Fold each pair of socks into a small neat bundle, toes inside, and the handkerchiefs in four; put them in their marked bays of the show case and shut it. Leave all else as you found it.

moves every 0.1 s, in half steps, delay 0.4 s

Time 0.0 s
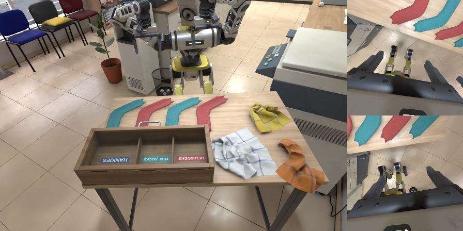C542 R459623509500600500400500494110e417594562 L532615501500600500400500494110e581583549

hold
B500500496
B501500487
B502500474
L498500499 B503500461
R497500501 B504500449
B505500439
L498500499 B506500432
B506499427
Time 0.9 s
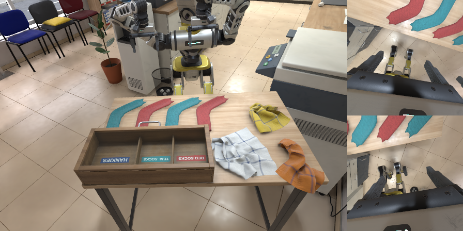C542 R455623512500600500400500499110e416594566 L527615500500600500400500499110e579583546

B506499423
R499500502 L499500502 B506499422
B506500424
B506500429
B505500436
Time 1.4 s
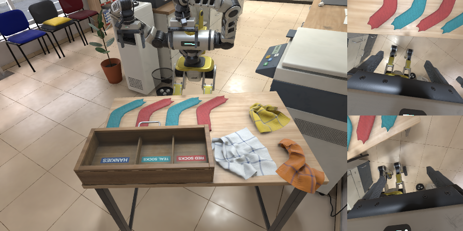C542 R435623528500600500403500523110e410594588 L502615499500600500403500523110e564583532

B504500444
B503500454
R501500498 B503500466
L501500498 B502500479
B502500492
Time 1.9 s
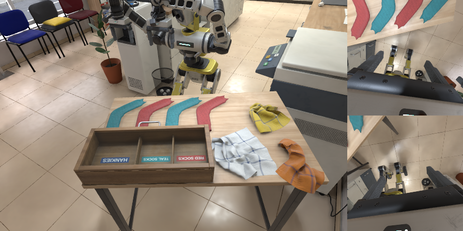C542 R418623551500600500412500547110e410594616 L475615505500600500412500547110e544583521

R501500498 L503500499 B509500499
B523500501
B539500500
B551500500
B557500500
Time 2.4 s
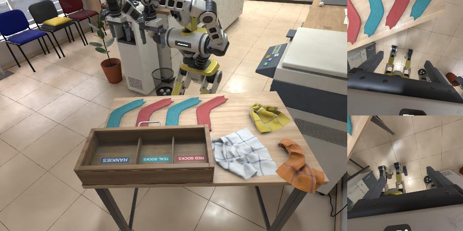C542 R414623559500600500417500555110e413594627 L467615509500600500417500555110e535583517

B558500500
B554500500
B546500500
B534500500
B518500500
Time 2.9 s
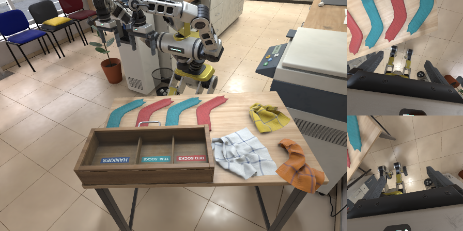C542 R401624539500600500417500555110e401594609 L454615489500600500416500555110e524583500

B505500503
B500500513
R502498501 B501500527
L501500496 B504500542
R501500496 B506500554
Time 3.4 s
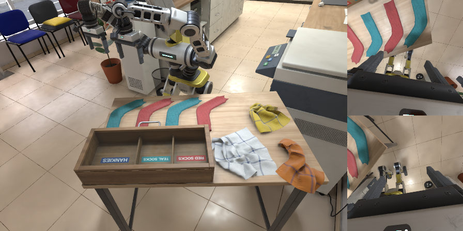C542 R391624523500600500417500555110e389594591 L444616473500600500416500555110e512583482

L503500499 B507500564
B507500571
B507501574
B507501575
B507500572
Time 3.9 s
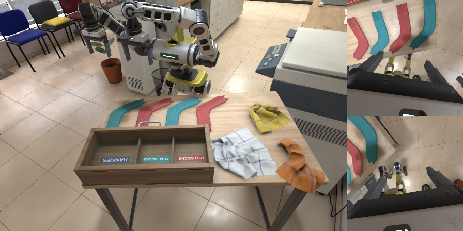C542 R396623508500600500410500543110e386594577 L456615465500600500410500543110e520583483

L500500500 B507500566
B506500557
B504500546
B503500533
L497500501 B502500519
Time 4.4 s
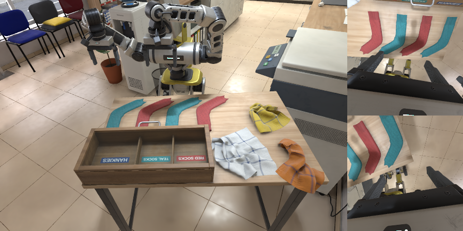C542 R412623479500600500401500517110e383594543 L481615454500600500401500517110e539583488

R497500501
hold
L497498501
hold
hold
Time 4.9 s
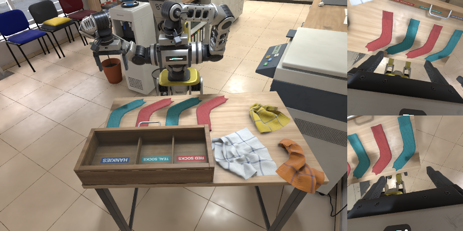C542 R423623467500600500400500504110e386594524 L494615451500600500400500504110e548583494

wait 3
R500502500e496496501 Le504492499
Re494492500 L500502500e507486498
Re493488502 Le510482497
Re493486502 Le510480497
Re491484501 Le510476497
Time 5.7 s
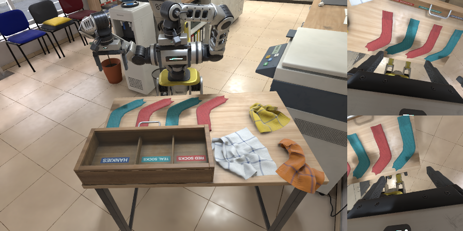C542 R422623467500600500400500504110e386594524 L493615451500600500400500504110e547583493

Re489482500 Le512474496
Re489480500 Le513472494
Re489478500 Le513468494
Re487476500 Le510466495
Re487476500 Le511464493
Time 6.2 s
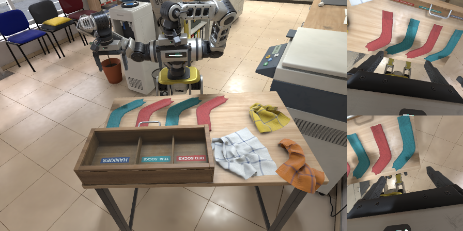C542 R422623467500600500400500504110e384591524 L493615451500600500400500504110e550578493

Re488474498 Le511464493
Re488474498 Le509464493
Re490474499 Le507464492
Re490474499 Le507466492
Re490474499 Le507466492
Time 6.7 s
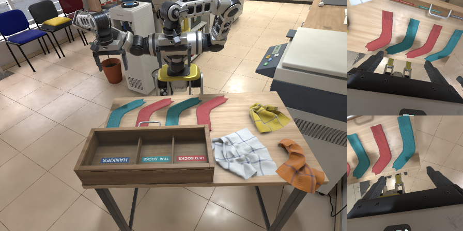C542 R422624467500600500400500504110e381585524 L493615451500600500400500504110e553569491

Re492472497 Le505466491
Re492472497 Le505466491
Re492472497 Le503468491
Re492474497 Le503468491
Re493474495 Le501468490
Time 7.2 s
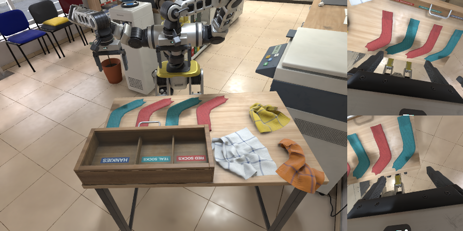C542 R422624467500600500400500504110e378578524 L493615451500600500400500504110e555560489

Re493472495 Le501466490
Re495470496 Le500466489
Re495472496 Le499470491
R500498500e497478497 L500498500e498476493
Re497484497 Le499482496
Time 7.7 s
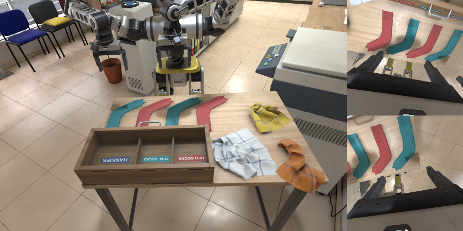C542 R422624467500600500400500504110e376570523 L493615451500600500400500504110e555551487

Re499488497 Le499486496
hold
Re498492499 Le499492497
hold
hold
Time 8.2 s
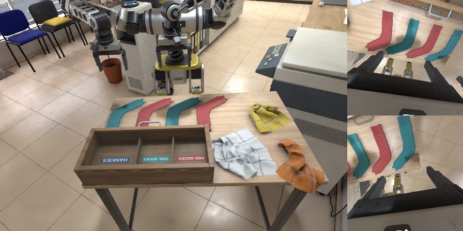C542 R422624467500600500400500504110e375564522 L493615451500600500400500504110e555544485

hold
hold
R516508480500500500494e509500474 L490512516500508500494e501510492
R531520460500500500486e520504445 L480526531500518500487e500518483
R542528449e525510430 L473536539500522500500e493516485
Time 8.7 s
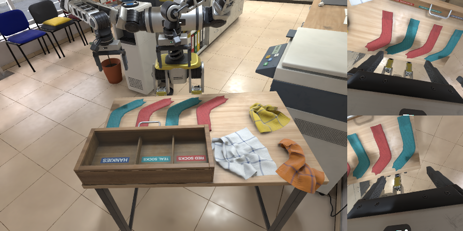C542 R422624467500600500400500504110e375562522 L493615451500600500400500504110e555542484

R543532445500500500491e527516429 L471540540500524500492e483512488
R545536446 L469546544500528500500e478512490
R545542446498500499490 L472550543500530500490e474514489
R545546446 L473556541502530501500e471516485
R542552447498500499490 L473560541502532501491
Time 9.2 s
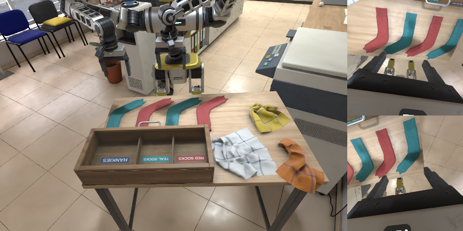C542 R429628459500600500400500504087e378563512 L489621458500600500401500517089e554545482

R538556452 L474566537499532502500
R534560457500500500490 L477570534499534502490
R531560462 L481572529500534500500
R525562466498500499490 L485572524500534500491e460532486
R518564473 L487572519500532500500
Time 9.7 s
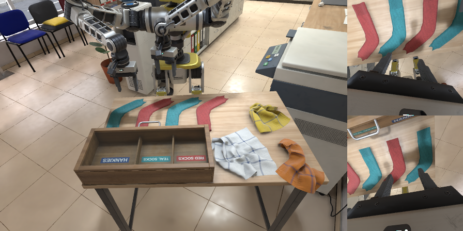C542 R440641445500600500400500504067e389565495 L482636469500600500410500544070e547549478

R515564482500498500496 L490572516500532500493
R511564487 L495570509500530500500
R506564489498500499497e509548482 L497570503500526500497
R502564494 L498568499499522502500
R503562497 L500566500499518502497e492560480
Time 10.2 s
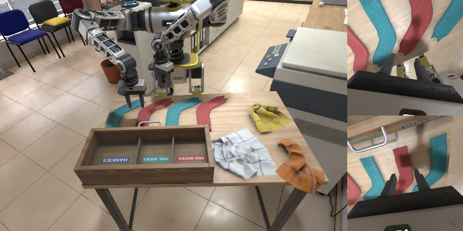C542 R447657436500600500400500504043e399573483 L477655476500600500428500569044e537558473

R503558497500500500500 L502562501500514500500e502566477
R503552497 L500554500500510500500e502564482
R500532500 L500534500500506500500
R499510502500500500497
R500498500500500500497
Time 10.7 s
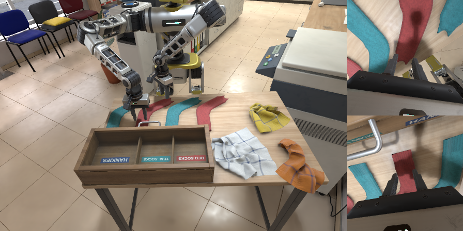C542 R449674434500600500400500504040e402584478 L477674477500600500444500583038e532571469

hold
hold
R500500500
hold
hold
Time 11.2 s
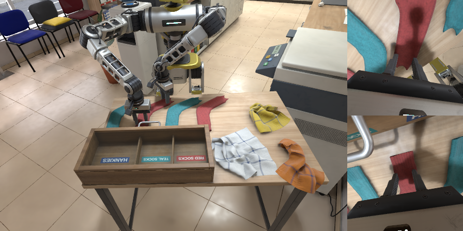C542 R449680434500600500400500504037e404588476 L477680477500600500447500585038e532580466

R500506500 L500504500e503512497
R500510500 L500510500e508518494
R500512500 L500514500e508520494
R500512500 L500512500e506520496
R500512500 L500512500
R500512500 L500512500
hold
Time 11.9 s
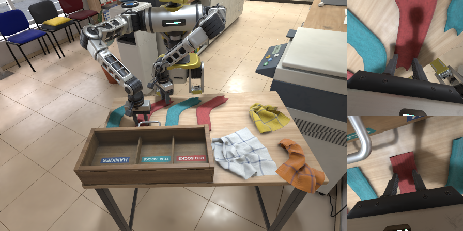C542 R449681434500600500400500504037e404589476 L477681477500600500447500585038e533582466

hold
hold
R500502500500500500495 L500502500500500500494
hold
hold
hold
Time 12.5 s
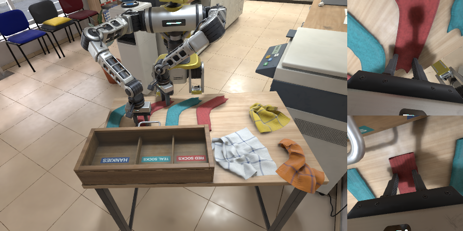C542 R449683434500600500400500504037e405590476 L477683476500600500447500585038e533585465

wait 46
R500502500500500500493 L500502500500500500493
hold
hold
hold
R500502500500500500494 L500502500500500500494
hold
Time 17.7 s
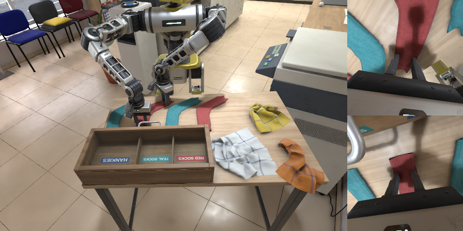C542 R449683434500600500400500504026e405590476 L477683476500600500447500585028e533585465

R499502502500500500493 L500502500500500500494
hold
R498504499 L500502500500500500497
hold
hold
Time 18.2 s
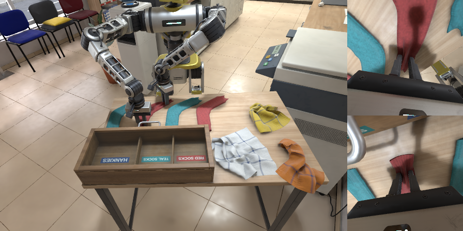C542 R449683434500600500400500504019e405590476 L477683476500600500447500585019e533585465

R500502500500500500496 L500502500500500500497
hold
L500502500500500500503
R498504499500500500495 L500502500500500500495
hold
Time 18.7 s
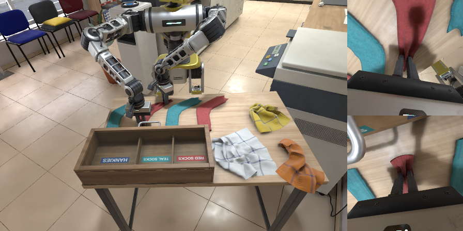C542 R449683434500600500400500504012e405590476 L477683476500600500447500585011e533585465

hold
hold
hold
hold
hold
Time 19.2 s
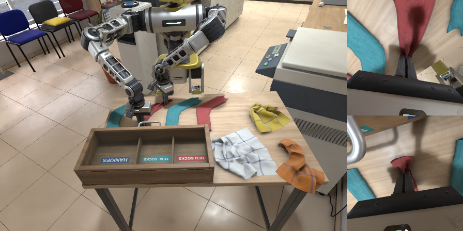C542 R449683434500600499400500504003e405590476 L477683476500600499447500585004e533585465

hold
R500482500 L502482501
R502462501 L502462501
R504450499 L504450499
R508450501 L508450501
R516452502 L517452500
R527454501497500501500 L525456501
R544456501496500501500 L542458500e543462505
R559460500496500501500 L557460501e559460506
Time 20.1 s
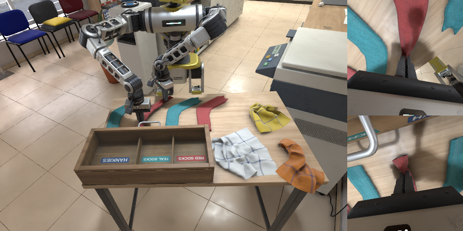C542 R449677434500600499400500504003e403587477 L477677476499600499447500585004e536581465

R570470502496500501500 L568470501e568468507
R571482502494500500500 L570482502503500499500e565478508
R570492502494500498500 L570492502
R566498500494500498500 L568498501
R566500498494500500500 L566500500
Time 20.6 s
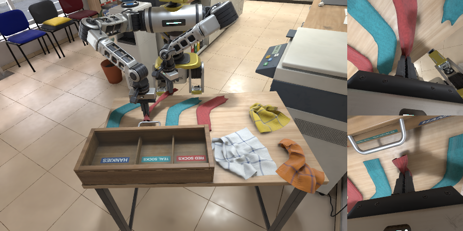C542 R458665434499600497400500504003e407580476 L486665477499600499447500585004e546571466

R566500498494498500500e556496486 L566500500500498500500
R566500498 L564500499
R562500499496500499500 L561500501
R559502500496500501500 L559500500
R556500497494498500500 L556500499499498497500e567518522
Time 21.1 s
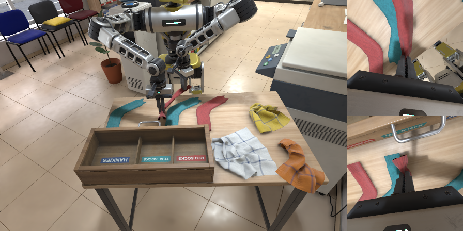C542 R477662434500600492400500504003e420579472 L504662477500600500447499585004e564567469

R554500498 L551502499e571532521
R546500497496500499500 L544502501e562534522
R528500499 L528500499
hold
hold
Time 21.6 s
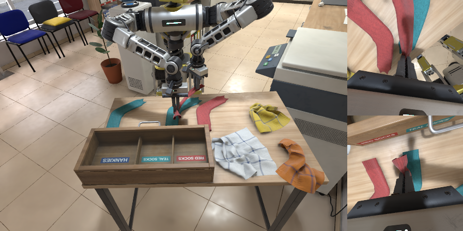C542 R493662434499599488400500502003e434579469 L521662477500600500446500584004e582568475

hold
hold
hold
hold
R510500508 L511500510
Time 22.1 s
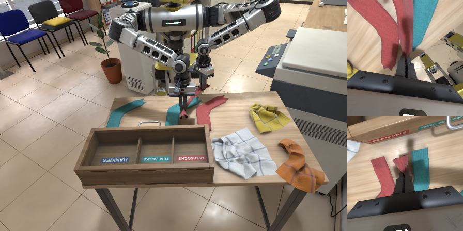C542 R500662433500599486400500502003e439580469 L527662477500600500446500584004e590573478

R522500516 L521500518e533514516
R531500522500498500500 L529500521500498500500e545526522
R532500518 L531502520e540522525
R531500513 L531502515e541522527
R533500510500498500500 L530500511500498500500e540526531
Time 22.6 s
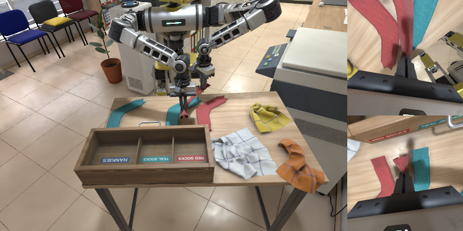C542 R501663434500599486400500502003e440580469 L528662478500600500446500584004e591573478

R534500506 L532500505e541522534
R535504504 L533504501e538524535
R532510492 L532512492e533528531
R531520484 L531520484e527526527
R528526480 L528526480e519522519
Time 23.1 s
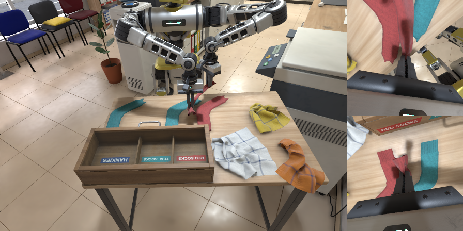C542 R509663438500599486400500501003e446581469 L536662482500600500445500583004e602579485

R528528482 L528530482e515524518
R525530483 L524530485e515530518
R522532487 L522532487
R519532488 L519532488
R517532489 L516530491
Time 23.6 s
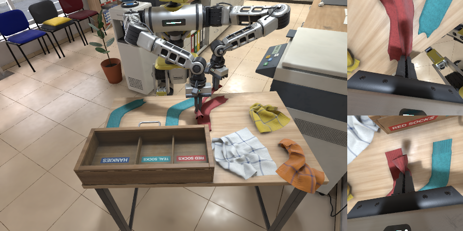C542 R518667435500599486400500501003e455586470 L544667479500600500445500583004e610586493

R513532492e521540506 L513530494
R511530493e515540505 L511530493e502520501
R508528496 L506528496e504522501
R505524498 L505524498
R501514498 L503514499
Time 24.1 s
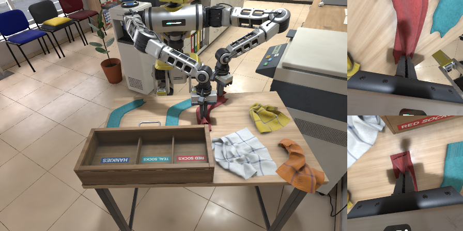C542 R523675432500599486400500501003e463595471 L550675476500600500445500583004e612591496

R500506500
hold
hold
hold
R500500500500500500510 L500500500500500500510
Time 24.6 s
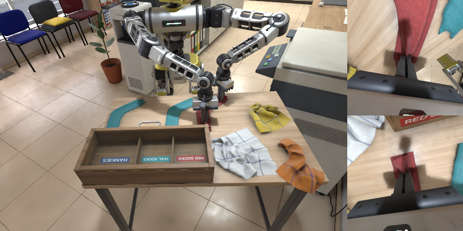C542 R525681431500599486400500501003e466602473 L551681475500600500445500583004e613595497

R500500500500500500507 L498500499500500500507
hold
hold
R500500500500500500511 L500500500500500500511
L499500502
R497500501
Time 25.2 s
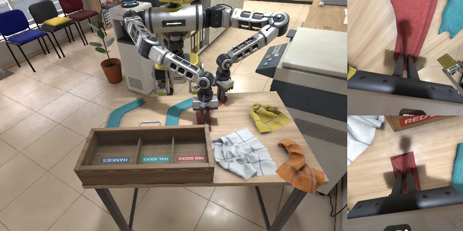C542 R524681431500599486400500501010e466602473 L551681475500600500445500583011e613595496

hold
hold
hold
hold
hold
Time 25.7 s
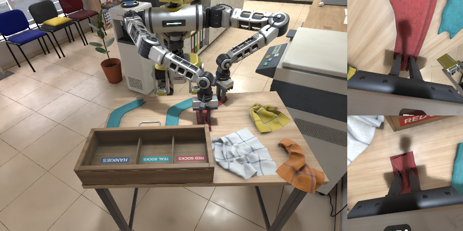C542 R524681431500599486400500501021e466602473 L551681475500600500445500583022e612595496

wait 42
R500500500500500500510 L500500500500500500510
L498500499
hold
hold
R500500500500500500511 L499502502500500500511
hold
R497500501
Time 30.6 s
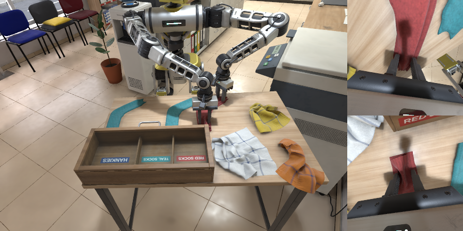C542 R524681431500599486400500501031e465602472 L550681475500600500445500583032e612595496

hold
hold
hold
R500474500 L499474497
R500446500 L499448497
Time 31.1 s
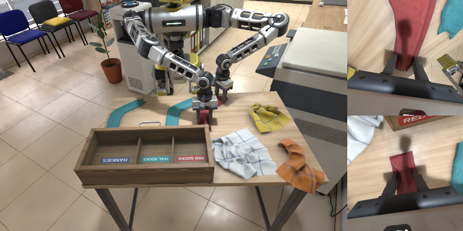C542 R524681432500599486400500501042e465602472 L550681475500600500445500583043e612596496

R496438501 L496440499499500502500
R489446502502500501500 L491446501499500504500
R471452503504500499500 L475450499496500505500
R453454502506500500500 L460454500495500507500
R432458505 L439458504495500507500
R417462506504500501500 L425462503495500507500
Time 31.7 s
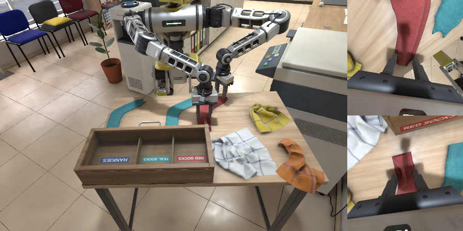C542 R524673431500599486400500501042e463596471 L550673475499600500445500583043e614593498

R404470508506500500500 L411470504495500507500
R397478508506500500497e404466502 L404478506495500507497
R399488509 L404486508497500508500
R408494507504500501500 L413492505497500508500
R443500505 L447498505
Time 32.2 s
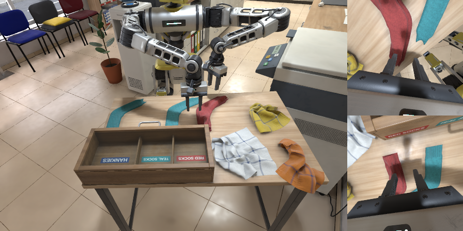C542 R510661433500599489400500501042e447586468 L538661475494600495445500583043e609589492

R480498501
hold
R502500501
hold
hold
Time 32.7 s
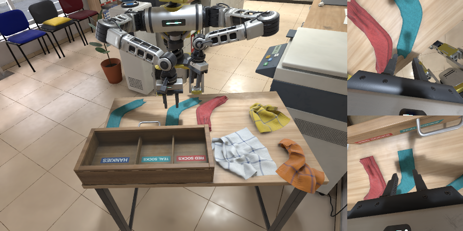C542 R486658435500600493400500501039e425580470 L516657477489599493445500583040e592587476

hold
R475500499 L475500499e474492482
R448500498502498501497 L447500500499500502497
R431500497503498499500 L429500502
R429502498 L427500503
R427502497502498501500 L425502503
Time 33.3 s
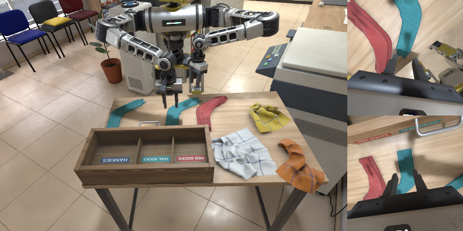C542 R486657435500600493400500501039e425580470 L516657477488599493445500583040e592587476

R422502498 L421502501499500502500
R418504498504498501500 L416504502e413502477
R418504498504498499496 L415504501497500501496
R418506498 L415504501
R418508498504498501494 L416506502499500502497
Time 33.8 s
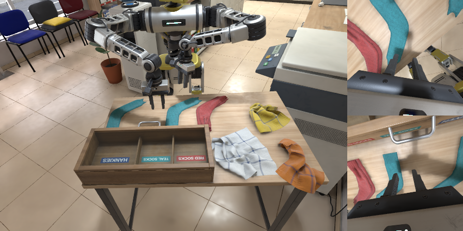C542 R469658434500600494400500499036e411580474 L499658477488599492445500583037e574587467

R420508497504498501500e460502528 L416506502499500504500
R423508496504498501500e462502529 L419508501
R425508496502498501500e465506528 L422508500
R425510496502498501497e467508526 L422510500499500502497
R427518497e470512525 L423516500
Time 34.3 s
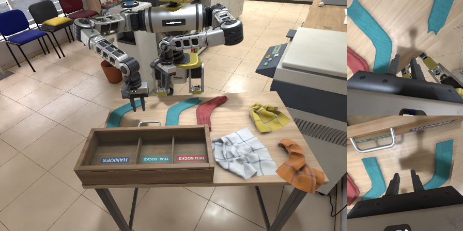C542 R447659434500600497400500497030e397582482 L476659478487599492445500583030e551589463

R429526498e472516524 L423524500
R430540498e479520518 L428538500
R437552499 L432548499
R453556496500500500500 L449554499
R469556497 L467556499
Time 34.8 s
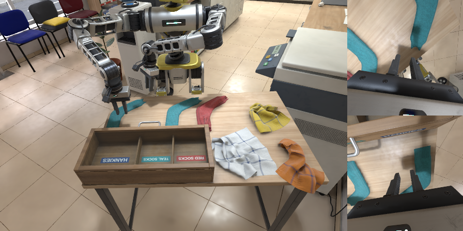C542 R427662433500600500400500495027e388584489 L455662478486599491444500583027e531593465

R485554499 L484554498
R496550501 L494550500
R500534500 L500536500e498530506
R500518500 L501520498e503526503
R500510500500500500497 L501510498
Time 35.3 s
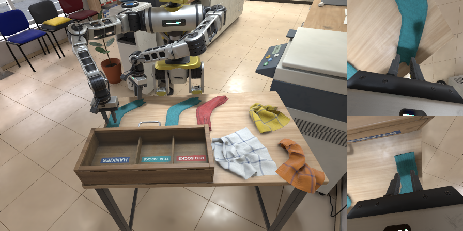C542 R413675433500600500400500496027e384590492 L439674478486599491445500583027e516602471

R500508500500500500509 L500508500500500500497
L500506500500500500496
hold
L500502500500500500503
hold
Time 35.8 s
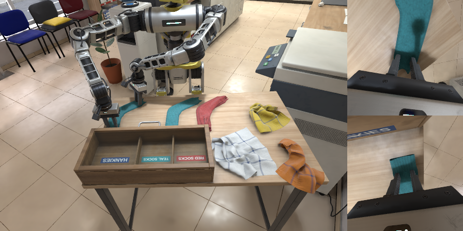C542 R412683433500600500400500495026e385594490 L439683478486599491445500583027e515609473

hold
hold
hold
R500502500500500500494 L502502501500500500495
hold
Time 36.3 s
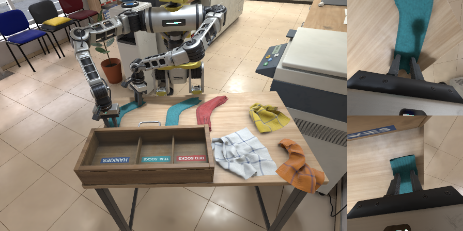C542 R412683433500600500400500495026e385594490 L439683478485598491445500583026e515609473

L501502498
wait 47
R500502500500500500495 L500502500500500500495
hold
L500502500500500500495
hold
hold
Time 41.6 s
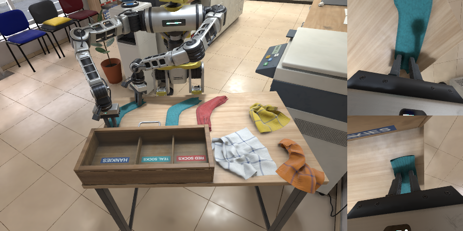C542 R412683433500600500400500495020e385594490 L439683478485598491445500583021e515609473

L501502498500500500497
hold
hold
R500502500502500501495 L500502500500500500497
hold
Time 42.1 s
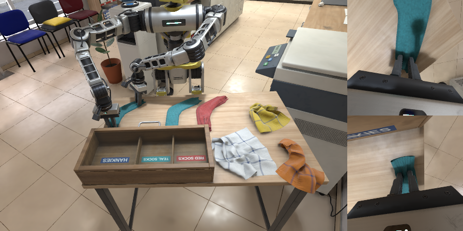C542 R412683433500600499400500495015e385594490 L439683478485598491445500583016e515609473

hold
hold
R500502500500500500497 L500502500500500500497
hold
R500502500500500500495 L502502501500500500495
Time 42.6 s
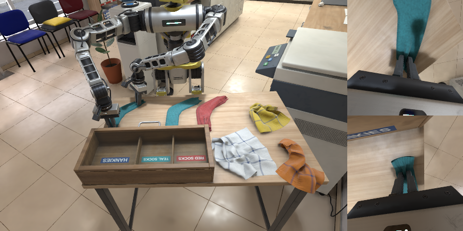C542 R412683433500600500400500495011e385594490 L439683478485598491445500583011e515609473

hold
hold
hold
hold
hold
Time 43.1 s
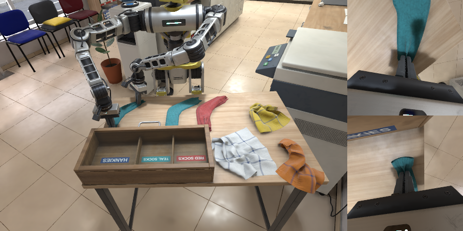C542 R412683433500600500400500495003e385594490 L439683478485598491445500583003e515609473

R500482500 L503482499
R502462501 L503460499
R504450499 L504448499
R508452501 L508450503
R515454501 L516454502
R523456502 L527456501
R539456503e508474494 L544458501501502498500
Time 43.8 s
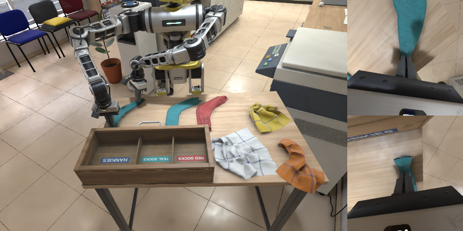C542 R413678433500600500400500495003e385593491 L439678478485598491445500583003e516607472

R554460504500502500500e515472488 L559460502
R564468504 L567470503500502500500
R568480505500502500500 L571482502500502500500
R569490508501504498500 L571492502501504496500e560486485
R568498507501504498500 L571498502504504495500e562486488
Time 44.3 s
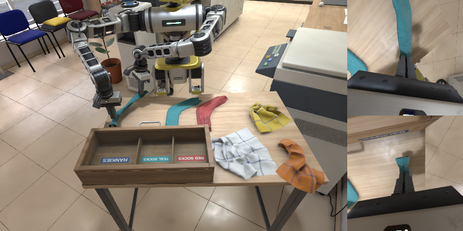C542 R419666433500600500400500496003e384587492 L447666478485598491445500584003e523600468

R569500508500504500500 L573502505504504495500e560488492
R571500509500504500500 L575502504502504494500
R572498507500504500500 L575500504501504496500
R569502508500504500500 L575500505504504495500
R568502507500506500500 L571500504504504495500
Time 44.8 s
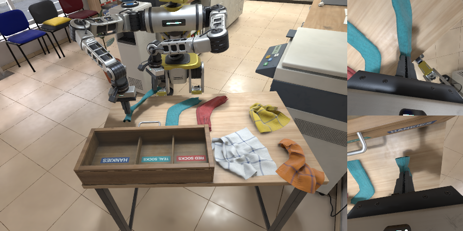C542 R437663435500600500400500499003e391583486 L466662479487599492448500585003e539596463

R565500508e542492477 L569500503501504496500
R563500508 L564500504
R559500506 L562500505
R555500507 L557502506501500498500
R551500506 L553502506
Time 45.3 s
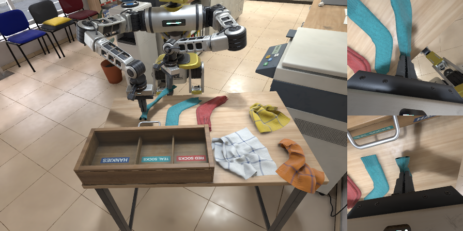C542 R456663437499600500400499503003e401583479 L485662480490599495451500587003e557594463

R547500506 L549500507
R540500506 L542500507
R525500502 L527500503
R508500501
R500500500
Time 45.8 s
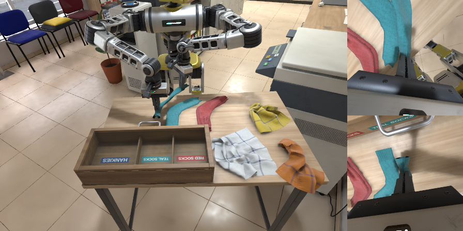C542 R471662439499600500400499503003e412582473 L501662482491599495452500588003e573593466

hold
hold
hold
hold
hold
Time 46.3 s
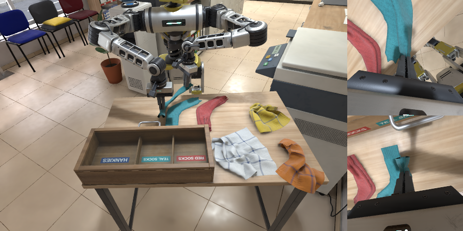C542 R475662439500600500400500503003e416583472 L505662482491599495452500588003e579593469

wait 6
R509506493 L510506495e507496505
R519512488 L519514488
R525520483 L526518482
R526522482 L526522482
R525528483 L525528483
R525532483 L523532483
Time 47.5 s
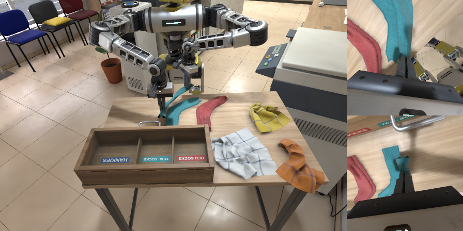C542 R476663438500600500400500503003e417583472 L507663482491599495452500588003e580593469

R520538486 L521536484
R517538487 L517538487
R512538491498502499500 L512540491
R508538494 L508538494
R505534498 L505534498
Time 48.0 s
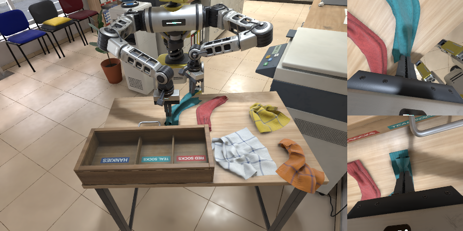C542 R483670434500600500400500503003e425589469 L513670477491599495452500587003e587596472

R500530500 L500528500
R498518499 L497518501
hold
hold
hold
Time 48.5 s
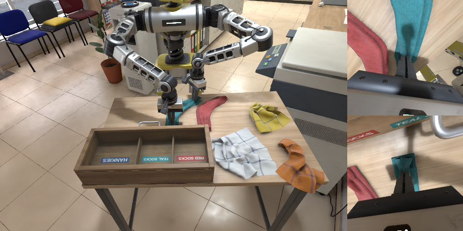C542 R486680432500600500400500504003e430595468 L516680475491599495452500588003e589601474

R500502500 L500502500
R500504500 L500504500
R500506500 L500504500
R500506500500500500510 L500504500500500500510
R500504500500500500506 L500504500500500500506
hold
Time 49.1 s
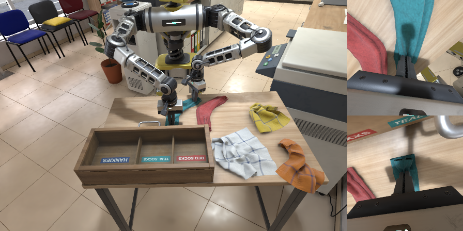C542 R485682432500600500400500504003e430597468 L515682475491599495452500587003e588603474

hold
R500500500500500500508 L500500500500500500508
hold
hold
hold
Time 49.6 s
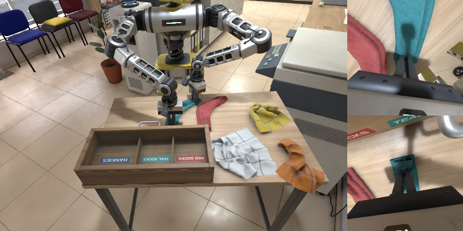C542 R485683432500600500400500504008e431597468 L515682475491599495452500587008e588603474

R500502500500500500508 L500500500500500500508
hold
R500502500500500500506 L500500500500500500507
hold
hold
hold
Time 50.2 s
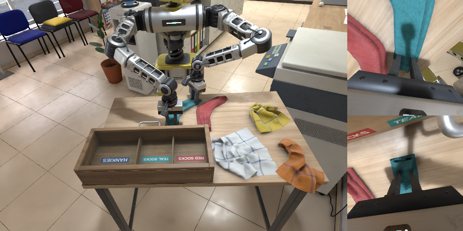C542 R485683432500600500400500504024e430597468 L515682475491599495452500587024e588603474

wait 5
R500474500 L500482500497500508500
R497450501 L500466500493498514503e534482518
R495438502500496500500 L502468501489498519500e539488527
R487444508502490501503e479460505 L502480501486498522500e547496534
R467448516502486501500 L504490501487498525500
R444450527500484500504 L506492502486498527500
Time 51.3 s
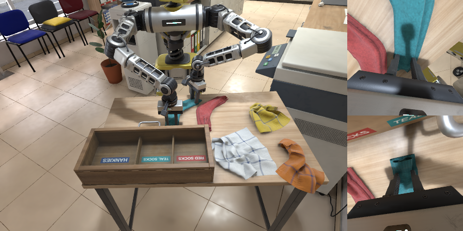C542 R485681432500600500400500504030e430596468 L515681475489599494452500587031e589603474

R425454537500482500500 L507494505484498526500
R417458542500482500500 L507494505484500526503
R417464542500480500500 L508496503484500526500
R419470543502478501500 L508498503484498526500
R423474543502478501500e427480548 L506498502485498524500
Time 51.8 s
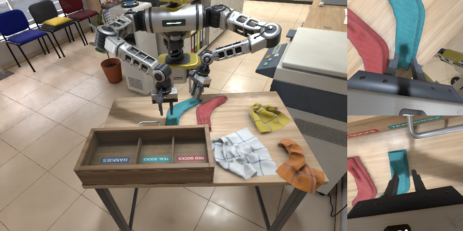C542 R478666436500600500400500495035e420586470 L516676475469593482450500586034e602602484

R425474543502478501503e430482554 L504502501486500522500
R428478542502478501500e434492555 L504518501490500516500
R428482542500478500500e436496560 L502534501
R433486540500480500500 L500530500499500502500
R437488539502482501500 L500516500
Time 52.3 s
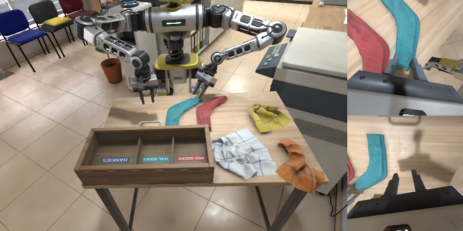C542 R457657447500600499403500476035e398579482 L518675476448580469449500586037e614606501

R442492537501484503500 L500508500
R449496531499486502503 L500508500
R468498518500492500500
hold
L501500498
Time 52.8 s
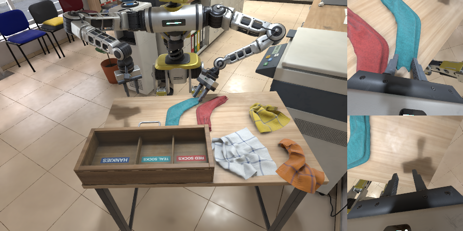C542 R439652458501600500409500458038e381578498 L518680477442574466449500586037e615610505

hold
hold
hold
L500502500
L500504500500500500496
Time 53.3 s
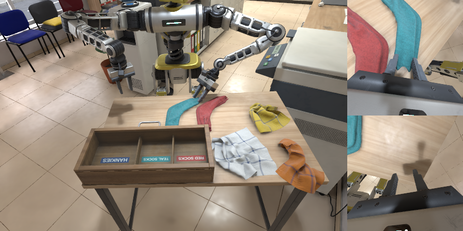C542 R432651462500600500412500452041e376580506 L518681477442574466449500586037e615611505

hold
hold
L500502500500500500497
hold
hold
L500502500500500500496
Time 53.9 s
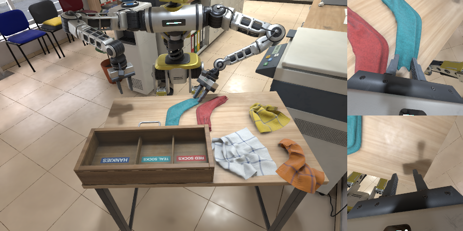C542 R432651462500600500412500452041e376580505 L518682476442574466449500586033e615611505

hold
hold
L500502500502500501493
hold
hold
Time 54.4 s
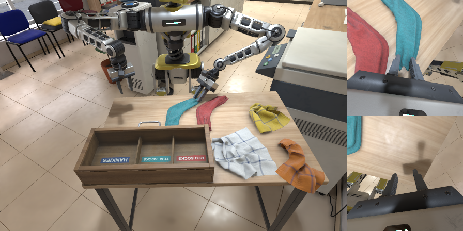C542 R432651462500600500412500452041e376580505 L518682476442574466449500586026e615611505

hold
L500502500500500500493
hold
hold
hold
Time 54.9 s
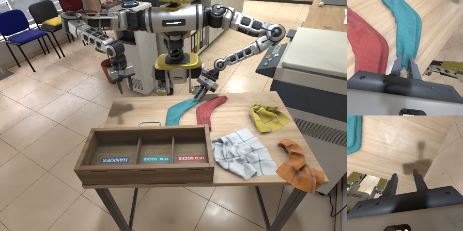C542 R432651462500600500412500452041e376580505 L518682476442574466449500586019e615611505

L500502500501500498496
hold
hold
hold
hold
hold
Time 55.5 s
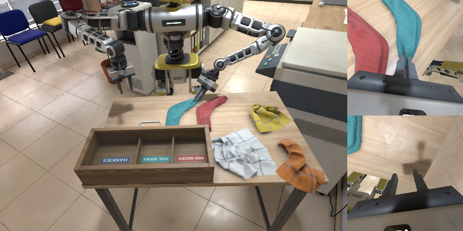C542 R432651462500600500412500452041e376580505 L518682476442574466449500586007e615611505

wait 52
L500496500505498493500
L498490499509498486500
L496486499511500483500
L496486499511500481500
L496486499514500479500
L495486496514500479500
L495486496514498478500
L495484496513498477500e454470443
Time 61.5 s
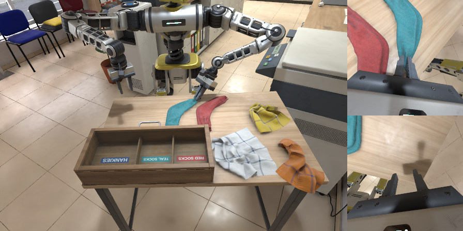C542 R432651462500600500412500452041e376580505 L518680476449580469448500586007e613609500

L493484495515500476500e450470444
L493484495516500474500e449474448
L493484495516498474500e445474451
L493484495516496474500
L489486494518496474500
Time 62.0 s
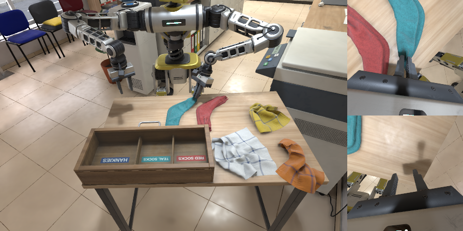C542 R432651462500600500412500452041e376580505 L517676476466592480448500585007e604603486

L489486494518496474500
L488486492518496473500
L488486492518496473500
L484486490518498473500
L484486490518496473500
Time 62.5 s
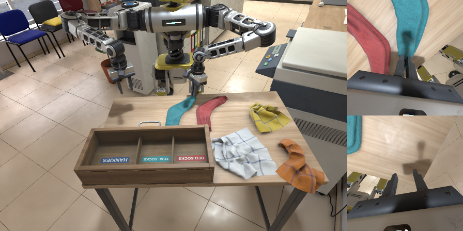C542 R432651462500600500412500452041e376580505 L515672474490599494446500584007e590597474

L483488489520494473500
L479490486520494473500
L478490486520494473500
L476492485518494473500
L476494485518494474500
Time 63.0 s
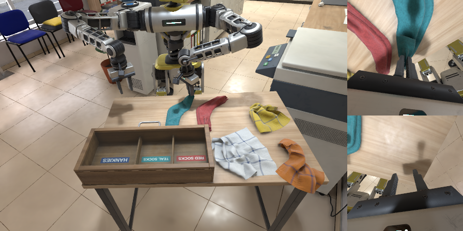C542 R432651462500600500412500452041e376580505 L511668472515598510443500582007e572593466

L476498483516494478500
L476500483515492482500
L476504483511492487500
L479508482510494489500
L481510481508494490500
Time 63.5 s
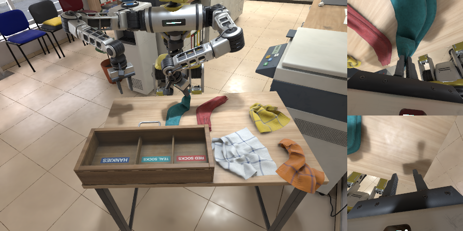C542 R432651462500600500412500452041e376580505 L505665468537588529439500579007e553596463

L483510483505494491500
L484510486504494495500
L486512486503496497500
L488516487
L487516489501498498500
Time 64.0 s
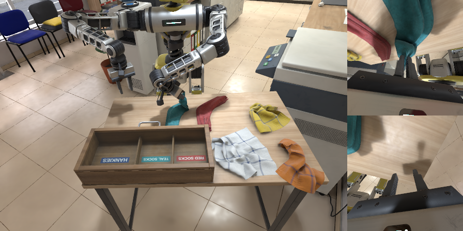C542 R432651462500600500412500452041e376580505 L499666463546579542433500575007e538601464

L489516490
L491516490500498500500
L493516491500498500500
L495510496500498500500
hold
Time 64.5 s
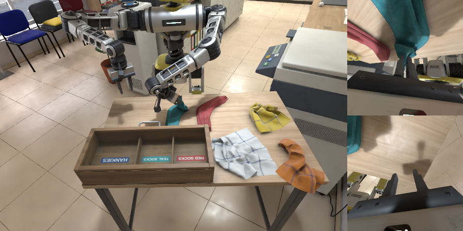C542 R432651462500600500412500452041e376580505 L495670460547576545431500572007e530605466

hold
hold
hold
hold
hold
hold
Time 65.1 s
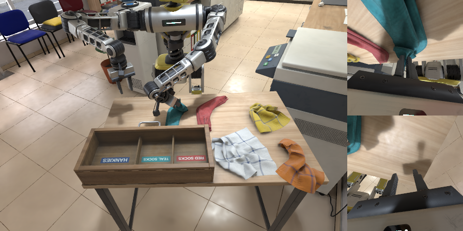C542 R432651462500600500412500452041e376580505 L494673458547575546430500571007e527608468

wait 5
L496502494500498500500
L494502487500494500500
L491502484500492500500
L490502481497492501500
L488504481497492501500
L490504481499492502500
L491502484500494500500
L493500485498496499500
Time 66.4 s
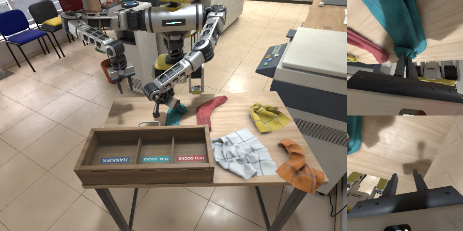C542 R432651462500600500412500452041e376580505 L493673456545575548427500568007e524608469

hold
L499500497499498502500
hold
hold
hold
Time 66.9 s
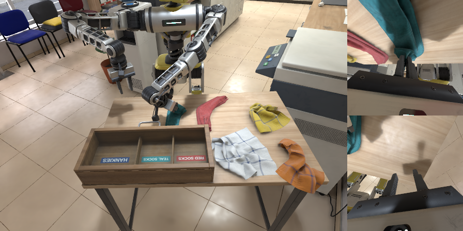C542 R432651462500600500412500452041e376580505 L490674451541576550423500564007e516611473

hold
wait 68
L500500500500500500509
hold
L500500500500500500516
hold
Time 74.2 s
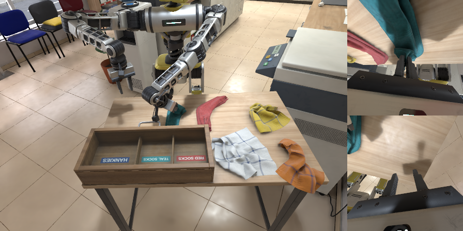C542 R432651462500600500412500452041e376580505 L490674451540577550422500563007e516611473

L500500500500500500516
hold
hold
hold
hold
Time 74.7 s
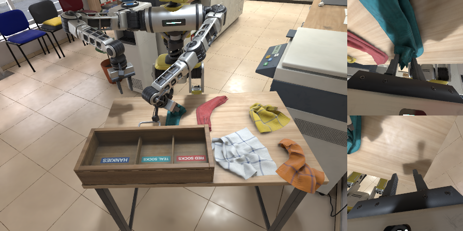C542 R432651462500600500412500452041e376580505 L490674451540577550423500563033e516611473

hold
hold
hold
hold
hold
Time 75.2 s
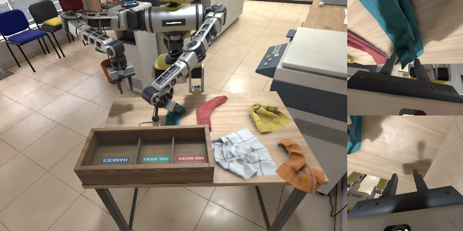C542 R432651462500600500412500452041e376580505 L490674451540577550422500563049e516611473

hold
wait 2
L501490498494496504500
L499480497488492509500
L499474496483490511500e568456465
L498476495483488513500e559454472
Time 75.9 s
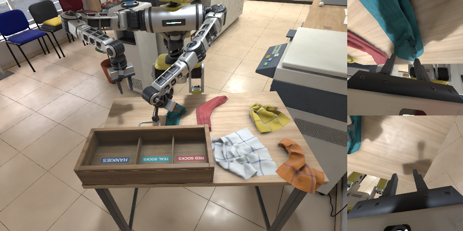C542 R432651462500600500412500452041e376580505 L490674451540577550422500563049e516611473

L498484493481486512500e559466478
L497492490481484510497e549476488
L495496483481482510500e539484491
L494496476480480510496
L494500475478478509500
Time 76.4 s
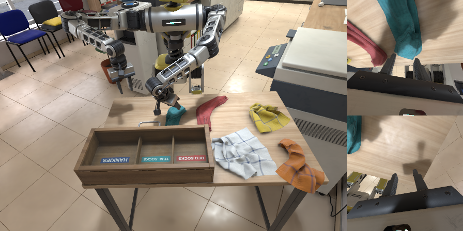C542 R432651462500600500412500452041e376580505 L489668450530586542418500557049e529603466

L492496468477478511500
L494498464479478512500
L492500463480478510496
L492502463480480508500
L494502464483480507500
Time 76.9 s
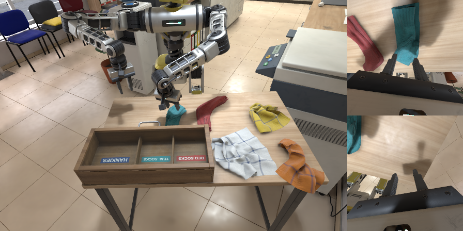C542 R432651462500600500412500452041e376580505 L488668445515595529409502541043e540598463

L496512463488478504500
L495524460490478503497
L494532464493480502500
L495530466494482500500
L499520480
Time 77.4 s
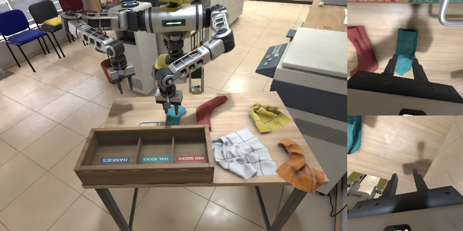C542 R432651462500600500412500452041e376580505 L486668435503599513402500522039e545596463

hold
hold
hold
L501506498e497494501
L500516500
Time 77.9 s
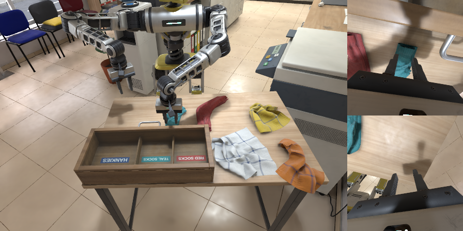C542 R432651462500600500412500452041e376580505 L485674427501600509400500508036e541600463

L498520499
L497524501
L498522499
L500520500
L500516500
L500512500
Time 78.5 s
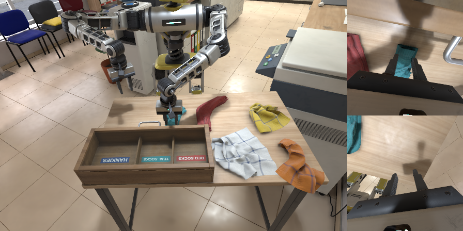C542 R432651462500600500412500452041e376580505 L485677427501600509400500508036e540601464

L500510500
L500508500
L500506500
L500504500
hold
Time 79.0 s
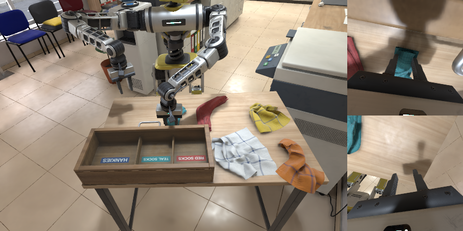C542 R432651462500600500412500452041e376580505 L485682427501600509400500508036e539604464

L500502500500498500494
hold
hold
hold
L500502500500500500494
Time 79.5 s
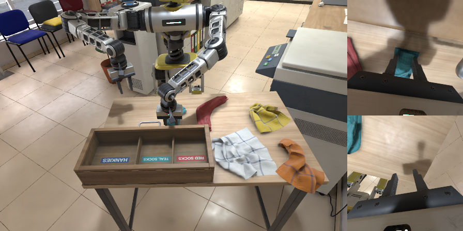C542 R432651462500600500412500452041e376580505 L485683427501600509400500508036e538605464

hold
L500502500500500500494
hold
L500502500500500500494
hold
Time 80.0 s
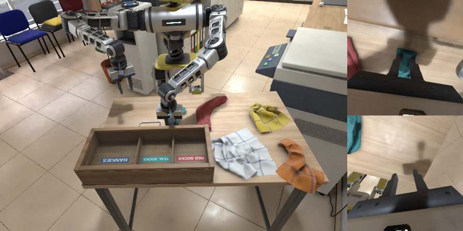C542 R432651462500600500412500452041e376580505 L485683427501600509400500507024e538605464

L500502500500500500495
hold
hold
hold
hold
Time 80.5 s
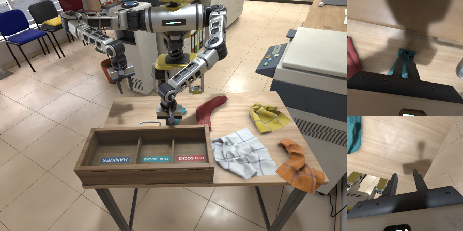C542 R432651462500600500412500452041e376580505 L485683427501600509400500507007e538605464

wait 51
L499496502491500501500
L499490502482500502500
L501484503478500503500
L499482504478500503500
L499482504476500502500
L501482504474500501500
Re500502500 L500480506474500501500e513460498
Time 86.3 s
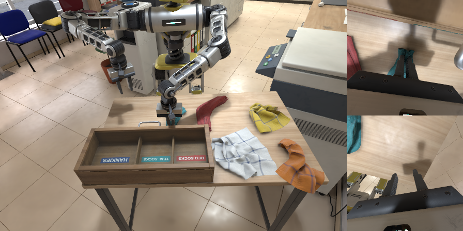C542 R432651462500600500412500452041e376580505 L485681427500600500400500507007e541603464

L499480508472500501500
L499482508470500502500
L499482508470502502500
L501482509470502502500
L500482511469504504500
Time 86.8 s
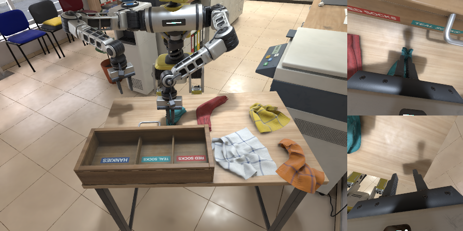C542 R432651462500600500412500452041e376580505 L485676429498597477400500507007e548594463

L502482513467504503500
L501484515467504503500e493486502
L500486517467504503500e487490502
L500486517465504502500
L501486522466506505500
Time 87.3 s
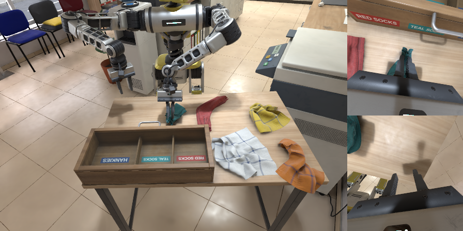C542 R432651462500600500412500452041e376580505 L485672432495587450400500510007e549587463

L500488523468508506500
L501490528468508506500
L502492530468510506500e485530499
L501494532473510505500e499540497
Re500500500 L503498529480510503500e511548498
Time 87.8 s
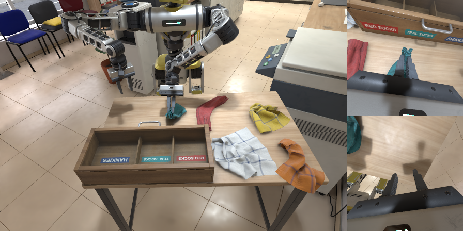C542 R432651462500600500412500452041e376580505 L485668437489567427401500515007e546586463

L506504525486508503500e517546500
L508508524489508502500e521546501
L506510524491508501500e519536500
L507510522496508501500e514528503
L506510519497506501500e514524503
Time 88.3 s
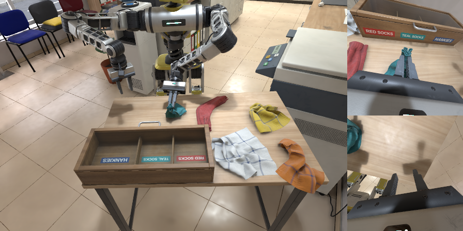C542 R432651462500600500412500452041e376580505 L485666444479547414403500523007e545595463

L507514517498504499500e514526503
L505514515500504500500e513526505
L503512514500504500500e511522504
L503508510e508514503
L501504503
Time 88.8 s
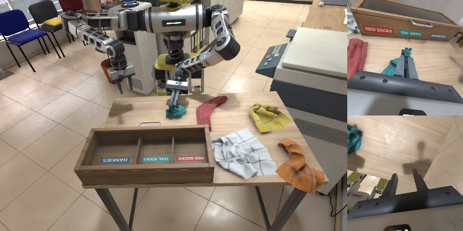C542 R432651462500600500412500452041e376580505 L487669450473542413404500530007e550604463

hold
hold
hold
L501500503
L502500507e509514503
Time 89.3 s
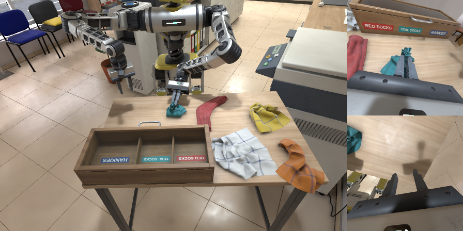C542 R432651462500600500412500452041e376580505 L488671453471542414405500532007e552608464

L503502510e515522505
L505502510500500500513e515520505
L502500507e508510503
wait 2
L500500500500500500525
hold
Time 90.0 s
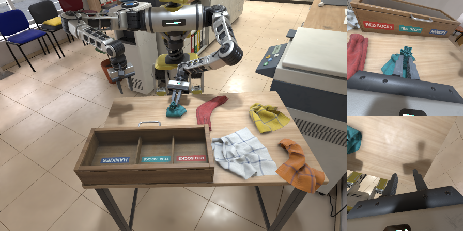C542 R432651462500600500412500452041e376580505 L489671454472542414405500531020e555612465

hold
hold
L500500500500500500525
hold
hold
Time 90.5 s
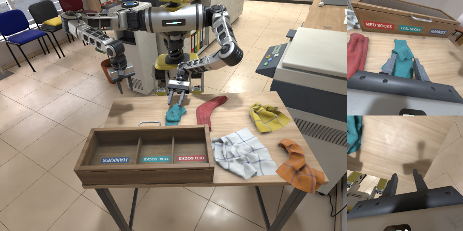C542 R432651462500600500412500452041e376580505 L489671455472542414405500531045e555612465

hold
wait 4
L495502502507494498482
L488504504513488498460
L485506505517482495471
L486510503519480494490
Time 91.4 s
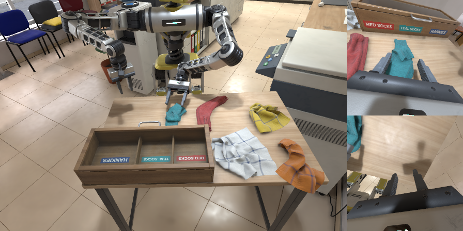C542 R432651462500600500412500452041e376580505 L489671455472542414405500531070e555612465

L487512500518480496500
L492516497516482497500
L494516494513486498500
L496516492511488500500
L499510485e496500501
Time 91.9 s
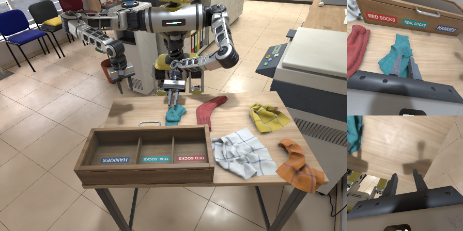C542 R432651462500600500412500452041e376580505 L486673456485554417402500518020e551615466

L501504479e503492497
L502500475e508490496
L503500473e507492498
L501500473e507492498
L500500470500500500500e507492498
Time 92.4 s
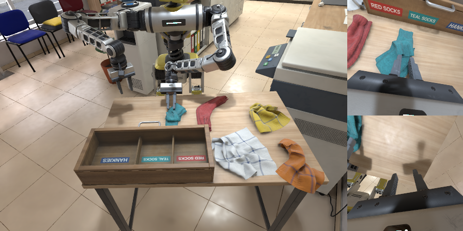C542 R432651462500600500412500452041e376580505 L485676453494562422400500508020e549618467

L501500467500500500497e507492498
L502498465500500500509e510490497
L501498462e510490497
L499498461e505490498
L501498462
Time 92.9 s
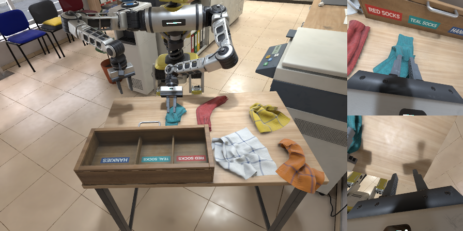C542 R432651462500600500412500452041e376580505 L485676446494562422400500508020e551615466

L500496464
L501496468
L501494475504504499500
L500490481511510498500
L499486485516516497503
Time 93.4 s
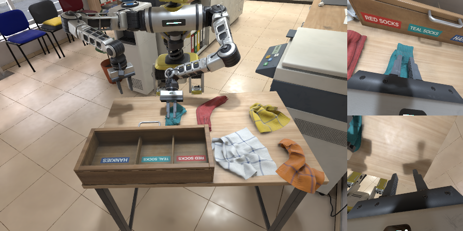C542 R432651462500600500412500452041e376580505 L485676436494562422400500508019e553613465

L500482489518520498500
L501478492518520496500e525458496
L500476494516516497500e520458497
L498478495513514498500
L499486497509508499500
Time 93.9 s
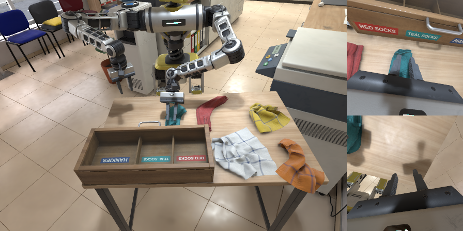C542 R432651462500600500412500452041e376580505 L485673430489568428401501516022e557609464

hold
hold
L502502501500500500500
L502502501502500501503
L500502500509498499500
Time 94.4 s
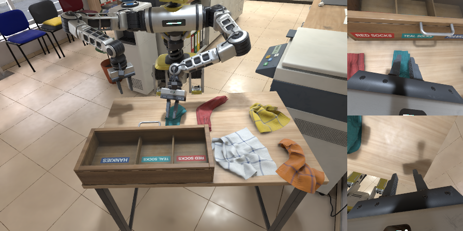C542 R432651462500600500412500452041e376580505 L485668428482576438404500528022e562600464

L501500498516494497500
L501500496521492495500
L501502496523492495504
L499504497523492495500
L499504496525490494500
L501506496528490493500
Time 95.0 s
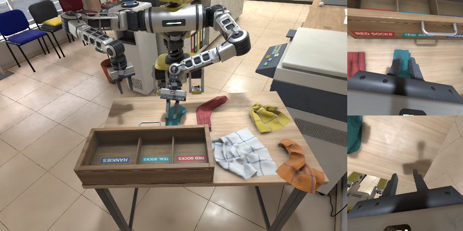C542 R432651462500600500412500452041e376580505 L485669428484580443403499526025e562599464

L501506496529490496505
L501508496529488496500
L499510496532488494500
L499514496532490494500
L500514494531494496500e466512501
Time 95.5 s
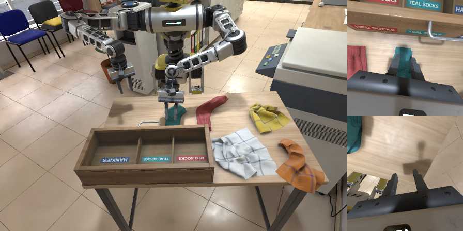C542 R432651462500600500412500452041e376580505 L485670427492592461402499518029e557599463

L502518494529494497500e465516502
L501522496526494499500e464522504
L501526498520496499500e472520507
L500526500
L500524500503500499500
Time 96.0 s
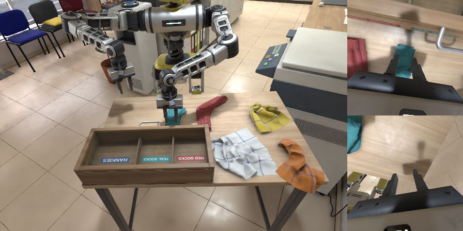C542 R432651462500600500412500452041e376580505 L485673426499599489400500508034e549602463

L501522498
L499518497
L498514499
L500512500
L502510501
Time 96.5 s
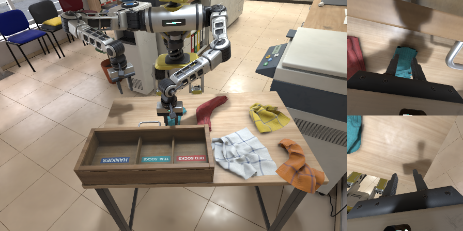C542 R432651462500600500412500452041e376580505 L486679426500600504400500506034e543607464

hold
L500502500
hold
L500502500500500500495
hold
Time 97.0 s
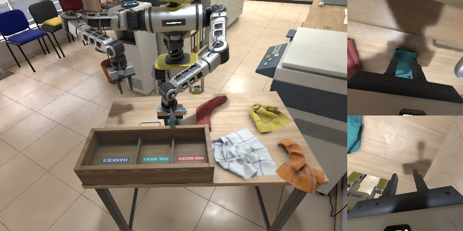C542 R432651462500600500412500452041e376580505 L485683426500600503400500506034e542609465

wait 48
L500502500500500500494
hold
L500502500500500500494
L500502500500500500497
hold
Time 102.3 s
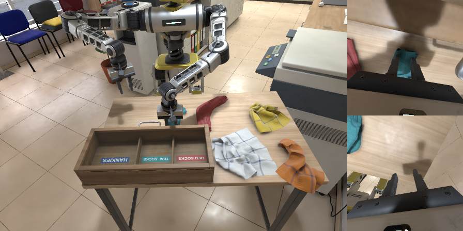C542 R432651462500600500412500452041e376580505 L485683426500600503400500506029e542609465

hold
L500502500500500500497
hold
hold
hold
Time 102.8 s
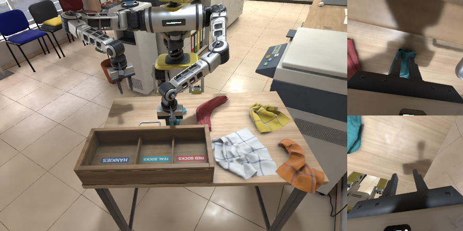C542 R432651462500600500412500452041e376580505 L485683426500600503400500506020e542609465

L500502500500500500494
hold
hold
hold
L500502500502500501496
hold
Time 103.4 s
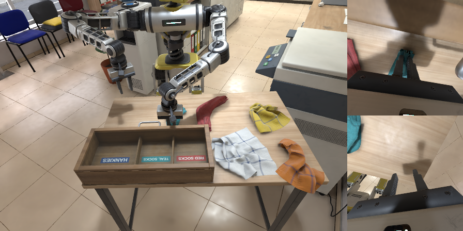C542 R432651462500600500412500452041e376580505 L485683426500600503400500506012e542609465

hold
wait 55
L499496502491500501500
L499488502483502500500
L499482504478502501500
L499482504478500503500
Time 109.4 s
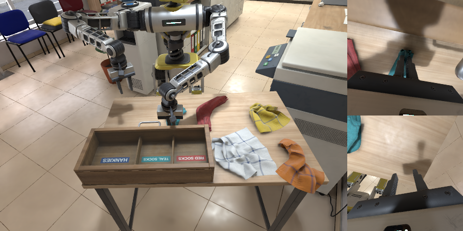C542 R432651462500600500412500452041e376580505 L485683426500600504400500506007e542609465

L496480505476500502500
L498480506476502502500e523472495
L498480506474502501500
L499480508472500501500
L499480508471500503500
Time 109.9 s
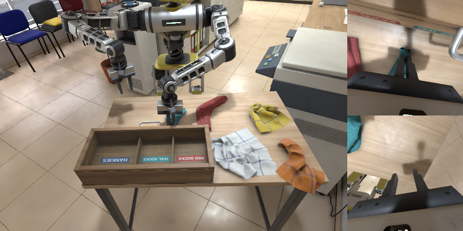C542 R432651462500600500412500452041e376580505 L485679426499599487400499506007e548606464

L499480508471502503500
L500480511470504502500
L500480513468504501500
R505502491502506501500 L501482515469504504500
R512504483506512502500 L500482517469504504500
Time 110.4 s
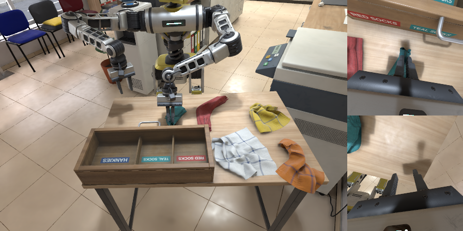C542 R432651462500600500412500452041e376580505 L485674428497593463400499507007e553600463

R519506477508514503500e526486463 L502484518467504503500e496496501
R520506475506516502500 L500484519467504503500e487498500
R522506474506518502500 L501486522467506503500
R527508473508520503497 L499488525469506504500
R531510473508520503500 L501490528471508504500
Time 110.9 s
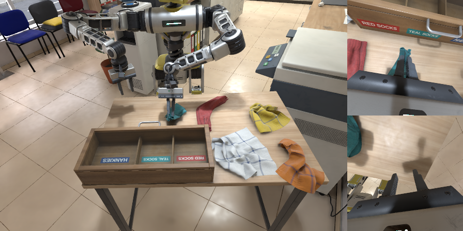C542 R433652460499600502410500457041e377580503 L485669432493578438401499511007e555597463

R535512472508522503500 L502492530473508503500
R537512473508522501500 L501494532475506504500
R537512473508522501500 L500498530479506505500e480514501
R539514474508522503500 L503504529484506503500
R541516474509522503500 L506506525489506500500
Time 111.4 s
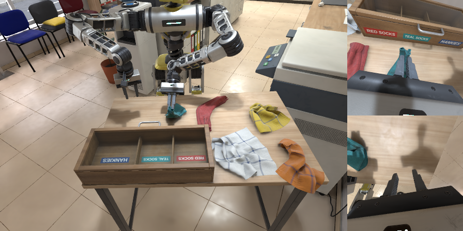C542 R440654453498600509404500473038e386578492 L485665439486557419401500517007e553599463

R545516476510522501500 L506510525493506502500
R546516478511520498500 L506512524493506502500
R546518478513518498500 L506512524496504501500
R545520480513518500500 L506512519
R547518483511516500500 L505514517500502500500
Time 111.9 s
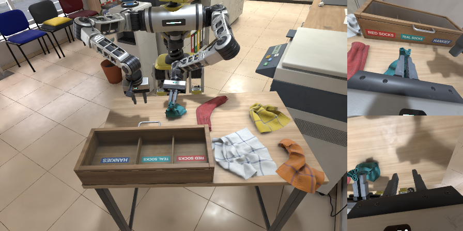C542 R451658446499598519400500494038e398580481 L486665446479543412403500523007e550603463

R546516485509514499497 L503514516
R543516488509514499497e547514483 L503514514
R538516490509512499500e541514487 L504514512500502500500
R522510493504508499500 L503508510
hold
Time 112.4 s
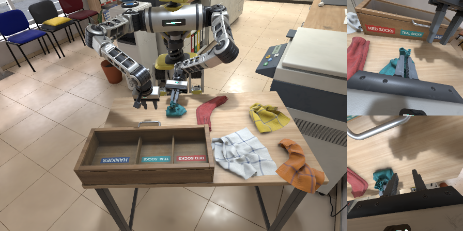C542 R463662441503596529401500511038e411587473 L487669452476541412403500526007e549608464

hold
hold
hold
hold
hold
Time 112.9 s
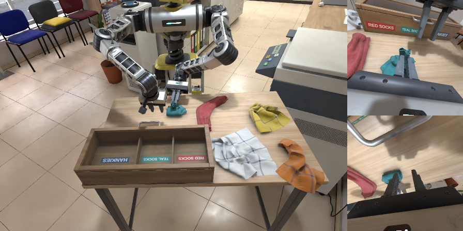C542 R469665439506594534402500518035e419590470 L488671454476541412404500527007e549610464

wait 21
R518500502
R536500506497500501500
R545500510496500501500
R543500511496500501500
R542502513496500501500
R541504515496500501500
R536504517494500500500
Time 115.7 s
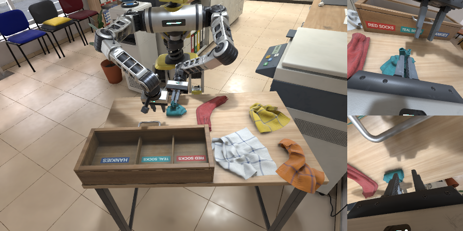C542 R473665439506594533402500518035e422590470 L488671454476541412404500527007e549610464

R532506518494500500500
R523508519496500501500
R515512518496500501500
R508522520497500501500
R503532520
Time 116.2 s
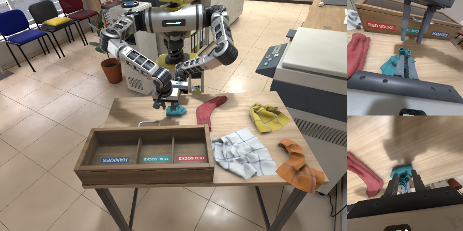C542 R484666443505596528402500518035e427589469 L488671454476541412404500527007e549610464

R502536518
R502534513
R502532511
R501528509
R501516504e504504499
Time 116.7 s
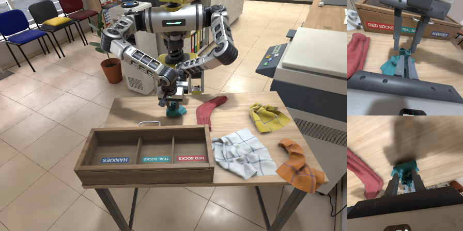C542 R488671448504597525402500518035e428590468 L488671454476541412404500527007e549610464

Re504498499
hold
hold
hold
hold
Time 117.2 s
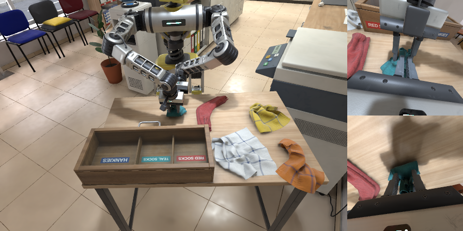C542 R488678451504597526402500518035e429594468 L488671454476541412404500527007e549610464

R500502500
R500504500
R500506500
R500506500
hold
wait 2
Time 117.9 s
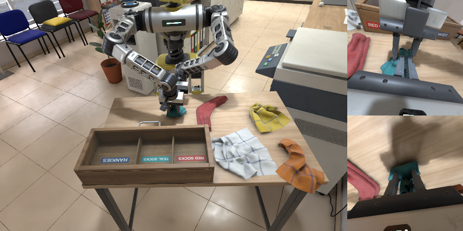C542 R488678451505597525402500518035e429594468 L488671454476541412404500527007e549610464

L500500500500500500503e509512503
L501500503500500500511e515520505
L502500505e513518505
L502500507500500500523e511516504
L501500509e511518506
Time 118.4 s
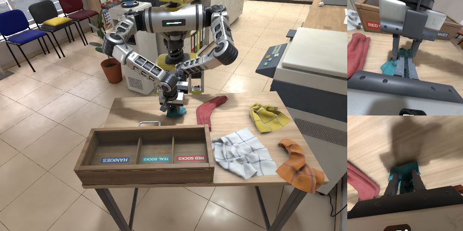C542 R488679451504597525402500518035e429594468 L488671454476541412404500527007e549610464

L503500510500500500533e511518506
L504500512e511518506
R500502500 L503500514500500500517e511520506
L503500514e510520508
L503500514e511518506
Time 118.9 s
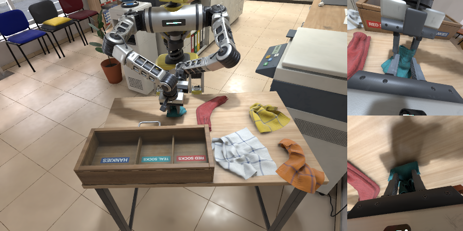C542 R488679451505597525402500518035e429594468 L488671456476541412404500526043e552615466

L505494515505504498500e518506504
L504486518512508496500e525494501
L505480521517510495500
L506478524519510494500
L505480521517510493500
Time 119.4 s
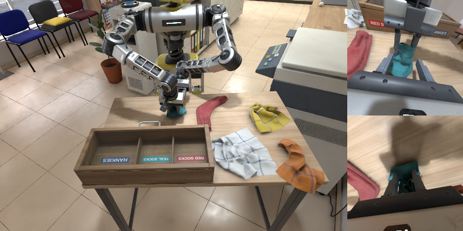C542 R488679451505597525402500518035e429594468 L490671460476541412404500527062e555620467

L504482518515508495500
L503490510
L501496504504502499500
L500500500
L500500500500500500500
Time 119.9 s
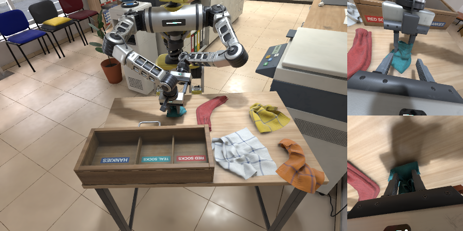C542 R488679451505597525402500518035e429594468 L491666465471555422406501535062e562615467

hold
L500500500
L504502499500500500493
L523504495503506499500
L541508491508510496486e562464505
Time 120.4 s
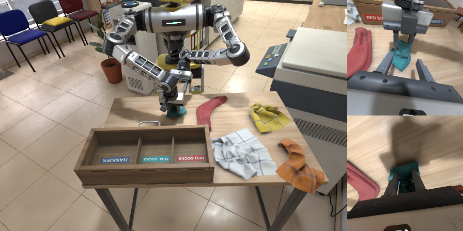C542 R488679451504597525402500518035e429594468 L491665466470558424407500536062e563613466

L557510490510514495500e582452514
L563512491512516496500e601458532
L569510486512520496500e628468558
L574510484511524493496e641472582
L579510486509528493500e633472603
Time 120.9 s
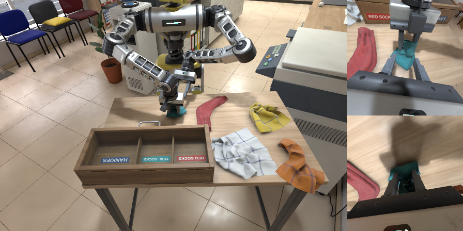C542 R488679451504597525402500518035e429594468 L497666465468561427409500541047e570610467

R500500500498500499497 L581508488508530494500e616466614
R499502502489500502500 L582508497508526496500e597476622
R499502502477500505500 L581508510505522498500e578488626
R501502503473500505500 L581508523503522497500e564492629
R501502503473500505497 L579508528501520496500e549494626
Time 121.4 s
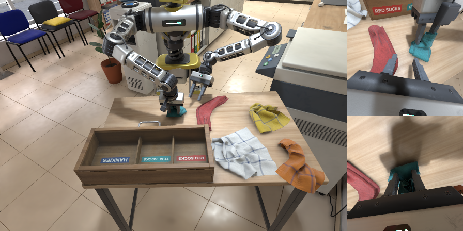C542 R488679451505597525402500518033e429594468 L517669462457569442420501559043e602601484

R501502503475500504496 L568506529501518498500e532498613
R501500503478500503500 L558506529501516498500e518504598
R499500502477500505500 L551506529501514498500
R500500500473500505500 L550506533501514498500
R501500503473500505497e516484502 L549508536503512497497e500492570
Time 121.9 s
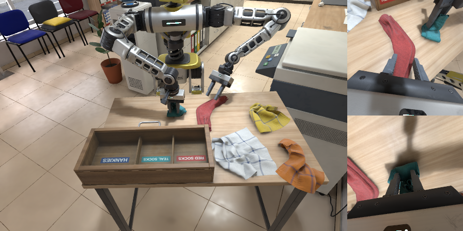C542 R488679451501600505402500518028e429588468 L538671466449572454433500574043e622597517

R501498503473500505496e527474503 L546510538503512497500
R499498502473500505500 L533508531501510498500
R499498502473500505500e523498500 L515502516
R499498502471500504500e510514497
R499498502471500504500
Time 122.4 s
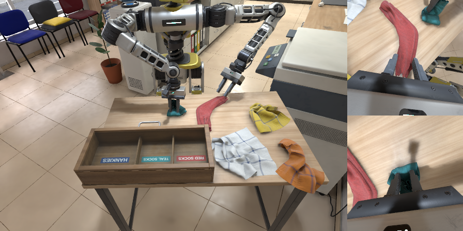C542 R489679452497598482402500518024e433582469 L552673474445574461442500581040e625597541

R501498503473500505500
R501498503473500505500
R499500502471500504500 L500500500
R499500502471500504500
R501498503473500505500e524532498
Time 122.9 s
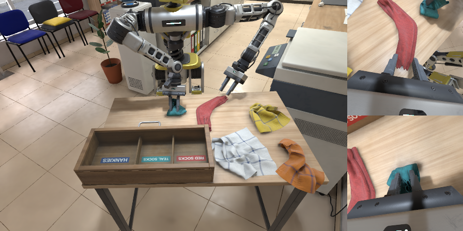C542 R488678452492590457402500518024e439580469 L555673477444574463444500583040e624596547

R501498503473500505500e524538498
R499498502473500505500e525542501
R500498500471500504500e523544500 Le501498496
R501500503477500505500e515546499
hold
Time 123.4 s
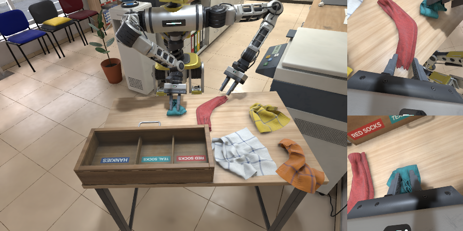C542 R489678453489575435402500518024e447584468 L555673477444574463444500583040e624596547

R500502500497500501500
hold
hold
hold
hold
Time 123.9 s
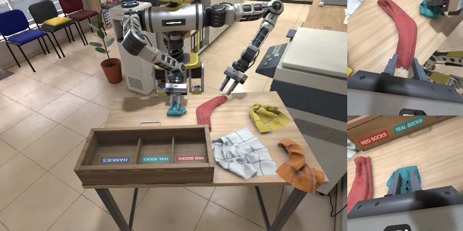C542 R489677453486562423402500518024e452594468 L555673477444574463445500583040e624595546

R500500500500500500506
R500502500500500500511
hold
R500500500500500500505
R500500500
R500500500500500500504
hold
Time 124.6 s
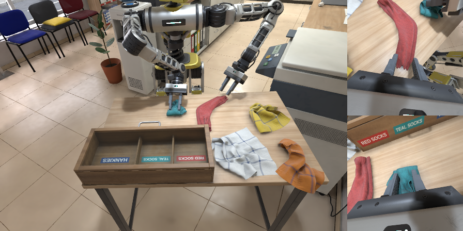C542 R489678453486562422402500518035e452594468 L555673477444574463445500583040e624595546

hold
R500498500
R499494502
R499492502
R499492502
R502494501
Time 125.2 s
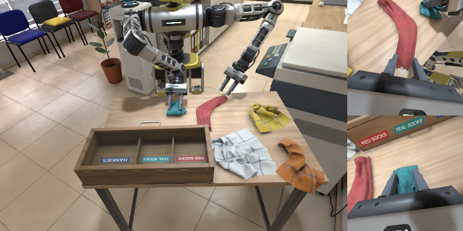C542 R489678453486562422402500518044e452594468 L555673477444574463445500583040e624595546

R501494503
R501492503
R499490502
R499490502
R501490504
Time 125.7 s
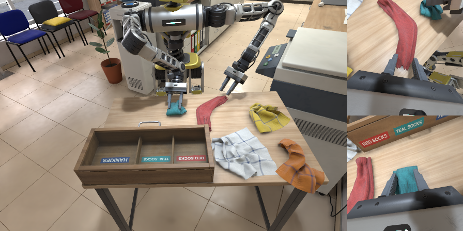C542 R489676454486562423402500517044e452593468 L555673477444574463445500583040e624595546

R501492504
R501492503
hold
hold
R500500500
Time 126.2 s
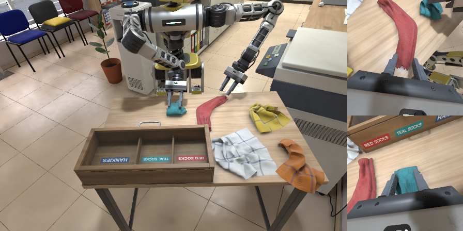C542 R489674455486562423402500518044e451591468 L555673477444574463445500583040e624595546

hold
R500496500 L500502500
R498480499 L498506499499500502500
R496464499 L498514499498500506500
R490462499502498501500 L496518499495500507500
R484468496503494499500 L497520497495500507497
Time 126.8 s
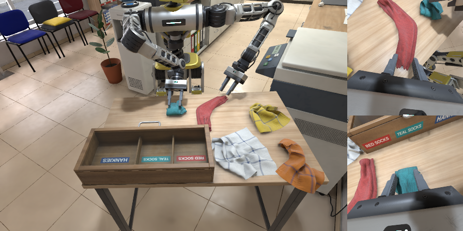C542 R489672455486562422402500518044e451591468 L555673477444574463445500583040e624595546

R472472490504492499500 L497520497495500507500
R459474483506490500500 L499518497496500505500
R444476478509488499500 L501514498
R432480476509488499500 L500512500
R428482476509486499500 L500512500
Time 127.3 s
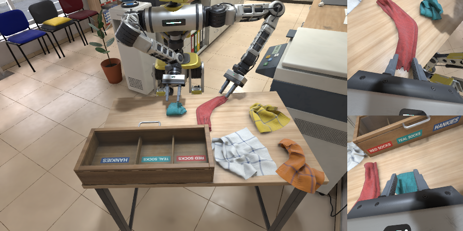C542 R486664454489563423401500515044e447584468 L554677477440570461445499583037e624596543

R427486478508486501500e383472535 L500510500
R427488484508486501500e374496544 L500506500e500496489
R431492490508484501500e370510553 L500502500500500500495e501494490
R434494494508482501500e377516564
R438496495508482501500e389522573 L500500500500500500490
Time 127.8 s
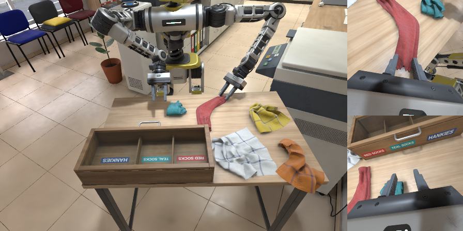C542 R470658449498569427400500503044e425571472 L554681477439568460445500583037e625597540

R442496496506482500500e402520578
R446498496506482500500e419518577 L500500500500500500493
R453498496506484502500e437516569
R458498498506488502500e451516561
R473500497504492501500
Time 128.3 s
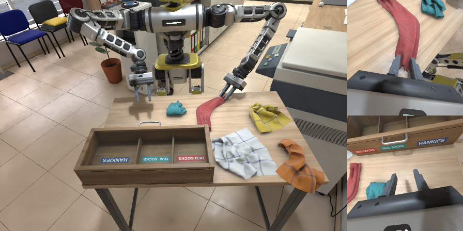C542 R453657446508574433401500487044e392573488 L554681477439568460445500583025e625596538

R490500499
hold
L502502501500500500494
hold
L500500500
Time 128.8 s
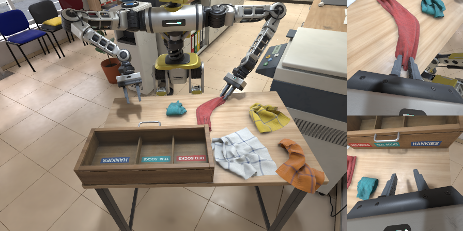C542 R442656446516577438403500476044e377578504 L554681477439568460445500583018e625596538

hold
hold
hold
L500500500500500500496
hold
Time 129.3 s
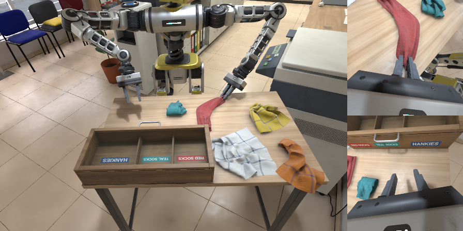C542 R442656446515577438403500476044e377577504 L554681477439568460445500583012e625596538

hold
hold
L500500500500500500495
hold
hold
hold
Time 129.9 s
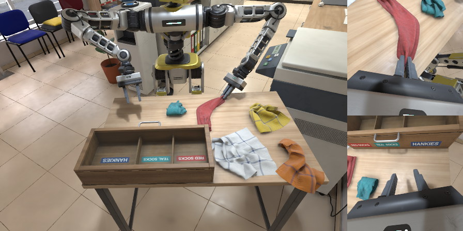C542 R443656446515577438403500476044e377577504 L554681477439568460445500583007e625596538

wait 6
L499498502503500497500
L497494501507500492500
L498492499508500488500
L497490497509498486500
L497488497510498484500
L498488495513498481500
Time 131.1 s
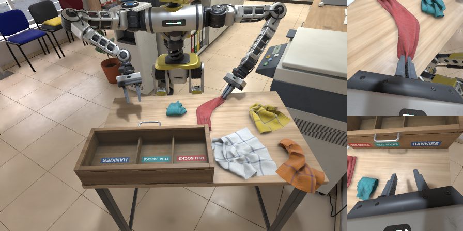C542 R443656446515577438403500476044e377577504 L554681477440570461445499583005e625596538

L498488495514500479500
L495486496514500479500
L494486498514498479500
L495486496516498478500
L495488496516500480500
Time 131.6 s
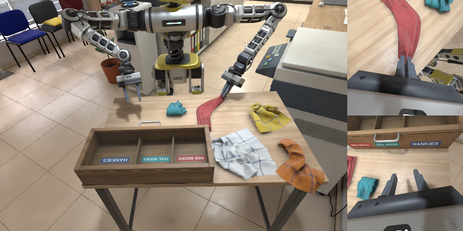C542 R443656446515577438403500476044e377577504 L553678476452582468444500583005e625596537

L497492497509500486500
hold
hold
hold
L496494499508498490500
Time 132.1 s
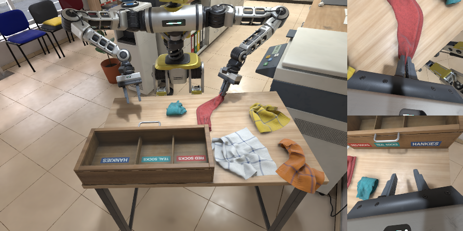C542 R442656446515577438403500476044e377577504 L552675475468592479443500582005e624598527

L493488495515498482500
L489486494519496477500
L491486495520496475500e478510426
L492484493518496474500
L489486494520494475500
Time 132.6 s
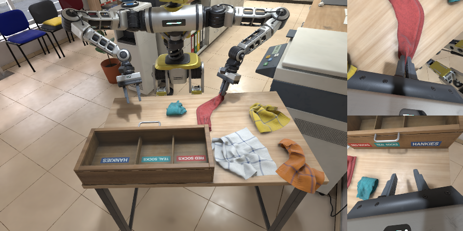C542 R443656446515577438403500476044e377577504 L552674475474595482443500582005e623598524

L486486491520494475500
L486486491520494473500
L486486491520496473500
L484488490520494473500
L485490488521492476500
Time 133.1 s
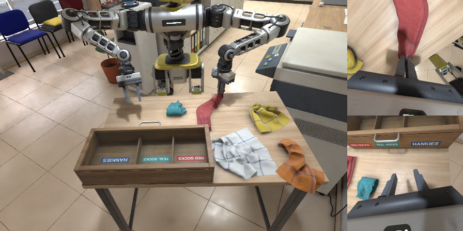C542 R443656446515577438403500476044e377577504 L549670473497600499439499579005e617600504

L483490488521492476500
L481490487521492478500
L479492488521492478500
L479494488521490476500
L479496486523490476500e429490455
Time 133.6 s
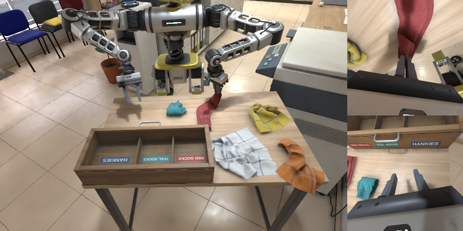C542 R442656446515577438403500476044e377577504 L545666470520596518434499575005e603600485

L480498484520490480500e431480461
L479498482519490481500e435484468
L481502483518488485500e437490473
L482506479515488486500e442494479
L485510478515488486500e439500480
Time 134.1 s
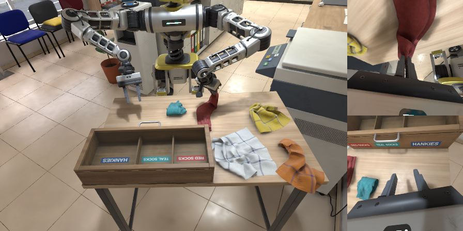C542 R443656446515577438403500476044e377577504 L539665467537584539428499570005e586600472

L485510478515488488500e441500485
L485510478512488490500e448506490
L486510480509490493500e454510492
L489514483506492494500e465516496
L489512483503494497500
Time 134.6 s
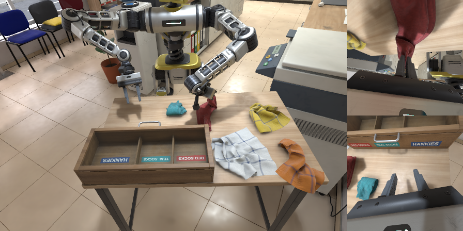C542 R443656446515577438403500476044e377577504 L535666462543571556421499561005e569597465

L490514486503494499500
L492516487503494499500
L491516488503494499500
L493516489503496499500
L493516489503496499500
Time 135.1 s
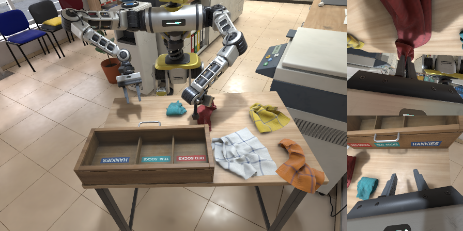C542 R443656446515577438403500476044e377577504 L531669457542564564416500555005e557600463

L495514490501496498500
L496510494
hold
hold
hold
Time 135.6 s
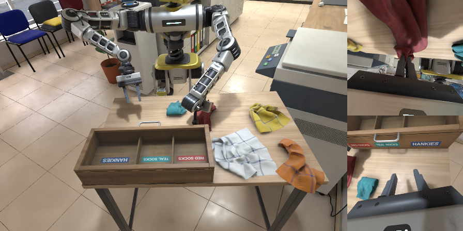C542 R443656446515577438403500476044e377577504 L529673453540562568414499551004e551606464

L499502496500498500500
L499504491497496501500
L498504489497494503500
L497504490495494502510
L498504495
hold
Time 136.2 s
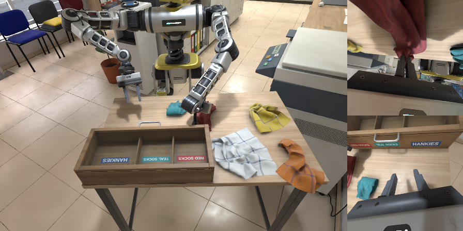C542 R443656446515577438403500476044e377577504 L529674453539562568413500550004e550607464

hold
hold
hold
hold
hold
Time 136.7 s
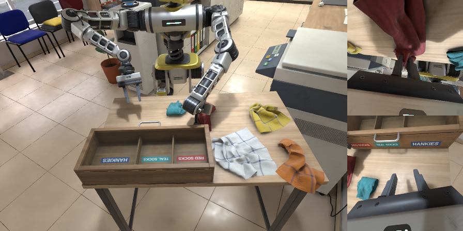C542 R443656446515577438403500476044e377577504 L528675451536564567412500547014e549608464

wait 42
L500500500500500500516
hold
hold
hold
hold
hold
hold
hold
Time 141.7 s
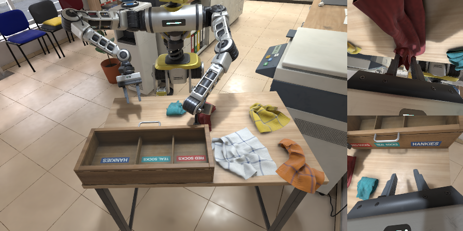C542 R443656446515577438403500476044e377577504 L528675451536564567412500547030e549608464

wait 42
L500500500500500500518
hold
hold
hold
hold
hold
hold
hold
hold
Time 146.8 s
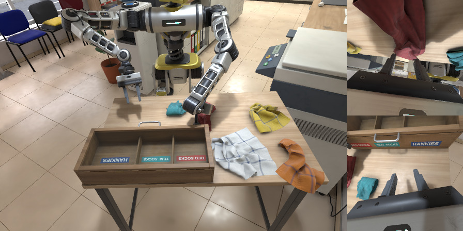C542 R443656446515577438403500476044e377577504 L528675451536564567412500547048e549608464

hold
L499488497494504504500
L498474495487510508497
L496468492481512510500
L496474492481514512500
L497484490482516515500
L498492489486520516500e525466502
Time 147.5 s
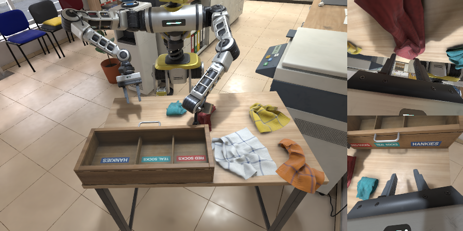C542 R442656446515577438403500476044e377577504 L528673450536567565413500549048e551607464

L498494487488524517500e521470501
L497496484486524516496
L498498482485524518500
L499498478486526521500
L498498476486528521500
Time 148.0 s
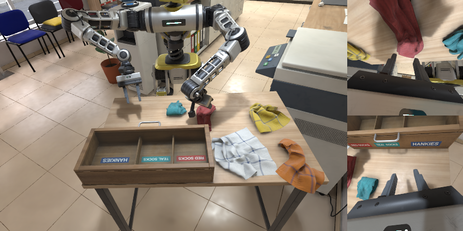C542 R443656446515577438403500476044e377577504 L527668448535581547422498562045e559596463

L498498476484528520497
L499498474484528520500
L499498472484528520500
L497498471485526518500
L497500473485526518497
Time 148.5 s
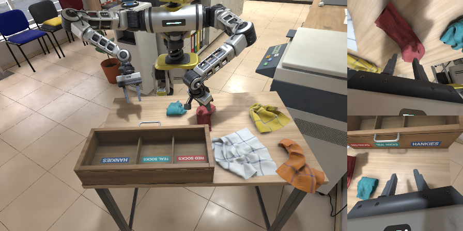C542 R443656446515577438403500476044e377577504 L527668442529591528440495580038e566592464

L499500474487526519500
L499502474489528517500
L497508473495528515500
L497514473497528514497e508506503
L497516473498526512500
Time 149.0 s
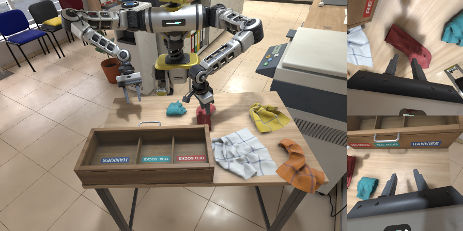C542 R442656446515577438403500476044e377577504 L526667435517598509463498593035e574590467

L499518474497524509500
L498520476499522510500
L499518478499520510500
L498510489498512506500
L499504496
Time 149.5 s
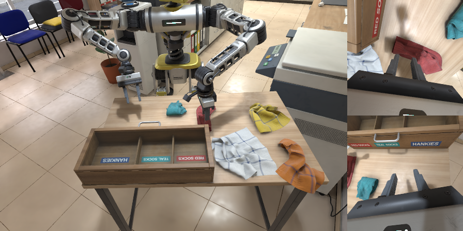C542 R443656446515577438403500476044e377577504 L525670428505600501487499599032e578591468

hold
hold
L501506503
L501510504500500500504
L500516506
L501518504500500500504
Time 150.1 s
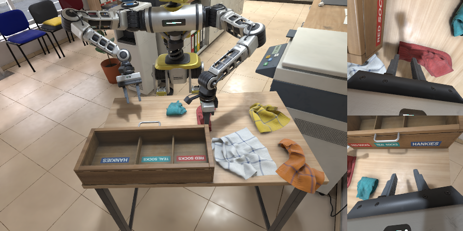C542 R442656446515577438403500476044e377577504 L525673425500600500499500600032e578595468

L501520504
L501520503
L499520502
L500518500
L500516500
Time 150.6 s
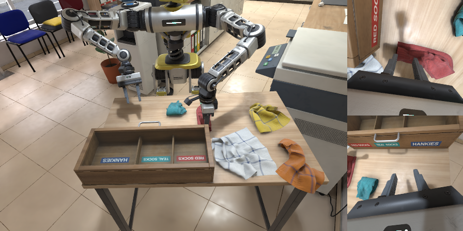C542 R443656446515577438403500476044e377577504 L525676426500600500499500600041e578596468

L500514500
L500510500
hold
hold
hold
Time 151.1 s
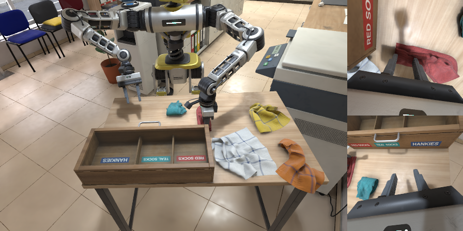C542 R443656446515577438403500476044e377577504 L525681426500600500499500600041e577599468

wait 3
L500504500
L500506500500500500495
L499506502
L501506504500500500494
L500506506
L500504506500500500495
L501504509
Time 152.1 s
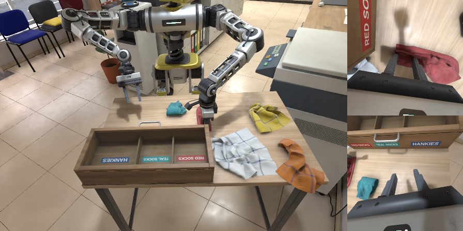C542 R443656446515577438403500476044e377577504 L525682426500600500499500600036e577600468

L501506509502500501495
L501506509
L502504507500500500495
L501504509
L502506507500500500495
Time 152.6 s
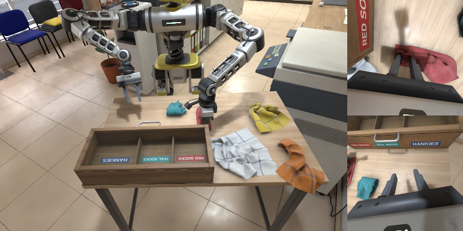C542 R442656446515577438403500476044e377577504 L525682427500600499499501600025e578600468

L500506506
L499504508503500499496
L501504509
hold
hold
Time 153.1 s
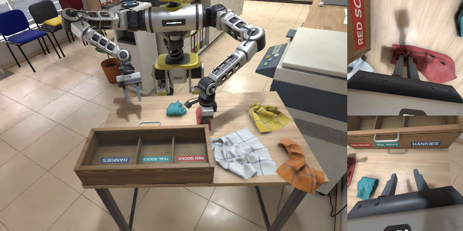C542 R443656446515577438403500476044e377577504 L525682429500600499499501600011e579600469

L501506503500498500500
hold
hold
hold
hold
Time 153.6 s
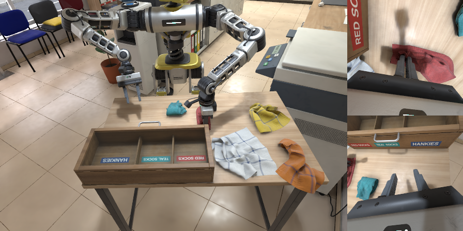C542 R442656446515577438403500476044e377577504 L525682430500600500499500600006e579600469

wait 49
L501496504498502499500e504490501
L501488504496502501500e508484503
L501482504494502500500
L501480503494502500500
L501480504494504500500
L500478506492504499500
L501476509489504500500
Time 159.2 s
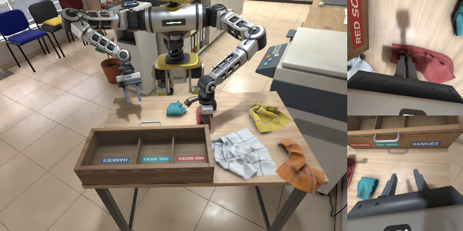C542 R443656446515577438403500476044e377577504 L525681430500600498499502600006e580598469

L502476511487506500500
L501478515487508502500
L500478519485508501500
L501480522485510501500
L500482523485510501500
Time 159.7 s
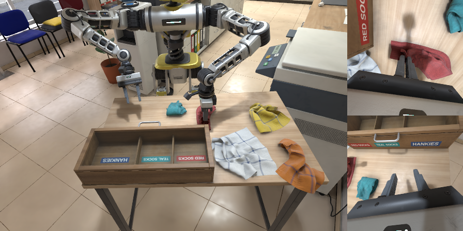C542 R442656446515577438403500476044e377577504 L525676432500600491502509600006e584594470

L501488526482512502500
L503490529482514502500e524488517
L503492529482516504500
L502494530482516504500
L504498529482516504500
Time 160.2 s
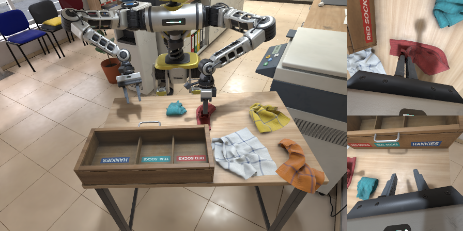C542 R443656446515577438403500476044e377577504 L525670437497597477510523597006e590590474

L507502528483516505500
L510506525483516505495
L512510526486514503500
L513512524488514504500
L512512521488514504500
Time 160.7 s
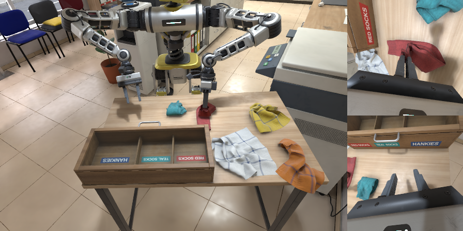C542 R443656446515577438403500476044e377577504 L526668445490592461522540589006e597590479

L511514517490512503500
L510516514493510502500
L508518513495508502500
L506516513497506503500
L506516513497506501500
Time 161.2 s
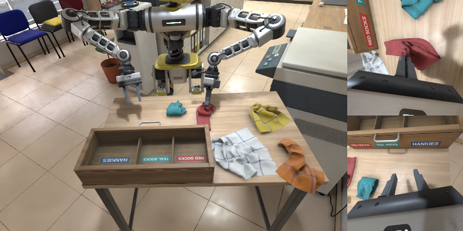C542 R443656446515577438403500476044e377577504 L529670451480585452532552579004e605594487

L505516510497506501500
L502510505497504501500
hold
L500500500
hold
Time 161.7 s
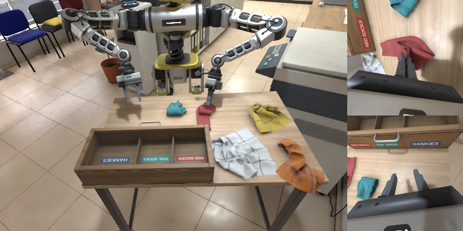C542 R443656446515577438403500476044e377577504 L531675455475583450536556574004e609598492

hold
L501500498500500500510
L499502497500500500514
L498500495
L498498495500500500511
hold
L499496497500500500505
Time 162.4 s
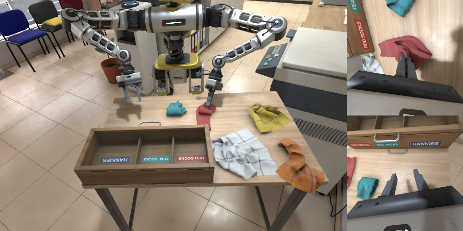C542 R443656446515577438403500476044e377577504 L532676455474582449537557573007e610599493

L500494500
L502492505
L507490511
L507486515
L510482520e518504528
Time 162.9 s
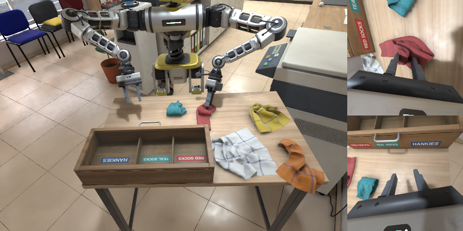C542 R443656446515577438403500476044e377577504 L531676454474582449537557573034e610598492

L513478524500500500503
L514476526
L513476524
L507486515
L502496505
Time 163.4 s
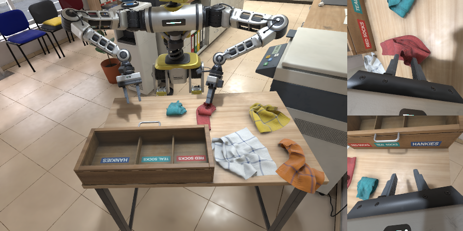C542 R442656446515577438403500476044e377577504 L533672457474582449537557573034e612598496

hold
hold
hold
hold
L496494488505496498500
L492490474513490494497
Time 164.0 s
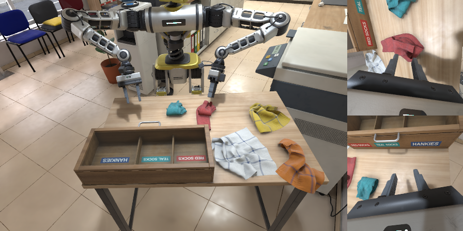C542 R443656446515577438403500476044e377577504 L535668462474582449537557573037e616597502

L488488464518488492500
L486490461520486492500
L488492457522486491500
L486494455522484491500
L484498450524482492500
L483500447525482494497
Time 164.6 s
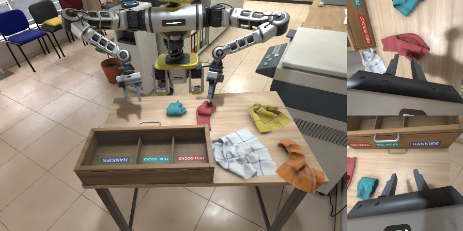C542 R442656446515577438403500476044e377577504 L533666457481588456535548581034e612594495

L483504441525480494500
L482510438525478496500e438498452
L482518438525478496500e439506457
L484522439522478497500e438514461
L487526448522480497500
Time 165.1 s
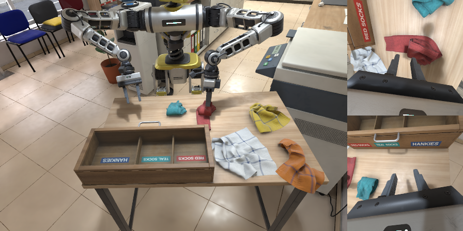C542 R443656446515577438403500476044e377577504 L529665443493596474523527593031e599589481

L490528458520482497500
L496538471513486498500
L499544480
L499546491500498500500
L499542496
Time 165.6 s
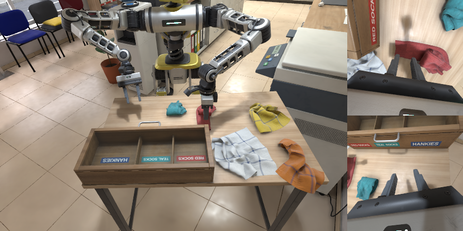C542 R443656446515577438403500476044e377577504 L525671428499600496505504600031e583591470

L499530497
L501518498
L501510503
L501508503
L500506500
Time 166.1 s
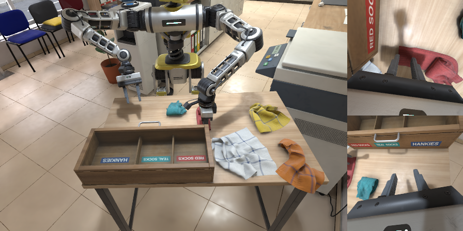C542 R443656446515577438403500476044e377577504 L524682425500600500500500600031e576599467

L500504500500500500495
L501504503
L501504504502500501490
L502504507
L501504509501500498494
L501504509
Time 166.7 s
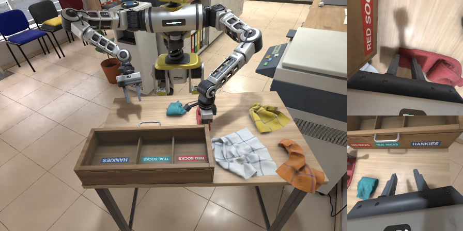C542 R443656446515577438403500476044e377577504 L524683425500600500500500600031e575600467

L502504507500500500495e502494501
L502504507
L502504507502500501497
L501504509
L501504509
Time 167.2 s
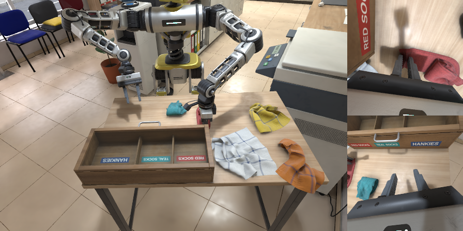C542 R443656446515577438403500476044e377577504 L524683426500600500501500600015e576600467

hold
hold
hold
hold
hold
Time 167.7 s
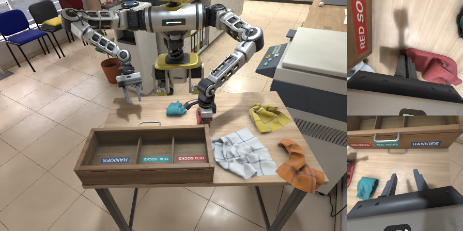C542 R443656446515577438403500476044e377577504 L524683427499600500500500600005e577599468

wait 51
L501496503498500499500
L501488504496500499500
L501480504494502500500
L499476502494502500500
L499476502494502500500
L501478504494502500500
L500476506492502499500
L499476508491502501500
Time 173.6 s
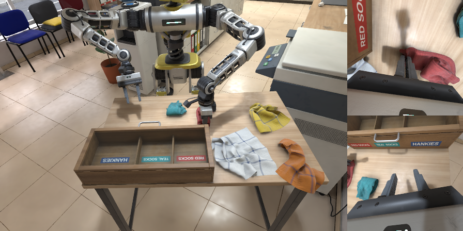C542 R443656446515577438403500476044e377577504 L524681428500600497501503600005e578598468

L500476513489504500500
L501476515487508502500e521474512
L501476520485508501500e519478511
L501478522485508501500e524480515
L500480523485510501500e524484515
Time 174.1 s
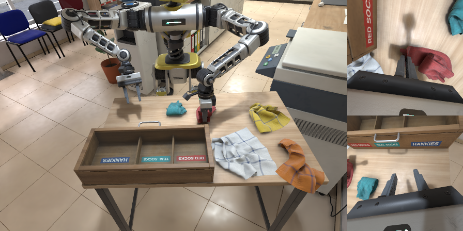C542 R443656446515577438403500476044e377577504 L524675430500600490503510599005e582594470

L501486528485510501500
L498486529484510503500
L500490530484512503500
L502492530484512503500
L502496530484512503500
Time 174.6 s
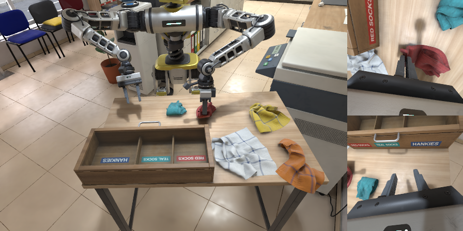C542 R443656446515577438403500476044e377578505 L525669435497597477510523597005e588588473

L504500531484512503500
L504502529486512503500
L510506527486512503500
L512510526486512503500
L512512526486512503500
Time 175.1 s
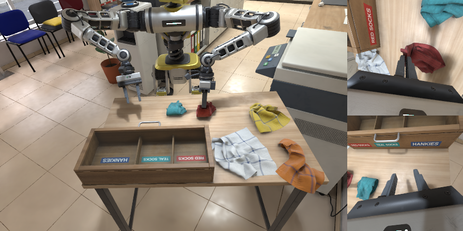C542 R443656446515577438403500476044e377577505 L525666443492593463519538591005e594588478

L511512523488512504500
L510512520492510504500
L508514518495508502500
L507516515495506502500
L507516515496506501500
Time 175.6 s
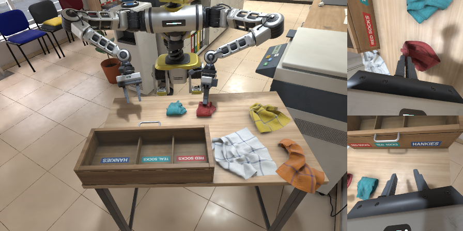C542 R443656446515577438403500476044e377577505 L527668450484586452528550582005e602592483

L506516513496506501500
L504514512497506501500
L504508508
hold
hold
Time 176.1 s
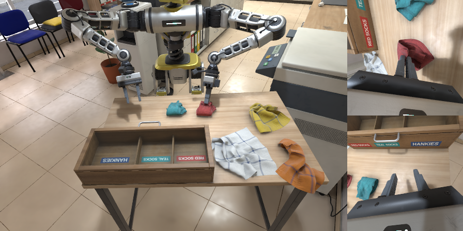C542 R443656446515577438403500476044e377577505 L529671455478583449532556577005e607596489

hold
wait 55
L500504500
L499508502
L501508503
L501508503500500500506
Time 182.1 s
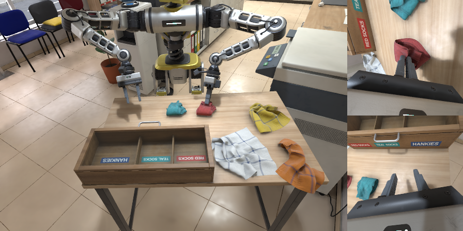C542 R443656446515577438403500476044e377577505 L530673457477582448534557575005e608598490

L500504500
L499500497500500500507
hold
L499498497498500499510
L499496496
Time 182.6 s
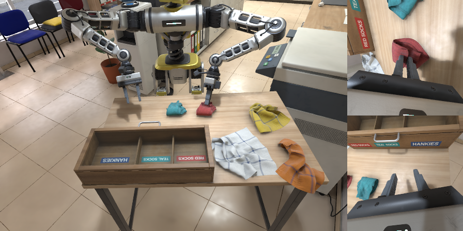C542 R443656446515577438403500476044e377577505 L530675457477582448534557575011e608599490

L497496497500500500506
L500494500
L502492505
L506490513
L507486517
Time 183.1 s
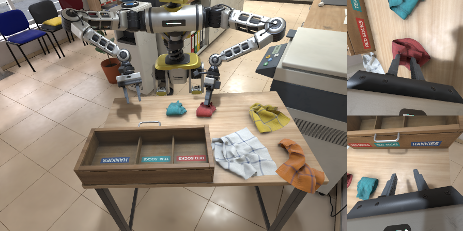C542 R443656446515577438403500476044e377577505 L530674456477582448534557575034e608599490

L510482520
L510480520502500501505
L508482513509496499500
L503486503515492495509
L501488498522488491500
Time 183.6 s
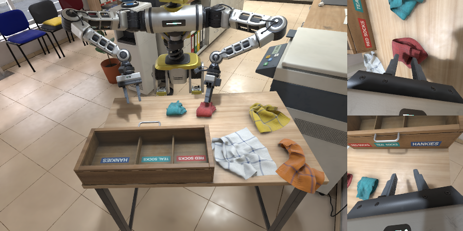C542 R443656446515577438403500476044e377577505 L531672459477582448534557575034e609598492

L503486497527486490513
L503484497527486490500
L503484499527488490503
L503486499524488492500
L503490499520490492500
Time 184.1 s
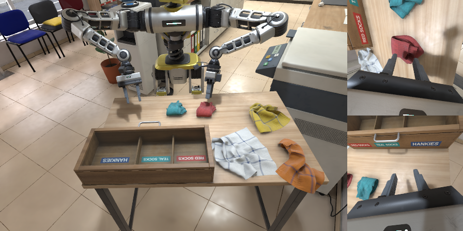C542 R442656446515577438403500476044e377577505 L532667461484589457531546583047e609593491

L500494500512494496500
hold
hold
hold
B504500500
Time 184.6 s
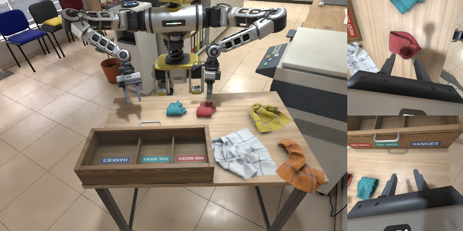C542 R443656446515577438403500476044e377577505 L533664460494597476524525594050e604587486

B517500501
B532500503
B541500504
B539500503
B526500502
hold
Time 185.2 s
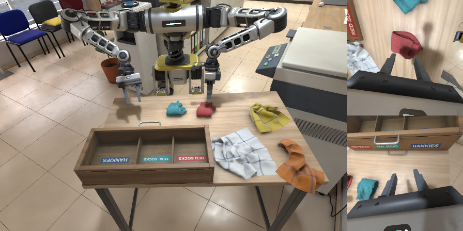C542 R443656442515577438403500476044e377577502 L533663457494597476524525594050e603586483

hold
R501498504
hold
hold
hold
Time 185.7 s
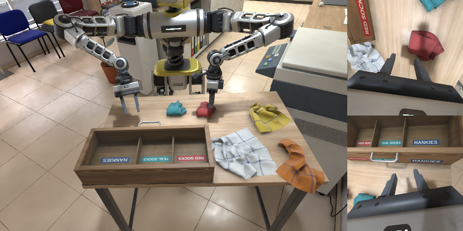C542 R443656427516577438403500475044e377577485 L533664442495597477523524594050e603586468

R504500499499506496500e493516502
R508502496500514489497
R508502496499518485500e494534500
R510500495499520485500e492540499
R510500497499522485500e492540499
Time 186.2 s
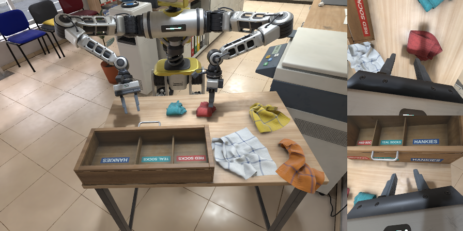C542 R443656428516577438403500475044e377577486 L533664443495597476523524594050e603586469

R510502495499522485500e498536495
R510502495498522482500
R513502494498524482497
R515500495498524482500
R513500494499526480497
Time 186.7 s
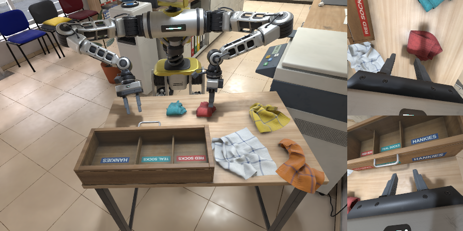C542 R446656427514574435401513493041e375586485 L533664443495597476523524594050e603586469

R513502494499526480500
R513502494499526480500
R513502494499528478500
R515502495499528478497
R515502495497528478500
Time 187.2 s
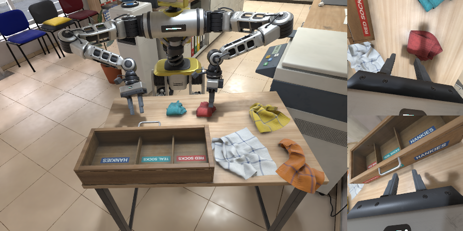C542 R449657425511571431406530515037e377592482 L533664443495597476523524594050e603586469

R515502495497528478500
R515500495499530478500
R515500493499530478497e524512475
R515502493499528480500
R513502494497528480500
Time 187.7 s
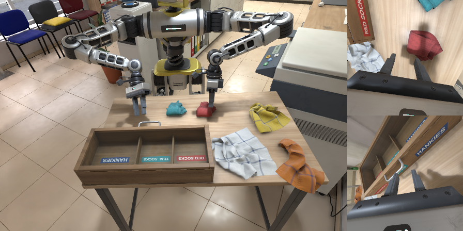C542 R453657424507568427420548537034e381597477 L533664443495597476523524594050e603586469

R513502494497528478500
R515502495499528478497
R515502495499526480500
R513500494499526480500
R513500494499524480500
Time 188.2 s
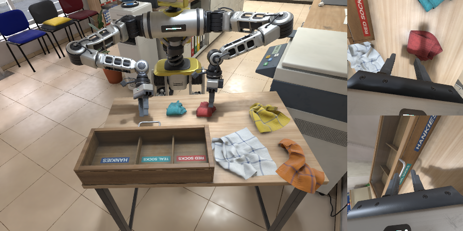C542 R456658422500566425444562555031e386602471 L533664443495597476523524594050e603586469

R512502496500524483500
R512502496500524483500
R510502495497522484497
R510502495499520485500
R510500495499520485500
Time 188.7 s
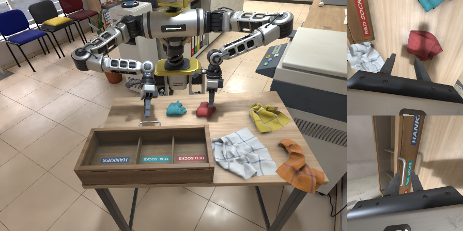C542 R460658420494566425471571564028e392607467 L533664443495597476523524594050e603586469

R510500497498518487500
R508500496498516489500
R505500498498510493500
hold
hold
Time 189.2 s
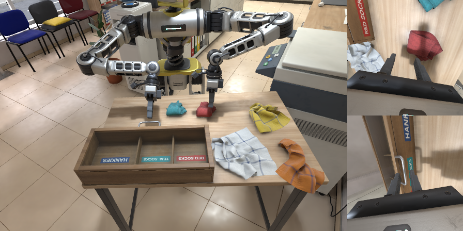C542 R463658419489567426495574567025e397612464 L533664443495597476523524594050e603586469

R500500500
hold
R499504496
R498510489500500500497
R497514486
R497514486
R497514484
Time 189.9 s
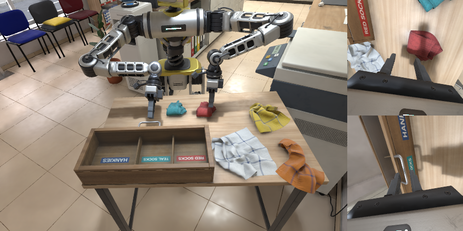C542 R464658419487566426502575567025e399614463 L533664443495597476523524594050e603586469

R497514484
R498512487
R500510489
R498506493
hold
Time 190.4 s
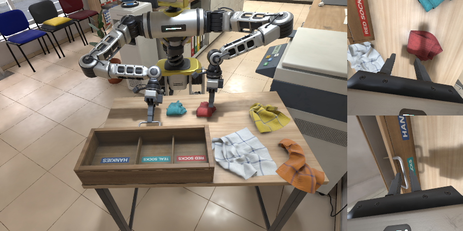C542 R463662415487566426502575567022e399615464 L533664443495597476523524594050e603586469

hold
R500500500500500500494
hold
hold
hold
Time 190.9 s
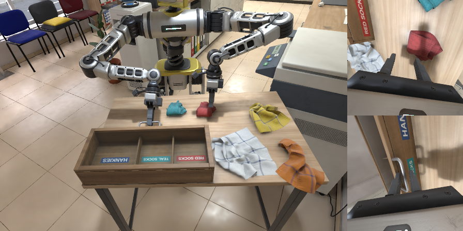C542 R462664413487566426502575567022e399615464 L533664443495597476523524594050e603586469

R502500501500500500497
hold
R500500500
hold
hold
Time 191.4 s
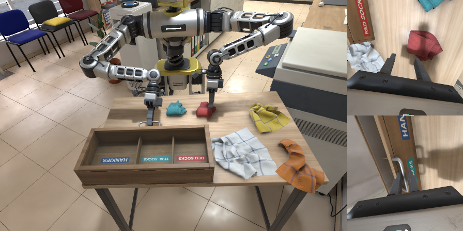C542 R462664413487566426502575567013e399615464 L533664443495597476523524594050e603586469

hold
R500496500
R500492500
R500488500
R501486498
R501480498
R499472496
R500464494497500497500
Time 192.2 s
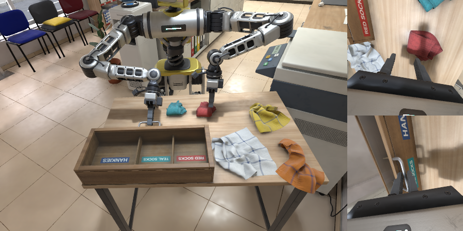C542 R463663413487566426502575567013e399615464 L533664443495597476523524594050e603586469

R499458491
R500452487496498499500
R500448483
R499444478496500499500e500466494
R499442474494500498500
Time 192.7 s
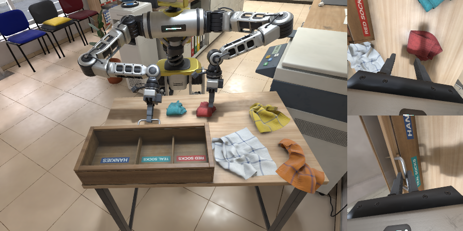C542 R463658413488567426502574567014e398612463 L533664443495597476523524594050e603586469

R498440470
R498446470
R499464478
hold
hold
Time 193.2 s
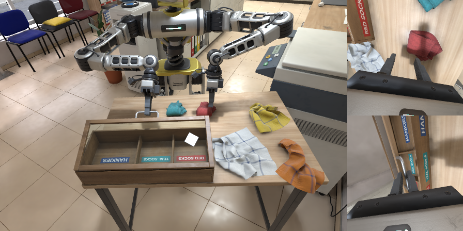C542 R463645410490566425502575566014e397605463 L533664443495597476523524594050e603586469

hold
R500484487496500499500
R499468478
R498456470496500499500
R498452463
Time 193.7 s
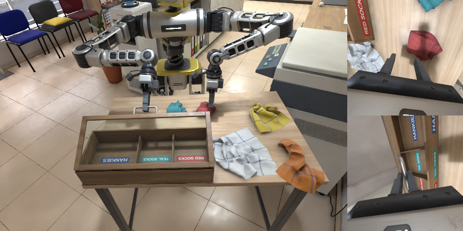C542 R462638406490565425502576565014e397602462 L533664443495597476523524594050e603586469

R498448457496500499500
R498446453496498499500
R499446449496498499500
R498450446496500499500
R499454442496500499500
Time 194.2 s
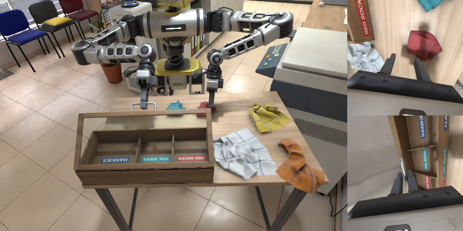C542 R462629400491564423502577564014e398598461 L533664443495597476523524594050e603586469

R499460442496498499500
R498462440496498499500
R499466438496498499500
R498474440
R499480442496498499500
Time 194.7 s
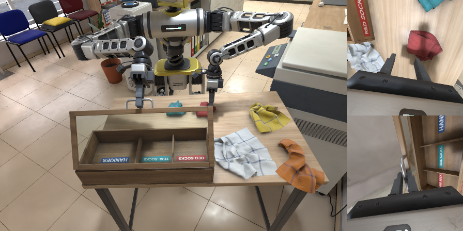C542 R462616387492562422502579562013e401593459 L533664443495597476523524594050e603586469

R500486441
R500488441496498501500
R500494447
R499498455496500499500
R499506472496500499500
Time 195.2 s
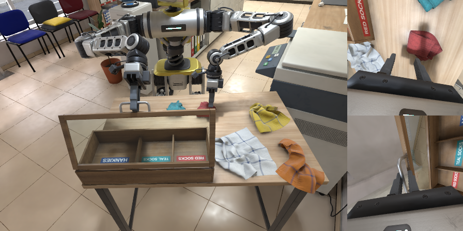C542 R462608372494560420502580560016e406589457 L533664443495597476523524594050e603586469

hold
R499512496500500500497
R499512496500500500509
R501510498
hold
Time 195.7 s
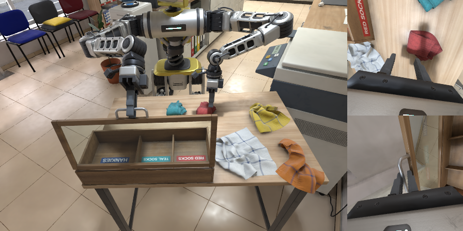C542 R461604362495558419502581558013e413588454 L533664443495597476523524594050e603586469

hold
hold
hold
R500494489
R499488478
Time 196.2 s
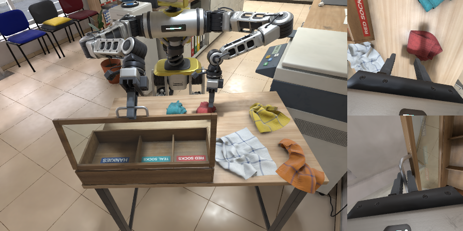C542 R462606361495558419502581558013e413589454 L533664443495597476523524594050e603586469

R498484470498498499500
R499486466
R499488466
R501490467498498499500
R500492470
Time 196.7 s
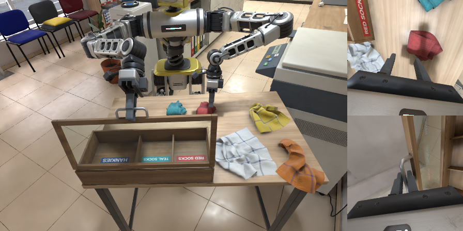C542 R461605358495558419502581558013e414588453 L533664443495597476523524594050e603586469

R500494477
R500496487497500501500
hold
R500498500
hold
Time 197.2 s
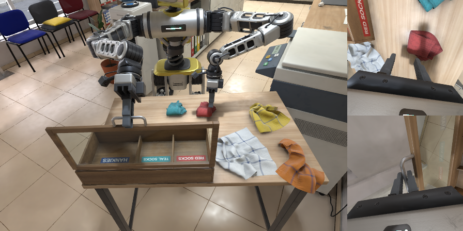C542 R461603349497558418502582557013e421587452 L533664443495597476523524594050e603586469

hold
R500500494
R501500485
R502500484
R500498487
R500498494498498499500
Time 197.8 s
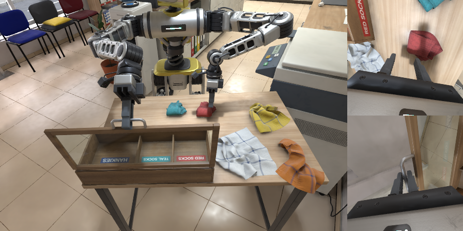C542 R461603348497557418501582557013e422587451 L533664443495597476523524594050e603586469

hold
R500498500500500500500
hold
hold
R500500494
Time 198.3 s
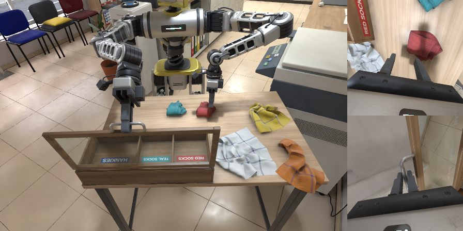C542 R461603345498556417501583556013e426587451 L533664443495597476523524594050e603586469

R500500487
R499500485
R500500487
R500498494498500499500
R501498498
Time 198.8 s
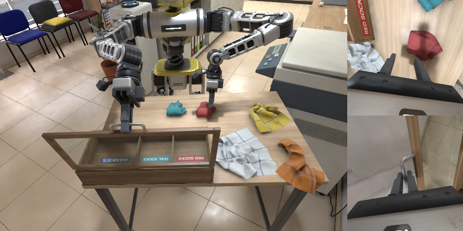C542 R461603344497556417501583556013e427587450 L533664443495597476523524594050e603586469

hold
hold
R500498500500500500503
hold
R500500500500500500503
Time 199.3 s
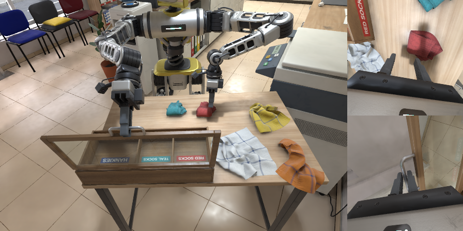C542 R461603342498556417502583556013e430587450 L533664443495597476523524594050e603586469

hold
R501500504
R500492513
R500486519
R500484523
R500484523
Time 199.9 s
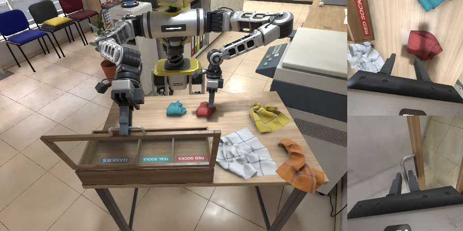C542 R461603342498556417502583556019e430587450 L533664443495597476523524594050e603586469

R500484523
R500484523
R499486521
R501490515
hold
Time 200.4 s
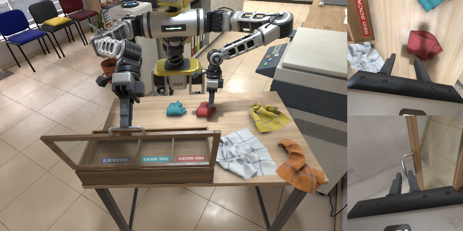C542 R461599346498556417502583556019e424586451 L533664443494597476523524594050e603586469

hold
R500500500
hold
R497504514503496503506
R491512537507490509500
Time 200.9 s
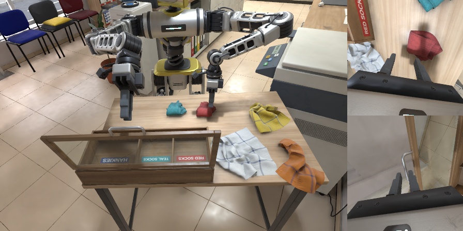C542 R461596351498556417502583556019e420584452 L533664443495597476523524594050e603586469

R488518557510486514511
R485520567511486517500
R485524571510484519507
R484526573512482519500
R486528576514482520507
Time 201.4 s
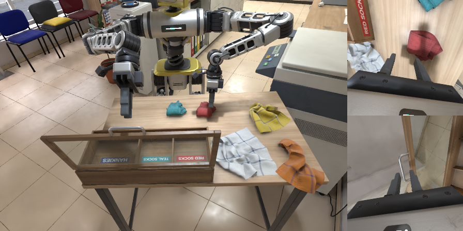C542 R460598356499558419496581558031e417585453 L533664443494597476523524594050e603586469

R485530577515480522500
R487532578515478524508
R487534578515478524500
R488536576517478523508
R491538573517478523500
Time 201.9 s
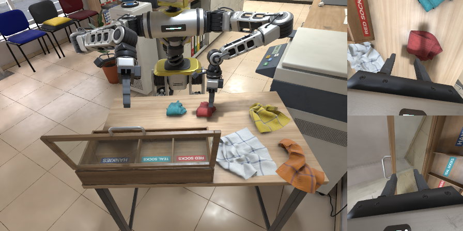C542 R456604376500566425473572564045e402585459 L533664443494597476523524594050e603586469

R494538570518476521505
R495540568519472517500
R494542566520470516506
R494542564520470516500
R497544563521472514506
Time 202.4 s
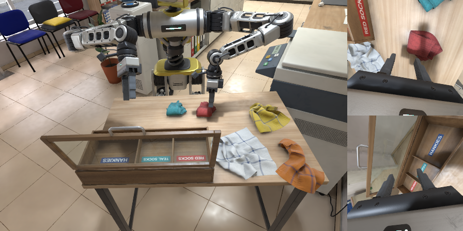C542 R454614396499576435445554564066e393586465 L533664443494597476523524594050e603586469

R497544561521472514500
R495544556521472514505
R496544552521472514500e490504509
R497544550519474513505e493500508
R498542546519474513500e494506504
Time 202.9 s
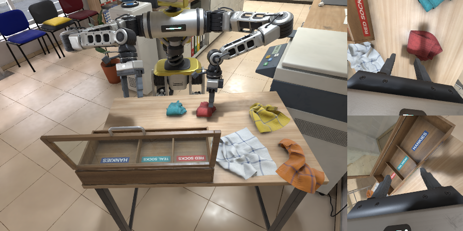C542 R452625413503587450423534554078e387588471 L533664443494597476523524594050e603586469

R498540542517474512504
R497540537517476512500
R496540535516478510504
R497538531516478510500
R498536525514480509504
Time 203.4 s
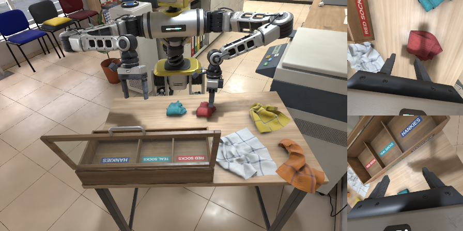C542 R451636426503594467408515537092e384589473 L533664443495597476523524594050e603586469

R499534521512482508500
R500526517510486508500
hold
hold
hold
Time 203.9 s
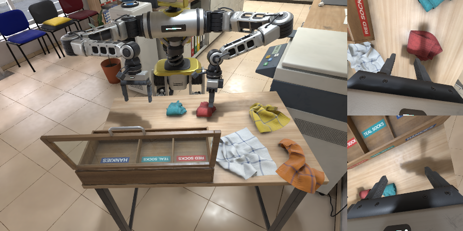C542 R451646435499598480402503519100e384593473 L533664443495597476523524594050e603586469

R514502507
R528506516500498500500
R538510524
R540510525500498500500
R544514526
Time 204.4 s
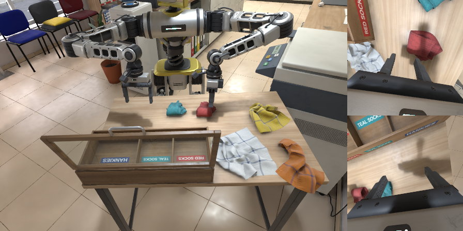C542 R451649436497599483401500514100e385594472 L533664443495597476523524594050e603586469

R546516527500498500503
R547520528500496500500
R549522528
R549524530501496498500
R549526530e547512474
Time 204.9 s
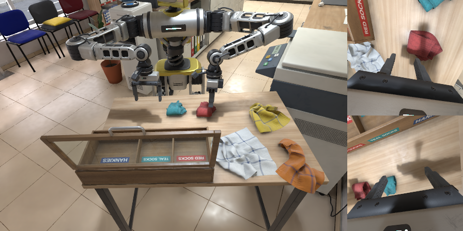C542 R462652443497599483401499513100e391595466 L533664443495597476523524594050e603586469

R549528528500496500500
R550528526500496500500
R549530528
R549532528
R549534528
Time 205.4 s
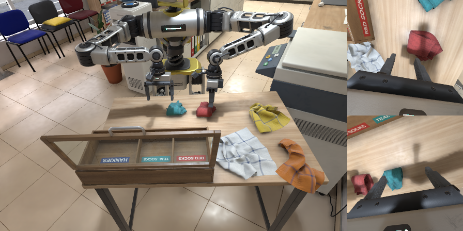C542 R475658450498599483400500510103e402598459 L533664443495597476523524594050e603586469

R546538525
R532540518
R514542507
R504544501
R502546501
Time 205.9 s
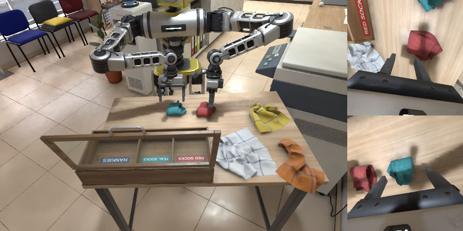C542 R488667458498599483400499508103e417604453 L533664443495597476523524594050e603586469

R502546501
R500542500498498499500
R497526501
hold
R500500500
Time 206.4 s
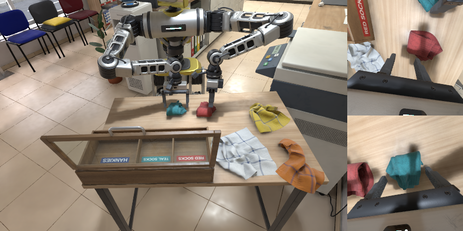C542 R491679459498599483400499508103e423611453 L533664443495597476523524594050e603586469

hold
R500500500500500500491
R500500500
hold
hold
R500500500500500500490
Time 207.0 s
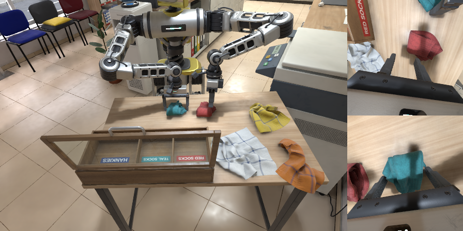C542 R491683459499598482400500507103e423614453 L533664443495597476523524594050e603586469

hold
hold
hold
R500500500500500500490
hold
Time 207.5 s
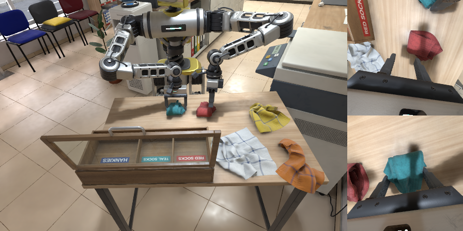C542 R491683459499598482400500507084e423614453 L533664443495597476523524594050e603586469

hold
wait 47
R500500500502500501490
hold
hold
hold
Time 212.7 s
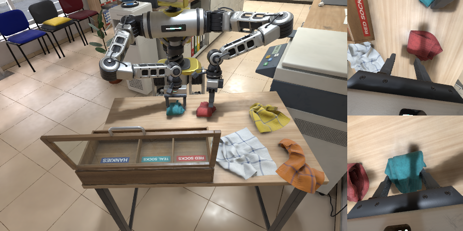C542 R491683459499598482400500507074e423614453 L533664443495597476523524594050e603586469

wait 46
R500500500500500500492
hold
hold
hold
hold
hold
hold
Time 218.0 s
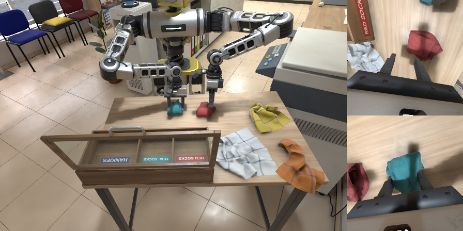C542 R491683459498599483400499507056e423614453 L533664443495597476523524594050e603586469

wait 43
R500500500500500500492
hold
hold
hold
hold
hold
hold
hold
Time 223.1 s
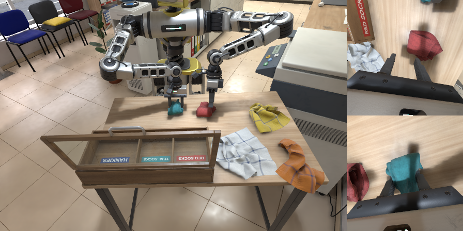C542 R491683459498599483400499507048e423614453 L533664443495597476523524594050e603586469

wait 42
R500500500500500500494
hold
hold
R500500500500500500497
hold
hold
hold
hold
hold
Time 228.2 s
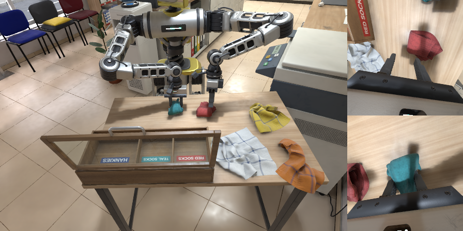C542 R491683459498599483400500507040e423614453 L533664443495597476523524594050e603586469

R500500500500500500503
hold
R500500500500500500497
hold
hold
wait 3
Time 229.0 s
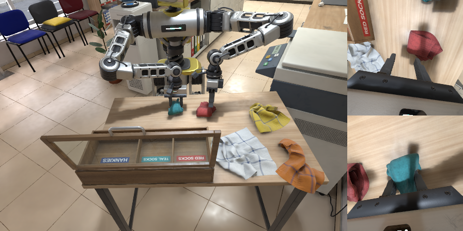C542 R491683459498599483400500507040e423614453 L533664443495597476523524594050e603586469

R500500500500500500503
hold
hold
R500500500500500500497
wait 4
R500500500500500500496
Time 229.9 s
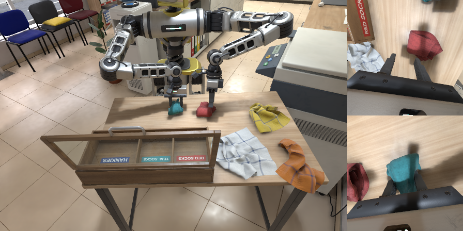C542 R491683459498599483400500507040e423614453 L533664443495597476523524594050e603586469

hold
R500500500500500500497
hold
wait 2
R500500500500500500497
hold
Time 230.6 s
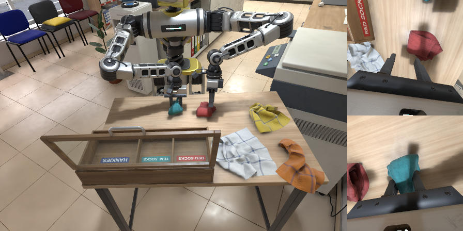C542 R491683459498599483400500507034e423614453 L533664443495597476523524594050e603586469

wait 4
R501498498
R499492497
R499484497
R499478497
R499476497
R497476497
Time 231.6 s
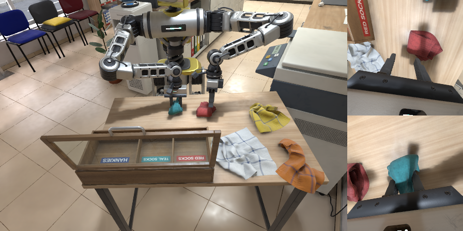C542 R491683459498599483400500507031e423614453 L533664443495597476523524594050e603586469

R497478497
R499480496
R499486497
R499492497
R500498500
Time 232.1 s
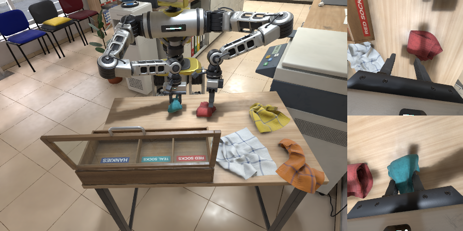C542 R491678459498599483400499507031e422611453 L533664443495597476523524594050e603586469

hold
hold
hold
R497484490
R496466482
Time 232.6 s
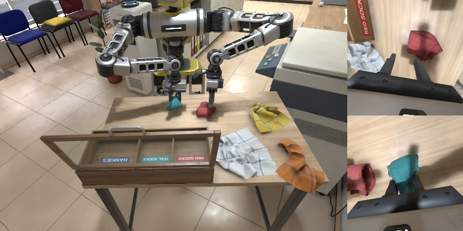C542 R490674458498599483400500507031e422609453 L533664443495597476523524594050e603586469

R494458476
R492458476
R491460471
R488462468
R488466464
R486472461
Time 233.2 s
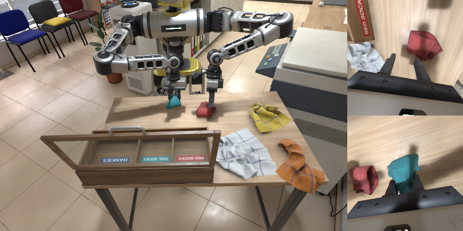C542 R489669455498599483400499507031e420606452 L533664443495597476523524594050e603586469

R486476457498500499500
R483480453498498499500 L500500500500498500503
R478482448 L499500502501492503500
R478484443 L498500506503484503504
R475484438498498499500 L499500508505478504500
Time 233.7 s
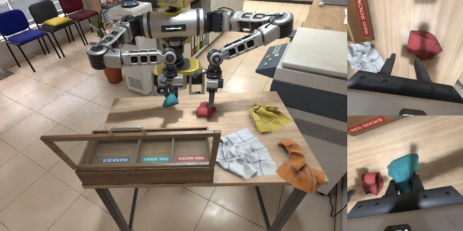C542 R486659446498599483400500507031e415600453 L533664443495597476523524594050e603586469

R476486436 L497500508505476504505
R475490434497498501500 L498500506504474506500
R477492434497498501500 L497500508504472506504
R479496433 L499500508506470506500
R482498432498498499500 L497500509506470506506
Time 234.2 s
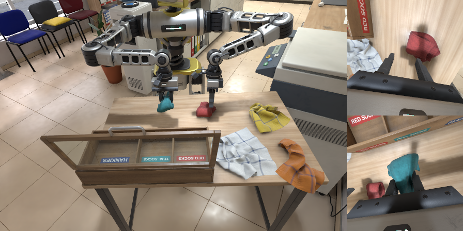C542 R481654432499598482400500506031e410596455 L533664444495597478512523597057e603587469

R483502428 L497500508506470506500
R484502426497498501500 L497500509506468506505
R485502424 L499500510506466506500
R488502428496500501500 L497502509506466506506e498500499
R488504432 L497502509506466506500e500500500
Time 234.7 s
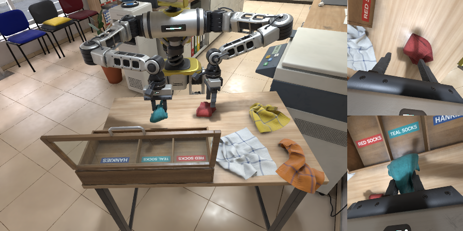C542 R475653414499598481400500504031e410596455 L532664446495598481486518597072e603588469

R489504435 L497500509507466509505e501500503
R491504442498498499500 L497498509507466509500e505502504
R495508449 L497502508506466506505
R495524456498500499500 L497502509506466506500
R498534459 L495500509506466506504
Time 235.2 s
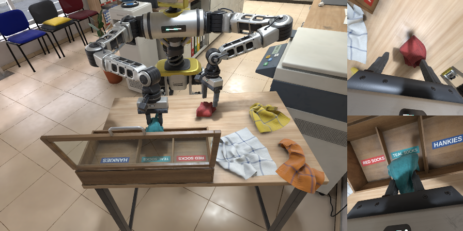C542 R471654395499598479400500504031e416597453 L532664449494599485456511589083e603589468

R497548467497500501500 L495502509504468506500
R499556474 L495504507501470504504
R499556485 L497508508496470505500
R499550496 L497512508494472504500
R500546500 L495514507495474502500
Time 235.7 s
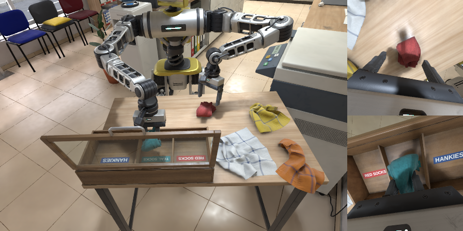C542 R469658381500598478400500503031e426599450 L531664451492599489429502571097e604590469

R500546500 L495514507497476503505
R502546501 L495514507497476503500
R500540500 L498514506497478501500
R500524500 L499508502497488501500
hold
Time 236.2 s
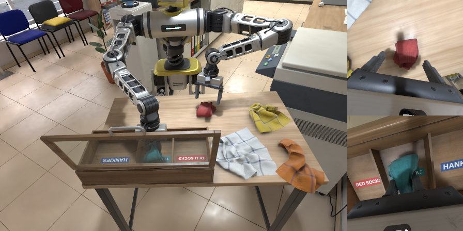C542 R469672378499597478400500503031e432606450 L530666453491598484413500549101e604593469

L500500500
hold
hold
hold
R499502497
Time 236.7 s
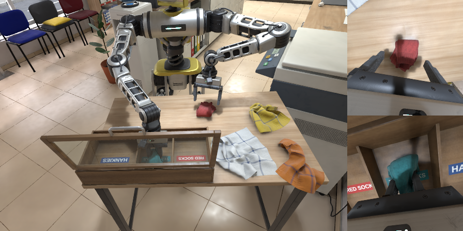C542 R469680378499597478400500503031e434610451 L529669454492598480407500536106e603596468

R500504494
R501506492
R501506492
R500504494
R502504494500500500505
hold
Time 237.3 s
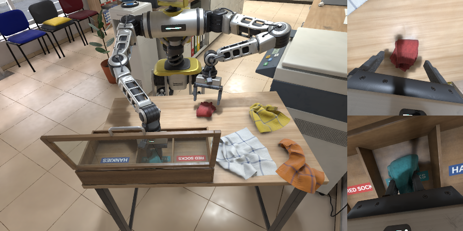C542 R469680377499597478400500503031e435611451 L529669454492598481407500536106e603596468

hold
hold
R498500499
hold
hold
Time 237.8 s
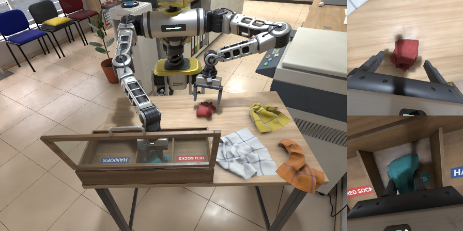C542 R469681376499597478400500503036e439611451 L529669454492598481407500536106e603596468

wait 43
R500500500500500500506
hold
hold
hold
hold
hold
hold
hold
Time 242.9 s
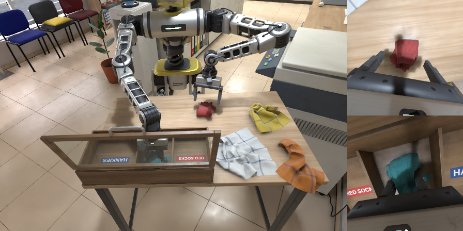C542 R469681376499597478400500503042e439611451 L529669454492598481407500536106e603596468

hold
hold
hold
hold
hold
hold
hold
hold
hold
hold
hold
hold
hold
hold
hold
hold
hold
hold
hold
hold
hold
hold
hold
hold
hold
hold
hold
hold
hold
hold
hold
hold
hold
hold
hold
hold
hold
hold
hold
hold
hold
hold
R500500500500500500507
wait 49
R500500500500500500508
hold
hold
hold
hold
hold
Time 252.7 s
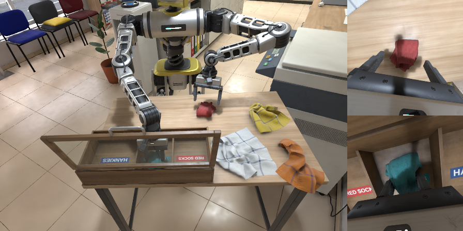C542 R469681376499597478400500503054e439611451 L529669454492598481407500536106e603596468

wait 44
R500500500500500500509
hold
hold
hold
R500500500500500500510
hold
R500500500500500500510
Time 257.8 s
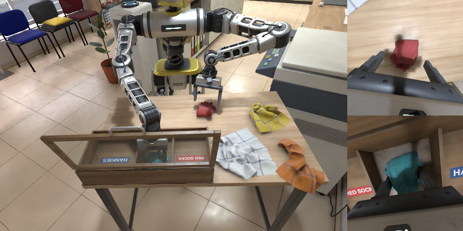C542 R469681376499597478400500503066e439611451 L529669454492598481407500536106e603596468

hold
hold
hold
hold
hold
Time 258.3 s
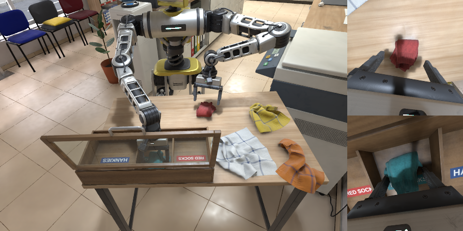C542 R469681376499597478400500503086e439611451 L529669454492598481407500536106e603596468

hold
R500482500500500500503 L498512499
R499464502500500500504 L499526497e494508494
R499452504 L499534497e490512492
R499450508500500500506 L499534496
R501446509 L499538497
R500444511 L500538500
R499438515 L499534502
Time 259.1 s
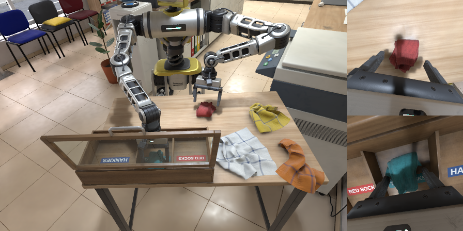C542 R469678376499597477400500503086e436610451 L529672454492598481407500536106e602597467

R497436520501500498497 L500528500500500500490
R497446527 L500516500
R493460531500498500494 L500506500500500500491
R484470539499496502500
R472476547497494501495 L500500500500500500489
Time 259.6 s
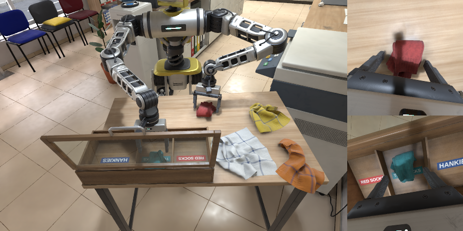C542 R469663378499597477400500503092e429602450 L529681453492598481407500536106e601602466

R463482557498494499500
R456484563498494499494 L500500500500500500490
R453488566500492500500
R453492566500492500495 L500500500500500500491
R456496563500492500500
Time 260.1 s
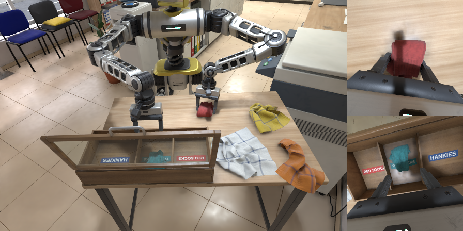C542 R465652388500597476400500500079e415596453 L529683453492598481407500537076e600603466

R463498561500492500494 L500500500500500500492
R468500559500490500500
R471500558500488500496 L500500500500500500493
R472502556500488500500
R475502553502490501496 L500500500500500500494
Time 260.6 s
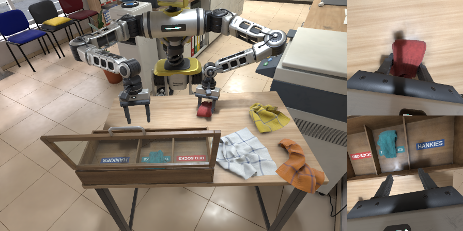C542 R453649405501597474400500493068e395594463 L529683453492598481407500537057e600603466

R476500549502490501500
R479500548502490501497 L500500500500500500495
R480500544500490500500
R484500539500492500500
R490500522
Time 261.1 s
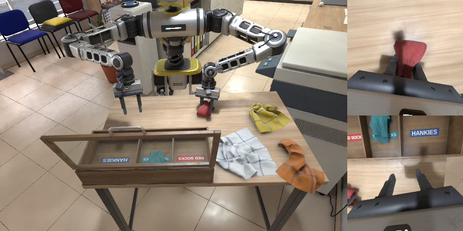C542 R446649420504596474401500484054e383594474 L529683453492598481407500537036e600603466

hold
R500500500
hold
R500500500
hold
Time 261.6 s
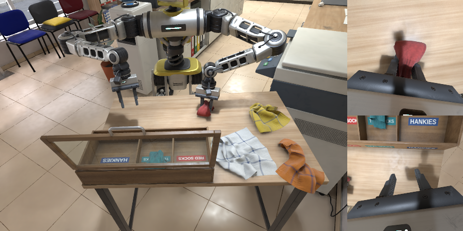C542 R441649431506596474403499476051e377595482 L529683453492598481407500537031e600603466

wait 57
L501484498
L499468497500500500497
L498460495500500500496
L498460495
L497460490500498500503e497474497
L497460486498496499500e498470495
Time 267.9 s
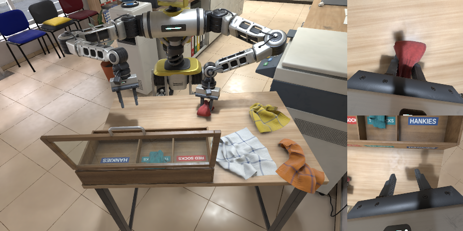C542 R441649430506597475403499477051e377595482 L529682453492598481407499537031e601603466

L495460479498496499500
L492460476500496500500
L493474483
L498492493
hold
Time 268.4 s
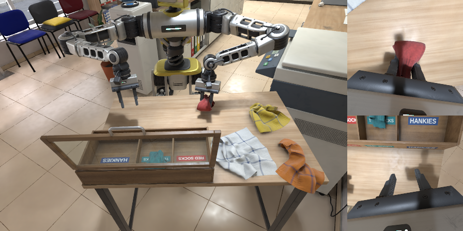C542 R441649431506597475403499477051e377595482 L528672451492598480406500535031e601596466

hold
hold
hold
L495484483498498499500
L491468467498496499500
L488464455499494502500
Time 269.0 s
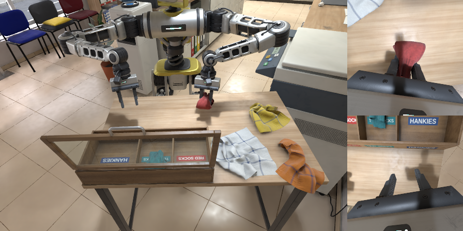C542 R441649430506597475403499477051e377595482 L527666448493598480406500534031e600593465

L486468455499494502500
L485474454498492499500
L483478453498492499500
L480480448497492501500
L477480445497490501500e468488478
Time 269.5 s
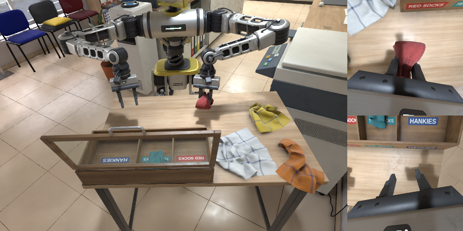C542 R441649430506597475403499477051e377595482 L525660441493598479405500530031e599591464

L475484444498490499500e462484476
L474486442500490500500
L475490440499490502500
L477494441497490501500
L477498441498492499500
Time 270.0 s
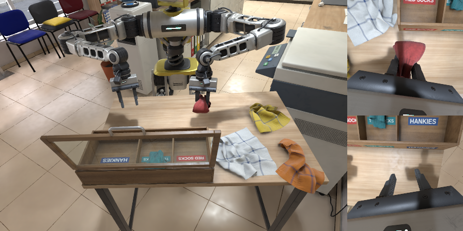C542 R441649430506597474403499477051e377595482 L520654427495597477403500523031e592588459

L478500437498494499500
L479502435497494501500
L477502432497494501500
L477502432498494499500
L479502435498494499500e448506484
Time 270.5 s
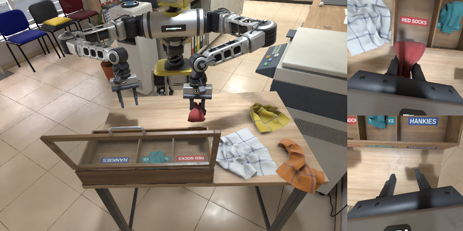C542 R441649431506597475403499477051e377595482 L513653411497597476401500514031e581588453

L482502438497494501500e452502487
L485504441497494501500
L489506447498494499500
L492506452498494499500
L494512457
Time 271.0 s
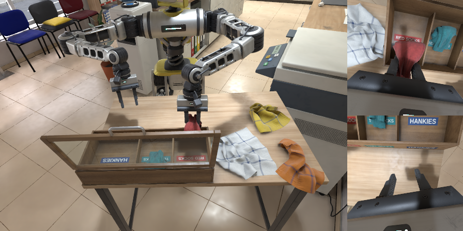C542 R441649430506597475403499477051e377595482 L507653394498597475400500509031e569590448

L494520462
L496536464
L498546470
L499552480
L500550489
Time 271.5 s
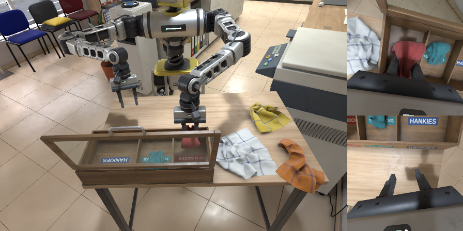C542 R441649431506597475403499477051e377595482 L505656381499597474400500504031e556593446

L499548496
L501544496500498500500
L500542500
L498540499
L500540500
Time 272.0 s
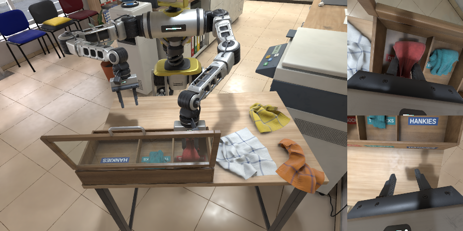C542 R441649430506597475403499477051e377595482 L504668375499597474400500505031e548601446

L500536500
L500522500
hold
hold
hold
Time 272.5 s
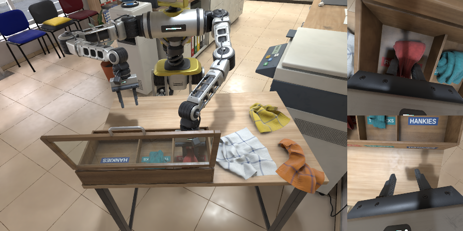C542 R441649430506597475403499477051e377595482 L504679375499597474400500504031e544608447

hold
hold
L500506500500500500505
hold
hold
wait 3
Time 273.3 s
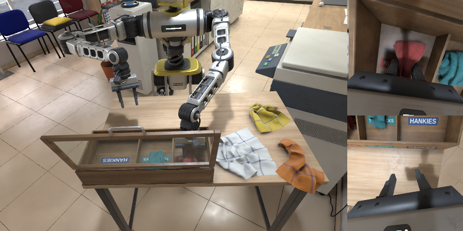C542 R441649431506597475403499477051e377595482 L504681375499597474400500504034e543610447

hold
hold
hold
hold
hold
hold
hold
hold
hold
hold
hold
hold
hold
hold
hold
hold
hold
hold
hold
hold
hold
hold
hold
hold
hold
hold
hold
hold
hold
hold
hold
hold
hold
hold
hold
hold
hold
hold
hold
hold
hold
hold
hold
hold
L502506501502500501506
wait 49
L502506501500500500507
hold
hold
hold
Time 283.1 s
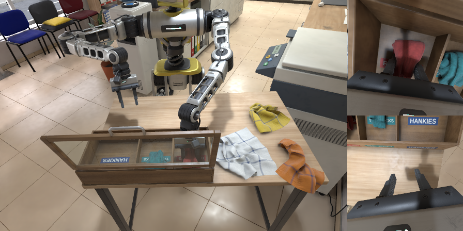C542 R441649431506597475403499477051e377595482 L504681375499597474400500504041e542610447

L502504501500500500508
hold
hold
hold
L502506501502500501509
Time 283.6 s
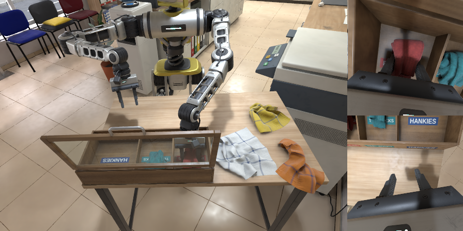C542 R441649431506597475403499477051e377595482 L504681375499597474400500504056e542610447

hold
hold
hold
L502504501499500502510
hold
hold
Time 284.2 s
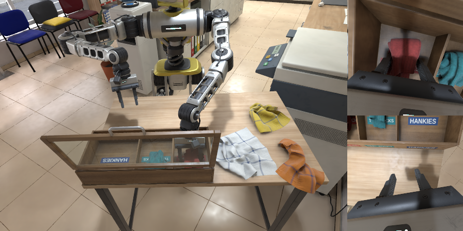C542 R441649431506597474403499477051e377595482 L504681375499597474400500504065e542610447

hold
L502506501502500501511
hold
hold
hold
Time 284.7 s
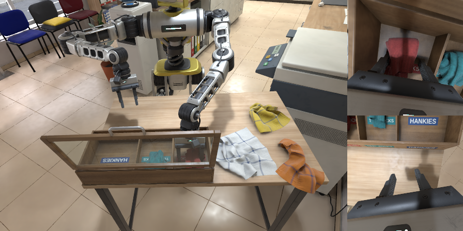C542 R441649431506597475403499477051e377595482 L504680375499596474400500504075e543610447

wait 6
L502496501e505490498
L502488501500500500504
R500500500 L504482501
L505476504
L505474504
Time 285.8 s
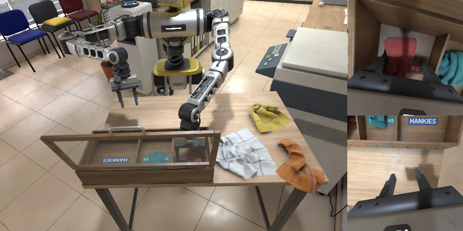C542 R441649431506597475403499477051e377595482 L504680375499597474400500504086e543610447

L502474505
L502472505
L500470506
L500470506
L500468506
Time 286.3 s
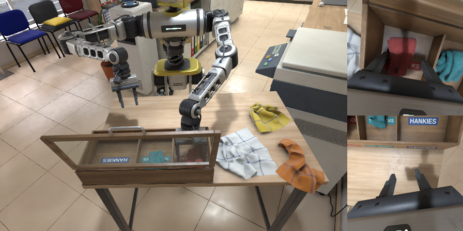C542 R441649431506597475403499477051e377595482 L505676375499597474400500504090e547606446

L499470508
L499470508
L499470508
L499470508
L499472508e509476499
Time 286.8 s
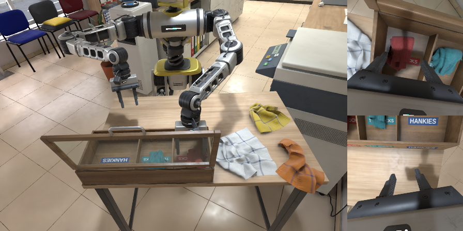C542 R441649431506597475403499477051e377595482 L505668377499597474400500504090e551601446

L499474510
L500476511
L500478511
L499480508
L500482506
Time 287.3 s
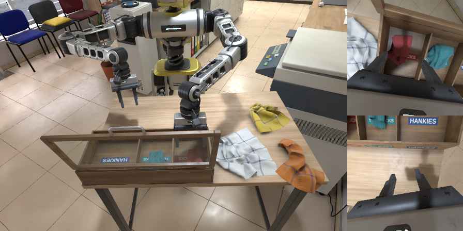C542 R441649431506597475403499477051e377595482 L505660379499597474400500504090e554596446

L499490504
hold
hold
L500500500
L504500501500498500496
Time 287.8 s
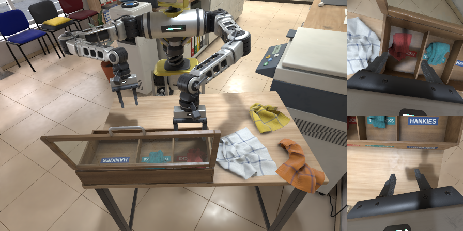C542 R441649431506597475403499477051e377595482 L505654382499597474400500504090e557592446

L517498511502492501500
L533498520506484502495
L546498527506480502500
L547498529506478502493
L551498531508476501500
L552498532508474501494
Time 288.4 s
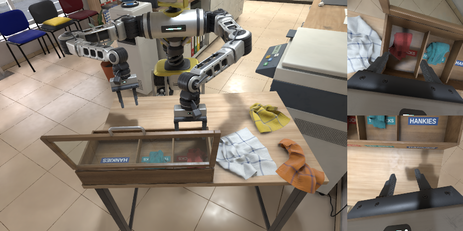C542 R441649431506597475403500477051e377595482 L506654383499597475400500502086e558592446

L556498533508472503500e550488516
L558498534508470503492
L561498532509470503500
L561500532510470501492
L561500532510468501500
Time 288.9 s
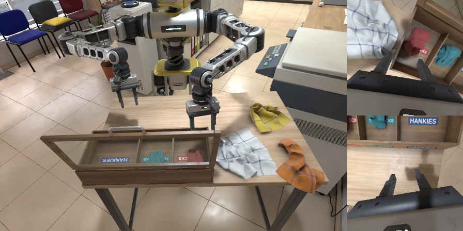C542 R441649431506597475403500477051e377595482 L519653390503598481402499481067e571591449

L561500532509468503496
L561502532508468503500
L559506530506468502497
L558510529505468504500e542496530
L556512528503468503497e542498532
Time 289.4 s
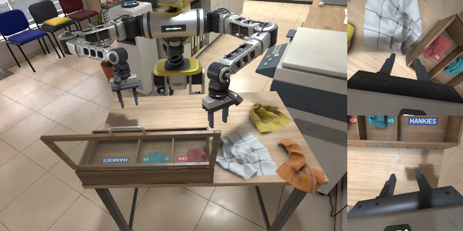C542 R441649431506597475403500477051e377595482 L535653399505599489411499454051e584589454

L553516525503468503500
L551520523503470503497
L549522522503472503500
L546524521503472503500
L542524519503474503500
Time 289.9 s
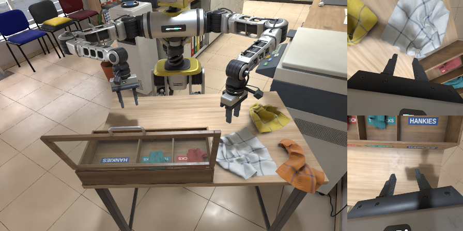C542 R441649431506597475403500477051e377595482 L550654407504600495429499430041e597589462

L539522516501476503496
L535520515501478503500
L531518513501480503500
L519512507502488501500
hold
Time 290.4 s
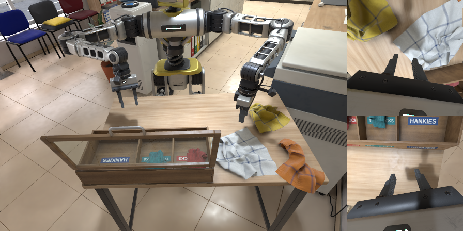C542 R441649431506597475403500477051e377595482 L563660413501600499450499413038e605593470

hold
hold
L500522500
L502544501
L501560503e493516491
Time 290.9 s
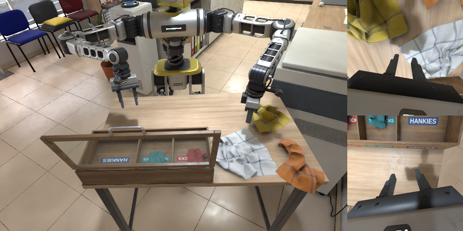C542 R441649431506597475403499477051e377595482 L569664415500600500462500407034e608594474

L501564503
L501562503
L502554501
L502534501
L502518501
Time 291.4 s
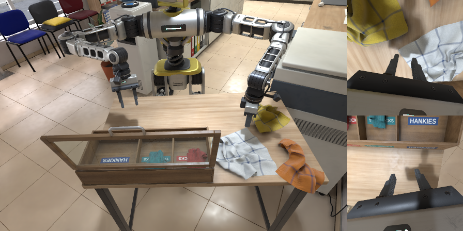C542 R441649430506597475403499477051e377595482 L570672415500600500462500407034e608597473

L500508500
L500508500
hold
hold
L500504500500500500494
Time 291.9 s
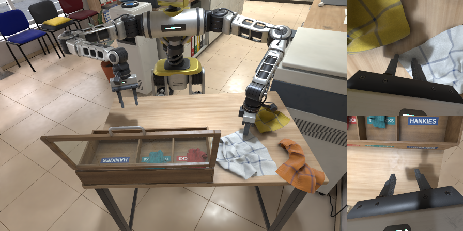C542 R441649431506597475403499477051e377594482 L570683416500600500462500407034e606601472

hold
hold
hold
L500504500500500500495
hold
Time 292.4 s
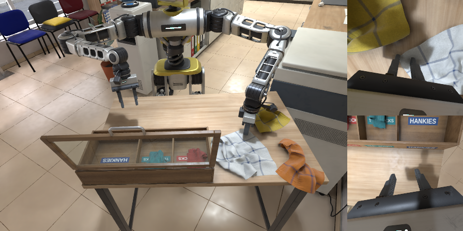C542 R441649431506597475403499477051e377594482 L570684416500600500462500407028e606601472

L499504502500500500497
hold
L500504500502500501497
hold
hold
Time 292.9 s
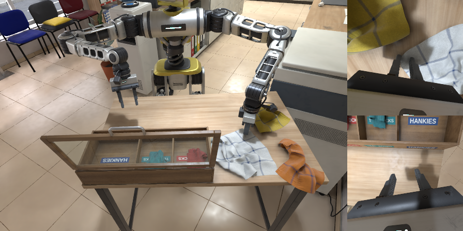C542 R441649431506597475403499477051e377594482 L570684416500600500462500407021e606601472

hold
hold
hold
hold
hold
L499504502500500500500
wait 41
L502504501500500500494
hold
hold
hold
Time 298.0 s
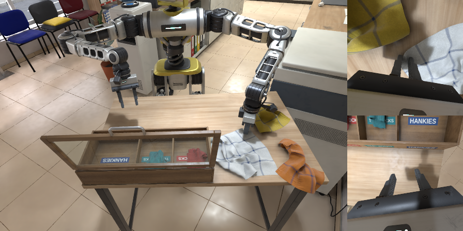C542 R441649431506597475403499477051e377594482 L570684416500600500462500407018e606601472

L499504502500500500497
L499504502500500500497
L501504503502500501497
hold
hold
hold
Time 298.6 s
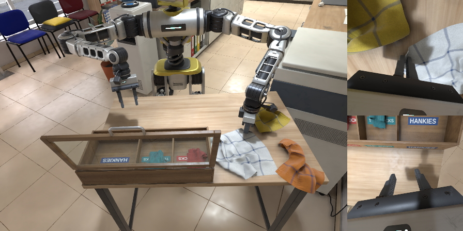C542 R441649431506597475403499477051e377594482 L570684415500600499462499407007e606601472

hold
hold
hold
hold
hold
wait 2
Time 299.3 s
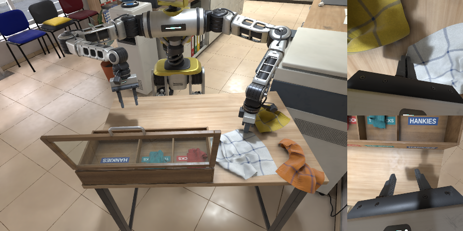C542 R441649431506597475403499477051e377594482 L570684416499600500462500407002e606601472

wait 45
L500486506
L499466515
L498450518
L496446522500498500500
L494446528500496500500e518474521
L492444533500494500500
L488442538501494498500
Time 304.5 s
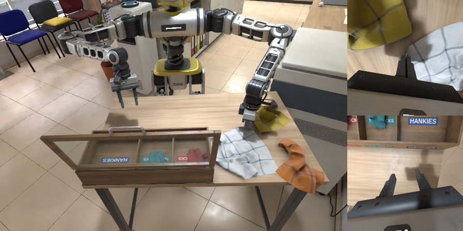C542 R441649431506597475403499477051e377594482 L570679418500600500462500407002e607600473

L486440540501494498500
L482438538500494500500
L483436536502494501500
L482432534502494501500
L480430531502494501500
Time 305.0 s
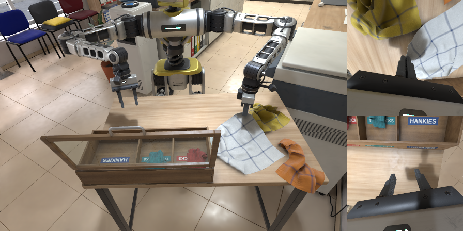C542 R441649431506597475403499477051e377595482 L568664426500600500466500406002e612594480

L477426530500494500500
L473424529500492500500e497470501
L470422525500492500500
L469424523502494501500
L467428520502494501500
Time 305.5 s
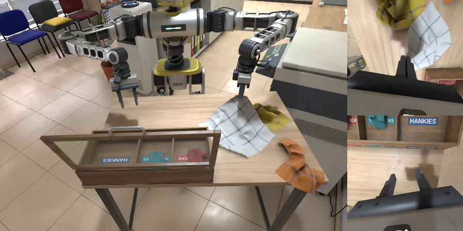C542 R441649431506597475403499477051e377595482 L563646435500600500471500404002e615590485

L466430518500492500500
L464434512500492500500
L461440509502494501500
L457444506502494501500
L454448505500494500500e467460473
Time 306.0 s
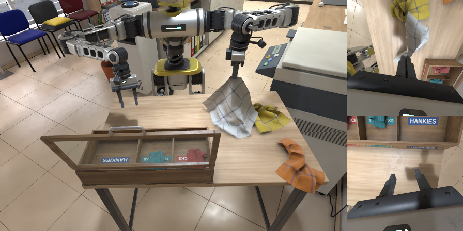C542 R441649431506597475403499477051e377595482 L554626442500600500478500402002e613582483

L452452504500494500500
L450456503500494500500
L451460501500496500500e460454481
L449464499500496500500e460450488
L451468500500494500500e460458486
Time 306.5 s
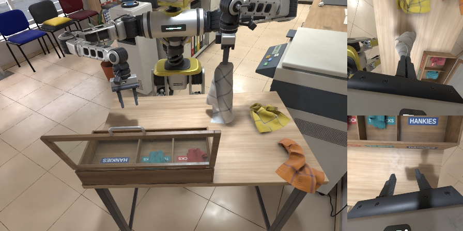C542 R441649431506597475403499477051e377595482 L543610444500600500484500401002e606574477

L458472500e464464489
L475484499
L492494499
hold
hold
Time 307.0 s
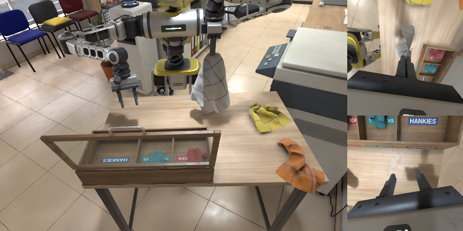C542 R441649431506597474403499477051e377595482 L530600444500600500489500401002e596562472

hold
hold
hold
hold
hold
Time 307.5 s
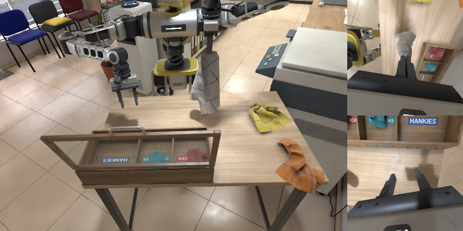C542 R441649431506597475403499477051e377595482 L528599444500600500489500401002e593559471

hold
hold
hold
hold
hold
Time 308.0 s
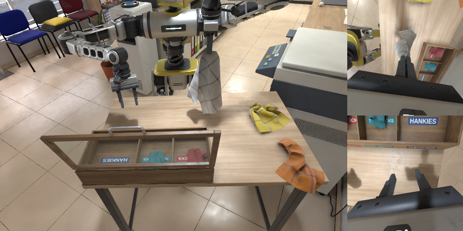C542 R441649431506597475403499477051e377595482 L528599444500600500489500401002e593559471

hold
hold
hold
hold
hold
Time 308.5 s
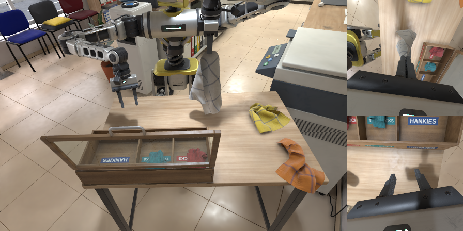C542 R441649431506597475403499477051e377595482 L528599444500600500489500401002e593559471

hold
hold
hold
hold
hold
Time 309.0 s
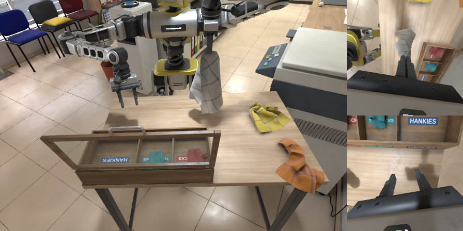C542 R441649431506597475403499477051e377595482 L528599444500600500489500401002e593559471

hold
hold
hold
hold
hold
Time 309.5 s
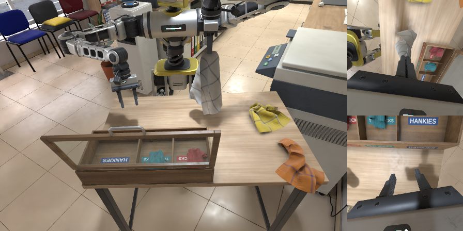C542 R441649431506597475403499477051e377595482 L528599444500600500489500401002e593559471

hold
hold
hold
hold
hold
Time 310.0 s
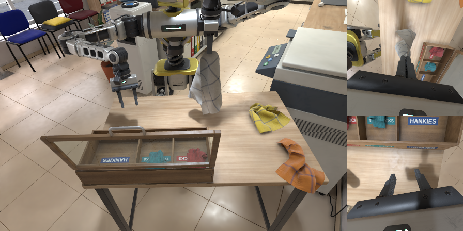C542 R441649431506597475403499477051e377595482 L528599444500600500489500401002e593559471

hold
hold
hold
hold
hold
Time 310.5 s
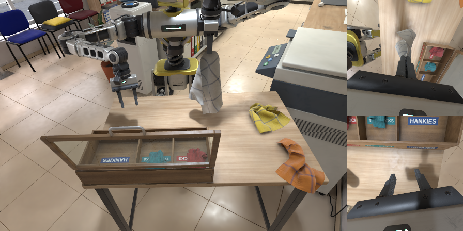C542 R441649431506597475403499477051e377595482 L528599444500600500489500401002e593559471

R506500500507504498500 L498500499500506500500
R513498500513508498500 L496498499500514500500
R516496497515512499500 L497498497500518500500
R518496498515512499500 L499498497500518500500
R519496500517512500500 L498498499500520500500
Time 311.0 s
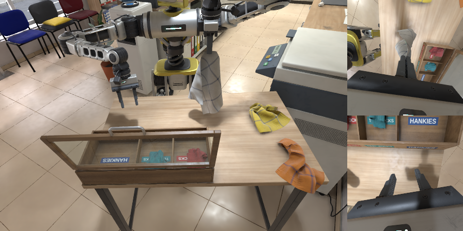C542 R441649431506597475403500477051e377595482 L528599444500600500488500401002e593559471

R519496500517514500500 L496498499500522500500
R520496499517514500500 L496498499500522500500
R522498499520514499500 L496498499500522500500
R523496500520516499500 L496498499500524500500
R525496501520516499500 L496498499500526500500
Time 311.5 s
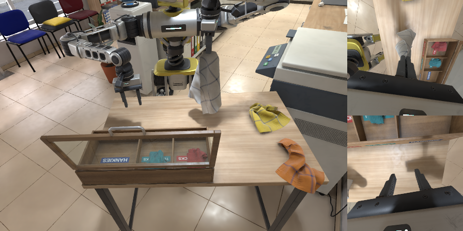C542 R446648430505599489401503488051e381594476 L527598444500600500471500404002e592560470

R527496501522516499500e531494473 L496498499500526500500e499502497
R527498501522516497500 L496496499500526500500
R530496500522516497500 L496496499500528500500
R531496503522518499500 L496498499500528500500
R532496501523518500500 L497498497500528500500
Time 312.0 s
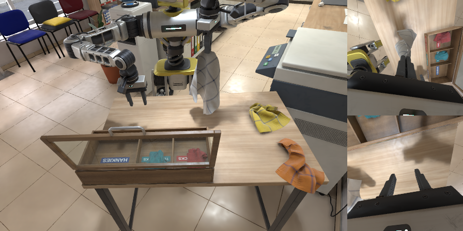C542 R452647430506600506400506503051e389594468 L526598443500600500451500413002e591561468

R532496501524518498500 L496498499500528500500
R533496501524518498500 L494496498500528500500
R533498503524518498500 L494496498500530500500
R535498504524518498500 L496498499500530500500
R535496502524518498500 L496498499500530500500e496498499
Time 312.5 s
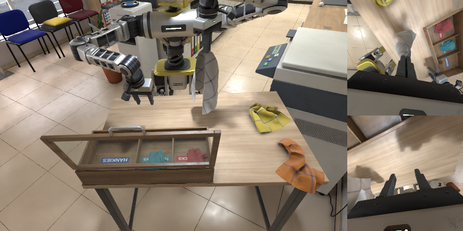C542 R460646431509596526402504520051e397594462 L525597443500600500430500428002e590562467

R535496502522518493500 L496496499500528500500e497490503
R535498504522516487500 L496496499500528500500e495484507
R534498506522516485500 L494498498500530500500
R536496506522516487500 L494496498500530500500
R538496507520514486500 L496498499500528500500
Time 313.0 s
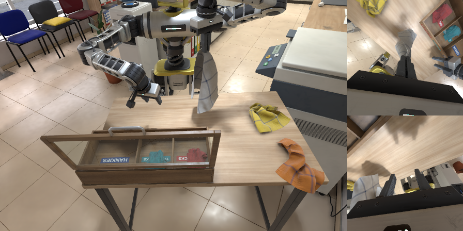C542 R469645431518588545407500537051e406597456 L524596442500600500414500450002e589563466

R539498510520514486500 L496498499500528500500
R536498511520514486500 L496498499500528500500
R536498511520514486500 L496496499500526500500
R536498511520514486500 L496496499500526500500e497490503
R536498511519514488500 L496498499500524500500e497482509
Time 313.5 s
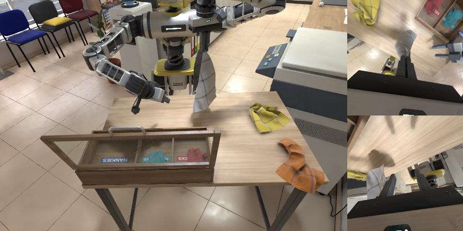C542 R479644433536574557413503550051e411602455 L523595442500600500403500474002e588561466

R534498512517514487500 L496498499500524500500
R534498512517514487500 L496498499500524500500
R532498511517512489500 L497498497500522500500
R533498510517510489500e505514504 L496498499500522500500
R532498511515510488500 L498498499500520500500
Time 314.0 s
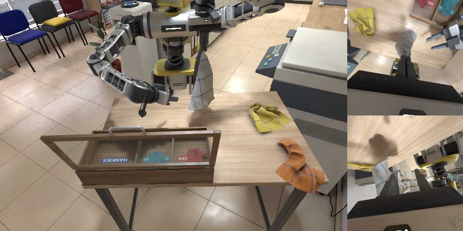C542 R489644436551558563421503561051e413609455 L522595442500600500400500498002e587560466

R530498511514510490500 L498498499500520500500
R528498510513510492500 L498498499500518500500e497494503
R524498509513510492500 L496498499500516500500
R514500507 L498498499500510500500
hold
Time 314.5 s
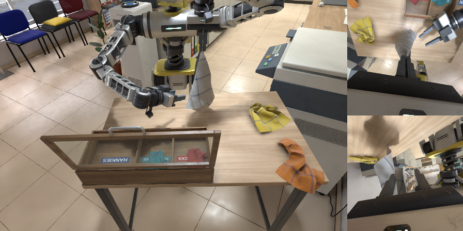C542 R497643439564542565428502570051e414614456 L521594441500600500402500518002e586561465

hold
hold
hold
hold
hold
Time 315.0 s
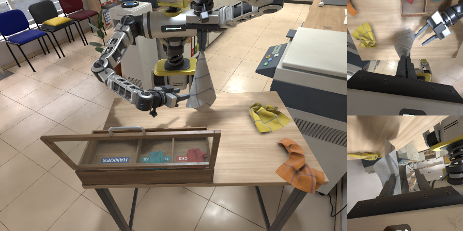C542 R502643440569534564432499573051e414618457 L521594441500600500404500528002e585560465

hold
hold
hold
hold
R507502511501506498495
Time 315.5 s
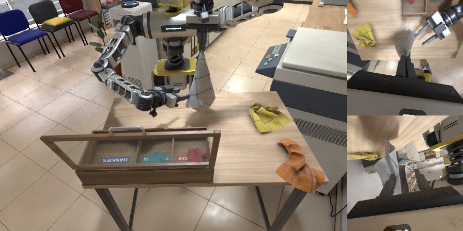C542 R501643440569535564432500573051e414618457 L521594441500600500404500528002e585560465

R512504519501514498489
R516508527500518500500
R518508528500520500493
R522510527500522500500
R523512525500522500500
R525512524500514500500
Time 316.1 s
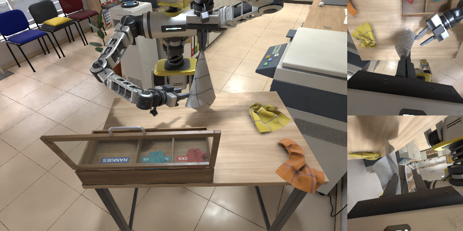C542 R503643442572534561435500576040e411619459 L521594441500600500404500528002e585560465

R528512523500506500500
R529512519
R530512517500500500497
R527510514
R523510513
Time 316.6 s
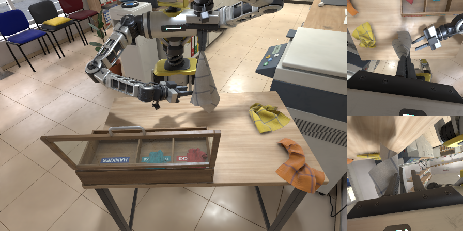C542 R509646449581534547450500586033e404622463 L521594441500600500404500528002e585560465

R514506507
hold
hold
hold
hold
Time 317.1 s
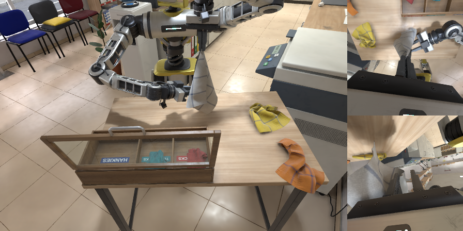C542 R516649453582534547450500587030e408624462 L521594441500600500404500528002e585560465

hold
hold
hold
hold
hold
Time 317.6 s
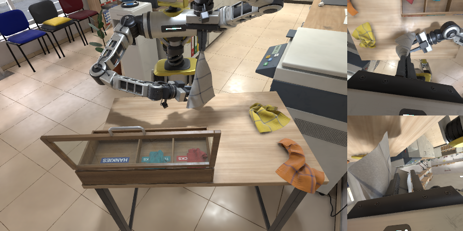C542 R517649454582534547450500587030e408624462 L521594441500600500404500528002e585560465

hold
hold
hold
hold
hold
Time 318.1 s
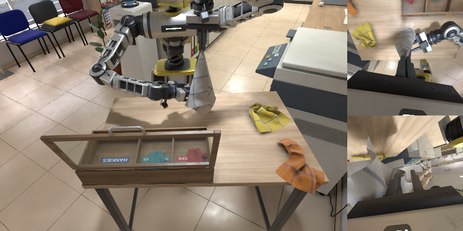C542 R517649454582534547450500587030e408624462 L521594441500600500404500528002e585560465

hold
hold
hold
hold
hold
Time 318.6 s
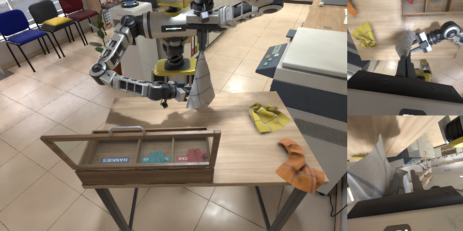C542 R517649454582534547450500587030e408624462 L521594441500600500404500528002e585560465

hold
hold
hold
hold
hold
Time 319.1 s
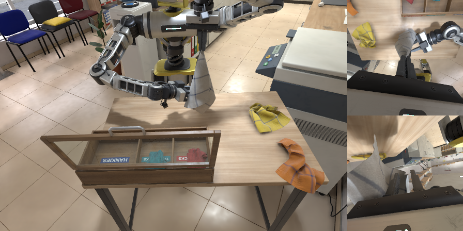C542 R517649454582534547450500587030e408624462 L521594441500600500404500528002e585560465

hold
hold
hold
hold
hold
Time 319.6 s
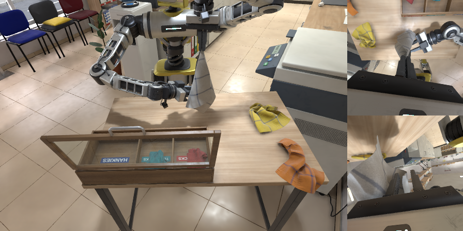C542 R517649454582534547450500587030e408624462 L521594441500600500404500528002e585560465

hold
hold
hold
hold
hold
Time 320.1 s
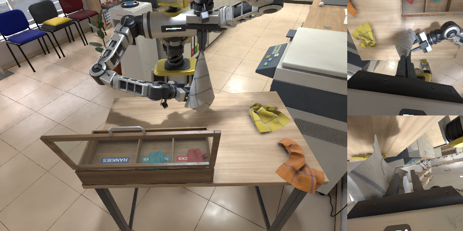C542 R517649454582534547450500587030e408624462 L521594441500600500404500528002e585560465

hold
hold
hold
hold
hold
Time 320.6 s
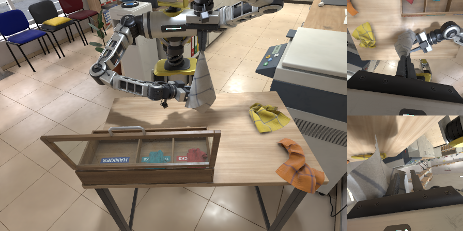C542 R517649454582534547450500587030e408624462 L521594441500600500404500528002e585560465

hold
hold
hold
hold
hold
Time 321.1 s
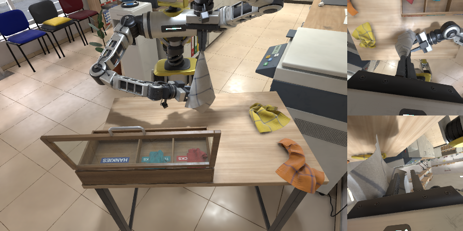C542 R517649454582534547450500587030e408624462 L521594441500600500404500528002e585560465

R500500500500500500493
hold
hold
hold
R500500500500500500492
hold
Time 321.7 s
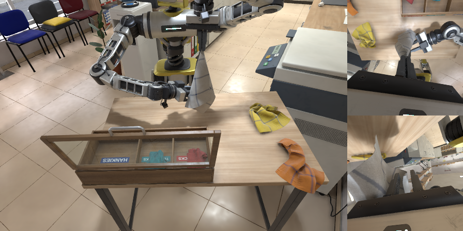C542 R517649454582534547450500587022e408624462 L521594441500600500404500528002e585560465

R500498500500500500494
hold
hold
hold
R500500500500500500495
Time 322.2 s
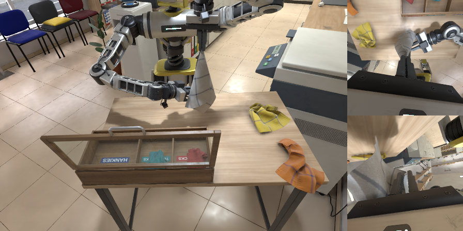C542 R517649454582534547450500587007e408624462 L521594441500600500404500528002e585560465

hold
R502498501
hold
hold
hold
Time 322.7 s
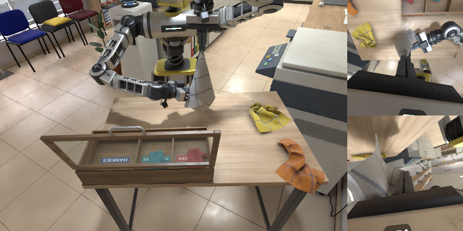C542 R517649454582534547450500587002e408624462 L521594441500600500404500528002e585560465

hold
hold
hold
hold
hold
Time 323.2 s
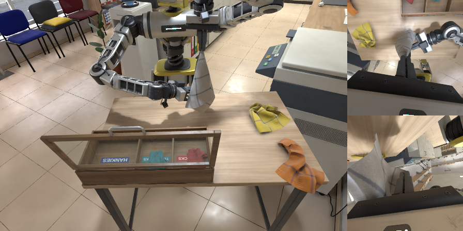C542 R517649454582534547450500587002e409624462 L521594441500600500404500528002e585560465

R485500501498502506500 L499502504500496500500
R470498502496506511500 L497504508500490500500
R463496504493508514500 L496506511500488500500
R463494504493508514500e461462507 L496506511500486500500
R461494503492506516500e461456507 L497508509500484500500
R458492504492506516500 L497508509500484500500
R457492506491508518500 L496508511500484500500
R457490506491510518500 L495508513500484500500e502490507
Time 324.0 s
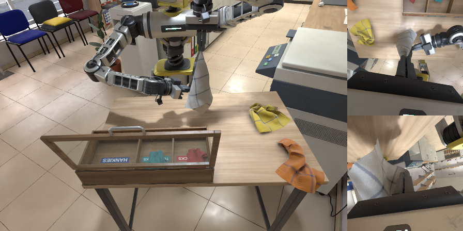C542 R511648455580542542454499589002e403620463 L520595443500600500402500521002e586560465

R457490506491510518500 L497508514500482500500
R457490506493508521500 L499508515500482500500
R457486506492510523500 L499510515500480500500
R457484508494510523500 L498512516500480500500
R456482510494510523500 L498512516500480500500
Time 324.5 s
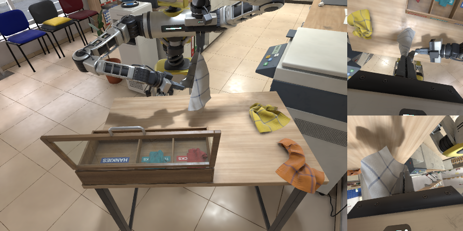C542 R500646456575557532461500592002e393609466 L519597446500600500400500506002e586559466

R458480510494510523500 L498512516502480501500
R458478510494510523500 L500512519502480501500
R461476509494512523500 L501512520500480500500
R462474510494512523500 L501512520500478500500
R465472509494510523500e495452513 L501514520500478500500
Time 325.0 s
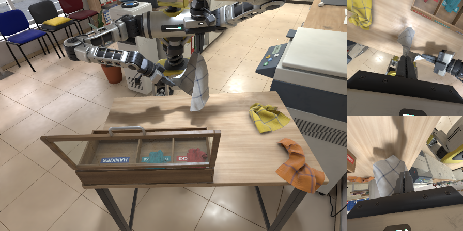C542 R488642458564574521470499595002e386597471 L519600450500600500401500488002e587558467

R469472508494510523500e501452509 L500514517500480500500
R471470509496510524500e502462505 L500512517500480500500
R474468508496510524500e508462501 L500510517500480500500
R476468508498510525500 L501512515500480500500
R476468506498510523500 L502512513500480500500
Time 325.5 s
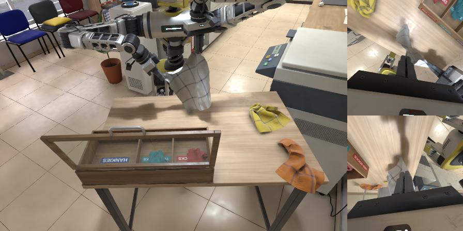C542 R478635461549587510480499598002e382586476 L519604455500600500405500468002e589558469

R479466505498510523500 L500510513500482500500
R482464504499508521500 L500508513500482500500
R483464505499508521500 L500508513500482500500
R485466505499508521500 L500508511500484500500
R485464505499508521500 L501508509500484500500
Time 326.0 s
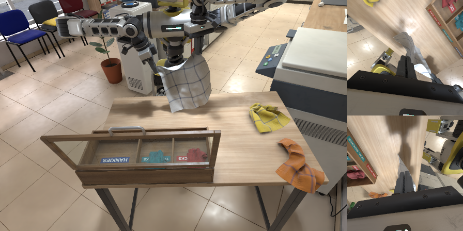C542 R471626463530595504490499599002e384576476 L519607459500600500413500451002e590557470

R488466504500508519500 L501508509500484500500
R490466503498508516500 L499506508500486500500
R490468503499508515500 L500506506500488500500e501492509
R492472504499506515500e518470504 L500506506500488500500
R497484501
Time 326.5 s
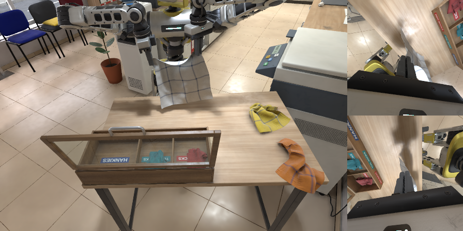C542 R467617464511599501497499600002e389566476 L519609462500600500421500438002e591556471

R500494500
hold
hold
hold
hold
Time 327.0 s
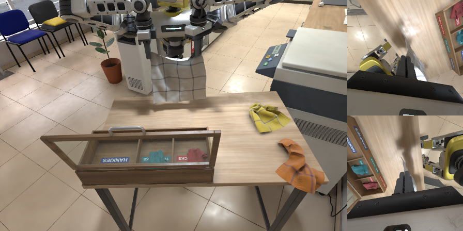C542 R465610465500600500502500600002e394559476 L519610463500600500427500431002e591554473

hold
hold
hold
hold
hold
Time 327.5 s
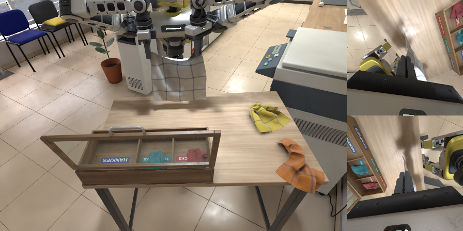C542 R465610465500600500502500600002e394559476 L519610463500600500427500432002e591554473

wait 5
R499512504 L503512503
R498524506 L507524505
R496530505 L507530505
R497530503 L505530504
R497532501 L506532502
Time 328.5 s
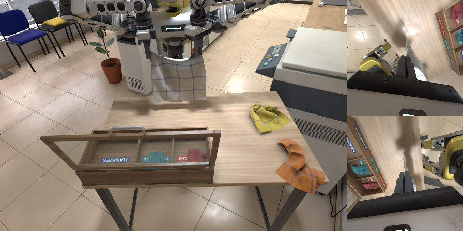C542 R465610465500600500502500600002e394559476 L519610463500600500427500432002e591554473

R498534499 L504532499
R498534493 L502534494
R500534487 L500536489
R499530480 L499532480
R499524472e503508492 L499524472
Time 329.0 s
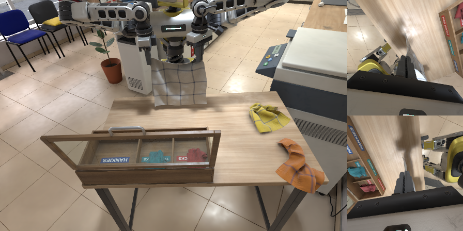C542 R464619466500600500502500600002e393562475 L521618464500600500427500432002e592557472

R500516464 L500516464
R500512460 L500512460
R498512457 L499510455
R497512454 L499510455
R499514455 L498514457
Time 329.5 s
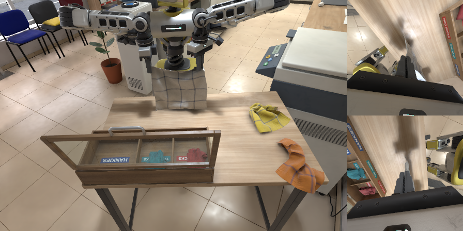C542 R464626461500600501502499600002e393566472 L521626459500600500427500431002e592561468

R498516457 L498518457
R500520458 L498520457e490510488
R500522460 L500522460e489506490
R499524461 L499524461
R500526464 L500526464
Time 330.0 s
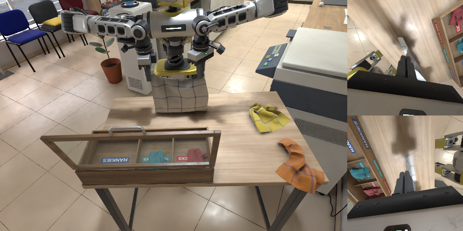C542 R464630449500600500502500600002e395569469 L520630448500600500427500432002e590565465

R499530466 L499530466
R499532468 L499532468
R499532468 L499532468
R500530470e512508490 L498530470
R500530470 L499530472
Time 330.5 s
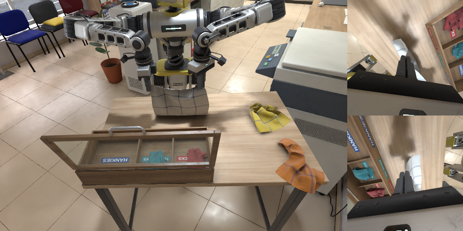C542 R464636439500600501502499600002e397573466 L520636437500600500427500432002e587568462

R499528472 L499530472
R499530474 L499530472
R499528474 L499528474
R500528477 L500528477
R500526477 L501526479
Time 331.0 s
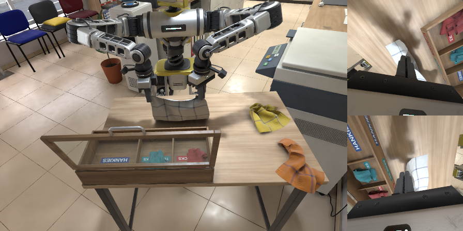C542 R463645430500600500502500600002e400577463 L520644429500600500427500432002e584573458

R499526478 L499526478
R499524480 L499524480
R500524483 L500524483
R501520485 L502520484e491506495
R501512492 L501512490
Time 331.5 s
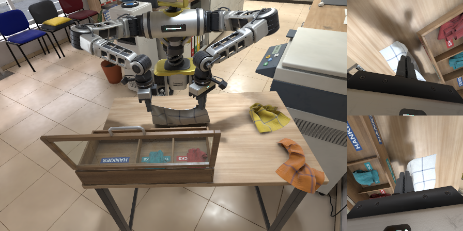C542 R463652424500600500502500600002e402581460 L520652423500600500427500432002e582578455

R499504496
L497500501
R500500500
L500500500
hold
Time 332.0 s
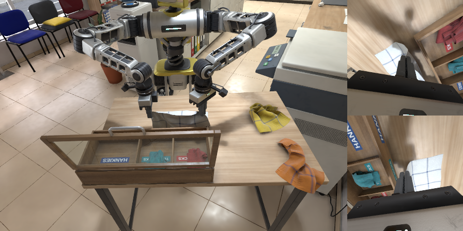C542 R463657420500600500502500600002e404584458 L520657419500600500427500432002e579580453

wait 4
R500502511500504500500 L502506507
R501504520500506500500 L505510515
R501506526500508500500 L506514519500502500500
R503508527500508500500 L505514521
R503512529500508500500 L505516523500502500500
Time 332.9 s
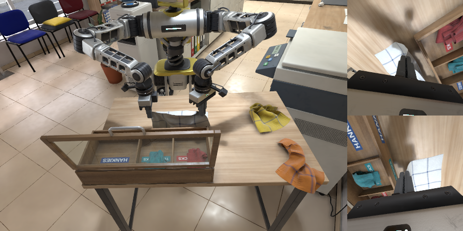C542 R463657420500600500502500600002e404585458 L520657419500600500427500432002e579580453

R502512530500508500500 L506516525
R502514530500508500500 L505516527502502501500
R502518530500508500500 L505516527
R502520530500508500500 L503518529500502500500
R501522532500508500500 L503520529
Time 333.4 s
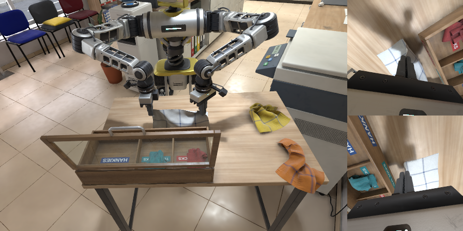C542 R464659426500600500509500600002e402585459 L521660424500600500426500432002e582581454

R503522533502508501500e500502500 L504520529
R503524533502506501500 L504522529e506502502
R503524533500506500500 L504522529500502500500e504502501
R501524532500508500500 L503522529e504502501
R502526530501508498500 L503524527
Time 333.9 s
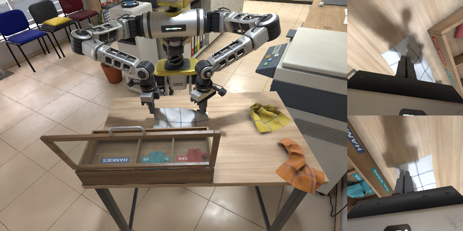C542 R464664435500600500516500599002e400586460 L522665431500600500425500434002e584583455

R503526529500506500500 L504524525
R501526526500506500500 L504524525500502500500
R501526526 L503524522
R501526522500504500500 L501524520
R501526520 L502524518
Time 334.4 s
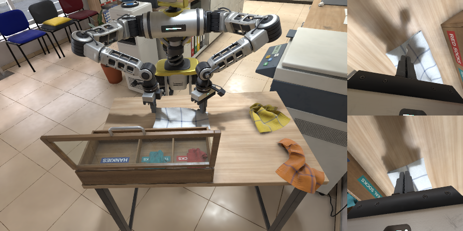C542 R465670443500600500523500597002e400588460 L523671439500600500425500434002e586584456

R500526517500502500500 L501524515
R500524517 L499524515
R500522513 L500522513
R500520511 L500518511
R500514506 L501512504
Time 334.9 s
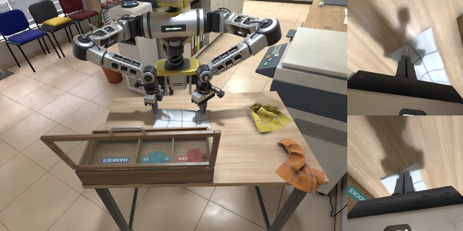C542 R465677450500600500526500596002e401592459 L524677444500600500424500435002e586588456

hold
hold
hold
hold
R499502497500500500510 L501502498
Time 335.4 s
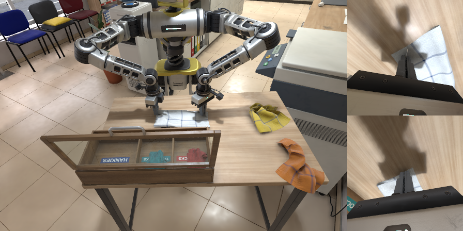C542 R466682453500600500527500596002e401595459 L524682447500600500424500435002e586591455

L501504498500500500507
R500502500 L502504501
R501500503499500502508 L501502503500500500508
R501498504 L503500503
R501500504500500500507 L503500503500500500507
R502500507 L505500504
R501500509500500500508 L506500506500500500507
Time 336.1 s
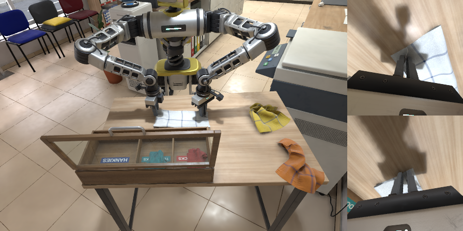C542 R465683453501600500527500596012e401595459 L524683447500600500424500435009e586591455

R503500510 L508500507
R503500510500500500507 L508500507500500500507
R502500511 L510500508
R502500511 L510500508
R502500507
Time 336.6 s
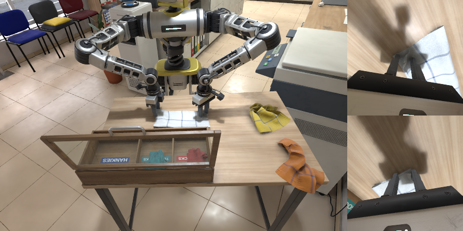C542 R466683455500600500527500596035e401596459 L525683448500600500424500435031e587591456

R501498503 L501498503
R502486501 L500486500
R502474501 L502472501500500500503e507476505
R499466502 L502462501
R499464502 L500460500
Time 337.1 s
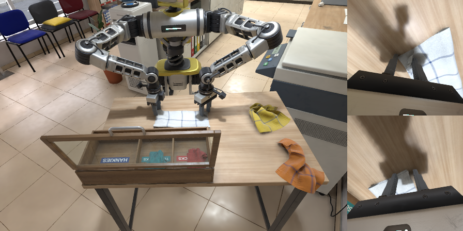C542 R466683457500600500527500596042e402596459 L527683450500600500424500435038e589591457

R499464502 L500462500
R502468501 L500466500
R500482500 L500480500
R500494500
L500500500
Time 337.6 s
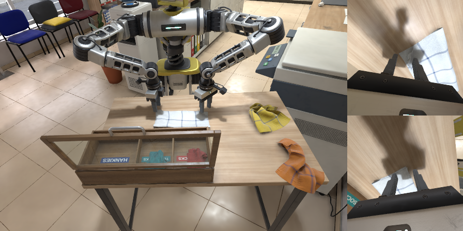C542 R467676458500600500527500596042e400592460 L528676450500600499424500435041e590586458

hold
L500500500500500500492
L495508496
L487516493500500500489
L486524491
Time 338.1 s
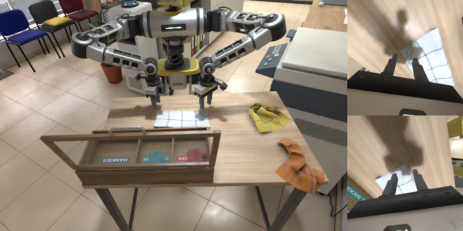C542 R467671458500600500527500596042e400589460 L528671450500600500424500435041e591584459

L486528491500500500493
L491530495
L496530499
L498526499
L500524500e491506495
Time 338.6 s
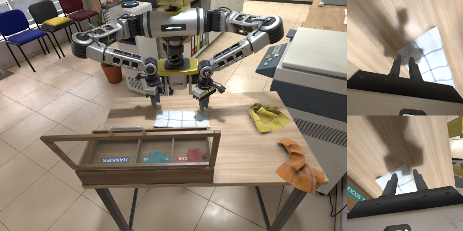C542 R467672458500600500527500596042e400589460 L525675449500600500424500435014e589586457

L500518500e495502496
L500512500
L500506500
L500506500
hold
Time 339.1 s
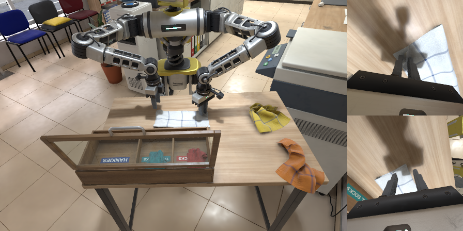C542 R467672458500600500527500596042e400590460 L524683448500600500424500435014e586590455

L500502500500500500504
L502502501
L503502503502500501505
L505502504
L505502504500500500504
L507502505
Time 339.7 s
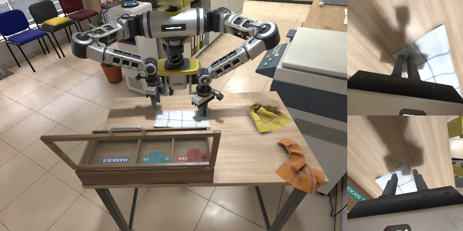C542 R467672458500600500527500596042e400589460 L524684448500600500424500435018e585591455

L507502505500500500504
L505502504
L505502504501500498505
L505502504
L504502506500500500504
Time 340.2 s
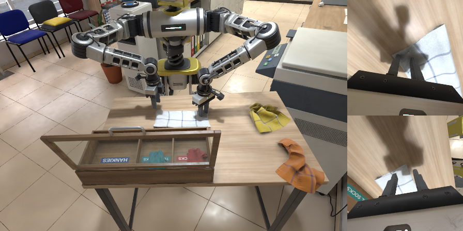C542 R467672458500600500527500596042e400590460 L525684449499600500424499435027e587591455

L504502506
L505502504
hold
L504500501
L502488501
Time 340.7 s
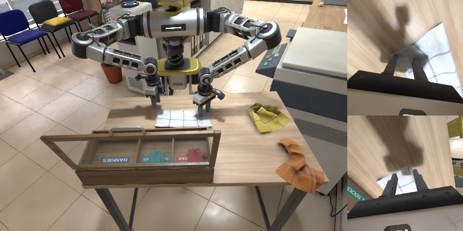C542 R467672458500600500527500596042e400590460 L526684450500600500424500435040e587591456

L502472501
L499460502
L500456500
L500458500
L502466501
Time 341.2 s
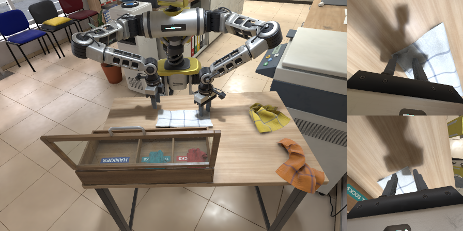C542 R467672458500600500527500596042e400590460 L527683450500600500424500435040e588590457

L500480500
hold
hold
hold
R503498499500492500500 L515490499500504500500
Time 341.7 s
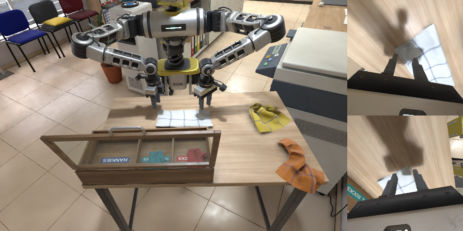C542 R467672458500600500527500596042e400589460 L527672450500600500424500435040e591585459

R507494498500482500500 L529480496500508500500e525482524
R510492495500476500500e510488495 L538476494500510500500
R510492495502476501503 L538474494500510500500
R513492494500474500500 L543472494500512500500
R513494494500472500500 L545474493500512500500
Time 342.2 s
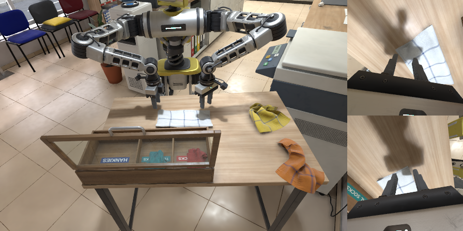C542 R467671457500600500523500597042e400589460 L529670450500600500423500437040e592584460

R515492493500470500500 L548474492501512498500
R515494493500470500500 L550476492501512498500
R517494493500468500500 L552478491500514500500e539516546
R518496492500468500500 L555480490500514500500e543520552
R520496490500466500500 L559486489500514500500
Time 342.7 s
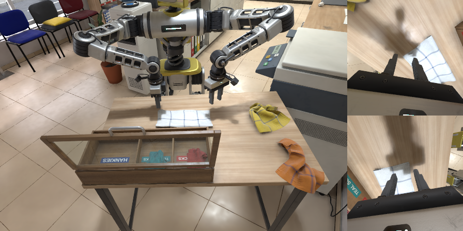C542 R470669456500600500499500600045e403587459 L540663448499600500417499445040e602580469

R520498490500466500500 L559490489500514500497
R523498489500464500500 L561492490501516498500
R525500490500464500503 L564494489501516498500
R529500489500464500500 L564494487500516500500
R532502488500464500500 L566494488500516500500
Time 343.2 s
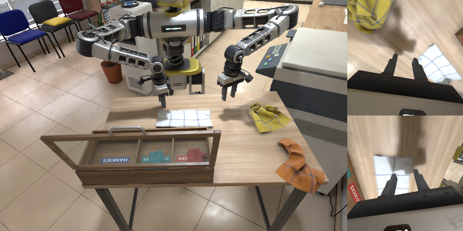C542 R475668454500600500469500595045e407587456 L555658446499600500410499456040e613583482

R535504485500464500500e536502488 L567496486498516499500
R535504485500464500500e534502489 L567496486499516497500
R537504486500464500500e536504489 L567498486501516498500
R537504486500464500500e535502491 L567498486500516500500
R535504485500464500500 L565498485500516500500
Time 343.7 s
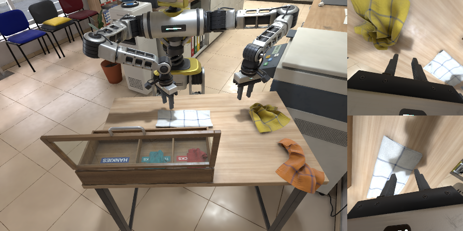C542 R483668451500600500439500579048e414587453 L572656443499600500405499470037e619587494

R531504485500464500503 L564498487500514500497
R528506487499466497500 L562498488501514498500
R526508488499466497500 L560498487501514498500
R523508489500468500500 L556500486500516500500
R520510490500470500500 L555504488500518500500
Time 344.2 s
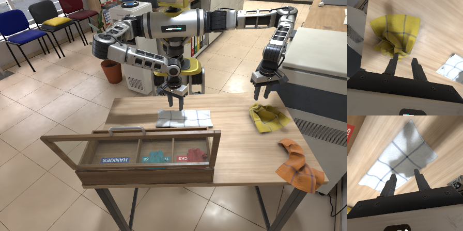C542 R492669447499600500416499555049e424588451 L589655439499600500401499484037e622591502

R519514490500470500500 L553508489498518499500
R514518490500472500500 L548510490498518499500
R511524493500474500500 L545514488500518500500
R508528496500476500500 L542514490500516500500
R503538497500484500500 L539516491501514498500
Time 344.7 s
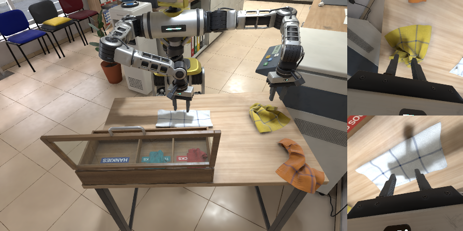C542 R498671444500600500404500527051e431591450 L605656435500600501400500499034e622592504

R500546500 L537514492499514497500
R500536500 L523508495
R500520500 L509502499500502500500
R500510500 L500500500
R500508500
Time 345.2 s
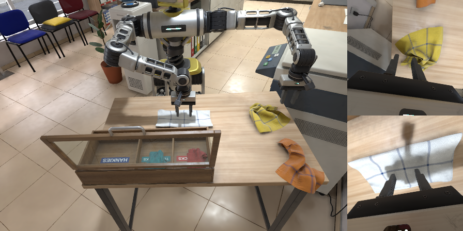C542 R501679442500600501400500508051e434596449 L616659433500600500401500514034e622592504

R500504500500500500497
hold
hold
hold
hold
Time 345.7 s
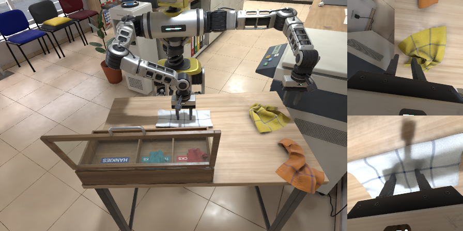C542 R501684442500600500400500508050e435599449 L618660432500600500401500516034e622592503

hold
R498506499500500500495
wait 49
R498506499500500500494
hold
hold
hold
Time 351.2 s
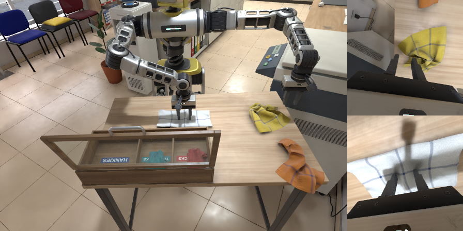C542 R501684442500600500400500508043e435599449 L618660432500600500401500516034e622592503

R500506500500500500495
hold
R498506499500502500497
R497506501500502500490
hold
R499506502502500501509
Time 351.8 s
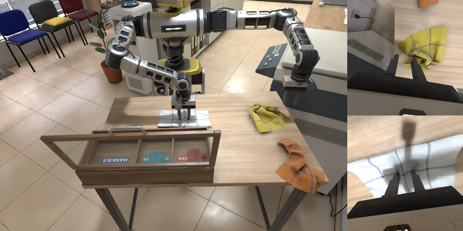C542 R501684442500600500400500508032e435599449 L618660432500600500401500516034e622592503

R499506502502500501504
hold
hold
hold
R498506499500500500495
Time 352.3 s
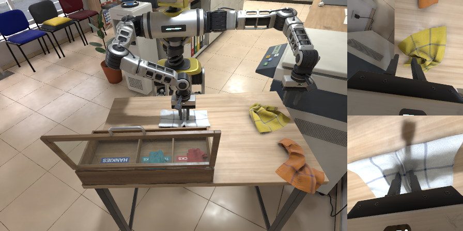C542 R501684442500600500400500508030e435599449 L618660432500600500401500516034e622592503

hold
R498506499500500500497
hold
R498506499500500500497
hold
R500506500500500500497
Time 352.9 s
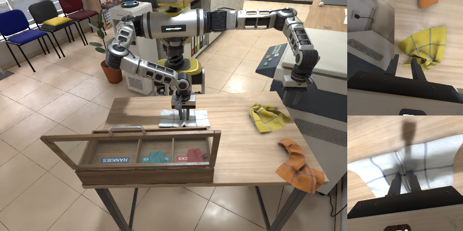C542 R501684442500600500400500508022e435599449 L618660432500600500401500516034e622592503

hold
R500506500500500500496
hold
R499506502500500500496
hold
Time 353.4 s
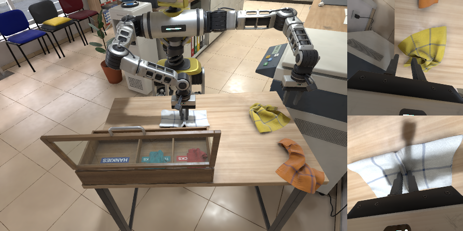C542 R501684442500600500400500508014e435599449 L618660432500600500401500516034e622592503

hold
R498506499502502501495
R498506499502502501495
hold
hold
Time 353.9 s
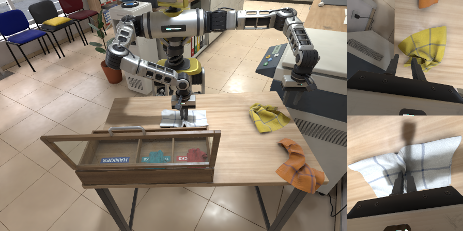C542 R501684442500600499400500508009e435599449 L618660432500600500401500516034e622592503

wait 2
R497490501
R497474501
R500460500
R500452500
R500448500
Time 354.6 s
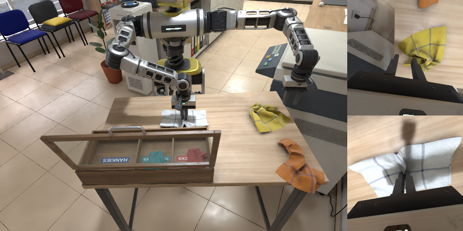C542 R501684442500600500400500508006e435599449 L618660432500600500401500516034e622592503

R500446500
R500442500
R500440500
R500438500e494460504
R500438500
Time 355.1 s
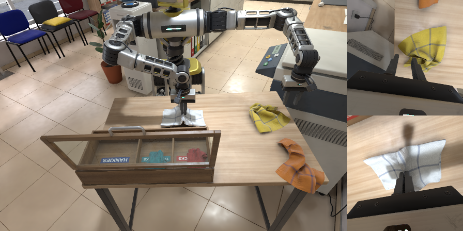C542 R500673442500600500400500508003e433593449 L618660432500600500401500516034e622593503

R499438497
R497440497500498500500
R494442494
R488446492500496500500
R484450486
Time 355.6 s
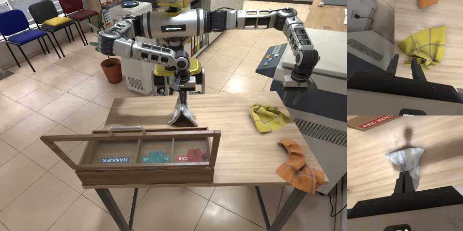C542 R500657442500600500400500508003e431584450 L618660432500600500401500516034e622592503

R481454483500496500500
R478458479
R476462479500496500500
R475466476
R478472479
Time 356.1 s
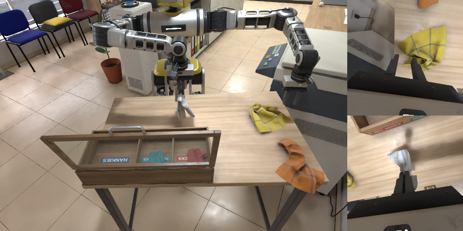C542 R498642440500600500400500506003e428577452 L618660432500600500401500516034e622592503

R486484486499498502500
R495494496
hold
hold
hold
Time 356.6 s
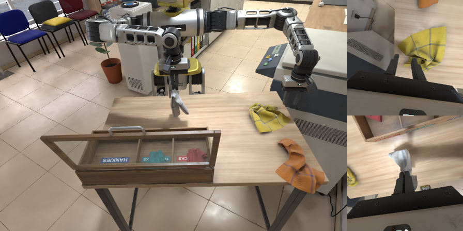C542 R492632434500600500400500504003e422574454 L618660432500600500401500516034e622592503

hold
hold
hold
hold
hold
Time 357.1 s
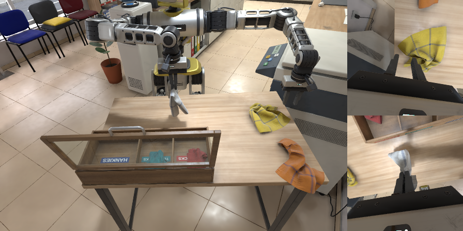C542 R491631434500600500400500503003e422573454 L618660432500600500401500516034e622592503

hold
hold
hold
hold
hold
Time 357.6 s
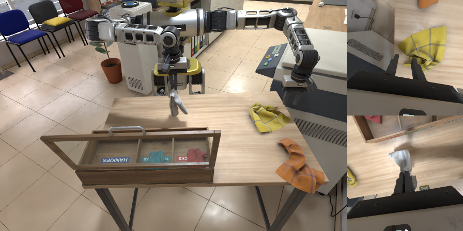C542 R491632434500600500400500503003e422573454 L618660432500600500401500516034e622592503

hold
hold
hold
hold
hold
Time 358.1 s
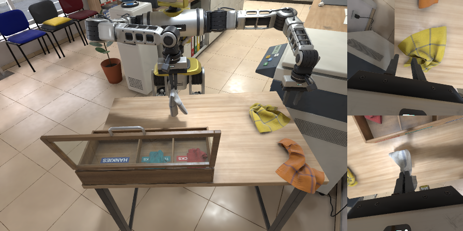C542 R491632434500600500400500503003e422573454 L618660432500600500401500516034e622592503

R496494482
R491490461
R487488448
R484488443
R484486439500500500500e509498499
R482488436e513498498
R477492432500500500500
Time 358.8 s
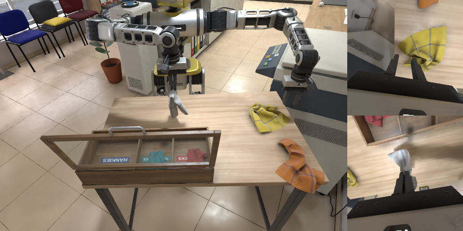C542 R490630430500600500400500503003e423573454 L618660432500600500401500516034e622592503

R476496430
R476498424
R476500419
R475504417
R475506417
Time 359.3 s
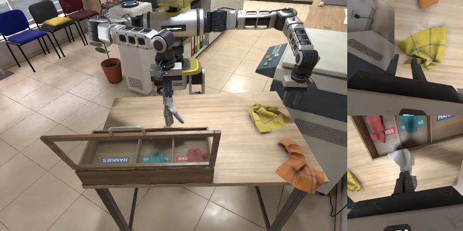C542 R485627414500600500400500503003e425574453 L618660432500600500401500516034e622592503

R472506429
R472508441
R467514461 L500500500
R462520476
R457528485
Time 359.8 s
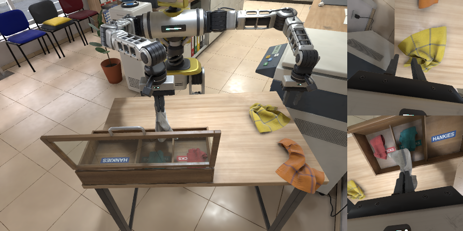C542 R479628392500600501400500503003e438579451 L618660432500600500401500516034e622592503

R455538488
R458544493
R460544494
R467536497
R475526499
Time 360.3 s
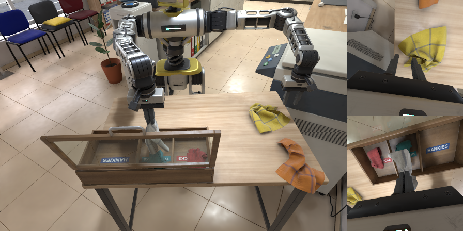C542 R469632383500600500400500503003e445584450 L618660432500600500401500516034e622592503

R477516500498502499500
R476516502
R474518501
R475520499
R474522501
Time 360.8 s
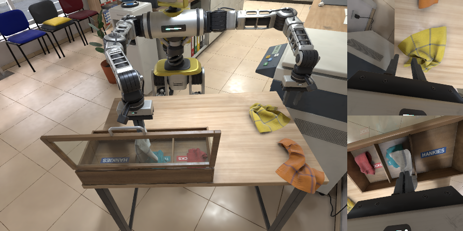C542 R460642381500600500400500503003e436588449 L618660432500600500401500516034e622592503

R472524501497502501500
R470524500
R470524502
R468526501498502499500
R468528499
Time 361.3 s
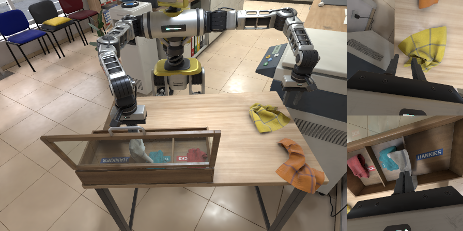C542 R453647382500600499400500503003e428590450 L618660432500600500401500516034e622592503

R468528499497502501500
R468528501497502501500
R468530501498502499500
R466530501498502499500
R470530502497502501500
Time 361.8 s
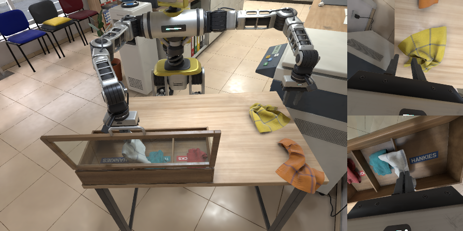C542 R445654382500600497400500505003e421593451 L618660432500600500401500516034e622592503

R470530502497502501500
R470530500
R468530499498502499500
R470530500496502499500
R470530500
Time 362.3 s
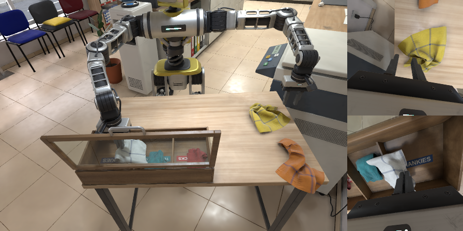C542 R436662382499600495400500507003e415596453 L618660432500600500401500516034e622592503

R472528501497502501500
R474526501
R474524501
R472524501498502499500
R475522499
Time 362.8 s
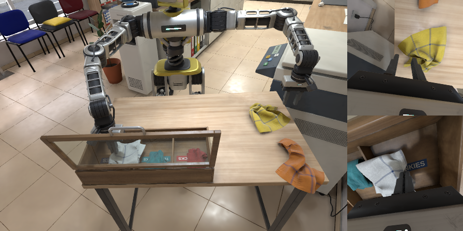C542 R428670382500600493400500508003e411601455 L618660432500600500401500516034e622592503

R477520500
R478518501
R478518501
R485510501
hold
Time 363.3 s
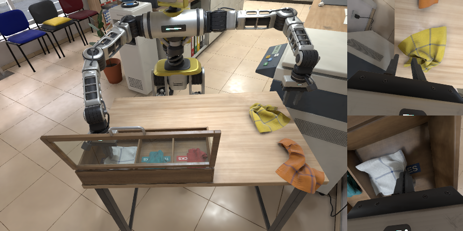C542 R421677383499600492400500510003e409604456 L618660432500600500401500516034e622592503

R498502499
hold
hold
hold
R497500501
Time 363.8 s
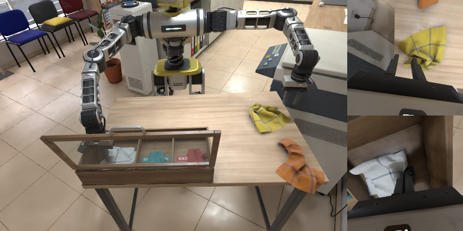C542 R417680383499600492400500510003e408606456 L618660432500600500401500516034e622592503

R494500500
R489500500
R487500500
R487500500
R491500501
R496500501
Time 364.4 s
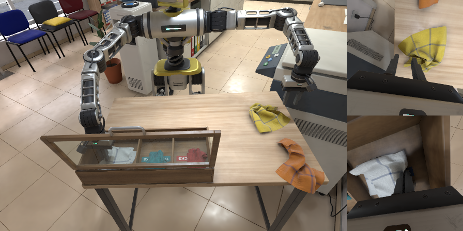C542 R416680383499600492400500510003e408606456 L618660432500600500401500516034e622592503

R498500499499500502506
R498500499
R496500501500500500507
hold
R496500501500500500508
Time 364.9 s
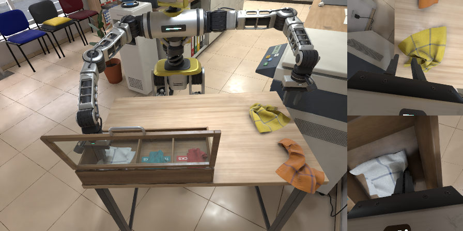C542 R414680383499600492400500510003e408606457 L618660432500600500401500516034e622592503

R496500501
R496500501500500500507
R496500499
R496500499
hold
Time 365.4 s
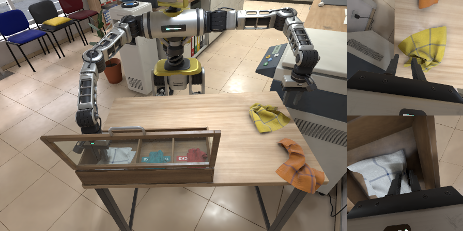C542 R413680383499600492400500510023e407606457 L618660432500600500401500516034e622592503

R499496502
R499484502
R498470499
R500460500
R500456500
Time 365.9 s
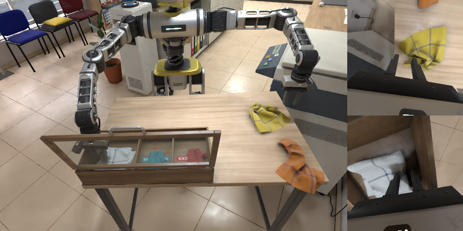C542 R412680383499600492400500510030e407606457 L618660432500600500401500516034e622592503

R502454501e490466505
R505452504
R508452507
R512456508
R512460508
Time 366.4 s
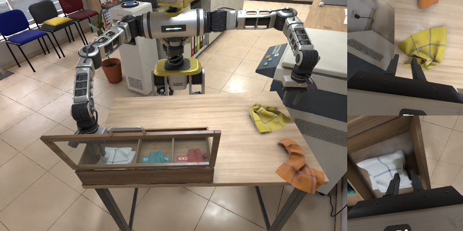C542 R412671383499600491400500510030e404602458 L618660432500600500401500516034e622592503

R512466508
R507482505
R504494501
hold
hold
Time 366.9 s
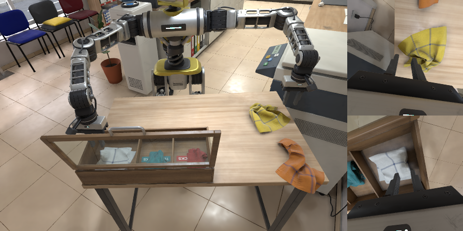C542 R414659385499600491401500510030e401594459 L618660432500600500401500516034e622592503

R501508498500500500496
R502514494500500500491
R503520492
R503522492498500499495
R503524492
R503524492498502499494
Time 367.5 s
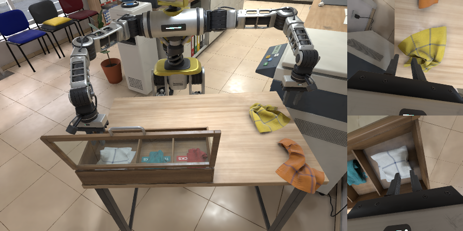C542 R415659385499600492400500510020e400593460 L618660432500600500401500516034e622592503

R503526492
R500526494499502502497
R499528496
R500528494498500499495
R500528494498500499500
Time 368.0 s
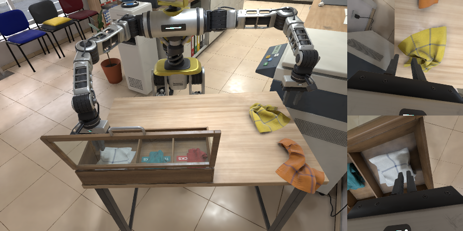C542 R416665383499600490401500511009e403596458 L618660432500600500401500516034e622592503

R497528497
R494526498
R492524499
R490520499
R487518500
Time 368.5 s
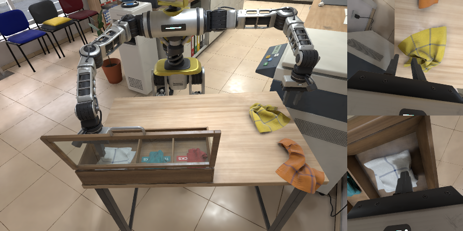C542 R416672382499599490401500511000e406601457 L618660432500600500401500516034e622592503

R485516501
R485512501
R487512500
R492512499
R496510501
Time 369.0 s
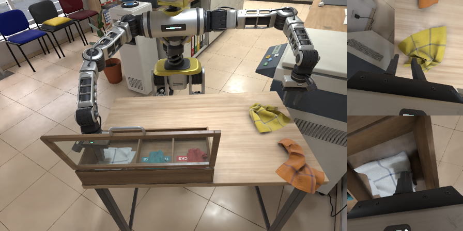C542 R413678381499599490401500511000e408604456 L618660432500600500401500516034e622592503

R498506499
hold
R500498500
R501484503
R501470503500500500510
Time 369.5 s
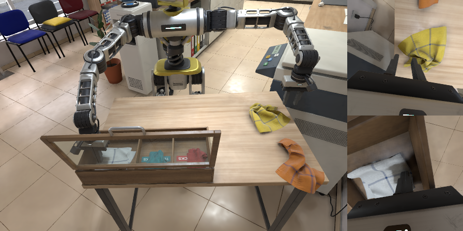C542 R411681381499599490401500511000e409607456 L618660432500600500401500516034e622592503

R501458503500500500507
R503454503500500500510
R507450505
R510448508500500500505
R513450511
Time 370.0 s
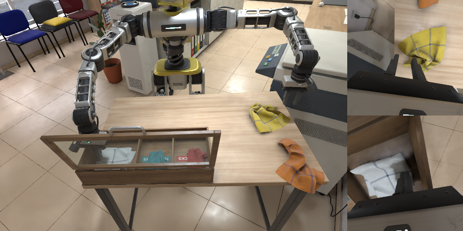C542 R411677382499599490401500511010e407605457 L618660432500600500401500516034e622592503

R514454514500500500505
R514460514
R512466513
R508480507
hold
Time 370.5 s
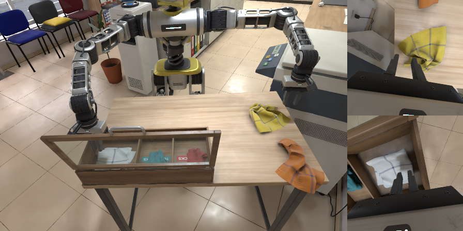C542 R413664384499599489401500511020e401597459 L618660432500600500401500516034e622592503

hold
hold
L503512499500498500500
L506524496500496500500
L508532496500494500500
L506534496500492500500
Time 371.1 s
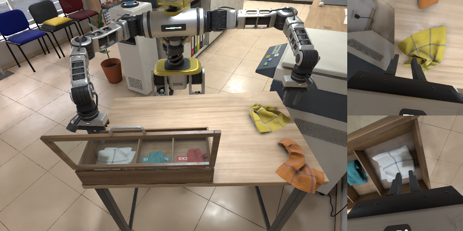C542 R415658386499599489401500511020e398593461 L618660432500600500401500516034e622592503

L506536496500492500500
L506538496500492500500
L503540497500492500500
L503540499500494500500
L500540500
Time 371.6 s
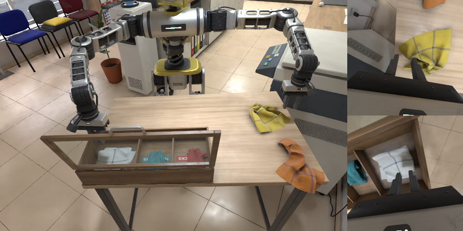C542 R415658386499599489401500511020e399593461 L620666431500600500401500512034e622592501

L500538500
L500532500
L502528501
L500520500
L497514501
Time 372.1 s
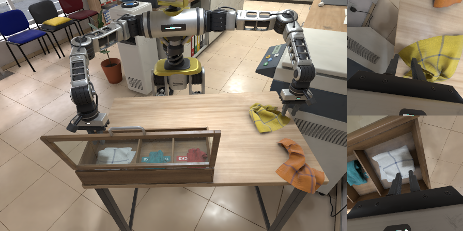C542 R415658386499599489401500511020e399593461 L620677431500600500400500506034e621594497

L498508499
L500506500
hold
L502504501
hold
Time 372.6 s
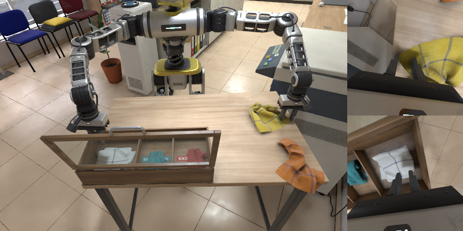C542 R415658386499599489401500511020e399593461 L620683431500600500400500506034e620595495

hold
L500504500500498500496
hold
L499504502500500500500
hold
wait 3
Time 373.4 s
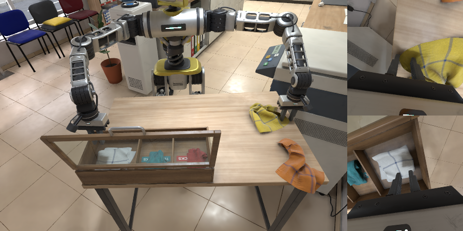C542 R415658386499599489401500511020e399593461 L620684431500600500400500506030e620595494

hold
hold
hold
hold
hold
hold
hold
hold
hold
hold
hold
hold
hold
hold
hold
hold
hold
hold
hold
hold
hold
hold
hold
hold
hold
hold
hold
hold
hold
hold
hold
hold
hold
hold
hold
hold
hold
hold
hold
hold
hold
hold
hold
L499504502500500500495
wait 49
L499504502502500501495
hold
L497504501
L499504502500500500500
hold
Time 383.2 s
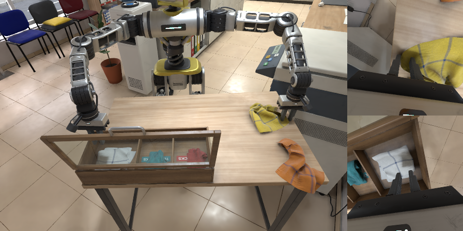C542 R415658386499599489401500511020e399593461 L620684431500600500400500506025e620595495

hold
L499504502500500500495
hold
hold
L499504502502500501495
L497504501
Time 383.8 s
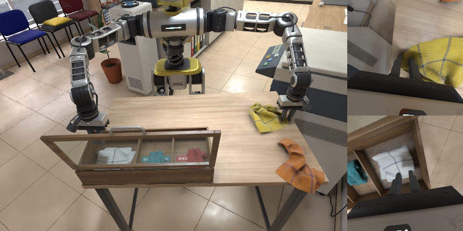C542 R415658386499599489401500511020e399593461 L620684431500600500400500506015e620595495

hold
L497504501500500500500
L499504502500500500497
L499504502
L499504502500500500495
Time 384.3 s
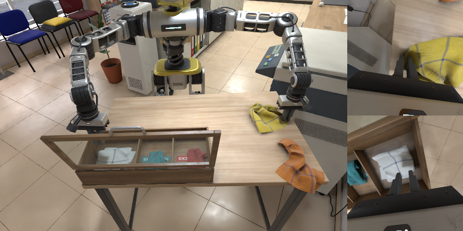C542 R415658386499599489401500511020e399593461 L620684431500600500400500506009e620595495

hold
hold
L499504502
hold
hold
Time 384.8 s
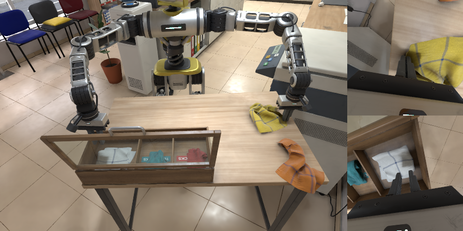C542 R415658386499599489401500511020e399593461 L619684431500600500400500506002e620595495

R506494506502502501500 L497486501
R510488512 L495466502
R513484517503502499500 L493452502
R513484517503502499503 L490448503
R515482516504504499500 L489446500
R517484519504504499500 L489444502502498501500
R519484519 L487442502500496500500
R517484519503502499500 L484440503500496500500
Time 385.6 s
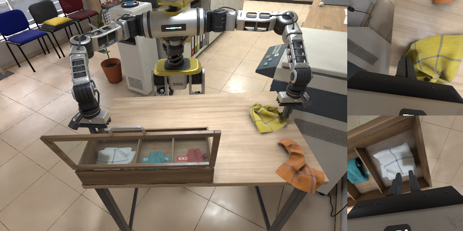C542 R417656388499600491401500512020e397592462 L618678431500600500400500506002e621594498

R519484519504504499500 L482438504500496500500
R520488520504504499503 L480436501500496500500
R522490521504504499500e499488504 L478434503502496501500
R522490523507504498500e502488501 L475432504502496501500
R525492524510504497500e504488499 L473432503500496500500
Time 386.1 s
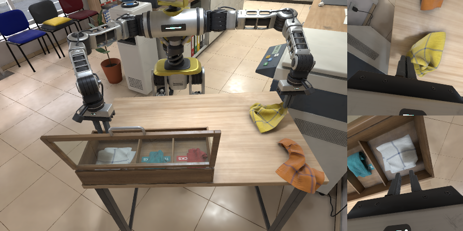C542 R422651393499600493401500515023e396589463 L615662432500600500400500503002e622593502

R525492524510504497500e506492496 L471432503500496500500
R527494525509504499500e506496496 L469434504500494500500
R530494523510506497504 L466434505500494500500
R529496525510506497500 L462434506502494501500
R529496525510504497500 L460432505502496501500
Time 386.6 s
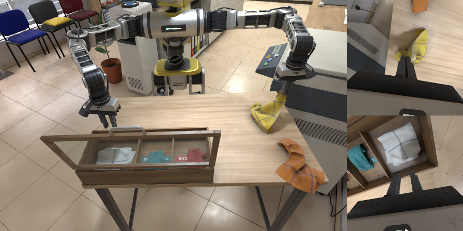C542 R428648399500600499402500519026e396586463 L609645433500600500400500500002e622591504

R531496526511504498500 L454430505500494500500e492472482
R534494525511506498500 L451428506500494500500
R534494525510506497500 L449428507500494500500
R532496524510504497503 L445432506500494500500
R532498524511504498500 L440436506500494500500
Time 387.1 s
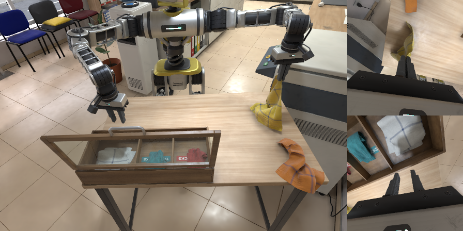C542 R435647405502600508403500524030e397585463 L599627434500600500400500495002e621587501

R532498524511506498500 L439442506502494501500
R532498524510506497500 L439452506502494501500
R530498523510506497500 L439462506500494500500
R530498523512506496500 L436472507499494502500e481468481
R531498522513506494500 L436480507
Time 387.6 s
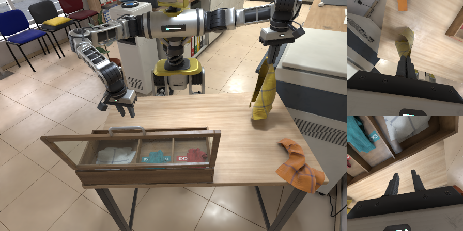C542 R444646412505598517404500528033e400585461 L585608436500600500401500489002e618579495

R529498521513506494500 L437486505500496500500
R527498518513506494500 L435490504500496500500
R527500518513506494500 L433490504500496500500
R527500518513506494500 L435490504
R525498520512508496500 L434492506499496502500
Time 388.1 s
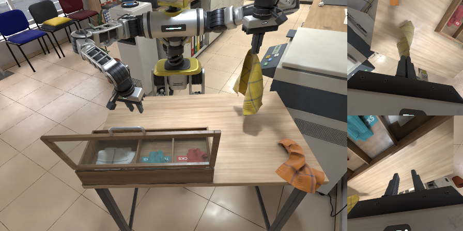C542 R452645418510596527406500533033e402586459 L568598438500600500401500484002e612570488

R524498517512506496503 L434492506499496502500e468472478
R524498517510506495500 L435494504e464470476
R524500515510506495500 L435494502500498500500
R524500515510506495500 L437496503500496500500
R522500514510504495500 L437496503
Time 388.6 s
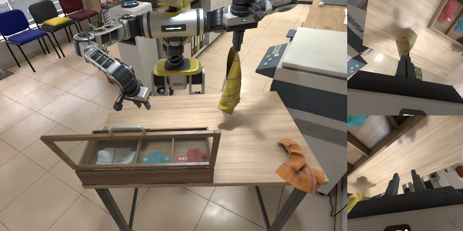C542 R459645423516592537408501539033e404588458 L551596439500600500402500481002e605564480

R521500514510504495500 L439498504499496502500
R519500513510506497500 L441498504
R517500512508506496500 L446498504500498500500
R516500510506504496500 L450498503502498501500e462482487
R511500506505502498500 L468500501
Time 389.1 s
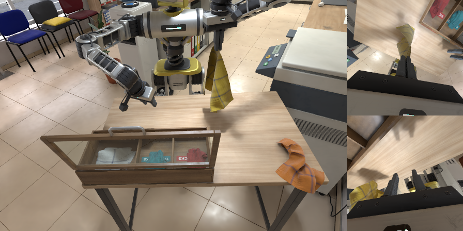C542 R466645427522587544410500544036e406590457 L534594440501600500402500479002e595557474

hold
hold
hold
hold
hold
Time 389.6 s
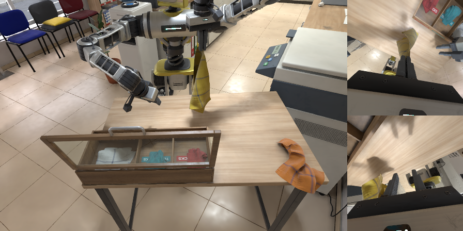C542 R470645430526583549412500547036e407592456 L520594441500600500403500476002e585553469

hold
hold
hold
hold
hold
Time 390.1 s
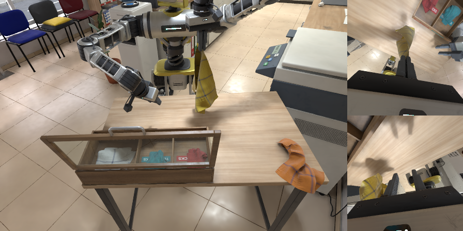C542 R470645430526583550412500547036e407592456 L520594441500600500403500476002e585553469

hold
hold
hold
hold
hold
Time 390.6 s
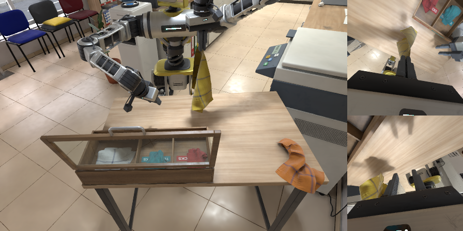C542 R470645430526583550412500547036e407592456 L520594441500600500403500476002e585553469

hold
hold
hold
hold
hold
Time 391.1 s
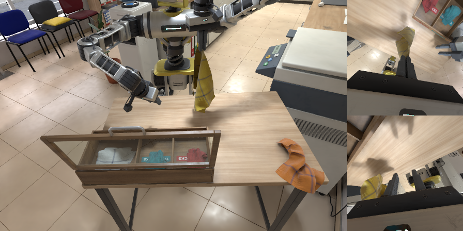C542 R470645430526583550412500547036e407592456 L520594441500600500403500476002e585553469

hold
hold
hold
hold
hold
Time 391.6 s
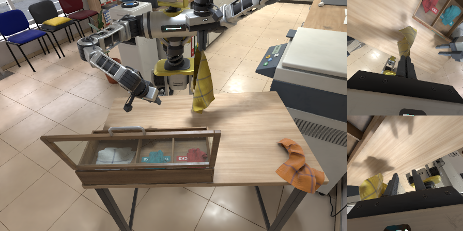C542 R470645430526583550412500547036e407592456 L520594441500600500403500476002e585553469

hold
hold
hold
hold
hold
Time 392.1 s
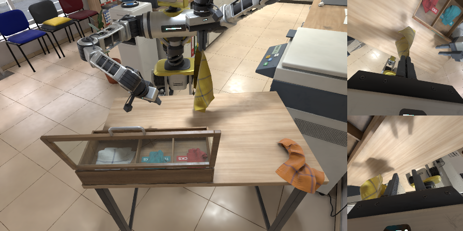C542 R470645430526583550412500547036e407592456 L520594441500600500403500476002e585553469

hold
hold
hold
hold
hold
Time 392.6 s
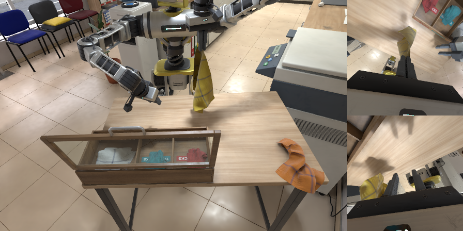C542 R470645430526583550412500547036e407592456 L520594441500600500403500476002e585553469

hold
hold
hold
hold
hold
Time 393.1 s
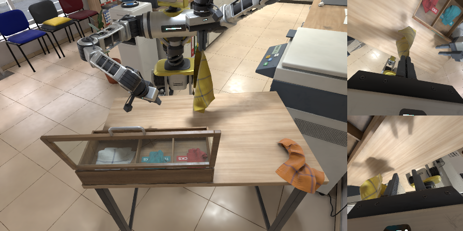C542 R470645430526583550412500547036e407592456 L520594441500600500403500476002e585553469

hold
hold
hold
R517490500503502497500
R534480499508504494500e522494491
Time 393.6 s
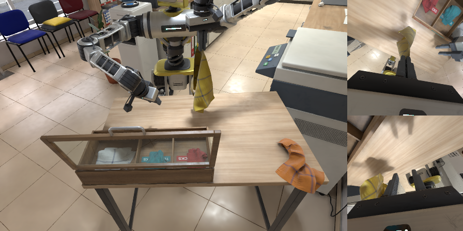C542 R470645430526583550412500547036e407592456 L520594441500600500403500476002e585553469

R543476498513504492500
R545476499513504492500
R547478500514506490500
R551480501514506490500
R551484501516506491500
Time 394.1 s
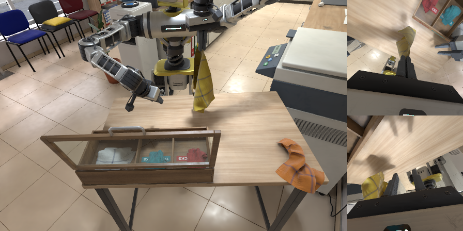C542 R473643430529581551413500548036e410592455 L520594441500600500403500476002e585553469

R551486501519506490500
R548488502517508489500
R547492504517508489500
R545494504517508489500
R544498503517506489497
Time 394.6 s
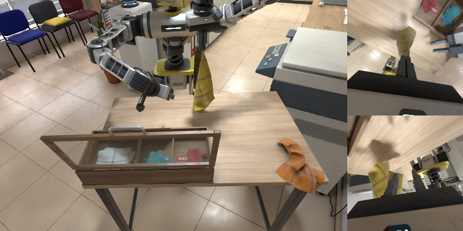C542 R486637430538571560415501553036e419594452 L520594441500600500403500476002e585553469

R538502507517506489500
R533506514517506489500
R528510523515504488500
R525516530515504488500
R520518533514504490500e488524504
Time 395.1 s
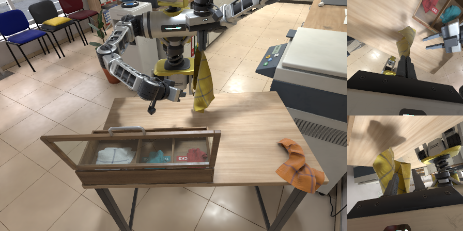C542 R499635430548556567419500558033e428599450 L520594441500600500403500476002e585553469

R516518531512502491500
R510510520
hold
hold
hold
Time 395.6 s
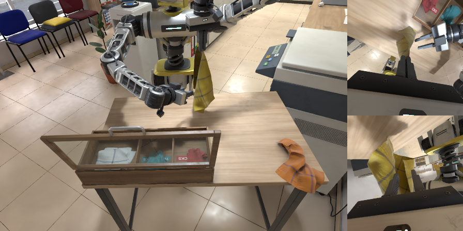C542 R506638437556541572421499561033e428607451 L520594441500600500403500476002e585553469

hold
R501510503
R504518508500498500500
R508524513
R510524514500496500500
R511522517
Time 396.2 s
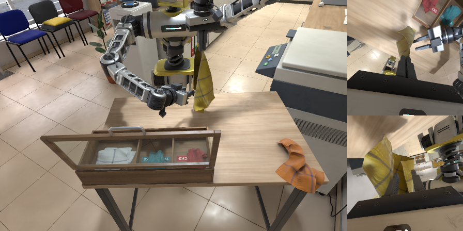C542 R507639439557538573421500561033e427608451 L520594441500600500403500476002e585553469

R512520519500498500500
R514516520
R513512522
R514508520
R513506517
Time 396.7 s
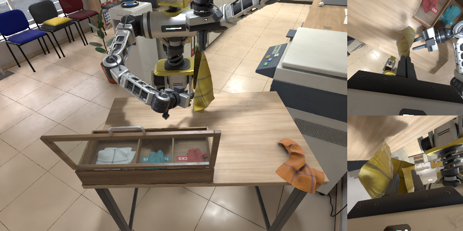C542 R510645443555538575420500560033e429611452 L520594441500600500403500476002e585553469

R507504511
R502502505
hold
hold
R503500499500500500491
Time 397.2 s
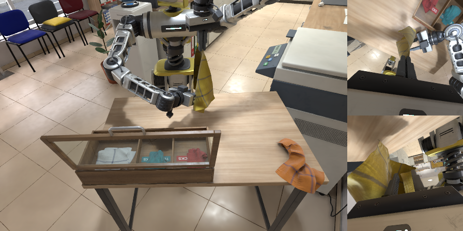C542 R513648448555538575419500559033e429614452 L520594441500600500403500476002e585553469

R503498499500500500483
R502498501
R504498501500500500493
hold
R504498501500500500495
R504498501
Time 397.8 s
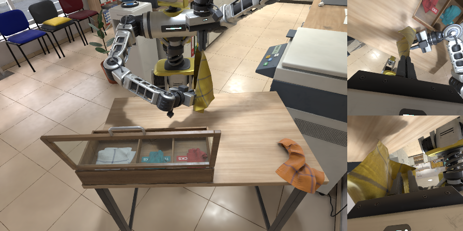C542 R514648448555538575420500559016e429614452 L520594441500600500403500476002e585553469

hold
R502500501
hold
hold
hold
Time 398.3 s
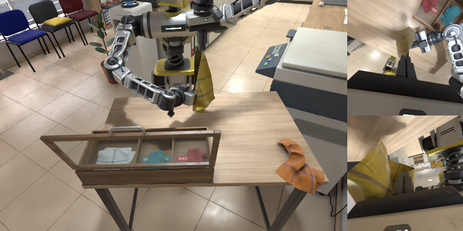C542 R515648448555538575420500559002e429614452 L520594441500600500403500476002e585553469

hold
R488498504497504503500 L498504506500496500500
R476496508494510506500 L497508509500494500500
R467496509490514509500 L495510513498494499500
R464496511490516509500 L495512515500494500500
R464494511490516509500e436470513 L497512514500492500500
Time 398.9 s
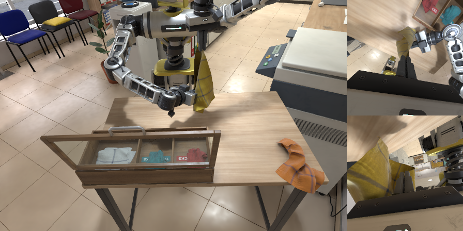C542 R515648449555538574420500560002e430614452 L520594441500600500403500476002e585553469

R464494511490518511500 L497512514500492500500
R464492511487518512500 L496512516500492500500
R462492510487518512500 L496514516500490500500
R462490512489518513500 L496514516500490500500
R462488512489520513500 L496512516500490500500
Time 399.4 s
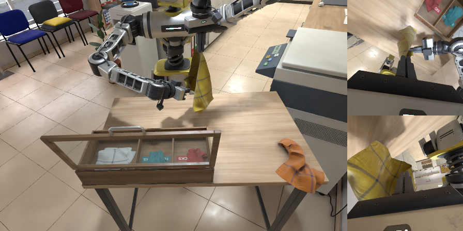C542 R506646451561549563429499570002e414609455 L519597444500600500405500470002e586553470

R462486512488520517500 L498512516500490500500
R460488511489518519500 L499510515500490500500
R460486511490516522500 L501512515500490500500
R459484513490518522500 L501512515500490500500
R461480514490518522500e473444529 L501512515500490500500
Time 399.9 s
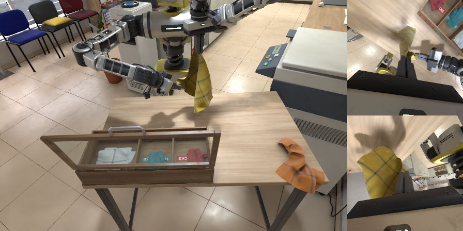C542 R496644454564562545442500582002e399599461 L518601449500600500408500462002e587553470

R461478514490518522500 L499510515500490500500
R462478512490518522500 L499510515500490500500
R464478511490518522500 L501510515502490501500
R469476510489518524500 L501512515502490501500
R471474511491518524500 L500512513500490500500
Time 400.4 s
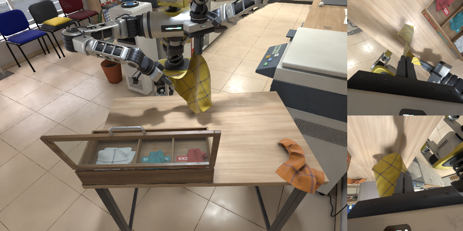C542 R485639458556578528457498590002e389586468 L519604453500600500411500454002e588553471

R471472509494518523500 L500512513500490500500
R474472508496516524500 L499510515500490500500
R478470509498514525500 L499510515500490500500
R480468510498514525500 L500510513500490500500
R480468508496514522500 L500510511500490500500
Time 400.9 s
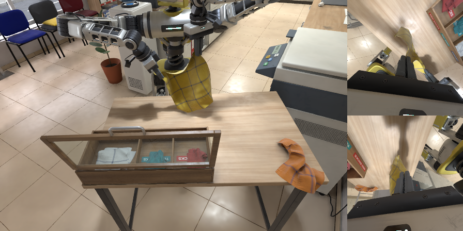C542 R476633461541590512473499596002e386574475 L519607456500600500416500446002e589553472

R481468506497514520500e516456514 L500510511500490500500
R483466505499514521500e519456511 L500510511500492500500e502494507
R485466505497514520500 L500510511500492500500
R487468506498512518500 L501508509500492500500
R488470504498512518500 L499508508500494500500
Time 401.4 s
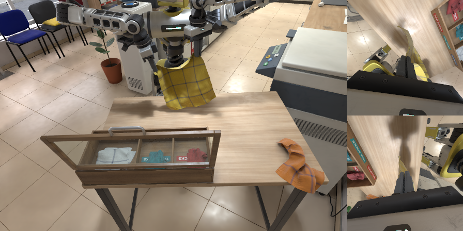C542 R470625463523597505487498599002e388563478 L518609460500600500421500438002e589553473

R489470502498510516500 L499508508500494500500
R490472503499508515500 L499508508500494500500
R495482502499506510500 L501504504500496500500
hold
hold
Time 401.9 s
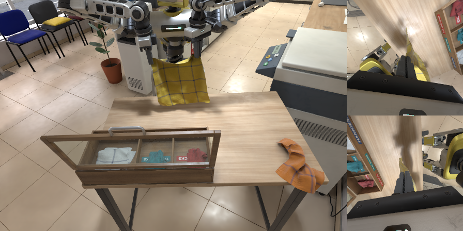C542 R467616464505600501499499600002e393554481 L518612462500600500426500433002e590552474

hold
hold
hold
hold
hold
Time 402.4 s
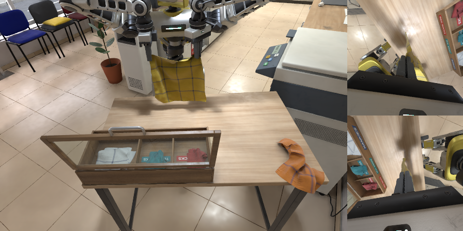C542 R466613465500600500503500600002e396550481 L519613463500600500427500431002e590552474

hold
hold
hold
hold
hold
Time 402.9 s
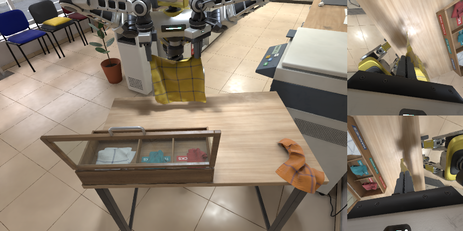C542 R466613465500600500503500600002e396550481 L519613463500600500427500431002e590552474

hold
hold
hold
hold
hold
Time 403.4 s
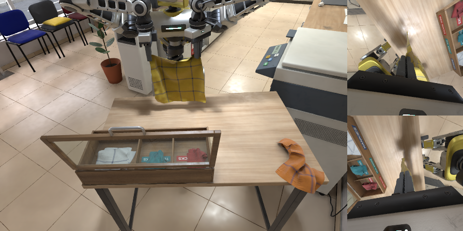C542 R466613465500600500503500600002e396550481 L519613463500600500427500431002e590552474

R499512504 L502512505
R499522510 L505522510
R499528510 L505528510
R500528506 L504528506
R499530502 L503528503
R500530500e502504494 L502530501
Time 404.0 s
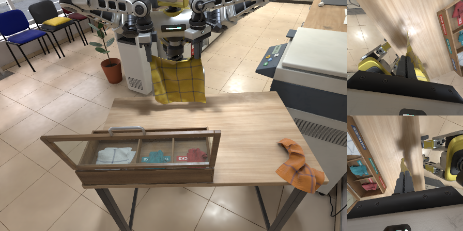C542 R466614465500600500503500600002e396550481 L519614464500600500427500431002e590552474

R500530494e503506492 L500532494
R499530485e504510489 L501532485
R500528477e504512484 L500526477
R500522470e504512484 L500520470
R499514466e502510488 L499514466
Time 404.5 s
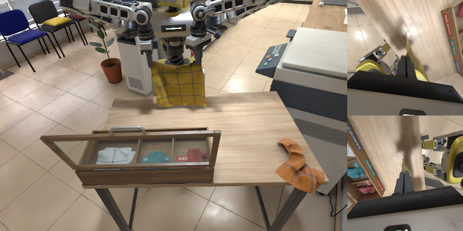C542 R466622466500600500503500600002e396552479 L520622465500600500427500431002e591555472

R499508461e504510489 L499510461
R498506457e504508489 L498506457
R498506457 L499506455
R498510457 L500510458
R500512458 L500512460
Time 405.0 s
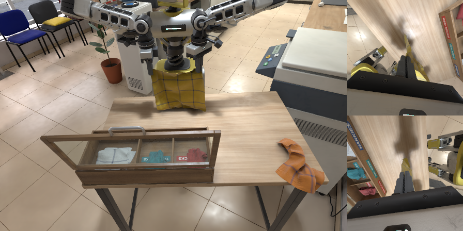C542 R465628459500600500503500600002e397555476 L520628458500600500427500431002e590558469

R500516460 L498514459
R500518460 L498518459e490506488
R499520461 L499520461
R498522463 L500522464
R499526466 L500526464
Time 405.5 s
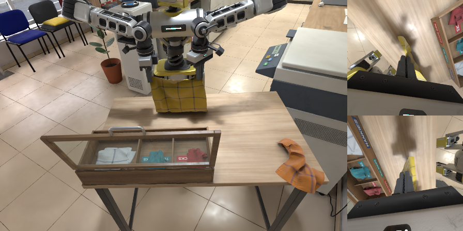C542 R465631448500600500503500600002e399558472 L519630446500600500427500431002e588561466

R499528466 L499528466
R499528468 L499530468
R500530470 L498530470
R500530470 L499530472
R499530472 L499530472
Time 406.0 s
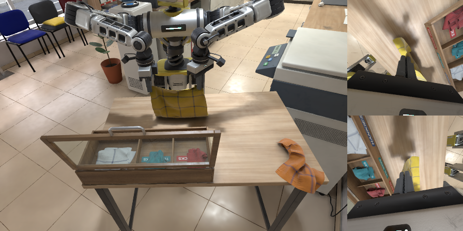C542 R465637438500600500503500600002e402562468 L519636436500600500427500431002e585564462

R499528474e513512488 L499530472
R499528474e513512488 L499528472
R501528475e513514488 L501526475
R500528477 L500526477
R500524477 L499526478
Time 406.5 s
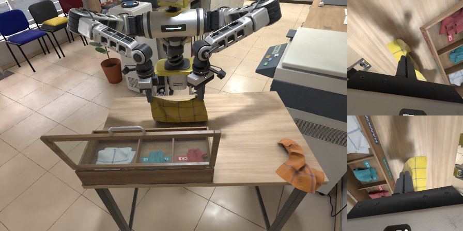C542 R465645430500600500503500600002e404567463 L519645428500600500427500431002e582569458

R499524478 L499524478
R499524480 L500524481
R500524481 L500524481e488510492
R500520481 L500522483e491506495
R499520485 L499518485
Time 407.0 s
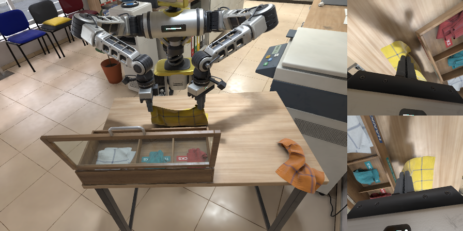C542 R464652423500600500503500600002e408571460 L519652422500600500427500431002e579574455

R499512491 L499512491
hold
L500500500
hold
hold
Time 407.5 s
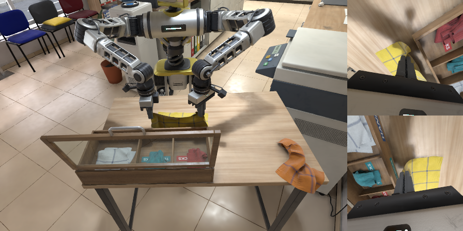C542 R464658419500600500503500600002e410575458 L519657417500600500427500431002e576577453

hold
R500502511500504500500 L504504508
R503504520500506500500 L505508517500502500500
R504506525500508500500 L507510522500504500500
R503506527500508500500 L507510522500504500500
R504508529500510500500 L506512524500504500500
R504510529500510500500 L503514527
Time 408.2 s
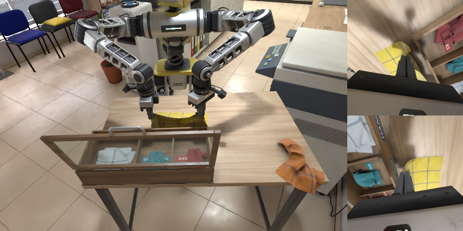C542 R464658419500600500504500600002e410576458 L519658418500600500427500431002e576577453

R504514529501510498500 L503516527500502500500
R504518531501508498500 L503518527
R504520531500508500500 L504520529500502500500
R504522531502510501500 L504520529
R506522532500508500500 L504520529500502500500
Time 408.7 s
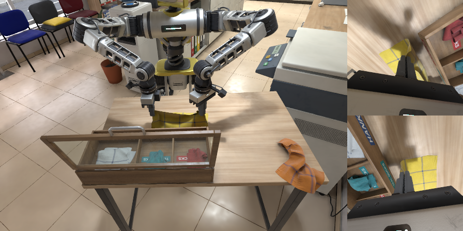C542 R465660427500600500512500599002e408575459 L520661424500600500425500434002e580578454

R505524534500508500500e505498498 L504522529e504500501
R503524533500508500500 L504522529500504500500
R504524531500508500500 L504522529
R504526529500508500500 L503524527
R503526529500508500500 L504524525500502500500
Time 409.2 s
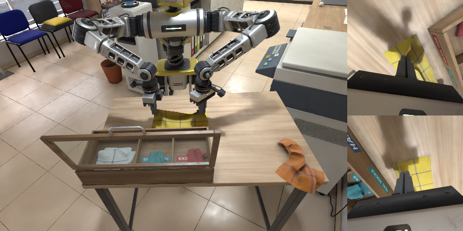C542 R467665435500600500520500598002e408576458 L521666432500600500424500435002e582579455

R503526527500506500500e499520496 L504524525
R502526524500504500500e491532497 L503526522
R501526522500504500500 L501526520e507522498
R501524520500504500500 L501524520e511528500
R502524518 L502524518e504528499
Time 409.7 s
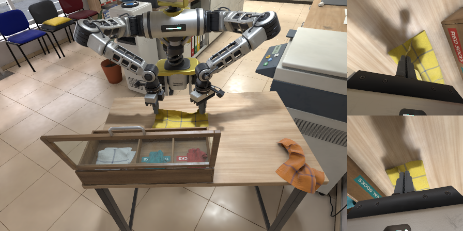C542 R468672443500600500527500596002e409577457 L522672439500600500422500437002e583581455

R501524515 L502522513500502500500
R500524513e499526497 L499520510
R500520511e499526497 L499518508
R500514506e494516500 L500512506
hold
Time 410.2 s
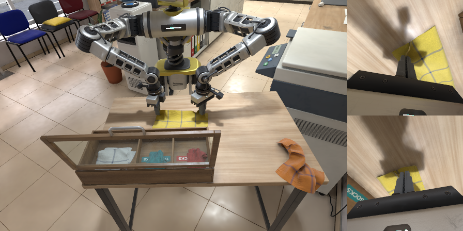C542 R468679449500600500530500595002e409583456 L523679444500600500422500437002e584587454

hold
hold
hold
R501500503 L500504500
R501498504 L500506500
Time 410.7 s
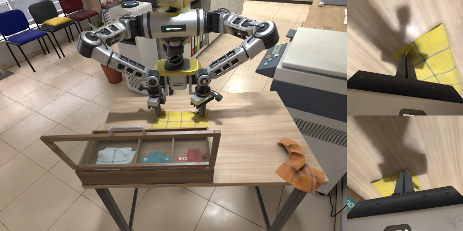C542 R468683451500600500530500595002e409587456 L523683446500600500422500438002e584589454

R500498506 L500506500
R500498506 L500506500
hold
R500500500500500500506 L500504500500500500510
R500500500 L502504501500500500506
R501500504500502500506 L506504502
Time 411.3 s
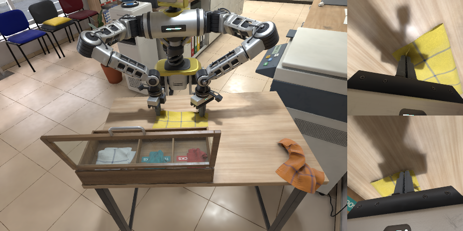C542 R468683452500600500530500595002e409587456 L523683446500600500422500438002e583590454

R502500507 L507504505
R502500505500500500506 L507504505502500501509
R502500505 L505504504
R502500505500500500506 L505504504501500498514
R502500507 L506504506
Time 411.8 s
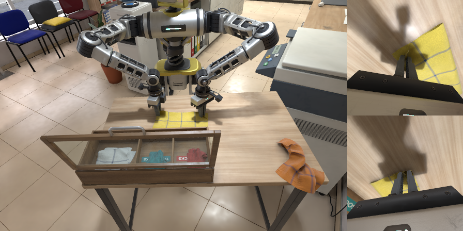C542 R468683453500600500530500595012e409587456 L523684446500600499421500438006e584590454

R502498507500500500506 L506504506500500500519e507512505
R502498505 L507504505
R502500505500500500506 L507504505500500500506
R502500505 L507504505
R502500505502500501506 L507504505501500498505
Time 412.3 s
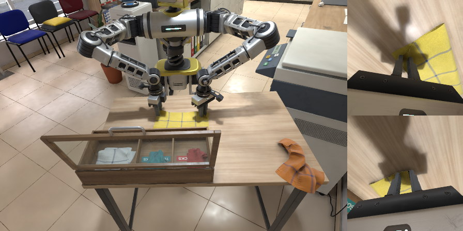C542 R469683454500600500530500595024e409587456 L524684447500600500421500438020e585590455

R502500505 L507504505
R501500504500500500500 L505504504
R501500504 L505504504
R499498502 L503502503
R500488500 L501488503
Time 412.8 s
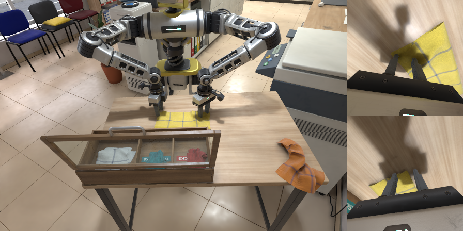C542 R469682456500600500530500595042e409587456 L525684448500600500421500438036e587591456

R500474500 L501474503
R502466501 L502460501
R501464503e496470505 L502456501
R501464503 L500458500
R500470500 L500466500
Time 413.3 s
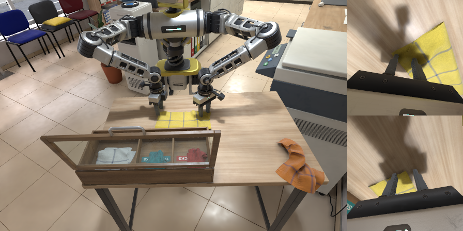C542 R469681457500600500530500595042e409587456 L526683449500600500421500438036e587590456

R500484500 L500480500
hold
L500500500
R500500500
hold
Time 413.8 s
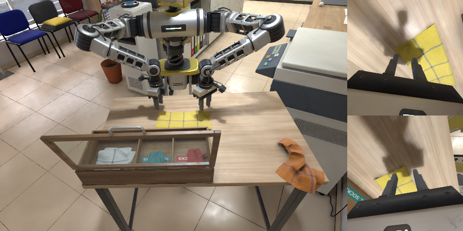C542 R470672457500600500530500595042e408580457 L527672449500600500421500438036e590585458

hold
R503498499500492500500 L513494494500502500500
R506494496500482500500 L526486488500506500500
R508492494500478500500 L533482484500508500500
R508492494500476500500 L533480484500508500500
R508494494500474500500 L536480481500508500500
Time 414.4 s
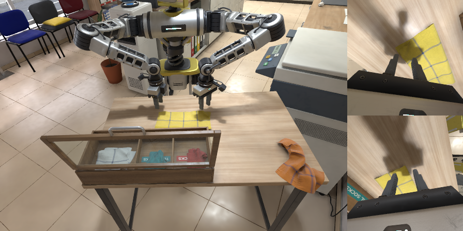C542 R470672457500600500530500595042e408580457 L527671449500600500421500438036e590584458

R511494493500474500503 L539480480500510500500
R512494491500474500500 L540480478500512500500
R512494491500472500500 L540480478500512500500
R513494492500470500500 L543482475500510500500e526490528
R516496491500468500500 L545484474500510500500
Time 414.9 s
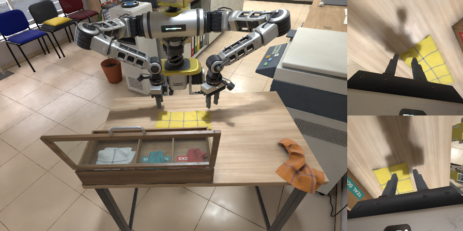C542 R472670456500600500508500600042e409579457 L536666444500600500417500444036e597582464

R516496491500468500500 L545486474500512500500
R516496491500468500500 L546486472500512500500
R519498490500466500500e517498493 L548488468498514499500
R521500488500466500503e522498493 L548490466499514497500
R522500487500466500500e522500493 L548490466499516497500
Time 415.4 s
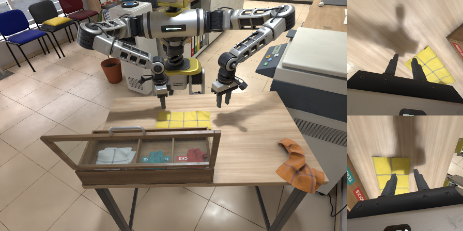C542 R476668453500600500481500598045e412579456 L547662438500600500412500453036e605581472

R524500487500466500500 L549490464496516499500
R526502486500464500500 L550490462496516499500
R528502487500464500500 L550492461496516499500
R531502485500464500500 L548492460496516499500
R531504484500466500500 L548492460498514499500
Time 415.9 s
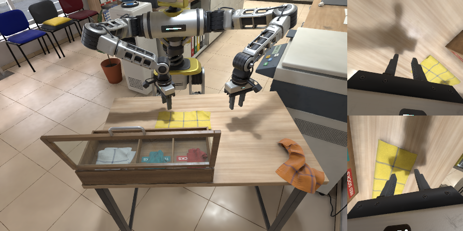C542 R481668450500600500452500588048e417579454 L560658429500600499406500466036e609581477

R531504484500466500500 L546494459498514499500
R531504484500466500500 L546496459496516499500e497496497
R529504485501466498500 L546496461496516499500
R526506486501466498503 L543496462496514499500
R522506487500468500500 L541498462496514499500
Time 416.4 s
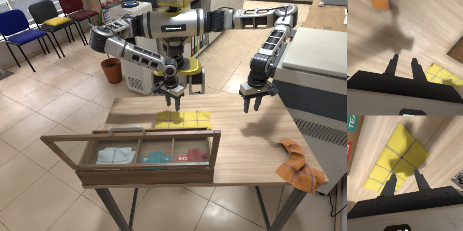C542 R489669446499600500426499567048e424582452 L573656419500600496402499479036e611583479

R521506488498470499500 L541498462496514499500
R519508490498470499500 L540502465498512499500
R517512489500470500500 L537502467498512499500
R514516490500472500500 L536504466498512499500
R512520491500474500500 L533506467496512501500
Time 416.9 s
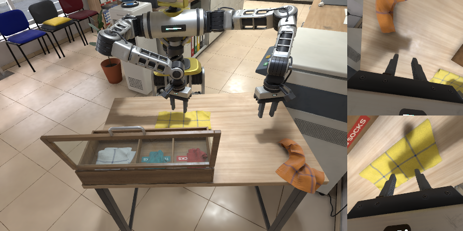C542 R496670442500600501409499541051e430585450 L585655408500600493400500493036e610583478

R509524493500474500500 L532508469496510501500
R506526496500478500500 L532506471498510499500
R501536498500486500500 L529506472498510499500
R498544499e509520499 L524506475498508499500
R500534500 L514504484
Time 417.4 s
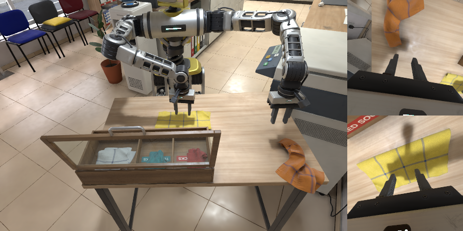C542 R500674440500600500401500516051e434589449 L594656399499600491400500504036e607585474

R503520499 L506502496500502500500
R500512500
R500508500
R499506502500500500497
hold
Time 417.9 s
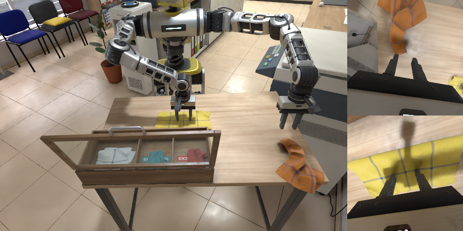C542 R500683439500600500400500507051e437594449 L600658393499599490401500510036e604588470

hold
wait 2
R497506501500500500494
hold
R497506501502500501497
R498506499502500501490
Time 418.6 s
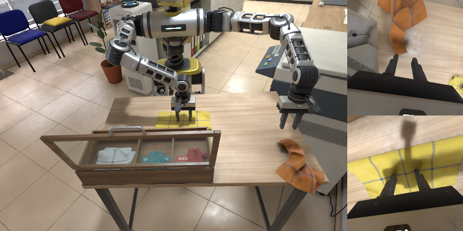C542 R500684439500600500400500508048e437595449 L600658394499599490401500511036e604588470

hold
R499506502500502500509
hold
R497506501500500500492
hold
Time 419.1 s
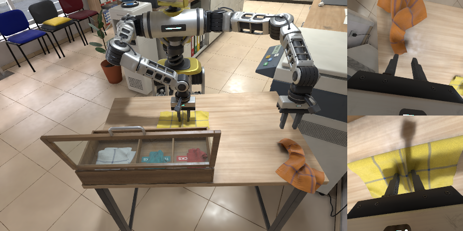C542 R500684439500600500400500507032e437595449 L600658394499599490401500511036e604588470

hold
R500506500502500501492
hold
R500506500500500500497
R499506502500500500490
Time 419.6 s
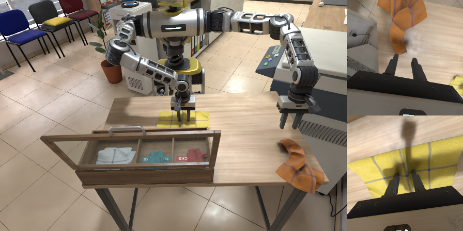C542 R500684439500600500400500508033e437595449 L600658394499599490401500511036e604588470

R497506501
hold
hold
R497506501500502500494
hold
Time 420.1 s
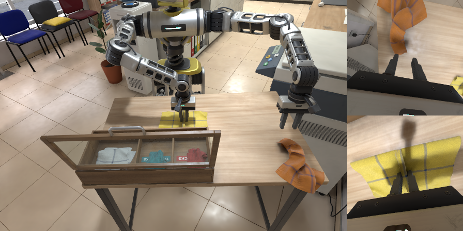C542 R500684439500600500400500507016e437595449 L600658394499599490401500511036e604588470

hold
hold
R499506502502500501494
R499506502502500501494
R500506500500500500495
R500506500500500500495
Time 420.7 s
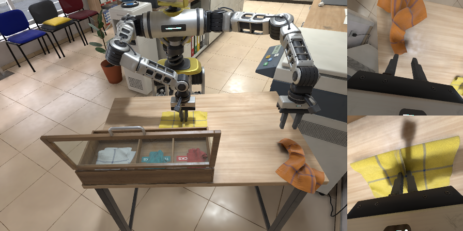C542 R500684439500600500400500508012e437595449 L600658394499599490401500511036e604588470

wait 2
R499504502
R499502502
hold
R500500500
R500498500
R500494500
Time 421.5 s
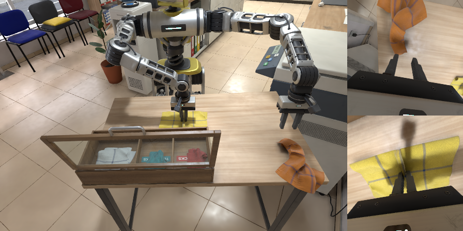C542 R500684439500600500400500508009e437595449 L600658394499599490401500511036e604588470

R500480500
R500468500
R500460500
R500456500
R500450500
R500448500
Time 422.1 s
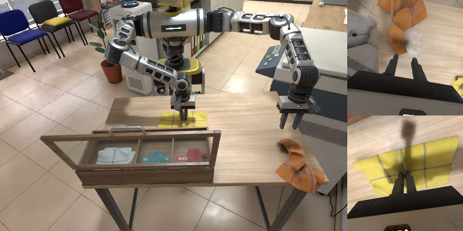C542 R500681439500600500400500508009e437594449 L600658394499599490401500511036e604588470

R500446500
R500444500
R500440500
R498438499
R497440497e495462509
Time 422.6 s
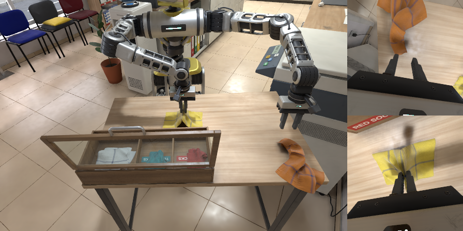C542 R500668439500600500400500508009e434587450 L600658394499599490401500511036e604588470

R497442497
R493444495500498500500
R490446492500496500500
R486450486500496500500
R483454483500496500500
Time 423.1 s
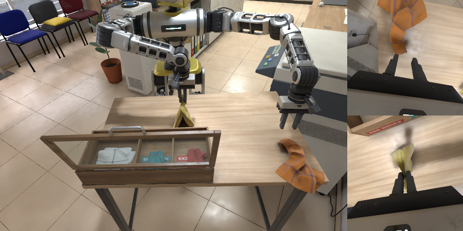C542 R500652439500600500400500508009e432578451 L600658394499599490401500511036e604588470

R480458480
R476462477500496500500
R476468479
R480472480
R489482490
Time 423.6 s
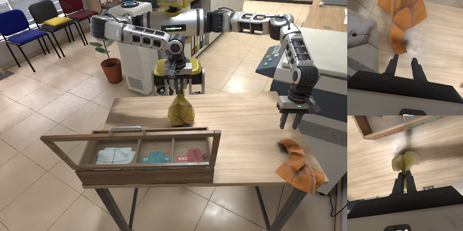C542 R496638436500600500400500505009e428571454 L600658394499599490401500511036e604588470

R497494497
R498500499499498502500
hold
hold
hold
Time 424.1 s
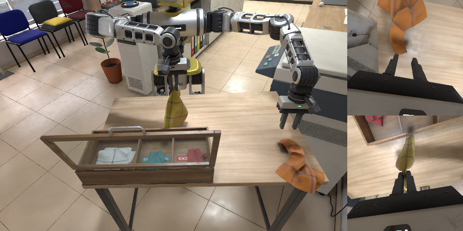C542 R491631431500600500400500503009e424569455 L600658394499599490401500511036e604588470

hold
hold
hold
hold
hold
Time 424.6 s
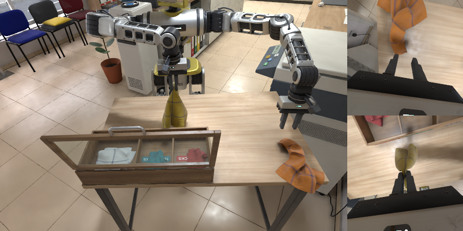C542 R491631431500600500400500502009e424569455 L600658394499599490401500511036e604588470

hold
hold
hold
hold
hold
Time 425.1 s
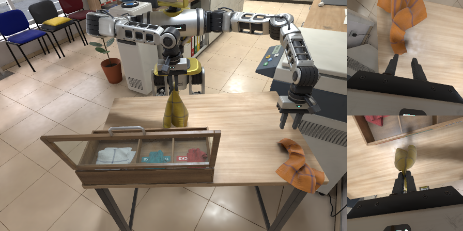C542 R491631431500600500400500502009e424569455 L600658394499599490401500511036e604588470

hold
hold
hold
hold
hold
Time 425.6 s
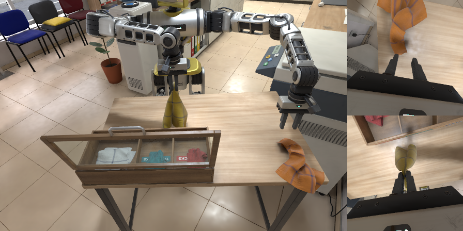C542 R491632431500600500400500502009e424569455 L600658394499599490401500511036e604588470

hold
hold
hold
hold
hold
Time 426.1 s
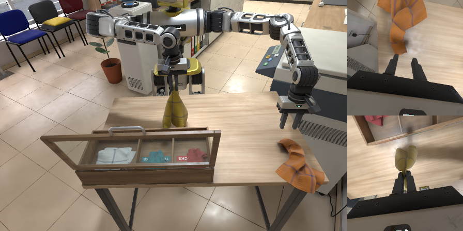C542 R491632431500600500400500502009e424569455 L600658394499599490401500511036e604588470

hold
hold
hold
hold
hold
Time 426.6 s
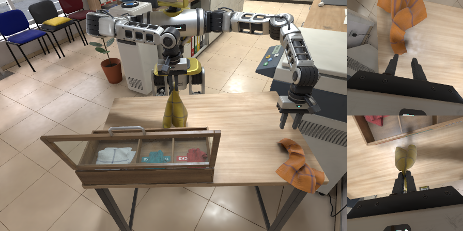C542 R491631431500600500400500502009e424569455 L600658394499599490401500511036e604588470

hold
hold
hold
hold
hold
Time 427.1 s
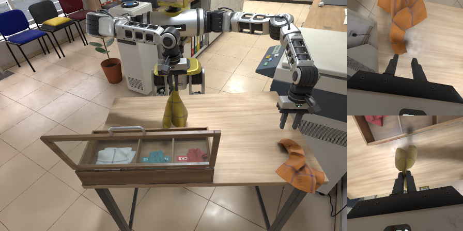C542 R491631431500600500400500502009e424569455 L600658394499599490401500511036e604588470

hold
hold
R500496500500506500500 L492494506496506501497
R499492502500514500500 L481488510492512504500
R499490504500518500500 L476484513490516505500
R497490503500518500500 L476486515490518505500e520488526
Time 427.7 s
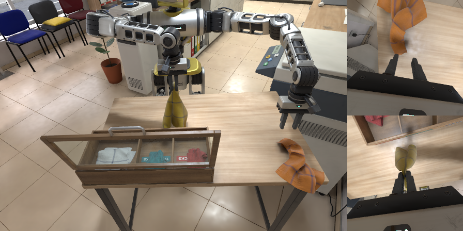C542 R491631431500600500400500502009e424569455 L600658394499599490401500511036e604588470

R497490503500518500500 L474486514490518505500
R497490503500518500500 L473484516490518505500
R499490504500520500500 L471484517488520504500
R497490503500520500500 L468484518487520506500
R496490505500522500500 L465484519487522506500
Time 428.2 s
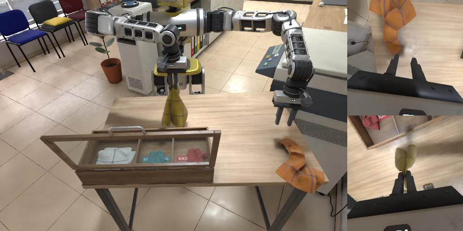C542 R491629432500600500401500516009e424568456 L595655397494598483403498523033e608586475

R496488505500522500500e497484508 L465484519487522506500
R499488504500522500500e499484508 L463484521487522506500
R499488504500524500500e498488506 L462484523487524508497
R497490503500526500500e498490506 L460484522487524508500
R496490505500526500500e495488507 L460486524487524508500
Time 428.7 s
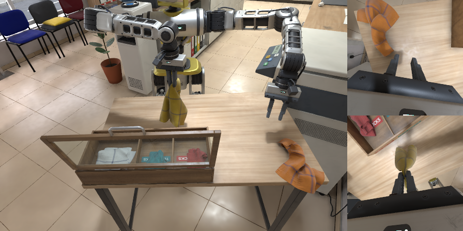C542 R490627433500600500406500534009e423565457 L587650401485595474409497541033e614586483

R496490505500524500500e495490507 L457488525487526508500
R497490503500524500500e498490506 L457486525487526508500
R497492503500526500500e498490506 L455488524487524512500
R496492505500528500500e498490506 L453488526488524515500
R498492506500526500500e498490506 L452488527489524517500
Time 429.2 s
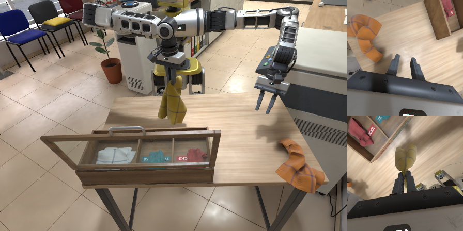C542 R489624434500600500416500554009e422562459 L576646407473590467420498560030e618588491

R498492506500526500500e498490506 L451488529489524517500
R497494503500526500500e498490506 L451488529492524516500
R497494503500526500500 L449488529492524516497
R497494503500526500500 L449490529489524517500
R498494506500526500500 L449492529489524517500
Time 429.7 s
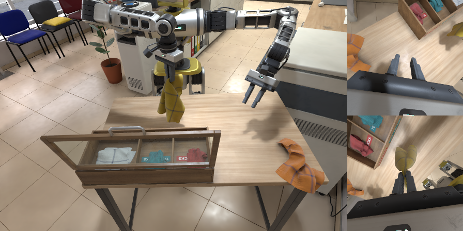C542 R489621435500600500432500573009e422559460 L564643414454582465436497577030e621590498

R498494506500526500500 L450492527490524516500
R499494504500524500500 L450492527490524516500
R499496504501524498500 L450496527490524516500
R499496504500524500500 L450496527492522516500
R497496503500524500500 L449498524492522516500
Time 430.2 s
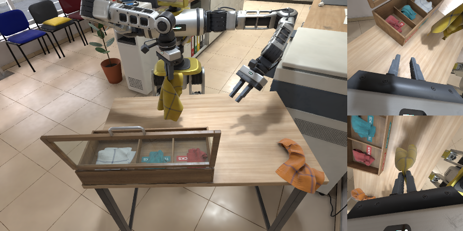C542 R488620436500600500451500587008e421557462 L550640422435570470455497589027e622592501

R499496504500522500500 L451498523493520514500
R499498504500522500500 L451500523496520516500
R498498506500522500500e503488510 L454500522498518516497
R499498504500520500500 L455500520498518516500e491506471
R499496504500518500500 L455498520497518514500e489502471
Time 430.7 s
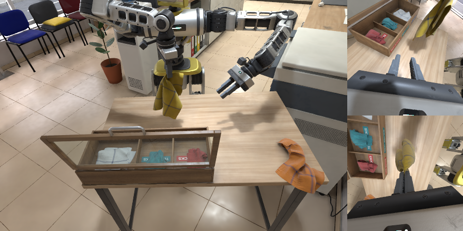C542 R487619437500600500472500596002e421555463 L537639429421558480475499597027e621594499

R499498504500518500500 L456500516497516514500
R497498501500518500500 L458502517499516515500
R499498502500516500500 L460500516500514513500e490522480
R499500502500514500500 L465498515499514510500e490528481
R499500502500510500500 L480500510500508506500e493520489
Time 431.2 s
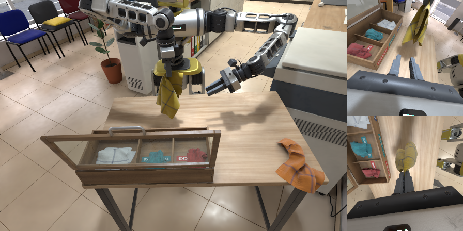C542 R487618439500600500490500600002e421552465 L525639435411546493492500600024e619595492

L493500502e498502495
Le499496497
hold
hold
hold
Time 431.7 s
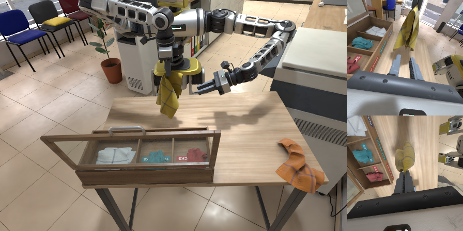C542 R487618439500600500503500600002e421551466 L516639438407538503503500600024e616601487

hold
hold
hold
hold
hold
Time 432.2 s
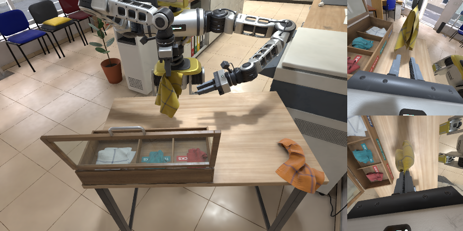C542 R487618439500600500503500600002e421551466 L516639438407538502502500600024e616600487

hold
hold
hold
hold
hold
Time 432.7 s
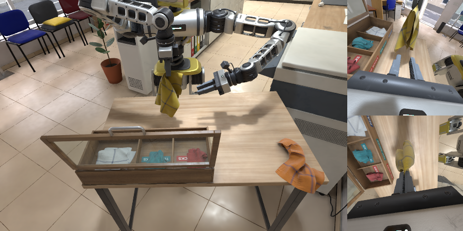C542 R487618439500600500503500600002e421551466 L516639438407538502502500600024e616600487

hold
hold
hold
hold
hold
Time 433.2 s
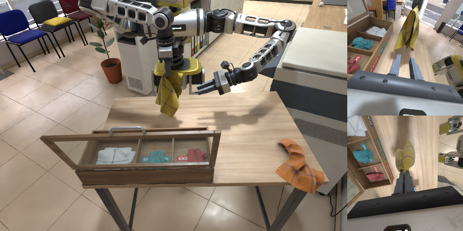C542 R487618439500600500503500600002e421551466 L516639438407538502502500600024e616600487

hold
hold
hold
hold
hold
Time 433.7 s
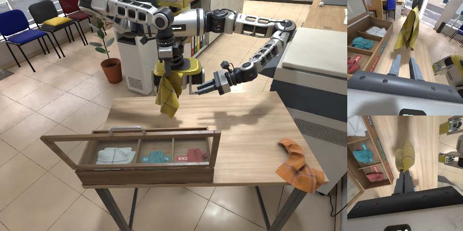C542 R487618439500600500503500600002e421551466 L516639438407538502502500600024e616600487

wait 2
L495506502500500506500
L489514502500500511497
L485518501500500513500e496532499
L485516501499500515500
L482516502500500517500
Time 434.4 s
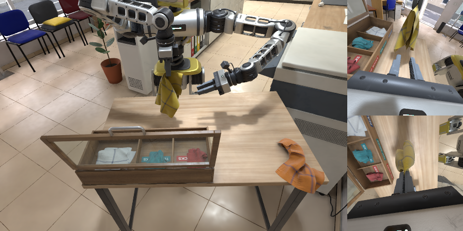C542 R487618439500600500503500600002e421551466 L516639438407538502502500600024e616600487

L480516501500500517500e489542496
L478518503500500517500e487550500
L476516502500500519496e485552501
L474512501500500519500e483552500
L471510503501500520500e480552501
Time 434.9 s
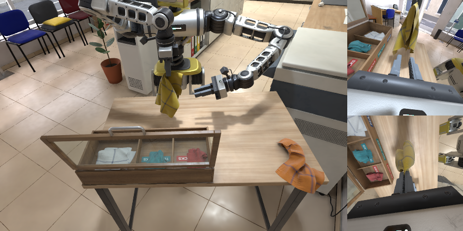C542 R487618439500600500503500600002e421551466 L513643438403526503503500600021e615607486

L471508503e481544500
L470506502501500504500e482534498
L470506500e484528496
L468506499e483526494
L468504499e482526496
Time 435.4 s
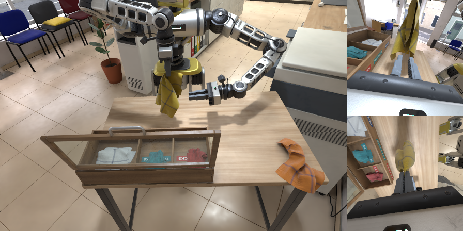C542 R487618439500600500503500600002e421551466 L506647439400509503503500600017e610621486

L470504502e482524496
L472502501e483520494
L472502501e483518494
L474500501e483516494
L477502500e486514493
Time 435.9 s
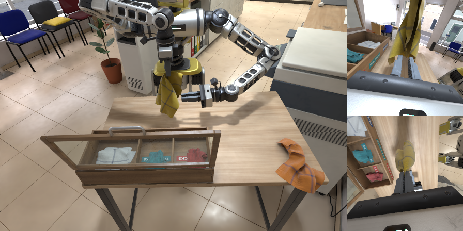C542 R487618439500600500503500600002e421551466 L498648439400507503503500600017e605629484

L485500499500500500497
L496500501500500500509
hold
hold
hold
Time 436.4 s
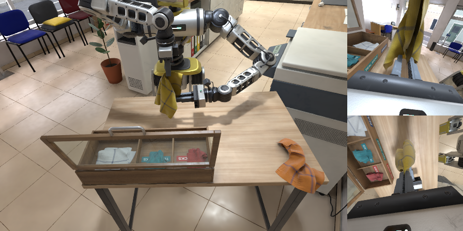C542 R487618439500600500503500600002e421551466 L491649439400507503503500600017e601634483

hold
hold
hold
hold
hold
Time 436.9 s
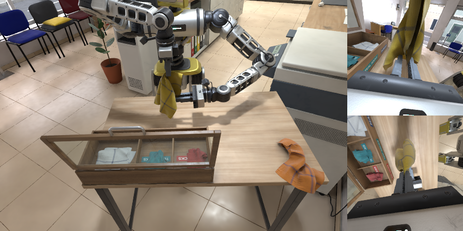C542 R487618439500600500503500600002e421551466 L490649439400507503503500600016e601634482

hold
hold
hold
hold
hold
hold
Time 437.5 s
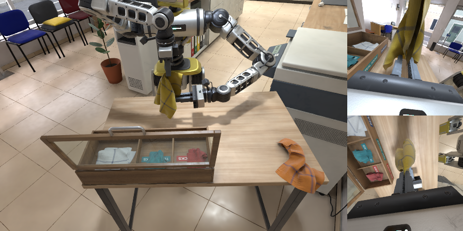C542 R487618439500600500503500600002e421551466 L490649439400507503503500600016e601634482

L500498500500500500495
L497498501500500500492e498508506
Le495510507
L499498504500500500495
L499498502
L497498501
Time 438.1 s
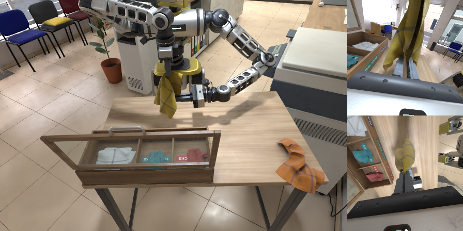C542 R487618439500600500503500600002e421551466 L490648439400507503503500600005e601634482

hold
L499498502
hold
hold
hold
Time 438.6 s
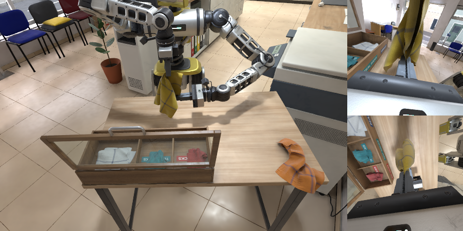C542 R487618439500600500503500600002e421551466 L489648440400507503503500600002e600635483

hold
hold
hold
hold
hold
L503500499
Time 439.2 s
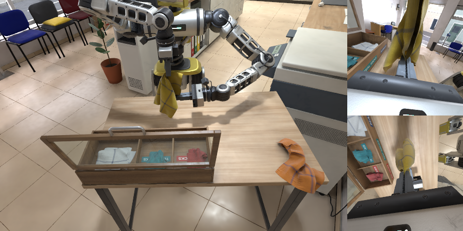C542 R487618439500600500503500600002e421551466 L489648440400507503503500600002e600635483

L515496499500500494500
L530492500500500487500
L540488500499500480500
L542486500499500478500
L541482498500500477500
L539480499500500477500
L536476500499500474500
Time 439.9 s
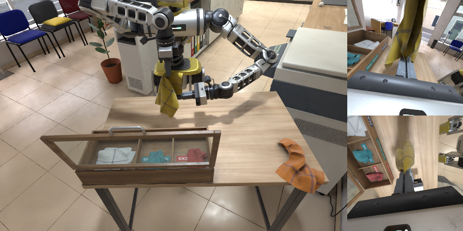C542 R487618439500600500503500600002e421551466 L494647440401513503503500600002e603632484

L532474501499500474500
L530470498499500474500
L528470499501502475500
L525466501501502475500
R500500500500500500512 L521466501501500475500
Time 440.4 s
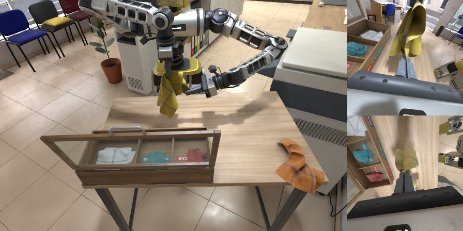C542 R487618439500600500503500600002e421551466 L504641440406535502502500600002e611618484

R497500501 L517466500500500477500
R496500501500500500516 L513468500499500478500
R496500501 L509470499499500480500
R492500499500498500500 L506472500500500483500
R475500499501492496500 L504474499499500485500
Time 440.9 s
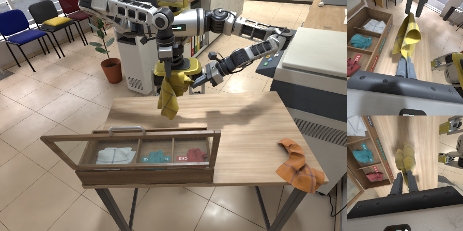C542 R487618439500600500503500600014e421551466 L511633440417556502503500600002e613607483

R456500499500484494503 L506476500499502485500
R448500498501478492500 L506476500500502483500e493472485
R451500500501476490500 L506476500500500483500
R460502499502476488500 L508474501500500481500
R469506497504474489500 L510472501501500479500
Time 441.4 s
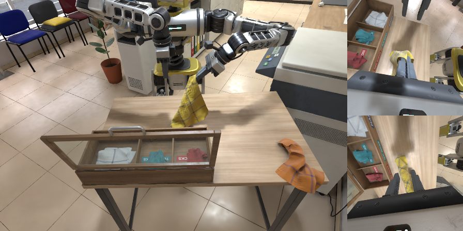C542 R483618439502600500499500600033e418552466 L513625440428569502503500600002e612601479

R473512492507474487500 L510468501499500478500
R476518491507472486500 L508468501499500478500
R476526489508472484500 L508468501500500477500
R479530486508470484500 L508466501500500477500
R484534486508470484500 L509466499498500476500
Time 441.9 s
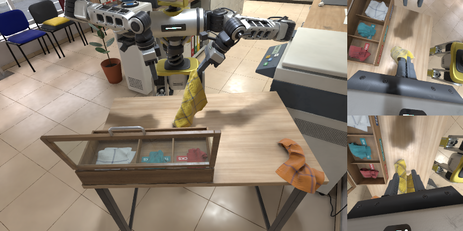C542 R472619439511599504476499597033e403558470 L516618440441581502503500600002e609594475

R488536487506470483503 L508466501499500474500
R492536487506470483500 L506466500501500475500
R494534487508470484500 L506464500500500477500
R500532489512472485500 L506466500500500477500
R503530491514474486500 L506468502500500477500
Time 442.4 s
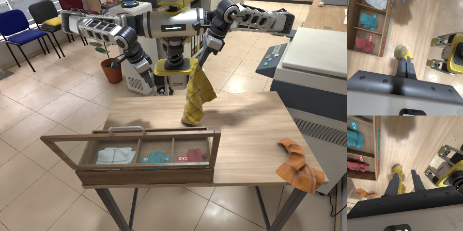C542 R466626435524596516451498587035e395569469 L518609440460592501503500600002e602585468

R505528491514474486500e523526478 L506470502499500478500e469460491
R505528491513476488500 L504470501499500480500e470458496
R507526492512478490500 L503472503499500480500e472462496
R509526493512478491500 L503474503500500481500e473464499
R511524493510480491500 L502476501500500483500e476464502
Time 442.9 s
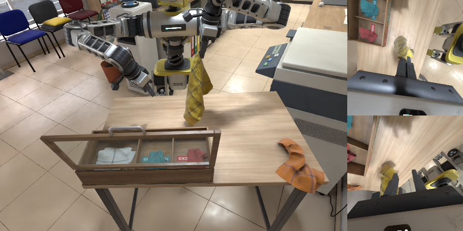C542 R466635432531589532430499571036e396579465 L520600440481598501503500600002e593575463

R511520493509484493500 L502478501498500487500e480468503
R506512496506490496500 L501486503499500491500e489480502
R503506499 Le496494501
hold
hold
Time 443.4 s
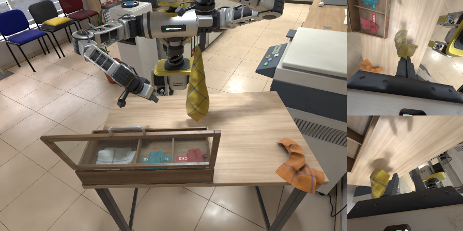C542 R468642430532582548417500556036e403586459 L520593441498600500503500600002e586565462

hold
hold
hold
hold
hold
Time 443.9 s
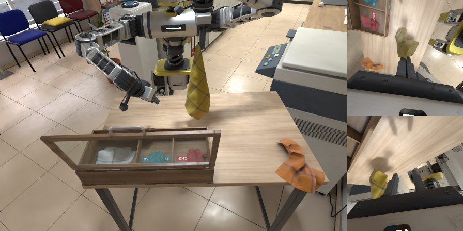C542 R468643430531581550415500553036e406588457 L521592441500600500503500600002e584562463

hold
hold
hold
hold
hold
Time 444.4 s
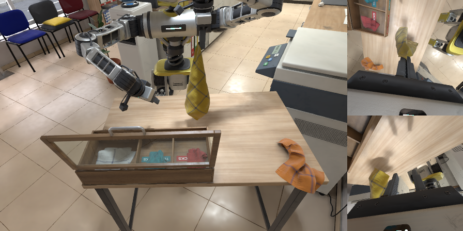C542 R468643430531581550415500553036e406588457 L521592441500600500503500600002e584562463

hold
hold
hold
hold
hold
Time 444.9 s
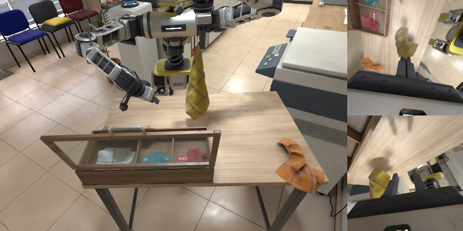C542 R468643430531581550415500553036e405588457 L521592441500600500503500600002e584562463

hold
hold
hold
hold
hold
hold
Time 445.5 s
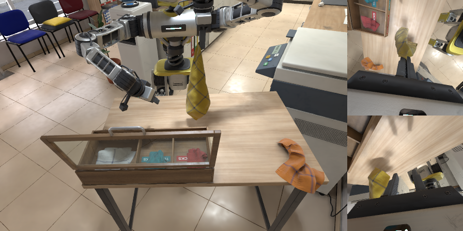C542 R468643430531581550415500553036e405588457 L521592441500600500503500600002e584562463

hold
hold
hold
hold
hold
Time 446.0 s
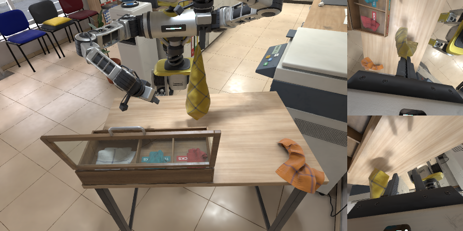C542 R468643430531581550415500553036e405588457 L521592441500600500503500600002e584562463

hold
R508498494501502498500 L500500500500490500500e503488510
R515496488503502497500 L500500500500482500500e503478516
R518494485503502497500 L502500501500476500500
R518494485503502497500 L501500503500474500500
R520496486505502498500 L499500502500474500500
R519496488505502498500 L499500502500472500500
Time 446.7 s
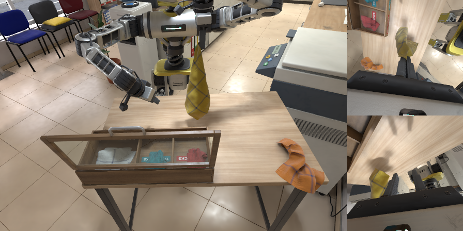C542 R469643429532581550416500554036e406588457 L521592441500600500500500600002e585561463

R519496488504504495500 L502500501500472500500e504490508
R522496487504504495500 L501500503500470500500
R522496487506504496500 L499500502500468500500
R522494487505504498500 L499500502500468500500
R522496487505504498500 L502498501499466502500
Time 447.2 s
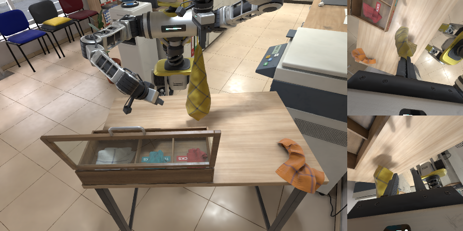C542 R474641426535578553417500555036e412590454 L521592441500600500477500597002e585559465

R522496487504502495500 L501500503499466502500
R523496489506502496500 L501500503500464500500
R523494489506504496500 L499500502503464499500e499488508
R523496489506504496500 L499500502502464501500
R520498490506504496500 L499500502500464500500
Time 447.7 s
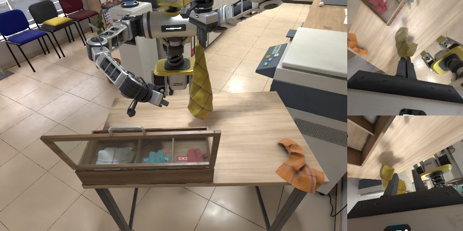C542 R479640422539574555419500558036e419592452 L521592442500600500450500586002e586557467

R520498492506504496500 L501500503500462500500
R522496493506504496500 L501500503500462500500
R522496493506504496500 L501500503500460500500
R521498495506504496500 L501500503500460500500
R519498494506506494500 L499500502500462500500e500486513
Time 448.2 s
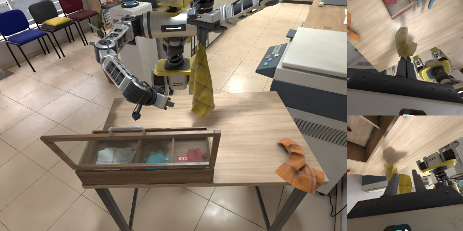C542 R485639419544569557420500561036e426594450 L521592442500600500424500565002e586555469

R518498496506506494497 L499500502500462500500
R518498498506504496500 L501498503500460500500
R518500498506504496500 L501500503500460500500
R518500498506504496500 L502500501500462500500
R517500500506504496500 L500500500500462500500
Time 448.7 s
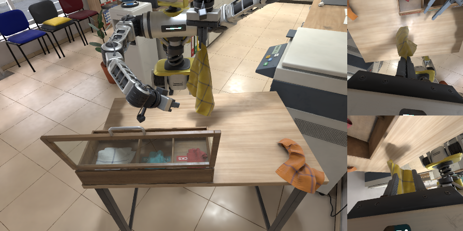C542 R491638417549564559423500564036e432597449 L521592443500600500406500534002e586552471

R516500502506504494500 L499500502500462500500
R515500501506504494500 L501500503500462500500
R514500503506504494500 L501500503500462500500e498486512
R513500505506504494500 L499500502500464500500
R513502507506504494500 L499500502500464500500
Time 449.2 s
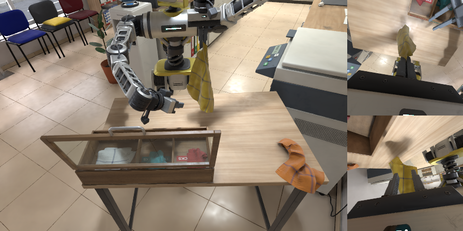C542 R496638417554558561426500567033e437599449 L521592443500600500400500498002e586550473

R511502506506504494500 L499500502500466500500
R510502508506504494500 L502498501500466500500
R509502510506504494500 L501500503500468500500
R509502510505504493500 L499500502500468500500
R509502510505504493500 L500500500500468500500
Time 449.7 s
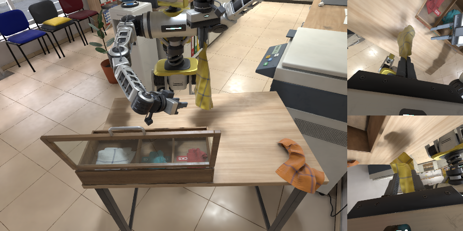C542 R499638418560551562428500569033e438602449 L521592444500600500406500465002e586547475

R507502509506504496500 L500500500500470500500e496488511
R507504511506504496500 L499500502500472500500
R507502511504504495500 L501500503500474500500
R505502510504502495500 L502500501500476500500
R505502510506502496500 L500500500500476500500
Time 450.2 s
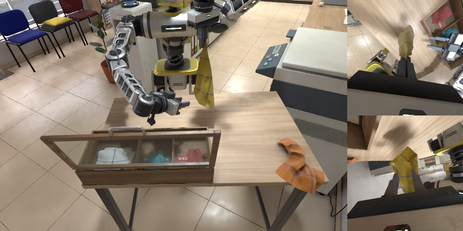C542 R502639420565544562431501572033e434604450 L521592444500600500421500438002e585546477

R505504510 L500500500500478500500
R502502505501502498500 L499498502500486500500
hold
R500500500501500498500 L500500500
hold
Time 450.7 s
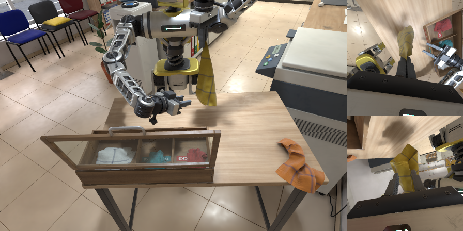C542 R504639423568539562433500574033e431607451 L522592445500600500438500421002e585544479

hold
hold
hold
hold
hold
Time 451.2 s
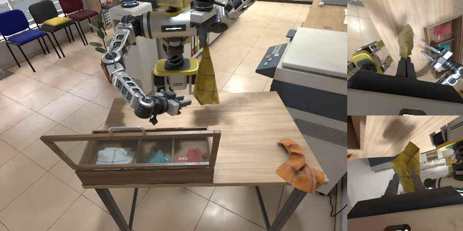C542 R504640424569537562433500575033e429608451 L522592445500600500443500418002e585543479

hold
hold
hold
hold
hold
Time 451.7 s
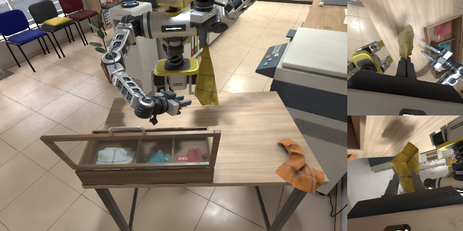C542 R504640424569537562433500574033e429608451 L522592445500600500443500418002e585543479

hold
R501502503500506500500 L500500500500496500500
R501502504500512500500e464496504 L500500500500492500500
R498502506500516500500 L500500500500490500500
R500502506500516500500 L500500500500490500500
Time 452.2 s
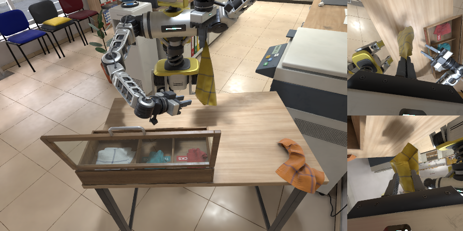C542 R504640424569537562433500574033e429608451 L522592445500600500443500418002e585543479

R499504508501518498500 L500500500500488500500
R501504509501520498500 L500500500500488500500
R500504511503520499500 L500500500501488498500
R500504511502520501500 L500500500499486497500
R500504511500522500500 L500500500498486499500
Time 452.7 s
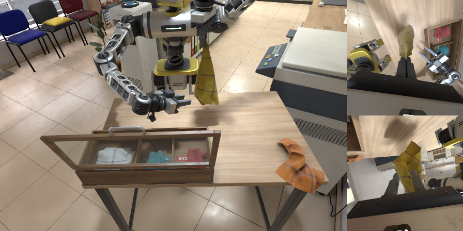C542 R504640425576537553442500582033e421607452 L522592445499600500449500414002e585543480

R502504511501522498497 L500500500500486500500
R504504512501522498500 L500500500500486500500
R506504513501522498500 L500500500500486500500
R510506514501522498500 L500500500500486500500
R512506513500522500500 L500500500500486500500e497492508
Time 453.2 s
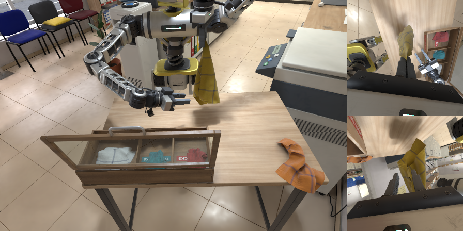C542 R504641428585536538459500591033e409608457 L521592445500600500460500408002e584542480

R515504512500520500500 L500500500500488500500
R517502512500520500500 L499500502500488500500
R518504515501518498500 L500500500500488500500
R517504512501516498500 L500500500500488500500
R515504512500516500500 L500500500500490500500
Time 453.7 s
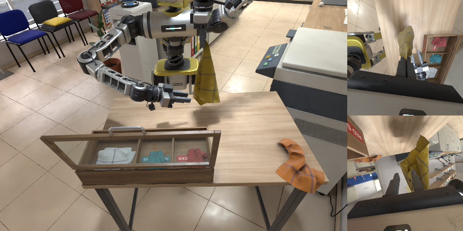C542 R507643431591535520479500598030e400609462 L522592445500600500472500404002e584541481

R514502509500514500500 L500500500500492500500
R508502507
R504500501
hold
hold
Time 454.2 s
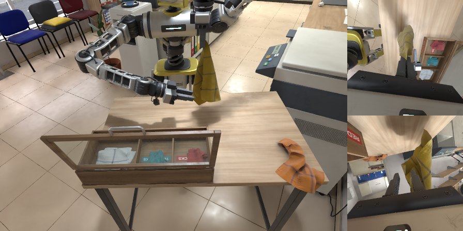C542 R511643435594534505495500600030e397608463 L521592445500600500482500402002e583540482

hold
hold
hold
hold
hold
hold
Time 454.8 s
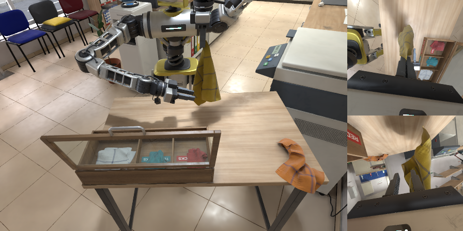C542 R512644435594534504496500600030e397608463 L521592445500600500483500401002e583540482

hold
hold
hold
hold
R508506501
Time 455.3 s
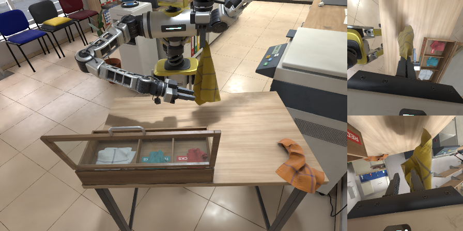C542 R512644435594534504496500600030e397608463 L521592445500600500483500401002e583540482

R517510500
R524514498
R528514499
R530514500e524500485
R530514500
R530512500
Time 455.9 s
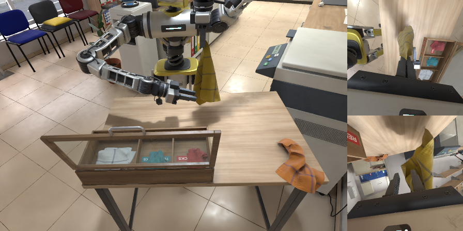C542 R515645435594534504496500600030e399609462 L521592445500600500483500401002e583540482

R530512500
R527510501
R523508502
R513504500
hold
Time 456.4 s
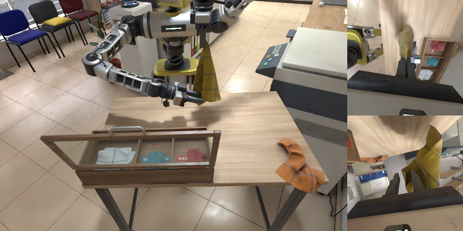C542 R522648435594534504496500600030e405610459 L521592445500600500483500401002e583540482

R500500500
hold
hold
hold
hold
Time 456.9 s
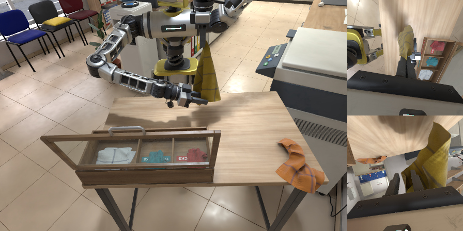C542 R526650435594534504496500600030e410611457 L521592445500600500483500401002e583540482

hold
R500498500500502500490
R500498500500502500480
R502498501
R502498501500500500490
hold
R500498500
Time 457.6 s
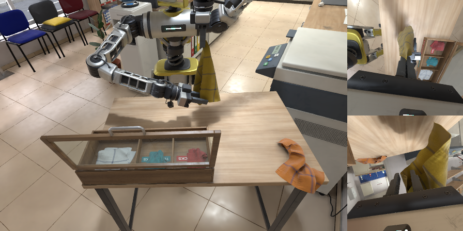C542 R526650435594534503497500600020e410611457 L521592445500600500483500401002e583540482

hold
hold
hold
hold
hold
hold
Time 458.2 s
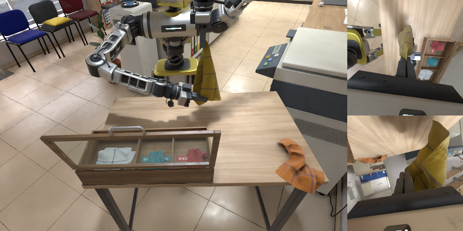C542 R527649435594534503497500600002e410610457 L521592445500600500483500401002e583540482

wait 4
R497500501
R483498507499500504500 L501502503500504500500
R467496514499500510500 L501504504500508500500
R457496519500500513500 L501506504500510500500
R455496520502500513500 L498506506500512500500
R453494519501500515500 L498506506500512500500
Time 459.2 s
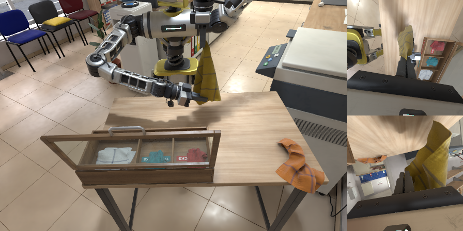C542 R526649435594534503497500600002e409610457 L521592445500600500483500401002e583540482

R452492521498500516500 L499508508500514500500
R451492523498500516500 L501508509500514500500
R450492522500502517500 L501508509500514500500
R450490522502502518500 L499510510500516500500
R450490522500500519500 L499512510500516500500
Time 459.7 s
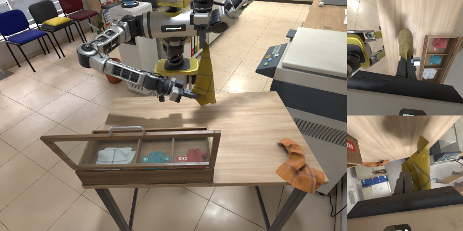C542 R516648440590544502498500600002e402598459 L521593446500600500474500404002e584541482

R451488525498500523500 L499512510500516500500
R451486525499500525500 L500512513500518500500e506502502
R451482525501500526500 L499512515500518500500e506502502
R449480524501500526500 L499512515502518501500e506504500
R449478524499502525500 L499514515502518501500
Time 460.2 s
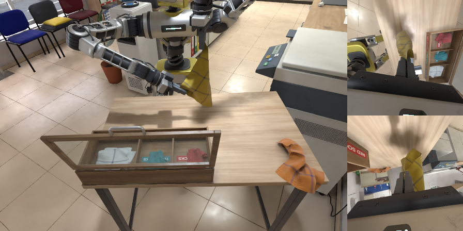C542 R502645446582558501499500600002e396580464 L521596449500600500460500408002e586542481

R451478523499502527500 L498514516500518500500
R455476524501500528500 L498516518500518500500
R458472521501500528500 L500516519500520500500
R461472520501500526500 L500516517500520500500
R466470518501500526500e503466539 L498514516500518500500
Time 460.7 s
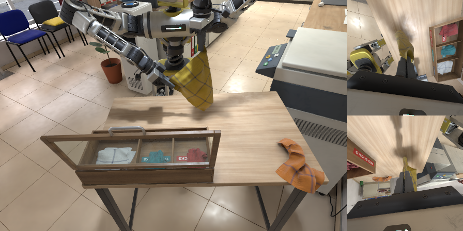C542 R489640452566575500500500600002e397558474 L521600452500600500446500416002e587543481

R469470516499500525500e499478533 L498514516500516500500
R469468515499502525500e496482528 L499514515500518500500
R472466513500502523500e498484525 L500512513500518500500
R474464512500500523500e498488518 L499510510500516500500
R477464511500500523500e499494515 L499512510500516500500
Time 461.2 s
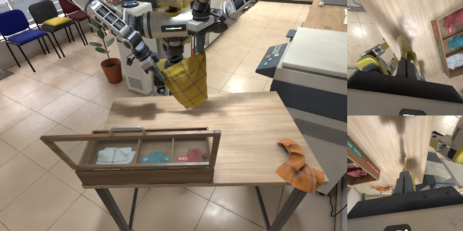C542 R478633458546589500500500600002e399544486 L521604457500600500432500426002e589545480

R479464512501502522500e500496511 L499510510500516500500
R481464510501502522500e500496506 L500510511500514500500
R482464508501500522500e502496501 L499508508500514500500
R485464507501500520500e503500497 L500508506500514500500
R487466506502502518500e504500495 L500508506502512501500
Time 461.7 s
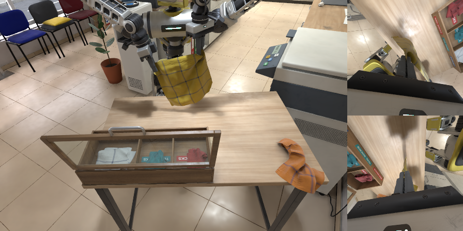C542 R470624462525597499501500600002e398540492 L520607460500600500422500438002e590546480

R489468507500502517500e505500493 L500508506500512500500
R492472506501500515500e505502491 L500506506500510500500
R495482502e505502493 L501504504500506500500
Re501500498
hold
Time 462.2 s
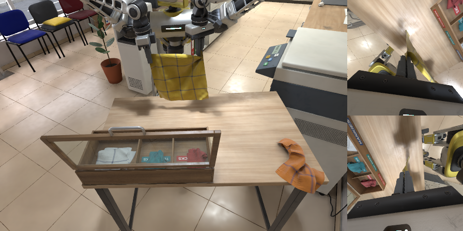C542 R466614464507600500503500600002e399540492 L520609462500600500414500448002e590548479

L500500500
hold
hold
hold
hold
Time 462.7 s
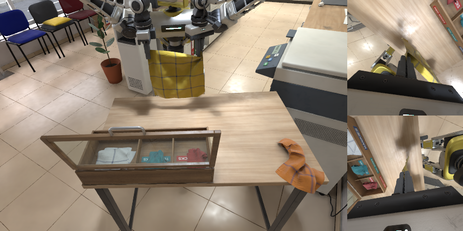C542 R465610465500600501503499600002e400540491 L520610463500600500412500452002e591548479

hold
hold
hold
hold
hold
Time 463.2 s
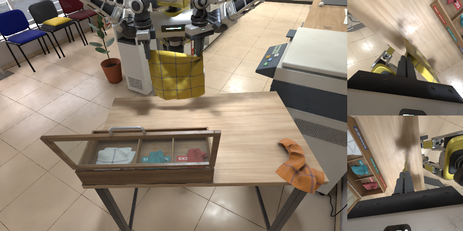C542 R465610465500600501502499600002e400540491 L520610463500600500412500452002e591548478

hold
hold
hold
hold
hold
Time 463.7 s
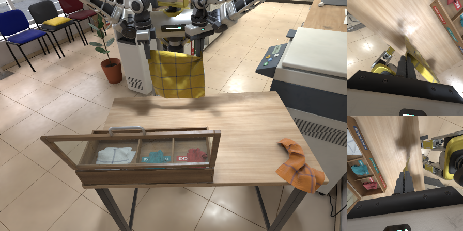C542 R465610465500600501502499600002e400540491 L520610463500600500412500452002e590548479

hold
hold
hold
hold
hold
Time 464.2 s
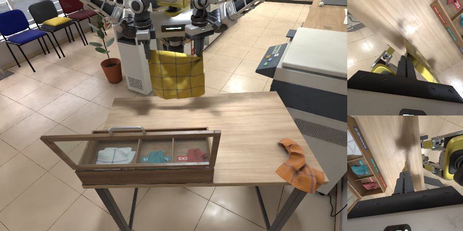C542 R465610465500600501502499600002e399540491 L520610463500600500412500452002e590548479

hold
hold
hold
hold
hold
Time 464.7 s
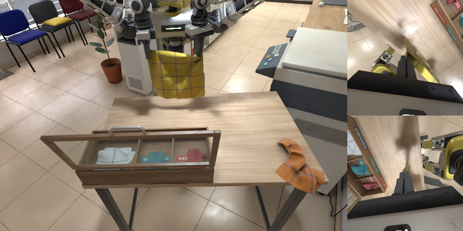C542 R465610465500600501502499600002e400540491 L520610463500600500412500452002e590548479

R501512504 L501512504
R499524508 L501524509
R499530510 L501530509
R499530508 L500530506
R501530504 L499530504
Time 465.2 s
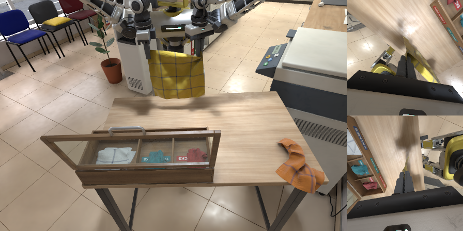C542 R465610465501600500502500600002e400540491 L520610463500600500412500452002e590548479

R500530500 L499532502
R499532497 L501532498500504500500
R498534493 L500532494500506500500e495506490
R500532483 L500532483500508500500
R499528474 L499528474500510500500
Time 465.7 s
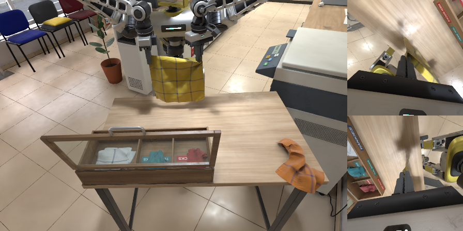C542 R465618466500600501502499600002e400541489 L520618465500600500412500452002e590550477

R499520466 L499520466500510500500
R501512462 L501512462500508500500
R500508460e512504485 L500508460500508500500
R498508457 L499508455498508499500
R499508455 L499510455498508499500
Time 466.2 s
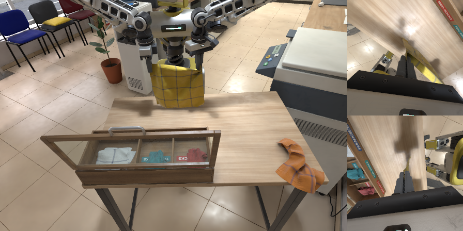C542 R465627462500600501503499600002e401543484 L520626461500600500409500458002e589553473

R499512455 L499512455500508500500
R498514457 L498514457500508500500
R498516459 L498516457500508500500
R500518460 L500518460500508500500e490508488
R500522460 L499522461500506500500
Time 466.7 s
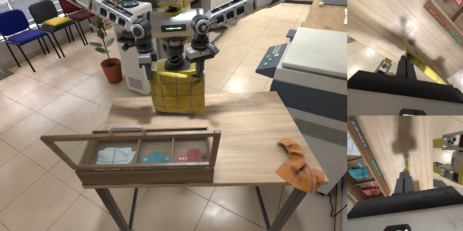C542 R464629451500600501502499600002e404546479 L520629450500600500406500465002e587556468

R498526463 L498524463497506501500
R499528466 L499528466497506501500
R499530468e503532473 L501530468500506500500
R499530468e503534473 L499532468500506500500
R498530470e506526479 L498532470
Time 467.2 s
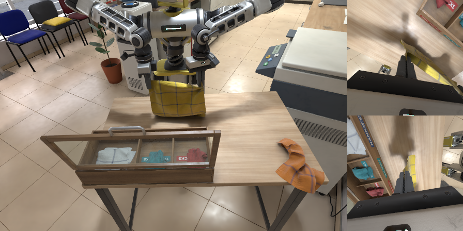C542 R464634440500600501502499600002e406550473 L519634439500600501404500471002e584560464

R500530470e511520481 L500530470500504500500
R501530473e511520483 L499528472
R499530472 L499528472
R499528474 L499528474
R500526477e504528482 L498528476
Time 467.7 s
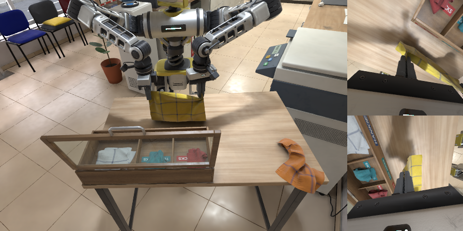C542 R464642432500600501502499600002e408557467 L519642430500600500403500476002e582565460

R500526477e498536482 L500526477
R499526478e501532485 L499526478
R499524478e507522487 L499524480
R500522481e508518488 L500524481
R500522483 L500522481
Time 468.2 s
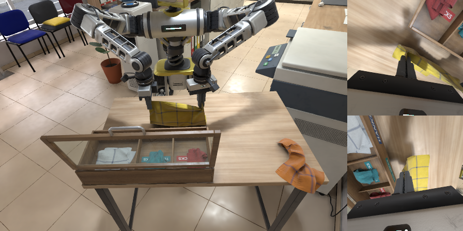C542 R464650425500600501502499600002e410564462 L519650423500600501403500477002e579570456

R499522485 L501522485
R499512491 L501512492
hold
R500500500
hold
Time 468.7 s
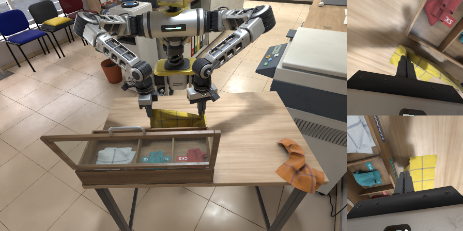C542 R464656419500600501503499600002e411570459 L519656418500600501403500477002e576574453

hold
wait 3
R502504507499504502500 L501502503500508500500
R503508516500508500500 L502504505500518500500
R505512521500508500500 L503508510500522500500
R505512523500508500500 L503508514500524500500
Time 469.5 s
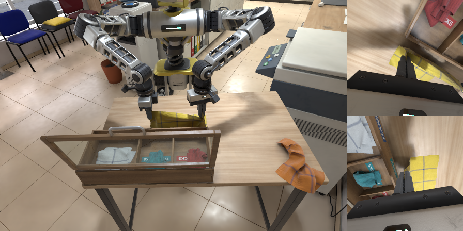C542 R463657419500600500502499600002e412571458 L519657417500600500403500477002e576575453

R504514525500508500500e493506502 L503510516500524500500
R503514527500506500500e485516501 L504512518500524500500
R503516527500506500500e487516500 L505514523500524500500
R503516527500506500500e494508500 L505516527500524500500
R503518529500506500500e497502501 L505520534500524500500
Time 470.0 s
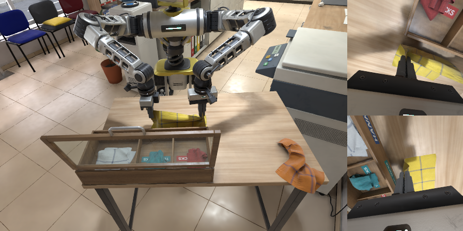C542 R464660423500600500509500600002e412571458 L520659420500600500400500493002e577576453

R502520530 L502522535500524500500
R503522529500504500500 L502522535500524500500e506502502
R503522529500506500500e494514498 L506522532500522500500e506500502
R503522529500506500500e488524498 L506524532500522500500
R503522529500506500500e490522499 L504524531500522500500
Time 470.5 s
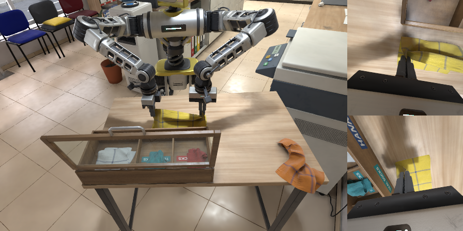C542 R465664431500600500514500599002e409574458 L521663427500600500401500515002e580578454

R503524527500504500500e501514496 L502526530500520500500
R501524526500504500500 L503526529502520501500
R501524526500504500500 L503526527500516500500
R503526522e495524496 L504526525500512500500
R503526520500502500500e491534497 L503526522500510500500e509522499
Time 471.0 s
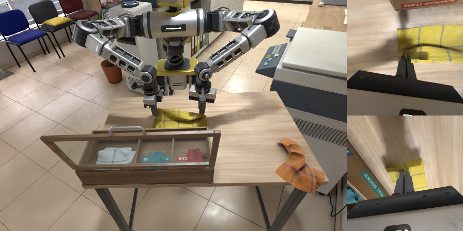C542 R466670438500600500518500598002e408577458 L522669436500600500406500535002e582579455

R500524517 L501526520500510500500e511534500
R501522515500502500500 L500524517500506500500e504530499
R499522515 L501524515500504500500
R500522513 L500522513
R501520509 L500520511
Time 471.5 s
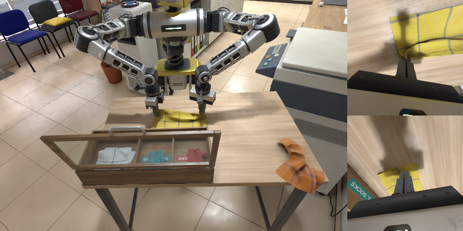C542 R467677444500600500521500598002e407582457 L522676442500600500412500547002e583583454

R501512504 L502514507
hold
hold
hold
R500492494 L499490491500496500500
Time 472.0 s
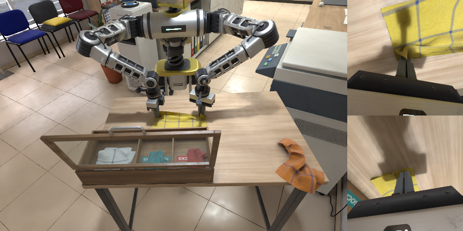C542 R467683447500600500521500598002e408587456 L523682446500600500413500549002e583588454

R498484487 L497480484500490500500
R499478480 L499474480500486500500
R499476480 L499474478500486500500
R497474478 L498472476500484500500
R498474476 L497472471500482500500
R499472474 L498470470500482500500
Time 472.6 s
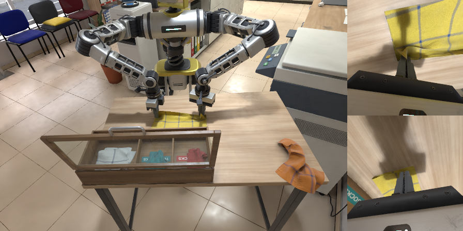C542 R466680446500600500521500598002e407586457 L522680444500600500411500545002e583588454

R499470474 L496470469500484500500
R497468473 L497470467500484500500
R497468471e499482502 L496468464500482500500e490480499
R496470469e501480503 L496470463500482500500
R496472469 L496474463500482500500
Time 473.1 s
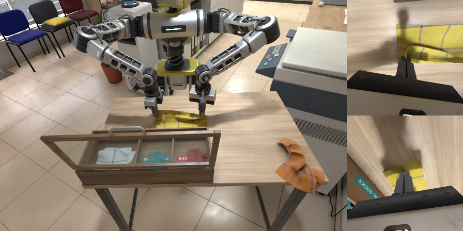C542 R466673439500600500521500598002e406583458 L522672437500600500405500531002e584585455

R498476470 L496480463500482500500
R499478468 L495482460500482500500
R499484468 L497486461498484499500
R497488467 L496488463498484499500
R496490469 L496490463500484500500
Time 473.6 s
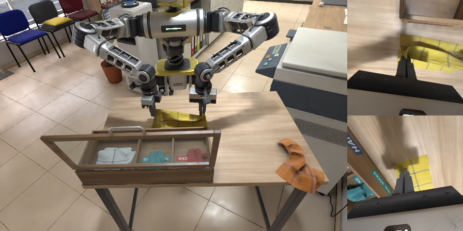C542 R465665432500600500521500598002e406579459 L521665427500600500401499515002e582581454

R498490470 L498492465500486500500
R498494470 L499494468500488500500
R499496474 L497496471500490500500
R499498485 L498498482500494500500
L499500496
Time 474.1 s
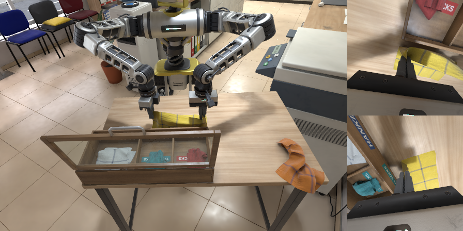C542 R464661423500600500521500598002e407578458 L520661417500600500400500500002e578581453

R500504506 L501506509500504500500
R501510515 L501512520500508500500
R501514520 L502516524500512500500e508498503
R503514522 L503516527500514500500e508498503
R502516524 L503516527500516500500e509502503
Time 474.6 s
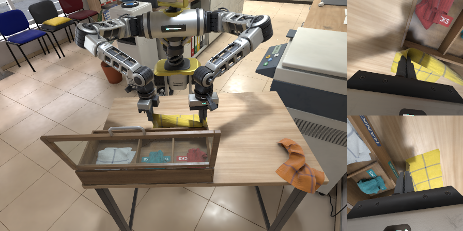C542 R464661419500600500521500598002e409579457 L519660412500600500400500495002e575582451

R502518524 L504518529500516500500e511504504
R502518524 L503518529500516500500
R503518527 L503516529500516500500
R503520529 L504516529500518500500
R503520529 L504516529500520500500
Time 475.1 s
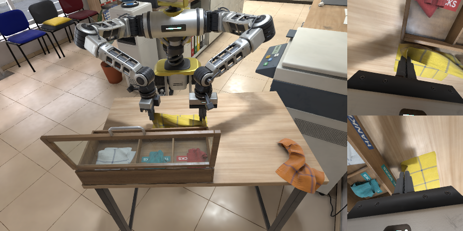C542 R465664424500600500521500598002e408580457 L520665419500600500400500507002e578582452

R503520527 L502518530500520500500
R503522527 L502520530500518500500
R503522527 L504520529500518500500
R501522528 L504520529502520501500
R501522526 L503518529502520501500
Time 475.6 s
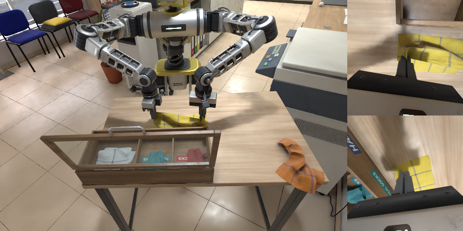C542 R465669432500600500522500598002e407581457 L521669427500600500403500524002e581584453

R502522524 L503520529500518500500e500502500
R502522524 L503522529500514500500
R501522522 L502522530500512500500
R501520520 L502522530500512500500
R502520518e508504496 L502524530500510500500
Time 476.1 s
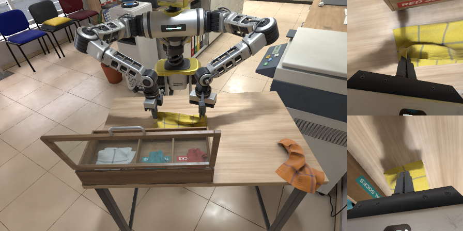C542 R466675439500600500521500598002e407583457 L522674434500600500408499540002e583586454

R501518515 L503524529
R500516513 L502520524
R499510508 L502510513
hold
L499500502
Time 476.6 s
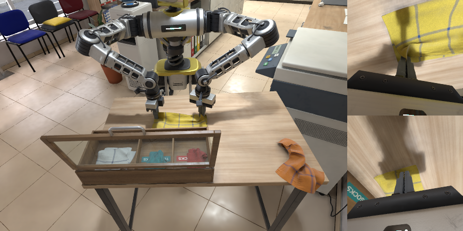C542 R466681444500600500521500598002e408586456 L522681443500600500413500549002e583588454

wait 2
R501500503 L502500501
R501500504
R500500506 L503500503
R500502506500500500510 L503500503500500500510
R502500507500500500507 L504500501500500500506
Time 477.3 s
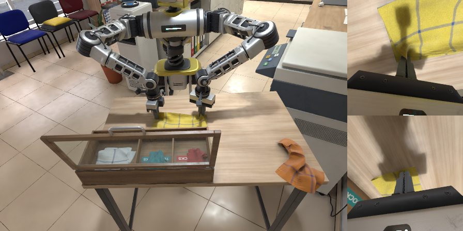C542 R466683445500600500521500598002e408586456 L523683445500600500413500549002e583589454

R501500509500500500507 L505500498
R501500509 L506500496500500500507
R502500507500500500508 L506500496500500500513
R504500508 L505500498
R503498510500500500508 L505500498500500500505
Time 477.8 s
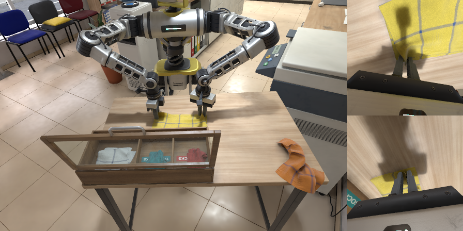C542 R467683447500600500522500598007e408586456 L523683446500600500413500549005e584589454

R503498510 L506500496
R501500509500500500509 L506500496500500500507
R501500509 L508500496
R501500509500500500508 L507500498500500500505
R501500509 L505500498
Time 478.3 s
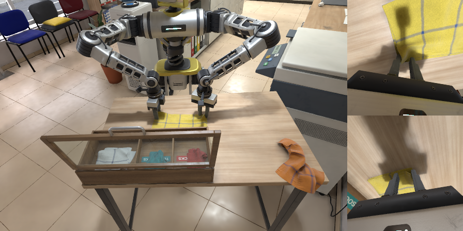C542 R467683449500600500521500598033e408586456 L525683445500600500413499549024e585589455

R502500507 L503500497
R502500505 L503500497
R501498503 L503498499
R499486502 L500486500
R500474500 L500474500
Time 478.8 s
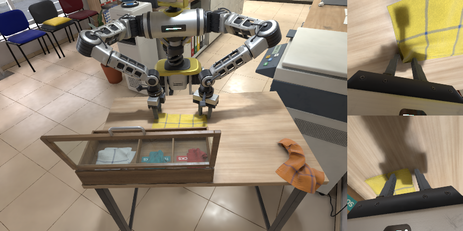C542 R468682452500600500522500598050e409586456 L526683444500600500413499549036e587589456

R500466500 L501464498
R500462500 L503462499
R500462500 L500464500
R501470503 L500470500
R500482500 L500482500
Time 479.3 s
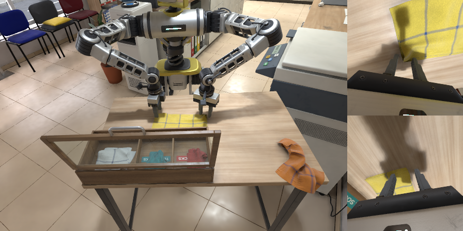C542 R468680452500600500522500598050e408585456 L527680444500600500413499549036e588588456

R500494500
hold
L500500500
L503498499
R503498497500492500500 L517490493498498499500
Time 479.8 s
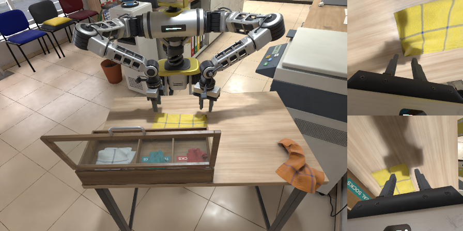C542 R468671453500600500521500598050e406580458 L527672443500600500413499549036e590584458

R506494494500482500500e510492497 L533482486496494501500
R509492493500476500500e510490497 L544478484495492502500
R511492493500474500500 L547476481495492502500
R512492491500474500500 L549476477495492502500
R512492490500472500500 L550474473495492502500
R514492490500470500500 L553476470495492502500
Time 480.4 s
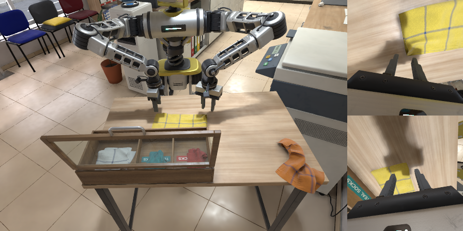C542 R468671452500600500515500599050e407579458 L531669442500600499412500548036e593582461

R516494491500468500500 L552478468493490502500
R517494489500468500500 L553482464493490502500
R517496487500466500500 L552484461492492504500
R517498487500464500500 L554486456490492503500
R520498486500464500500 L554488451489492502500
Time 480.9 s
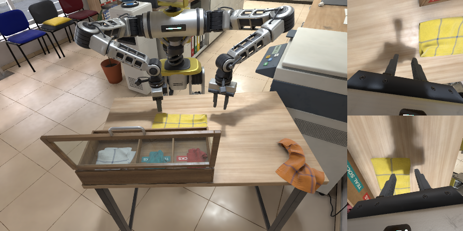C542 R472669450500600500490500599050e409578457 L544663436497600494409500541036e604581471

R522500487500464500500 L555488447489492502500
R524502485500464500500 L554488443488492504500e508500513
R527502484500464500500 L554490439488492504500
R528502482500464500500 L553490436489492502500
R528504482500462500500 L551492435489492502500
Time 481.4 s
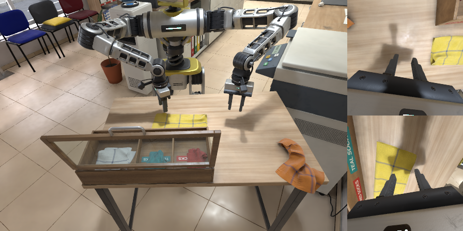C542 R476668446500600500459500591050e413579455 L558659425495599486406500533036e611583479

R529504483500462500500e531504492 L545492433488492504500
R529504483500464500500 L543496434489492502500
R528504482500464500500 L538498435489492502500
R525506483500464500500 L532500435487494502500
R522508487500466500500 L529502436486494503500e485502478
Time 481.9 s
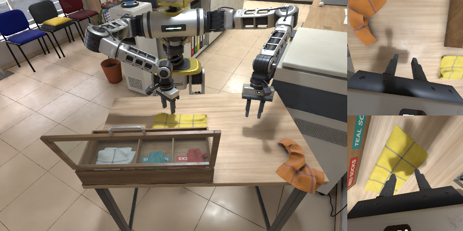C542 R483668442500600500431500572050e420582453 L572656408493597475404500526036e612584481

R519508490500468500500 L527506437486496503500
R517510489500468500500 L524510439485496501500
R515514488500470500500 L521516442487496502500
R514520490500470500500 L518516443487496502500
R511524493500472500500 L517518447489496502500
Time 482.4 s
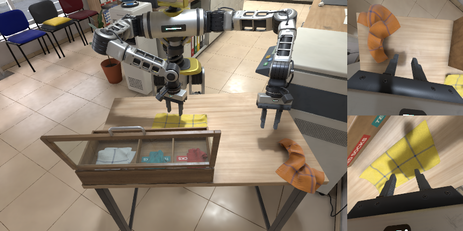C542 R490670438499600500411499546050e427584451 L582656391492593464402500520036e609586476

R506528496500476500500 L514518448489496502500
R503538497501486498500 L513518452489496500500
R501546498501494498500 L511516457491496501500
R500536500 L507510475494498500500
R499520502 L501504490
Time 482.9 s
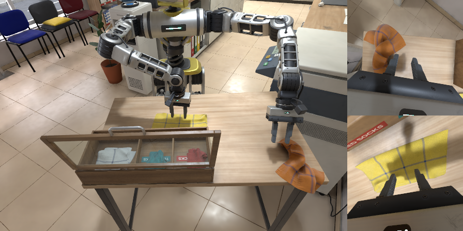C542 R494674435499600500402499519050e431588450 L587659375492588453401500517036e604591469

R500510500
R500510500
hold
hold
hold
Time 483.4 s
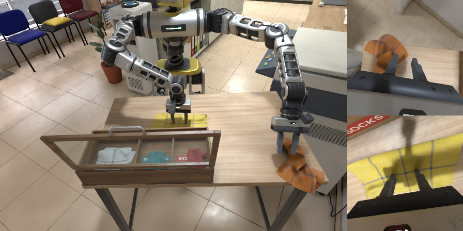C542 R495683435500600501401500512050e433594449 L589663367492585448401500515036e599595464

R500504500500500500493
hold
hold
hold
hold
hold
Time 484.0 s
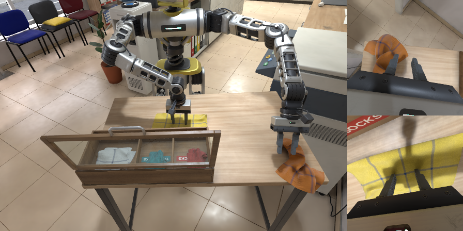C542 R495684435500600500401500512043e433595449 L589663367492585448401500515036e599595464

R500504500500500500493
hold
hold
R497504501500500500497
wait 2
R499504502500500500495
hold
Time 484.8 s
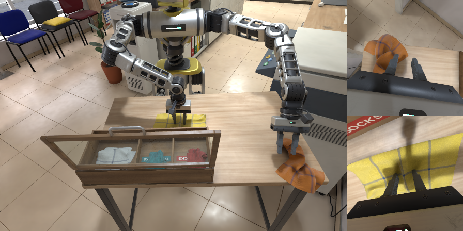C542 R495684435500600500401500512036e433595449 L589663367492585448401500515036e599595464

hold
R500504500502500501493
hold
hold
hold
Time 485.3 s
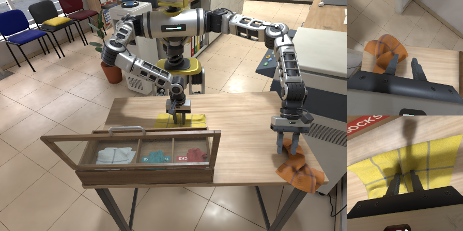C542 R495684435500600500401500512029e433595449 L589663367492585448401500515036e599595464

R499504502500500500492
hold
hold
hold
R499504502500502500494
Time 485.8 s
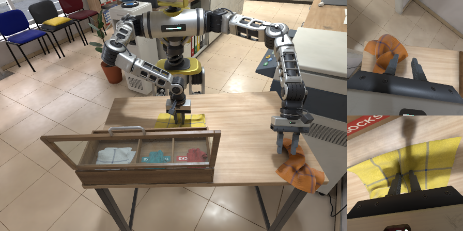C542 R495684435500600500401500512022e433595449 L589663367492585448401500515036e599595464

hold
hold
hold
R499504502502500501495
hold
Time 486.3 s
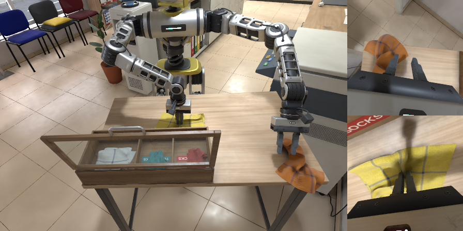C542 R495684435500600500401500512008e433595449 L589663367492585448401500515036e599595464

hold
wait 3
R498496499
R497488501
R500480500
R502476501
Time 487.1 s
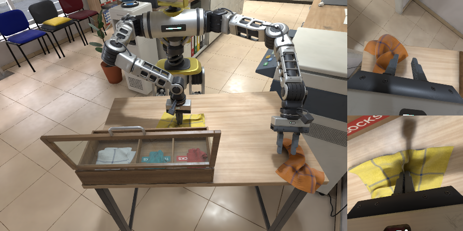C542 R495684435500600500401500512002e433595449 L589663367492585448401500515036e599595464

R500474500
R498474499
R500474500
R502474501
R500476500
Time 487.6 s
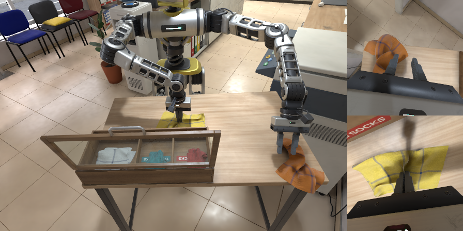C542 R495679435500600500401500512002e432593449 L589663367492585448401500515036e599595464

R500482500
R500490500
hold
hold
hold
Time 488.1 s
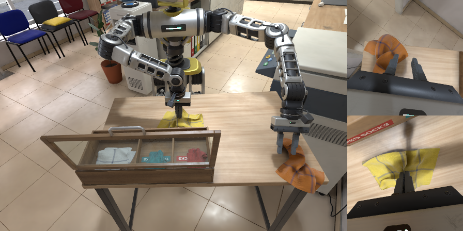C542 R495673435500600500401500512002e431589450 L589663366492585448401500515036e599595464

R500490500
R500478500e499482502
R500472500e497478503
R500470500e497480503
R500472500
R500476500
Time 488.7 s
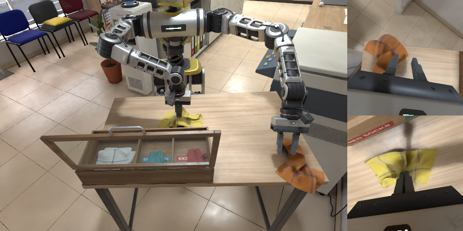C542 R495671435500600500401500513002e430588450 L589663366492585448401500515036e599595464

R500486500
hold
hold
R500500500
hold
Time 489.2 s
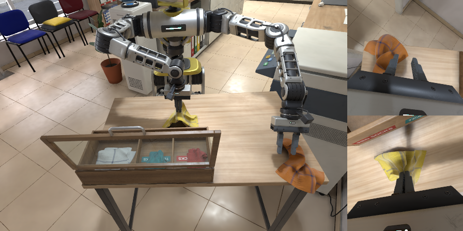C542 R495663435500600500401500513002e429583451 L589663366492585448401500515036e599595464

hold
hold
hold
hold
hold
hold
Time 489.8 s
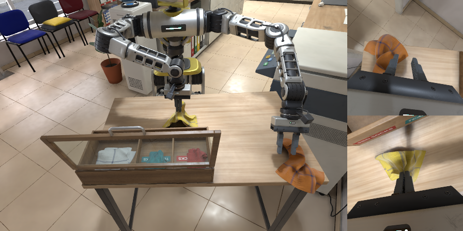C542 R495663435500600500401500513002e429582451 L589663366492585448401500515036e599595464

R500482500
R500464500
R498452499
R496450499
R497444497500498500500
R497442497
R496442492500496500500
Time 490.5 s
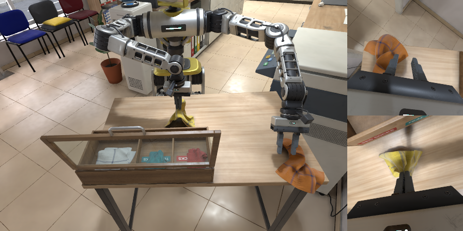C542 R495658435500600500401500513002e429580451 L589663366492585448401500515036e599595464

R491444488500492500500
R488446485500490500500
R487450483500492500500
R486456480500494500500e495478509
R487464483500494500500
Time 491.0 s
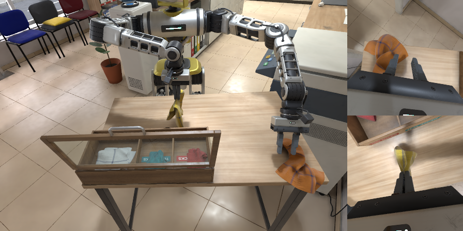C542 R494643433500600500400500510002e426574453 L589663367492585448401500515036e599595464

R491480490
R497494497
hold
hold
R502500501
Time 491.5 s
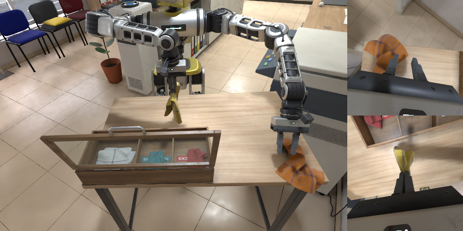C542 R490632429500600500400500503002e424568455 L589663367492585448401500515036e599595464

hold
hold
hold
hold
hold
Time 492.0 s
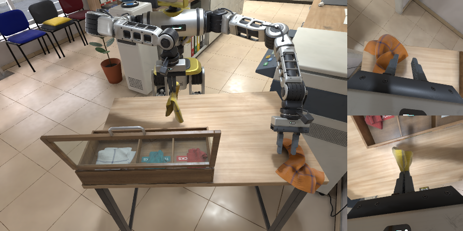C542 R490631429500600500400500503002e423568456 L589663366492585448401500515036e599595464

hold
hold
hold
hold
hold
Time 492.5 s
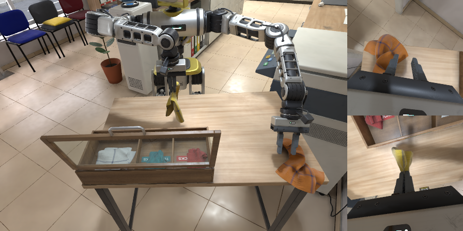C542 R490631429500600500400500503002e424568456 L589663366492585448401500515036e599595464

hold
hold
hold
hold
hold
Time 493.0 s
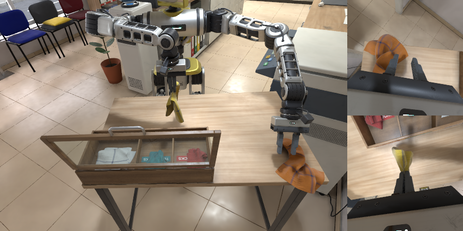C542 R490631429500600500400500503002e424568456 L589663366492585448401500515036e599595464

hold
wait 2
R494492481
R489482460
R485478446
R483480441
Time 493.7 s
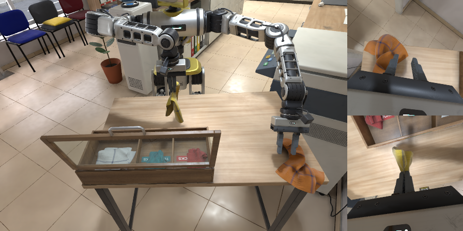C542 R490631429500600500400500503002e424568456 L589663366492585448401500515036e599595464

R480482438
R479486433
R478492426
R477496422
R479500416
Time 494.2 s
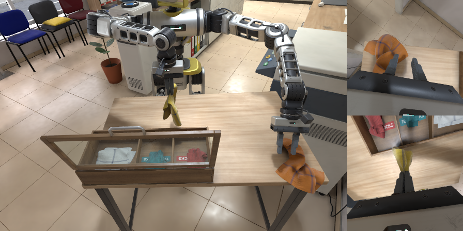C542 R487627419500600500400500503002e425569455 L589663366492585448401500515036e599595464

R480502414
R481504429
R482504449
R484504460
R485506465
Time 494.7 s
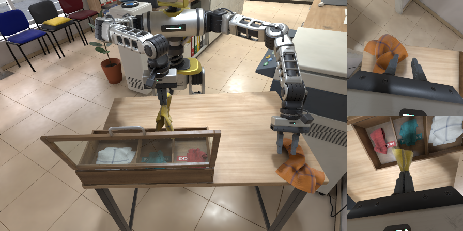C542 R481625399500600501400500503002e433574452 L589663367493585448401500515036e599595464

R476510472e576530506
R465516479e531522503
R457524483e483514494
R452538487e443512488
R454544492e431512486
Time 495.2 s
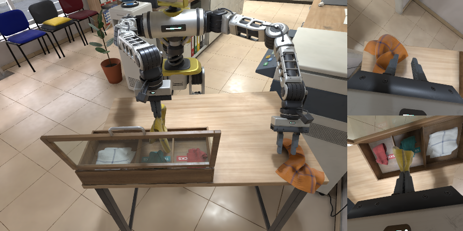C542 R477627385500600500400500503002e450581451 L589663366493585448401500515036e599595464

R457544495e438512490
R463536497e453510494 Le498494499
R473524499
R478520501 L500500500
R477522500497500501500
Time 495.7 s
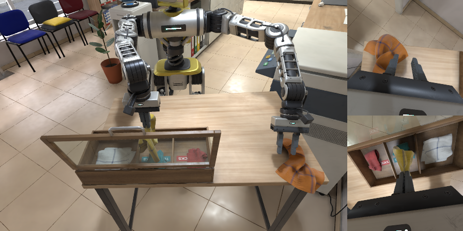C542 R466635381500600500400500503002e446585450 L589663366492585448401500515036e599596464

R475522499
R474520501
R472522501500502500500
R470526500
R470528500
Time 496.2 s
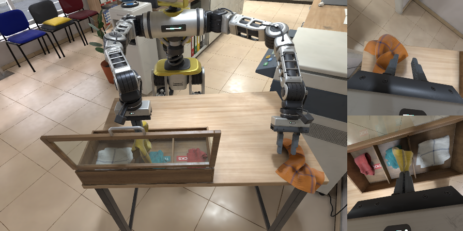C542 R458642381500600499400500503002e435587450 L589663367492585448401500515036e599595464

R470528502498500499500
R468528501497502501500
R468530501497502501500
R468530499498502499500
R468532501498502499500
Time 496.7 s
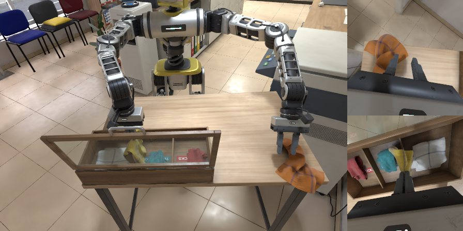C542 R451649381500600499400500504002e428590450 L589663367492585448401500515036e599595464

R468532501
R466530501497502501500
R466530501496502501500
R466532501
R466532501498502499500
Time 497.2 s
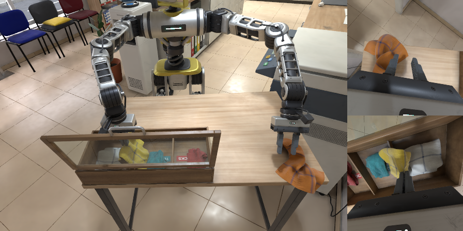C542 R442657381500600497400500506002e421593451 L589663367492585448401500515036e599595464

R466530501498502499500
R468528501497502501500
R468526501497502501500
R468524501497502501500
R466522501
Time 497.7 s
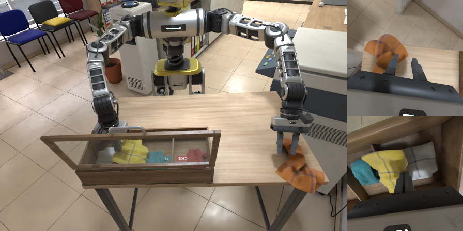C542 R433665381499600494400500507002e415597453 L589663367492585448401500515036e599595464

R468522499498502499500
R470522500498502499500
R472520501
R472516501
R474516501
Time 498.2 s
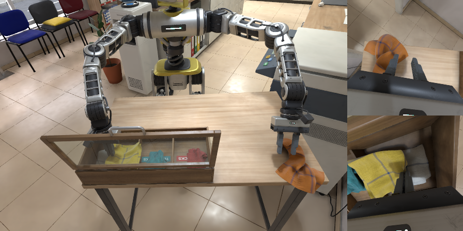C542 R424672382499600492400499509002e411600455 L589663367492585448401500515036e599595464

R477514500
R483508500
hold
hold
hold
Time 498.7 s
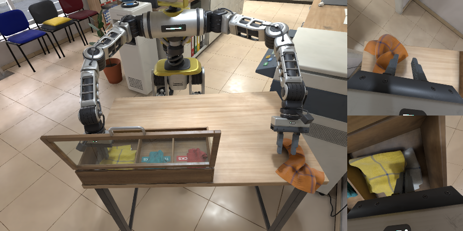C542 R417677382499600492400500510002e409603456 L589663367492585448401500515036e599595464

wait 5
R506486500 L499478510497506501497
R513472500 L495458520495512502500
R516462502 L495446526492516504500
R518462502 L494446528493518502500
R521462501 L492446527493518502500
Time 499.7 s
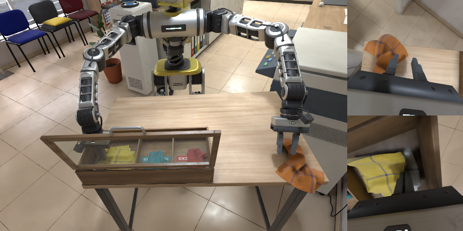C542 R414678382499600492400500510002e409604456 L589663367492585448401500515036e599595464

R525460501 L490446528492518504500
R530460500 L487452529492520504497
R532460499 L487458529490522503500e524490538
R532458499 L485470529490522503500
R534456499e512468496 L485478531492524506500
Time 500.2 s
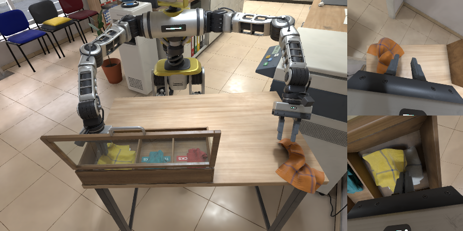C542 R419669382499600492400500510002e407599456 L588650373483581444404500528033e608591473

R537456503500496500500 L480486531493526508500
R537456503500494500500 L480488531492526510500
R539456503500494500500 L476490532492528510500
R539454503500494500500 L472488530492528510500
R540452501500492500500 L468490531492530512500
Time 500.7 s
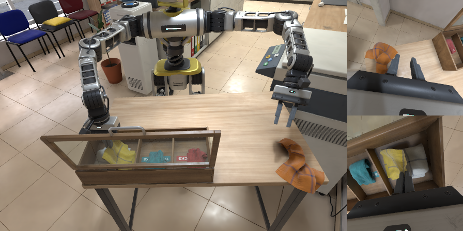C542 R427658382499600492400500510002e409592455 L584640381469576443412500547030e614589483

R539450503503490499500 L467490533492530512500
R538446507503488499500 L465492532492530512500
R535444515502488501500 L461492531492530510500
R534444518502488501500 L459494530492532510500
R534448523504488499500 L459494530492532512500
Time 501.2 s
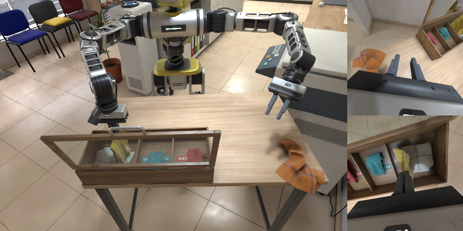C542 R437646383499600491400500504002e412585455 L577637389448568448427496568030e617593489

R536456525504486499500 L458494529492530512500
R537460526504486501500 L455496531492530512500
R540466531504484501500 L456498529490532511500e495504485
R540468538504482501500 L458498528492532512500
R540472544504482501500 L458498528493530513500
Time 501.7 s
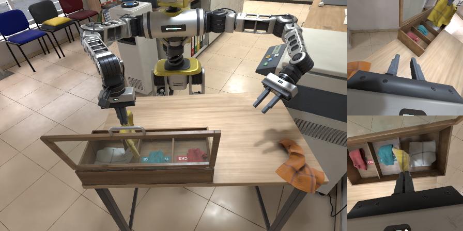C542 R447631387500600494400500493002e415579455 L567635398429558460449496586030e618596490

R540474548503482499500 L456502527497530514500
R541478551503482499500 L457502525499530515500e484524473
R538480550504484501500 L457502525502530513500e482528472
R537484551504484501500 L457504525503528514500e479532469
R537488551504482499500 L456504522503528516500e477534470
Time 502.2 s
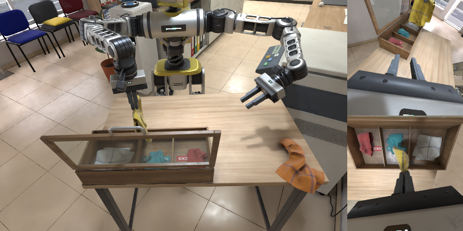C542 R458622396500600497403499478002e416573456 L556634405414547479476499597030e617598487

R531492549503480499500 L456504522503526516500e475534470
R529496549502480501500 L456506522503526514500e472534471
R528496546502478501500 L457506521502526513500e470536472
R528496546502476501500 L457508519502526513500e466536471
R524498545500478500500 L458508517502524511500e463536472
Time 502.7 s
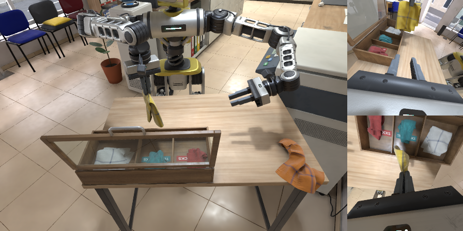C542 R468617409500600499407500462002e415569458 L544635412406535504503497600030e611605480

R522498544500478500500 L458508517502522511500e463536474
R522498544501478498500 L460508517502522511500e460536475
R522498544501480498500 L462508516502522511500e457536476
R519498541500482500500 L463506514500520511500e457532476
R517500540500482500500 L463508514500520511500
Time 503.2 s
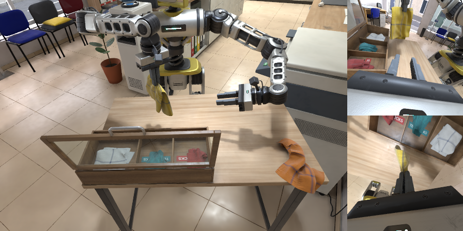C542 R475616422499600500417499444002e414567459 L533636417406523527527496596030e603615472

R516500538500482500500 L466508513501518509500
R513500534502484501500 L469508510502516507500
R509500522502490501500 L481506506501510504500
L493502502
hold
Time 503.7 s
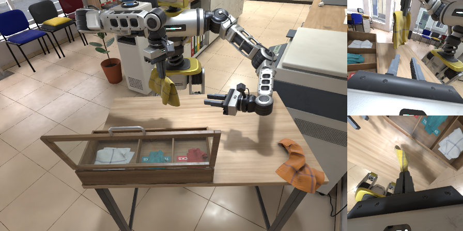C542 R481616433500600500428500430002e414566459 L522638422412513545545499589030e592623466

hold
hold
hold
hold
hold
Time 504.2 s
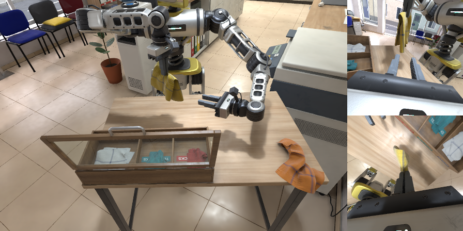C542 R483616438500600500434500425002e414566459 L518639423415509552552500585030e587625463

hold
hold
hold
hold
hold
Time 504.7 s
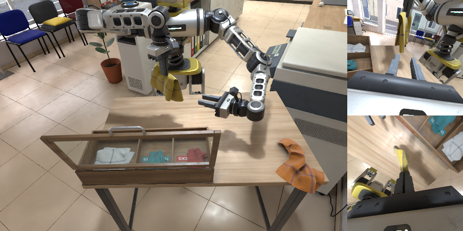C542 R483616438500600500434500425002e414566459 L518639423415509552552500585030e587625463

hold
hold
hold
hold
hold
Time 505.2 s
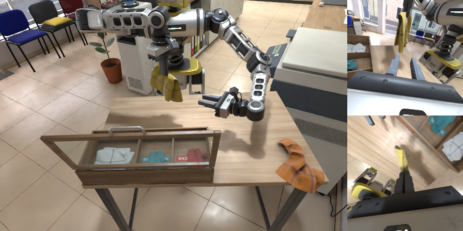C542 R483616438500600500434500425002e414566459 L518639423415509552552500585030e587625463

L487502502502500501503
L473504503501500503506
L466506505501500503500
L463506508501500503503
L461506509501500503500
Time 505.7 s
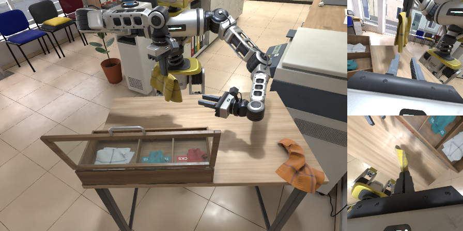C542 R483616438500600500434500425002e414566459 L518639423415509552552500586030e587625463

L458506510501500503500e482522502
Re499492504 L457504512501500503500
L459504515
L462504518
L463504521
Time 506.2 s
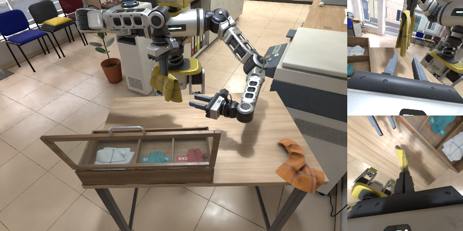C542 R483616438500600500434500425002e414566459 L508641425415507552552500585039e584628463

L465504521
L467504522
L471502522
L476502519
L486502510
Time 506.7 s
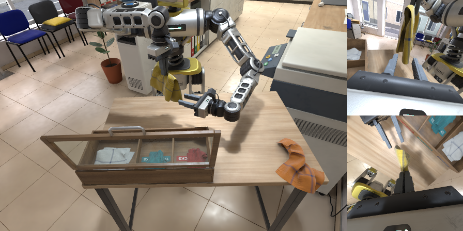C542 R483616438500600500434500425002e414565460 L498642430415506552552500585039e580632463

hold
L500500500
hold
L500500500500500500482
hold
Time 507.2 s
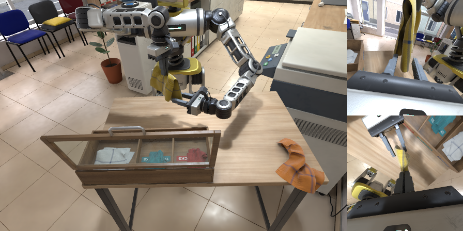C542 R483616438500600500434500425002e414565460 L492643434415505552552500585039e580634465

L497500501500500500463
hold
L497500503
hold
hold
hold
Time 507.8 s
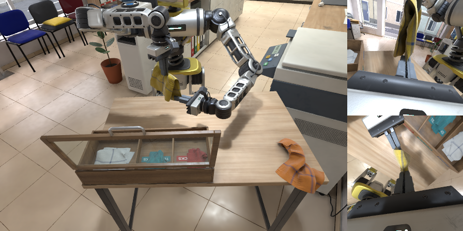C542 R483616438500600500434500425002e414565460 L492643434415506552552500585002e580635465

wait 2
R499500497 L503500503508500496500
R497502497 L506500506513500492500
R495504496 L507502509519500488500
R495506496 L509502512524500485500
R496506494 L510500512527500484500e511504510
R496506494 L512498513527498484500
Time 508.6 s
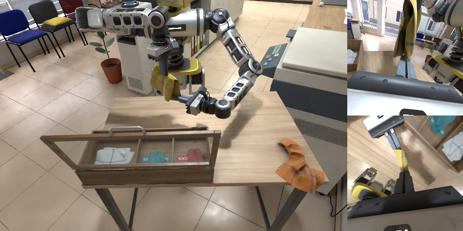C542 R483616438500600500434500425002e414565460 L491643435415505552552498585002e580635465

R494506492 L512496513529498483500
R494508492 L512494513532500482500
R494508494 L510490512533500480500
R492506493 L510488512531500479500
R492506493 L509488510531500479500e510500508
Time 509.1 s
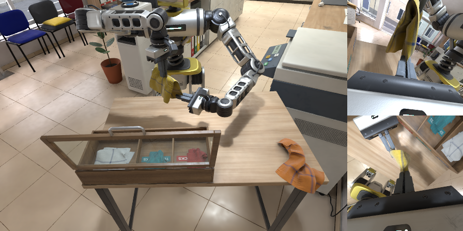C542 R482617436500600500434500425002e414566460 L494643438415505552549473583002e583635467

R494508492 L507486509532500482500
R494508492 L507484509532498482500
R494506492 L508482507533498480500e511494504
R494506494 L504482506533500480500e506498502
R492508493 L502482505533500480500e504496499
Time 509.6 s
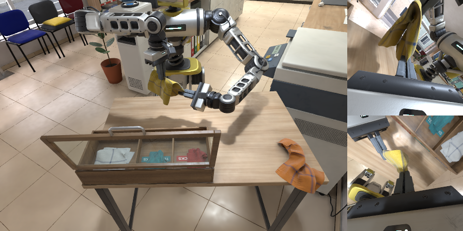C542 R480619435500600500434500425002e412567459 L497640441416506553541442571002e587633468

R493508491 L503478503531500479500e507490498
R494506492 L502478501531500479500e503492497
R494508494 L500478500530498481500e499498497
R494508494 L498476499532498482500e499496497
R494508494 L497476497533500480500e496494494
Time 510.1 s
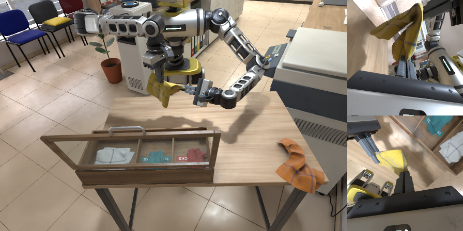C542 R478621432500600500434500425002e411569459 L498636443416505554527418550002e589632469

R494506494 L496474494531500479500e493496491
R493506491 L494474492531498479500e493496491
R493506491 L494474494533498480500e491496490
R494508494 L493474491533500480500e487496489
R494508494498500499528 L490476488531500479500e486492485
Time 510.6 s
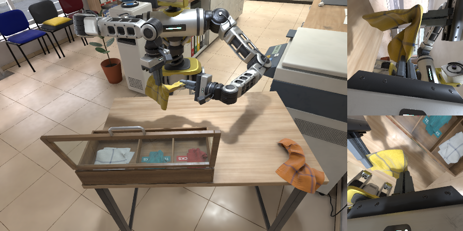C542 R476623431500600500434500425002e410570459 L498629443417505555510403524002e590630468

R494506494 L490476488528498480500
R494506494 L490478488528498480500e488492487
R494506494 L490480488528500482500e481498487
R496506494 L490482488525500483500e483496488
R497504497 L492488493525498483500e488498492
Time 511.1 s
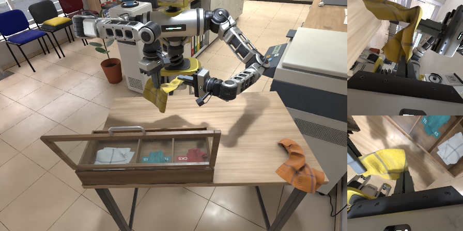C542 R475625428500600500434500425002e409571459 L496623440417505556491401495002e587629465

L497496497528498480500e492504497
R500492500 L500500500531498479500
R500482500 L500500500531500479500
R502476501 L500500500531500479500
R503476503 L500500500531500479500e498500499
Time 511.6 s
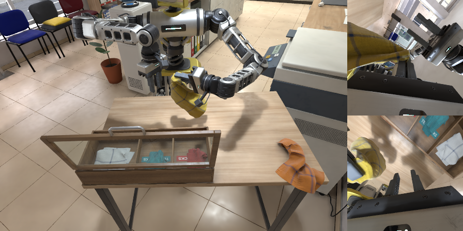C542 R473626427500600500434500425030e409572459 L494618437418505556475408472002e583627462

R503478503 L500500500531498477500
R503478503 L500500500531498477500e497502501
R503478503 L500500500531498479500
R505478504 L500502500531500479500e496502499
R504480506 L500500500531500479500e496506501
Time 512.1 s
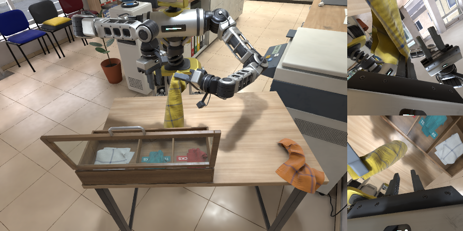C542 R473622427500600500434500425030e409570460 L494618437418505557458426447002e583627461

R504478506 L500498500531500479500
R504478506 L500500500531498479500
R506478506 L500502500529498478500e500500500
R506480506 L500500500529500478500e496506501
R506482506 L499500502528500480500
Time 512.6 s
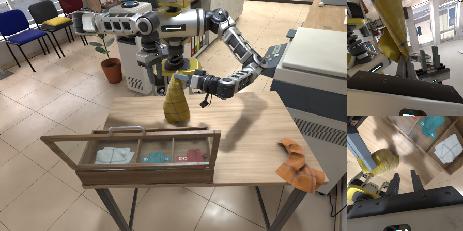C542 R474617428500600500434500425030e410568460 L494618437419505558447454429002e582627461

R506484506 L500500500523500483500
R506486506 L500500500520500486500
R504490506 L500500500514498490500
R501494503 L500500500509498493500
R502496501
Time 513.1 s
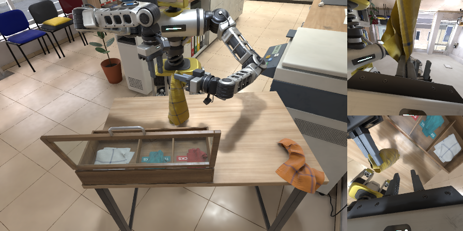C542 R476611430500600499434500425030e411565461 L494618437419505559441485420002e582627461

hold
R500500500
hold
hold
hold
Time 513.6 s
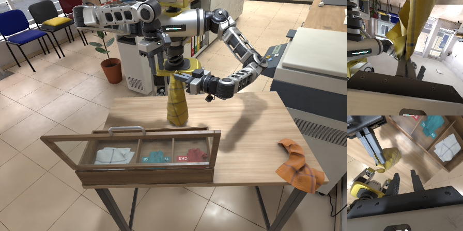C542 R477608431500600500434500425030e412564461 L494618437419505559441500419002e582626461

hold
hold
hold
hold
hold
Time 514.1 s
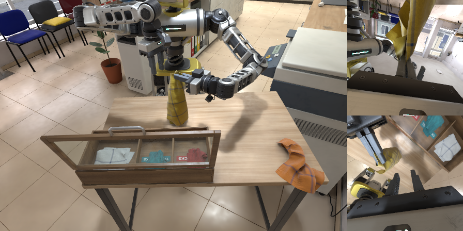C542 R477608431500600500434500425030e412564461 L494618437419505559441500419002e582626461

hold
hold
hold
R504496501498498495500 L501496496498500495500
R506492502493498491500 L503492492493500489500
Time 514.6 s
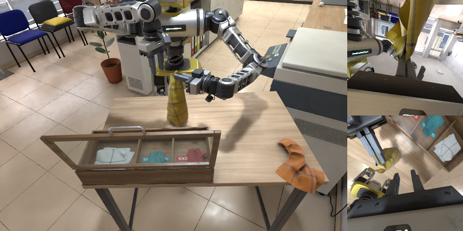C542 R477608431500600500434500425030e412564461 L494618437419505559441500419002e582626461

R507492505488498487500 L503488491490500486500
R509492505486500485500 L503486491490500486500
R511490504487500483500e471498515 L503486491489500483500
R511488504485498482500 L503486491488500481500
R511488506483498481500 L504486489486500480500
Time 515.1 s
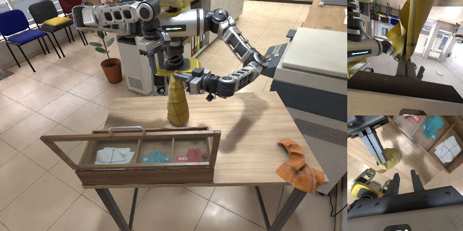C542 R478608431503600497435500424030e411564462 L494617436419510559441500419002e582624460

R511488506484498479500 L502484488485500482500
R511488504484498479500 L502484488485500482500
R511488504484498479503 L502484488486500480500
R513488505484498479500 L504484489488500481500
R511488506486498480500 L504484489488500481500
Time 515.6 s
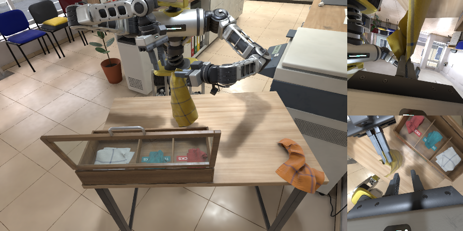C542 R480605433519597484435500424030e403564466 L495613434423529556441500419002e582616456

R511490506485498482500 L504484489486500480500
R511490504485498482500 L504486489485500482500
R511490504485498482500 L503486491489500483500
R509490503486498485500 L503488491490500486500
R507490505488500485500 L501488490490500486500
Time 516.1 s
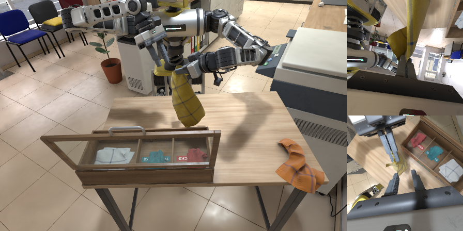C542 R483602434537588470437500423033e395567470 L496609431429548552441500419002e580606453

R507492505490500488500 L503490492491500488500
R506496502494498492500 L501494496494500492500
hold
hold
hold
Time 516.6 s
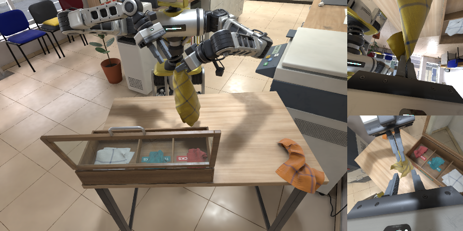C542 R486599435550577460438500422033e390571473 L497605428438564545441500419002e577598451

hold
hold
hold
hold
hold
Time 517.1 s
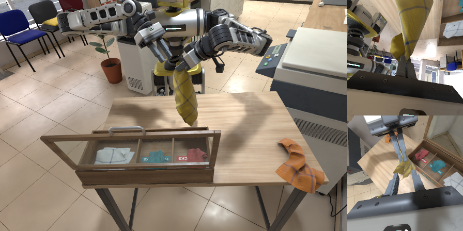C542 R487599435553574459438500421033e389572473 L497605427440567544441500419002e576596451

hold
hold
hold
hold
hold
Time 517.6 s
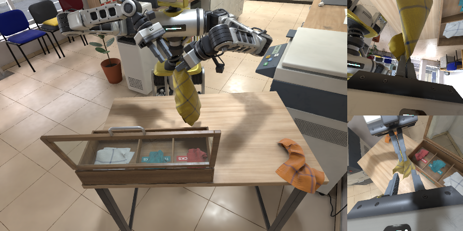C542 R487599435553574459438500421033e389572473 L497605427440567544441500419002e577596451

hold
hold
hold
hold
hold
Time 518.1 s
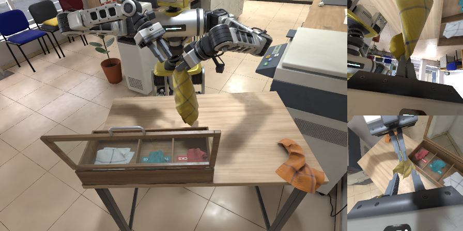C542 R487599435553574459438500421033e389572473 L497605427440567544441500419002e577596451

hold
hold
hold
hold
R501500503506510496500 L502500501499498502500
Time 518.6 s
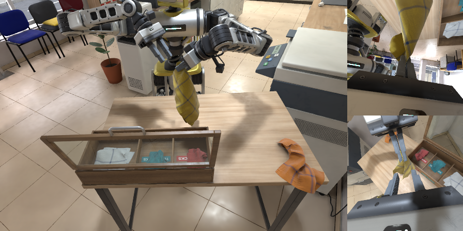C542 R487599435553574459438500421033e389572473 L497605427440567544441500419002e577596451

R503502503509520493500e501488503 L506498500501496503500
R504502506512522491500 L508498501501494503500
R504502506514522490500 L508500501501494503500
R502502505515524488500 L508500501501494503500
R504504506513526488500 L509500499501494503500
R504504506513526488500 L508498501501492503500
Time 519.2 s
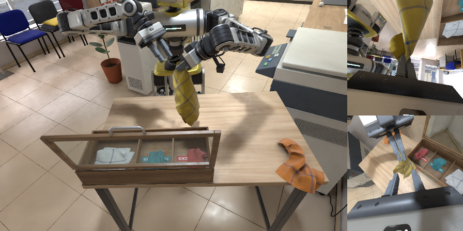C542 R487599436552574458433504426033e389571473 L497605427439566543442500418002e578596451

R504502506515526488500 L508498501501492503500
R504502506515526488500 L508498501501494503500
R504502506513526488500 L511500500501494504500
R504504506514528486500 L511500500501492504500
R506502506515528486500 L510498501501492503500
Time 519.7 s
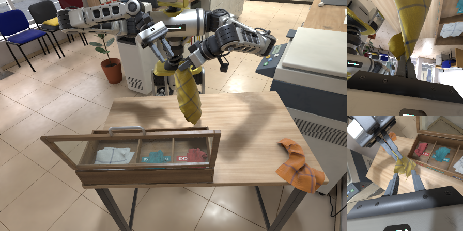C542 R488599437550574455420521444033e390569473 L499604428435565540447499415002e582597453

R506502506515528486500e506486500 L510498501501492503500
R506502506514528484500 L511498500501492503500
R506504506514530484500 L510500501501492504500
R504504506516530485500 L508500501501492504500
R504504506516530485500 L511498500503492503500
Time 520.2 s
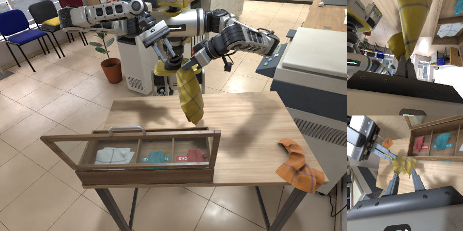C542 R489600439547575453412537469033e392567472 L502604428430562536453498412002e586599455

R506502506514532484500 L511498500503492503500
R507502505515532482500 L510498501501492504500
R507504505515532482500 L512498502501492504500
R506504506515532482500 L511498500501492503500
R506504506515532482500 L510500501501492503500
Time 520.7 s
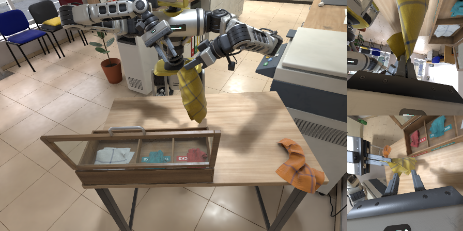C542 R491601440545575451414551500033e394565472 L505604428426559531460498408002e591600458

R505502504515532482500 L510500501501492504500
R508502503513532481500e511488498 L513498500501490504500
R508502503513532481500 L513498500501490504500
R507504505513532481500 L510498501501492504500
R507504505513532481500 L510500501501492503500
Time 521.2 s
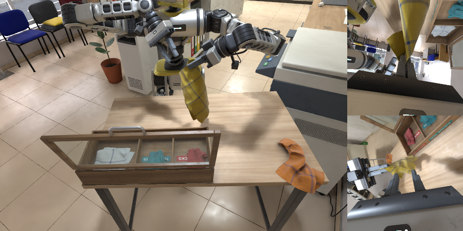C542 R492602442542574448428562531033e397564470 L508603428422557526467497406002e596602462

R508504503514532479500 L511498500501492503500
R508502503514532479500 L513498500502492505500
R508504503513532481500 L511498500502492505500
R508504503513532481500 L511500500501492503500
R508502503514532479500 L510498501501492503500
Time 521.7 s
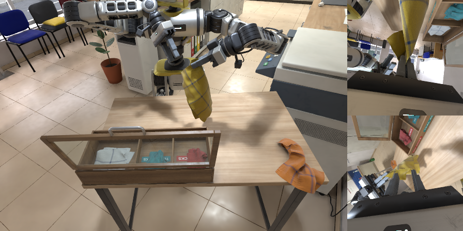C542 R494603443539574445453567557033e401562469 L510603428418554520475497403002e600603466

R506502502512530479500 L510498501501490504500
R508504503511530481500 L510500501501492504500
R508504503511530481500e516490497 L511500500501492503500
R508502501511530481500 L511498500501492503500
R506502500509530480500 L510498501501492504500
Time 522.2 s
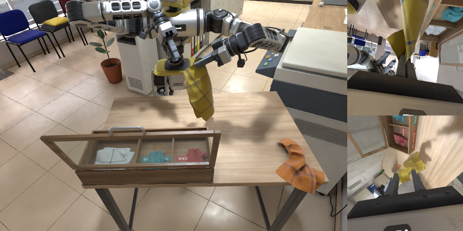C542 R496603443536574443485565575033e405561467 L513603428415551514482498402002e604604470

R508504501509530480500 L510498501501492504500
R508504501511528481500 L510498501501492503500
R508502501511528483500 L511498500501492503500
R506502500509528482500 L508500501501492504500
R506502500509526482500 L510500501501492504500
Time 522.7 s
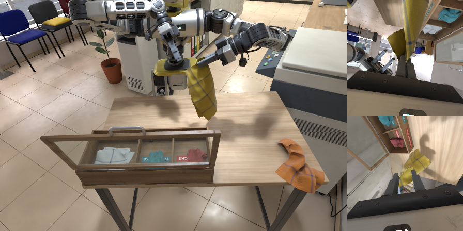C542 R498604444534573441518557580033e408560465 L516602429412547508490498401002e608604475

R506504500509526482500 L510498501501494503500
R506502500509526482500 L509498499501494503500
R508502501506524483500 L509498499501494503500
R508502501506524483500 L508500501501494503500
R506504500506524483500 L508500501501494503500
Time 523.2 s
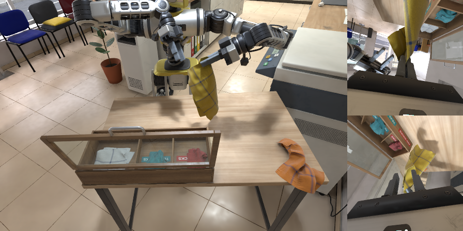C542 R500605444531573439548544576033e413560463 L519602429410544502497498400002e611604479

R506502500508522484500 L508500501501494503500
R506502500506522483500 L508498501501494503500
R504502499505520485500 L506498500501494503500
R502502501503512491500 L504500499499496502500
hold
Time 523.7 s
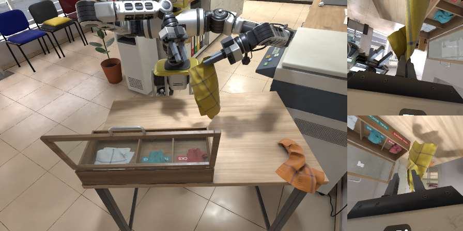C542 R502606444528572437570529565033e417560461 L521602429409542497503499400002e613604483

L500500500
hold
hold
hold
hold
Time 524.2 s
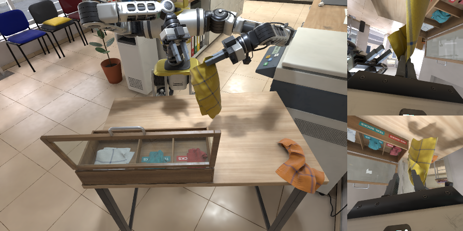C542 R503606444527572436581519556033e419561460 L523602429409541494507500400002e615604485

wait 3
R508506496e510494501
R515514495e518498496
R520520492
R519522490 L500500500
R518524485
R517524483
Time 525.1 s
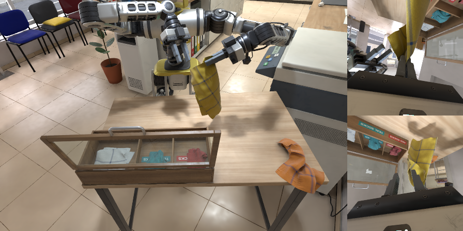C542 R504607444527572436581519556033e419560460 L523601429409541494506500400002e615604485

R515524482
R511522481
R509520482
R505518485500500500480
R502512488
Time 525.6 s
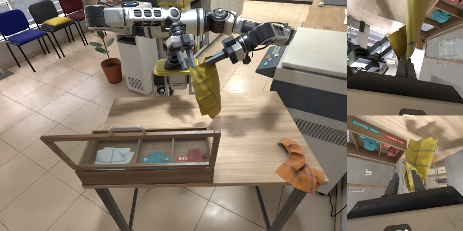C542 R509613440527572436581519556033e424563457 L523601429409541494506500400002e615604485

R502504494
hold
R500500500
R500500500500500500493
R500500500500500500493
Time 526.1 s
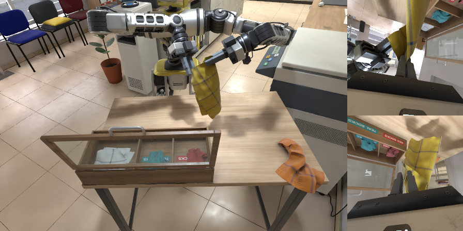C542 R510618436527572436581519556013e426567456 L523601429409541494506500400002e615604485

R500500500500500500495
hold
hold
hold
hold
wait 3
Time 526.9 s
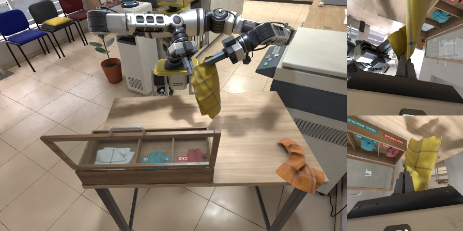C542 R510618436527572436581519556003e426567456 L523601429409541494506500400002e615604485

R496488501 L496488501
R491474501 L491474501
R487460502 L487458502
R485452501 L485450501500500500528
R485450501 L485450501e490478480
R487454502 L487454500
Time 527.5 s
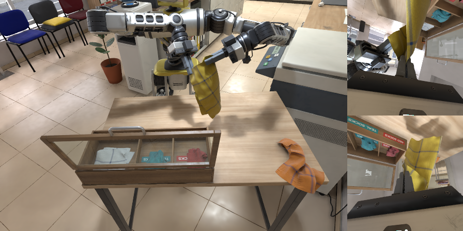C542 R510616436527572436581519556002e426566456 L522600429409541494507500400002e615604485

R489464500 L489464500
R492472499 L493474502497500501500
R489484500503496503500e488490510 L506482502485506499500
R487492500506492508500 L518486502473512499500
R485496501509488510500 L525488501467516499500
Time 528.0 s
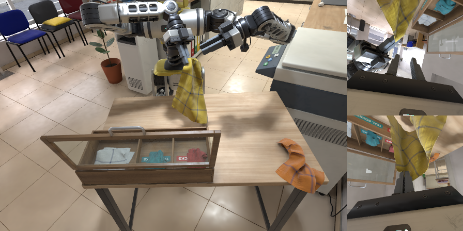C542 R506604436527572436581519556002e421562459 L518588429409541494507500400030e612599480

R485496501509486510500 L525490501465516498500
R481496500509486512500 L525492501465516498500
R480496501510486512500 L525494502465516496500
R480494501512486513500 L523496502465516496500
R478494501512484513500 L519496500465516498500
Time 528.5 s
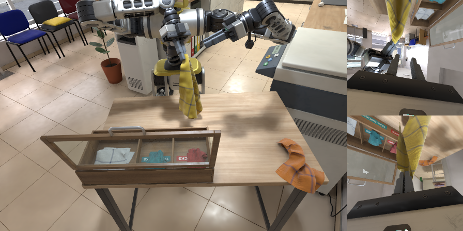C542 R503601437527576441576521562002e417560461 L522583430409540494498480402030e612599479

R478496501512484515500 L515500501467516499500
R477496500512482515500 L512504502467514499500
R478494501512482515500 L512510502465514498500
R477494500512482515500 L511516504465516496500
R477494500514482515500 L511522504465516496500
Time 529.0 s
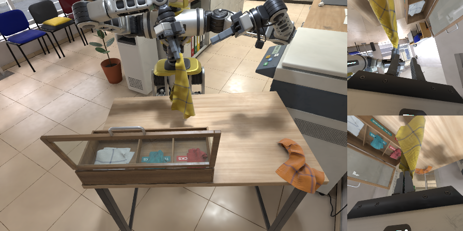C542 R497599437525585453564522574002e412561462 L528582430409540494483450415030e613600481

R474494501514482515500 L511528504465516498500
R476494502514482515500 L509534505465516498500e511508523
R476494502514482515500 L508536507465516496500
R477494500514482515500 L508540507465516496500
R477494500512482515500 L506542506465516498500
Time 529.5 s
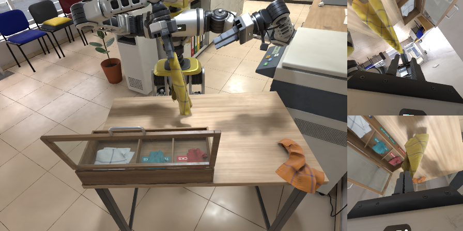C542 R491598437519593467548520586002e411562463 L531586431409541494471426439030e614603484

R477494500512482515500 L506544506465516498500
R476494502512482515500 L506544508465516498500
R478494501512484515500 L504544508465516498500
R478494501512484513500e506486506 L502542507465516496500
R478494501512484513500e504476512 L502538505465516496500
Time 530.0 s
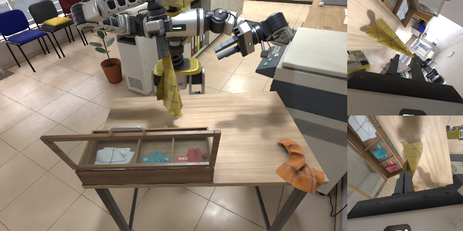C542 R485596437511598481530515594002e411563462 L533596433409540494463412470030e617606490

R478494501510486512500e505472515 L500536506465516498500
R482496502509486512500e506474513 L498534506467516499500
R483496500509486512500e509476512 L498534506467514497500
R485494499509488510500e509480510 L498534506465514496500
R487496502507490509500e508486507 L497534508465516498500
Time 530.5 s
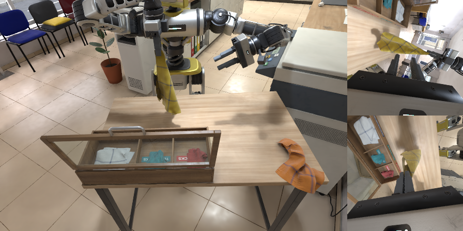C542 R479595438500600493514507599002e413560463 L534607434409541494459409505030e619609495

R491498501504494506500e503492503 L495532507465516498500
L494532504465516498500
L494532504465516496500
L494532506465516496500
L494530506465516498500
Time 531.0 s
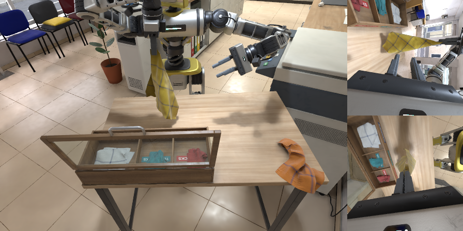C542 R475593438491600500503500600002e415554466 L533616436409540494461417539030e619611499

L492530506465516498500
L492530506465516498500
L492528506465516498500e499508504
L492526506465514498500
L490526503465514496500
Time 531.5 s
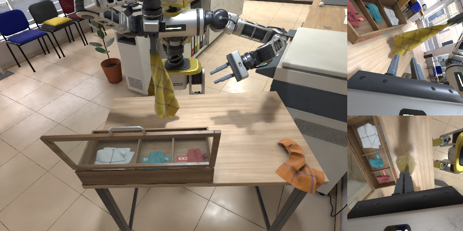C542 R475593438491600501503500600002e415554466 L531625437409540494467436569030e619615501

L490526505465516496500
L490524505465516498500
L490522505465516498500
L490522503465516496500
L490522503467516497500
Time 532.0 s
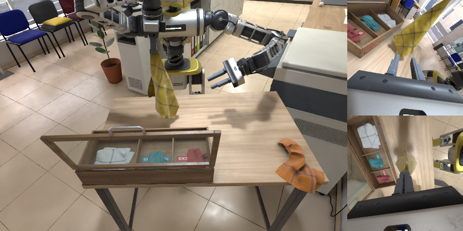C542 R475593438491600501503500600002e415554466 L529632439409541494477463590030e618618502

L492520504469514497500
L495512502479508499500
hold
hold
hold
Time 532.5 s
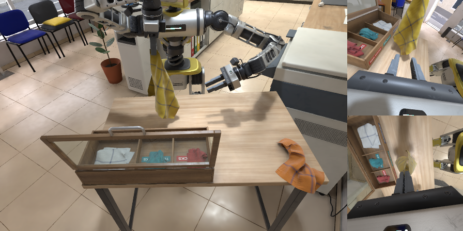C542 R475593438491600501503500600002e415554466 L526638440409541495491493599030e616623502

hold
hold
hold
hold
hold
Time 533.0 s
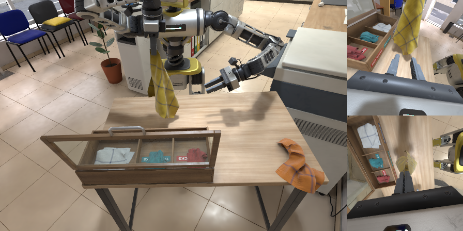C542 R475593438491600501503500600002e415554466 L526639440409541494493500600030e616625503

hold
hold
hold
hold
hold
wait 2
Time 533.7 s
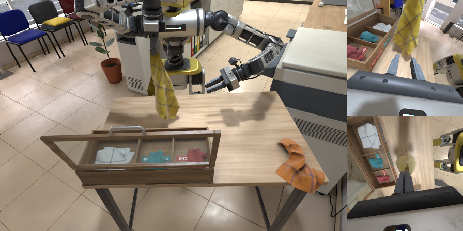C542 R475593438491600501503500600002e415554466 L526639440409541494493500600030e616625503

hold
R502500501498512499500e501488509 L498500499
R502500501498522499500e503476516 L496500501
R502498501498528499500 L495500502
R502498501498530499500 L496500501
R504500501498530499500 L496500501
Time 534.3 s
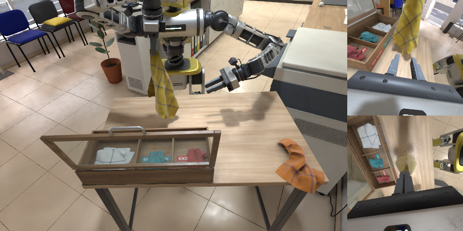C542 R475593438491600501504500600002e415554466 L526639440409541494493500600030e616625503

R504500501496530499500 L496500501499498502500
R502500501496532499500 L495500502
R502500501498534499500 L495500502
R502500501498534499500 L494500500
R504500501498534499500 L494500500
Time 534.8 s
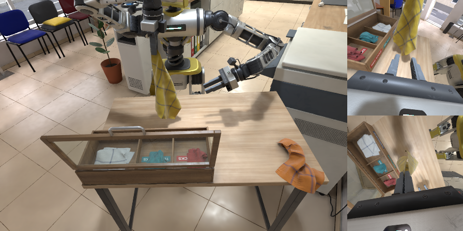C542 R475593438492600501530502595002e415550468 L524639440409541494493500600030e615625502

R504500501496534499500e502486511 L493500502
R504500501496534499500 L493500502499498502500
R503498503498536499500 L493500502
R504500501498536499500 L493500502
R503500499498536499500 L494500500
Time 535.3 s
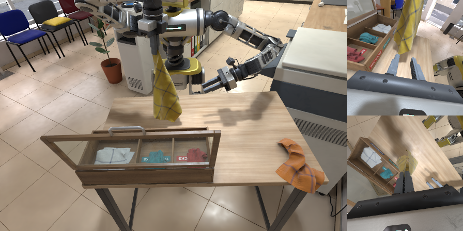C542 R476593438493600501558503582002e416548470 L523639440409540493493500600030e615626502

R502500501498536499500 L494500500
R504498501496538499500 L493500502499498502500
R504500501496538499500 L493500502
R504500501498538499500 L493500502
R504500501499538497500 L491500501
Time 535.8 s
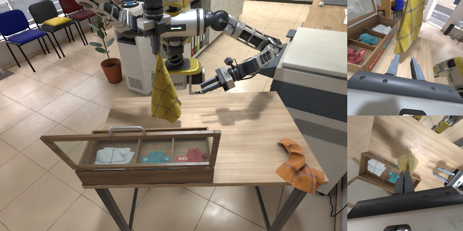C542 R477593438494600501581505558002e417546472 L521639441408539492492500600030e615626502

R504498501499538497500e504486512 L491500501501500503500
R502498501498538499500 L493500502
R504500501498538499500 L493500502500498500500
R504500501498538499500 L493500502500498500500
R504500501498538499500 L493500502
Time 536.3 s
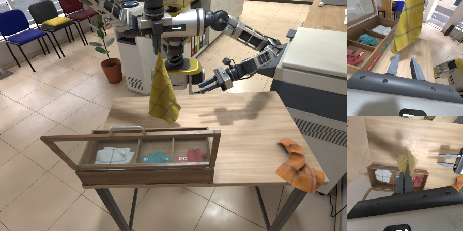C542 R478593439496600500596504527002e418543474 L519639441408538491491500600030e614627502

R504500501498538499500e501498503 L493500502
R502500501498538499500 L491500501499498502500
R502500501499538497500 L491500501
R504498501499538497500 L493500502
R504500501498538499500 L493500502
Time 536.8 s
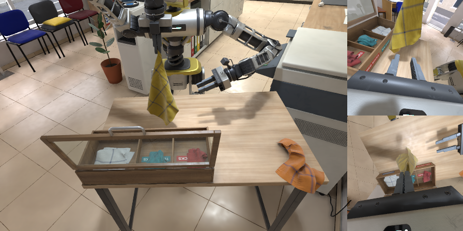C542 R479593439496600500600504491002e419540476 L517639442408537491490500599030e614628502

R504500501500538500500 L493500502
R504500501500538500500 L493500502499498502500
R502498501498538499500 L494500500
R502500501498536499500 L494500500
R504500501499534497500 L493500502
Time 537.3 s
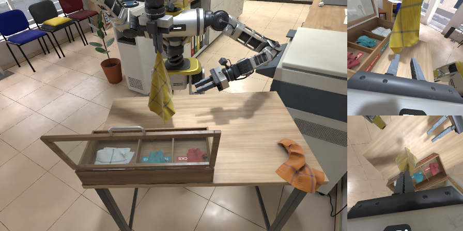C542 R479593440497600500590502457002e420539478 L515639442408537490489500599030e613629501

R504500501501534498500 L493500502
R504500501500534500500 L493500502
R502500501498534499500e512488515 L494500500499498502500
R502500501498534499500 L496500501
R504498501501534498500 L495500502
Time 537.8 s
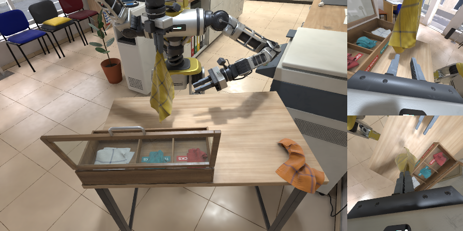C542 R480593440499600500571501430002e421537480 L513639442407536489488500599030e613630501

R504498501501532498500 L493500502
R502500501500532500500 L494500500
R502500501500530500500 L496500501
R504500501498530499500e501498503 L496500501
R502500501498530499500 L496500501501498503500
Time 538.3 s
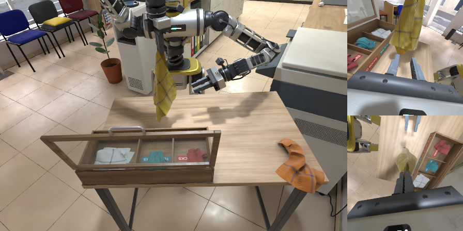C542 R481593440499600500546500411002e424534483 L511639443407535488487500599030e612630501

R502500501501526498500 L496500501
R502498501501516498500
hold
L500500500
hold
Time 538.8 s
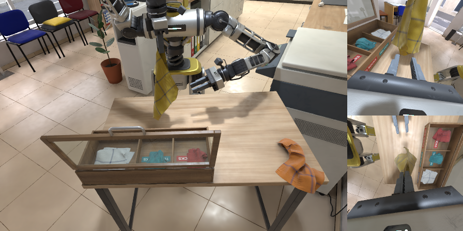C542 R482593440500600499520499402002e425533484 L510639443407534487487500599030e612631500

hold
hold
hold
hold
hold
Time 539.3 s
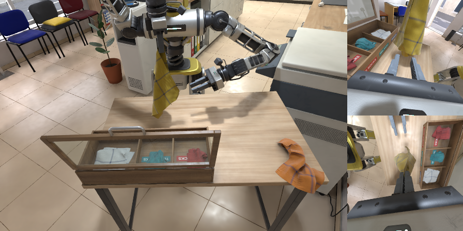C542 R482593440500600500515500401002e425533485 L510639443407534487486500599030e612631500

hold
hold
hold
hold
hold
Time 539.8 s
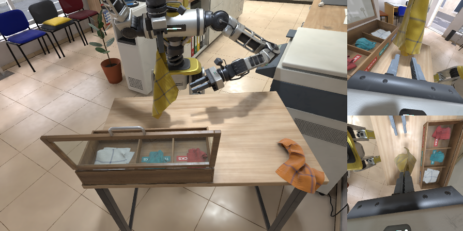C542 R482593440500600500515500401002e425533485 L510639443407534487486500599030e612631500

L489498496500500494503
L480498491502498488507e493492466
L473496486504496484500
L471498485502494482504
R500500500 L468498489502496482500
L466500488502496482500
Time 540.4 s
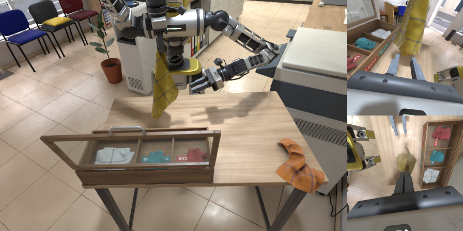C542 R482593440500600500515500401002e425533485 L509639443407536487486500599034e611631499

L466502488503496486500
L469506491
L470512494501498498500
L472518494
L476520496
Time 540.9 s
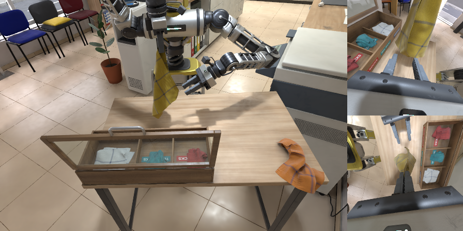C542 R482593440500600500515500401002e425533485 L501639439415550485483500598041e605631486

L480518497
L489510500
L496504501
hold
hold
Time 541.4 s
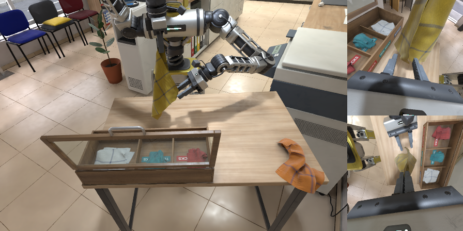C542 R482593440500600500515500401002e425533485 L493642437417553484481500598041e599634480

hold
hold
hold
L501500498500500500477
L501502498500500500460
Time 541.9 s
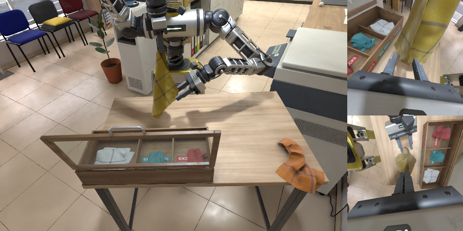C542 R482593440500600500515500401002e425533485 L492643437417553484481500598041e598636480

L499502497
L496502499
hold
hold
hold
hold
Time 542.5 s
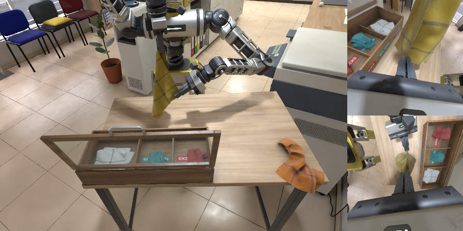C542 R482593440500600500515500401002e425533485 L492644437417553484481500598002e598636480

hold
hold
hold
hold
L502500501
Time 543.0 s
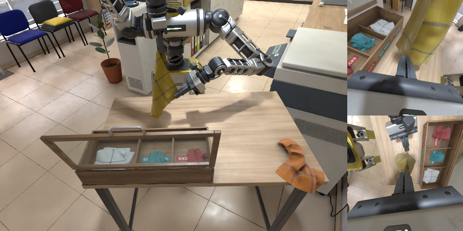C542 R482593440500600500515500401002e425533485 L491644437417553484481500598002e597636480

R497504503500490500500 L507496505499502496500
R495506507500478500500 L512492508501502492500
R495508509500472500500 L514490509501502490500
R493508508500470500500 L514490509501502490500
R493506508500468500500 L516488510500502489500
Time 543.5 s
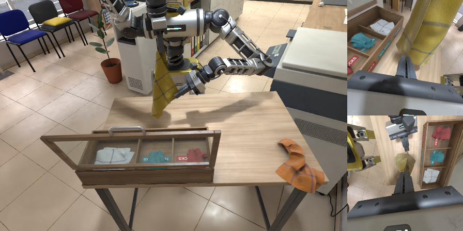C542 R482593440500600500516500401002e425533485 L492644437417553484481500598002e597636480

R492506510500468500500 L516488510500502489500
R494508511500468500500 L515490512502502488500
R495508509500468500500 L516490510502502488500
R493508508500468500500 L516488510502504488500
R492508510500466500500 L516488510501504490500
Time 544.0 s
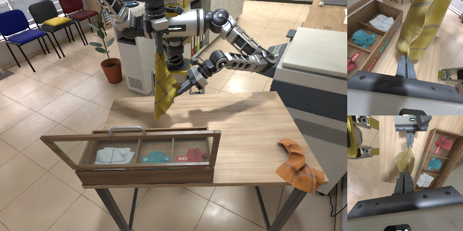C542 R480595443500600500542499409002e421534484 L496641439422561486483501599002e599632478

R492510510500464500500 L517488512500502489500
R492508510500464500500 L517488512500502487500
R492508510499464502500 L515488512500502487500
R492508510500464500500e488504498 L515488512502504488500
R494510511502464501500 L517488512502504488500
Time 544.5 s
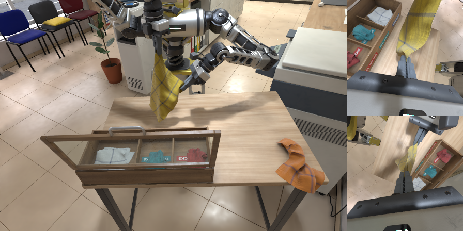C542 R478597445501600500567499426002e417537482 L500638442428569488485501599002e600627476

R492510510500464500500 L517486512500502487500
R492510512500464500500 L515488512500502487500
R492508512500462500500 L515486512501502485500
R492510510500462500500 L515486512503504486500
R492510510500462500500 L515486512502504488500
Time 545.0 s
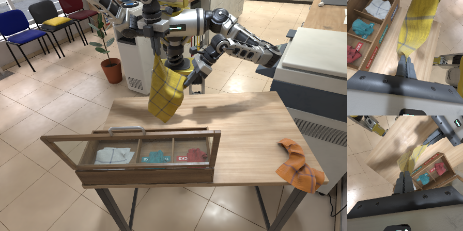C542 R476599448500600500588500452002e413539481 L504635445436576491488502599002e601623474

R492510512500462500500 L513488511500502487500
R492508512500462500500 L513488511500502487500
R492508512500462500500 L512488513501504485500
R492510510500462500500 L512486513501504485500
R492510510500460500500 L512486513503502486500
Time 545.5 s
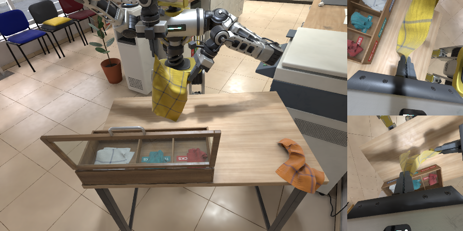C542 R474602451500600500599500485002e408543480 L508631449446584493491502600002e600618470

R492510510500460500500 L513486511502502488500
R492510512500462500500e489510500 L511486510500502487500
R492510512502462501500 L510486512500504487500
R492508512500462500500 L510488512501504485500
R492508510500462500500 L511488510503502486500
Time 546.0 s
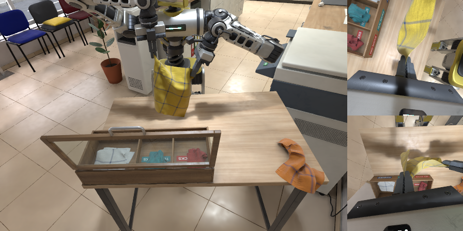C542 R472604454500600500598500521002e404547478 L512627452457590495493502600002e598613467

R492510510500464500500 L509488512502502488500e491474488
R492510510500464500500 L509486512500502487500e493466489
R492508510500464500500 L509486512500502487500e495466490
R492508510500464500500 L509488512502504488500e494468492
R492508510500464500500 L509488512502504488500e496472492
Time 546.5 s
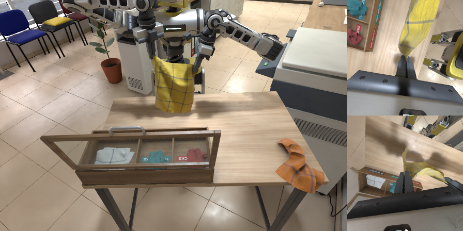C542 R470607457500600500584500554002e401550478 L515624455468595497496502600002e595608463

R494508511500464500500 L507488511500502487500e491470490
R492510510502466501500 L505488510500502487500e493468491
R492510510502466501500 L507488509501502490500e492470493
R492508510500466500500 L507488509501502490500e497472497
R494508511500466500500 L507488511501502490500e492466497
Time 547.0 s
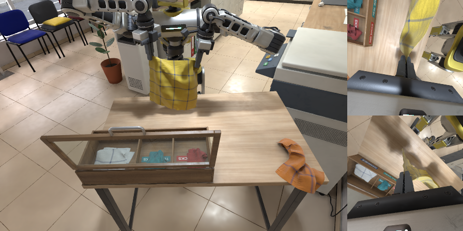C542 R468609459500600500562500578002e398553477 L517620458479598498498502600002e594599460

R492508510500468500500 L505488510500502487500e489468494
R493508508500470500500 L505490510502504488500e489474494
R493508508500470500500 L506490508501504490500e494474498
R495508509500470500500 L506490508501502490500e494470500
R495506509500470500500 L506488508501502490500e490472499
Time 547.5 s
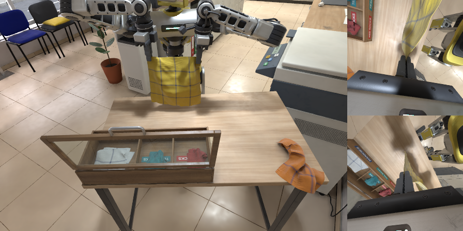C542 R466612462500600500535500594002e395557476 L519617461489599499500501600002e592591459

R495506507500472500500 L504490508501502492500e493470502
R497504503500482500500 L502494505e497480503
L501498503499500497500e498494499
hold
hold
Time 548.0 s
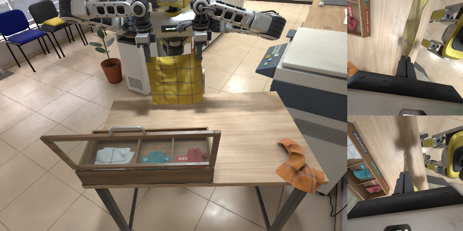C542 R464614464500600500508500600002e393560476 L520614463499600500503500600002e589584458

hold
hold
hold
hold
hold
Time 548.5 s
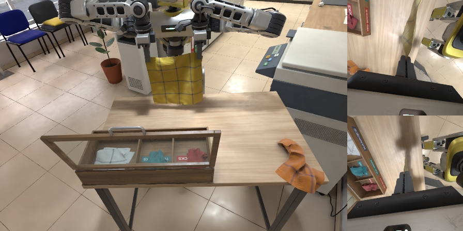C542 R464614465500600500502500600002e393560476 L520614463500600500503500600002e589581458

hold
hold
hold
hold
hold
hold
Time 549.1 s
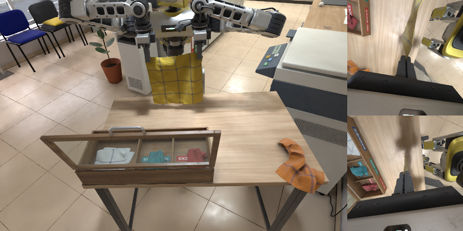C542 R464614465500600500502500600002e393560476 L520614463500600500503500600002e589581458

R498510506 L502512505501500496500e503492503
R498522512 L503522510501500492500e499480504
R498528512 L503526510500500489500e494472504
R497528508 L502528507500500489500e491476501
R497528501 L503530503500500489500e484488496
R497528497 L502530501500502489500
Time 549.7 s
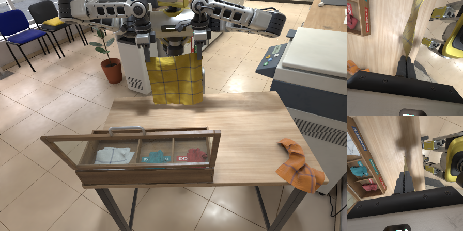C542 R464615465500600500502500600002e393561476 L520615464501600500503500600002e589580458

R497530490 L500530494
R500532483 L499532485
R501526475 L500528477
R500520470 L499522472
R499512466 L499516468
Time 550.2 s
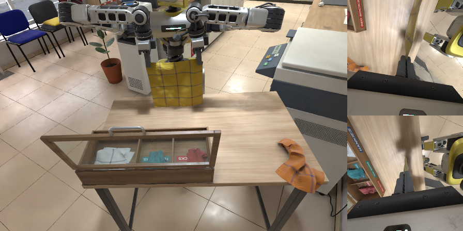C542 R463622466500600500503500600002e392564475 L521623465511599500503500600002e586576458

R499510461 L499512461
R500510460 L500510458
R500510460e507504492 L500510458
R498512457e507504492 L500512458
R498514459e510506491 L498514457
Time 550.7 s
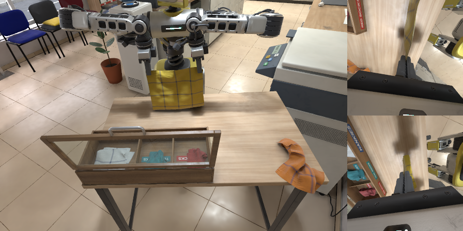C542 R463628460500600500503500600002e392568472 L521629459512599500503500600002e586581456

R500516460 L498516459
R500518460 L497518461
R501520462 L499520461
R499522466 L499522461
R499524466 L500524464
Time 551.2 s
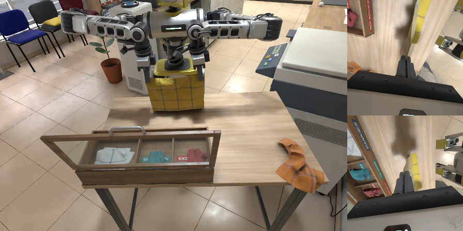C542 R463632449500600500502500600002e394570469 L521632448512599500503499600002e586584456

R499528468 L499526468
R499530468 L498530470
R500530470 L498530470e493510495
R499530472 L500530470e493508495
R499528472 L500530470
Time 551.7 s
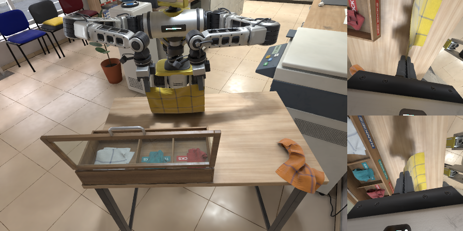C542 R463637439500600500502500600002e397573466 L520638438512599500503499600002e584587454

R499528472 L499530472
R499528474 L501528475
R499526474 L500526477
R500526477 L498526476
R500524477 L498524476
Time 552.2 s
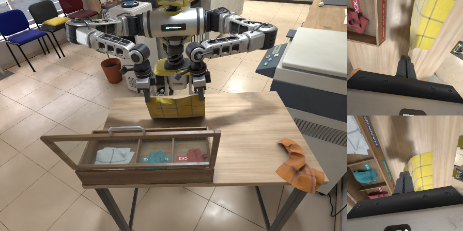C542 R462645431500600500503500600002e399577463 L520646429512599500503499600002e582591453

R499524478 L500524477
R500524481 L501524479
R500522481 L500522481
R500520483 L500522483
R499518485 L499520485
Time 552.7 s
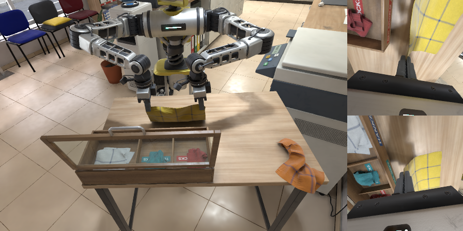C542 R462652424500600500502500600002e402581460 L520653423512599500503499600002e579594452

R499512491 L499512491
hold
hold
hold
hold
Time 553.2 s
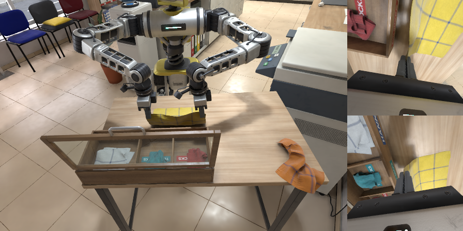C542 R462658419500600500503500600002e404585458 L520659418512599500503500600002e577597451

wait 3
R501500509 L501500509500498500500
R501500520 L501500520
R501500528 L503500527499498502500
R501502528 L503500529
R503504529 L503502529501498503500
R502504530 L503504529501498503500
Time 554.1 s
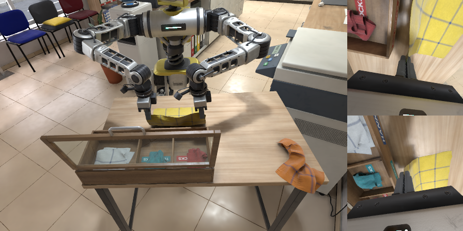C542 R462658419500600500503500600002e404585458 L520660418512599500502500600002e577598451

R501502532 L502506530501496503500
R502504535 L501506532
R502506535 L503506533499498502500
R502508535 L504508531501496504500
R503512533 L504514531501496504500
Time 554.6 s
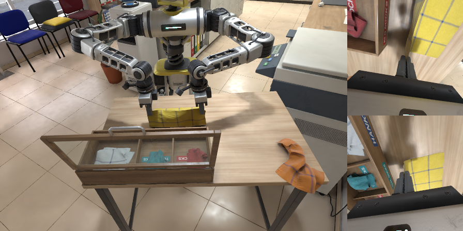C542 R462659427500600500502500600002e401584460 L521660425510599500500500600002e581598453

R503518533 L504518531501496504500
R503522533 L503522533501496504500
R503524533 L503522533501496504500
R503524533 L503522533499496504500
R501524532 L504520531499496504500
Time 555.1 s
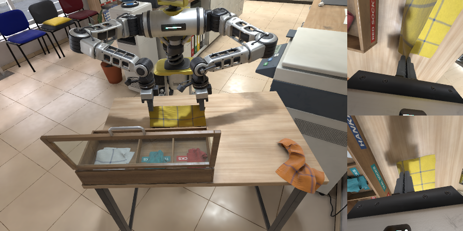C542 R463661436500600500503500600002e399585461 L521662434507600500497500600002e586600455

R501524532e500506500 L504522531501496503500e512506508
R502524530e505506498 L504522531501496503500
R503524529 L503522529501496504500
R503524527 L503522527
R502526524 L502524524499498502500
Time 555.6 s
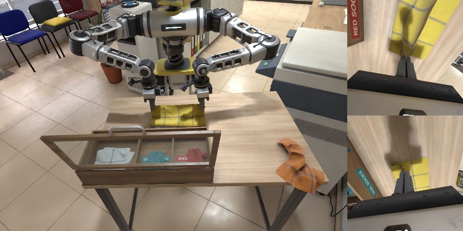C542 R464667445500600500503500600002e398588461 L522668443504600500493500600002e590604458

R502526524 L502524524
R503526522 L503524522499498502500
R501524520 L501524520
R500524517 L501524515
R499524515 L500524513
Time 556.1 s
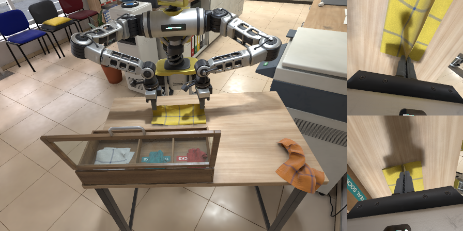C542 R464674452500600500502500600002e399590461 L523674450501600500490500600002e593607461

R500522513 L500522511500498500500
R500520511 L500520511
R501512504
hold
R499504502 L498502499
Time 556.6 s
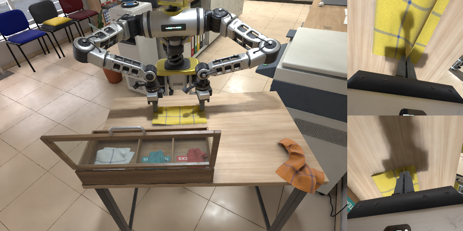C542 R465680457500600500502500600002e400595460 L523680455500600500489500599002e594611462

hold
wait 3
R500502500502500501512 L500498500500500500512
R500500500502500501530 L500496500500500500530
R499498502 L500494500
R501494504500500500516 L501492503500500500516
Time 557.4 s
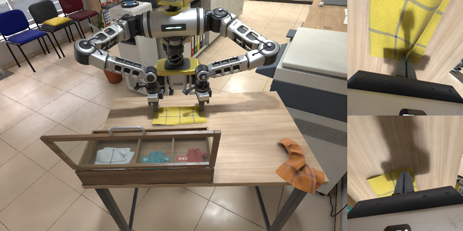C542 R465683459500600500502500600002e400597460 L523683456500600500488500599002e593612463

R501488504 L500488506
R500484506 L500484506
R500476506 L500478506
R501470504 L502470505
R503464499500492500500 L506464500
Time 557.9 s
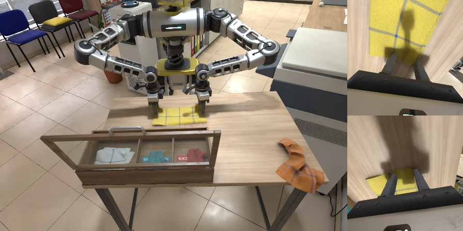C542 R465682459500600501502499600048e400596460 L523682456500600500488500599048e594612463

R504462495500482500503e497470501 L510462495
R506462494500476500500e500470500 L513462494
R509464493500474500500e503470499 L513462492500500500497
R511476493500472500500 L518466492499496502500
R514486490500472500500 L522472491499492504500
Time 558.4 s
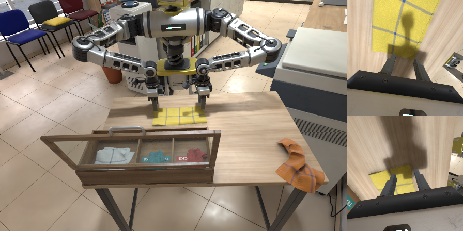C542 R465676460500600500500500600048e399593461 L524675458500600500488500599048e595609463

R516494491500470500500 L529476491499486504500
R519494490500468500500 L533478491500482506500
R520496490500468500500 L538480490497480508500
R523496489500466500500 L541482491497480508497
R525498490500466500500 L544484490498480506500
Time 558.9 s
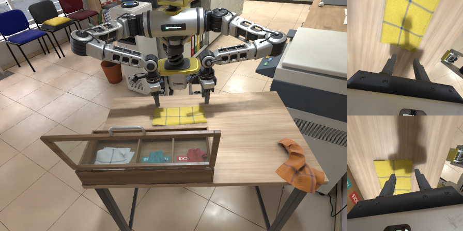C542 R468668458500600500476500597051e401587460 L528666456499600499486501599045e600603466

R525498490500464500500 L546486489498478506500
R525498490500464500500 L548488490497478508500
R527498490500464500500 L547488487497478508500
R527500490500464500500 L545488486497478508500
R527502490500464500500 L543490486497478508496
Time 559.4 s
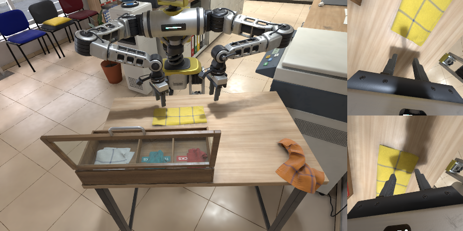C542 R473667455500600500448500585051e406586457 L539661453493600497468501595042e611600478

R527502490500464500500e527496490 L541490485495478507500
R525504490500464500500 L540492484494478506500
R525506490500464500500 L538492484494480506500
R525506490501466498500 L536492483495480507500
R525508490500468500500 L535492485496480505500
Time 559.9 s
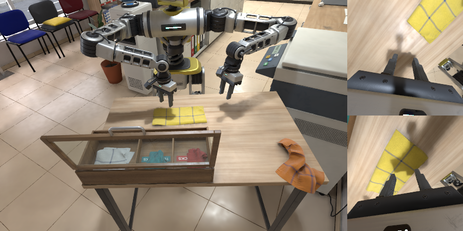C542 R480667453499600500423500563051e413587454 L551657450487599492450500586038e619598492

R524510492500468500500 L533494484494482504497
R524510494500468500500 L533496484494482504500
R522510493500470500500 L531496484496482505500
R520510492500472500500 L527496484496484505500
R520510492500476500500 L526498486496484505500
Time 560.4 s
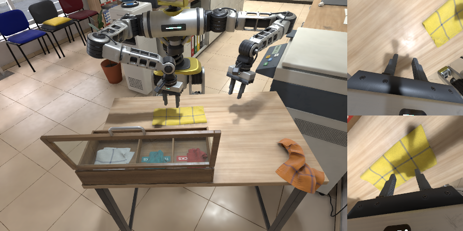C542 R487668450500600500407500536051e420587452 L561655445483597485434500575038e622596503

R519508494498476499500 L524498487496486505500
R517508495498478499500 L521500488497488503500
R510506497500488500500 L513500492497492501500
hold
R500500500
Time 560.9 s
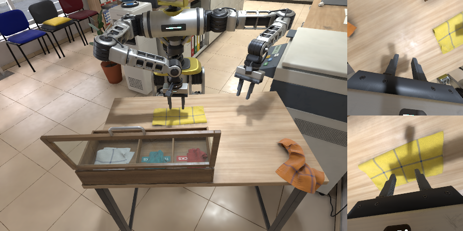C542 R493671448499600500400499509051e426590450 L569654441482596478423500564035e623595509

hold
hold
R501508498
R499516497
R498522499
R498524499500502500503
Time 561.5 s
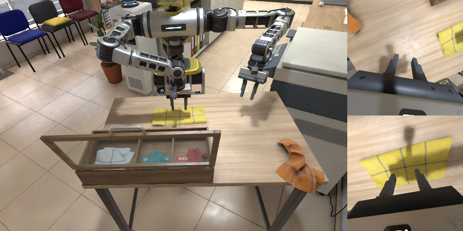C542 R495672447499600500400499499051e428591450 L572654439482595475419500559035e624595511

R501526498
R501528498
R500526500
R500524500
R500522500
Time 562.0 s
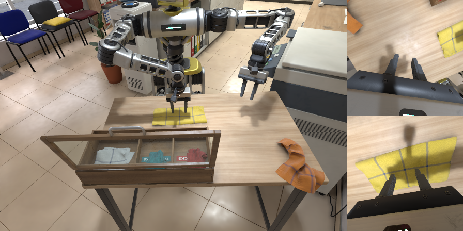C542 R495677447499600500400499500054e429593450 L572654440482595475419500559035e624595511

R500520500
hold
R500506500500502500500
hold
R498506499500500500492
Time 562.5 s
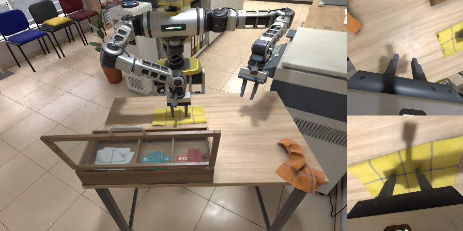C542 R495683447499600500400499500054e430598450 L572654440482595475419500559035e624595511

hold
hold
hold
R498506499500500500492
hold
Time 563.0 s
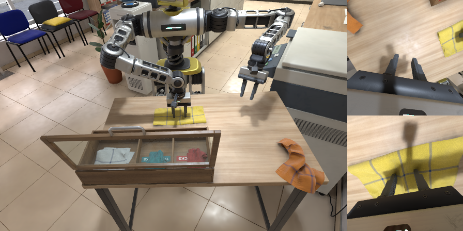C542 R495684447500600500400500501046e430598450 L572654440482595475419500559035e624595511

hold
hold
R499506502502500501492
hold
hold
hold
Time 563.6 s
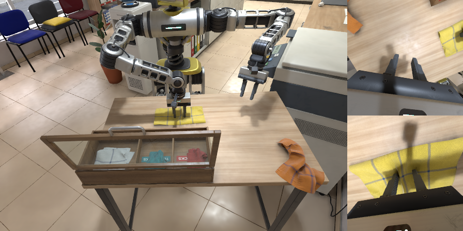C542 R495684447500600500400500501038e430598450 L572654440482595475419500559035e624595511

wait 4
R499506502500500500492
hold
hold
hold
R498506499502500501491
hold
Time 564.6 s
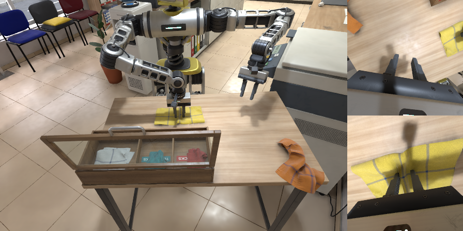C542 R495684447500600500400500501022e430598450 L572654440482595475419500559035e624595511

hold
hold
R497506501500502500493
R497506501500502500493
R498506499500500500495
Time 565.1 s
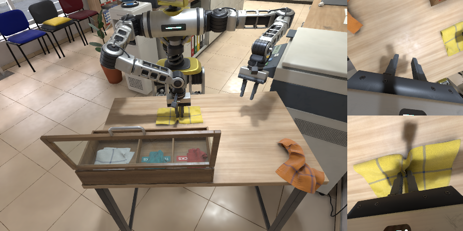C542 R495684447500600500400500500014e430598450 L572654440482595475419500559035e624595511

R498506499499500502495
R498506499499500502495
hold
hold
hold
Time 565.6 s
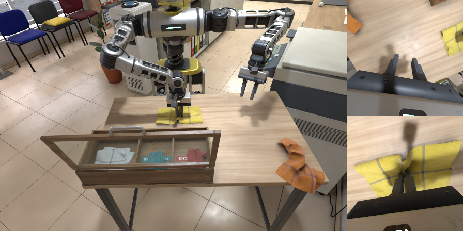C542 R495684447500600500400500501009e430598450 L572654440482595475419500559035e624595511

hold
R497504501500500500510
R497502501500500500507
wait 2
R500502500500500500492
R500502500500500500492
R500502500500500500495
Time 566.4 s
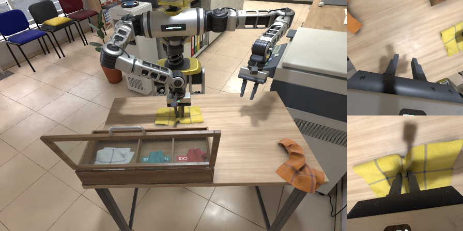C542 R495684447500600500400500501017e430598450 L572654440482595475419500559035e624595511

R500502500502500501495
hold
R500504500500500500500
hold
hold
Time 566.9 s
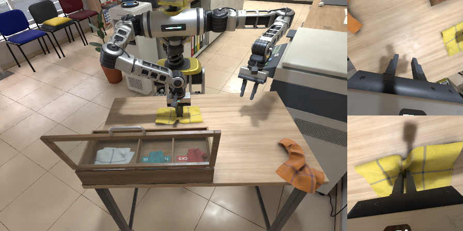C542 R495684447500600500400500501008e430598450 L572654440482595475419500559035e624595511

R498500499500500500510
R497496501
R496494501
R494496500
R494500500
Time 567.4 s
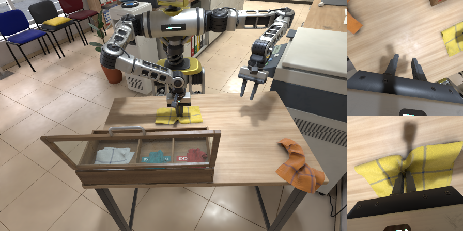C542 R495684447500600500400500501008e430598450 L572654440482595475419500559035e624595511

hold
R500506500e504498499
R500508500e504498499
R500506500
R500504500500500500491
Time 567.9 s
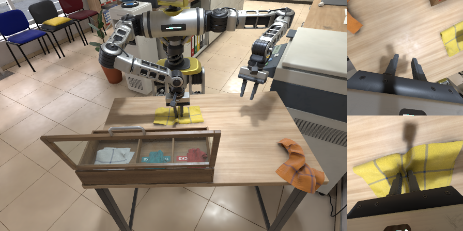C542 R494683447500600500400500501018e429598450 L572654440482595475419500559035e624595511

R500504500500500500491
R502504501500500500491
R502504501500500500494
R502504501500500500494
hold
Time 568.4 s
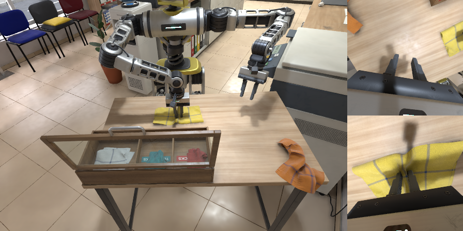C542 R494684447500600500400500501018e429597450 L572654440482595475419500559035e624594511

hold
hold
hold
R500504500502500501514
hold
R500504500
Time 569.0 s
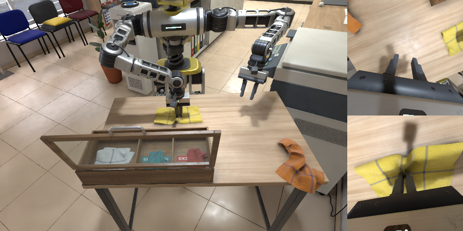C542 R494684447500600500400500501008e429597450 L572654440482595475419500559035e624595511

hold
R500504500500500500514
hold
hold
hold
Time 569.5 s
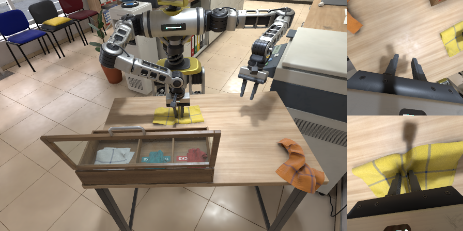C542 R494684447500600500400500501022e429597450 L572654440482595475419500559035e624595511

R500504500500500500511
hold
hold
hold
R500500500
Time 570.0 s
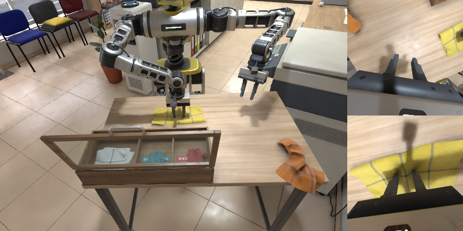C542 R494684447500600500400500501046e429597450 L572654440482595475419500559035e624595511

R500492500
R500486500
R500486500
R500492500
hold
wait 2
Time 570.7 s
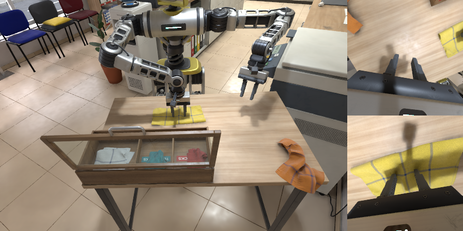C542 R494682447500600500400500501047e429596450 L572654440482595475419500559035e624595511

R499504502500500500492
R499508502
R499512502
R500512500
R500510500
R500508500
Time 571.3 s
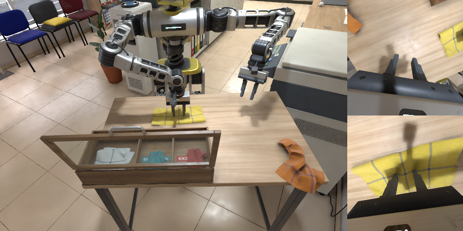C542 R494682447500600500400500501039e429596450 L572654440482595475419500559035e624595511

hold
R500504500500500500490
hold
R500504500500500500497
hold
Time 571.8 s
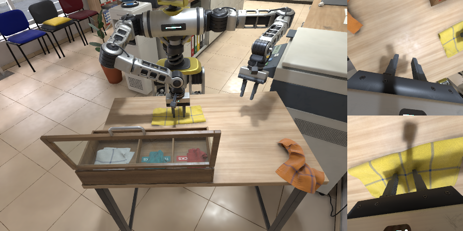C542 R494684447500600500400500501039e429597450 L572654440482595475419500559035e624594511

R498504499500500500490
hold
R498504499500500500492
R498504499499500502492
R500504500499500502495
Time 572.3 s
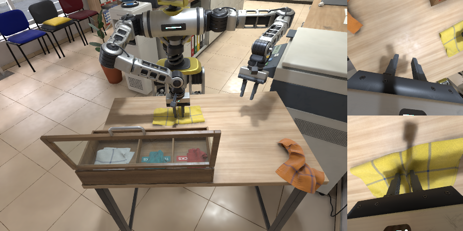C542 R494684447500600500400500501016e429597450 L572654440482595475419500559035e624595511

hold
hold
hold
R498498499
R498490499
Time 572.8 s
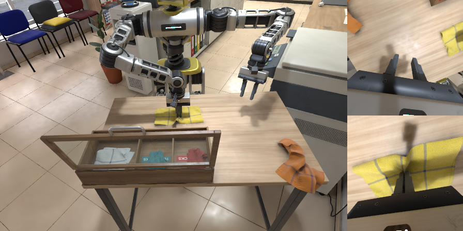C542 R494683447500600499400500501002e430597450 L572654440482595475419500559035e624594511

R500482500
R500476500
R500472500
R500470500
R500470500
R500474500
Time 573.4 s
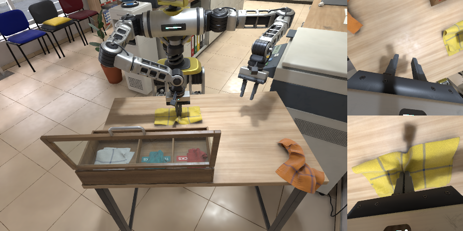C542 R494681447500600500400500501002e429596450 L572654440482595475419500559035e624595511

R502478501
R500480500
R500488500
hold
hold
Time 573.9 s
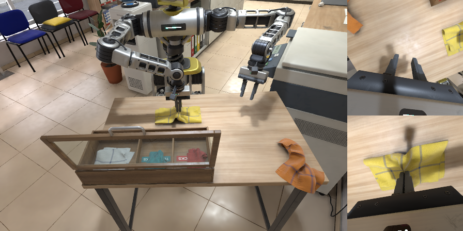C542 R494673447500600500400500501002e428592450 L572654440482595475419500559035e624595511

hold
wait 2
R500508500
R500516500
R500522500
R500524500
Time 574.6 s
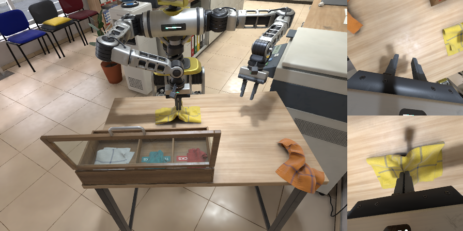C542 R494671447499600500400499501002e427590450 L572654440482595475419500559035e624595511

R498524499
R498526499
R500526500
R500524500
R500522500
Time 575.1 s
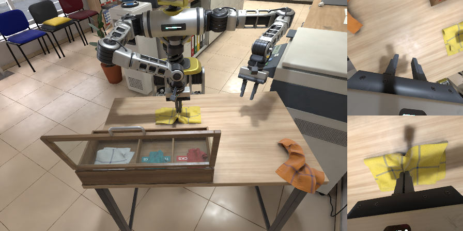C542 R494676447499600500400499501002e428593450 L572654440482595475419500559035e624595511

R500520500
R500514500
R499510502502500501512
R499510504
hold
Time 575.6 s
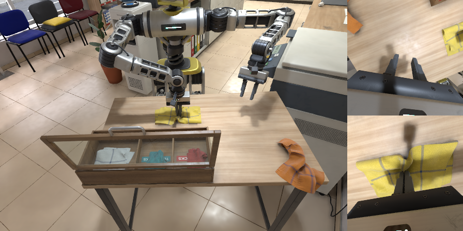C542 R494682447499600500400499501002e429597450 L572654440482595475419500559035e624595511

hold
R500504500500500500514
hold
R500504500500500500514
hold
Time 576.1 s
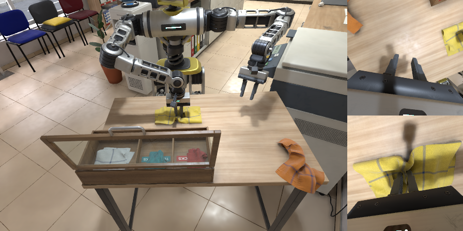C542 R494684447499600500400499501014e429598450 L572654440482595475419500559035e624594511

hold
hold
hold
R499494502 L489502502503508499500
R499482502 L477504505504516495503
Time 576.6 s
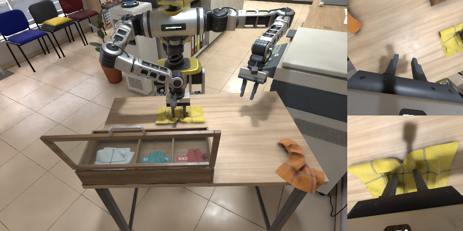C542 R494684447500600500400500501041e429598450 L572654440482595475419500559035e624595511

R500474500 L468504506505520493500
R500472500500500500497 L466506507505522493500
R500476500 L461508507505526493500
R498482499 L459512509505526493505
R494488498 L454514509507528492500e485502446
R491490501500500500497 L450514510508528490500
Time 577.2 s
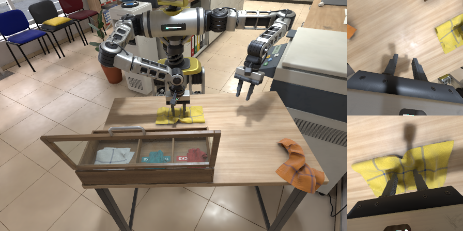C542 R494680447500600500400500501042e429596450 L567655441483596480427501568038e623595507

R487492502 L448516509508530490500
R480492501500500500497 L445520510507530492505
R473494503 L443520510507530492500
R469494504e470486506 L443520511505530491500
R465496502e468486508 L441522511505530491500
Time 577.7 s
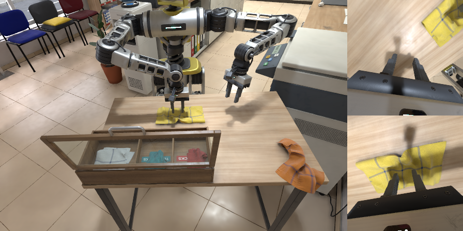C542 R493676447500600500400500501036e427593450 L555658443487599489446502584043e620597494

R463496504500500500495e467486509 L441524511503530492505
R460498505e464490511 L442526509500528494500
R460498505e462496512 L443528510500528494500
R458498504 L444528508502526494500
R458500504502500501496 L446528508502524494503
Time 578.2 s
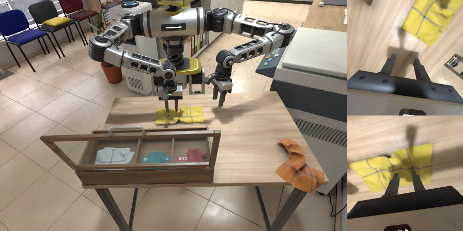C542 R485674448500600500400500501027e420590451 L539664446493600498472500596053e610600477

R461498503 L449526507500522494500
R467498503 L455522507499518496500
R480500503 L473514505501510498500
hold
hold
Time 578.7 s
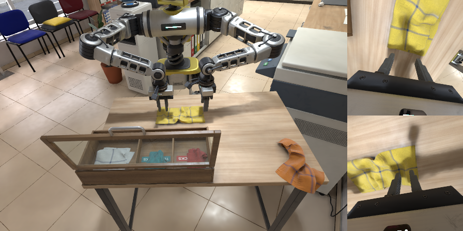C542 R474674449500600500400500501024e410589455 L524671448499600500496500600056e597605463

hold
R498506506500500500495 L498506499
R496512511500500500488 L496512501
R495518513 L493518502
R495520513500500500495 L493520502
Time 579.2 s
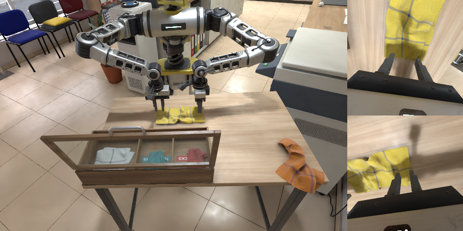C542 R471673450500600500400500501024e406588457 L520674449500600500502500600056e590607459

R498522512 L493522502
R499522510500500500495 L495524502
R498524506 L497522501
R499522502 L500522500e497502497
R500520500e505508498 L500520500e497502497
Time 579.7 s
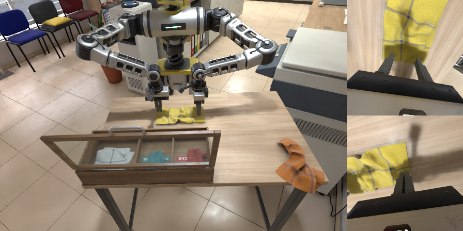C542 R470677452500600500400500501003e405590457 L518677449500600500502500600056e589609459

R500518500 L498516499
R500510500 L500508500
hold
R496504501500500500500 L503504499
R493504502 L504504499
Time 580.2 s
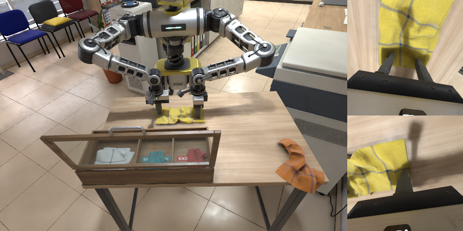C542 R469683453500600500400500501000e406594457 L518683449500600500502500600056e587611458

R489504500 L506504500
R487504500 L508504501
R485504499 L511504500
R487504502 L511504500
R487504502 L508504501
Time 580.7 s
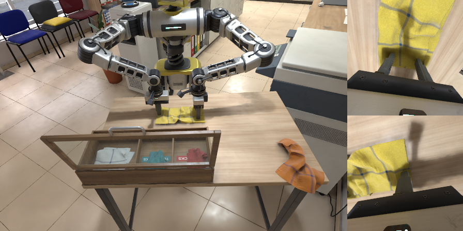C542 R469684454500600500400500501000e406594457 L518684449500600500502500600056e588612458

R489504500 L508504501
R491504501
R493504502 L506504500
hold
R496504501
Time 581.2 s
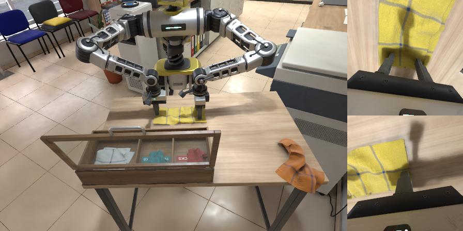C542 R466684454500600500400500501000e403594458 L520684449500600500502500600056e589611459

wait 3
R497498501
R498490499500500500510
R499484497
R500482494500500500534
R500486487501500498500
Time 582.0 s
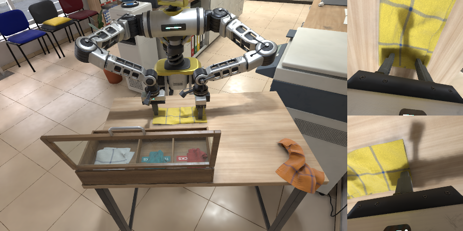C542 R465684454500600500400500501000e402594459 L521684449500600500502500600056e590611460

R502494482500500494500
R502502484
R500510487
R500514494
R501514498
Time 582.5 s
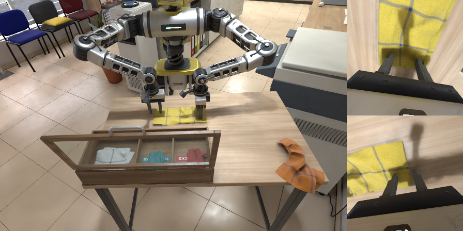C542 R465680452501600500400501501039e401592459 L521684449500600500502500600056e590611460

R500512500
R500510500
R500508500
R500508500
hold
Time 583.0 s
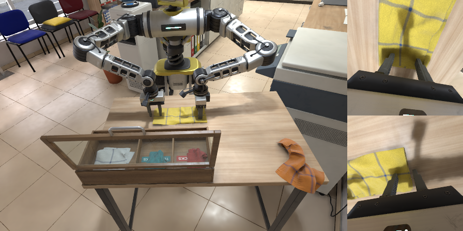C542 R465682450503600500400503501039e400593460 L521684449500600500502500600056e590611460

hold
R504504499
R509504499500500500491
R511504500
R513504500501500498482
R513504500
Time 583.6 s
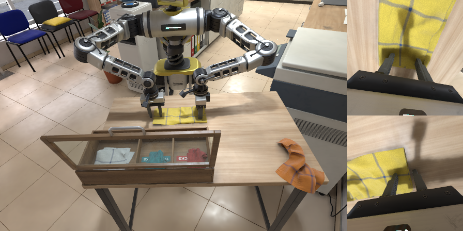C542 R465684450503600500400503501039e401594459 L521684449500600500502500600056e590611460

R513506500500500500490
R511504500
R509506499
R506506500502500501495
R504506501502500501495
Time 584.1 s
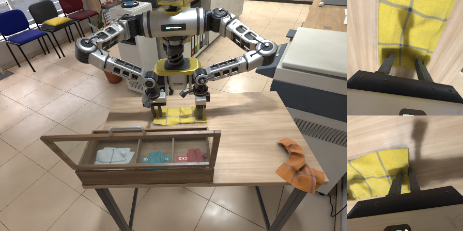C542 R467684450504600500400504501020e402595458 L521684449500600500502500600056e590611460

hold
hold
R500506500500500500500
hold
hold
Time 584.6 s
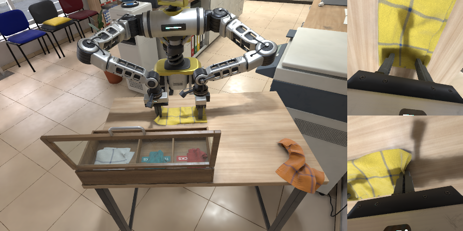C542 R469684449503600500400503501003e404595457 L521684449500600500502500600056e590611460

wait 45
R502496501
R504486501499500502500
R508476501
R511472500501500503500
R511470498501500503500e510476495
R513468498
R517468500499500502500
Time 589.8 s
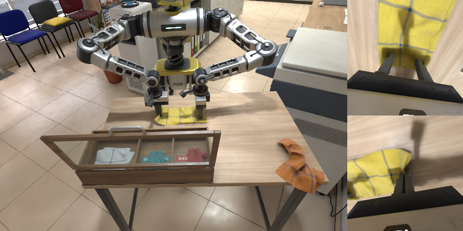C542 R470682450502600500400502501003e405594457 L521684449500600500502500600056e590611460

R519468500501500504500
R522470499
R522474499
R522476499
R522478499
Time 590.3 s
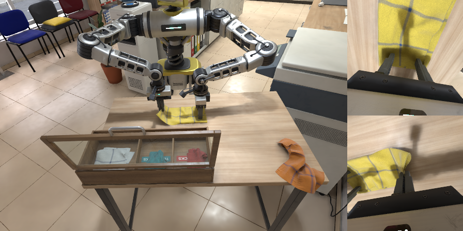C542 R474673449501600500400501501002e407589456 L521684449500600500502500600056e590611460

R522482499
R520486499
R513492498
hold
hold
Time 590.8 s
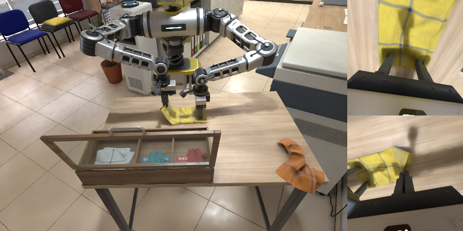C542 R479667449499600500400499501002e412585454 L521684449500600500502500600056e590611460

hold
R506494500 L506486500
R513488500 L511470500499498502497
R519486500 L520460497500494506500
R522486499 L530460498499490508500
R523486500 L542460496499488510500
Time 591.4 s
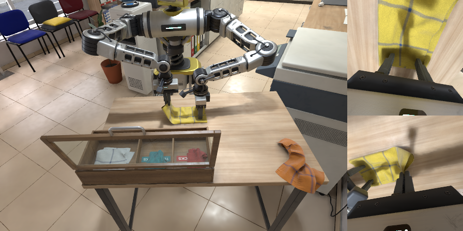C542 R481665449499600500400499501002e415585454 L521684449500600500502500600056e590611460

R524488498 L549464494500486511496
R526490499 L551466493500482511500
R528490499 L549468494499480510500
R532492501 L549470494497478509500
R532496499 L550472492497476508496
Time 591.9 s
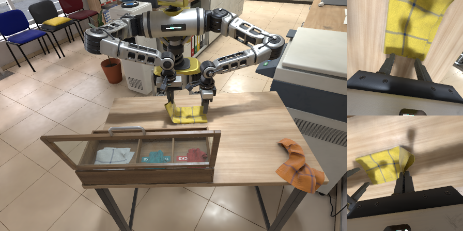C542 R486662449499600500400499501002e418583453 L527674449494600499496500600053e599606466

R534500499 L551474493499474508500
R534504499 L551476493499474508500
R536506500 L551478493497476508500
R534508499 L550478492497476508497
R534510499e533502497 L546480491497474508500
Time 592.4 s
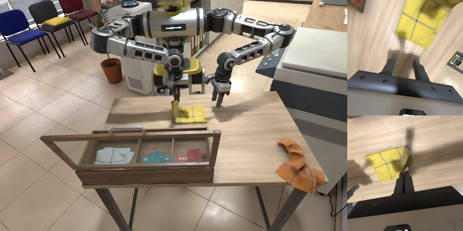C542 R494659449499600500400499501002e425583451 L541666447486599496477501597045e613601481

R532512499 L542484490497472508500
R532516499 L540486489496474505500
R530520498 L538488490497474503496
R528524499 L535488491497474503500
R526524499 L533490491499476504500
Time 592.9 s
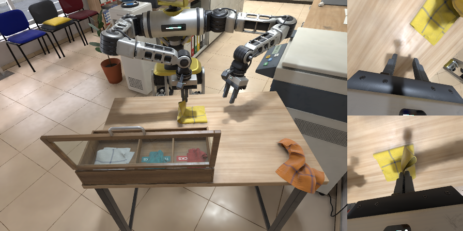C542 R503661449499600500400499501002e435584450 L554659445480597490455500589042e620598496

R523524500 L531490492499478504500
R522524499 L529492491497478501497
R522524499 L524492492497480501500
R522524499 L522494491497480501500
R517524500 L520496492497482501500
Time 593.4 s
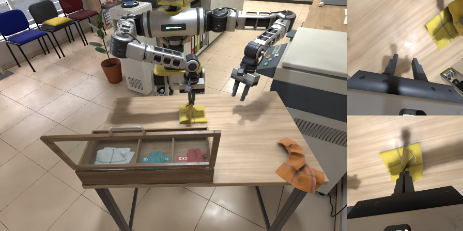C542 R511666448499600500400499501002e443588449 L564656442479596482435500576038e623596506

R515524501 L517498493499484502500
R513522500 L510498495499490502500
R511522500 L503500499
R509520499
R509520499
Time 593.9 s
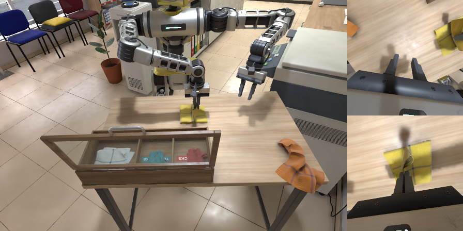C542 R517673448499600500400499501002e449593450 L570654440481595476422500562035e624595510

hold
R502504501
L500500500
hold
hold
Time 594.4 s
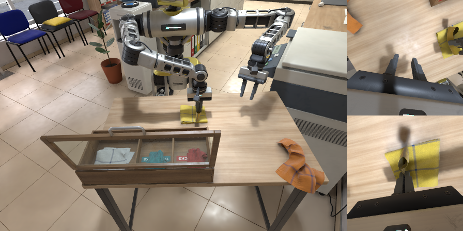C542 R519679448499600500400499501003e453597451 L571654439482595475419500559035e624595511

R504502499500500500507
R509506499500500500521
R515506501
R517504500500500500512
R521500501
R520500499
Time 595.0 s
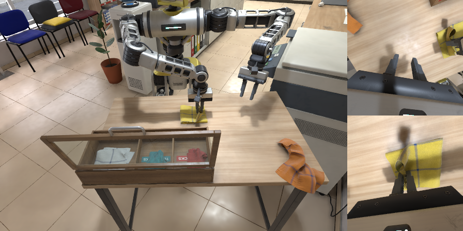C542 R520679448499600500400499501022e453597451 L571654439482595475419500559035e624595511

R513500500
hold
R500500500
hold
R501498498
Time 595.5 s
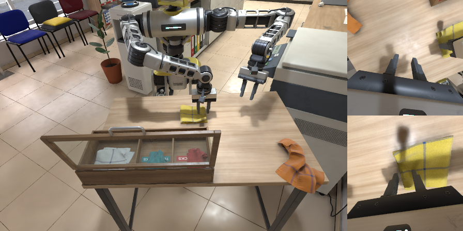C542 R525680448499600500400499501035e458599452 L571654439482595475419500559035e624595511

R498488499
R494476500500500500503
R487474500
R483480500499500497500
R476488502499502496500
R467492503
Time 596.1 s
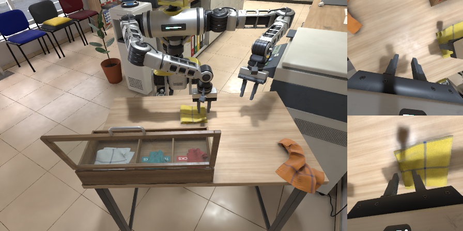C542 R525679448499600500400499501035e458599452 L571654439482595475419500559035e624595511

R458494504501502496500
R453494502
R451496501499500496500
R453498502499500496500
R451504501
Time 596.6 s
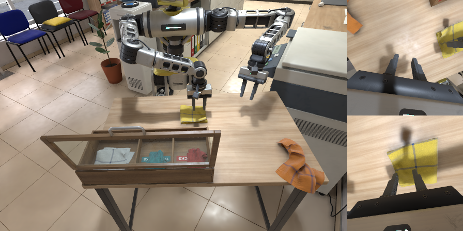C542 R518674448502600500400502502038e451595450 L571654439482595475419500559035e624595511

R451508501
R454514503
R461516501
R475520499
R487522500e496504501
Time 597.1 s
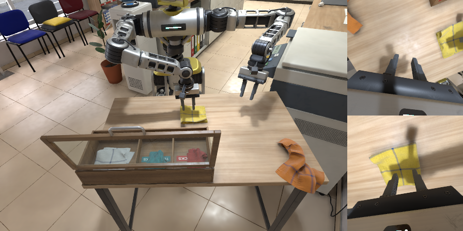C542 R505674449505600500400505502038e437592449 L571654439482595475419500559035e624595511

R496526501
R500526500
R500524500
R500516500
R500510500
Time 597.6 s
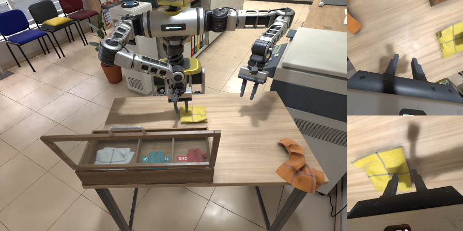C542 R498679449505600500400505502038e430594450 L571654439482595475419500559035e624595511

R500506500
R500504500
hold
hold
hold
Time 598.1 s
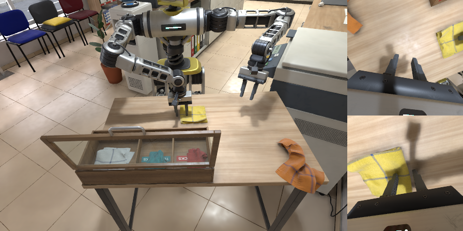C542 R498684449505600500400505502038e431596450 L571654439482595475419500559035e624595511

R504504499
R509504499500502500491
R513504498
R513504500500500500488
R513504500
R511504500500500500490
R511504500500500500490
R510506501500500500494
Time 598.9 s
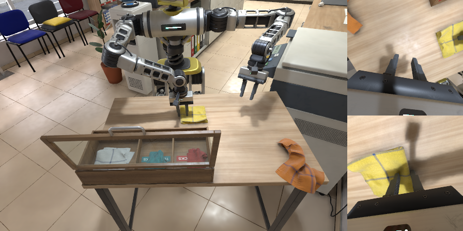C542 R500684449505600500400505503020e432597449 L571654440482595475419500559035e624595511

R506506502500500500494
hold
hold
R501502504
R501494504
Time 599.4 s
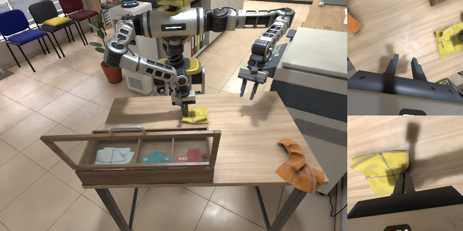C542 R502683449505600499400505503004e434597449 L571654440482595475419500559035e624595511

R501486503
R502478501
R504474499501500503500
R506472500
R509474499501500504500
R509476499500500506500
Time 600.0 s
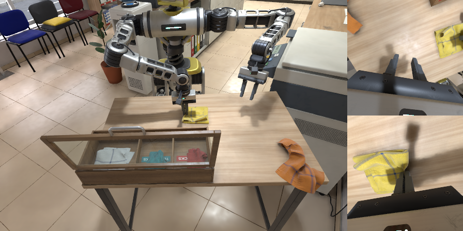C542 R503681449505600499400505503003e435596449 L571654439482595475419500559035e624595511

R509478499501500504500
R506482500501500504500
R504490501
hold
hold
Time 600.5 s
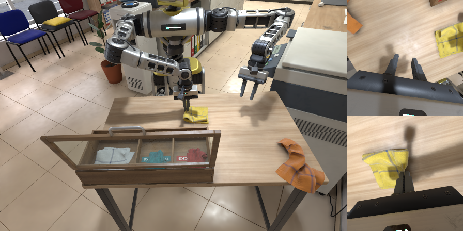C542 R504675449502600500400502503002e437592449 L571654439482595475419500559035e624595511

hold
R503490499
R504480499
R504472499
R504470499
R504468499
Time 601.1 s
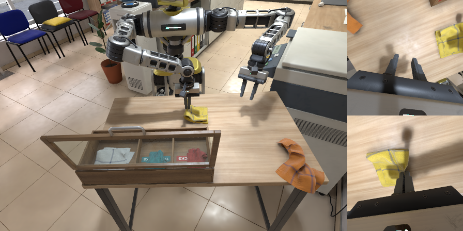C542 R505672449500600500400500503002e438591449 L571654439482595475419500559035e624595511

R506470500
R504472499
R504476499
R502486501
hold
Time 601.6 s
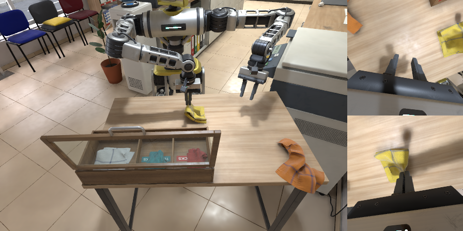C542 R507665449500600500400500503002e438587449 L571654439482595475419500559035e624595511

hold
R500500500
R500498500
R502488501
R504476499
R504468499
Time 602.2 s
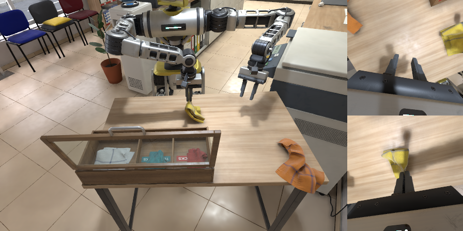C542 R507660449500600500400500503002e438585450 L571654439482595475419500559035e624595511

R504466499
R502464501
R501462498
R498462495
R494460487
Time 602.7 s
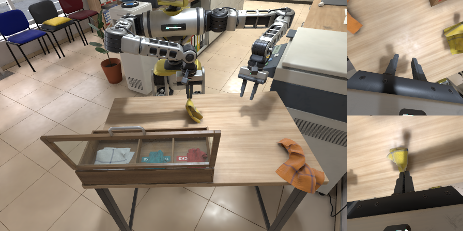C542 R508655449500600500400500503002e438582450 L571654439482595475419500559035e624595511

R490460481e487474506
R485460476
R482462472
R481464470
R481468470
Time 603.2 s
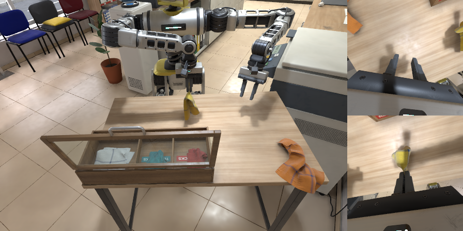C542 R507645447500600500400500503002e437578451 L571654439482595475419500559035e624595511

R483472471
R481474470
R481476470
R479480469
R481482470
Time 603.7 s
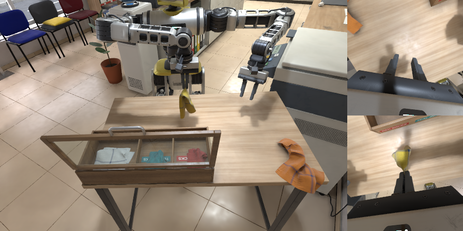C542 R503635440500600500400500503002e433573452 L571654439482595475419500559035e624595511

R481484470
R480486472
R482488474
R485490478
R490494486
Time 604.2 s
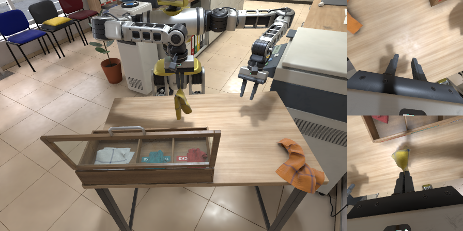C542 R498629432500600500400500503002e429572453 L571654439482595475419500559035e624595511

hold
hold
hold
hold
hold
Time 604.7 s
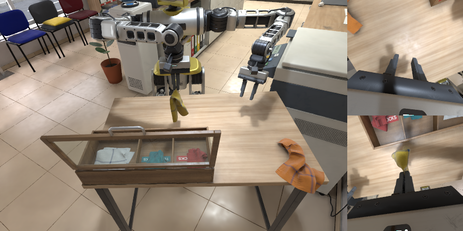C542 R494627426500600500400500503002e427572453 L571654439482595475419500559035e624595511

hold
hold
hold
hold
hold
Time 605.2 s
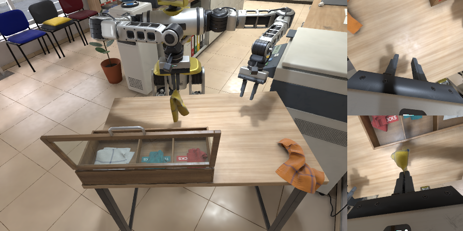C542 R494627426500600500400500503002e427572453 L571654439482595475419500559035e624595511

hold
R490498486
R478496471498500499500
R471494462496500501500
R468494459
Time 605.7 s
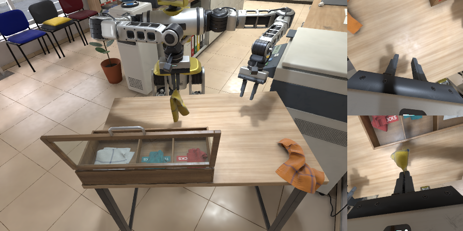C542 R494627426500600500400500503002e427571453 L571654439482595475419500559035e624595511

R467494456496500501500
R466498454
R465498449496500501500
R464498447496500501500
R463500444496500501500
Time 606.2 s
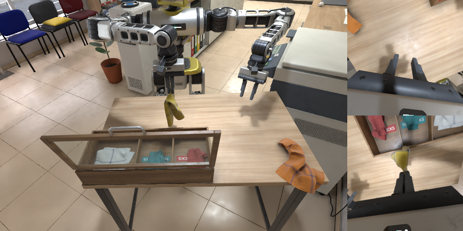C542 R487626418500600498400500503002e425572454 L571654439482595475419500559035e624595511

R464502440
R465504439496500501500
R467506439
R468508442496500501500
R468510448
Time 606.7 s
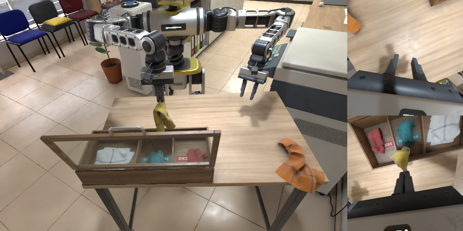C542 R478625404500600495400500503002e423574453 L571654439482595475419500559035e624595511

R469516457
R468522465498500499500
R470530472
R470536477
R474540482
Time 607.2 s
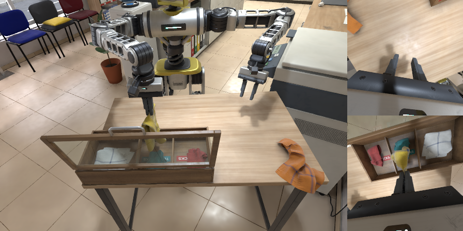C542 R469627389499600492400499503002e427577452 L571654439482595475419500559035e624595511

R478540486
R480532491
R480524495
R480520497
R478522496
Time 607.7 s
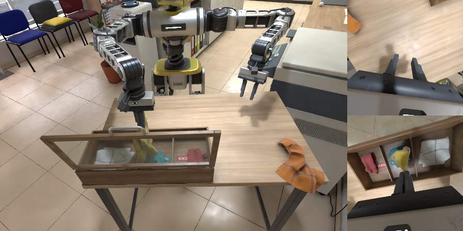C542 R461636382500600492400500503002e427583451 L571654439482595475419500559035e624595511

R475522498
R475524498498502499500
R475526498
R473528499
R471528498
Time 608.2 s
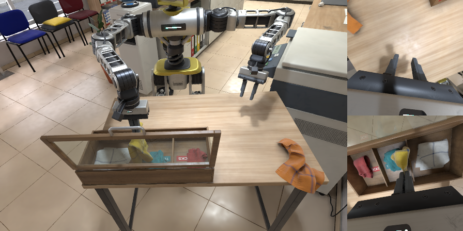C542 R455643381499600492400500503002e425586451 L571654439482595475419500559035e624595511

R471528498
R470530500500502500500
R468530501
R468530501499502502500
R468532501
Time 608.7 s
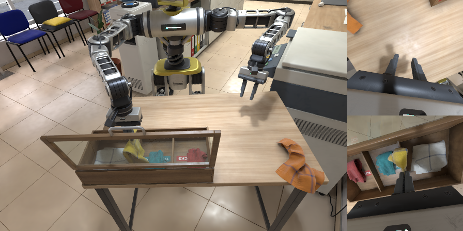C542 R448650381500600491400500504002e420590452 L571654439482595475419500559035e624595511

R468532501
R468532501500502500500
R468532501
R466530501498502499500
R466530501
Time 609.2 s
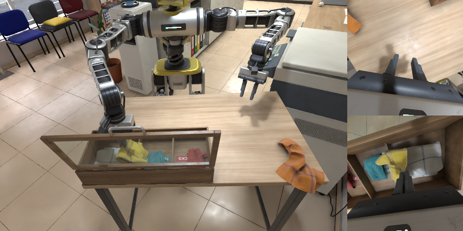C542 R440659381499600491400499505002e415594453 L571654439482595475419500559035e624595511

R466528501
R468526501500502500500
R466524501
R466522501
R466518501
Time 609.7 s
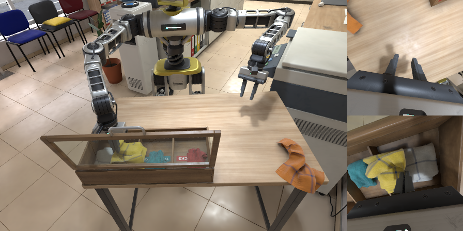C542 R431667381499599490400500506002e411598454 L571654439482595475419500559035e624595511

R468518501
R468516501
R470516500
R472516501500502500500
R476516502
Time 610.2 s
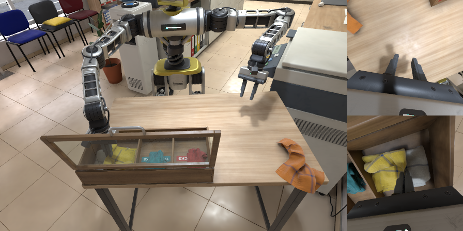C542 R422673381499599490400500507002e409601456 L571654439482595475419500559035e624595511

R477514500
hold
hold
R500500500
hold
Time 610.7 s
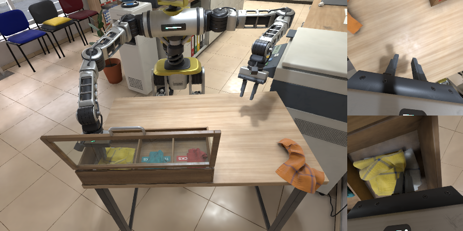C542 R414677382499600490400500508002e408604457 L571654439482595475419500559035e624595511

hold
R500506500
R500512500500500500507
R502512501
R504506499500500500511
R507502498
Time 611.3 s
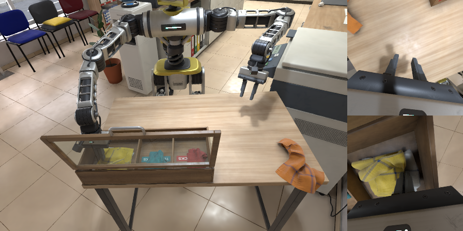C542 R413678382499599490400500508002e408605457 L571654439482595475419500559035e624595511

R506500500500500500512
R508500501
R506498500
R504500499
hold
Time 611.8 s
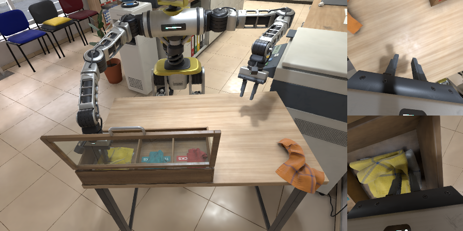C542 R414680382499600490400500508032e409606456 L571654439482595475419500559035e624595511

hold
hold
R498492499500500500509
R496484501
R496478501
R497478503e488476504
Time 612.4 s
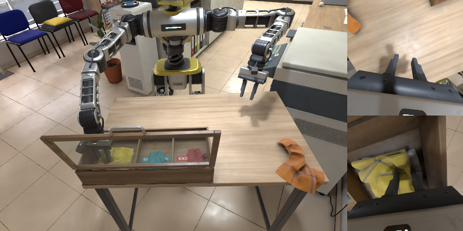C542 R415680382499600490400500508032e409606456 L571654439482595475419500559035e624595511

R501478504e489478502
R502478505
R504484506496500501500
R509492505494500500496
R519496507494498500500
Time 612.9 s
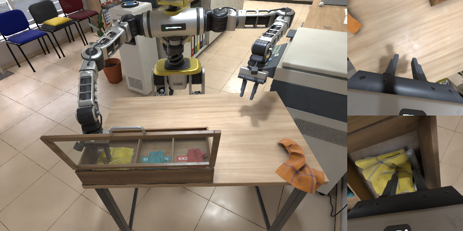C542 R415676382499599490400500508041e407603457 L571654439482595475419500559035e624595511

R527498508493498502500
R533498508491498501500
R536498506491498501495
R537500505494498500500
R535502504496500501500
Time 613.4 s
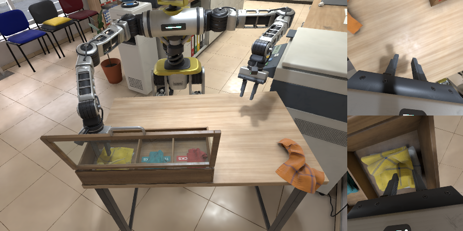C542 R417672383499599486400500508037e402600459 L571654439482595475419500559035e624594511

R535506502
R536510500498500499496
R532512499
R524512498
R513508492
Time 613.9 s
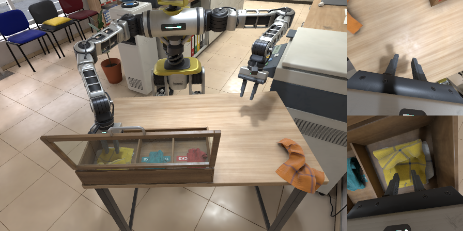C542 R426672385498598480400499506032e400598460 L571654439482595475419500559035e624594511

R505504485
R502502477
R500502470
R501502468
R503502469
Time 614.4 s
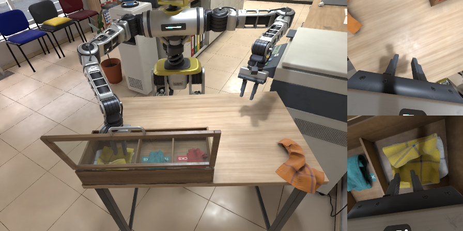C542 R433675384498598479400500506028e404599458 L571654439482595475419500559035e624594511

R499502472
R499504474
R500506477
R501508479
R499508480
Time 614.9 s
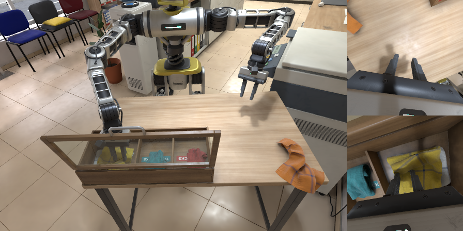C542 R434675377498598479400500506028e413602454 L571654439482595475419500559035e624594511

R500508483
hold
hold
R498500499500500500500
hold
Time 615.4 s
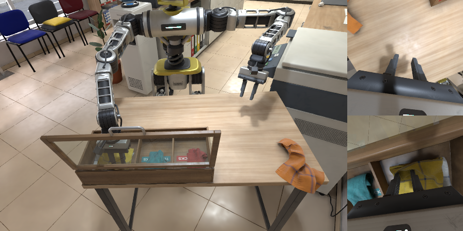C542 R433677371498598479400500506028e424606452 L571654439482595475419500559035e624594511

hold
R501488503 L506500483497498501500
R501476504 L511500464497494501500
R498468506 L513500452497492503500
R499468508 L514500450495490502500
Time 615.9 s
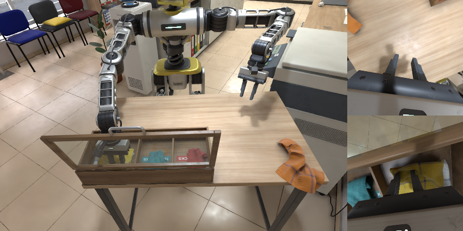C542 R433678370498598479400500506028e429607451 L571654439482595475419500559035e624594511

R499464508 L517502447495490502500
R500462511503502499500 L516500442495488502500
R501462515504506499500 L518500438495488502500
R501462520504506499500 L518502438493488502500
R501460522504506499500 L517502436493488502500
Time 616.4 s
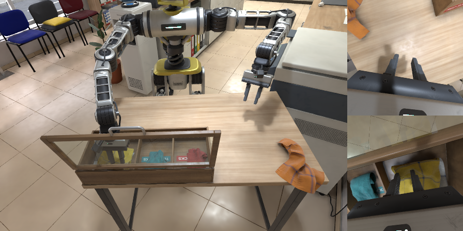C542 R433672371498598479400500506028e421603452 L574654430482594472416500555035e623595506

R500460523504508499500 L517502434492486504500e488502462
R501462528506508500500 L518504432492486504500e486500461
R502462530506508500500 L518502432492486504500e484504460
R502464530507510498500 L518504432495488502500e483506460
R502466530507512498500 L518508432495488502500e479506457
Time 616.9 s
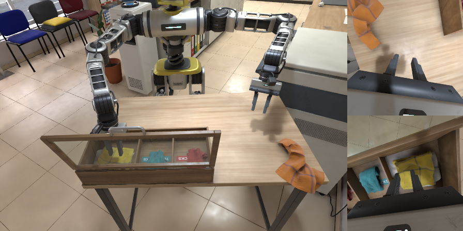C542 R433661375498598482401500510028e414596453 L578654414483592465411500545035e621597497

R504468531507514498500 L515512433493486502500
R503470533508516496500 L515516435494486500500
R505472534508516496500 L514520437494488500500
R505474534508516496500 L513522439494488500500
R506474532507514498500 L512524443493488502500
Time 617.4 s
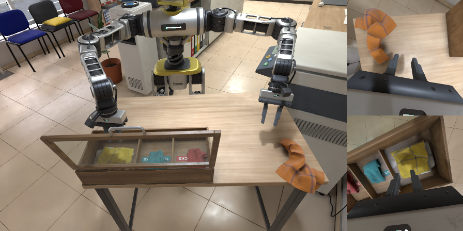C542 R434651383497599487402500519028e408589456 L583656396484590459406499534035e616598486

R506476532507514498500 L511524445495490502500
R508480532507514498500e488482510 L512524449496490501500
R506482532507514498500e488482510 L511524453496490501500
R504484529507512498500 L509522457494492500500
R504488525505510498500 L507518462496492501500
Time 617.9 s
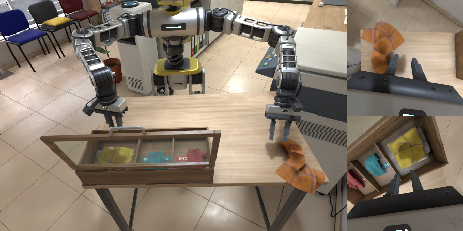C542 R435644392498600494406500533028e403585459 L587661379489587452403500523035e608602475

R503494516 L504512478
L501504492
hold
hold
L503508492
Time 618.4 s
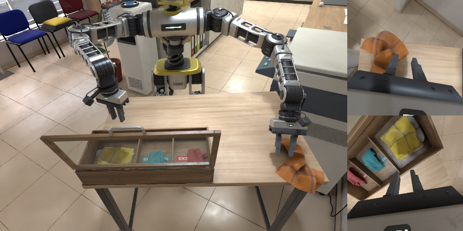C542 R437639400500600499410500544028e399581461 L589667367492585448401500515035e599607466

R500500500 L505516485500502500500
L504522482
L504524482500502500500
L504528482498504499500
L504530482
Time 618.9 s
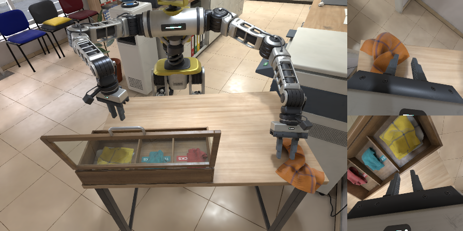C542 R437639400500600500410500545028e399581462 L590669365492585448401500515035e598607465

L503530486500502500500
L502530488
L501526490
L499524496
L501520498e453504483
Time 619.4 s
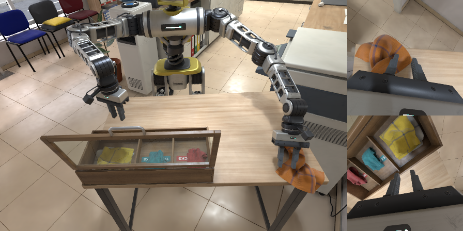C542 R437639400500600500410500544028e399581462 L591676360490585448402500517035e589612459

L499514502e454504481
L498508499e474502491
L499510504501500498497e498506499
L499510504502500501496e505504504
L499510504502500501509
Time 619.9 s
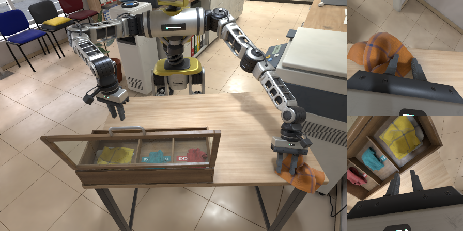C542 R437639400500600500410500544028e399581462 L591682359490585448402499518035e575615454

hold
hold
hold
L499510504503500499490
hold
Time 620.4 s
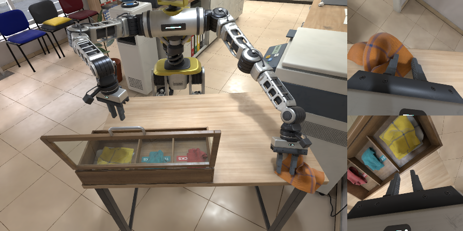C542 R437639400500600500410500544028e399581462 L591682359490584447402500518035e572615452

L499510502502500501508
L501510503
hold
hold
hold
L502508501501500496493e517502506
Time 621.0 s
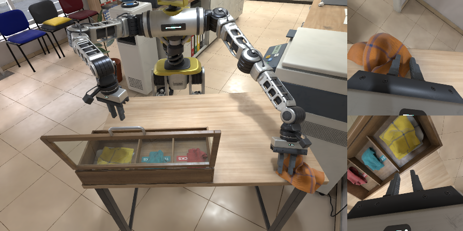C542 R437639400500600500410500544028e399581462 L591682359490584447402499517035e572615452

L502506501501498496490e531502513
L502506501501498498490e526502511
Le509502505
hold
hold
L501506503
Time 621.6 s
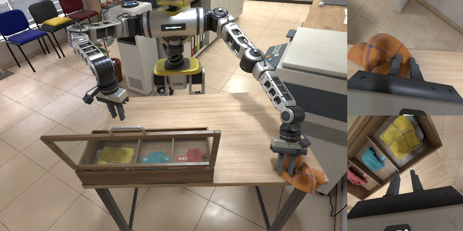C542 R437639400500600500410500544028e399581462 L591682359492585448401501517025e576615454

L501506503501500498491
hold
hold
hold
L501506503502500501495
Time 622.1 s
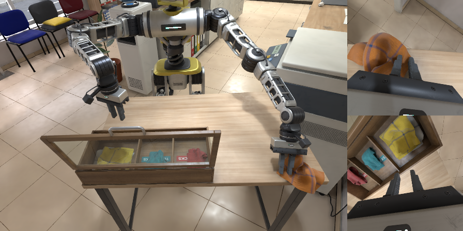C542 R437639400500600500410500545028e399581462 L591682359492585447401501517018e577615454

hold
hold
hold
hold
hold
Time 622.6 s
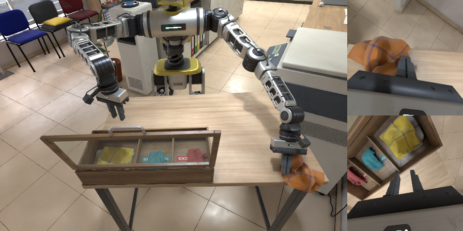C542 R437639400500600500410500544028e399581462 L591682359492585447401501517002e578615455

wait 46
R501498504503504497500 L502488505
R503498510506506496500 L501470509
R504496512508508494500 L502454511
R504496512509508493500 L498452512500502500500
R504496512509508493500 L499452515500504500500
R504496512509510493500 L498450518502506501500
R505496515509510493500 L497448520502506501500
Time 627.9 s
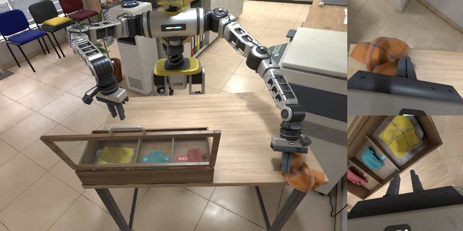C542 R437639401502600502412501547028e399581462 L591680359492585448401501517002e584613457

R505498515509510493500 L494448521502508501500
R505498515509510493500 L494446521503508499500
R507496515510510491500 L494442523502508501500
R508496518510510491500 L492442527502508501500
R508496518510512491500 L492442527504508501500
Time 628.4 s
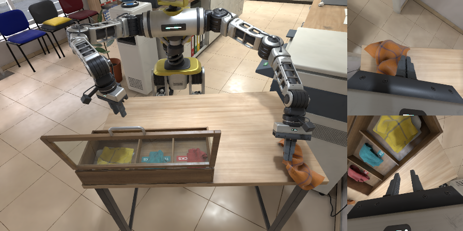C542 R438637405509599510416502554028e398582462 L590666364490585449402501520002e596606463

R509496516512512491500 L492442529504510501500e521470518
R509498516512512491500 L491440531502510501500
R511498517512512490500 L489438532503514499500
R512496519510512489500 L487438531503516499500
R513496517510512489500 L485434531503518499500
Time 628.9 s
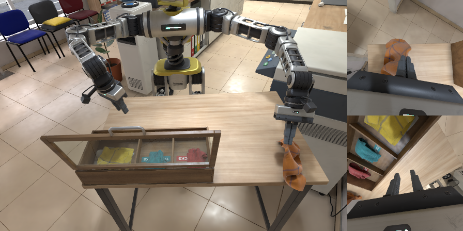C542 R440637409518597517422504562028e396583463 L589651370486586451404500527002e604599469

R513498517512512490500 L484432533504518499500
R513498517512512490500 L481432536504520499500
R513498517512512490500 L476434536503520499500
R515498518512514490500 L476434538503518499500
R517500519512514490500 L474436537503518499500e504472508
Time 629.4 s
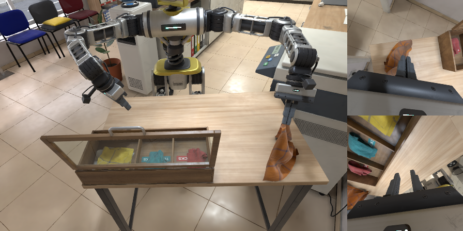C542 R443636413529593524430504571028e394585464 L586634379481587455408501540002e609592474

R517500519512514490500 L471442539505520498500
R515500518512512490500 L471446540505520498500
R515500518510512489500 L469452540503520499500
R517500519507512486500 L468458542503520499500
R517498517505514485500 L463464544503522499500
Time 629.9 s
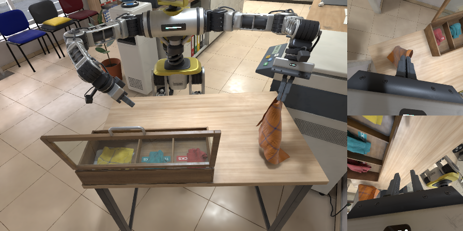C542 R447635418541586530439502579028e392588466 L580617389475589461416500555002e610587478

R519500517505512485500e481506519 L459466545503524499500
R519500517507512486500 L452468545503526499500
R519500517507512486500 L448470543501526498500
R522500516505512485500 L446472544500524500500
R522500516505512485500 L445474546502524501500
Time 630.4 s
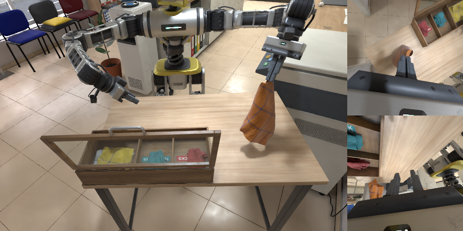C542 R452635423554578531449501586028e387591469 L571604400470590469428500570002e611583479

R522502516505512485500 L446478544503524499500
R522502516505512485500 L444482544501522498500
R522502516505512487500 L445486542501522498500e493486495
R522500514505510487500 L449488541503522499500
R522500514505510487500 L452492540503520499500
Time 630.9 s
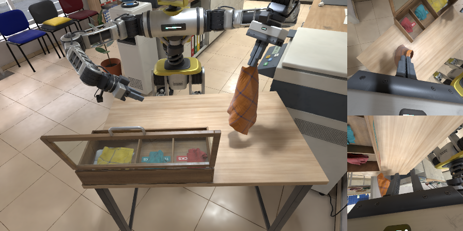C542 R457635428567568528459503591028e383593474 L558596412465591477446500584002e610580479

R522502514505510487500 L452496538501518498500
R522502514507510487500 L455496537501518498500
R521500514506510489500 L455496537500518500500
R521502512504510489500 L456496535501516498500
R521502512504508489500 L458498534503516499500
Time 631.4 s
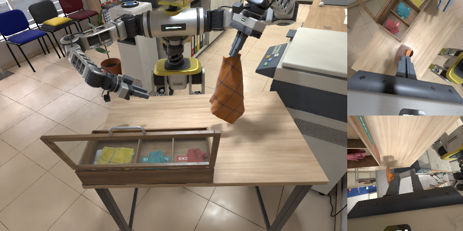C542 R463635432578558524469503595028e380597478 L544593423463592486464500593002e608577477

R519502511504508489500 L461498533503516499500
R517500511503508491500 L461500531501514498500
R519502511503508491500 L462498529500514500500e486486491
R517502511503508491500 L467498526500512500500
L481500517500508500500
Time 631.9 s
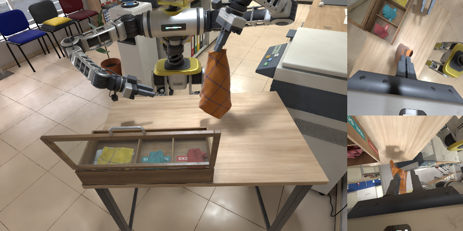C542 R469636435586548519478501598028e378600481 L532592433463592492479500598002e605576473

hold
L500500500
hold
R500500500
hold
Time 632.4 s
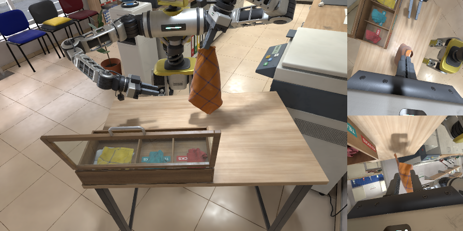C542 R473636438590541514485500599028e377603483 L523592440463593496490500599002e601573471

hold
hold
hold
hold
hold
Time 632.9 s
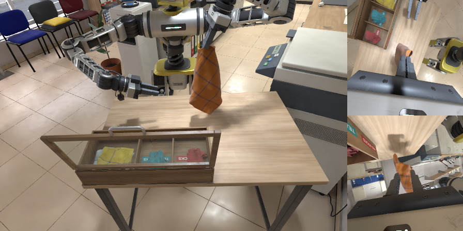C542 R473636438590541514485500599028e377603483 L523592440463593496490500599002e602573471

hold
hold
hold
hold
hold
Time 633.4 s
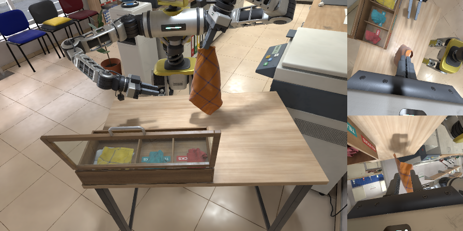C542 R473636438590541514484500599028e377603483 L523592440462593496490500599002e602573471

hold
hold
hold
hold
hold
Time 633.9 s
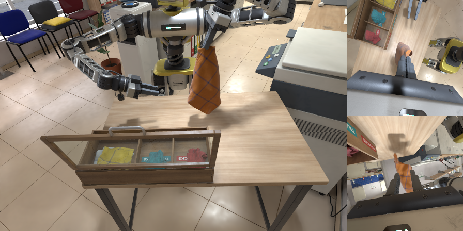C542 R473636438590541514484500599028e377603483 L523592440462593496490500599002e602573471

hold
hold
hold
hold
hold
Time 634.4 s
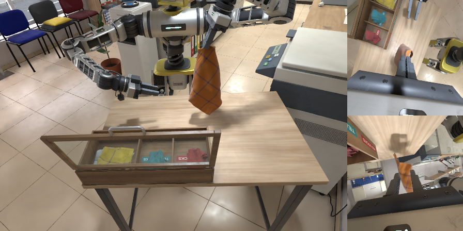C542 R473636438590541514484500599028e377603483 L523592440462593496490500599002e602573471

hold
hold
hold
hold
hold
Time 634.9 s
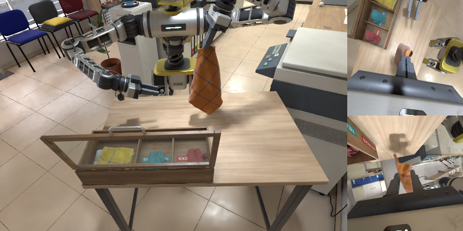C542 R473636438590541514484500599028e377603483 L523592440462593496490500599002e602573471

hold
hold
hold
hold
hold
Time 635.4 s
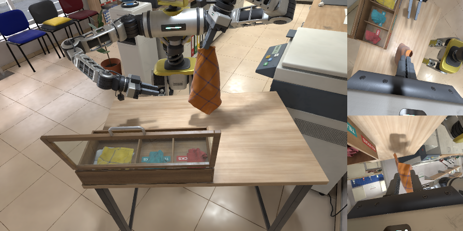C542 R473636438590541514484500599028e377603483 L523592440462593496490500599002e602573471

hold
hold
hold
hold
hold
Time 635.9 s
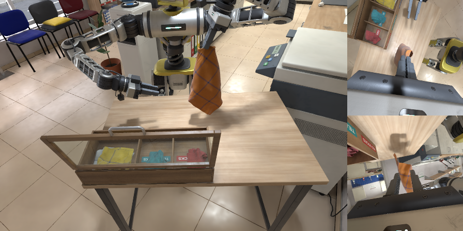C542 R473636438590541514484500599028e377603483 L523592440462593496490500599002e602573471

hold
hold
hold
hold
R503500499 L498500499501488498500
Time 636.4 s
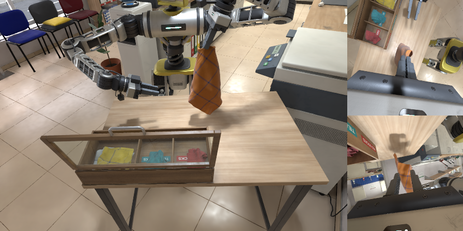C542 R473636438590541514484500599028e377603483 L523592440462593496490500599002e602573471

L498500499501476498500
R503500499500502500500 L497502501501470498500
R503500499 L497502501500470500500
R504500499500502500500 L497502501500468500500
R505500498 L497502501501468498500
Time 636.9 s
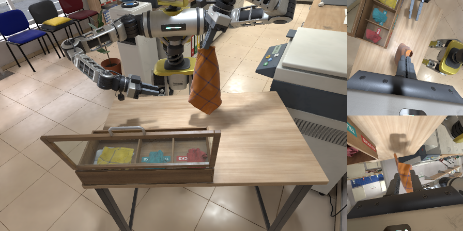C542 R474636437590541514484500599028e377603483 L523592440464593494484500599002e601573471

R505500498500502500500 L497502501501468498500
L496500501501468498500
R503500499499502502500 L497500501500466500500
R503500497 L497502501500466500500
R505500498500502500500 L497502501501466498500e494480504
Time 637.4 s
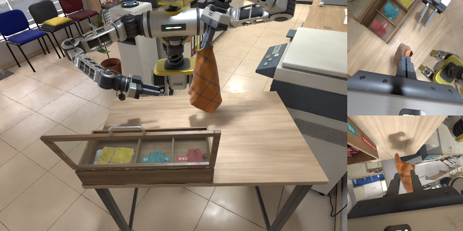C542 R475636437590541513486500599028e377603483 L522592440468593484456500590002e602571472

R505500498500502500500 L496502501501466498500
R505500498 L496502501503466499500
R505500498500502500500 L497502501502466501500
R505500498 L498502499500464500500
R504500499500502500500 L497502501501464498500
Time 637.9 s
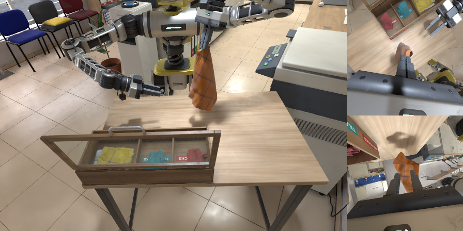C542 R476636436590541511488500599028e377603482 L522592440475594476431500572002e601567473

R505500498500502500500 L495502502501464498500
R503500497499502502500 L496502501502464501500
R503500497499502502500e501490496 L497502501502464501500
R505500498500502500500 L497502501502462501500
R505500498500502500500 L497502501501462498500e479474499
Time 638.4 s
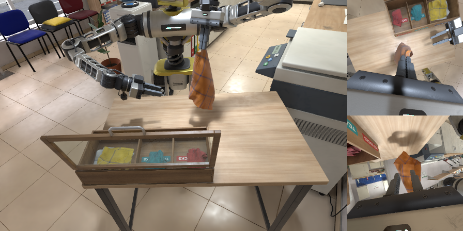C542 R477636436591541510489500599028e377603482 L521593441484594470411500546002e597563472

R505500498500504500500 L496500501501464498500
R505500498 L496502501502464501500
R505500498 L497502501502462501500
R506500496500502500500 L497502501502462501500
R505500498 L496502501500464500500
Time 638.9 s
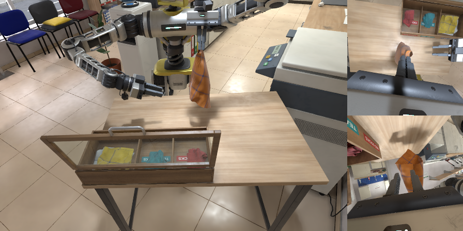C542 R478636435590542508491500600028e378601481 L520594441496594467401500513002e592557471

R504500499499502502500 L496502501500464500500
R505500498 L497502501502462501500
R505500498500502500500 L497502501502464501500
R505502498502504501500 L497502501502464501500e478482501
R505502498 L496502501502464501500
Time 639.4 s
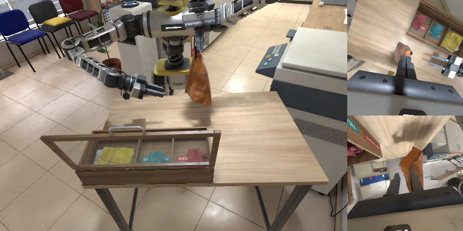C542 R479636435591542506493500600028e378601480 L519594441507595469402500479002e586553470

R505500498500502500500 L496500501500464500500
R503500497500502500500 L497502501500464500500
R503500497 L497502501502464501500
R505500498500502500500 L497502501501466503500
R505500498 L497502501499466502500
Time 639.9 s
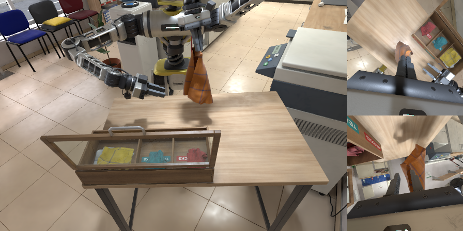C542 R481637434590543504495500600028e379601480 L518595441516595474415500448002e580549469

R504500499499502502500 L497502501500466500500
R503500499 L496502501502466501500
R503500497500502500500 L496502501502466501500
R505500498 L498502499500468500500e485488505
R505500498500502500500 L497500501499468502500e485480514
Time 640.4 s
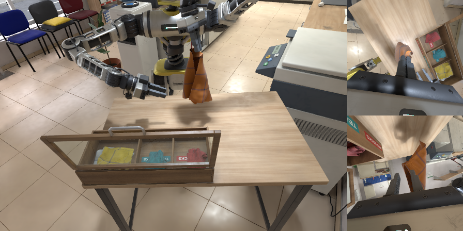C542 R482637433590543503497500600028e379601479 L517595442522596481436499423002e576547468

L497500501499468502500e483476517
R503498499500502500500 L496502501499470502500
R503500499 L496502501500470500500
R504500499 L498502499502470501500
R503500499499502502500 L500502500501472503500e488488509
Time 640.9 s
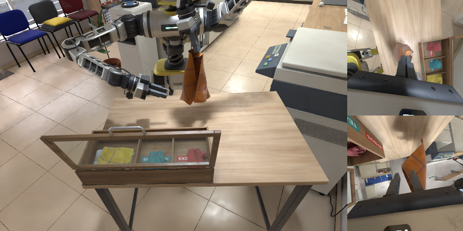C542 R483637433590543501499500600028e380601478 L516595442526596489462500407002e571544469

R503500499 L499500502499482502500
R500500500500500500500
hold
hold
hold
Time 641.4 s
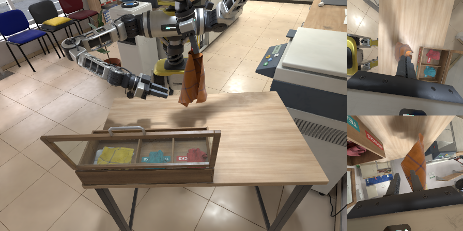C542 R484636432590544500500500600028e380600478 L516596442527596497488500401002e568541471

L500500500
hold
hold
hold
hold
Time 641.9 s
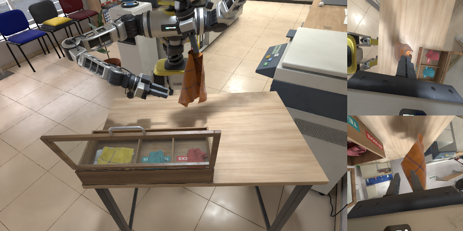C542 R484637432590544500500500600028e380600478 L516596442527596496489499401002e567540472

hold
hold
hold
hold
hold
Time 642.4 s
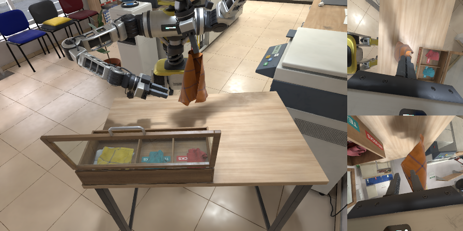C542 R484637432590544500500500600028e380600478 L516596442527596496489499401002e567540472

hold
hold
hold
hold
hold
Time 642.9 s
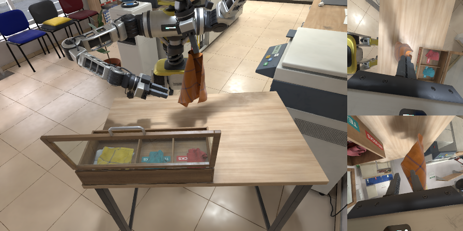C542 R484637432590544500500500600028e380600478 L516596442527596496489499401002e567540472

hold
hold
hold
hold
hold
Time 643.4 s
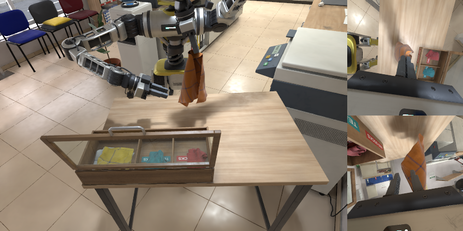C542 R484637432590544500500500600028e380600478 L516596442527596496489499401002e567540472

hold
hold
hold
hold
hold
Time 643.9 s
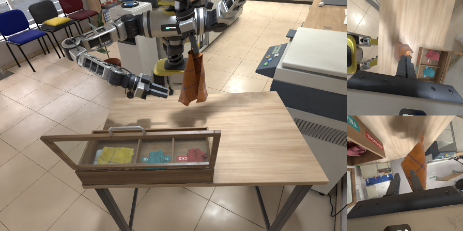C542 R484637432590544500500500600028e380600478 L516596442527596496489499401002e567540472

hold
hold
hold
R501500498
R501500492501496498500 L497500501500502500500
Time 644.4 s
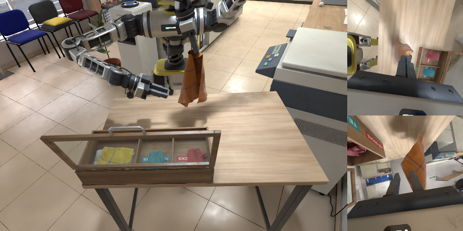C542 R484637432590544500500500600028e380600478 L516596442527596496489499401002e567540472

R501500485499492496500 L496500501500506500500
R502502484500490494500 L496500501500508500500
R502502482501490492497 L495500502500510500500
R504502482501488492500 L492498504500510500500
R504504482501486492500 L493498502500510500500
R504504482501486492500 L493498502500512500500
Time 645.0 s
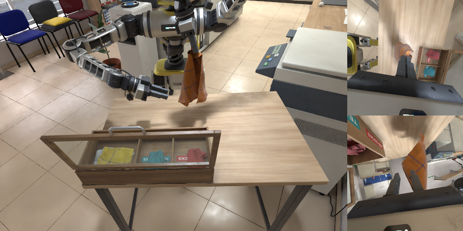C542 R484637430591542503496500600028e381602477 L515596442527596496486499401002e567540472

R505506485503486492500 L493500502500512500500
R506504489501486490500 L490500503500512500500
R505506491501486490496 L490500503500512500500
R506506494501486492500 L492498504500512500500
R510508497501486492500 L493498502500512500500
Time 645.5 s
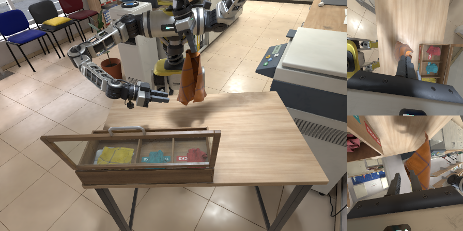C542 R485638426593535515484499599025e387607472 L513596443526596493476499403002e567540471

R517508500503486491500 L493498502500512500500
R525510502503486491500 L493500502500512500500
R530512504503488492500 L495500502502510501500
R534512506502488494497 L495498502502510501500
R534512506502490494500 L493498502500510500500
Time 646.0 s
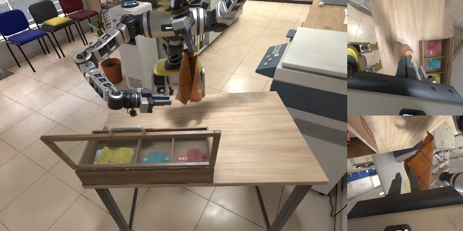C542 R487639424592527528471500596021e394612467 L511595443525596490466499406002e566540471

R530510504502492494500 L495500502498508499500
R518506502 L497500501
R506502500500498500500
hold
hold
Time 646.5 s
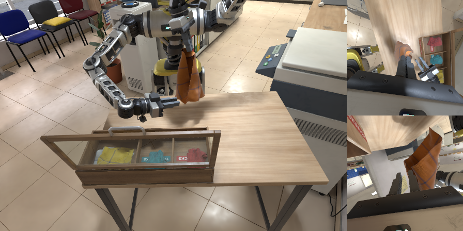C542 R495642425590520538461500592018e404617462 L509595444524596488457500410002e565540470

hold
hold
hold
hold
hold
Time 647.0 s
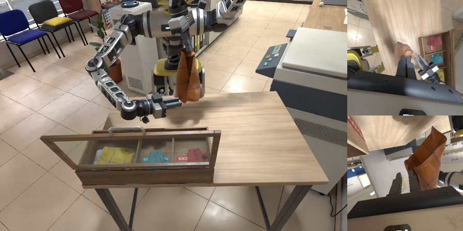C542 R497643425590519540459500591018e406618461 L509595444524596487456499410002e565540471

hold
hold
hold
hold
hold
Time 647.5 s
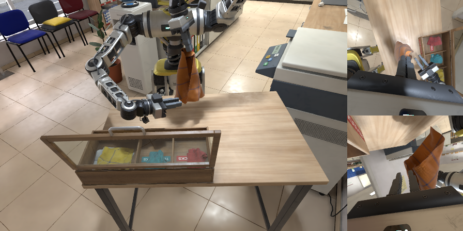C542 R497643425590519540459500591018e406618461 L509595444524596487456499410002e565540471

hold
R507502505
R514504507
R520504509
R521504512500500500506e506498496
R519504513
R514504514
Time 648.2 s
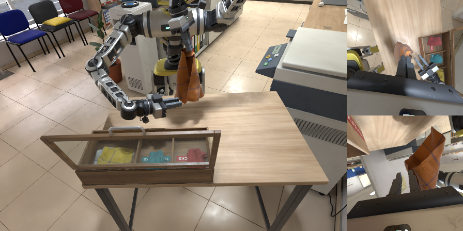C542 R497643425590519540460500591018e406618461 L509595444524596487456499410002e565540471

R510504514
R508504513
R511502510
R516504510
R519504511
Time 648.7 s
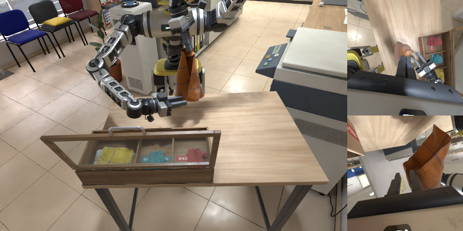C542 R502644429590519540459500591024e407618461 L509595444524596487456499410002e565540471

R522504510
R523504508
R518504509
R511502506
hold
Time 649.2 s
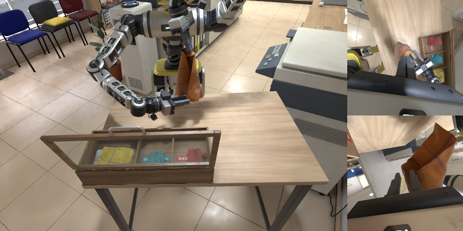C542 R505645432590519540459500591024e408619461 L509595444524596487456499410002e565540471

R500500500
hold
R501500498500500500488
hold
R503500497500500500483
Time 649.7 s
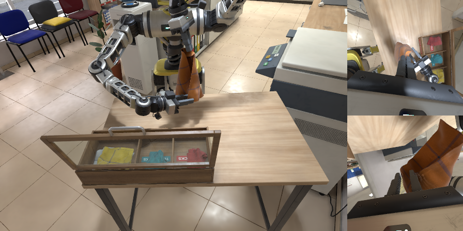C542 R509646433590519540460500591024e409620460 L509595444524596487456499410002e565540471

R504500495
R506500496
hold
hold
hold
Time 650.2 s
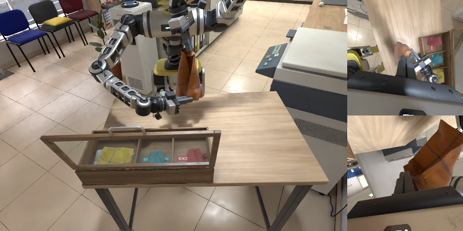C542 R510646433590519540460500591002e410620460 L509595444524596487456499410002e565540471

hold
hold
hold
hold
hold
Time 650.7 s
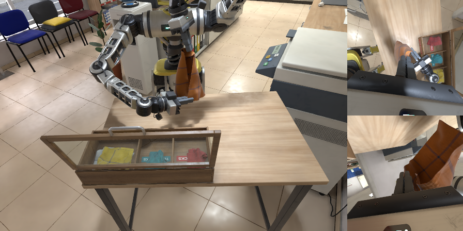C542 R510646432590519540460500591002e411620460 L509595444524596487456499410002e565540471

hold
hold
hold
hold
hold
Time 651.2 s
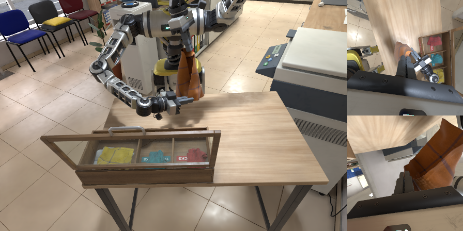C542 R510646432590519540460500591002e410620460 L509595444524596487456499410002e565540471

hold
hold
hold
hold
hold
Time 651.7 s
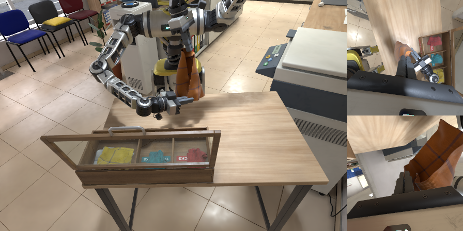C542 R510646432590519540460500591002e410620460 L509595444524596487456499410002e565540471

hold
hold
hold
hold
hold
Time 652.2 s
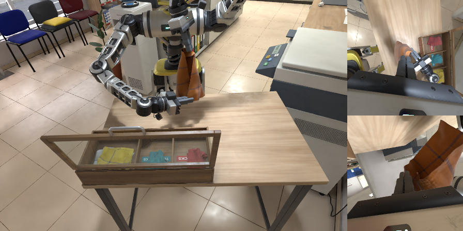C542 R510646432590519540460500591002e410620460 L509595444524596487456499410002e565540471

hold
hold
hold
hold
hold
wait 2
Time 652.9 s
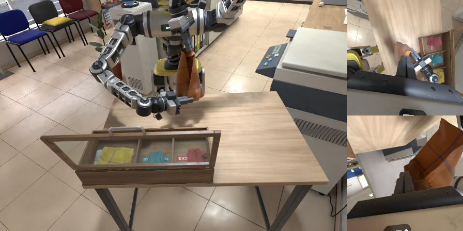C542 R510646432590519540460500591002e410620460 L509595444524596487456499410002e565540471

hold
hold
hold
R490496503499502504500 L501502503500512500500
R483492505499502510500 L501506504501526498500
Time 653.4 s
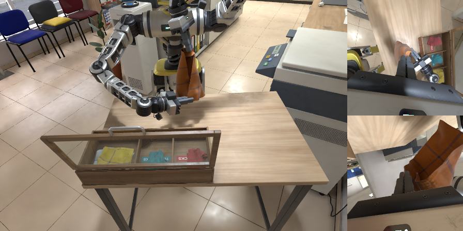C542 R510646432590519540460500591002e410620460 L509595444524596487456499410002e565540471

R479490505498504512500 L502506507501532498500
R480492508498504512500 L502508507500532500500e514502503
R480490508498502512500 L502508505498532499500
R480490508497502514500 L502506505498532499500
R479490505497504514500 L502506505500532500500
R479490505498504512500 L502508507501532498500
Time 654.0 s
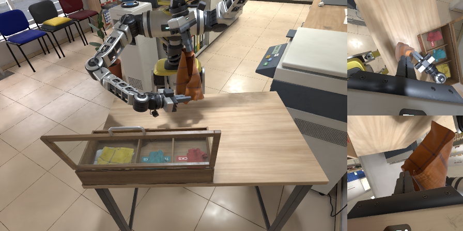C542 R507644433589526537462499592002e407617460 L510596445523596483441500420002e567541470

R478490507498504512500 L502508507499532497500
R478488507497504514500 L502508505498534499500
R480488508497502514500e484462503 L504506506500534500500
R480490508497502514500 L504508508500534500500
R480490508497504514500 L502508507498534499500
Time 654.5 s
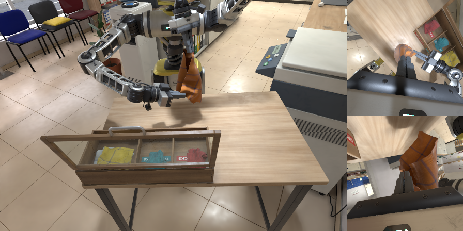C542 R502642435587537534465496594002e400610462 L510598447517596476419500441002e572543470

R478490507497504514500 L502508507498534499500
R478488507499504515500 L502506505500534500500
R480488508497504514500 L504508506500534500500e524512504
R480488508497504514500 L504508508498536499500
R480490510497504514500 L502508507498536499500
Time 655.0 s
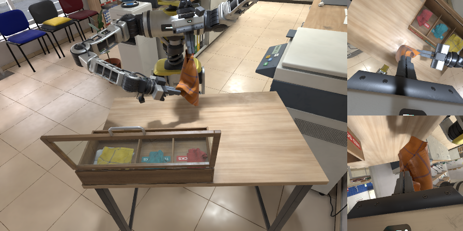C542 R496639437582548530469495595002e395601464 L511600448509595471405500469002e577546470

R480488508497504514500 L502508507498536499500
R482488508497504514500 L502508505499536502500
R481488510499502515500 L504508506499536502500
R481488510499504515500 L504508508498536499500
R481490510496504516500 L502508507498536499500
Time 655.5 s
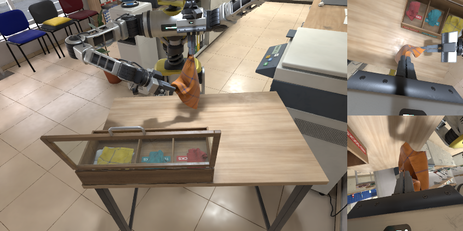C542 R490636440576559526473493596002e391593466 L512602450500595468400500501002e583550470

R481488510496504516500 L502508507500536500500
R482488508497504514500 L504508508499536502500
R484488509497504514500 L504508506499536502500e524520509
R483488511497504514500 L502508505498536499500
R483488513496504516500e499468510 L502508507498536499500
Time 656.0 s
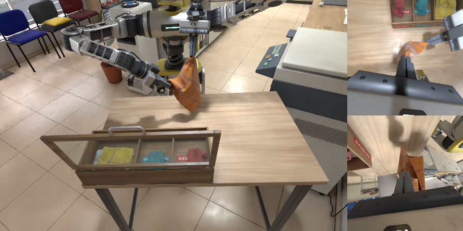C542 R485632442568570522477492597002e388586469 L512604452489594469406500534002e590556470

R483490511498504516500e501466509 L502508507499536502500
R485488512499504515500 L504508508499538502500
R485488512497504514500 L504508508499538502500
R485488512497504514500 L502508507499536502500
R487488512497504514500 L502508507500536500500
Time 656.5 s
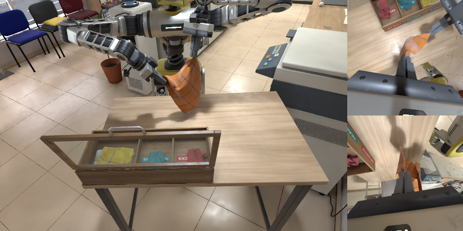C542 R481629445559579517482492598002e387578472 L513607453478594473423500563002e596562471

R487490512496502516500 L502508505500536500500
R487490512496504516500 L502508505499536502500
R486488514497504514500 L504508508499536502500
R486488514497504514500 L504508508497536501500
R489488513499504515500 L502508507499536502500e509512505
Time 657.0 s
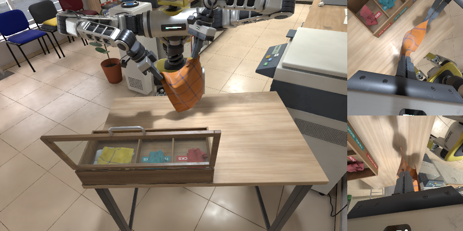C542 R477626448549586513487493599002e387572475 L514609455470594482449500586002e601569472

R489490513499504515500 L502508505499536502500
R489490513497504514500 L504506506500536500500
R489488513497504514500 L502506507500534500500
R491488514497504514500 L502508507499534502500
R491488514497504514500 L502508505499534502500
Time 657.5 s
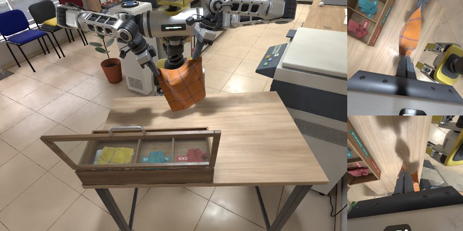C542 R474623452537592510491493599002e388566477 L514611457464593493479500598002e604574473

R491490514497502514500 L504508506499534502500
R491490514498502512500 L502508507500534500500
R491490514498504512500e512474508 L502508505502534501500
R491488514497504514500 L502506505502534501500
R493490514497504514500 L504508508499534502500
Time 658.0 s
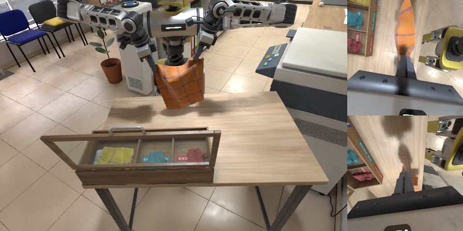C542 R471620455525597506495495600002e390560478 L515613459462592504511500599002e605578472

R493490514498504512500 L502508507499532502500
R492490512498504512500 L502506505502532501500
R492490512498504512500 L502506505502532501500e493502491
R493490513498504512500 L502508505500530500500
R493490514497502514500 L502508505499530502500
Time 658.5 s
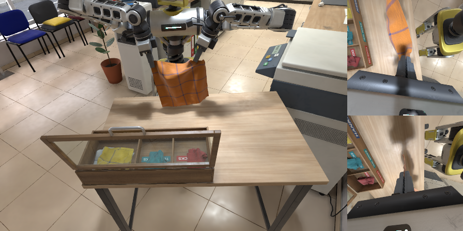C542 R469617459513599503499497600002e393554480 L516615460464592516542500591002e603581470

R493490513498502512500 L502506505499528502500
R495494507500502506500 L502504505500518500500
L499500502
hold
R500500500
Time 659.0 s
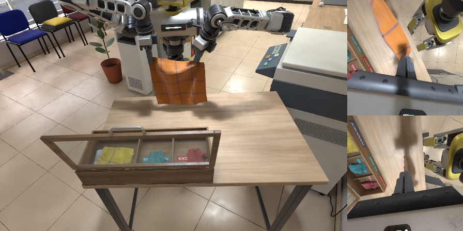C542 R467615463502600500502500600002e397549481 L517617462469591527566500575002e601583467

hold
hold
hold
hold
hold
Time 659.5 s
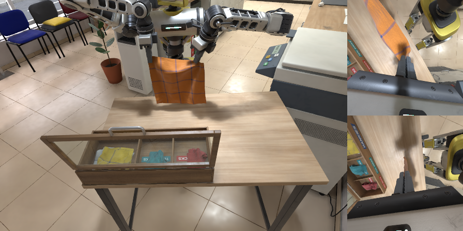C542 R466614463500600500503499600002e397548482 L517617462471592528570500572002e600584466

hold
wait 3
R500510506 L499510508
R500522513 L499522515
R502528513 L500526517
R501528509 L500526513
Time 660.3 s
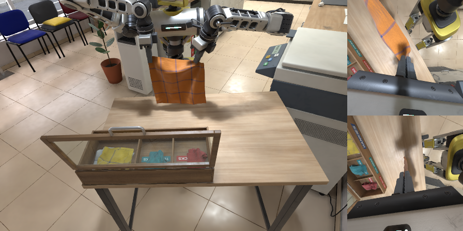C542 R466614463500600500503500600002e397548482 L517617462471592528570500572002e600584466

R500528506 L499528508
R499530504 L499530504
R499532496e508502490 L501532498
R500534489 L501534490
R500530481 L500530483
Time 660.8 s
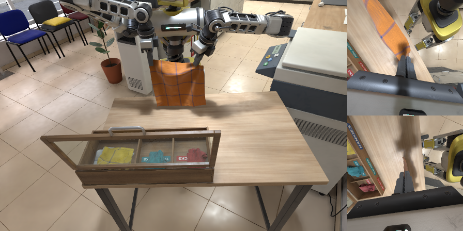C542 R467620466500600500503500600002e397549481 L517623465471592528570500572002e601586467

R501526475 L498526476
R499518468 L499518468
R498512463 L500512464
R498510459 L500510460
R498510457 L498510457e489500490
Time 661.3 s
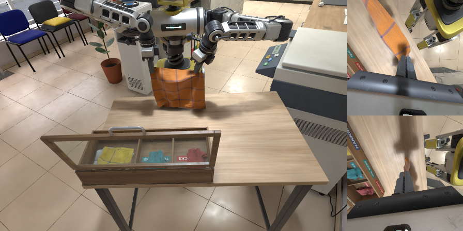C542 R466628463500600501503499600002e399551477 L517631463471592528570500572002e602590467

R498510457 L499512455e487496489
R500512458 L498512457e489500490
R500516458 L500514460
R500518460 L500518460
R499520461 L499522461
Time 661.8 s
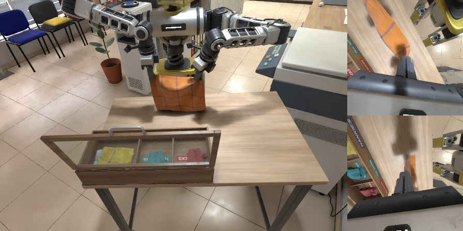C542 R466632453500600501503499600002e400554473 L516634453471591528570500572002e599592464

R498522463 L498522463
R500524464 L500524464
R499526466 L499526466
R499530468e514512486 L499530468
R498530470 L498530470
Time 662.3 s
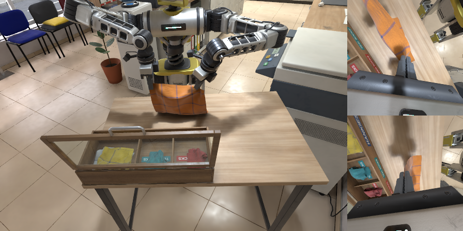C542 R466636442500600501503499600002e402558469 L516639442471591528570500572002e595593461

R500528470 L500530470
R500528470 L500530470
R499528472 L499528472
R499528474 L499528474
R501528475 L499528474
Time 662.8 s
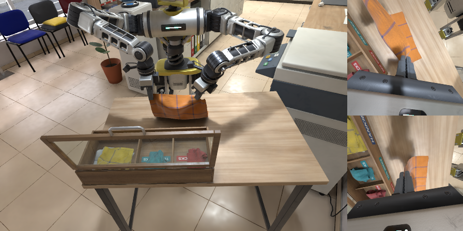C542 R465644433500600501503499600002e405563465 L516646433471591528570500572002e592597458

R501526475 L499526474
R500524477 L500524477
R499524478 L499524478
R499522478 L499522478e486504493
R499522480 L499522480e486502493
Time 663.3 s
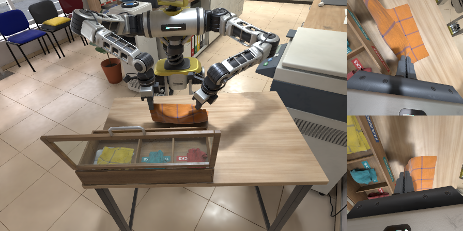C542 R465651426500600501503499600002e408568461 L516654426471592528570500572002e588601456

R499522480 L500520481
R499520485 L499520485
R501510492 L501512492
L501504496
R500500500
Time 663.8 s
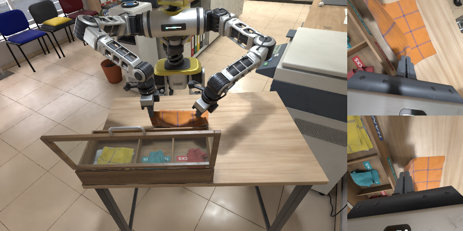C542 R465658420500600501503499600002e411573458 L515660420471592528570500572002e584603454

hold
R500500500 L499500502
R503500510 L503500510502502501500
R506500519500502500500 L507500515501504503500
R508500526 L510500520503504503500
R507500528500504500500 L509500522
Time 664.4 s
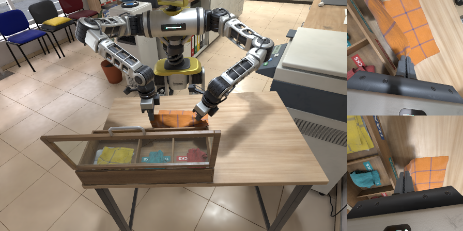C542 R465660419500600500503500600002e412575457 L515662418471592528570500572002e582604454

R507500528 L508502524504504501500
R506500530 L508502524503504503500
R506502530500502500500 L506504525503504503500
R506506532500504500500e503488503 L505506527503504503500
R506512532500504500500 L503512529503504503500
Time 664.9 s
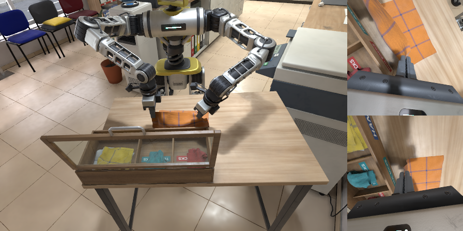C542 R467660424500600500504500600002e411573457 L517662422470591530571500570002e585605455

R505516534500504500500 L504516529503504503500
R503520533 L504518529504504501500
R504524531500504500500 L503518529504504501500
R504524531 L503518529503504503500e510504508
R504524531502504501500 L504518529503504503500
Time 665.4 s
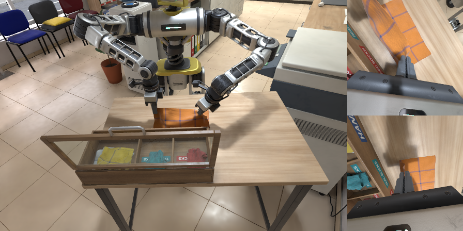C542 R468661432500600500507500600002e411571458 L519664429469589534574500568002e589606458

R504524531e498518495 L504518529503504503500
R504524531500504500500e496528494 L505520527503504503500
R504524529e493524495 L503518527504504501500
R503526527500502500500e502516494 L503518527504504501500
R504526525500502500500 L504520525
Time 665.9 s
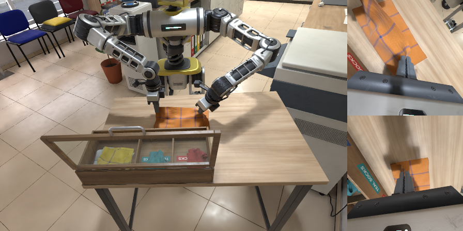C542 R469667440500600500510500600002e412572458 L520669437468587537576500565002e593608461

R504526525 L503520522501502503500
R503526522500502500500e498526495 L503520520
R501524520e491536497 L503520520
R502524518e495532496 L502518518500502500500
R501524515 L501518515
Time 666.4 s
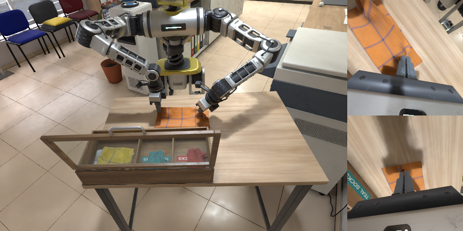C542 R470674448500600500512499599002e412577456 L521674444468585541578500562002e595611464

R502524511 L502518513
R501520509 L502516511
R500512506 L500510506
hold
hold
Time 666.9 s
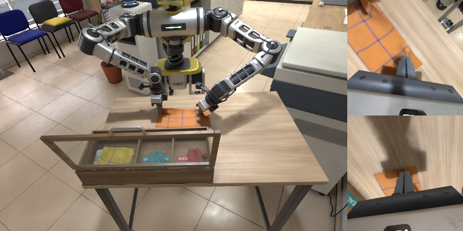C542 R471680453500600501513499599002e412584455 L521679449468585542579500561002e596613466

hold
L500504500
R498502499500500500512 L500508500500500500508
L504508501
R500500500500500500519 L506504502500500500514
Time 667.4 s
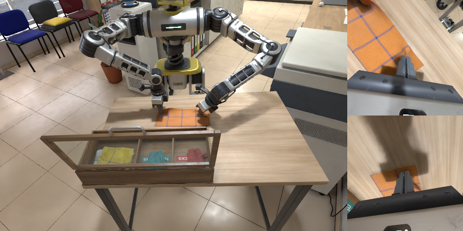C542 R471683454500600500513500599002e412586454 L521681451468585542579500561002e597614466

R499496502 L509500505
R501492503500500500516 L510502508500500500510
R501488504 L510502508
R500484506 L508500507
R500478506 L506494506
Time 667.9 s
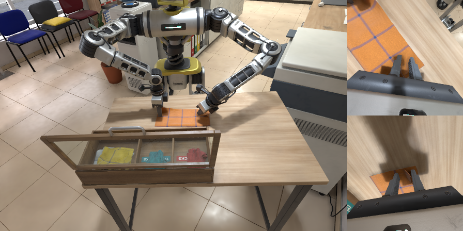C542 R471683454500600500513500599031e412586454 L522682451468585542579500561020e597615467

R501470504 L503484503
R502464501 L502470501
R500464500 L503462499
R499476497499492502500 L509464499500494500500
R498488495500482500500 L518468498499490497500
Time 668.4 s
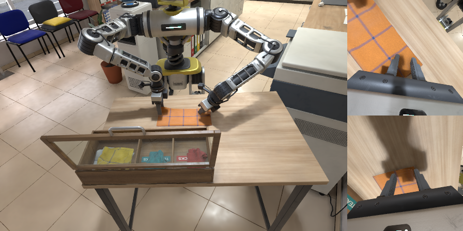C542 R471679456500600500513500599047e411584455 L524682453468585542579500561030e599614468

R498496495500476500500 L526470499497488497500
R498496495500474500500 L527468497495486496500
R498496495500472500500 L529468496495484496500
R496496492500472500500e501492503 L531470496498482495500
R496498492500470500500 L533474497498482495500e526476528
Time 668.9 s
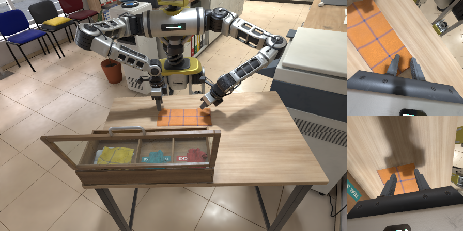C542 R471672455500600500504500600047e410580456 L527673453467586539576500565030e603610470

R498498493500468500497 L534476495497482497500
R498498493500466500500 L536476494499480497500
R496500492500466500500 L536478494499480497500
R498500493500466500500 L537478492499480497500
R498500493500464500500 L539476493499478497500
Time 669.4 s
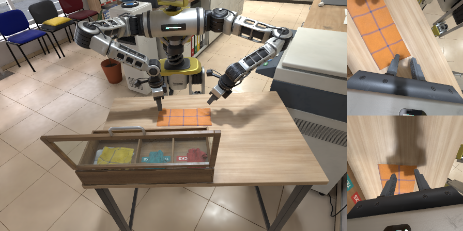C542 R470671454500600500478500597046e409578457 L535665452465589530565500576030e610605478

R498500493500464500500 L539476493501478498500
R498500493500464500497 L539478493501478496500
R500500494500462500497 L539480491499478496500
R500502494499462497500 L539482491499478497500
R500504494499464497500 L539482491499478497500
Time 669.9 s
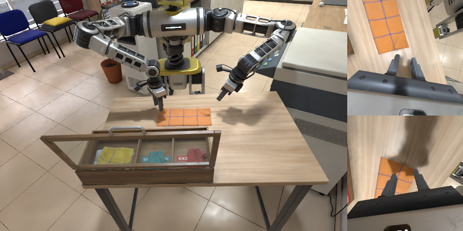C542 R470671452500600500448500585044e409578457 L545658450462590522549499587030e616600487

R498506495498464499500e504498499 L539482491499478497500
R498506493500464500500 L539484491499478497500
R500506494500466500500 L538488490499478497500
R499506496501466498500 L536490489499478496500
R499508496499468497500 L536490489499480496500
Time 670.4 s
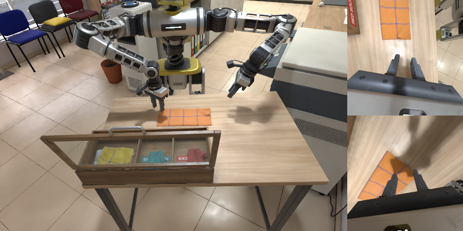C542 R469672450501600500422501563041e408579457 L556653447460591513530499595030e620597497

R500508494498470499500 L533492491499482497500
R500508494498470499497 L531494490499482497500
R499508496500472500497 L531496490501484498500
R499508496500474500500 L529496491501484498500
R499508496500476500500 L526498492499486497500
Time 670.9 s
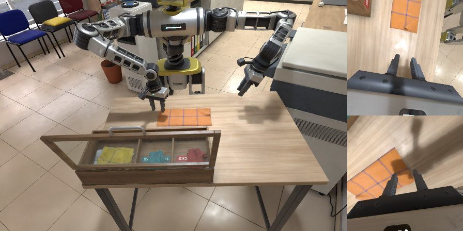C542 R469674448502600500407502536041e408579457 L565650445461592505511499599030e622596504

R499506496499478497500 L522500493499488497500
R501504498 L512500496500492500500
R500502500500496500500 L505500498500496500500
hold
hold
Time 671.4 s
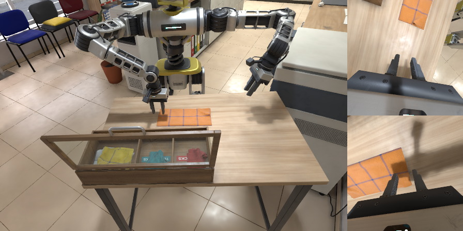C542 R469676447503600500401503512038e408581457 L573649442463593499496500600030e623595508

R502508501
R504516501
R506520502
R506522500500498500500e515508493
R506522500
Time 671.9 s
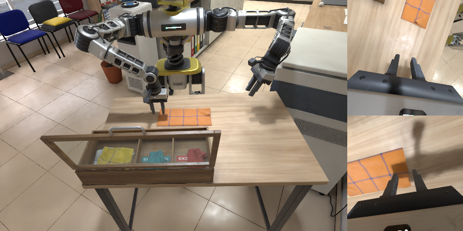C542 R469676447503600500400503508038e408582457 L574649442463593498493500600030e623595509

R504518499
R504516501
R502514501e496520499
R500510500e491524501
R501506498e489518502
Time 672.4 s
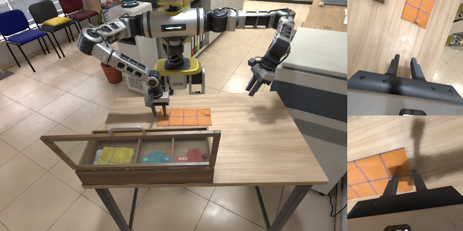C542 R471682447503600500400503507038e411584455 L574649442463593498493500600030e623595509

R503506499e496514501
R507506498500500500492
R511506498
R511506500500500500490
R513506500
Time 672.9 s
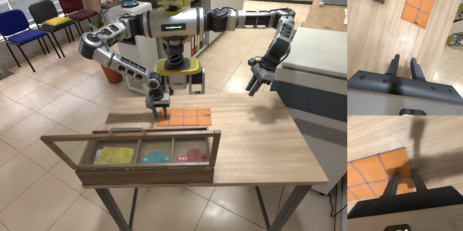C542 R471684447503600500400503507039e410589455 L574649442463593498493500600030e623594509

R511506500500500500490
R510506501
R506506500502500501495
R506506500502500501495
hold
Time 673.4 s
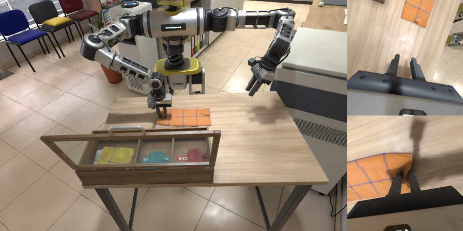C542 R474684447504600499400504507011e412590454 L574649442463593498493500600030e623595509

hold
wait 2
R504492501501500503500
R506478502500500506500
R510464501
R513458500
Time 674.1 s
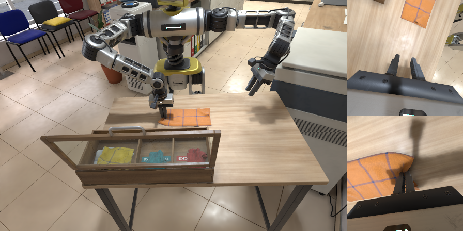C542 R475684447503600500400503507004e413590454 L574649442463593498493500600030e623595509

R520458499501500503500
R526458499
R530462498
R530466498
R528472499
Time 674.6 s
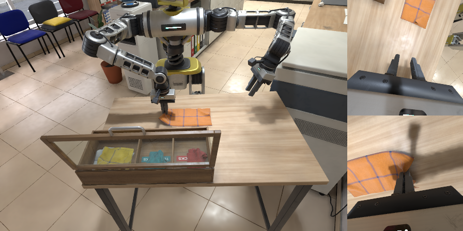C542 R478676447500600500400500508003e415586453 L574649442463593498493500600030e623595509

R526478499
R517488500
hold
hold
hold
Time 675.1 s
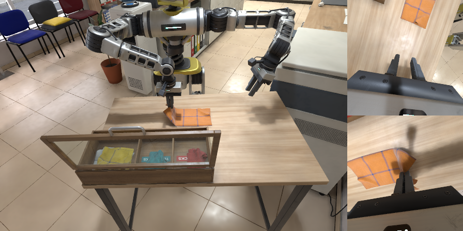C542 R485667447499600500400499507003e420581452 L574649442463593498493500600030e623595509

hold
R511490498
R526482499
R537478498e531486496
R540482500e537488496
R546488497
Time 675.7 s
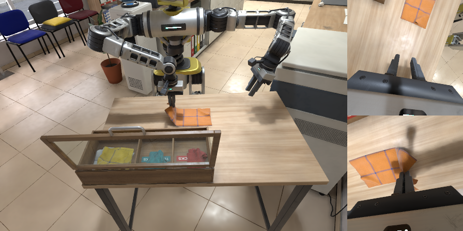C542 R487666446499600500400499507003e422581452 L574649442463593498493500600030e623595509

R549496499
R554500498
R556504499
R554510496
R553516495
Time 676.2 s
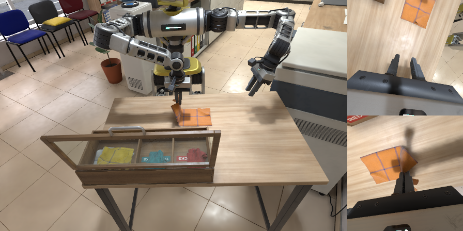C542 R496662446499600500400499507003e430579451 L574649442463593498493500600030e623595509

R550526497
R547534498
R541538498
R537538498
R532536499
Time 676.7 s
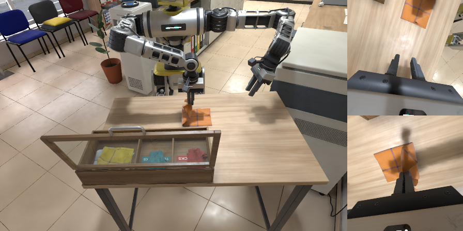C542 R511663445499600501400499507003e444583450 L574649442463593498493500600030e623595509

R528536499
R524534498
R518530498
R511518500
hold
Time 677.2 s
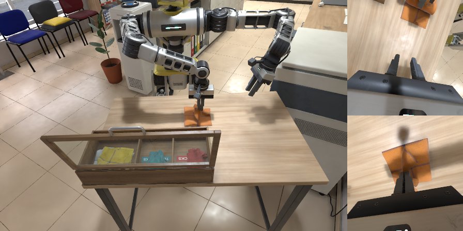C542 R521673444499600501400499507003e455591451 L574649442463593498493500600030e623595509

hold
hold
hold
R501502498500500511500
R503504499501500522500
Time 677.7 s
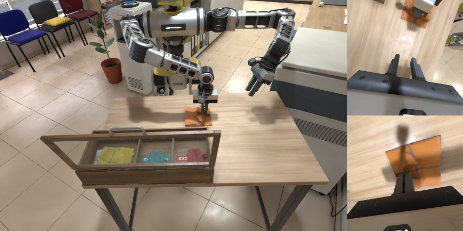C542 R525679444499600500400499507003e460595452 L574649442463593498493500600030e623595509

R506506500502500524500e550522520
R506506500501500520507
R506504500e519524511
R511502500500500500521
R515502499498500493500
R520500499499498491512
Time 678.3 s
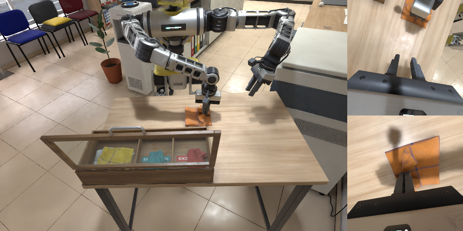C542 R526680444488599501401488507003e467598455 L574649442463593498493500600030e623595509

R522498499499500491500
R523498500499500491500
R523496500499500491500
R519496500499500491500
R511498500500500494500
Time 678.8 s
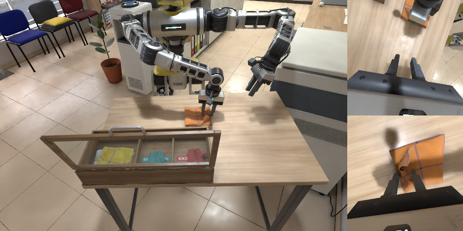C542 R529680444487599501401487507036e470601456 L574649442463593498493500600030e623595509

R503500499501500498503
R500500500
hold
hold
hold
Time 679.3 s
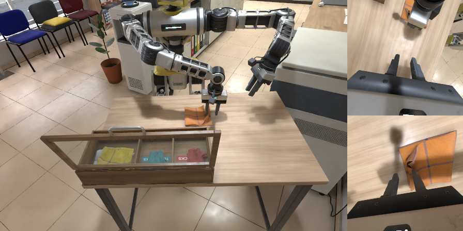C542 R534679444494600500400494507036e470601457 L574649442463593498493500600030e623595509

R504506499499500496491
R509512499499500491483
R508512501
R509510499499500497494
R511508498499500497500e505516504
R513506498e498522506
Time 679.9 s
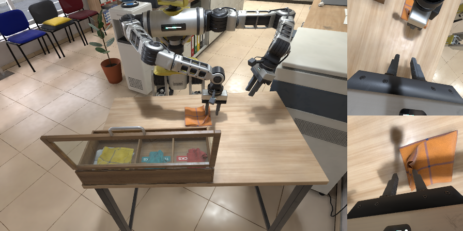C542 R535680444495600500400495507035e470602457 L574649442463593498493500600030e623595509

R513502500501500496500e501522504
R513500500499500496500e497514503
hold
R503500499
hold
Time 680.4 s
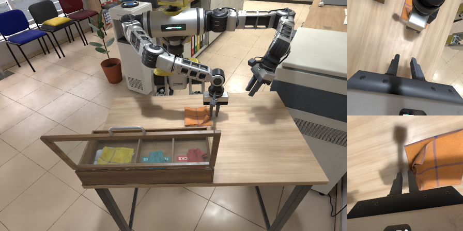C542 R537682443499600500400499507016e471605457 L574649442463593498493500600030e623595509

hold
hold
R498490499501500498500
R496478499501500496497
R492474497
R487478495
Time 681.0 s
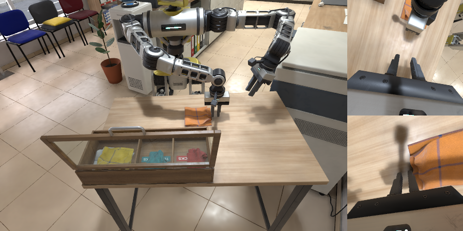C542 R539682443501600500400501507016e471607458 L574649442463593498493500600030e623595509

R479482494
R471484492
R468494489
R469508485500500500503
R477518481
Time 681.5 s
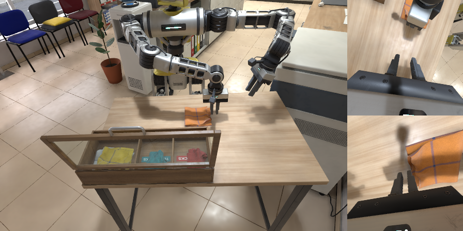C542 R537677443503600500400503507013e467605456 L574649442463593498493500600030e623595509

R487522478500500500494
R494524475
R497522471
R501514473
R501510473
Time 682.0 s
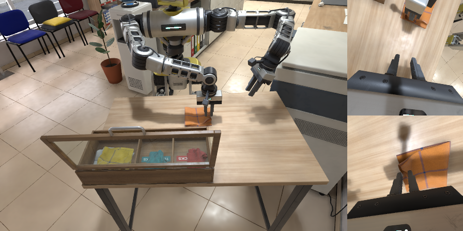C542 R530678439503600500400503507016e460604453 L574649442463593498493500600030e623595509

R501506475
R500500477498500499503
R500484483
R497466490500500500507
R484456503501500498500
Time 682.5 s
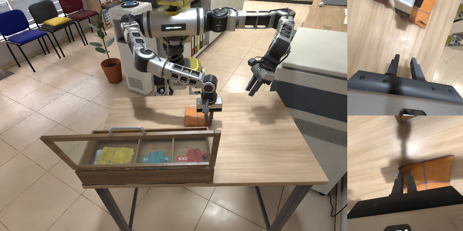C542 R529682432503600500400503507010e462607454 L574649442463593498493500600030e623595509

R469456515501498498507
R458464523501498498500
R451474529501500498506
R452486534
R454492533500500500505
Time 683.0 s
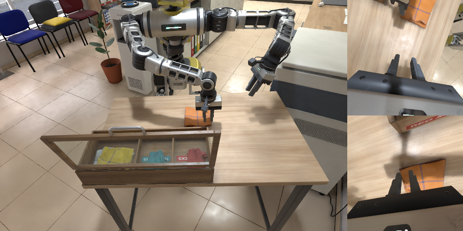C542 R527676430504600500400504507028e460604453 L574649442463593498493500600030e623595509

R459498532
R463498527
R477500517
hold
hold
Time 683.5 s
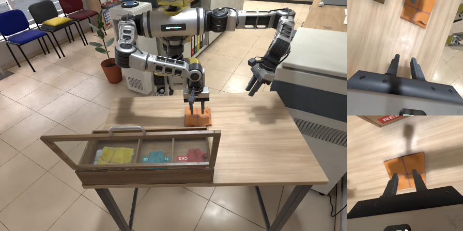C542 R515670438505600499400505507038e444598449 L574649442463593498493500600030e623595509

R502500501
hold
hold
R494506504
R487510508
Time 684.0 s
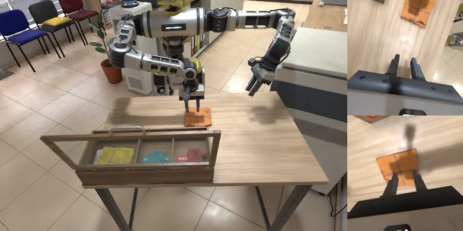C542 R511670441505600500400505506038e439597449 L574649442463593498493500600030e623595509

R482516508
R482518508
R482520508
R484522509
R484526509
R487528508
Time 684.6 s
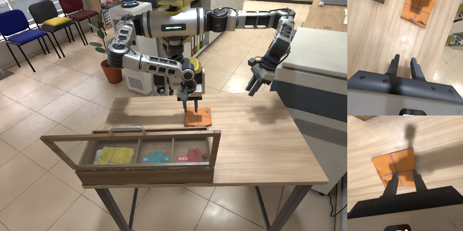C542 R509673442505600500400505506038e437598449 L574649442463593498493500600030e623595509

R490526505
R492526504
R497524503
R500520500
R501512498
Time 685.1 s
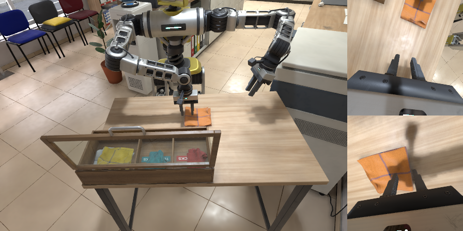C542 R505679445505600500400505507038e434601450 L574649442463593498493500600030e623595509

hold
hold
R504504499
R509504499500500500491
R511504500
R511504500500500500490
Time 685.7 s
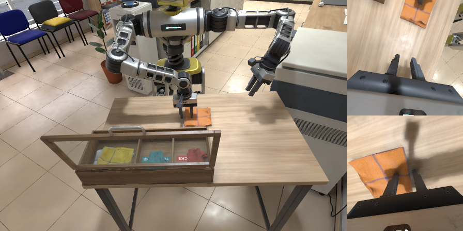C542 R504684445505600500400505506038e434604450 L574649442463593498493500600030e623595509

R513504500
R511504500500500500490
R511506500500500500490
R508506501500500500495
R506506502502500501495
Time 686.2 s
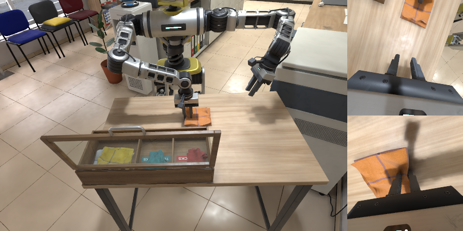C542 R506684445505600499400505506019e435604450 L574649442463593498493500600030e623595509

hold
hold
hold
R501496503
R502486501
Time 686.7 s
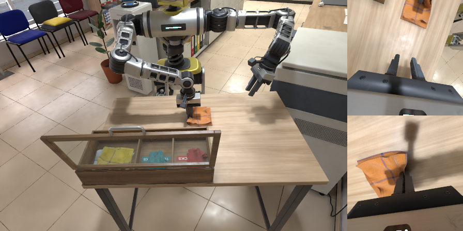C542 R508684444505600499400505507003e438604450 L574649442463593498493500600030e623595509

R503476499
R502470501
R502468501499500502500
R503466499499500504500
R504468499
R503470499501500503500
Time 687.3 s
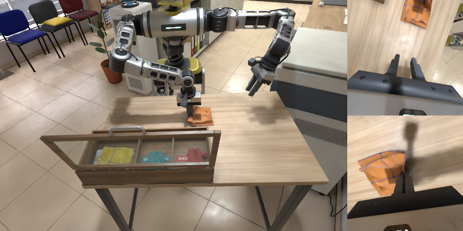C542 R508681445505600500400505507003e438603450 L574649442463593498493500600030e623595509

R502472501501500503500
R502476501501500503500
R502488501
hold
hold
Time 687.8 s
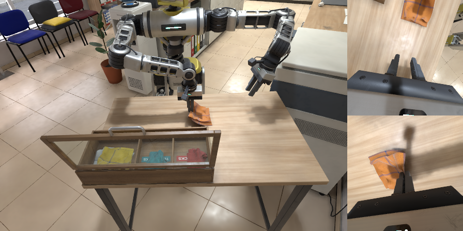C542 R509672444503600500400503507003e438598449 L574649442463593498493500600030e623595509

R500500500
hold
R500498500
R500488500
R501476498
R501468498
R499464497
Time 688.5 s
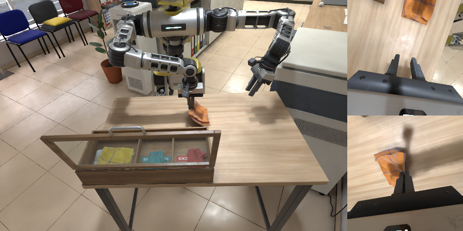C542 R509669444502600500400502507003e439596449 L574649442463593498493500600030e623595509

R499462497
R499460496
R498460495
R493460495
R491460495
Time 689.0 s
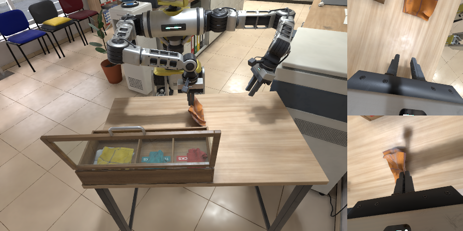C542 R509662444502600500400502507003e438593449 L574649442463593498493500600030e623595509

R491464495
R492468493
R493474495
R495484496
hold
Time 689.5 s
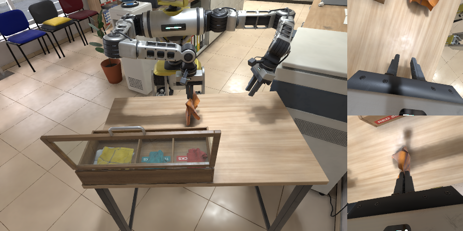C542 R508651443502600500400502507003e436588449 L574649442463593498493500600030e623595509

R500500500
hold
hold
hold
hold
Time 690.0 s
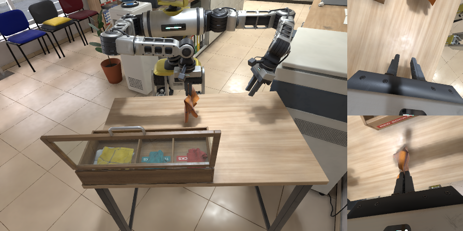C542 R507647442502600500400502507003e434585450 L574649442463593498493500600030e623595509

hold
hold
hold
hold
hold
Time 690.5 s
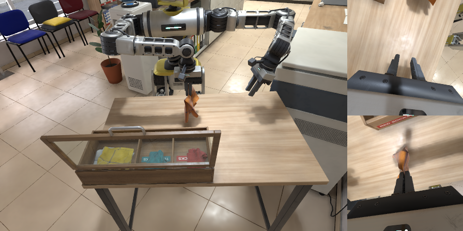C542 R507647442502600500400502507003e434585450 L574649442463593498493500600030e623595509

hold
hold
R495482496499498502500
R491464490
R486454486
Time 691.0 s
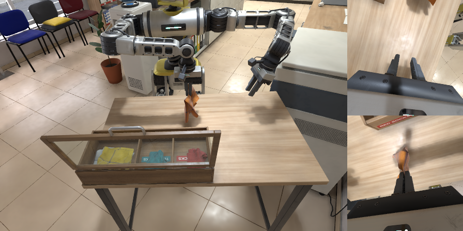C542 R507647442502600500400502507003e434585450 L574649442463593498493500600030e623595509

R483454483499498502500
R480458478
R478462473499498502500
R474464467
R470466459e483478507
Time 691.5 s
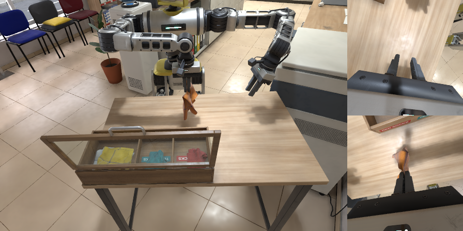C542 R505639440501600500400501505003e433582450 L574649442463593498493500600030e623595509

R466470452497498501500e481484506
R464476447e483490505
R461484443498498499500
R458490445496498499500
R458494445496500501500
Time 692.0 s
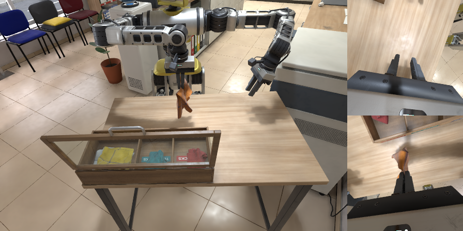C542 R498629431500600499400500504003e429577452 L574649442463593498493500600030e623595509

R456494444
R457496442497500501500
R458498440496500501500
R460500439496500501500
R461500437496500501500
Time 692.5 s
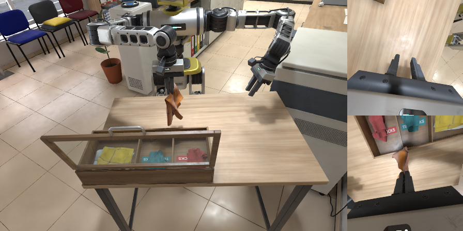C542 R487626416500600497400500503003e424576453 L574649442463593498493500600030e623595509

R465504437496500501500
R467506439
R467508444496500501500
R469510451
R469514461
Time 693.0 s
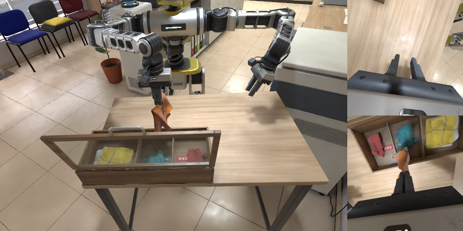C542 R476625400500600494400500503003e423577453 L574649442463593498493500600030e623595509

R468520470
R470530477
R473538480
R474542484
R476540489
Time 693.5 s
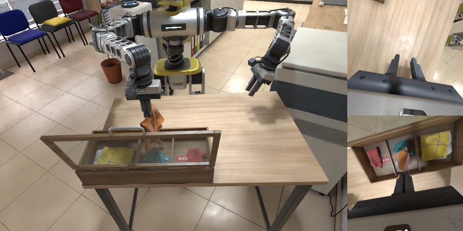C542 R467628387500600492400500503003e427580451 L574649442463593498493500600030e623595509

R477532492498500499500
R479522494
R480518497
R480520497500502500500
R477522498
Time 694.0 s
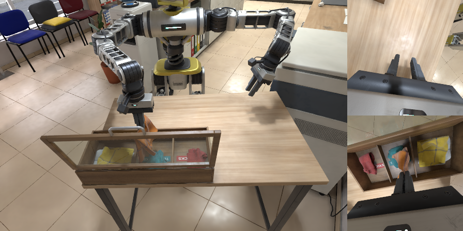C542 R460639383499600492400500503003e426585451 L574649442463593498493500600030e623595509

R475522498
R475524498
R473526497
R473528499
R471526498500502500500
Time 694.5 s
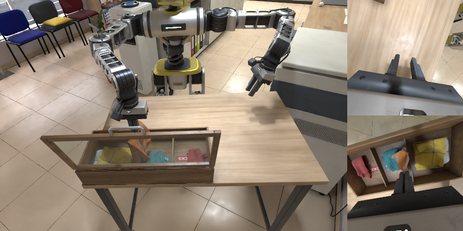C542 R454644382500600491400500503003e422588451 L574649442463593498493500600030e623595509

R468528499
R468528501499502502500
R470528502
R470528502498502499500
R468532501
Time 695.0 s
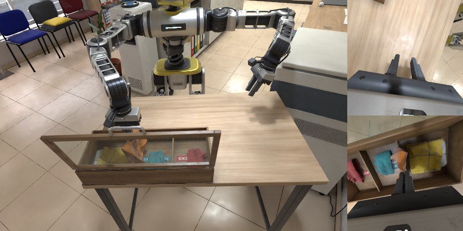C542 R447651382500600491400500504003e418592452 L574649442463593498493500600030e623595509

R466532501
R468530501500502500500
R468530501
R468528499
R466526501
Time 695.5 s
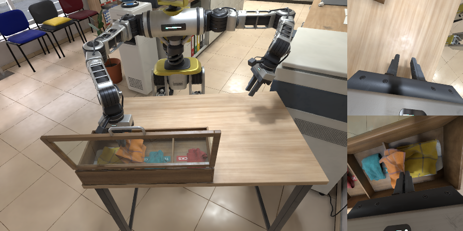C542 R438659382499600490400500505003e413596454 L574649442463593498493500600030e623595509

R466526501499502502500
R468524501
R468520501
R466518501498502499500
R468516501
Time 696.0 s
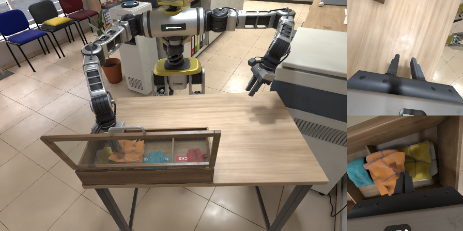C542 R430667382499600490400500507003e409600455 L574649442463593498493500600030e623595509

R470516500
R472516501
R472516501
R475514499
R479512499
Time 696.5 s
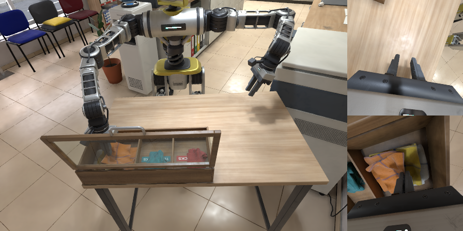C542 R421672383499599489400500508003e406602457 L574649442463593498493500600030e623595509

R489508500
hold
hold
hold
R498506499501500504500
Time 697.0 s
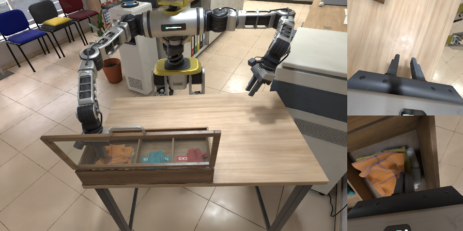C542 R415676383499599490400500508003e405604458 L574649442463593498493500600030e623595509

R498512499502502507500
R500516500501502509500
R500514500501500509507
R502510501
R502504501499500502511
R504502499
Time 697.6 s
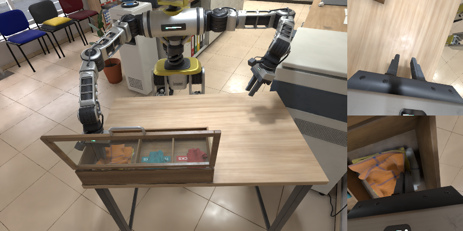C542 R414677383495599490400496509003e406605457 L574649442463593498493500600030e623595509

R506500500500500500504
R509500499
R506500500
R504500499
hold
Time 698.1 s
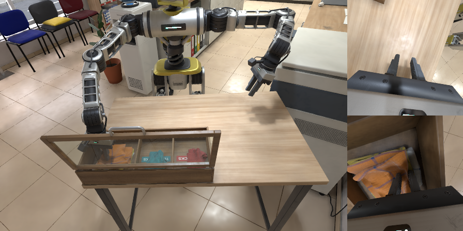C542 R415679383492599490401493508025e408606457 L574649442463593498493500600030e623595509

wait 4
R502500501500500500506
R504500501500500500512
R504500499
R504500499500502500508
R504500499
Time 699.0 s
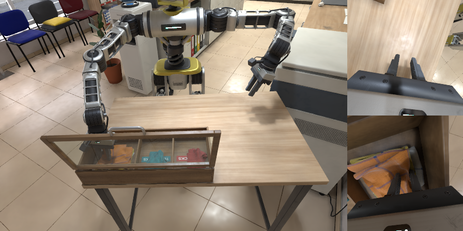C542 R416679383492599490401493508024e409606457 L574649442463593498493500600030e623595509

R506500500500500500500
hold
hold
hold
hold
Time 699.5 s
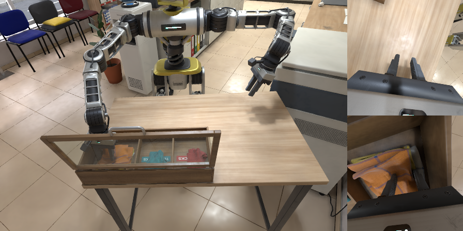C542 R417679383492599490401493509044e409606456 L574649442463593498493500600030e623595509

R500488500
R500474500500500500497
R502464501499500497500
R507462505500500494494
R513460505501500492500
R520464505500498494494
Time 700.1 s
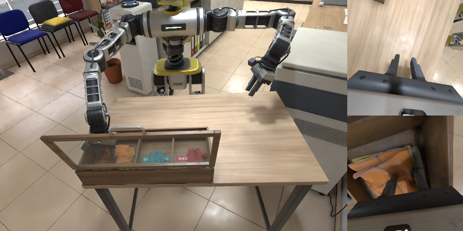C542 R418678383492599490401493509044e409605456 L574649442463593498493500600030e623595509

R521470506
R521476506
R511486504
hold
hold
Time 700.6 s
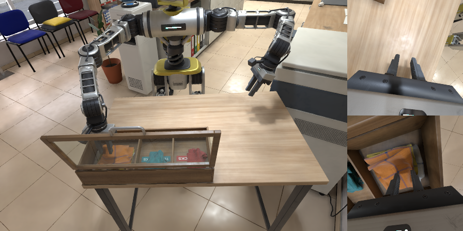C542 R420669383497599490400497508030e405601458 L574649442463593498493500600030e623595509

hold
R501510504499500497493
R500518511499500496483
R498524512
R498524512499500496496
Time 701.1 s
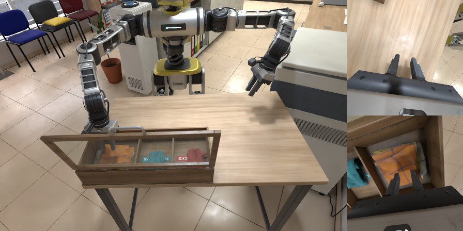C542 R423665384497599490400498508030e404599458 L574649442463593498493500600030e623595509

R495528513
R489528513
R486526510
R480524510
R476522506
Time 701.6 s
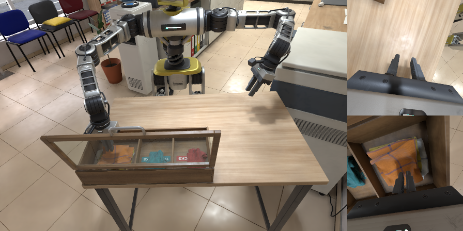C542 R423670387500599490400501508007e401601459 L574649442463593498493500600030e623595509

R475518504500500500503
R478514503500500500503
R480508501
R488490498500500500497
R500474494
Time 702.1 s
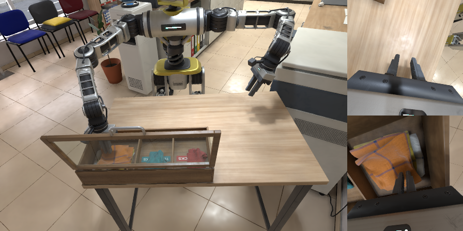C542 R418677389500599489400501508007e398604462 L574649442463593498493500600030e623595509

R517466489497500501504e508476490
R533470486495498502505e510478491
R545476482495498502500
R551488482495500502505
R556496480493500502500
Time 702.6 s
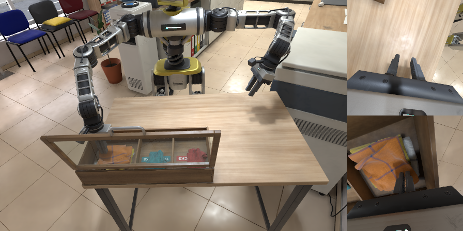C542 R415675389500599489400501508006e397604463 L574649442463593498493500600030e623595509

R555506482494498500503
R549510481494498500500
R540514483492500499503
R531522484491500501500
R525526483494500500500
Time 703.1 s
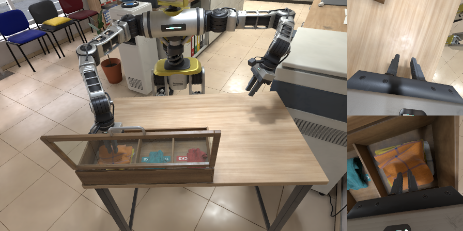C542 R428671384498599484400499507017e402601459 L574649442463593498493500600030e623595509

R516520480494500500500
R507514479494500500500
R502510475494500500500
R504508472494500500500
R503506469493500502500
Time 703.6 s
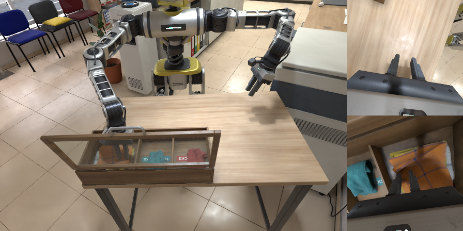C542 R437676379499598478400500506020e409604456 L574649442463593498493500600030e623595509

R503504467
R503502469496500501500
R502498475
R500484487
R501470498
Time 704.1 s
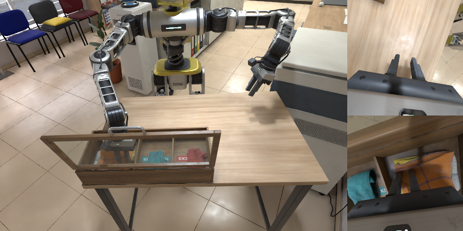C542 R438678372498596472400500506020e416606454 L574649442463593498493500600030e623595509

R499458508502500501500
R498454518504500499500
R496454528504500499500
R497456537504500499500
R496458541
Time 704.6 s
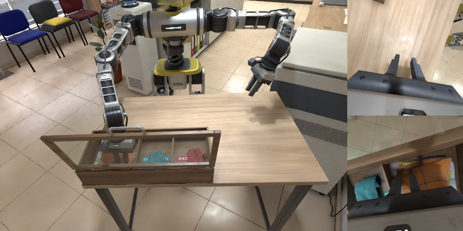C542 R438674368498596471400500506020e422606452 L574649442463593498493500600030e623595509

R493462538
R492468533
R492474529
R496486518
hold
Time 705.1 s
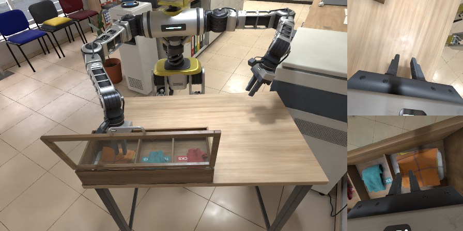C542 R438662377498596474400500506020e410598455 L574649442463593498493500600030e623595509

hold
R500500500
R500496500
R504480499498506495500
R507462498494512492500
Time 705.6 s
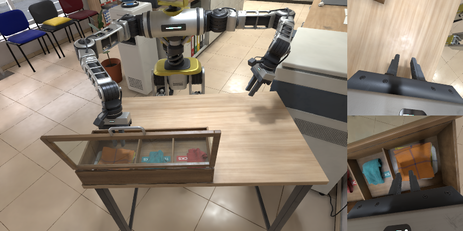C542 R436658382498597474400500506020e403594458 L574649442463593498493500600030e623595509

R508450501493516489500
R508448501492518487500
R511448500490518486500
R511448498490518486500
R513448498490520486500
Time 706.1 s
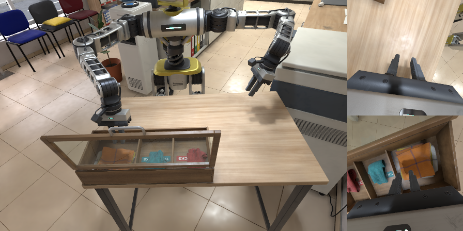C542 R437652381500596472401504512020e401593459 L574649442463593498493500600030e623595509

R513448498490522486500
R513450498491522484500
R515450495491522484500
R513450492489524483500
R515452493489524483500e496480505
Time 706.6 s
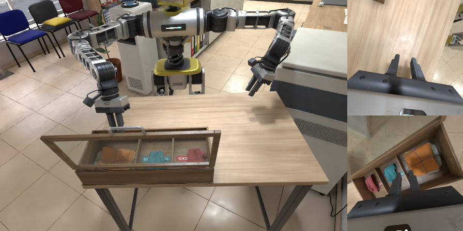C542 R440638381507593463406518528020e397588462 L574649442463593498493500600030e623595509

R514452490487524483500
R517452489488524481500
R517454487488526481500
R518454485487526483500
R518458485489526483500
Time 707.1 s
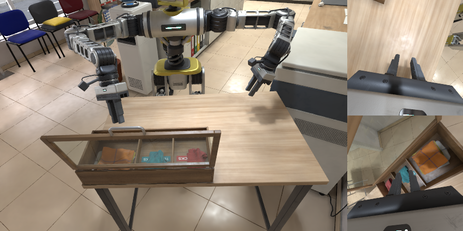C542 R444625380511587452418535545020e395584464 L574649442463593498493500600030e623595509

R518456485490526481500
R518456485488524481500
R518456485487524483500
R519456483487524483500
R519456481487524483500
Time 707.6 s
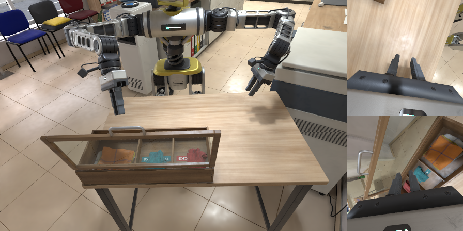C542 R449613376512579440438553558020e396580464 L574649442463593498493500600030e623595509

R517460481489524483500
R518464479489524483500
R517470476489522483500
R518478474491522484500
R516486472490520486500
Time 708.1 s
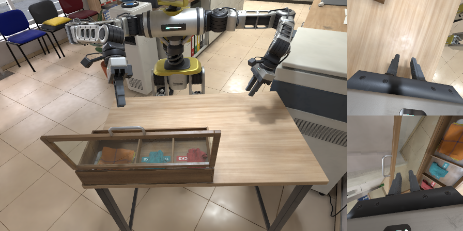C542 R454601372509570429462569562020e399577463 L574649442463593498493500600030e623595509

R516494467490520488500
R515502459491518488500
R514506450491516488500
R512508443493516489500
R511508445493514489500
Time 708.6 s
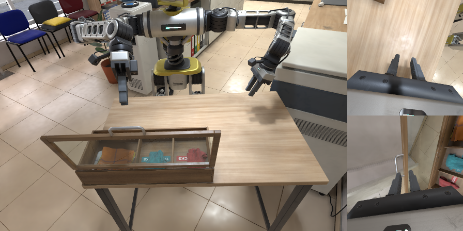C542 R458595365504562421485578561020e406576459 L574649442463593498493500600030e623595509

R508506465
hold
hold
hold
R501504492
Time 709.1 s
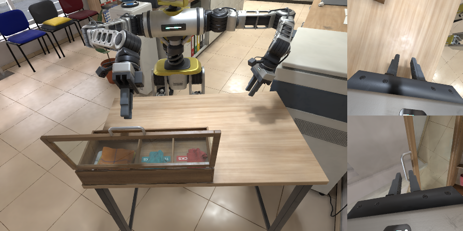C542 R461597351498557418501582557020e418578454 L574649442463593498493500600030e623595509

R499510485
R500514481
R500516481
R499516478
R499516478
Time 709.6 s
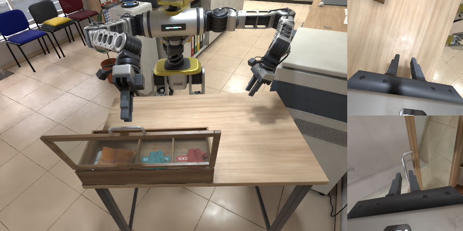C542 R461597350498556417501583556020e420579453 L574649442463593498493500600030e623595509

R499512480
R500510483500502500492
R501506492
hold
hold
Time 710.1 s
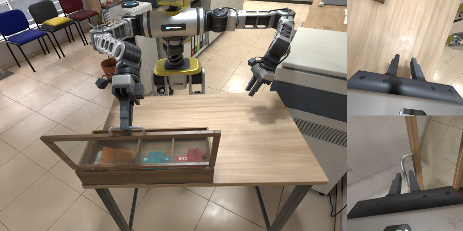C542 R461601344498556417501583556020e425581451 L574649442463593498493500600030e623595509

hold
hold
hold
hold
R499498508
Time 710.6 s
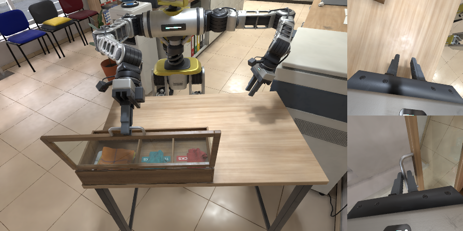C542 R461603343498556417502583556012e428582451 L574649442463593498493500600030e623595509

R498498516
R501498522
R500498523
R501500526502500501500
R502500524
R501502515
hold
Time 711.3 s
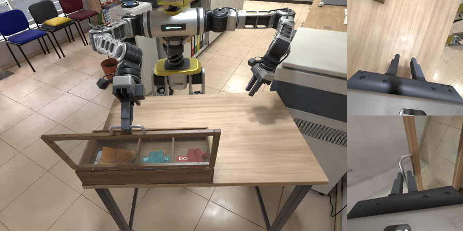C542 R461602346497556417502583556012e424582451 L574649442463593498493500600030e623595509

hold
R500502500502500501500
hold
hold
R502504507
R500504517
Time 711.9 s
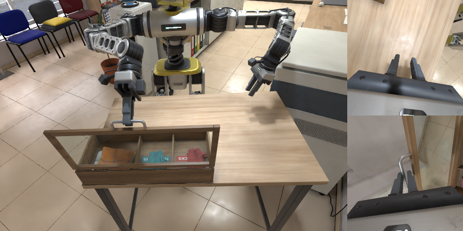C542 R461602350497556418502583556013e420581453 L574649442463593498493500600030e623595509

R500504523502502501500
R501504528
R499506532
R501506534502500501500
R500508536e478490509
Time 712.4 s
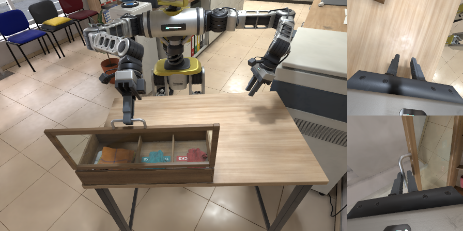C542 R462602352497557418502582557013e418580453 L574649442463593498493500600030e623595509

R500508536504502501500
R500508540
R502508541
R500510542501500503500
R500512542
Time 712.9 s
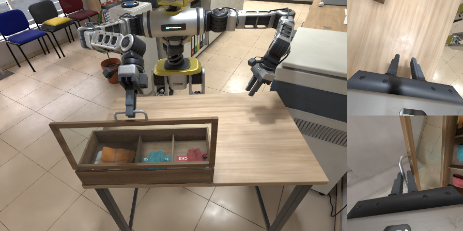C542 R462603361496558418502582558012e412579455 L574649442463593498493500600030e623595509

R502514543502502501500
R501518545
R501520545502502501500
R501522545504502501500
R502524543
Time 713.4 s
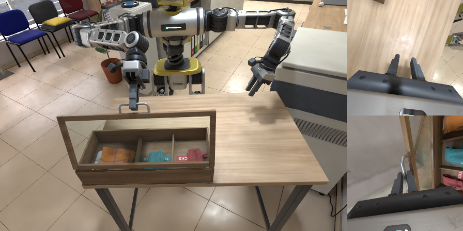C542 R462605372494559419501581559012e406578458 L574649442463593498493500600030e623595509

R502528543
R500530540502500501500
R500532540504502501500
R501534539
R501534539
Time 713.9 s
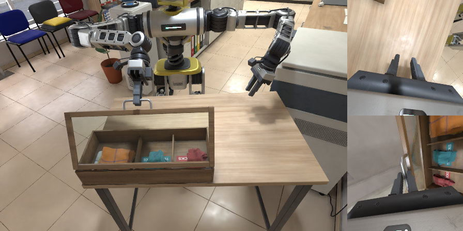C542 R462611384493561421502579561012e402580460 L574649442463593498493500600030e623595509

R500536536502500501500
R501536534
R501540532504502501500
R500540530
R501540526e498510499
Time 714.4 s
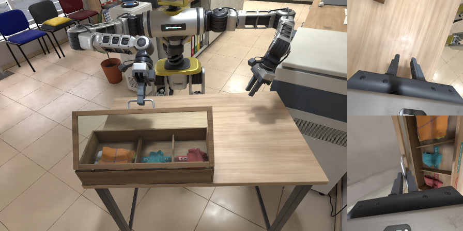C542 R462620395492562422502578562012e399583461 L574649442463593498493500600030e623595509

R499540525502500501500
R500540523
R501542522502502501500
R500540519502502501500
R501538515
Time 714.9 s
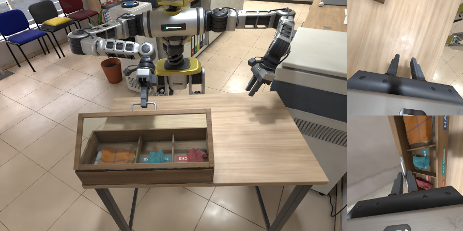C542 R463630403491563423502577563012e398587462 L574649442463593498493500600030e623594509

R502538513502500501500
R502538513
R500536511502502501500
R501534509
R500532506
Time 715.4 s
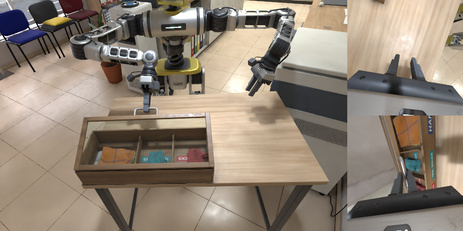C542 R463641409490564424502576565012e398592461 L574649442463593498493500600030e623594509

R500530506502500501500
R501526504
R501524504
R501522504
R499520502
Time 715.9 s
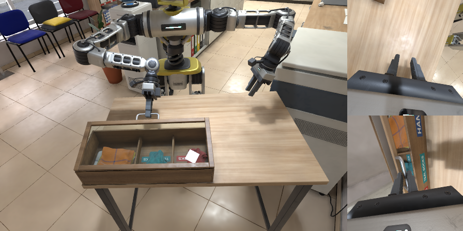C542 R463651411489565425502575566012e400597460 L574649442463593498493500600030e623594509

R500516500
R500514500502500501500
R500508500
hold
hold
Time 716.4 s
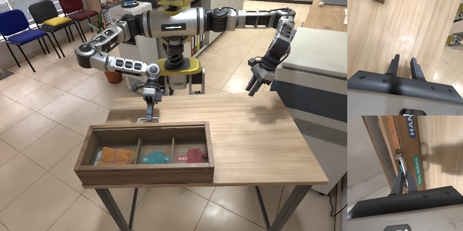C542 R463658412488566426502575566013e400601460 L574649442463593498493500600030e623594509

R500504500
R500508500
R500512500
R500512500500502500500
R500510500
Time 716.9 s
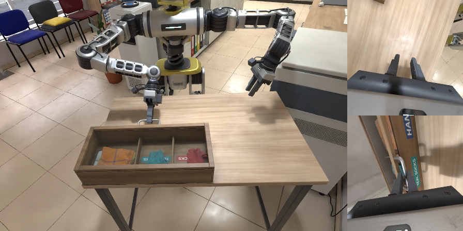C542 R463660412488567426501574567013e401602460 L574649442463593498493500600030e623594509

R500508500
R500506500
R499506502500500500507
hold
hold
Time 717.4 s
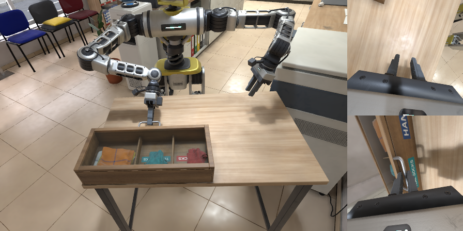C542 R463663412488567426502574567012e401604460 L574649442463593498493500600030e623594509

hold
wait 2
R503492510e503492497 L500498500500500500508
R504484518e501484496 L500496500500500500515
R504478525e501486498 L500496500
R503476527502500501514e498488499 L500496500500500500507
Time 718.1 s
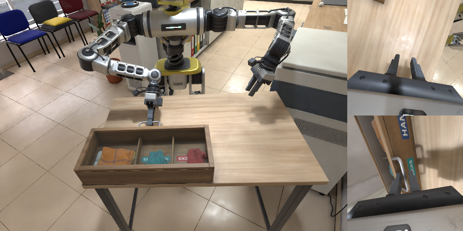C542 R463664413488567426502574567019e401604460 L574649442463593498493500600030e623594509

R504472529e498490499 L500496500
R504468529500500500516 L500496500500500500507
R504468529 L500496500
R505466527500500500513 L500494500500500500507
R506464525
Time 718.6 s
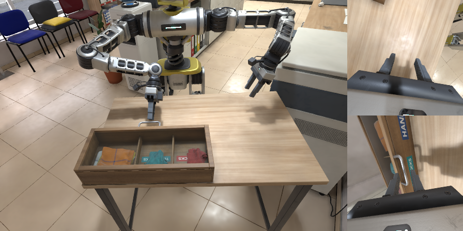C542 R464659418488567427502574567033e401602460 L574648442463593498493500600052e623594509

R505464523500500500512 L500496500500500500507
R503466522 L500496500
R503468520500500500509 L498496499500500500507
R505470517e506472494 L500496500
R502474511e512460496 L500496500
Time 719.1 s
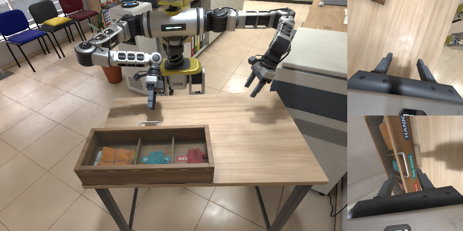C542 R465649426488567427502574567071e401598459 L574647442463593498493500600074e623595509

R501486509e510470497
R501496504
hold
hold
hold
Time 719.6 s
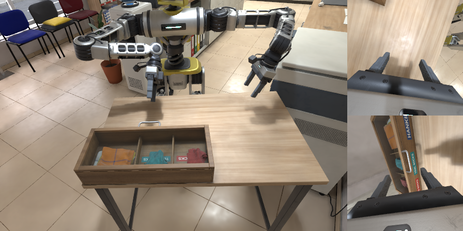C542 R466642430488567426502574567080e403592458 L574646442463593498493500600080e623594509

hold
hold
hold
hold
hold
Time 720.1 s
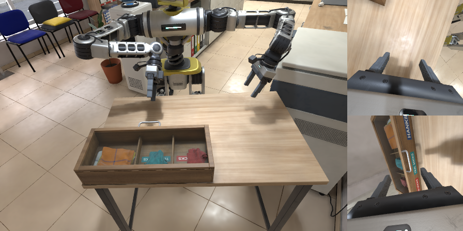C542 R466641430488567427502574567080e403590458 L574646442463593498493500600080e623594509

hold
hold
hold
hold
hold
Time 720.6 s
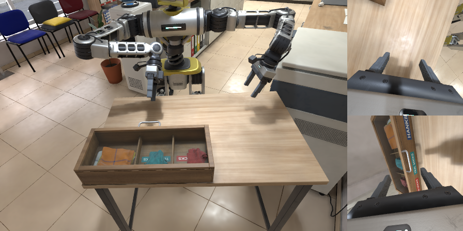C542 R466641430488567427502574567080e403590458 L574646442463593498493500600080e623594509

done
